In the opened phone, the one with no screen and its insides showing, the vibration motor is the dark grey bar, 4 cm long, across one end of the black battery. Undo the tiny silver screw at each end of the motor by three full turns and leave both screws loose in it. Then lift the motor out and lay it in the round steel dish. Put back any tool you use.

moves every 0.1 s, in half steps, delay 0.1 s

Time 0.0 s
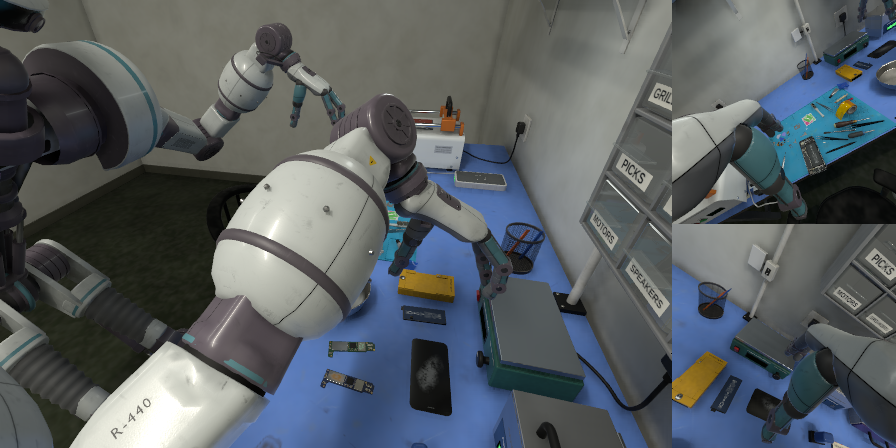C534 R539590345500600500597500475119t521486652i530630654m506630655e452570260 L482571497500600500403500526119t521514652i530370654m506370654e378593529

hold
Li499500500m500502500
Li497500500m500524498
Li494500500m500554482
Li493500499m502566454
Lm503547449
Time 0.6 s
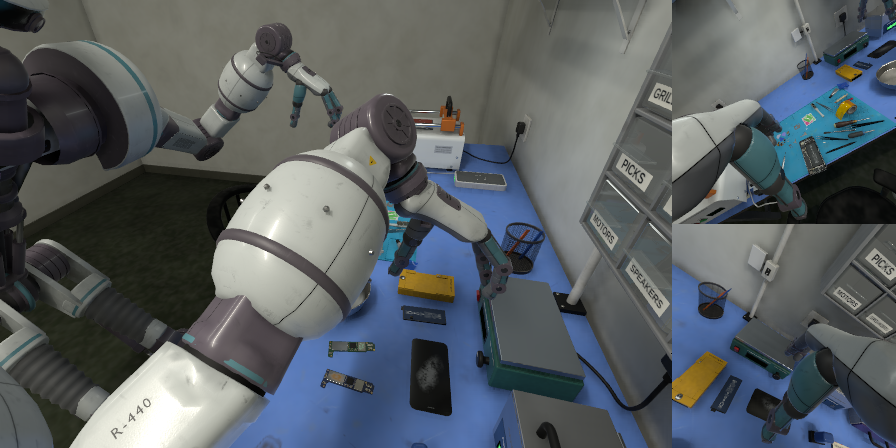C534 R539590345500600500597500475119t521486652i530630654m506630655e452570260 L482571497500600500403500526101t521514652i525371653m505412644e378593529

Lm502520464
hold
Lm500502492
Li499501500m500501494
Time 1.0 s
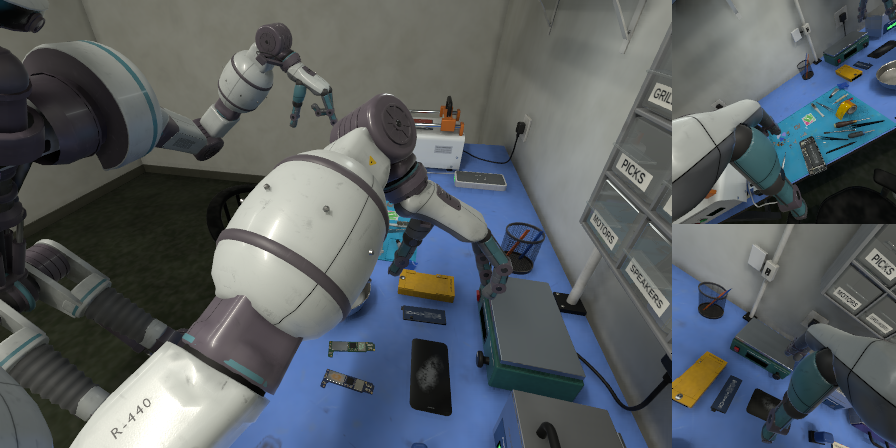C534 R539590345500600500597500475119t521486652i530630654m506630655e452570260 L482570497501600500403500526083t521514652i522374654m508445598e378593529

L500490500t500497501i499504501
L500476500t500493501i500507500
L500476500t500490501i500507499
Lt500489500i500508499
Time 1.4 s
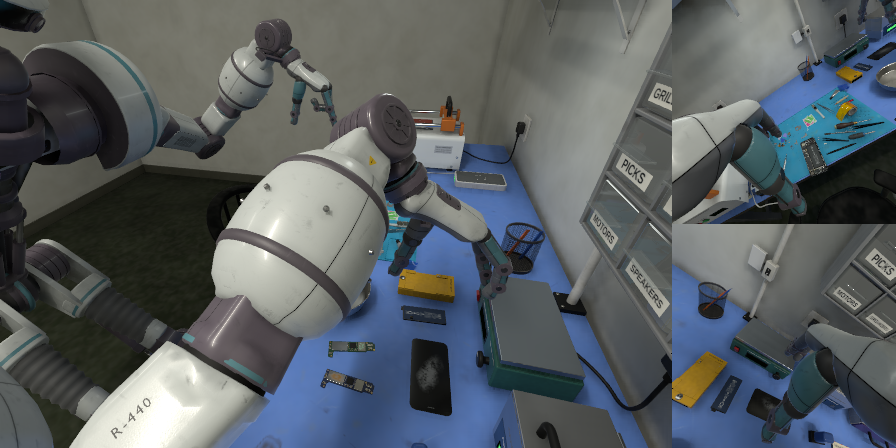C534 R539590345500600500597500475119t521486652i530630654m506630655e452570260 L482567497501600500403501526074t522509653i521382656m508446593e379592530

Lt500490500i500508499
Lt500490500i500509500
Lt500490500i500510500
Lt500489500i500510500
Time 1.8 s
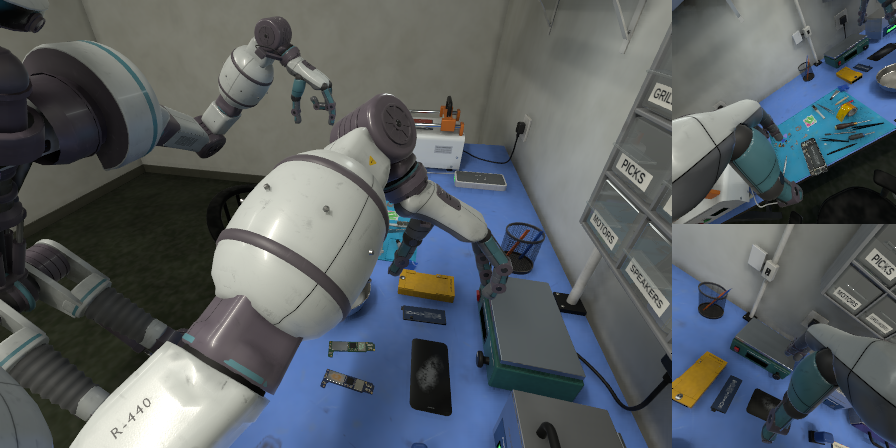C534 R539590345500600500597500475119t521486652i530630654m506630655e452570260 L482567497501600500403500526055t522495653i521393654m508446593e380591530

Lt500489500i500511500
Lt500489500i501511500
Lt500489500i501511500
Lt500490500i501511500
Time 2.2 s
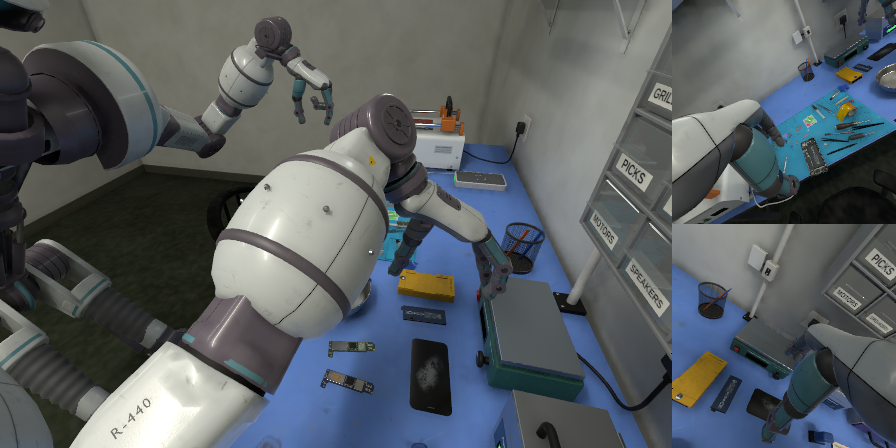C534 R539590345500600500597500475119t521486652i530630654m506630655e452570260 L482567497501600500403500526035t522482653i522407655m508446593e380591530

L503502497499502501500t500491500i500504500
L506504494498504504500t500491500i500504500e501484507
L507506493497508506500t500498500i500504500m500500499e498478510
L510510490496510507500t500501500i499500500m500499500e500474511
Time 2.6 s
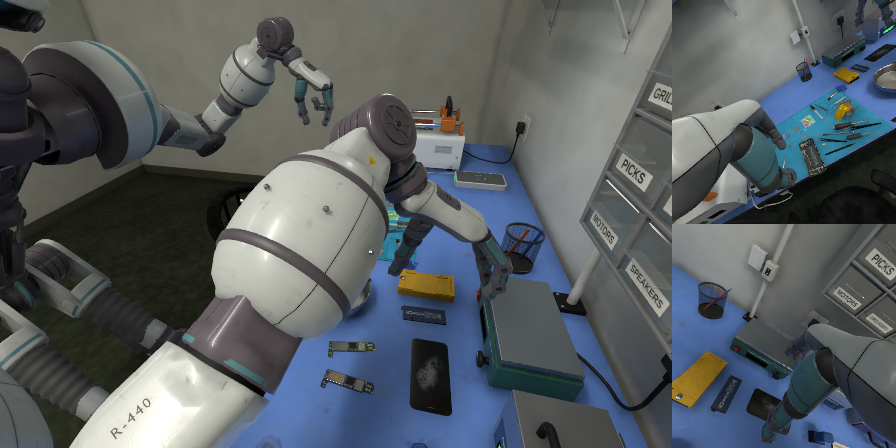C534 R539590345500600500597500475119t521486652i530630654m506630655e452570260 L482567496498600500404499528020t522471653i523414655m508446593e380590531

L513514488494512508500t500499500i500501500e501470513
L516516485493514513500i500502500e502462517
L516518482491516514500t501490498i502511498m500500498e504454518
L519520482488516514500t500498500i500501500m501500500e508452517
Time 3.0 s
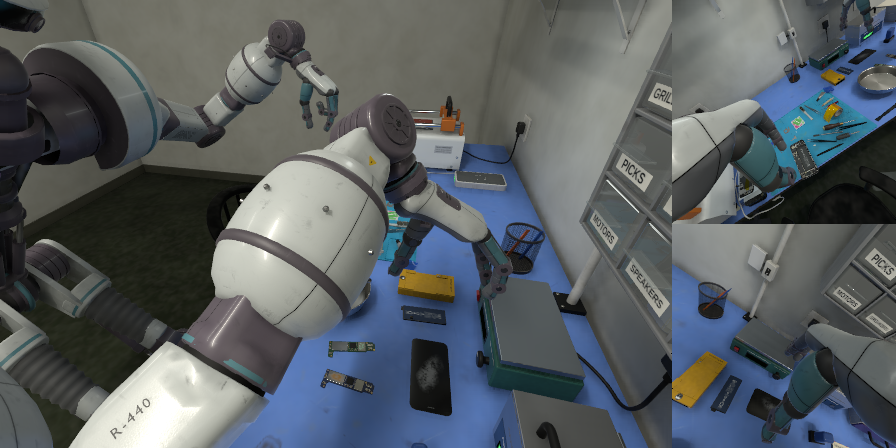C534 R539590345500600500597500475119t521486652i530630654m506630655e451570260 L485570493490599496407493537018t522470653i523417655m508445593e380583534

L520522478487516515500t500499500m500500501e511450517
L523526475484516518500t499502501m500500501e517444517
L525528474481516518500e521440516
L526530475481514518500i500499500e524444513
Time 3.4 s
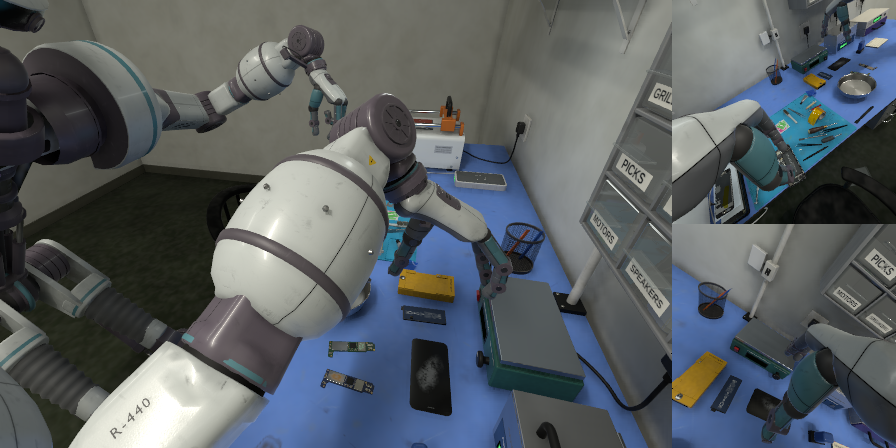C534 R539590345500600500597500475119t521486652i530630654m506630655e452570260 L489575487477596488414486549016t522468653i523417655m509445593e383571537

L528534474480512519500e529446511
L529536472478510518500e531442509
L530538471478506518500e537444507
L533540471478504518500e544452502
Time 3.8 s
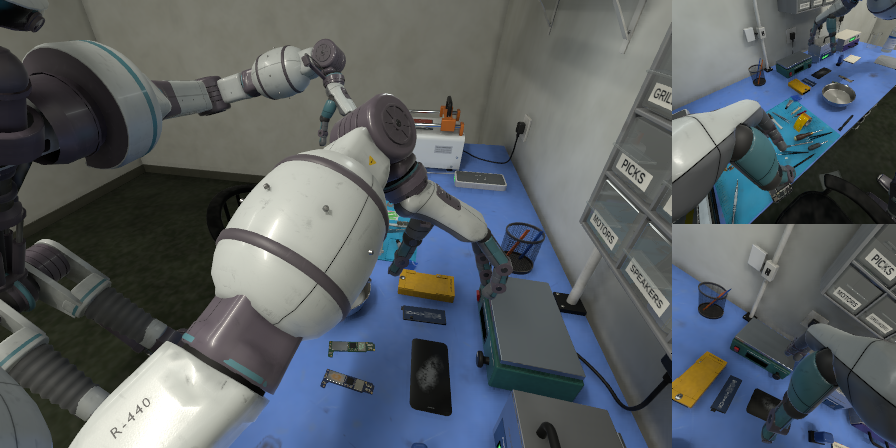C534 R539590345500600500597500475119t521486652i530630654m506630655e451570260 L494582481462589477422482559016t521468653i523417655m509445593e389559540

L536542474478502518500e550452500
L537544475478498518500e550458497
L536548477481494518500e548464496
L537548478483494517500e553470491
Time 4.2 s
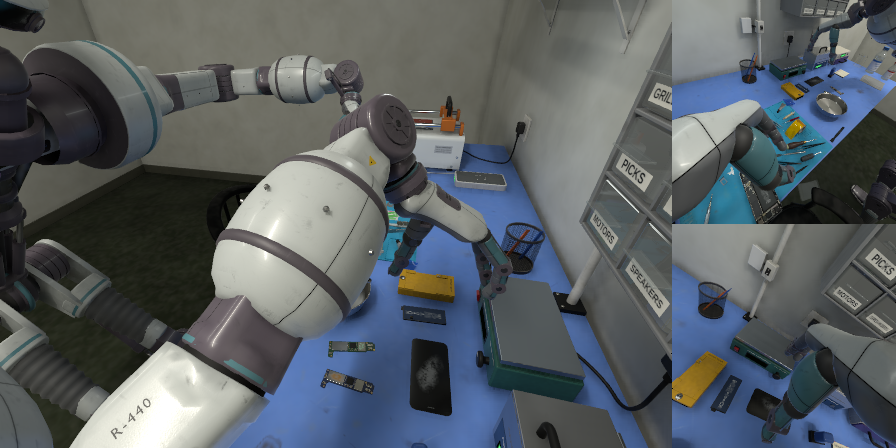C534 R539590345500600500597500475119t521486652i530630654m506630655e452570260 L501590474449578464425480563016t521468653i523417655m509445593e400548540

L536552480484492515500e550476491
L537550481486490511500e546482490
L533554485488490511500e544486488
L530550488490490510500
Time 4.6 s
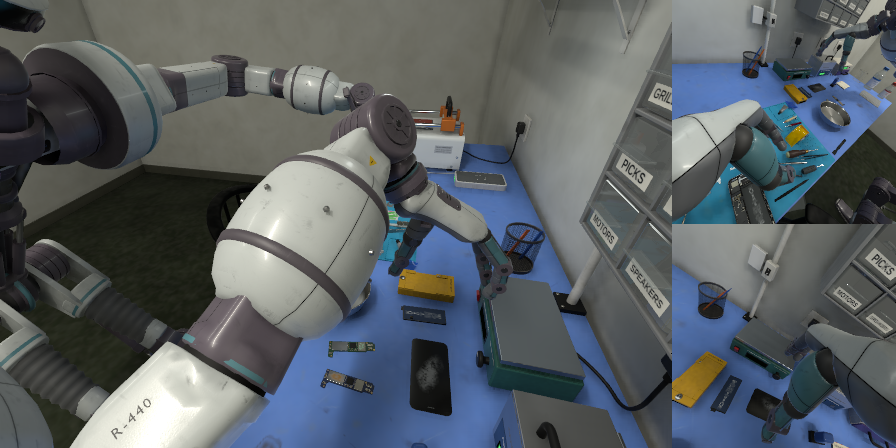C534 R539590345500600500597500475119t521486652i530630654m506630655e452570260 L509601469443567453424479562016t521468653i523417655m509445593e411543538

L529548489493490510500
L524544491494490508500
L520540492494490506500
L517534495496492504500
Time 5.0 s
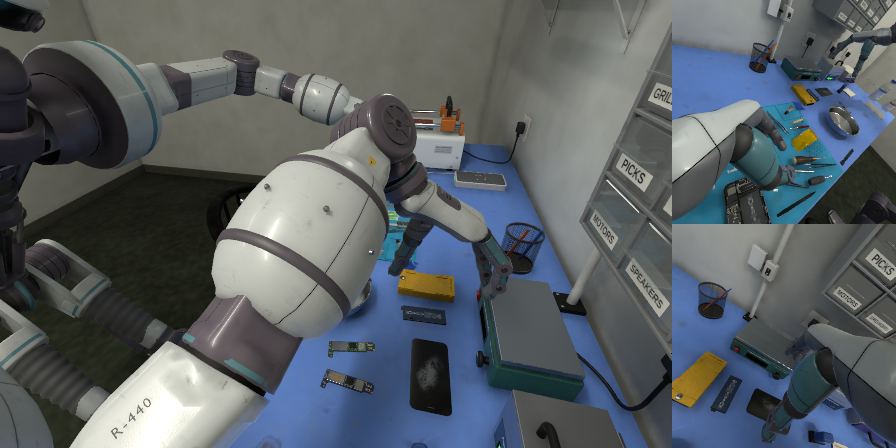C534 R539590345500600500597500475119t521486652i530630654m506630655e452570260 L515610467442560445422477558016t521468653i523417655m509445593e420540535

L514526498497494503500
R500500500 L509520497498496504500
L504512499500496503500
hold
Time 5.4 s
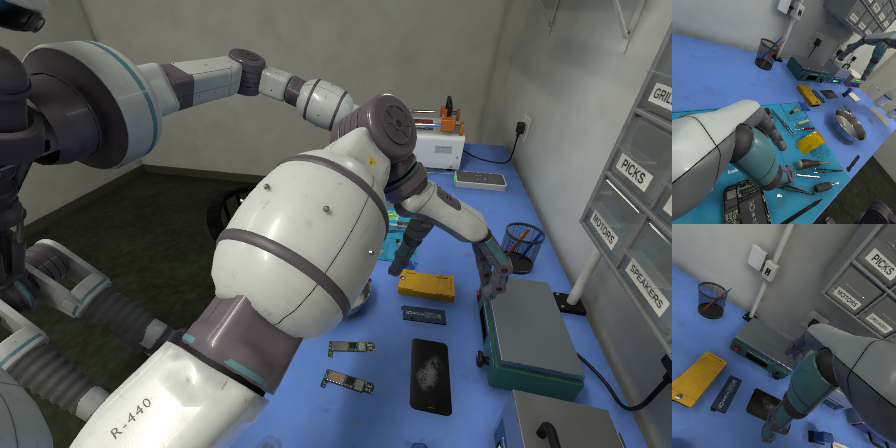C534 R539590345500600500597500475119t521486652i530630654m506630655e452570260 L517615466442557442420475555016t521468653i523417655m509445593e425540533

L500500500
hold
hold
L496502493
L490506484
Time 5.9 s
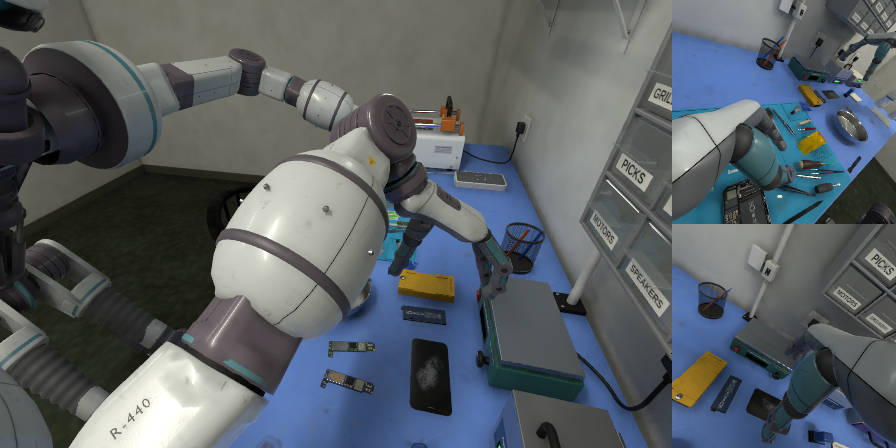C534 R539590345500600500597500475119t521486652i530630654m506630655e451570260 L517615466442557441420475555016t521468653i523417655m509445593e425540533

L482512473
L475516463
L473516460
L473516460
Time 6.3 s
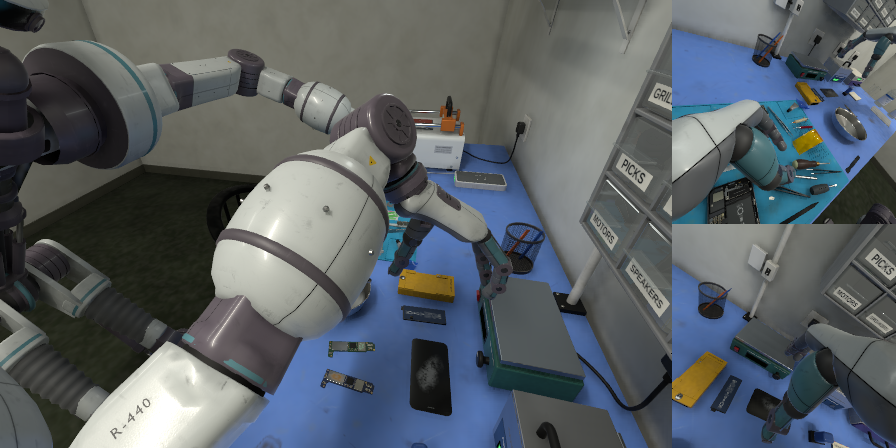C534 R539590345500600500597500475119t521486652i530630654m506630655e451570260 L514618460442557441420475555016t521468653i523417655m509445593e424540534

L474516458501500501500
L474518458
L477516464
L481516471
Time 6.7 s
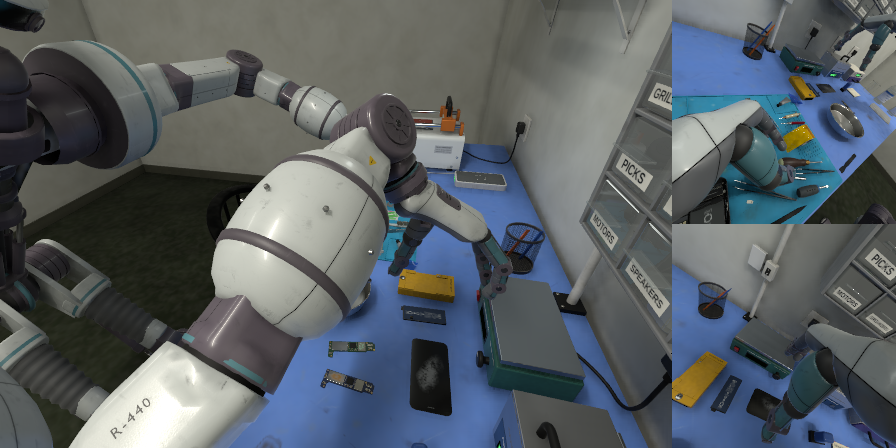C534 R539590345500600500597500475119t521486652i530630654m506630655e452570260 L508621452442557442420474555016t521468653i523417655m509445593e422541534

L489518483
L494520494
L499520499
L500518500
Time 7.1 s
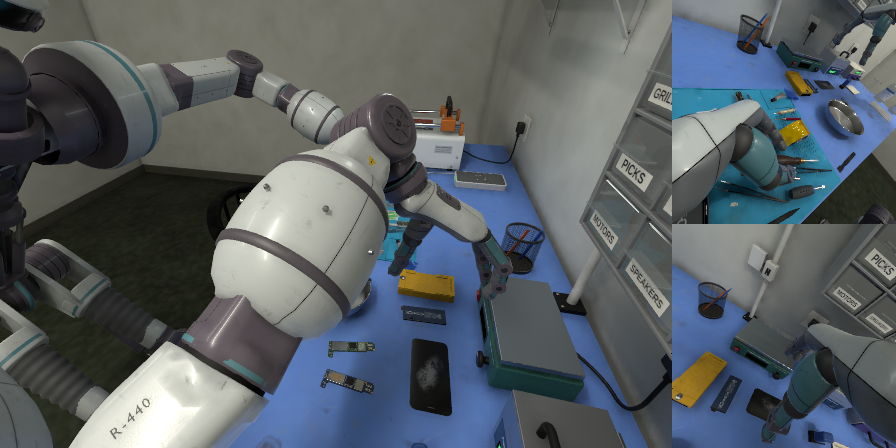C534 R539590345500600500597500475119t521486652i530630654m506630655e451570260 L506625448442557442420474554016t521468653i523417655m509445593e422541534

L500514500
L500512500
L499510501i499498501
Li498497501
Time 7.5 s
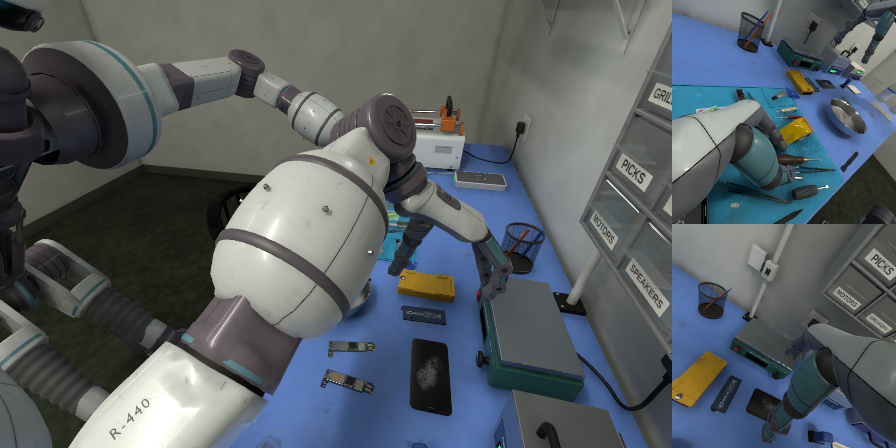C534 R539590345500600500597500475119t521486652i530630654m506630655e451570260 L506627447442557441420475555015t521468653i524419654m509445593e424541533

Li498496501
Li497495501
hold
L497506503i497494501
L497504503t500497500i499498501
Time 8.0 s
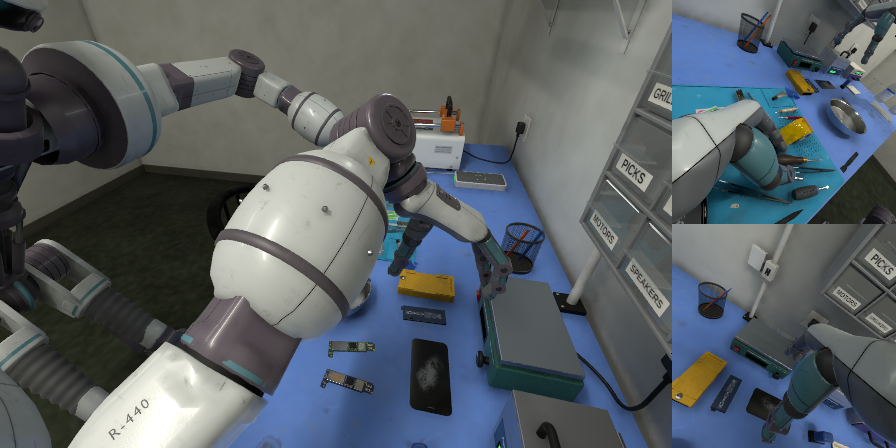C534 R539590345500600500597500475119t521486652i530630654m506630655e451570260 L506627447442557441420475555015t521468653i523419655m509445593e424541533

L499504501t500494500i500504500
Li500505500
Lt500495500i501506500
Lt500500499i501506500
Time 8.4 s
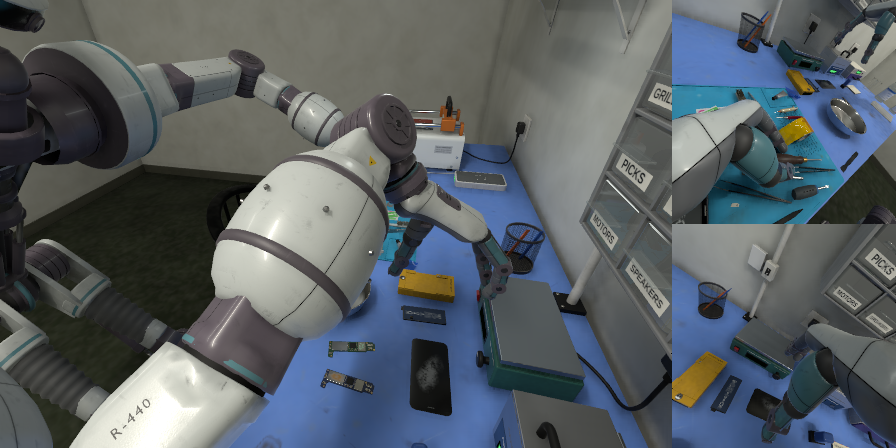C534 R539590345500600500597500475119t521486652i530630654m506630655e451570260 L506627447442557441420475554009t522463654i523422655m509445593e423541534

Lt500501500i501506500
Lt500496499i500503499
Lt501489498i501507497m500500497
Lt501483496i501511496m500501496
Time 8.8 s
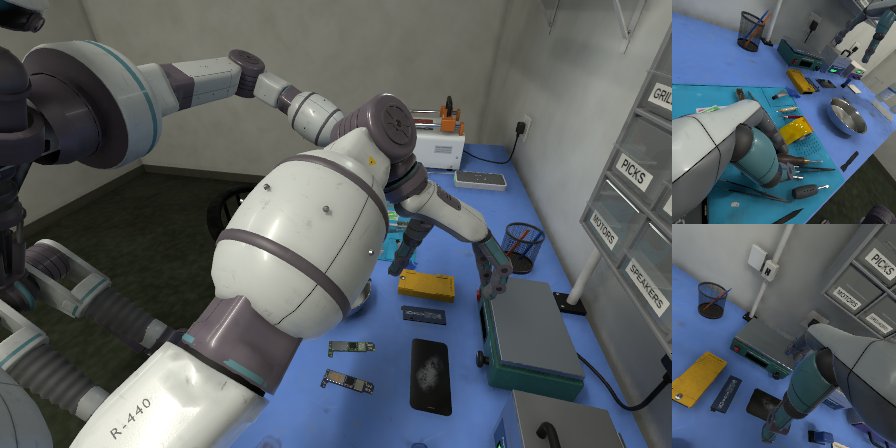C534 R539590345500600500597500475119t521486652i530630654m506630655e451570260 L506627447442557442420474554007t522463653i524425655m509445593e424541534

Li502513496m500500496
Lm500500496
L506500500500504500500m500500496
L514500500500506500500m500500496
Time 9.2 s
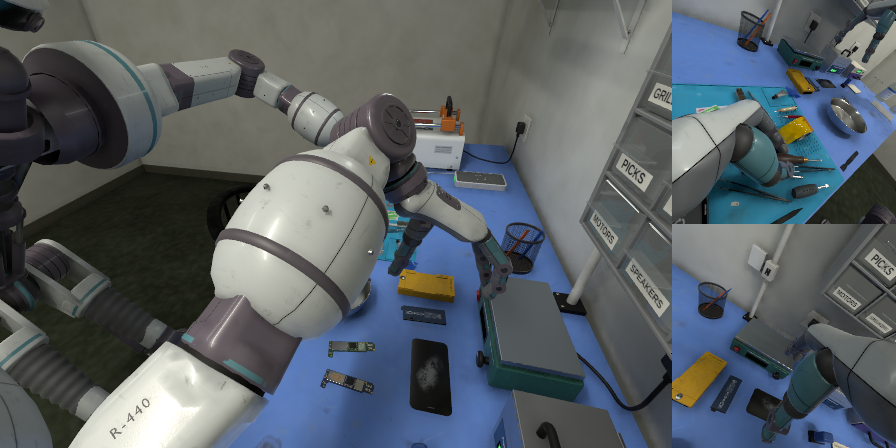C534 R539590345500600500597500475119t521486652i530630654m506630655e451570260 L506627448442557442420474555005t522462653i524425655m509445587e423541534

L520500500500508500500m500500496e529498487
L518500499500508500500e527502488
L513502499500506500500t502485496m500500496
L508502500500504500500
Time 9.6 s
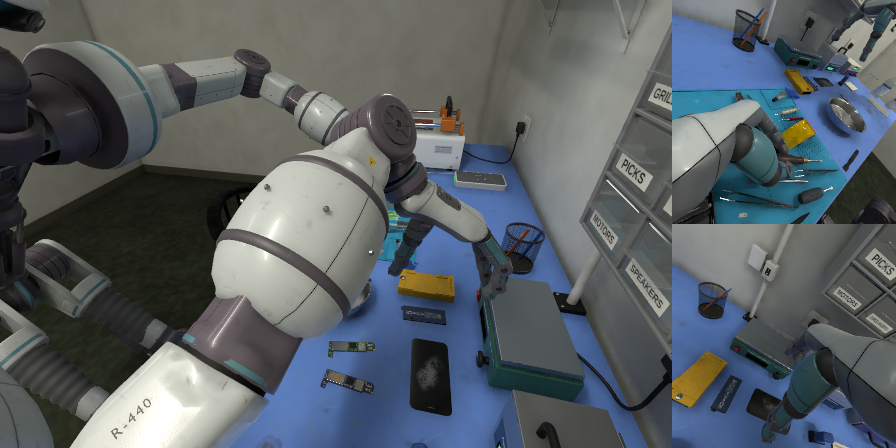C534 R539590345500600500597500475119t521486652i530630654m506630655e452571260 L509627448439557445423474559005t521461653i524426655m509445583e429541531

hold
L503502500m500499498
hold
hold
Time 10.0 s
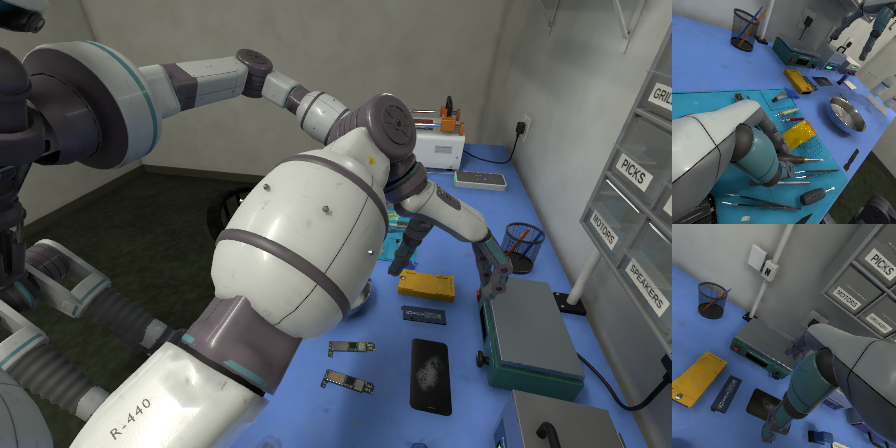C534 R539590345500600500597500475119t521486652i530630654m506630655e452571260 L510627448438557446424474560006t522462653i524426655m509445579e431541531

L506502500500502500500
L510502502500504500500
L511502500500504500500
L510502502500504500500t501488497i501509497
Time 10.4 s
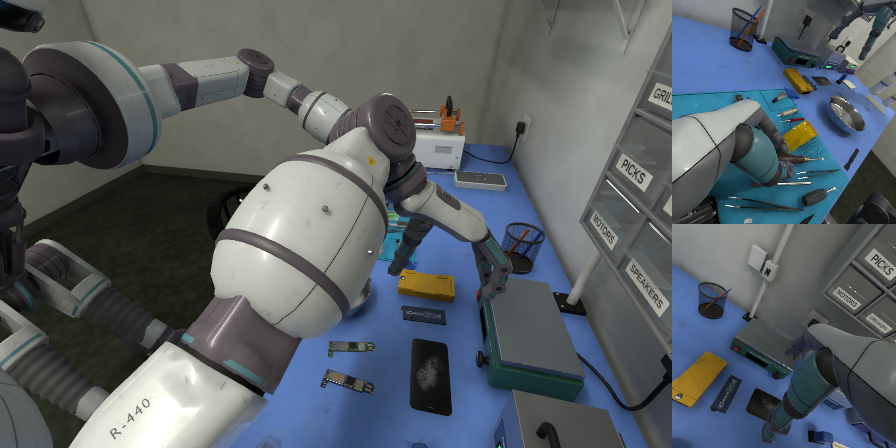C534 R539590345500600500597500475119t521486652i530630654m506630655e452571260 L511627448437557447425474561006t522462653i524426655m509444579e432541530

L507500502t500496499i500503499
Lt499500500i500499500
Lt500501500
Lt500501500i500499500
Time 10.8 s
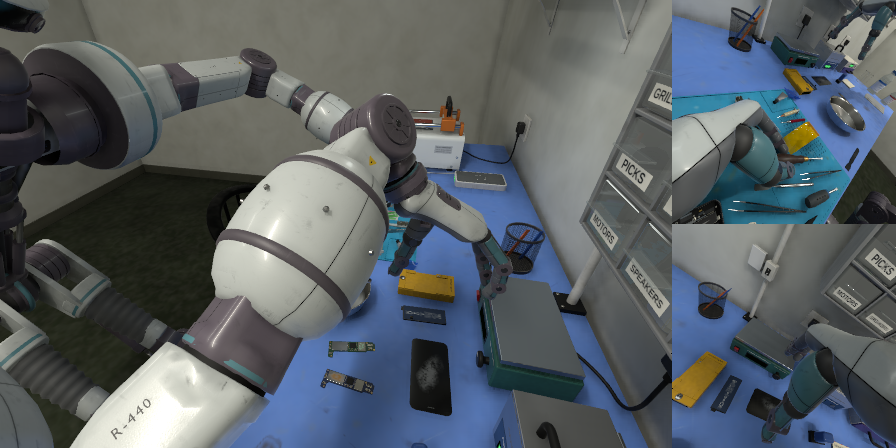C534 R539590345500600500597500475119t521486652i530630654m506630655e452571260 L512627448436557448426474562008t522463654i524424655m509444579e434540529

L500502500t500501500
Lt500503500i500497500
Lt499504500i499494500m500501503
Lt498504499i498493500m500503505
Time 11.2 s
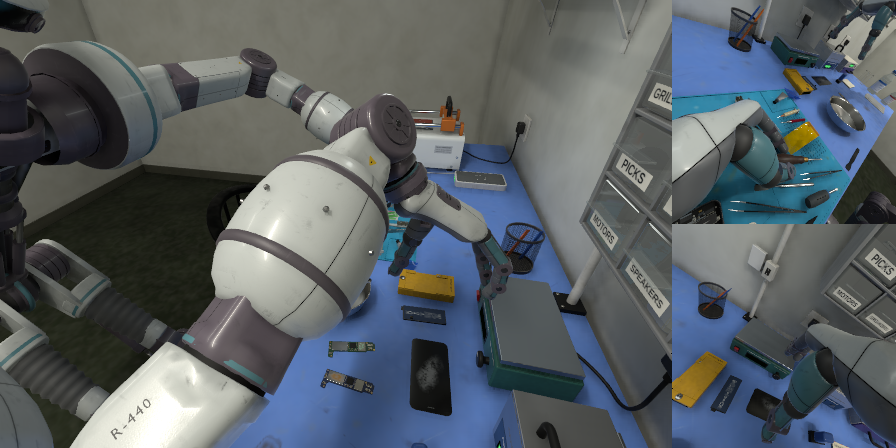C534 R539590345500600500597500475119t521486652i530630654m506630655e452571260 L512627448436557448426474562011t523466654i524423655m509444579e434540529

Lt499500499i498493500m500502509
L500502500499500499500i498493501m500499506
L501504501495500491500t500498500i499493501m500500504
L500506503488500484500i499493501m500500503
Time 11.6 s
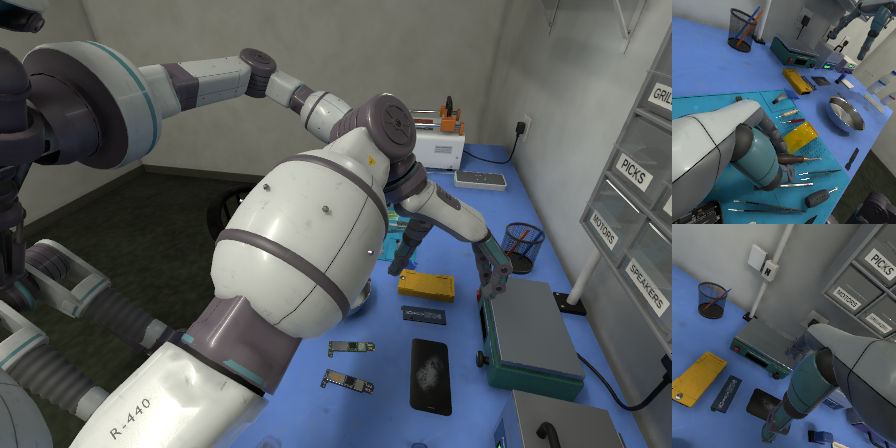C534 R539590345500600500597500475119t521486652i530630654m506630655e452571260 L511627448437557448426476563013t522467653i523421654m509446587e434540529

L498508504485500481500i498492501m500500503
L497510503486500483500m500500503
L499508501492500488500m500500503
Li498492502m500499502
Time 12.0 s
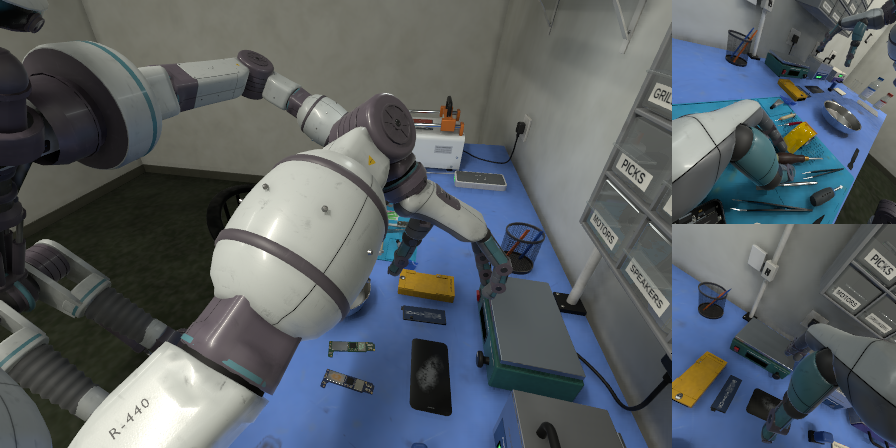C534 R539590345500600500597500475119t521486652i530630654m506630655e452571260 L511628448444559442424491565012t522466653i523420654m509447591e431542530

Li498492502
Li498491502m500499501
hold
Lt500499500i499495501
L501506499t500495500i500502501
L501504499
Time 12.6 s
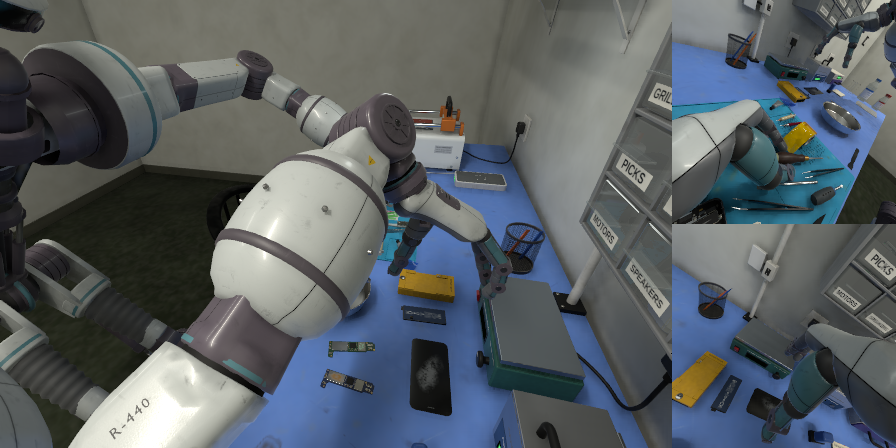C534 R539590345500600500597500475119t521486652i530630654m506630655e452571260 L511628448444559441424493565012t522465653i524420654m509446593e431542530

Li500503500
Lt499500500i500501500
Lt500493498i501508498m500500498
Lt501485495i502515495m500501496
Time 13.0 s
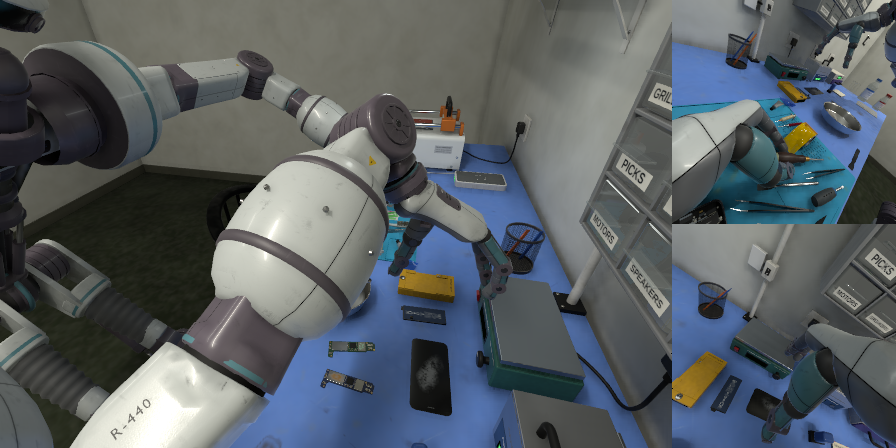C534 R539590345500600500597500475119t521486652i530630654m506630655e452571260 L512628448444559441424493565009t522463653i524422655m509446593e431542530

Lt502479494i503520493
Lt502481494m500500496
Lt502481494m500500496
L499496501m500500496
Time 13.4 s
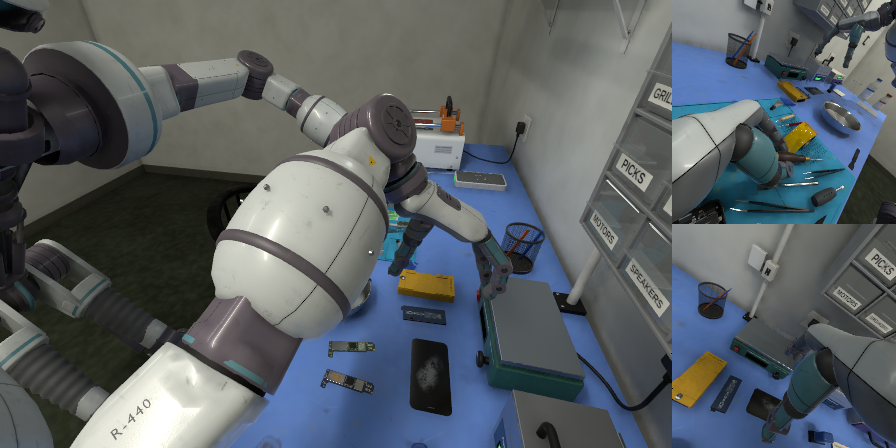C534 R539590345500600500597500475119t521486652i530630654m506630655e452571260 L512628448444559442424492565005t522461653i524424654m509446588e431542530

L500488500i503519493m500500496
L500472500t502484495i502517494m500500496
L501460499t501490498i501510497m500500496
L500452500500500497500t501493498i501508498m500500496
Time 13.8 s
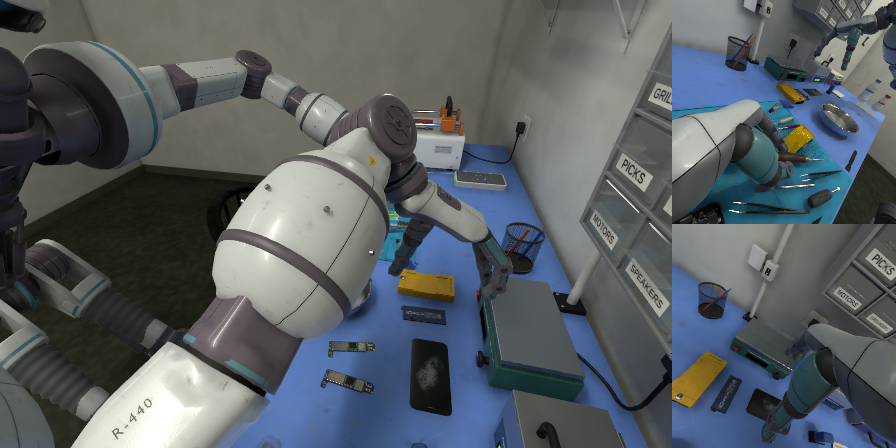C534 R539590345500600500597500475119t521486652i530630654m506630655e452571260 L511624448444559442424492565005t522461653i524424654m509446583e429542531

L500448503502504493500m500499497
L500452508505510485500
L503454511510514476500t501490497i501510497m500498499
L501458516514520465500t502487497i502512496m500499499
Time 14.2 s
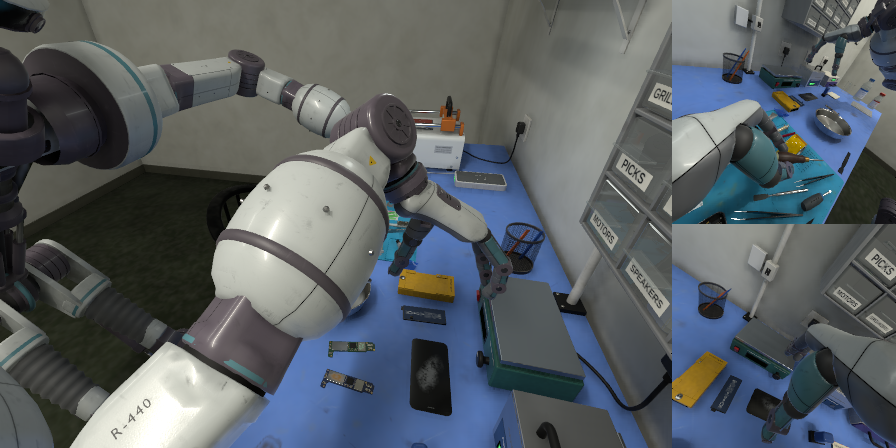C534 R539590345500600500597500475119t521486652i530630654m506630655e452571260 L512614450447565446427497568007t521461653i524423655m509445579e424541533

R499500501 L501462518517524459500t501490498i501510497
R491500511502500496500 L498466521517526457500t501492498i501508498
R482500525503502494500 L498466521518526455500t501491498i501509498
R468500542504504490500 L498466521518526455500t501492498i501508498
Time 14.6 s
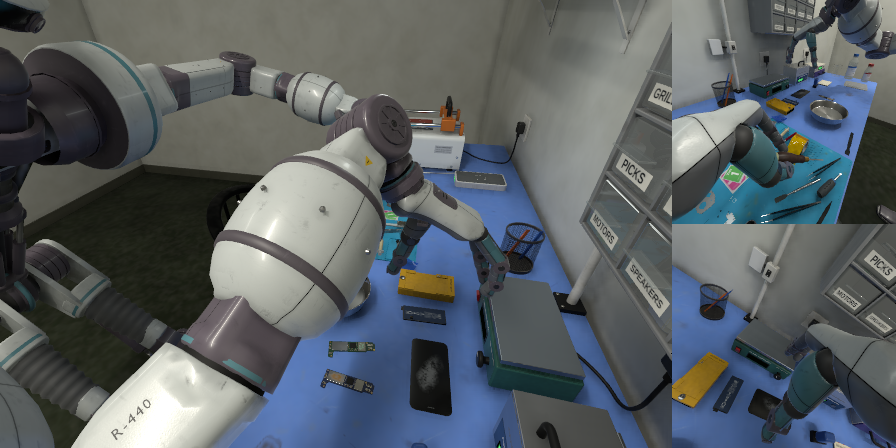C534 R538590347501600501597499475119t521486652i530630654m506630655e451571261 L512608455463585463440509579007t521461653i524423655m509444578e418541536

R456500558509504486500 L498466521518528455500t502491498i502509498
R443504576512506480500e500530520 L495468521518528455500t501492498i501508498
R436504589512506478500 L495468521520526454500t501491497i501509497
R430502594513506476500 L495470521520526454500t501492498e456508512
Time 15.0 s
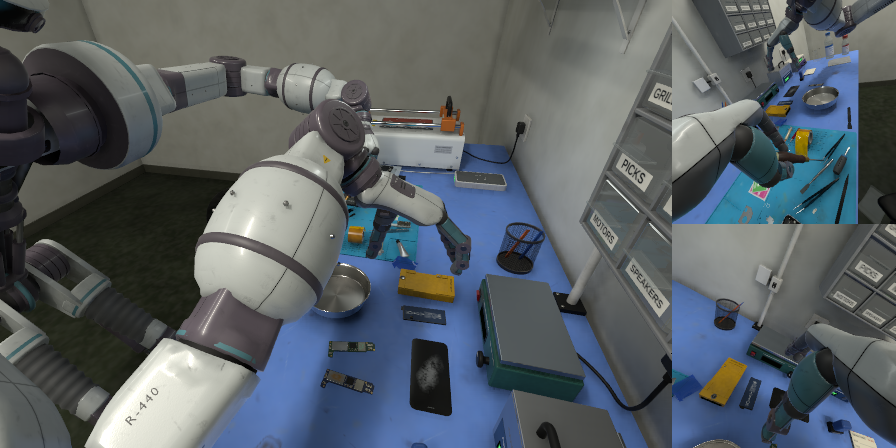C534 R529590361514599507595489470119t521486652i530630654m506630655e451576264 L513601460488597480461514591007t522461653i524423655m509444578e410543538

R428504596513506476500 L495472524518526455500i501508498
R430504597513506476500e513536560 L497472523517526457500
R431506596512508478500e514532567 L497470523518526455500
R433506592512508478500e514530570 L495474524518526455500
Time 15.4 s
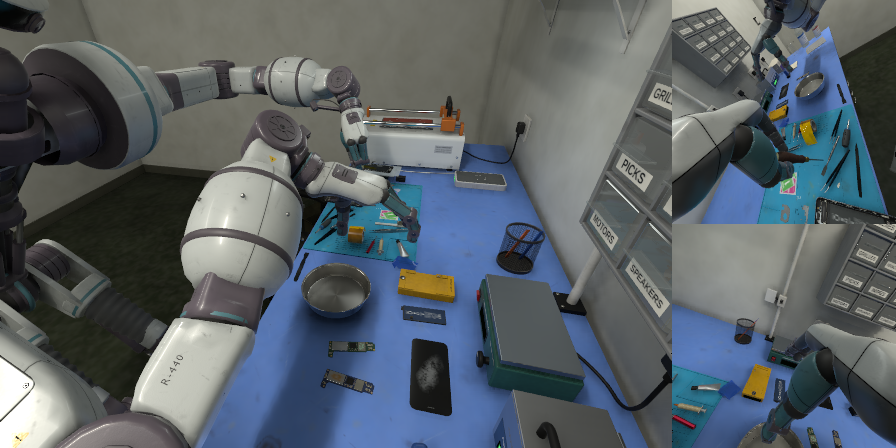C534 R514590381532594516590475464119t521486652i530630654m506630655e453585274 L513595465520598492483512598007t522461653i523423655m509444578e401546540

R436508589512506480500e511530572 L495476524517528457500
R446514585510504482500e511528575 L497484525512532464500
R454520582509504486500e508526575 L499492528509536472500t501491498i501510497
R468534577504502490500e504526571 L502504531505544482500
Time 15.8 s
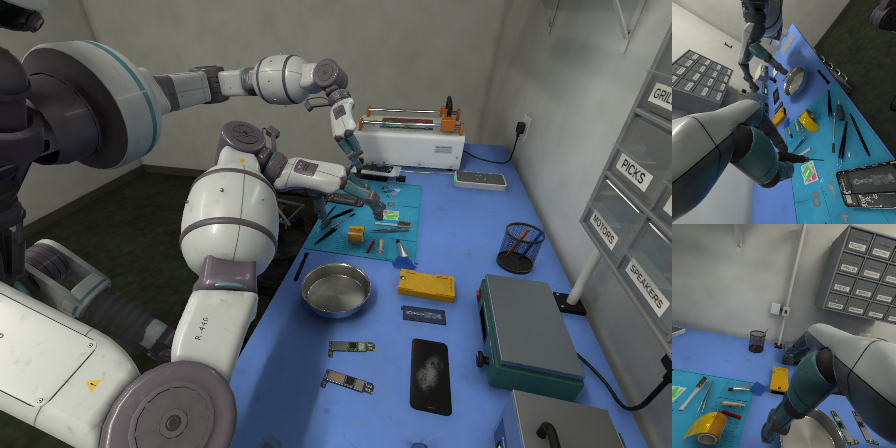C534 R502592400546586522584466458119t521486652i530630654m506630655e456591289 L513590471547588494507502600007t522461653i523423655m509444578e391550541

R480542572503502494500e501522565 L505512531503550492500t502489497i502512496
R488550566e497524558 L508520531501554499500t502486496i502513496
R493550562e496522554 L509522530500556500500t502484495i503515495
R496546554e496518545 L509522530500556500500t502482495i503517495
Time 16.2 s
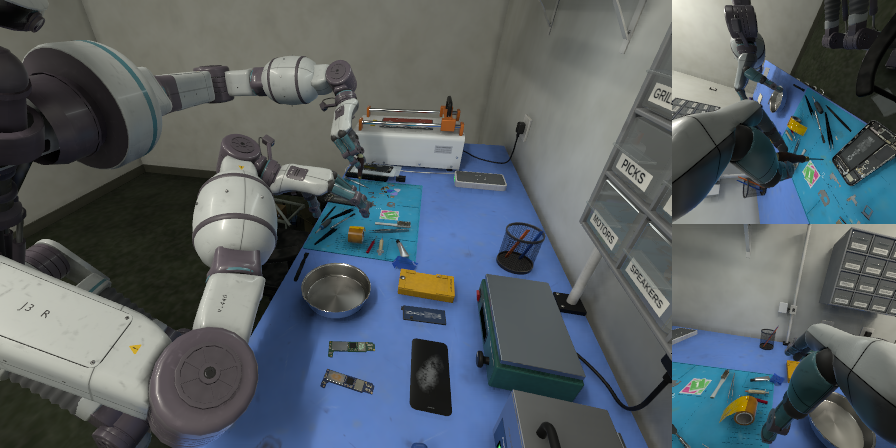C534 R498600415549584523582464456119t521486652i530630654m506630654e456596303 L514593477548585477543499590007t522461653i524424654m509444578e395549540

R495538544 L506522530501556501500t502480494i503519494
R496526531 L506518527503552503500
R497516520 L508516523503544503500t502481494i503519493
R500508508 L505512517503532503500
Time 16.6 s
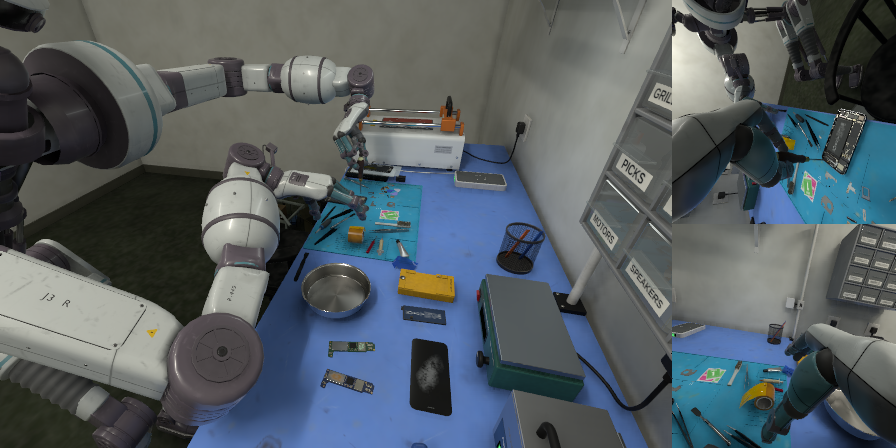C534 R497607424549584522582464456119t521486652i530630654m506630655e455599312 L515597482536584460575499567006t522460653i524424655m509444578e409544538

L504508510503520503500
L501504504501510501500t502484495i502516494
Lt502486496i502514495
Lt501492498i500508498
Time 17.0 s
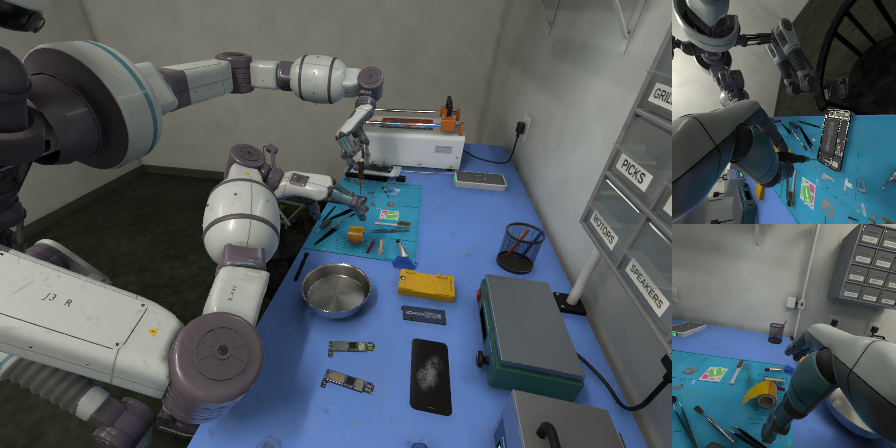C534 R497608425549584523582464456119t521486652i530630654m506630655e455600313 L516598484530585456583500556006t522461653i524424654m509444578e416540536

R499500501 L500500500503500500500t501493498
hold
hold
L500502500
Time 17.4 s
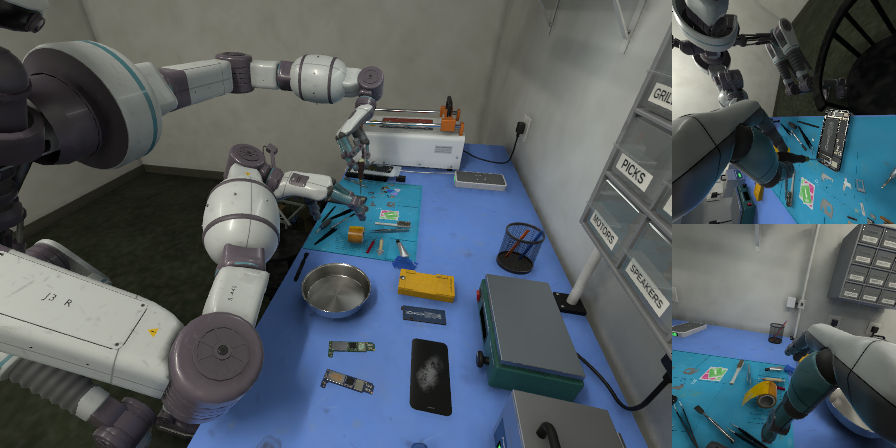C534 R497608425549584523582464456119t521486652i530630654m506630655e455600313 L516598484530585457583499556007t522461653i523423655m509444578e416540536

L500508503
L500514503
L500516503
L500514503
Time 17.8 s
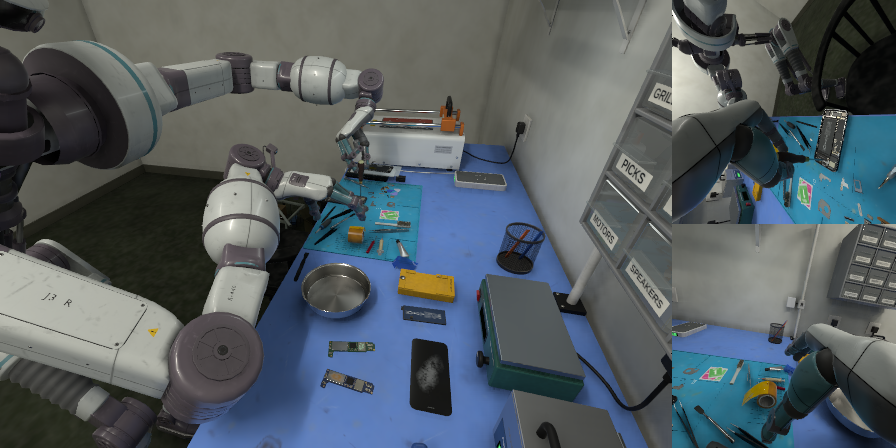C534 R497608425549584523582464456119t521486652i530630654m506630655e455600313 L516600484530585457583499556007t522461653i524423655m509444578e416540536

L500510503
hold
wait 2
L497502500
L496504498
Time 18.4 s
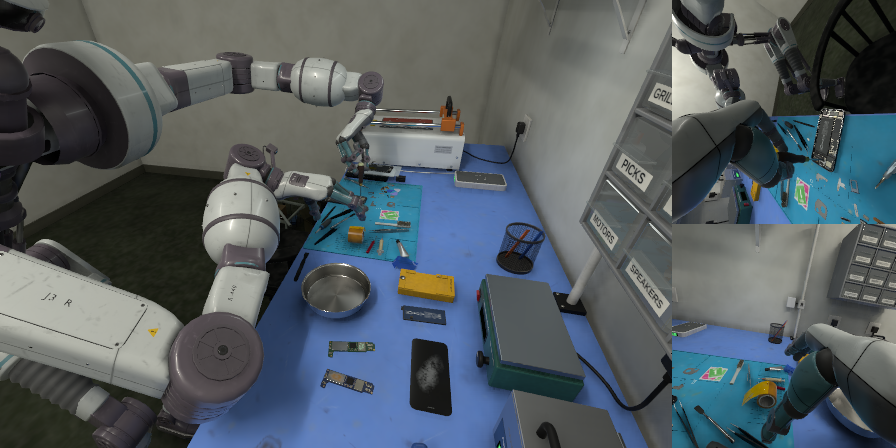C534 R497608425549584523582464456119t521486652i530630654m506630655e455600313 L516602485530585457583499556007t522461653i524423655m509444578e417540536

L497508500
L500508500
L500508500
L500508500
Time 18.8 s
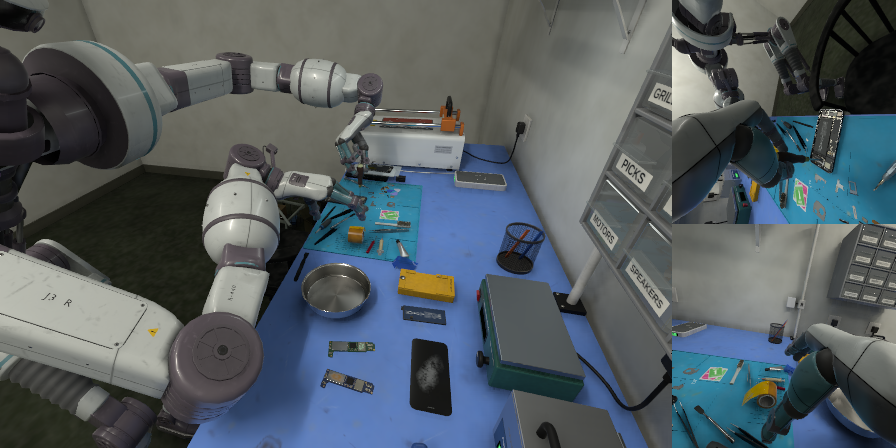C534 R497608425549584523582464456119t521486652i530630654m506630655e455600313 L515603485530585457583499556007t522461653i524423655m509444578e416541536

Lt502490498i502511497
Lt502488497i502513496
Lt502486496i502515495
Lt503484495i503517494
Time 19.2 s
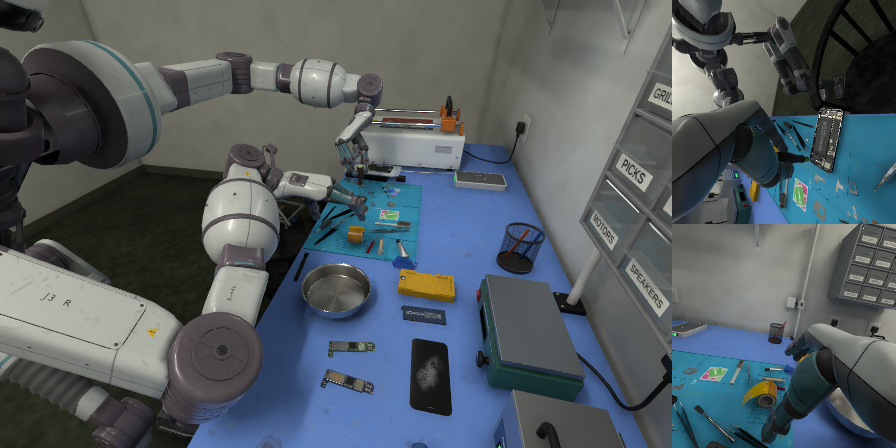C534 R497608425549584523582464456119t521486652i530630654m506630655e455600313 L515604485530585457583499556006t521461653i524423655m509444578e416541536

L500504500t503481494i503519493
L500498500
L500492500
L500492500t503484495i503516495
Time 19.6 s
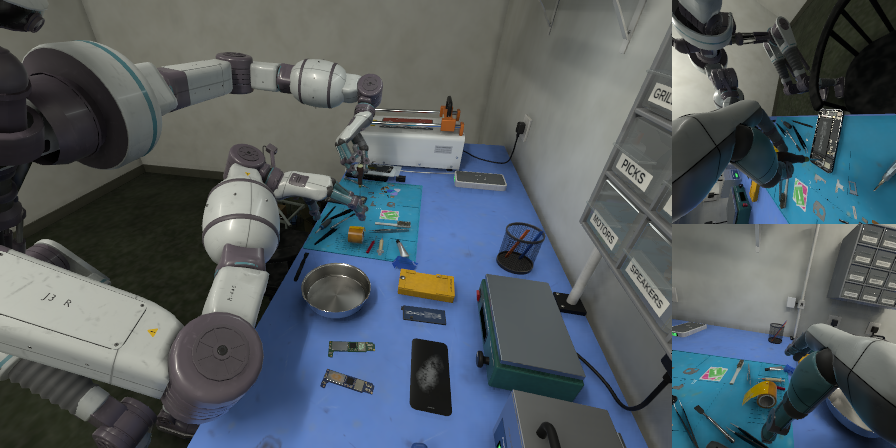C534 R497608425549584523582464456119t521486652i530630654m506630655e455600313 L515604485530585457583499556006t521461653i524424654m509444578e416541536

Lt502490497i502510497
Lt501492498i501507498
hold
hold
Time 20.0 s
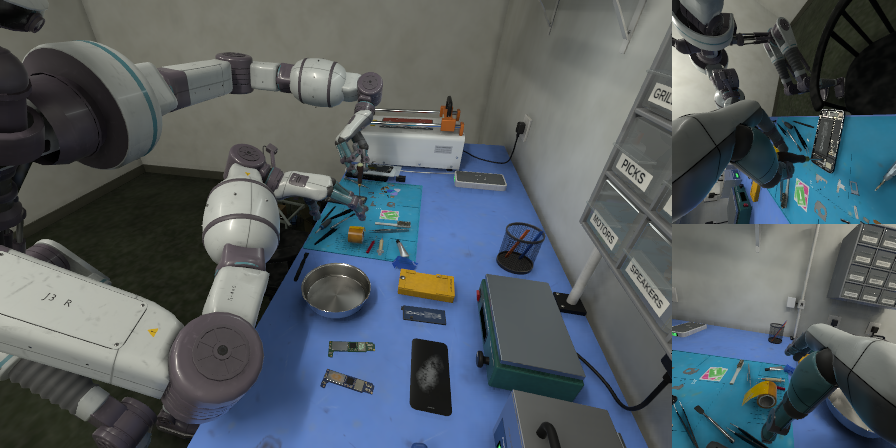C534 R497608425549584523582464456119t521486652i530630654m506630654e455600313 L515603485530585457583499556007t522461653i524424654m509444578e416541536

L501500499i501508498
L503500497
L501502499
L500504500
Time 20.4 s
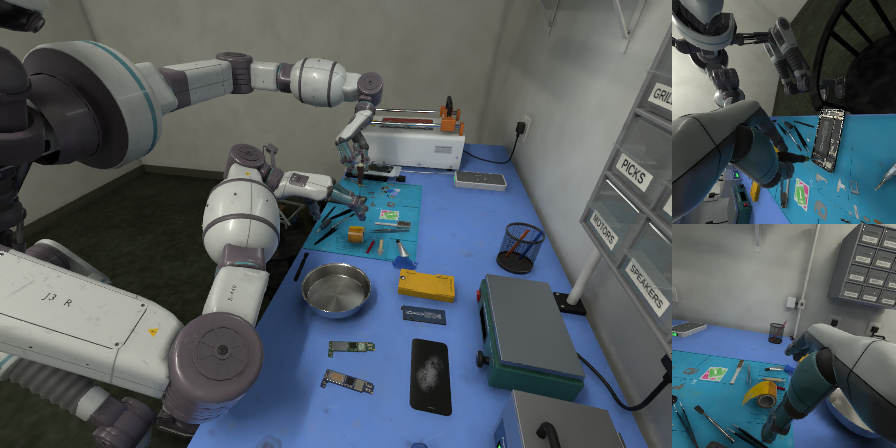C534 R497608425549584523582464456119t521486652i530630654m506630655e455600313 L516603484530585457583499556007t522461653i524423655m509444578e416541536

L500506500
L500506500
hold
hold
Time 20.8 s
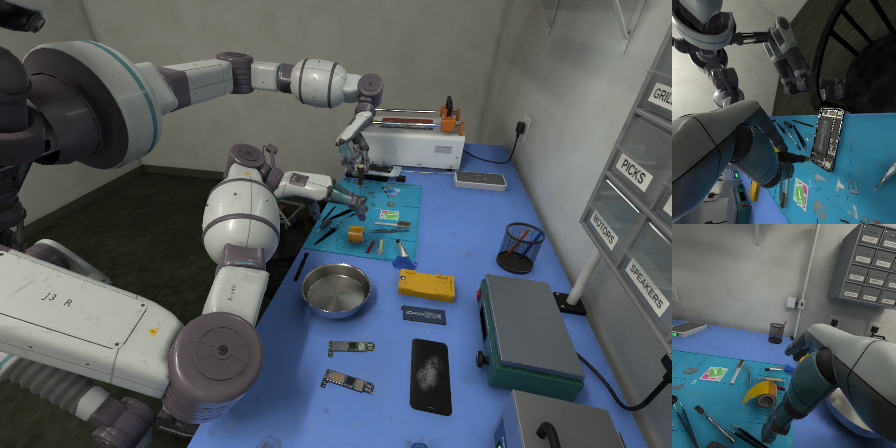C534 R497608425549584523582464456119t521486652i530630654m506630655e455600313 L516604484530585457583499556007t522461653i524423655m509444578e417541536

L500504500500492500500
L499504499500482500500
R500500500 L499504499500472500500t502491498i501510497
L499504499499464499500t503489498i502512497
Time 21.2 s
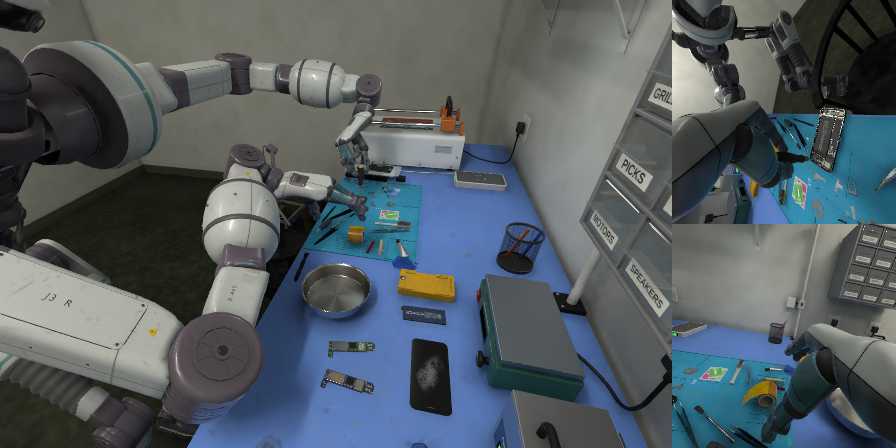C534 R497608425549584523582464456119t521486652i530630654m506630654e455600313 L516604484532585459579499561007t521461653i524423655m509444578e414542537

L499504496499452499500t503487497i502514496
L499504496500444500500t503485496i502515495e428530514
L497504494500440500500t503483495i503517494
L497504494499440499500t503481494i503519494e423524509
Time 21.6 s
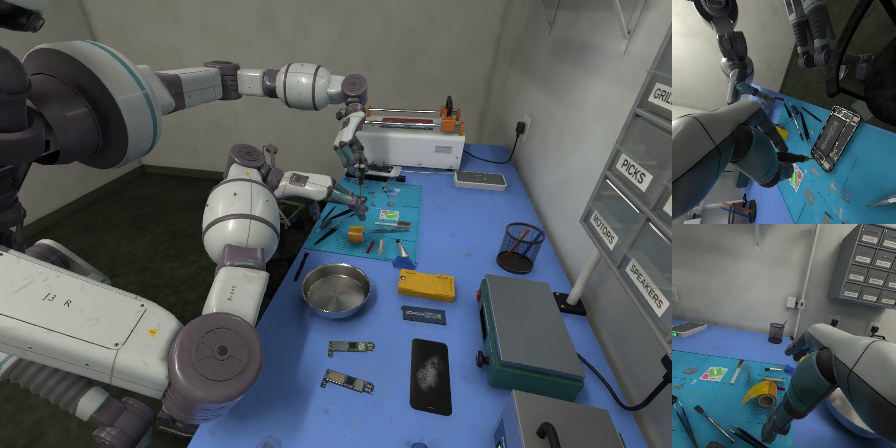C534 R497608425549584523582464456119t521486652i530630654m506630655e455600313 L516604484544586472556499583006t521461653i524424654m509444578e403547539

L499502496499440499500
L499504496499440499500
L500504494499440499500t504481494i503519493
L500504494500440497500e452502502
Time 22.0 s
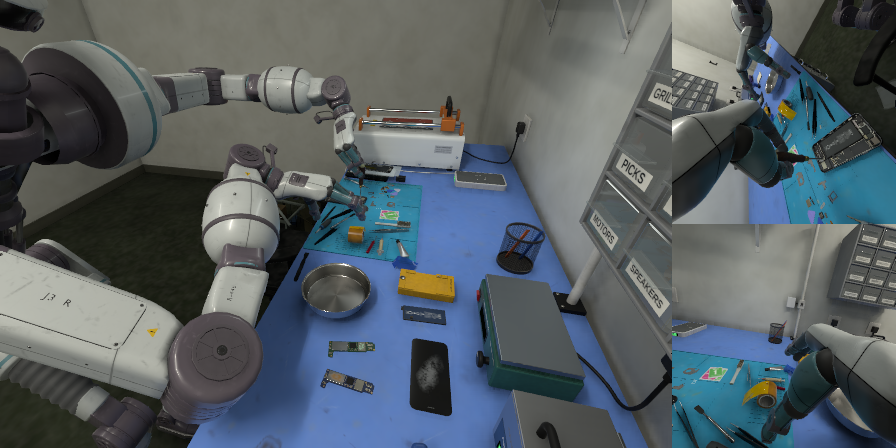C534 R497608425549584523582464456119t521486652i530630654m506630655e455600313 L516604484551586493515499599006t521461653i524424654m509444578e389551541

L502504496500440497500
L502504496499442499500
L503504494499444499500
L504504493500444497500e493510498
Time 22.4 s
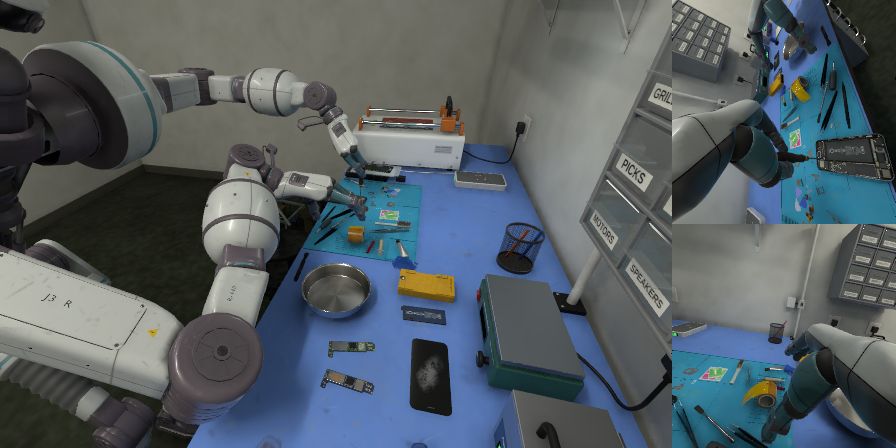C534 R497608425549584523582464456119t521486652i530630654m506630655e455600313 L516604484549586516472499596006t521461653i524424654m509444578e381551541

L504504493501442499500e504534496
L504504496500440500500e516532496
L506504497500440500500
L507504496501440499500
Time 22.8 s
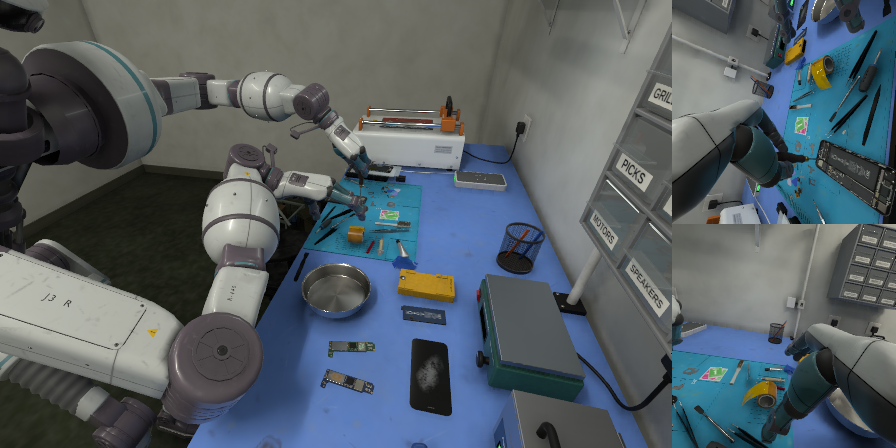C534 R497608425549584523582464456119t521486652i530630654m506630655e455600313 L517604483538586534435499576006t521461653i524424654m509444578e382555541

L507504496501440499500
L507504499501440499500
L507504499501440499500
L508504500501440499500
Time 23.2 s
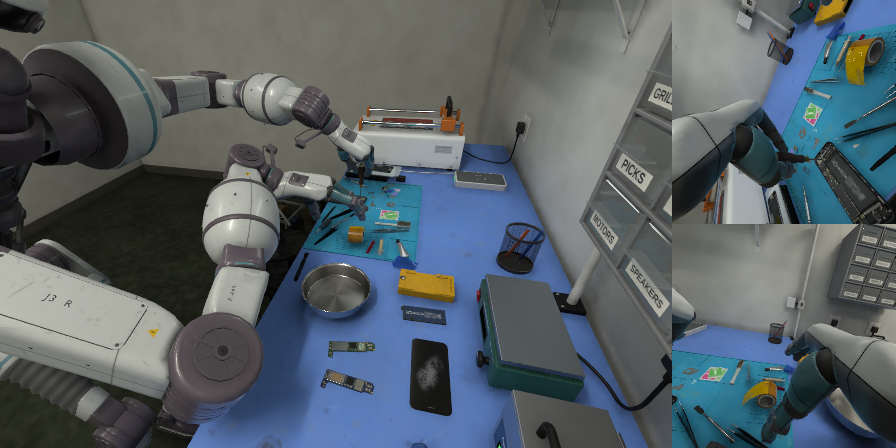C534 R497608425549584523582464456119t521486652i530630654m506630655e455600313 L517604483521586547409499541006t521461653i524424654m509444578e393553540

L507504502503440500500
L507504502503440500500
L507504502501440501500
L507502502501440501500
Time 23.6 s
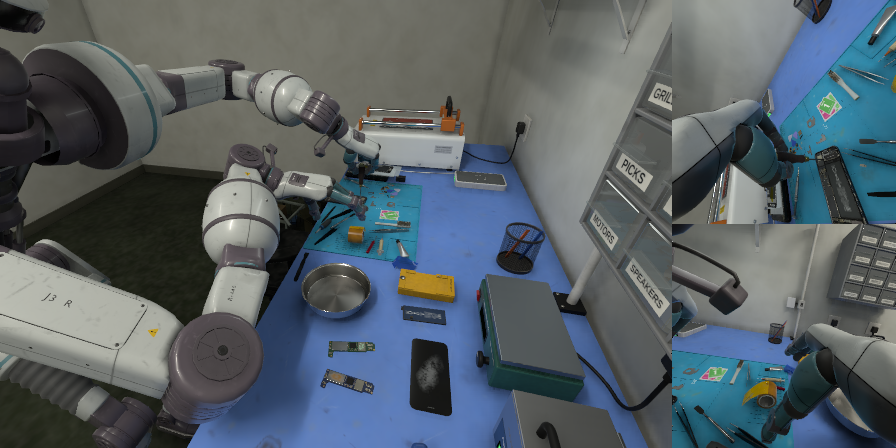C534 R497608425549584523582464456119t521486652i530630654m506630654e455600313 L518604484500586552400500499006t521460653i524424654m509444578e411545538

L507504504501438501500
L507504504503438500500
L506502506503440500500e583464462
L504502504503440503500
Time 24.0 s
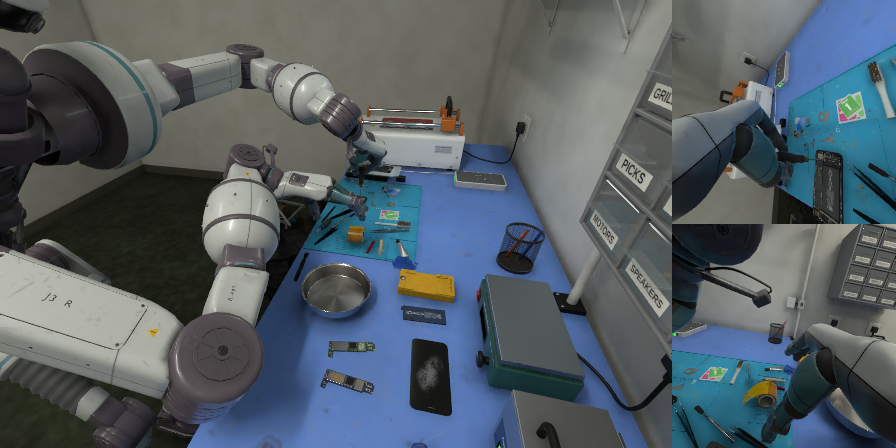C534 R497608425549584523582464456119t521486652i530630654m506630655e455600313 L518604484478586546410500457006t521460653i524424654m509444578e429534531

L504504504501446501500
L504502504501456501500
L501502504501466501500
L500502503501476501500
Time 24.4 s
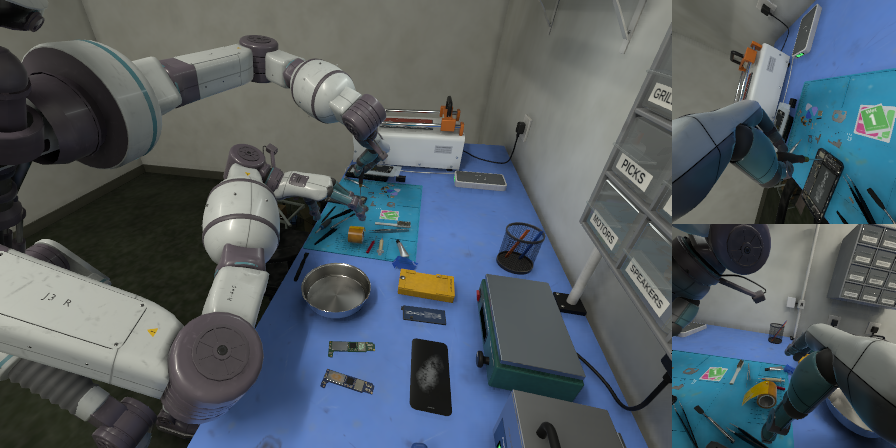C534 R497608425549584523582464456119t521486652i530630654m506630655e455600313 L518604485462586534432499426006t521461653i524424654m509444578e441529525

L501502501501486501500
hold
hold
hold
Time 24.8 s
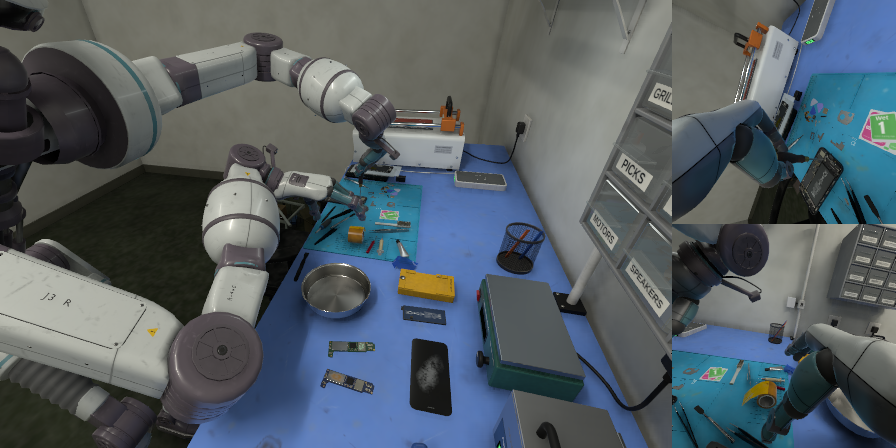C534 R497608425549584523582464456119t521486652i530630654m506630655e455600313 L518604485457585530442499419006t521461653i524424654m509444578e444528523

L500496500
L500490500500502500500
L500486500500512500500t504483495i502516495
L499488499500522500500t503490497i501509497
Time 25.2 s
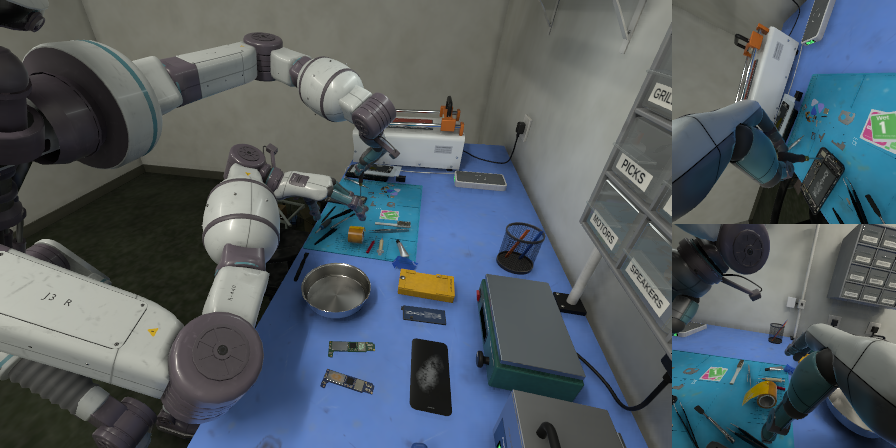C534 R497608425549584523582464456119t521486652i530630654m506630655e455600313 L518603485457585531440499420006t522461653i524424654m509444578e444528523

L496494496500536500500t503492498i501507498
L497498494499548499500t502491498i501509498
L496500496499564499500t501489497i502511497
L493500496499574499500t501487496i502514496
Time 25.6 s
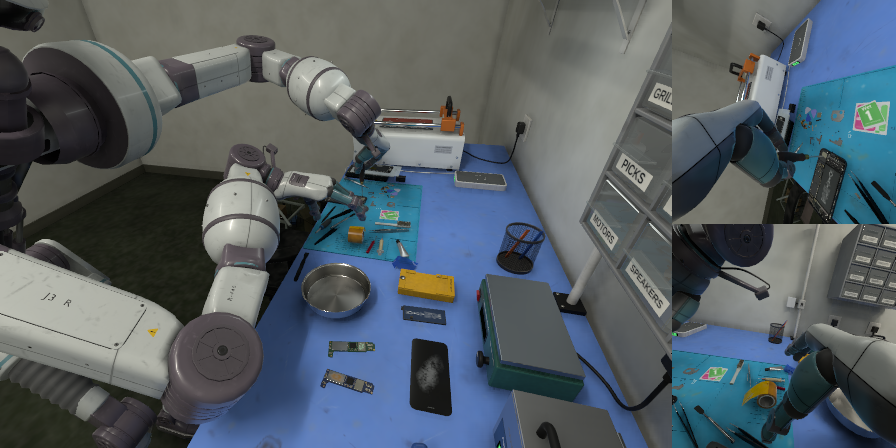C534 R497608425549584523582464456119t521486652i530630654m506630655e455600313 L518601484468585541420499440007t524461653i523423655m509444578e437530527

L490500496499578499500t501485495i503516495
L490500496499580499500t501483495i503518494
L492500497499580499500t501481494i503520493
L492500500499580499500e371574529
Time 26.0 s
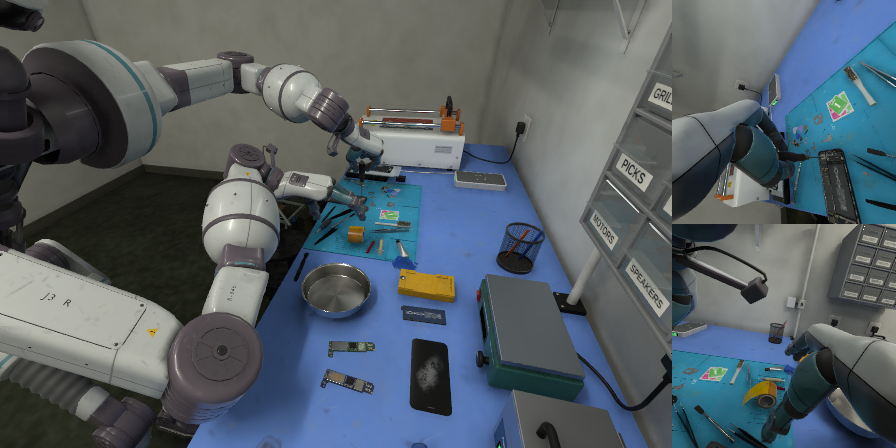C534 R497608425549584523582464456119t521486652i530630654m506630655e455600313 L518601484496585553400499493006t524460653i524423655m509444578e417540536

L490500501497580500500
L490500504497580500500e384554511
L493500504496576498500e402538505
L491502505496572498500
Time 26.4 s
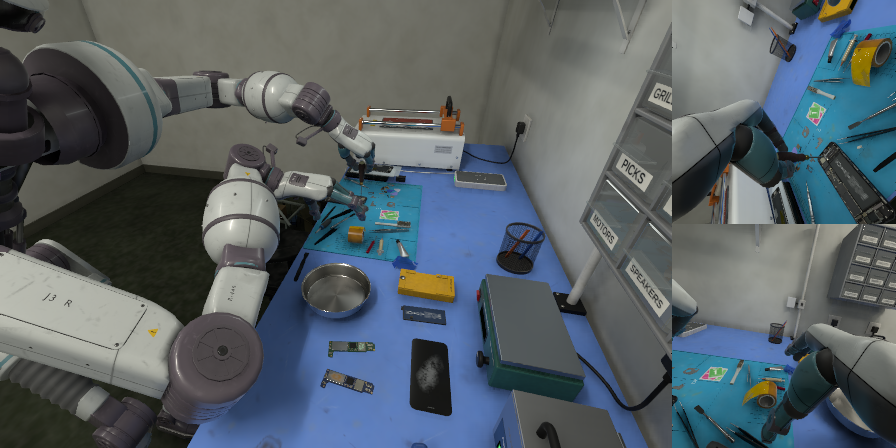C534 R497608425549584523582464456119t521486652i530630654m506630655e455600313 L517601483524585547413498549006t523460653i524423654m509444578e393553540

L494502506496566498500
L496500507497562500500
L498500507497562500500
L498502507497562500500
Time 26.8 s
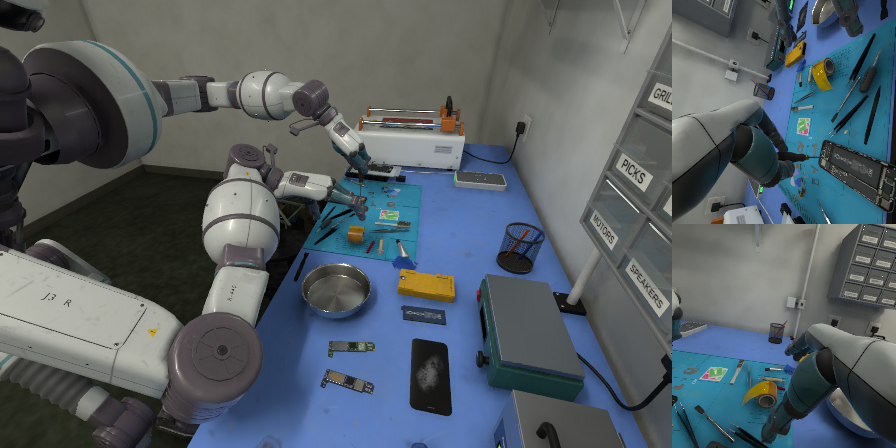C534 R497608425549584523582464456119t521486652i530630654m506630655e455600313 L516601483543585530445498584006t523460653i524423654m509444578e381557541

L498500507497560500500
L498500507499562501500t500482494
L498502507499570501500
L500502508499576501500
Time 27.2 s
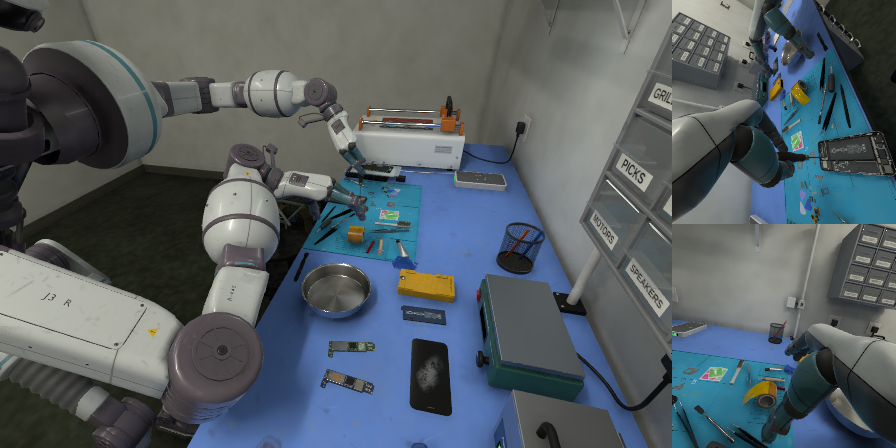C534 R497608425549584523582464456119t521486652i530630654m506630655e455600313 L516602484552585507488499599006t523460653i524423654m509444578e381558540

L501502510499578501500e569472500
L503502509499578501500e586458498
L504502507500580503500e596448494
L506500506501574501500e601440490
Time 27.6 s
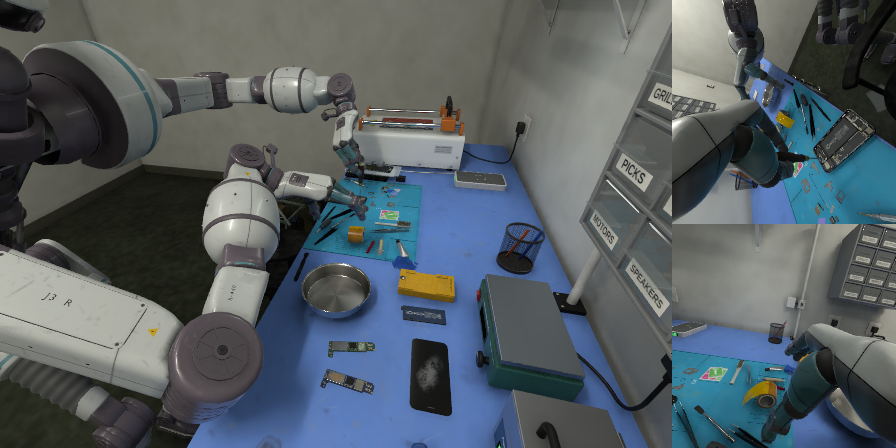C534 R497608425549584523582464456119t521486652i530630654m506630655e455600313 L515602484548584477544499590006t522460652i524423654m509444578e394554540

L506502506501564501500e591446485
L503502503501552504500
L503498503503538503500
L501500501501524501500
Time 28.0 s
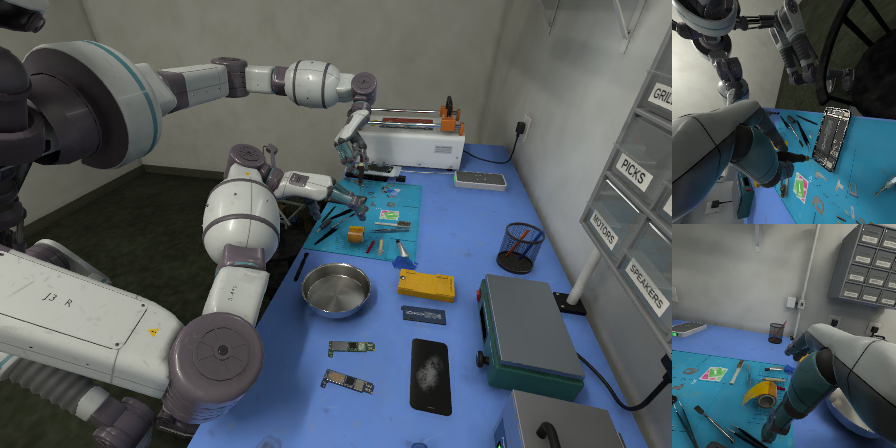C534 R497608425549584523582464456119t521486652i530630654m506630655e455600313 L516602484534585459578499563006t522460652i524423654m509444578e411544538

L500500500501512501500t501484495i503518494
Lt501490498i502512497
Lt500493499i501509498
R500500500
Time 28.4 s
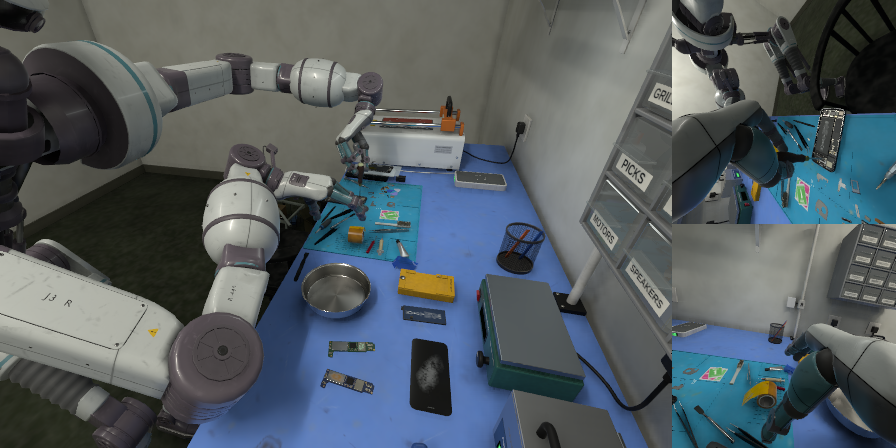C534 R497608425549584523582464456119t521486652i530630654m506630655e455600313 L516602484530585457583499556007t522461653i524423655m509444578e416541536

hold
hold
L501500499
hold
L501504499
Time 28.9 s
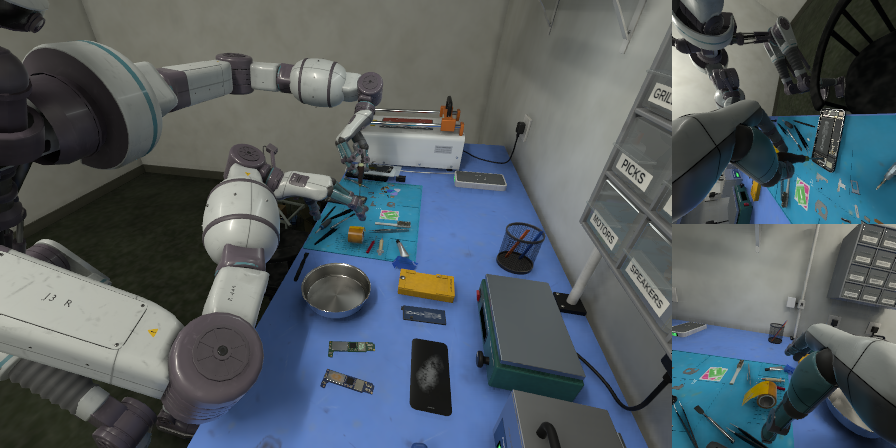C534 R497608425549584523582464456119t521486652i530630654m506630655e455600313 L516602484530585457583499556007t522462653i524424655m509444578e416541536

L500508500
L500508500
L500506500
hold
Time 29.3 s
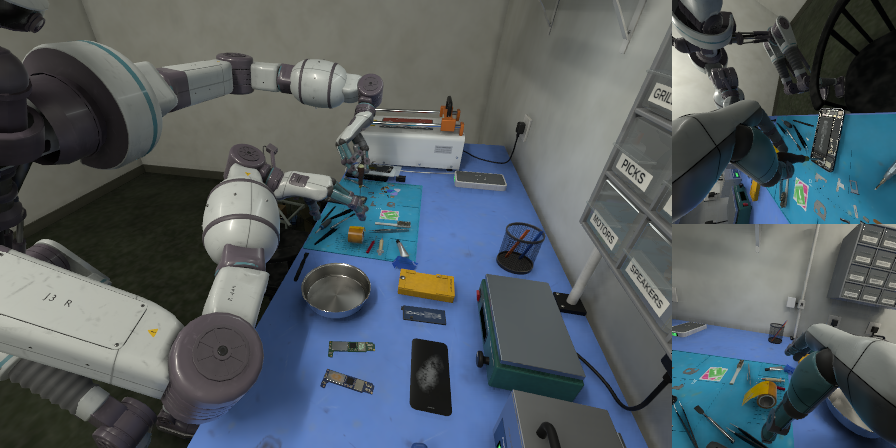C534 R497608425549584523582464456119t521486652i530630654m506630655e455600313 L516604484530585457583499556007t521462653i524424655m509444578e416541536

Lt502489497i502510497
L501504501t502487496i502512496
Lt502485495i502514495
Lt503483494i503518494
L500504500500492500500t503481494i503519493
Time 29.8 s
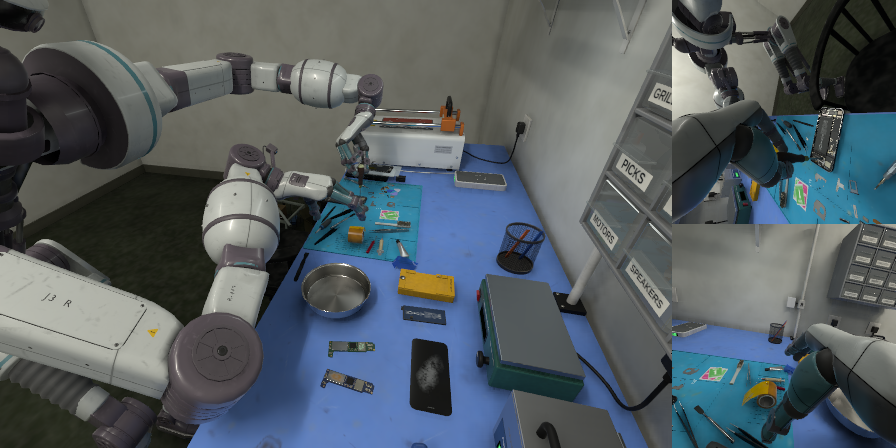C534 R497608425549584523582464456119t521486652i530630654m506630655e455600313 L516604484530585457583499556006t521461653i524424654m509444578e417541536

L499504499500482500500
L499504499500472500500
L499504499500464500500
L497504497500454500500
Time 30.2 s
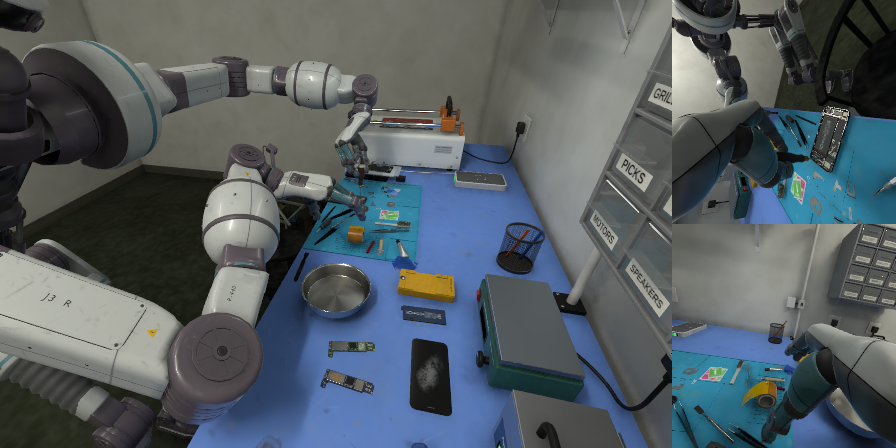C534 R497608425549584523582464456119t521486652i530630654m506630655e455600313 L516604484536585462573499568006t521461653i524424654m509444578e412543537

L499504496499444499500
L499504496499440499500e419542511
L499504496499440499500
L499504496499440499500
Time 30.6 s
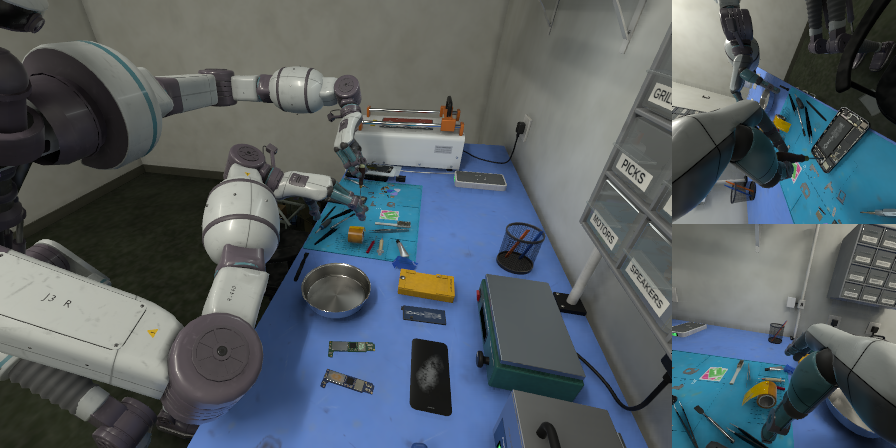C534 R497608425549584523582464456119t521486652i530630654m506630655e455600313 L516604484548585479541499591006t521461653i524424654m509444578e399552540

L499504496499440499500
L499504496499440499500e441516501
L502504496500440497500
L502504496501440499500
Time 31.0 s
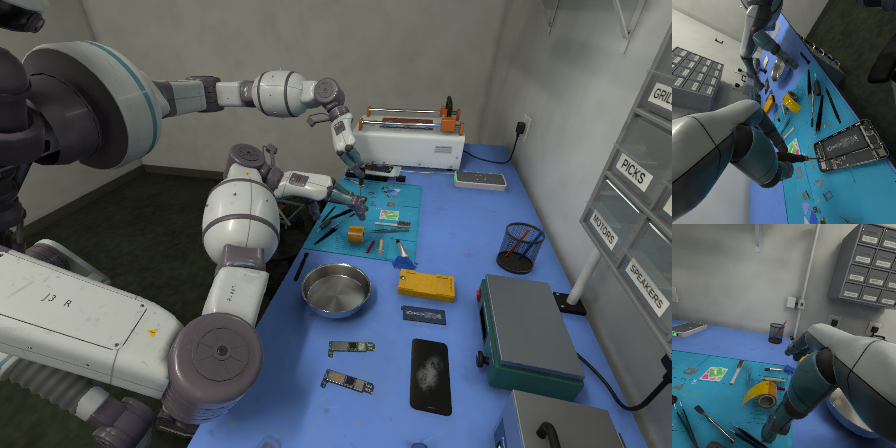C534 R497608425549584523582464456119t521486652i530630654m506630655e455600313 L516604484552585501499499600006t521461653i524424654m509444578e386557540

L502504496500442500500
L502504496499442499500
L502504496500442497500
L503504494501442499500
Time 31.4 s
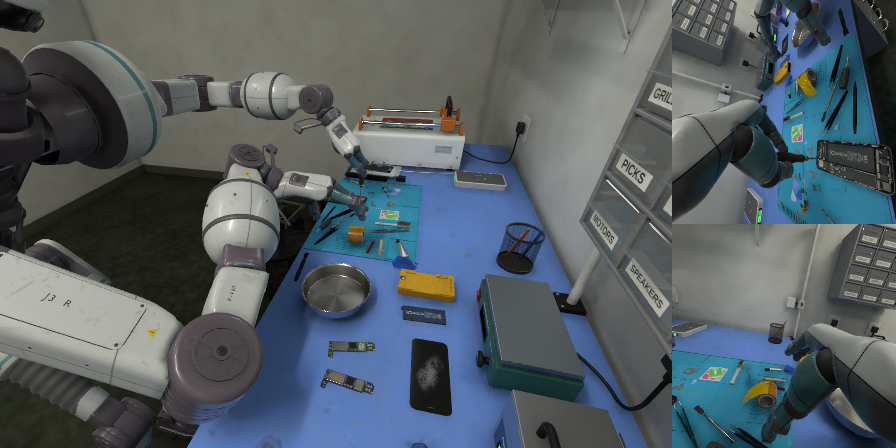C534 R497608425549584523582464456119t521486652i530630654m506630655e455600313 L516604484546586523457499590006t521461653i524424654m509444578e380556541

L506504494501442499500
L507506496501442499500e531490501
L506506497501440499500
L506504497500440500500
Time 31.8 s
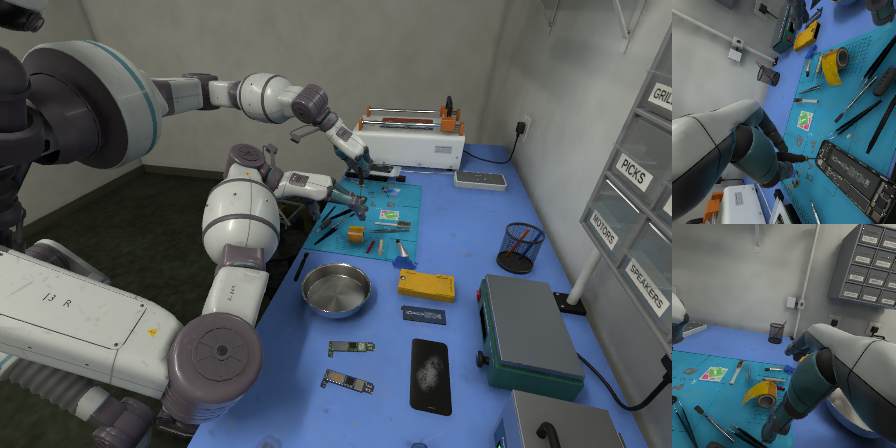C534 R497608425549584523582464456119t521486652i530630654m506630655e455600313 L517604484533585540424499564006t521461653i524424654m509444578e383555541

L507504499500440500500
L507504499501440499500t505481494i503518494
L506504500503440500500
L507504502503440500500
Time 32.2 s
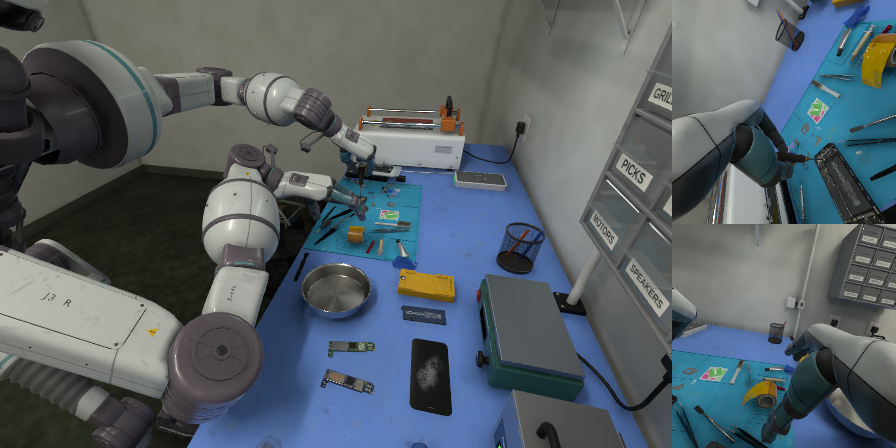C534 R497608425549584523582464456119t521486652i530630654m506630655e455600313 L517604484514586550403500526006t521461653i524424654m509444578e396551540

L507506502503438500500
L507506502501438501500
L506504503501440501500
L507504504501440501500
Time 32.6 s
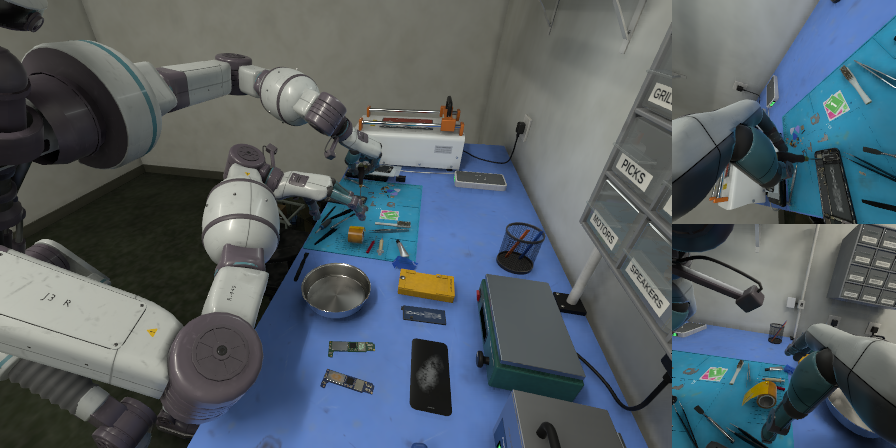C534 R497608425549584523582464456119t521486652i530630654m506630655e455600313 L517604484491586550402500483006t521461653i524424654m509444578e415542536

L506504503501440501500e589458465
L504504504503440503500
L504504504503440503500
L504504504501446501500
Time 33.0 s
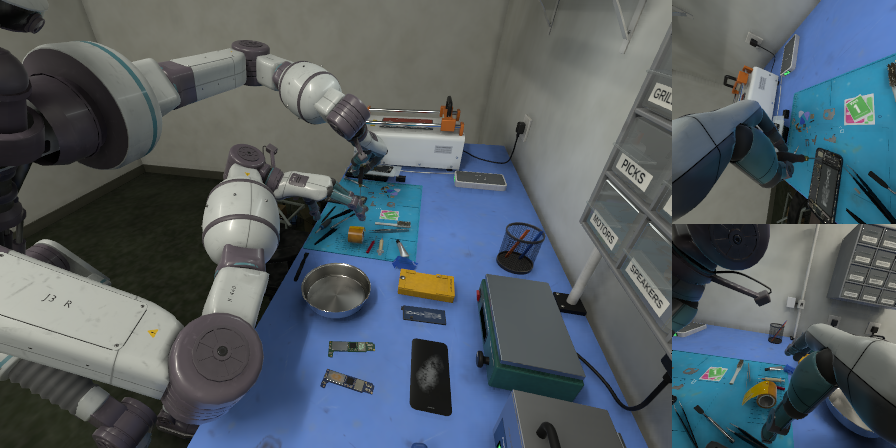C534 R497608425549584523582464456119t521486652i530630654m506630655e455600313 L517604484470586542418499443006t522461653i524424654m509444578e432533530

L504504504503456500500e547490474
L501504504503466500500
L500506503501476501500
L501504501500486500500
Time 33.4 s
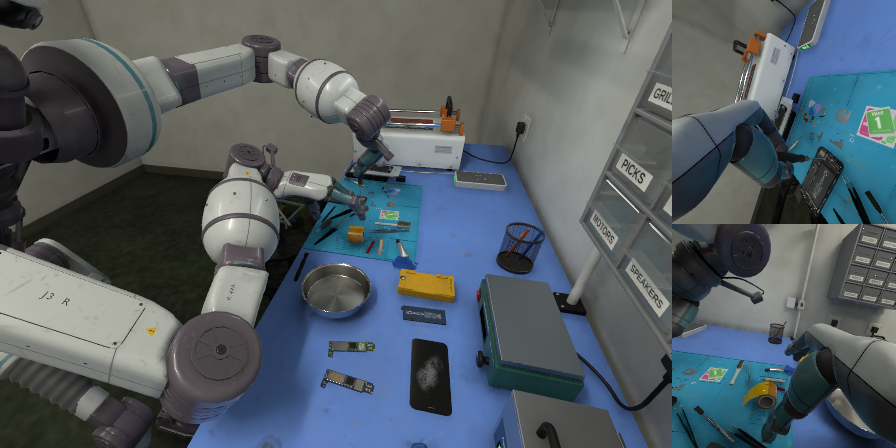C534 R497608425549584523582464456119t521486652i530630654m506630655e455600313 L517604484459586532438500421006t521461653i524424654m509444578e442530524

hold
hold
hold
L500498500
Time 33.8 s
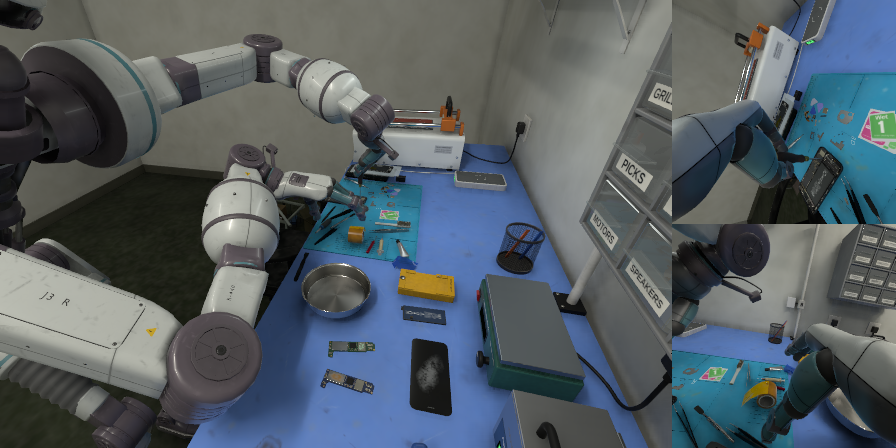C534 R497608425549584523582464456119t521486652i530630654m506630655e455600313 L517604484458586530442500419006t522461653i524424654m509444578e443529523

L500492500501502501500
L501488499503510503500t503483495i502516495
L503488494503522503500t502490497i501509497
L502492493503536503500t501492498i501507498
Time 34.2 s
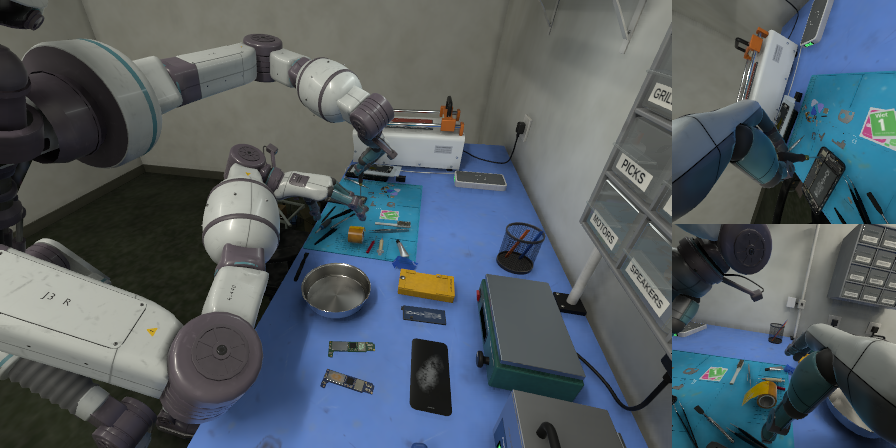C534 R497608425549584523582464456119t521486652i530630654m506630654e455600313 L518602484458585533437500422006t523461653i524424654m509444578e443529523

L497498494501548501500t501491498i501508498
L494500494499562501500t501489497i501511497
L492500494497574500500t501487496i502513496
L490500496499580499500t501485495i502516495
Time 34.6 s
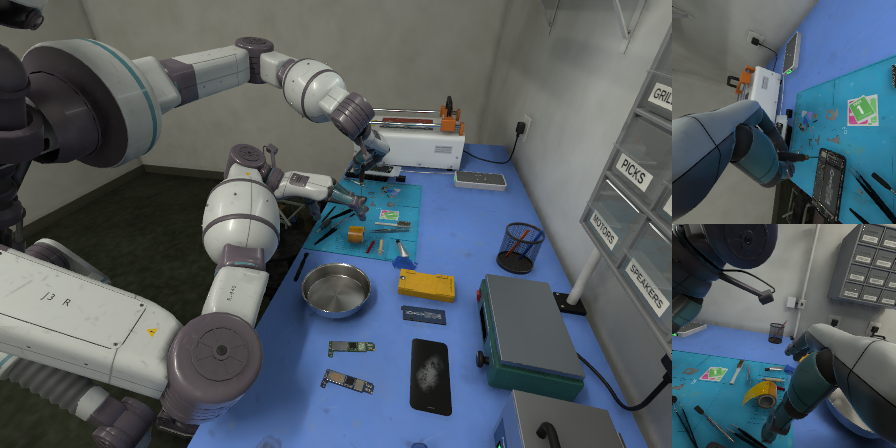C534 R497608425549584523582464456119t521486652i530630654m506630655e455600313 L518602483473584548413499452007t523461653i524423654m509444578e436531528

L489500497499580499500t502483495i503518494
L489500500499580499500t502481494i503520493
L489500500497580500500
L489500503496580498500
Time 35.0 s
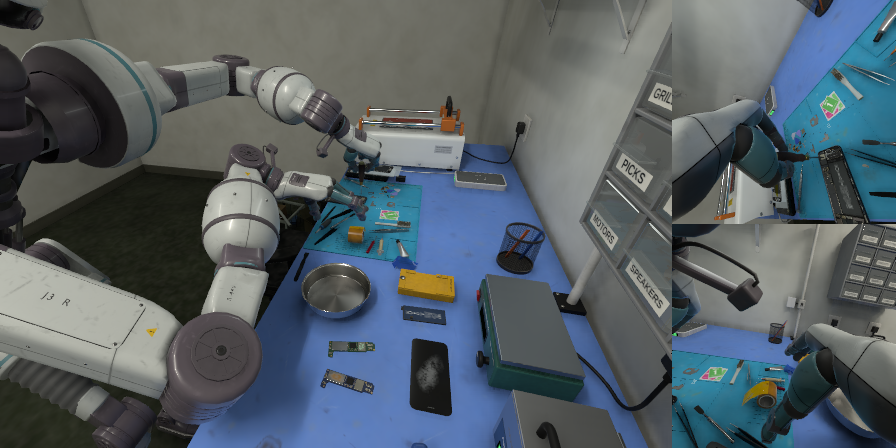C534 R497608425549584523582464456119t521486652i530630654m506630655e455600313 L517602483503583555400499508006t523460652i524423654m509444578e413542537

L490500504496578498500
L490500504496576498500e392546506
L491500505497572500500e415522504
L494502508497566500500
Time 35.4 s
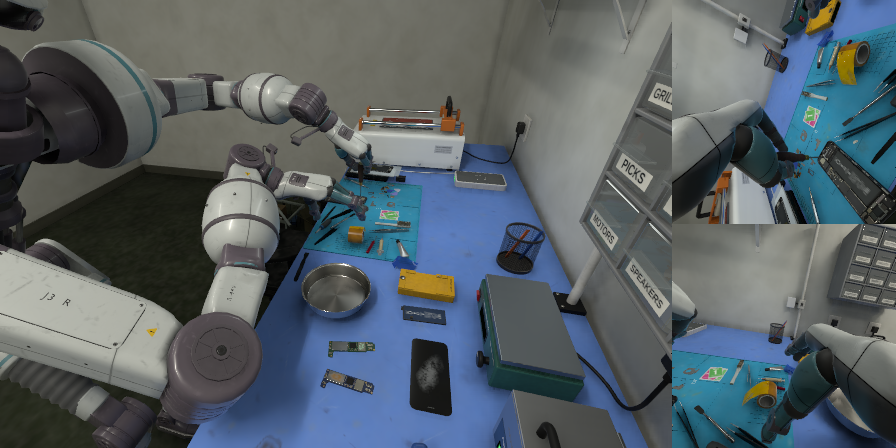C534 R497608425549584523582464456119t521486652i530630654m506630655e455600313 L516602483532584545420498560006t523460652i524424654m509444578e388555540

L497498508496562498500
L497500508496558498500
L496500510497558500500
L498502510499558501500
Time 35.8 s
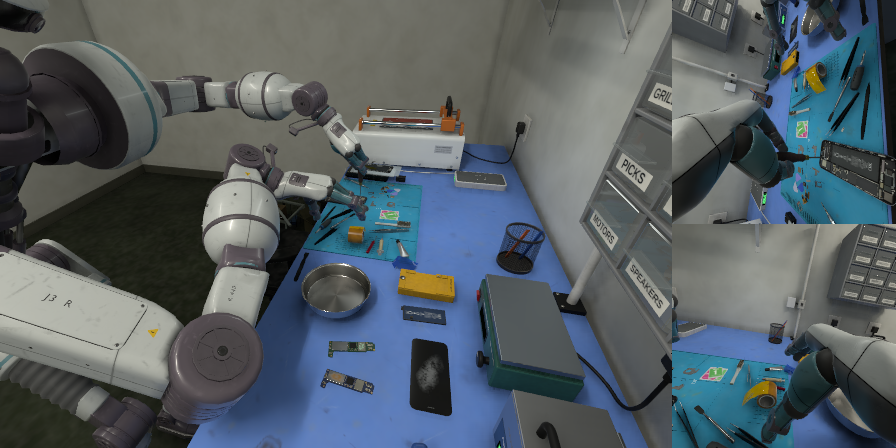C534 R497608425549584523582464456119t521486652i530630654m506630655e455600313 L516602483548584526454499589006t523460652i524424654m509444578e378557541

L500500508499560501500
L500502508499566501500
L500502508499570501500
L501502510499574501500e564482500
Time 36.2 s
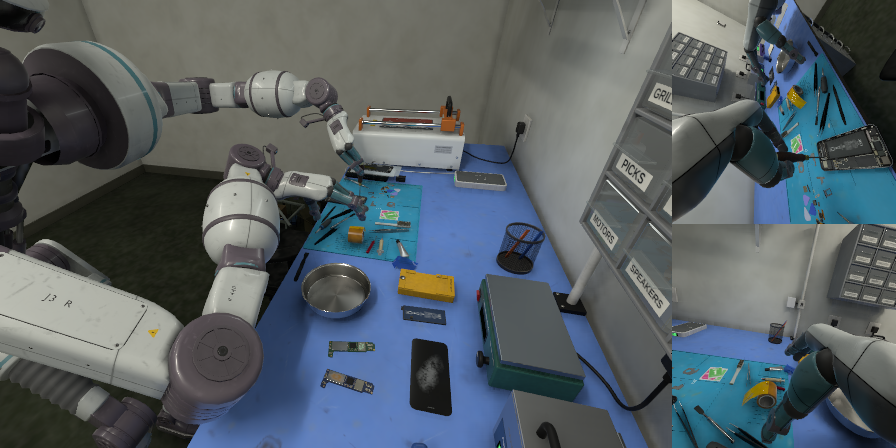C534 R497608425549584523582464456119t521486652i530630654m506630655e455600313 L515602484555583502499499600006t523460652i524424654m509444578e381558540

L504502510499578501500e582466499
L504502510500580503500e593454497
L505500509500578503500t501482494e605446491
L506500506500568503500
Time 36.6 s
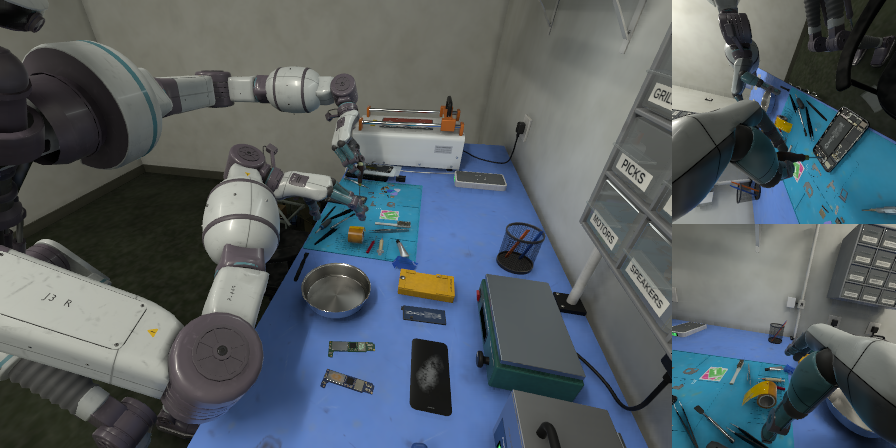C534 R497608425549584523582464456119t521486652i530630654m506630655e455600313 L515602485548583472553499585006t523460652i524424654m509444578e396553540

L507500504500556503500
L503500503503542503500
L503500503503528503500
L501500501501514501500t501485496i503517495
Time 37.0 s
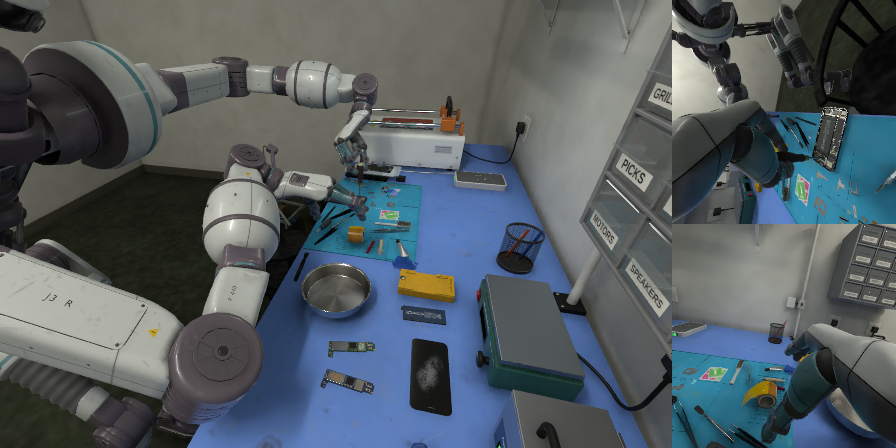C534 R497608425549584523582464456119t521486652i530630654m506630655e455600313 L515602485534583456580499560006t522460652i524423654m509444578e412544537

Lt500487497i502515496
Lt500493499i501508498
hold
Lt501492498
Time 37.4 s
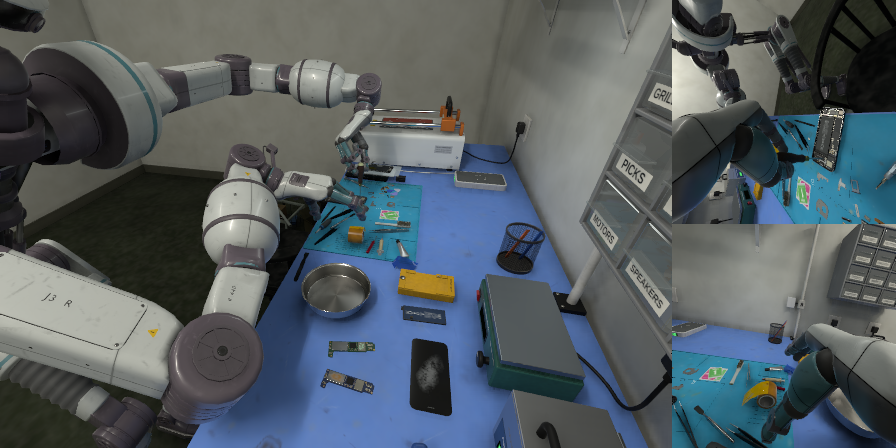C534 R497608425549584523582464456119t521486652i530630654m506630654e455600313 L516602485532584455582499557007t522462653i524424655m509444578e415542537

L500500500
hold
L499500499
L500502497
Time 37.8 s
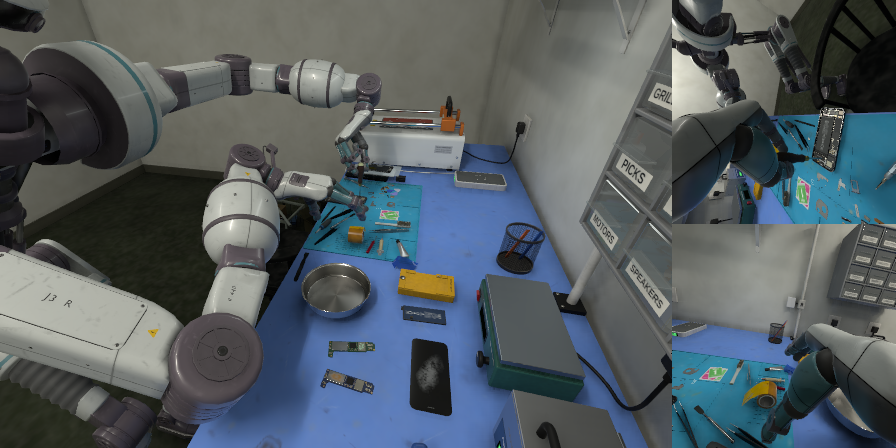C534 R497608425549584523582464456119t521486652i530630654m506630655e455600313 L516603485532584455582499557007t522461653i524423655m509444578e415542537

L500504497
L500508500
L500508500
L500506500
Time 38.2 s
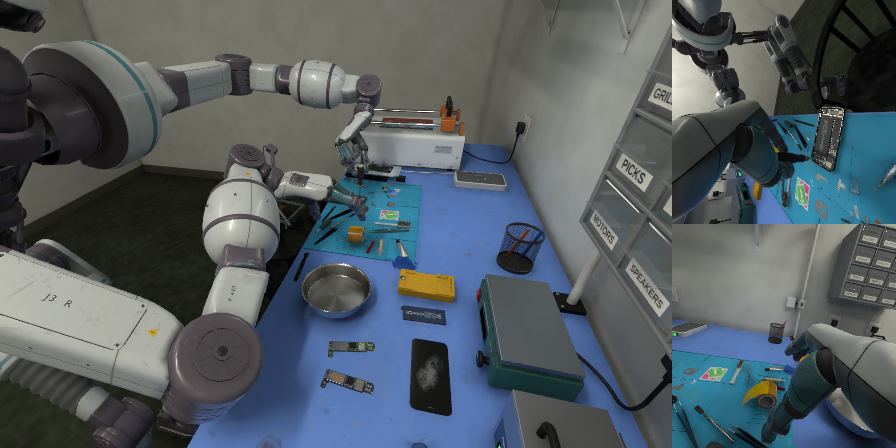C534 R497608425549584523582464456119t521486652i530630654m506630655e455600313 L515604485531584455582499557007t522461653i524423655m509444578e415542537

Lt501491497i501509497
Lt502489497i502511497
Lt502486496i502513496
Lt502484495i503515495
L501502501t502481495i503518494
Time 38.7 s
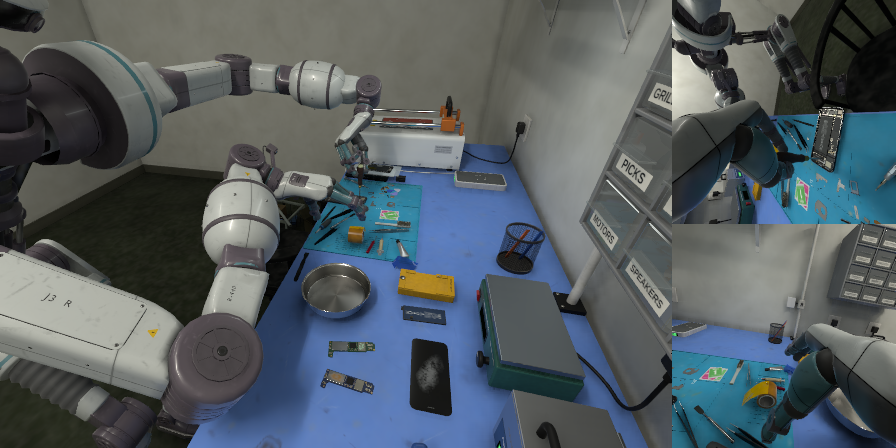C534 R497608425549584523582464456119t521486652i530630654m506630655e455600313 L515604484532584455582499557006t521461653i524424654m509444578e415542537

L501496501t502481494i503519493
L500492500
Lt502484495i502516495
Lt502490497i502510497
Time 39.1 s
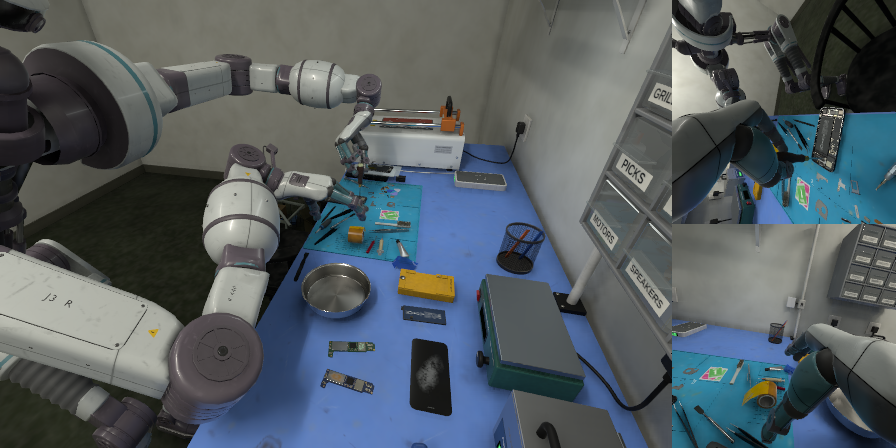C534 R497608425549584523582464456119t521486652i530630654m506630655e455600313 L515603485532584455582499557006t521461653i524424654m509444578e415542537

Lt501493498i501508498
hold
Lt501492498i501508498
hold
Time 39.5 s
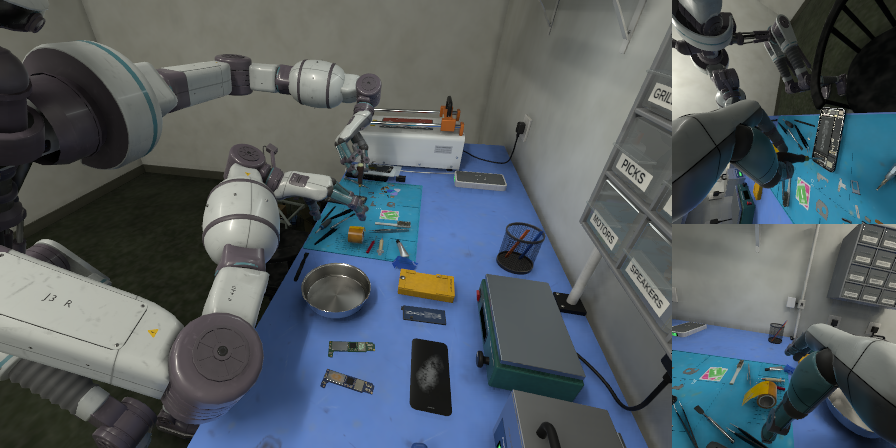C534 R497608425549584523582464456119t521486652i530630654m506630654e455600313 L515603485532584455582499557007t521462653i524423654m509444578e415542537

hold
L503500500
hold
L501504501
L501508501
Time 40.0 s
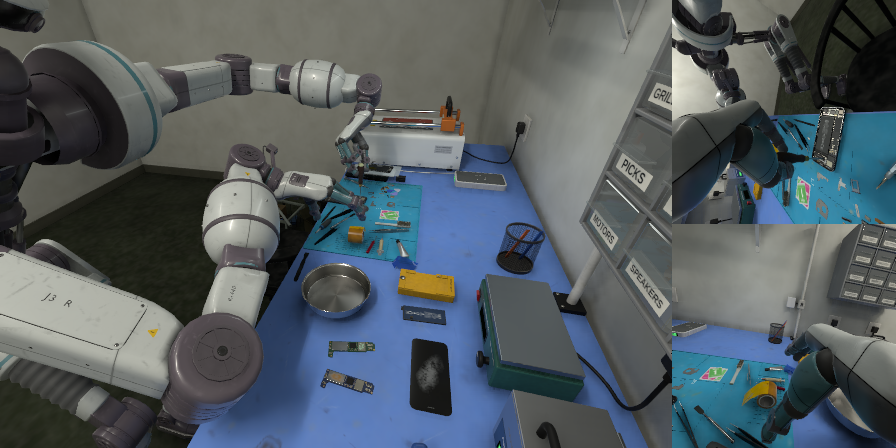C534 R497608425549584523582464456119t521486652i530630654m506630655e455600313 L516603485532584455582499557007t522461653i524423655m509444578e415542536

L500508500
L500508500
Lt502491498i502509498
Lt503489497i502511497
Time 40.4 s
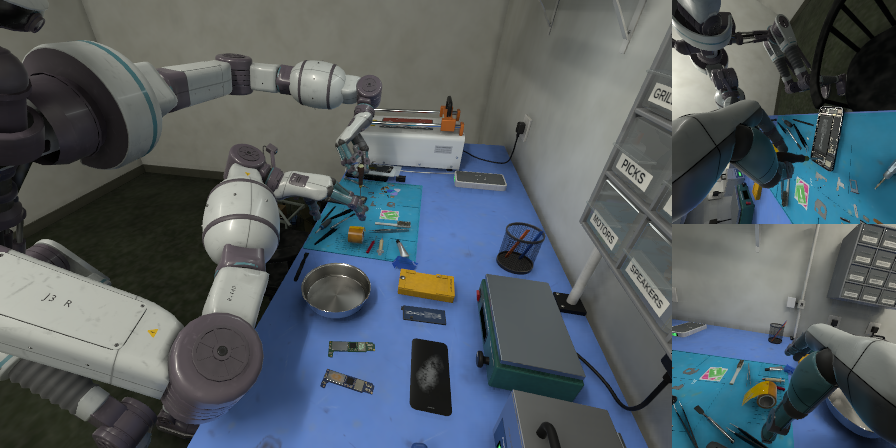C534 R497608425549584523582464456119t521486652i530630654m506630655e455600313 L516604485532584455582499557007t521461653i524423655m509444578e416542536

Lt503487497i502513496
Lt503485496i502515495
Lt503482495i503518494
L500504500500492500500t503481494i503519493
L499504499500482500500
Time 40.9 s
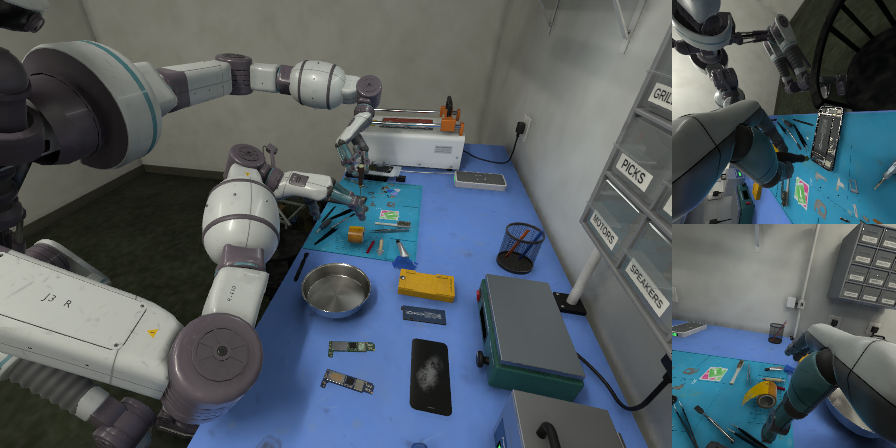C534 R497608425549584523582464456119t521486652i530630654m506630655e455600313 L516604485532584455582499557006t521461653i524424654m509444578e416542536

L497504497500472500500
L497504497500462500500
L497504497500450500500e430534514
L497504497500444500500
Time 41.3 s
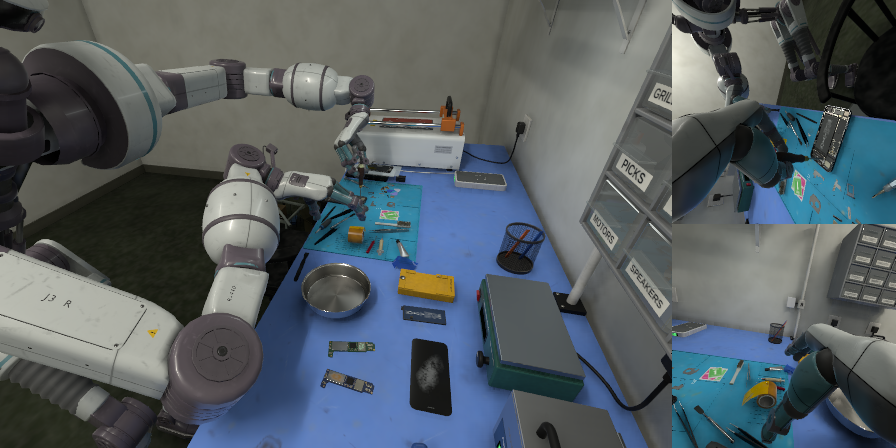C534 R497608425549584523582464456119t521486652i530630654m506630654e455600313 L516604484539584462570499571006t521461652i524424654m509444578e408546538

L496504496499440499500
L499504493499440499500
L499504493499440499500
L500504494499440499500
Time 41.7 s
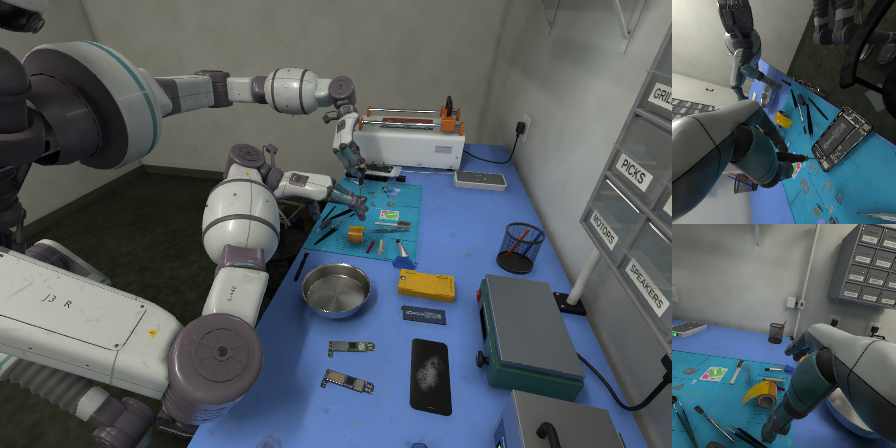C534 R497608425549584523582464456119t521486652i530630654m506630655e455601313 L516604484551584482535499594006t521461652i524424654m509444578e393554540

L497504494499440499500
L500504494499440499500t505481494i503518494e453502500
L502504493499440499500
L502506493501442499500
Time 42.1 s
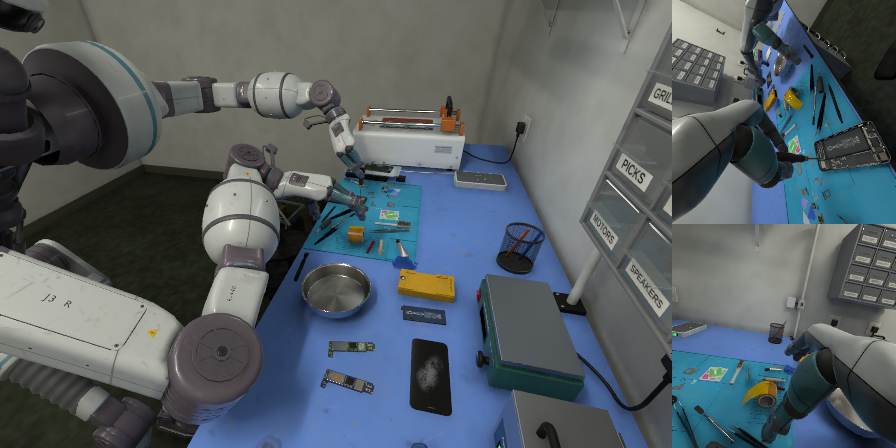C534 R497608425549584523582464456119t521486652i530630654m506630655e455600313 L516604484554584505492499600006t521461652i524424654m509444578e382557541

L502506493501442499500
L503506494499444499500e493512498
L503506494499442499500
L506506494500442500500
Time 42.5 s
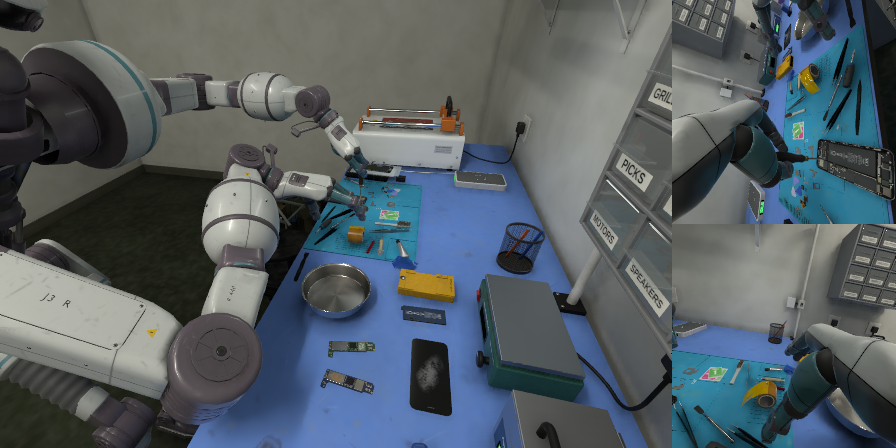C534 R497608425549584523582464456119t521486652i530630654m506630655e455600313 L516604483547584527452499587006t521460652i524424654m509444578e379556541

L506506494501440499500
L507506496501440499500
L509506497501440499500
L509506497500440500500
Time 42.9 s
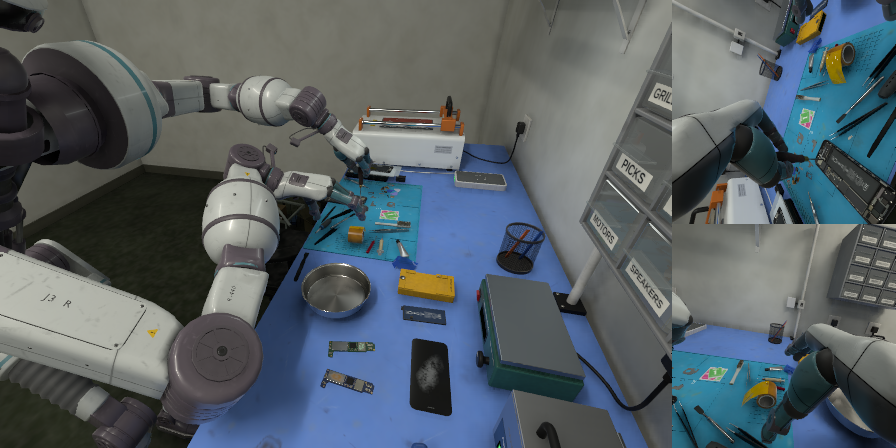C534 R497608425549584523582464456119t521486652i530630654m506630655e455600313 L517604483532584544419499559006t521460652i524424654m509444578e386557540

L507506499500440500500
L508506500501440499500
L507506502503438500500
L507506502501438501500
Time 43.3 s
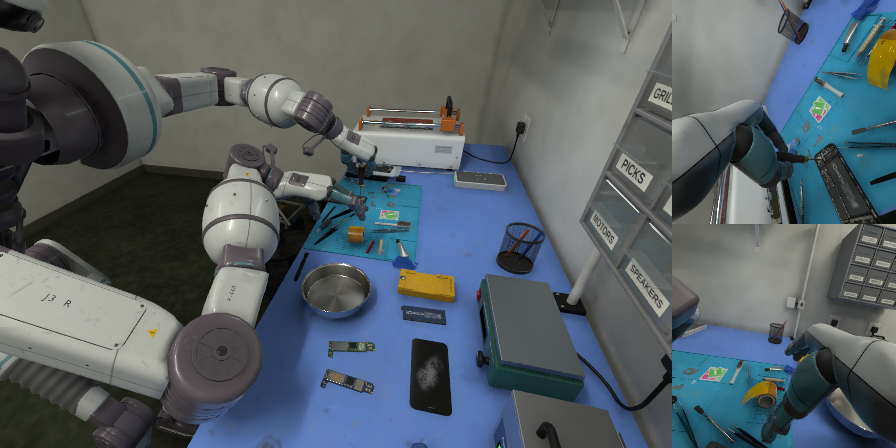C534 R497608425549584523582464456119t521486652i530630654m506630654e455600313 L517604483511584553402500520006t521460652i524424654m509444578e402550539

L508506503501440501500
L508506503501440501500
L507506504501438501500
L507506504501438501500e590454461
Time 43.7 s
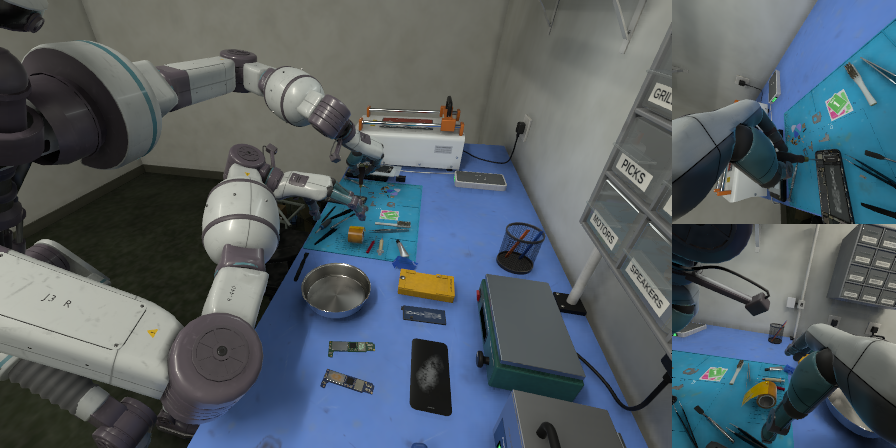C534 R497608425549584523582464456119t521486652i530630654m506630655e455600313 L518604484487585552403500476006t521460652i524424654m509444578e422537534

L506506506501440501500e579460458
L504506504501442501500e570468461
L503506506501448501500
L503506506501456501500
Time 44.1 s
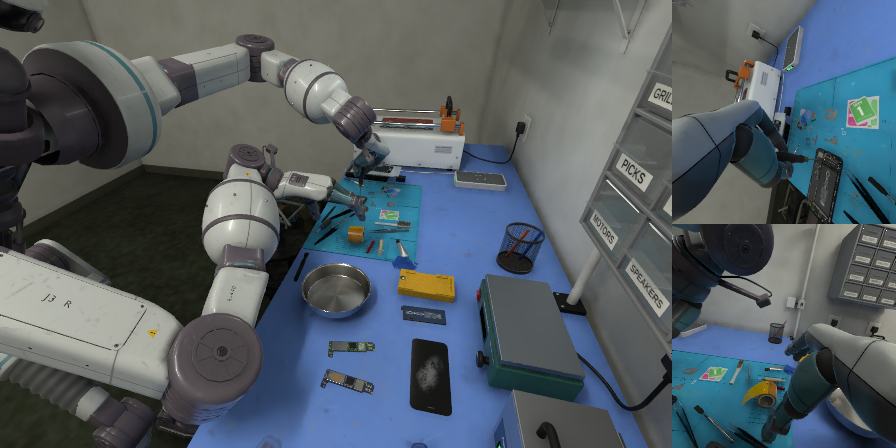C534 R497608425549584523582464456119t521486652i530630654m506630655e455601313 L518604484467585541422499438006t521460652i524424654m509444578e438529526

L501506504501466501500
L501506504501476501500
L500506503501488501500
hold
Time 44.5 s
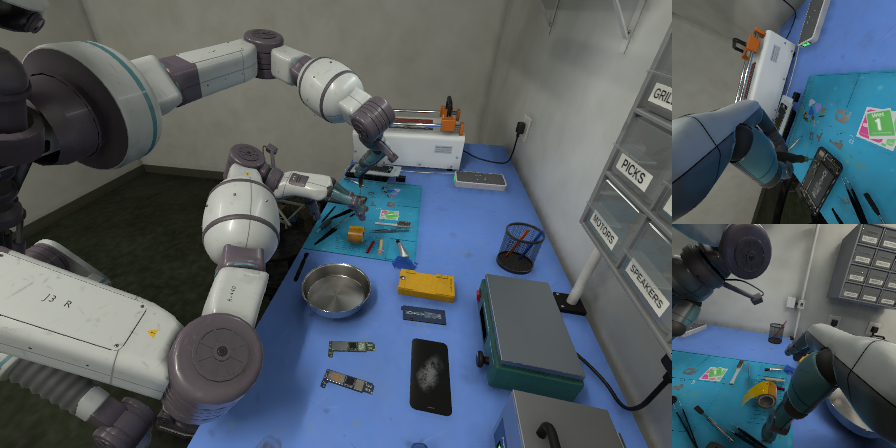C534 R497608425549584523582464456119t521486652i530630654m506630655e455601313 L518604484457584532440499420006t521460652i524424654m509444578e445526522

L499506501500498500500
hold
hold
L499500501
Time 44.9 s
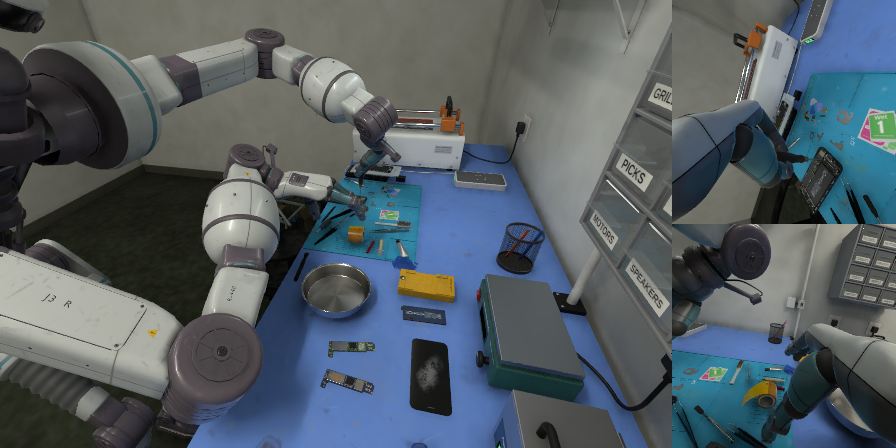C534 R497608425549584523582464456119t521486652i530630654m506630655e455601313 L518604484456584531442500419006t521460652i524424654m509444578e446526521

L499492501501502501500t506481495
L499490499501512501500
L500490494503522500500t504487496i502513496
L499492493503536500500t502493498i501507498
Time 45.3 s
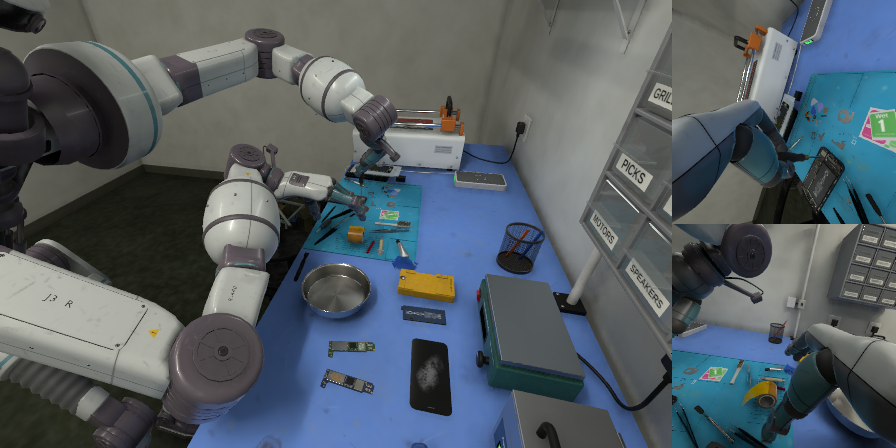C534 R497608425549584523582464456119t521486652i530630654m506630655e455601313 L518603484456584533439499421006t524461653i524424654m509444578e445526522

L496496493500548500500t501492498
L493500496500562500500t500491498i501508498
L490500496499574499500t500489497i501511497
L490500496499580499500t500486496i502513496
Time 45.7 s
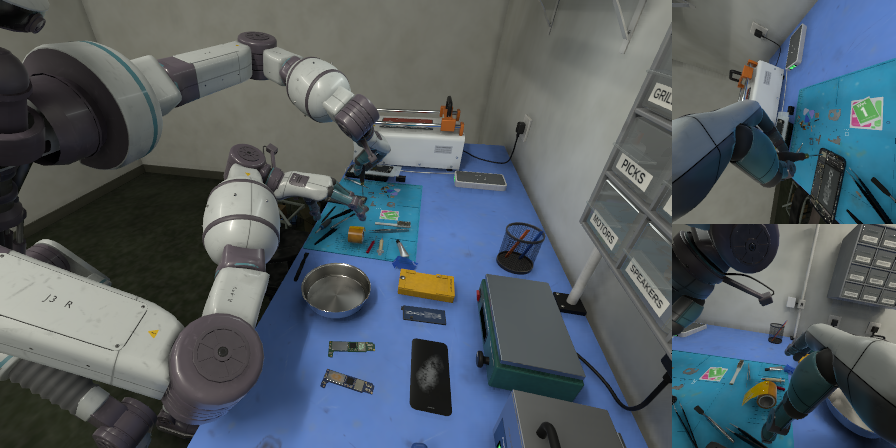C534 R497608425549584523582464456119t521486652i530630654m506630655e455601313 L518602484470583547416500445007t524461653i524423654m509444578e437528527

L489500497499580499500t501485495i502515495
L489500500499580499500t501483495i503517495e365588543
L489500500497580500500t501481494i503519494
L489500503497580500500
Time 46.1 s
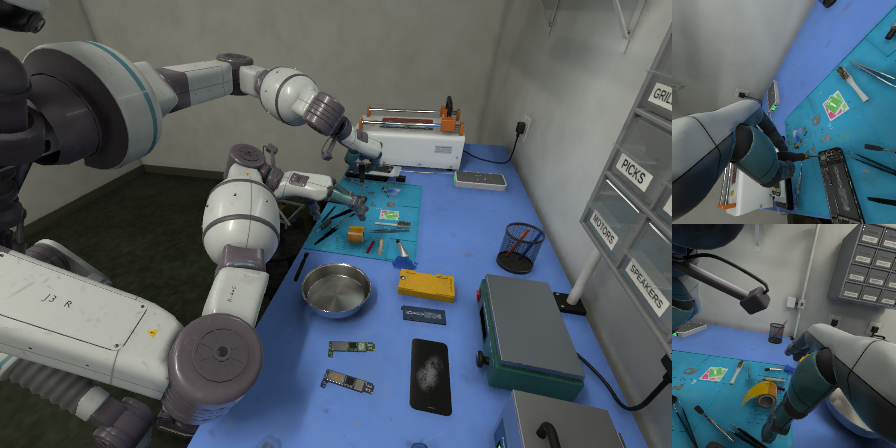C534 R497608425549584523582464456119t521486652i530630654m506630655e455600313 L517602483500583556400500500006t524460653i524423654m509444578e413544537

L490500504497578497500i503519493
L490502507497576497500
L491502508497572500500e408530502
L494500508497566500500
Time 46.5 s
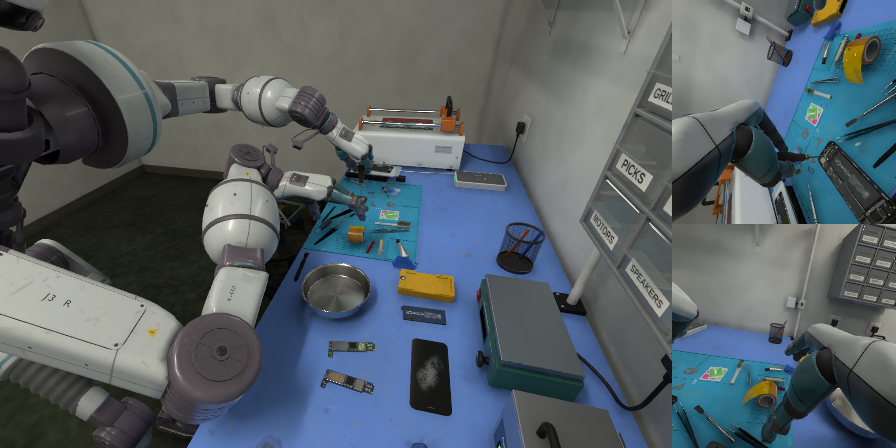C534 R497608425549584523582464456119t521486652i530630654m506630655e455600313 L516602483530583548416499554006t523460653i524424654m509444578e387559540

L497500508497562500500
L497500508497560500500
L498500510497558500500
L498500510497558500500
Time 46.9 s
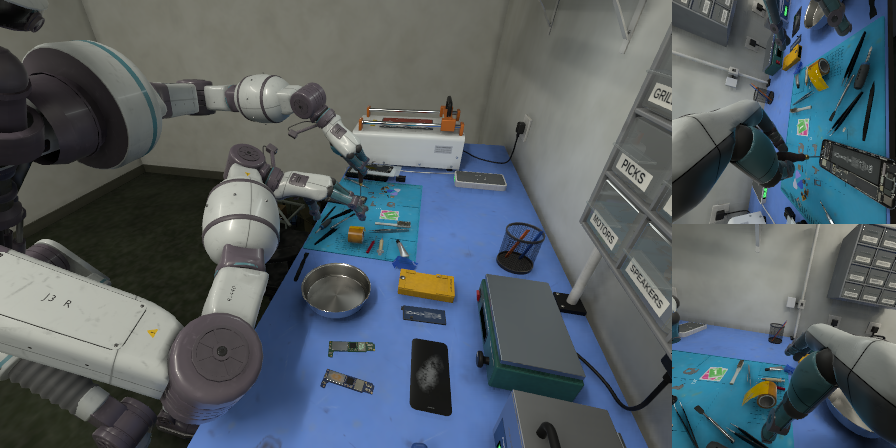C534 R497608425549584523582464456119t521486652i530630654m506630654e455600313 L516602483548583529450499586006t523460653i524424654m509444578e377559540

L500500508497560500500
L500502508499564501500
L501502510499570501500
L503502509497576503500e571480502
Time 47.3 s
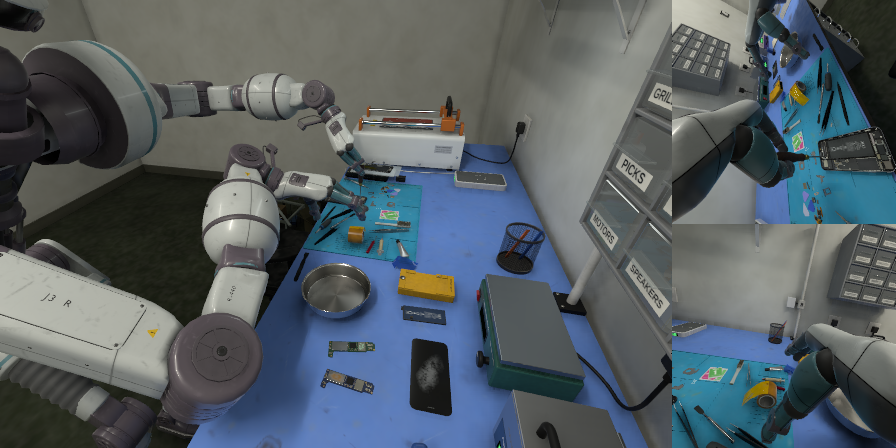C534 R497608425549584523582464456119t521486652i530630654m506630655e455600313 L516602484556583505492499600006t523460653i524424654m509444578e380561540

Re504494499 L504502510500578503500e586460501
L505502509500578503500e598446498
L507500507500576503500
L507500507500568503500
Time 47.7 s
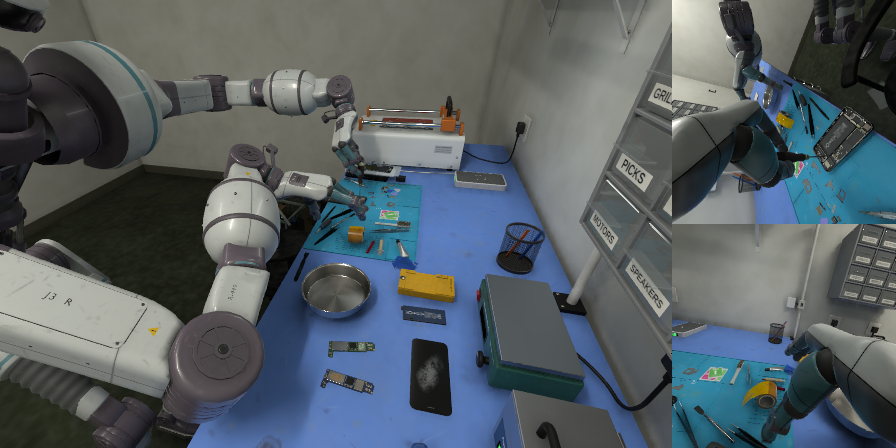C534 R497608425549584523582464456119t521486652i530630654m506630654e455599313 L515603485550582474546500589006t523460653i524424654m509444578e395555540

L506500506501556501500
L504500504501542501500
L503500503501530501500
L501500501501516501500t500481494
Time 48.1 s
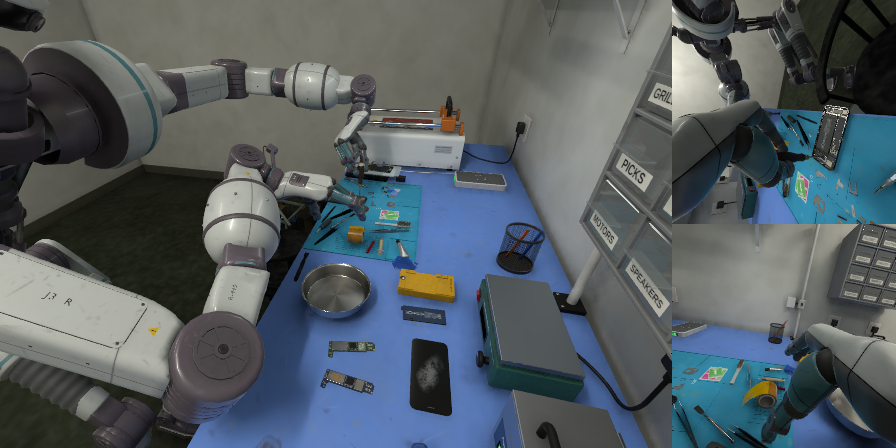C534 R497608425549584523582464456119t521486652i530630654m506630655e455600313 L516603485535582456578500562006t523460653i524424654m509444578e412544537

Lt500484495i503516495
L500498500501500501500t500491497i502510497
Lt500493498i501508498
hold
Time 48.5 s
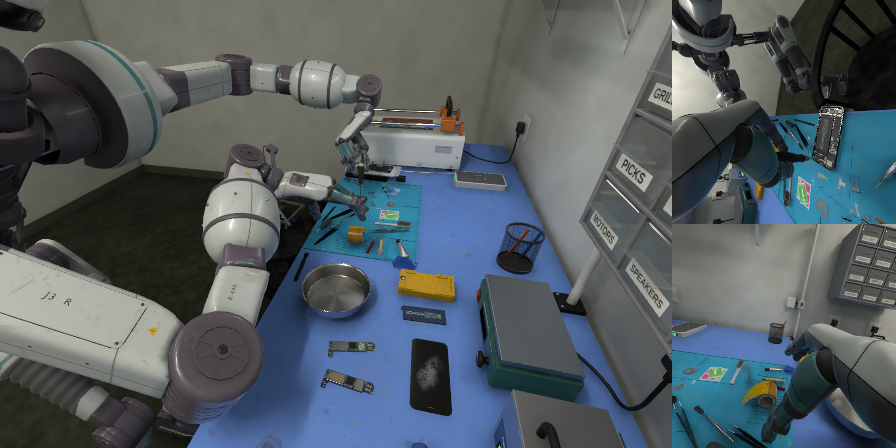C534 R497608425549584523582464456119t521486652i530630654m506630655e455600313 L516603485532583454583500556006t522461653i524424654m509444578e415542536

L500500500
hold
L499500499
hold
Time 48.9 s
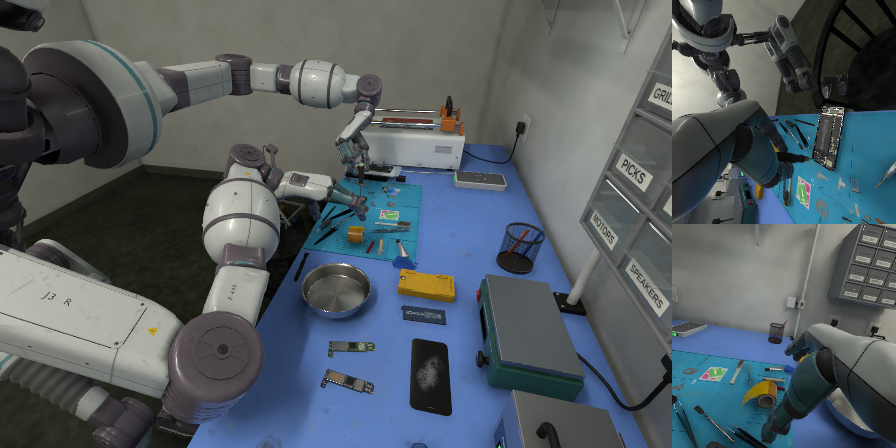C534 R497608425549584523582464456119t521486652i530630654m506630655e455600313 L516603485532583454583500556007t521461653i524423655m509444578e415542536

L499504499
L499506499
L500506500
L500504500
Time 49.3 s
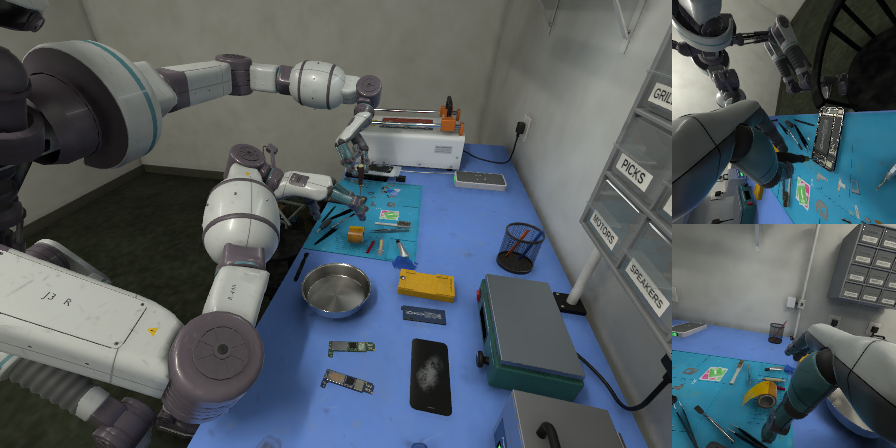C534 R497608425549584523582464456119t521486652i530630654m506630655e455600313 L516604485531583454583500556007t521461653i524423655m509444578e415542536

hold
L500502500
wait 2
L500502500
L500504500t502490498i501510497
Lt502488497i502513496
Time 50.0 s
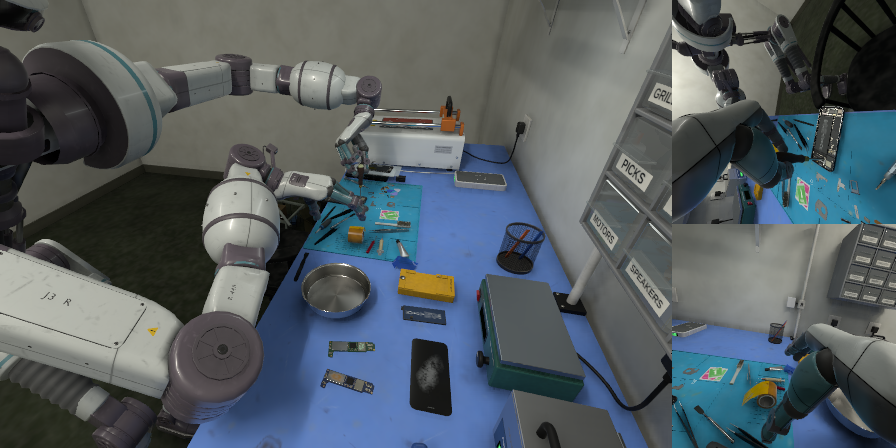C534 R497608425549584523582464456119t521486652i530630654m506630655e455600313 L516604485532583454583500556007t521461653i524423655m509444578e415542536

Lt503486496i502515495
Lt503484496i503516495
Lt503482495i503518494
L500504500500498500500t503481494i503519493
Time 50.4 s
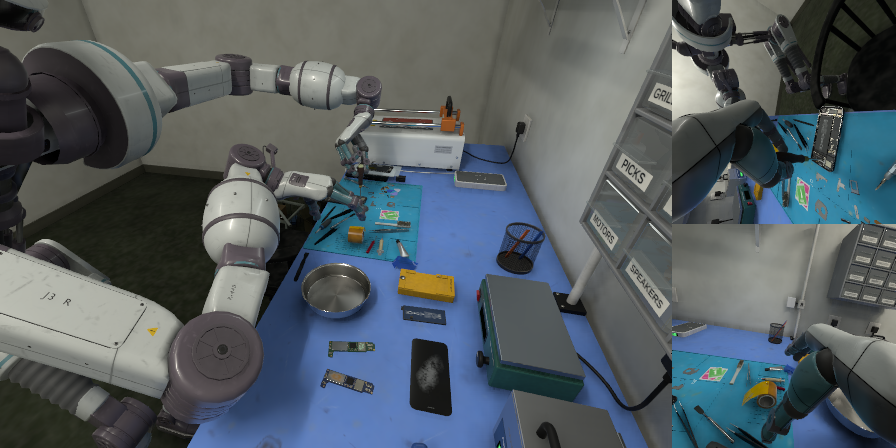C534 R497608425549584523582464456119t521486652i530630654m506630655e455600313 L516604485532583454583500556006t521461653i524424654m509444578e415542536

L500506500500492500500
L499506499500484500500t504481494
L497506497500472500500
L497506497500462500500
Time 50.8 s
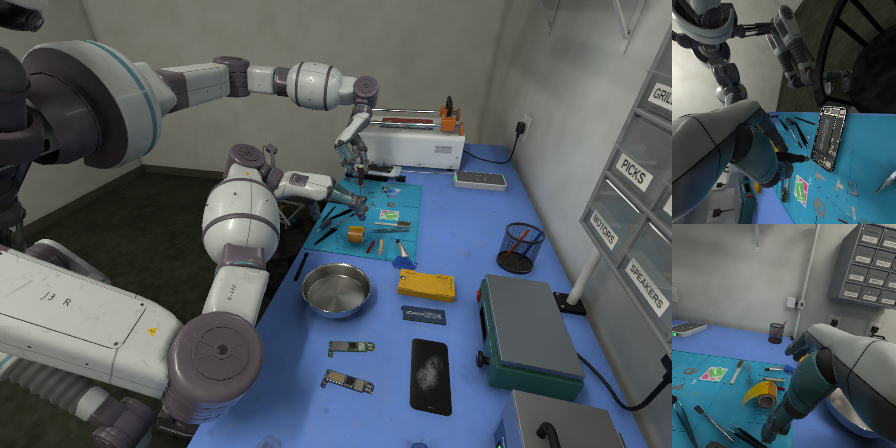C534 R497608425549584523582464456119t521486652i530630654m506630655e455600313 L516604484535583457578500563006t521460652i524424654m509444578e413543537

L499506496500454500500e436542511
L497506494500446500500
L497506494500440500500
L497506494499440499500e419540505
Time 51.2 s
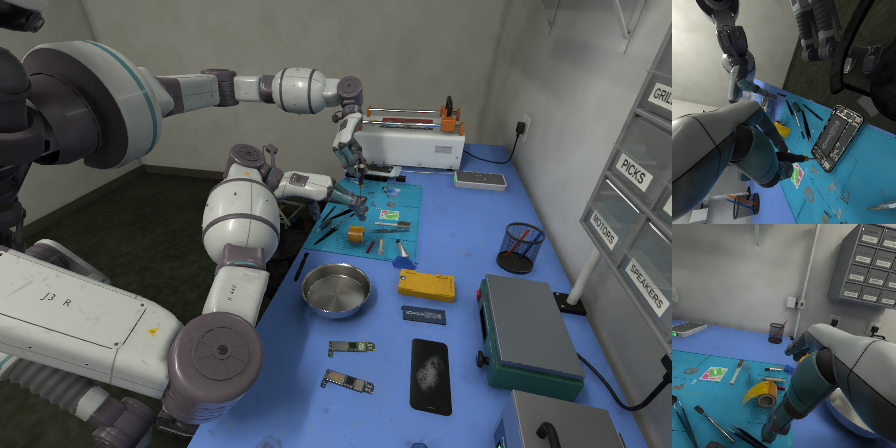C534 R497608425549584523582464456119t521486652i530630654m506630654e455600313 L516604484548583472551500586006t521460652i524424654m509444578e400552539

L499506493499440499500
L499506493499440499500
L502506493499440499500
L502506493499440499500
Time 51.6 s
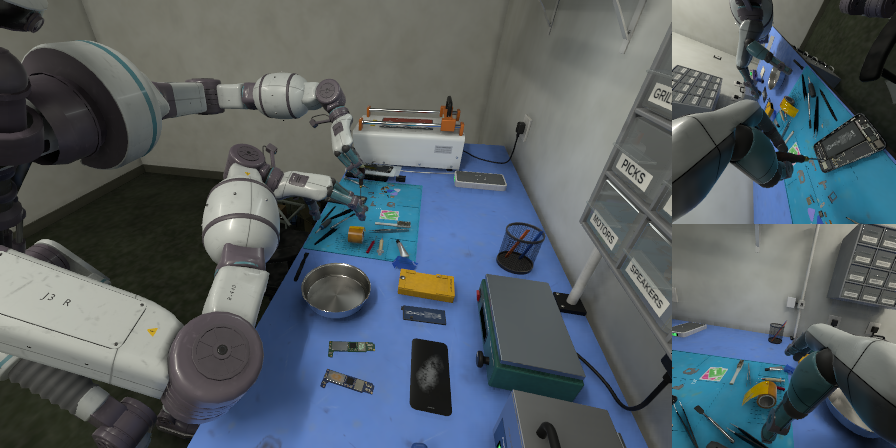C534 R497608425549584523582464456119t521486652i530630654m506630654e455600313 L516604483555583495509500600005t521460652i524424654m509444578e386559540

L502508493499440499500e460490502
L502506493499442499500e472486502
L502506493500444500500e483504500
L504506493500444500500e499520496
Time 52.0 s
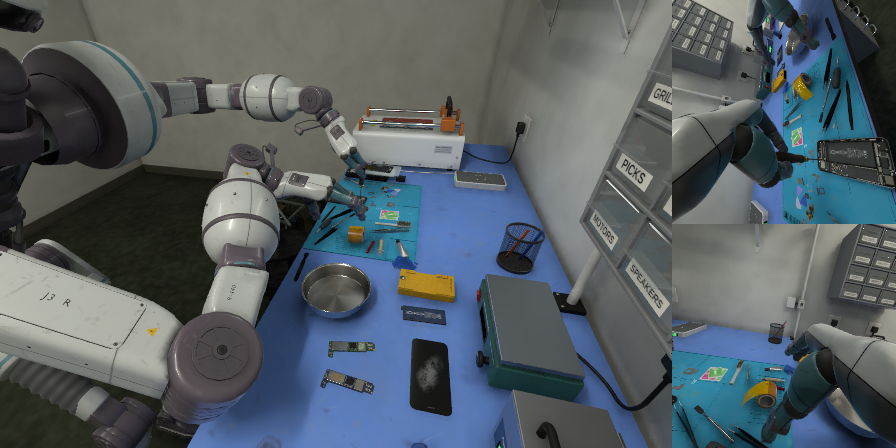C534 R497608424549584523582464456119t521486652i530630654m506630655e455600313 L516604483552583518467500594005t520460652i524424654m509444578e378558540

L506508494500442500500e509516497
L506508494500440497500
L506508494501440499500
L507506496501440499500t506481495i503519494
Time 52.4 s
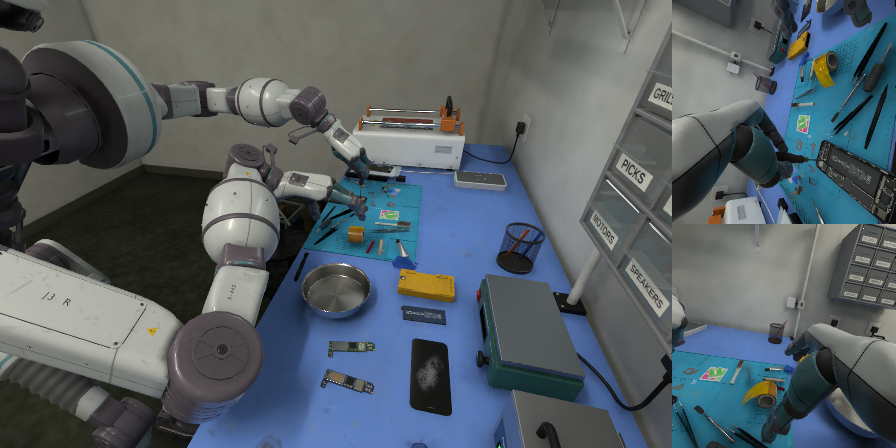C534 R497608425549584523582464456119t521486652i530630654m506630655e455600313 L517604483540583538431500572005t520460652i524424654m509444578e380561540

L510506499501440499500
L510506499500440500500
L510508499500440500500
L508508500503440500500
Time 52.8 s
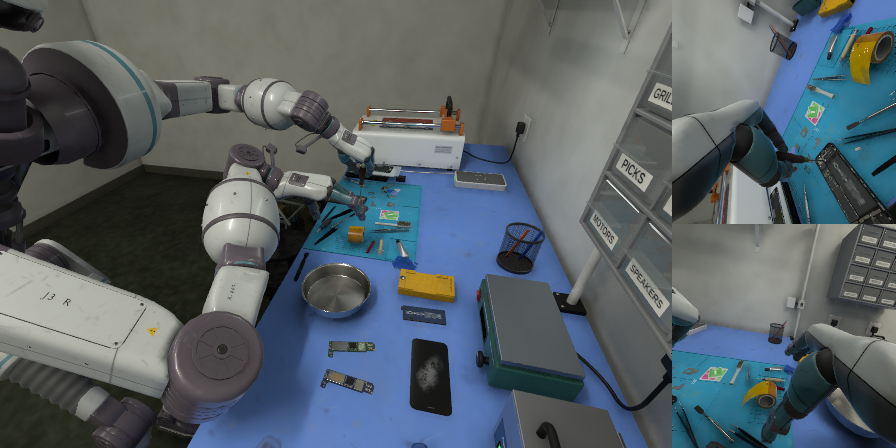C534 R497608425549584523582464456119t521486652i530630654m506630655e455600313 L517604483520584551407501536005t520460653i524423655m509444578e393558540

L507506502503440500500
L507506502501440501500
L508506503501438501500
L508506503501438501500
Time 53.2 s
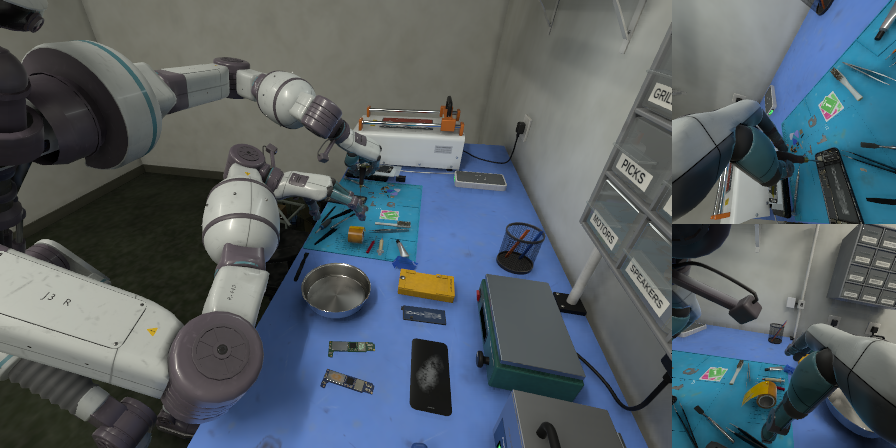C534 R497608425549584523582464456119t521486652i530630654m506630655e455600313 L518605483497584555400501494005t522460653i524424654m509444578e413544537

L507506504501440501500e600436460
L506506506501440501500
L506506506501440501500
L506502506501440501500
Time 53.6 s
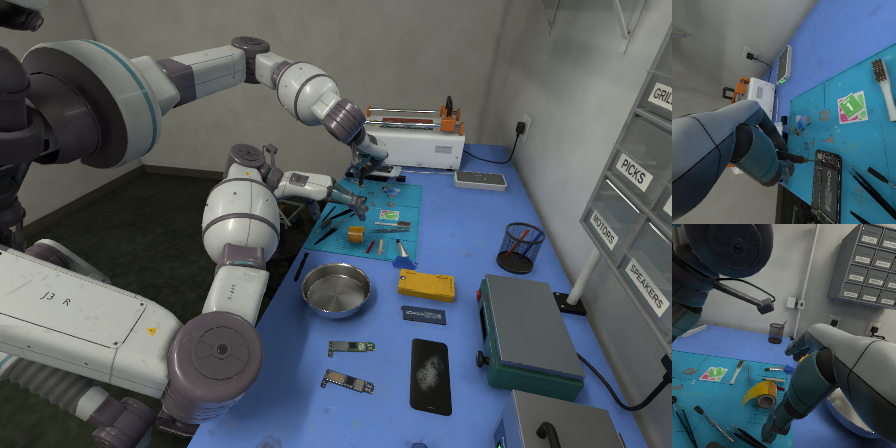C534 R497608425549584523582464456119t521486652i530630654m506630655e455599313 L518605484474584548412501452005t523460653i524424654m509444578e432531529

L504502504501446501500
L504502504501456501500
L501502504501466501500
L501502504501476501500
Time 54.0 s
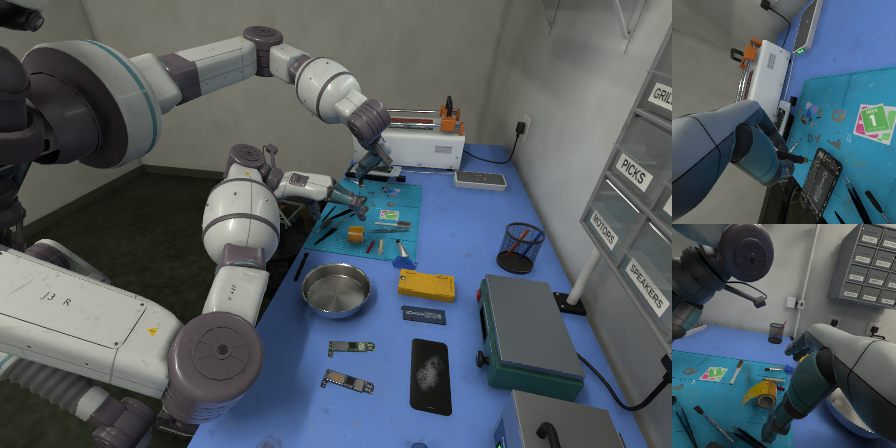C534 R497608425549584523582464456119t521486652i530630654m506630655e455600313 L518605484459584536435500424004t523459653i524425654m509444578e444524522

L501502501501486501500
hold
hold
hold
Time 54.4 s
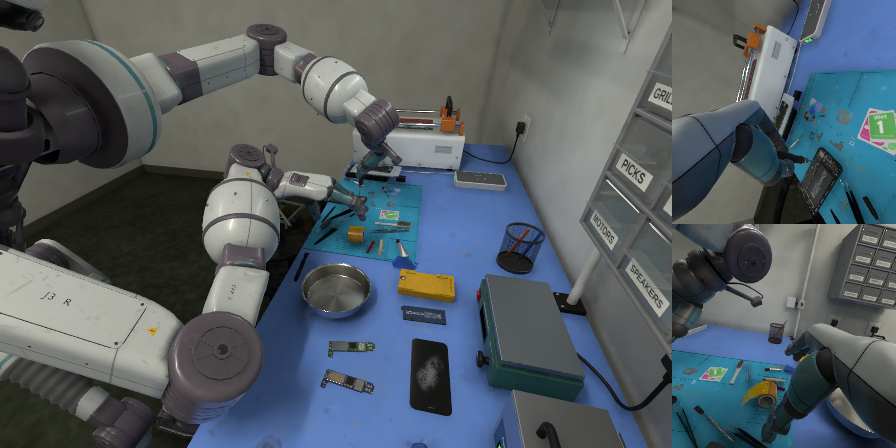C534 R497608425549584523582464456119t521486652i530630654m506630654e455600313 L518605484455583532442500419003t524458653i524426654m509444578e447523520

Lt501486495i502514495
Lt500492497i501508497
Lt500494498i501506498
hold
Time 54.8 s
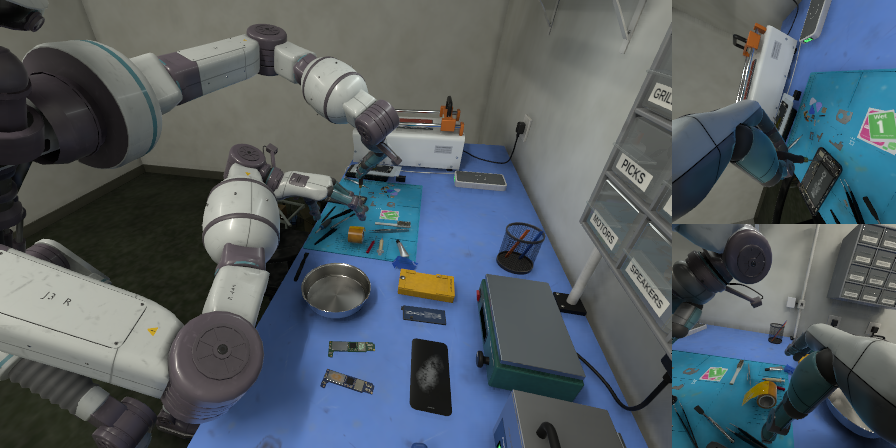C534 R497608425549584523582464456119t521486652i530630654m506630655e455600313 L518605484455583533442500419004t523460653i524425654m509444578e448523520

hold
L500494500t501492498i501508498
L500488500500502497500t501490497i502510497
L499486496502510493500t501489497i502511497e487488507
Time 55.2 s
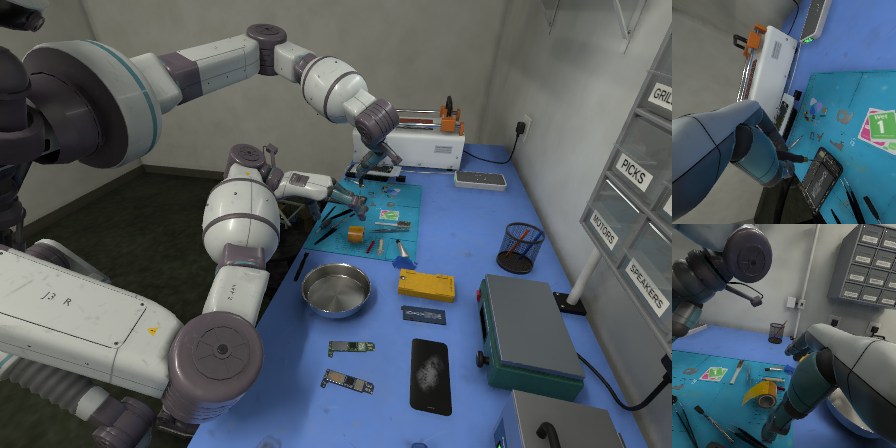C534 R497608425549584523582464456119t521486652i530630654m506630654e455600313 L518604484455583533442500419005t523460653i524424654m509444578e447523520

L496488493502522490500e474494516
L496490493502536493500e464504523
L494496494500550497500t500488497i501512497e447520534
Re501500499 L493500496499562499500t501485495i502515495
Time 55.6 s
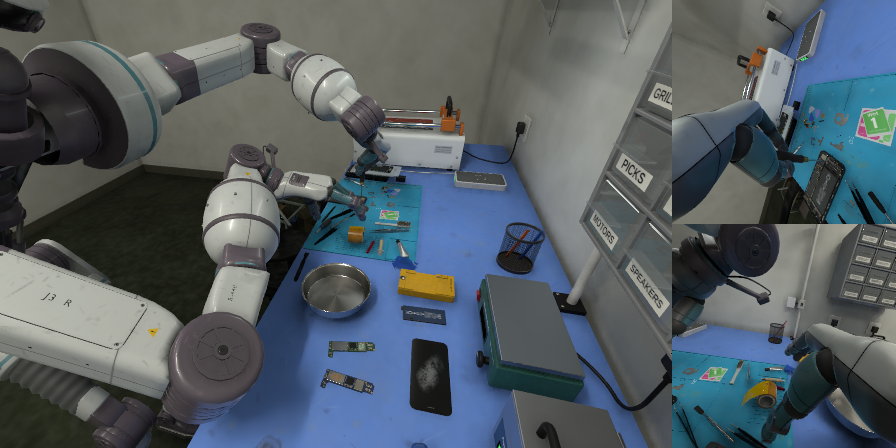C534 R497608425549584523582464456119t521486652i530630654m506630655e455600313 L518602483467585541427505432005t523460653i524425654m509444578e443522523

L490502496499572499500t501483495i503518494
L490498496499578499500t502480493i504520492
L489502497499578499500t502476492i504524491e369620553
L489502500499576499500t503475491i504525490
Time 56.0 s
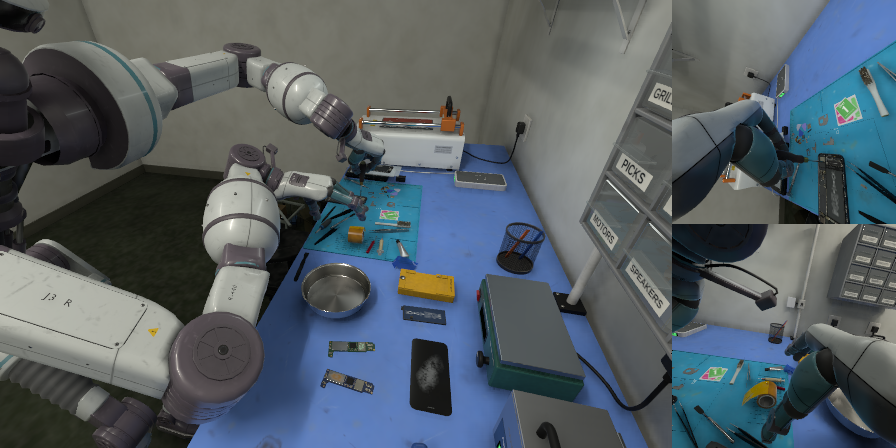C534 R497608425549584523582464456119t521486652i530630654m506630655e455600313 L518602482492585552402505478004t523459653i525426654m509444578e424535533

L489502503499576499500
L490498504499578499500
L489500505499578499500e374588501
L490502507497576500500e395556497
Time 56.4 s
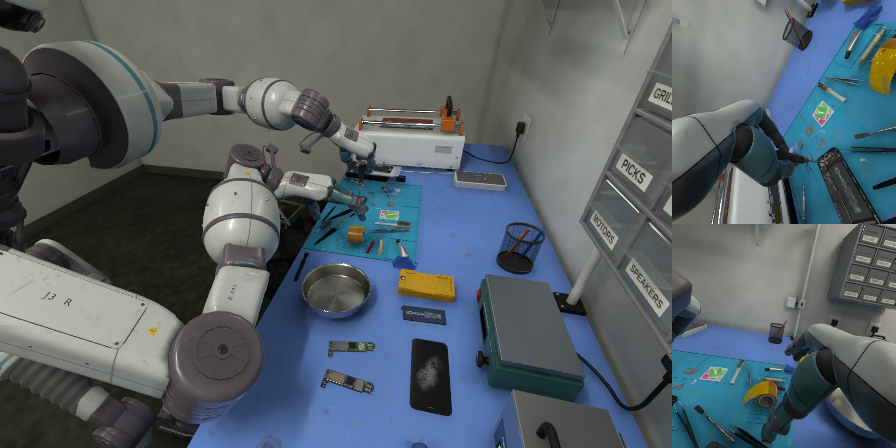C534 R497608425549584523582464456119t521486652i530630654m506630655e455600313 L517602482521585549406504533004t522459653i525425654m509444578e397559539

L493502510496572498500e417530497
L496500510496568498500
L494500511497564500500
L497498511497560500500
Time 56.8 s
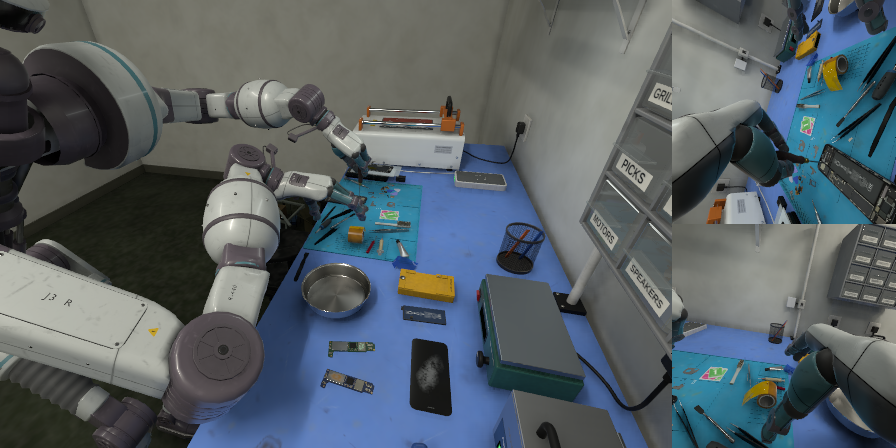C534 R497608425549584523582464456119t521486652i530630654m506630655e455600313 L516602482542585532435504576005t522460653i525425655m509444578e379566539

L497500511497560500500
L498500510499560501500
L500502511499564501500
L501500510499570501500
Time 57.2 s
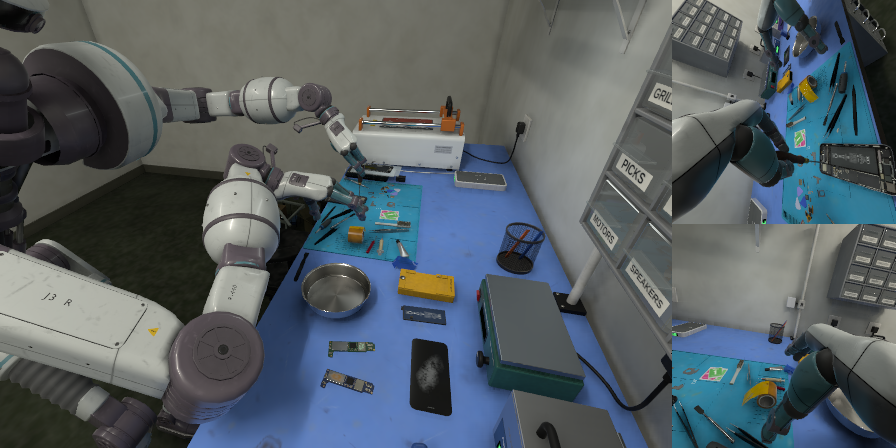C534 R497608425549584523582464456119t521486652i530630654m506630655e455600313 L515602483552585510474504596005t522460653i525425655m509444578e377566539

L500500511499576501500
L503502511499580501500
L505502511500580503500e592442504
L505500511500578503500e603418501
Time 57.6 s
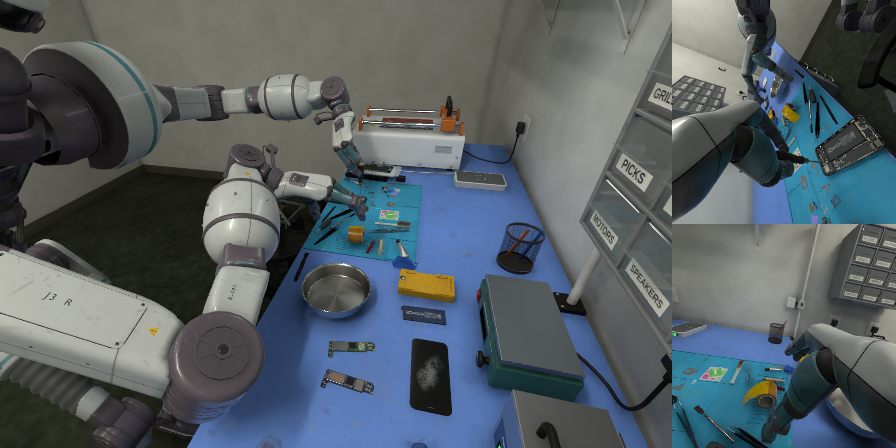C534 R497608425549584523582464456119t521486652i530630654m506630655e455600313 L515603484550584481529504595005t522460653i525425655m509444578e389564539

L505500509500576503500
L507500507500566503500
L506500506503552503500
L504500504503540503500
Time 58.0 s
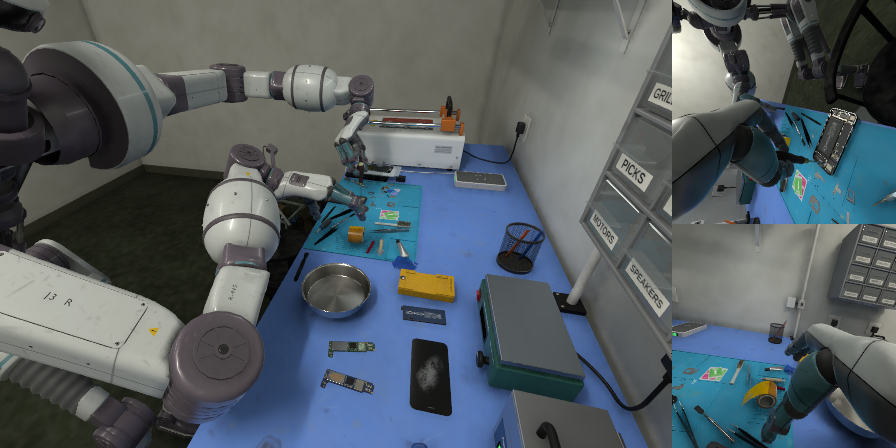C534 R497608425549584523582464456119t521486652i530630654m506630655e455600313 L516603485534584458572505569005t522460653i525425655m509444578e409548538

L503500503501526501500
L501498501501512501500t505475491i503524490
Lt504482495i501518494
Lt503489497i500511496m500500499
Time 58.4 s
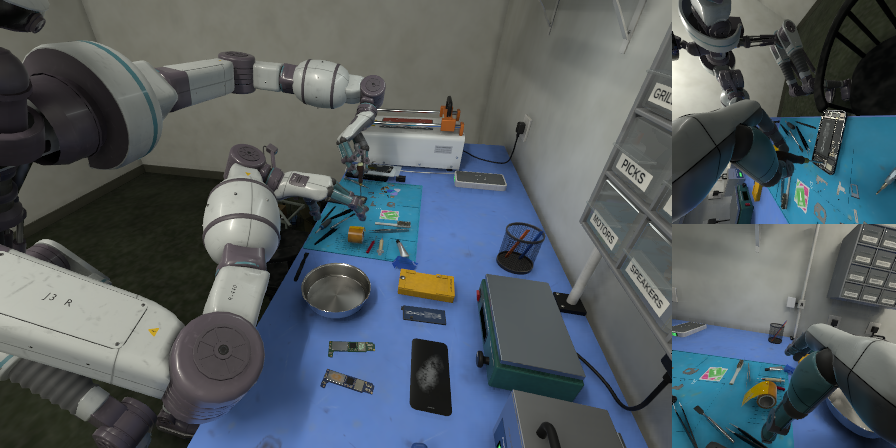C534 R497608425549584523582464456119t521486652i530630654m506630655e455600313 L516603485527585454582505556005t523460653i525424655m509444578e418540536

hold
hold
Lm500500501
L500500500
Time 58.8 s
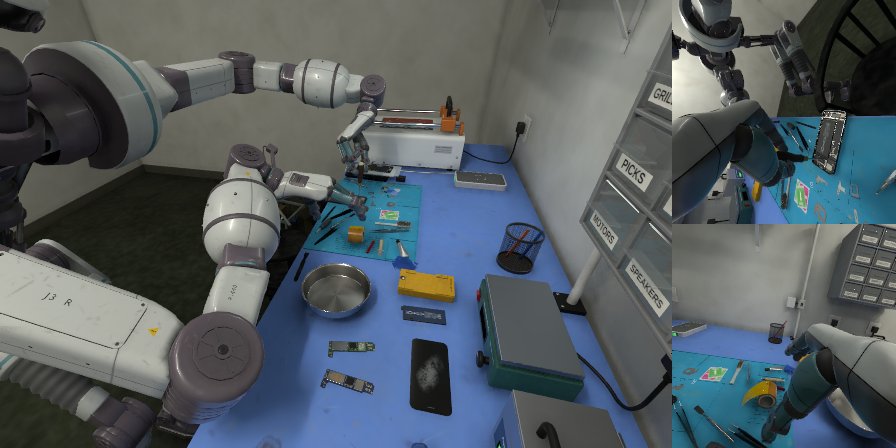C534 R497608425549584523582464456119t521486652i530630654m506630655e455600313 L516603485527585455582505557006t524460653i524424654m509444578e418540535

L500502497
L500506494
L500508494
L501508499
L500508500
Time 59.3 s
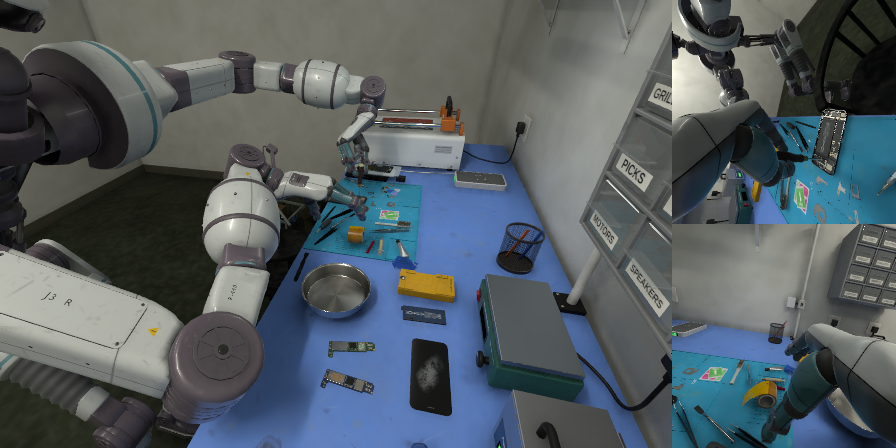C534 R497608425549584523582464456119t521486652i530630654m506630655e455600313 L516604484526585455582505557006t524460653i524424654m509444579e419540535

L499506501t500489497i502512497
hold
Lt500486496i502515496
Lt501483495i503518494
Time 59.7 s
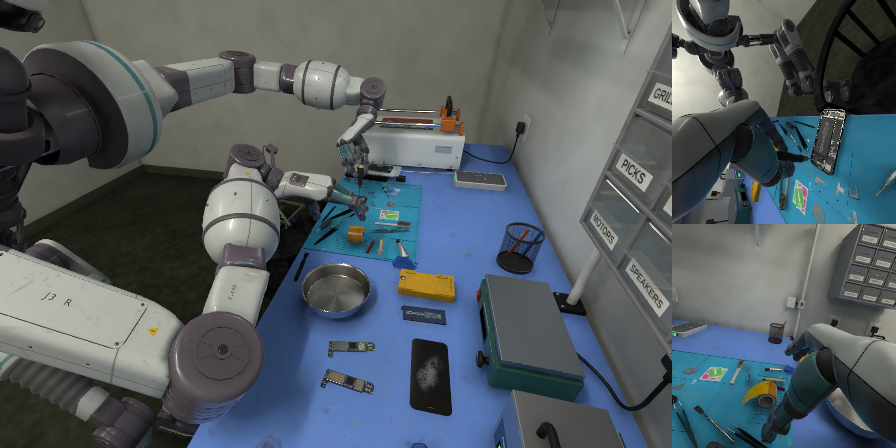C534 R497608425549584523582464456119t521486652i530630654m506630655e455600313 L516605484527585454582505557006t523460653i524423655m509444579e419540535

Lt501480494i503520493
Lt502478493i504523492
Lt502475491i504525490
Lt503474491i505526490
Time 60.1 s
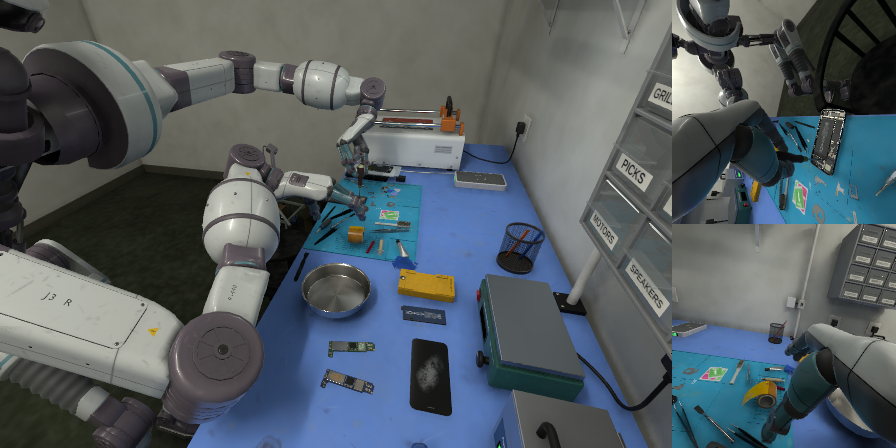C534 R497608425549584523582464456119t521486652i530630654m506630655e455600313 L516605484527585454582505557005t523460653i524424655m509444579e419540535

hold
L501504499
hold
L501506501
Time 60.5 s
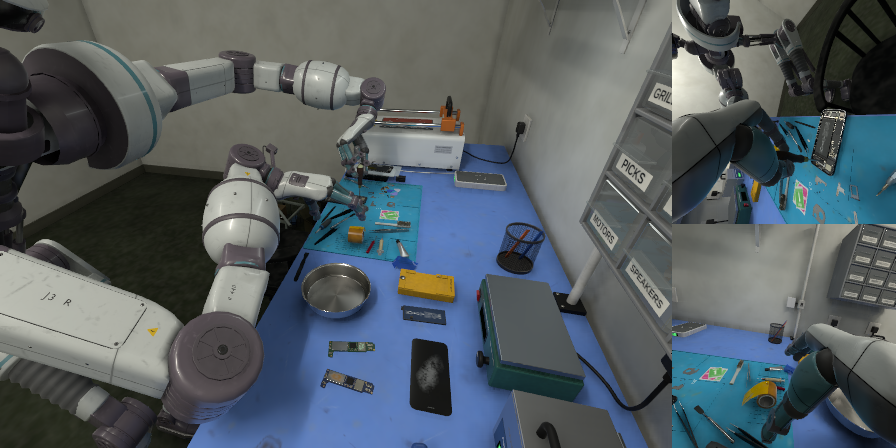C534 R497608425549584523582464456119t521486652i530630654m506630655e455600313 L516605484526585454582505557005t523459653i526424655m509444579e419540535

hold
hold
L501500501
L501494501
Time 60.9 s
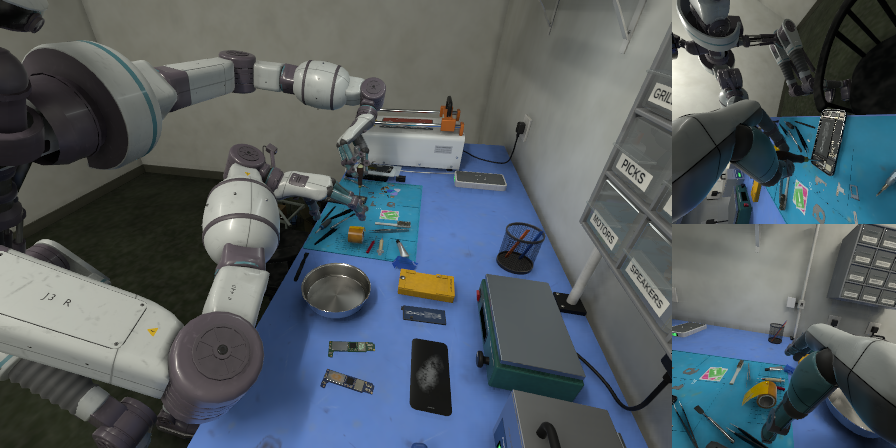C534 R497608425549584523582464456119t521486652i530630654m506630655e455600313 L516605484526585454582505557005t523459653i526424655m509444579e419540535

hold
Lt502480493i500521492m500500499
L499498499t502488496i499514495
Lt502489497i500512497
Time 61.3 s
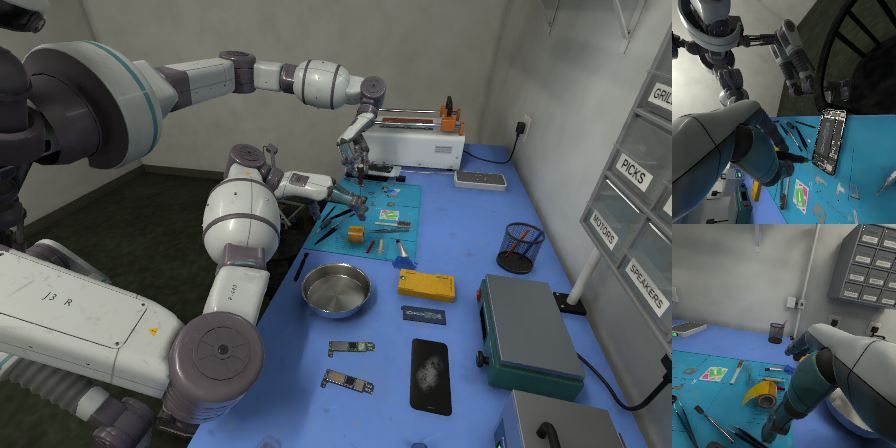C534 R497608425549584523582464456119t521486652i530630654m506630654e455600313 L516604484526585455582505557005t522460653i524424654m509444578e419540535

Li502511497
hold
hold
L503498503
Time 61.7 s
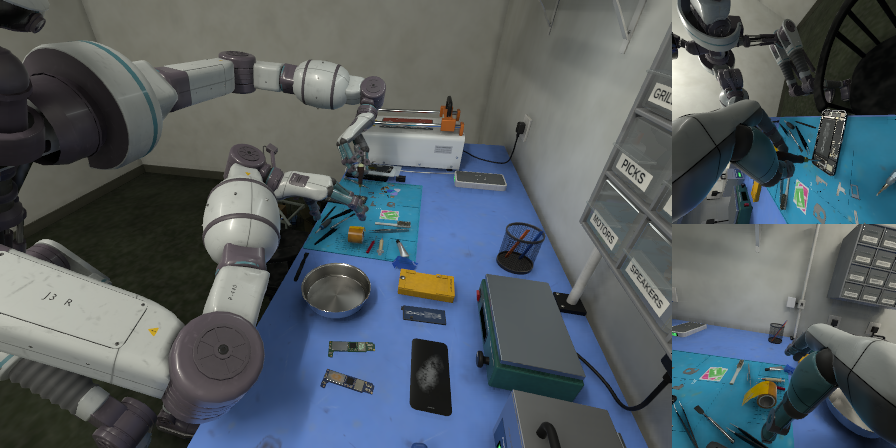C534 R497608425549584523582464456119t521486652i530630654m506630655e455600313 L516604484527585455582505557006t523461653i524424655m509444578e419540535

L504498504
L503502503
L501506501
L500508500
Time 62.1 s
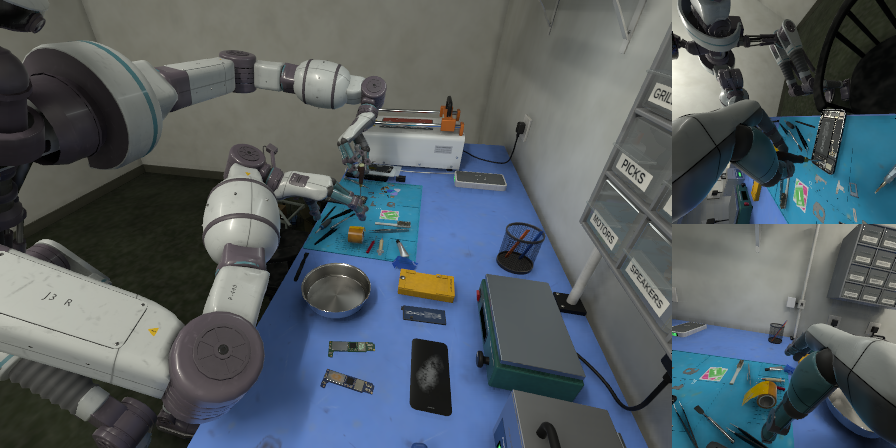C534 R497608425549584523582464456119t521486652i530630654m506630655e455600313 L516604485527585454582505557006t523461653i524424655m509444578e419539535

L500508500
L500506500
Lt502486496i502514495m500500501
Lt502483495i502517494
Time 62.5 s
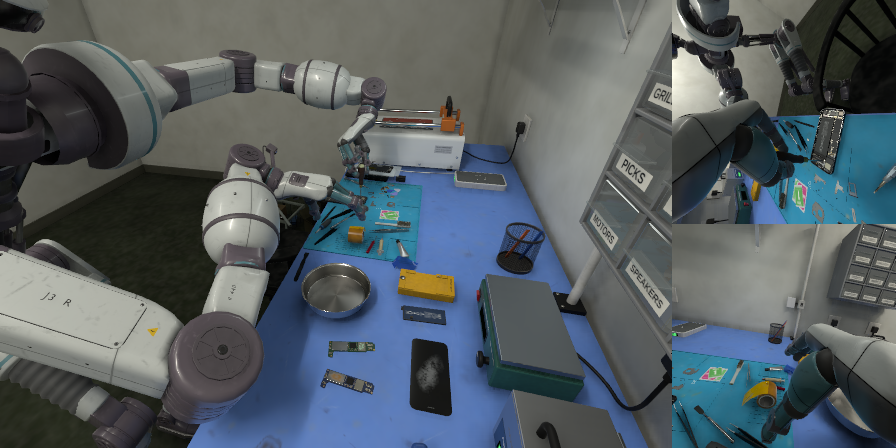C534 R497608425549584523582464456119t521486652i530630654m506630655e455600313 L516605485527585454582505557006t522461653i524424655m509444578e419539535

Lt502480493i503520493
Lt503476492i504523492
L500506500500492500500t504474490i505526490
L499506499500484500500t504474491
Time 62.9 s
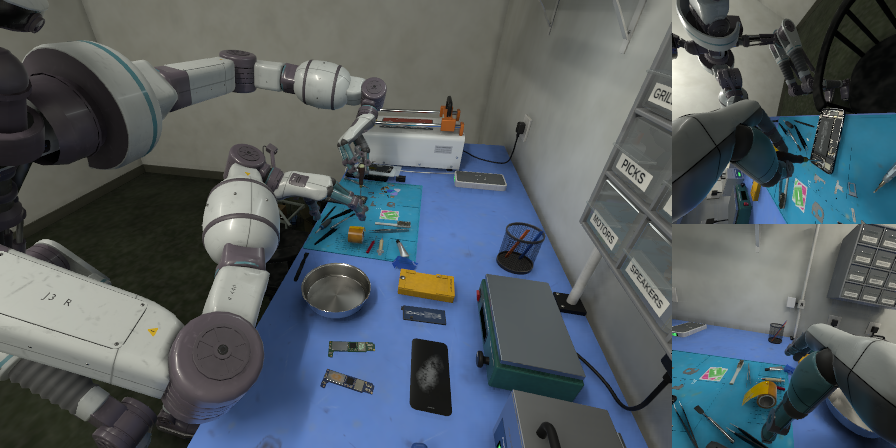C534 R497608425549584523582464456119t521486652i530630654m506630655e455600313 L517605485527585455582505557005t522460653i524424655m509444578e419539535

L497506500500474500500
L497506500500464500500
L497506500500452500500
L497508497500444500500e415568512
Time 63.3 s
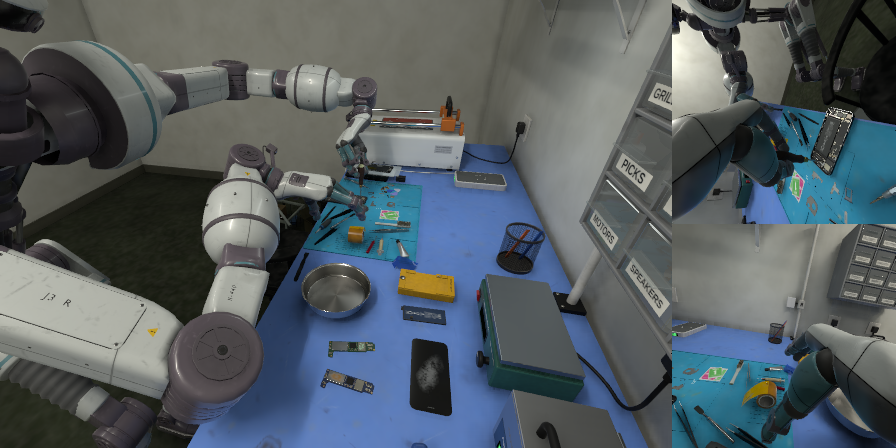C534 R497608425549584523582464456119t521486652i530630654m506630655e455600313 L516605485536585461568505573005t522459653i526424655m509444579e412546537

L496508496500440500500e416564508
L497506497500440500500e418560504
L499506496499440499500
L500508497500440497500
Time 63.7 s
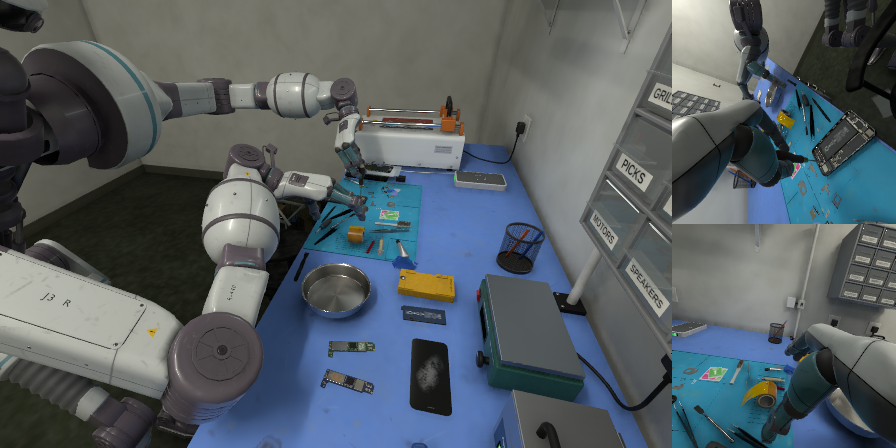C534 R497608425549584523582464456119t521486652i530630654m506630654e455600313 L516605484548585480531505595005t522459653i526424655m509444579e396559539

L499508496500440497500e432528498
L499506496500440500500
L499508496500440500500
L502508496501440499500
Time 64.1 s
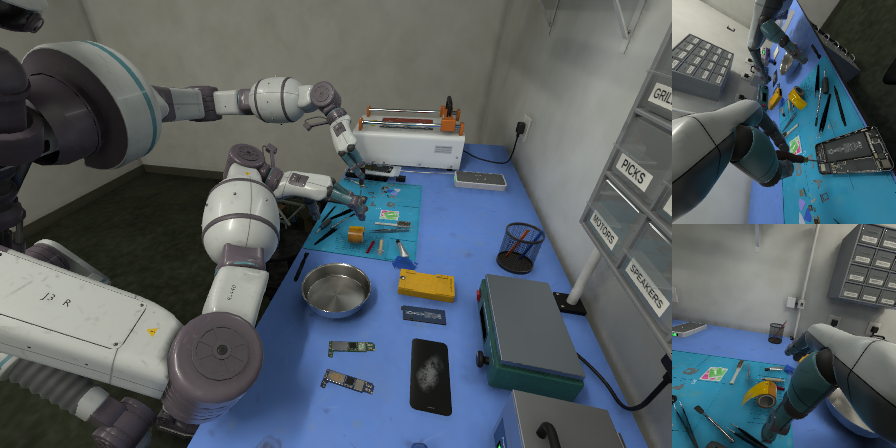C534 R497608425549584523582464456119t521486652i530630654m506630655e455600313 L517605484552586502488505599005t522459653i526424655m509444579e383565539

L502506496501442499500t506475491
L502506496501444499500
L502506496500444497500
L502506496499444499500
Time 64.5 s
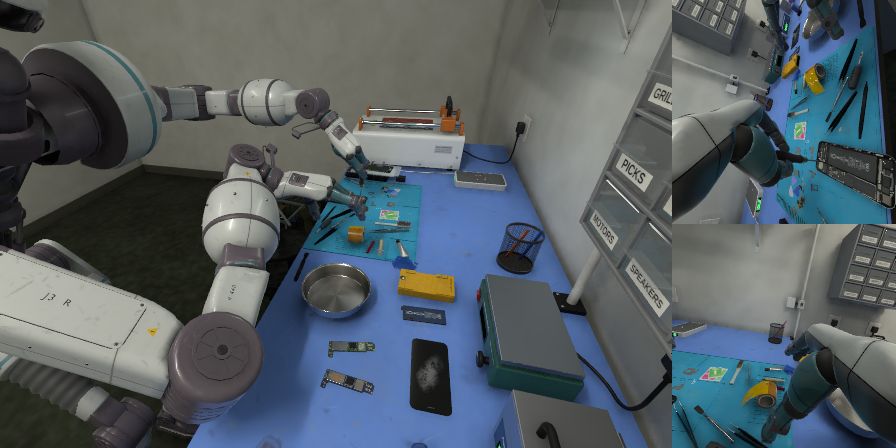C534 R497608425549584523582464456119t521486652i530630654m506630655e455600313 L517605484546585524448504585004t521459652i527424655m509444579e377564539

L503506494500442500500
L504506496503440500500
L506506497503440500500
L506506497501440499500t508475491e565474502
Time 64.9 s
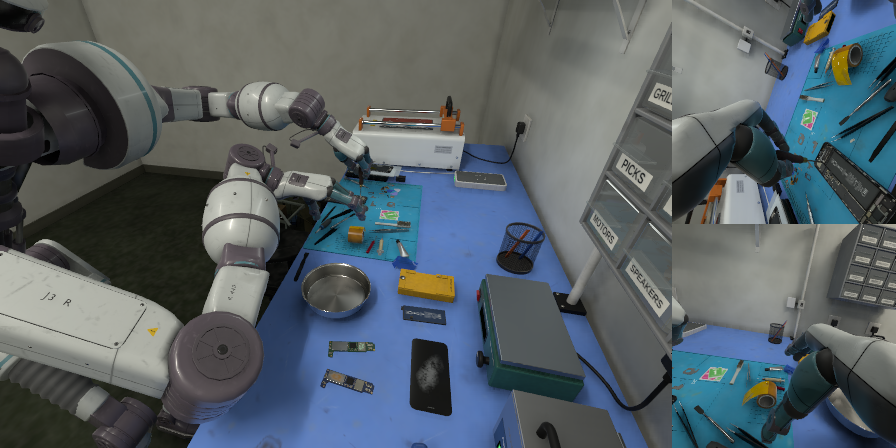C534 R497608425549584523582464456119t521486652i530630654m506630654e455600313 L517605484533585541417505556004t521459652i527424655m509444579e381565539

L506506497501440499500
L506506500500440500500
L506506500501440501500
L507506502501438501500
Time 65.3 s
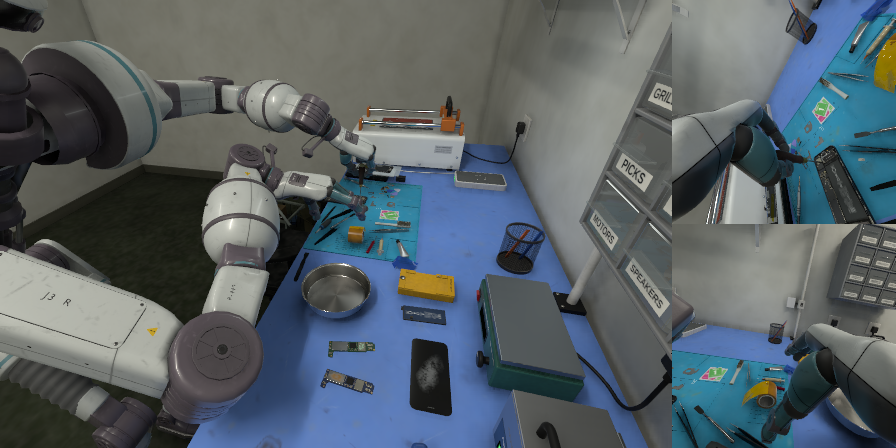C534 R497608425549584523582464456119t521486652i530630654m506630655e455600313 L517605484513586550402506516004t522459652i527424655m509444579e396558539

L507506502503438500500
L507506502503440500500
L506506503503440503500
L506506503503438503500e606416457
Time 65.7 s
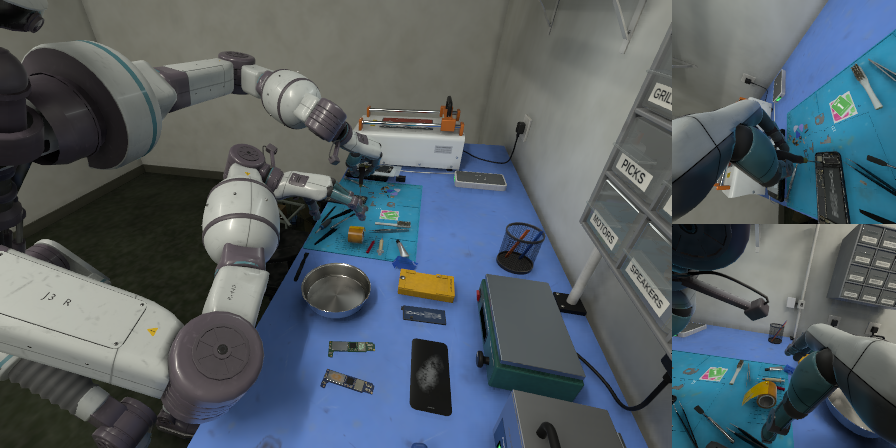C534 R497608425549584523582464456119t521486652i530630654m506630654e455600313 L517605484491586551404506473004t522459652i527424655m509444579e418541536

L506506503501438501500
L506506503501440501500
L504506504501446501500t509475491
L503506503501454501500
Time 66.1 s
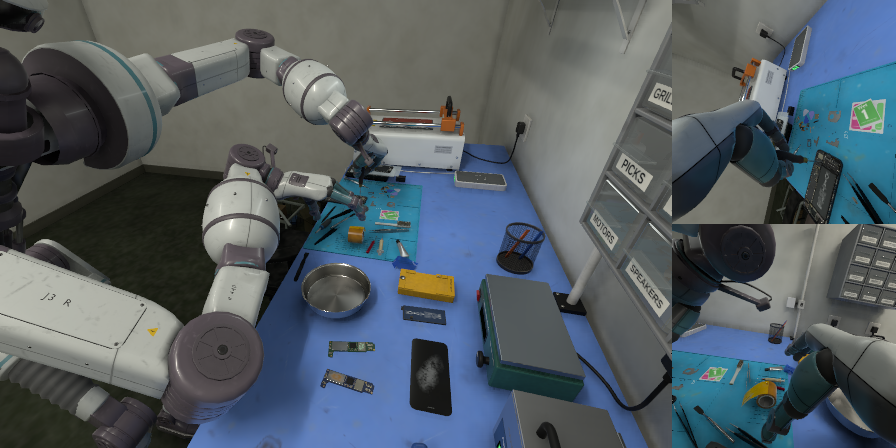C534 R497608425549584523582464456119t521486652i530630654m506630655e455600313 L518605484470586542424505435004t522459652i527424655m509444579e437526527

L501506504501464501500
L501506504501474501500
L500506503501486501500
hold
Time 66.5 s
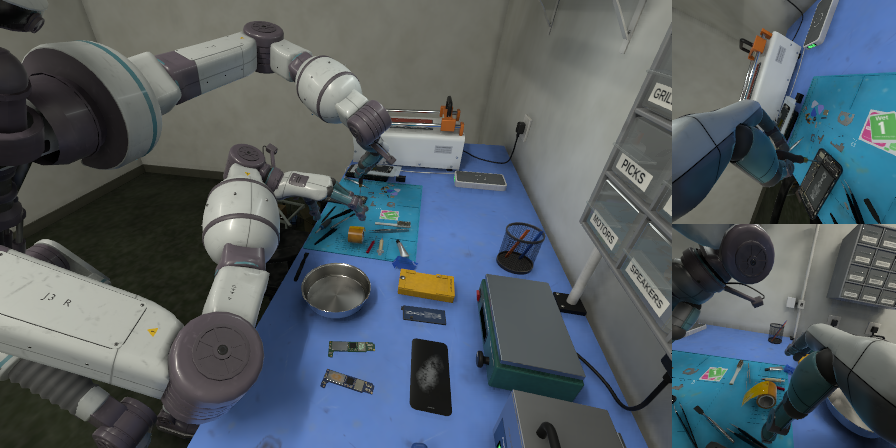C534 R497608425549584523582464456119t521486652i530630654m506630655e455600313 L518605484461585534441505420004t523459652i527424655m509444579e445522521

L499506501500498500500
hold
hold
L500500503
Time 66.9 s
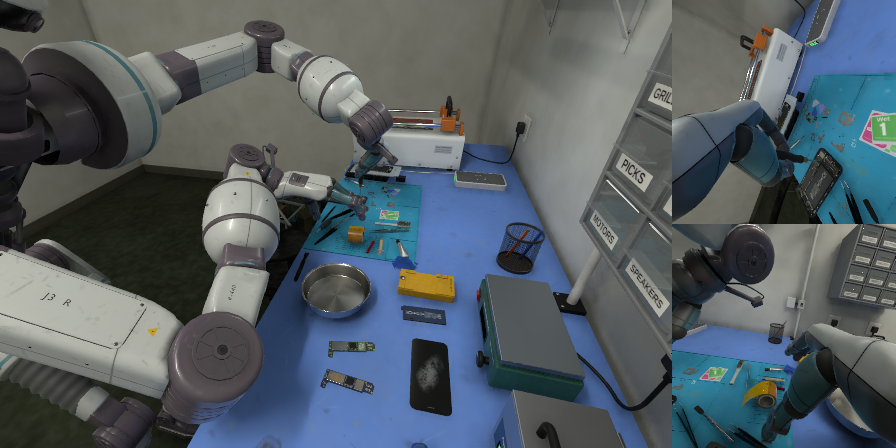C534 R497608425549584523582464456119t521486652i530630654m506630655e455600313 L517605484460585534442505419004t523459653i527424655m509444579e446521520

L501494501500502500500
L501490499501512501500
L500488494504522502500t506477492i501524491
L499492493504536502500t503484495i499517494m500500499
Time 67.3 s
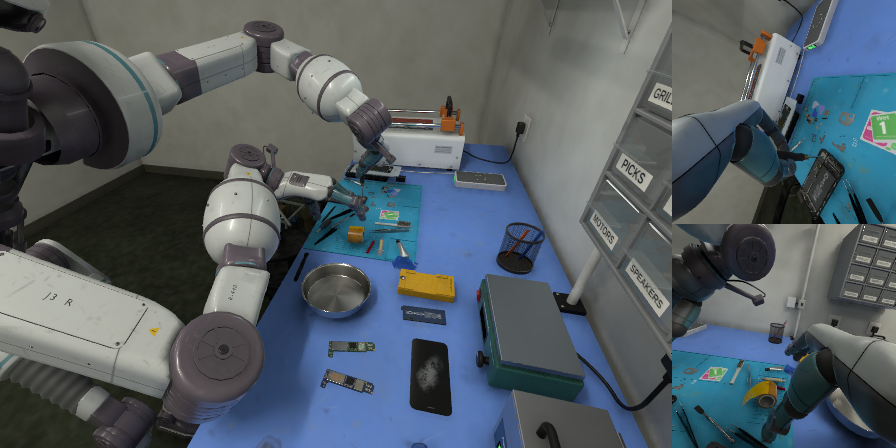C534 R497608425549584523582464456119t521486652i530630654m506630655e455600313 L518604484461585536437505422005t527460653i527424655m509444579e445521521

L496496493500548500500t500490497i499512496
L492500497499562501500t498488497
L490502498500574500500t498485495i502515495
L490500498499578499500t500481494i503518494m500500501
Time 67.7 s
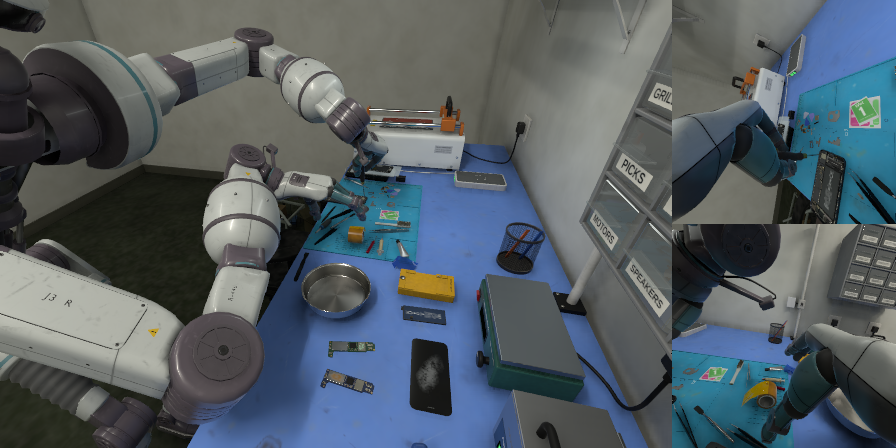C534 R497608425549584523582464456119t521486652i530630654m506630655e455600313 L518603484477584550413505452006t526461653i524424655m509444578e436525527

L490500496499578499500t501477492i504522492
L490500498499576499500t501475491i504525490e355626542
L490502501499576499500t501474491i504526490e352616527
L489502505499578499500e357602512
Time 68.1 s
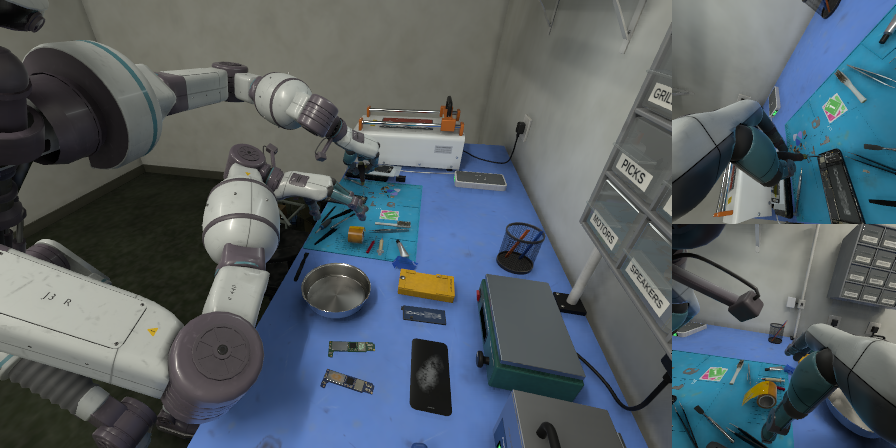C534 R497608425549584523582464456119t521486652i530630654m506630654e455600312 L517602483507584554400505506005t525460653i524424654m509444579e410547538

L490500507496578498500
L491500508496574498500
L494500508496570498500
L496500507497566497500
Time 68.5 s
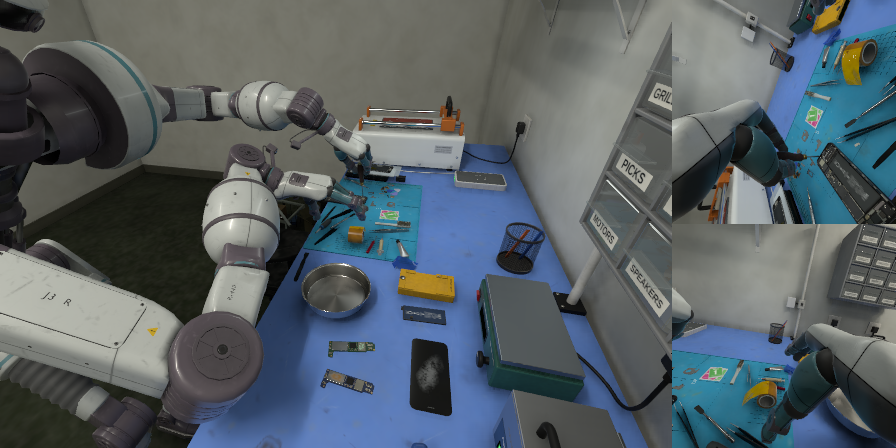C534 R497608425549584523582464456119t521486652i530630654m506630655e455600313 L516603483534584543418504557005t525460653i524424654m509444579e385564539

L497498508499562499500
L497500511497560500500
L498500510497558500500t501475491i505526490
L500502508497558500500
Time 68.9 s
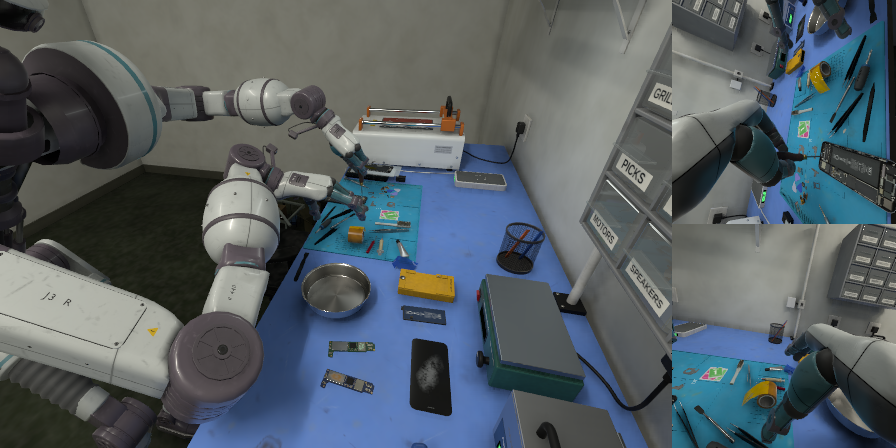C534 R497608425549584523582464456119t521486652i530630654m506630655e455600313 L516603484550584523452505587005t525460653i524424654m509444579e375564539

L500500508499558501500
L501502510499564501500
L503502509499572501500
L504500510499578501500e578474503
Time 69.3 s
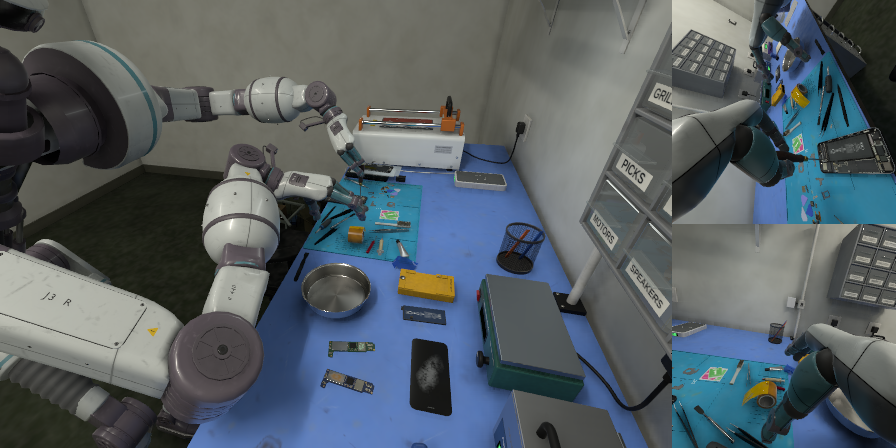C534 R497608425549584523582464456119t521486652i530630654m506630655e455600313 L516603484555583499495505600005t523459653i526424655m509444579e379565539

L505500509500580503500e592452504
L505500509500580503500e603432501
L507500507500578503500
L506500506500570503500
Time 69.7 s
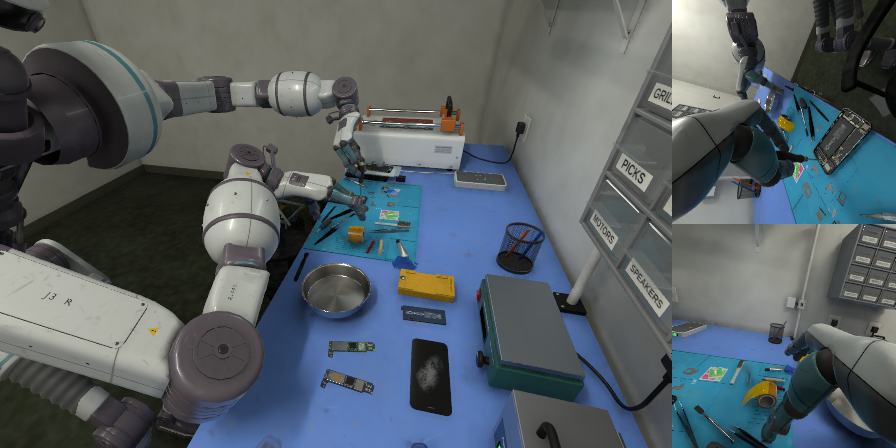C534 R497608425549584523582464456119t521486652i530630654m506630655e455600313 L516603485546583469551505586005t523459653i526424655m509444579e396557539

L507500504500558503500
L504500504501544501500
L503500503501532501500
L501500501501518501500t503477492i502525490
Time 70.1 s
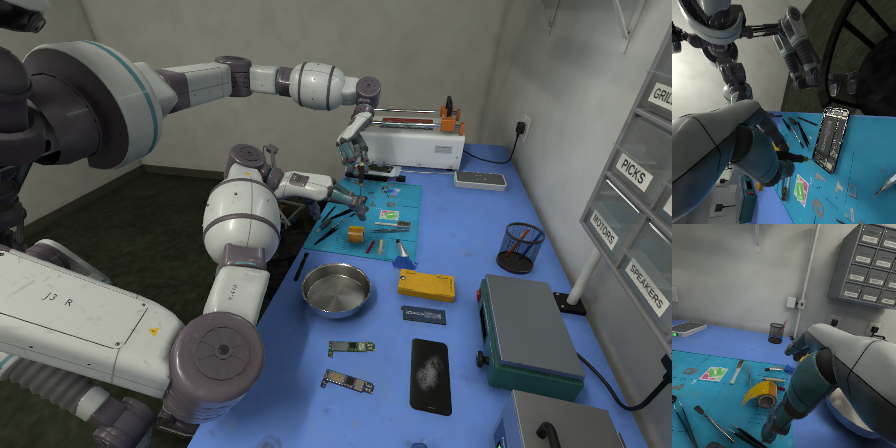C534 R497608425549584523582464456119t521486652i530630654m506630655e455600313 L516604485530583453579505560005t523459653i526424655m509444579e414543537

Lt502480493i501522491
Lt502486496i501515495m500500499
L500500500501500501500t502490497i502511496
Li502511497
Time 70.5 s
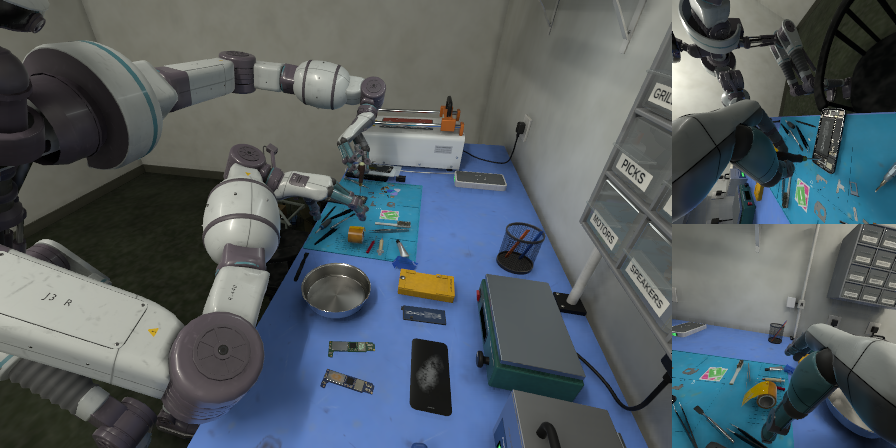C534 R497608425549584523582464456119t521486652i530630654m506630655e455600313 L516604485527584452583505556005t523460653i524424654m509444578e419540535

Lt501489497
hold
L501500504
L504500507
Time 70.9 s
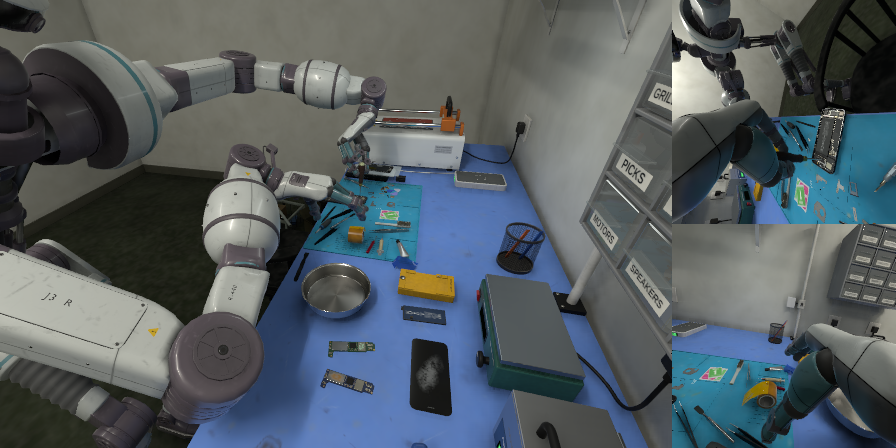C534 R497608425549584523582464456119t521486652i530630654m506630655e455600313 L517604485527584453583505556006t523461653i524424655m509444578e419540535

L504504504
L501508501
L500508500
L500506500
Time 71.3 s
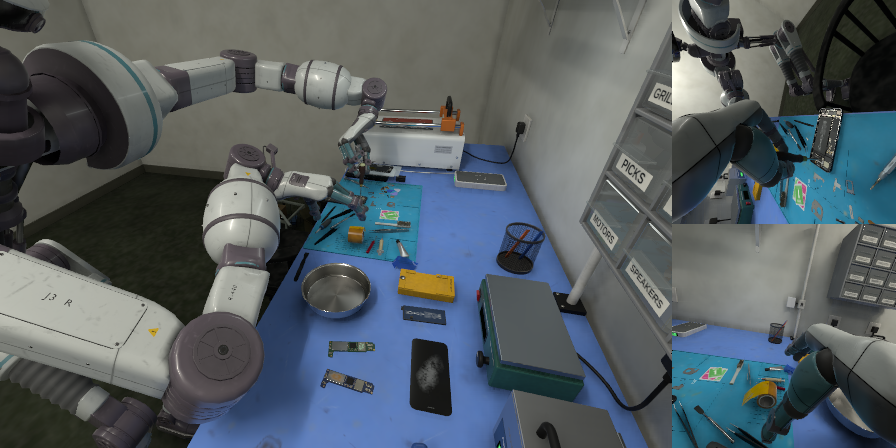C534 R497608425549584523582464456119t521486652i530630654m506630655e455600313 L517605486527584452583505556006t523461653i524424655m509444578e420539535

hold
Lt502486496i502515495m500500501
Lt502483495i503518494
Lt502481494i503520493
Lt503477492i504524491
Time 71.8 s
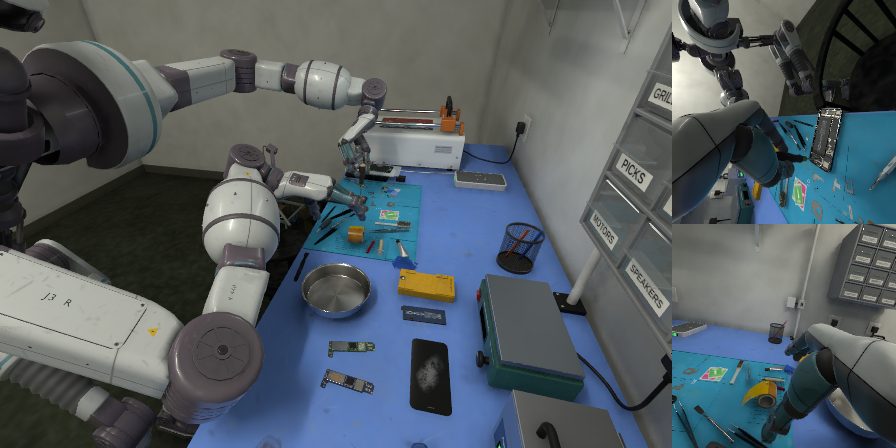C534 R497608425549584523582464456119t521486652i530630654m506630655e455600313 L517605486527584453583505556005t522460653i524424654m509444578e420539535

L500504500500492500500t503474491i504526490
L500506500500484500500
L497506500500474500500
L496506498500464500500
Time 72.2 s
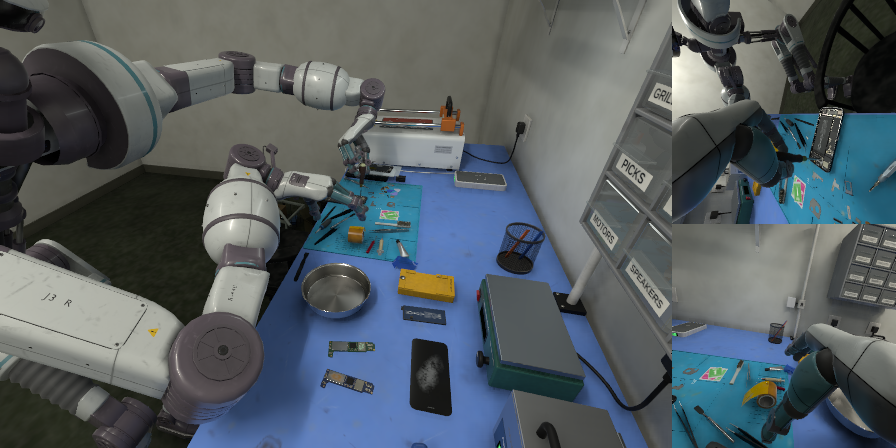C534 R497608425549584523582464456119t521486652i530630654m506630654e455600313 L517605486529584454579505561005t522460653i524424654m509444579e418541536

L493506498500454500500
L492506497500444500500e413566513
L493508496499440499500
L493506496499440499500
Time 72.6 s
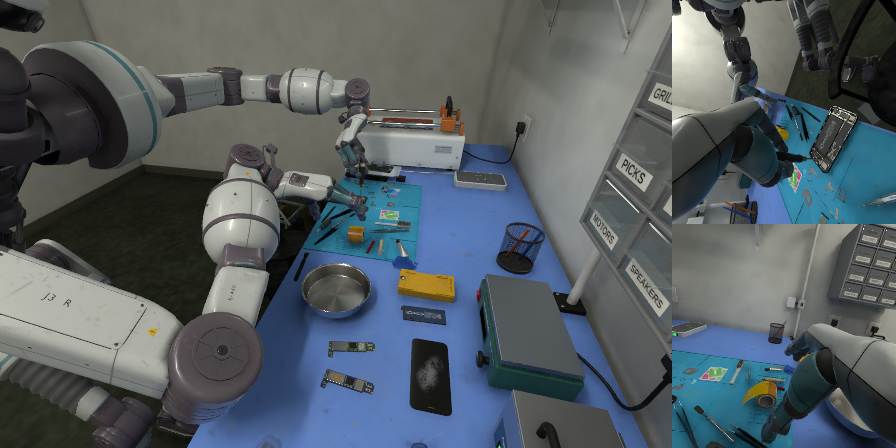C534 R497608425549584523582464456119t521486652i530630654m506630654e455600313 L517605486542584466556505582005t522460653i524424654m509444579e403552539

L494506494499440499500
L497506494499440499500e422536499
L497506494499440499500
L496506493501440499500
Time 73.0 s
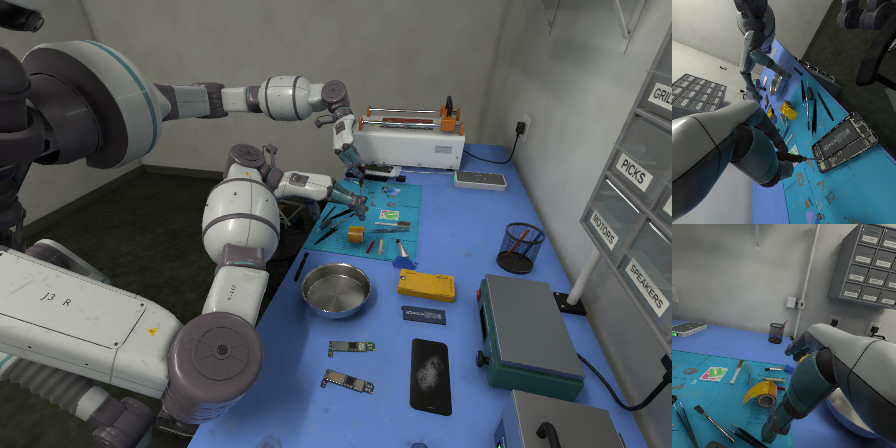C534 R497608425549584523582464456119t521486652i530630654m506630655e455600313 L516605486552584487516506599005t521460653i524424654m509444579e387563539

L496506493501440499500
L497508494500440500500
L499508493499442499500
L500508492500444497500e479518495
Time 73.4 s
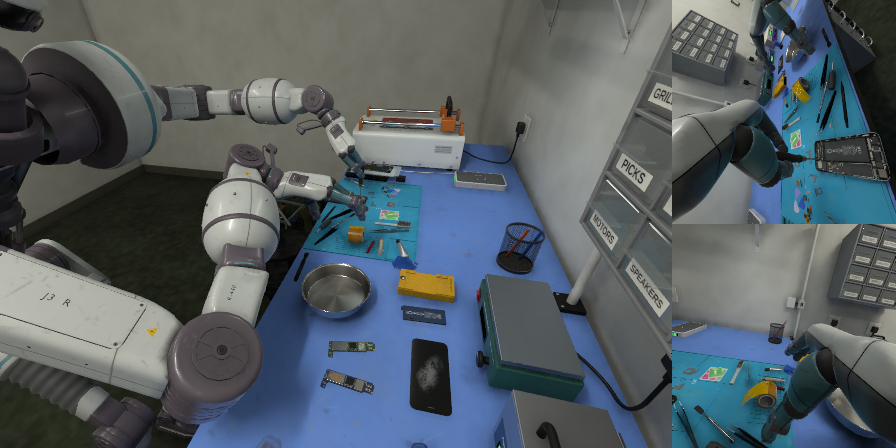C534 R497608425549584523582464456119t521486652i530630654m506630655e455600313 L515605485552584511472505596005t521460653i524424654m509444579e376563539

L500508492501444499500e493542490
L503508492500442500500e509538492
L504508493500440500500
L504508493501440499500
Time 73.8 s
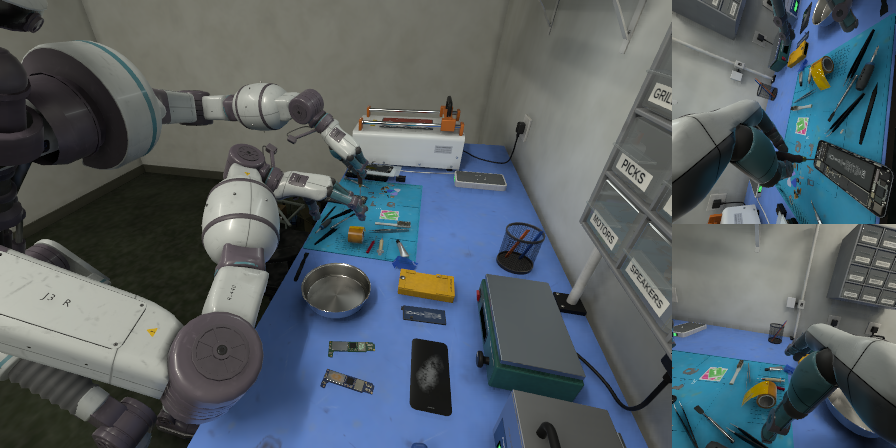C534 R497608425549584523582464456119t521486652i530630654m506630655e455600313 L515605484544584531436505577005t521460653i524424654m509444579e375569538

L504508493503440500500
L507508493501440501500
L509508495500440500500
L507508496503440500500
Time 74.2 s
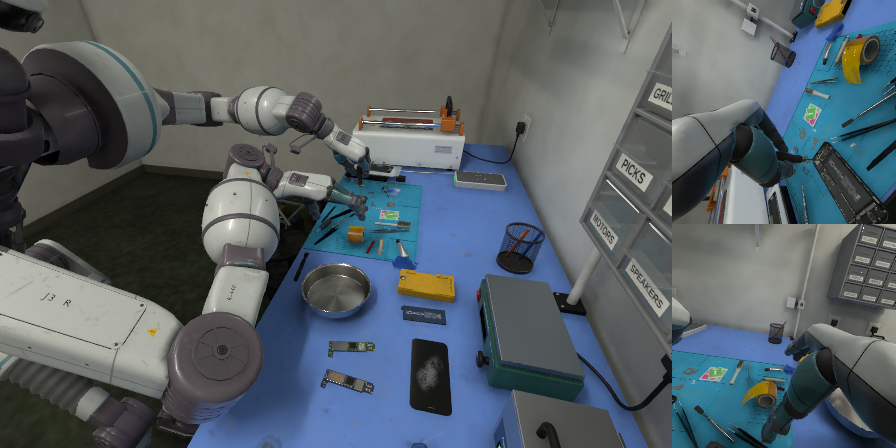C534 R497608425549584523582464456119t521486652i530630654m506630654e455600313 L516605484527584546410505542005t521460653i524424654m509444579e386568538

L507508499501438501500e609410501
L508508500501438501500
L508508500501440501500
L507506502503440503500t507475491
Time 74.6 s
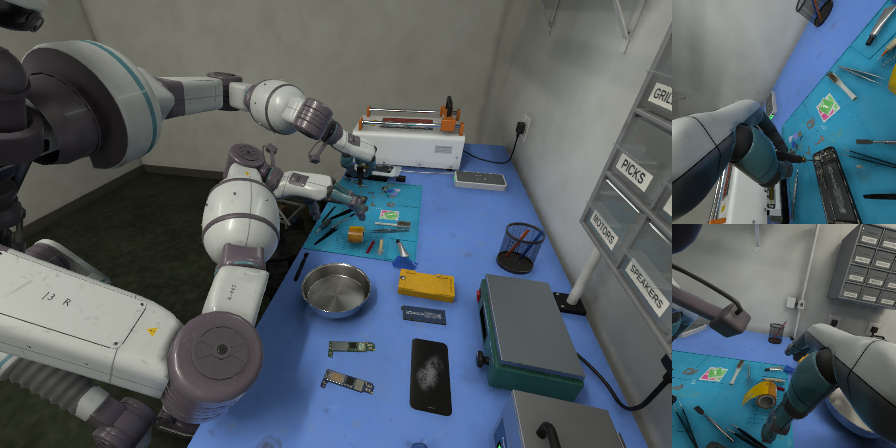C534 R497608425549584523582464456119t521486652i530630654m506630655e455600313 L516605483505585553400506500005t520460652i524424654m509444579e407552538

L507508502503438503500
L507506502501438501500
L507506502501440501500
L507506504501440501500
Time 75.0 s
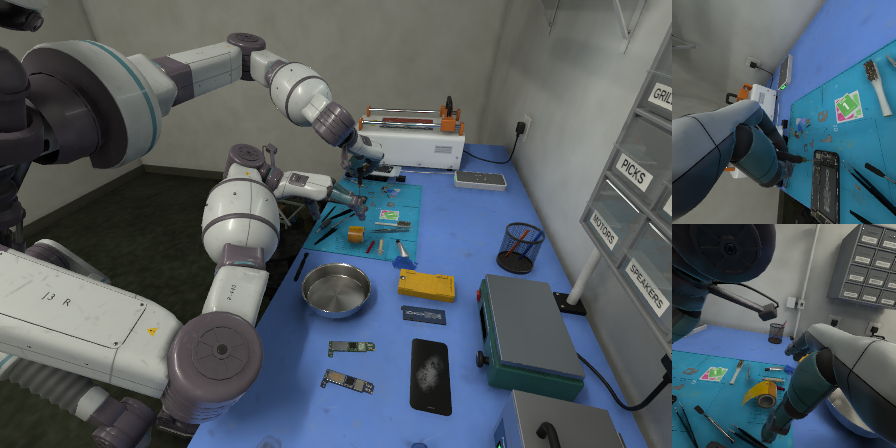C534 R497608425549584523582464456119t521486652i530630654m506630655e455600313 L517605483482585550410506458005t521460652i524424654m509444579e431526530

L508506503501446501500
L506506503501454501500
L503506503500464503500
L503506503500474503500
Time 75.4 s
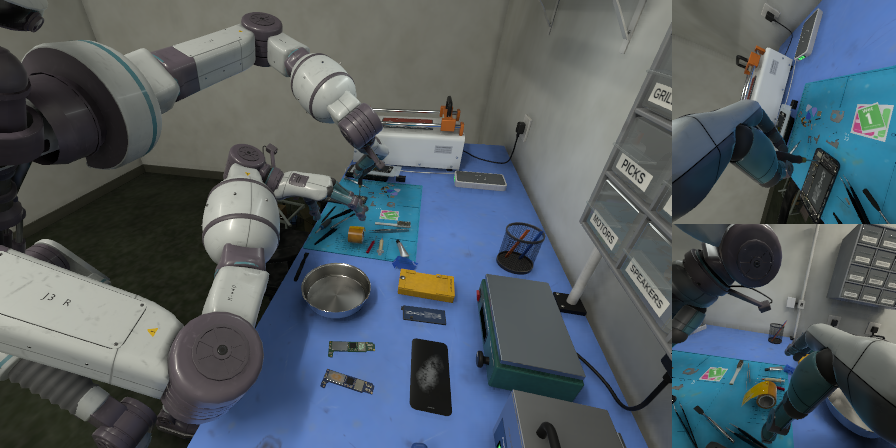C534 R497608424549584523582464456119t521486652i530630654m506630654e455600313 L517606483464584540432506427005t521460652i524424654m509444579e446516519

L503506503500486500500
L500506503500494500500
hold
hold
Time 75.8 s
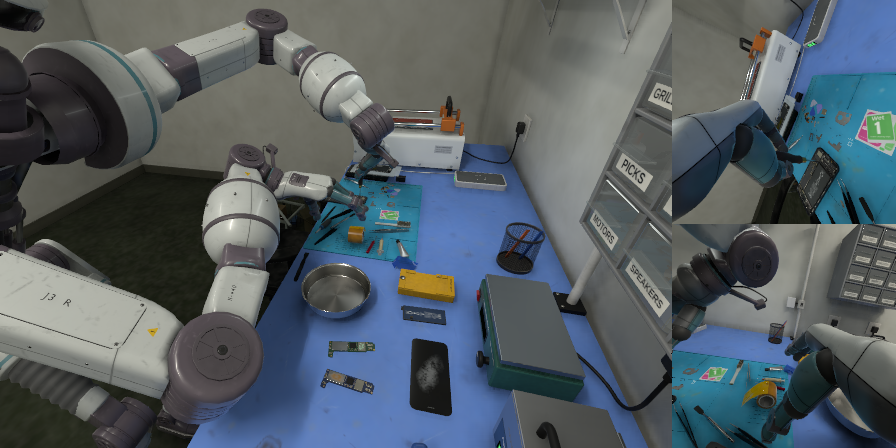C534 R497608425549584523582464456119t521486652i530630654m506630654e455600313 L518606483459584535441505419005t521460652i524424654m509444579e449515517

L499500501e502488496
L499494501500502500500e499480496
L501488501497510503500e489478503
L503488503496522504500t504481494i503520493m500500499e477490514
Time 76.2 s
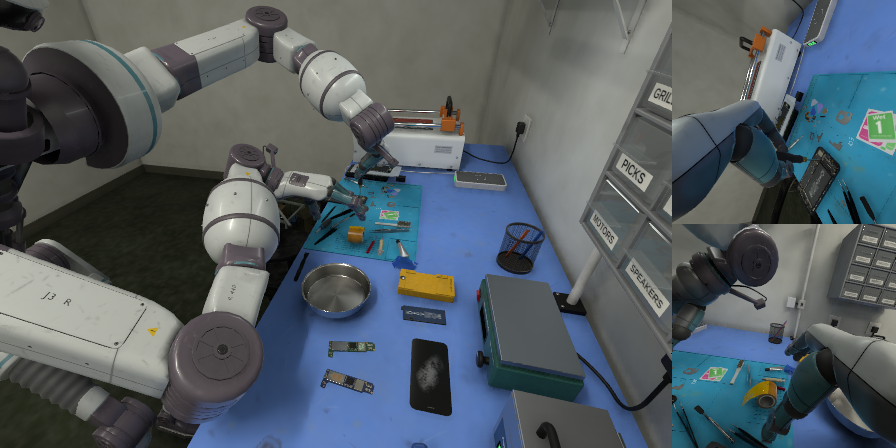C534 R497608425549584523582464456119t521486652i530630654m506630654e455600313 L517605483459584535441505419005t522460653i524424654m509444579e449513516

L501492501497536503500t503488497i502513496e463504527
L496498498499548501500t503487497i502514496e447530543
L492500497499562501500t503484495i503517494
L490500496499570499500t502479493i503521493m500500501
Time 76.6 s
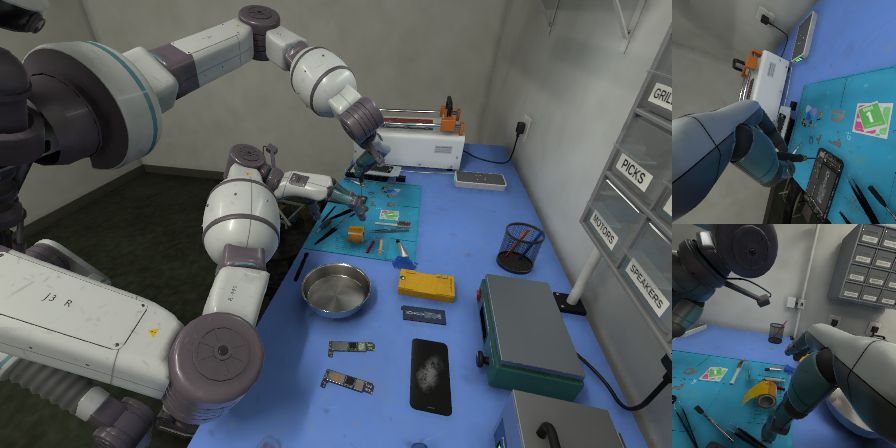C534 R497608425549584523582464456119t521486652i530630654m506630655e455600313 L518603483467584543423502436006t524461653i524424655m509444578e442514521

L492500497499564499500t502476492i504523491
L492500497499552499500t502474491i504526490
L494502497499546499500i505526490
L496504498499546499500e407650525
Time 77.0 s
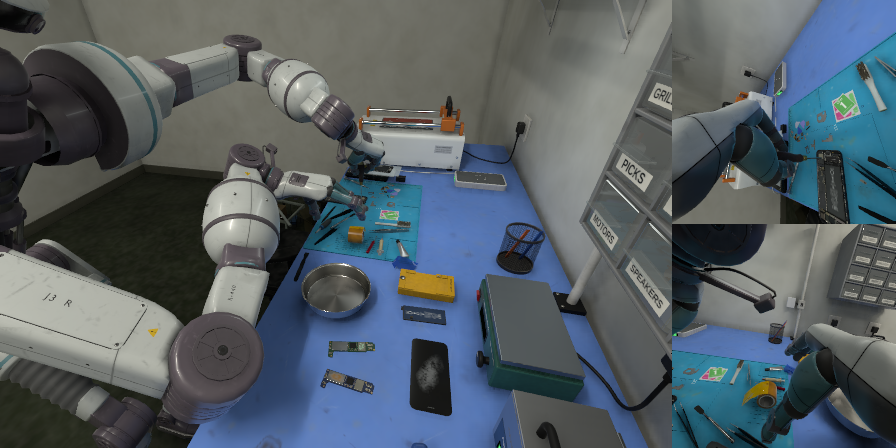C534 R497608425549584523582464456119t521486652i530630654m506630655e455600313 L517603483488584553403502476005t524460653i524425654m509444579e423533533

L493502501500546500500
L493500501500548500500
L491502503499552499500
L493502504499562499500
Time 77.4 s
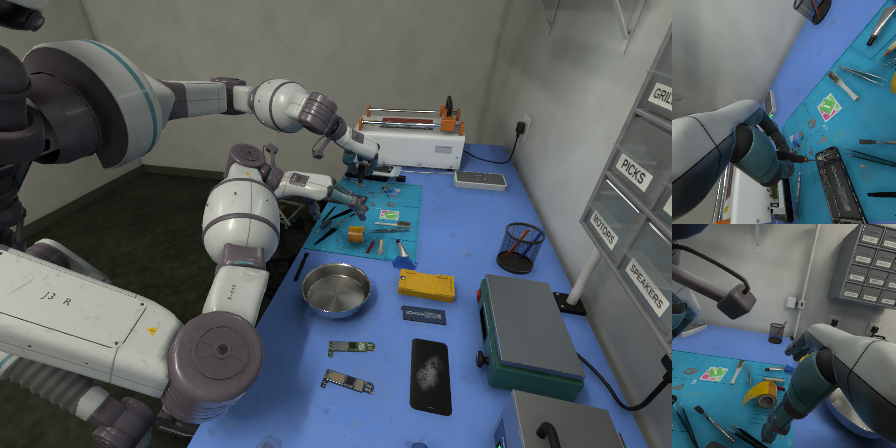C534 R497608425549584523582464456119t521486652i530630654m506630655e455600313 L517603483506584553400501509005t523460653i527425655m509444579e405562537

L490502507499572499500
L488500508499576499500
L490500510499576499500
L496500510499574499500
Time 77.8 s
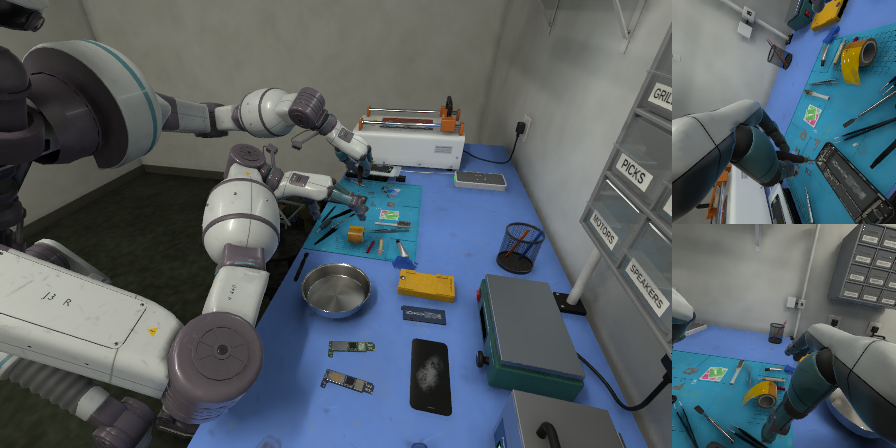C534 R497608425549584523582464456119t521486652i530630654m506630655e455600312 L516603483531584544417501556005t522460653i527425655m509444579e384579535

L497500511497570500500t505474491
L498500510497568500500
L498500510499568501500
L501500510499570501500
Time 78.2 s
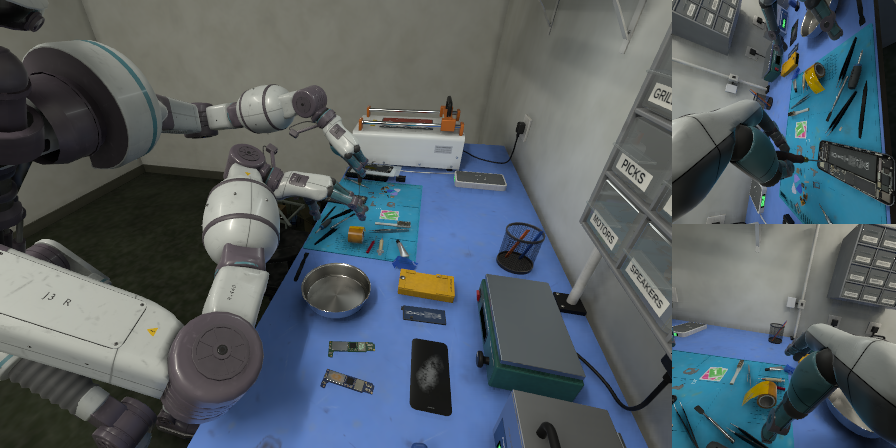C534 R497608425549584523582464456119t521486652i530630654m506630654e455600313 L516603484550584523457502590005t523460653i527425655m509444579e377578535

L501502510497574503500
L501502510497578503500
L504502510499580501500
L505502509500580503500
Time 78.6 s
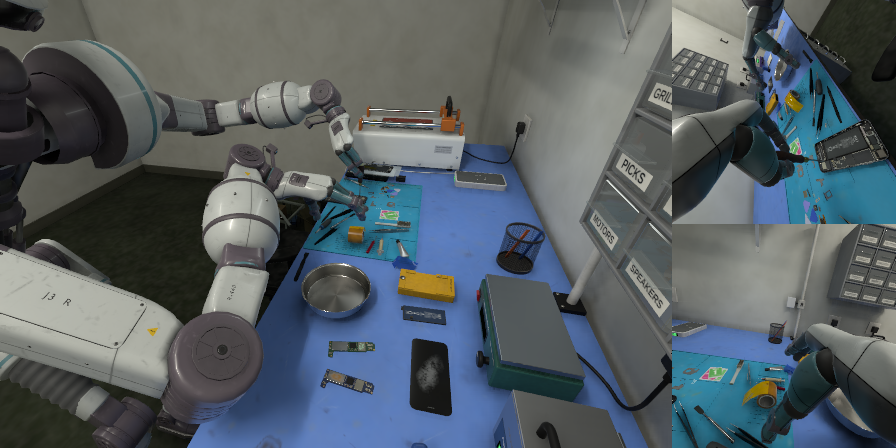C534 R497608425549584523582464456119t521486652i530630654m506630655e455600313 L516604485555584493509502600005t523460653i527425655m509444579e385575536

L505500509500580503500
L507500507500574503500
L507500507503564503500t506474490
L506498506503550503500
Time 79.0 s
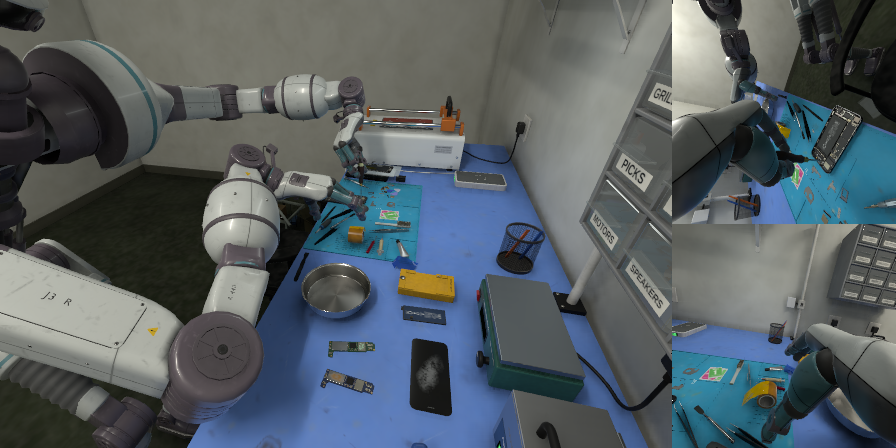C534 R497608425549584523582464456119t521486652i530630654m506630655e455600313 L516604485543583464562502579005t523460653i527425655m509444579e403561537

L504498504501538501500
L501500504501524501500t505477492i501524490
L500500503501512501500t504484495i500518493m500500499
Lt503488496i499514495
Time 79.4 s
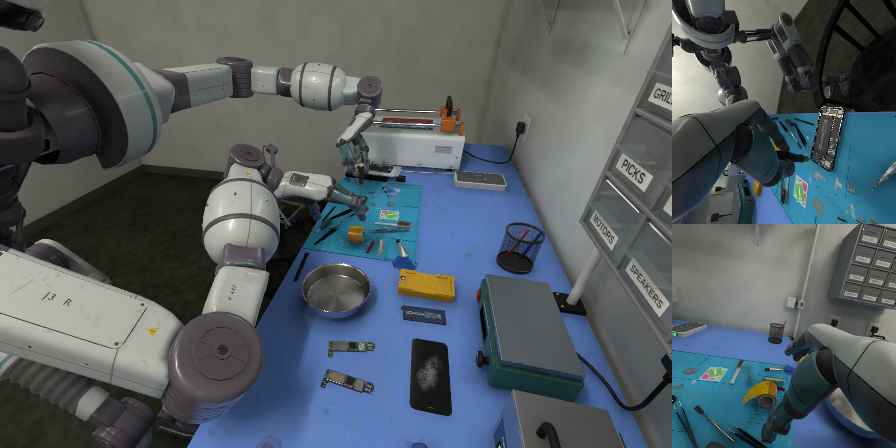C534 R497608425549584523582464456119t521486652i530630654m506630655e455600313 L516604486530584454582502558005t524460653i526424655m509444579e416543536

Lt502489497i501511496
L500498500i501511497
hold
hold
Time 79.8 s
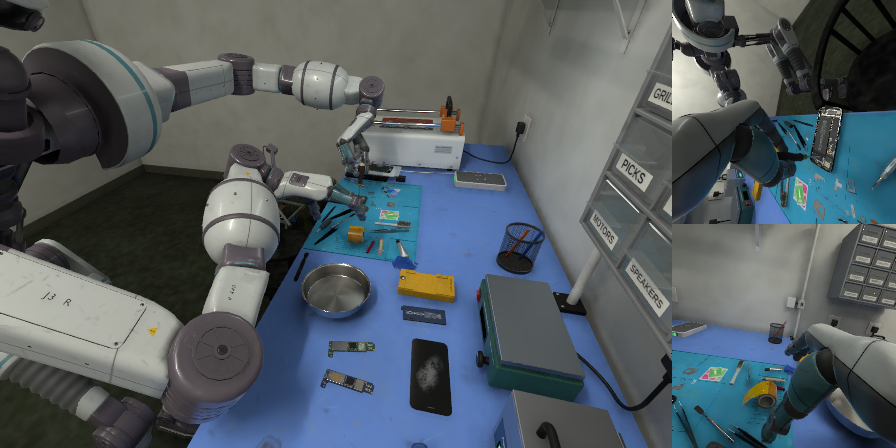C534 R497608425549584523582464456119t521486652i530630654m506630655e455600313 L516604486529584454583502556006t526461653i524424654m509444578e417541536

L503500500
L508500500t500489497m500500501
L508500500
L508498500
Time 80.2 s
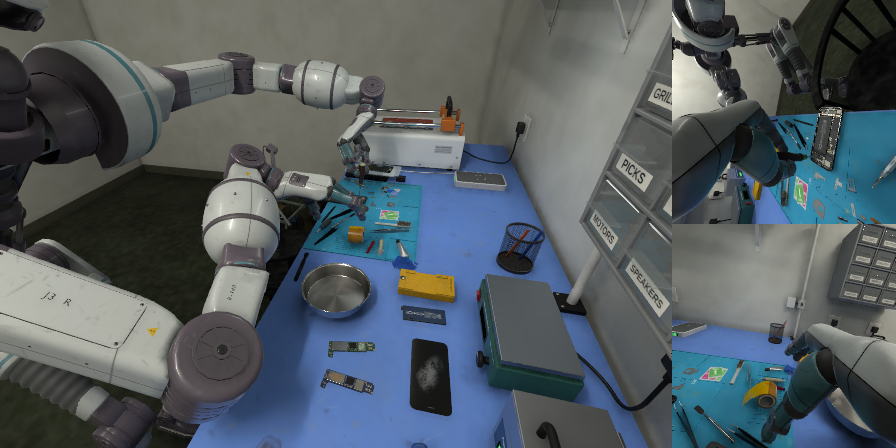C534 R497608425549584523582464456119t521486652i530630654m506630655e455600313 L517604486529584454583502556006t526461653i524424655m509444578e418540536

L506502500
L503504500
L500506500
L500504500t499489497i502512496
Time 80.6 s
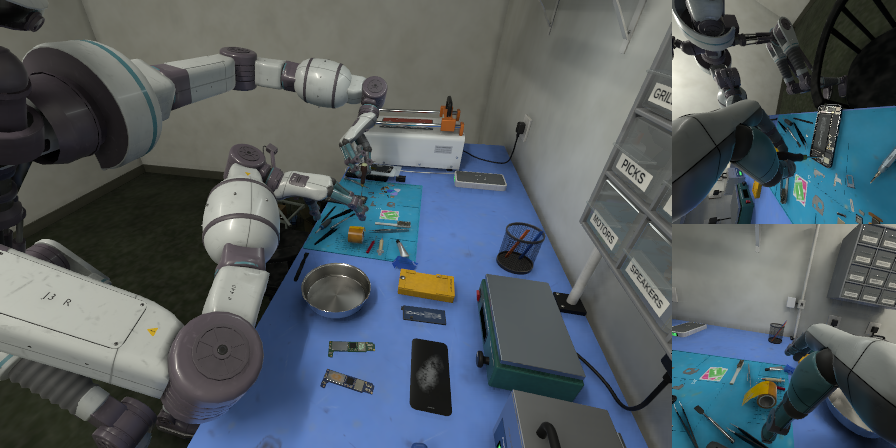C534 R497608425549584523582464456119t521486652i530630654m506630655e455600313 L518604486529584454583502556006t525461653i524424655m509444579e420537535

hold
L500502500
hold
hold
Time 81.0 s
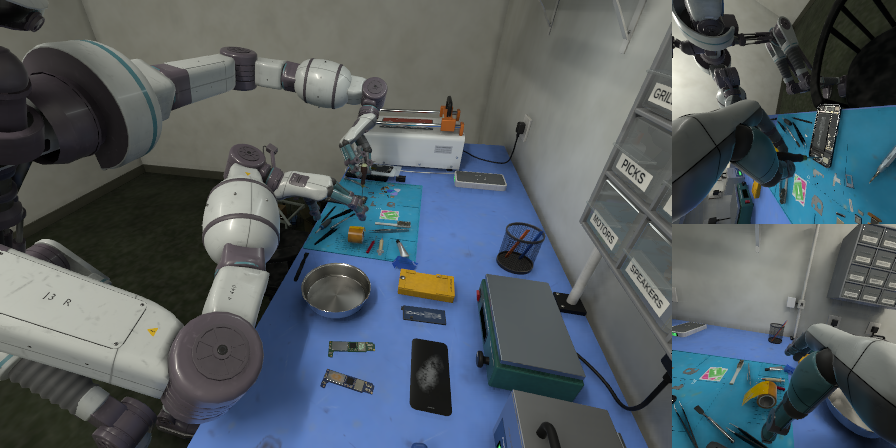C534 R497608425549584523582464456119t521486652i530630654m506630654e455600313 L518605486529584454583502556006t524461653i524424654m509444579e420537535

hold
hold
L500502500
hold
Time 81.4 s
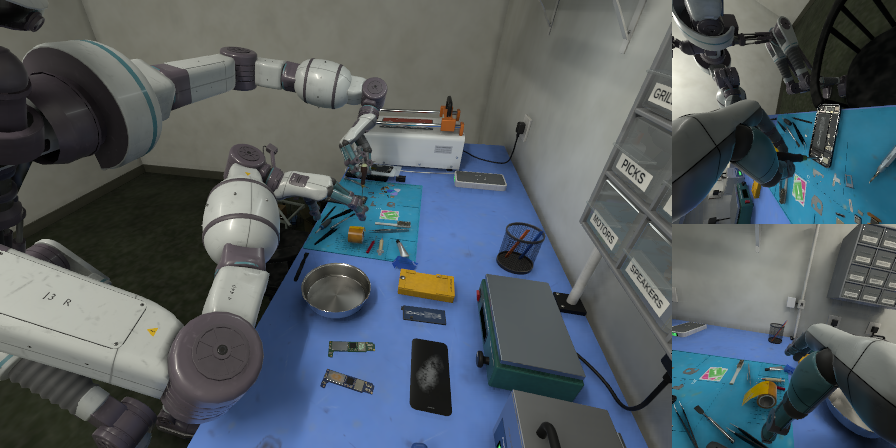C534 R497608425549584523582464456119t521486652i530630654m506630655e455600313 L518605486529584454583502556006t524461653i524424654m509444579e420537535

hold
L500502500
hold
L500504500
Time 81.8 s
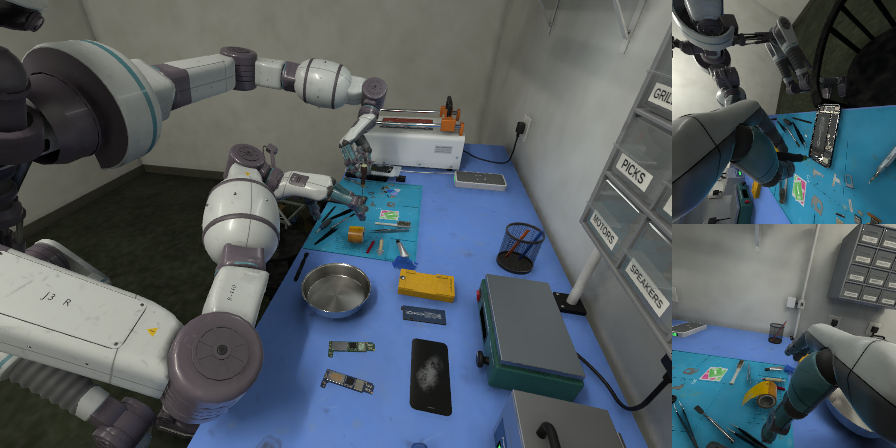C534 R497608425549584523582464456119t521486652i530630654m506630655e455600313 L518605486529584454583502556006t523461653i524424654m509444579e420537535

Lt500486496i502515495
L500504500t500483495i503517494
Lt501480494i504520493
Lt502478493i504522492
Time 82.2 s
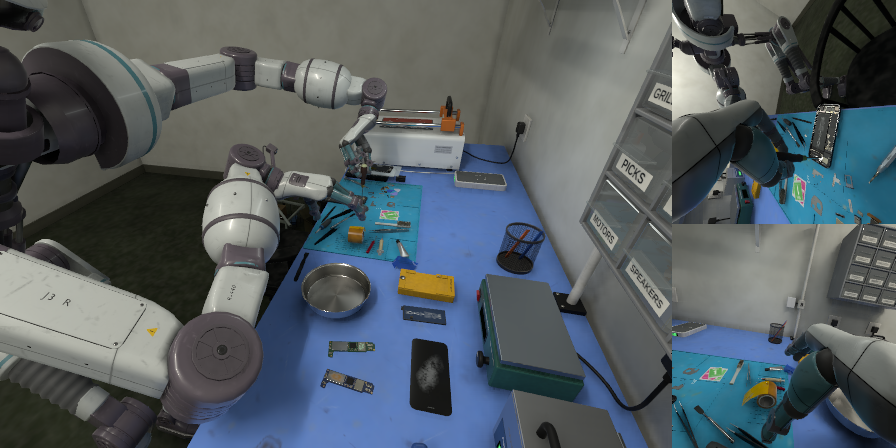C534 R497608425549584523582464456119t521486652i530630654m506630655e455600313 L518605486529584454583502556006t523461653i524424654m509444579e420537535

Lt502475492i504525491
Lt502474491i504526490
hold
L500498500
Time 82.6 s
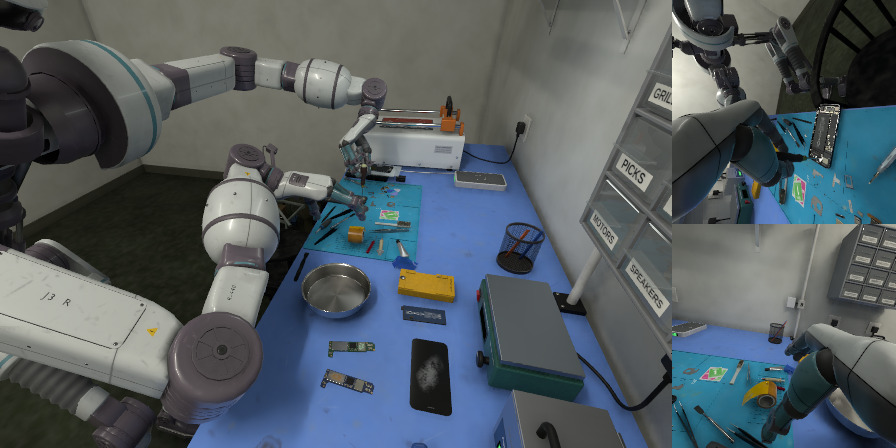C534 R497608425549584523582464456119t521486652i530630654m506630655e455600313 L518605486529584454583502556005t522460653i524425654m509444579e420537535

L501494501
hold
L500496500t503481494i501520493m500500499
Lt504488497i500513496
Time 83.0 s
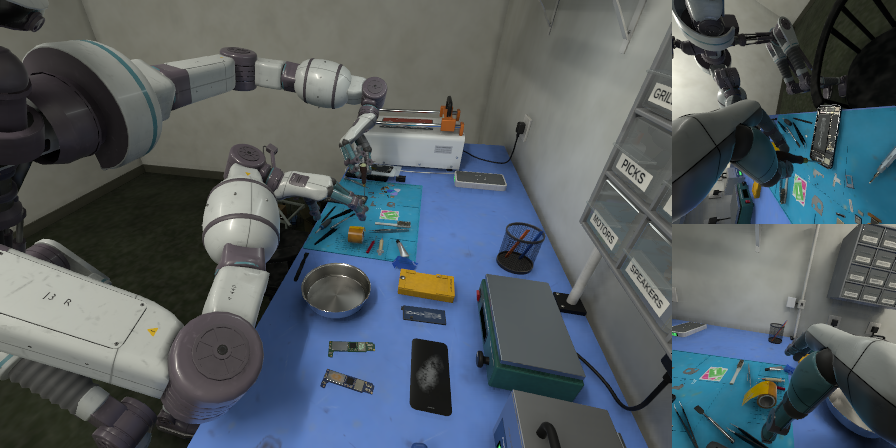C534 R497608425549584523582464456119t521486652i530630654m506630655e455600313 L518605486529584454583502556004t521460653i526425655m509444579e420537535

Lt504490497i499511496
hold
hold
L499500499
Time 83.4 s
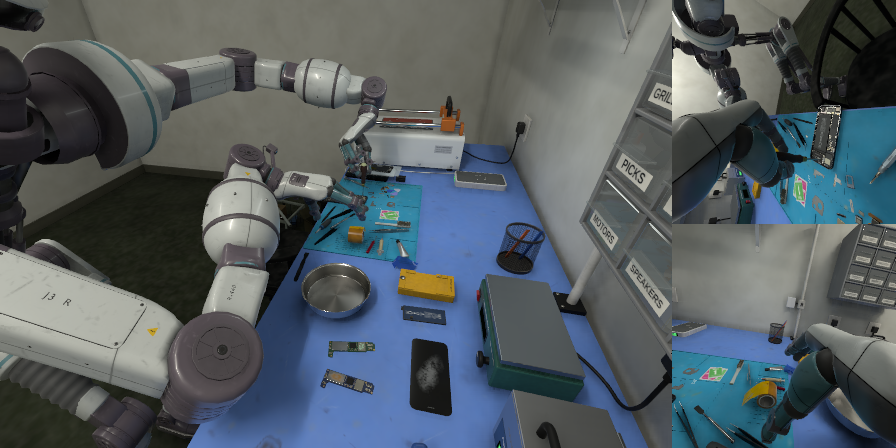C534 R497608425549584523582464456119t521486652i530630654m506630655e455600313 L518605486529584454583502556006t522461653i524424654m509444578e420538535

L496498498
L489496497
L486494497
L487496498
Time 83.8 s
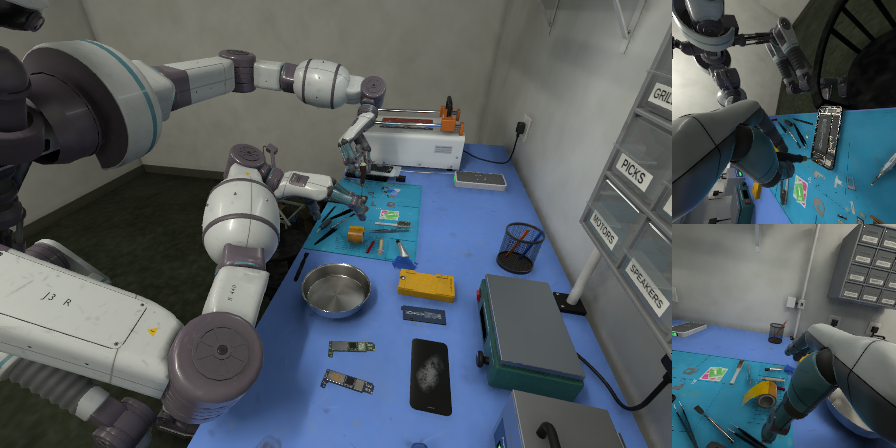C534 R497608425549584523582464456119t521486652i530630654m506630654e455600313 L517604485529584454583502556006t523461653i524425654m509444578e418540536

L493498498
L496500498
hold
hold
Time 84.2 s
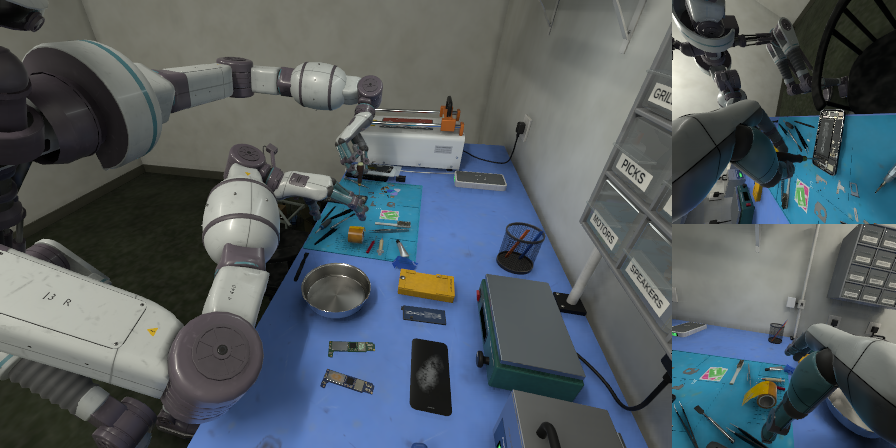C534 R497608425549584523582464456119t521486652i530630654m506630655e455600313 L515604485529584454583502556006t523461653i524425654m509444578e416544536

hold
L504500502
L507502504
L508502506
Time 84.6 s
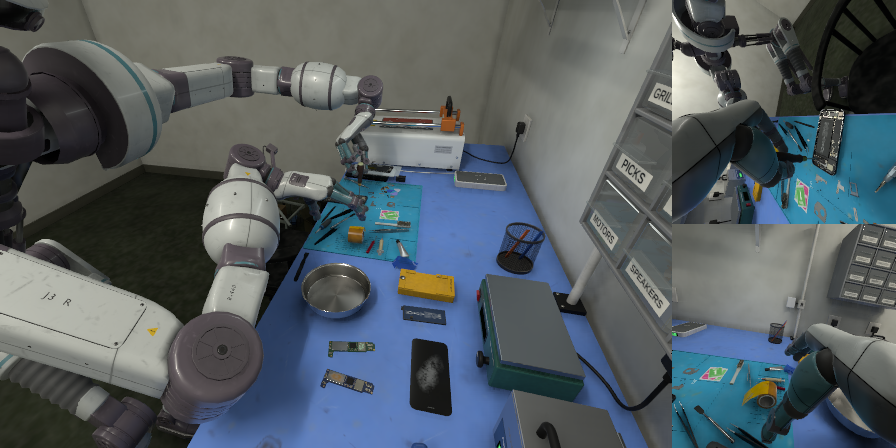C534 R497608425549584523582464456119t521486652i530630654m506630655e455600313 L516604485529584454583502556006t523461653i524425654m509444578e416543536

L507502504
L504504502
L501508501
L500510500t501488497i502511497m500500501
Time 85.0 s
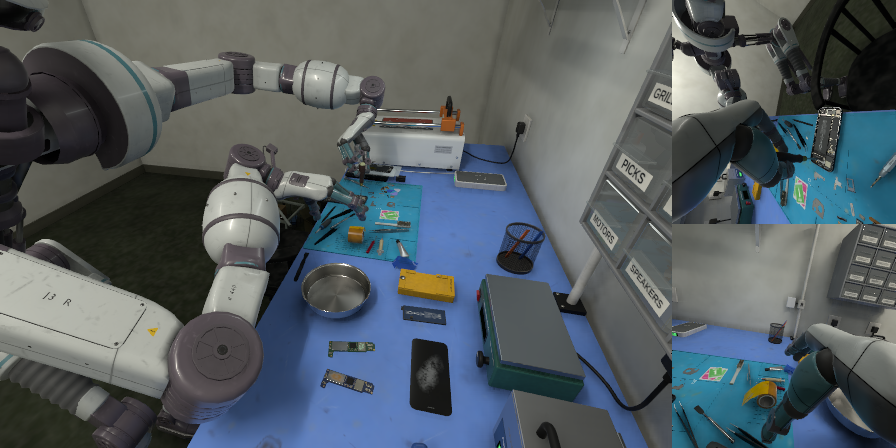C534 R497608425549584523582464456119t521486652i530630654m506630655e455600313 L517604486529584454583502556006t523461653i524425654m509444578e418540536

L500510500
hold
Lt502486496i502514496
Lt502483495i502517494
Lt503480494i503520493
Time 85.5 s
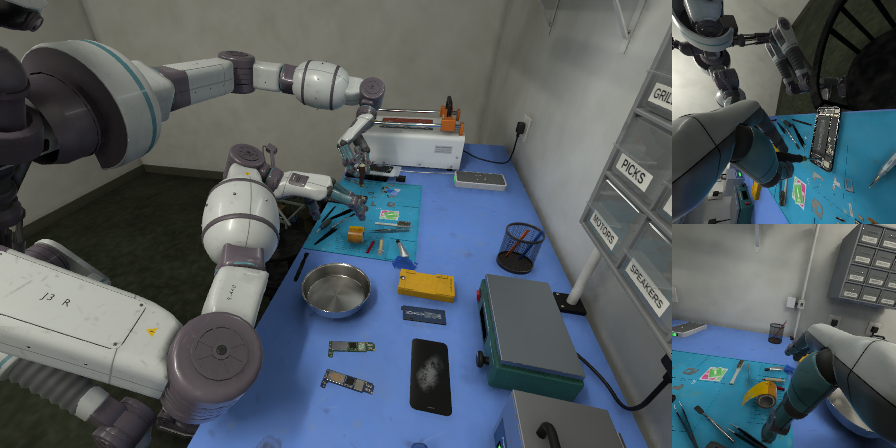C534 R497608425549584523582464456119t521486652i530630654m506630655e455600313 L517605486529584454583502556006t522461653i524424654m509444579e418540536

L500506500500498500500t503476492i504523491
L500506500500492500500t504473491i505526490
L497506500500484500500t504474491
L497506500500472500500e454562510
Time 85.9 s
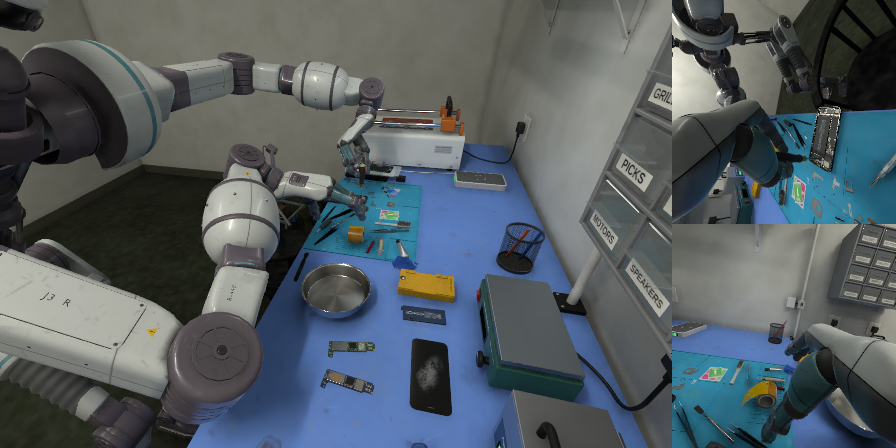C534 R497608425549584523582464456119t521486652i530630654m506630655e455600313 L517605486530584455581502558005t521460653i524425654m509444579e417542536

L499508499500462500500
L496508498500452500500
L496508496500444500500
L496506496500440500500
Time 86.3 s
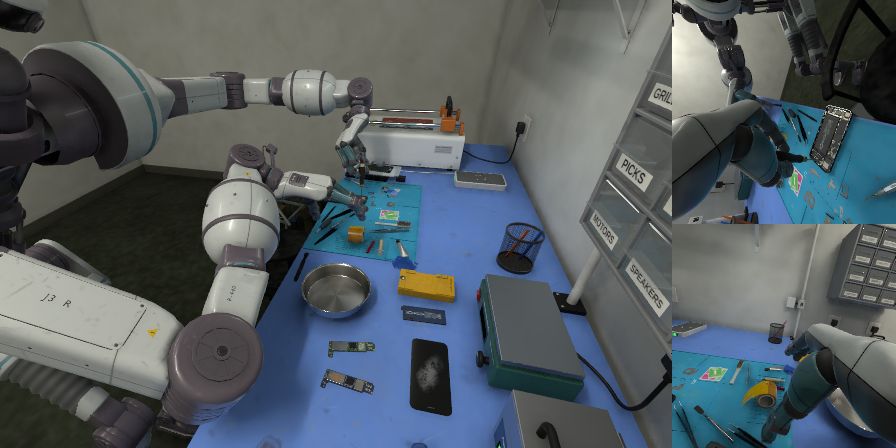C534 R497608424549584523582464456119t521486652i530630654m506630655e455600313 L517605486541584464564502577004t521460653i527425654m509444579e406557538

L497506494500440500500t507474491
L497506494499440499500
L499506496499440499500
L499506496500440500500
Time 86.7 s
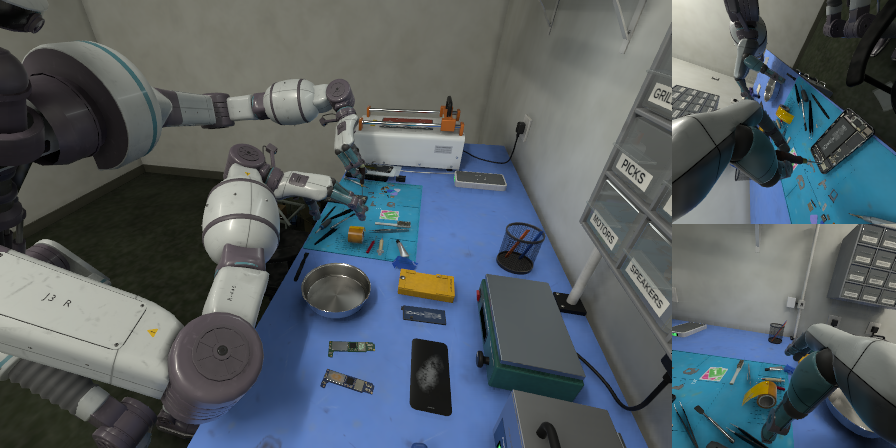C534 R497608425549584523582464456119t521486652i530630654m506630655e455600313 L517605485552584485526502597004t520459653i527425654m509444579e391572537

L499506496500440500500
L500506494499440499500t508474491e452512496
L500506494500440497500
L500506494501440499500
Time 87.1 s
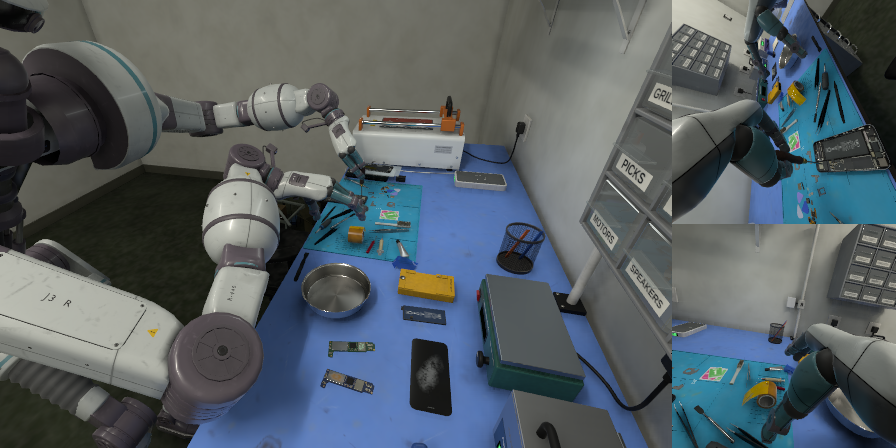C534 R497608425549584523582464456119t521486652i530630654m506630655e455600313 L517605485553584508482502598004t520460653i527425654m509444579e380577536

L500506494500442500500t509474491
L503506494500442500500
L503506494500440500500
L503508494500440500500
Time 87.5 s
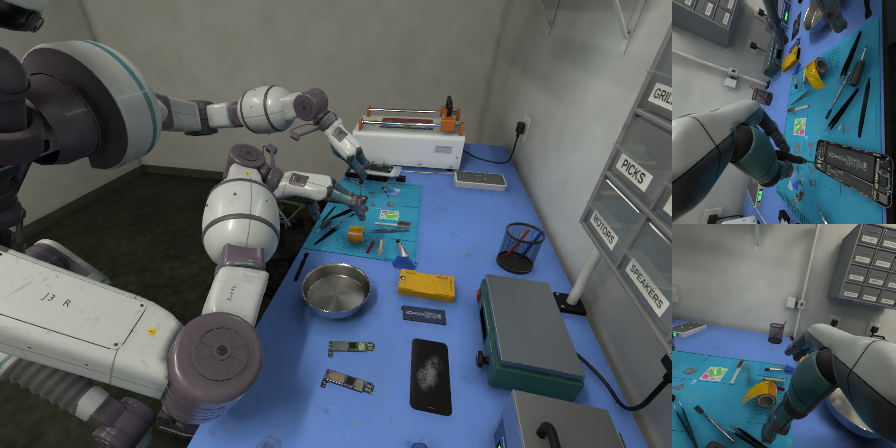C534 R497608425549584523582464456119t521486652i530630654m506630655e455600313 L517605485545584529443502582004t521460653i527425654m509444579e378576536

L504506496501440499500
L504506496501440499500t510474491
L506508497500440500500
L506508497500440500500
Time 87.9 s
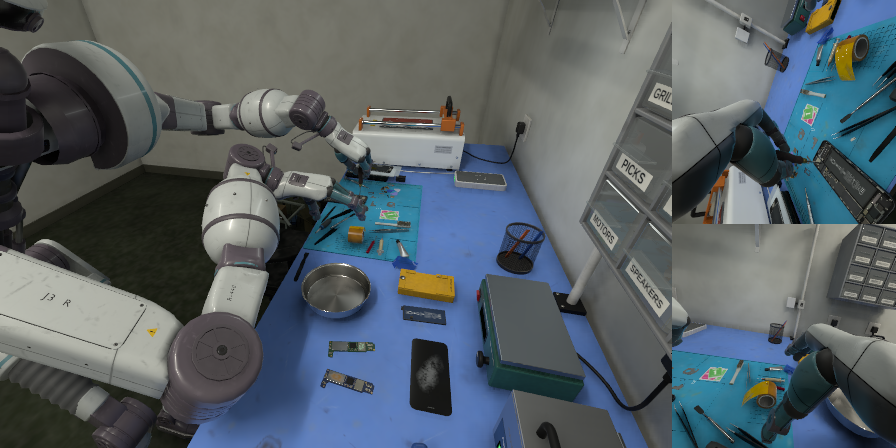C534 R497608425549584523582464456119t521486652i530630654m506630655e455600313 L517605485529584546414502550004t521460653i527425655m509444579e385576536

L506508497501440501500
L507508499501442501500
L507508499501446501500e600378504
L504508502501452501500e591374497
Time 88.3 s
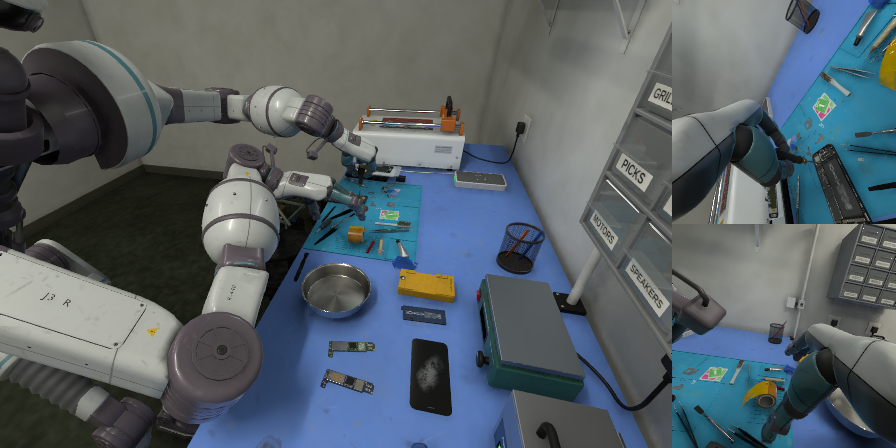C534 R497608425549584523582464456119t521486652i530630654m506630655e455600313 L517605484507584553401502510004t522460653i527425655m509444579e403564537

L503508503500460500500e584372487
L504502504500464500500e577356479
L503502506501464501500t504476491i500522491
L504502504500456503500t504474490i501525490
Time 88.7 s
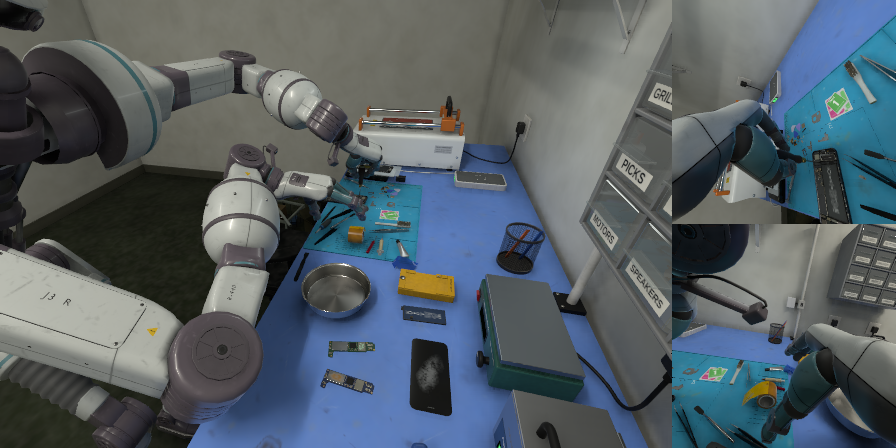C534 R497608425549584523582464456119t521486652i530630654m506630655e455600313 L517606484491584553402503480004t527460653i527425654m509444579e421536535

L506502503500448500500i502524490
L507502502500444500500t502474491i504524491
L507500502500442500500
L506502503500448500500
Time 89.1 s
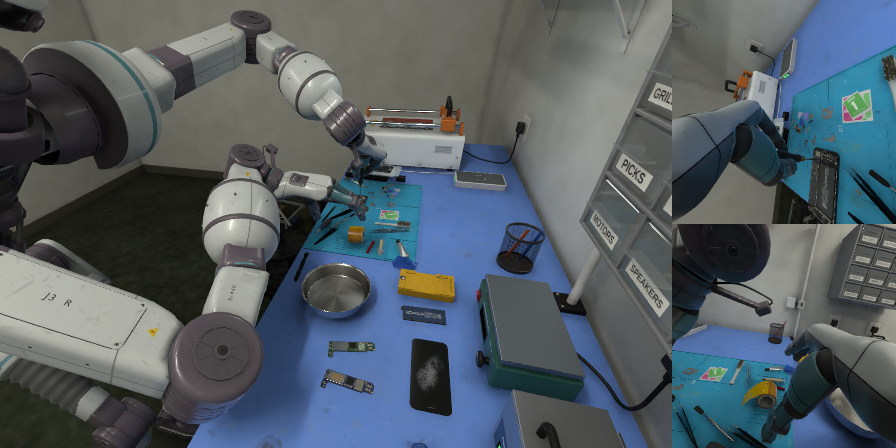C534 R497608425549584523582464456119t521486652i530630654m506630655e455600313 L517606485473584546415502447004t528459653i524425654m509444579e438514524

L506502503500456500500
L503500503500466500500
L501500504501476501500t500475490
L500502503500488503500
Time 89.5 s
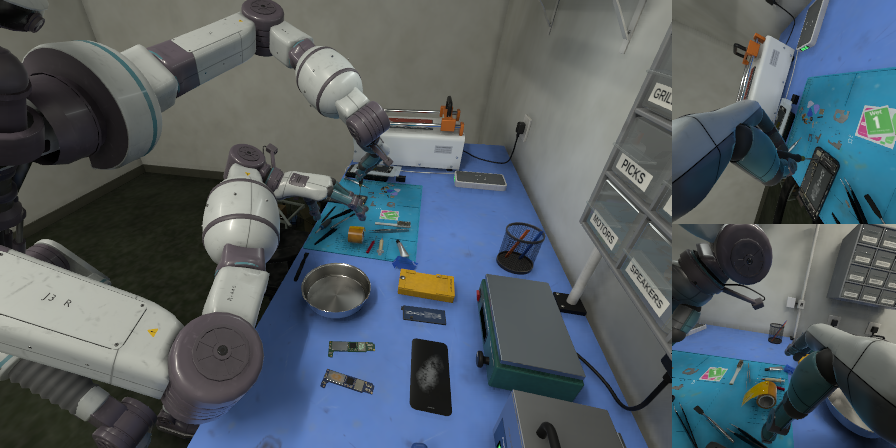C534 R497608425549584523582464456119t521486652i530630654m506630655e455600313 L518606485460585535437502422004t528459653i524425654m509444579e448509516

Lt499477492i504523491
L500500500500500500500i504524491
Lt499475491i505525490
Lt499478492i504523491
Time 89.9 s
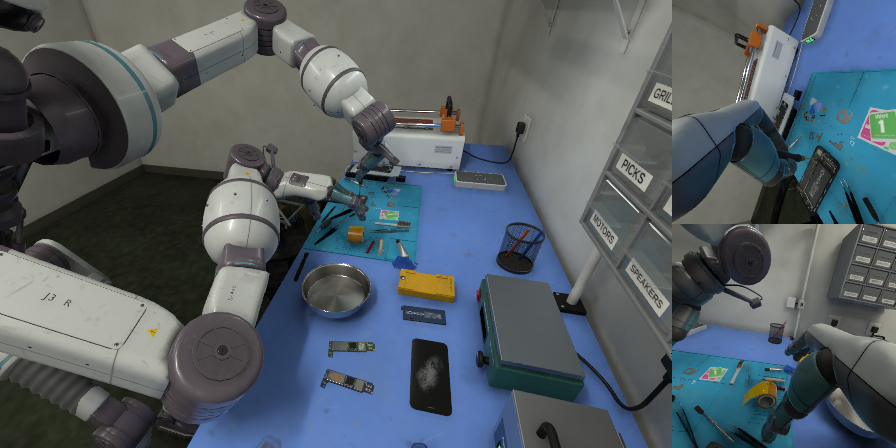C534 R497608425549584523582464456119t521486652i530630654m506630655e455600313 L518606485457584533442502419004t527459653i524425654m509444579e449508515

Lt498484495i502516495m500499499
L500498500t497491497i500510497
L500494500t497492498i501509498m500500499
L500486500
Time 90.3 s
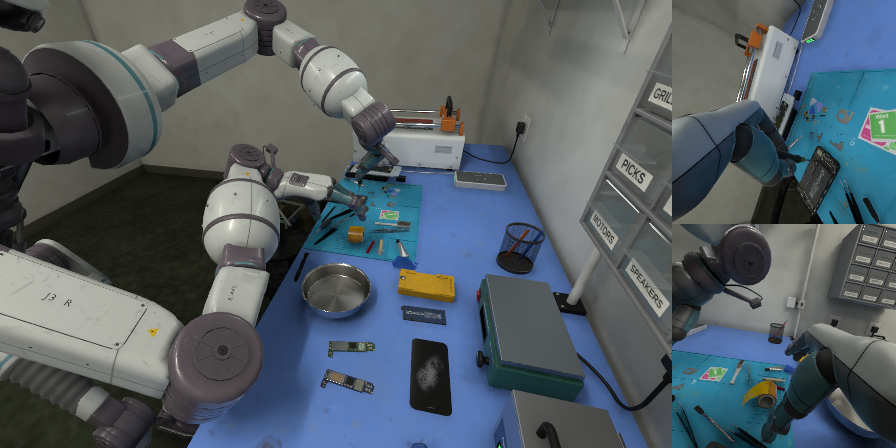C534 R497608425549584523582464456119t521486652i530630654m506630655e455600313 L518606485457584533441502419005t526460653i524424655m509443578e449508515

L500480500i501509497m500501500
L499476499497506500500m500500501
L496476496497512500500
L493480493494524500500i501508498
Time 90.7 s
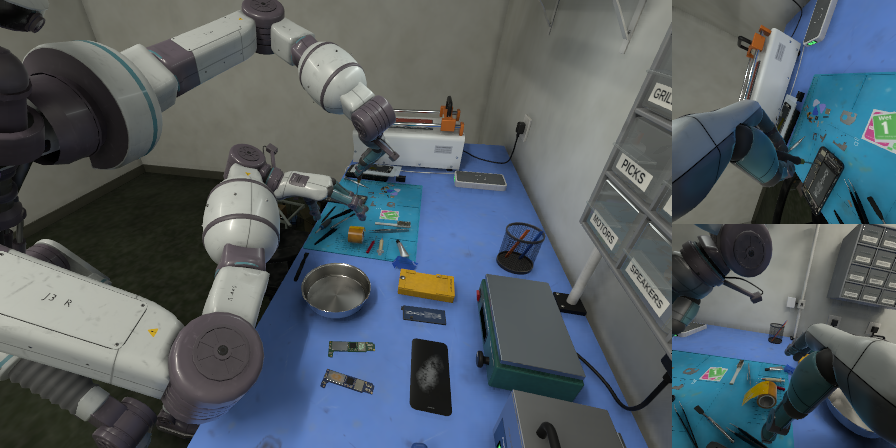C534 R497608425549584523582464456119t521486652i530630654m506630655e455600313 L518602485458585533440501420006t523461653i524425654m509444578e447508516

L490486487490536501500
L488492487486544500500t501490497i502509497
L488494487486546500500t501489497i502512497
L488496487486550500500t501487496i502514496
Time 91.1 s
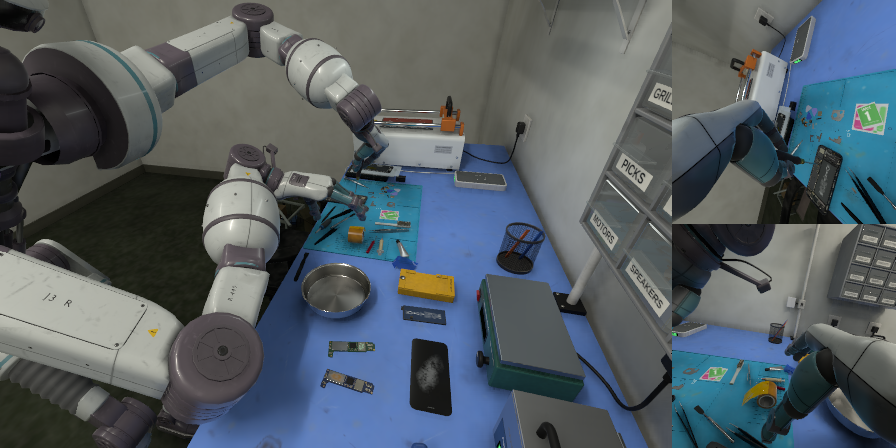C534 R497608425549584523582464456119t521486652i530630654m506630654e455600313 L516599483466587537423497436006t523460653i524424655m509444578e437512524

L489496483484552498500t501485495i502516495
L491500481484554498500t501482495i503518494
L492498483484552498500t501481494i503519493e419664531
L492500483484552501500
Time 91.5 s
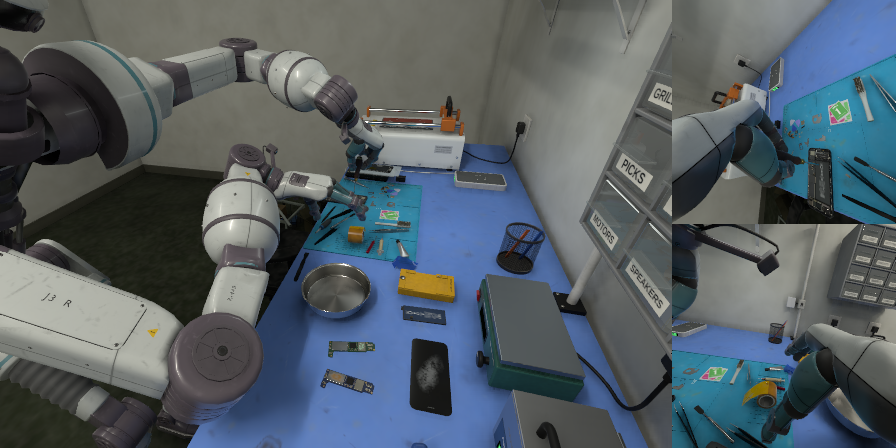C534 R497608425549584523582464456119t521486652i530630654m506630654e455600313 L515598479481591538405493470005t523460653i524425655m509444578e420535535

L492500486484552501500
L496496484484552498500
L495496486484550498500
L496498484483550500500
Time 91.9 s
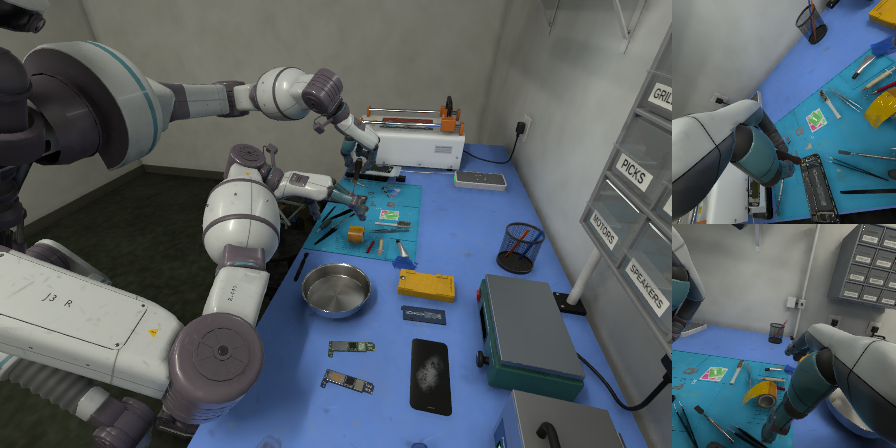C534 R497608425549584523582464456119t521486652i530630654m506630654e455600313 L514598476495594533401491509005t523460653i524425655m509444578e406563536

L498500483482550501500
L502504482477542505500
L505508482471534511500
L509512483466522519500
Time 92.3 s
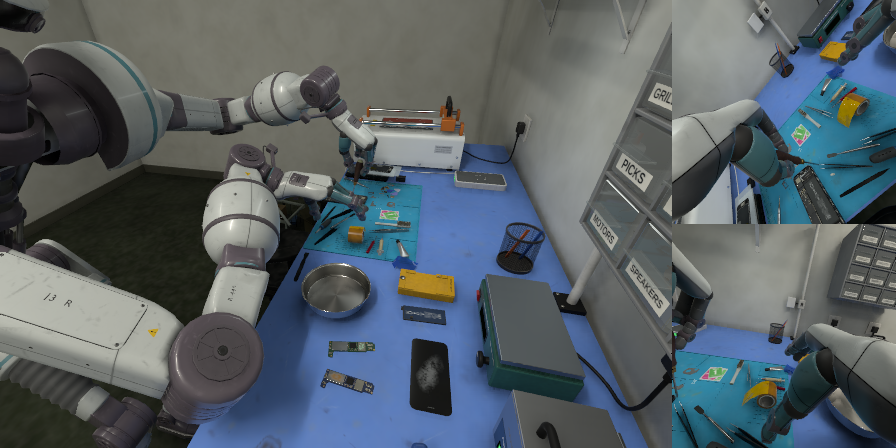C534 R497608425549584523582464456119t521486652i530630654m506630655e455600313 L514598471503598521410494544005t523460653i524425655m509444578e400575534

L509520483461512526500
L509528483457504530500
L509534480454502533500
L508540476454502536500
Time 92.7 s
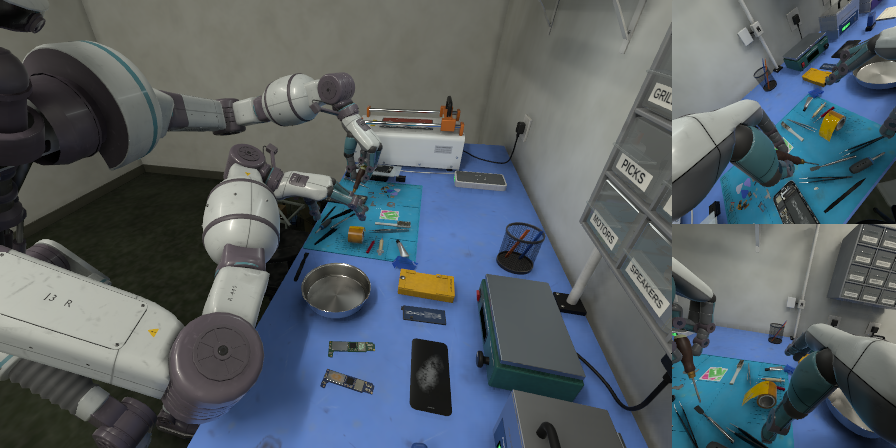C534 R497608425549584523582464456119t521486652i530630654m506630655e455600313 L515602466488599495417493556005t523460653i524425655m509444578e403575534

L505546473454502536500e530498494
L501550469454500536500e527514488
L498552466454500536500e527538479
L495552463457500533500e525558471
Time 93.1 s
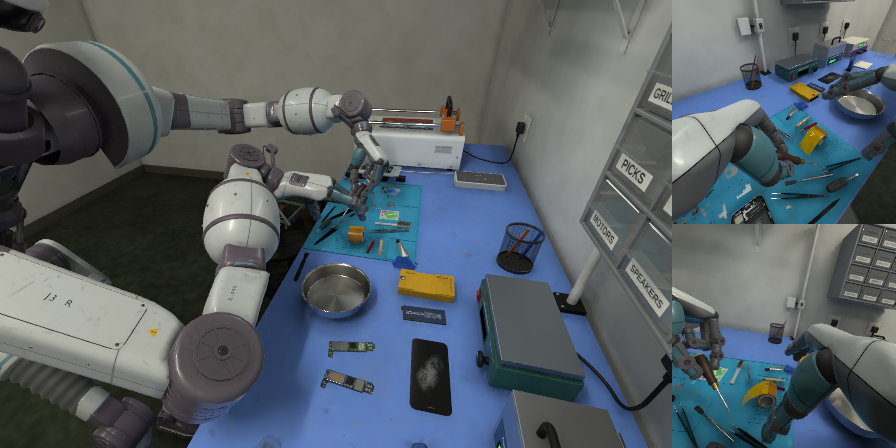C534 R497608425549584523582464456119t521486652i530630654m506630655e455600313 L514610459464586465421492561005t523460653i524425655m509444578e409575532

L495552463463500527500t500482495i503518494
L494550467471500522500t500484495i503516494
L494550473480502516500t500488497i502512496
L495542483487500510500t500490497i501510497
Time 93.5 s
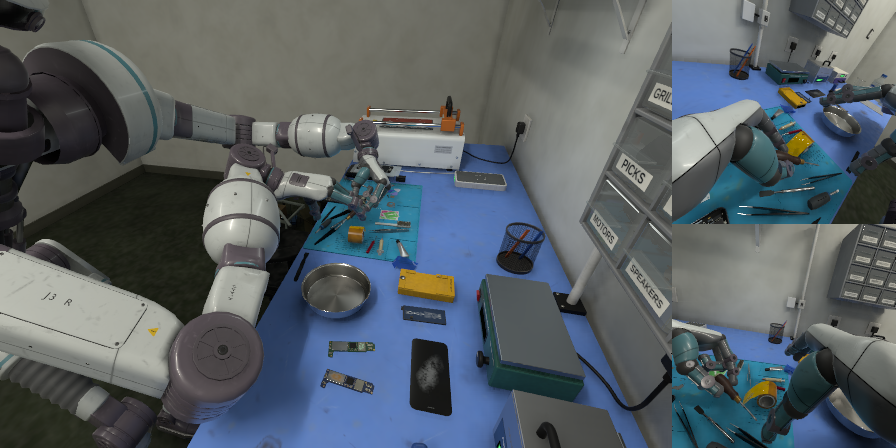C534 R497608425549584523582464456119t521486652i530630654m506630655e455600313 L513620451447564444423492564005t522460653i524425655m509444578e413589526

L496534490t501492498i501508498
L497522497
L500514500
L500510500
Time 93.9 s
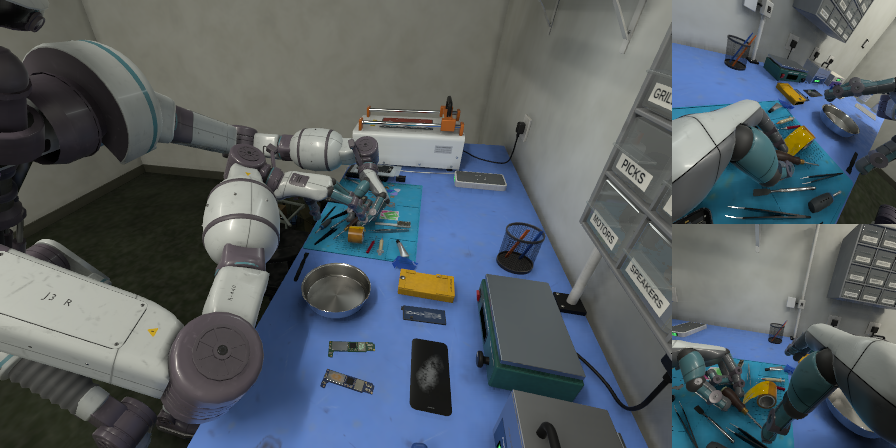C534 R497608425549584523582464456119t521486652i530630654m506630655e455600313 L512627448444558441424493564006t522460653i524424655m509444578e413595522

L500506500
hold
Lt501490497i502511497
Lt501488497i502513496
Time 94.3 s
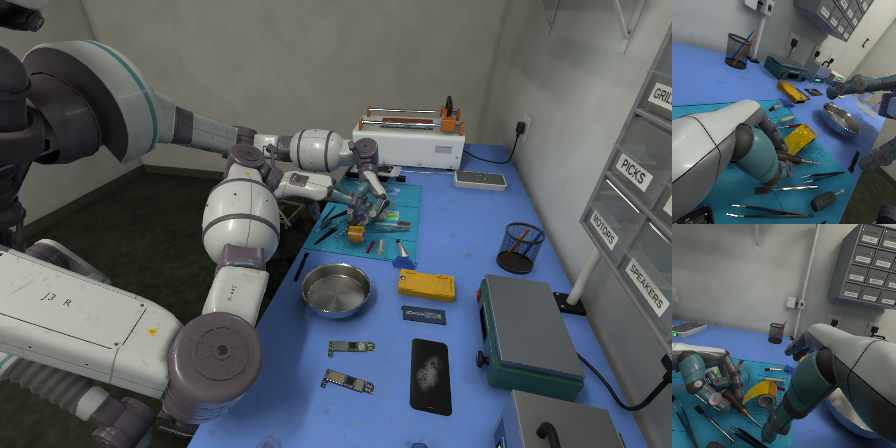C534 R497608425549584523582464456119t521486652i530630654m506630655e455600313 L512628448445559441424493564006t522461653i524424655m509444578e413595522

Lt501486496i502515495
Lt501487496i502514495
L500504500t501485496i502516495
L500506500t501486496i502514496
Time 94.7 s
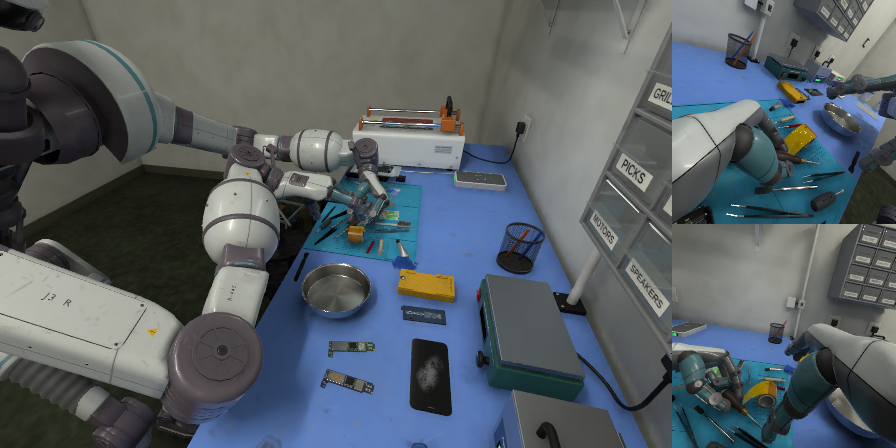C534 R497608425549584523582464456119t521486652i530630654m506630655e455600313 L512628448445559441424493564005t522460653i524425654m509444578e413595522

Lt501494499i501506499
Lt500500499i500499500
Lt500501500
Li499498500
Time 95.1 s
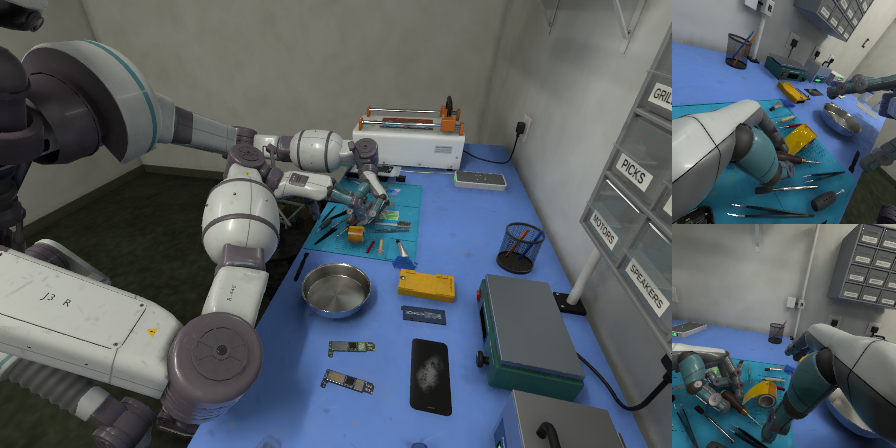C534 R497608425549584523582464456119t521486652i530630654m506630655e455600313 L512628448445559441424493564007t522462653i525425655m509444578e413596522

Li499497500
Lt500501500i499496500
Lt500503499i499493500
Lt500504500i498492501
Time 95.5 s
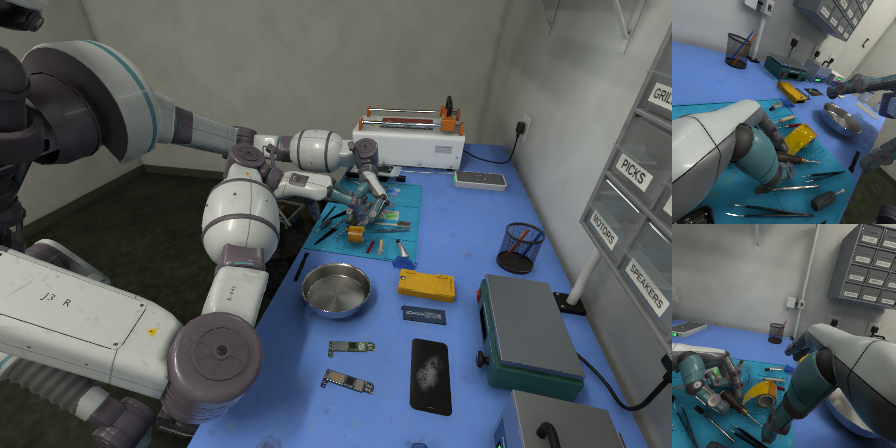C534 R497608425549584523582464456119t521486652i530630654m506630655e455600313 L512628448445559441424493564009t522463653i524424654m509444578e413596522

Lt500504500i498491501
L500504500500502500500t500502500
L507502504500506500500t500499500i498490502
L515500507500510500500t500499500i498490502
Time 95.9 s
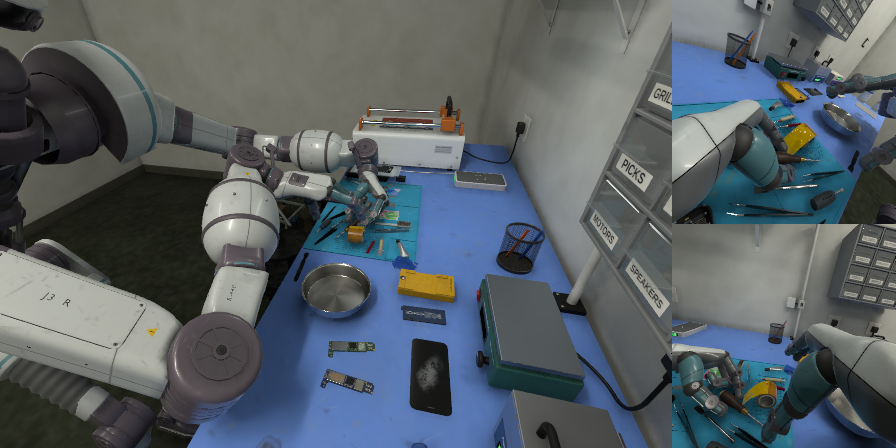C534 R497608425549584523582464456119t521486652i530630654m506630655e455600313 L512628448444558441424493565014t522467653i524422653m509444578e413596522

L521500510501514501500
L520502512501516501500i498493501
L515506510i498495501
L507508504501504499500
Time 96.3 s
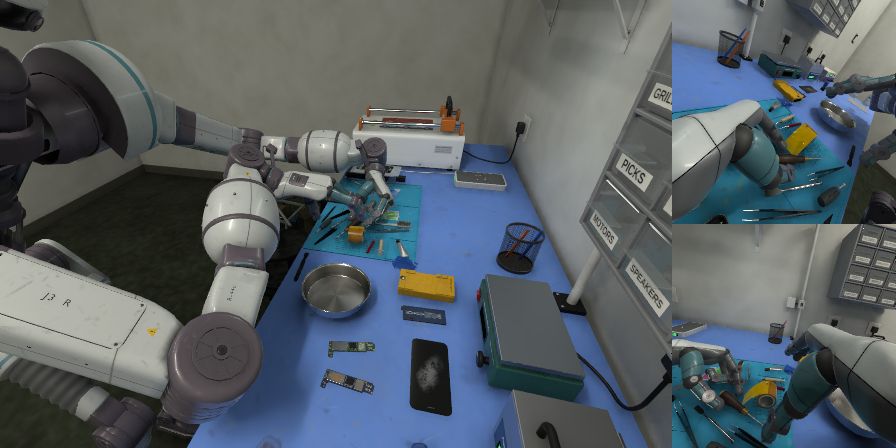C534 R497608425549584523582464456119t521486652i530630654m506630655e455600313 L514628450439558446431493572016t522466653i523416655m509444578e420597518

L503508503i498498501
hold
Li498498500
Li498499500
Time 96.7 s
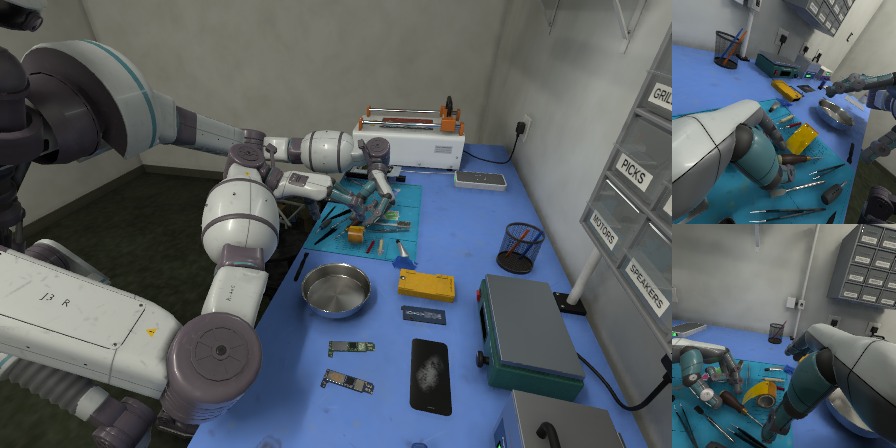C534 R497608424549584523582464456119t521486652i530630654m506630655e455600313 L515628451438558448432494573016t522467653i523416655m509444578e422597517

hold
Li498499500
L498506504t499500500i498500500m499502511
Lt499496500i499505500m499502514
L498506504i500506500
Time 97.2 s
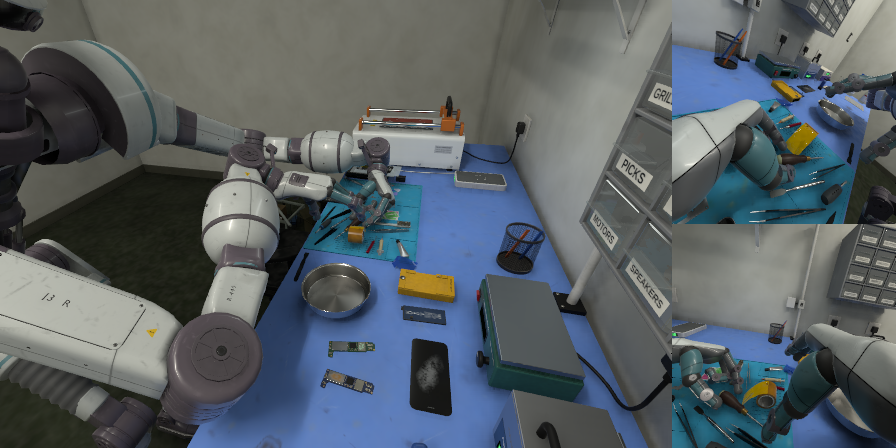C534 R497608424549584523582464456119t521486652i530630654m506630655e455600313 L515628451438558447432494573015t522467653i523416655m509446585e422597518

Lt500496500i500507499
Lt500499500
Lt501493498i502513497m500500499
Lt501485496i502519495m500500496
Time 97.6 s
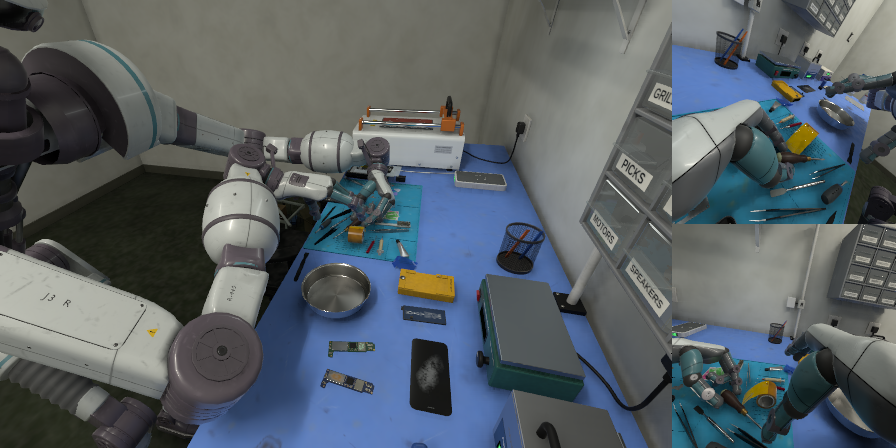C534 R497608425549584523582464456119t521486652i530630654m506630655e455600313 L515628451438559447432494573010t521463653i524419655m508446592e422597518

Lt502480493i503523492
Lt502481494i503521493m500500496
Lt502483495i503520493m500500496
Lt502485496i503519494m500500496
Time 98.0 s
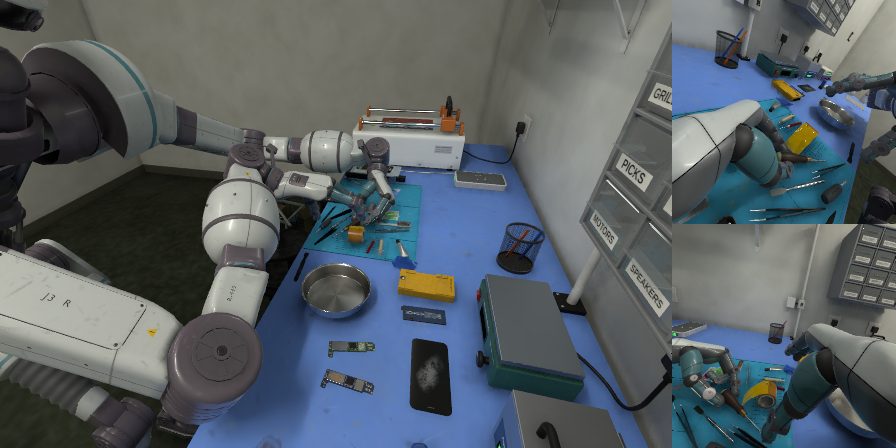C534 R497608425549584523582464456119t521486652i530630654m506630655e455600313 L515628451438559448432493573005t521460652i524423655m508446588e421597518

Lt501486496i502517494m500500496
Lt502487496i502515495m500500496
Lt502489497i502513496m500500496
L500498503t502490497m500500496
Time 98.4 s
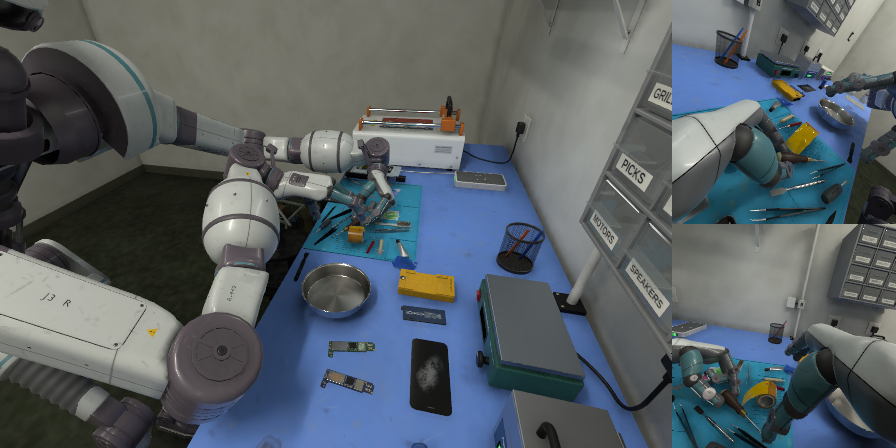C534 R497608425549584523582464456119t521486652i530630654m506630655e455600313 L515628451438559448432493573005t521460652i524423655m508445582e422597518

L500488503m500499497e501486510
L500474500t501491498i501511497
L500464500t501495499i501507498
L500456500t500496500i500505499
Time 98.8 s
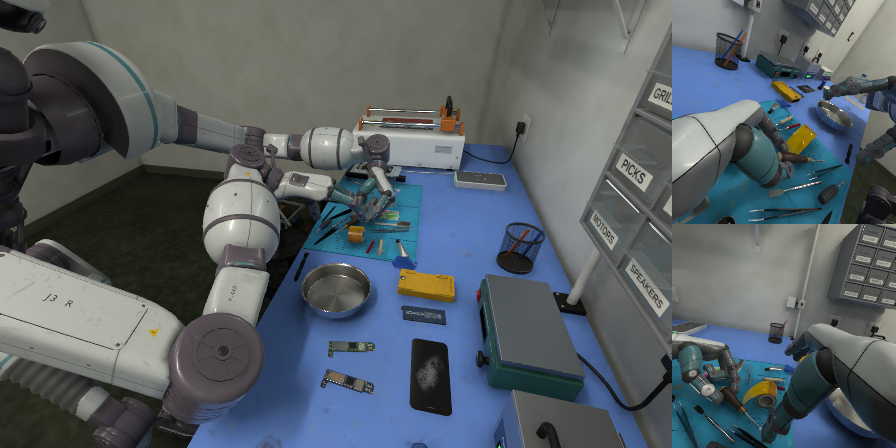C534 R497608425549584523582464456119t521486652i530630654m506630655e455600313 L515625451438559448432493573007t521461652i524424655m508445579e422595519

L500456500m500500501
L501468501t501495499
Lt501496499i501504499m500500502
Lt501498499i501503499m500500502
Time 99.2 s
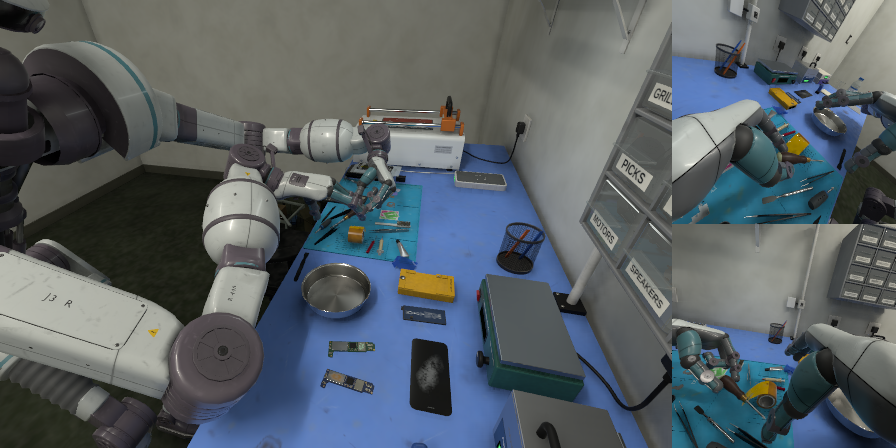C534 R497608425549584523582464456119t521486652i530630654m506630655e455600313 L515617451438559448432493573007t521462653i523423655m508445579e422591521

Lm500501503
Li500503499m500501503
Lt501496499i500504499m500500503
Lt501494499i501506499m500500501
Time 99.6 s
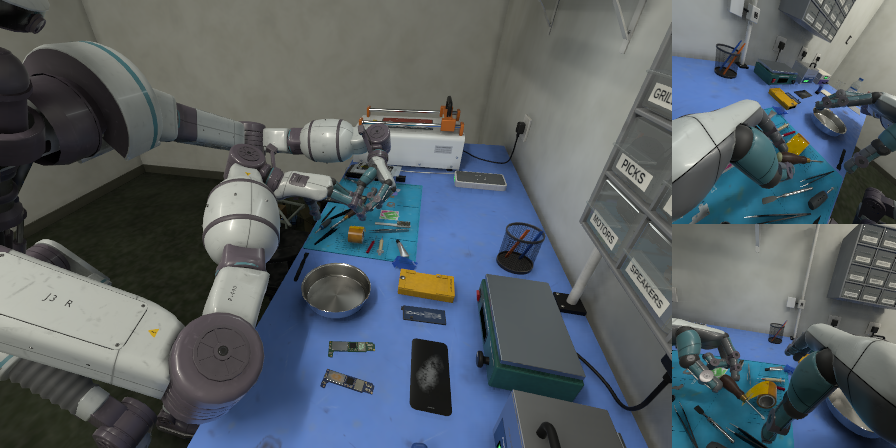C534 R497608425549584523582464456119t521486652i530630654m506630655e455600313 L515617451438559448432493573008t522463653i524423655m508446583e422591521

L500498497500502500500m500499498
L502498496501504499500t501494499m500499497e508492500
L502498496501506499500i500506498m500499497e511488500
L502496496503506497500t500496499i500505498m500500499e511488500
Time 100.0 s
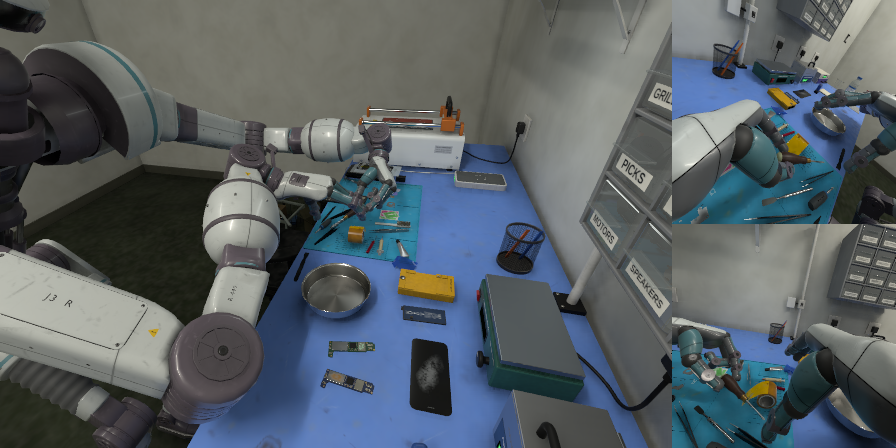C534 R497608425549584523582464456119t521486652i530630654m506630655e455600313 L515617451437559449433493574007t522462653i524423655m509444581e423591521

L502494496503506497500t500497499i500504499m500501501e513490499
L502494496503508497500m500501502e516488499
L504494496504510496500t501495499i501505499
L506492494504512496500e520486498
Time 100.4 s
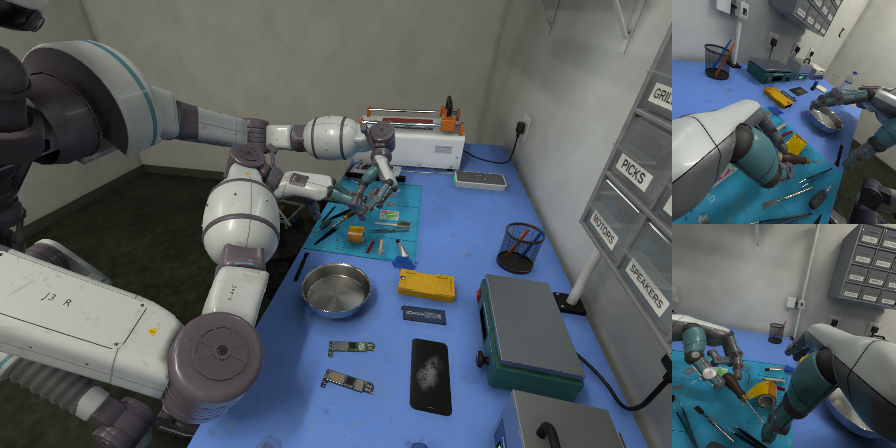C534 R497608425549584523582464456119t521486652i530630654m506630655e455600313 L515616450436562454437492578007t521462653i523423655m509445582e425589521

L504492493503512494500m500500501e521482499
L503492494504512493500i500504499e521480499
L503492494504514493500e523482498
L504490496504516493500t500496499m500500501e526482495
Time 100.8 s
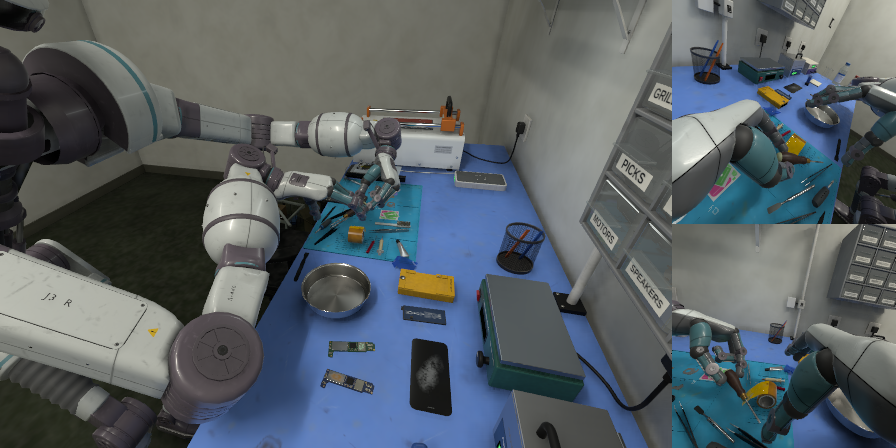C534 R497608425549584523582464456119t521486652i530630654m506630654e455600313 L516615449435566462444492583007t522462653i524423655m509445583e430585520

L504490496506518492500e526480495
L506488497506518489500t501497499m500500501e526478495
L504486496506520489500m500500501e526478495
L504486499506522486500e528476495
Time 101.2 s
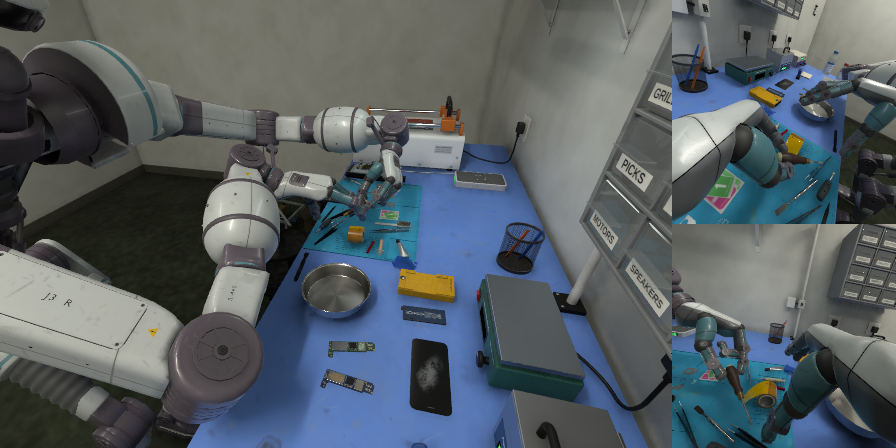C534 R497608425549584523582464456119t521486652i530630654m506630654e455600313 L517613449435571473455492589007t521462653i523423655m509446584e435581519

L506486500507524485500t501496499e528474495
L506484503506526483500t500495499i501505499e524472496
L507482504506530480500t500494499i501506498m500500499e524470496
L505482509505532476500t500495499e523468498
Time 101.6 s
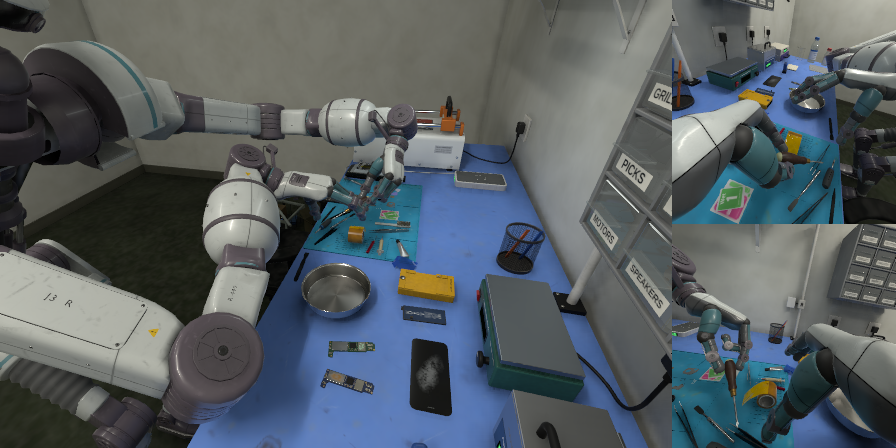C534 R497608425549584523582464456119t521486652i530630654m506630655e455600313 L518610450441580488471492595007t522462653i524423655m509446584e441576518

L507480513505534473500i501505499m500499498e517460503
L507478519502538470500t501494499e514454506
L506478524501542466500t501492498i501508498m500500498e505450511
L505476528498542463500m500500498e491444520
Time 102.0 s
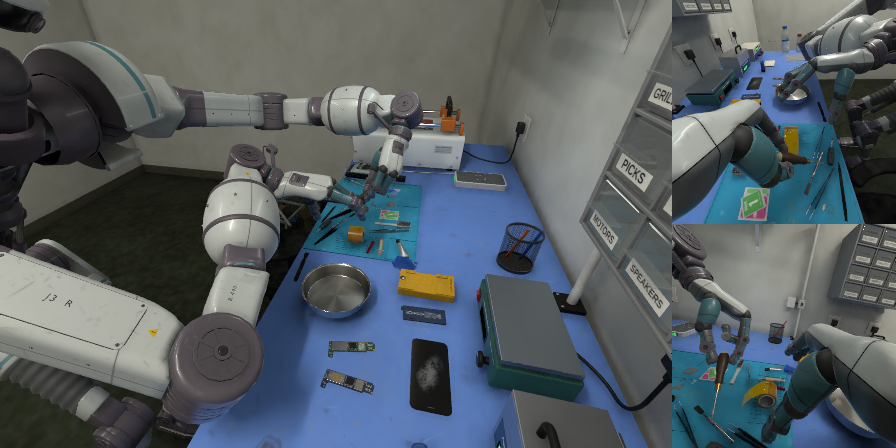C534 R497608425549584523582464456119t521486652i530630654m506630654e455600313 L520606454457590504496493600007t521462653i524423655m509445582e444568519

L503476533497542462500i501509497m500500497e484442524
L503476538492542460500e474442528
L502478540490540463500t501491498e467444529
L499480540487538466500e461448529
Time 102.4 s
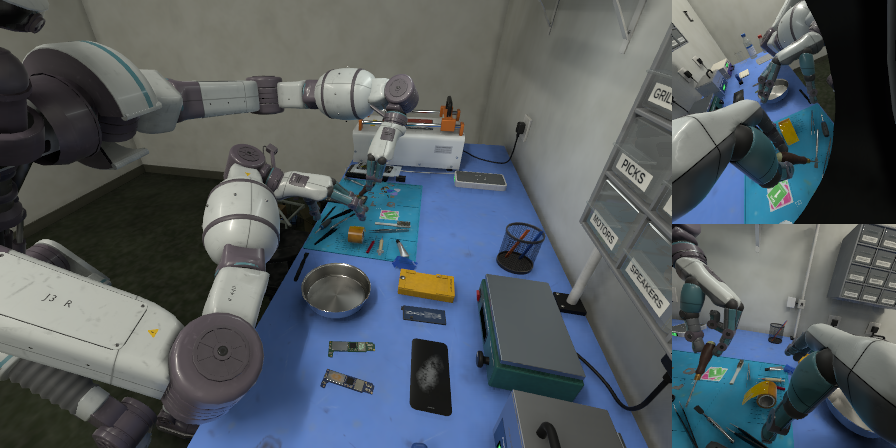C534 R497608425549584523582464456119t521486652i530630654m506630655e455600313 L523602461487599509526494596007t521462653i524424655m509445579e441556524

L498482541484536468500t501488497i501511497e461456526
L496484542484534471500t501490497i501510497e460460524
L495486541484532474500t501489497i502511497e458462523
L493488537484528477500t501490498e463472519
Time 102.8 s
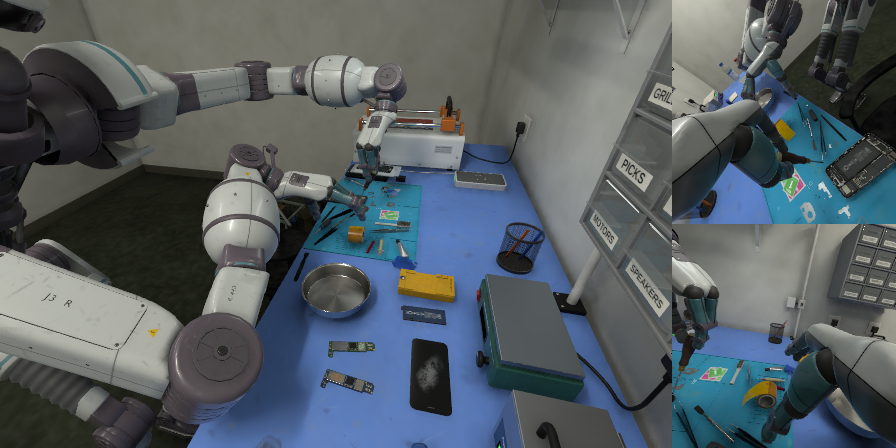C534 R497608425549584523582464456119t521486652i530630654m506630655e455600313 L523598469511599498549496587006t521461653i524423655m509445579e433546529

L492490535484526480500m500499499e466480516
L491492534486524483500t501491498e471486513
L491492531486522486500i501509498e476490512
L491494528488520487500t501492498i501508498e479492509
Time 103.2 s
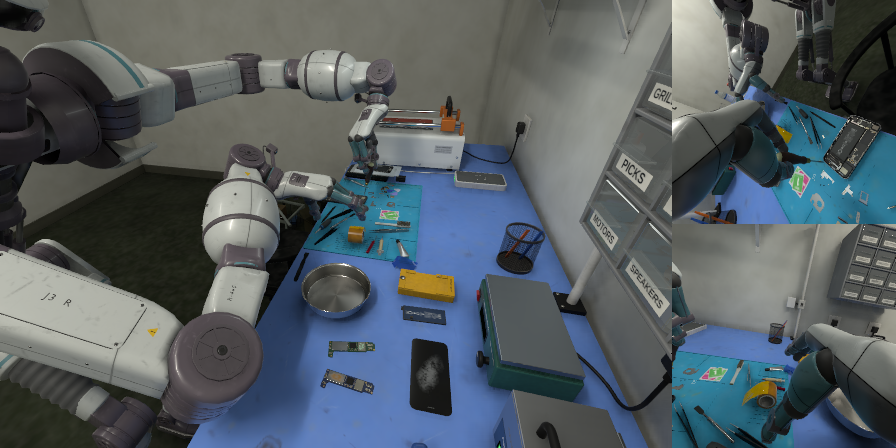C534 R497608425549584523582464456119t521486652i530630654m506630655e455600313 L522596476524596484564497577007t521461653i524424655m509444578e425541533

L491496528488518487500t501494498i501507498
L491498525488516490500t501495499i501506499m500500501
L490500521490516493500t501496499i501505499m500501502
L490500518492514494500i500505499m500501503
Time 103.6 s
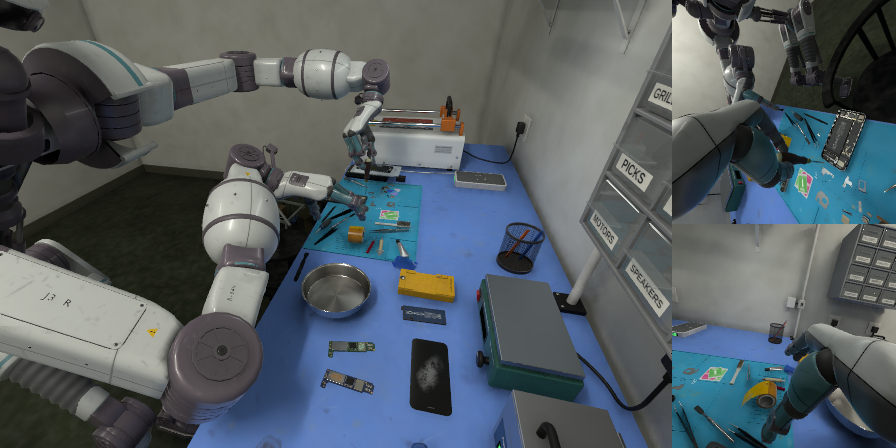C534 R497608425549584523582464456119t521486652i530630654m506630655e455600313 L520595481529591471573498568008t521462653i524423655m509444579e421539535

L490500518492512494500t501496499i500504499m500501503
L491500517492510494500t500497499i500503499m500501503
L491500514493510496500t500498499m500501504
L494500511494508497500t500498500i500503499m500500504
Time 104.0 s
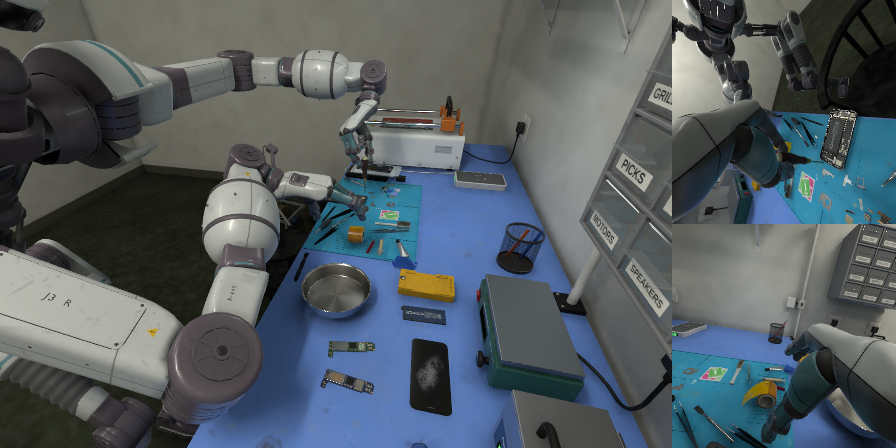C534 R497608425549584523582464456119t521486652i530630654m506630655e455600313 L518595484530588463579499561007t522462653i524423655m509446582e418539536

L494500508496508498500t500495499i500504499
L496500507497506497500t501492498i501507498m500499500
L497502506497504497500m500500497
L497502506t501494499m500500496
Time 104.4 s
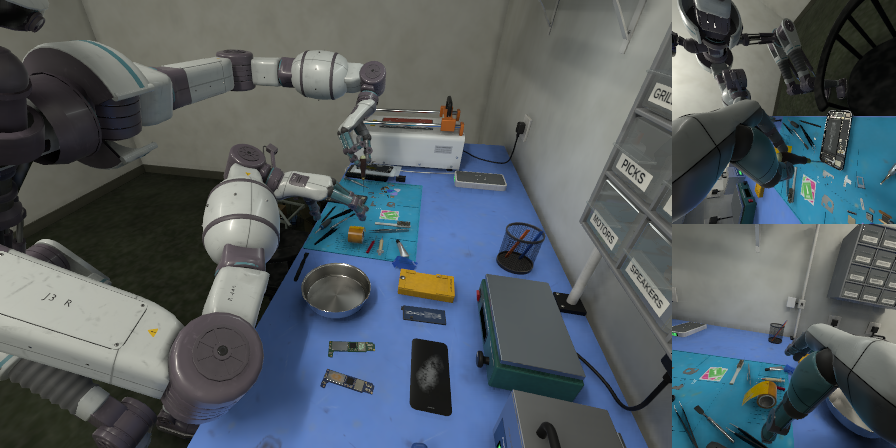C534 R497608425549584523582464456119t521486652i530630654m506630655e455600313 L517595486530586458582499557007t522462653i524423655m509445585e417539536

L497500503499502499500t500496499i500504499m500500497
Lt500497499m500500499
L500500500t500496499m500500502
hold
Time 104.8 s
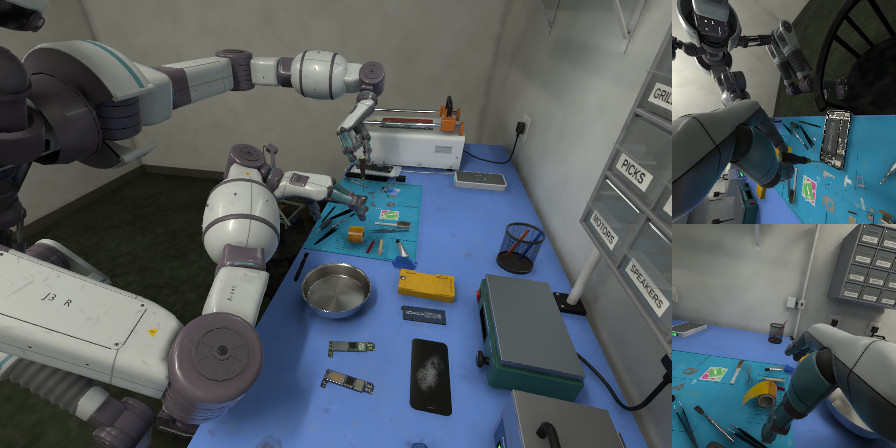C534 R497608425549584523582464456119t521486652i530630654m506630655e455600313 L516595486530585457583499556007t522462653i523423655m509445582e417538536

Lm500500502
hold
L500502500
L499506501
L494510503
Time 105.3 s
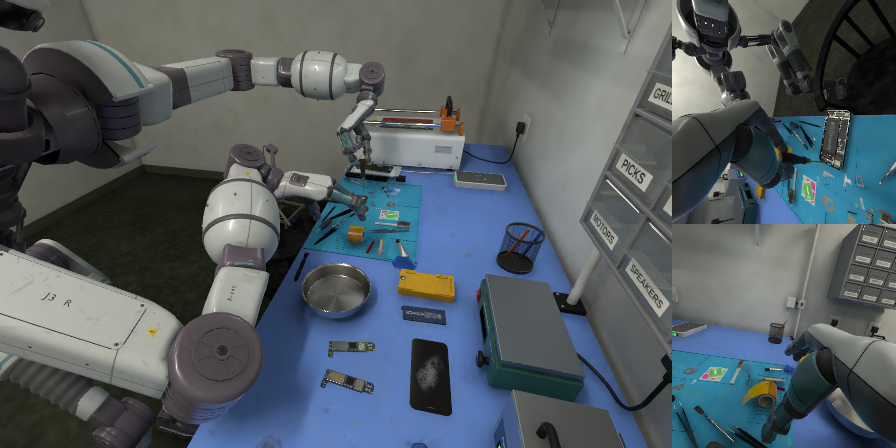C534 R497608425549584523582464456119t521486652i530630654m506630655e455600313 L517596486530585457583499556007t521462653i523423655m509445584e417538536

L493516504
L491518505
L493516504
L494512503
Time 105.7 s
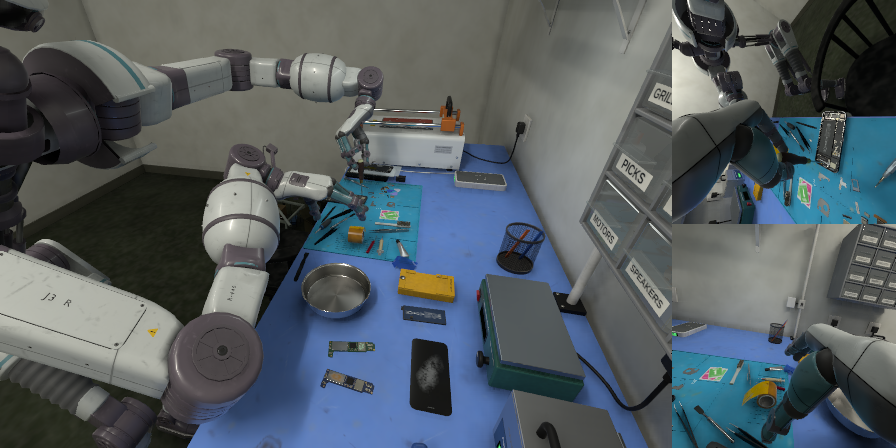C534 R497608425549584523582464456119t521486652i530630654m506630655e455600313 L515599487530585457583499556007t521462653i523423655m509445584e416538536

L496508501
L497504500
L500502500
hold
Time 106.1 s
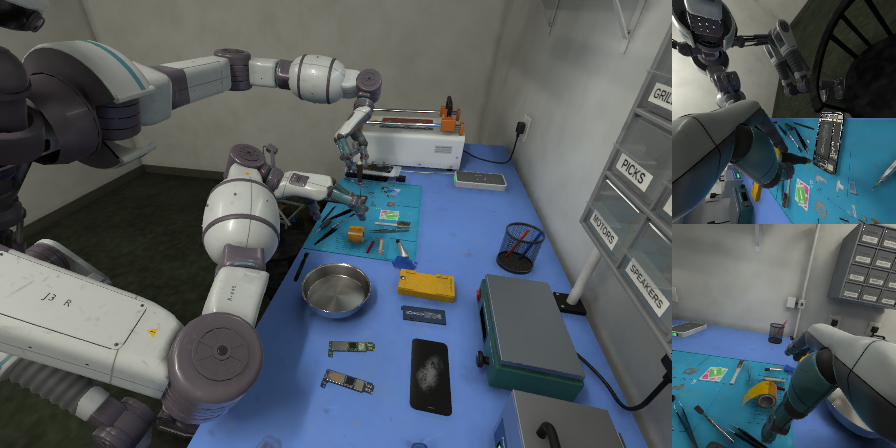C534 R497608425549584523582464456119t521486652i530630654m506630654e455600313 L514601487530585457583499556007t521462653i523423655m509445584e415538537

hold
L499500499
L499502499
L499506499
L500510500
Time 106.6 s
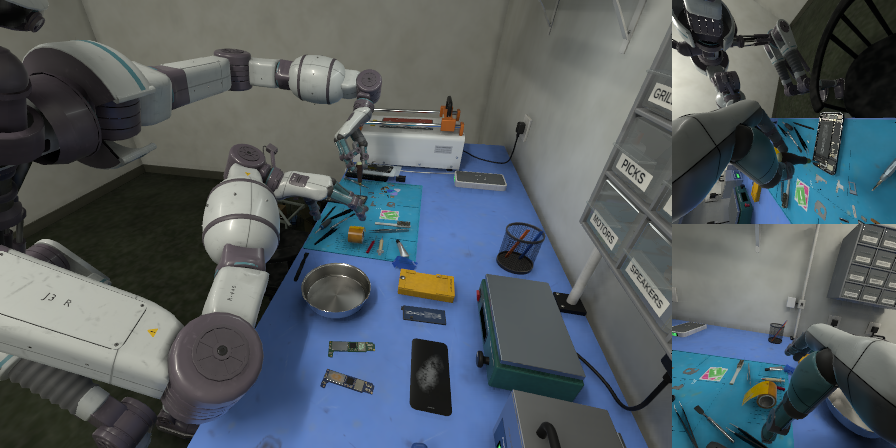C534 R497608425549584523582464456119t521486652i530630654m506630654e455600313 L514601487530585457583499556007t521462653i523423655m509445584e415538537

L500508500
L500506500
hold
Lt501495499i501504499
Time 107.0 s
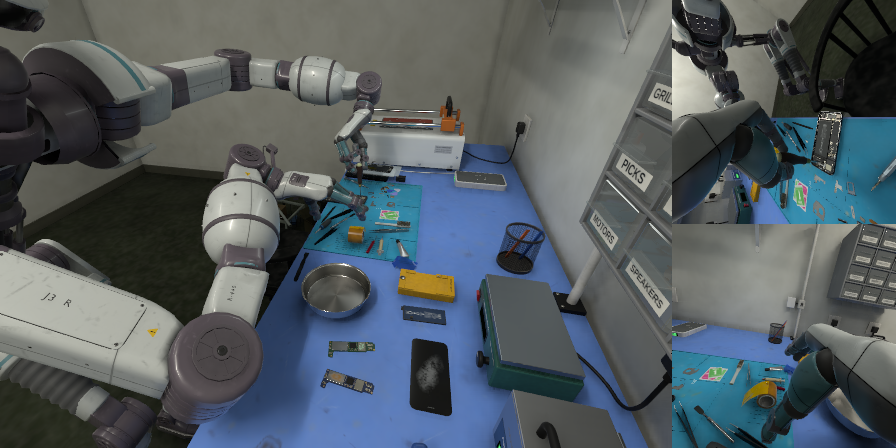C534 R497608425549584523582464456119t521486652i530630654m506630655e455600313 L514602487530585457583499556007t521462653i523423655m509445584e415538536

Lt501494499i501505499
Lt501493499i501506499m500500499
Lt501492498i501508498m500500497
L499504499500492500500
L499504499500482500500t501495499i501507498m500499497
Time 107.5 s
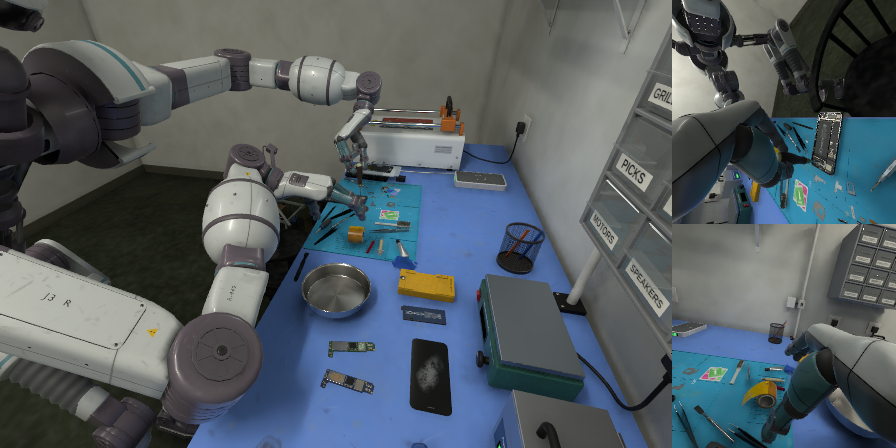C534 R497608425549584523582464456119t521486652i530630654m506630655e455600313 L514602487530585457582499557006t521461653i524423655m509445582e415538537

L497504497500472500500t502496499i501505498
L496504496500462500500i501505499m500500501
L496504493500452500500
L496504493500444500500t502491498i501508498
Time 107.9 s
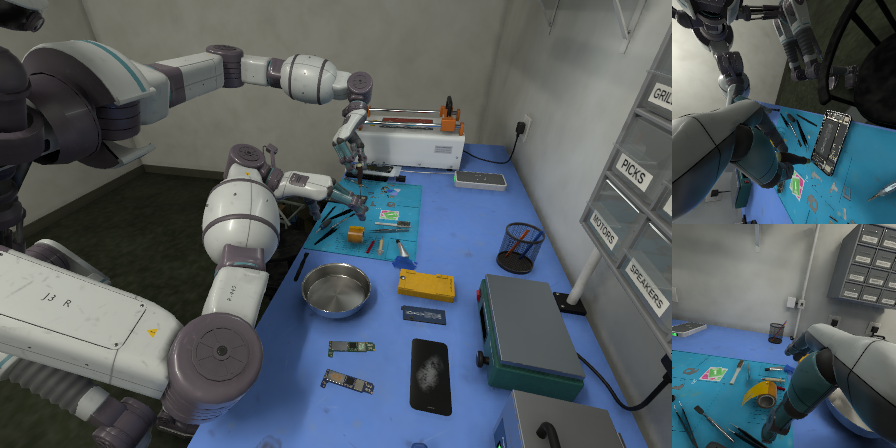C534 R497608425549584523582464456119t521486652i530630654m506630654e455600313 L514602486539585466567499574007t520462653i524423655m509445581e409536538

L496504493500440500500t502490498i501510497m500500499
L497502491499438499500t502491498i501509497m500499498e429476510
L497500491499438499500t502492498i501508498
L499500490499440499500i501507498m500500498
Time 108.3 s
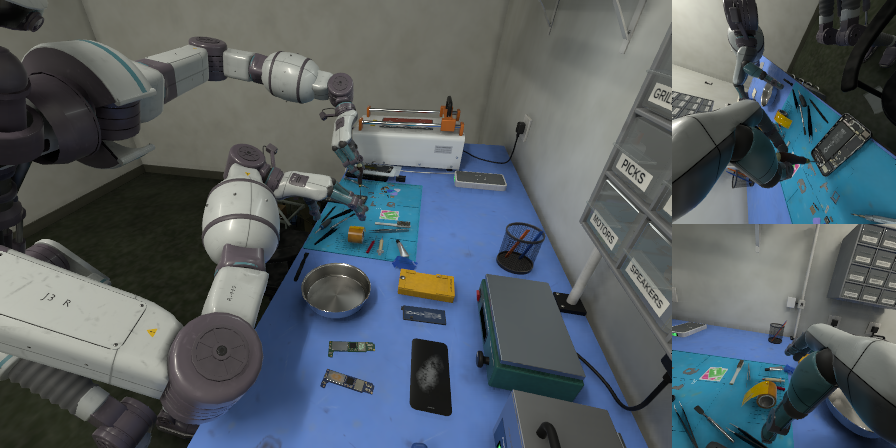C534 R497608425549584523582464456119t521486652i530630654m506630654e455600313 L514603485549586486530499595007t521462653i524424655m509444580e396530541

L500502492499440499500
L502502490500440497500m500500499
L502502493500444497500i501508498
L502500493500452497500i501509498
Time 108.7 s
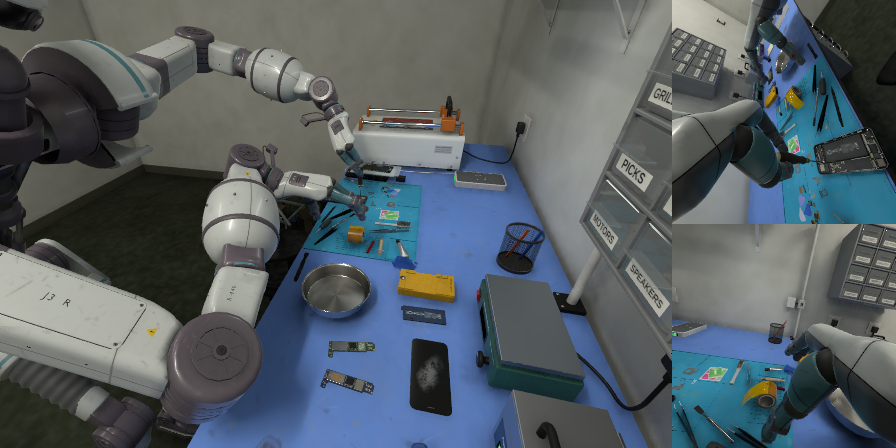C534 R497608425549584523582464456119t521486652i530630654m506630655e455600313 L514603484551586508487498599007t521461653i524423655m509444579e386523541

L504500493499458499500t502491498
L504500493499462499500t502492498
L503502492499468499500t502493499i501508498e507466493
L502502493500470497500t502494499i501507498e501492499
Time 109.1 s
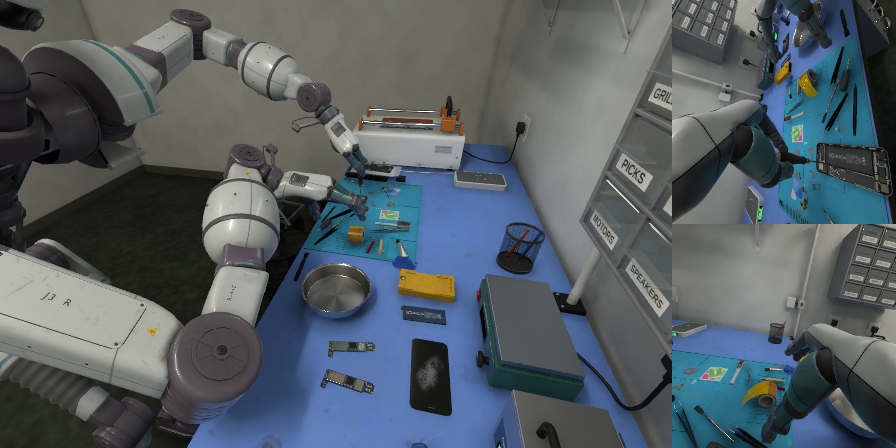C534 R497608425549584523582464456119t521486652i530630654m506630655e455600313 L515603484546586523457499590007t521461653i523423655m509444579e386513539

L503502494500468497500i501506498e498524504
L506502494500462500500t502495499i501505499m500500501
L507502496500458500500t502496499m500501502
L509500495501452499500t502495499m500501503
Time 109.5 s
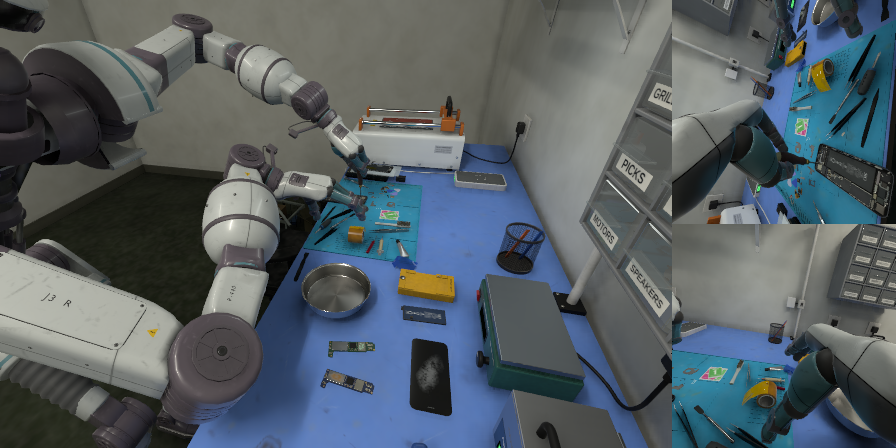C534 R497608425549584523582464456119t521486652i530630654m506630655e455600313 L515603483539586534436499577007t521462653i524423655m509444579e387516540

L509500495501446499500
L511500495501442499500t501496499i500505499m500500502
L511500497503438500500t500497499i500504499m500500502
L513500499503438500500m500500503
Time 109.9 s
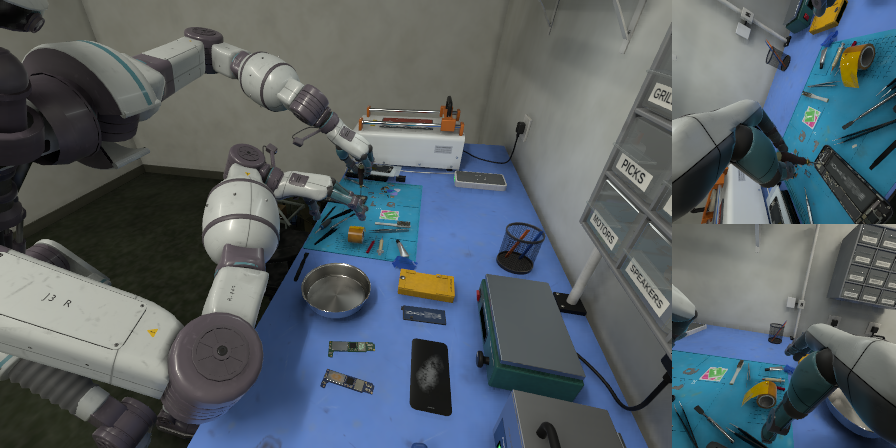C534 R497608425549584523582464456119t521486652i530630654m506630655e455600313 L517603483524586546411500546007t522462653i523423655m509445582e394524540

L511502497503438500500t500498500i500503499m500500503
L511502500503438500500m500500503
L510500502503438500500t501495499i501504499
L511500503504440502500m499500500
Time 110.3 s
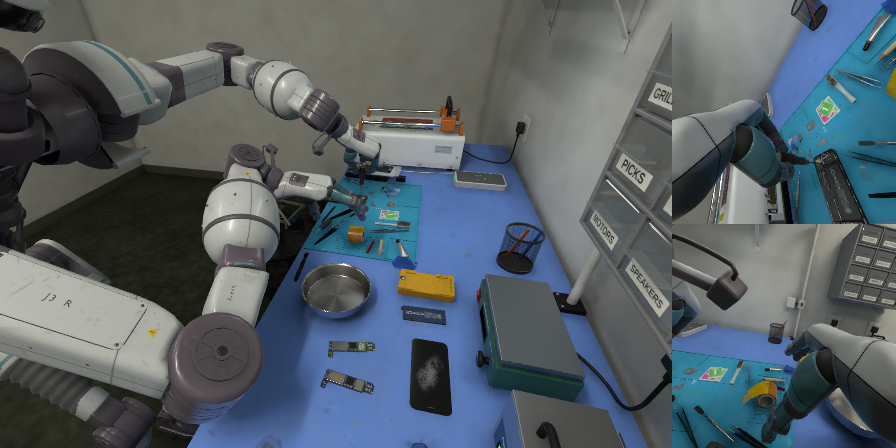C534 R497608425549584523582464456119t521486652i530630654m506630655e455600313 L518603483501586551400500503008t521463653i523423655m509445586e409534538

L511502503503440503500t501496499m500500499
L508502503503438503500e583542468
L507502504504438502500e579532467
L508500506504444502500i500504499e567530466
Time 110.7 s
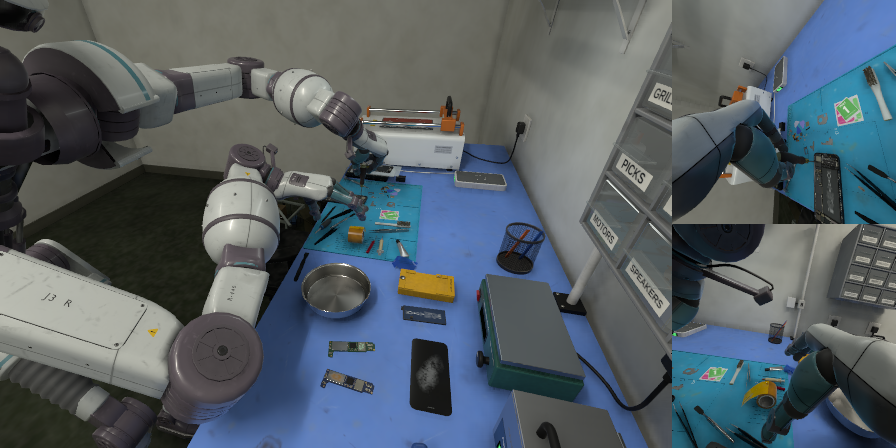C534 R497608425549584523582464456119t521486652i530630654m506630655e455600313 L519603484479586546408499460007t522462653i524423655m509445585e426544533

L507500504503452503500t500495499e552528473
L501502504503464503500m500500499e540512478
L501500501501478501500
L501498501501486501500t501496499e517490492
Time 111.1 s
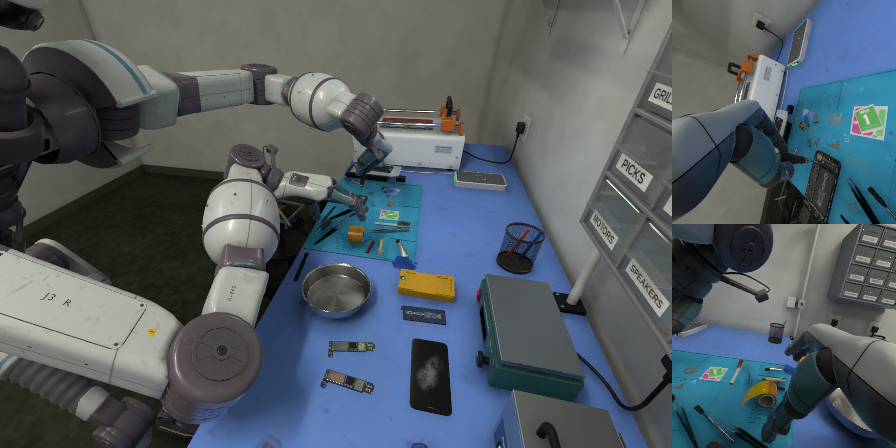C534 R497608425549584523582464456119t521486652i530630654m506630655e455600313 L519603485465586538425499433007t521462653i523423655m509445585e436548527

L501500501501490501500e514478495
Lm500500501
hold
hold
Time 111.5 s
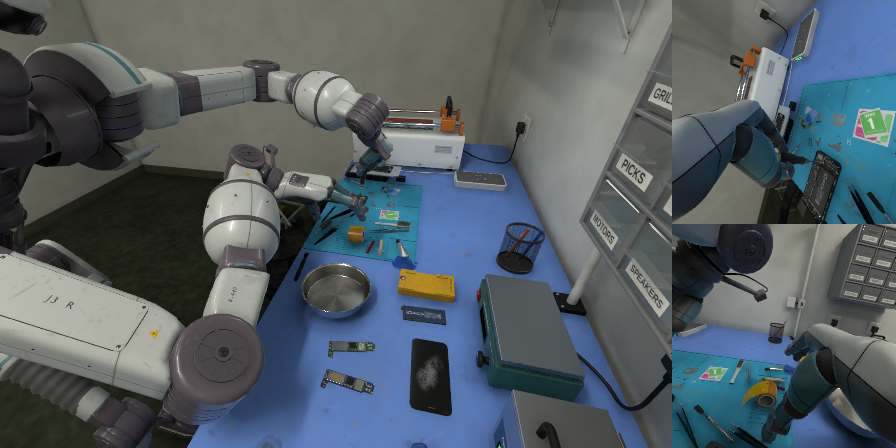C534 R497608425549584523582464456119t521486652i530630654m506630655e455601313 L520603484463585536429499429007t522462653i523423655m509445585e439545526

hold
hold
L500494500
L500486500e499488501
L499484499500510500500
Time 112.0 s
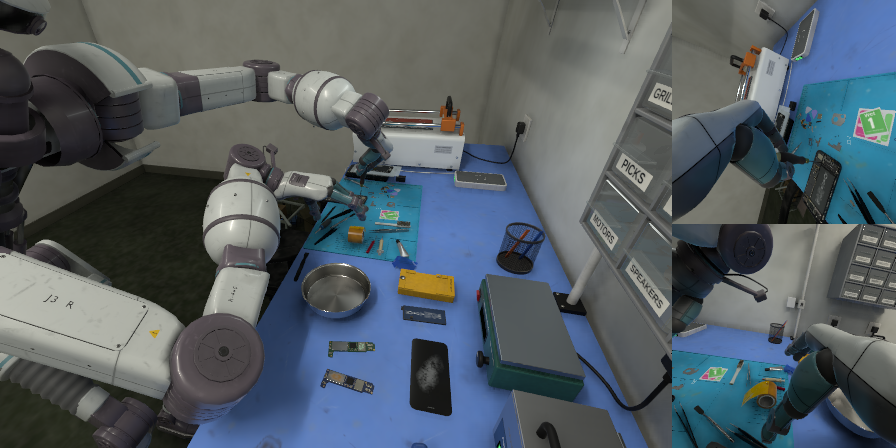C534 R497608425549584523582464456119t521486652i530630654m506630654e455601313 L520603485463585537429499429007t522462653i523423655m509445585e439545526

L497488497499524499500
L493496496499538499500
L492496494499552499500
L489498494497566497500
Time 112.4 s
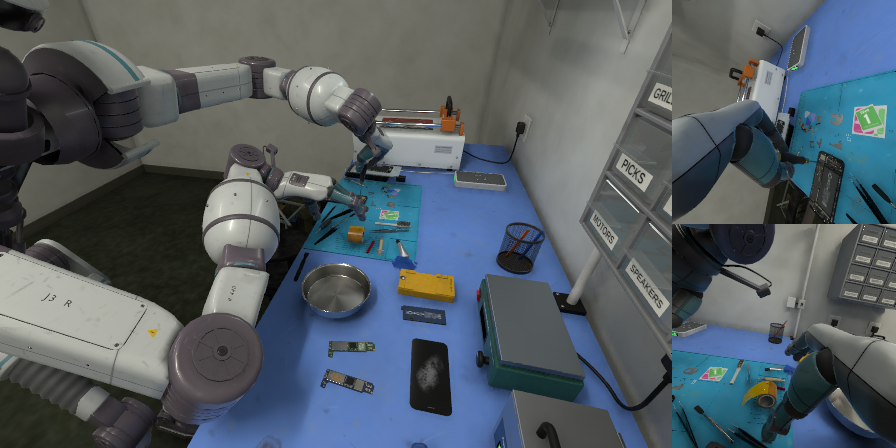C534 R497608425549584523582464456119t521486652i530630654m506630655e455600313 L519600484469585542419499441007t522462653i523423655m509445585e435543528

L486498497496578498500
L483496500496584498500
L484496501493584498500t500495499
L486498502493584498500i501505499m500500499e369472531
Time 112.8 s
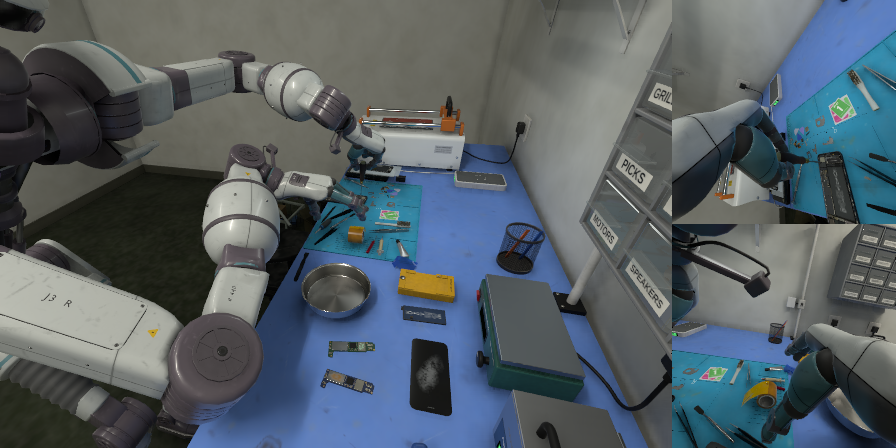C534 R497608425549584523582464456119t521486652i530630654m506630654e455600313 L518600484495586551400499491007t522462653i523423655m509445585e415539536

L486500505492582500500
L487500507492576500500
L488500508492568500500t500496499i500504499
L494498508493560498500t500497499i500503499
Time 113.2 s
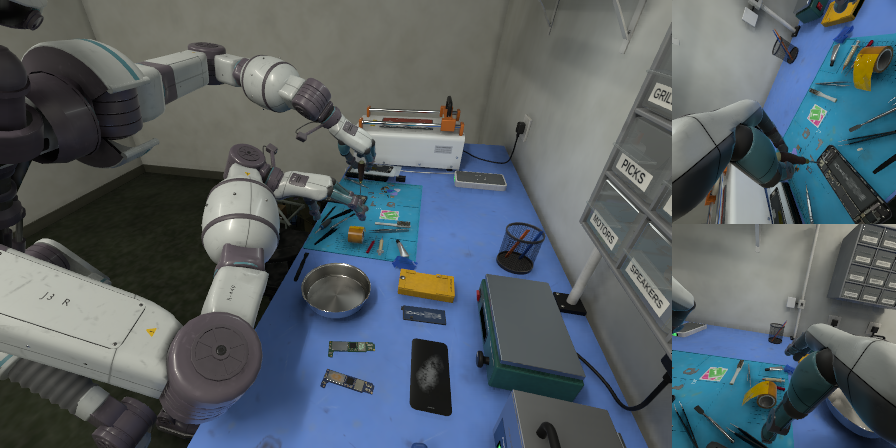C534 R497608425549584523582464456119t521486652i530630654m506630655e455600313 L516600484523587544412499548007t521462653i524423655m509445584e392533541

L497498508494552500500m500500501
L497500508496548501500m500500502
L498498510496546501500t501495499i501505499
L501500510496544501500t501492498i501507498m500500499
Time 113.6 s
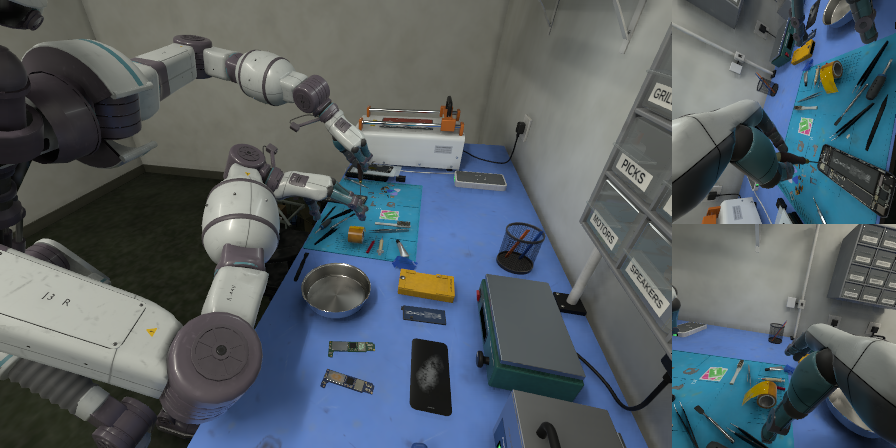C534 R497608425549584523582464456119t521486652i530630654m506630655e455600313 L515600484537588529438500579007t521462653i523423655m509445585e383528542

L500500508497546503500t501491498i501508498m500500496
L501502507497548503500t501492498e510526502
L501500507497550503500m500500496
L503502509498560504500m500499497
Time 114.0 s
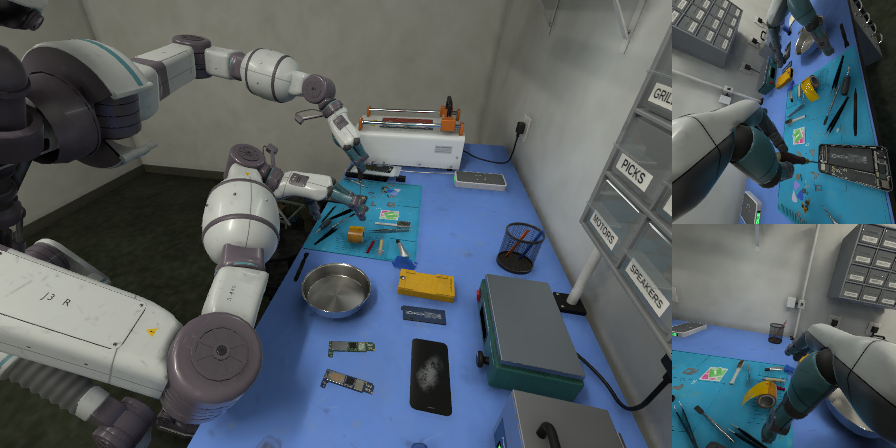C534 R497608425549584523582464456119t521486652i530630654m506630654e455600313 L515600485544589514468500595007t521462653i523423655m509445583e383529542

L501500510498570504500t500493499m500499497
L504502507497578503500
L504502507499582501500t500494499i501507498
L507502507500582503500t501495499i501505499
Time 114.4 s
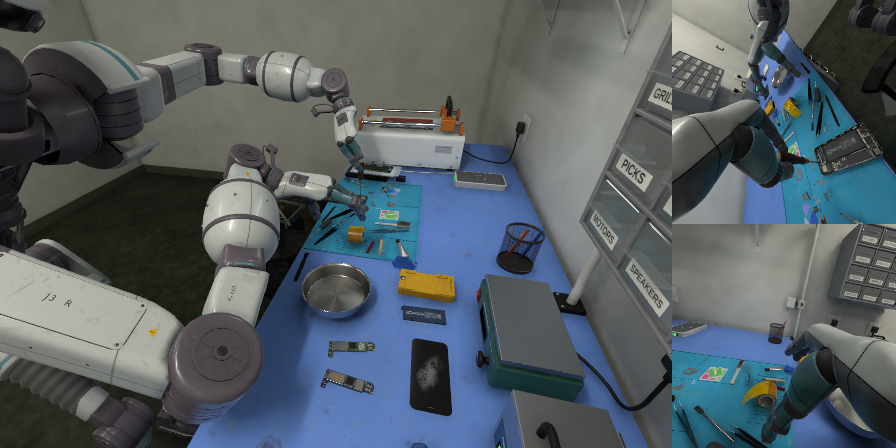C534 R497608425549584523582464456119t521486652i530630654m506630655e455600313 L515600486545589491517501599007t521462653i524423655m509444579e393535541

L507502507501582504500t501496499i501504499m500500502
L506504506501574504500t501497499i501503499m500501504
L506502503501560504500t500498499i500503499m500501505
L504500502501546501500i500502499m499501505
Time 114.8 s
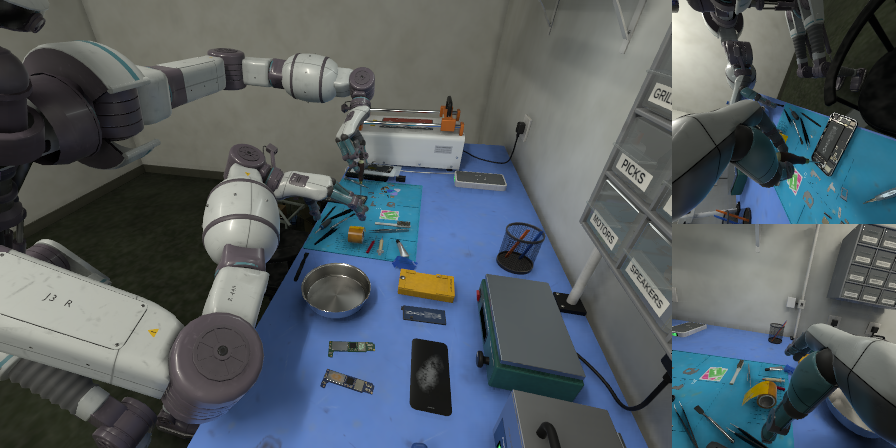C534 R497608425549584523582464456119t521486652i530630654m506630655e455600313 L516600487533589468568501573008t521462653i524423655m509445581e412538538

L503500500501534501500t500495499i500505499
L501500501501518501500t501491498i501508498m500500501
Lt502488497i502512497m500499497
L500500500t501492498i501508498m500500496
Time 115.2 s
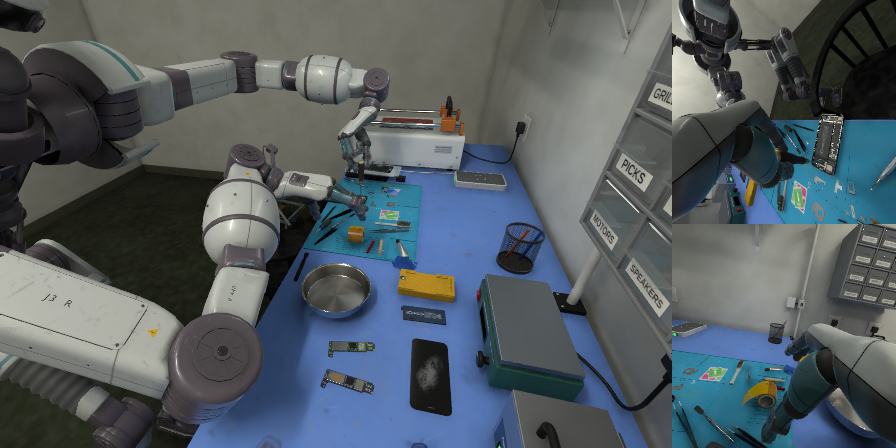C534 R497608425549584523582464456119t521486652i530630654m506630655e455600313 L516600487523589461584502554007t521462653i523423655m508446585e421540535

L500500500501500501500t501496499i501505499
L500500500t500497499i500504499m500500499
Lm500500501
Lt501495499m500500503
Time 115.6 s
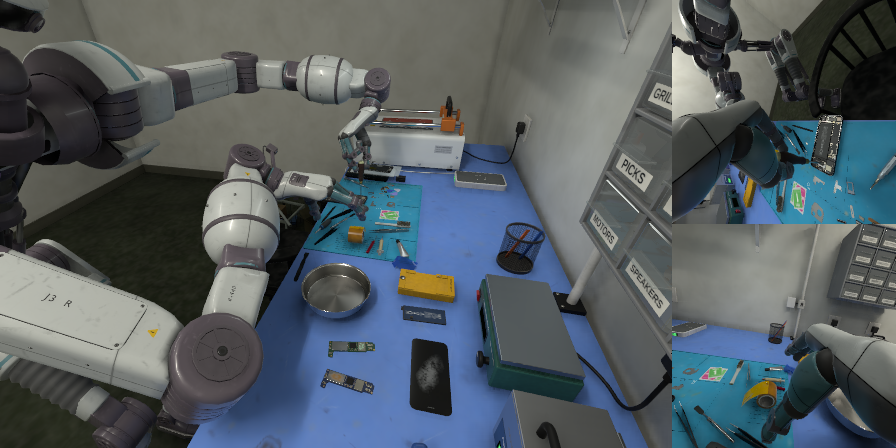C534 R497608425549584523582464456119t521486652i530630654m506630655e455600313 L516600487523589461585502553007t521462653i524423655m509445582e421540534

Lt501491498i501508498m500500502
L499502499t501487497i502512497m500499499
L499504499m500499497
L499504499t501490498m500500497
L500504500t501492498i501509497m500500497
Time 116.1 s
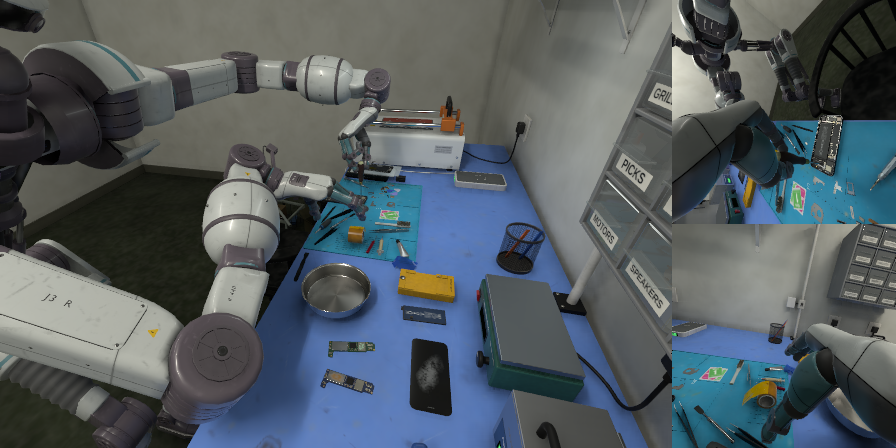C534 R497608425549584523582464456119t521486652i530630654m506630655e455600313 L516601487523589461584502553006t521461653i524423655m509445582e421540534

Lt501494499i501507498
L499502501t501495499i501505499
L497502500t501496499i501505499m500500501
Lt501496499i500504499m500500503
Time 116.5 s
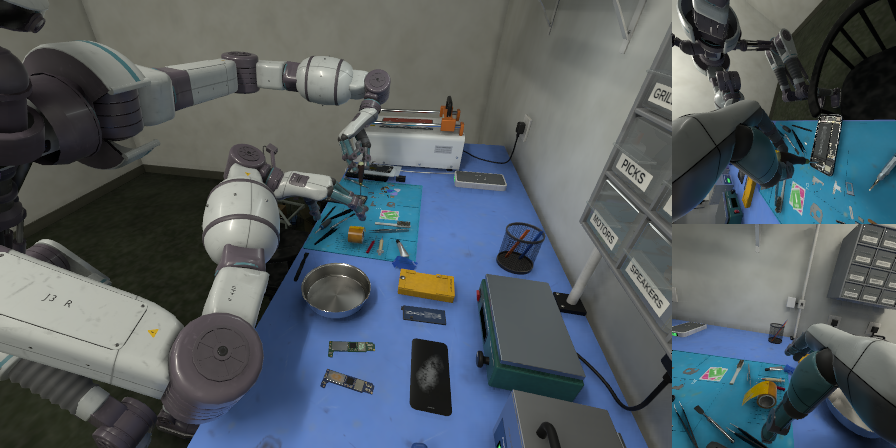C534 R497608425549584523582464456119t521486652i530630654m506630654e455600313 L516602487523589461584502553007t521462653i524423655m509445579e421540534

Lt501497499m500500504
Lm500500504
Lt501496499
hold
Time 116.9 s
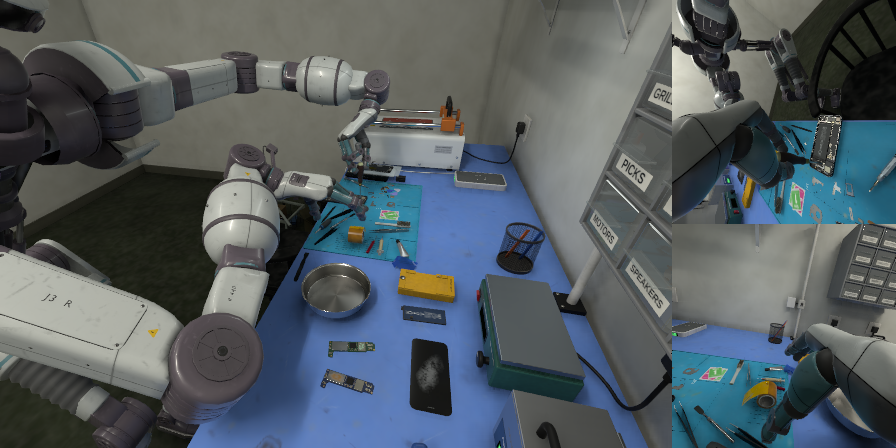C534 R497608425549584523582464456119t521486652i530630654m506630655e455600313 L515602487523589461584502553008t522462653i523423655m509445583e421540535

L501500499
hold
L501502499t500495499
L500506500
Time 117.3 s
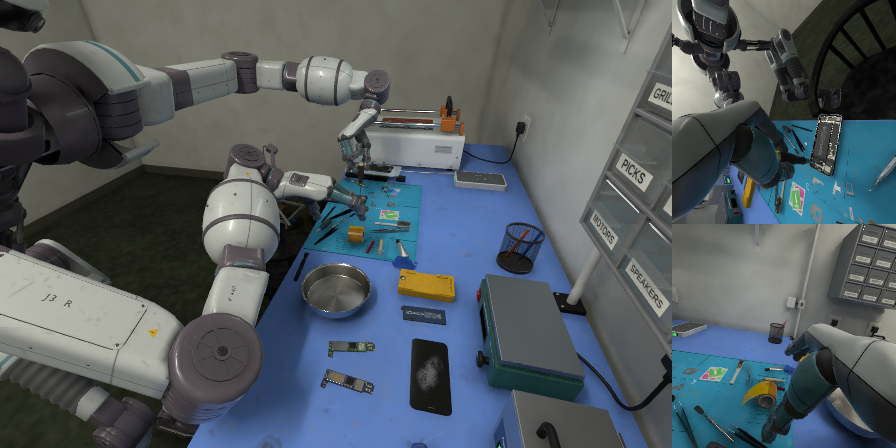C534 R497608425549584523582464456119t521486652i530630654m506630654e455600313 L516602487523589461584502553008t522462653i523423655m509445584e421540534

L500506500
L500504500
hold
L500502500
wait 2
L500504500500492500500i501505499
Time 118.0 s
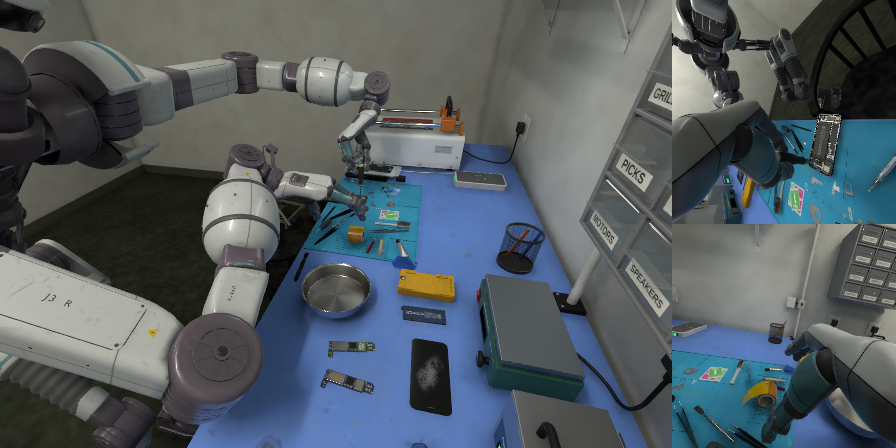C534 R497608425549584523582464456119t521486652i530630654m506630655e455600313 L516603486523589461584502553007t521462653i523423655m509445584e421540534

L499504499500482500500t501494499i501506499m500500499
L497504497500472500500i501507498m500500498
L497502497500464500500t502493499m500500497
L497502497500452500500m500500497
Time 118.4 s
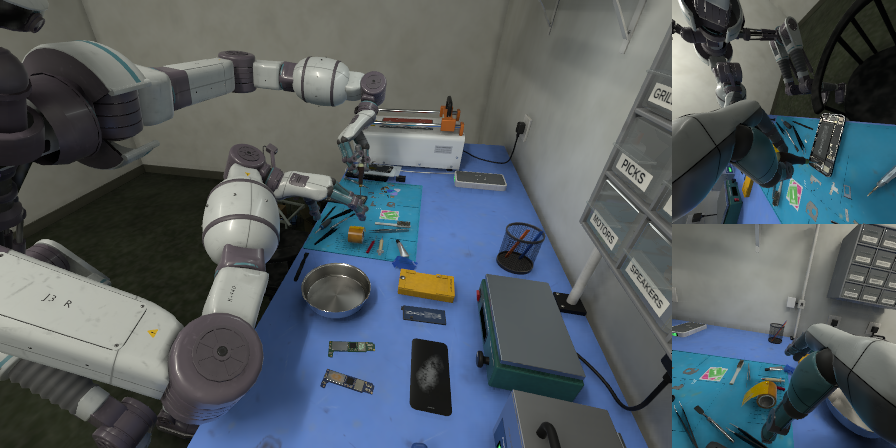C534 R497608425549584523582464456119t521486652i530630654m506630655e455600313 L516603486527590464578502563007t520462653i524423655m509445583e418539536

L497504497499444499500t502493498
L496502496500440497500
L496502496500438497500e429488515
L497502497499438499500t502492498i501508498
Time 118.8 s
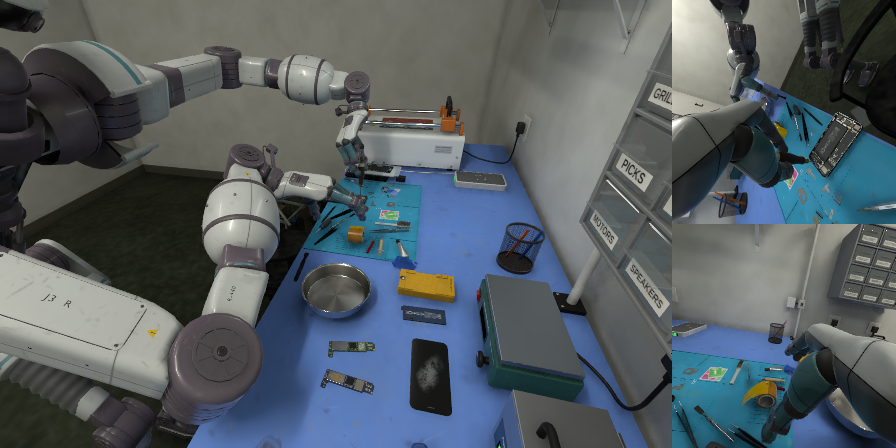C534 R497608425549584523582464456119t521486652i530630654m506630655e455600313 L516603486538590478549501587007t520462653i524424655m509445581e405536539

L499502496499438499500t502489497i501510497m500500499
L497504494499440499500t502488497i502511497
L499502493499440499500m500499499
L500502494499440499500t503488497i502512497m500499499e453482503
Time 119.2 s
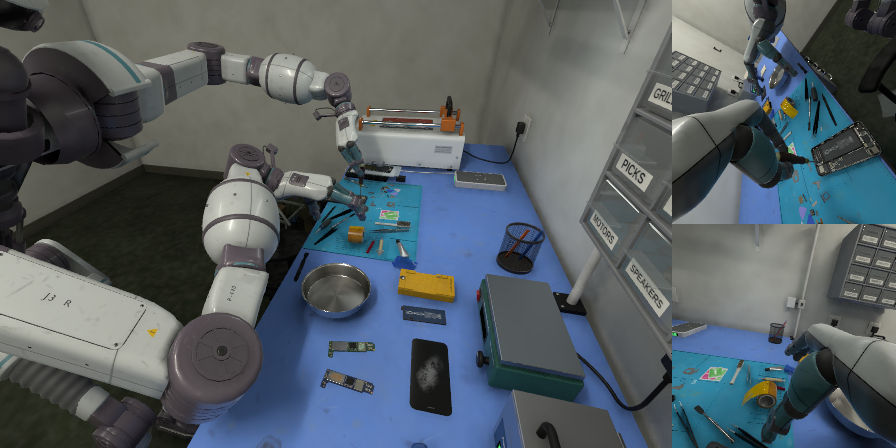C534 R497608425549584523582464456119t521486652i530630654m506630654e455600313 L516603485544590497506501600006t520461653i524424655m509445580e392533541

L500504494500440497500
L500502494500446497500
L500502494499452499500t502489498i501511497
L503502494499456499500t502491498i501510497
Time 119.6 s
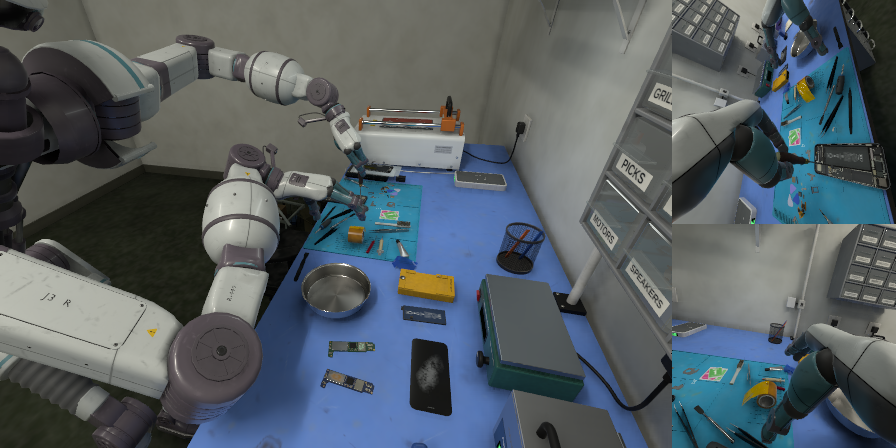C534 R497608425549584523582464456119t521486652i530630654m506630655e455600313 L516603485542590515464501593007t521461653i524424655m509444579e385528541

L503500494500456497500t502492498i501509497
L502500493501458499500t502493498i501507498e501506501
L503500494501456499500t502494499i501506499
L504500496500450500500t502492498i501507498
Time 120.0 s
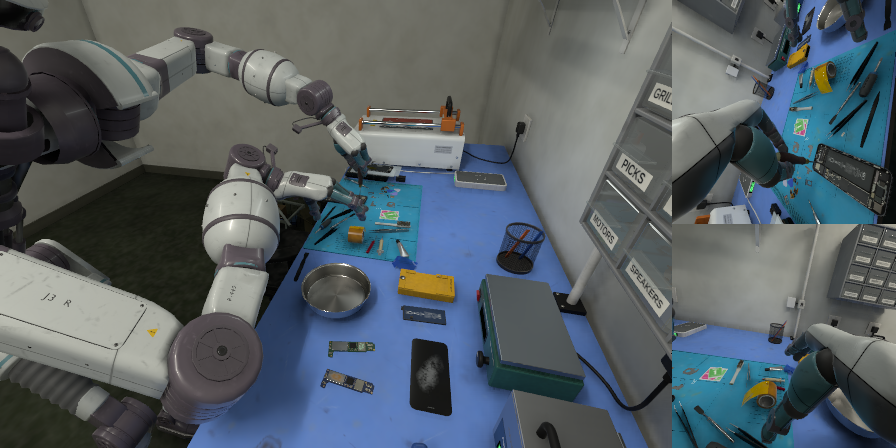C534 R497608425549584523582464456119t521486652i530630654m506630655e455600313 L516604485535590528436501577007t521462653i524424655m509444579e385525541

L504500496500444500500t502491498i501509498
L507500496501440499500t502493498i501508498
L509500497503440497500i501507498e554532496
L509502497503440497500t502494499i501506498
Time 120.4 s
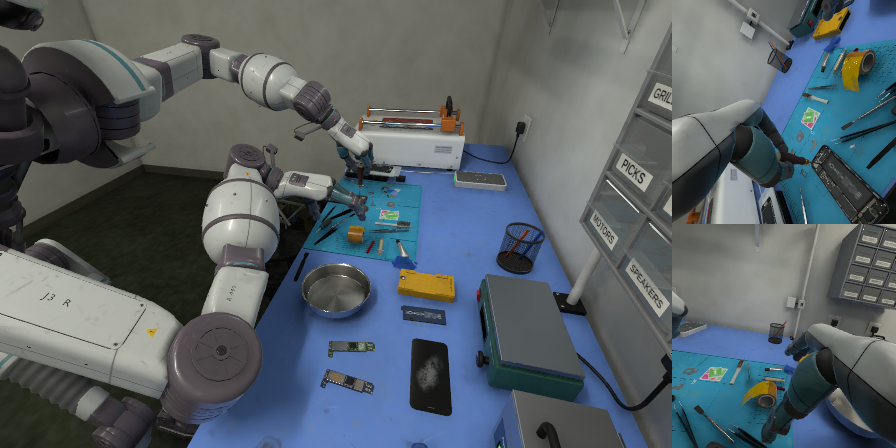C534 R497608425549584523582464456119t521486652i530630654m506630655e455600313 L516603485521590538412501547007t521462653i523423655m509444579e391529541

L507502499501438499500t501494499
L507500499503438500500t501492498i501508498
L507498499503438500500t501490498i501509498
L507500499503438500500
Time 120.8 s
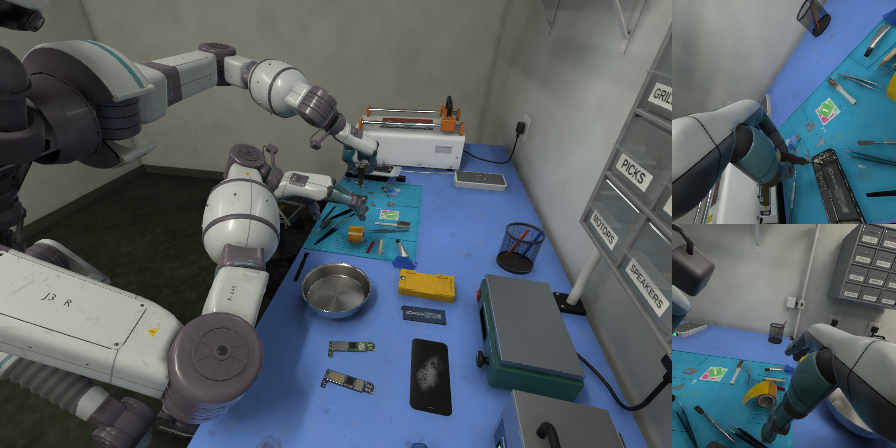C534 R497608425549584523582464456119t521486652i530630654m506630655e455600313 L517604485504590543400502504007t521462653i524423655m509444579e405535539

L506500500504438502500t502491498
L506500500504440502500t501494498i501508497
L507500502504442502500t501496499i501506498
L504500502501450501500t501497499i501505499m500501502
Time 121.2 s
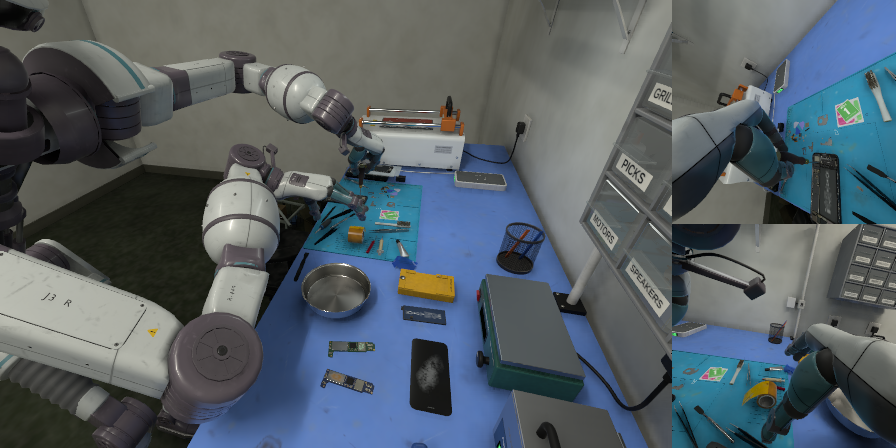C534 R497608425549584523582464456119t521486652i530630654m506630655e455600313 L517604485485590541408502461007t522461653i523423655m509444579e421540535

L504498502501460501500t501493498i501507498m500501503e549512479
L501498501501470501500t501489497i501511497m500501502
L501500501504478502500m500500499
Lt501492498i501508498
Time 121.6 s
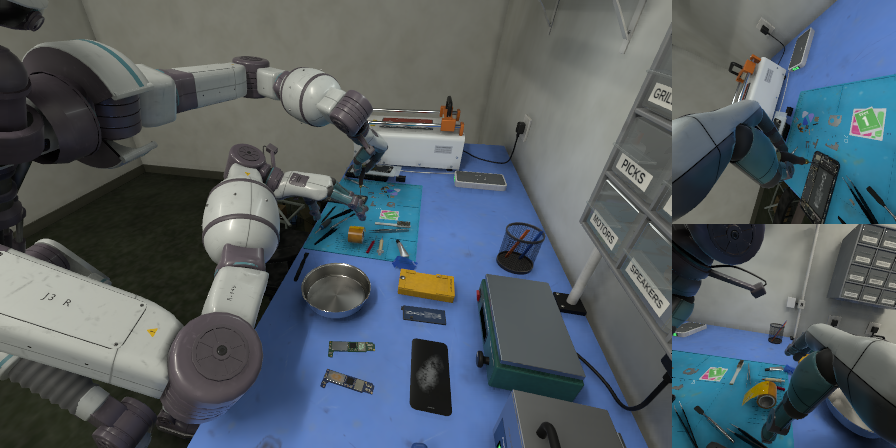C534 R497608425549584523582464456119t521486652i530630654m506630655e455600313 L518603485473590534424501435007t522462653i524424655m509445581e431543530

Lt501493498i501507498m500499498
L500498500500500500500t501495499i501505499
Lm500500501
Lm500501502
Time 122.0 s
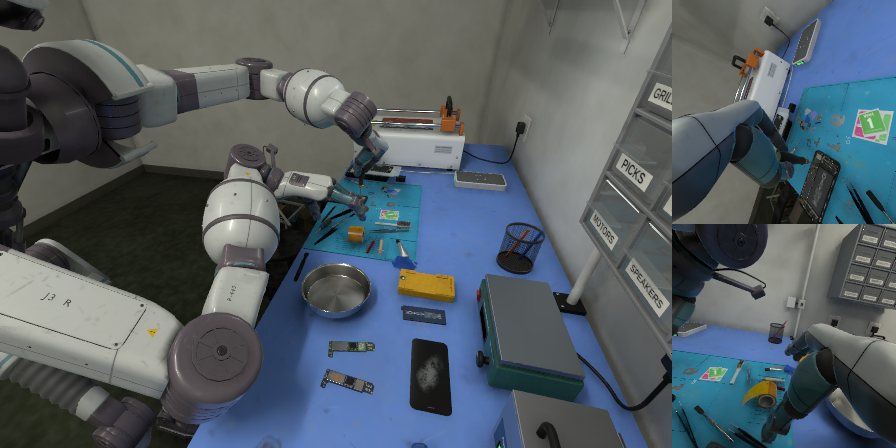C534 R497608425549584523582464456119t521486652i530630654m506630655e455600313 L518604485471589534427502432007t522462653i524423655m509444579e433544529

L500498500
L500492500
L500486500500504500500
L499486496500514500500m500500502
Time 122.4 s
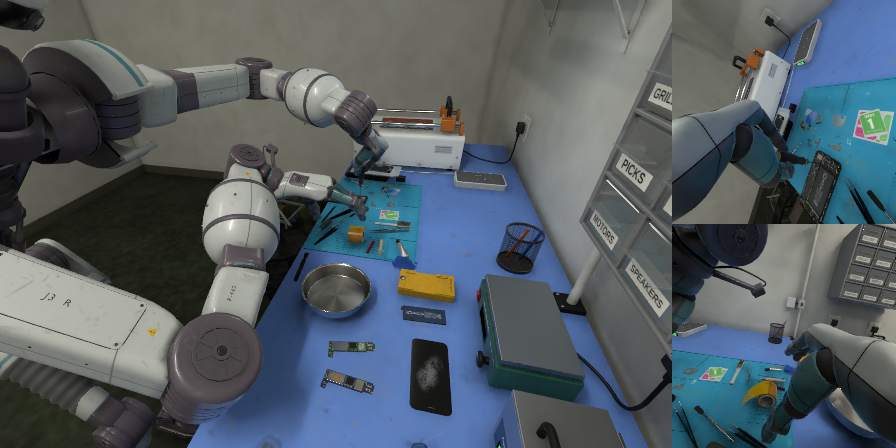C534 R497608425549584523582464456119t521486652i530630654m506630655e455600313 L518603485471589534427502432007t522462653i524423655m509445581e433544529

L497490494500528500500t500496499i500505499
L494494494500542500500
L492498491499556501500t501495499i501506498
L490498490497570500500t501494499
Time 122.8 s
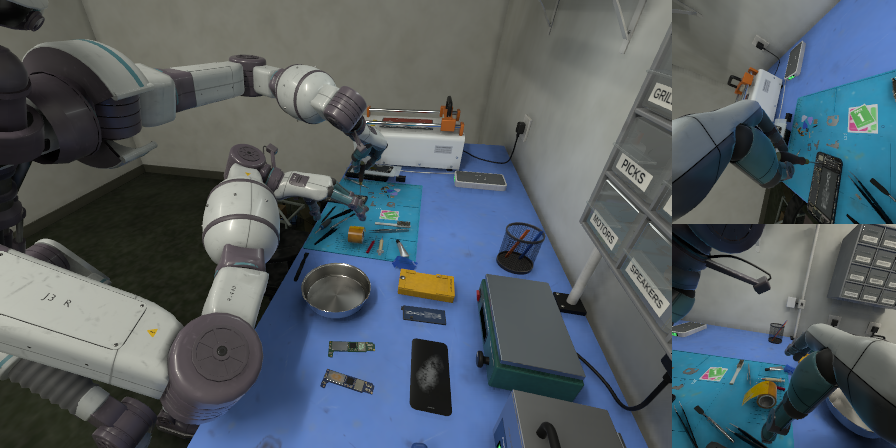C534 R497608425549584523582464456119t521486652i530630654m506630654e455600313 L518601484479589540413502451007t522462653i523423655m509445583e428542532

L488498490497578500500i501506498m500500499
L486498491497582500500t501491498i501508498m500500498e389470534
L487500493496584498500t501488497i502512497m500499497e386472525
L489500494496584498500t501487497e389474520
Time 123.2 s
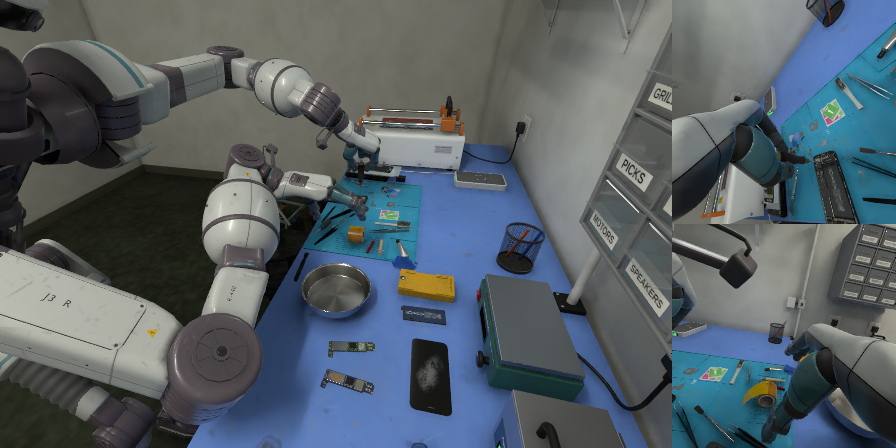C534 R497608425549584523582464456119t521486652i530630654m506630655e455600313 L517600482503589546400501506007t522462653i524423655m509445581e410536538

L486500497496580498500t501488497e404472512
L489500497494572500500t501490497i501510497m500500499e423474507
L492500500494566500500t501493498i501508498m500500499e442474503
L493502501497560500500t500494498i500507498
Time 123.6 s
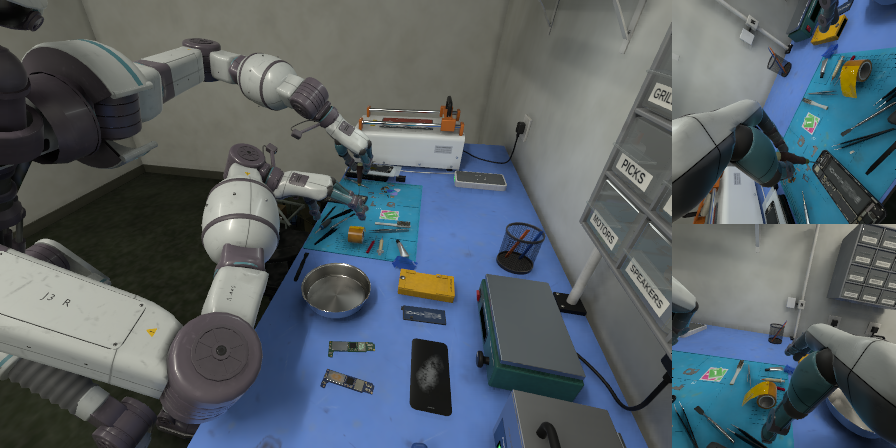C534 R497608425549584523582464456119t521486652i530630654m506630655e455600313 L515600481526589537418500558007t522461653i524423655m509444579e391531541

L497498503497552500500i501506498
L496500501497548500500
L497500503497546500500t501492498i501507498
L497500503497548500500t501489497i501511497
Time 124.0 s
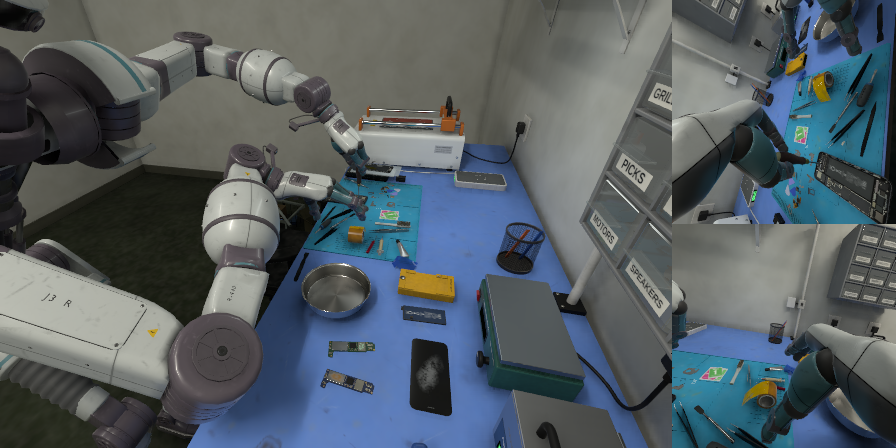C534 R497608425549584523582464456119t521486652i530630654m506630654e455600313 L514600480539589524446501584007t521462653i524423655m509444579e384527541

L499502501499548501500t502486496i502515496
L499502501499548501500
L497502500499556501500i502514496
L497502500499566501500t502488497i502512496
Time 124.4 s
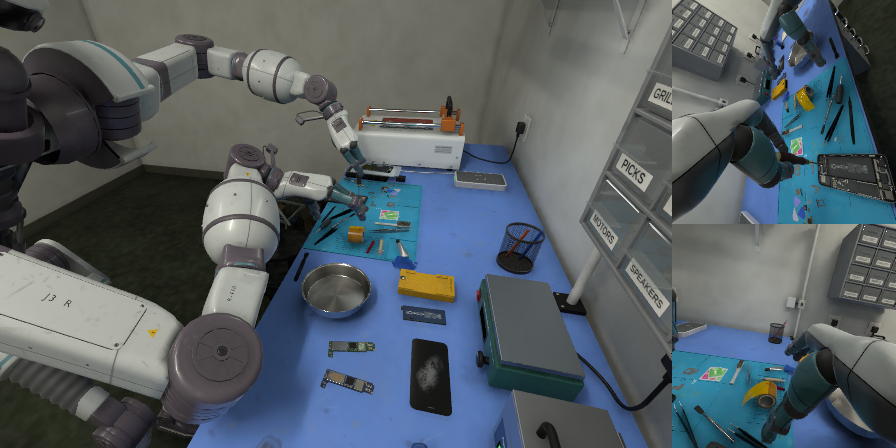C534 R497608425549584523582464456119t521486652i530630654m506630655e455600313 L514601480545589509479501598006t521461653i524424655m509444579e385528541

L499502499499574501500t502489498i502511497
L500502500500578503500t501490498
L501504499500582503500i501510497
L503504497500584503500t501491498i501509498
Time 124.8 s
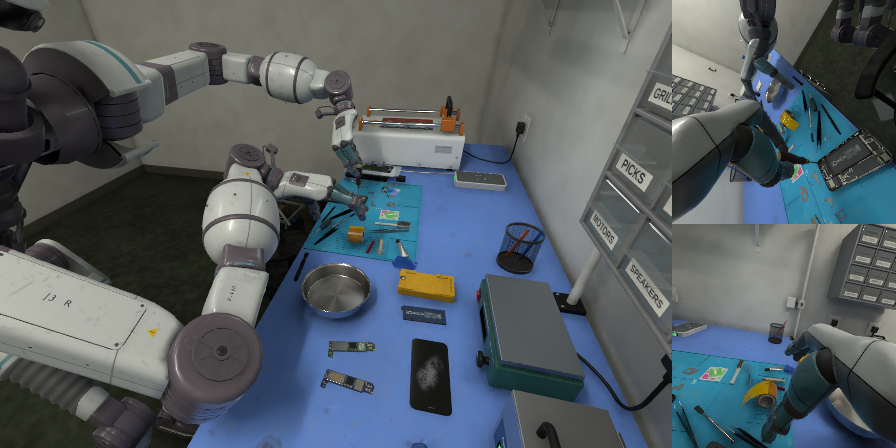C534 R497608425549584523582464456119t521486652i530630654m506630655e455600313 L513601479543589484533501595007t522461653i524424655m509444579e395534541

L503504497501578504500t501493498i501507498
L504502499501566504500t501494498i501506498
L504502499501552504500t501496499i501505499m500500501
L501502499501538501500m500501502
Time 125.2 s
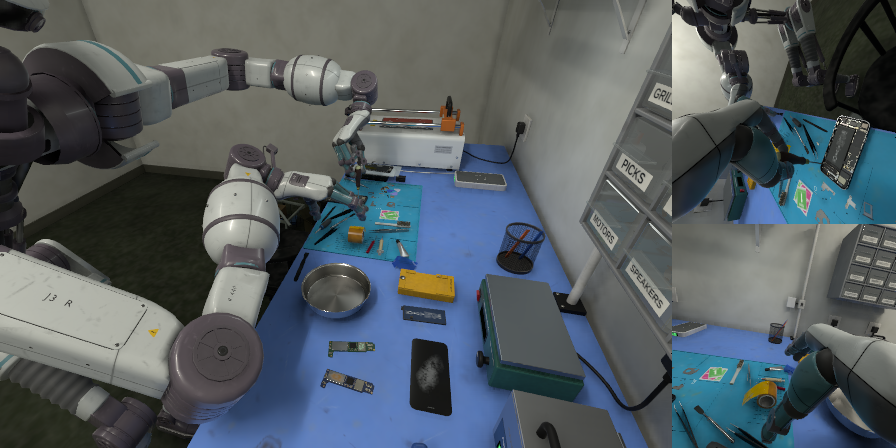C534 R497608425549584523582464456119t521486652i530630654m506630654e455600313 L513601478529589465576501565007t522462653i524423655m509444579e413538537

L500500497501524501500t501492498i501508498
L499500499501512501500t501491498i501509497
Lt500494499i500506498m500499499
L500500500501500501500t500496499i500503499m500499500
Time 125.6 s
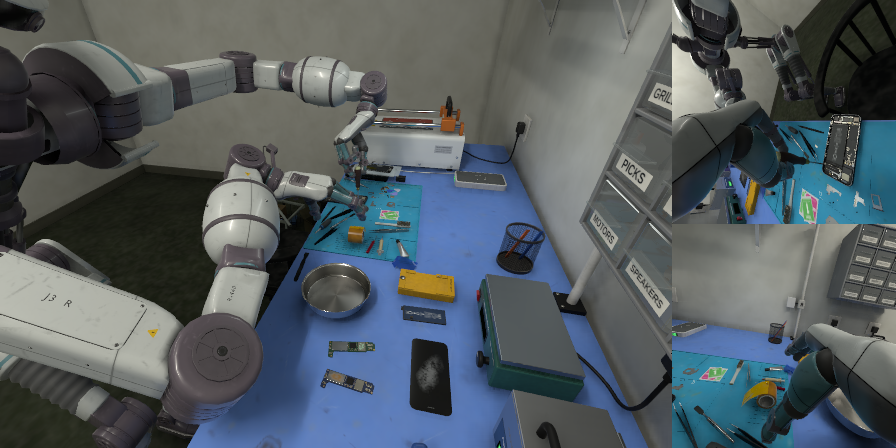C534 R497608425549584523582464456119t521486652i530630654m506630655e455600313 L513601477523589461585501553007t522462653i524424655m509445581e420540535

Lm500500502
Lt501495499m500501503
Li501504499m500501503
Li501505499m500500501
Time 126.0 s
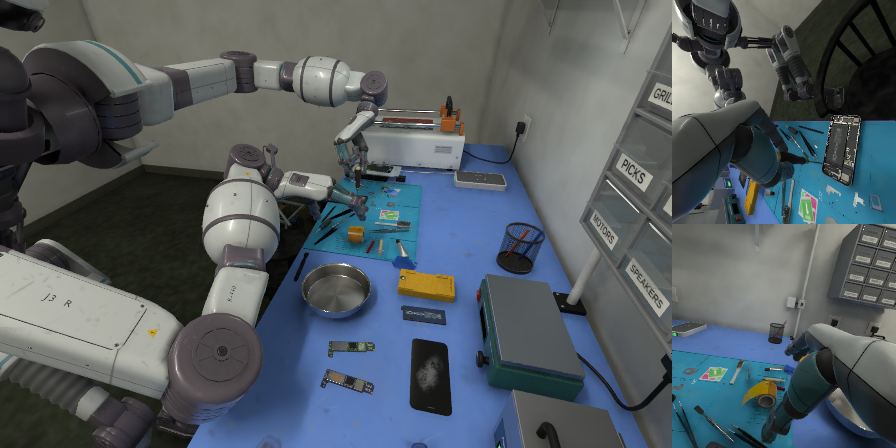C534 R497608425549584523582464456119t521486652i530630654m506630655e455600313 L513601477523589462585501553007t522462653i523423655m509445583e420540535

L500502503
L500504503
L500508503
L501508501
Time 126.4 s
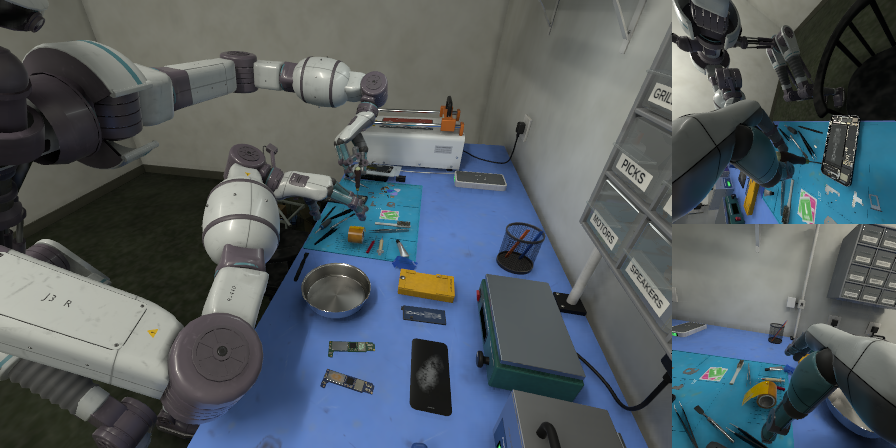C534 R497608425549584523582464456119t521486652i530630654m506630654e455600313 L513602478523589461585501553007t522462653i524423655m509445583e420540535

L500508500
Lm500500501
Li500504499
Li501505499
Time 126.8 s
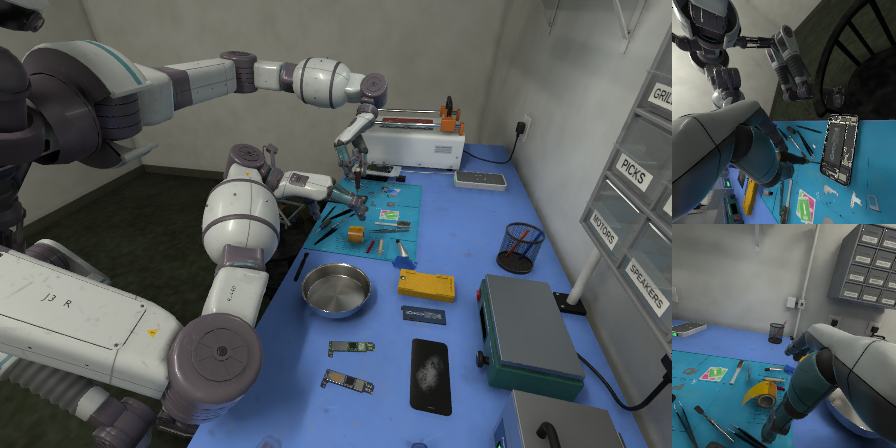C534 R497608425549584523582464456119t521486652i530630654m506630655e455600313 L513603478523589461585501553007t521462653i524423655m509445584e420540535

Lt501494499i501506499m500500499
Li501507498m500500498
L500500500t501493498i501508498m500500497
L500494500i501507498m500499497
L501492499t501495499i501505499
Lt501497499i500503499m500500501
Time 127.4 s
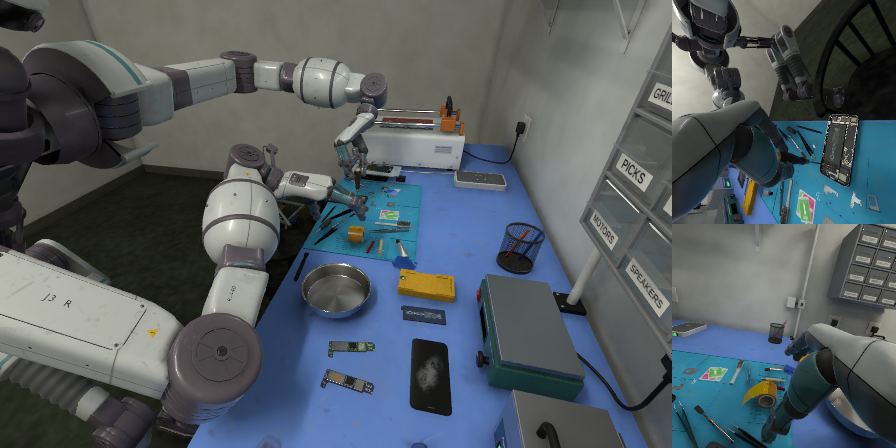C534 R497608425549584523582464456119t521486652i530630654m506630654e455600313 L513602478523590462585501553007t521462653i524423655m509445581e420540535

L500498500t501496499m500501503
Lm500501504
Li500505499
Lt500495499i501506499m500500501
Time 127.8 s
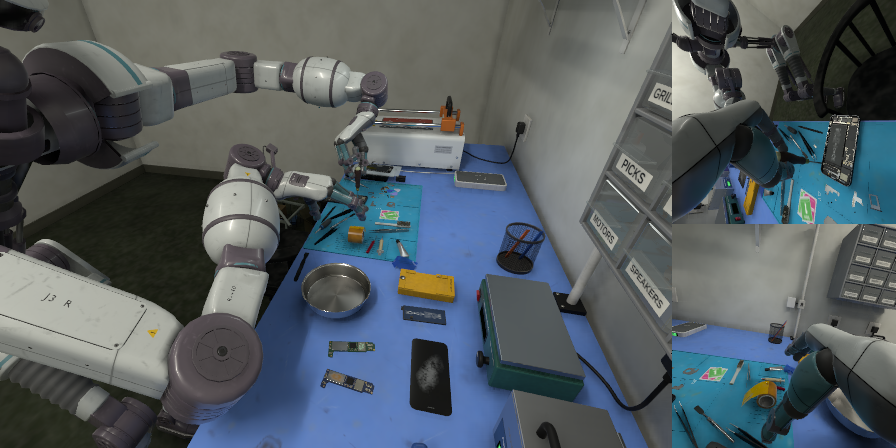C534 R497608425549584523582464456119t521486652i530630654m506630654e455600313 L513602478523589462585501553007t522462653i523423655m509445583e420540535

Lt500494499m500500499
hold
L501500499t501495499
L501502499t500496499i500504499
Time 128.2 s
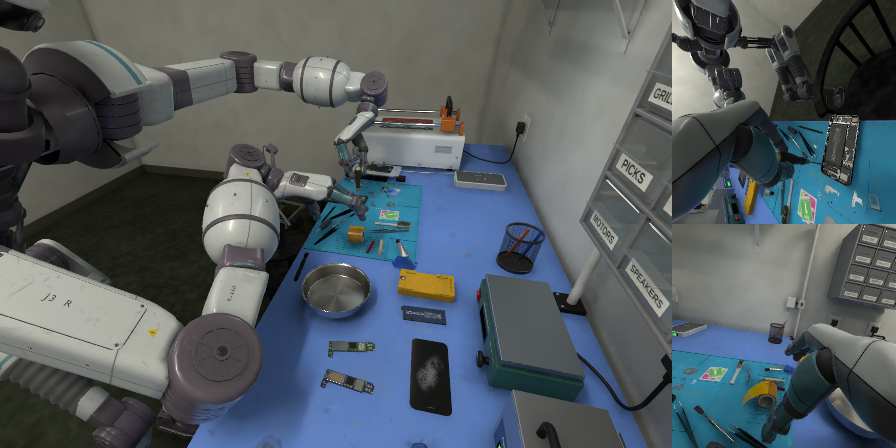C534 R497608425549584523582464456119t521486652i530630654m506630654e455600313 L513602478523589462585501553007t522462653i524423655m509445583e420540535

L500506500t500497499m500500501
L500508500
L500508500m500500502
L500506500
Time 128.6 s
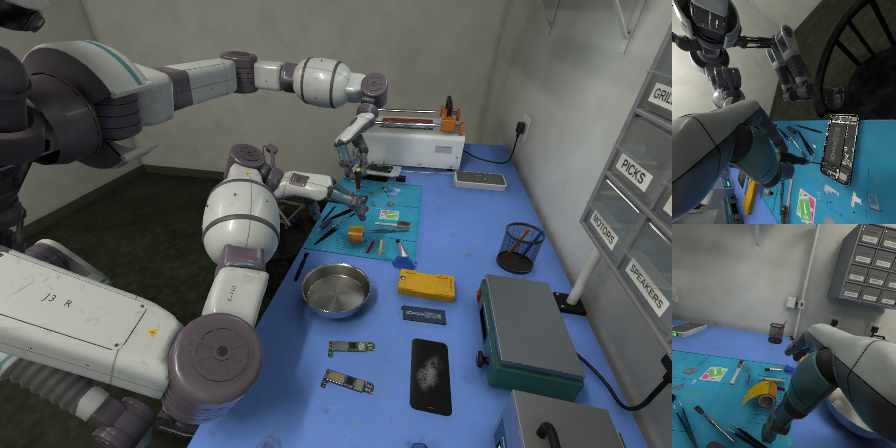C534 R497608425549584523582464456119t521486652i530630654m506630655e455600313 L513603478523589461585501553007t521462653i523423655m509445584e420540535

hold
Lt502495499
Lt502494499i501506498m500500499
Lt502493499m500500498
L500500500t501492498i501508498m500500497
L500494500t502490497i502511497m500500496
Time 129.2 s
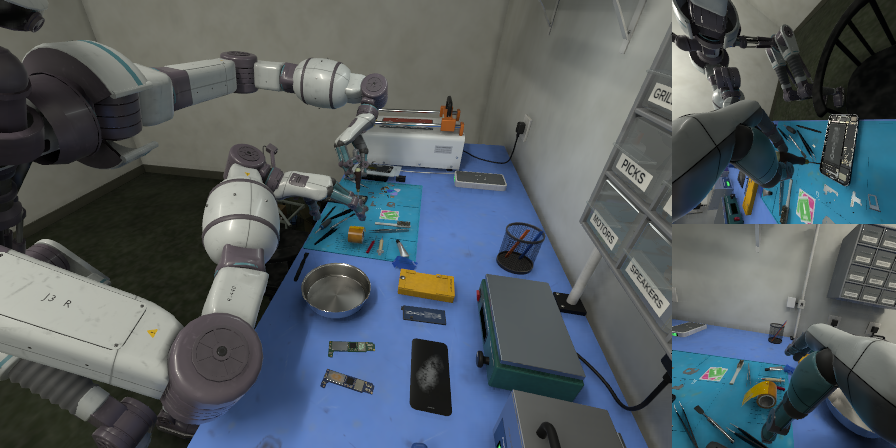C534 R497608425549584523582464456119t521486652i530630654m506630655e455600313 L513603478523589461585501553007t521462653i523423655m509445584e420540535

L500492500t502489497
Lt501493499i501508498m500499497
Lt501496500i501505499m500499499
Lt501496499m500500501
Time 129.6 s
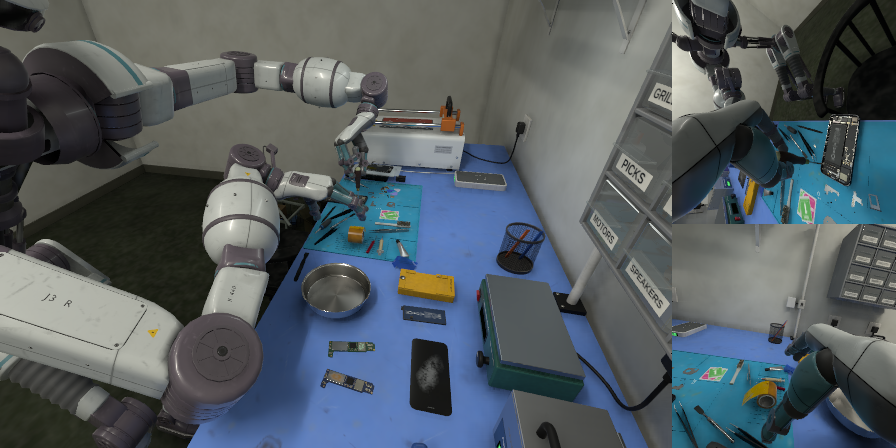C534 R497608425549584523582464456119t521486652i530630654m506630655e455600313 L513602478523590462585501553006t521461653i524423655m509445580e420540535

Lt501496499m500500503
Lt500497499i500504499m500501503
Lm500500503
Lt501496499
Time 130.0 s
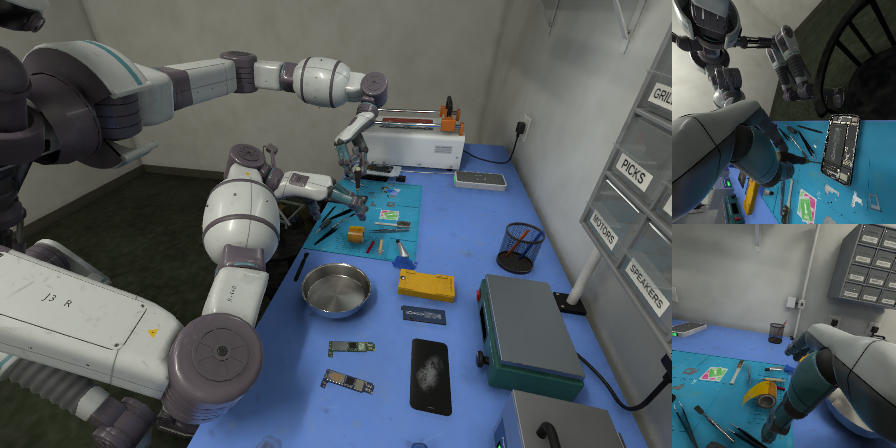C534 R497608425549584523582464456119t521486652i530630654m506630654e455600313 L513602478523589462585501553007t522462653i524423655m509445582e420540535

L501498499m500500502
L501500499
L501504499
L500508500
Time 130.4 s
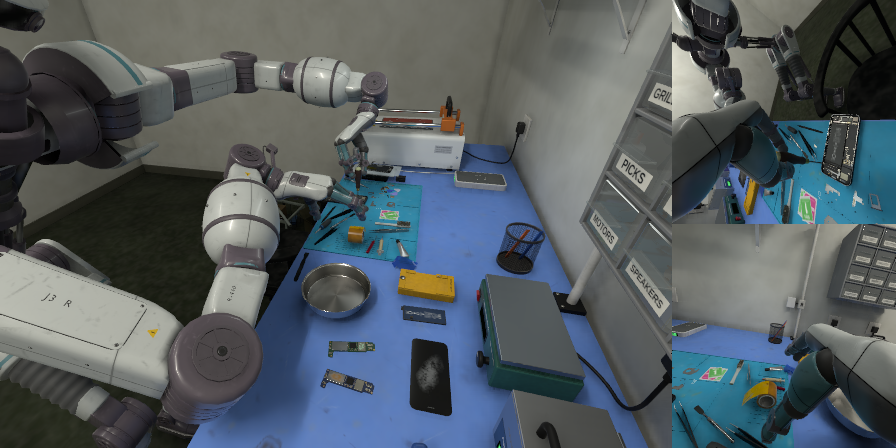C534 R497608425549584523582464456119t521486652i530630654m506630655e455600313 L513602477523589462585501553007t522462653i524423655m509445584e420540535

L500508500
L500506500
hold
Lt501495499i501505499
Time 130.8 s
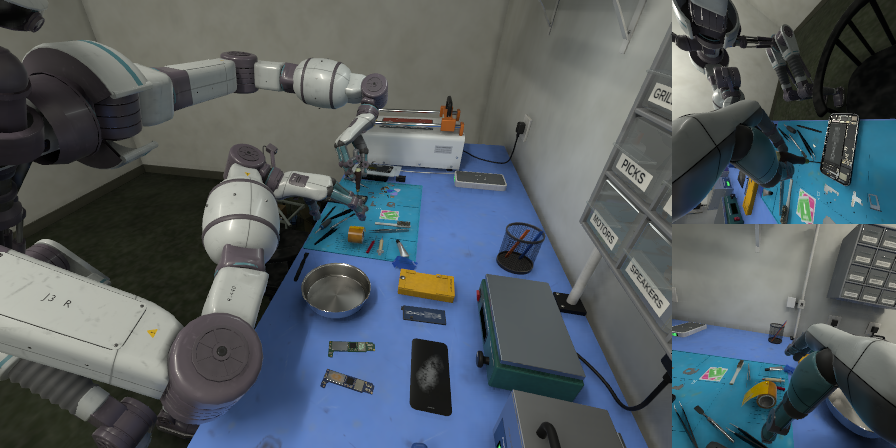C534 R497608425549584523582464456119t521486652i530630654m506630655e455600313 L513603477523589461585501553007t522462653i523423655m509445585e421540535

Lt501494499i501506499m500500499
Lt501493498i501507498m500500498
L500504500500496500500t501493498i501508498m500500497
L500504500500488500500i501507498m500500497
L500504500500476500500i501507498m500499497
L497504500500466500500t501491498i501509497
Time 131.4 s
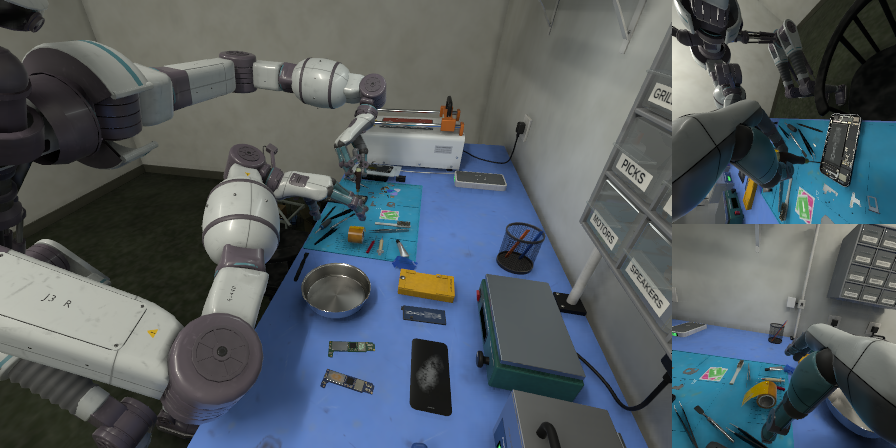C534 R497608425549584523582464456119t521486652i530630654m506630655e455600313 L513603477525589463581502558007t521462653i523423655m509445581e419540535

L496502498500456500500t501490498m500499498
L496502496500446500500t502488497i502511497
L496502496499440499500t502486496i502513496e429484518
L496502496499438499500
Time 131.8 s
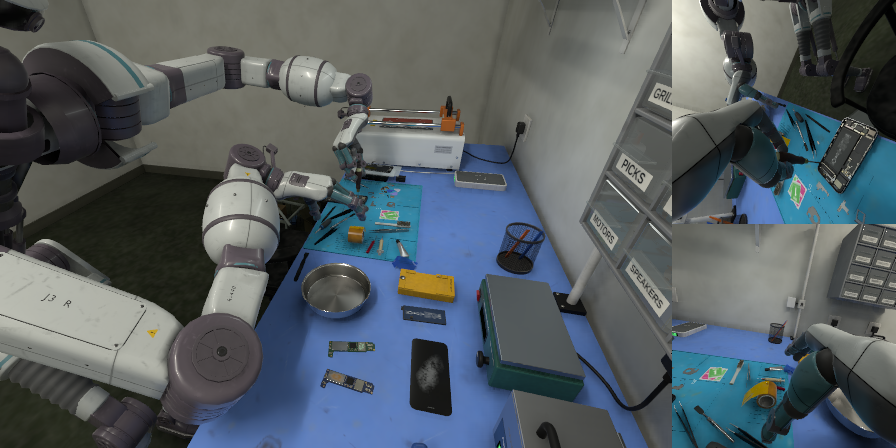C534 R497608425549584523582464456119t521486652i530630654m506630655e455600313 L513603477535590474557501582007t521461653i524424655m509444579e410537538

L497502494499438499500
L497502494499438499500
L499502496500438497500
L499502496500438497500e446482504
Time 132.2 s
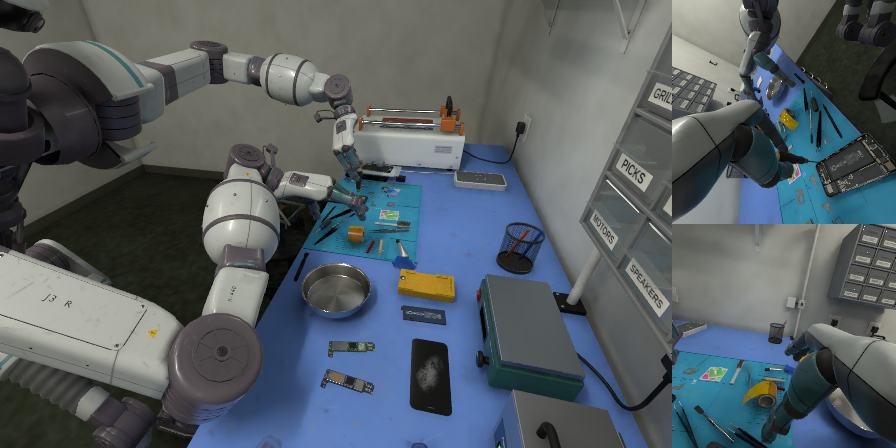C534 R497608425549584523582464456119t521486652i530630654m506630655e455601313 L513603477543590492515501599006t521461653i524424655m509444579e396533541

L500502494500440497500
L500502494499444499500
L500502494499448499500
L500502494500452497500
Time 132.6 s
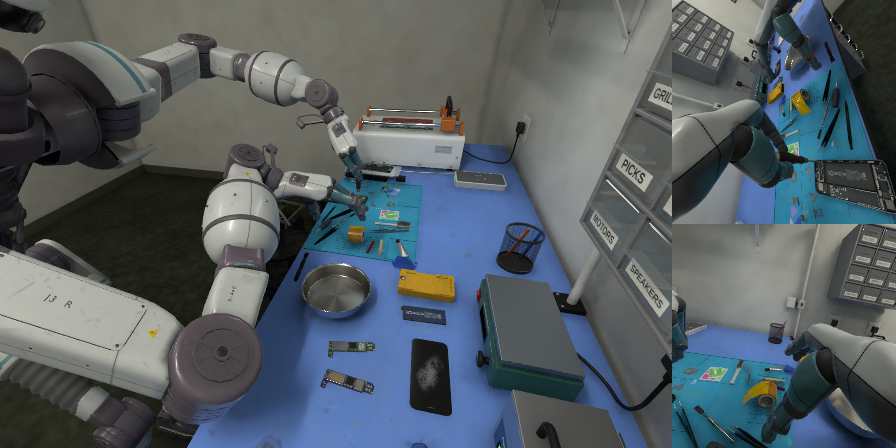C534 R497608425549584523582464456119t521486652i530630654m506630655e455601313 L513603477542590511473501596006t521461653i524424655m509444579e388528541

L502502493500456497500
L502502493499458499500e500498500
L503502494500456500500
L502502496501454499500e510522502
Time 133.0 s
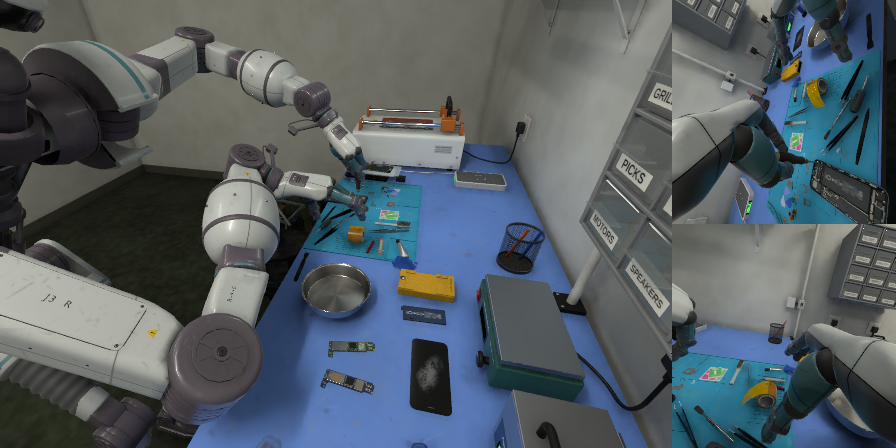C534 R497608425549584523582464456119t521486652i530630654m506630655e455601313 L513603476537590524443501582006t521461653i524424655m509444579e387524541

L503504494501450499500
L506502494500444500500
L507502496500438500500
L509502497501436499500
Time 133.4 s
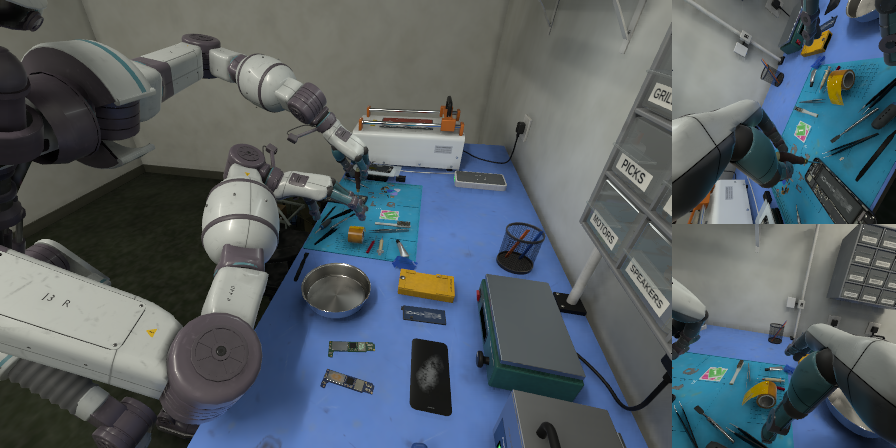C534 R497608425549584523582464456119t521486652i530630654m506630655e455600313 L514603476525590536417501555006t521461653i524424655m509444579e391528541

L506502497504438499500t503487497
L506502497503438500500
L506504497503438500500
L507504499503438500500
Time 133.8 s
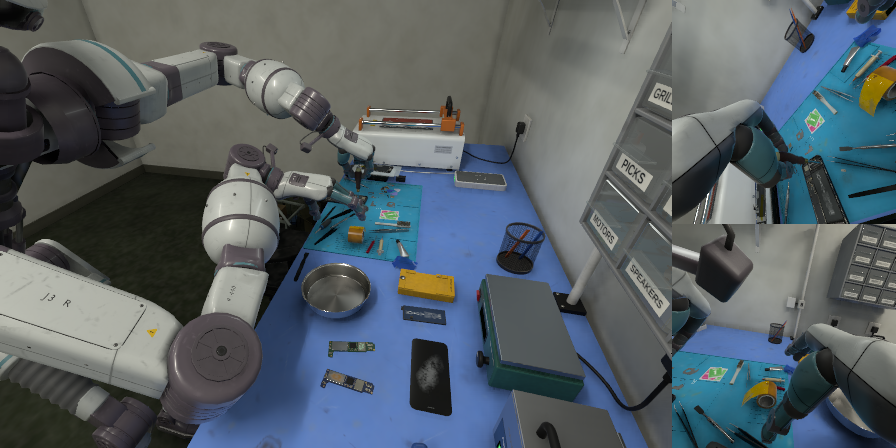C534 R497608425549584523582464456119t521486652i530630654m506630655e455600313 L514603476507590543401502513007t521461653i524424655m509444579e404534539

L507504499503438500500
L507504502504438502500t503488497i502512497
L506504500503438503500t503489497i502511497
L507504502503438503500
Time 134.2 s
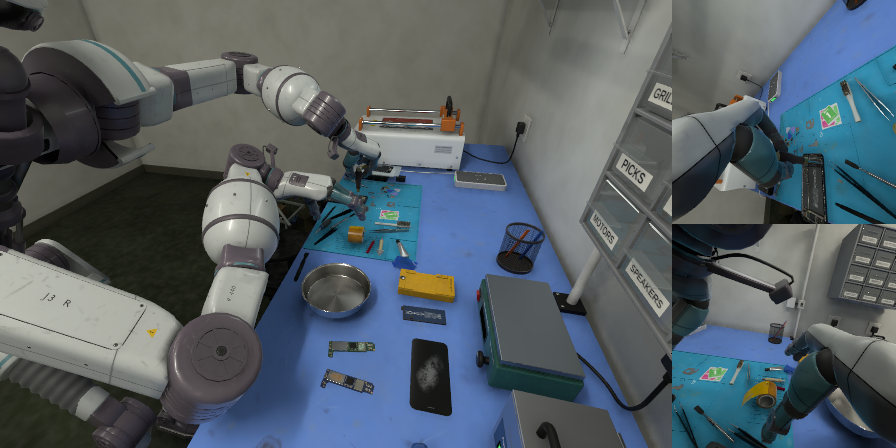C534 R497608425549584523582464456119t521486652i530630654m506630655e455600313 L515603476488590542405502469007t521461653i524424655m509444579e421540535

L504504502504442502500e572522468
L504504502503452500500t502490497i501510497
L504504502501462501500
L501504501501472501500t502489497i501511497e532500484
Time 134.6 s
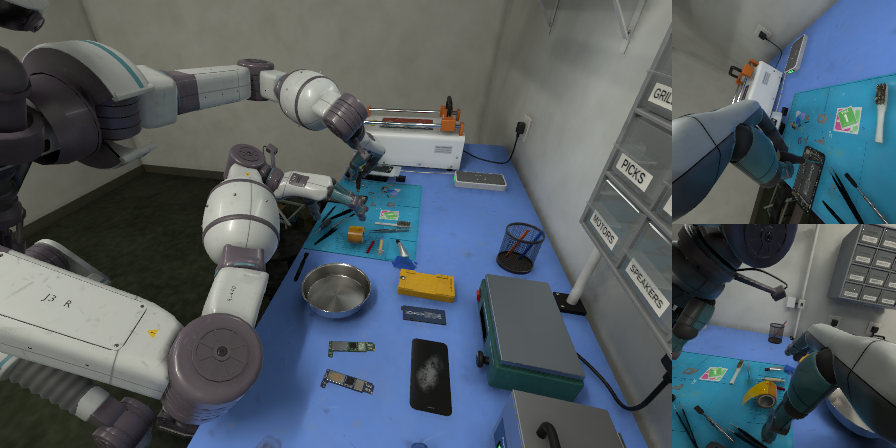C534 R497608425549584523582464456119t521486652i530630654m506630655e455600313 L515603476473590534424502435007t521461653i524424655m509444579e434545529

L500504500501484501500t503488497i502512497
L500502500501494501500t503486496i502514496
Li502513496
L500504500t502487497
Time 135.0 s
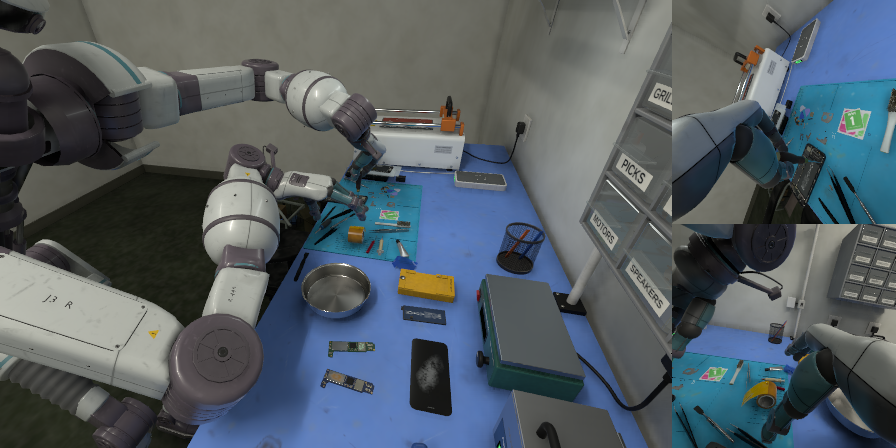C534 R497608425549584523582464456119t521486652i530630654m506630655e455601313 L515603476469590532431502428007t522461653i524424655m509444579e438545526

Lt502488497i502512497
L500498500
L500492500e501490499
L499488499500508500500t502489497i502511497e494486503
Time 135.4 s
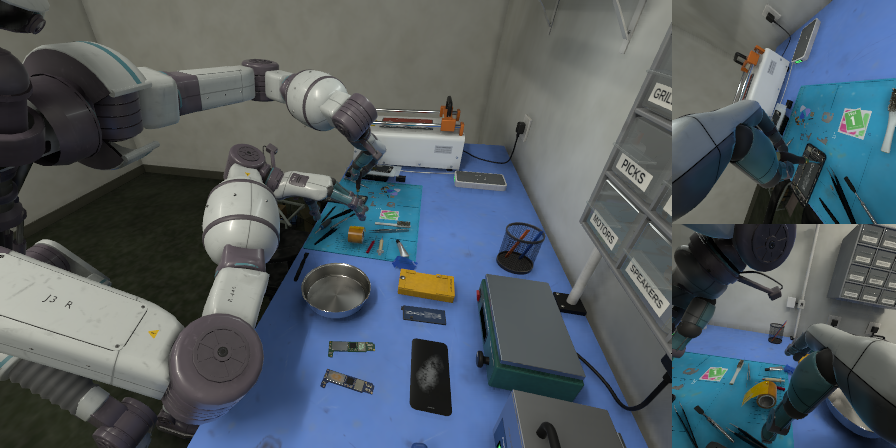C534 R497608425549584523582464456119t521486652i530630654m506630654e455601313 L515603476469589532431502428007t522461653i524424655m509444579e438545526

L497488497500520500500t501494499i501506498m500500499e483484511
L496492498500534500500t501497499i500503499m500501501e467490518
L497496497500548500500i500504499m500501503
L494498497499562499500t500494499i500505499m499501504
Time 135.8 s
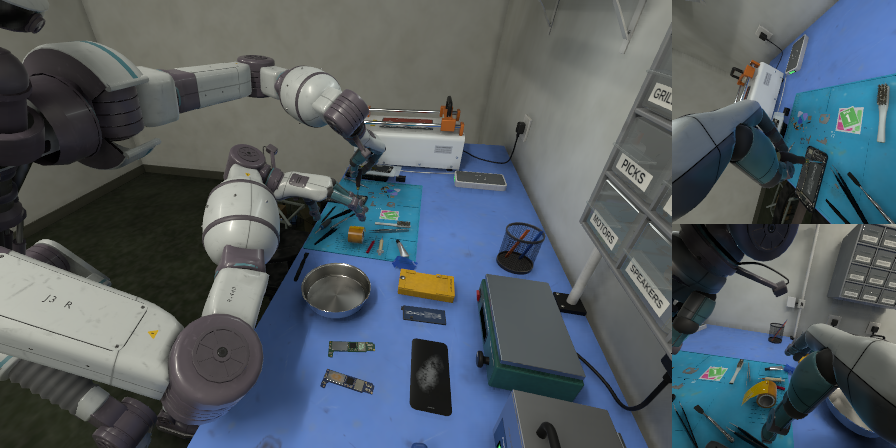C534 R497608425549584523582464456119t521486652i530630654m506630654e455601313 L515601476475589538419502442008t522462653i524423655m509445579e435542528

L492500497497574500500t501492498i501507498m499500502
L490498498497582500500t501490498i502510497m500499499
L492498500497584500500t501490497i502511497m500499498
L490498501496586498500t501489497m500499498
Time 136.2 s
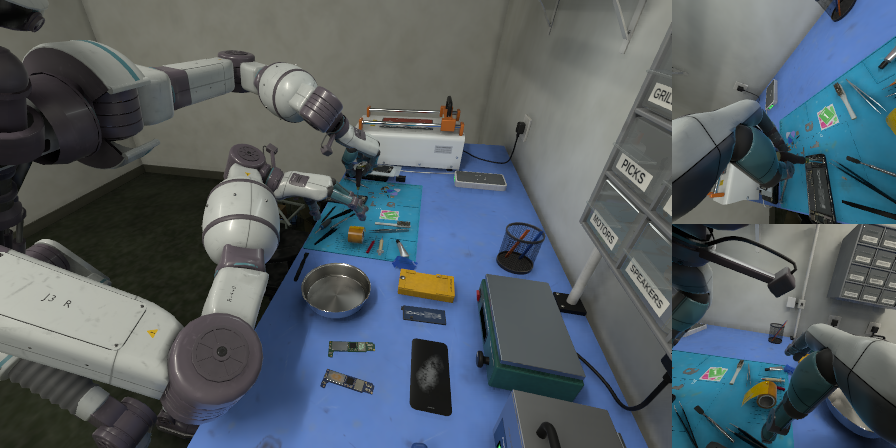C534 R497608425549584523582464456119t521486652i530630654m506630655e455600313 L514601476497589546400501492007t522461653i524423655m509444581e418539535

L490498504496586498500i501511497m500500498e373478527
L490498504496580498500
L493500504496572498500
L494500506496566498500
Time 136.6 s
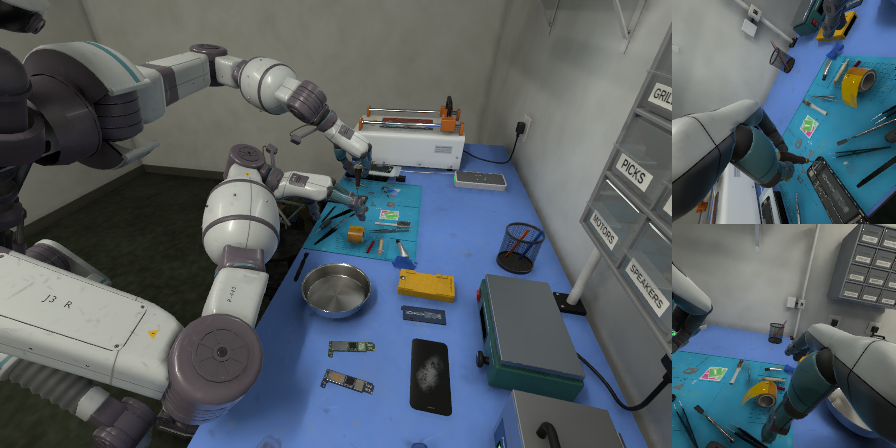C534 R497608425549584523582464456119t521486652i530630654m506630654e455601313 L513601475523589540413500549007t522461653i523423655m509444579e395535541

L498498507496558498500e453482503
L498498507497552500500
L498500507497548500500
L500502506497546500500t501490498
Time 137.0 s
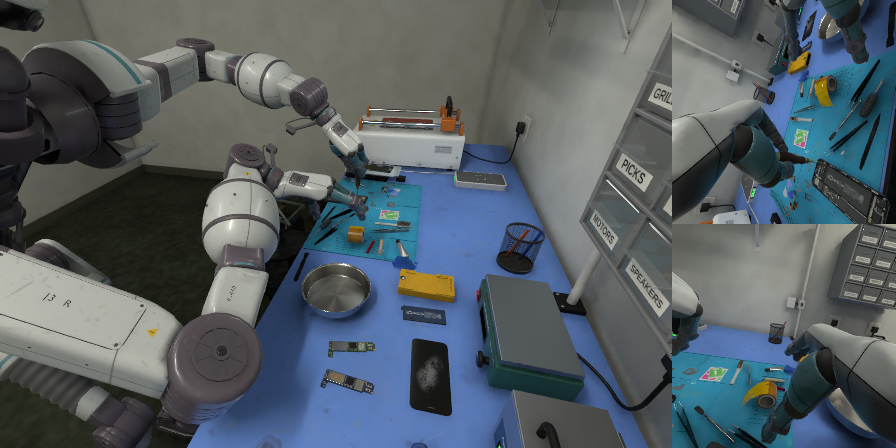C534 R497608425549584523582464456119t521486652i530630654m506630655e455600313 L513601476537589527441501580007t522461653i523423655m509444579e385531542

L501500507497546500500
L500500506499548501500
L500500506499550501500t500491498i501509498
L500500506499558501500t500492498i501508498
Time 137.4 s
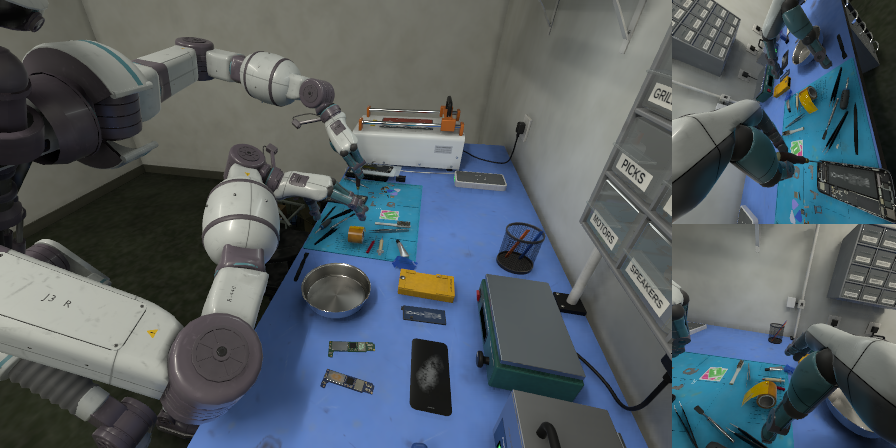C534 R497608425549584523582464456119t521486652i530630654m506630655e455601313 L513601476544589512472501596007t522461653i523423655m509444579e385530542

L501502507499564501500t500494498i501507498
L503502506500572503500t500495499i501506499
L504502507500578503500t501496499i501505499m500500502
L504502507500584503500m500501503
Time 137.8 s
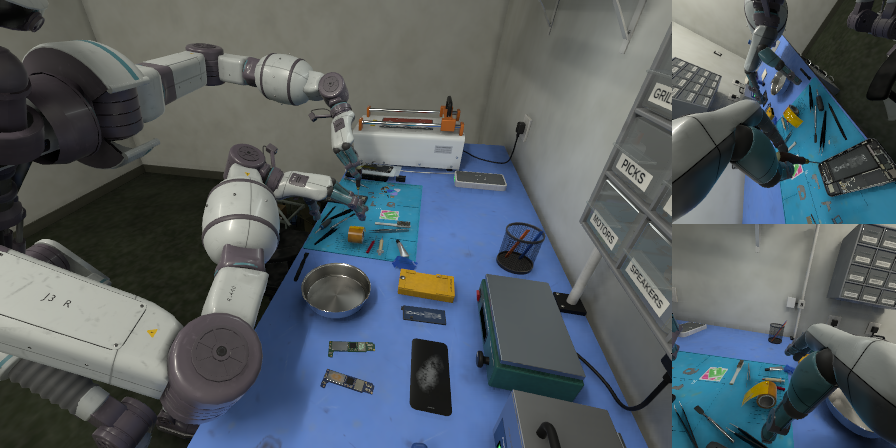C534 R497608425549584523582464456119t521486652i530630654m506630654e455601313 L513601477544589490520501598007t521462653i524423656m509444579e392534541

L504502507500584503500t500496499i500504499m500501503
L504502504500576503500t500497499i500503499m500501503
L506502503500564503500t500498499m500500504
L504502502503550503500m500500504
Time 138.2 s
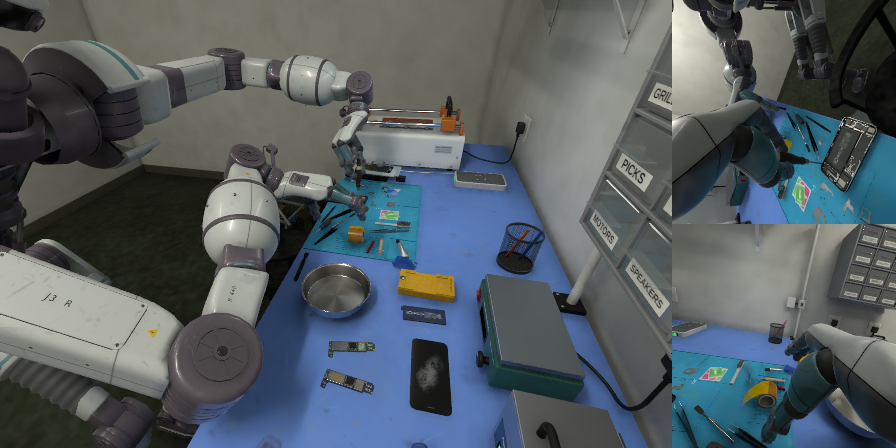C534 R497608425549584523582464456119t521486652i530630654m506630654e455600313 L513602477532589467570502571007t521462653i523423655m509446583e410538538

L504502502503538503500t500495499i501505499
L503500500501522501500t500491498i501508498m500500499
L501500499501508501500t501488497i502511496m500500497
Lt501491498i501509497m500500496
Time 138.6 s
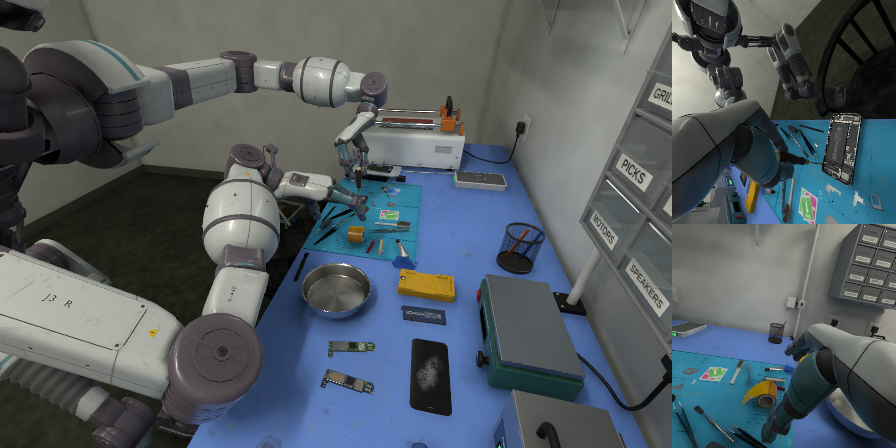C534 R497608425549584523582464456119t521486652i530630654m506630655e455601313 L513602477523589461584502554007t521462653i524423655m509445585e420540535

L499500501t501495499i501505499m500500497
Lt501494499m500499498
Li501506499
L500500500
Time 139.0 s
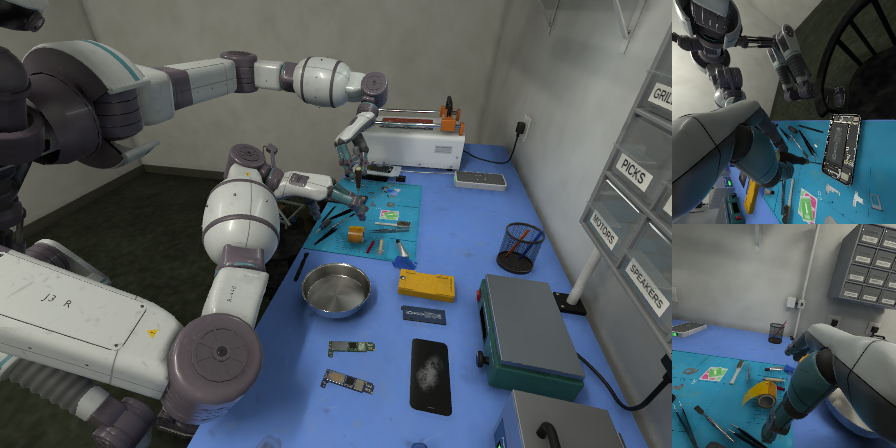C534 R497608425549584523582464456119t521486652i530630654m506630655e455601313 L513602477523589461584502554007t521462653i524423655m509445581e420540535

Lt501496499i501505498
L497500500t501497499m500500501
L496504501i500504499m500501503
L499508501t501495499
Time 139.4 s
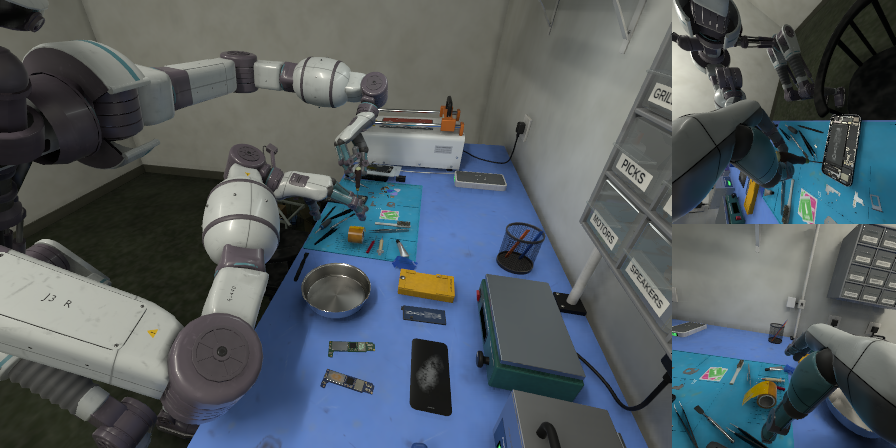C534 R497608425549584523582464456119t521486652i530630654m506630655e455601313 L513602477523589461584502554008t521463653i524423655m509445581e420540535

L500508500t501492498i501507498m500500501
L500508500m500499498
Li501507498m500499497
Li501508498
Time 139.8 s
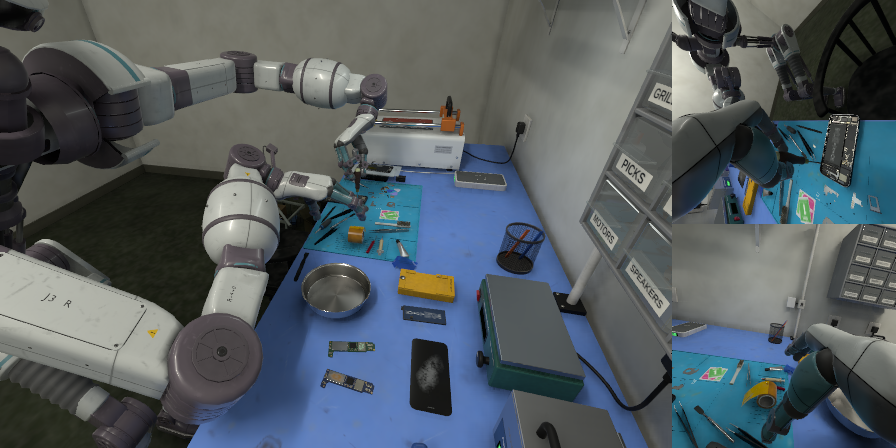C534 R497608425549584523582464456119t521486652i530630654m506630655e455601313 L513603477523589461584502554007t521461653i524423655m509445582e420540535

Lt501490497i501511497m500500498
Lt502487497i502513497
Lt502485496i502515496
L500504500500494500500t503483496i503517495m500500499
L500504500500486500500t502486496i502515495
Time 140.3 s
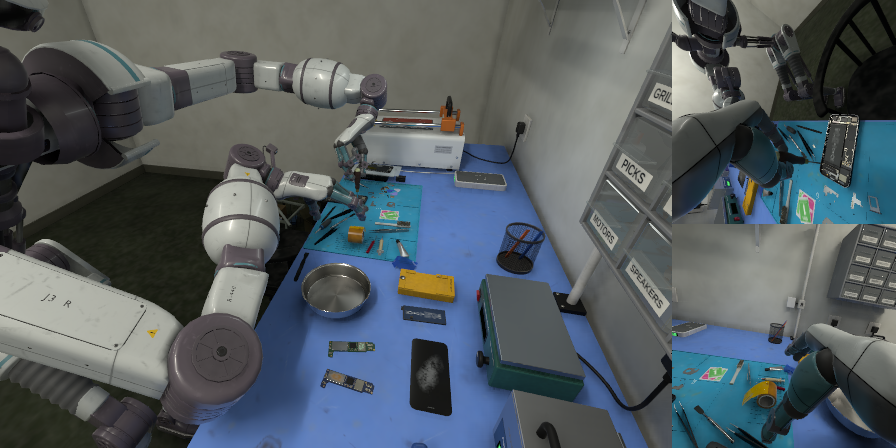C534 R497608425549584523582464456119t521486652i530630654m506630655e454601313 L513603477523589461584502554006t521461653i523424655m509445580e420540535

L499504499500476500500t502488497i502513496
L497504497500466500500t502490498i502511497
L497504497501454499500t502491498i501510497
L496504496500444500500t502492498i501509498
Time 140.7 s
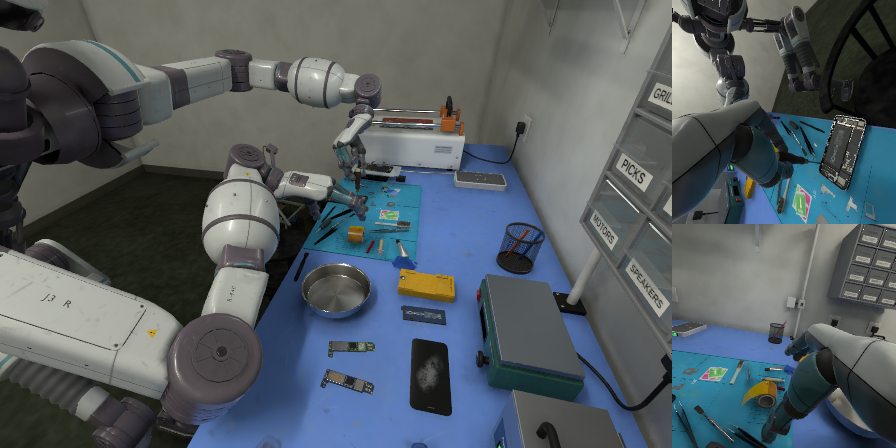C534 R497608425549584523582464456119t521486652i530630654m506630655e454601313 L513603477528590466575502567006t521461653i524424655m509444579e415539537

L496504496499440499500i501508498e429490518
L497504494499438499500t502493498i501507498
L500502494499438499500
L500502494499438499500t503494499
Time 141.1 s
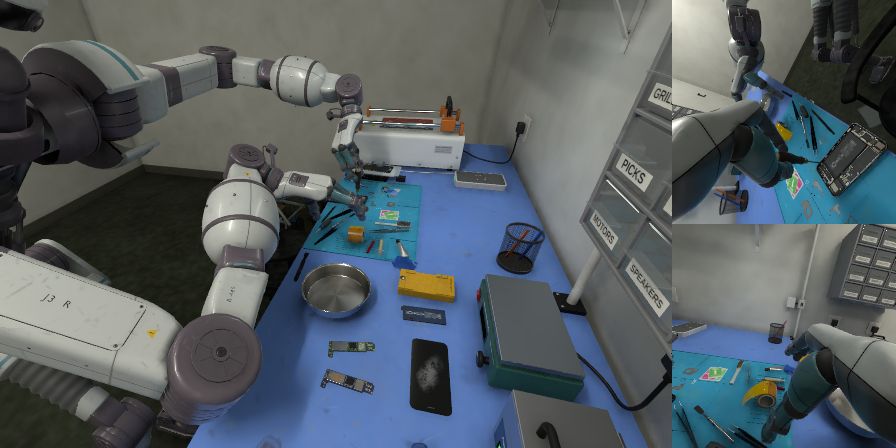C534 R497608425549584523582464456119t521486652i530630654m506630655e454601313 L513604477540590481541501591006t520461653i523423655m509444579e401536540

L499502493499438499500t503491498i501509498
L499502493499438499500t503488497i502511497
L500502494500442497500
L500504494500444497500t503490498e472480499
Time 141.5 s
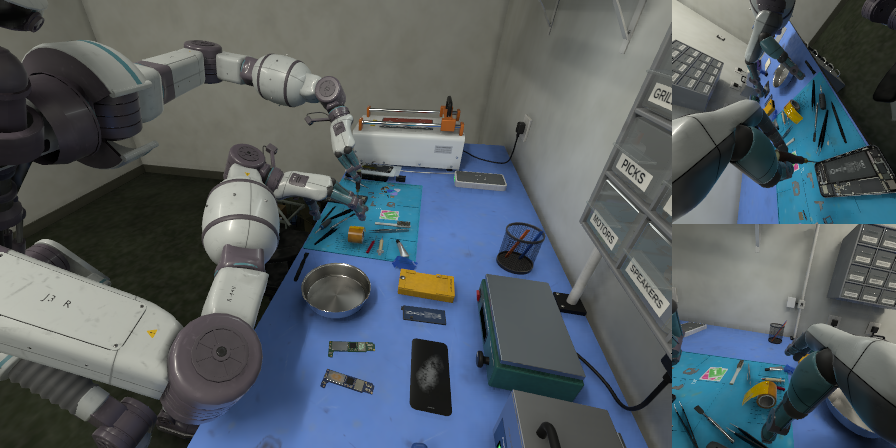C534 R497608425549584523582464456119t521486652i530630654m506630654e455601313 L513604476544590501496501600006t521461653i524424655m509444579e390532541

L502502493499448499500t502491498i501510497
L502502493499452499500i501509497
L502502493499456499500t502492498
L502502493499456499500i501508498e499502501
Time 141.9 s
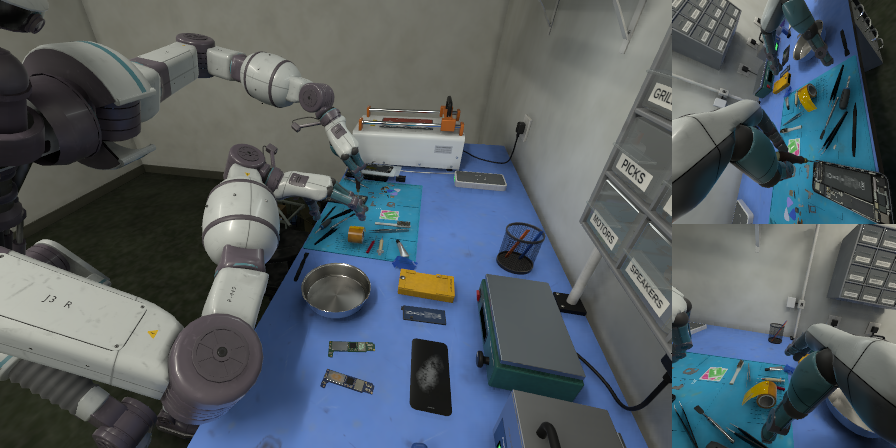C534 R497608425549584523582464456119t521486652i530630654m506630654e455601313 L513604476540590518459501591006t521461653i524424655m509444579e386527541

L503502494501454499500t503491498i501509498
L504502496501452499500t503489497i502511497
L506504494501448499500
L507504493501442499500t503490498i502511497
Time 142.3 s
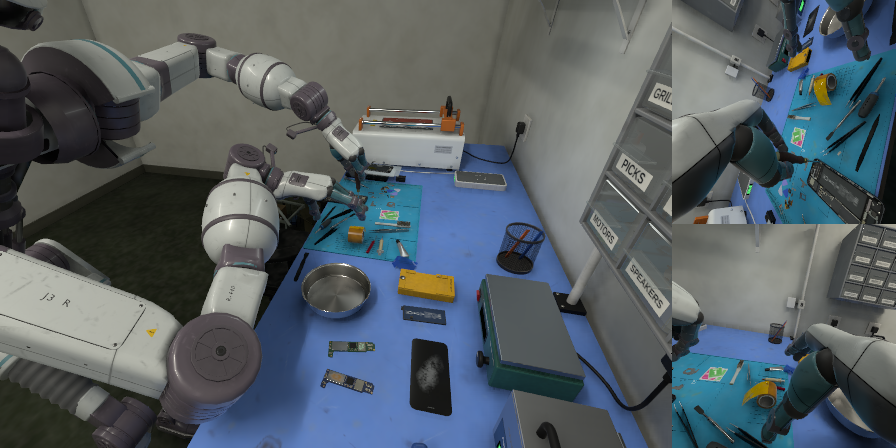C534 R497608425549584523582464456119t521486652i530630654m506630655e454600313 L513604476533590530431501573006t521461653i523423655m509444579e388528541

L507502496501438499500t502491498i501510497e554528496
L509502497501438499500t503491498e561532494
L509504497501438499500i501509498
L509504497503438500500
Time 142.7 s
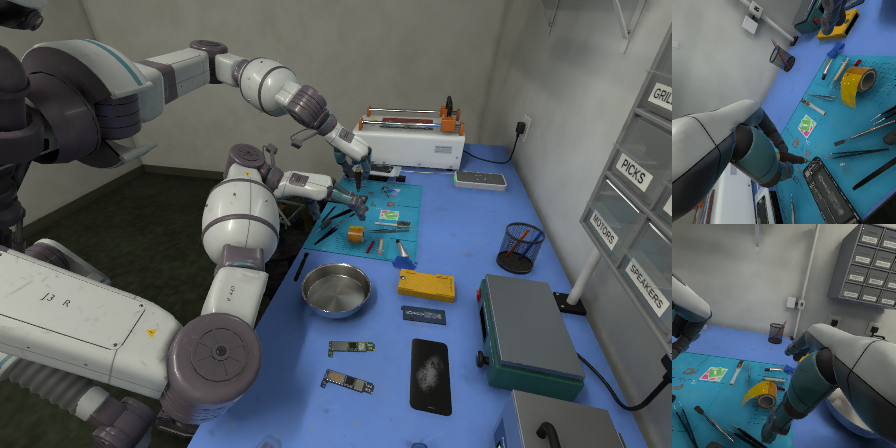C534 R497608425549584523582464456119t521486652i530630654m506630654e455601313 L514604476518590541407502537007t521461653i524424655m509444579e397533541

L507502499503438500500t502491498
L508504500503438500500t501492498
L507504502503436500500t501493498i501507498
L507504502503436503500t501494498i501506498
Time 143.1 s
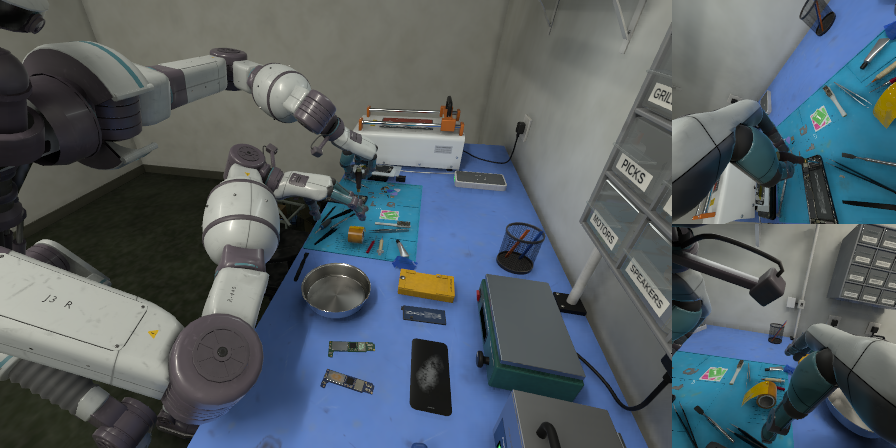C534 R497608425549584523582464456119t521486652i530630654m506630655e455601313 L515603476499590544400502493007t522461653i523423655m509445579e414539537

L506504500503438503500t501495499m500500501e586518468
L507502502504440502500t501493498i501507498
L506498503503446500500t501490498i501510498
L503500503501454501500t502486496i502513496
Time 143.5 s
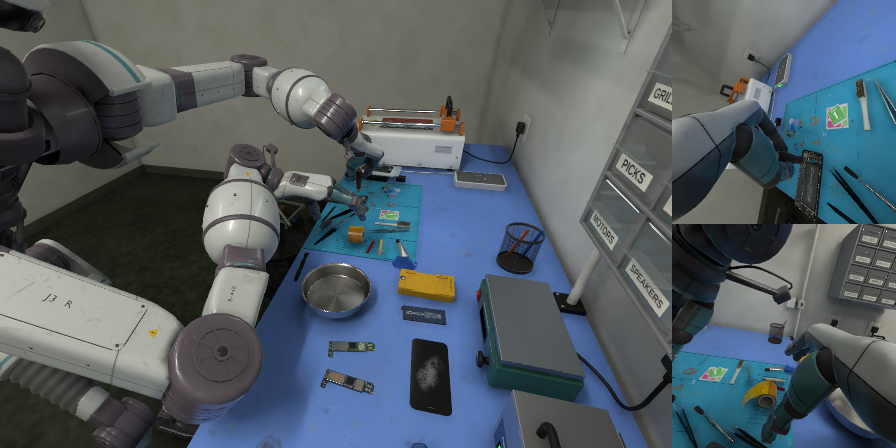C534 R497608425549584523582464456119t521486652i530630654m506630655e455601313 L515604476480590539413502450007t522462653i524424655m509445580e430542531

L503500503501466501500m500500499
L503500500503476503500t501489497i502512496
L501500499503488500500t500491498i501509498
Lt500493498i501508498
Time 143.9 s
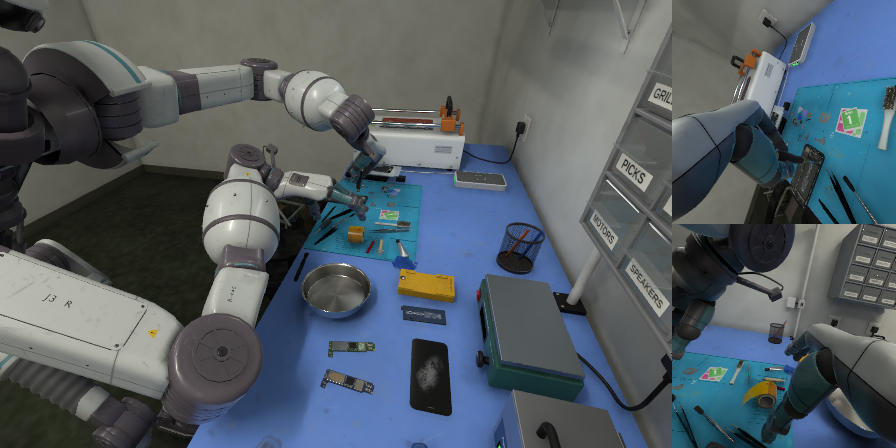C534 R497608425549584523582464456119t521486652i530630654m506630655e455601313 L515604476469590532429501429006t522461653i524424655m509445579e438545527

L499500501501500501500i501507498
Lt501496500i501505499m500500501
L500498500t501497500m500500503
L501492499t501496499m500501504
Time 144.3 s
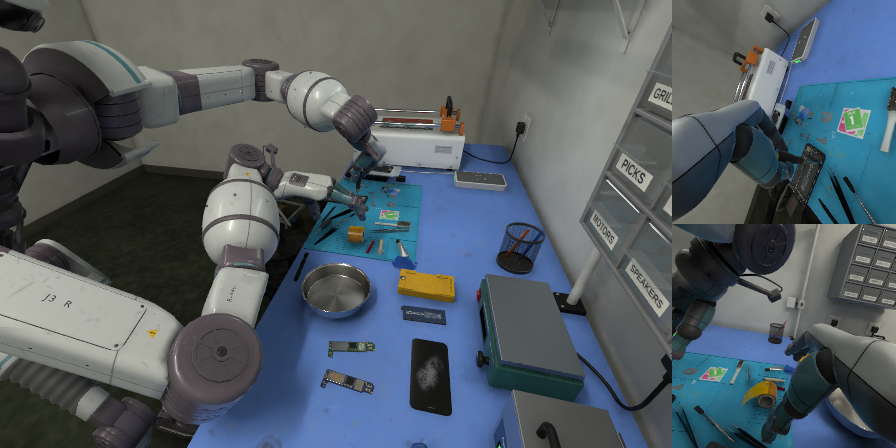C534 R497608425549584523582464456119t521486652i530630654m506630655e455601313 L515604477469589532431502428007t522461653i524424655m509445579e439545526

L499488499i500504499m500501504e499492501
L499486499500510500500t500496499e491488505
L499488499500524500500
L497492497499540499500
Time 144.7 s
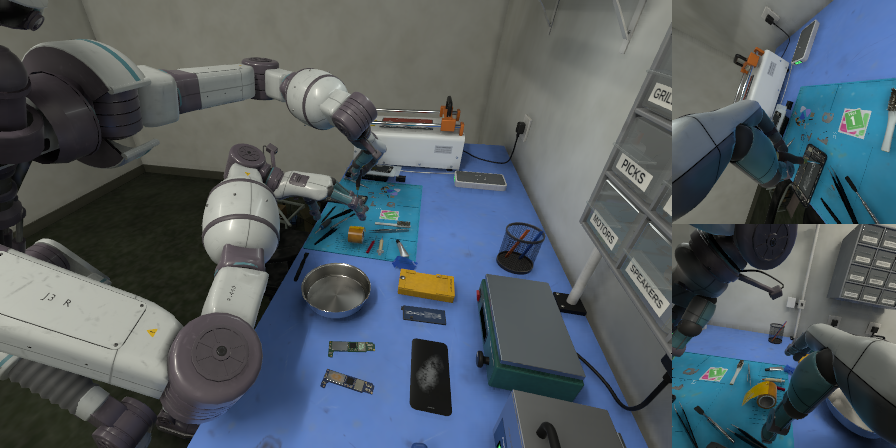C534 R497608425549584523582464456119t521486652i530630654m506630654e454600313 L515602476469589533429502430006t522461653i523424655m509446583e438543526

L494496497499552499500
L492498497499566499500m500500501
L492498497499576499500
L490496498497582500500m500500501
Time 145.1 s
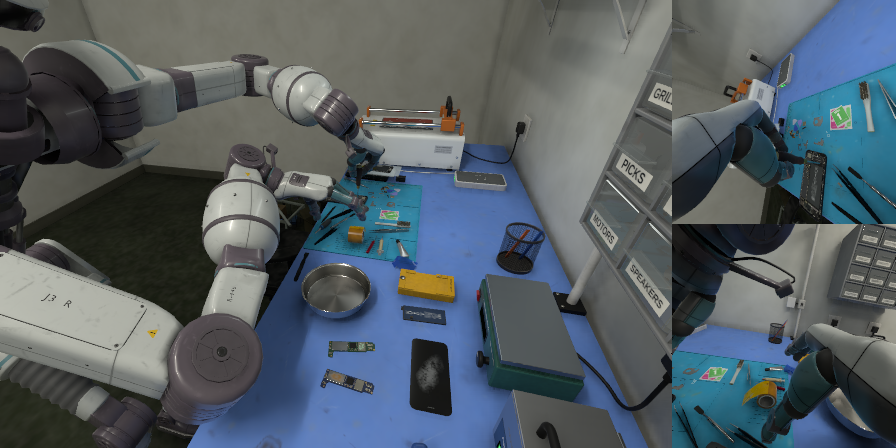C534 R497608425549584523582464456119t521486652i530630654m506630655e454601313 L515601476483589542408502460006t522462653i523424655m509446584e427541532

L489496500497584500500t500497499m500500501
L489498503496586498500e370474532
L490498504494584497500m500500501e378480522
L490498504494578497500t501495499
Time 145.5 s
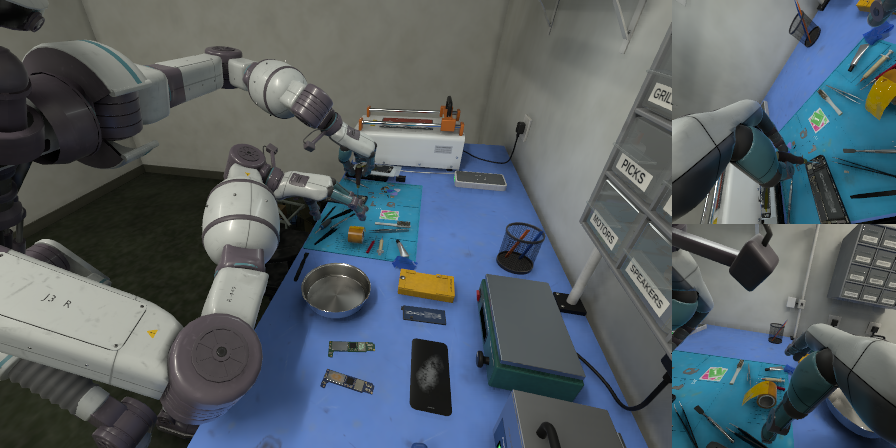C534 R497608425549584523582464456119t521486652i530630654m506630654e454601313 L514601475510589545402501520007t522462653i523423655m509446585e404536539

L491498505496572498500t501493499i501506499m500500499
L494500506496564498500i501507498m500499497
L498500507494556500500
L498500507496550501500t500495499i501506499
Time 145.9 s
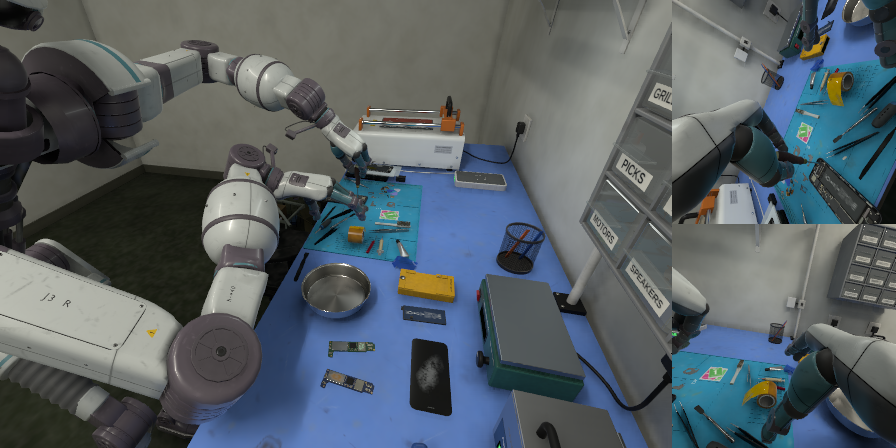C534 R497608425549584523582464456119t521486652i530630654m506630655e454601313 L513600475531589533425501567006t522461653i523423656m509445584e387532542

L498500507497548500500t500496499i500504499
L500500508497546500500t500497499i500503499m500501502
L500500508497546500500t500498499m500501503
L501500507499546501500i500503499m499501504
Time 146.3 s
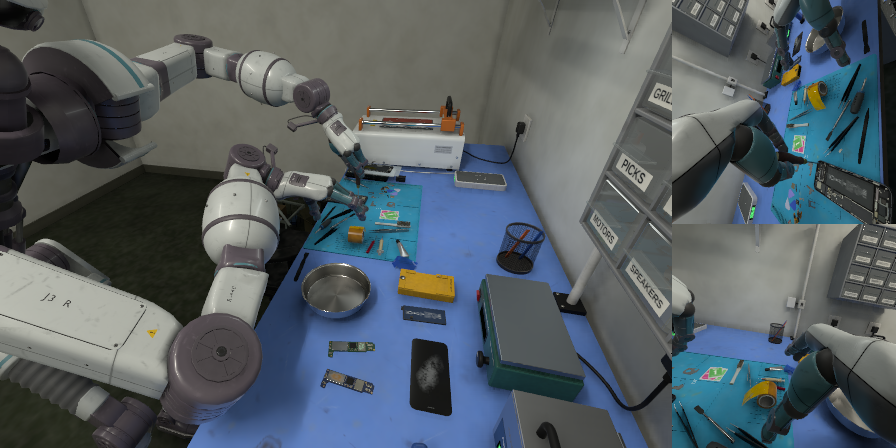C534 R497608425549584523582464456119t521486652i530630654m506630655e454601313 L513601476541589519454502589007t521462653i523423655m509445583e384528542

L501502507499550501500t500496499m499500504e516528502
L501504507499558501500t501492498i501506498m500500501
L501502507499564501500t501490498i502509498m500499497
L501504507499572501500t501489497i502510497m500500496
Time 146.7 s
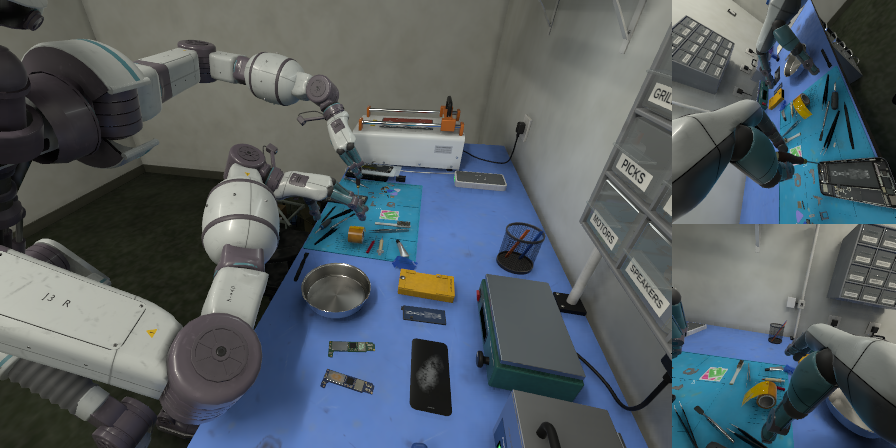C534 R497608425549584523582464456119t521486652i530630654m506630654e454600313 L513601477545589503490502599007t521462653i523423655m508446588e387533542

L504504507500580503500t501488497i502512497m500500496
L507506507500584503500t501490498i501511497m500500496
L508506506500584503500t501491498i501510497
L506504506500574503500i501509497m500499497
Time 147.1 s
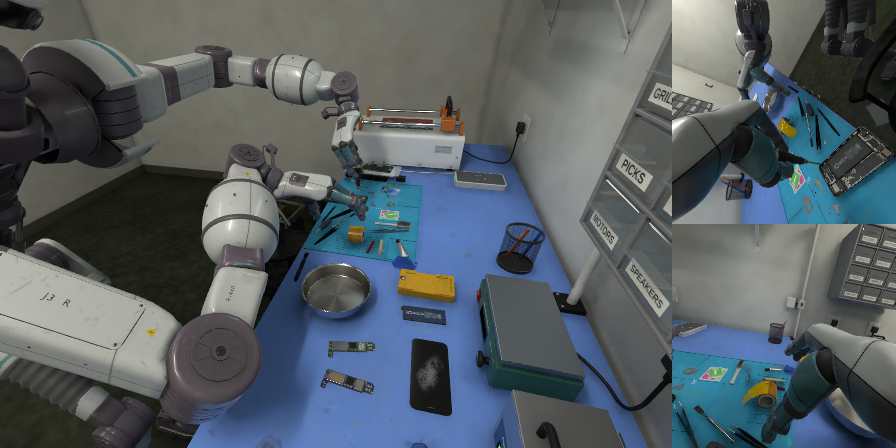C534 R497608425549584523582464456119t521486652i530630654m506630655e454600313 L513601477540589478545502589006t521461653i524424655m509446582e402536540

L504504504503562503500t501493498i501507498
L504502502503546503500t501494498
L503502500503534503500
L503502500501520501500t501492498i501508498
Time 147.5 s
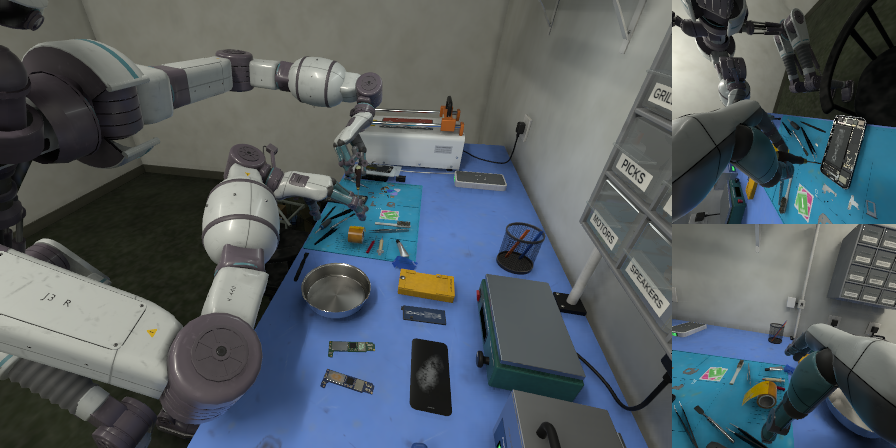C534 R497608425549584523582464456119t521486652i530630654m506630655e454600313 L513602478525589462580503560007t521462653i524424655m509445579e418539536

Lt501489497i501510497
hold
Lt501493499i501506499m500500499
Lt501494499m500500501
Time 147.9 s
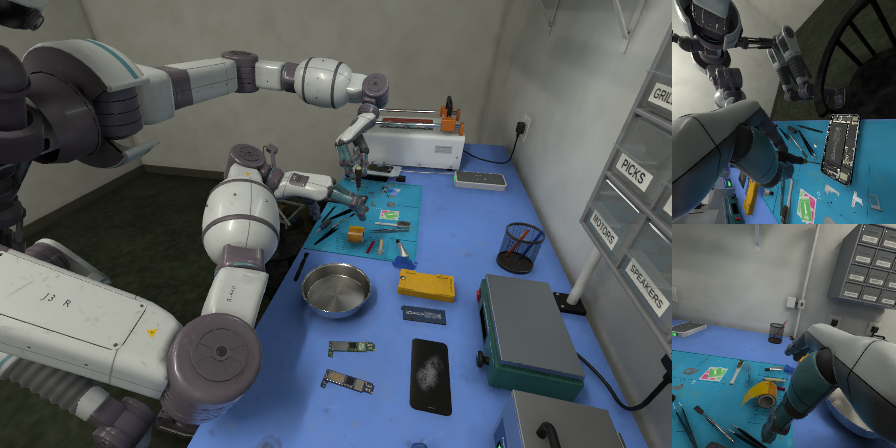C534 R497608425549584523582464456119t521486652i530630654m506630655e454600313 L513603477522589461585503553006t521461653i524424655m509445579e421539534

hold
Lt500496499i500505498m500500502
L497500503t500497499m500501503
L496502504i500505499m500501504
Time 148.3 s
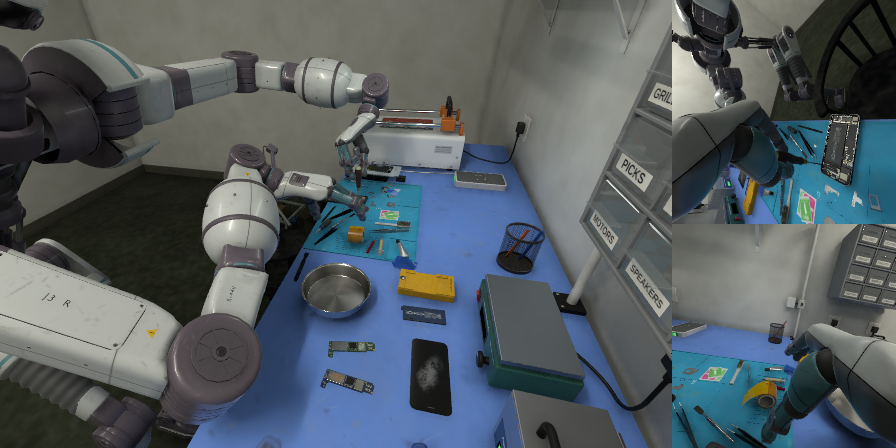C534 R497608425549584523582464456119t521486652i530630654m506630655e454600313 L513603477522590461585503553007t521461653i524423655m509445580e421539534

L497504503t501496499i501504499
L499508501t501493499i501506499
L500510500t501494499m500499500
L500508500
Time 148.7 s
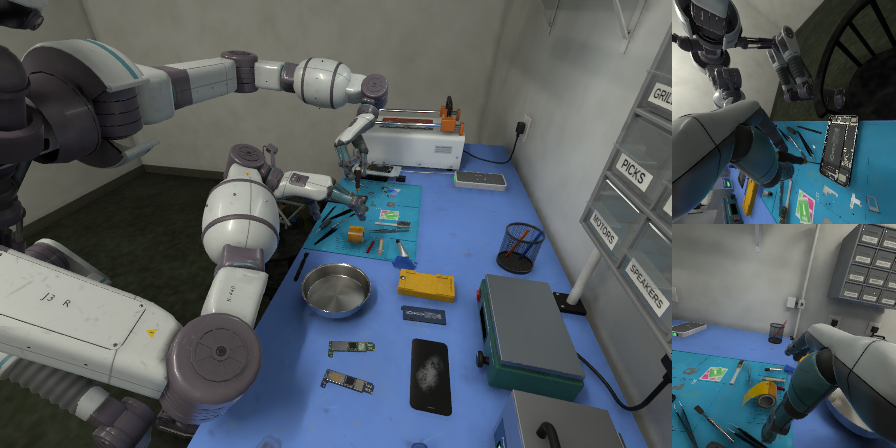C534 R497608425549584523582464456119t521486652i530630654m506630654e454600313 L513603478522589461585503553007t521462653i524423655m509446584e421539535

Lt500496499i500505499m500500499
hold
Lt501496499m500500501
hold
Lt501497499i501504499
L500502500500492500500m500500501
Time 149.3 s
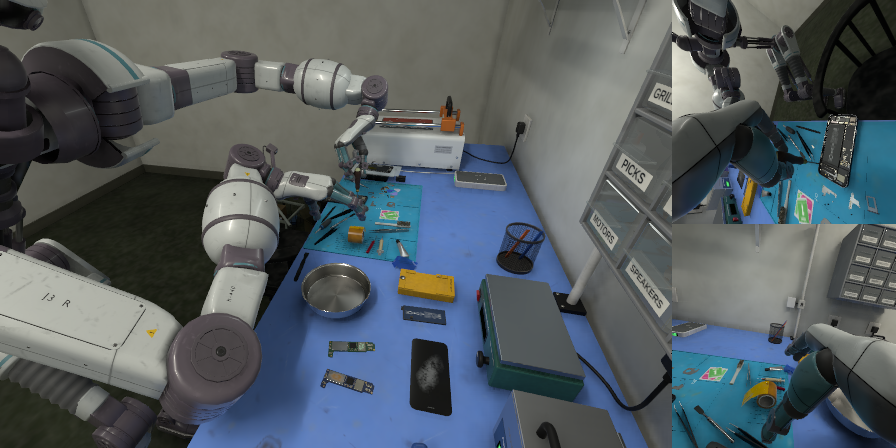C534 R497608425549584523582464456119t521486652i530630654m506630655e454600313 L513604478522589461585503553007t521462653i523423655m509445584e421540535

L499502499500482500500i501503499m500501502
L496502498500470500500t501495499i500505499
L496502498500460500500t502492498i501507498m500500499
L494502497500450500500t502490498i501510497m500500497
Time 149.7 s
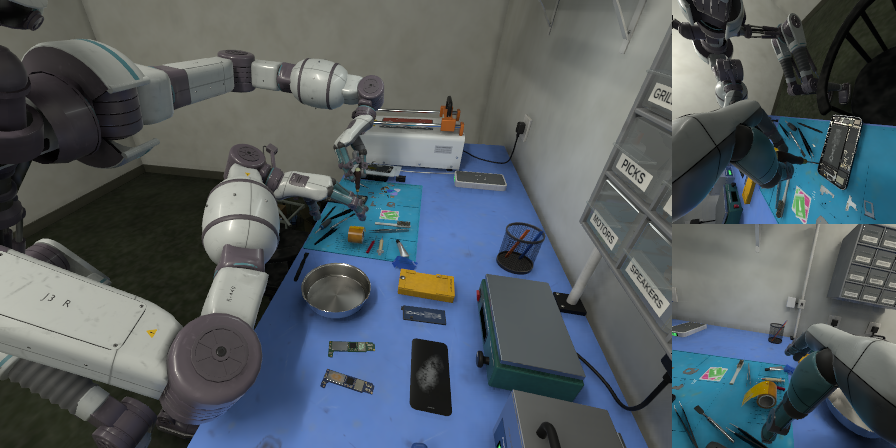C534 R497608425549584523582464456119t521486652i530630654m506630655e454600313 L513604478526590464578503563007t521462653i524423655m509446586e417539536

L496500496499442499500m500500496
L496500496499440499500m500500496e423490518
L497500494499442499500
L497500494499446499500m500499497
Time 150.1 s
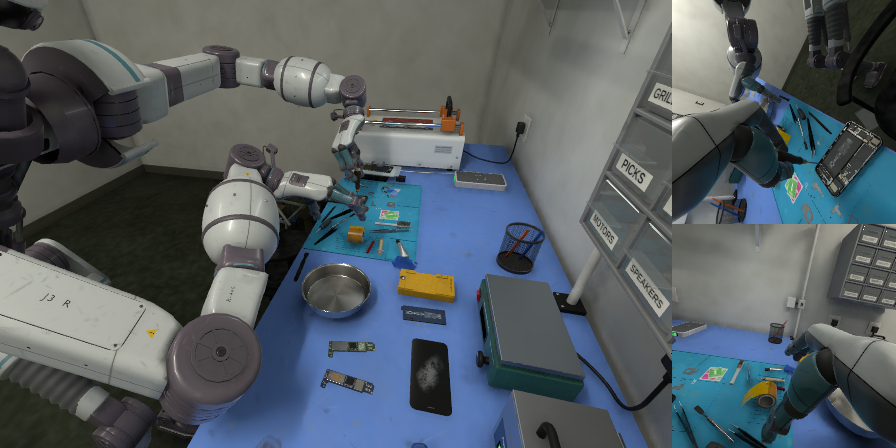C534 R497608425549584523582464456119t521486652i530630654m506630655e454601313 L512604477537590477547502588006t521461653i524424655m509446582e404536540

L497500494499450499500
L497500494499454499500t501492498i501508498
L500500494499458499500m500499499
L502502496500462497500i501507498
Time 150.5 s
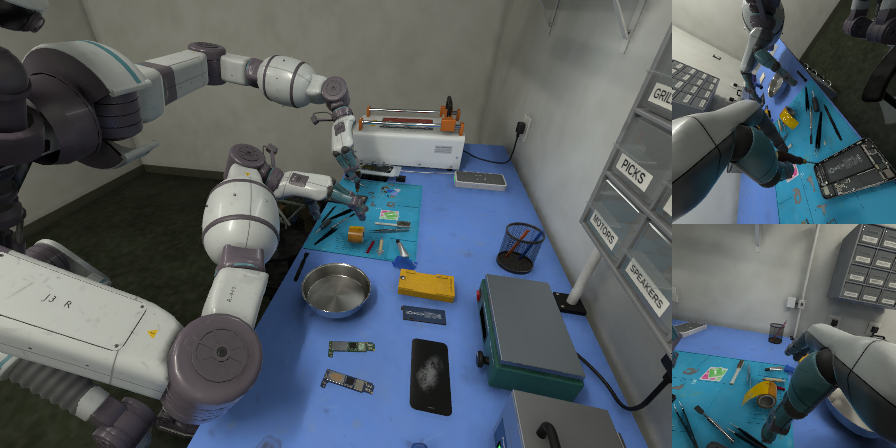C534 R497608425549584523582464456119t521486652i530630654m506630655e454601313 L512604477543590493512502599006t521461653i524424655m509445579e393533541

L500502497500464497500t501493498
L499500496499466499500e476490501
L499500496499468499500
L502500496499470499500t502491498i501509498
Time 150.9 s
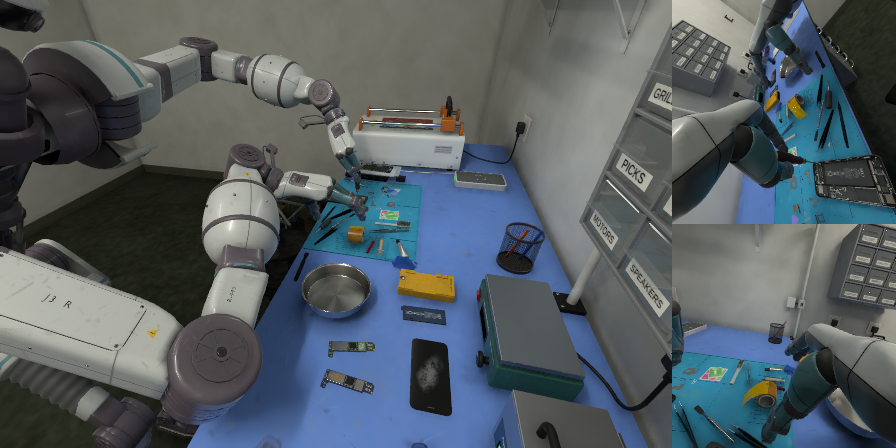C534 R497608425549584523582464456119t521486652i530630654m506630654e454601313 L512604476544590504485502599007t521462653i524424655m509444578e387530541

L502500496500472500500t502489498i502510498
L502500496501472499500i502510497
L502502496501472499500t502491498
L501502499500472500500t501494499i500507498
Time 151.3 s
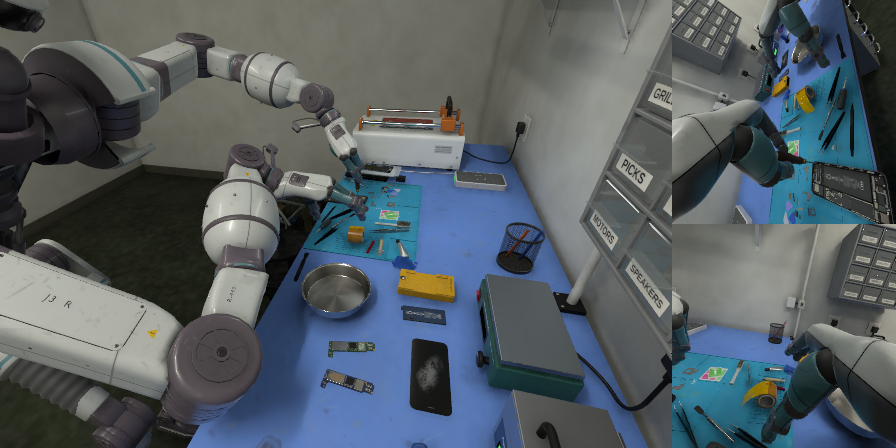C534 R497608425549584523582464456119t521486652i530630654m506630655e454601313 L512604476542590514464502593006t521461653i524424655m509444578e386527541

L501500499500472500500t501495499i500505499m500501501
L502502496500474500500m500501502
L502502496499474499500t502496499i501505499m500501503
L502500496500472500500t501497499i500504499m500500504e504512502
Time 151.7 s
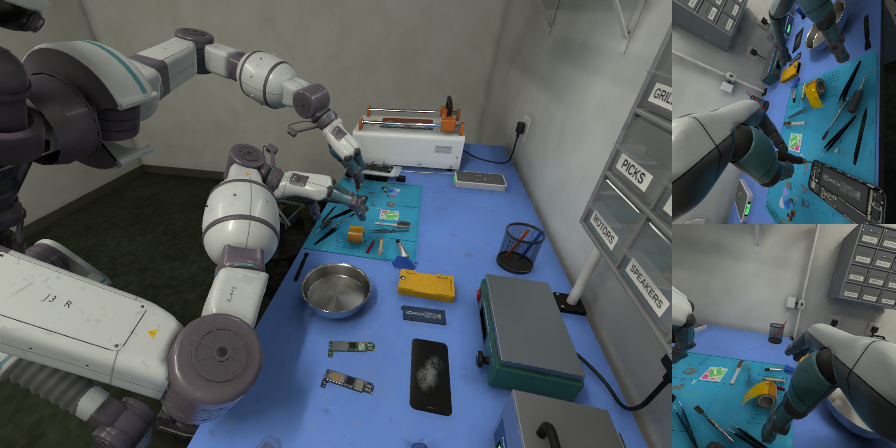C534 R497608425549584523582464456119t521486652i530630654m506630655e454601313 L513604476538590522446502584007t521461653i523423655m509445579e386524541

L501500499501472499500t501498499i500503499m500500505
L503502497501472499500m500500505
L503502497500472500500t501496499i501504499
L503500497500470500500t501493499i501507499m500500501
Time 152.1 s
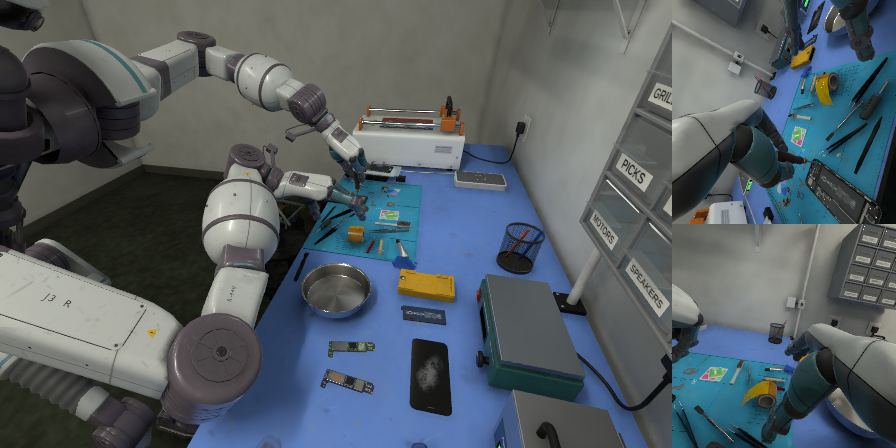C534 R497608425549584523582464456119t521486652i530630654m506630655e454601313 L513605476533590529430503571007t521462653i523423655m509445585e387527541

L503502497500468500500t501489497i501510497m500500498
L503502497501468499500t501488497i501512496m500500496
L504502496503466500500t501492498i501509497
L506500497501462501500i501508498m500500496
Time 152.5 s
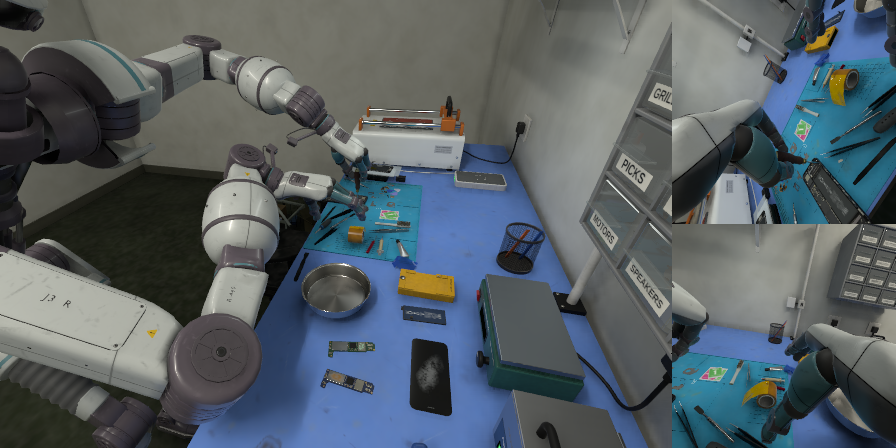C534 R497608425549584523582464456119t521486652i530630654m506630654e454601313 L513605476526590536415503553006t521461653i524424655m509445584e391530541

L506500497500458500500t501491498i501509498m500500497
L506500497501454499500m500499497
L506502497503450500500
L506502497503444503500t501493499i501508498
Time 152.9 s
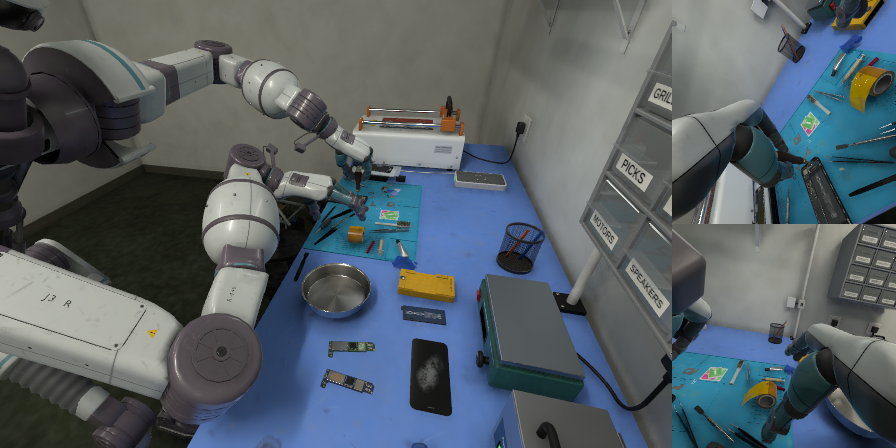C534 R497608425549584523582464456119t521486652i530630654m506630654e454601313 L514604475514590541403504525006t521461653i523424655m509445580e401533540

L507502499503440503500t501495499i501506498
L507502499501438501500t502496499i501505499m500501502
L506502500503438500500t501497499i500503499m500501503
L506502500504440502500m500501505
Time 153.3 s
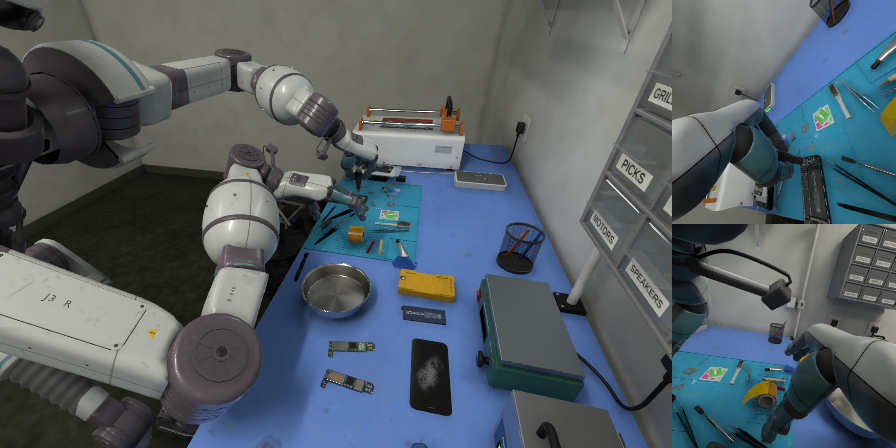C534 R497608425549584523582464456119t521486652i530630654m506630655e454601313 L514604476496590543402503483007t521462653i524424655m509444579e417539536

L507504502503440503500m500500504
L506504503503444503500t501494499i501505499m500500503e570520466
L504502502503452503500t501492498i501508498m499500500
L503502500503464503500t501491498i501509498m500500497
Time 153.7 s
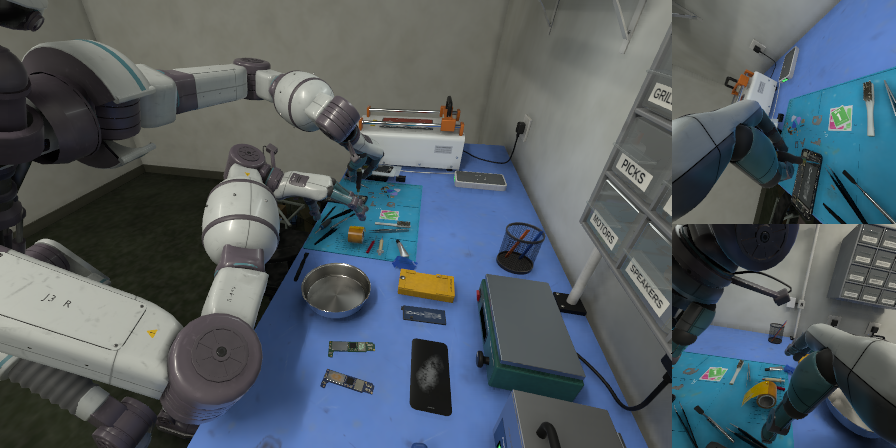C534 R497608425549584523582464456119t521486652i530630654m506630655e454600313 L515605476478590537418504443007t521462653i523423655m509445584e432545529

L501502501503476503500t501493498i501508498e529502487
Re507498499 L500502503501486501500m500500496
Lt501494499i501506498m500499498
Lt501495499i501505499
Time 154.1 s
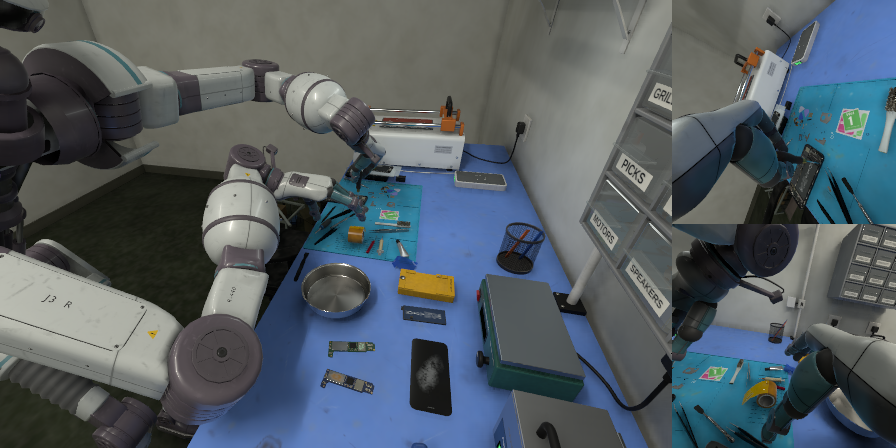C534 R497608425549584523582464456119t521486652i530630654m506630655e455601313 L515605476471590533431504428006t521461653i524424655m509445581e439545526

L500502500t501497499i501504499m500500502
L500500500t501494499i501505499m500501503
L500496500t501490497i501510497
L500488500499502501500m500500499
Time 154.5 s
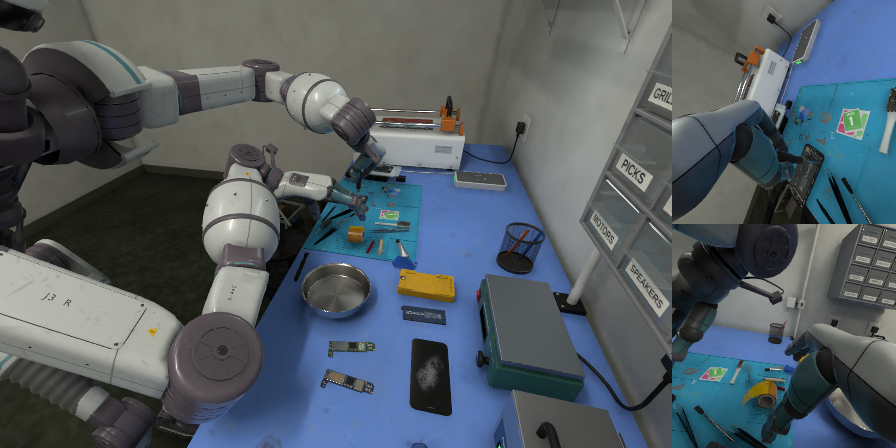C534 R497608425549584523582464456119t521486652i530630654m506630655e455600313 L515605476470590533431504428007t521462653i524424655m509445582e439545526

L499486499499510501500e491486505
L497488497500522500500m500499497
L497492497500538500500t501490498
L494496497500550500500t502488497i502512496
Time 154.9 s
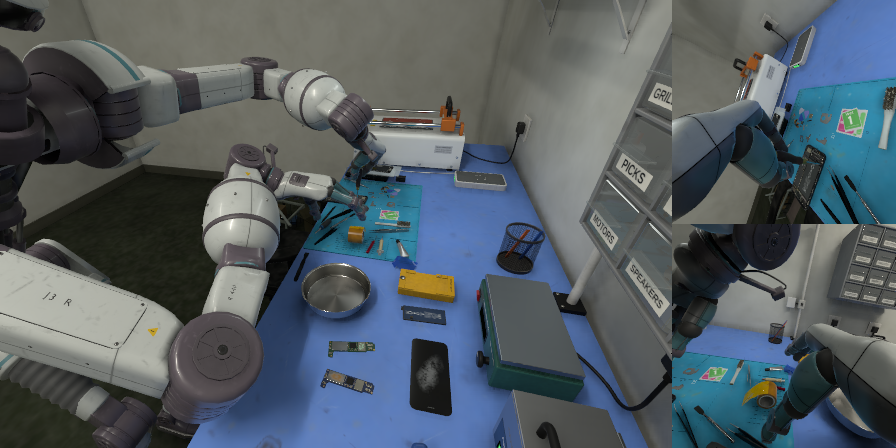C534 R497608425549584523582464456119t521486652i530630654m506630654e455600313 L515602476472590535425503433006t521461653i524424655m509445581e437543527

L493496498499564499500t501486497i502514496m500500499
L490498498497576500500t502484495i503516495
L487496498497584500500t502482494i503518494
L489496500496586498500t502480494i503520493
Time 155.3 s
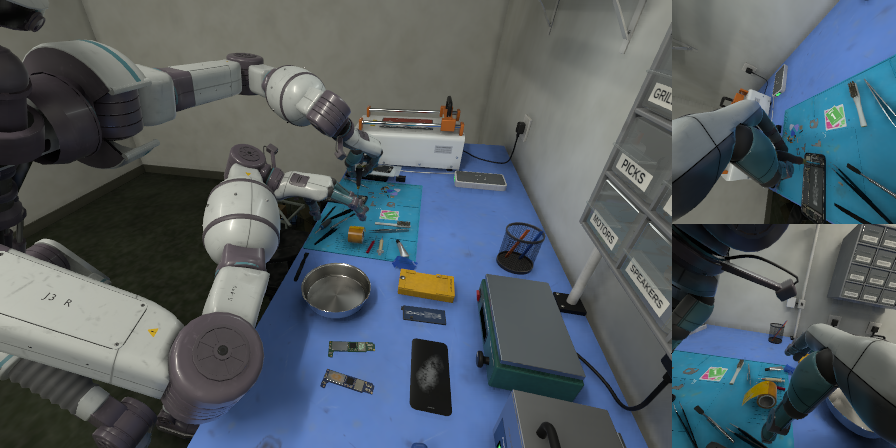C534 R497608425549584523582464456119t521486652i530630654m506630655e455600313 L515602475490589544404502472006t521461653i524424655m509444579e423540534

L489498503496584498500t502480494i503521493e369472534
L489498503494584500500e375478525
L490498504494578500500
L493498507494572500500
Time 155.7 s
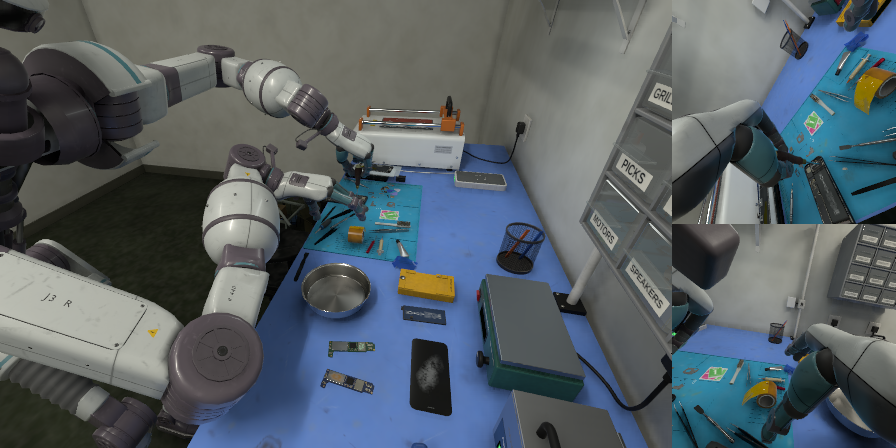C534 R497608425549584523582464456119t521486652i530630654m506630655e455600313 L513601475516589542406501533005t521460653i524424655m509444579e399535540

L493500507494564500500
L497498508496556498500
L498500507496550498500
L500500506497546500500
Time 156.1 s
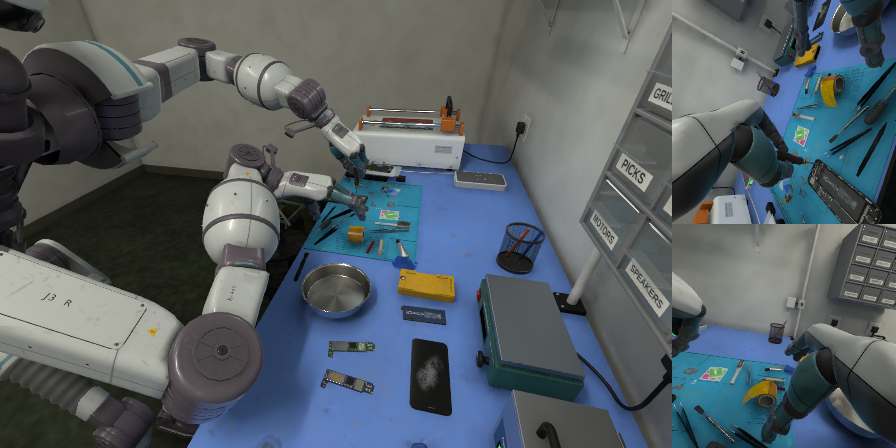C534 R497608425549584523582464456119t521486652i530630654m506630655e455600313 L512601476533590529431502573005t521460653i524424655m509444579e386530542

L498500507497544500500
L500500508499546501500
L501500507499546501500
L500502506497550503500
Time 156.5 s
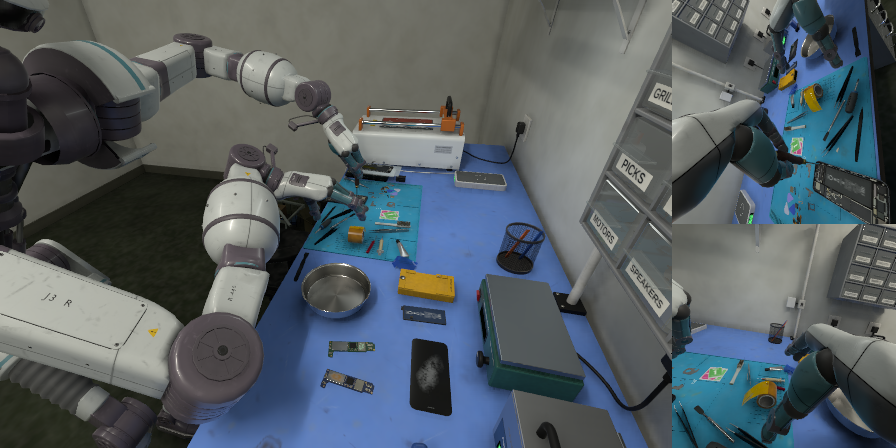C534 R497608425549584523582464456119t521486652i530630654m506630655e455600313 L512601476541590516460502591005t521460653i524424655m509444579e384528541

L500504506497558503500
L501502507499566501500
L503502509499574501500
L503502509500580503500
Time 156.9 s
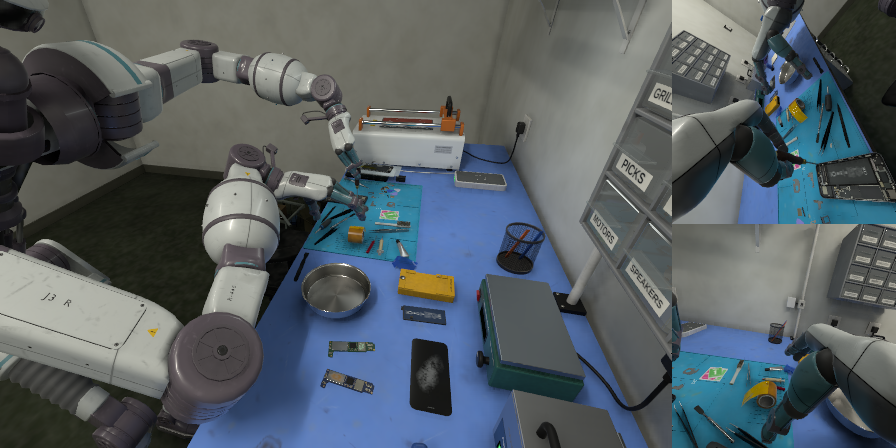C534 R497608425549584523582464456119t521486652i530630654m506630655e455600313 L512602477544590498500503600005t521460653i524424655m509444579e389533541

L504506507500584503500
L507506507500584503500
L508504506500576503500
L507502504503564503500
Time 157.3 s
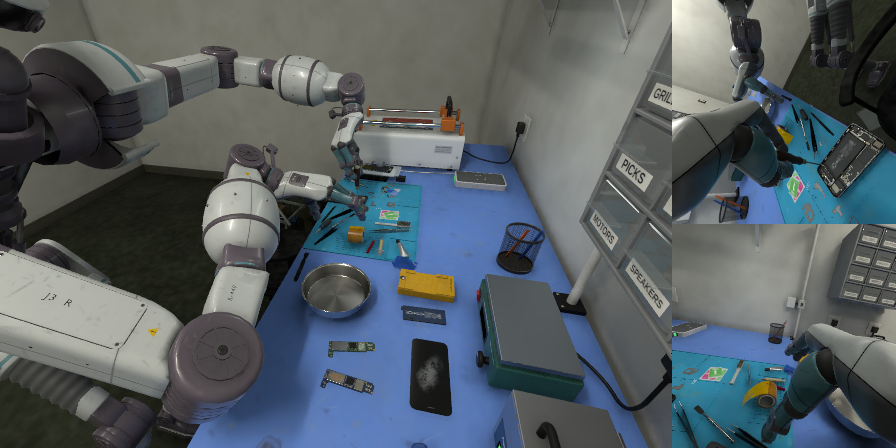C534 R497608425549584523582464456119t521486652i530630654m506630655e455600313 L512603478535590473556503583005t521460653i524424655m509444579e406537539

L504502502503548503500
L503502500501534501500
L501502501501520501500
Lt503481494i503520493
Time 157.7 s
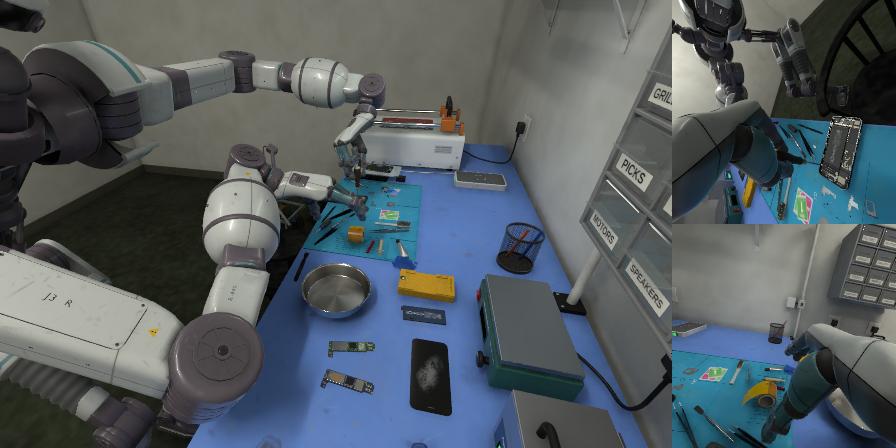C534 R497608425549584523582464456119t521486652i530630654m506630655e455600313 L513603478523590462583503556005t521460653i524424655m509444579e419540535

L500500500501502501500t502487497i502514496m500499499
Lt502491498i501510497
hold
hold
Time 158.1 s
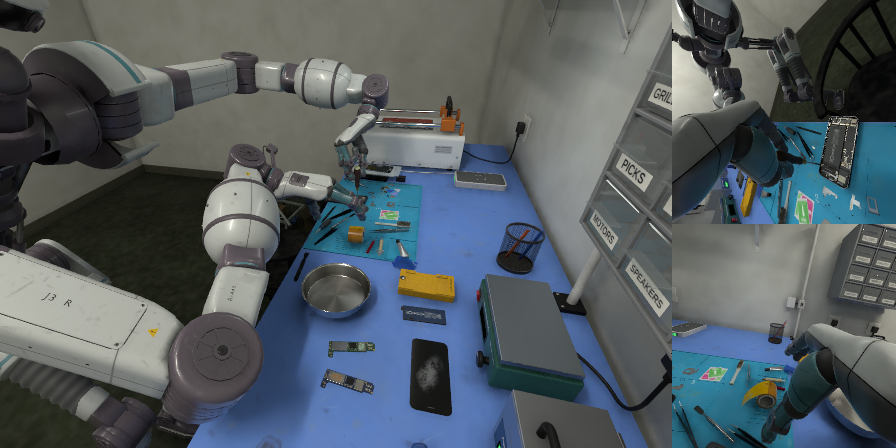C534 R497608425549584523582464456119t521486652i530630654m506630655e455600313 L513603478520590462585503553006t521461653i524424655m509444578e421540534

L500500497
L502502496
L500504497
L500508500
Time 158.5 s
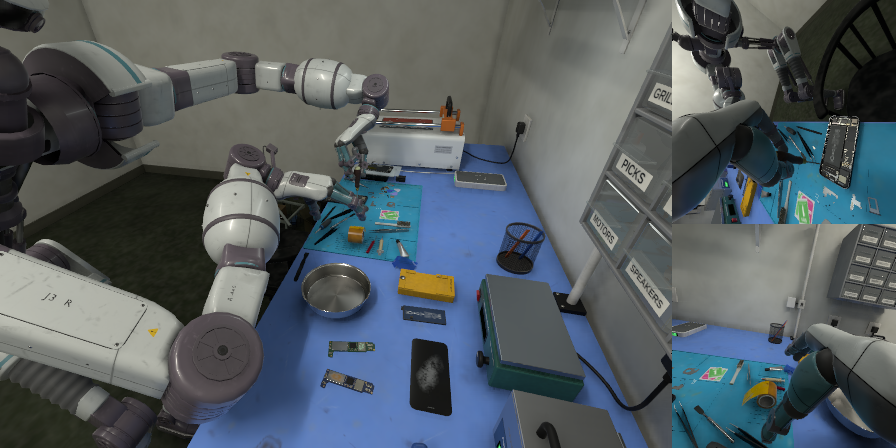C534 R497608425549584523582464456119t521486652i530630654m506630655e455600313 L513603477521590462585503553007t522461653i524424655m509443578e421540534

L500508500
L500508500
Lt502489497i502511497
Lt502487496i502513496
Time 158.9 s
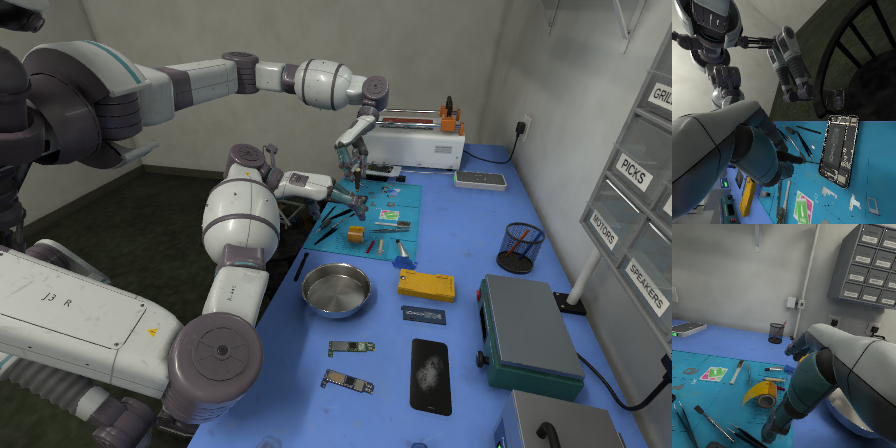C534 R497608425549584523582464456119t521486652i530630654m506630655e455600313 L513604477521590462585503553006t521461653i524424655m509443578e422540534

Lt503485496i503515496
Lt503483495i503517494
L500504500t503480494i503520493
L500498500i503521492
L500492500
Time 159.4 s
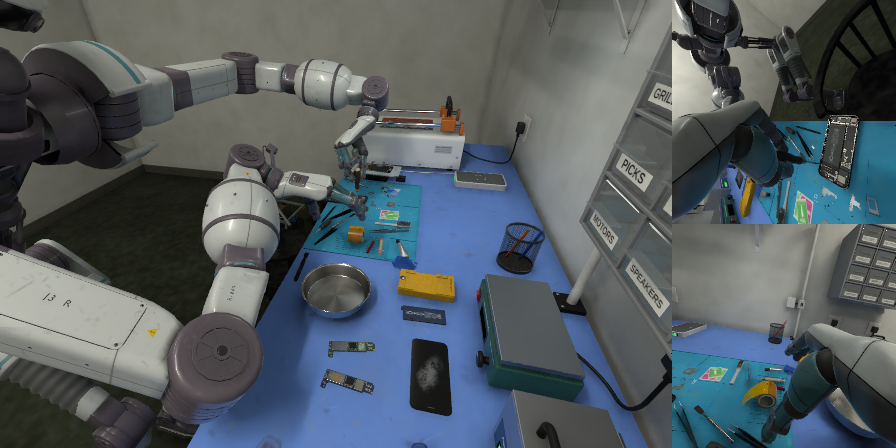C534 R497608425549584523582464456119t521486652i530630654m506630655e455600313 L513604477521590462585503553006t521460653i524424655m509443578e421540534

Lt503482494i503518494
L500496500t503488497i502511497
Lt502491498i501509498
hold
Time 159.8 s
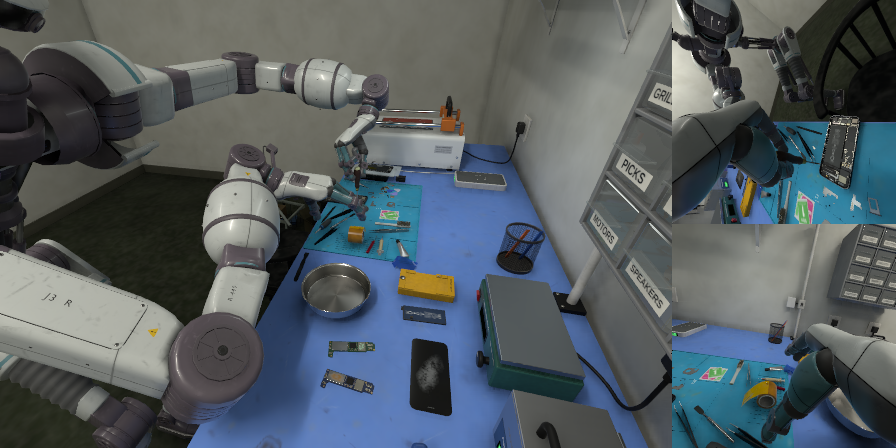C534 R497608425549584523582464456119t521486652i530630654m506630655e455600313 L513603477520590462585503553006t522461653i524424655m509443578e421540534

hold
hold
L503498500
L506500500
L504504502
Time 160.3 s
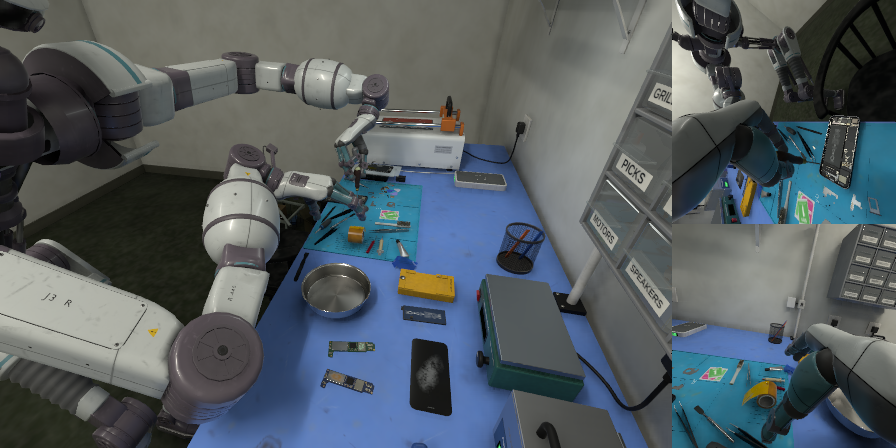C534 R497608425549584523582464456119t521486652i530630654m506630655e455600313 L513603477520590462585503553007t522461653i523424655m509444578e422540534

L501508501
L500510500
L500510500
hold
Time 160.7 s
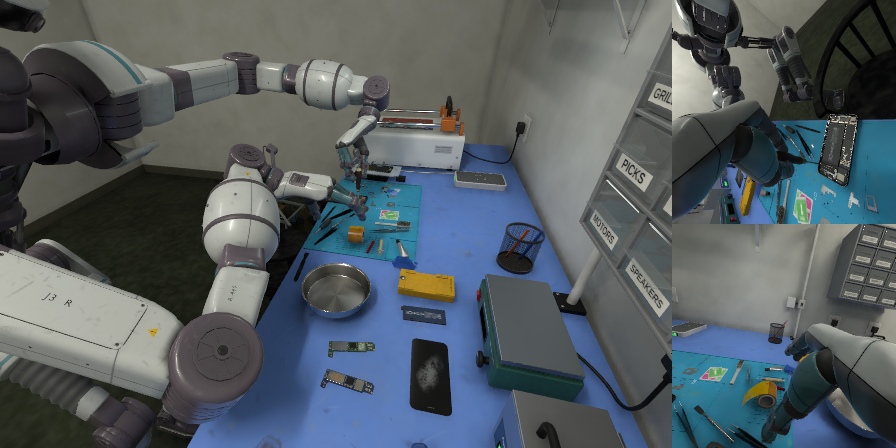C534 R497608425549584523582464456119t521486652i530630654m506630655e455600313 L513605477520590462585503553007t522461653i523424655m509444578e422541534

L500506500t502488497i502512496m500501501
L500506500t502486496i502514495
Lt503484495i503516495
Lt503482494i503518494
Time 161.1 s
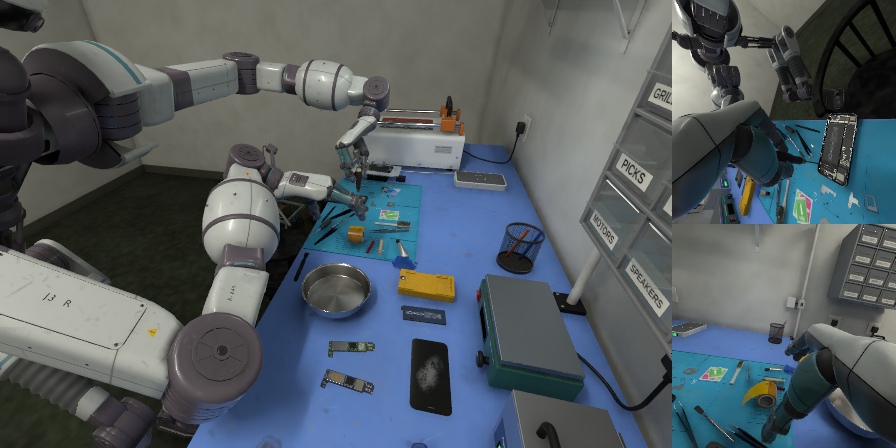C534 R497608425549584523582464456119t521486652i530630654m506630655e455600313 L513605477521590462585503553006t521461653i524424655m509444579e422541534

L500504500500498500500t503479493i503521493
L500504500500492500500i503521493
L497502500500482500500
L496502498500470500500
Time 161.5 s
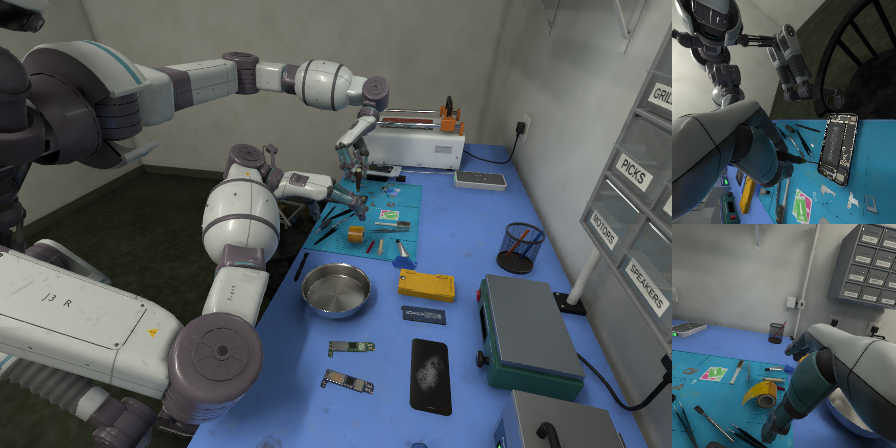C534 R497608425549584523582464456119t521486652i530630654m506630655e455600313 L513605477522590462583503555005t521460653i524424655m509445579e421540534

L496502498500458500500
L496502498500448500500
L496500498500442500500
L494500497499440499500e426486518
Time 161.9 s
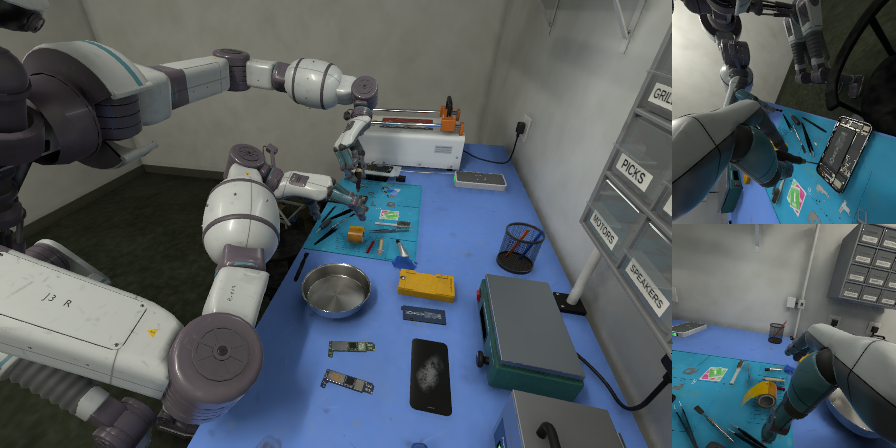C534 R497608425549584523582464456119t521486652i530630654m506630654e455600313 L513605477531591471564503576005t521460653i524424655m509445579e412538537

L496502496499440499500
L497500497499444499500
L497502497499448499500
L497502497500454497500e453490506
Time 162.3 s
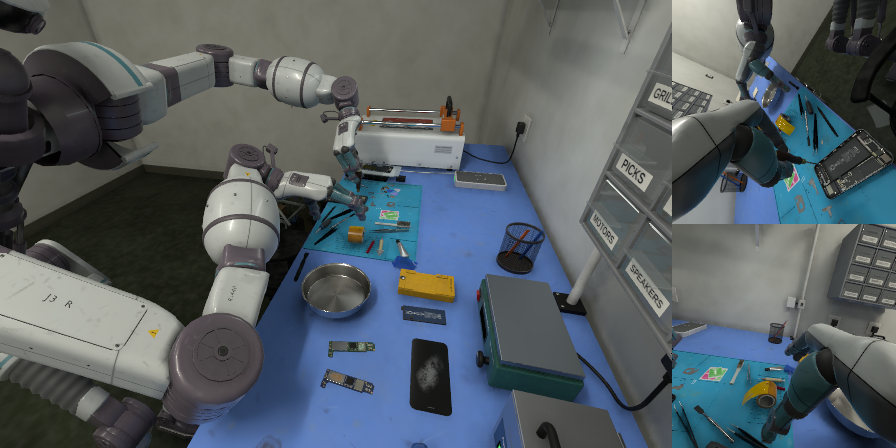C534 R497608425549584523582464456119t521486652i530630654m506630655e455600313 L513605477540591486527503596005t521460653i524424655m509445579e399535540

L499500496500458497500
L500502497499462499500
L499502496499464499500
L499502496500466500500
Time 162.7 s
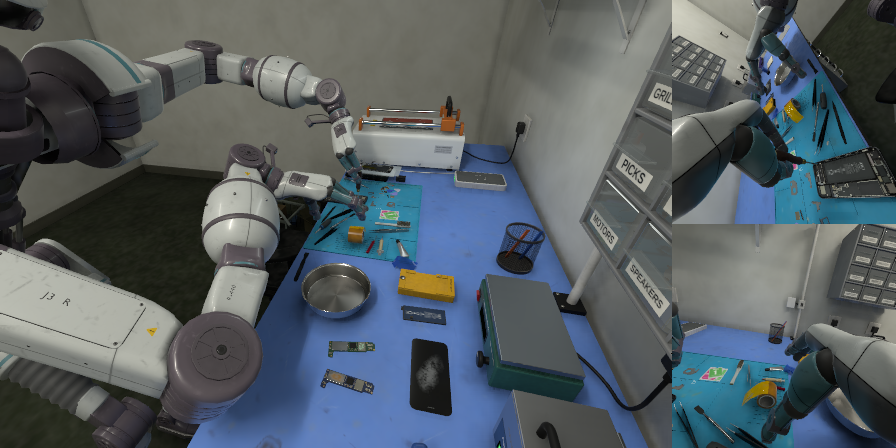C534 R497608425549584523582464456119t521486652i530630654m506630655e455600313 L513605476543590499496503600005t521460653i524424655m509445579e391532541

L499502496500468500500
L500502497499470499500
L501500499500470497500
L500500497501472499500
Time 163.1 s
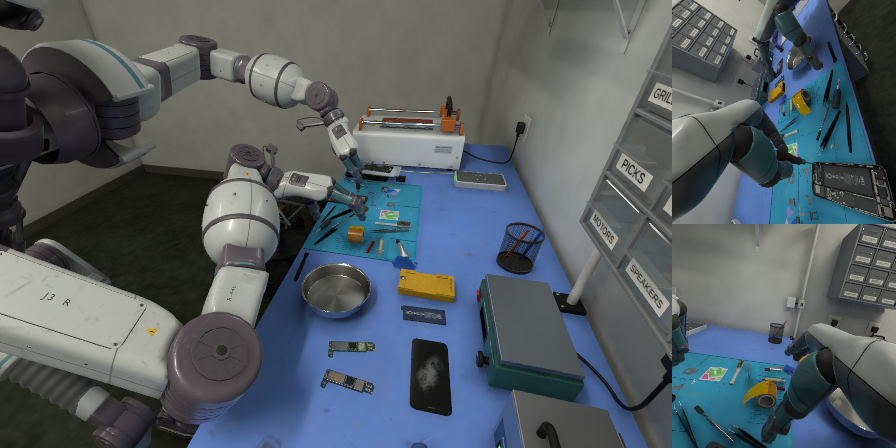C534 R497608425549584523582464456119t521486652i530630654m506630655e455600313 L513605476541591509472503596005t521460652i524424655m509445579e387529541

L500502497500472500500t505480494
L500502497499472499500
L500500497499472499500t504482495i503519494e494496500
L500500497500474500500t504480494i504521493
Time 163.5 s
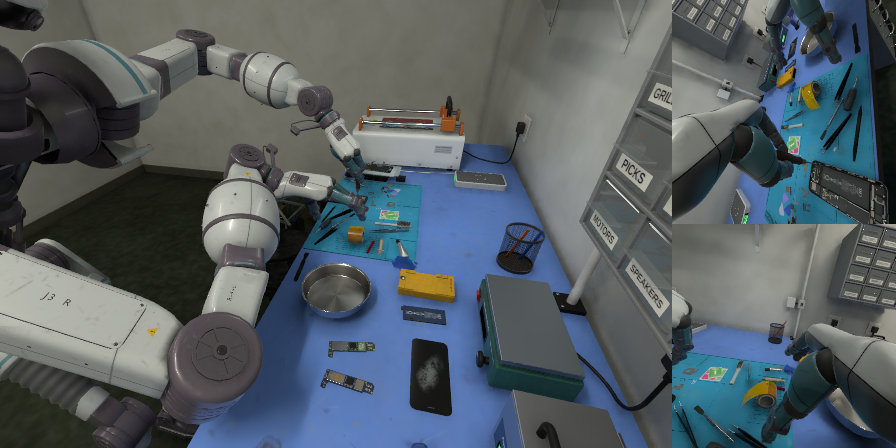C534 R497608425549584523582464456119t521486652i530630654m506630655e455600313 L513605476539590518453503588005t521460653i524424655m509445579e386525541

L502500496500474500500
L503500497500472500500t504483495i503519494
L501502499500472500500t503485496i502516495m500500499
L501502499501472499500t503483495i502518494
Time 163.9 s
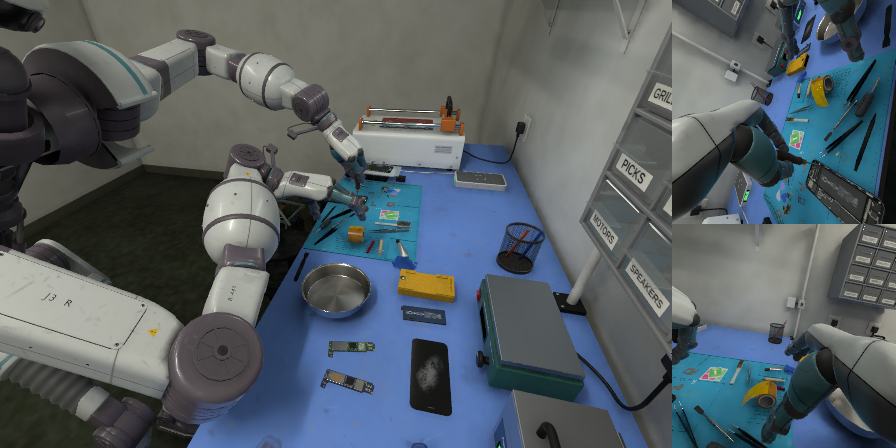C534 R497608425549584523582464456119t521486652i530630654m506630655e455600313 L513605476534590525436503577005t522460653i525424655m509445579e387526541

L502502496501472499500t503481494i503520493
L503502497500470500500t504480493i503521492
L503502497500470500500
L503502497501468501500
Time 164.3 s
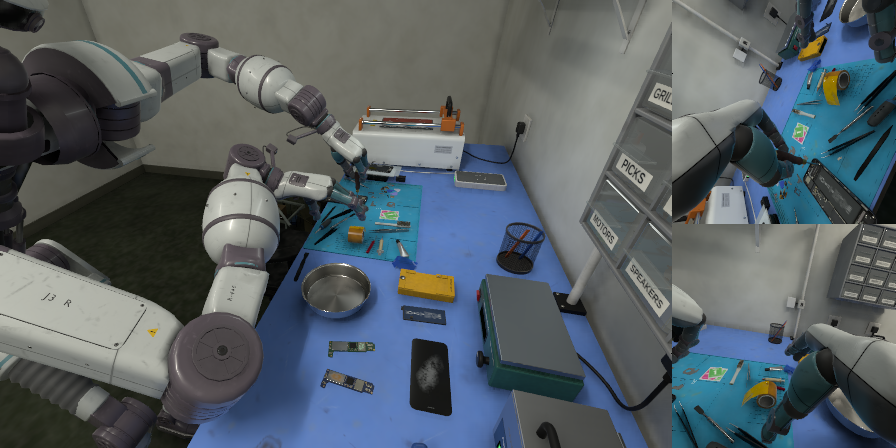C534 R497608425549584523582464456119t521486652i530630654m506630654e455600313 L513605476529590532421503562005t522460653i524424655m509445578e389528541

L503500497501466501500
L503500497501462499500
L504500499501458499500
L504500496501454501500
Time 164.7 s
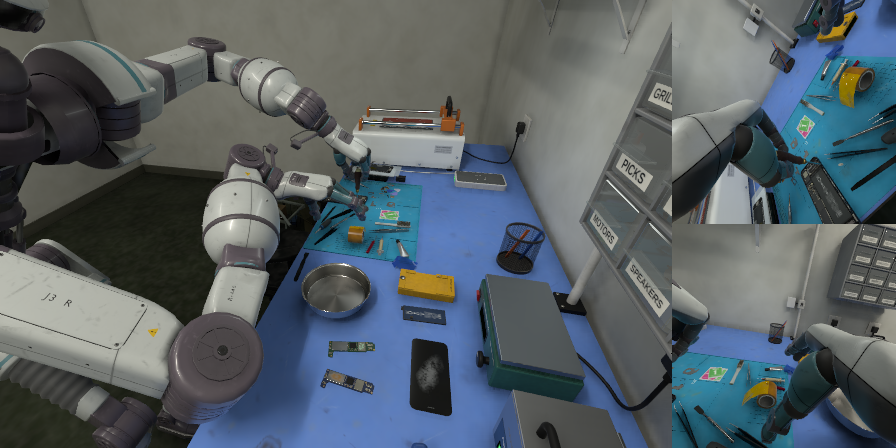C534 R497608425549584523582464456119t521486652i530630654m506630654e455600313 L514605476520590538408503540005t522460653i524425655m509445578e395531541

L504502496501450501500
L506502497503444500500
L506502497503440500500
L507502499501438501500
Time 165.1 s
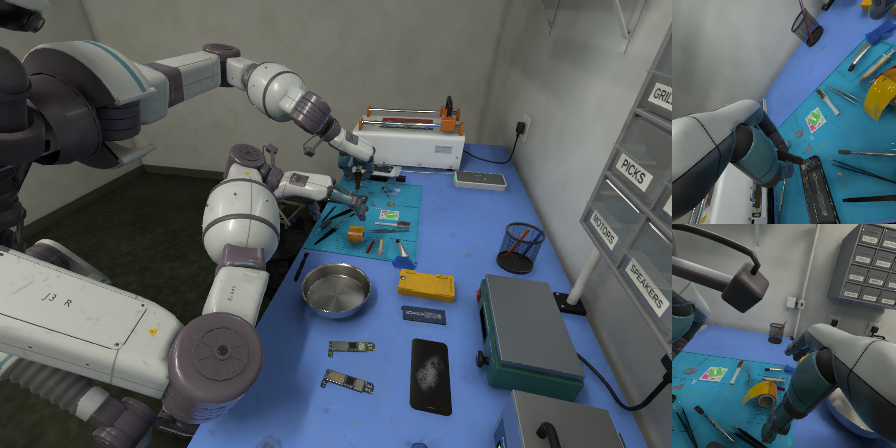C534 R497608425549584523582464456119t521486652i530630654m506630655e455600313 L514605476505591542400504504005t522460653i524425655m509445578e408536538

L506502500503438503500
L506502500503440503500
L506502500503440503500e581522467
L506502500503446503500
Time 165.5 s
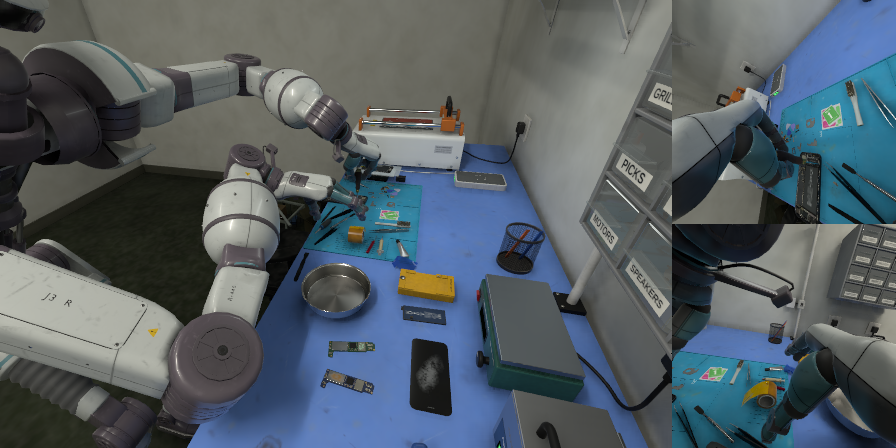C534 R497608425549584523582464456119t521486652i530630654m506630655e455600313 L514605476486591539408503460005t522460653i524425655m509445578e425542533

L504502502503452503500
L503504500503464503500
L501502501503476503500
L500502500501488501500
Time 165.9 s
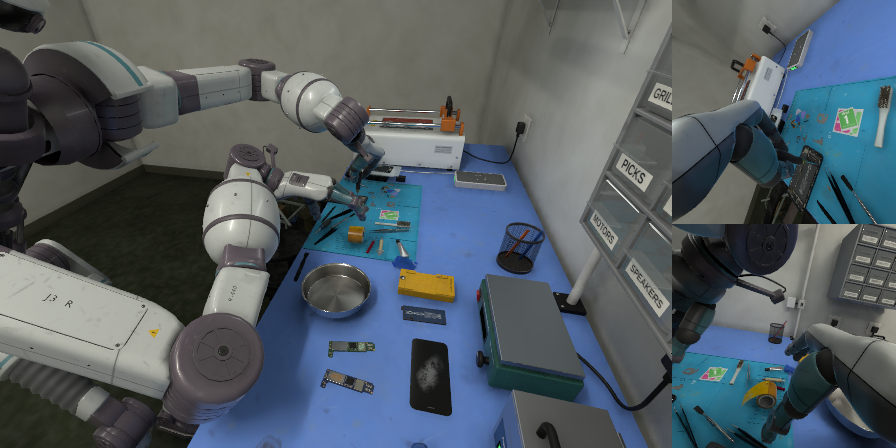C534 R497608425549584523582464456119t521486652i530630654m506630655e455600313 L515605476474591533427503432005t522460653i524425655m509445578e436545528

Lt503482495i503518494
Lt502485496i502515495
Lt502486497i501514496
Lt503483495i502516495
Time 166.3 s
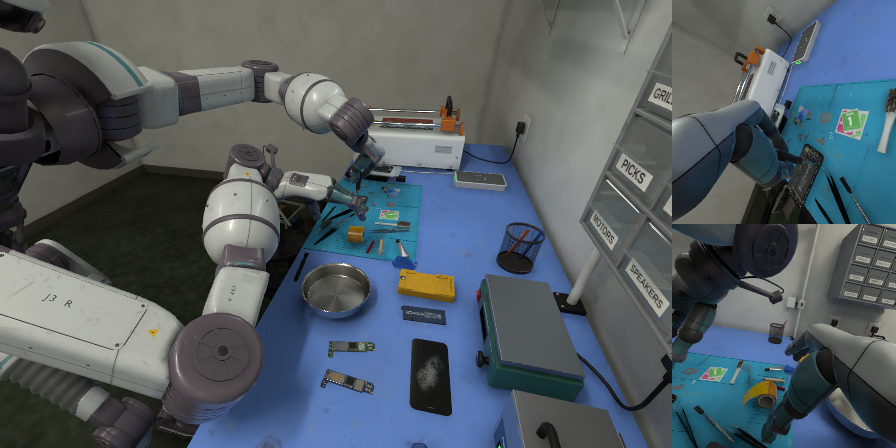C534 R497608425549584523582464456119t521486652i530630654m506630655e455600313 L515605476472590532431504428005t522461653i524425655m509445578e438546527

L500496500t503485496i502514496
L500490500t503483495i503517494
L500486500500510500500t502485496i502515495
L499488499500524500500t502491497i502510497
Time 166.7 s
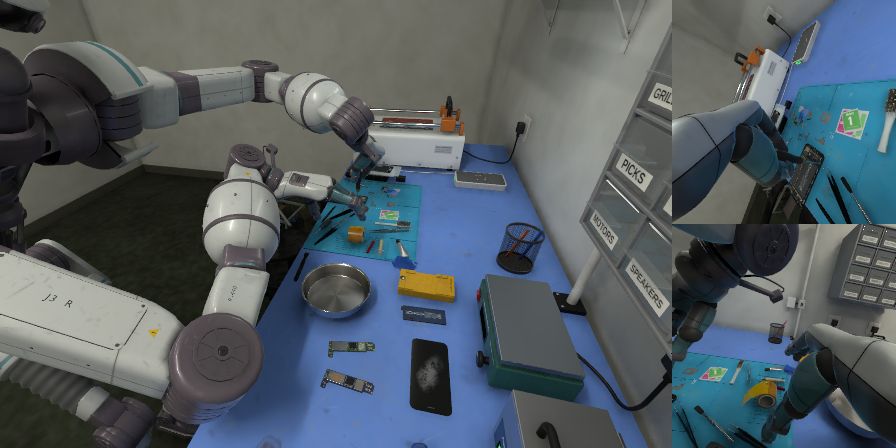C534 R497608425549584523582464456119t521486652i530630654m506630655e455600313 L515604476471590532431503428005t522460653i524424655m509445578e438546527

L496492498500540500500t502491498
L493496498500552500500t502490497i502511497
L492496497497566500500t501487496i501513496
L490496498497578500500t502485496i502515496m500500501
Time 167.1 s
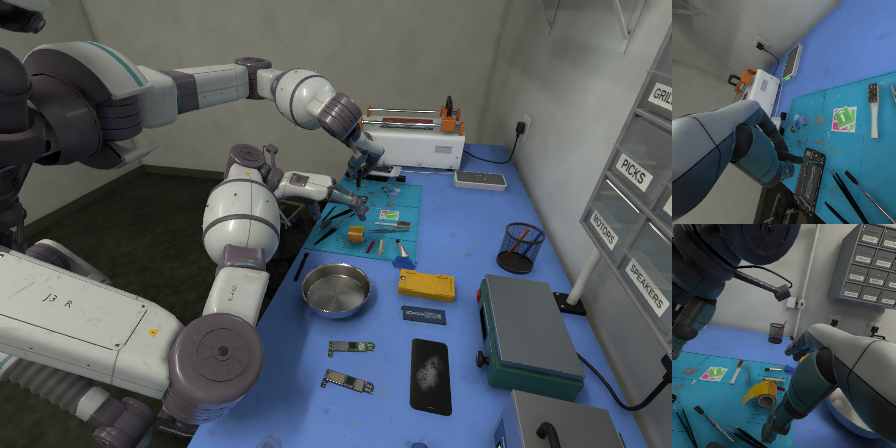C534 R497608425549584523582464456119t521486652i530630654m506630655e455600313 L515602476480590539414504449006t522461653i524424655m509445578e430543530

L490496501497584500500t502483495i503517494
L490498501497584500500t502481494i503519493
L490498501496584498500t502479493i503521492
L490498504496584498500e384462520
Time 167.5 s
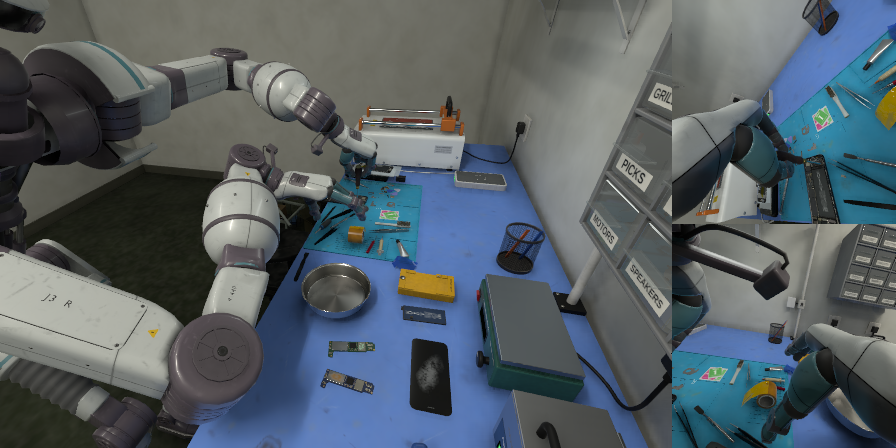C534 R497608425549584523582464456119t521486652i530630654m506630655e455600313 L514602476504590544400502504005t522461653i524425655m509445579e409537538

L491498505494578500500
L493498507494570500500
L496500507496562498500
L498498507496552498500
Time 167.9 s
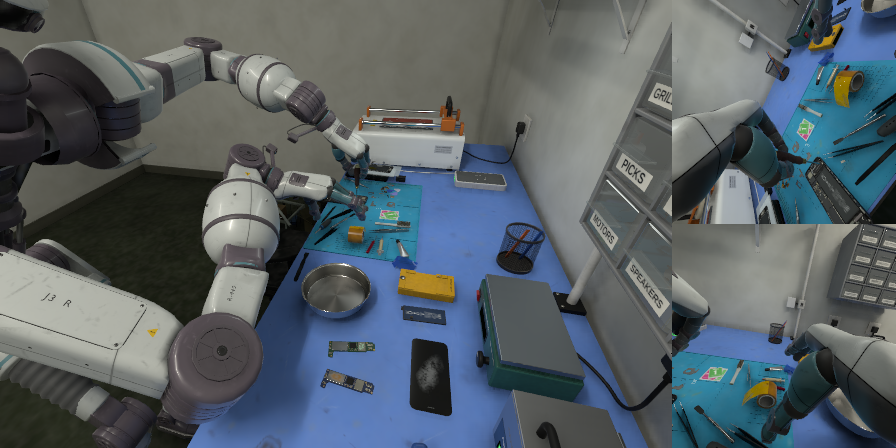C534 R497608425549584523582464456119t521486652i530630654m506630655e455600313 L513602476526590535418501557005t522460653i524425655m509445579e390529541

L498500507497546500500
L498500504497542500500e490472498
L500500506497542500500
L501500507499542501500
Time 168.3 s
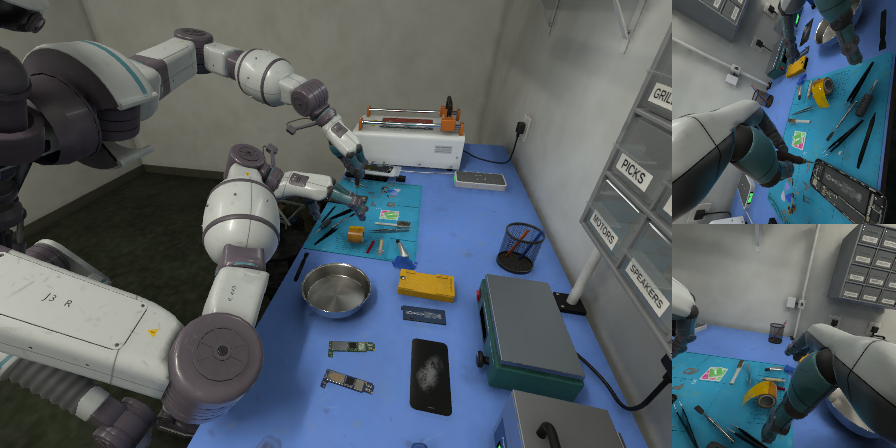C534 R497608425549584523582464456119t521486652i530630654m506630655e455600313 L513602476537590523443502582005t522460653i524425655m509445579e385524541

L500502506499542501500
L500502506499542501500
L500502506499550501500
L500504506499560501500
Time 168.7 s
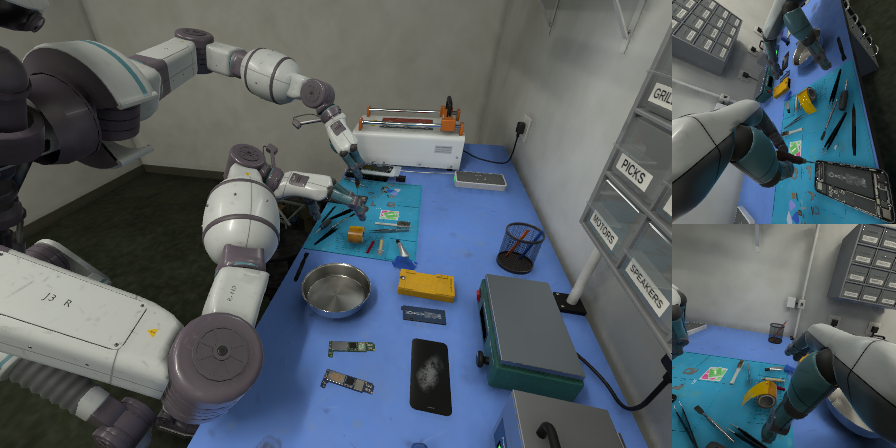C534 R497608425549584523582464456119t521486652i530630654m506630655e455600313 L513602477542590511471502596005t522460653i524425655m509445579e386525541

L503504506499570501500
L504504507500578503500
L504504507500582503500
L506504506500584503500
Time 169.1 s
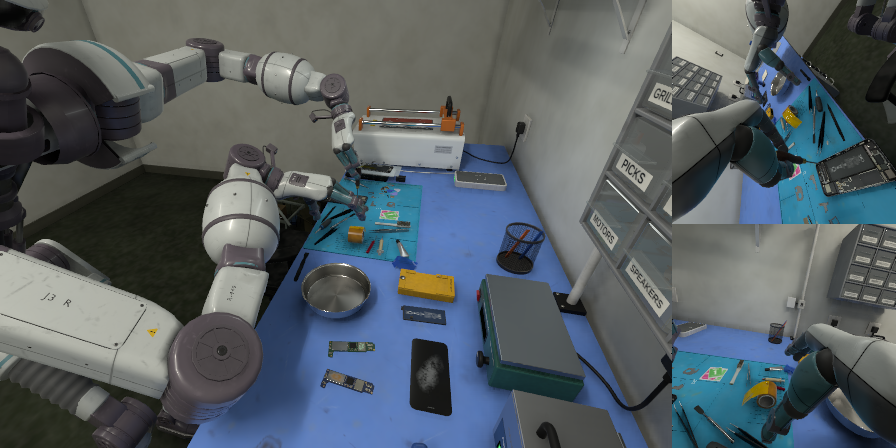C534 R497608425549584523582464456119t521486652i530630654m506630655e455600313 L513602477542590489520503598005t522460653i524425655m509445579e395532541

L507506504500580503500
L506506503501570504500
L506504503503558503500
L504504502503544503500
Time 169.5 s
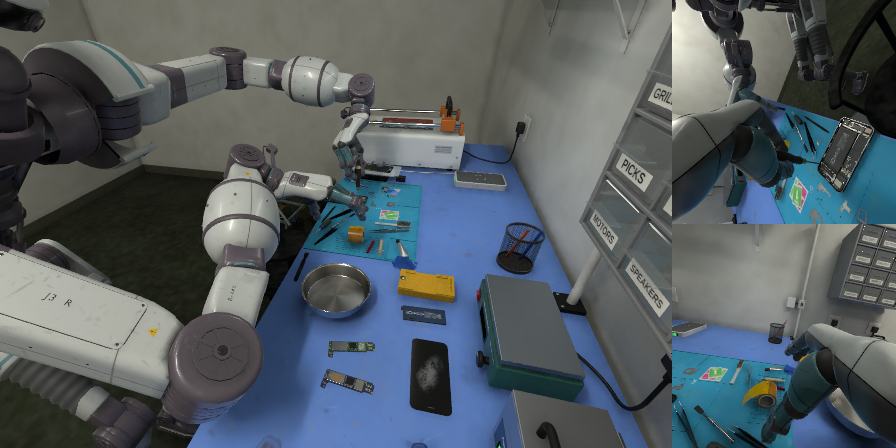C534 R497608425549584523582464456119t521486652i530630654m506630654e455600313 L513603478530590467570503571005t522460653i524425655m509445579e413538537

L503502500503530503500
L501500499501514501500
L500500500t502483495i503517495
L500500500501500501500t501490497i502510497m500499499
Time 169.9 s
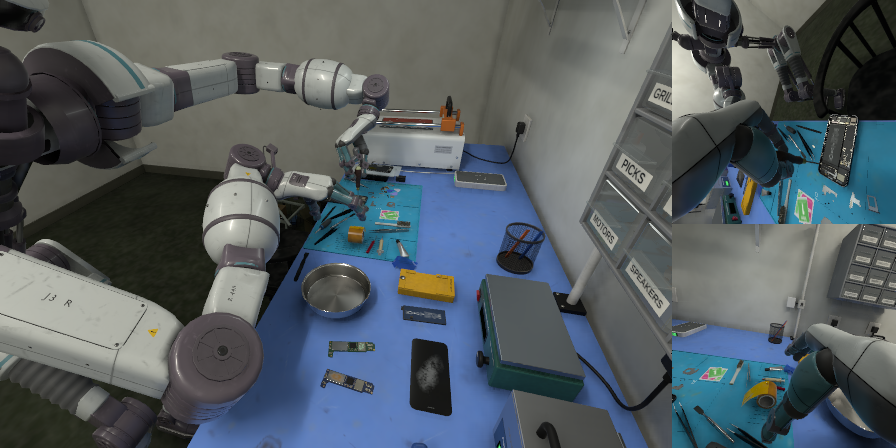C534 R497608425549584523582464456119t521486652i530630654m506630654e455600313 L513603478521590462585503553005t522460653i524425655m509445579e421540534

L500500500t501491498i501509498
Li501510497
hold
hold
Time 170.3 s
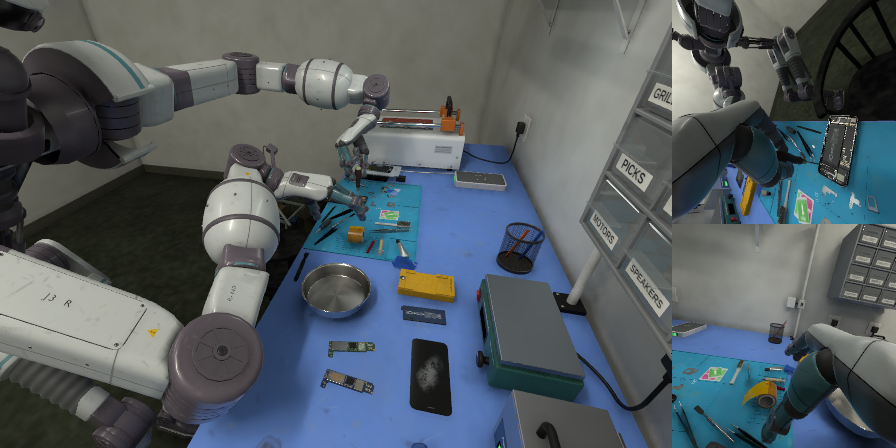C534 R497608425549584523582464456119t521486652i530630654m506630655e455600313 L513603478520590462585503553007t522461653i524424655m509444578e422541534

L497500497
L499502496
L500506497
L500508500
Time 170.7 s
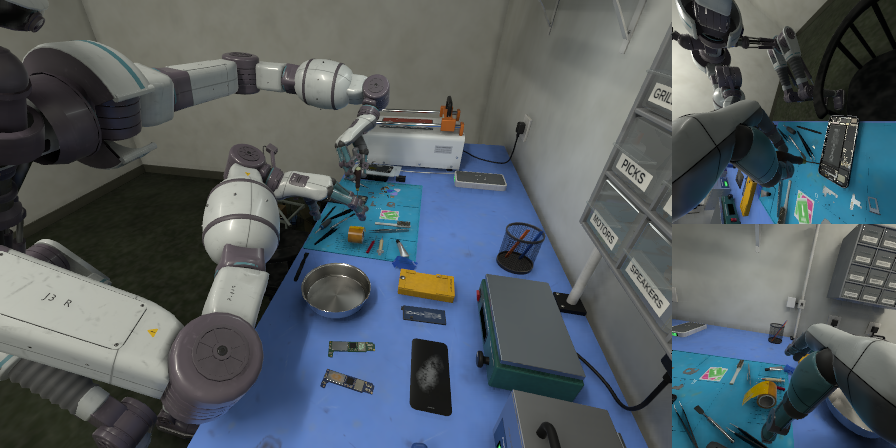C534 R497608425549584523582464456119t521486652i530630654m506630655e455600313 L513604477520590462585503553007t522461653i524424655m509444578e422541534

L500508500
L500506500
Lt501489497m500501501
Lt502487497i502512497
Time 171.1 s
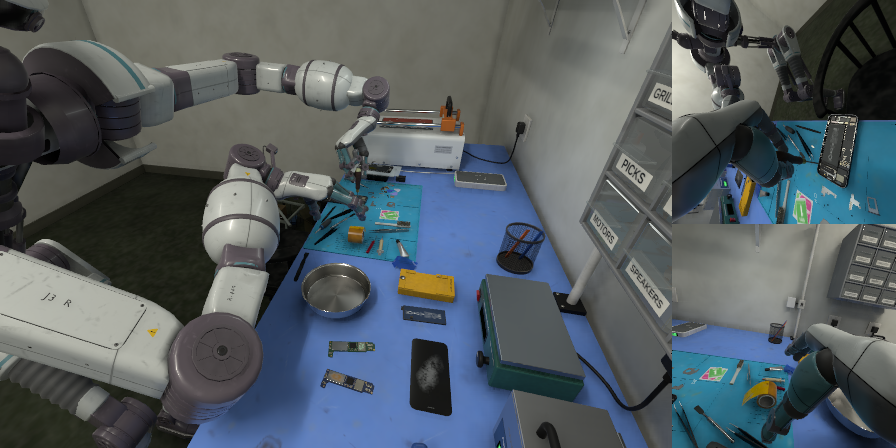C534 R497608425549584523582464456119t521486652i530630654m506630655e455600313 L513605477520590462584503553007t521461653i524424655m509444578e422541534

Lt502485496i502514496
Lt503483495i503516495
Lt503482494i504520493
L500504500500498500500t503480493i504522492
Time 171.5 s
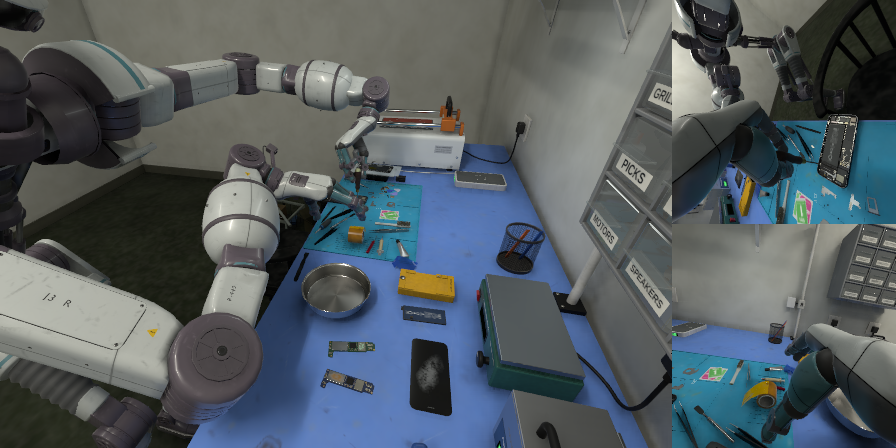C534 R497608425549584523582464456119t521486652i530630654m506630655e455600313 L513605477520590462584503553005t521460653i524424655m509445579e422541534

L500504500500490500500
L500504500500480500500
L497502500500470500500i503521493
L496502498501460499500
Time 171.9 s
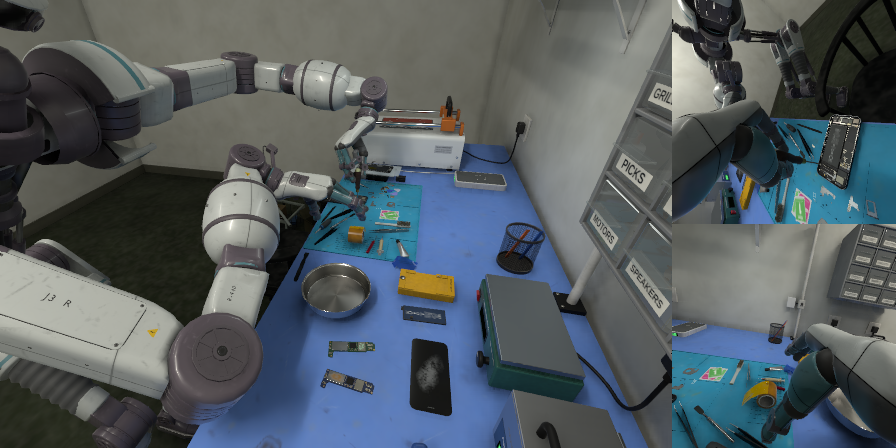C534 R497608425549584523582464456119t521486652i530630654m506630655e455600313 L513605477523590464580504559005t521460653i524424655m509445579e420540535

L496502498501450499500
L496502498499442499500e430482519
L497502497499440499500
L497502497499442499500
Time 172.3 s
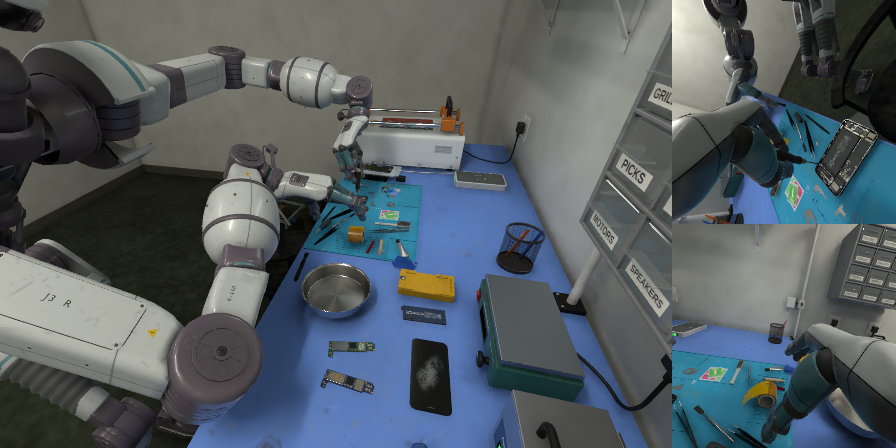C534 R497608425549584523582464456119t521486652i530630654m506630654e455600313 L513605476533591474556503583005t521460652i525424655m509445579e409536538

L500502497500446497500
L499502496500450497500
L497502497499454499500e453486506
L499502499499458499500
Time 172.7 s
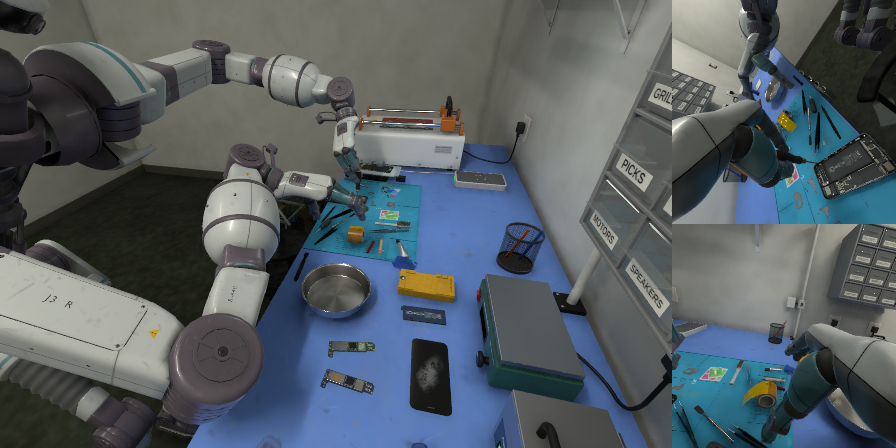C534 R497608425549584523582464456119t521486652i530630654m506630655e455601313 L513605476541591490519503598005t521460652i525424655m509445579e397532541

L501504499500462497500
L500504497501466499500
L499502499500468500500
L500502497499468499500
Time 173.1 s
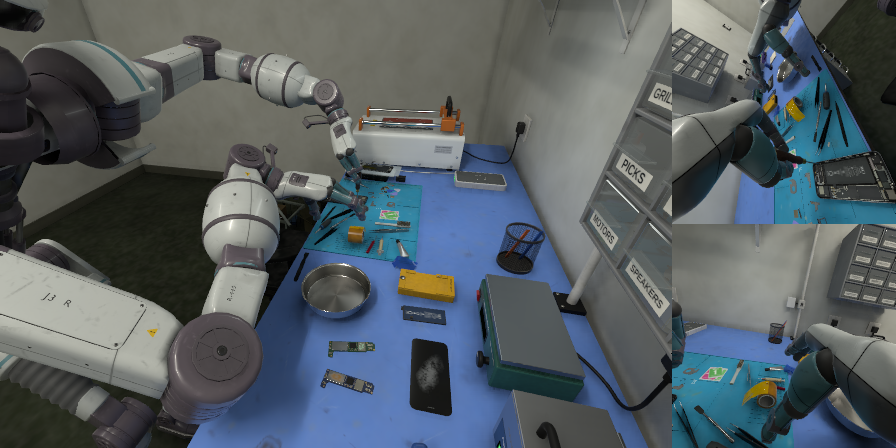C534 R497608425549584523582464456119t521486652i530630654m506630655e455600313 L513605476543590502491503600005t521460652i525424655m509445579e390529541

L501502499500470497500
L500502497501472499500
L500502497500474500500
L501502499500474500500t504480494
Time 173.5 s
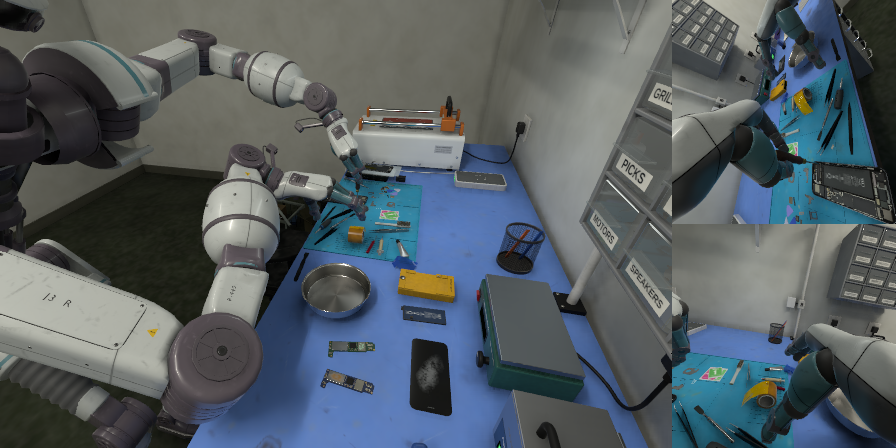C534 R497608425549584523582464456119t521486652i530630654m506630655e455600313 L513605476542590511469503595005t521460652i525424655m509445579e388525541

L501502499500474500500
L501502499500474500500e497492500
L500502497501474499500
L501502499501474499500
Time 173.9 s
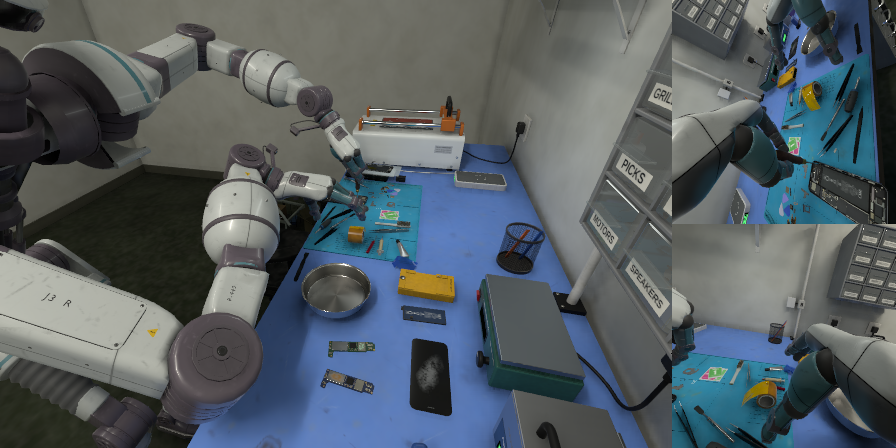C534 R497608425549584523582464456119t521486652i530630654m506630655e455600313 L513605476538591518452503588005t522460653i525424655m509445579e388522541

L501502499500474500500
L501502499500474500500
L501502499500474500500
L501504499500474500500
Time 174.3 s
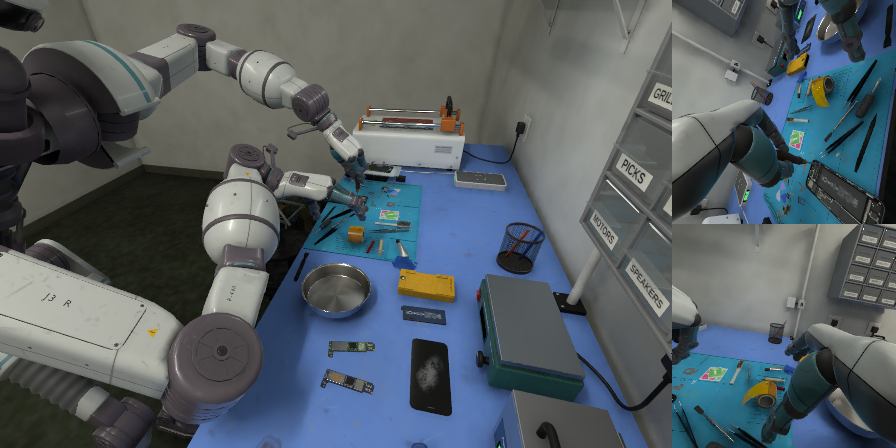C534 R497608425549584523582464456119t521486652i530630654m506630655e455600313 L513605475535590525436503577005t522460653i525424655m509445579e388522541

L501504499500474500500
L501504499503472500500
L501504499503470500500
L503504497500470500500
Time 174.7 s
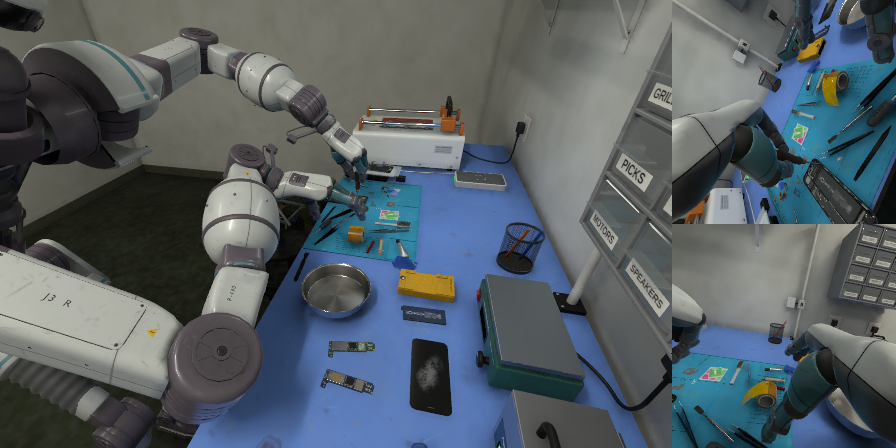C534 R497608425549584523582464456119t521486652i530630654m506630655e455600313 L513605475529590531422503563005t522460653i525424655m509445579e390525541

L504504499500468500500
L504504499501464501500
L504502499503460500500
L504504499503456500500
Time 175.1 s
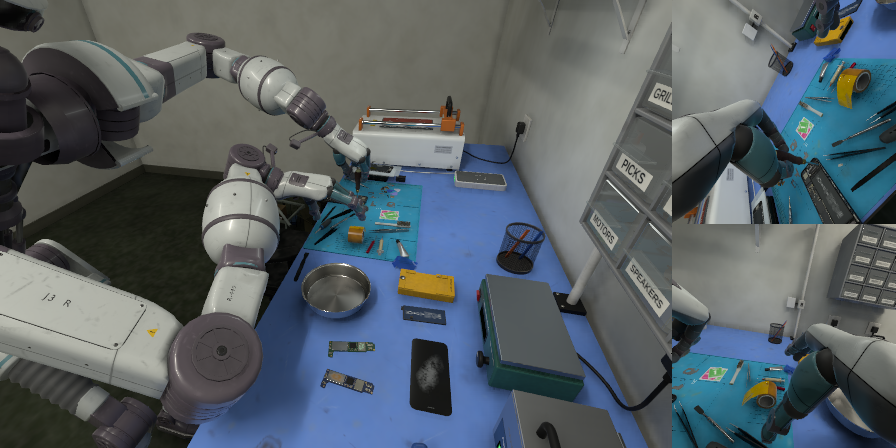C534 R497608425549584523582464456119t521486652i530630654m506630655e455600313 L514605475521591537410503543005t522460653i525424655m509445579e395528541

L504500499503450500500
L506498497501446501500
L506498497503444500500
L507500499503442500500
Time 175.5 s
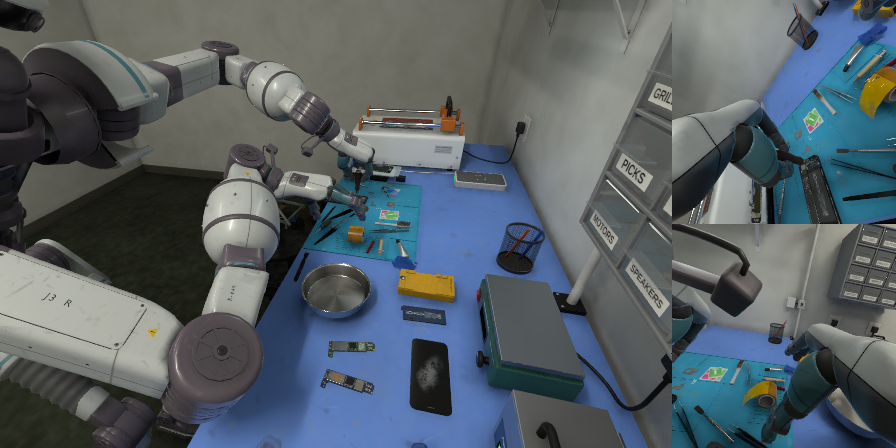C534 R497608425549584523582464456119t521486652i530630654m506630655e455600313 L514606476507591542400503509005t522460653i525424655m509445579e407534539

L506500500503440500500
L506500500503440500500
L506498500504440502500
L506500500503442503500e576528467
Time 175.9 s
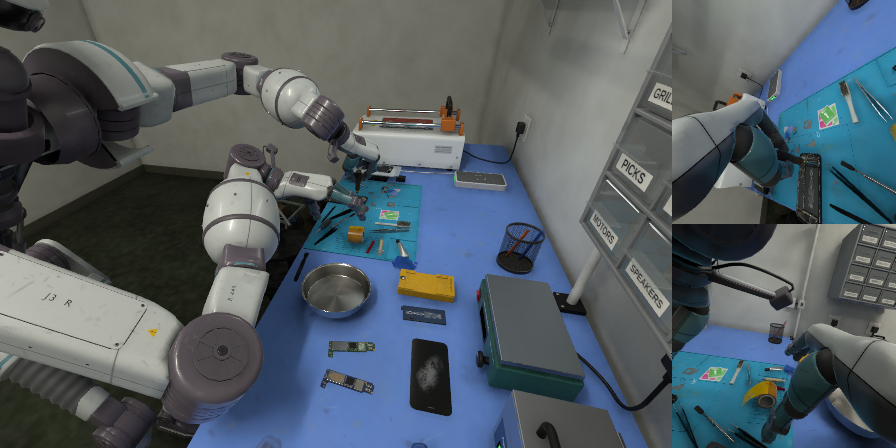C534 R497608425549584523582464456119t521486652i530630654m506630655e455600313 L514606476489591540406504467005t522460653i525424655m509445579e422542534

L507500502503448503500
L504498502503458500500t505480494
L501500501503468500500
L501500501501480501500
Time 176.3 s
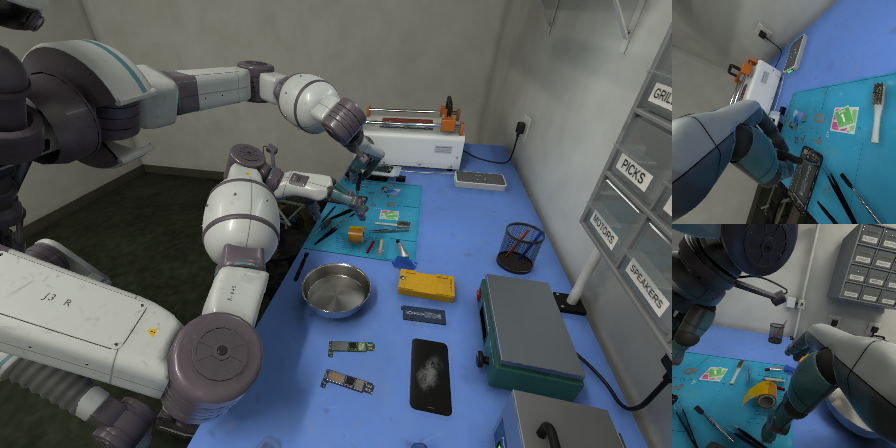C534 R497608425549584523582464456119t521486652i530630654m506630655e455600313 L515606476475591534424503435005t522460653i525424655m509445579e434547528

L501500501501490501500i502520493
Lt503487496i501514495m500499499
Lt502491498i500509497
hold
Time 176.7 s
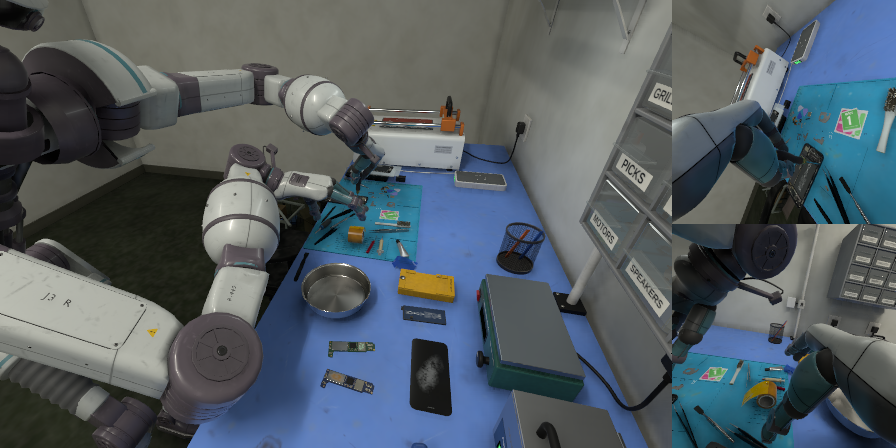C534 R497608425549584523582464456119t521486652i530630654m506630655e455600313 L515606476471590532431503428005t523460653i524424655m509444579e437548527

Lt502491498
hold
hold
hold
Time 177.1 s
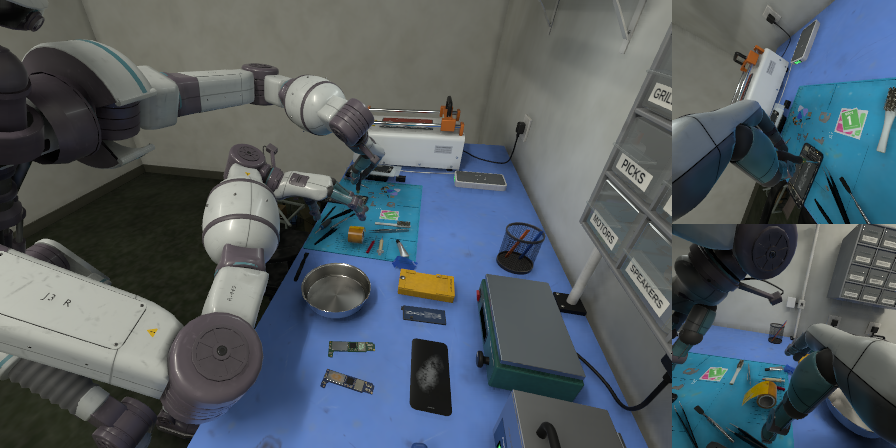C534 R497608425549584523582464456119t521486652i530630654m506630654e455600313 L515606476471590532431503428007t523461653i524424655m509444578e437548527

hold
L500492500e501494499
L500486500500502500500e500488500
L499486499500510500500e493486504
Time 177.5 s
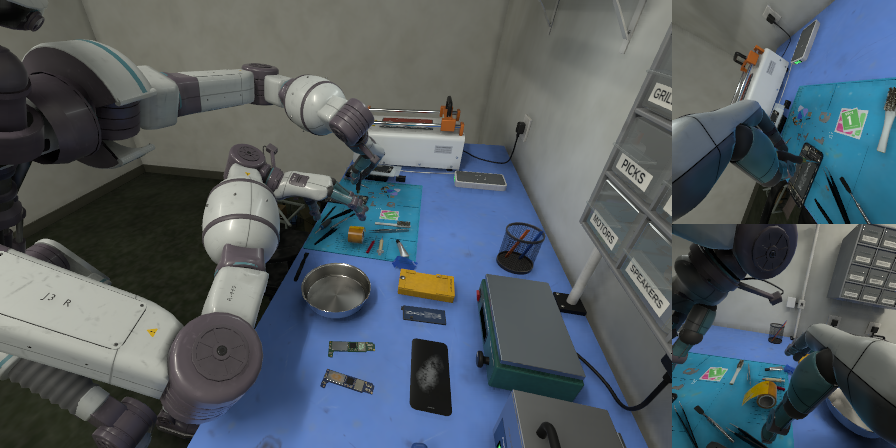C534 R497608425549584523582464456119t521486652i530630654m506630655e455600313 L515605476471590532431503428007t524461653i524424655m509444578e437548527

L497488497500524500500t500490497e478488512
L496492498500538500500e463482522
L496496498500552500500t500489497i502511497m500501501
L494496497497566500500t501487497i502513496
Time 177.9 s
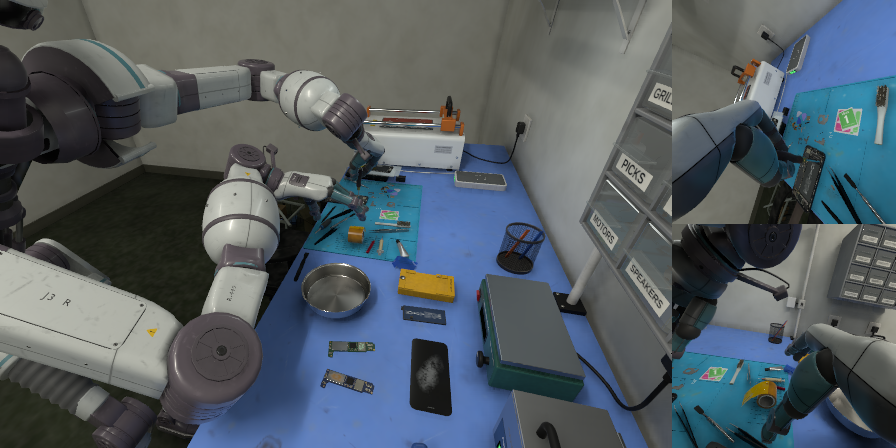C534 R497608425549584523582464456119t521486652i530630654m506630655e455600313 L515603476477590537420504440006t523461653i524424655m509444578e433544529

L492496497497578500500t501485496i503515495
L490496498497584500500t501483495i503517494
L490496501497584500500t501481494i503519493
L491498503496584498500t502479494i503521493
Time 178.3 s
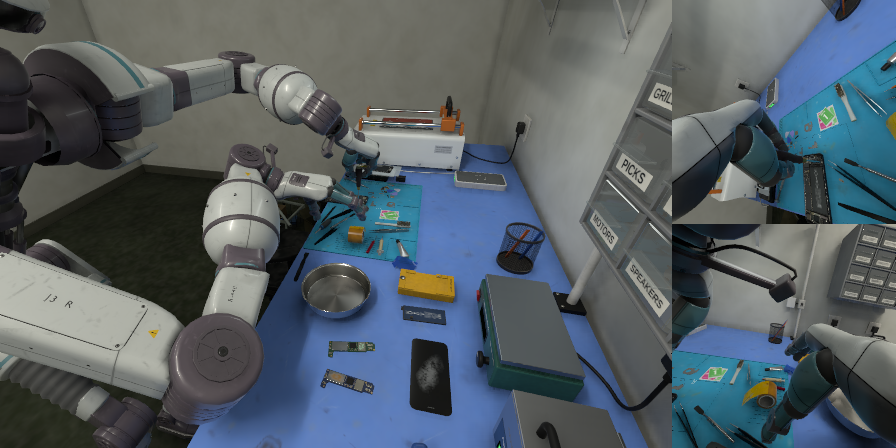C534 R497608425549584523582464456119t521486652i530630654m506630655e455601313 L514602475498590544401502489005t523461653i524424655m509445579e416539536

L491498503496584498500t502479493
L491498503496578498500
L493498504494570500500
L496498507494562500500
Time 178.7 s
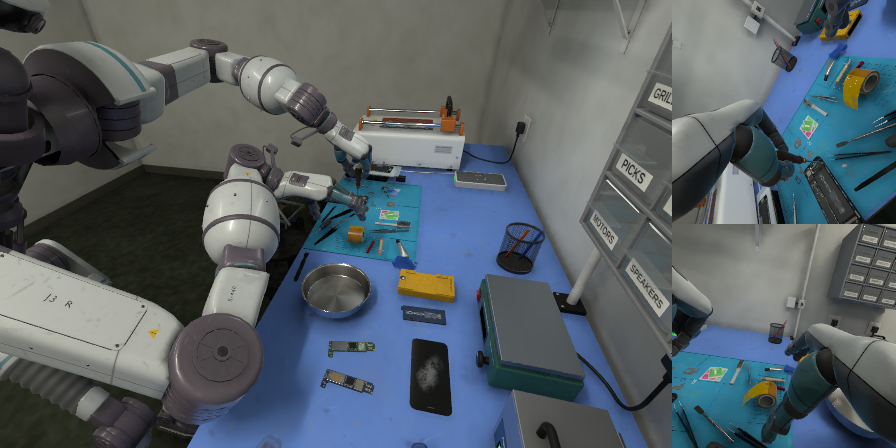C534 R497608425549584523582464456119t521486652i530630654m506630655e455601313 L514602475522590538412502547005t522460653i524424655m509445579e394531541

L498498507496552498500e465478501
L498500507497544500500e480476500
L500500506497542500500
L500500506497542500500
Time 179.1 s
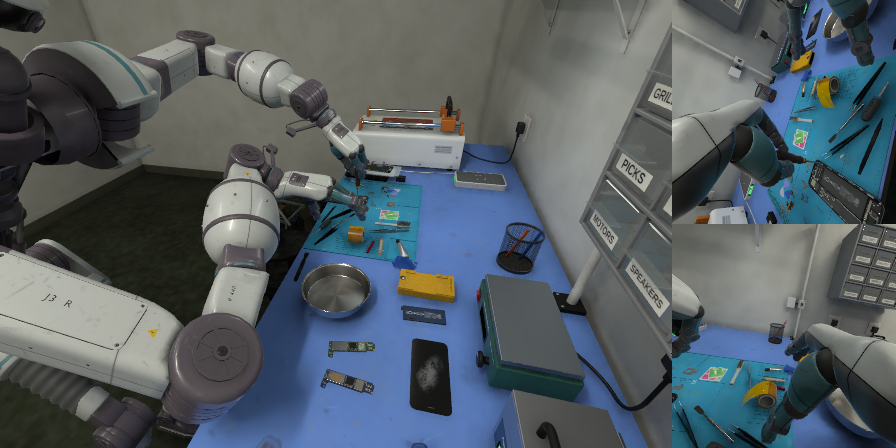C534 R497608425549584523582464456119t521486652i530630654m506630654e455600313 L513602475535590526437502578005t522460653i524424655m509445579e387525541

L501500507499542501500
L501502507499542501500
L501502504499542501500
L500502506499550501500
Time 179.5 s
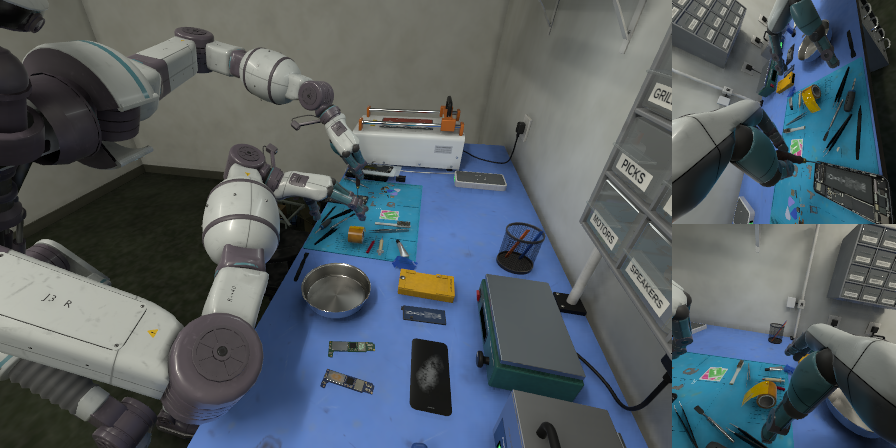C534 R497608425549584523582464456119t521486652i530630654m506630655e455600313 L513602476541590514464502593005t522460653i524424655m509445579e386524541

L500502506500560503500
L501502504499570501500
L503504506499578501500
L504506507500582503500
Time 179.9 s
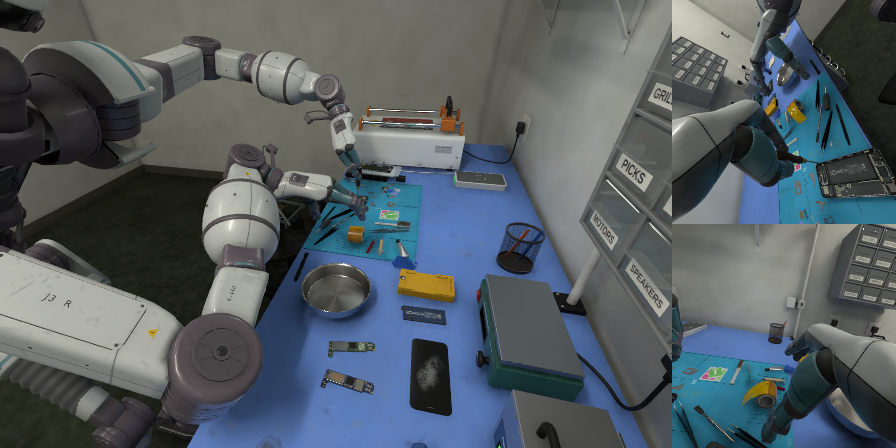C534 R497608425549584523582464456119t521486652i530630654m506630654e455600313 L513602476543590495506503600005t522460653i524424655m509445579e392530541

L506506506500584503500
L507506504501580504500
L506504503503570503500
L504504502503558503500
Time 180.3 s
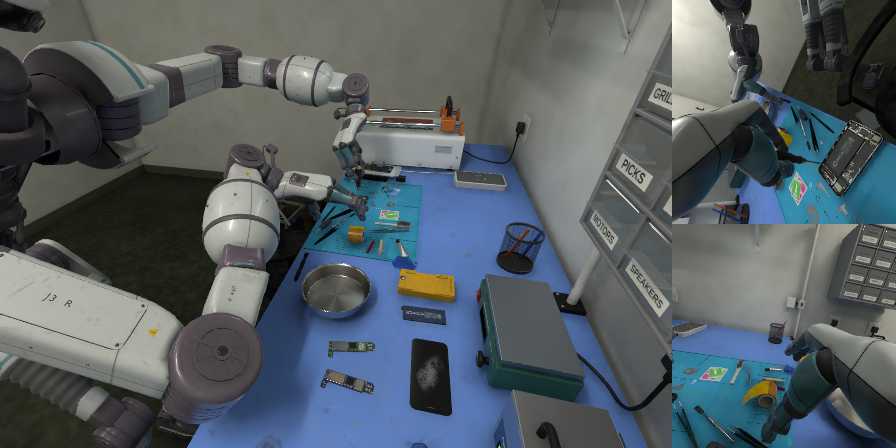C534 R497608425549584523582464456119t521486652i530630654m506630655e455600313 L513603477533590471561503579005t522460653i524424655m509445579e410537538

L503504503503544503500
L503502500503530503500
hold
L500500500501504501500t501484495i503518494
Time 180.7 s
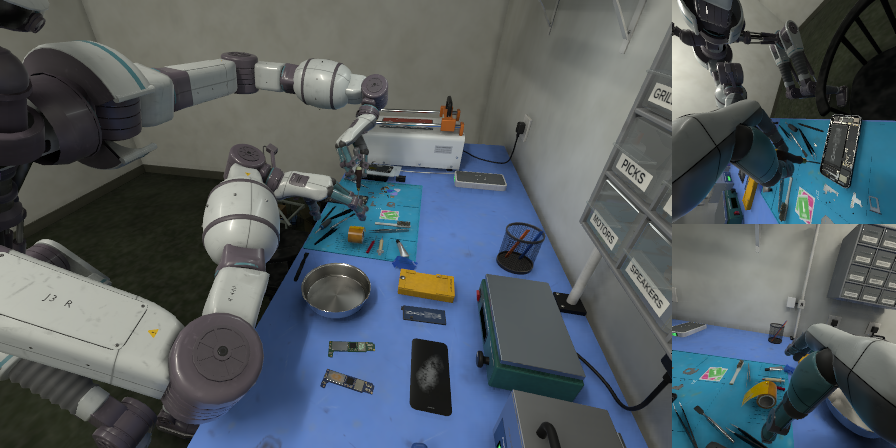C534 R497608425549584523582464456119t521486652i530630654m506630655e455600313 L514603477522590462584503555005t522460653i524424655m509445579e421541534

L499500501t500491497i501512496m500499499
L500500500501500501500t500492498i501510497
hold
hold
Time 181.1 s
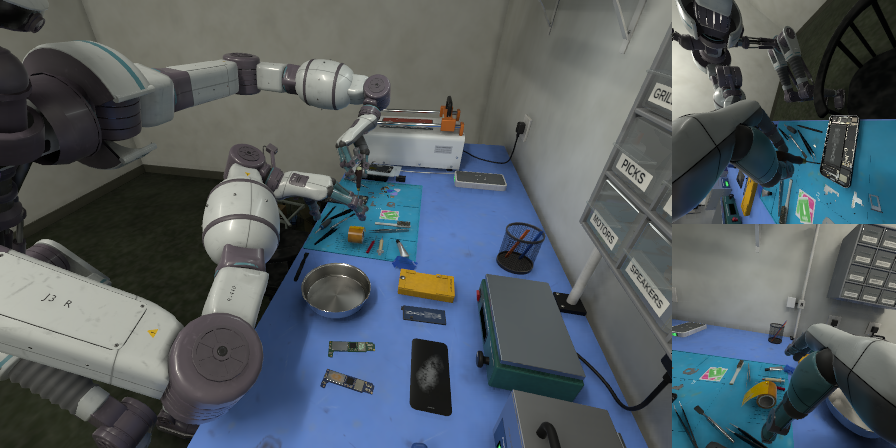C534 R497608425549584523582464456119t521486652i530630654m506630655e455600313 L514603477520590462585503553006t522461653i524424655m509444578e423541534

L501500501
L501502501
L501506501
L500510500
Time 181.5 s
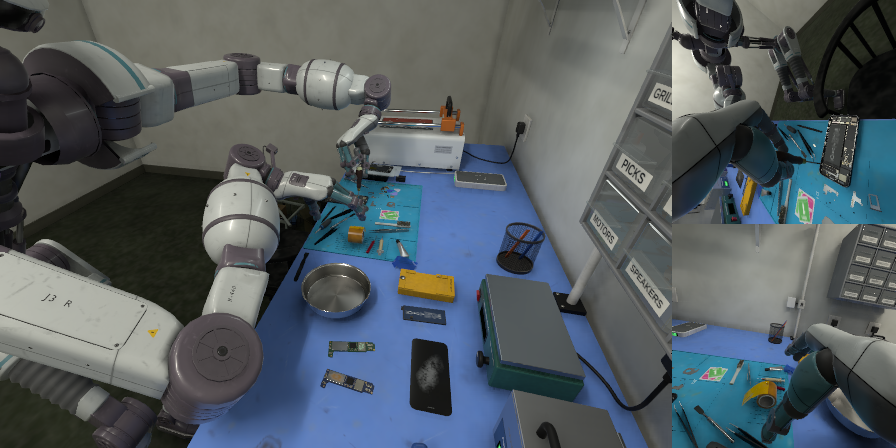C534 R497608425549584523582464456119t521486652i530630654m506630655e455600313 L514604477520590462585503553007t521461653i524424655m509444578e423541534

L500508500
L500506500
Lt502489497i502510497m500501501
hold
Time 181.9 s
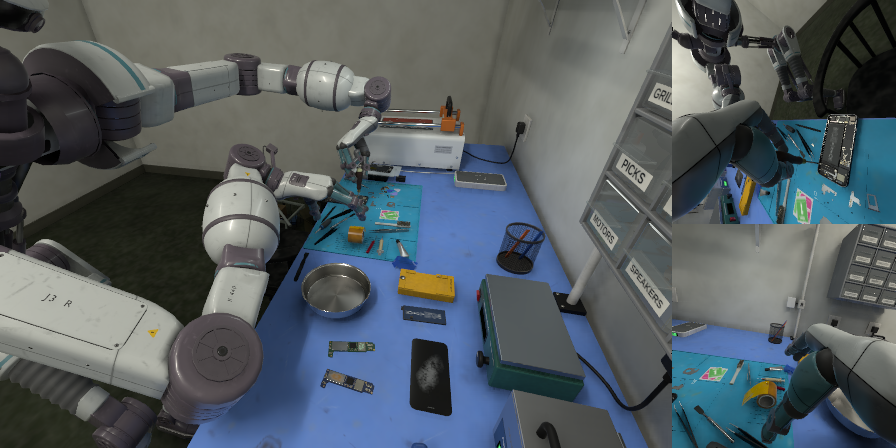C534 R497608425549584523582464456119t521486652i530630654m506630655e455600313 L514605477520590462585503553007t521461653i524424655m509444578e423541534

Lt503487496i502513496
Lt503485496i502515496
L500504500500498500500t503482495i503518494
L500504500500490500500t503480494i503520493
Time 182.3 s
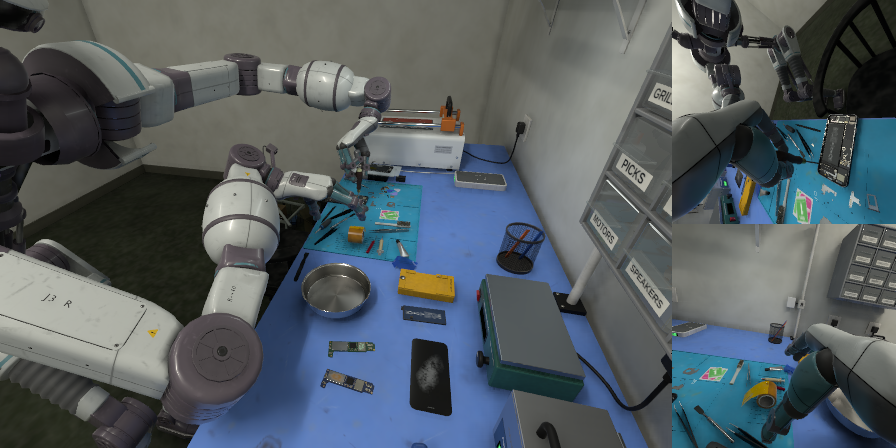C534 R497608425549584523582464456119t521486652i530630654m506630655e455600313 L514605477520590462585503553005t521461653i524424655m509445579e423541534

L497506500500482500500t503479493i503521492
L497506500500470500500
L497504500501458499500
L496504498501448499500
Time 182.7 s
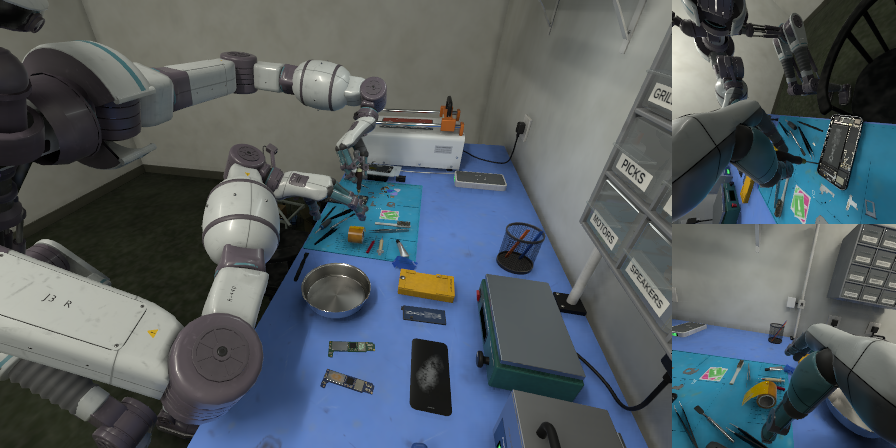C534 R497608425549584523582464456119t521486652i530630654m506630655e455600313 L514605477525590465577503564005t521460653i524425655m509445579e419540535

L496504496499442499500
L496504496499440499500e429478518
L497504497499440499500
L499504496499444499500
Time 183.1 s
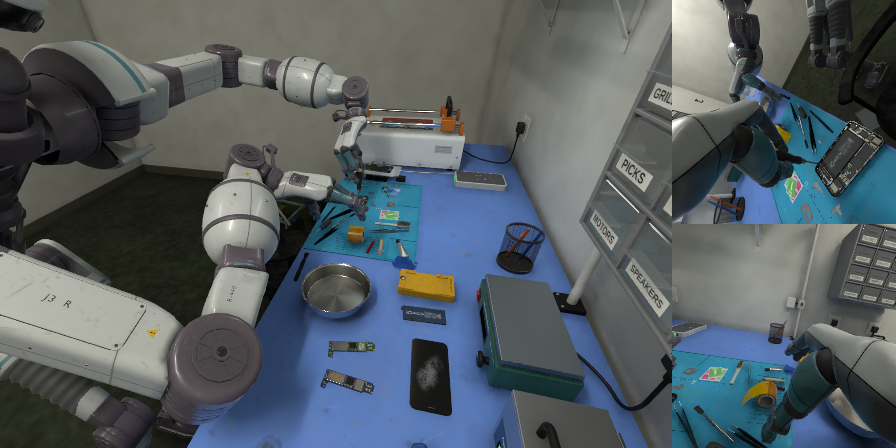C534 R497608425549584523582464456119t521486652i530630654m506630655e455600313 L514605476536591478546503589005t521460653i524425655m509445579e406535539

L499504496499448499500
L499504496499452499500
L499504499499458499500
L499504499499462499500
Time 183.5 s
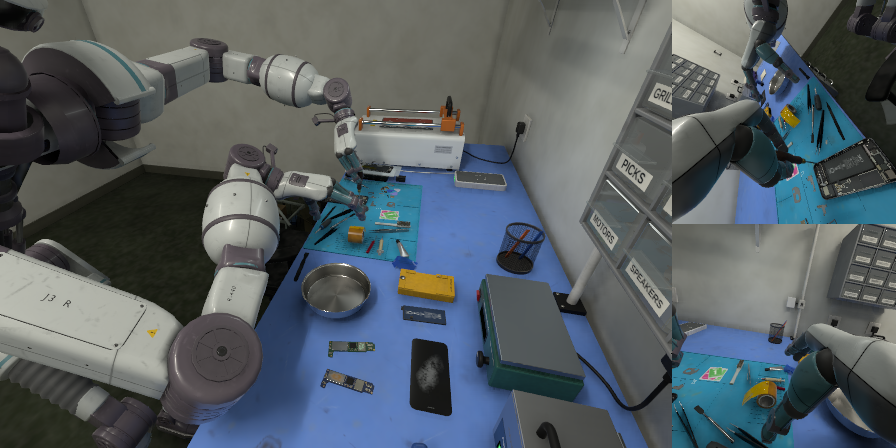C534 R497608425549584523582464456119t521486652i530630654m506630654e455600313 L514605476542591494509503600005t521460653i524425655m509445579e395531541

L500504497501464499500
L500504497501466499500e479488501
L500504497499470499500
L501504499499470499500
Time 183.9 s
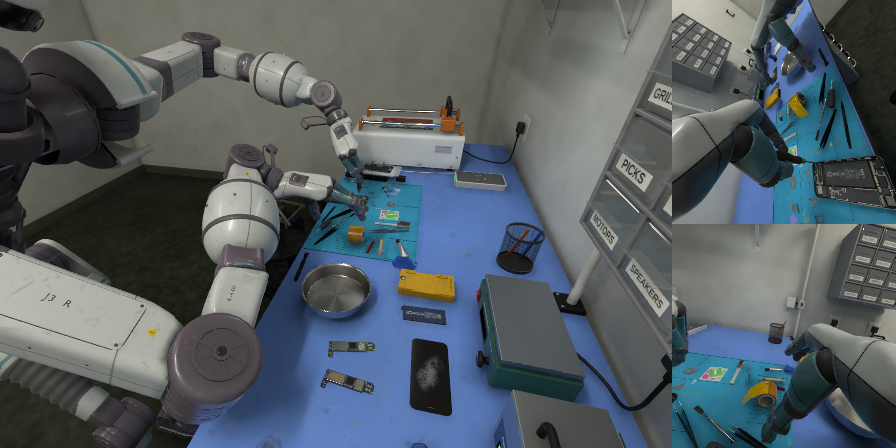C534 R497608425549584523582464456119t521486652i530630654m506630655e455600313 L514605476542590505483502598005t521460653i524425655m509445579e390527541

L501504499500470500500
L500504497500472500500
L500504497500474500500
L500504497500474500500
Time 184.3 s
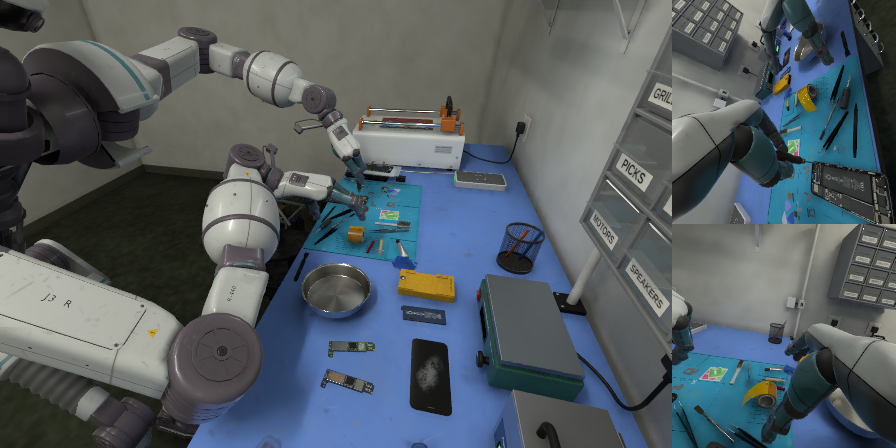C534 R497608425549584523582464456119t521486652i530630654m506630655e455600313 L514605476541590514462503592005t521460653i524425655m509445579e388524541

L501504499500472500500
L501504499500472500500
L500504497500474500500
L501504499501474499500
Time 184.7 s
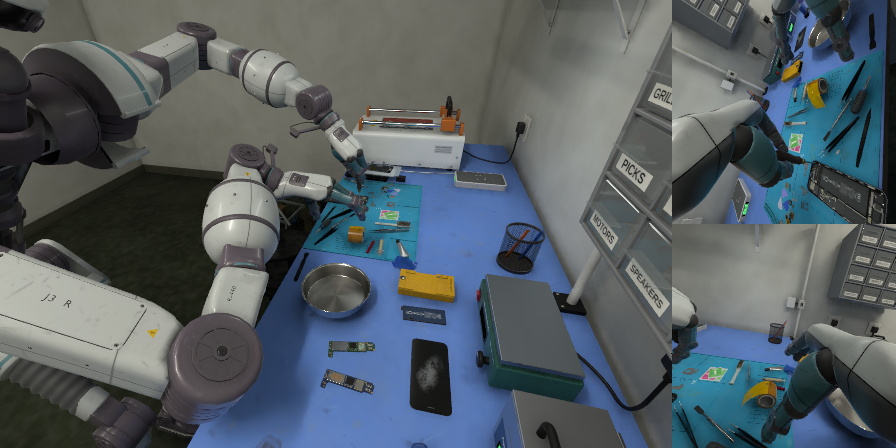C534 R497608425549584523582464456119t521486652i530630654m506630655e455600313 L514605475537591521444503583005t521460653i524425655m509445579e389521540

L501504499501472499500
L503504497500472500500
L503504497501472501500
L503504497501470501500
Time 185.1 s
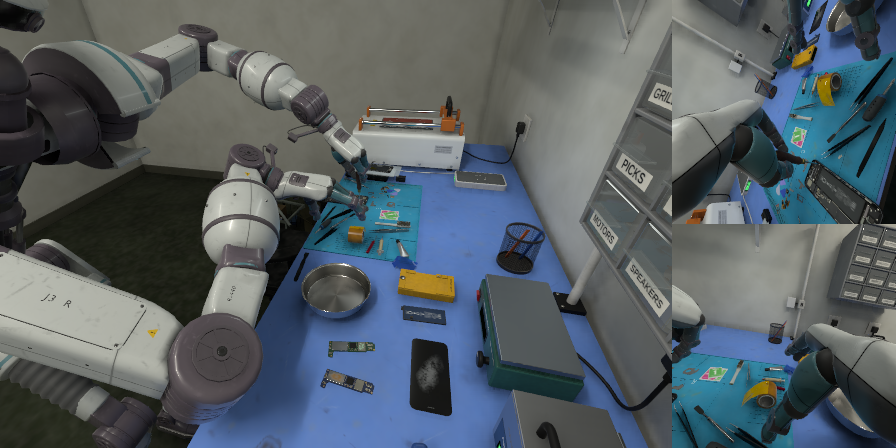C534 R497608425549584523582464456119t521486652i530630654m506630655e455600313 L514605475532590528429503571005t521460653i524425655m509445579e390523540

L501504499500468500500
L501504499500468500500
L504504499501466501500t504480494i503520493
L504504499503462500500
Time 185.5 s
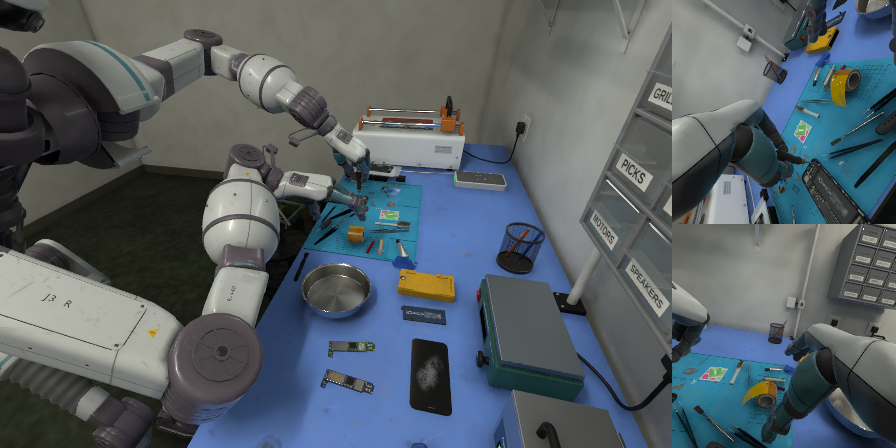C534 R497608425549584523582464456119t521486652i530630654m506630654e455600313 L514605475525590534415503553005t521460653i524425655m509445579e393526541

L504504499503458500500
L504504499500452500500
L506504497500446500500
L506504497503442500500
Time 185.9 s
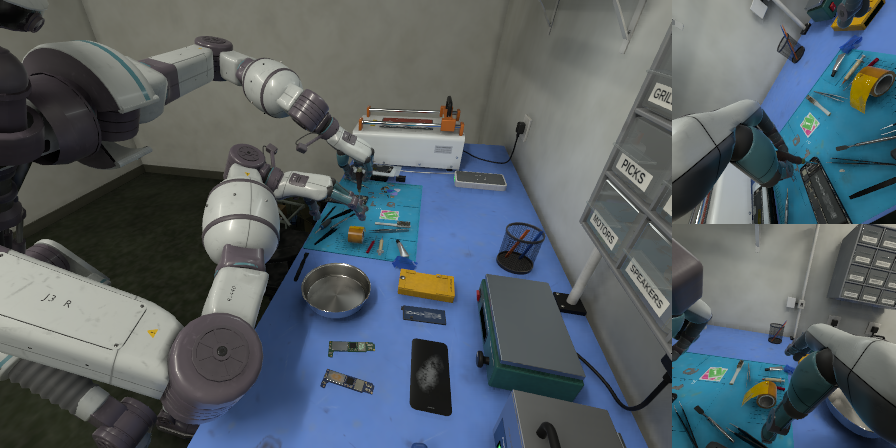C534 R497608425549584523582464456119t521486652i530630654m506630655e455600313 L515605475514591540403504526005t521460653i524425655m509445579e402531540

L507504499504438502500
L506506500503438503500
L506506500501438501500
L506506500503438500500e584538467
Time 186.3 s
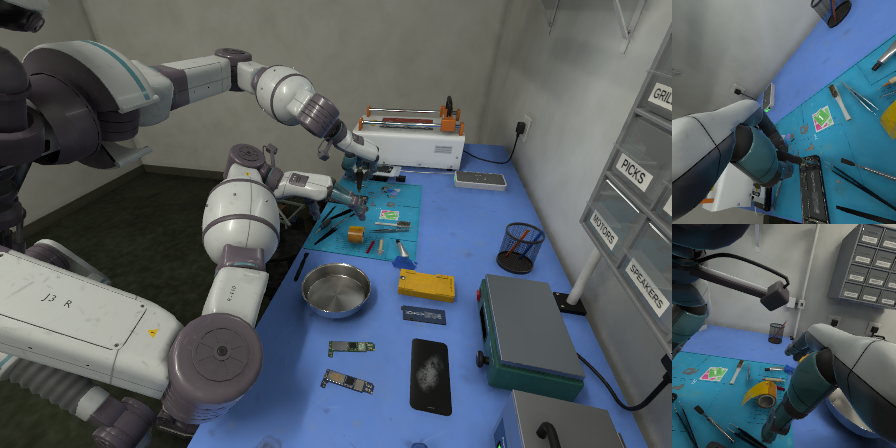C534 R497608425549584523582464456119t521486652i530630654m506630655e455600313 L515605475496591542402503483005t521460653i524425655m509445579e417539536

L506506503504438502500
L506506503503444503500
L504506502503452503500
L503506500503464503500
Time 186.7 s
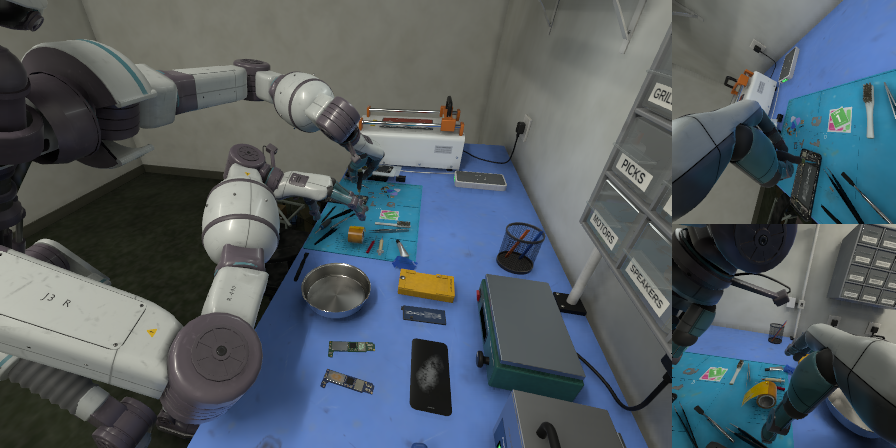C534 R497608425549584523582464456119t521486652i530630654m506630655e455600313 L515605476479591536418503443005t521460653i524425655m509445579e432546530

L501506501501474501500
L500506503501486501500
L500506500e509494497
Le504494499
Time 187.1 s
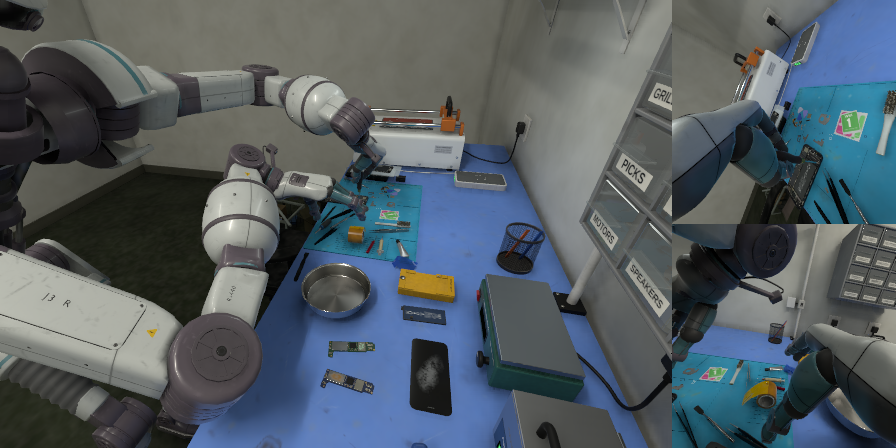C534 R497608425549584523582464456119t521486652i530630654m506630655e455600313 L516605476472591532431504428005t521460653i524425655m509445579e438549526

hold
hold
hold
L500498500
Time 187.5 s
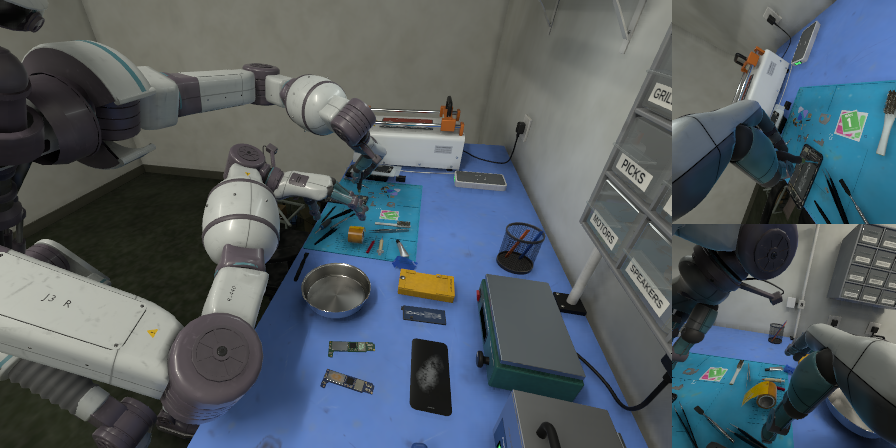C534 R497608425549584523582464456119t521486652i530630654m506630655e455600313 L516605476471590532431504428005t521460653i524425655m509445579e438548526

L500492500499502501500e497488503
L500490500499512501500
L499488499500524500500t503485496i502514496m500499499
L494492497500538500500t502490498i501508498
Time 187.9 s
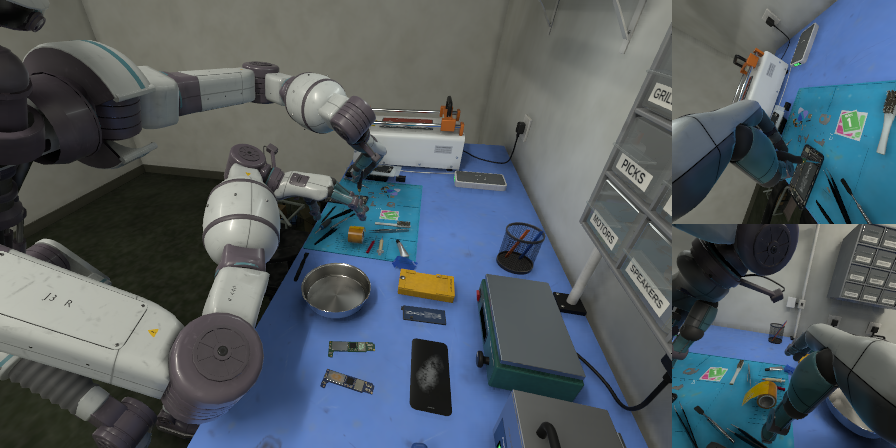C534 R498608425549584523582464456119t521486652i530630654m506630655e455600313 L516604476472590533428503430005t522461653i524425655m509445579e438546527

L496496498499550499500i501510497
L494498500497566500500t502487496i502513496
L492496500497578500500t502485495i502515495
L489494500499584499500t503483495i503517495
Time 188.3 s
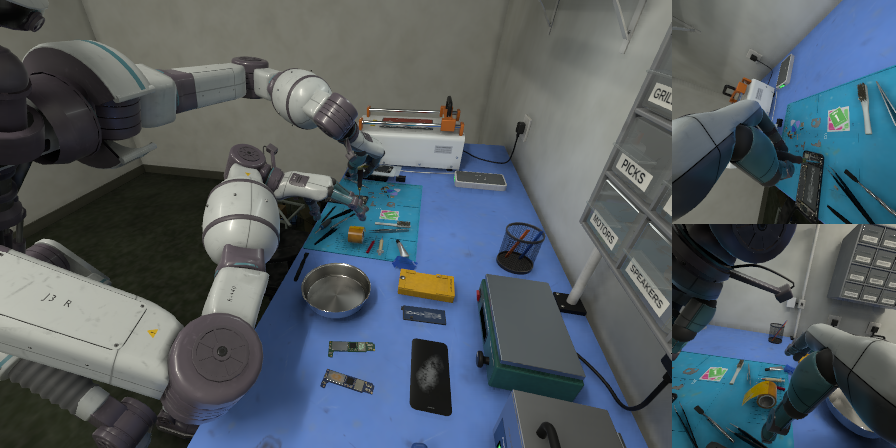C534 R497608425549584523582464456119t521486652i530630654m506630655e455600313 L516603475485590541408503460006t522461653i524424655m509444578e427543532

L490496501496584498500t502481494i503519494m500501501
L491496503496584498500t503479493i504521493e380460528
L493498504496584498500
L493498504494578500500
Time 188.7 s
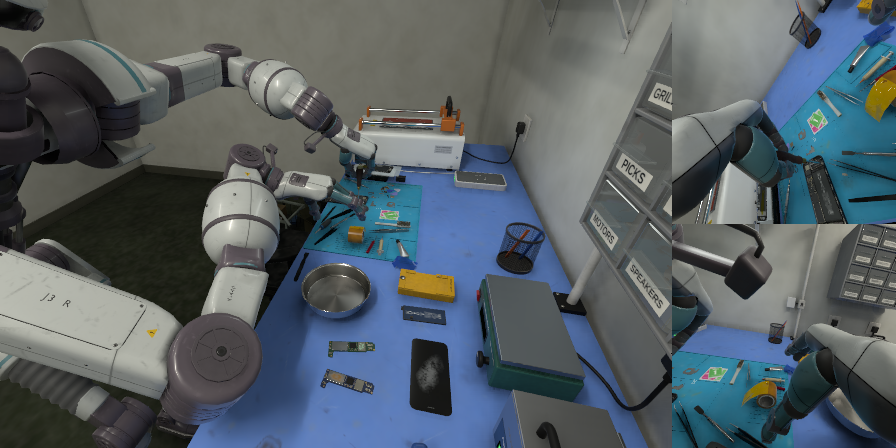C534 R497608425549584523582464456119t521486652i530630654m506630655e455600313 L515602475510590543402502520005t522460653i524424655m509444579e405534539

L493500507494570500500
L496498507496560498500
L498498507496552498500
L500498506497546500500
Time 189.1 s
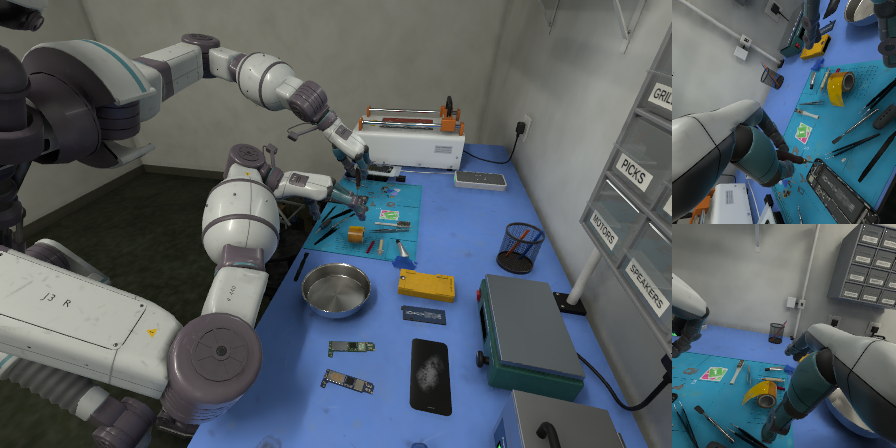C534 R497608425549584523582464456119t521486652i530630654m506630654e455600313 L514602475530590532425502566005t522460653i525424655m509445579e389527541

L500500506497542500500e496474496
L500500506497542500500
L501500507499542501500
L501500507499542501500
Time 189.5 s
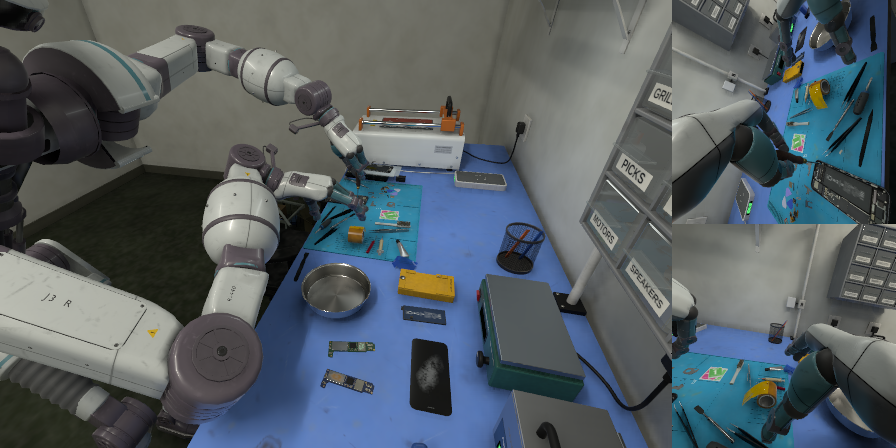C534 R497608425549584523582464456119t521486652i530630654m506630655e455600313 L514602476539590520450502587005t522460653i525424655m509445579e387522541

L500502506499542501500
L500502506499548501500
L500504506499558501500
L503504506499568501500
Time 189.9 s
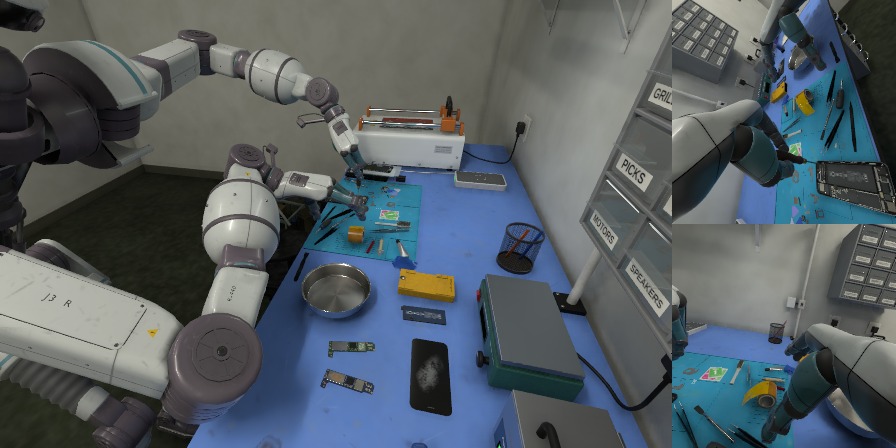C534 R497608425549584523582464456119t521486652i530630654m506630654e455600313 L514602476543590506480503598005t522460653i525424655m509445579e389526541

L504502507499576501500
L506504506500580503500
L506506506500582503500
L506506506501582504500
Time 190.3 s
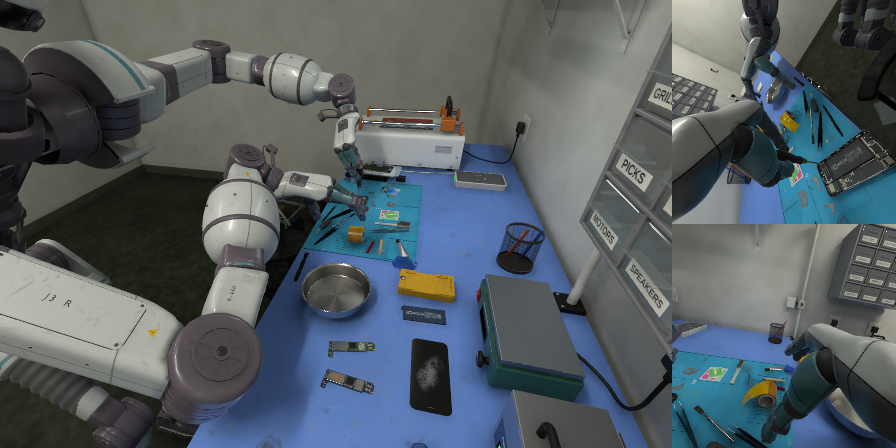C534 R497608425549584523582464456119t521486652i530630654m506630655e455600313 L514603477541590483533503594005t522460653i525424655m509445579e400533540

L506504506501572504500
L506504503503560503500
L504504502503544503500
L503502500503530503500
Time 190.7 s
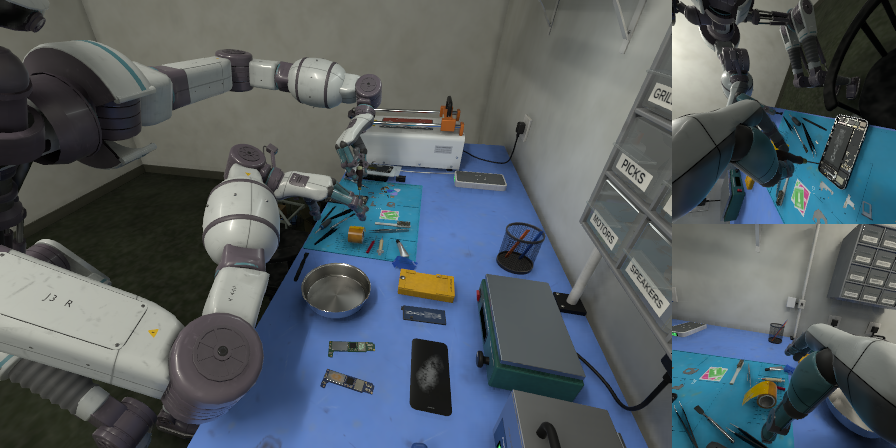C534 R497608425549584523582464456119t521486652i530630654m506630655e455600313 L514603477526590464576503565005t522460653i525424655m509445579e418539536

L500500500501516501500
Lt503483495i502518494
Lt502485496i501516495m500499499
L500500500t502491498i500510497
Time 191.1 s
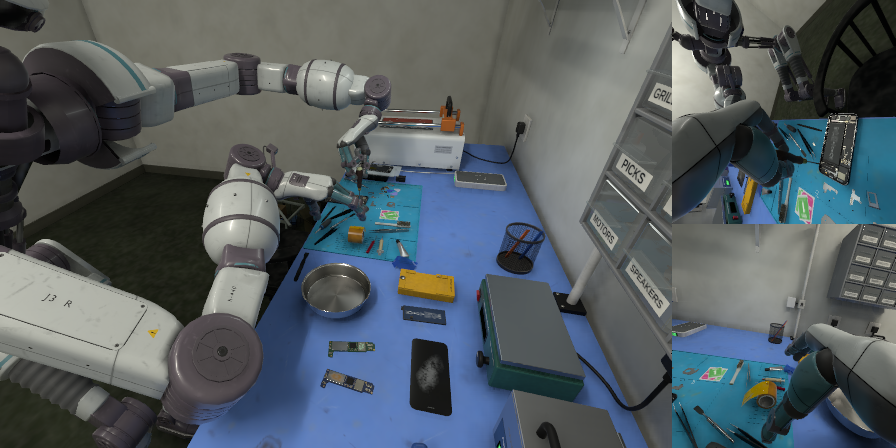C534 R497608425549584523582464456119t521486652i530630654m506630655e455600313 L515604477521590461585503553005t522460653i525424655m509445579e423541534

L500500500501500501500
Li501509497
hold
L500500500
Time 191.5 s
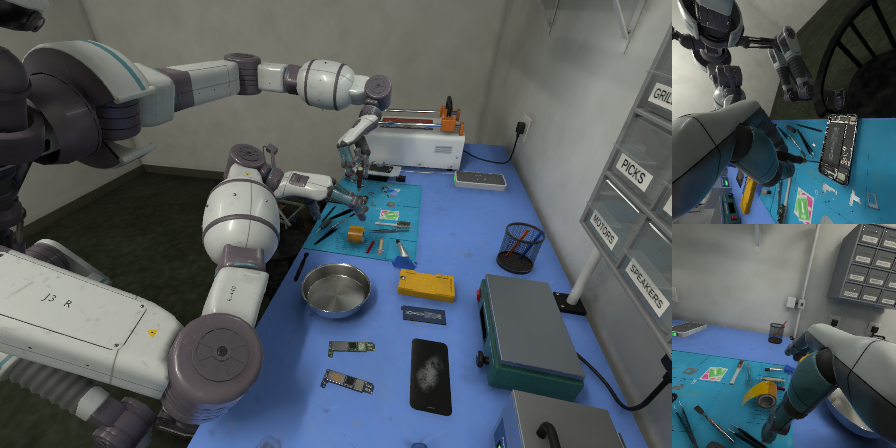C534 R497608425549584523582464456119t521486652i530630654m506630655e455600313 L514604477520590462585504553007t523461653i524424655m509444578e423541534

L501500499
L500502497
L500504497
L500508500
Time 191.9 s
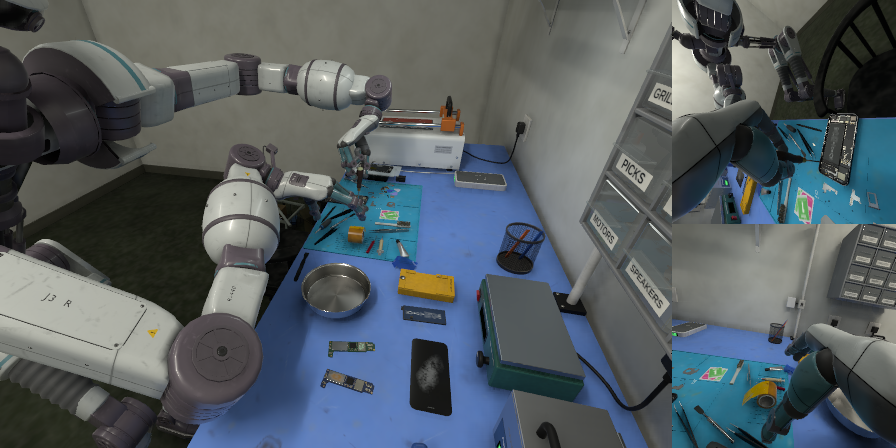C534 R497608425549584523582464456119t521486652i530630654m506630655e455600313 L515604477520590462585504553006t523461653i524424655m509444578e423541534

L500508500
L500506500
L500506500t501488497i502512497m500501501
Lt501486496i502514496
Lt501484495i502516495
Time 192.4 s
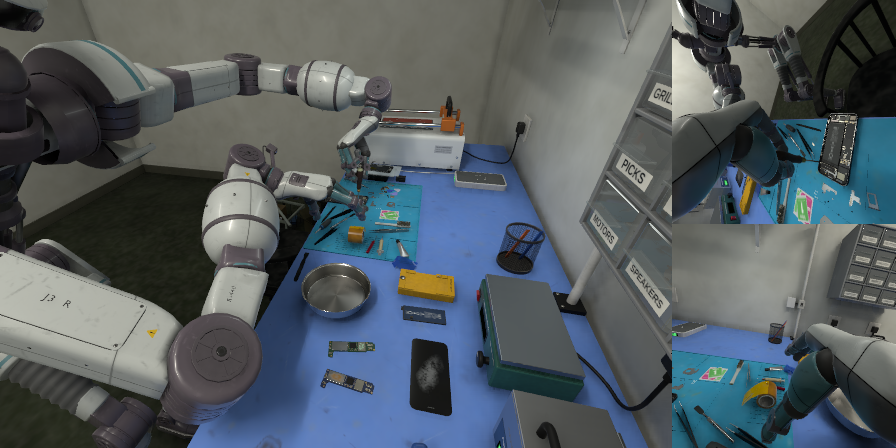C534 R497608425549584523582464456119t521486652i530630654m506630655e455600313 L514605477520590462584504553006t522460653i524424655m509444578e423541534

Lt502483495i503518494
L500504500t502480494i504522493
L500498500
L501492501
L501492501t502480493
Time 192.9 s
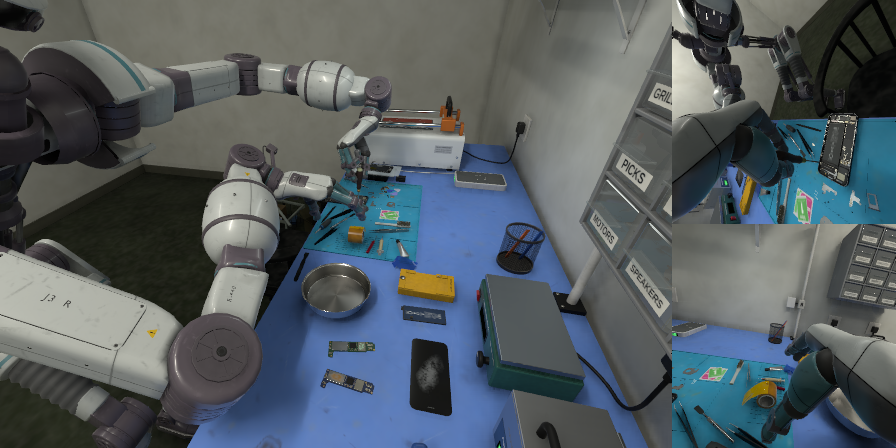C534 R497608425549584523582464456119t521486652i530630654m506630655e455601313 L514605477520590462584504553005t522460653i524424655m509445579e423541534

Lt502486496i502515495m500499499
Lt501491498i500509497
hold
hold
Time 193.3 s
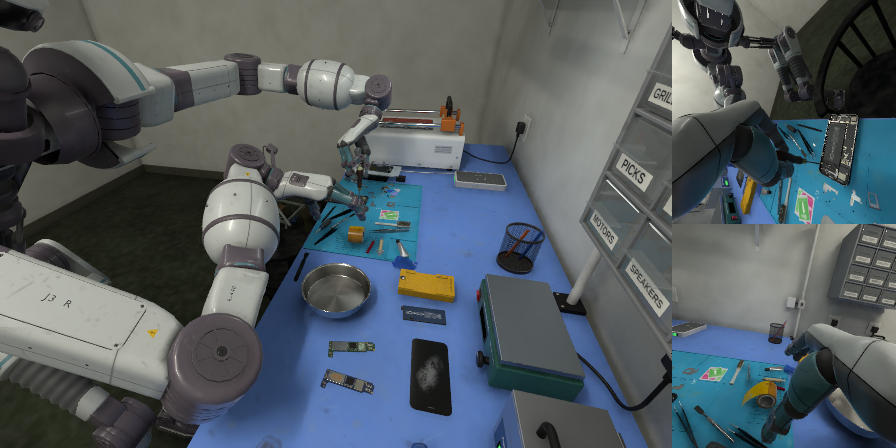C534 R497608425549584523582464456119t521486652i530630654m506630654e455600313 L515603477520590462585504553006t522461653i524424655m509444578e423541534

L499500499
L497500497
L497504497
L499508499
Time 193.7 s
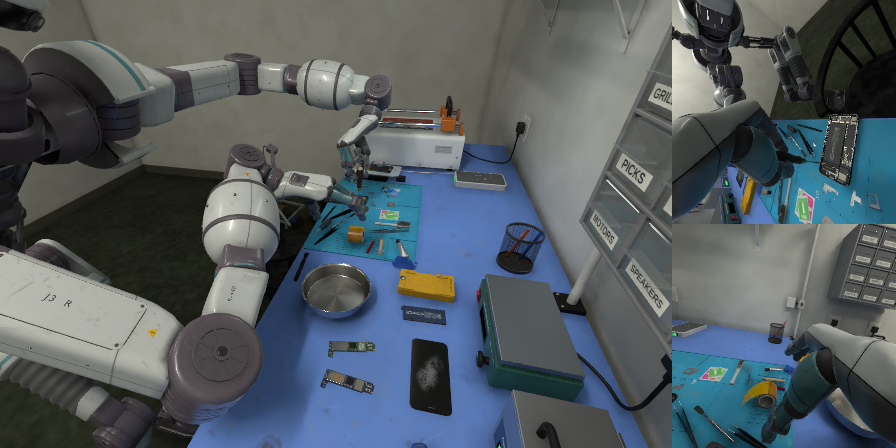C534 R497608425549584523582464456119t521486652i530630654m506630655e455600313 L514604477520590462585504553007t522461653i524424655m509444578e423541534

L500510500
L500508500
Lt502489497i502511497m500500501
L500506500t502487496i502513496
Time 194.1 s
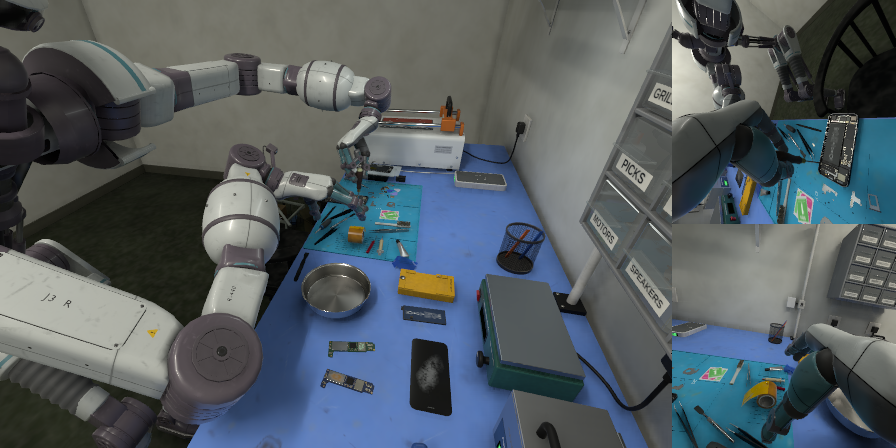C534 R497608425549584523582464456119t521486652i530630654m506630654e455600313 L514605477520590462584504553006t521461653i524424655m509444578e423541534

Lt503485495i503515495
Lt503483495i503517495
L500504500t503480494i503520493
L500498500t503479494i503521493
L500492500
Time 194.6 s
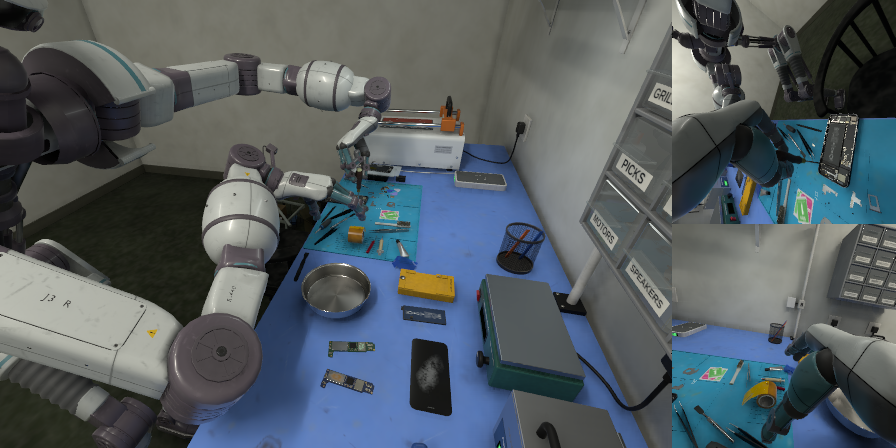C534 R497608425549584523582464456119t521486652i530630654m506630655e455601313 L514605476520590462584504553005t521460653i524424655m509444579e423541534

L500492500t503483495i503518494
L500494500t502489497i502512496m500500499
Lt502492498i502510497
hold
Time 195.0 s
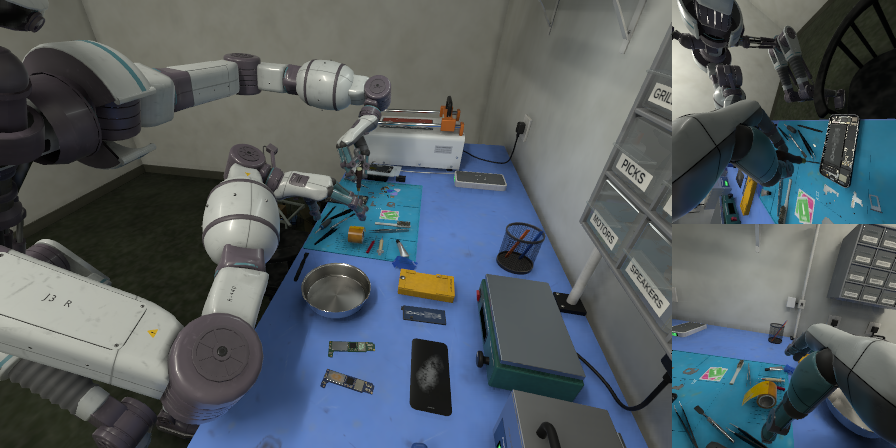C534 R497608425549584523582464456119t521486652i530630654m506630655e455601313 L514604477520590462585504553006t522460653i524424655m509444579e423541534

Li501510497
hold
L500500500
L501500501
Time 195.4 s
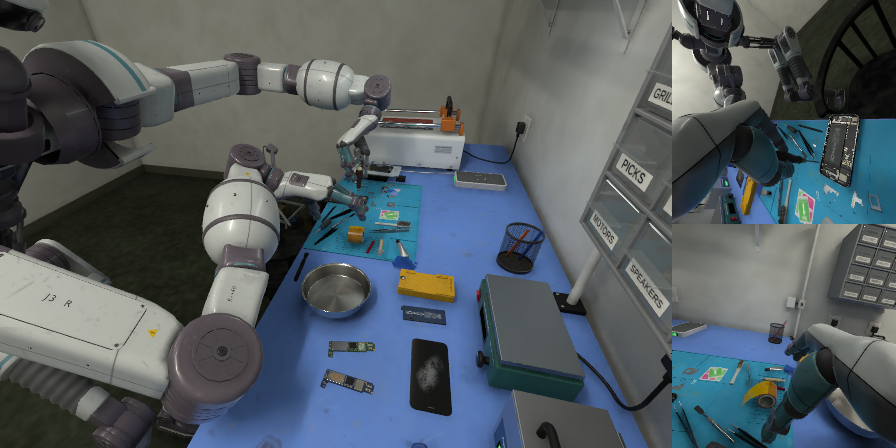C534 R497608425549584523582464456119t521486652i530630654m506630655e455600313 L514604477520590462585504553006t522461653i524424655m509444578e423541534

L503502503
L503506503
L501510501
L500510500
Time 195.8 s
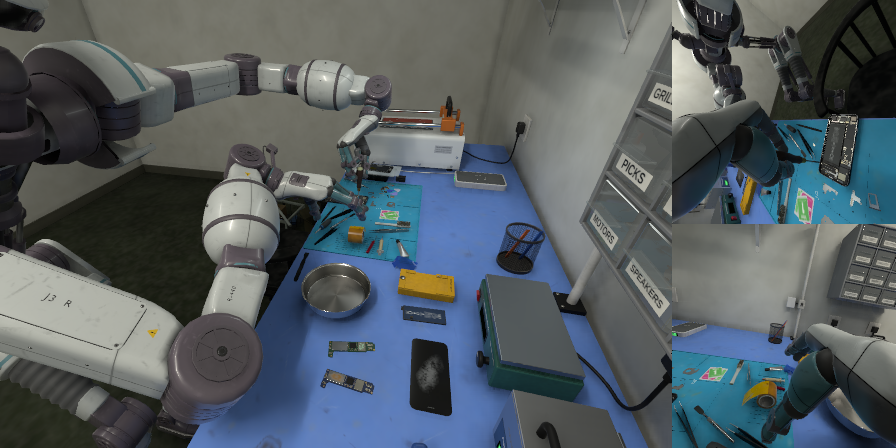C534 R497608425549584523582464456119t521486652i530630654m506630655e455600313 L514604477520590462585504553006t522461653i524424655m509444578e423541534

L500508500
Lt501489497i502511497m500500501
Lt501487496i502513496
Lt502485496i503515496
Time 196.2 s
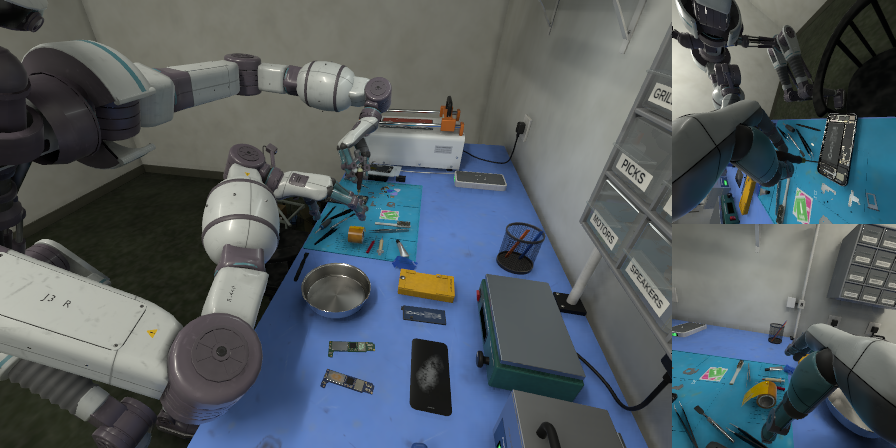C534 R497608425549584523582464456119t521486652i530630654m506630654e455600313 L514605477520590462584504553006t522461653i524424655m509444578e423541534

Lt503483495i503517495
Lt503480494i503520493
L500498500t503479493i503521492
L500492500
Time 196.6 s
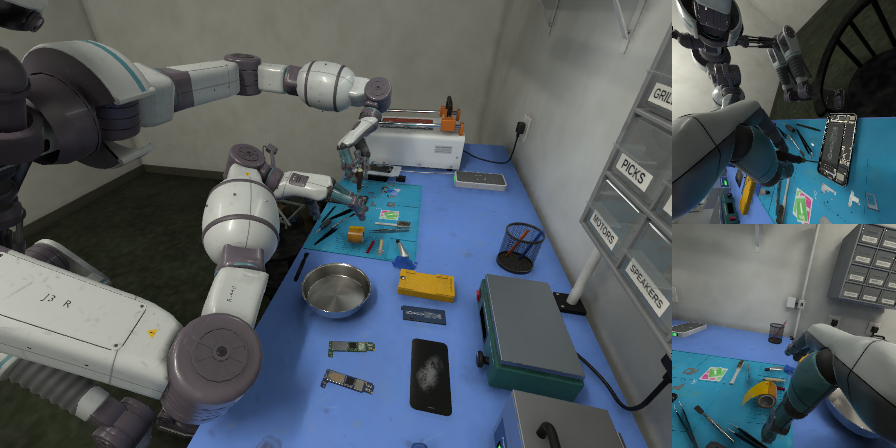C534 R497608425549584523582464456119t521486652i530630654m506630654e455601313 L514605477520590462584504553005t521460653i524424655m509444579e423541534

L501492499t502482494i503518494
Lt502489497i502511497m500500499
L500498500t501491498i501509498
hold
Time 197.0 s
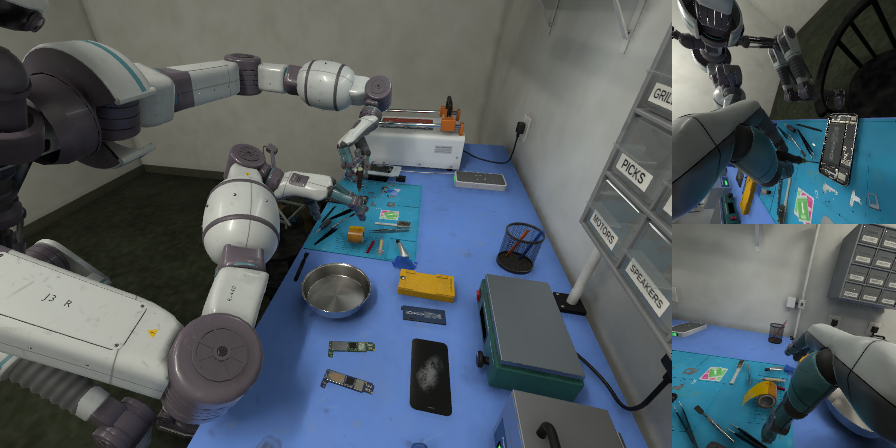C534 R497608425549584523582464456119t521486652i530630654m506630654e455601313 L514604477520590462585504553006t521460653i524424655m509444579e423541534

Li501510497
Lm500500501
hold
hold
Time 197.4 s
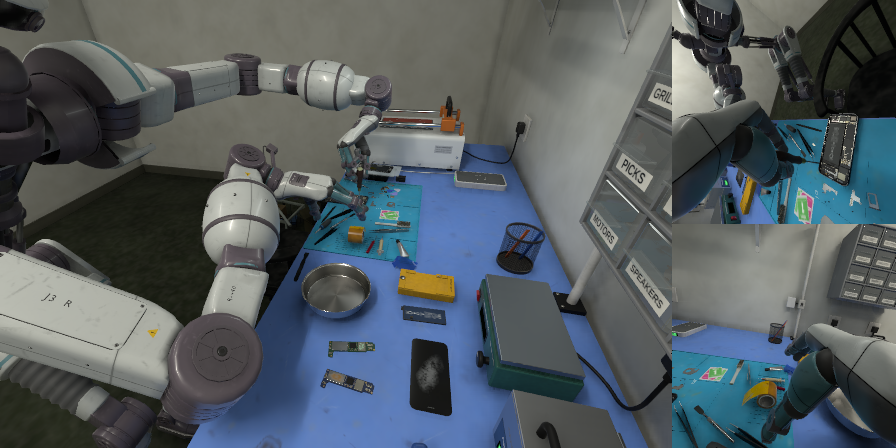C534 R497608425549584523582464456119t521486652i530630654m506630654e455600313 L514604477520590462585504553006t521461653i524424655m509444578e423541534

hold
L500504500
L500508500
L500508500
L499508501
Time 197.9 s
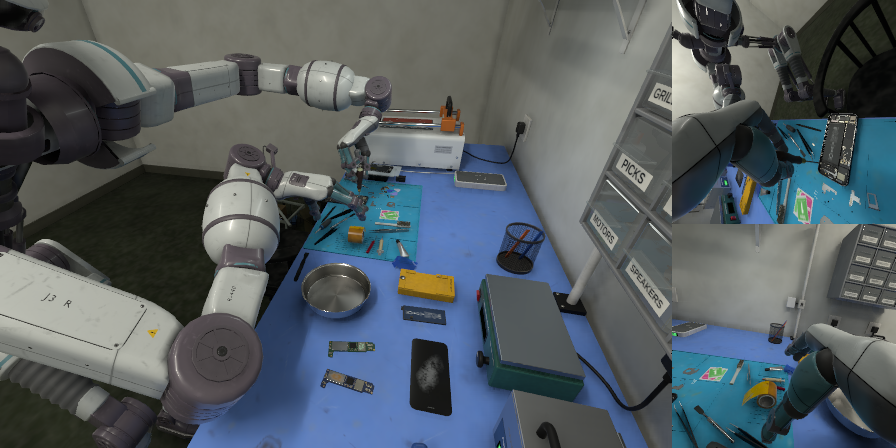C534 R497608425549584523582464456119t521486652i530630654m506630655e455600313 L514605477520590462584504553006t521461653i524424655m509444579e423541534

hold
Lt503488497i502511497
Lt503486496i502514496
Lt503484495i502516495
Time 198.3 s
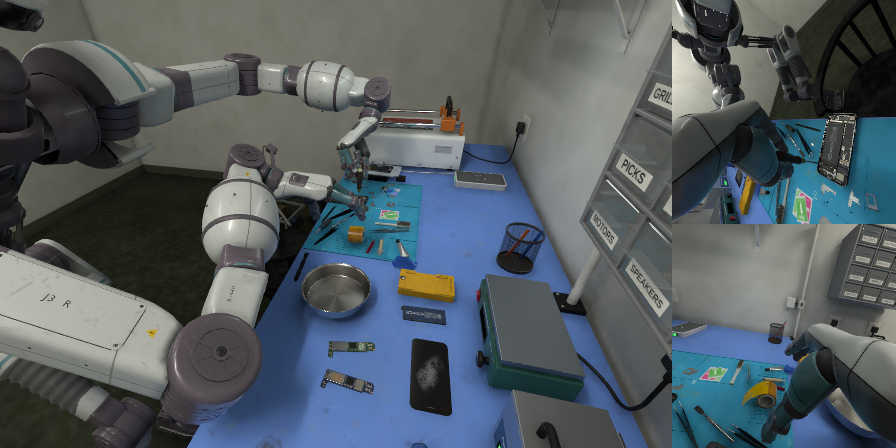C534 R497608425549584523582464456119t521486652i530630654m506630655e455600313 L514605477520590462584504553006t521461653i524424655m509444579e423541534

Lt503481494i503519494
L500504500500492500500t504479493i504521492
L499504499501482499500
L497504500501470499500
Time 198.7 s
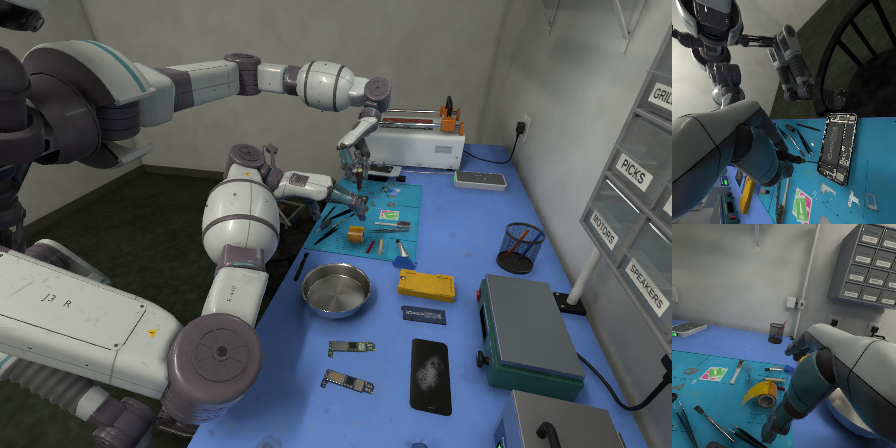C534 R497608425549584523582464456119t521486652i530630654m506630655e455601313 L514605477521590462583504555005t521460653i524424655m509444579e423541534

L496504498500462500500i503521493
L496504498500452500500
Re500500500 L497504497500444500500e434480518
L497502497499440499500
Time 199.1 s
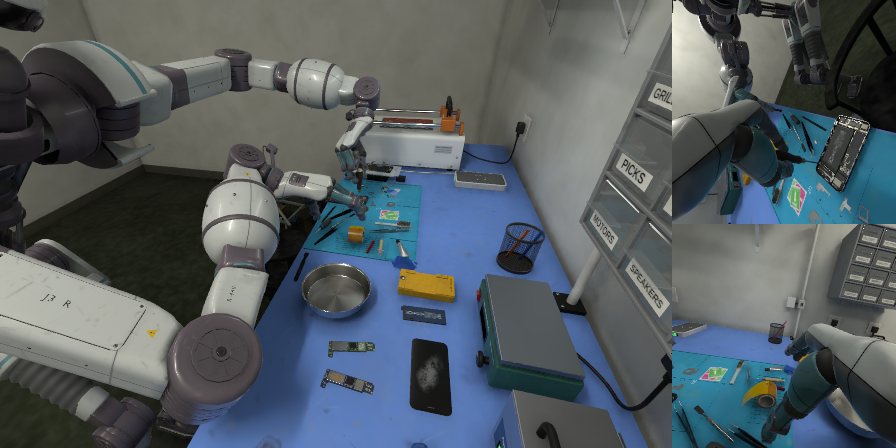C534 R497608425549584523582464456119t521486652i530630654m506630655e455601313 L514605477530591470566503575005t521459653i524424655m509444579e414538537

L497502497499440499500
L494504497499444499500
L496502496499448499500
L499502496499454499500
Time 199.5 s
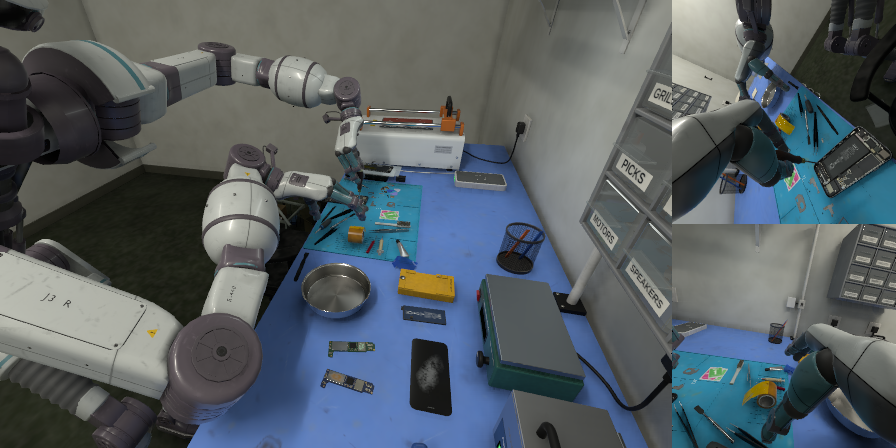C534 R497608425549584523582464456119t521486652i530630654m506630655e455601313 L514605476540591485529503596005t521459653i524424655m509444579e401533540

L499504496499458499500
L499504496499462499500
L497502497501464499500
L499502499501468499500
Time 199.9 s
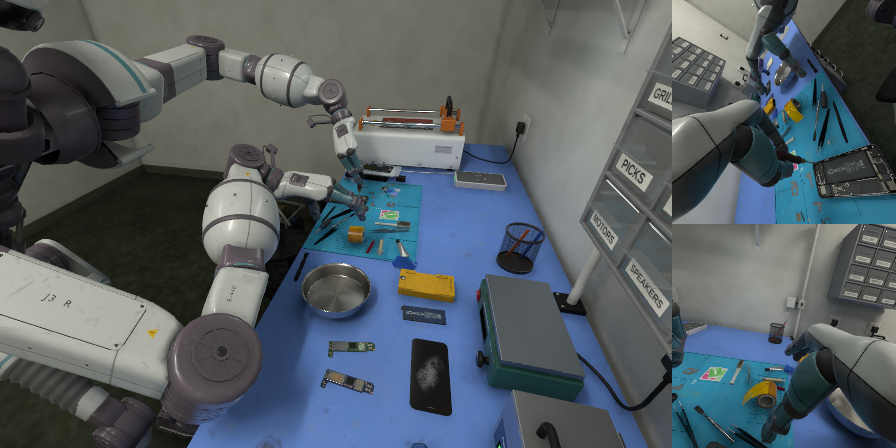C534 R497608425549584523582464456119t521486652i530630654m506630655e455601313 L514605476543590498498503600005t521459653i524424655m509444579e393529541

L500504497499470499500e482490501
L500504497499472499500
L500502497500472500500
L500502497500472500500
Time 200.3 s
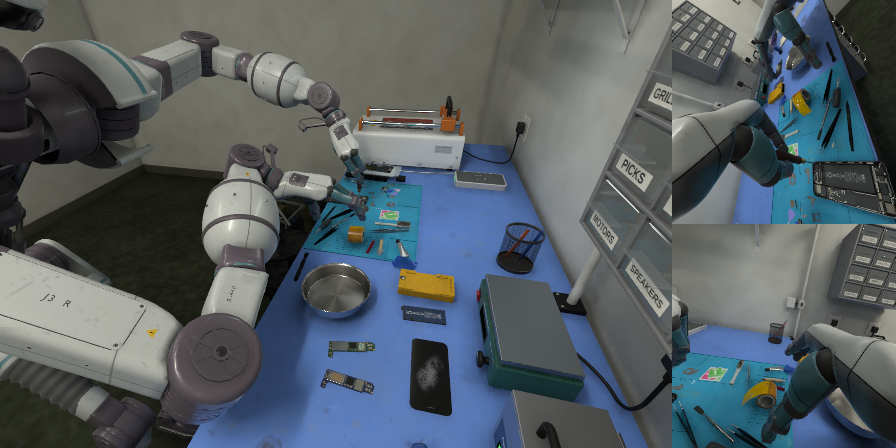C534 R497608425549584523582464456119t521486652i530630654m506630655e454600313 L514605476542590508475503597005t521459653i524424655m509444579e389526541

L502504496500474500500
L500502497500474500500
L500502497500474500500
L500504497500476500500
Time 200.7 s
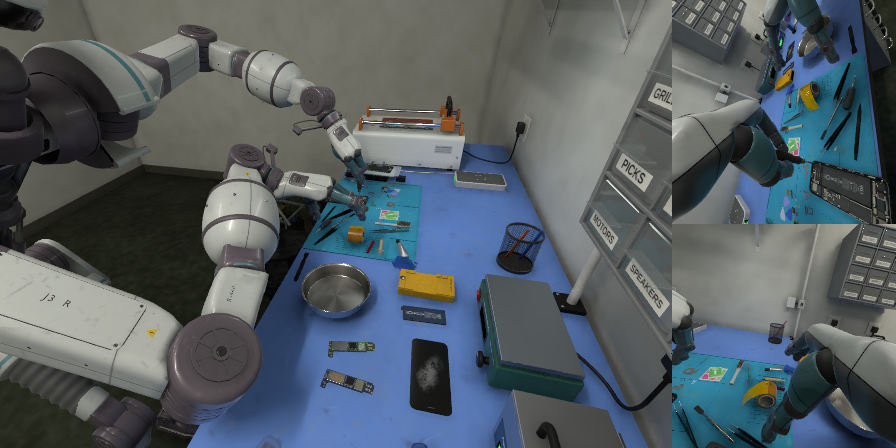C534 R497608425549584523582464456119t521486652i530630654m506630655e454600313 L514605476539591516456503590005t521459653i524424655m509444579e389522541

L500502497500476500500
L501502499501476499500
L501504499501474499500
L501504499500474500500
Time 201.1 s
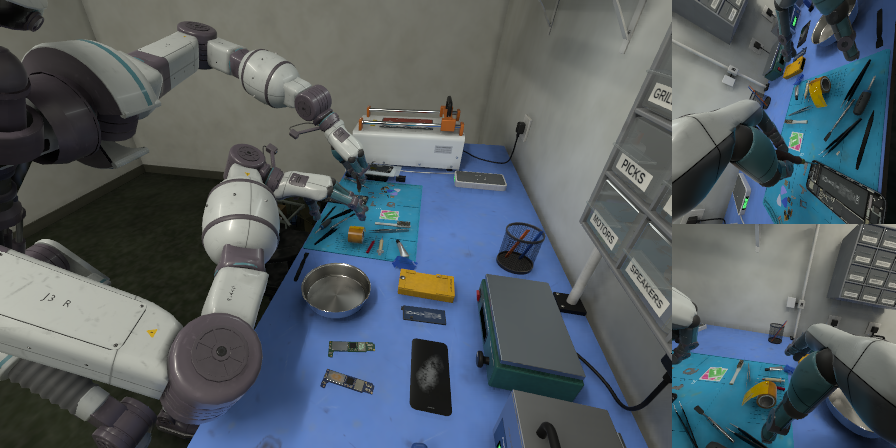C534 R497608425549584523582464456119t521486652i530630654m506630655e454600313 L514606476536590523441503581005t521459653i524424655m509444579e389521540

L501502499500474500500
L501504499500474500500
L502504496500474500500
L503504497501472501500
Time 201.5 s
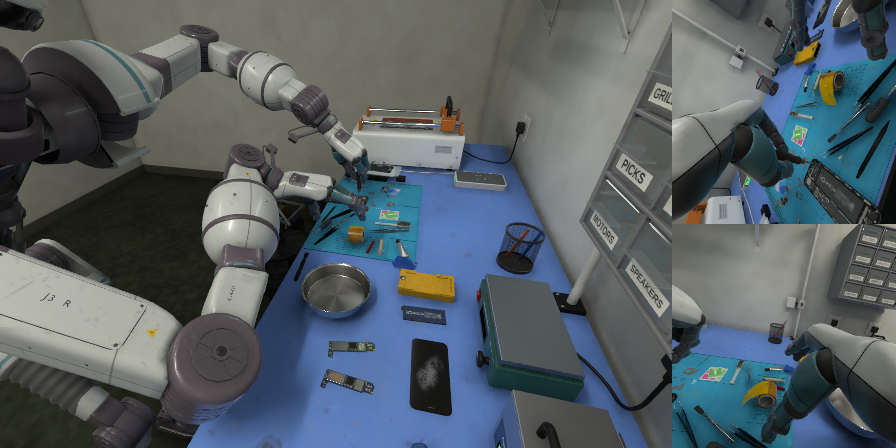C534 R497608425549584523582464456119t521486652i530630654m506630655e454600313 L514606476531590529426503568005t521459653i524424655m509444579e390523541

L501504499501470501500
L501504499500468500500
L504504499501466499500
L504504499503462500500
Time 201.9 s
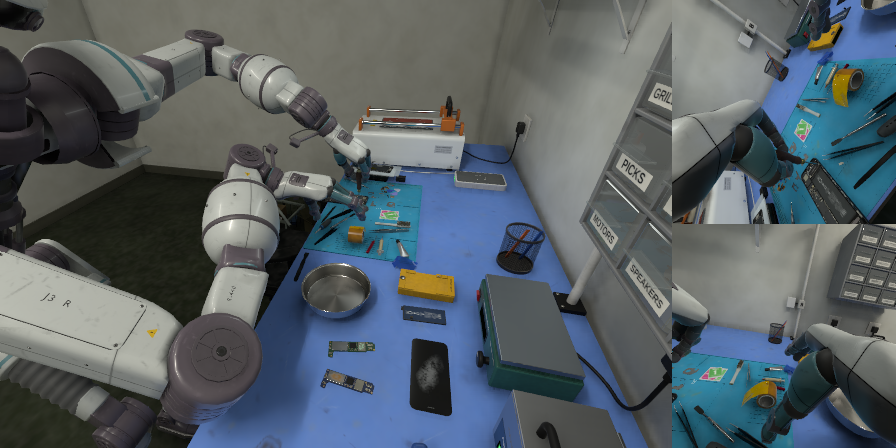C534 R497608425549584523582464456119t521486652i530630654m506630655e454600313 L514605475524591535414503550005t521459653i524424655m509444579e394526541

L503504497501458501500
L504504499501452501500
L506504497501446501500
L506504497501442501500
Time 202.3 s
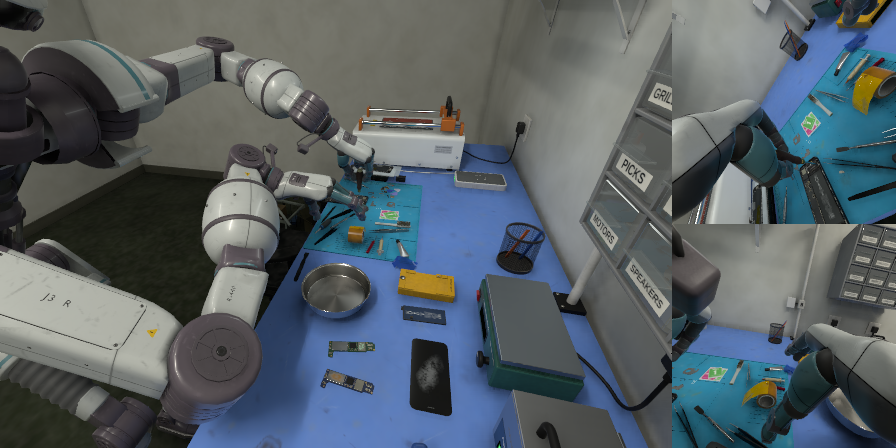C534 R497608425549584523582464456119t521486652i530630654m506630655e454600313 L515605475513591540402504522005t521459653i524424655m509444579e403531539

L506504497504440502500
L506504500504440502500
L506504500503440503500
L504504502503440503500
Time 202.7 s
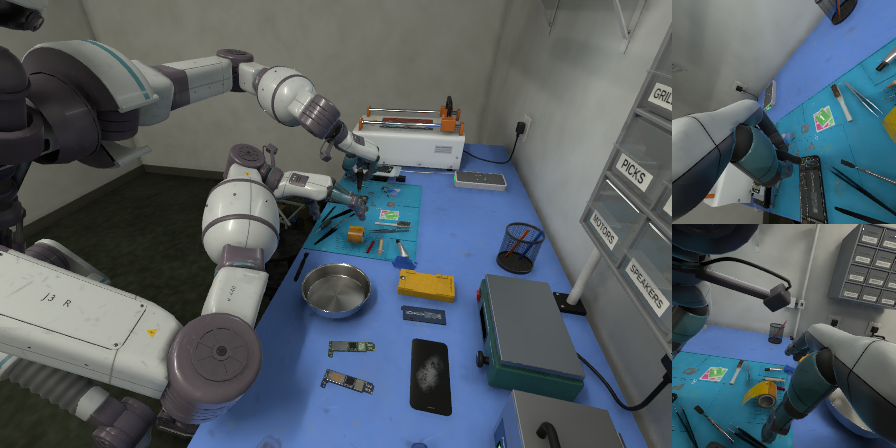C534 R497608425549584523582464456119t521486652i530630654m506630655e454600313 L515605475495591542402504479005t521459653i524424655m509444579e419540535

L504504502503442503500e576530467
L504504502503448503500
L504504502503454503500t505481494
L503506500503466503500
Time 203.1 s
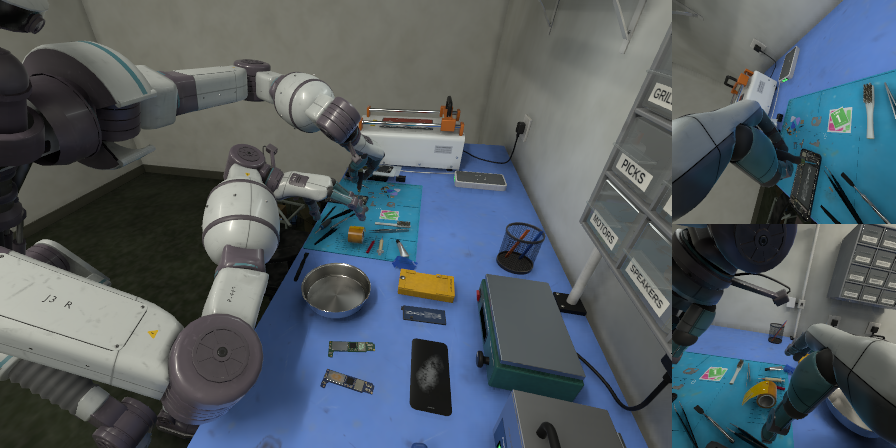C534 R497608425549584523582464456119t521486652i530630654m506630655e455601313 L516605476479591536418504442005t521459653i524424655m509444579e432546529

L500504500501476504500
hold
L500506500501496501500
hold
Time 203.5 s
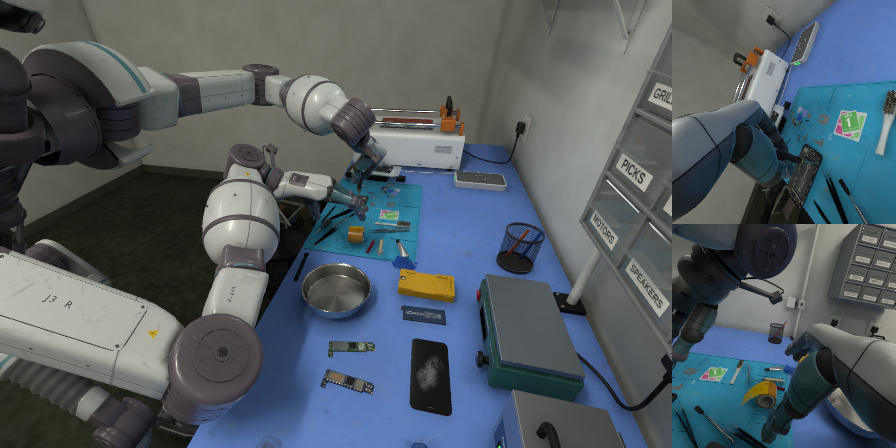C534 R497608425549584523582464456119t521486652i530630654m506630655e455601313 L516605476471590532431503428005t522459653i524424655m509444579e438548526

hold
hold
hold
hold
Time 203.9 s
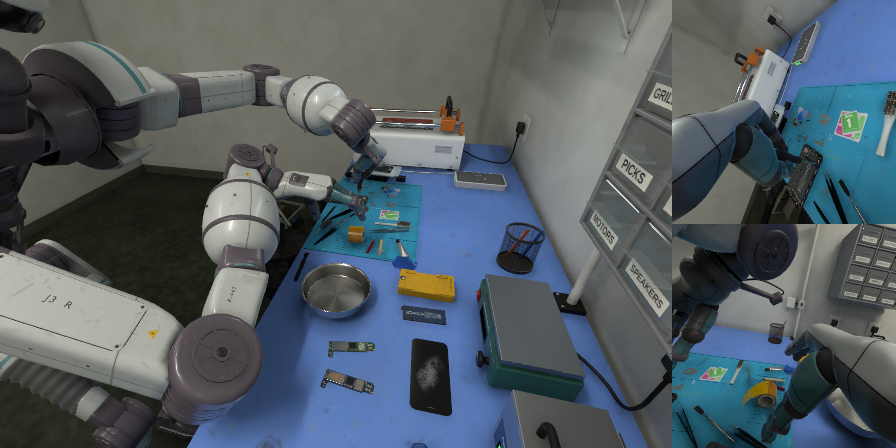C534 R497608425549584523582464456119t521486652i530630654m506630655e455601313 L516605475472590532431504428005t522459653i524424655m509444579e439549526

hold
hold
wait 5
L499504501
L499502501
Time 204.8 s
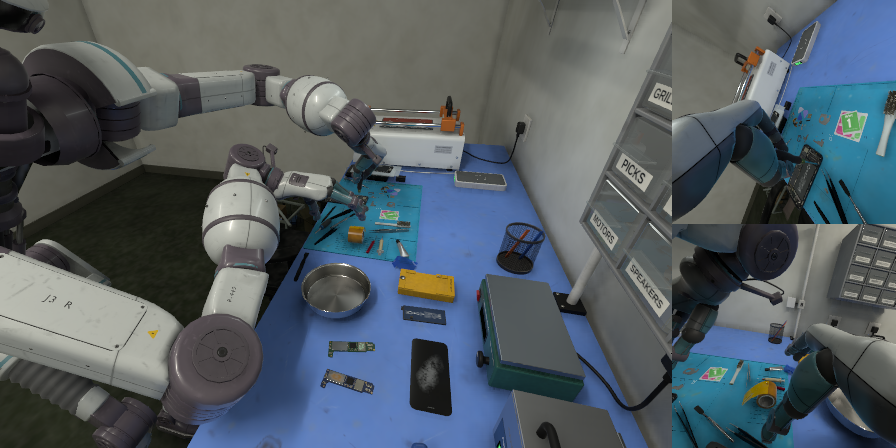C534 R497608425549584523582464456119t521486652i530630654m506630655e455601313 L516605475472590532431504428005t522459653i524424655m509444579e439549526

L499498501e499490501
L499490499e501478501
L499480499499502501500t504483495i503518494e500480500
L499476499496506501500t502489497i501512496m500500499e491484505
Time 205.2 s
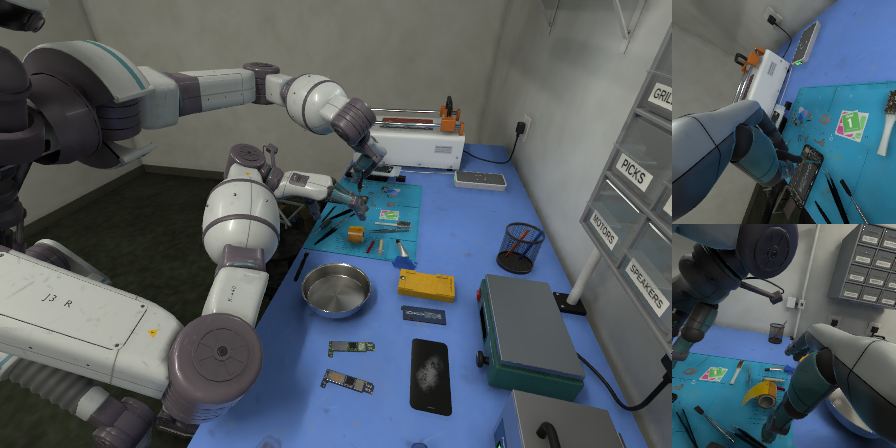C534 R497608425549584523582464456119t521486652i530630654m506630654e455601313 L516605476471590532431504428005t523460653i524424655m509444579e439546526

L496476498496514501500t502492498i501510497
L493480496493526501500
L492484491489536500500
L490490490484546498500t501490497m500500501
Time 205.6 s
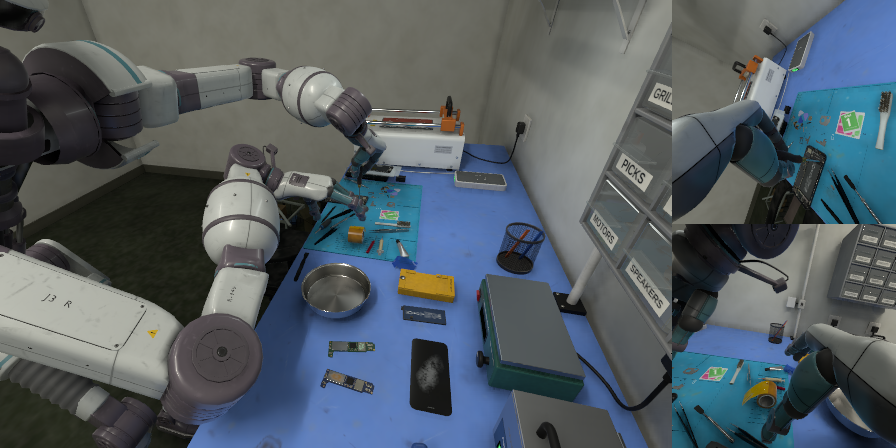C534 R497608425549584523582464456119t521486652i530630654m506630654e455601313 L515600475474591532424501436006t523461653i524424655m509444578e435543528

L488494490483552500500t501488496i502513496
L490494490483552500500t501485496i502515496
L492496488483550500500t501484495i502517494
L495496489482552501500t501482494i503519493
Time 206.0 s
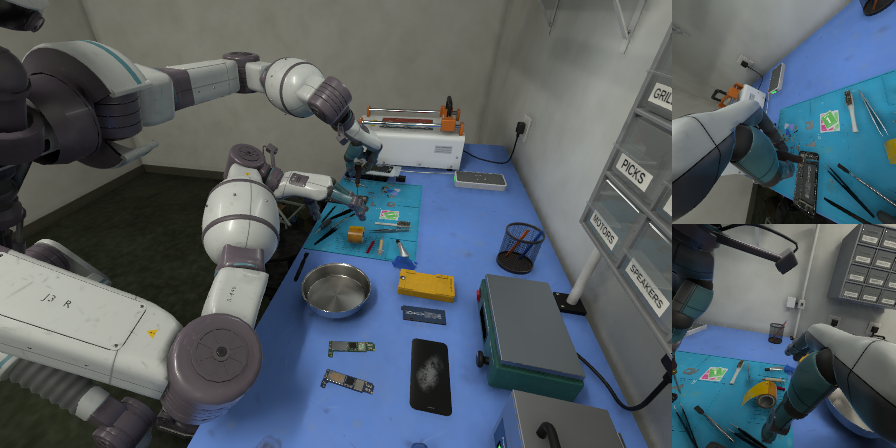C534 R497608425549584523582464456119t521486652i530630654m506630655e454601313 L513598472485594531406496466006t523460653i524424655m509444579e421540534

L495496489480554500500t502480494i504521493
L495496489480554500500
L495498489480554500500
L498498486480554500500e445490511
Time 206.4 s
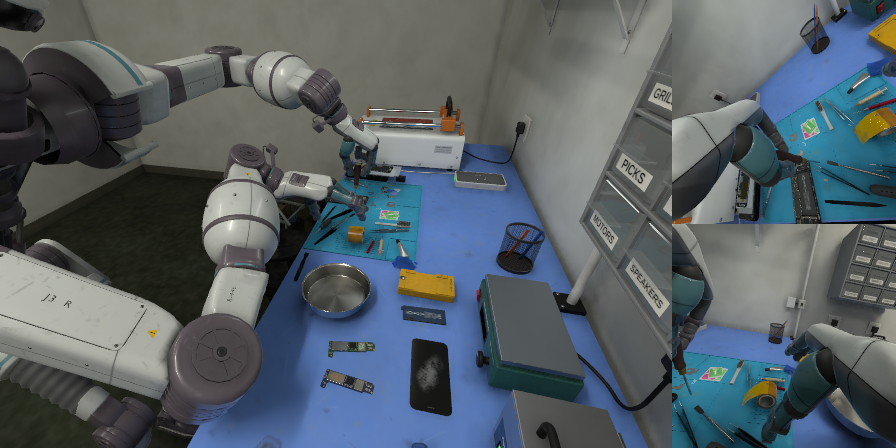C534 R497608425549584523582464456119t521486652i530630654m506630655e454601313 L513598469495597524400493505005t523460653i525424655m509444579e407535539

L500498486479552501500e462498506
L502500487476544504500
L506506489474536508500
L507514490467524515500
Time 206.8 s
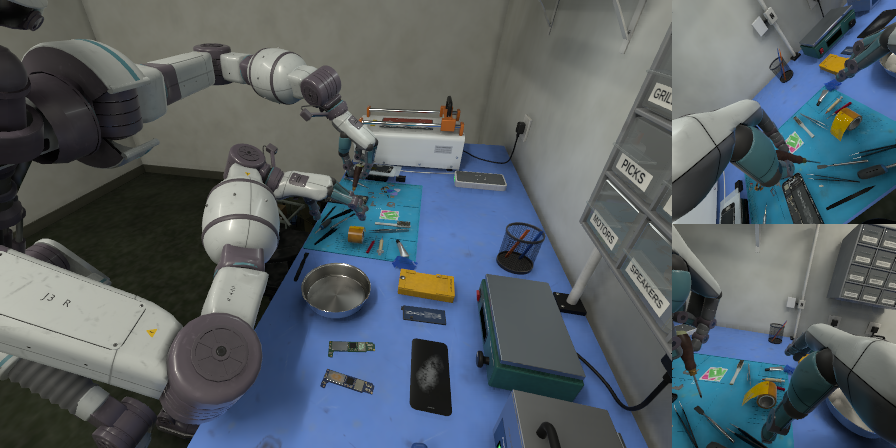C534 R497608425549584523582464456119t521486652i530630654m506630655e454600313 L513598466500599511409495541005t523460653i525424655m509444579e399534540

L510522490460514524500
L512530489457508530500
L513536488454504533500
L509542486454502536500
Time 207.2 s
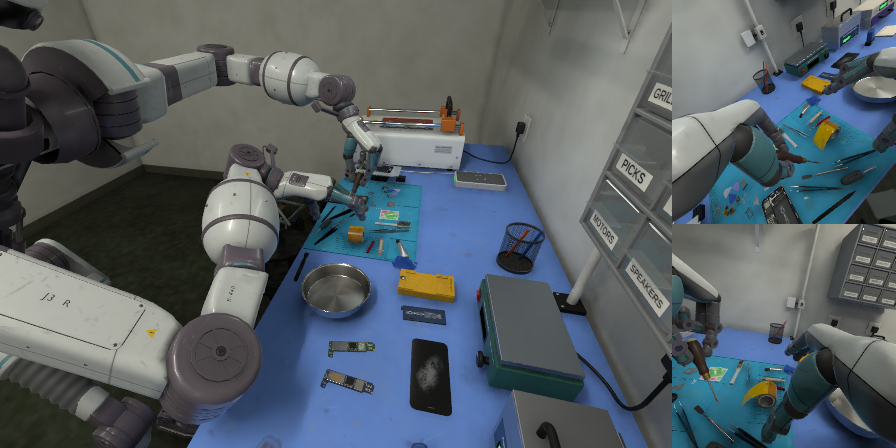C534 R497608425549584523582464456119t521486652i530630654m506630654e454600313 L513602462484598486416494555005t523460653i525424655m509444579e403535540

L506546483454502536500
L503550477457502533500
L499552476458502532500
L496552473460502530500
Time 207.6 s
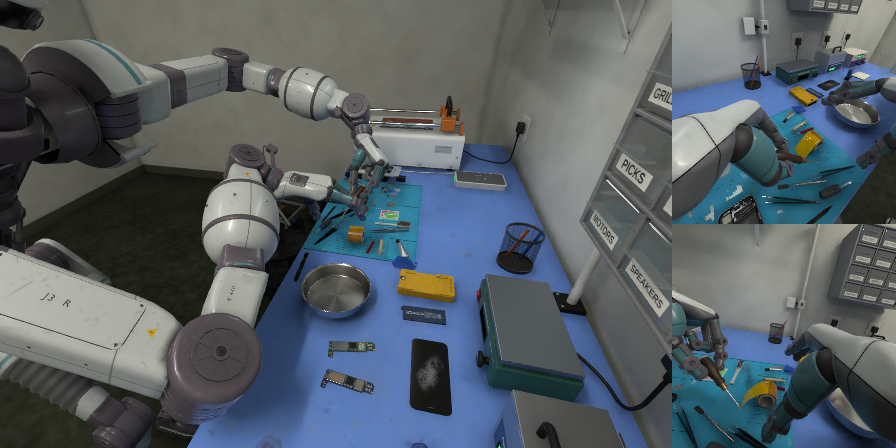C534 R497608425549584523582464456119t521486652i530630654m506630655e454600313 L514610457460581457420492559005t523460653i525424655m509444579e414539537

L495554472463502527500
L494554473471502522500
L495550477480500516500
L495540486490500510500
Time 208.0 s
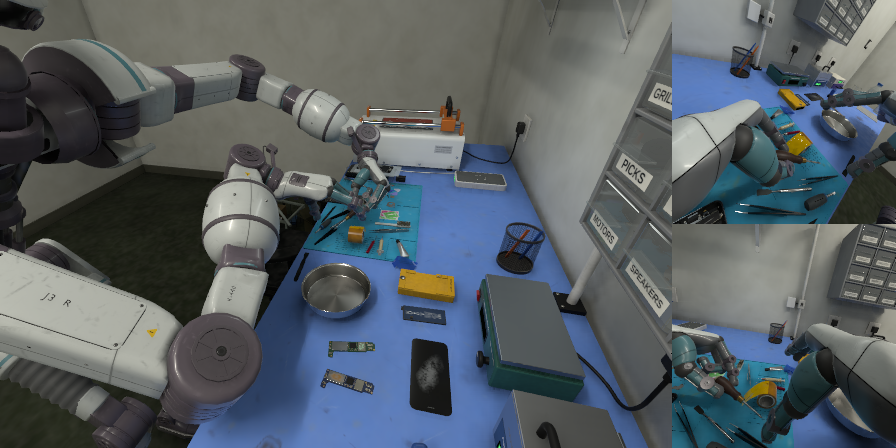C534 R497608425549584523582464456119t521486652i530630654m506630655e454600313 L512620451445558440423492563005t523460653i525424655m509444579e425545533

L496530493
L499520499t502483495i502518494
L500514500t501489497i500512496m500500499
L500508500t501492498i500510497
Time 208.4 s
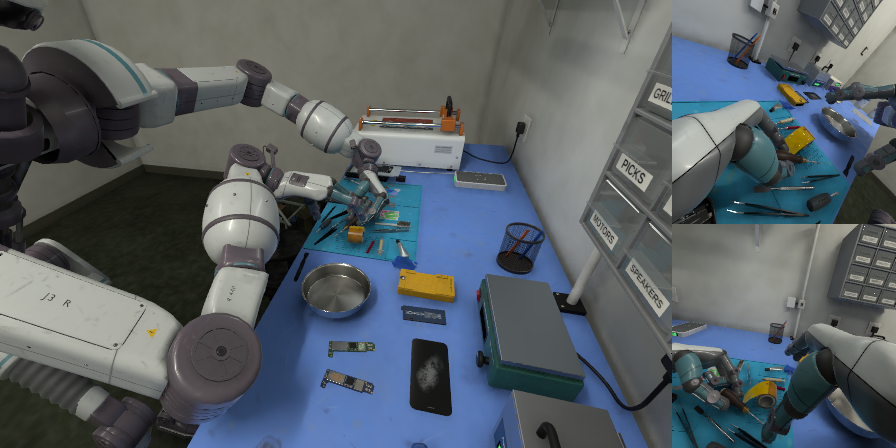C534 R497608425549584523582464456119t521486652i530630654m506630655e454600313 L512627448443553437423492563005t523460653i525424655m509444579e429548531

L500506500
hold
Lt501489497
Lt501487496i502513496m500500501
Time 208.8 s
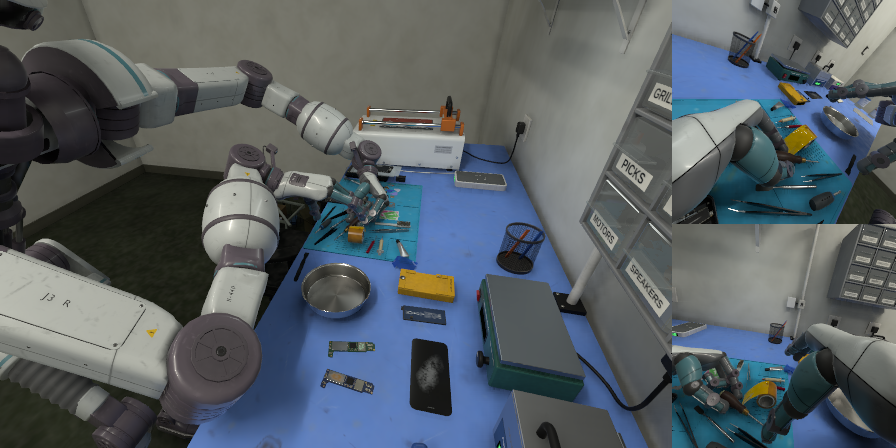C534 R497608425549584523582464456119t521486652i530630654m506630655e454600313 L512628448443553437423492563006t522461653i524424655m509444578e429548531

Lt501485495i502515495
Lt502482495i503518494
Lt502480494i503520493
L500504500t502484496i503516495
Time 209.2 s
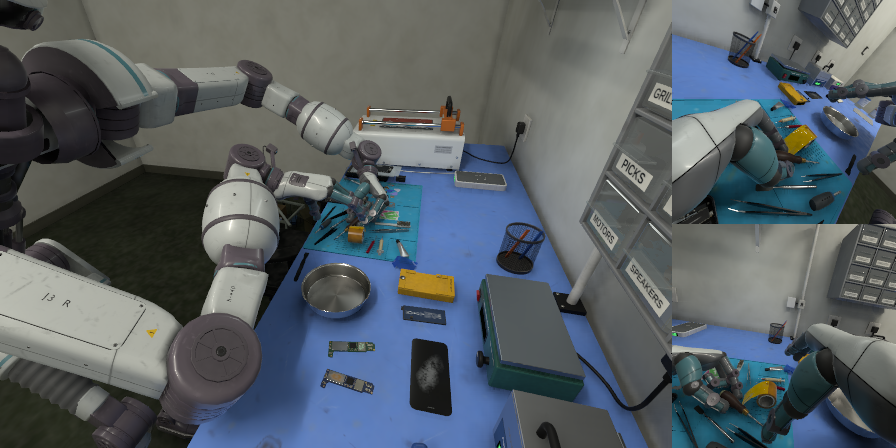C534 R497608425549584523582464456119t521486652i530630654m506630655e454600313 L512628448443553437423492563006t522460653i524424655m509444579e429548531

Lt501495499i501505499
Lt500501500i500499500
hold
Lt500500499i499498500
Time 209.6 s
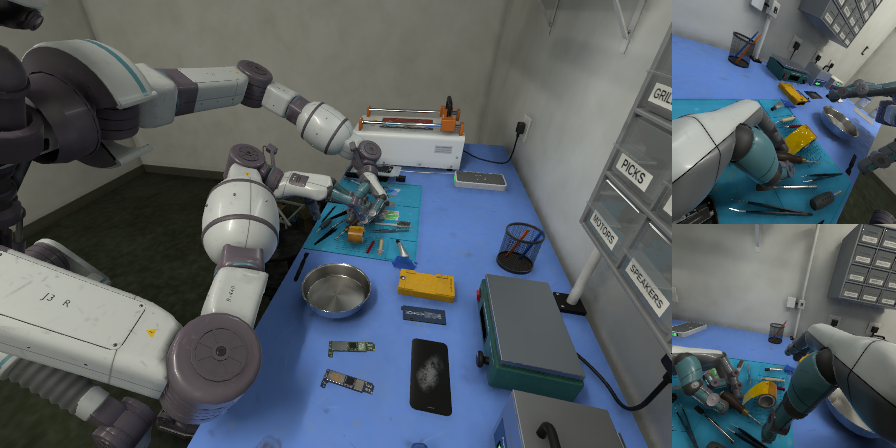C534 R497608425549584523582464456119t521486652i530630654m506630654e454600313 L512628448443553437423492563007t522462653i524424655m509444579e429549531

Lt500500499i499498500
Lt501502499i499495500
Lt500504500i498491500m500501504
Lt500505500i498490500m500502508
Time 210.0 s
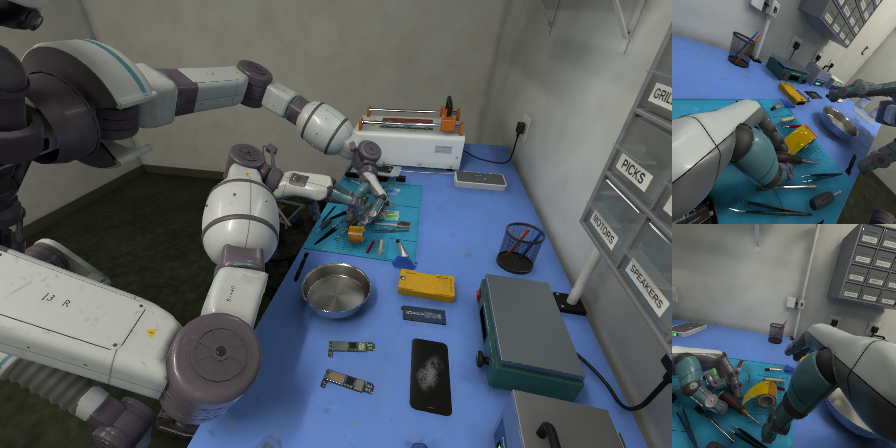C534 R497608425549584523582464456119t521486652i530630654m506630655e454600313 L512628448443553437423492563010t522464653i524424655m509444579e429549531

Lt500503501i498490501m499502509
Lt500500501i498490501m499502506
L506500503506502497500i498491501m500501505
L510496507510506493500i498491502m500500503
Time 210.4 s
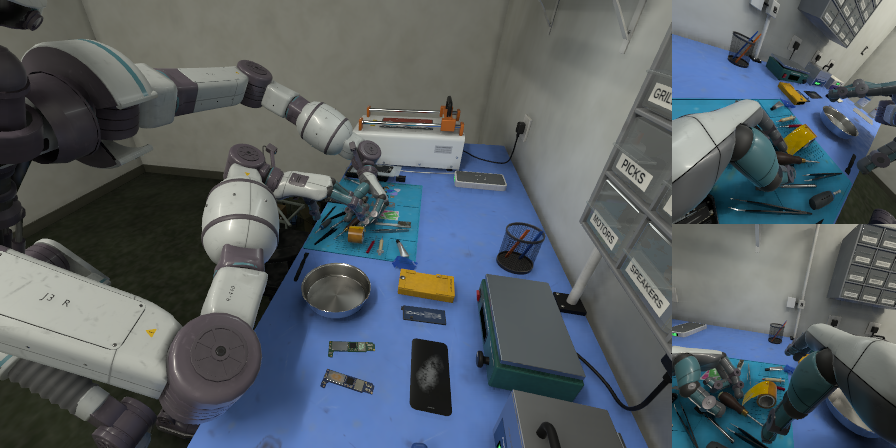C534 R497608425549584523582464456119t521486652i530630654m506630654e454600313 L512628448443553437423492563014t522468653i523420654m509446588e429548531

L511496509512506492500i498492502m500499503
L511498509509506492500
L508502506506504494500m500499502
L506506503i498498500
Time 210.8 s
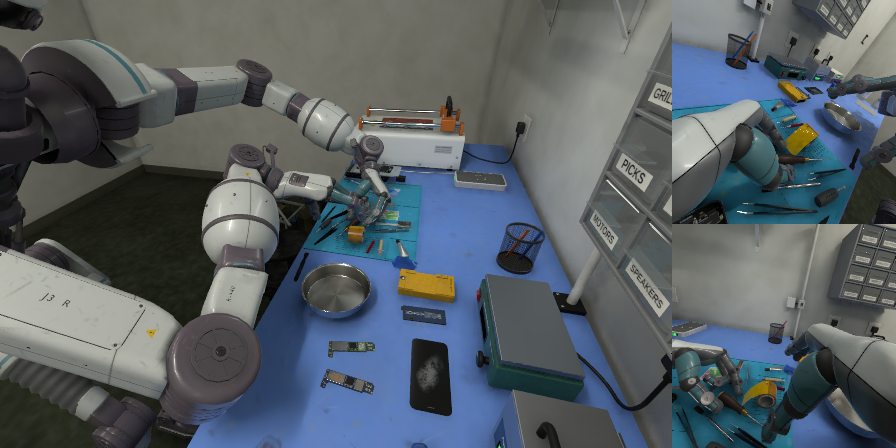C534 R497608425549584523582464456119t521486652i530630654m506630655e454600313 L513627450444560443425492566017t522467654i523413655m509446592e429548531

L501508501503500500500i498499500
Li498499500
Li498500500
hold
Li498501500
L500506503
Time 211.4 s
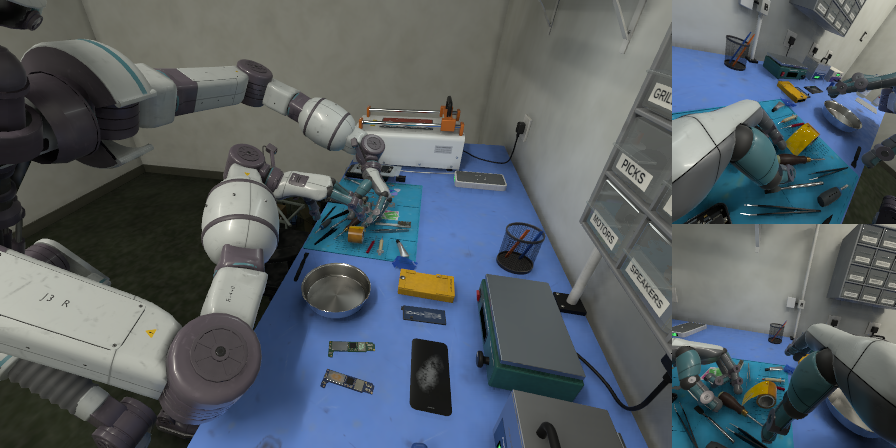C534 R497608425549584523582464456119t521486652i530630654m506630655e454600313 L514627450444561444426493567016t522467654i523414655m509446593e430548530

L500504506t499497500i499504500
Lt500494499i501508499
Li501509499
Lt500495500i501509499
Li501506500
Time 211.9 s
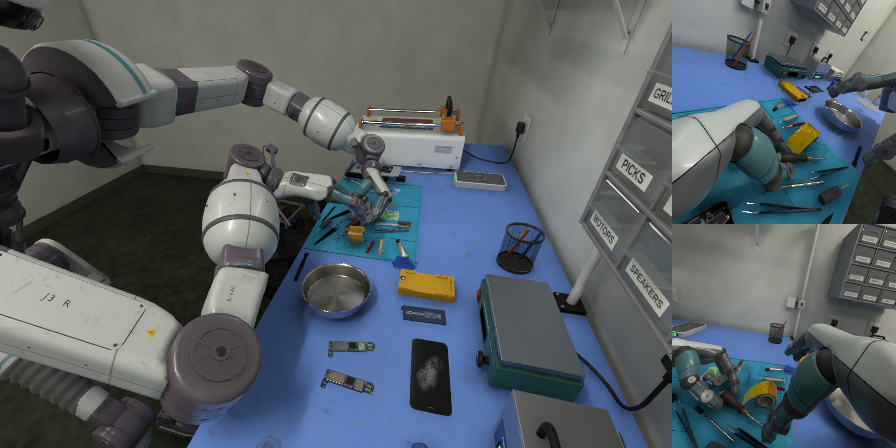C534 R497608425549584523582464456119t521486652i530630654m506630655e454600313 L514628451444561444426492567009t522462653i523420655m509446593e430548531

Lt500501500i500502500
Lt501494498i501508498m500500498
Lt501485495i502515495m500501496
Lt502479493i503520492
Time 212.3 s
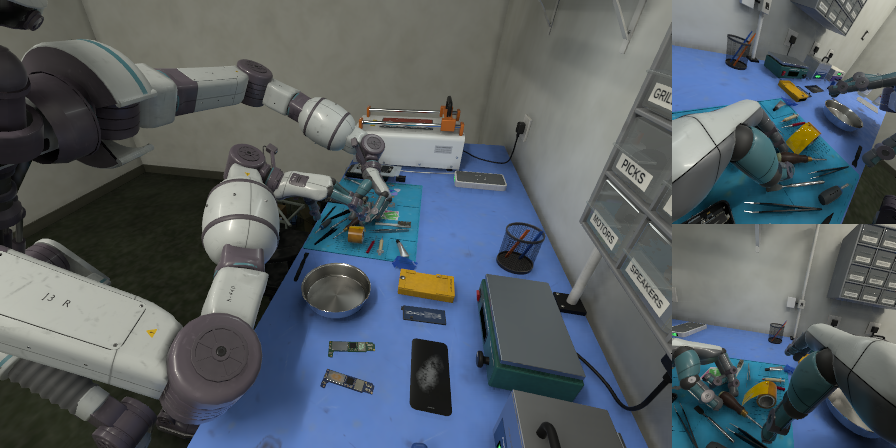C534 R497608425549584523582464456119t521486652i530630654m506630654e454600313 L514628451444561444426492566007t522462653i524423655m509445592e429548531

Lm500500496
Lt502486496i502515496m500500496
Lt501492498i501509498m500500496
Lm500500496
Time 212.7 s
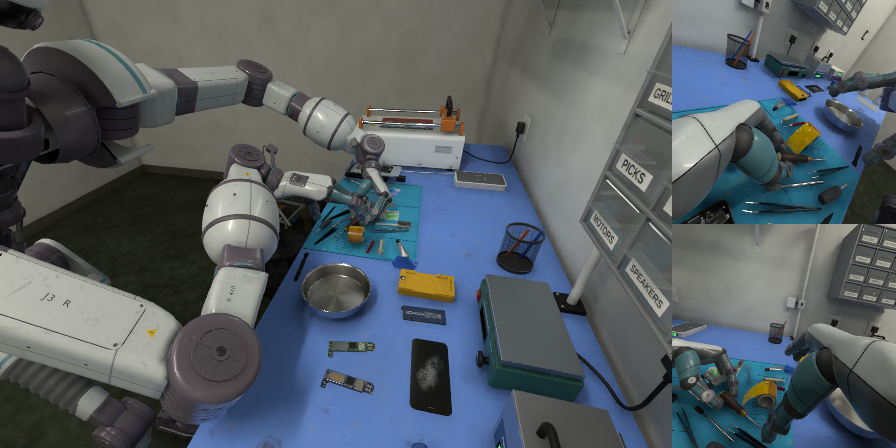C534 R497608425549584523582464456119t521486652i530630654m506630655e454600313 L514628451444561445426492566005t521461653i524424655m509446587e429548531

Lt502488497i502512497m500500496
L500498500t502490498i502509498m500500496
L500492500i501509498m500500496
L500482500i501509497m500499497
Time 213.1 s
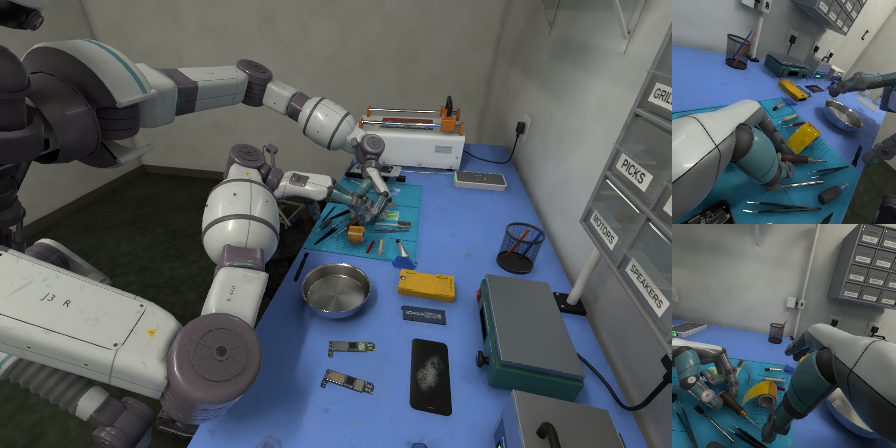C534 R497608425549584523582464456119t521486652i530630654m506630655e454600313 L514628451444561445426492566006t521461653i524423655m509446582e429548531

L501474501
L501468504502500496500
L504464504504502493500
L506456506509506486500
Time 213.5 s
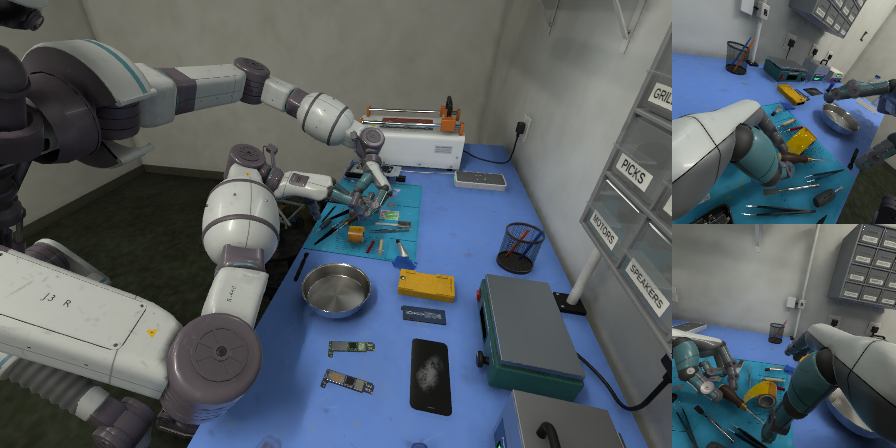C534 R497608425549584523582464456119t521486652i530630654m506630655e454600313 L514622452445563445426492566006t521461653i524423655m509445579e428546532

L508450506513512476500t502490497i502511497m500499499
L511444509519514465500t502491498i502509498
L508444509524516458500
L504442507525518454500t501490497i501511497
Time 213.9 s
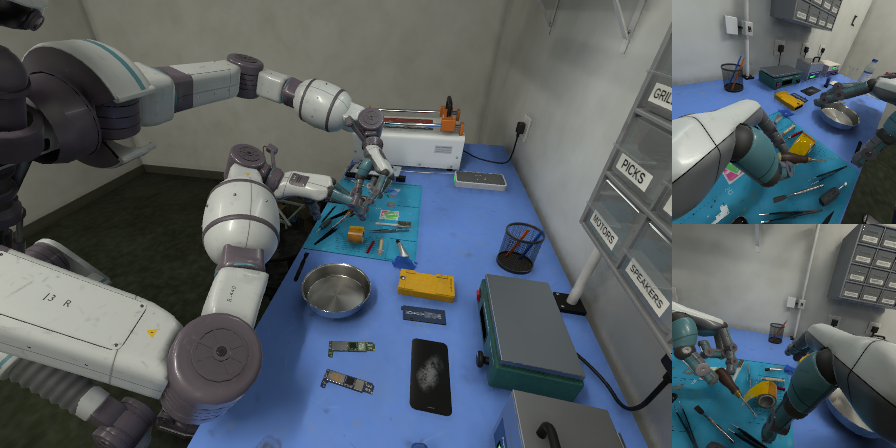C534 R497608425549584523582464456119t521486652i530630654m506630655e454600313 L516612454455579457430499572007t522461653i524423655m509444578e423543534

L498446504525520454500t501491497i500510497
L494450503525518457500i501510497
L491456503522518460500t502491498e459490515
Re504496499 L486458502524518458500e452494513
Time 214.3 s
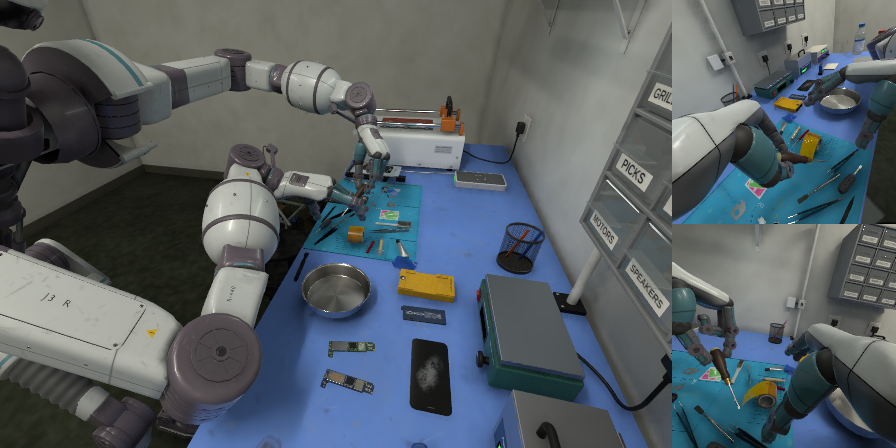C534 R497608425549584523582464456119t521486652i530630654m506630655e454600313 L517602456480596478441506581007t522461653i524423655m509444578e415538537

L483464502524518458500
L484466504521524455500t501489497
L483480508515530461500t501490498i501509498
L491488514508538470500
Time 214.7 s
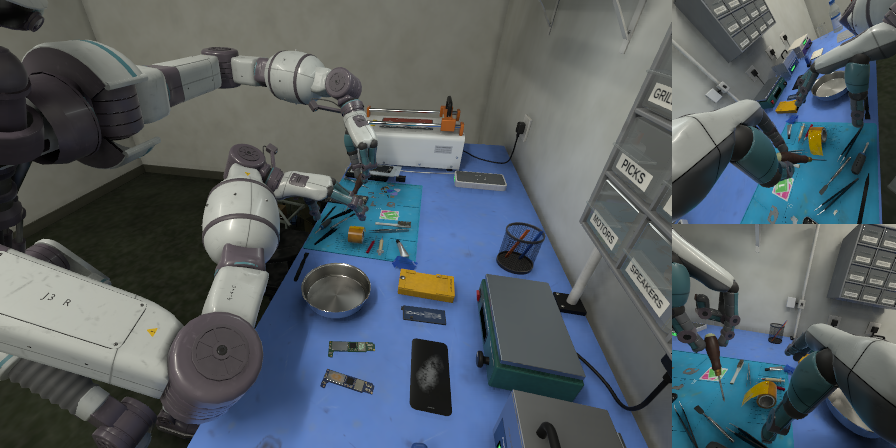C534 R497608425549584523582464456119t521486652i530630654m506630655e455600313 L515595457509599494458509590007t522461653i524424655m509444578e405537539

L500496517502544476500t502489497i502510497
L502500520499550479500t502490497
L502502523499552482500t502488496i502513496
L502502523498552483500t502486496i502515496
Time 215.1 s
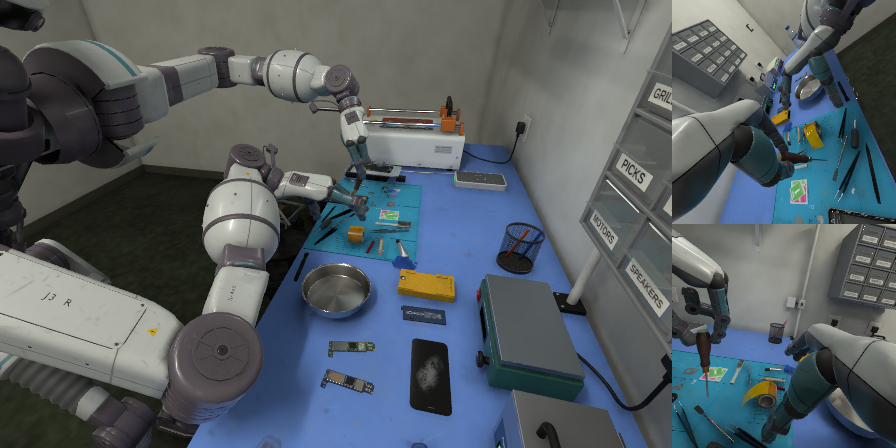C534 R497608425549584523582464456119t521486652i530630654m506630655e455600313 L515594461526596490492512599006t522461653i524423655m509444578e402536540

L501504524498550486500t502483495i502517495
L501504524498550486500t502482495i503519494
L501504527499552484500t502479494i503520493
L499506531498552483500
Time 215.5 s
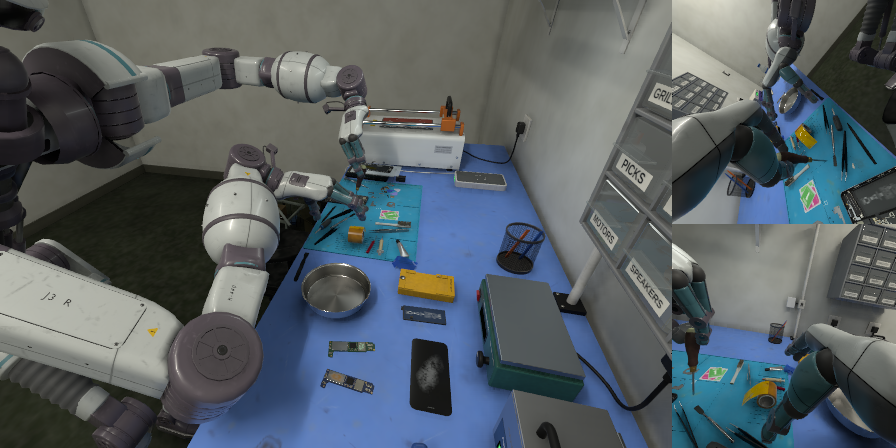C534 R497608425549584523582464456119t521486652i530630654m506630655e455600313 L515594465532592477530513595006t522460653i524424655m509444578e406537539

L499506531498554483500t503480493
L499506534500554483500
L499506534500552483500
L499510531500544486500
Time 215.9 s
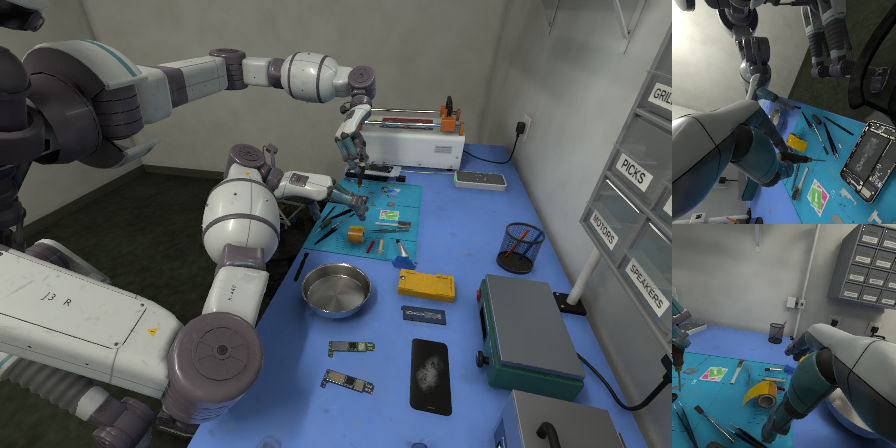C534 R497608425549584523582464456119t521486652i530630654m506630655e455600313 L515595472533587463565507575006t522460653i524424655m509444578e411538538

L499512525500536489500
L500514517500526494500
L501516510500516497500
L500514506501508499500t503483495i503518494
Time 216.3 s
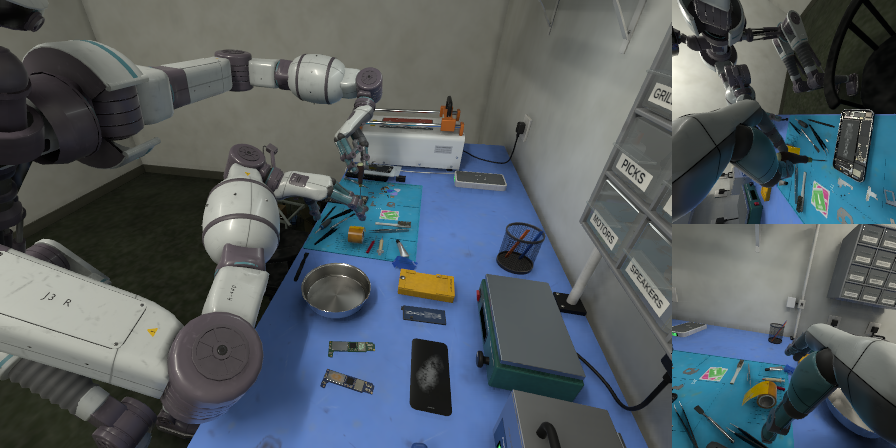C534 R497608425549584523582464456119t521486652i530630654m506630654e455600313 L515597476530584454582502558006t522460653i524424655m509444578e416539536

L499510501t502489497i502512496
Lt501492498i501509497
hold
hold
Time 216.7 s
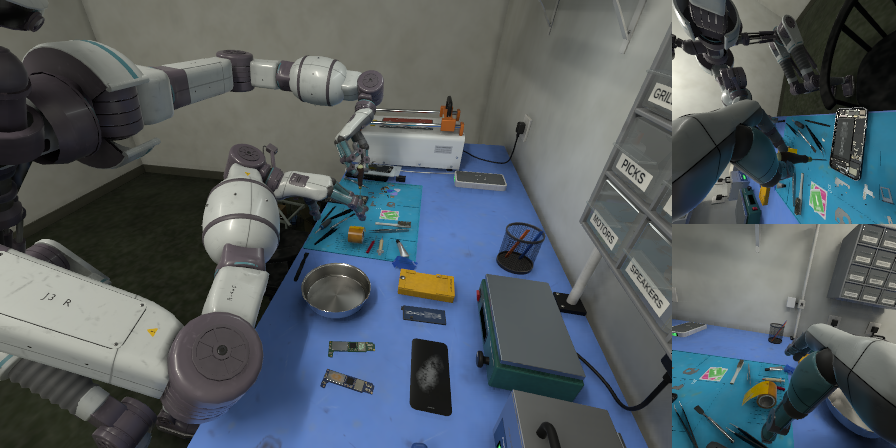C534 R497608425549584523582464456119t521486652i530630654m506630654e455600313 L515599476529584454583501556007t522461653i523423655m509444578e417539536

L499504501
L497508503
L494510503
L496510501
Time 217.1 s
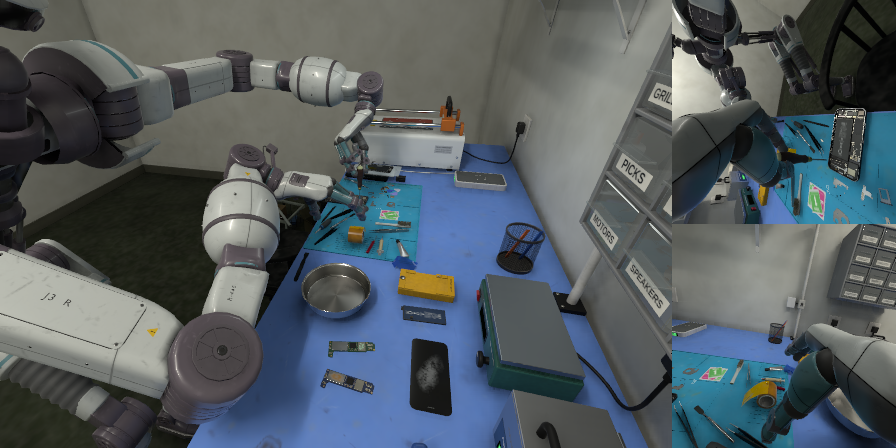C534 R497608425549584523582464456119t521486652i530630654m506630655e455600313 L514600477529584454583501556007t522461653i523423655m509444578e417539536

hold
hold
hold
L500500503
L500502503
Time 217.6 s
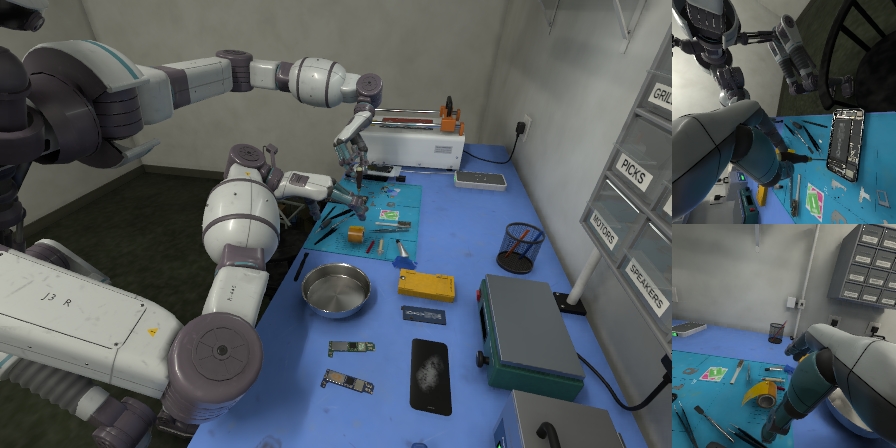C534 R497608425549584523582464456119t521486652i530630654m506630655e455600313 L514601477529584454583501556007t522461653i523423655m509444578e416539536

L501506501
L500510500
L500510500
hold
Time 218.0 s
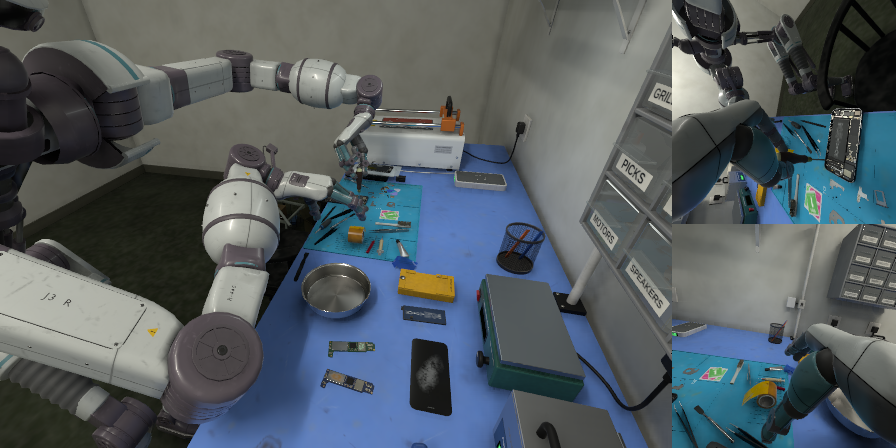C534 R497608425549584523582464456119t521486652i530630654m506630655e455600313 L514602477529584454583502556007t521461653i523423655m509444578e417539536

L500506500t503489497i502512497
Lt503487496i502514496
Lt503485495i503516495
Lt503483495i503518494
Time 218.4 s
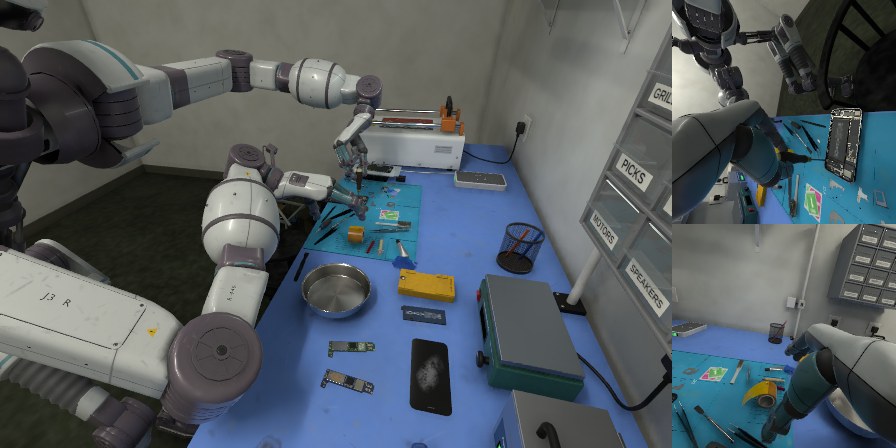C534 R497608425549584523582464456119t521486652i530630654m506630654e455600313 L514602477530584454583501556006t521460653i523423655m509444578e417539536

L500506500503498500500t503480494i503521493
L500504500503490500500i503521493
L500502500500482500500
L499502499500472500500
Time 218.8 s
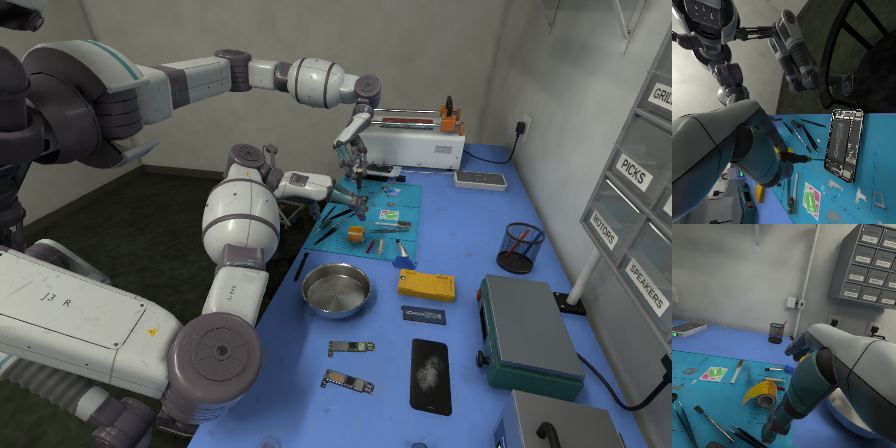C534 R497608425549584523582464456119t521486652i530630654m506630655e455600313 L514602477532584456580501560006t521460653i524424655m509444578e415539536

Re500502500 L497502497500460500500e449498513
L496502496500450500500
L494502494499446499500
L494502494499446499500
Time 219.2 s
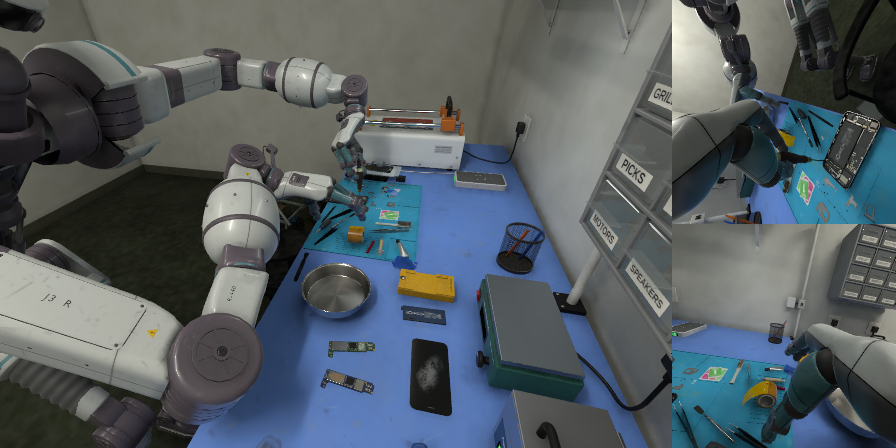C534 R497608425549584523582464456119t521486652i530630654m506630655e455600313 L514602476543585468559501581006t521460653i524424655m509444578e406538539

L497502494499448499500
L500502494499452499500e446496507
L499502496499456499500
L499502496500460500500
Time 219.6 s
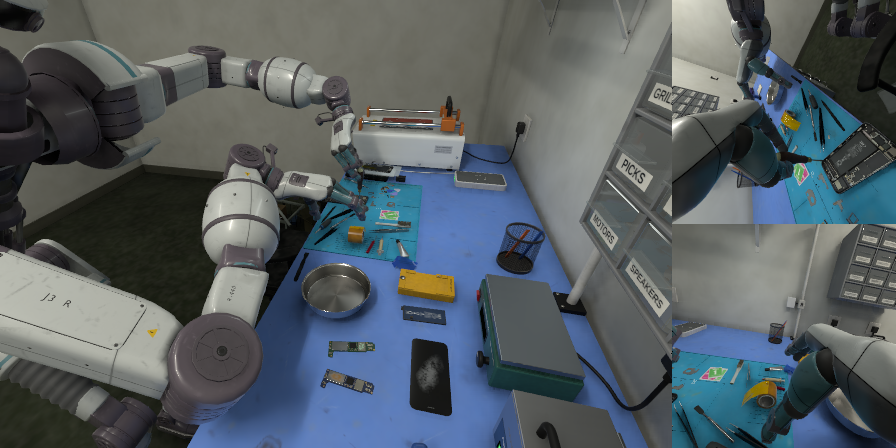C534 R497608425549584523582464456119t521486652i530630654m506630655e455600313 L514602476552584485526501597006t521460653i524424655m509444578e394536541

L499502496500464500500
L499502496500468497500
L499502496500470497500
L500500497499470499500
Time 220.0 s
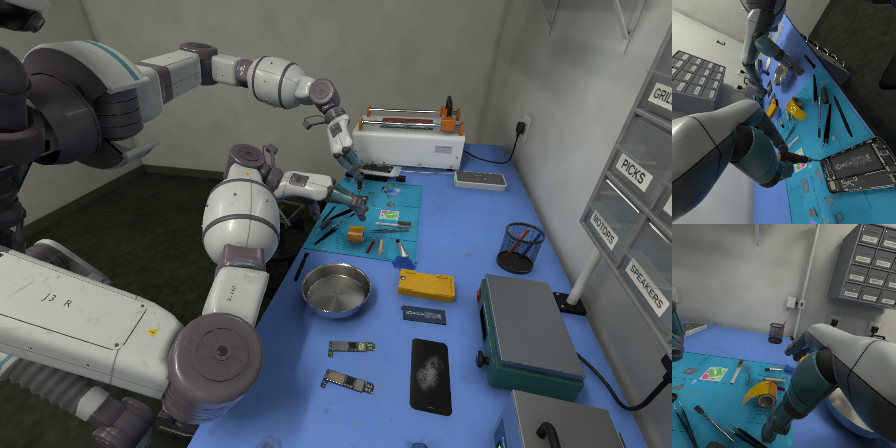C534 R497608425549584523582464456119t521486652i530630654m506630655e455600313 L514603476554584499500500600006t521460653i524424655m509444578e387534542

L502500496500472500500
L502502496500474500500
L500500497500474500500
L500500497499476499500t504482495i503518494
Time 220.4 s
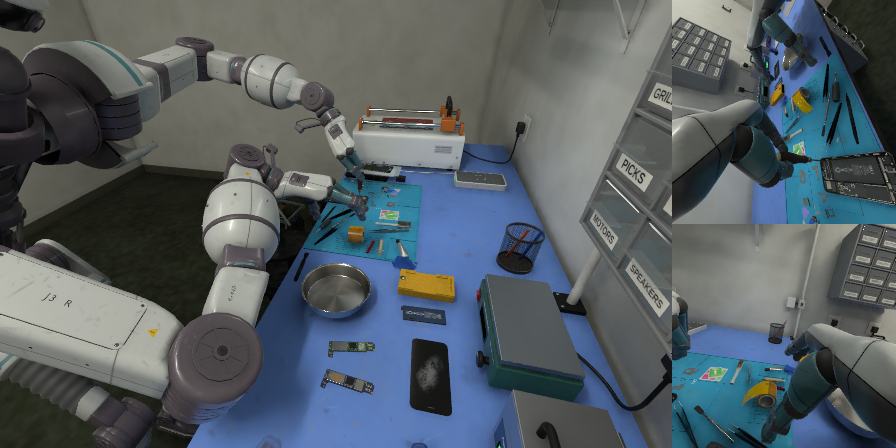C534 R497608425549584523582464456119t521486652i530630654m506630655e455600313 L514603476553584510480500598006t521460653i524424655m509444578e385530542

L500502497499476499500t504480494i503520493e494492500
L502502496500476500500t504486496i502514496
L503500497500476500500t504484496i503516495
L502502496500476500500t504482495i503518494
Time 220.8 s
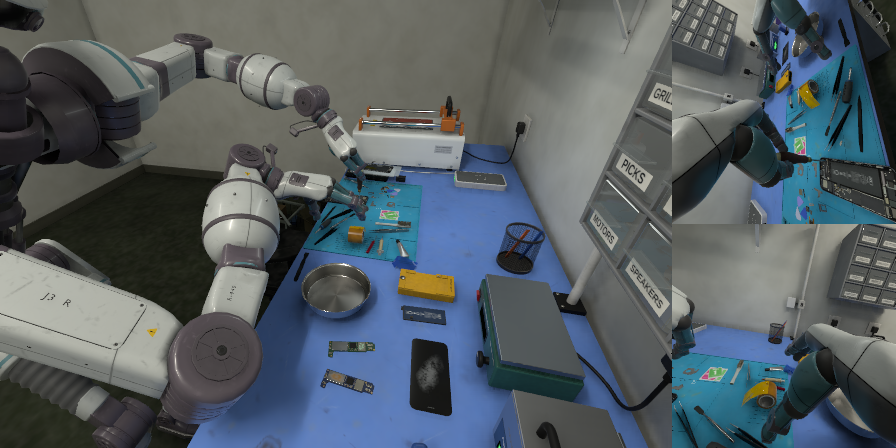C534 R497608425549584523582464456119t521486652i530630654m506630655e455600313 L514603475550584520462501593006t522460653i524423655m509444578e384528541

L500502497501476499500t504480494i503521493
L500502497501476499500t504482495i503519494
L503502497500476500500t504480494i503521493
L503502497500476500500
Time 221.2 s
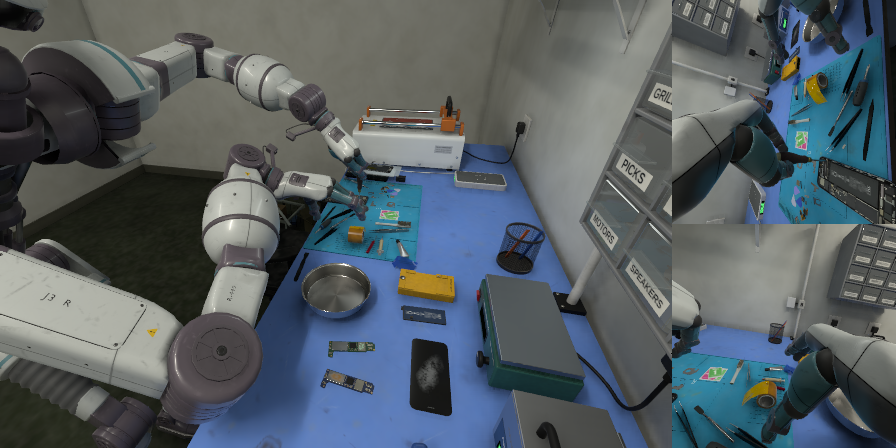C534 R497608425549584523582464456119t521486652i530630654m506630655e455600313 L514603475546584529446501584006t522460653i524424655m509444578e385528541

L503502497500474500500
L503502497500474500500
L503502497500474500500
L503502500500472500500
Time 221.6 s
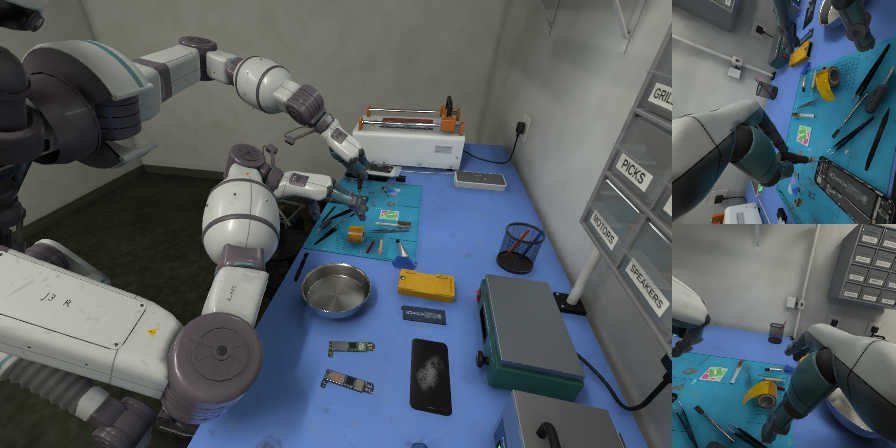C534 R497608425549584523582464456119t521486652i530630654m506630654e455600313 L515603475540584536432501573006t522460653i524424655m509444578e387530541

L503502497500470500500
L503502497501468501500
L504502499503466500500
L504502499501462499500
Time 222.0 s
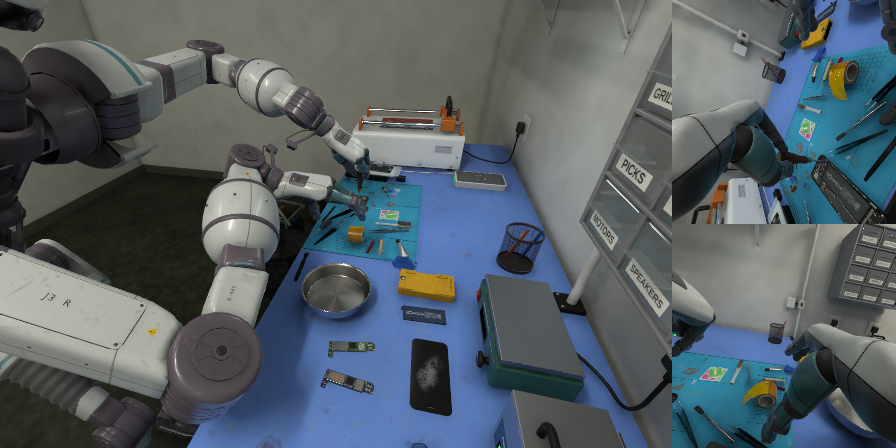C534 R497608425549584523582464456119t521486652i530630654m506630655e455600313 L515602475531584544417501556006t522460653i524424655m509444578e393532541

L506502497500458500500
L506502497501452501500
L507502499503446500500
L507502499503442500500
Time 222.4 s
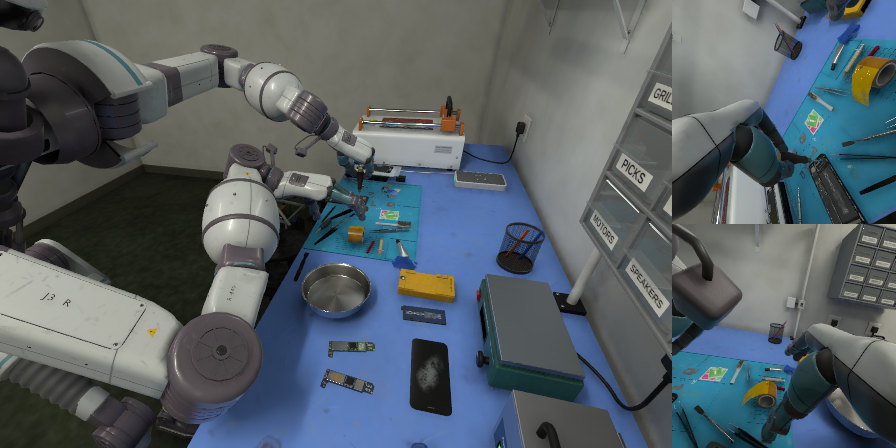C534 R497608425549584523582464456119t521486652i530630654m506630655e455600313 L515602475515584551404501527006t522460653i524424655m509444578e404536539

L508502500503442503500
L508502500503440503500
L507502502503440503500
L504502502503442503500e583516465
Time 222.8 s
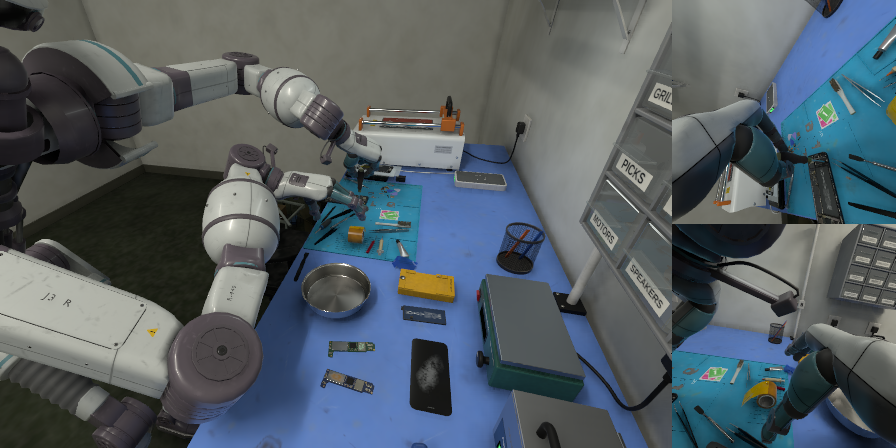C534 R497608425549584523582464456119t521486652i530630654m506630654e455600313 L516602476493585553401501484006t522460653i524424655m509444578e422541534

L506502503504444502500
L506502503504452502500
L503504503503462503500
L501502501500472503500
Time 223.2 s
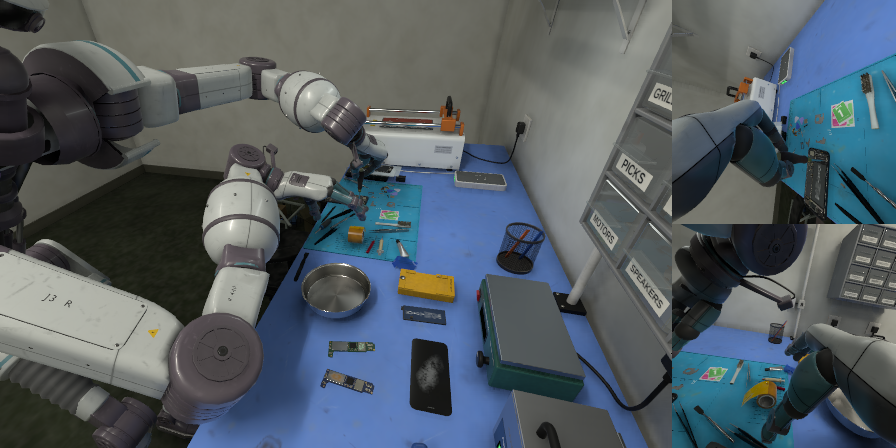C534 R497608425549584523582464456119t521486652i530630654m506630655e455600313 L516602476474584547414502449006t522460653i524424655m509444578e436544528

L500502503500480503500
L500504500501484501500e520486489
L501504501501486501500t504486496i502514496e522470488
L501502501501486501500t504484495i502516495e522462488
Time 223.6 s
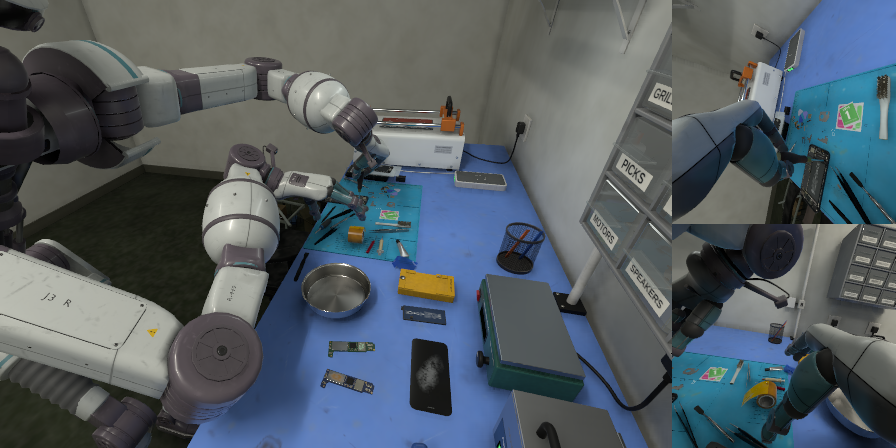C534 R497608425549584523582464456119t521486652i530630654m506630654e455600313 L516602476467584543422502437006t522460653i523424655m509444578e441544525

L500502503500484503500t504482494i503518494e520458489
L500502503499482501500t504480494i503521493e520462486
L500502503499482501500e520466486
Re501498501 L501502501500482500500e519468485
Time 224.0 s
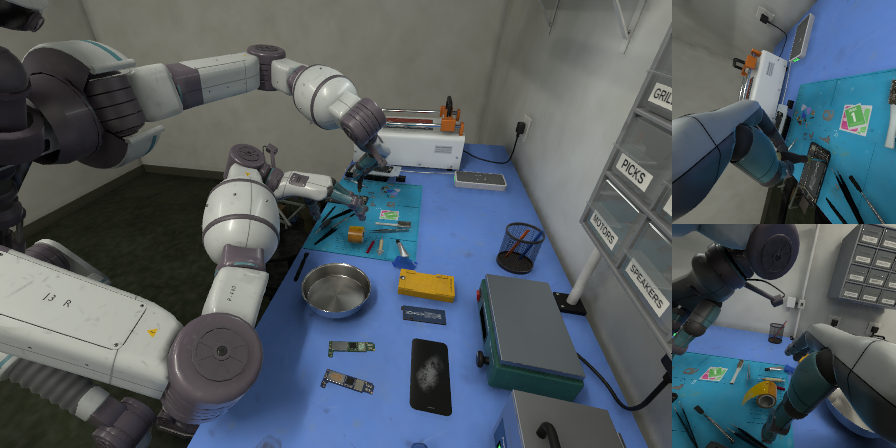C534 R497608425549584523582464456119t521486652i530630654m506630654e455600313 L516603476462584538431501428006t522460653i523423655m509444578e445535522

L501502501500488500500
hold
hold
hold
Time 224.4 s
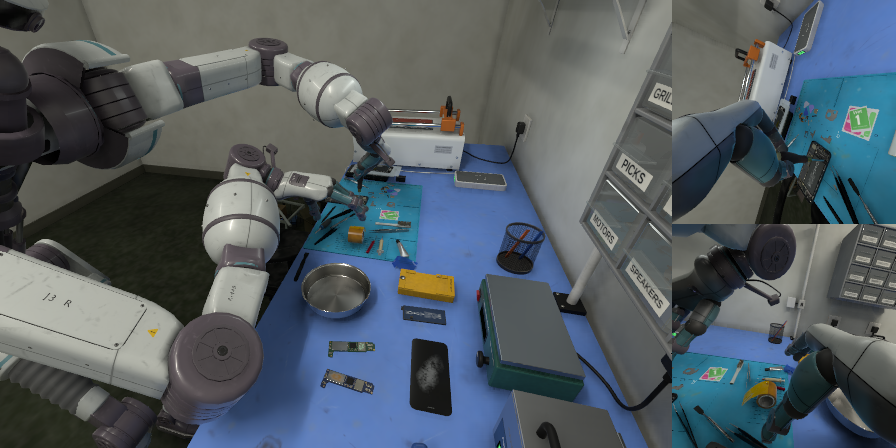C534 R497608425549584523582464456119t521486652i530630654m506630655e455600313 L516603476459584535436501423006t522460653i523423655m509444578e448531520

L500496500e499492499
L500490500e497486500
L499486499500510500500t503483494i503518494e490492507
L497488500500524500500t502489497i501511497e478498512
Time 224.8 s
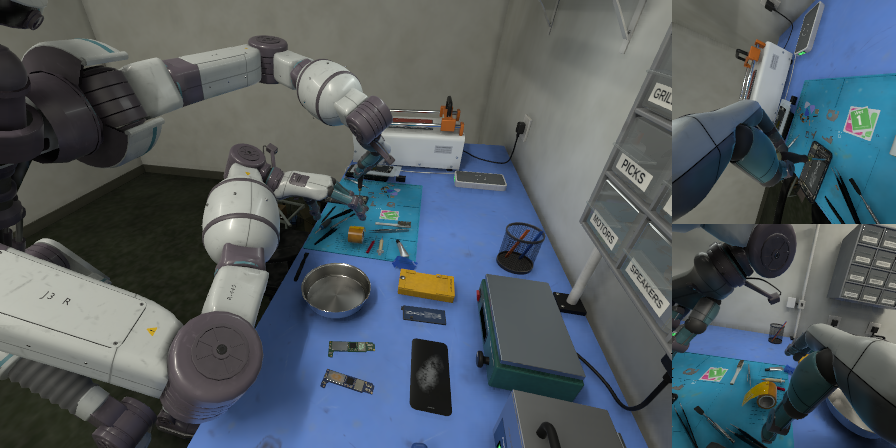C534 R497608425549584523582464456119t521486652i530630654m506630655e455599313 L516601476459584536435501424006t523460653i523424655m509444578e448530520

L497492500500540500500t502492498i501509498
L497496500500552500500t502490497i502510497
L493498501500568500500t502488497i502513496
L491498503500578500500t501486496i502515495
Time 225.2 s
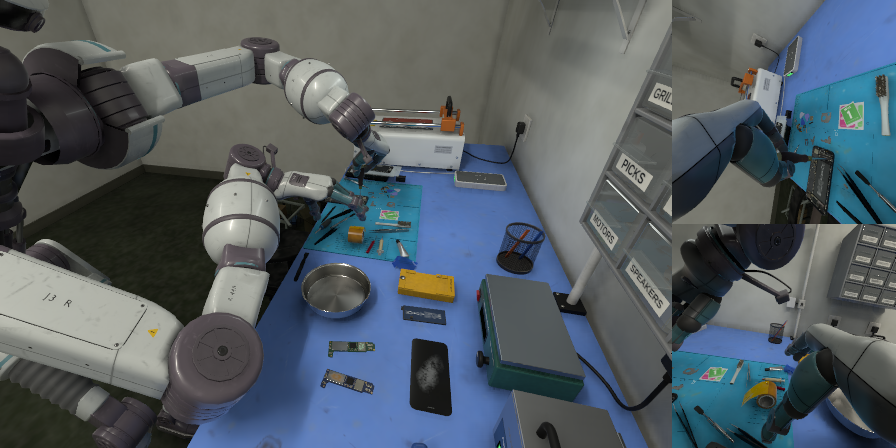C534 R497608425549584523582464456119t521486652i530630654m506630654e455600313 L517600477472584547415501448006t524461653i524423655m509444578e441531525

L489496505499584499500t501484495i502517495
L490496507496586498500t501481494i503518494
L488500508496586498500t502479493i504520493e346562544
L490500510497586497500e348564532
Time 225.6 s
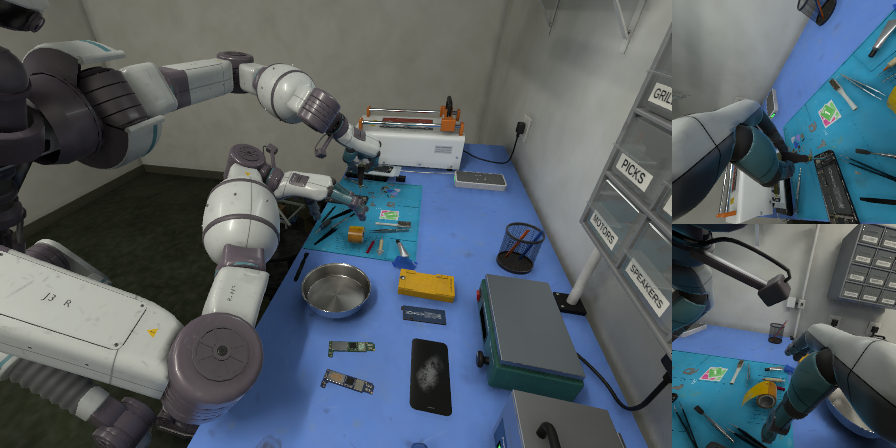C534 R497608425549584523582464456119t521486652i530630654m506630655e455600313 L516599478504584555400501506006t523460653i524424655m509444578e417540536

L490500512497582497500e358560519
L493498515496576498500e380546510
L494498514496570498500e407526503
L497500514496564498500e428514502
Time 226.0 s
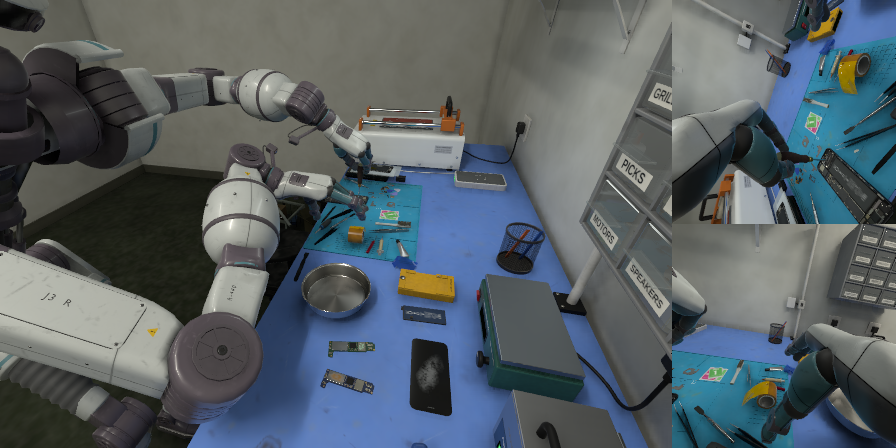C534 R497608425549584523582464456119t521486652i530630654m506630654e455600313 L515599479533584544420501560006t523460653i525424655m509444578e390551541

L497502514496560498500e449496502
L498500516497556500500e472476502
L500500517497554500500
L501500516497552500500
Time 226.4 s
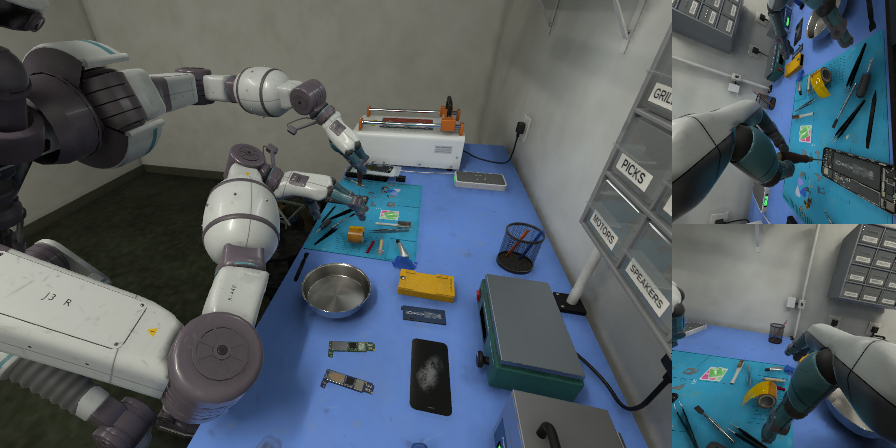C534 R497608425549584523582464456119t521486652i530630654m506630655e455600313 L515599481548584525452501588006t523460653i525424655m509444578e379551541

L501502516499554501500e513510499
L502502514499560501500
L502502514499564501500
L505502517499570501500
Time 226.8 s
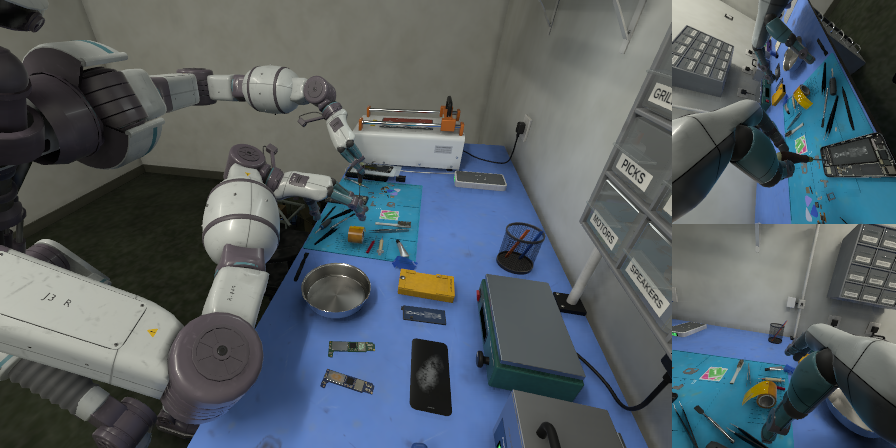C534 R497608425549584523582464456119t521486652i530630654m506630655e455600313 L515600483555584503492502600006t523460653i525424655m509444578e380551541

L505504517499580501500
L508504517499584501500
L509504519500584503500
L508502514500574503500
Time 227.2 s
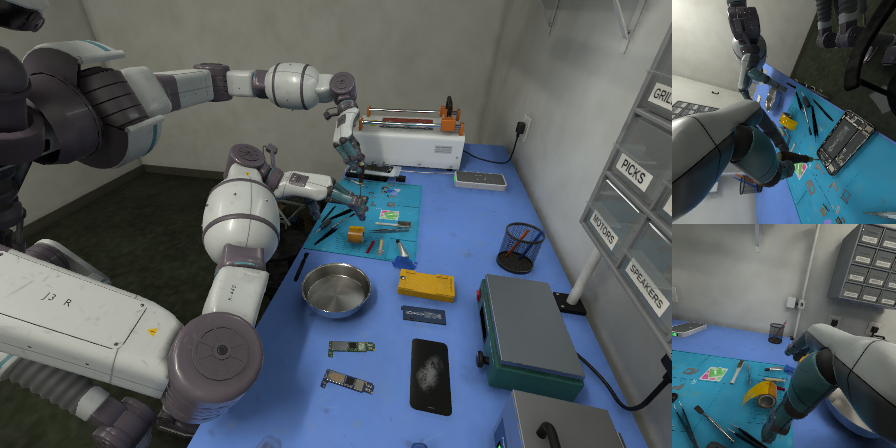C534 R497608425549584523582464456119t521486652i530630654m506630654e455600313 L516601485548583472548502588006t523460653i525424655m509444578e395548541

L508502509500564503500
L507502507503548503500
L506502506503534503500
L503500503501518501500
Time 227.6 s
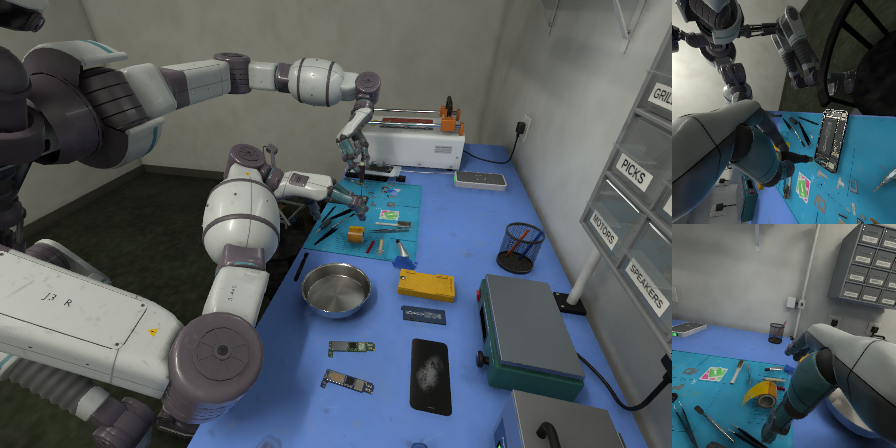C534 R497608425549584523582464456119t521486652i530630654m506630655e455600313 L516601487532584455579503561006t523460653i525424655m509444578e414541537

L500500500501508501500
Lt502485496i501516495
Lt502492498i500509497
hold
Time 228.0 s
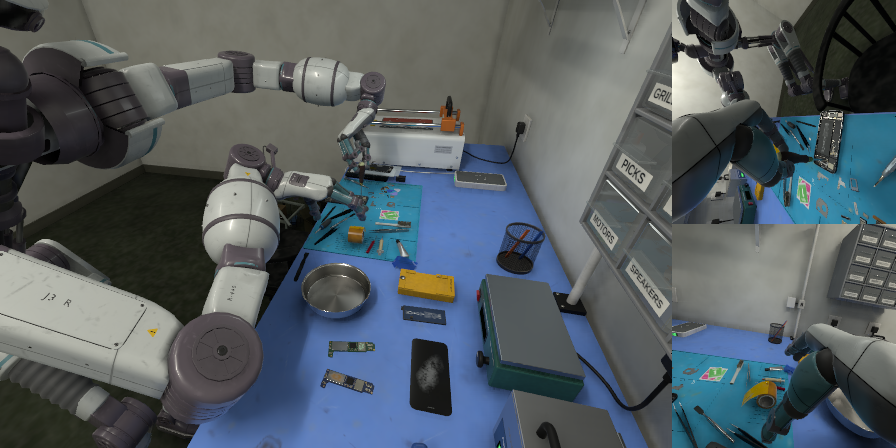C534 R497608425549584523582464456119t521486652i530630654m506630655e455600313 L517601487529584454583503556006t523460653i524424655m509444578e418540536

hold
L500498497t501491498
L500496494
L500498494
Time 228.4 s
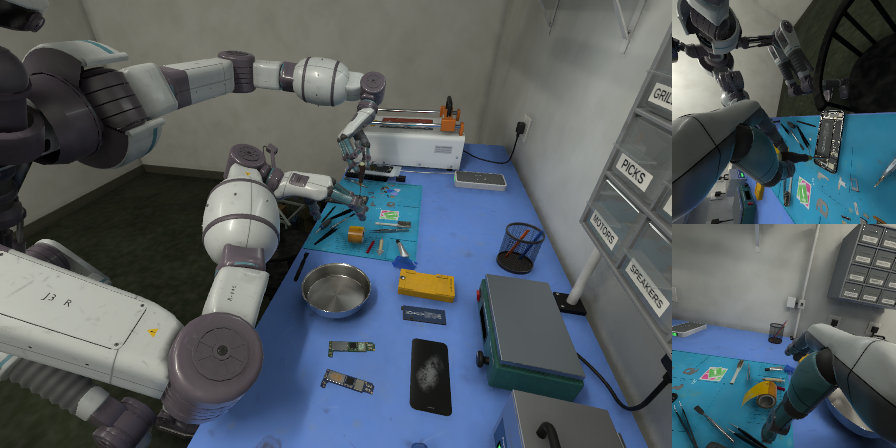C534 R497608425549584523582464456119t521486652i530630654m506630655e455600313 L517601486528584454583503556007t524461653i524423655m509444578e418540536

L500500494
L500502497
hold
hold
hold
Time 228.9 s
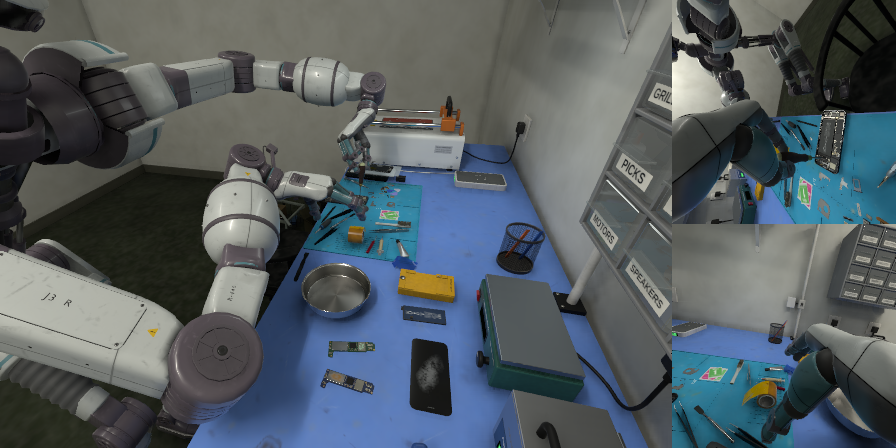C534 R497608425549584523582464456119t521486652i530630654m506630655e455600313 L517601486528584454583503556007t524461653i524423655m509444578e418540536

L499500499500500497500
L497500500500500494500t500490498
L497498500502500493500
L499498501502500493500
hold
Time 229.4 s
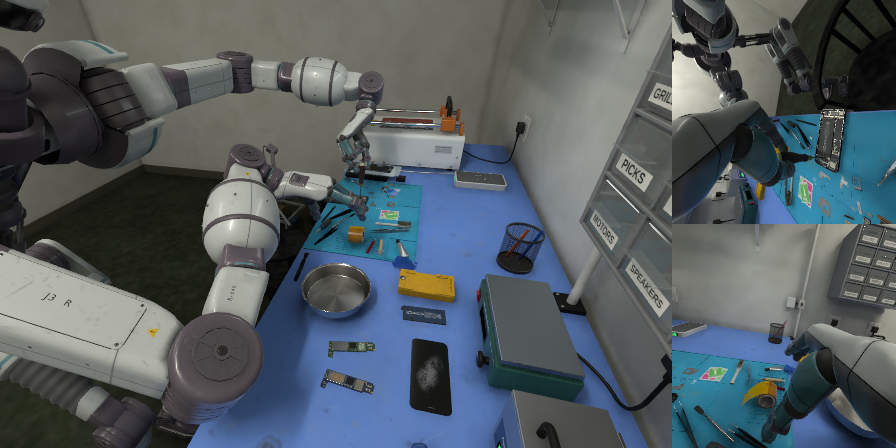C534 R497608425549584523582464456119t521486652i530630654m506630655e455600313 L516601485531583454583500556007t523461654i524423655m509444578e416540536

L499500501
hold
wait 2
L500500503
L500504503
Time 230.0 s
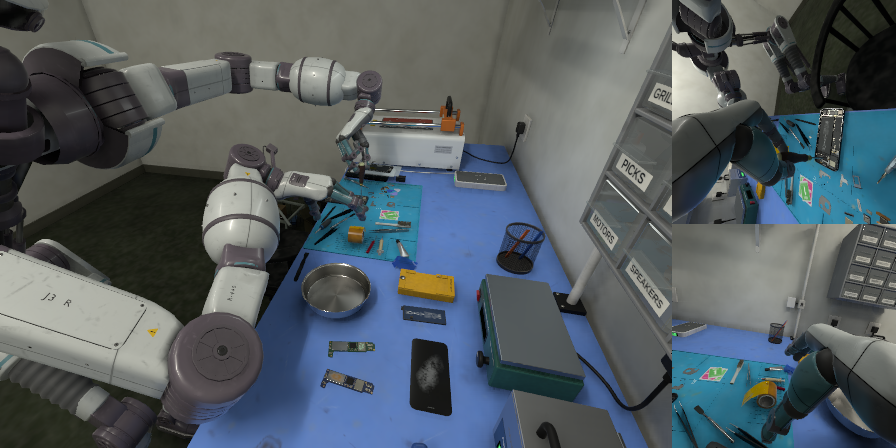C534 R497608425549584523582464456119t521486652i530630654m506630655e455600313 L516601486533583454583498556007t523461654i524423655m509444578e415540536

L499508501
L500508500
L500504500t500490497
hold
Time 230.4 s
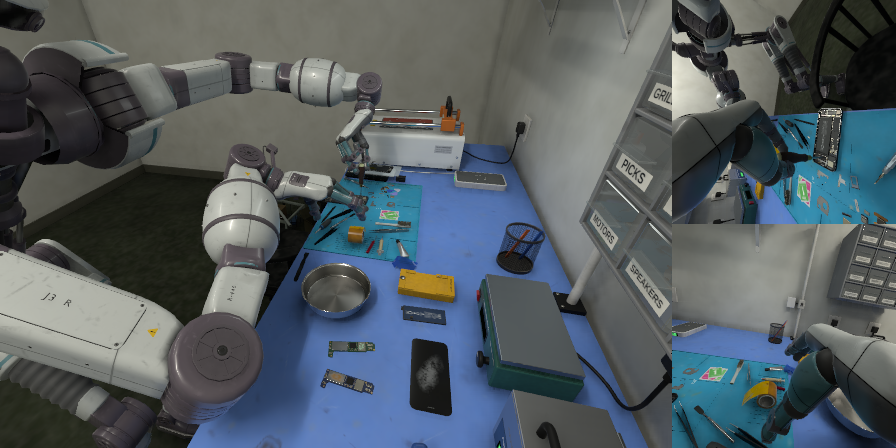C534 R497608425549584523582464456119t521486652i530630654m506630655e455600313 L516602486533583454583498556007t523461654i524423655m509444578e415540536

hold
L500504500500490500500
L499506499500480500500
L496506498501468499500i501510497e454520510
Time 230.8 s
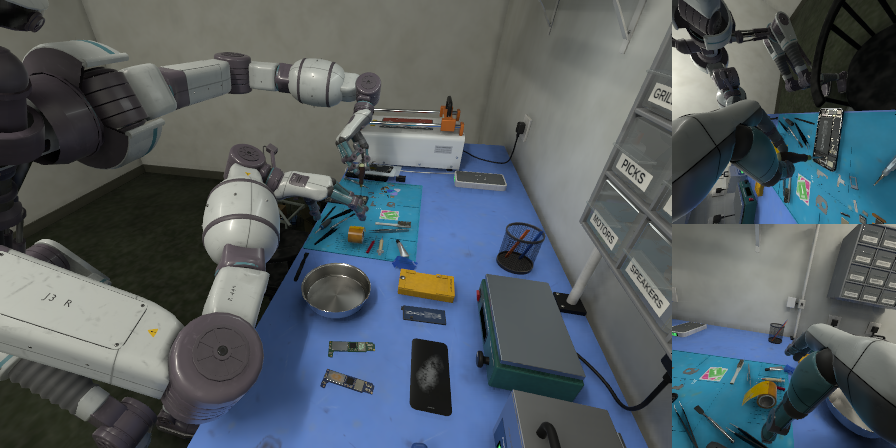C534 R497608425549584523582464456119t521486652i530630654m506630655e455600313 L516602486535583456580498560007t522461653i524423655m509444578e414541537

L496506496501460499500t501487496i502512497
L496504496500452500500t502485495i502514496
L497504494500448500500t503483494i503516495e430530511
L497504494499448499500t503482494i503519494
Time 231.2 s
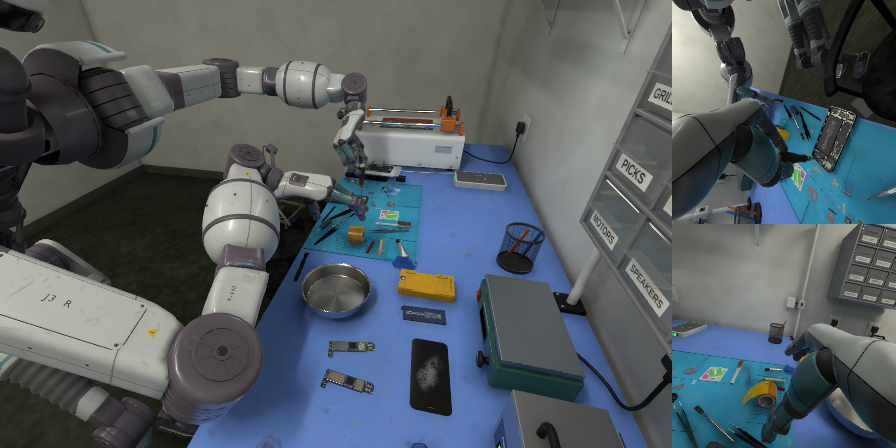C534 R497608425549584523582464456119t521486652i530630654m506630655e455600313 L516603485546583469559498581006t521460653i524423655m509444578e404545539

L497504494499450499500t503480493i503521493
L496502496499452499500t503480494
L499502496500456497500
L500502494500458497500e455514502
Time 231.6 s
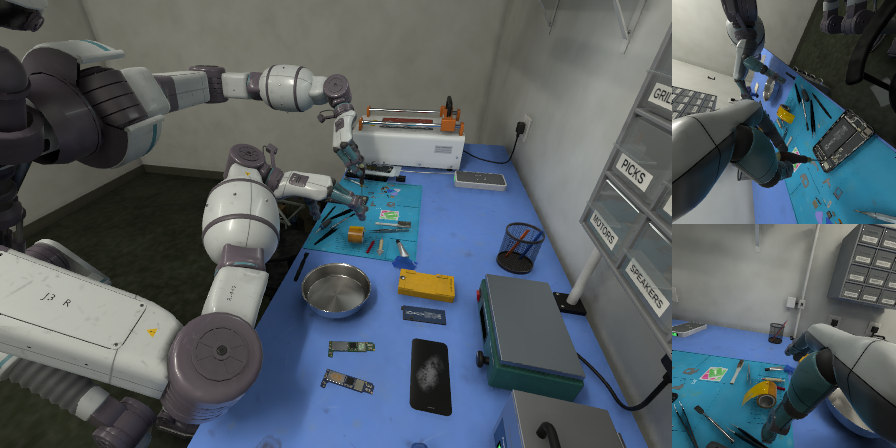C534 R497608425549584523582464456119t521486652i530630654m506630655e455600313 L516603485554583487526498596005t521460652i524423655m509444578e391549541

L500502494499460499500
L499502496499462499500
L500502497500464500500
L500502497500466500500
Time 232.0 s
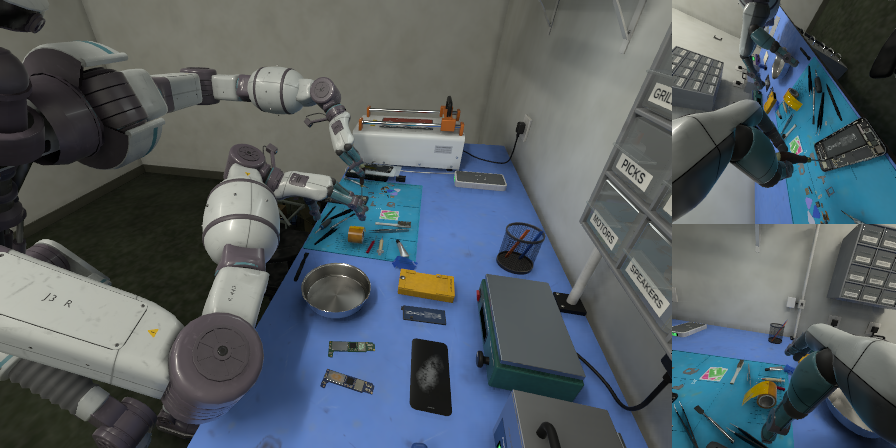C534 R497608425549584523582464456119t521486652i530630654m506630654e455600313 L516603485555583503498498600006t521460653i524423655m509444578e383551541

L502504496500468500500e482498501
L500502494500468497500
L502502496500468497500
L502502496500470500500
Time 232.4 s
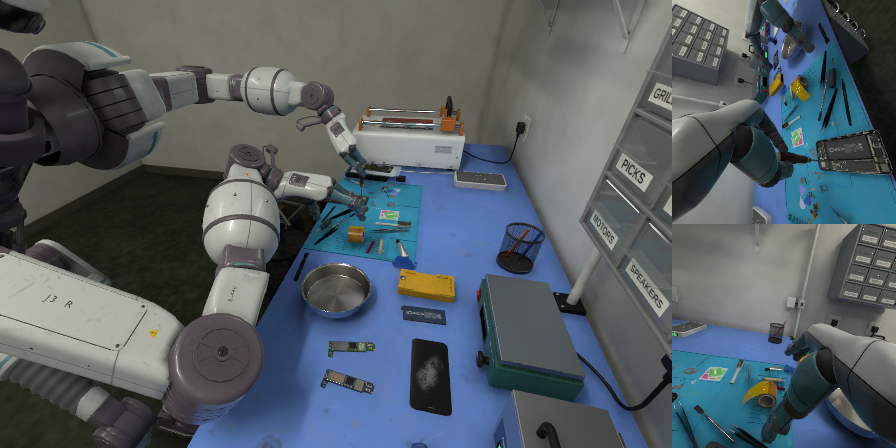C534 R497608425549584523582464456119t521486652i530630654m506630654e455601313 L516603484553583516474498597006t521460653i524423655m509444578e380549542

L502502496500470500500
L502502496500470500500e501502499
L502502496500470500500
L503502497501470499500
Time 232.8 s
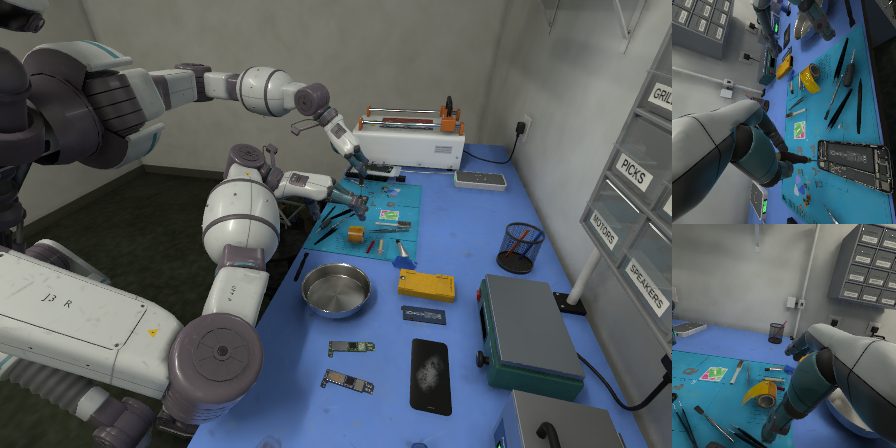C534 R497608425549584523582464456119t521486652i530630654m506630654e455600313 L516603484548583527453498588006t521460653i524423655m509444578e379548542

L502502496501470499500
L503502497500468500500
L503502497500468500500
L503502497501468499500
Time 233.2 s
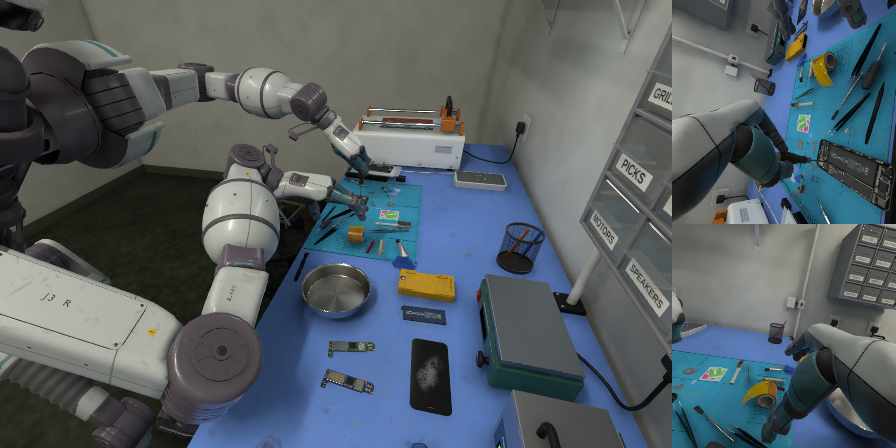C534 R497608425549584523582464456119t521486652i530630654m506630655e455600313 L516603484541583538434498575006t521460653i524423655m509444578e381548542

L503502497501468499500e524506499
L504502499501466501500
L504502499501466501500t505480494
L504502496500464500500
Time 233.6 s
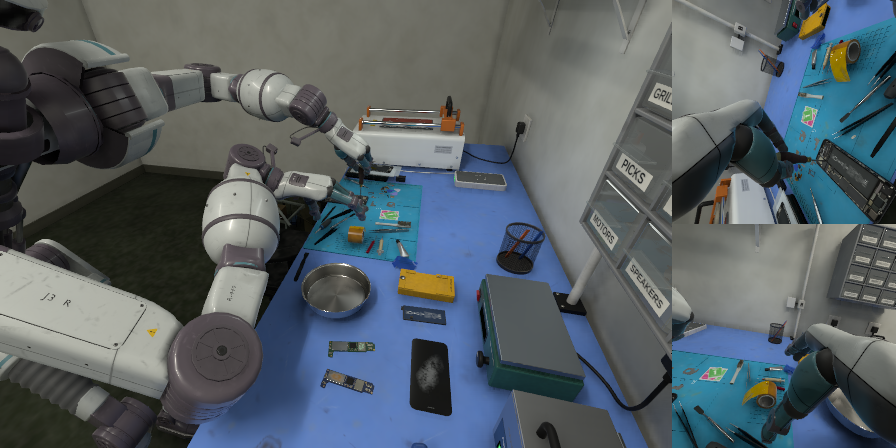C534 R497608425549584523582464456119t521486652i530630654m506630655e455600313 L517603484530583547418498557006t521460653i524423655m509444578e387548541

L503502497500460500500
L506504497503458500500
L507504499503456500500
L507504499501450501500
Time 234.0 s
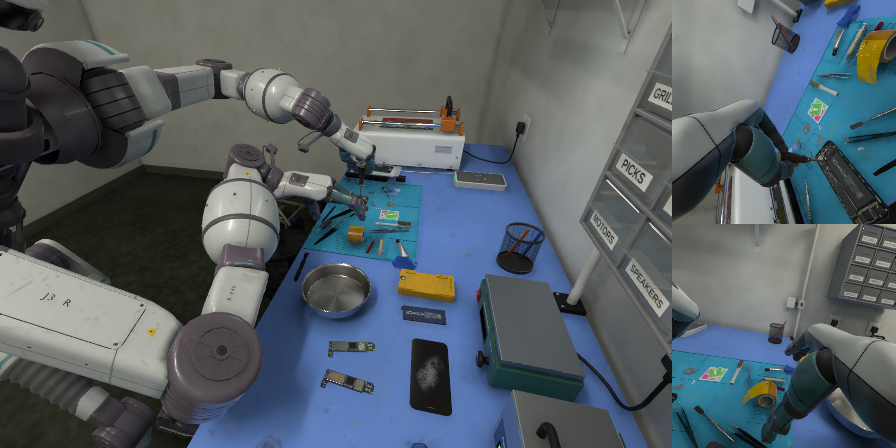C534 R497608425549584523582464456119t521486652i530630654m506630655e455600313 L517603484516583553405499531006t522460653i524423655m509444578e397545540

L507504499501446501500
L507504499503444503500
L507504502503440503500
L507502502501438501500
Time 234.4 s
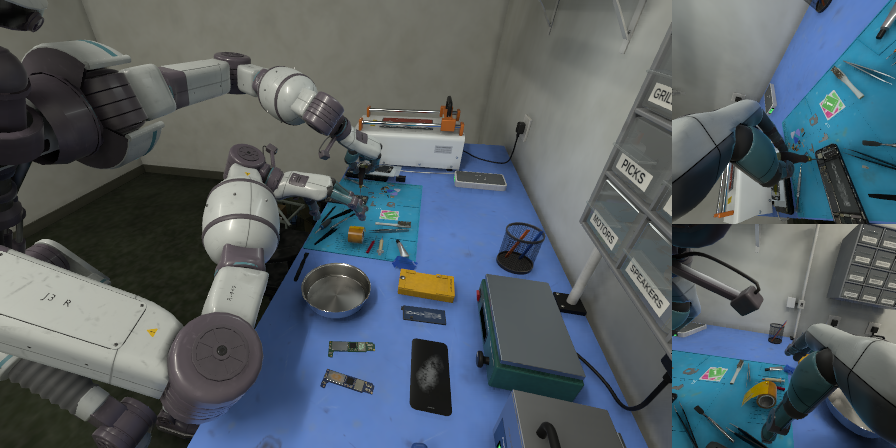C534 R497608425549584523582464456119t521486652i530630654m506630655e455600313 L517603484495583555400498493006t522460653i524423655m509444578e414541537

L507502502501438501500e593474464
L508502503503438503500
L508502503503438503500
Re501500501 L506502503503444503500e566482465
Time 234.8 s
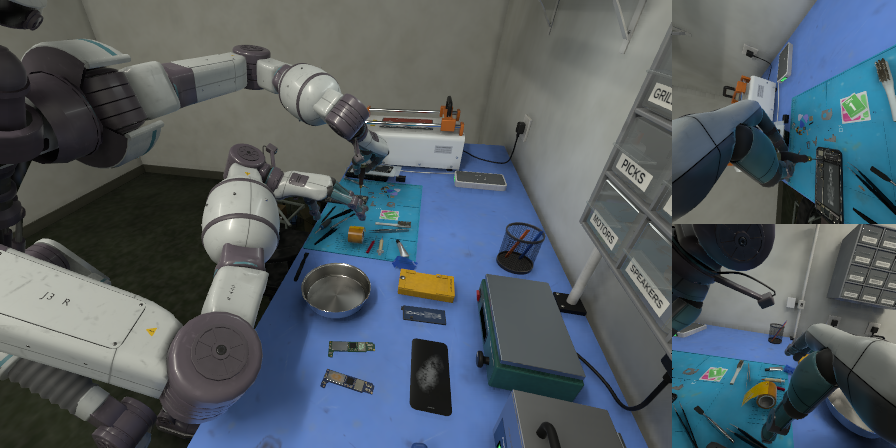C534 R497608425549584523582464456119t521486652i530630654m506630655e455600313 L518603484471583547414498450006t522460653i524423655m509444578e432536530

L504502504501454501500
L503502503501464501500
L501502501501476501500
L500502500501488501500
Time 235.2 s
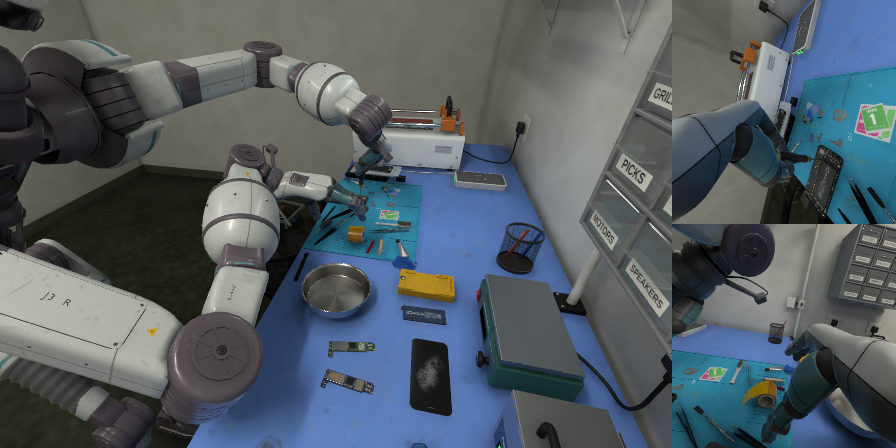C534 R497608425549584523582464456119t521486652i530630654m506630654e455600313 L518603484458583536433498425006t522460653i524423655m509444578e443533524

L499502501
hold
hold
L500496500499500501500
L500490500499502501500
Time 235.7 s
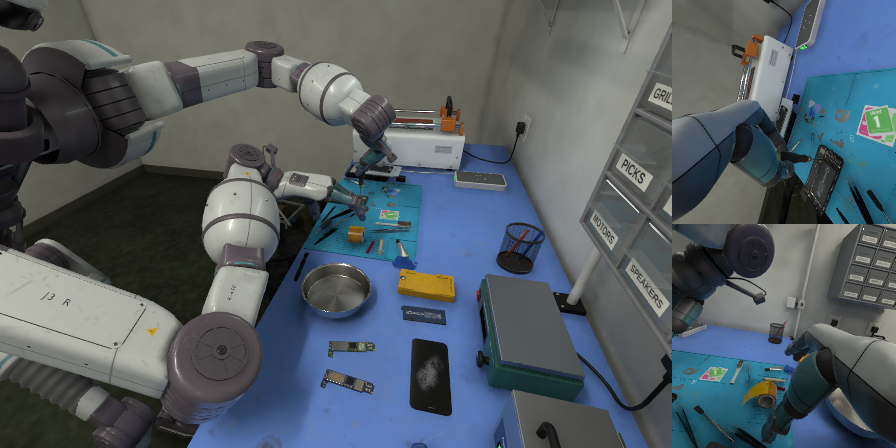C534 R497608425549584523582464456119t521486652i530630654m506630655e455600313 L518603484456583535436499423006t522460653i524423655m509444578e444533523

L499486499499512501500t502483495i503517495
L497488497500524500500t501489497i501511497
L496492496500538500500t501491498i501509498
L496496496500552500500i501510497
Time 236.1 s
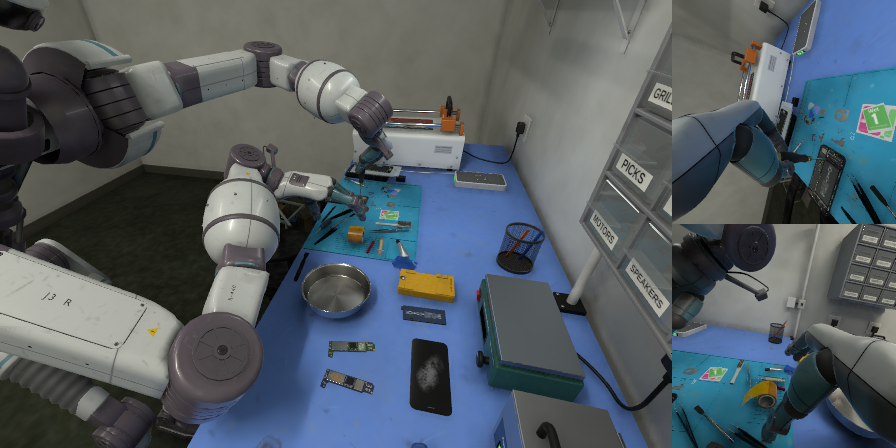C534 R497608425549584523582464456119t521486652i530630654m506630655e455600313 L518601484459583538430498429006t523460653i523423655m509444578e442533524

L493496496500568500500t501488496i502513496
L490496496499578501500t501486496i502515496
L487498498497584500500t502483495i503517495
L487498498497586500500t502481494i503519494
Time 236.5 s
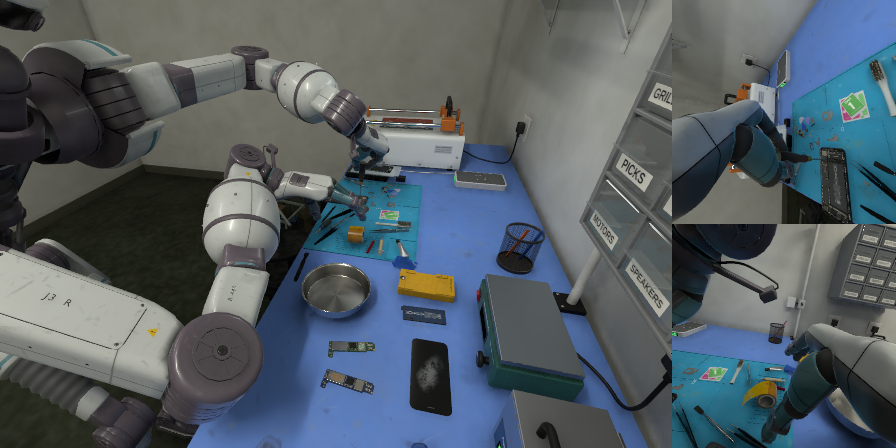C534 R497608425549584523582464456119t521486652i530630654m506630654e455600313 L518600484480582553405497468006t523460653i523423655m509444578e428537532

L487498501497586500500t502479494i503521493e359544538
L489498503496584498500e358550530
L490500504496582498500e368544521
L490502507496580498500t502480493e384532511
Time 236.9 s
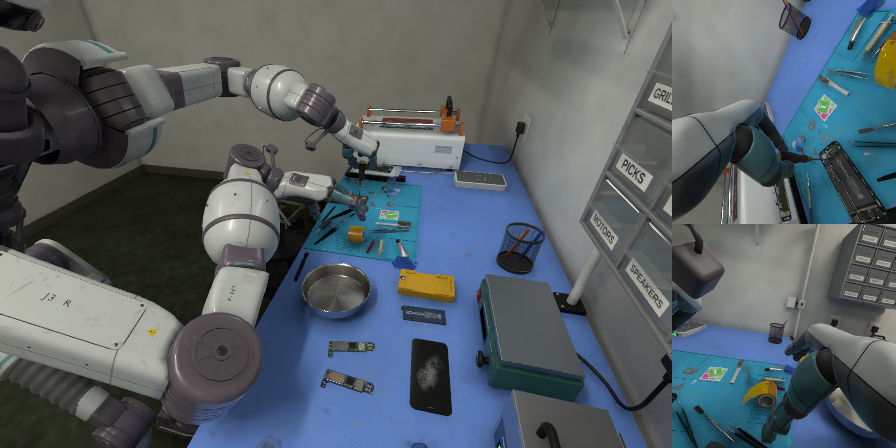C534 R497608425549584523582464456119t521486652i530630654m506630655e455600313 L517599483514582555404497529006t522460653i523423655m509444578e401545540

L491502508496574498500e409524503
L494498508496566498500e435508501
L496500507497560500500e458490502
L497500508497556500500e474474502
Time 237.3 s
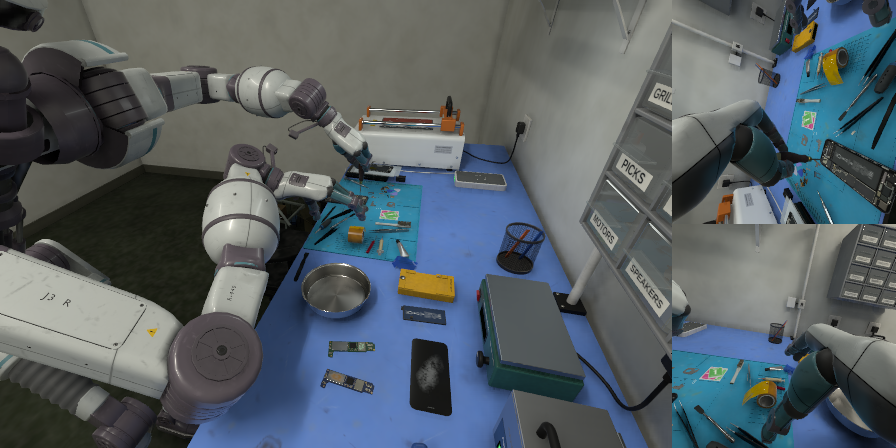C534 R497608425549584523582464456119t521486652i530630654m506630655e455600313 L516600484540583540433497574005t522460653i523423655m509444578e382549541

L498500510497554500500e487480501
L500500511497554500500e501500499
L501502510499556501500e508510500
L501504507497558503500e524514499
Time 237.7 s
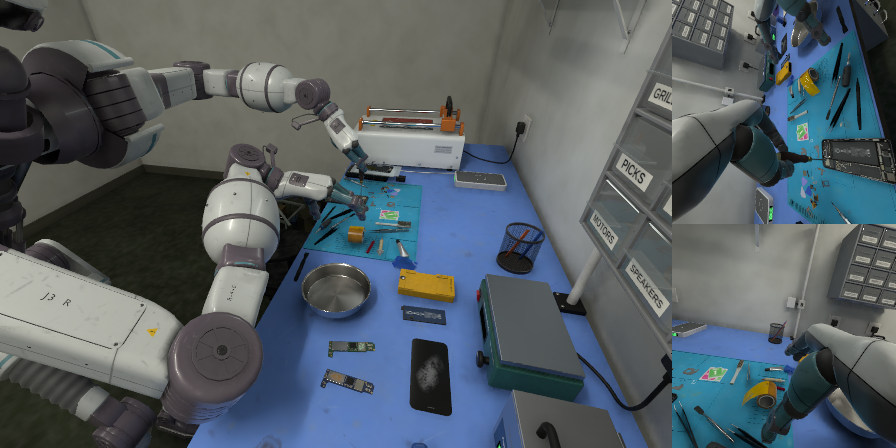C534 R497608425549584523582464456119t521486652i530630654m506630655e455600313 L516599485553582521467497594005t522460653i523423655m509444578e379546542

L503502509497560503500
L503502509499570501500
L504502510499580501500
L507504510500584503500
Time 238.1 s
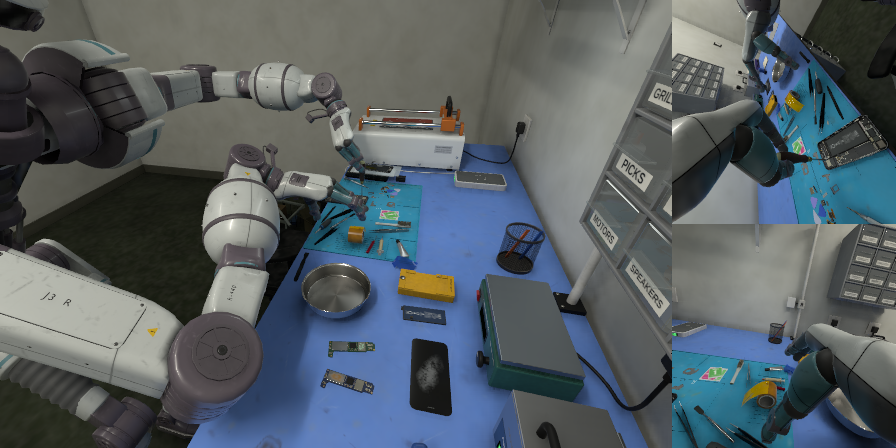C534 R497608425549584523582464456119t521486652i530630654m506630655e455600313 L516600485556583495513497599005t522460653i523423655m509444578e385548541

L508504509500584503500
L507504507500574503500
L507502504500560503500
L506500503500546503500
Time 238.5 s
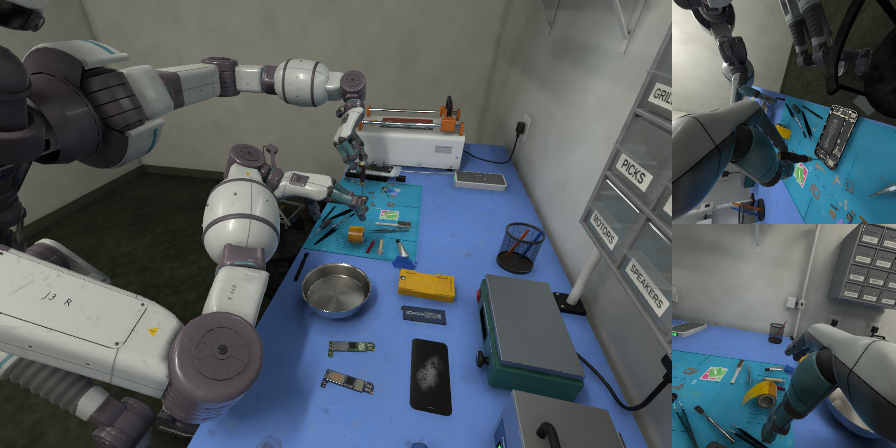C534 R497608425549584523582464456119t521486652i530630654m506630655e455600313 L516601486544582464566498575005t522460653i523423655m509444578e405543539

L504502502501534501500
L503500500501518501500
Lt501483495i503518494
Lt501485496i503516495
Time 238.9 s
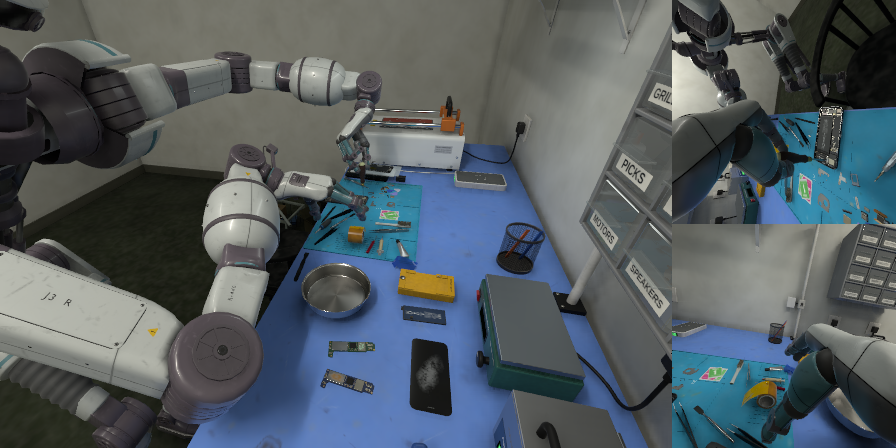C534 R497608425549584523582464456119t521486652i530630654m506630655e455600313 L517601486533582454583498556005t522460653i523423655m509444578e415540536

Lt501492498i502510497
L500500500
hold
hold
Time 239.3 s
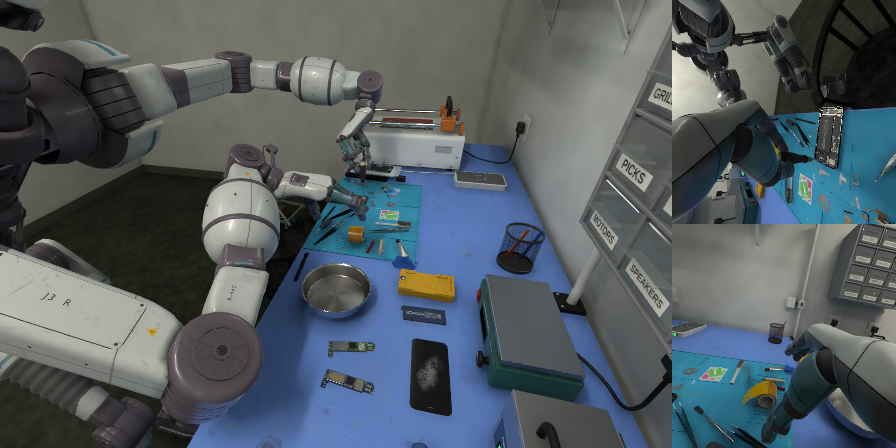C534 R497608425549584523582464456119t521486652i530630654m506630655e455600313 L517601486533583455583498556006t522461653i524423655m509444578e416540536

L501500501500500503500
L501500501498500504500
L501502501497500506500
L499502501497500506500
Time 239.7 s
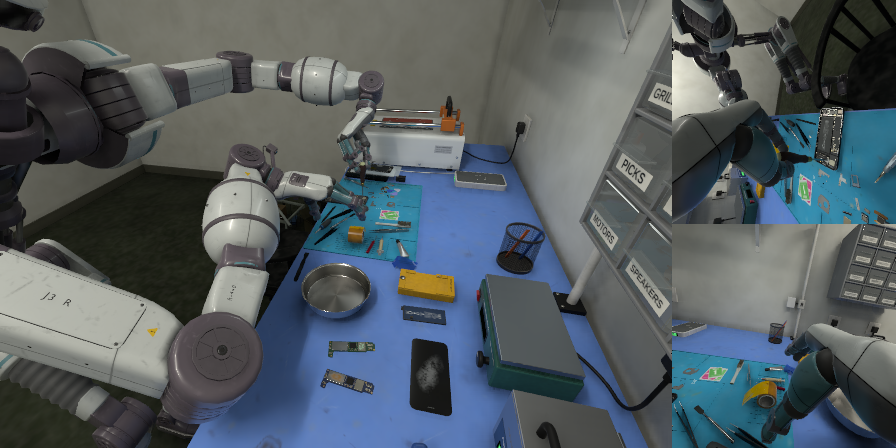C534 R497608425549584523582464456119t521486652i530630654m506630655e455600313 L517601486531583454583500556007t522461653i524423655m509444578e417540536

hold
L500500500
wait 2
L500502500
hold
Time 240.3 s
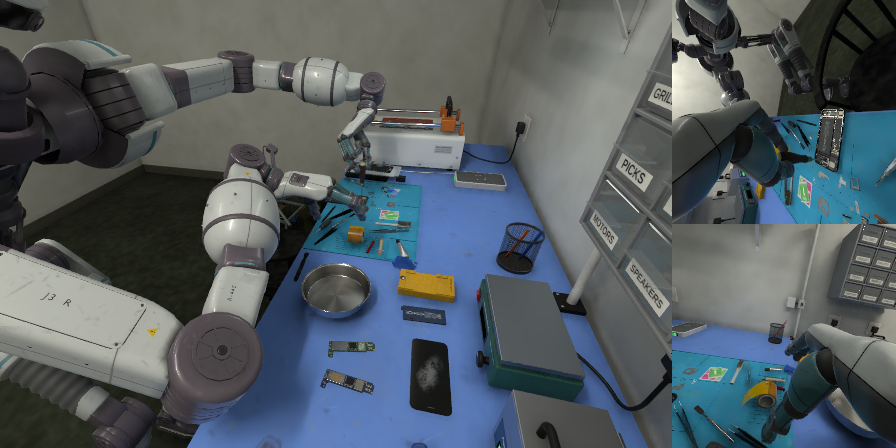C534 R497608425549584523582464456119t521486652i530630654m506630655e455600313 L517601486530583453583502556007t522461653i524423655m509444578e418540536

L499504499
L499506499
L500506500
L501506501
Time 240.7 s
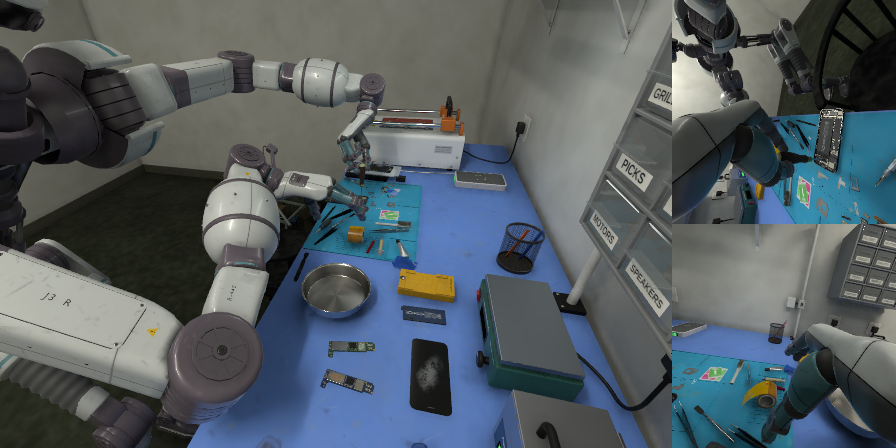C534 R497608425549584523582464456119t521486652i530630654m506630655e455600313 L517602486530583453583502556006t522461653i524423655m509444578e418540536

Lt501490497
Lt502487496i501512496
Lt503485496i502514496
L500504500t503484495i503517495
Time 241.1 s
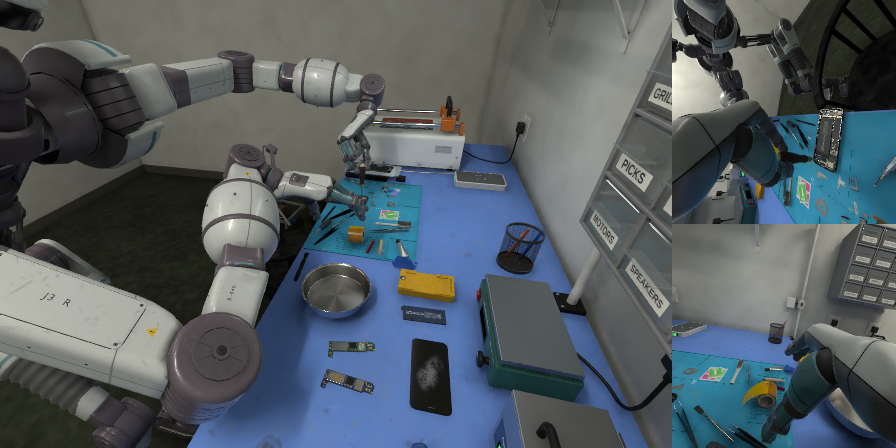C534 R497608425549584523582464456119t521486652i530630654m506630655e455600313 L517602486530583453583502556006t522460653i523423655m509444578e418540536

Lt503481494i503520494
L500504500500492500500t503480494i503521493
L499506499500480500500
L496506498500468500500
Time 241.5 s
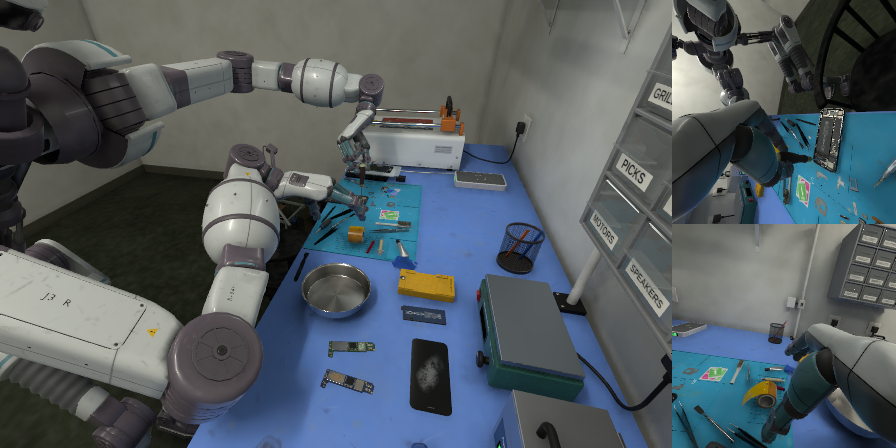C534 R497608425549584523582464456119t521486652i530630654m506630655e455600313 L517603486531583454580503560006t521460653i523423655m509444578e417540536

L494504497500460500500e440522513
L496504496500452500500
L497504494500446500500
L496504496499446499500
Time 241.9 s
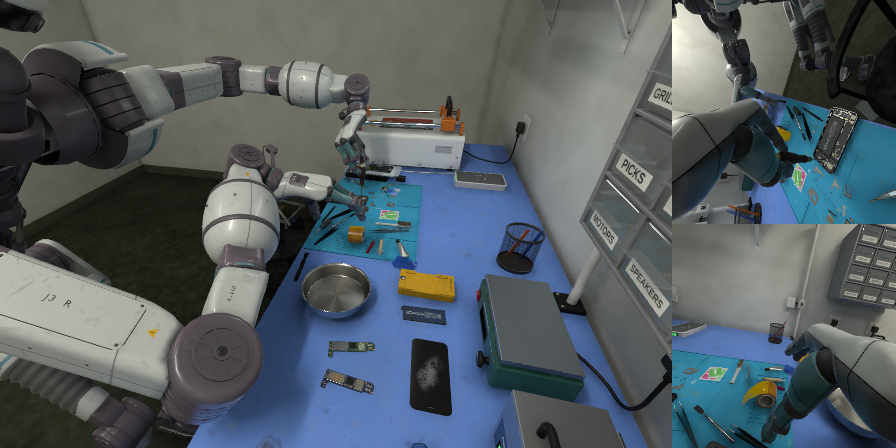C534 R497608425549584523582464456119t521486652i530630654m506630654e455600313 L517603486543584466559502581006t521460653i524423655m509444578e406543539

L494504497499450499500
L497504497499454499500
L499504496499456499500e443516504
L499506496499458499500
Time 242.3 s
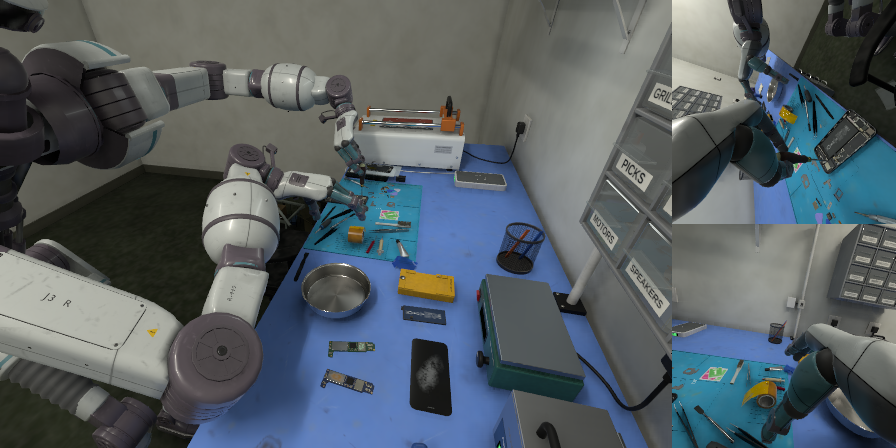C534 R497608425549584523582464456119t521486652i530630654m506630654e455600313 L516603485552584483527502596006t521460653i524423655m509444578e392546541

L497506497500460500500
L497504497500464500500
L499504496500466497500
L500506497500466497500
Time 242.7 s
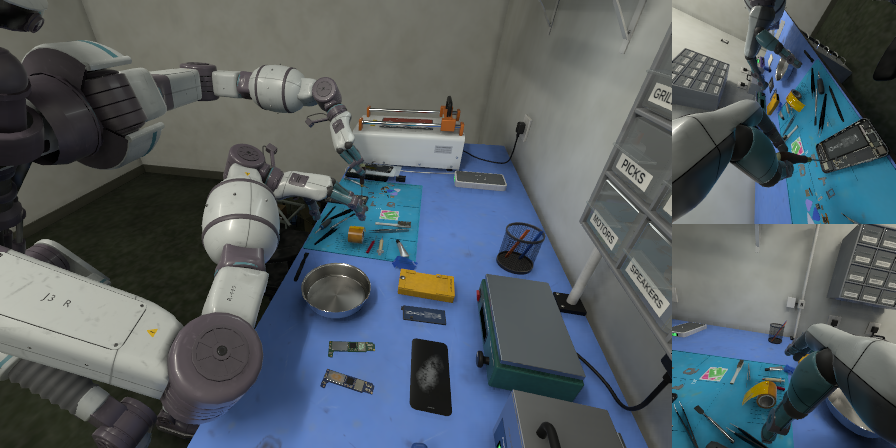C534 R497608425549584523582464456119t521486652i530630654m506630655e455600313 L516603485555584499499502600006t521460653i524423655m509444578e384547542

L499504496500468500500e480498500
L500504494500470500500
L502504496499470499500
L500504497499472499500
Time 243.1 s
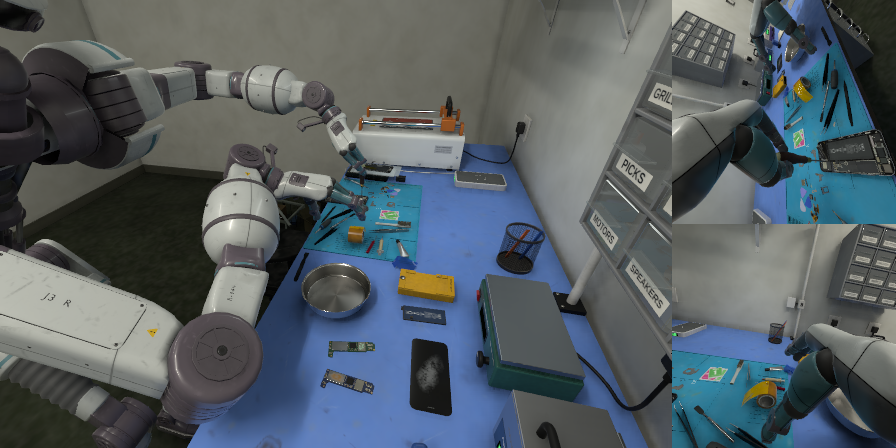C534 R497608425549584523582464456119t521486652i530630654m506630654e455600313 L516603485554583512476502597006t521460653i524423655m509444578e379546542

L500504497500472500500t505480493
L502504496500472500500
L502504496500472500500
L502504496500472500500
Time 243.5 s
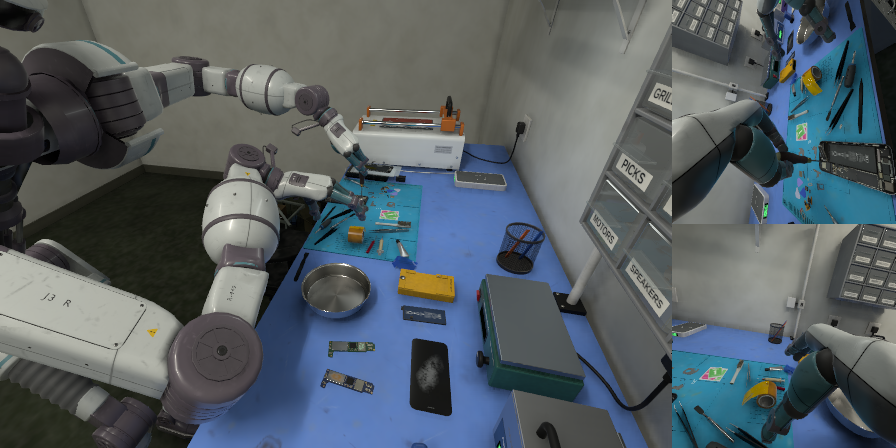C534 R497608425549584523582464456119t521486652i530630654m506630655e455600313 L516603485551583522456503590005t521460652i523423655m509444578e378543542

L502504496500472500500e504504502
L503504497500472500500
L501504499500472500500
L503504497501472499500
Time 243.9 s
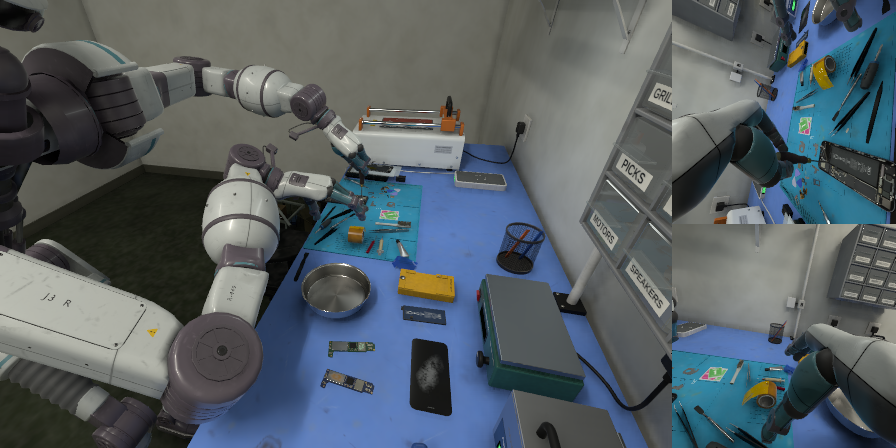C534 R497608425549584523582464456119t521486652i530630654m506630655e455600313 L517603484545583532439503579005t521460652i523423655m509444578e379543542

L503504497501472499500
L503504497501470501500
L503504497501470501500e528510498
L503504497500468500500
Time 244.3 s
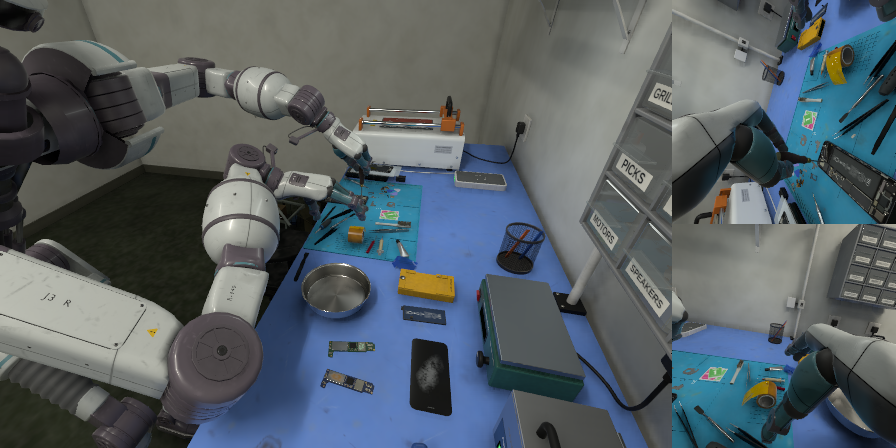C534 R497608425549584523582464456119t521486652i530630654m506630654e455600313 L517603484537583541424502565005t521460652i523423655m509444578e383544542

L504504499500466500500
L504504499501464501500
L504504499501462501500
L506504497501460499500
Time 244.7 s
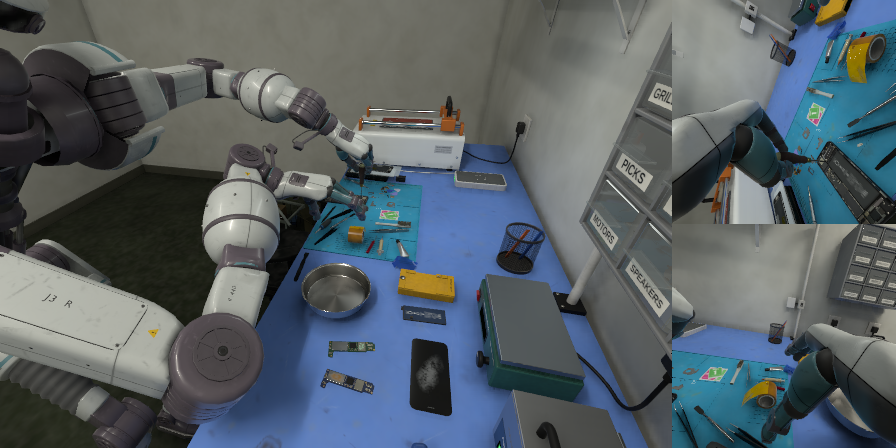C534 R497608425549584523582464456119t521486652i530630654m506630655e455600313 L517603484526583549410502544005t522460652i523423655m509444578e390545541

L506504497501456499500
L506504497501452501500
L507504499501446501500
L507504499501442501500
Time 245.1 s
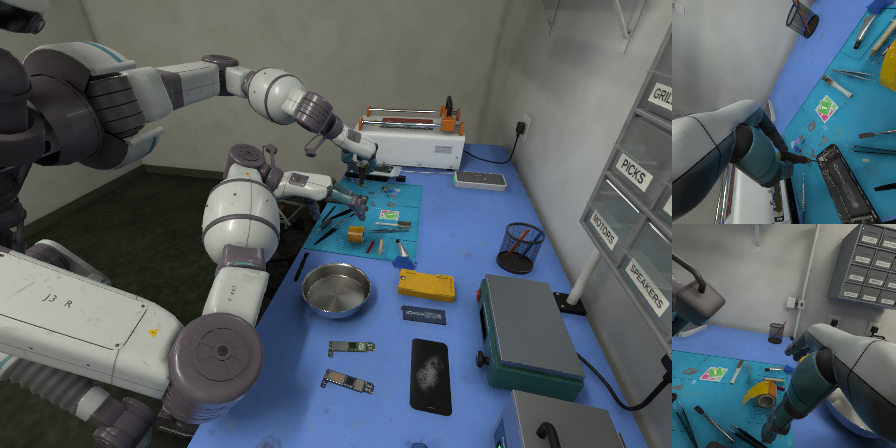C534 R497608425549584523582464456119t521486652i530630654m506630655e455600313 L517603484510584554401503513005t521460652i523423655m509444578e403543540

L507504499501440501500
L508502500504438502500e604480467
L507502502504438502500
L508502503503438500500e590478461
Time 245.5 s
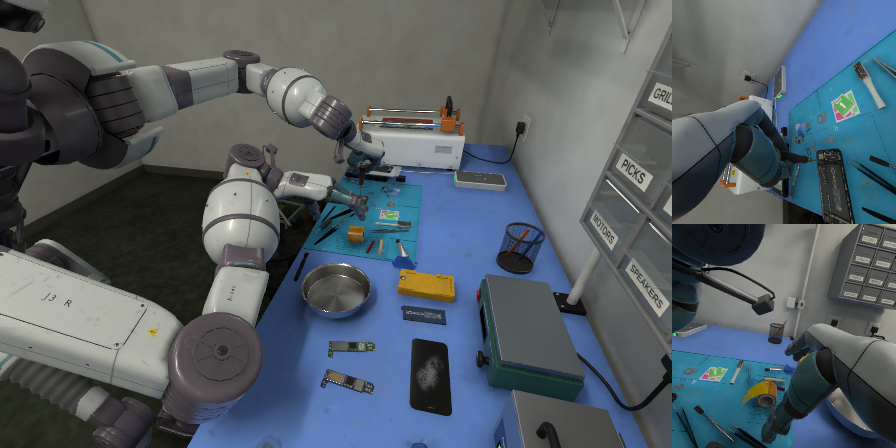C534 R497608425549584523582464456119t521486652i530630654m506630654e455600313 L518603484486584553405503470005t522460652i523423655m509444578e423539534

L508502503501440501500e582482461
L507500502501444501500e570484464
L504500502503452503500
L503500503503464500500
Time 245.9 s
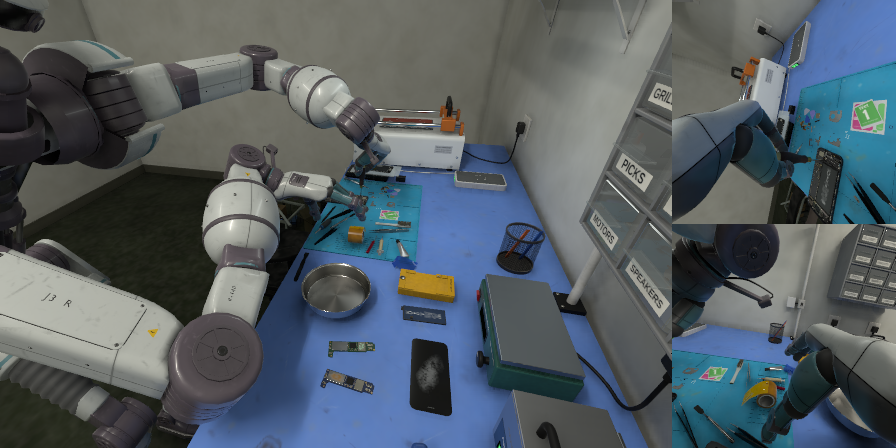C534 R497608425549584523582464456119t521486652i530630654m506630655e455600313 L518603484465584542425502434006t522460653i523423655m509444578e438536526

L503500503503476500500
L501500501501486501500
Lt504483495i503518494
Lt503489498i502512497
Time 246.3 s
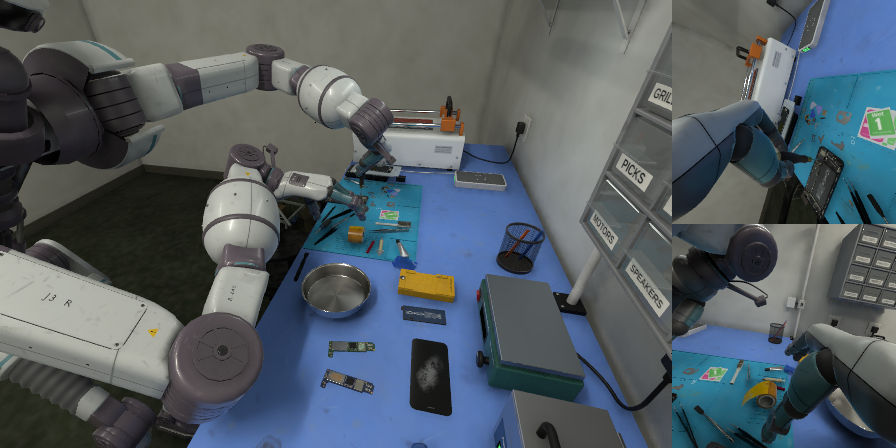C534 R497608425549584523582464456119t521486652i530630654m506630655e455600313 L518603484459583537436503423006t522460653i523423655m509444578e444535523

Lt502492498i501509497
R499500499 L500500500
R500494492 L500498500e499494501
R502484479 L500492500e499488501
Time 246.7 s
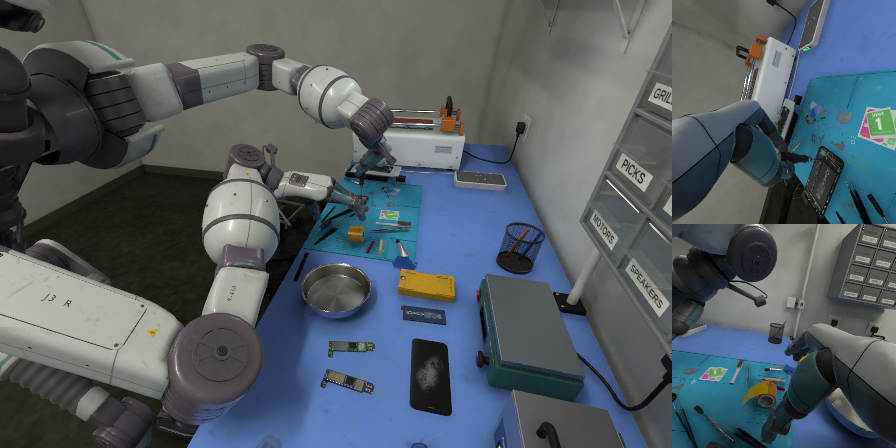C534 R497608424549584523582464456119t521486652i530630654m506630655e455600313 L518603484458583537436503423007t523461653i523423655m509444578e444535523

R504466455e500492483 L500484500e499482501
R504454435e506482442 L499478499500502500500e496480501
R505444418e506472425 L499474496497508500500
R508438407499498501500e502468415 L496474493496516498500
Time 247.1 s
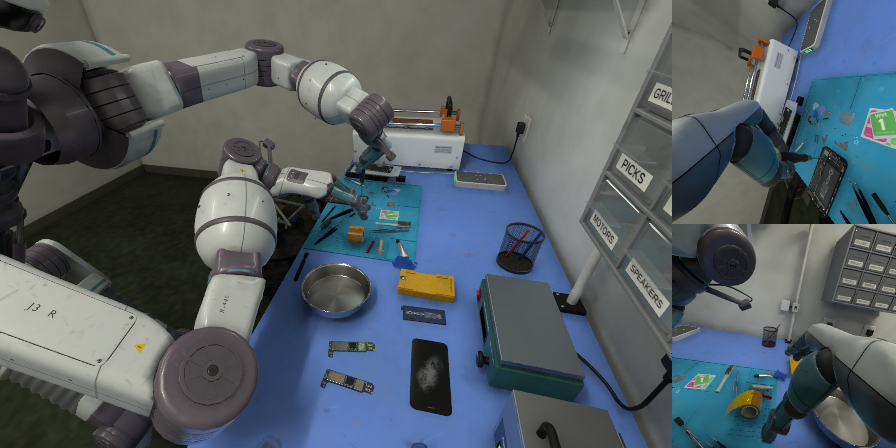C534 R498600414549584523582464456119t521486652i530630654m506630655e455598305 L518600484459583538435502424007t523461653i524423655m509444578e444532523

R507448397496498507500e494476409 L490482493492528500500
R508454390494498508500e487472402 L488486490489538500500
R508468387494498511500e477476398 L486490486486546500500t501490497i502510497
R510478386493498513500e470478396 L488494484483552500500t501487497i502512497
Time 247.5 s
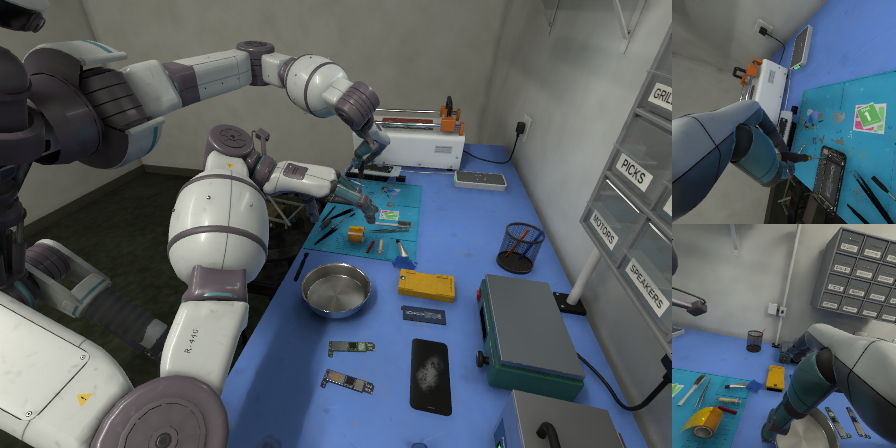C534 R499590392545587522585466459119t521486652i530630654m506630654e454592286 L517596482468586541420498441007t523461653i524423655m509444578e437533527

R511482381490496515500e463476394 L488496484483554500500t501485496i502514496
R513482377490496515500e457472391 L489496486483554500500t501483495i502517495
R511484379491496517500e453470396 L489496486483554500500t502482494i503519494
R510484383491496517500e450470404 L490496484482554501500t502480493i504521493
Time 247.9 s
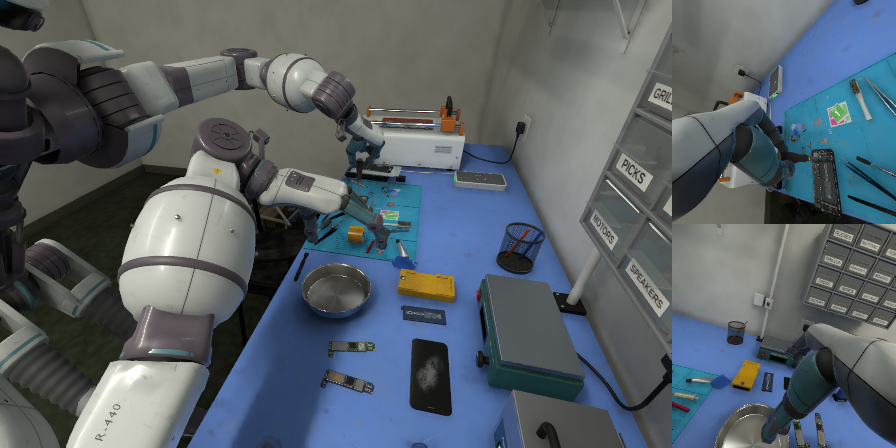C534 R501586366535592517589473463119t521486652i530630654m506630654e446587263 L515596479484590540403493477006t523460653i523423655m509444578e422537534

R510482383491496517500e447466407 L492496483480554500500
R511482379491496517500e440464405 L495498483482554498500i503521493
R511484379490496515500e438464415 L495498483482552498500
R511484381491496514500e438464424 L496498482480552500500
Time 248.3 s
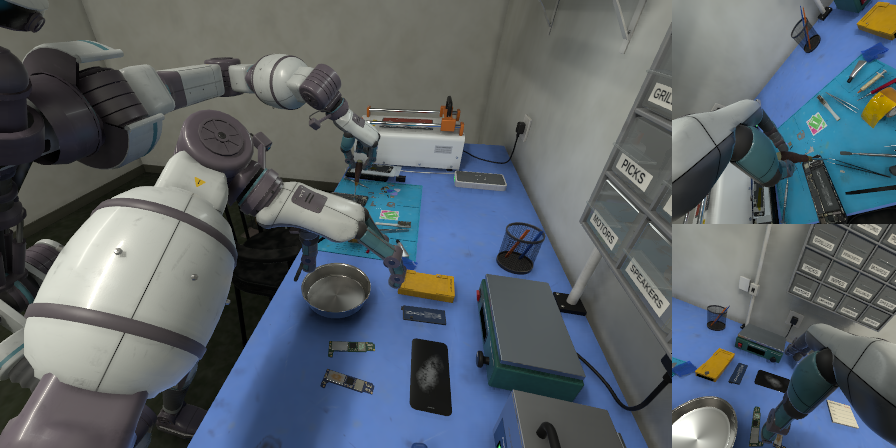C534 R503583340523597512593482468119t521486652i530630654m506630654e434580243 L514595475499594533402493517005t523460653i524423655m509444578e406544539

R511484381491496517500e437462425 L499502482476548504500
R510484377491496517500e435460432 L502506484473542509500
R511484379490496515500e438462440 L507512485467530515500
R511486384491498514500e443464449 L509520483460518522500
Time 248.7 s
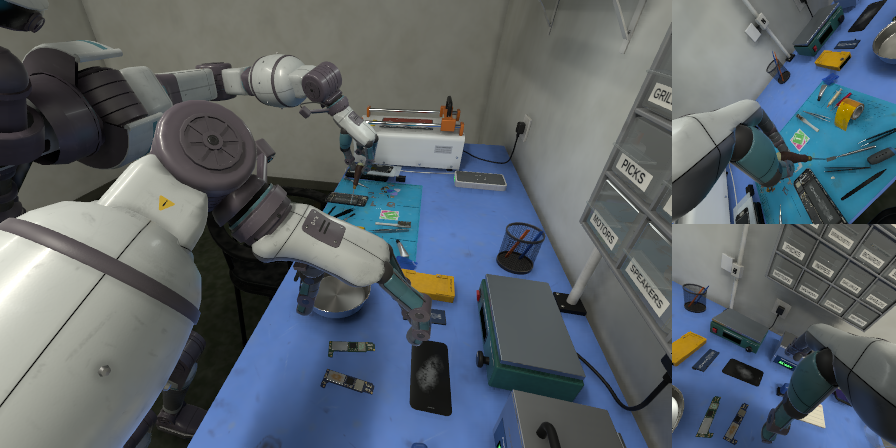C534 R504580315511599506596491472119t521486652i530630654m506630654e420572227 L514596470503598517413494549005t523460653i523423655m509444578e398547540

R511486396493498513500 L510528482455508529500
R508488410494498511500 L510536482455504534500
R506490434496498510500 L509544480454502536500
R505494459497498506500 L506550475454502536500
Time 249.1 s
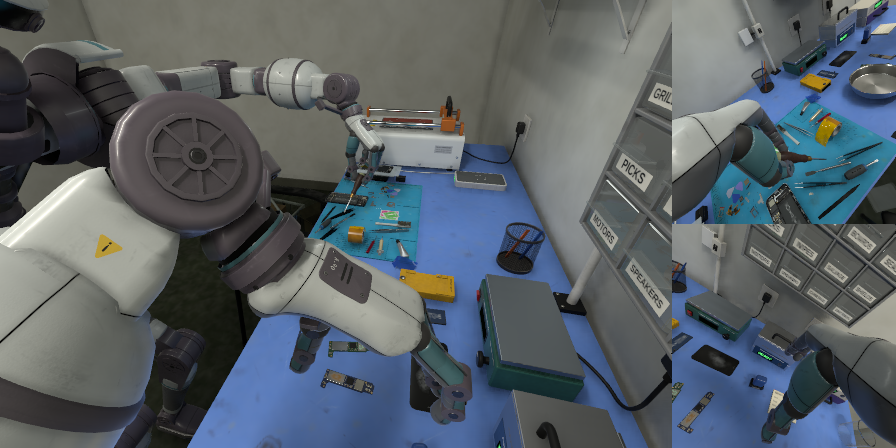C534 R505577293502600501597498474119t521486652i530630654m506630654e410566218 L515602464482598487418493557005t523460653i523423655m509444578e403546540

R502498484 L501554472454502536500
L499556467454502536500
R500500500 L497560465457500533500
L495562463461500532500
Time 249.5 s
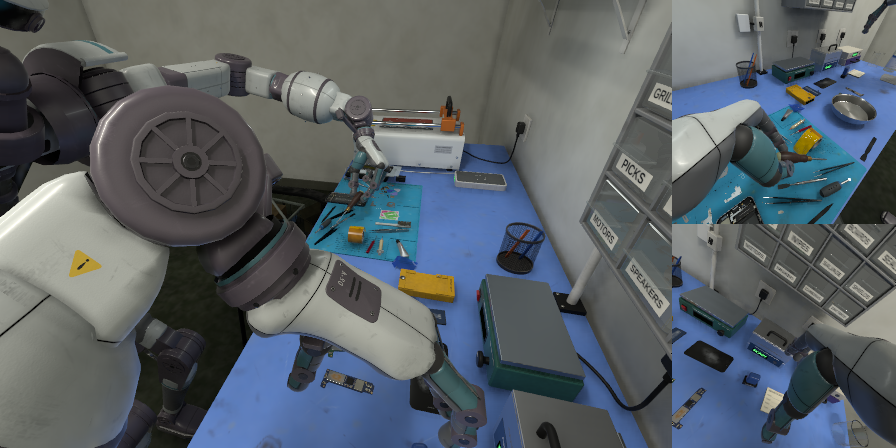C534 R506577290500600500597500475119t521486652i530630654m506630654e407565216 L514612456458581458422491562005t523460653i523423655m509444578e414542537

L492560466468500525500
L494554473477500516500
L493544484487500510500t501481494
L495532491e517510492
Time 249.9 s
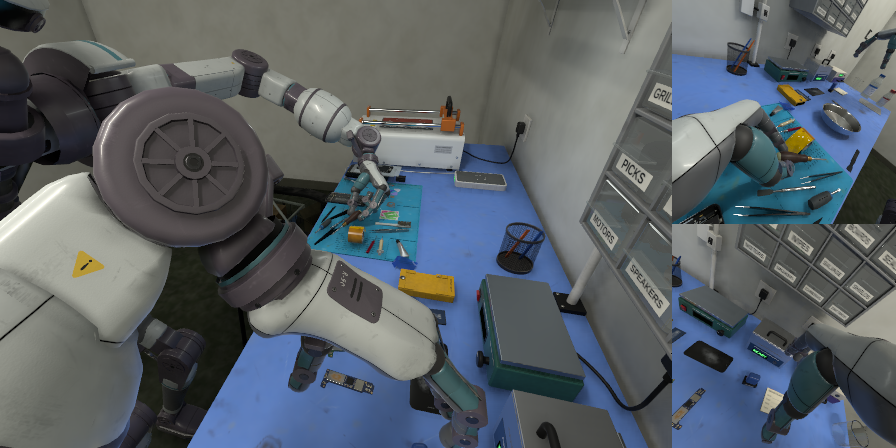C534 R506577290500600500597500475119t521486652i530630654m506630654e407565216 L512623449446563444424492564005t523460653i523423655m509444578e427541532

L497524494e509512495
L499516499t501487496i502516495
L500510500t501493498i502510497
hold
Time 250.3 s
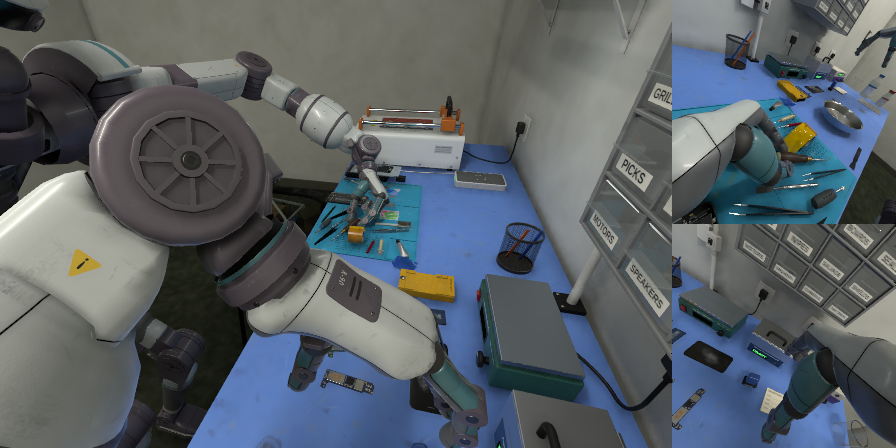C534 R506577290500600500597500475119t521486652i530630654m506630654e407564216 L512628448445562443424492564006t522460653i523423655m509444578e430542531

L499504501t501490497i502510497
Lt501487497i501512497
Lt502485496i502514496
Lt502483495i502516495
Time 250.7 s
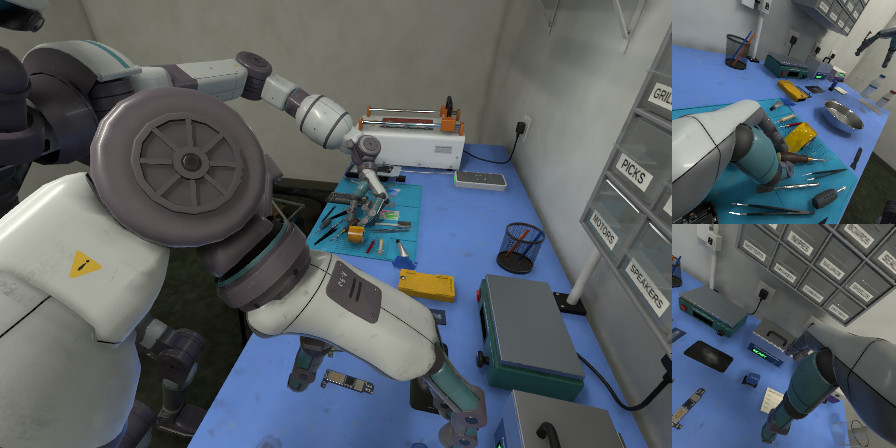C534 R506577290500600500597500475119t521486652i530630654m506630654e407564216 L512628448446562443424492564006t522461653i524424655m509444578e430543531

Lt502487496i502513496
Lt500496499i500505499
Lt500501500i500499500
Lt500501500
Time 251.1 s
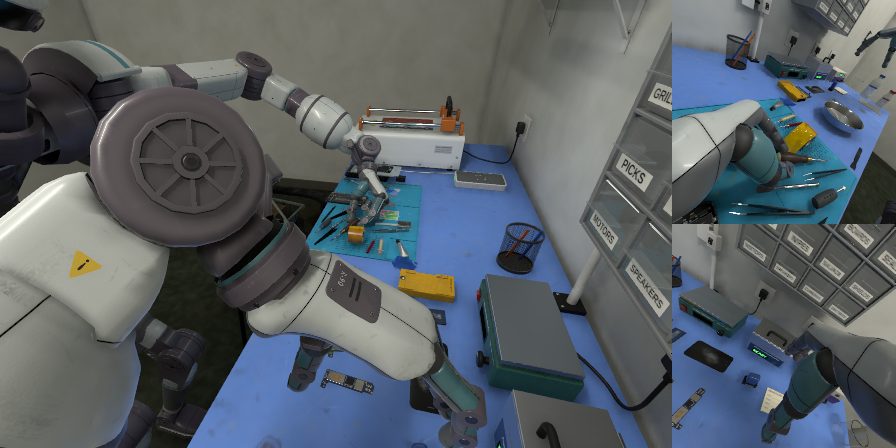C534 R506577290500600500597500475119t521486652i530630654m506630654e407564216 L512628448446562443424492564007t522462653i524423655m509444578e430543531

Li500499500
Lt500501500i499498500
Lt500502500i499496500
Lt501504500i499494500
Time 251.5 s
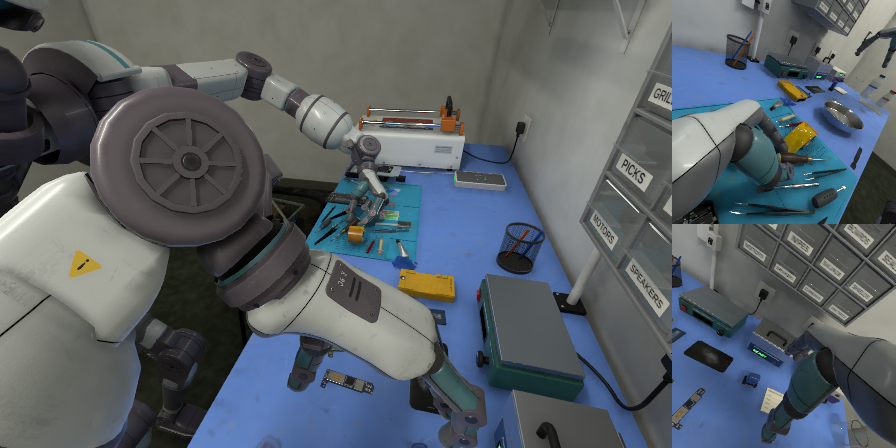C534 R506577290500600500597500475119t521486652i530630654m506630654e407564216 L512628448446562443424492564010t521464653i524423655m509444578e430543531

Li499493500
Lt500501500
Lt500499500i499493501
hold
Li498493502
Li498493502
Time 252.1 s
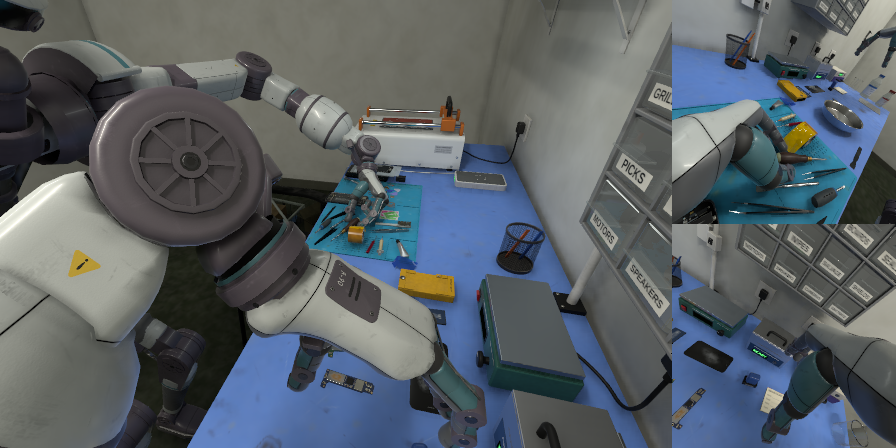C534 R506577290500600500597500475119t521486652i530630654m506630654e407564216 L511628448445562443424492564013t522466653i524420654m509444578e429543531

hold
L501502499i498492502
L501498499
L501492499
L501480499
L500466500i500499500m500500502
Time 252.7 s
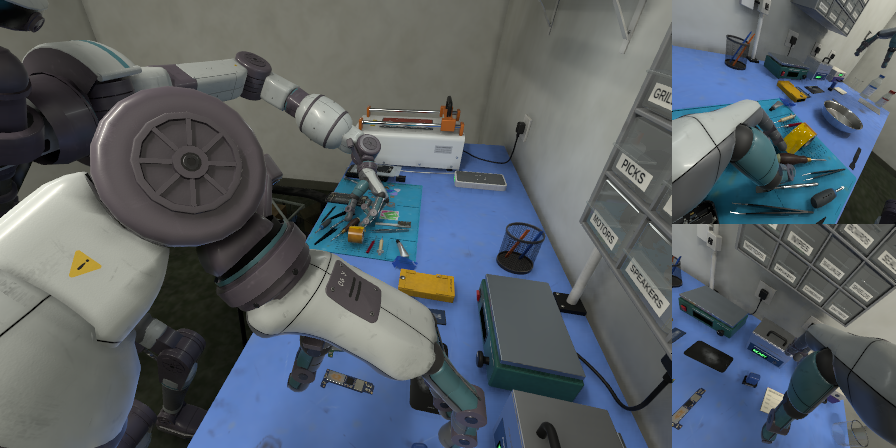C534 R506577290500600500597500475119t521486652i530630654m506630654e407564216 L512627448446562443424492564016t522466653i522414656m509444578e429542531

L501458504500504497500i501504499m500501507
L503460509502510493500t499499500i501507499m500502514
L505466517505518485500t499498499i501509498
L506476527508526476500t500493499i501511498m500500504
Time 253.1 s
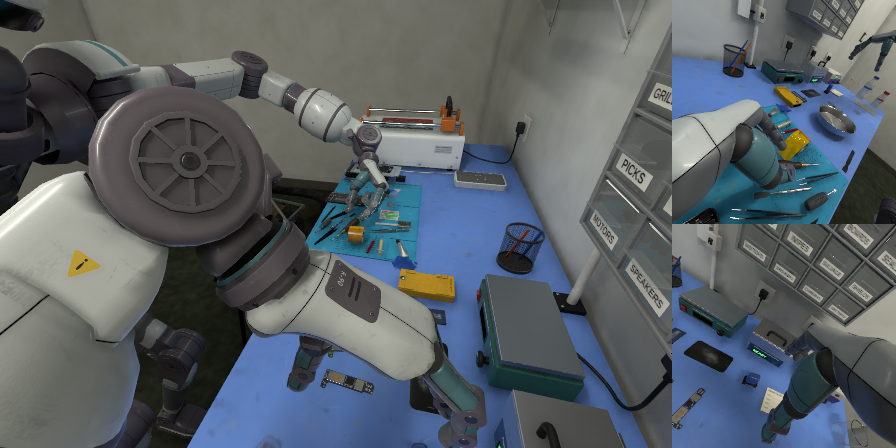C534 R506577290500600500597500475119t521486652i530630654m506630654e407564216 L512619449445563445426494567014t522466653i523416656m509446586e427542532

L508484537512534469500t500501500i500501500m500499502
L508488540514538465500t500498500i500503500m499500500
L506492541512540464500t500502501i500496501m500500502
L507492543512542464500i500497500m500500501
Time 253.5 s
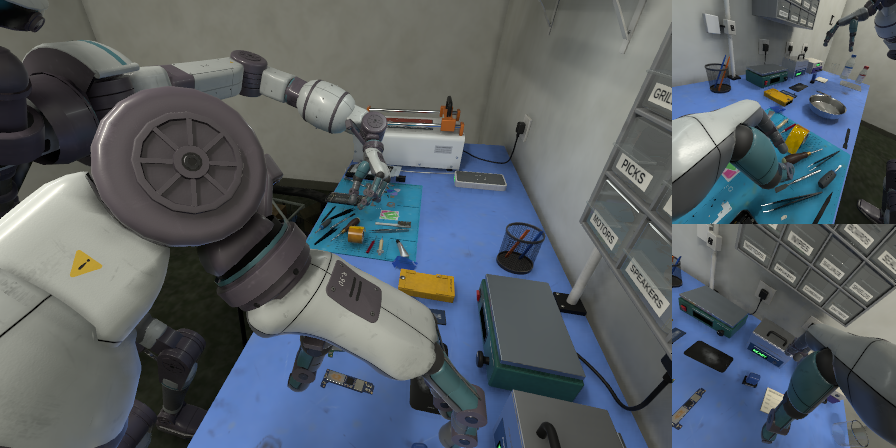C534 R506577290500600500597500475119t521486652i530630654m506630654e407564216 L513616457451578462442503581008t521463653i523423655m509446592e427541532

L506494544512542464500
L505494543514542462500
L502494542515542464500
L502492542515540464500
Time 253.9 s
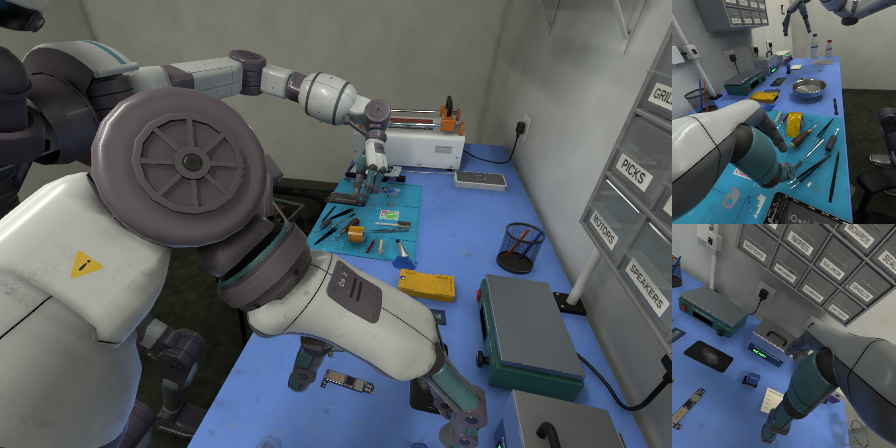C534 R506577290500600500597500475119t521486652i530630654m506630654e407564216 L515616467467593482470507595010t522464653i524420655m509446593e426540532

L503496541514540465500
L505500540512538466500
L502508534511530473500
L501516524506522480500
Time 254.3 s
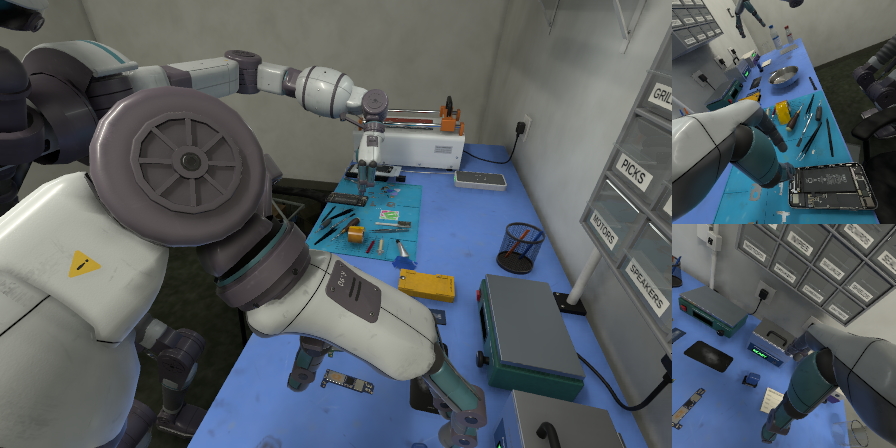C534 R506577290500600500597500475119t521486652i530630654m506630654e407564216 L517615477490599498500502600010t522464653i524420655m509446593e423540534

L501524513503514489500
L500528506
L500524503
L500516500501500499500
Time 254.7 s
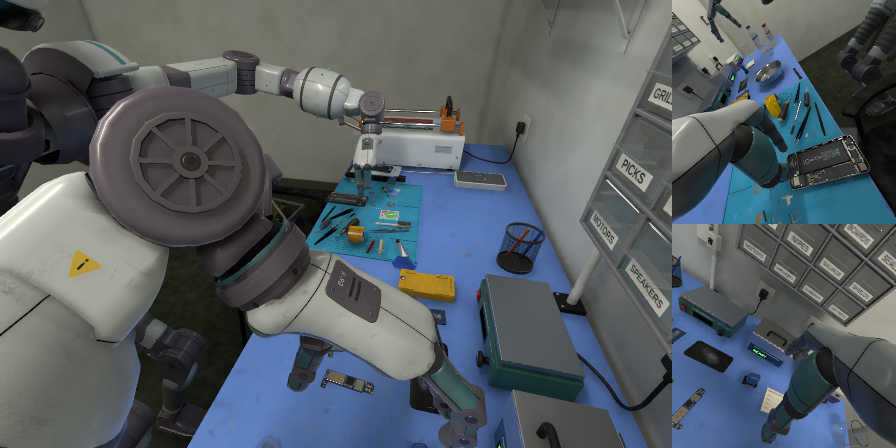C534 R506577290500600500597500475119t521486652i530630654m506630654e407565216 L518620481500600501511499599010t522464653i524420655m509446593e421540534

L500508500
hold
hold
hold
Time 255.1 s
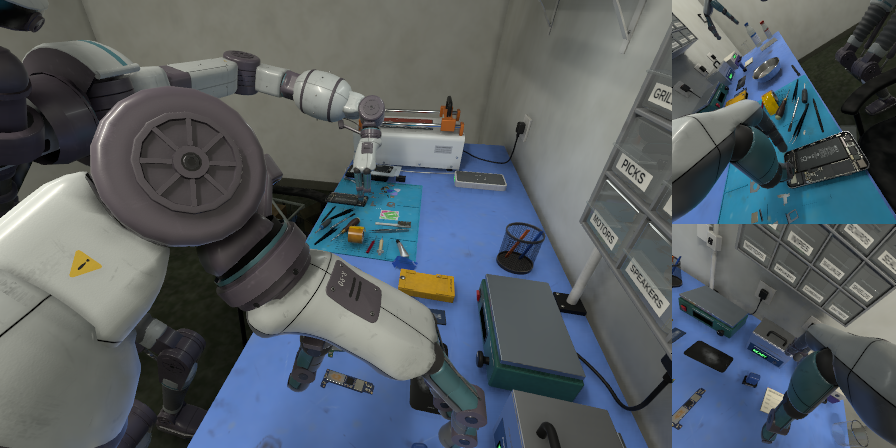C534 R506577290500600500597500475119t521486652i530630654m506630654e407564216 L518622481500600502511498599010t522464653i524420655m509446593e422540534

L500504500
L500508500500502500500
L500510500
L500510500500502500500
L500512500500502500500
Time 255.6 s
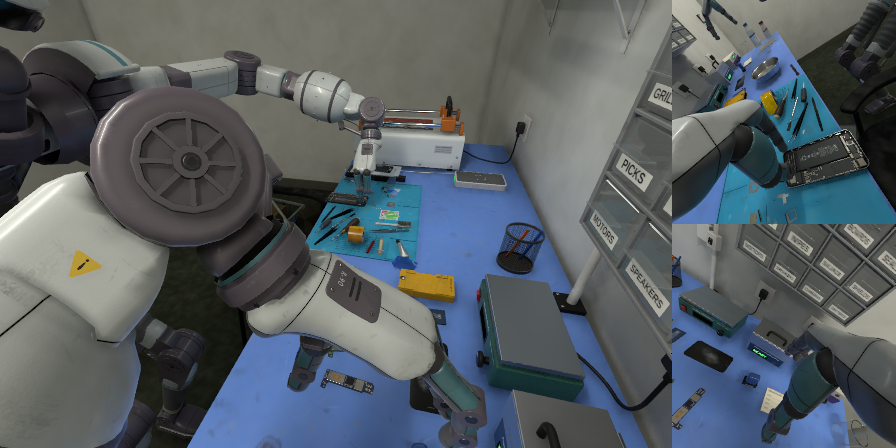C534 R506577290500600500597500475119t521486652i530630654m506630654e407564216 L518623481500600502512498599010t522464653i524420655m509446593e422540534

L500514500
L501514501
L501510501
L500508503
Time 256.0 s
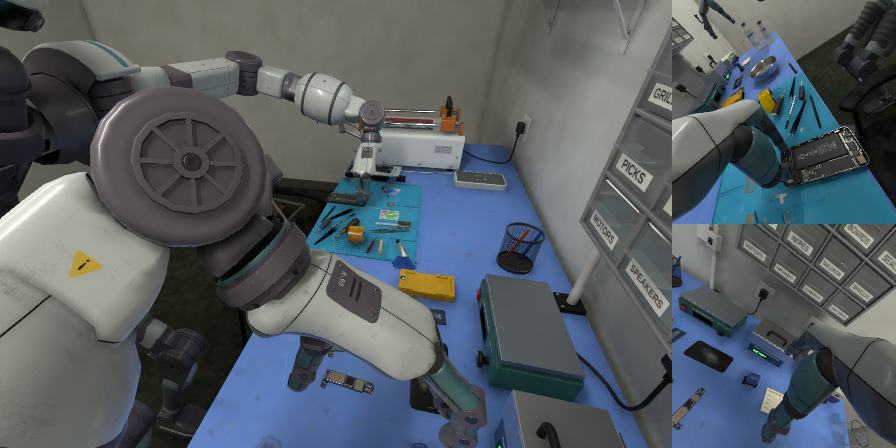C534 R506577290500600500597500475119t521486652i530630654m506630654e407564216 L518626481500600502513498599010t522464653i524420655m509446593e423541534

L500508503
Li499500501
hold
L500506503
L500500503
L501492504
L500492506i500500499
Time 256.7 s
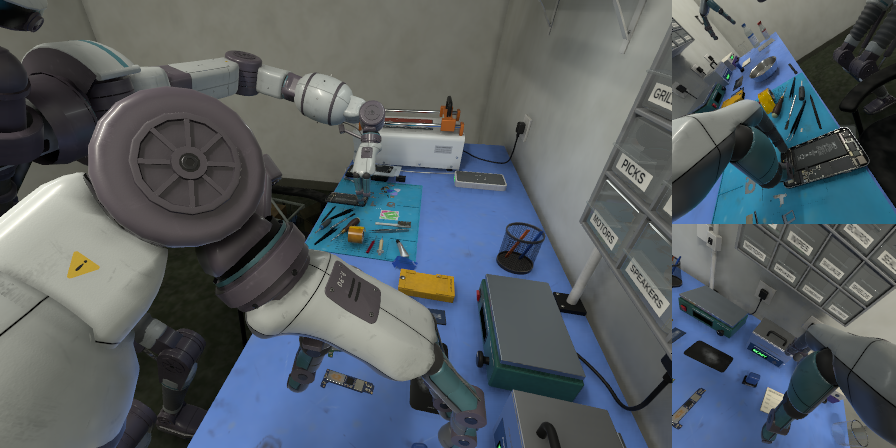C534 R506577290500600500597500475119t521486652i530630654m506630654e407565216 L517626481500600501513499599011t522464653i523420656m509446593e423541534

L498496507
L498504507
L500508503
L500510500
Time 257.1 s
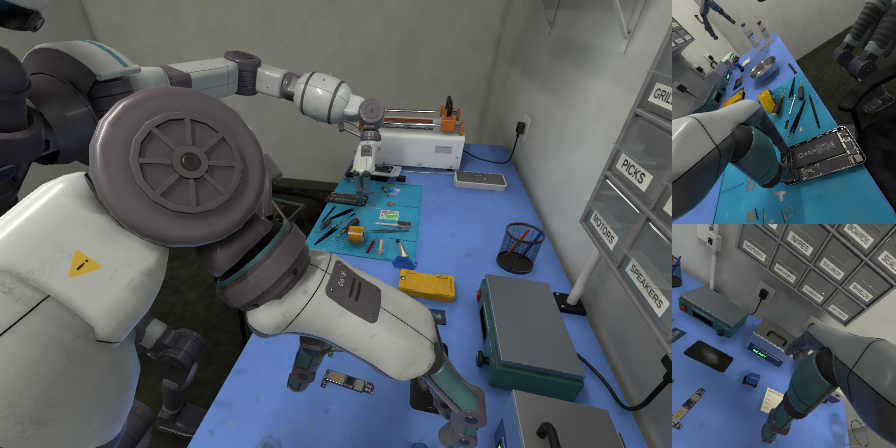C534 R506577290500600500597500475119t521486652i530630654m506630654e407564216 L517625482501600502513498599010t522464653i523420655m509446593e422541534

L500510500
hold
L500504500
hold
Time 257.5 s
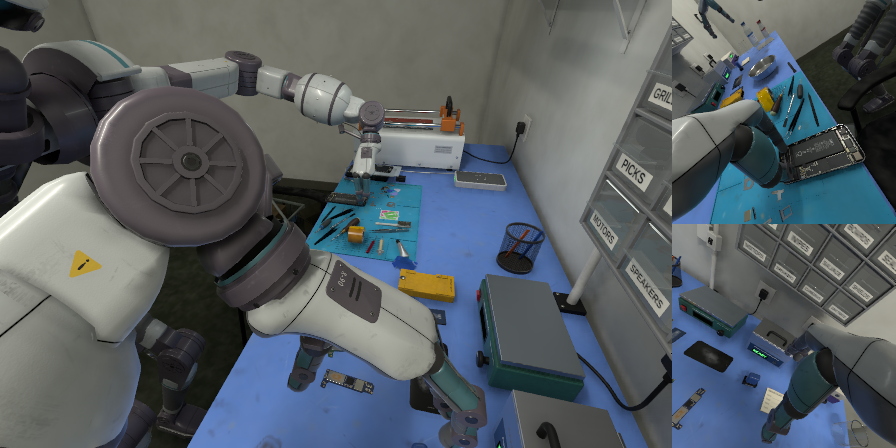C534 R506577290500600500597500475119t521486652i530630654m506630654e407564216 L517626482501600502513498599010t522464653i523420654m509446593e423541534

hold
L500498500i500499501
L500492500
L500492497
L500496494i500501500
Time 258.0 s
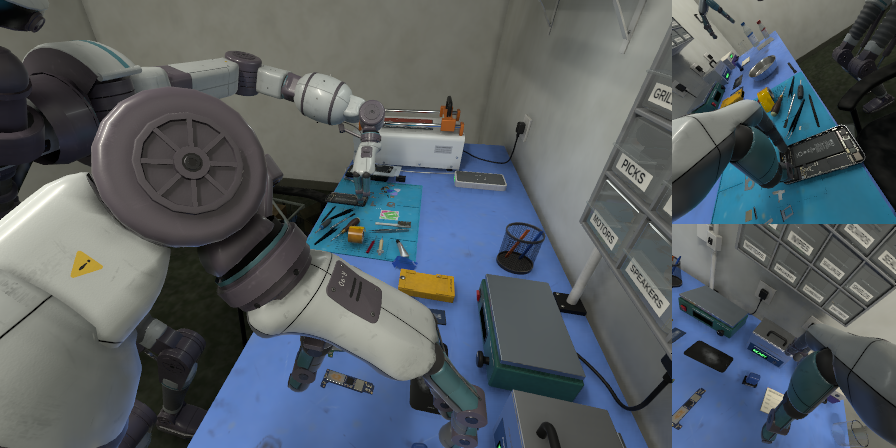C534 R506577290500600500597500475119t521486652i530630654m506630654e407565216 L517625482501600502513498599011t522464653i523419655m509446593e422541534

L502504496
L501510499
L500512500
L500514503i500499500
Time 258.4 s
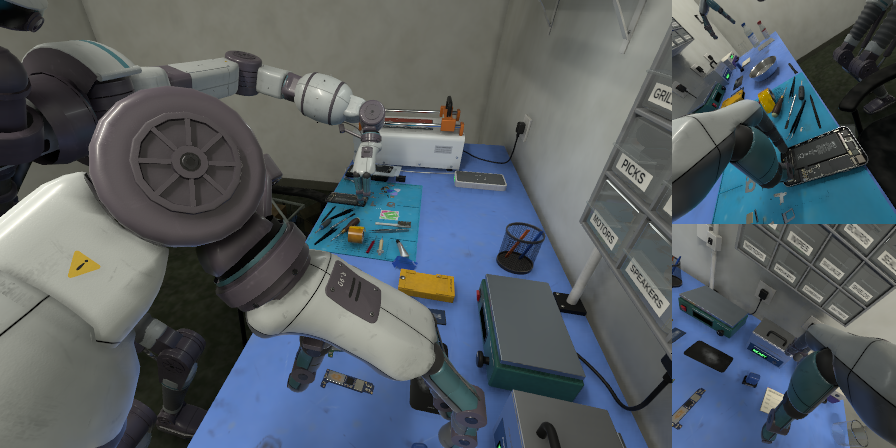C534 R506577290500600500597500475119t521486652i530630654m506630654e407564216 L518625481500600502513498599010t522464653i523421655m509446593e423541534

hold
L500514503
hold
Li499498500
Li499497500
L498512504
L500508503i499497501
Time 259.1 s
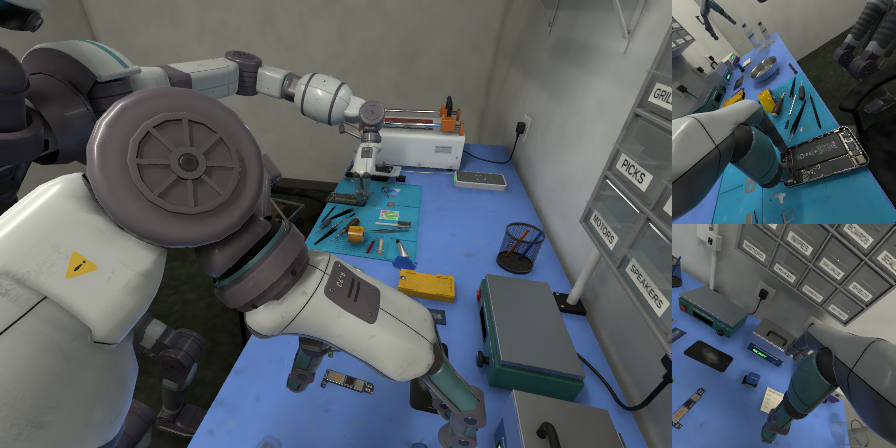C534 R506577290500600500597500475119t521486652i530630654m506630654e407565216 L517626481500600501513499599010t522464653i523421654m509446593e423541534

L500508503i499497501
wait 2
Lt500496500i500501501
Lt500494500i500503501
Li501504501
Lt500495500i501506500
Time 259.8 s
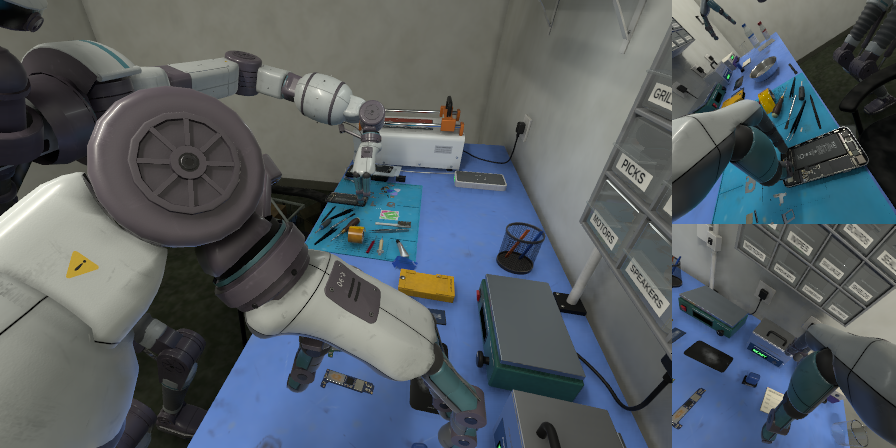C534 R506577290500600500597500475119t521486652i530630654m506630654e407565216 L517625481500600501513499599005t522460653i523422655m509446593e423541534

Lt500495500i501507500
Lt500495500i501508499
Lt500495500i501508499
Lt499495500i500503499
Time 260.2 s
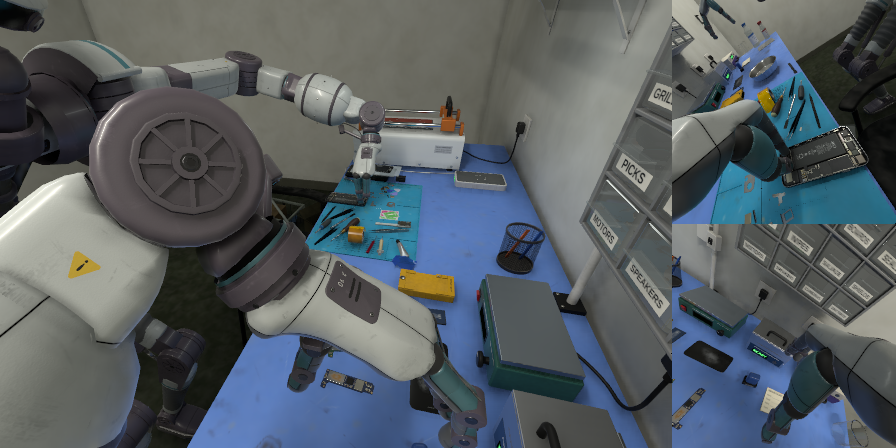C534 R506577290500600500597500475119t521486652i530630654m506630654e407565216 L517626481500600501513499599000t522454654i524427656m509446593e423541534

Lt499495499
Lt500498499i501506499
Lt501495498i502510498m500500496
Lt501496498i502510497
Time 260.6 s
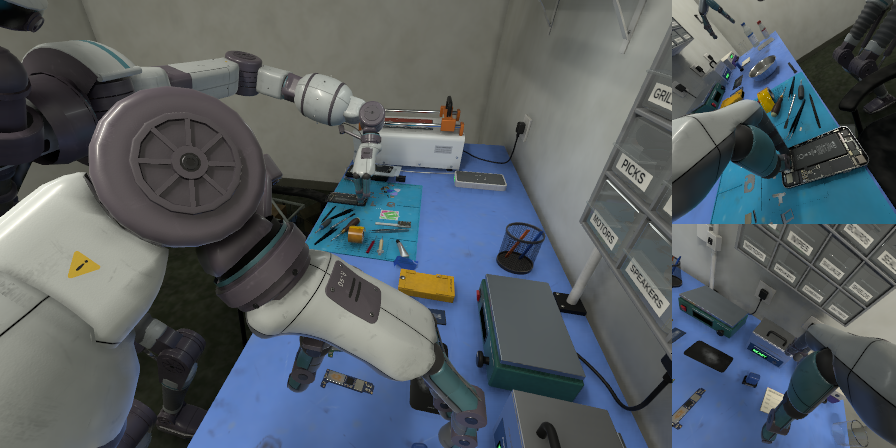C534 R506577290500600500597500475119t521486652i530630654m506630654e407565216 L517626481500600502513498599000t521450653i524429656m509446593e423541534

Lm500500496
Lm500500496
Lm500500496
Lm500500496
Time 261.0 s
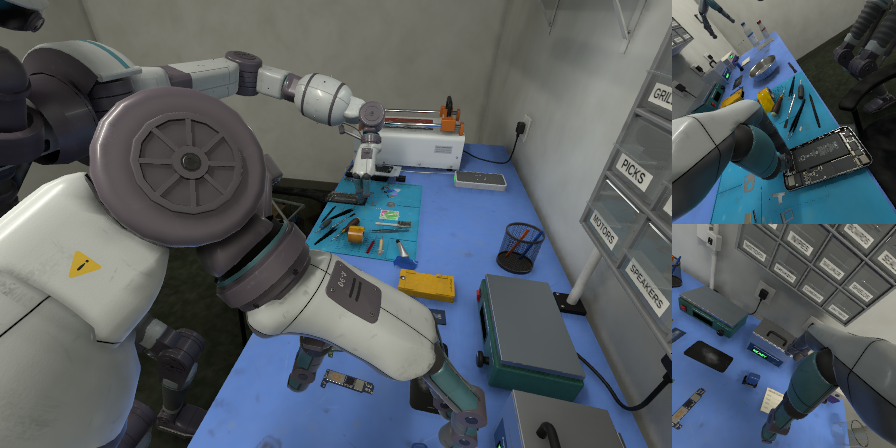C534 R506577290500600500597500475119t521486652i530630654m506630654e407565216 L517626481500600502513498599000t522449652i525433655m509445587e423541534

Lm500500496
Lm500500496
L500500503m500500496
L500496503
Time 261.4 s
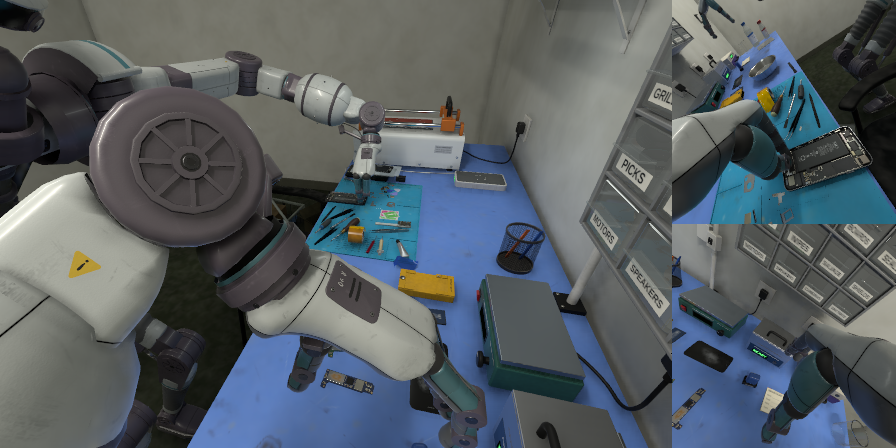C534 R506577290500600500597500475119t521486652i530630654m506630654e407565216 L517626481500600502513498599000t522449652i525433655m509445582e423541534

L501494501t500498500i500504499m500499498
L500492500t500497499i500505498
L500492500
L500492500t500496499i501506498
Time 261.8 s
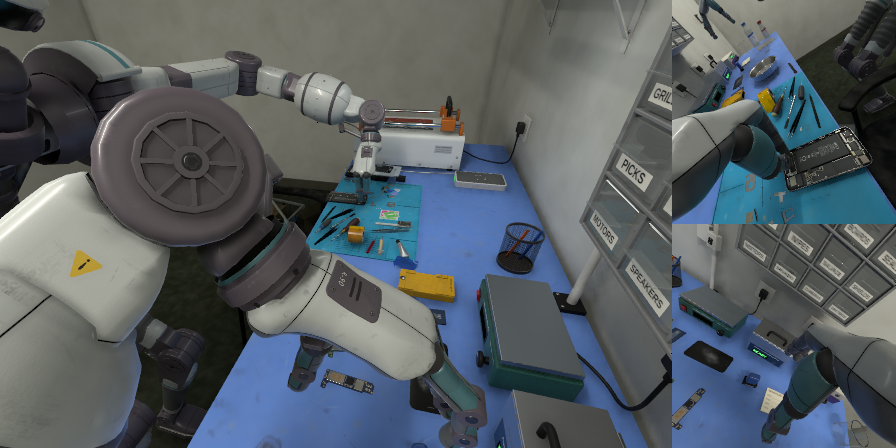C534 R506577290500600500597500475119t521486652i530630654m506630654e407565216 L517625481501600502513498599000t522449652i525433654m509444579e423541534

L500488500
L500484500
L499480499t500499500i500502500m500500499
L500474497m500500502
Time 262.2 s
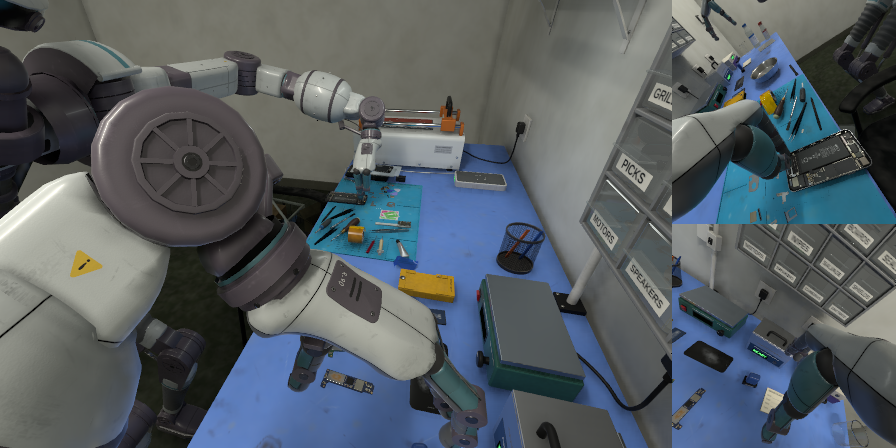C534 R506577290500600500597500475119t521486652i530630654m506630654e407565216 L517622481501600502513498599000t522449652i525433654m509444579e422540534

L501468499m500501504
L501472499m500501505
L500486500i500503499
Lm500500502
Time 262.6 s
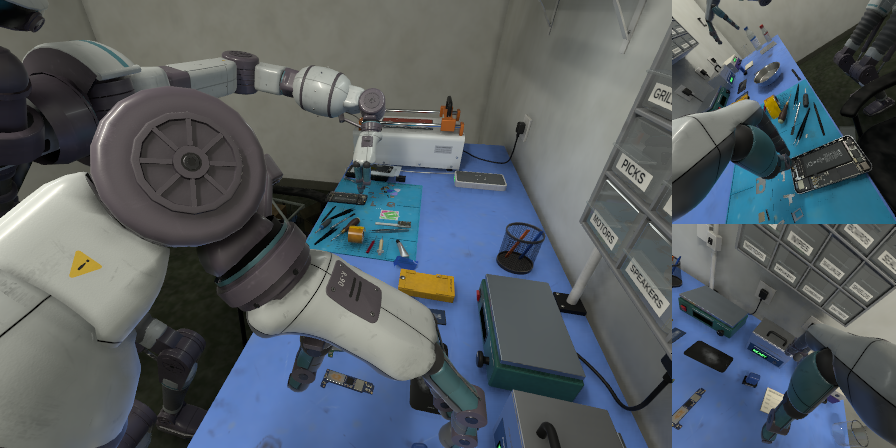C534 R506577290500600500597500475119t521486652i530630654m506630654e407565216 L517617481501600502513498599000t521450653i525433655m509445583e421540535

hold
Lm500500501
Lm500500501
L500502500t500504500i500497500m500500503
L500506503500498500500t500511500i499490500m500500506
L500510506t500513500i498487500m500500507
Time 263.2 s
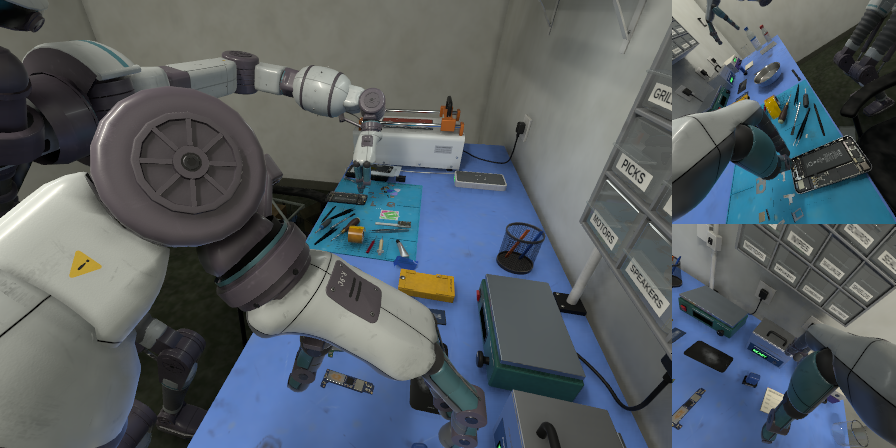C534 R506577290500600500597500475119t521486652i530630654m506630654e407565216 L517617481500600502513498599000t521452653i525432655m509445587e421540535

L500514506500498500500
L500514506500496500500i499495500
L500516506
L498516507500496500500
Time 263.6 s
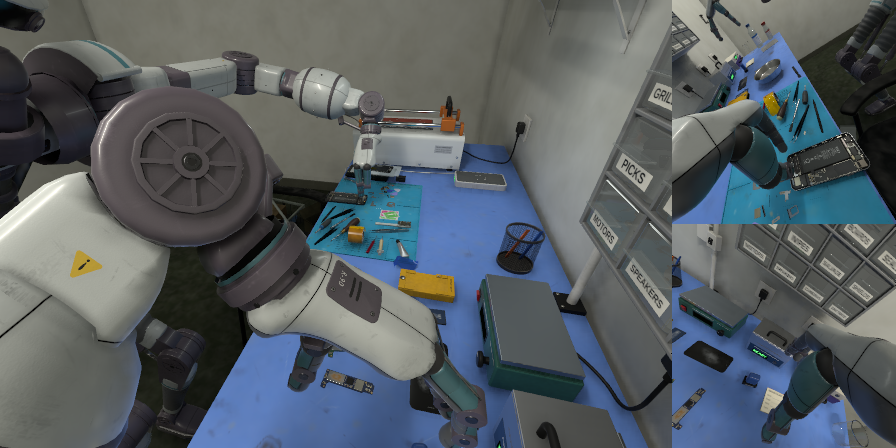C534 R506577290500600500597500475119t521486652i530630654m506630654e407565216 L518620483500600502510498599010t521463653i523420655m509445593e421540535

L500516506
L500514506500498500500
L500512506500498500500
L498508504
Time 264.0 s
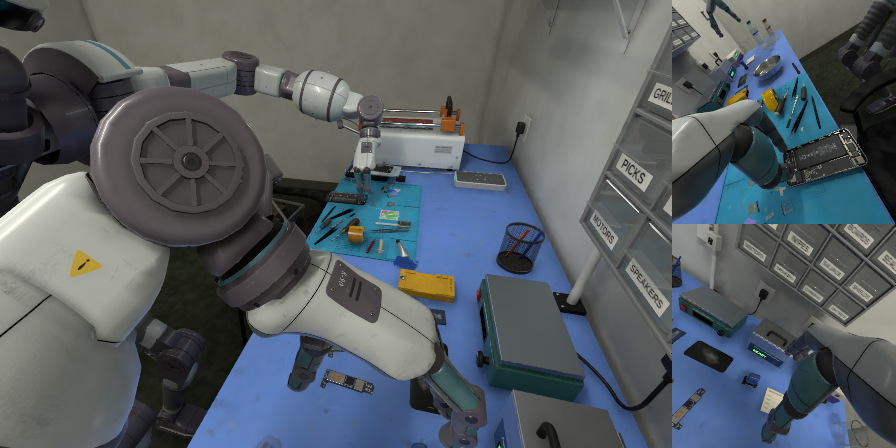C534 R506577290500600500597500475119t521486652i530630654m506630654e407565216 L517623484500600502508498600010t521464653i523420655m509445593e421541535

L500506503500498500500
hold
hold
hold
L500504500
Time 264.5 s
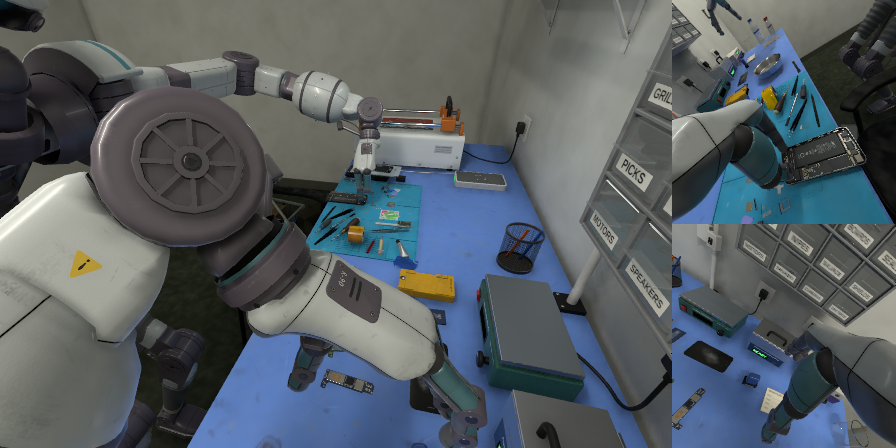C534 R506577290500600500597500475119t521486652i530630654m506630654e407565216 L517624484500600502507498600010t521464653i523420655m509445593e420541535

L501510499
L501512499
L500510500
L499510499
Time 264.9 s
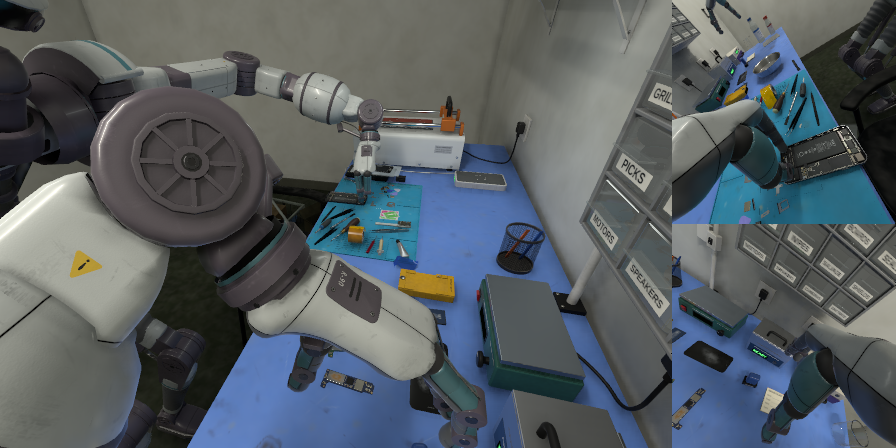C534 R506577290500600500597500475119t521486652i530630654m506630654e407565216 L518626484500600502507498600010t521464653i523420655m509445593e421541535

L499510499
hold
hold
hold
L499502501t500501501i500498501
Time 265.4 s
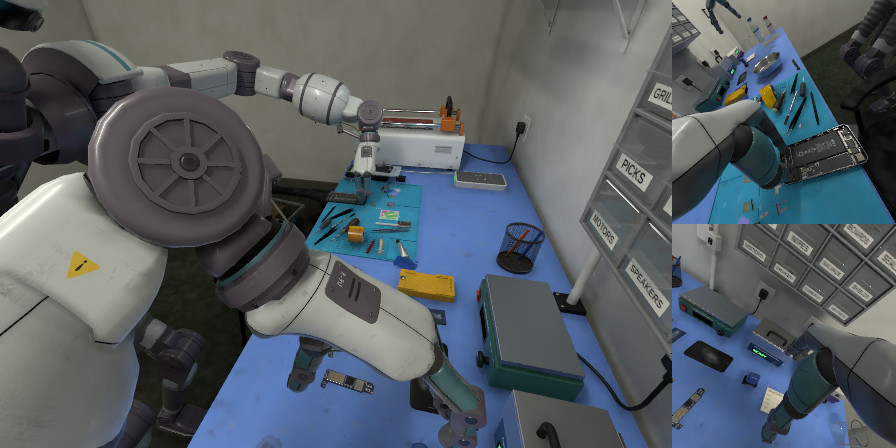C534 R506577290500600500597500475119t521486652i530630654m506630654e407565216 L518626484500600501507499600010t521464653i523421654m509445593e421541534

L499496501i500497501
L499494501
L497494500
L497500500i499500500
L500506500i500501500
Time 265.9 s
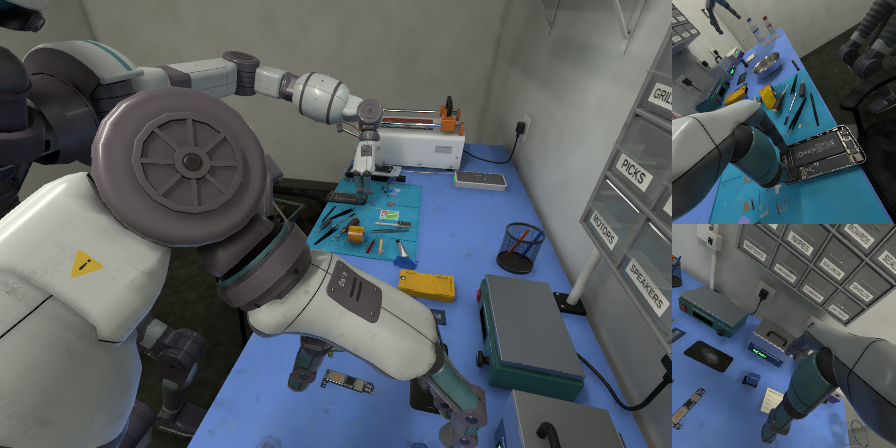C534 R506577290500600500597500475119t521486652i530630654m506630654e407565217 L517625484500600502507498600012t521465654i523419655m509445593e421541535

L501510501
L500510500
L499510501t500499499i500499499
hold
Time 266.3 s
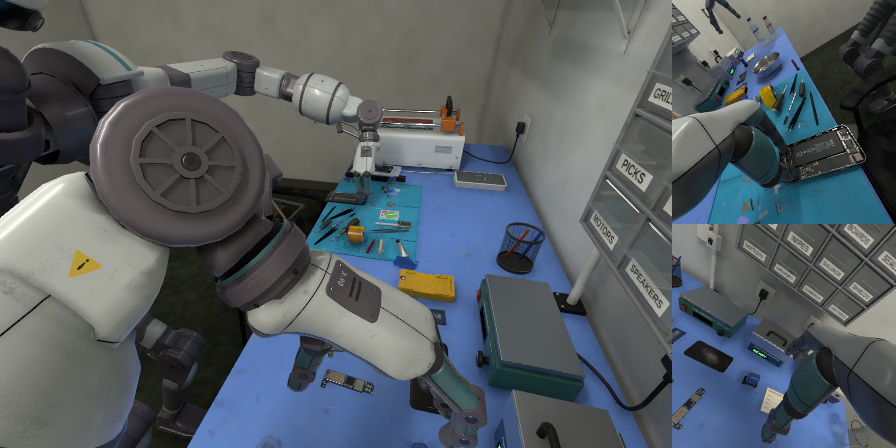C534 R506577290500600500597500475119t521486652i530630654m506630654e407565217 L517626484500600502507498600011t521465654i523421655m509445593e421541535

hold
L500508500
Li499499501
Lt500496500i500502501
hold
Lt500496500i500504500
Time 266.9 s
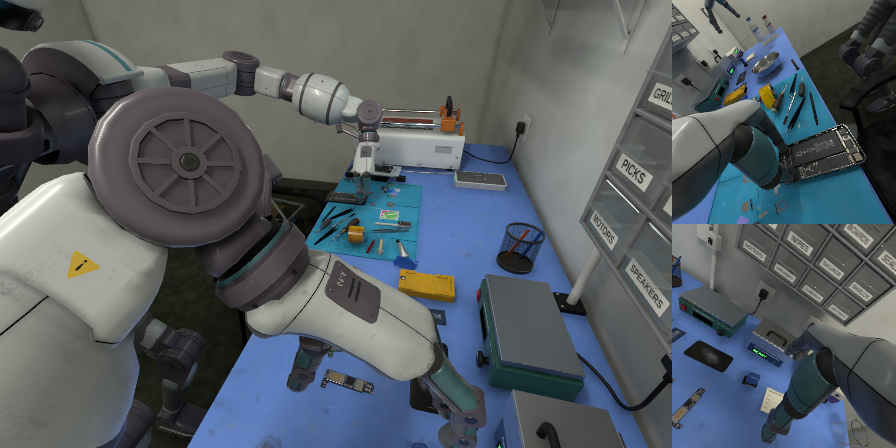C534 R506577290500600500597500475119t521486652i530630654m506630654e407565216 L517626484500600502507498600010t521464653i523421655m509445593e421541535

Lt500496500i501505500
hold
Lt500496500i500501500
Lt500496500
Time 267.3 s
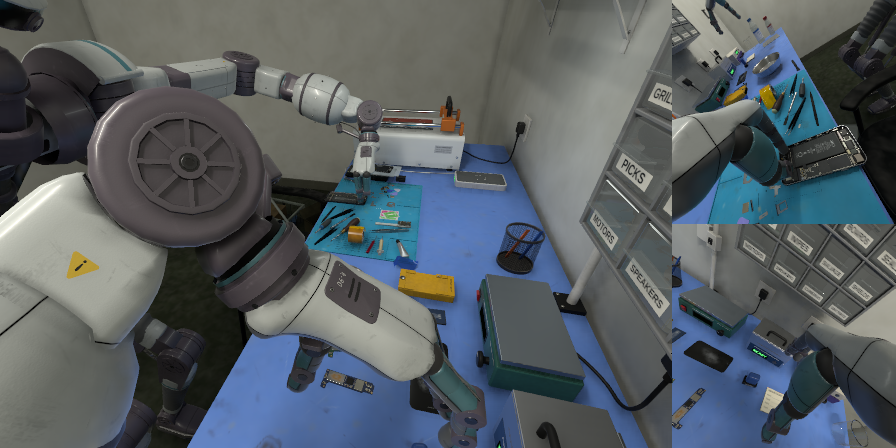C534 R506577290500600500597500475119t521486652i530630654m506630654e407565216 L517626484500600501507499600004t521459653i524424655m509445593e421541535

hold
Lt500496500
Lt500496500
Lt500499499i500503499
Lt500496498i501506498m500500498
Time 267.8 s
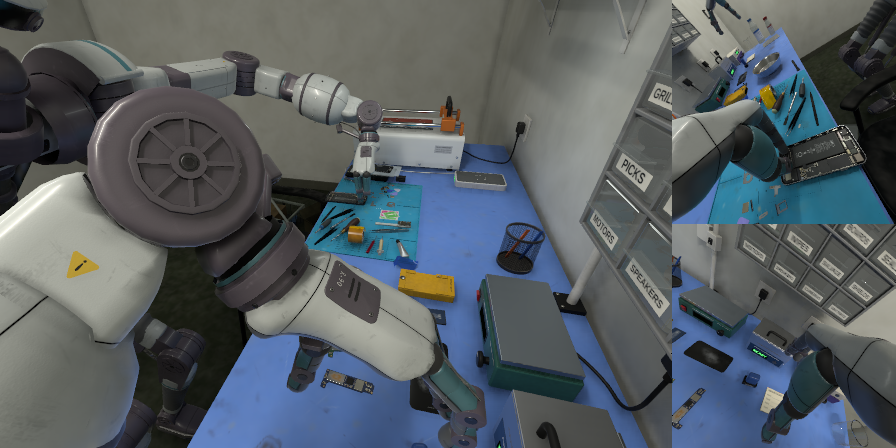C534 R506577290500600500597500475119t521486652i530630654m506630654e407565217 L517626484500600501507499600000t521455654i523423655m509445593e421541535

Lt500494498i501509498m500501496
hold
Lm500500496
Lt501494498m500500496
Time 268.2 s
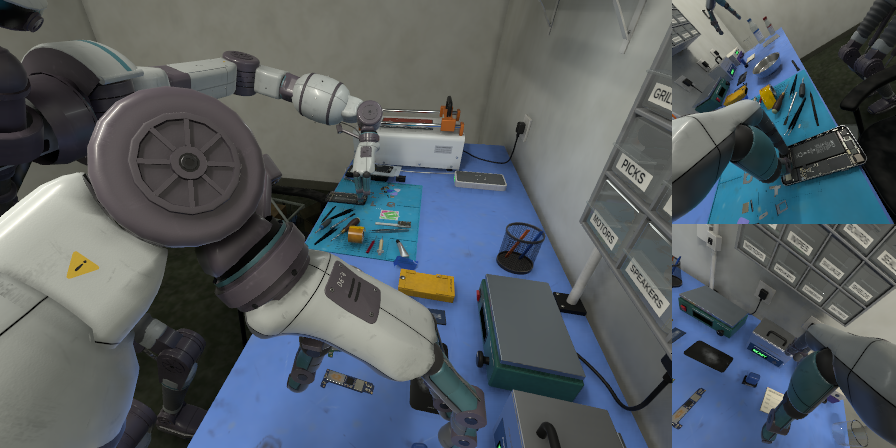C534 R506577290500600500597500475119t521486652i530630654m506630654e407565217 L517626484500600501507499600000t521456653i524424655m509446589e421541535

Lm500500496
Lm500500496
hold
L500506503m500500496
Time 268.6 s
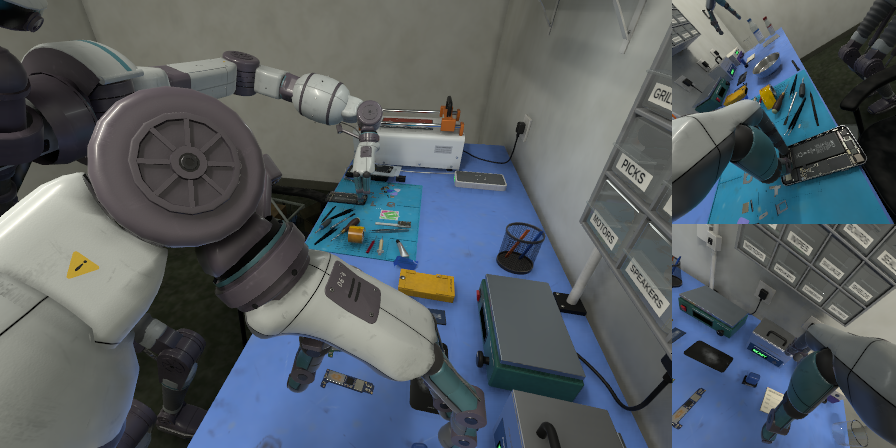C534 R506577290500600500597500475119t521486652i530630654m506630654e407565217 L517626484500600501507499600001t521456653i524424655m509446584e421541535

L500504503
L500502503m500500497
L500500503m500499498
L500496503
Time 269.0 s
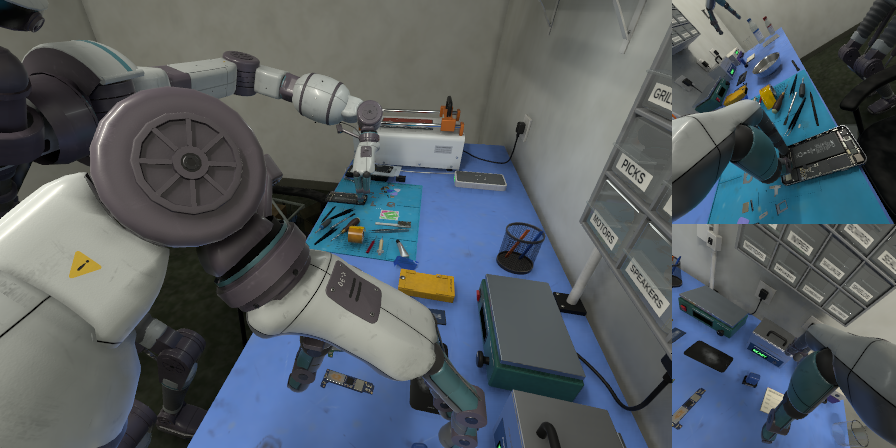C534 R506577290500600500597500475119t521486652i530630654m506630654e407565217 L517626484500600501507499600000t522456653i523424655m509446580e421541535

L500494500t500495499i501507498m500499499
L500490500t500497499i501504498m500500501
L500486500i501504499m500500503
L500480500m500501504
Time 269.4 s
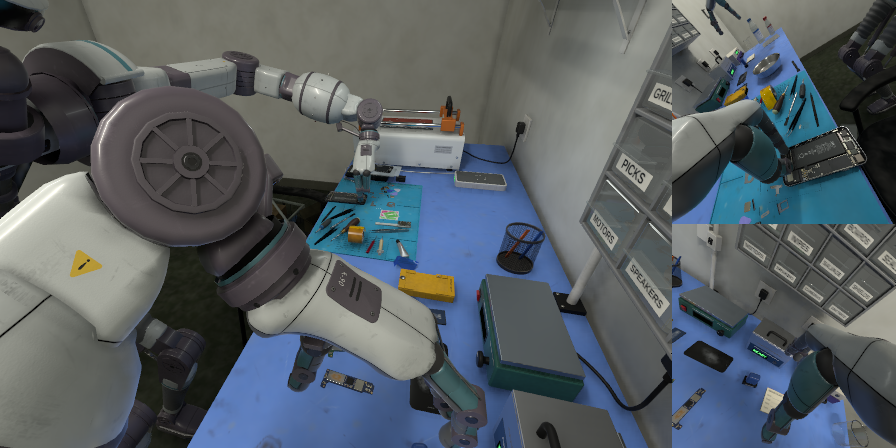C534 R506577290500600500597500475119t521486652i530630654m506630654e407565216 L517625484500600502507498600001t521457653i524425655m509445580e420541535

L500478500m500501504
L500472500
L500468500
L501476499
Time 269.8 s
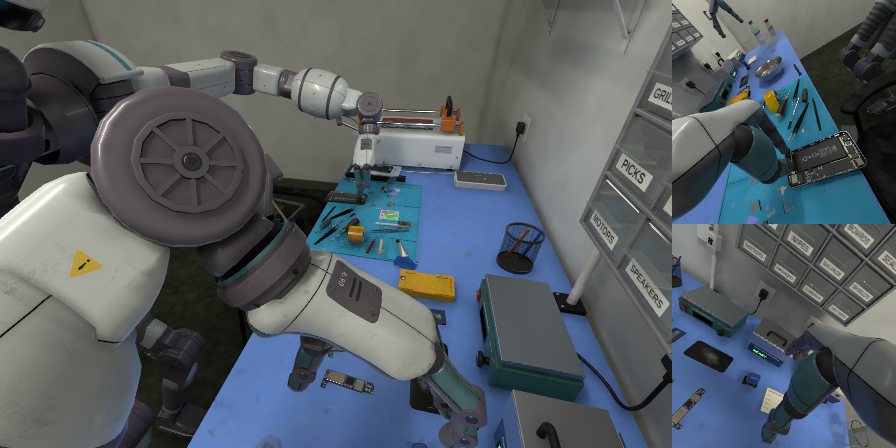C534 R506577290500600500597500475119t521486652i530630654m506630654e407565217 L517619484500600502507498600001t521456653i524424655m509446584e419540535

hold
hold
hold
hold
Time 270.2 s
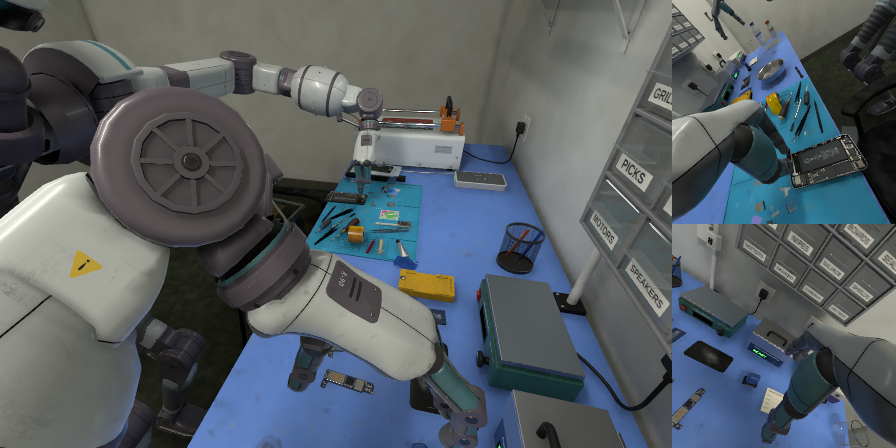C534 R506577290500600500597500475119t521486652i530630654m506630654e407565217 L517617484500600502507498600001t521456653i524424655m509446584e419540535

L497496494
L498490486
L495478472
L493468457
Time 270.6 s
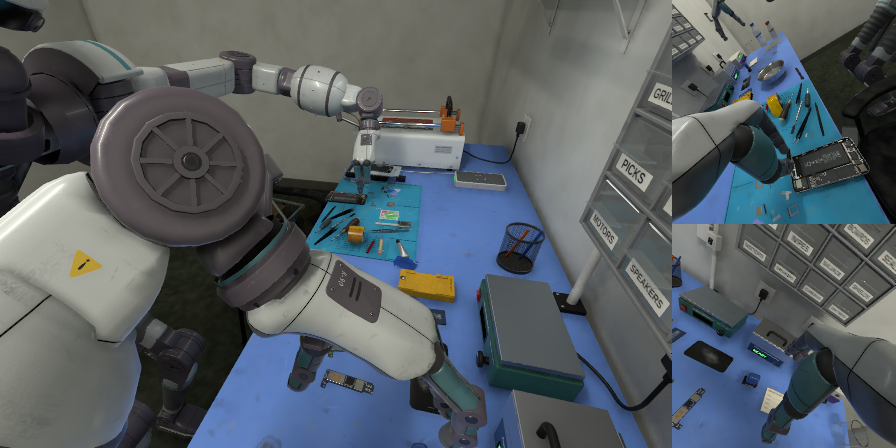C534 R506577290500600500597500475119t521486652i530630654m506630654e407565216 L517616482500600502507498600001t521456653i524424655m509446584e419540535

L489462445
L486460433
L485466420499498501500
L484476410
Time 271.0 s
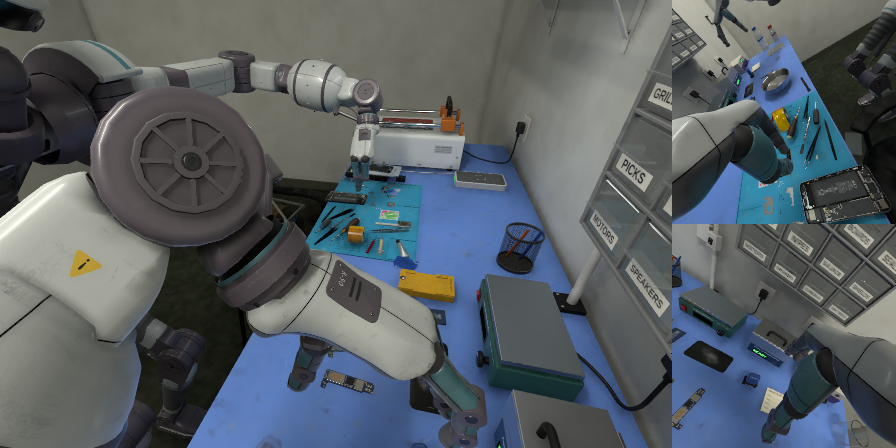C534 R506577290500600500597500475119t521486652i530630654m506630654e407565216 L514608470500600502507498600001t521456653i524424655m509446584e418539535

L481486396497496500500
L477492383497494500500
L477496381499494499500
Re501500501 L477498381497496500500e539494485
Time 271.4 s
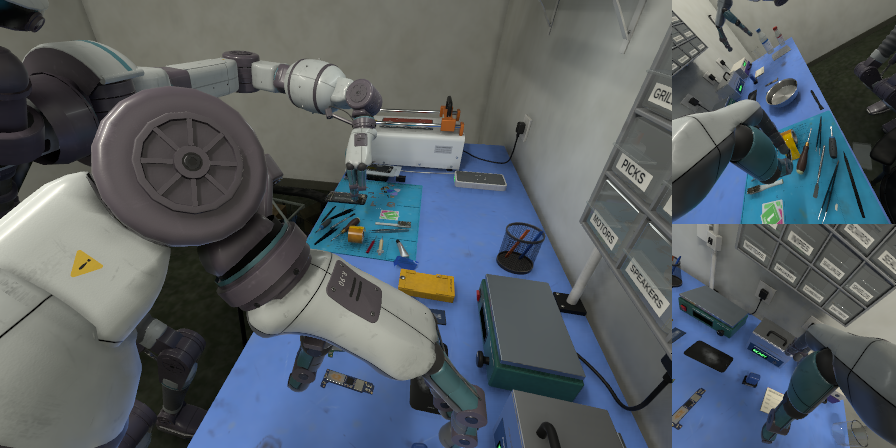C534 R506577290500600500597500475119t521486652i530630654m506630654e407565217 L510605447500600502504498600001t521456653i524424655m509446584e422539534

L476500379497494500500t500495499i500505499e544494480
L476500374497494500500i500506498m500499499e553492477
L475502375497494500500t501494498i501506498m500499498e559492472
L477500383t501493498i501507498m500499497
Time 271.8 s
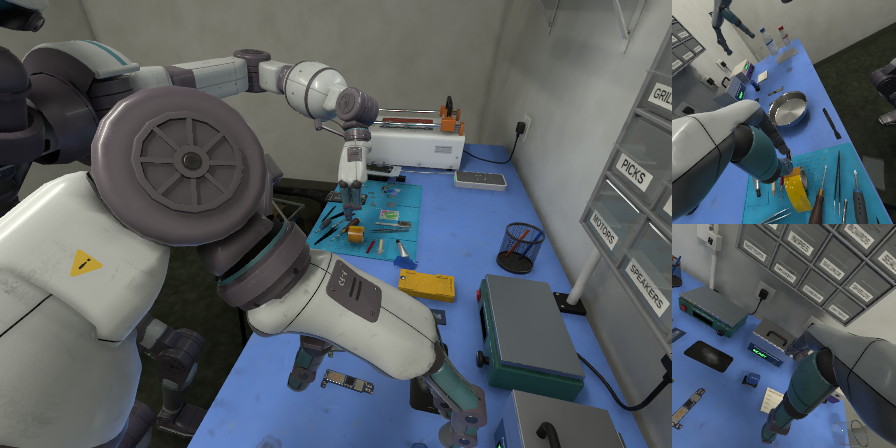C534 R506577290500600500597500475119t521486652i530630654m506630654e407565217 L504605422499600502500498600001t521457653i524425655m509445584e432538530

L476500385497496500500m500500497
L477500386497494500500m500500497
L479502385497494497500
L479508388497494497500e572492445
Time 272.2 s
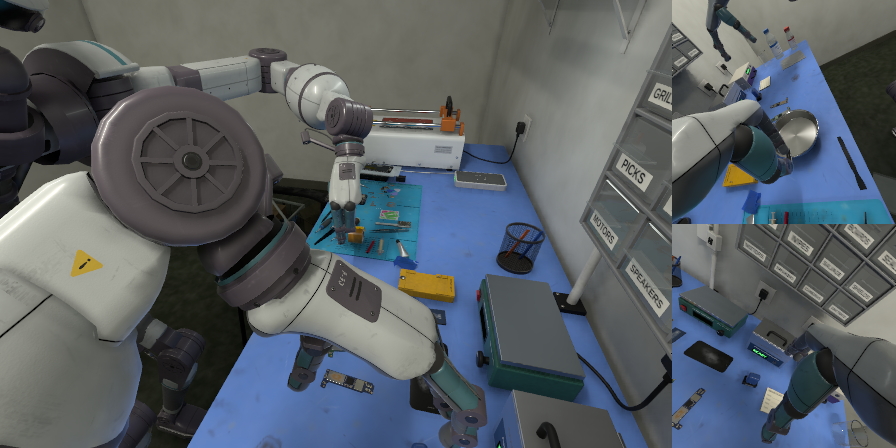C534 R506577290500600500597500475119t521486652i530630654m506630654e408565217 L500605397499600501496499600001t521456653i524425655m509445580e446537522

L481518408e561492453
L486528433497498500500
L491542462
L496548482
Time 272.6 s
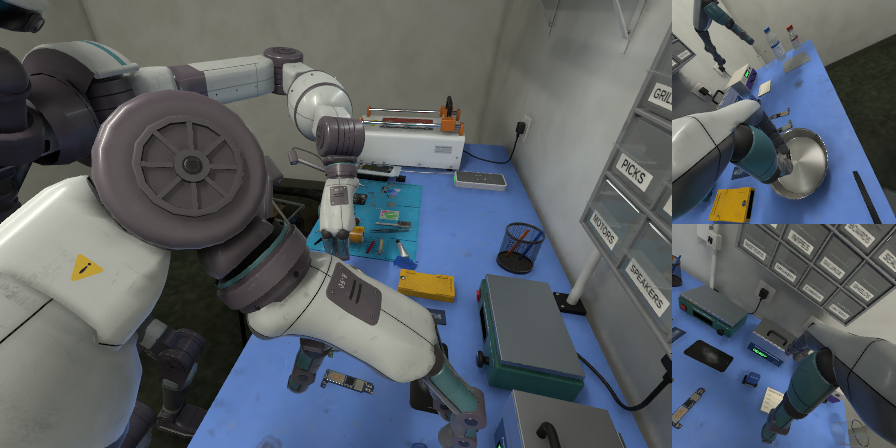C534 R506577290500600500597500475119t521486652i530630654m506630654e407565217 L496610379499600501493499600001t521456653i524425655m509445579e460537511

L500552494
L500548500t501494498i501506498
L500534500t500496499i500504499m500500501
L500520500i500503499m500500503
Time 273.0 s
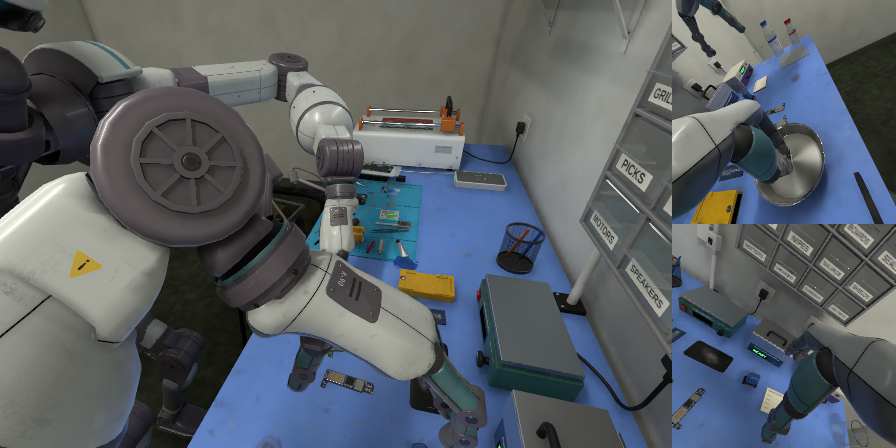C534 R506577290500600500597500475119t521486652i530630654m506630654e407565217 L496620378499600500493500600001t521457653i524425655m509445579e462541509

L500508500m500501504
hold
hold
L500504500m500500502e501494499
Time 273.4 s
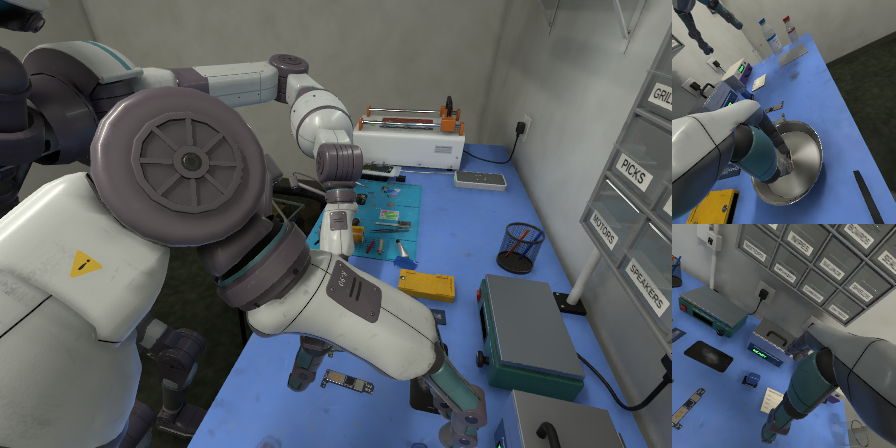C534 R506577290500600500597500475119t521486652i530630654m506630654e407565217 L496621378500600500493500600001t521456653i524424655m509446583e462542508

L500508500
L500510500
L500512500
L500510500
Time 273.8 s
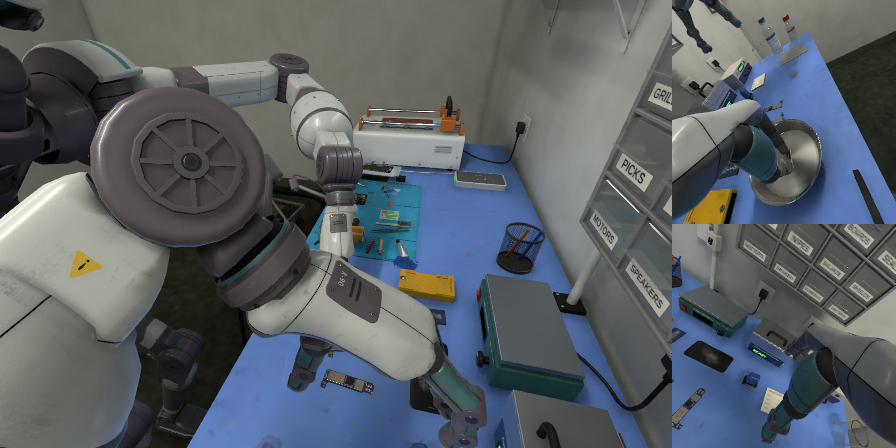C534 R506577290500600500597500475119t521486652i530630654m506630654e407565217 L496623378500600500493500600001t521456653i524424655m509446585e463541508

L500508500
L500506500
hold
hold
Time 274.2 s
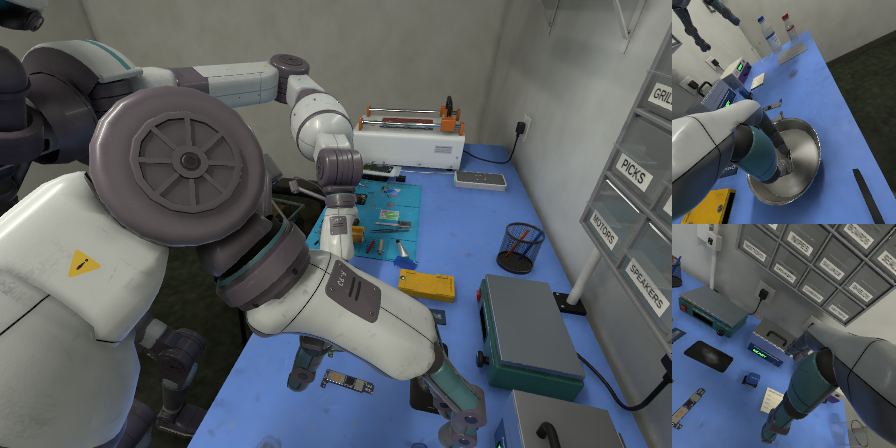C534 R506577290500600500597500475119t521486652i530630654m506630654e407565217 L496624378500600500493500600001t521456653i524424655m509446585e463542508

Li501505499
Lt500499499i500502499m500500502
Lt500504500i500498500m500500503
Lt500508500i499495500m499499505
Lt500509501
Li499496500m500500503
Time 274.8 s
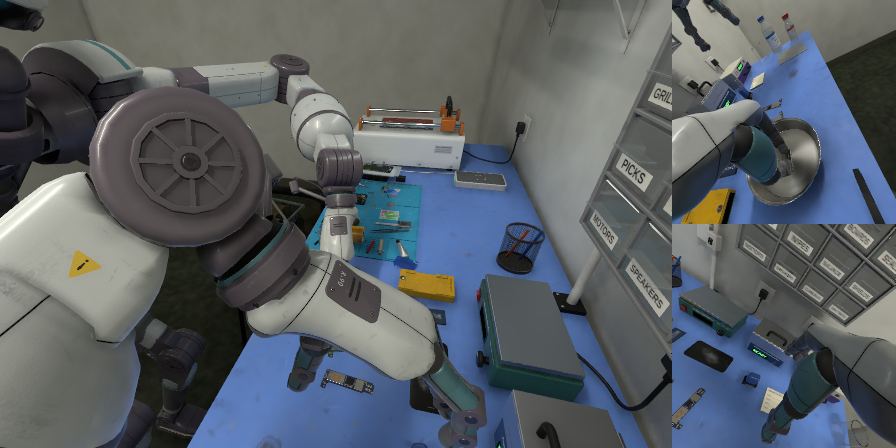C534 R506577290500600500597500475119t521486652i530630654m506630654e407565217 L496624378500600500493500600004t521459653i523422655m509446588e463542508

Lm500500502
Li500497500m500500502
Lt501500500m500500502
hold
Lt500499500
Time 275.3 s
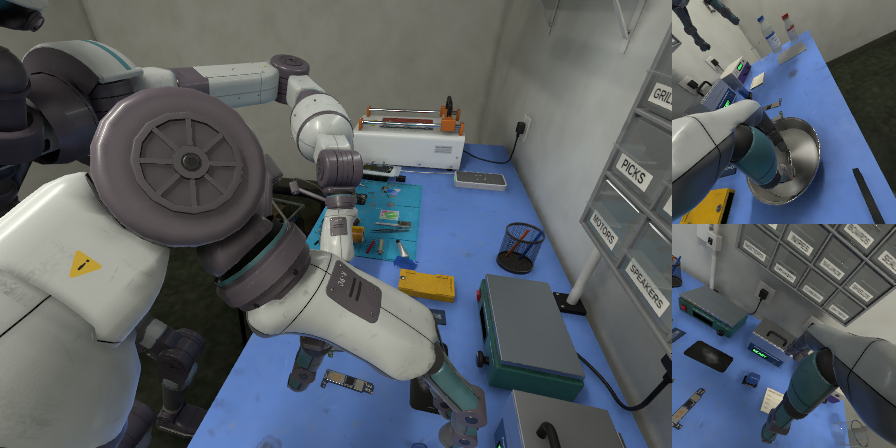C534 R506577290500600500597500475119t521486652i530630654m506630654e407565217 L496625378500600500493500600013t521465654i523418655m508445592e463542508

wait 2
Li499500500
Li499501500
hold
L500496500
L500492500i500501500
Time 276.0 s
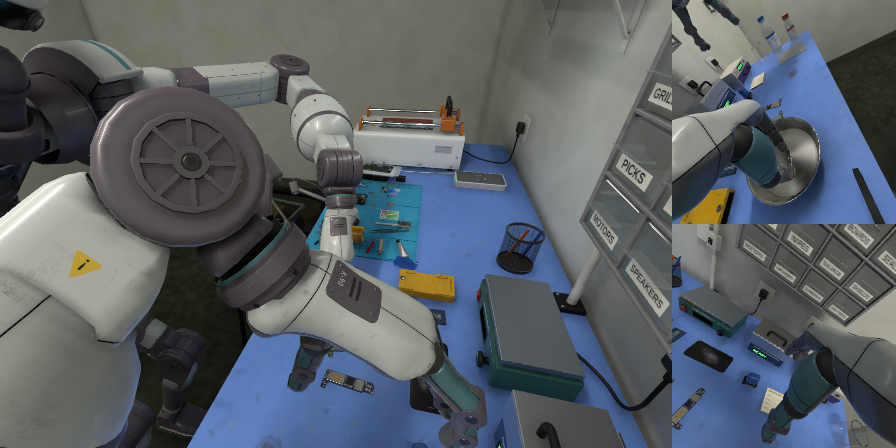C534 R506577290500600500597500475119t521486652i530630654m506630654e407565217 L496625378500600500493500600012t521465654i523418655m509445593e463542508

L500482503
L500472503
L497452506
L494432508e486474514
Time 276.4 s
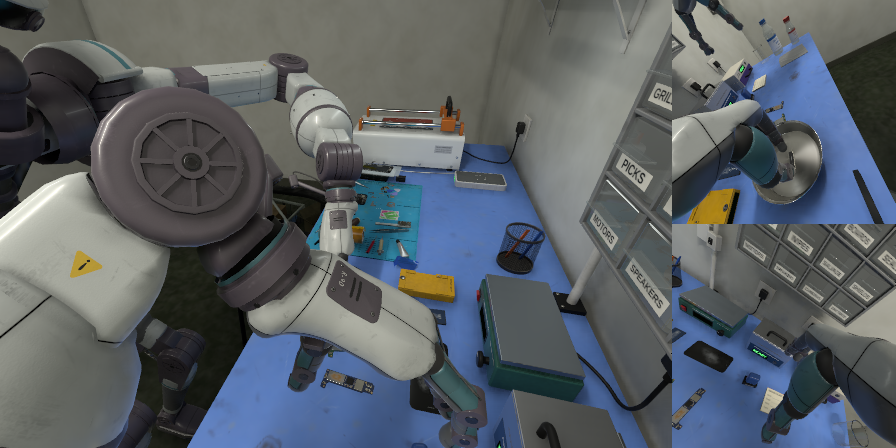C534 R506577290500600500597500475119t521486652i530630654m506630654e407565217 L495620378500600500493500600012t521465654i523419655m509445593e462541509

L490412515e477464522
L490400518
L490404518
L491418517
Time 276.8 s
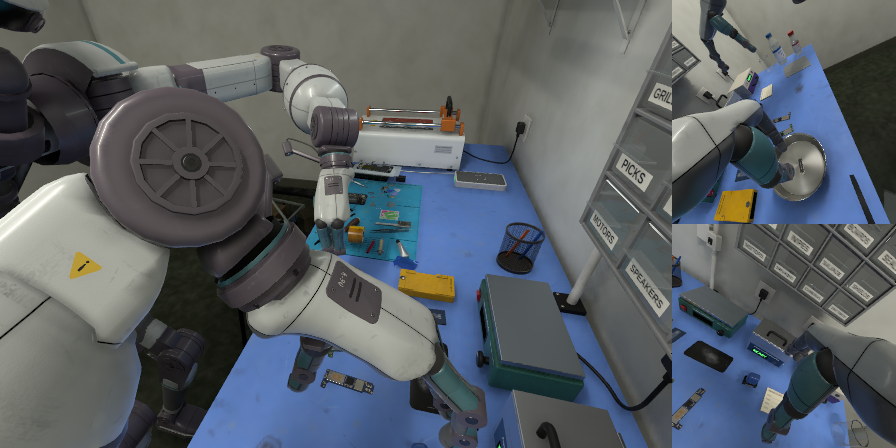C534 R506577290500600500597500475119t521486652i530630654m506630654e407565217 L493601382500600500493500600012t521465654i523419655m509445593e458535513

L494442511
L497462508
L498482504
hold
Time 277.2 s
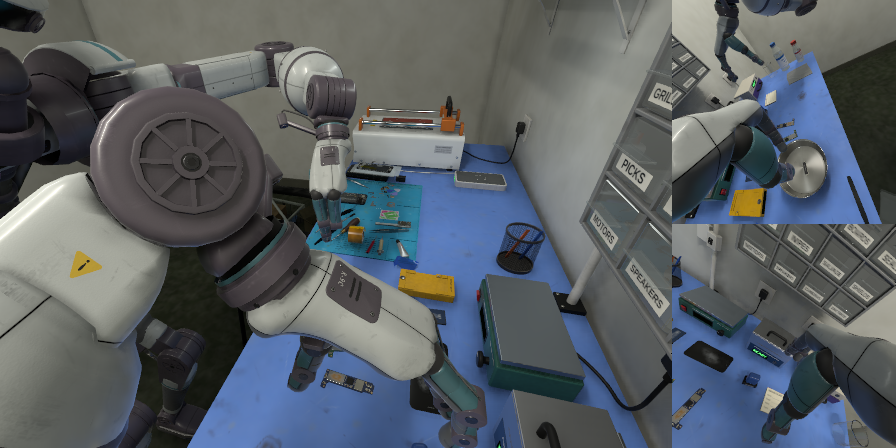C534 R506577290500600500597500475119t521486652i530630654m506630654e407565217 L492590384500600500493500600012t521465654i523419655m509445593e454532516

hold
hold
hold
hold
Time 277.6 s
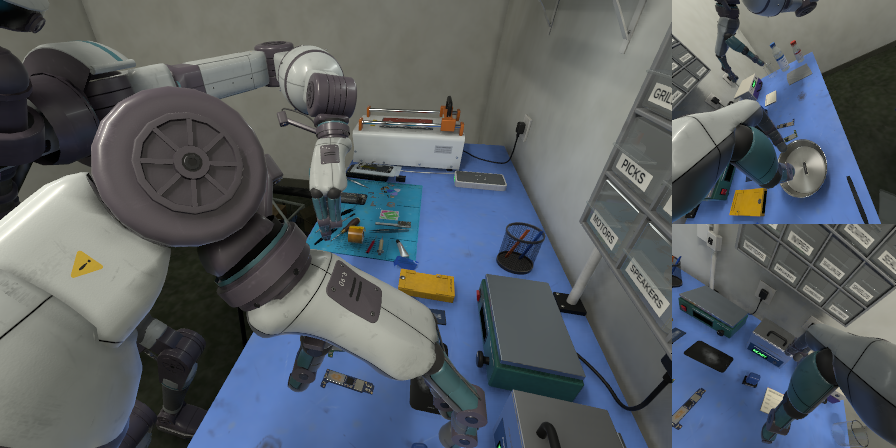C534 R506577290500600500597500475119t521486652i530630654m506630654e408565217 L492590384500600500493500600012t521465654i523419655m509445593e454532516

hold
hold
hold
hold
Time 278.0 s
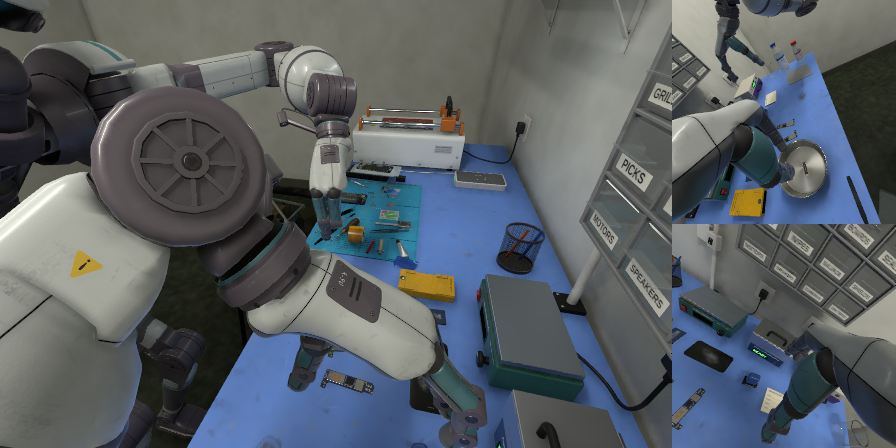C534 R506577290500600500597500475119t521486652i530630654m506630654e408565217 L492590384500600500493500600012t521465654i523419655m509445593e454532516

done
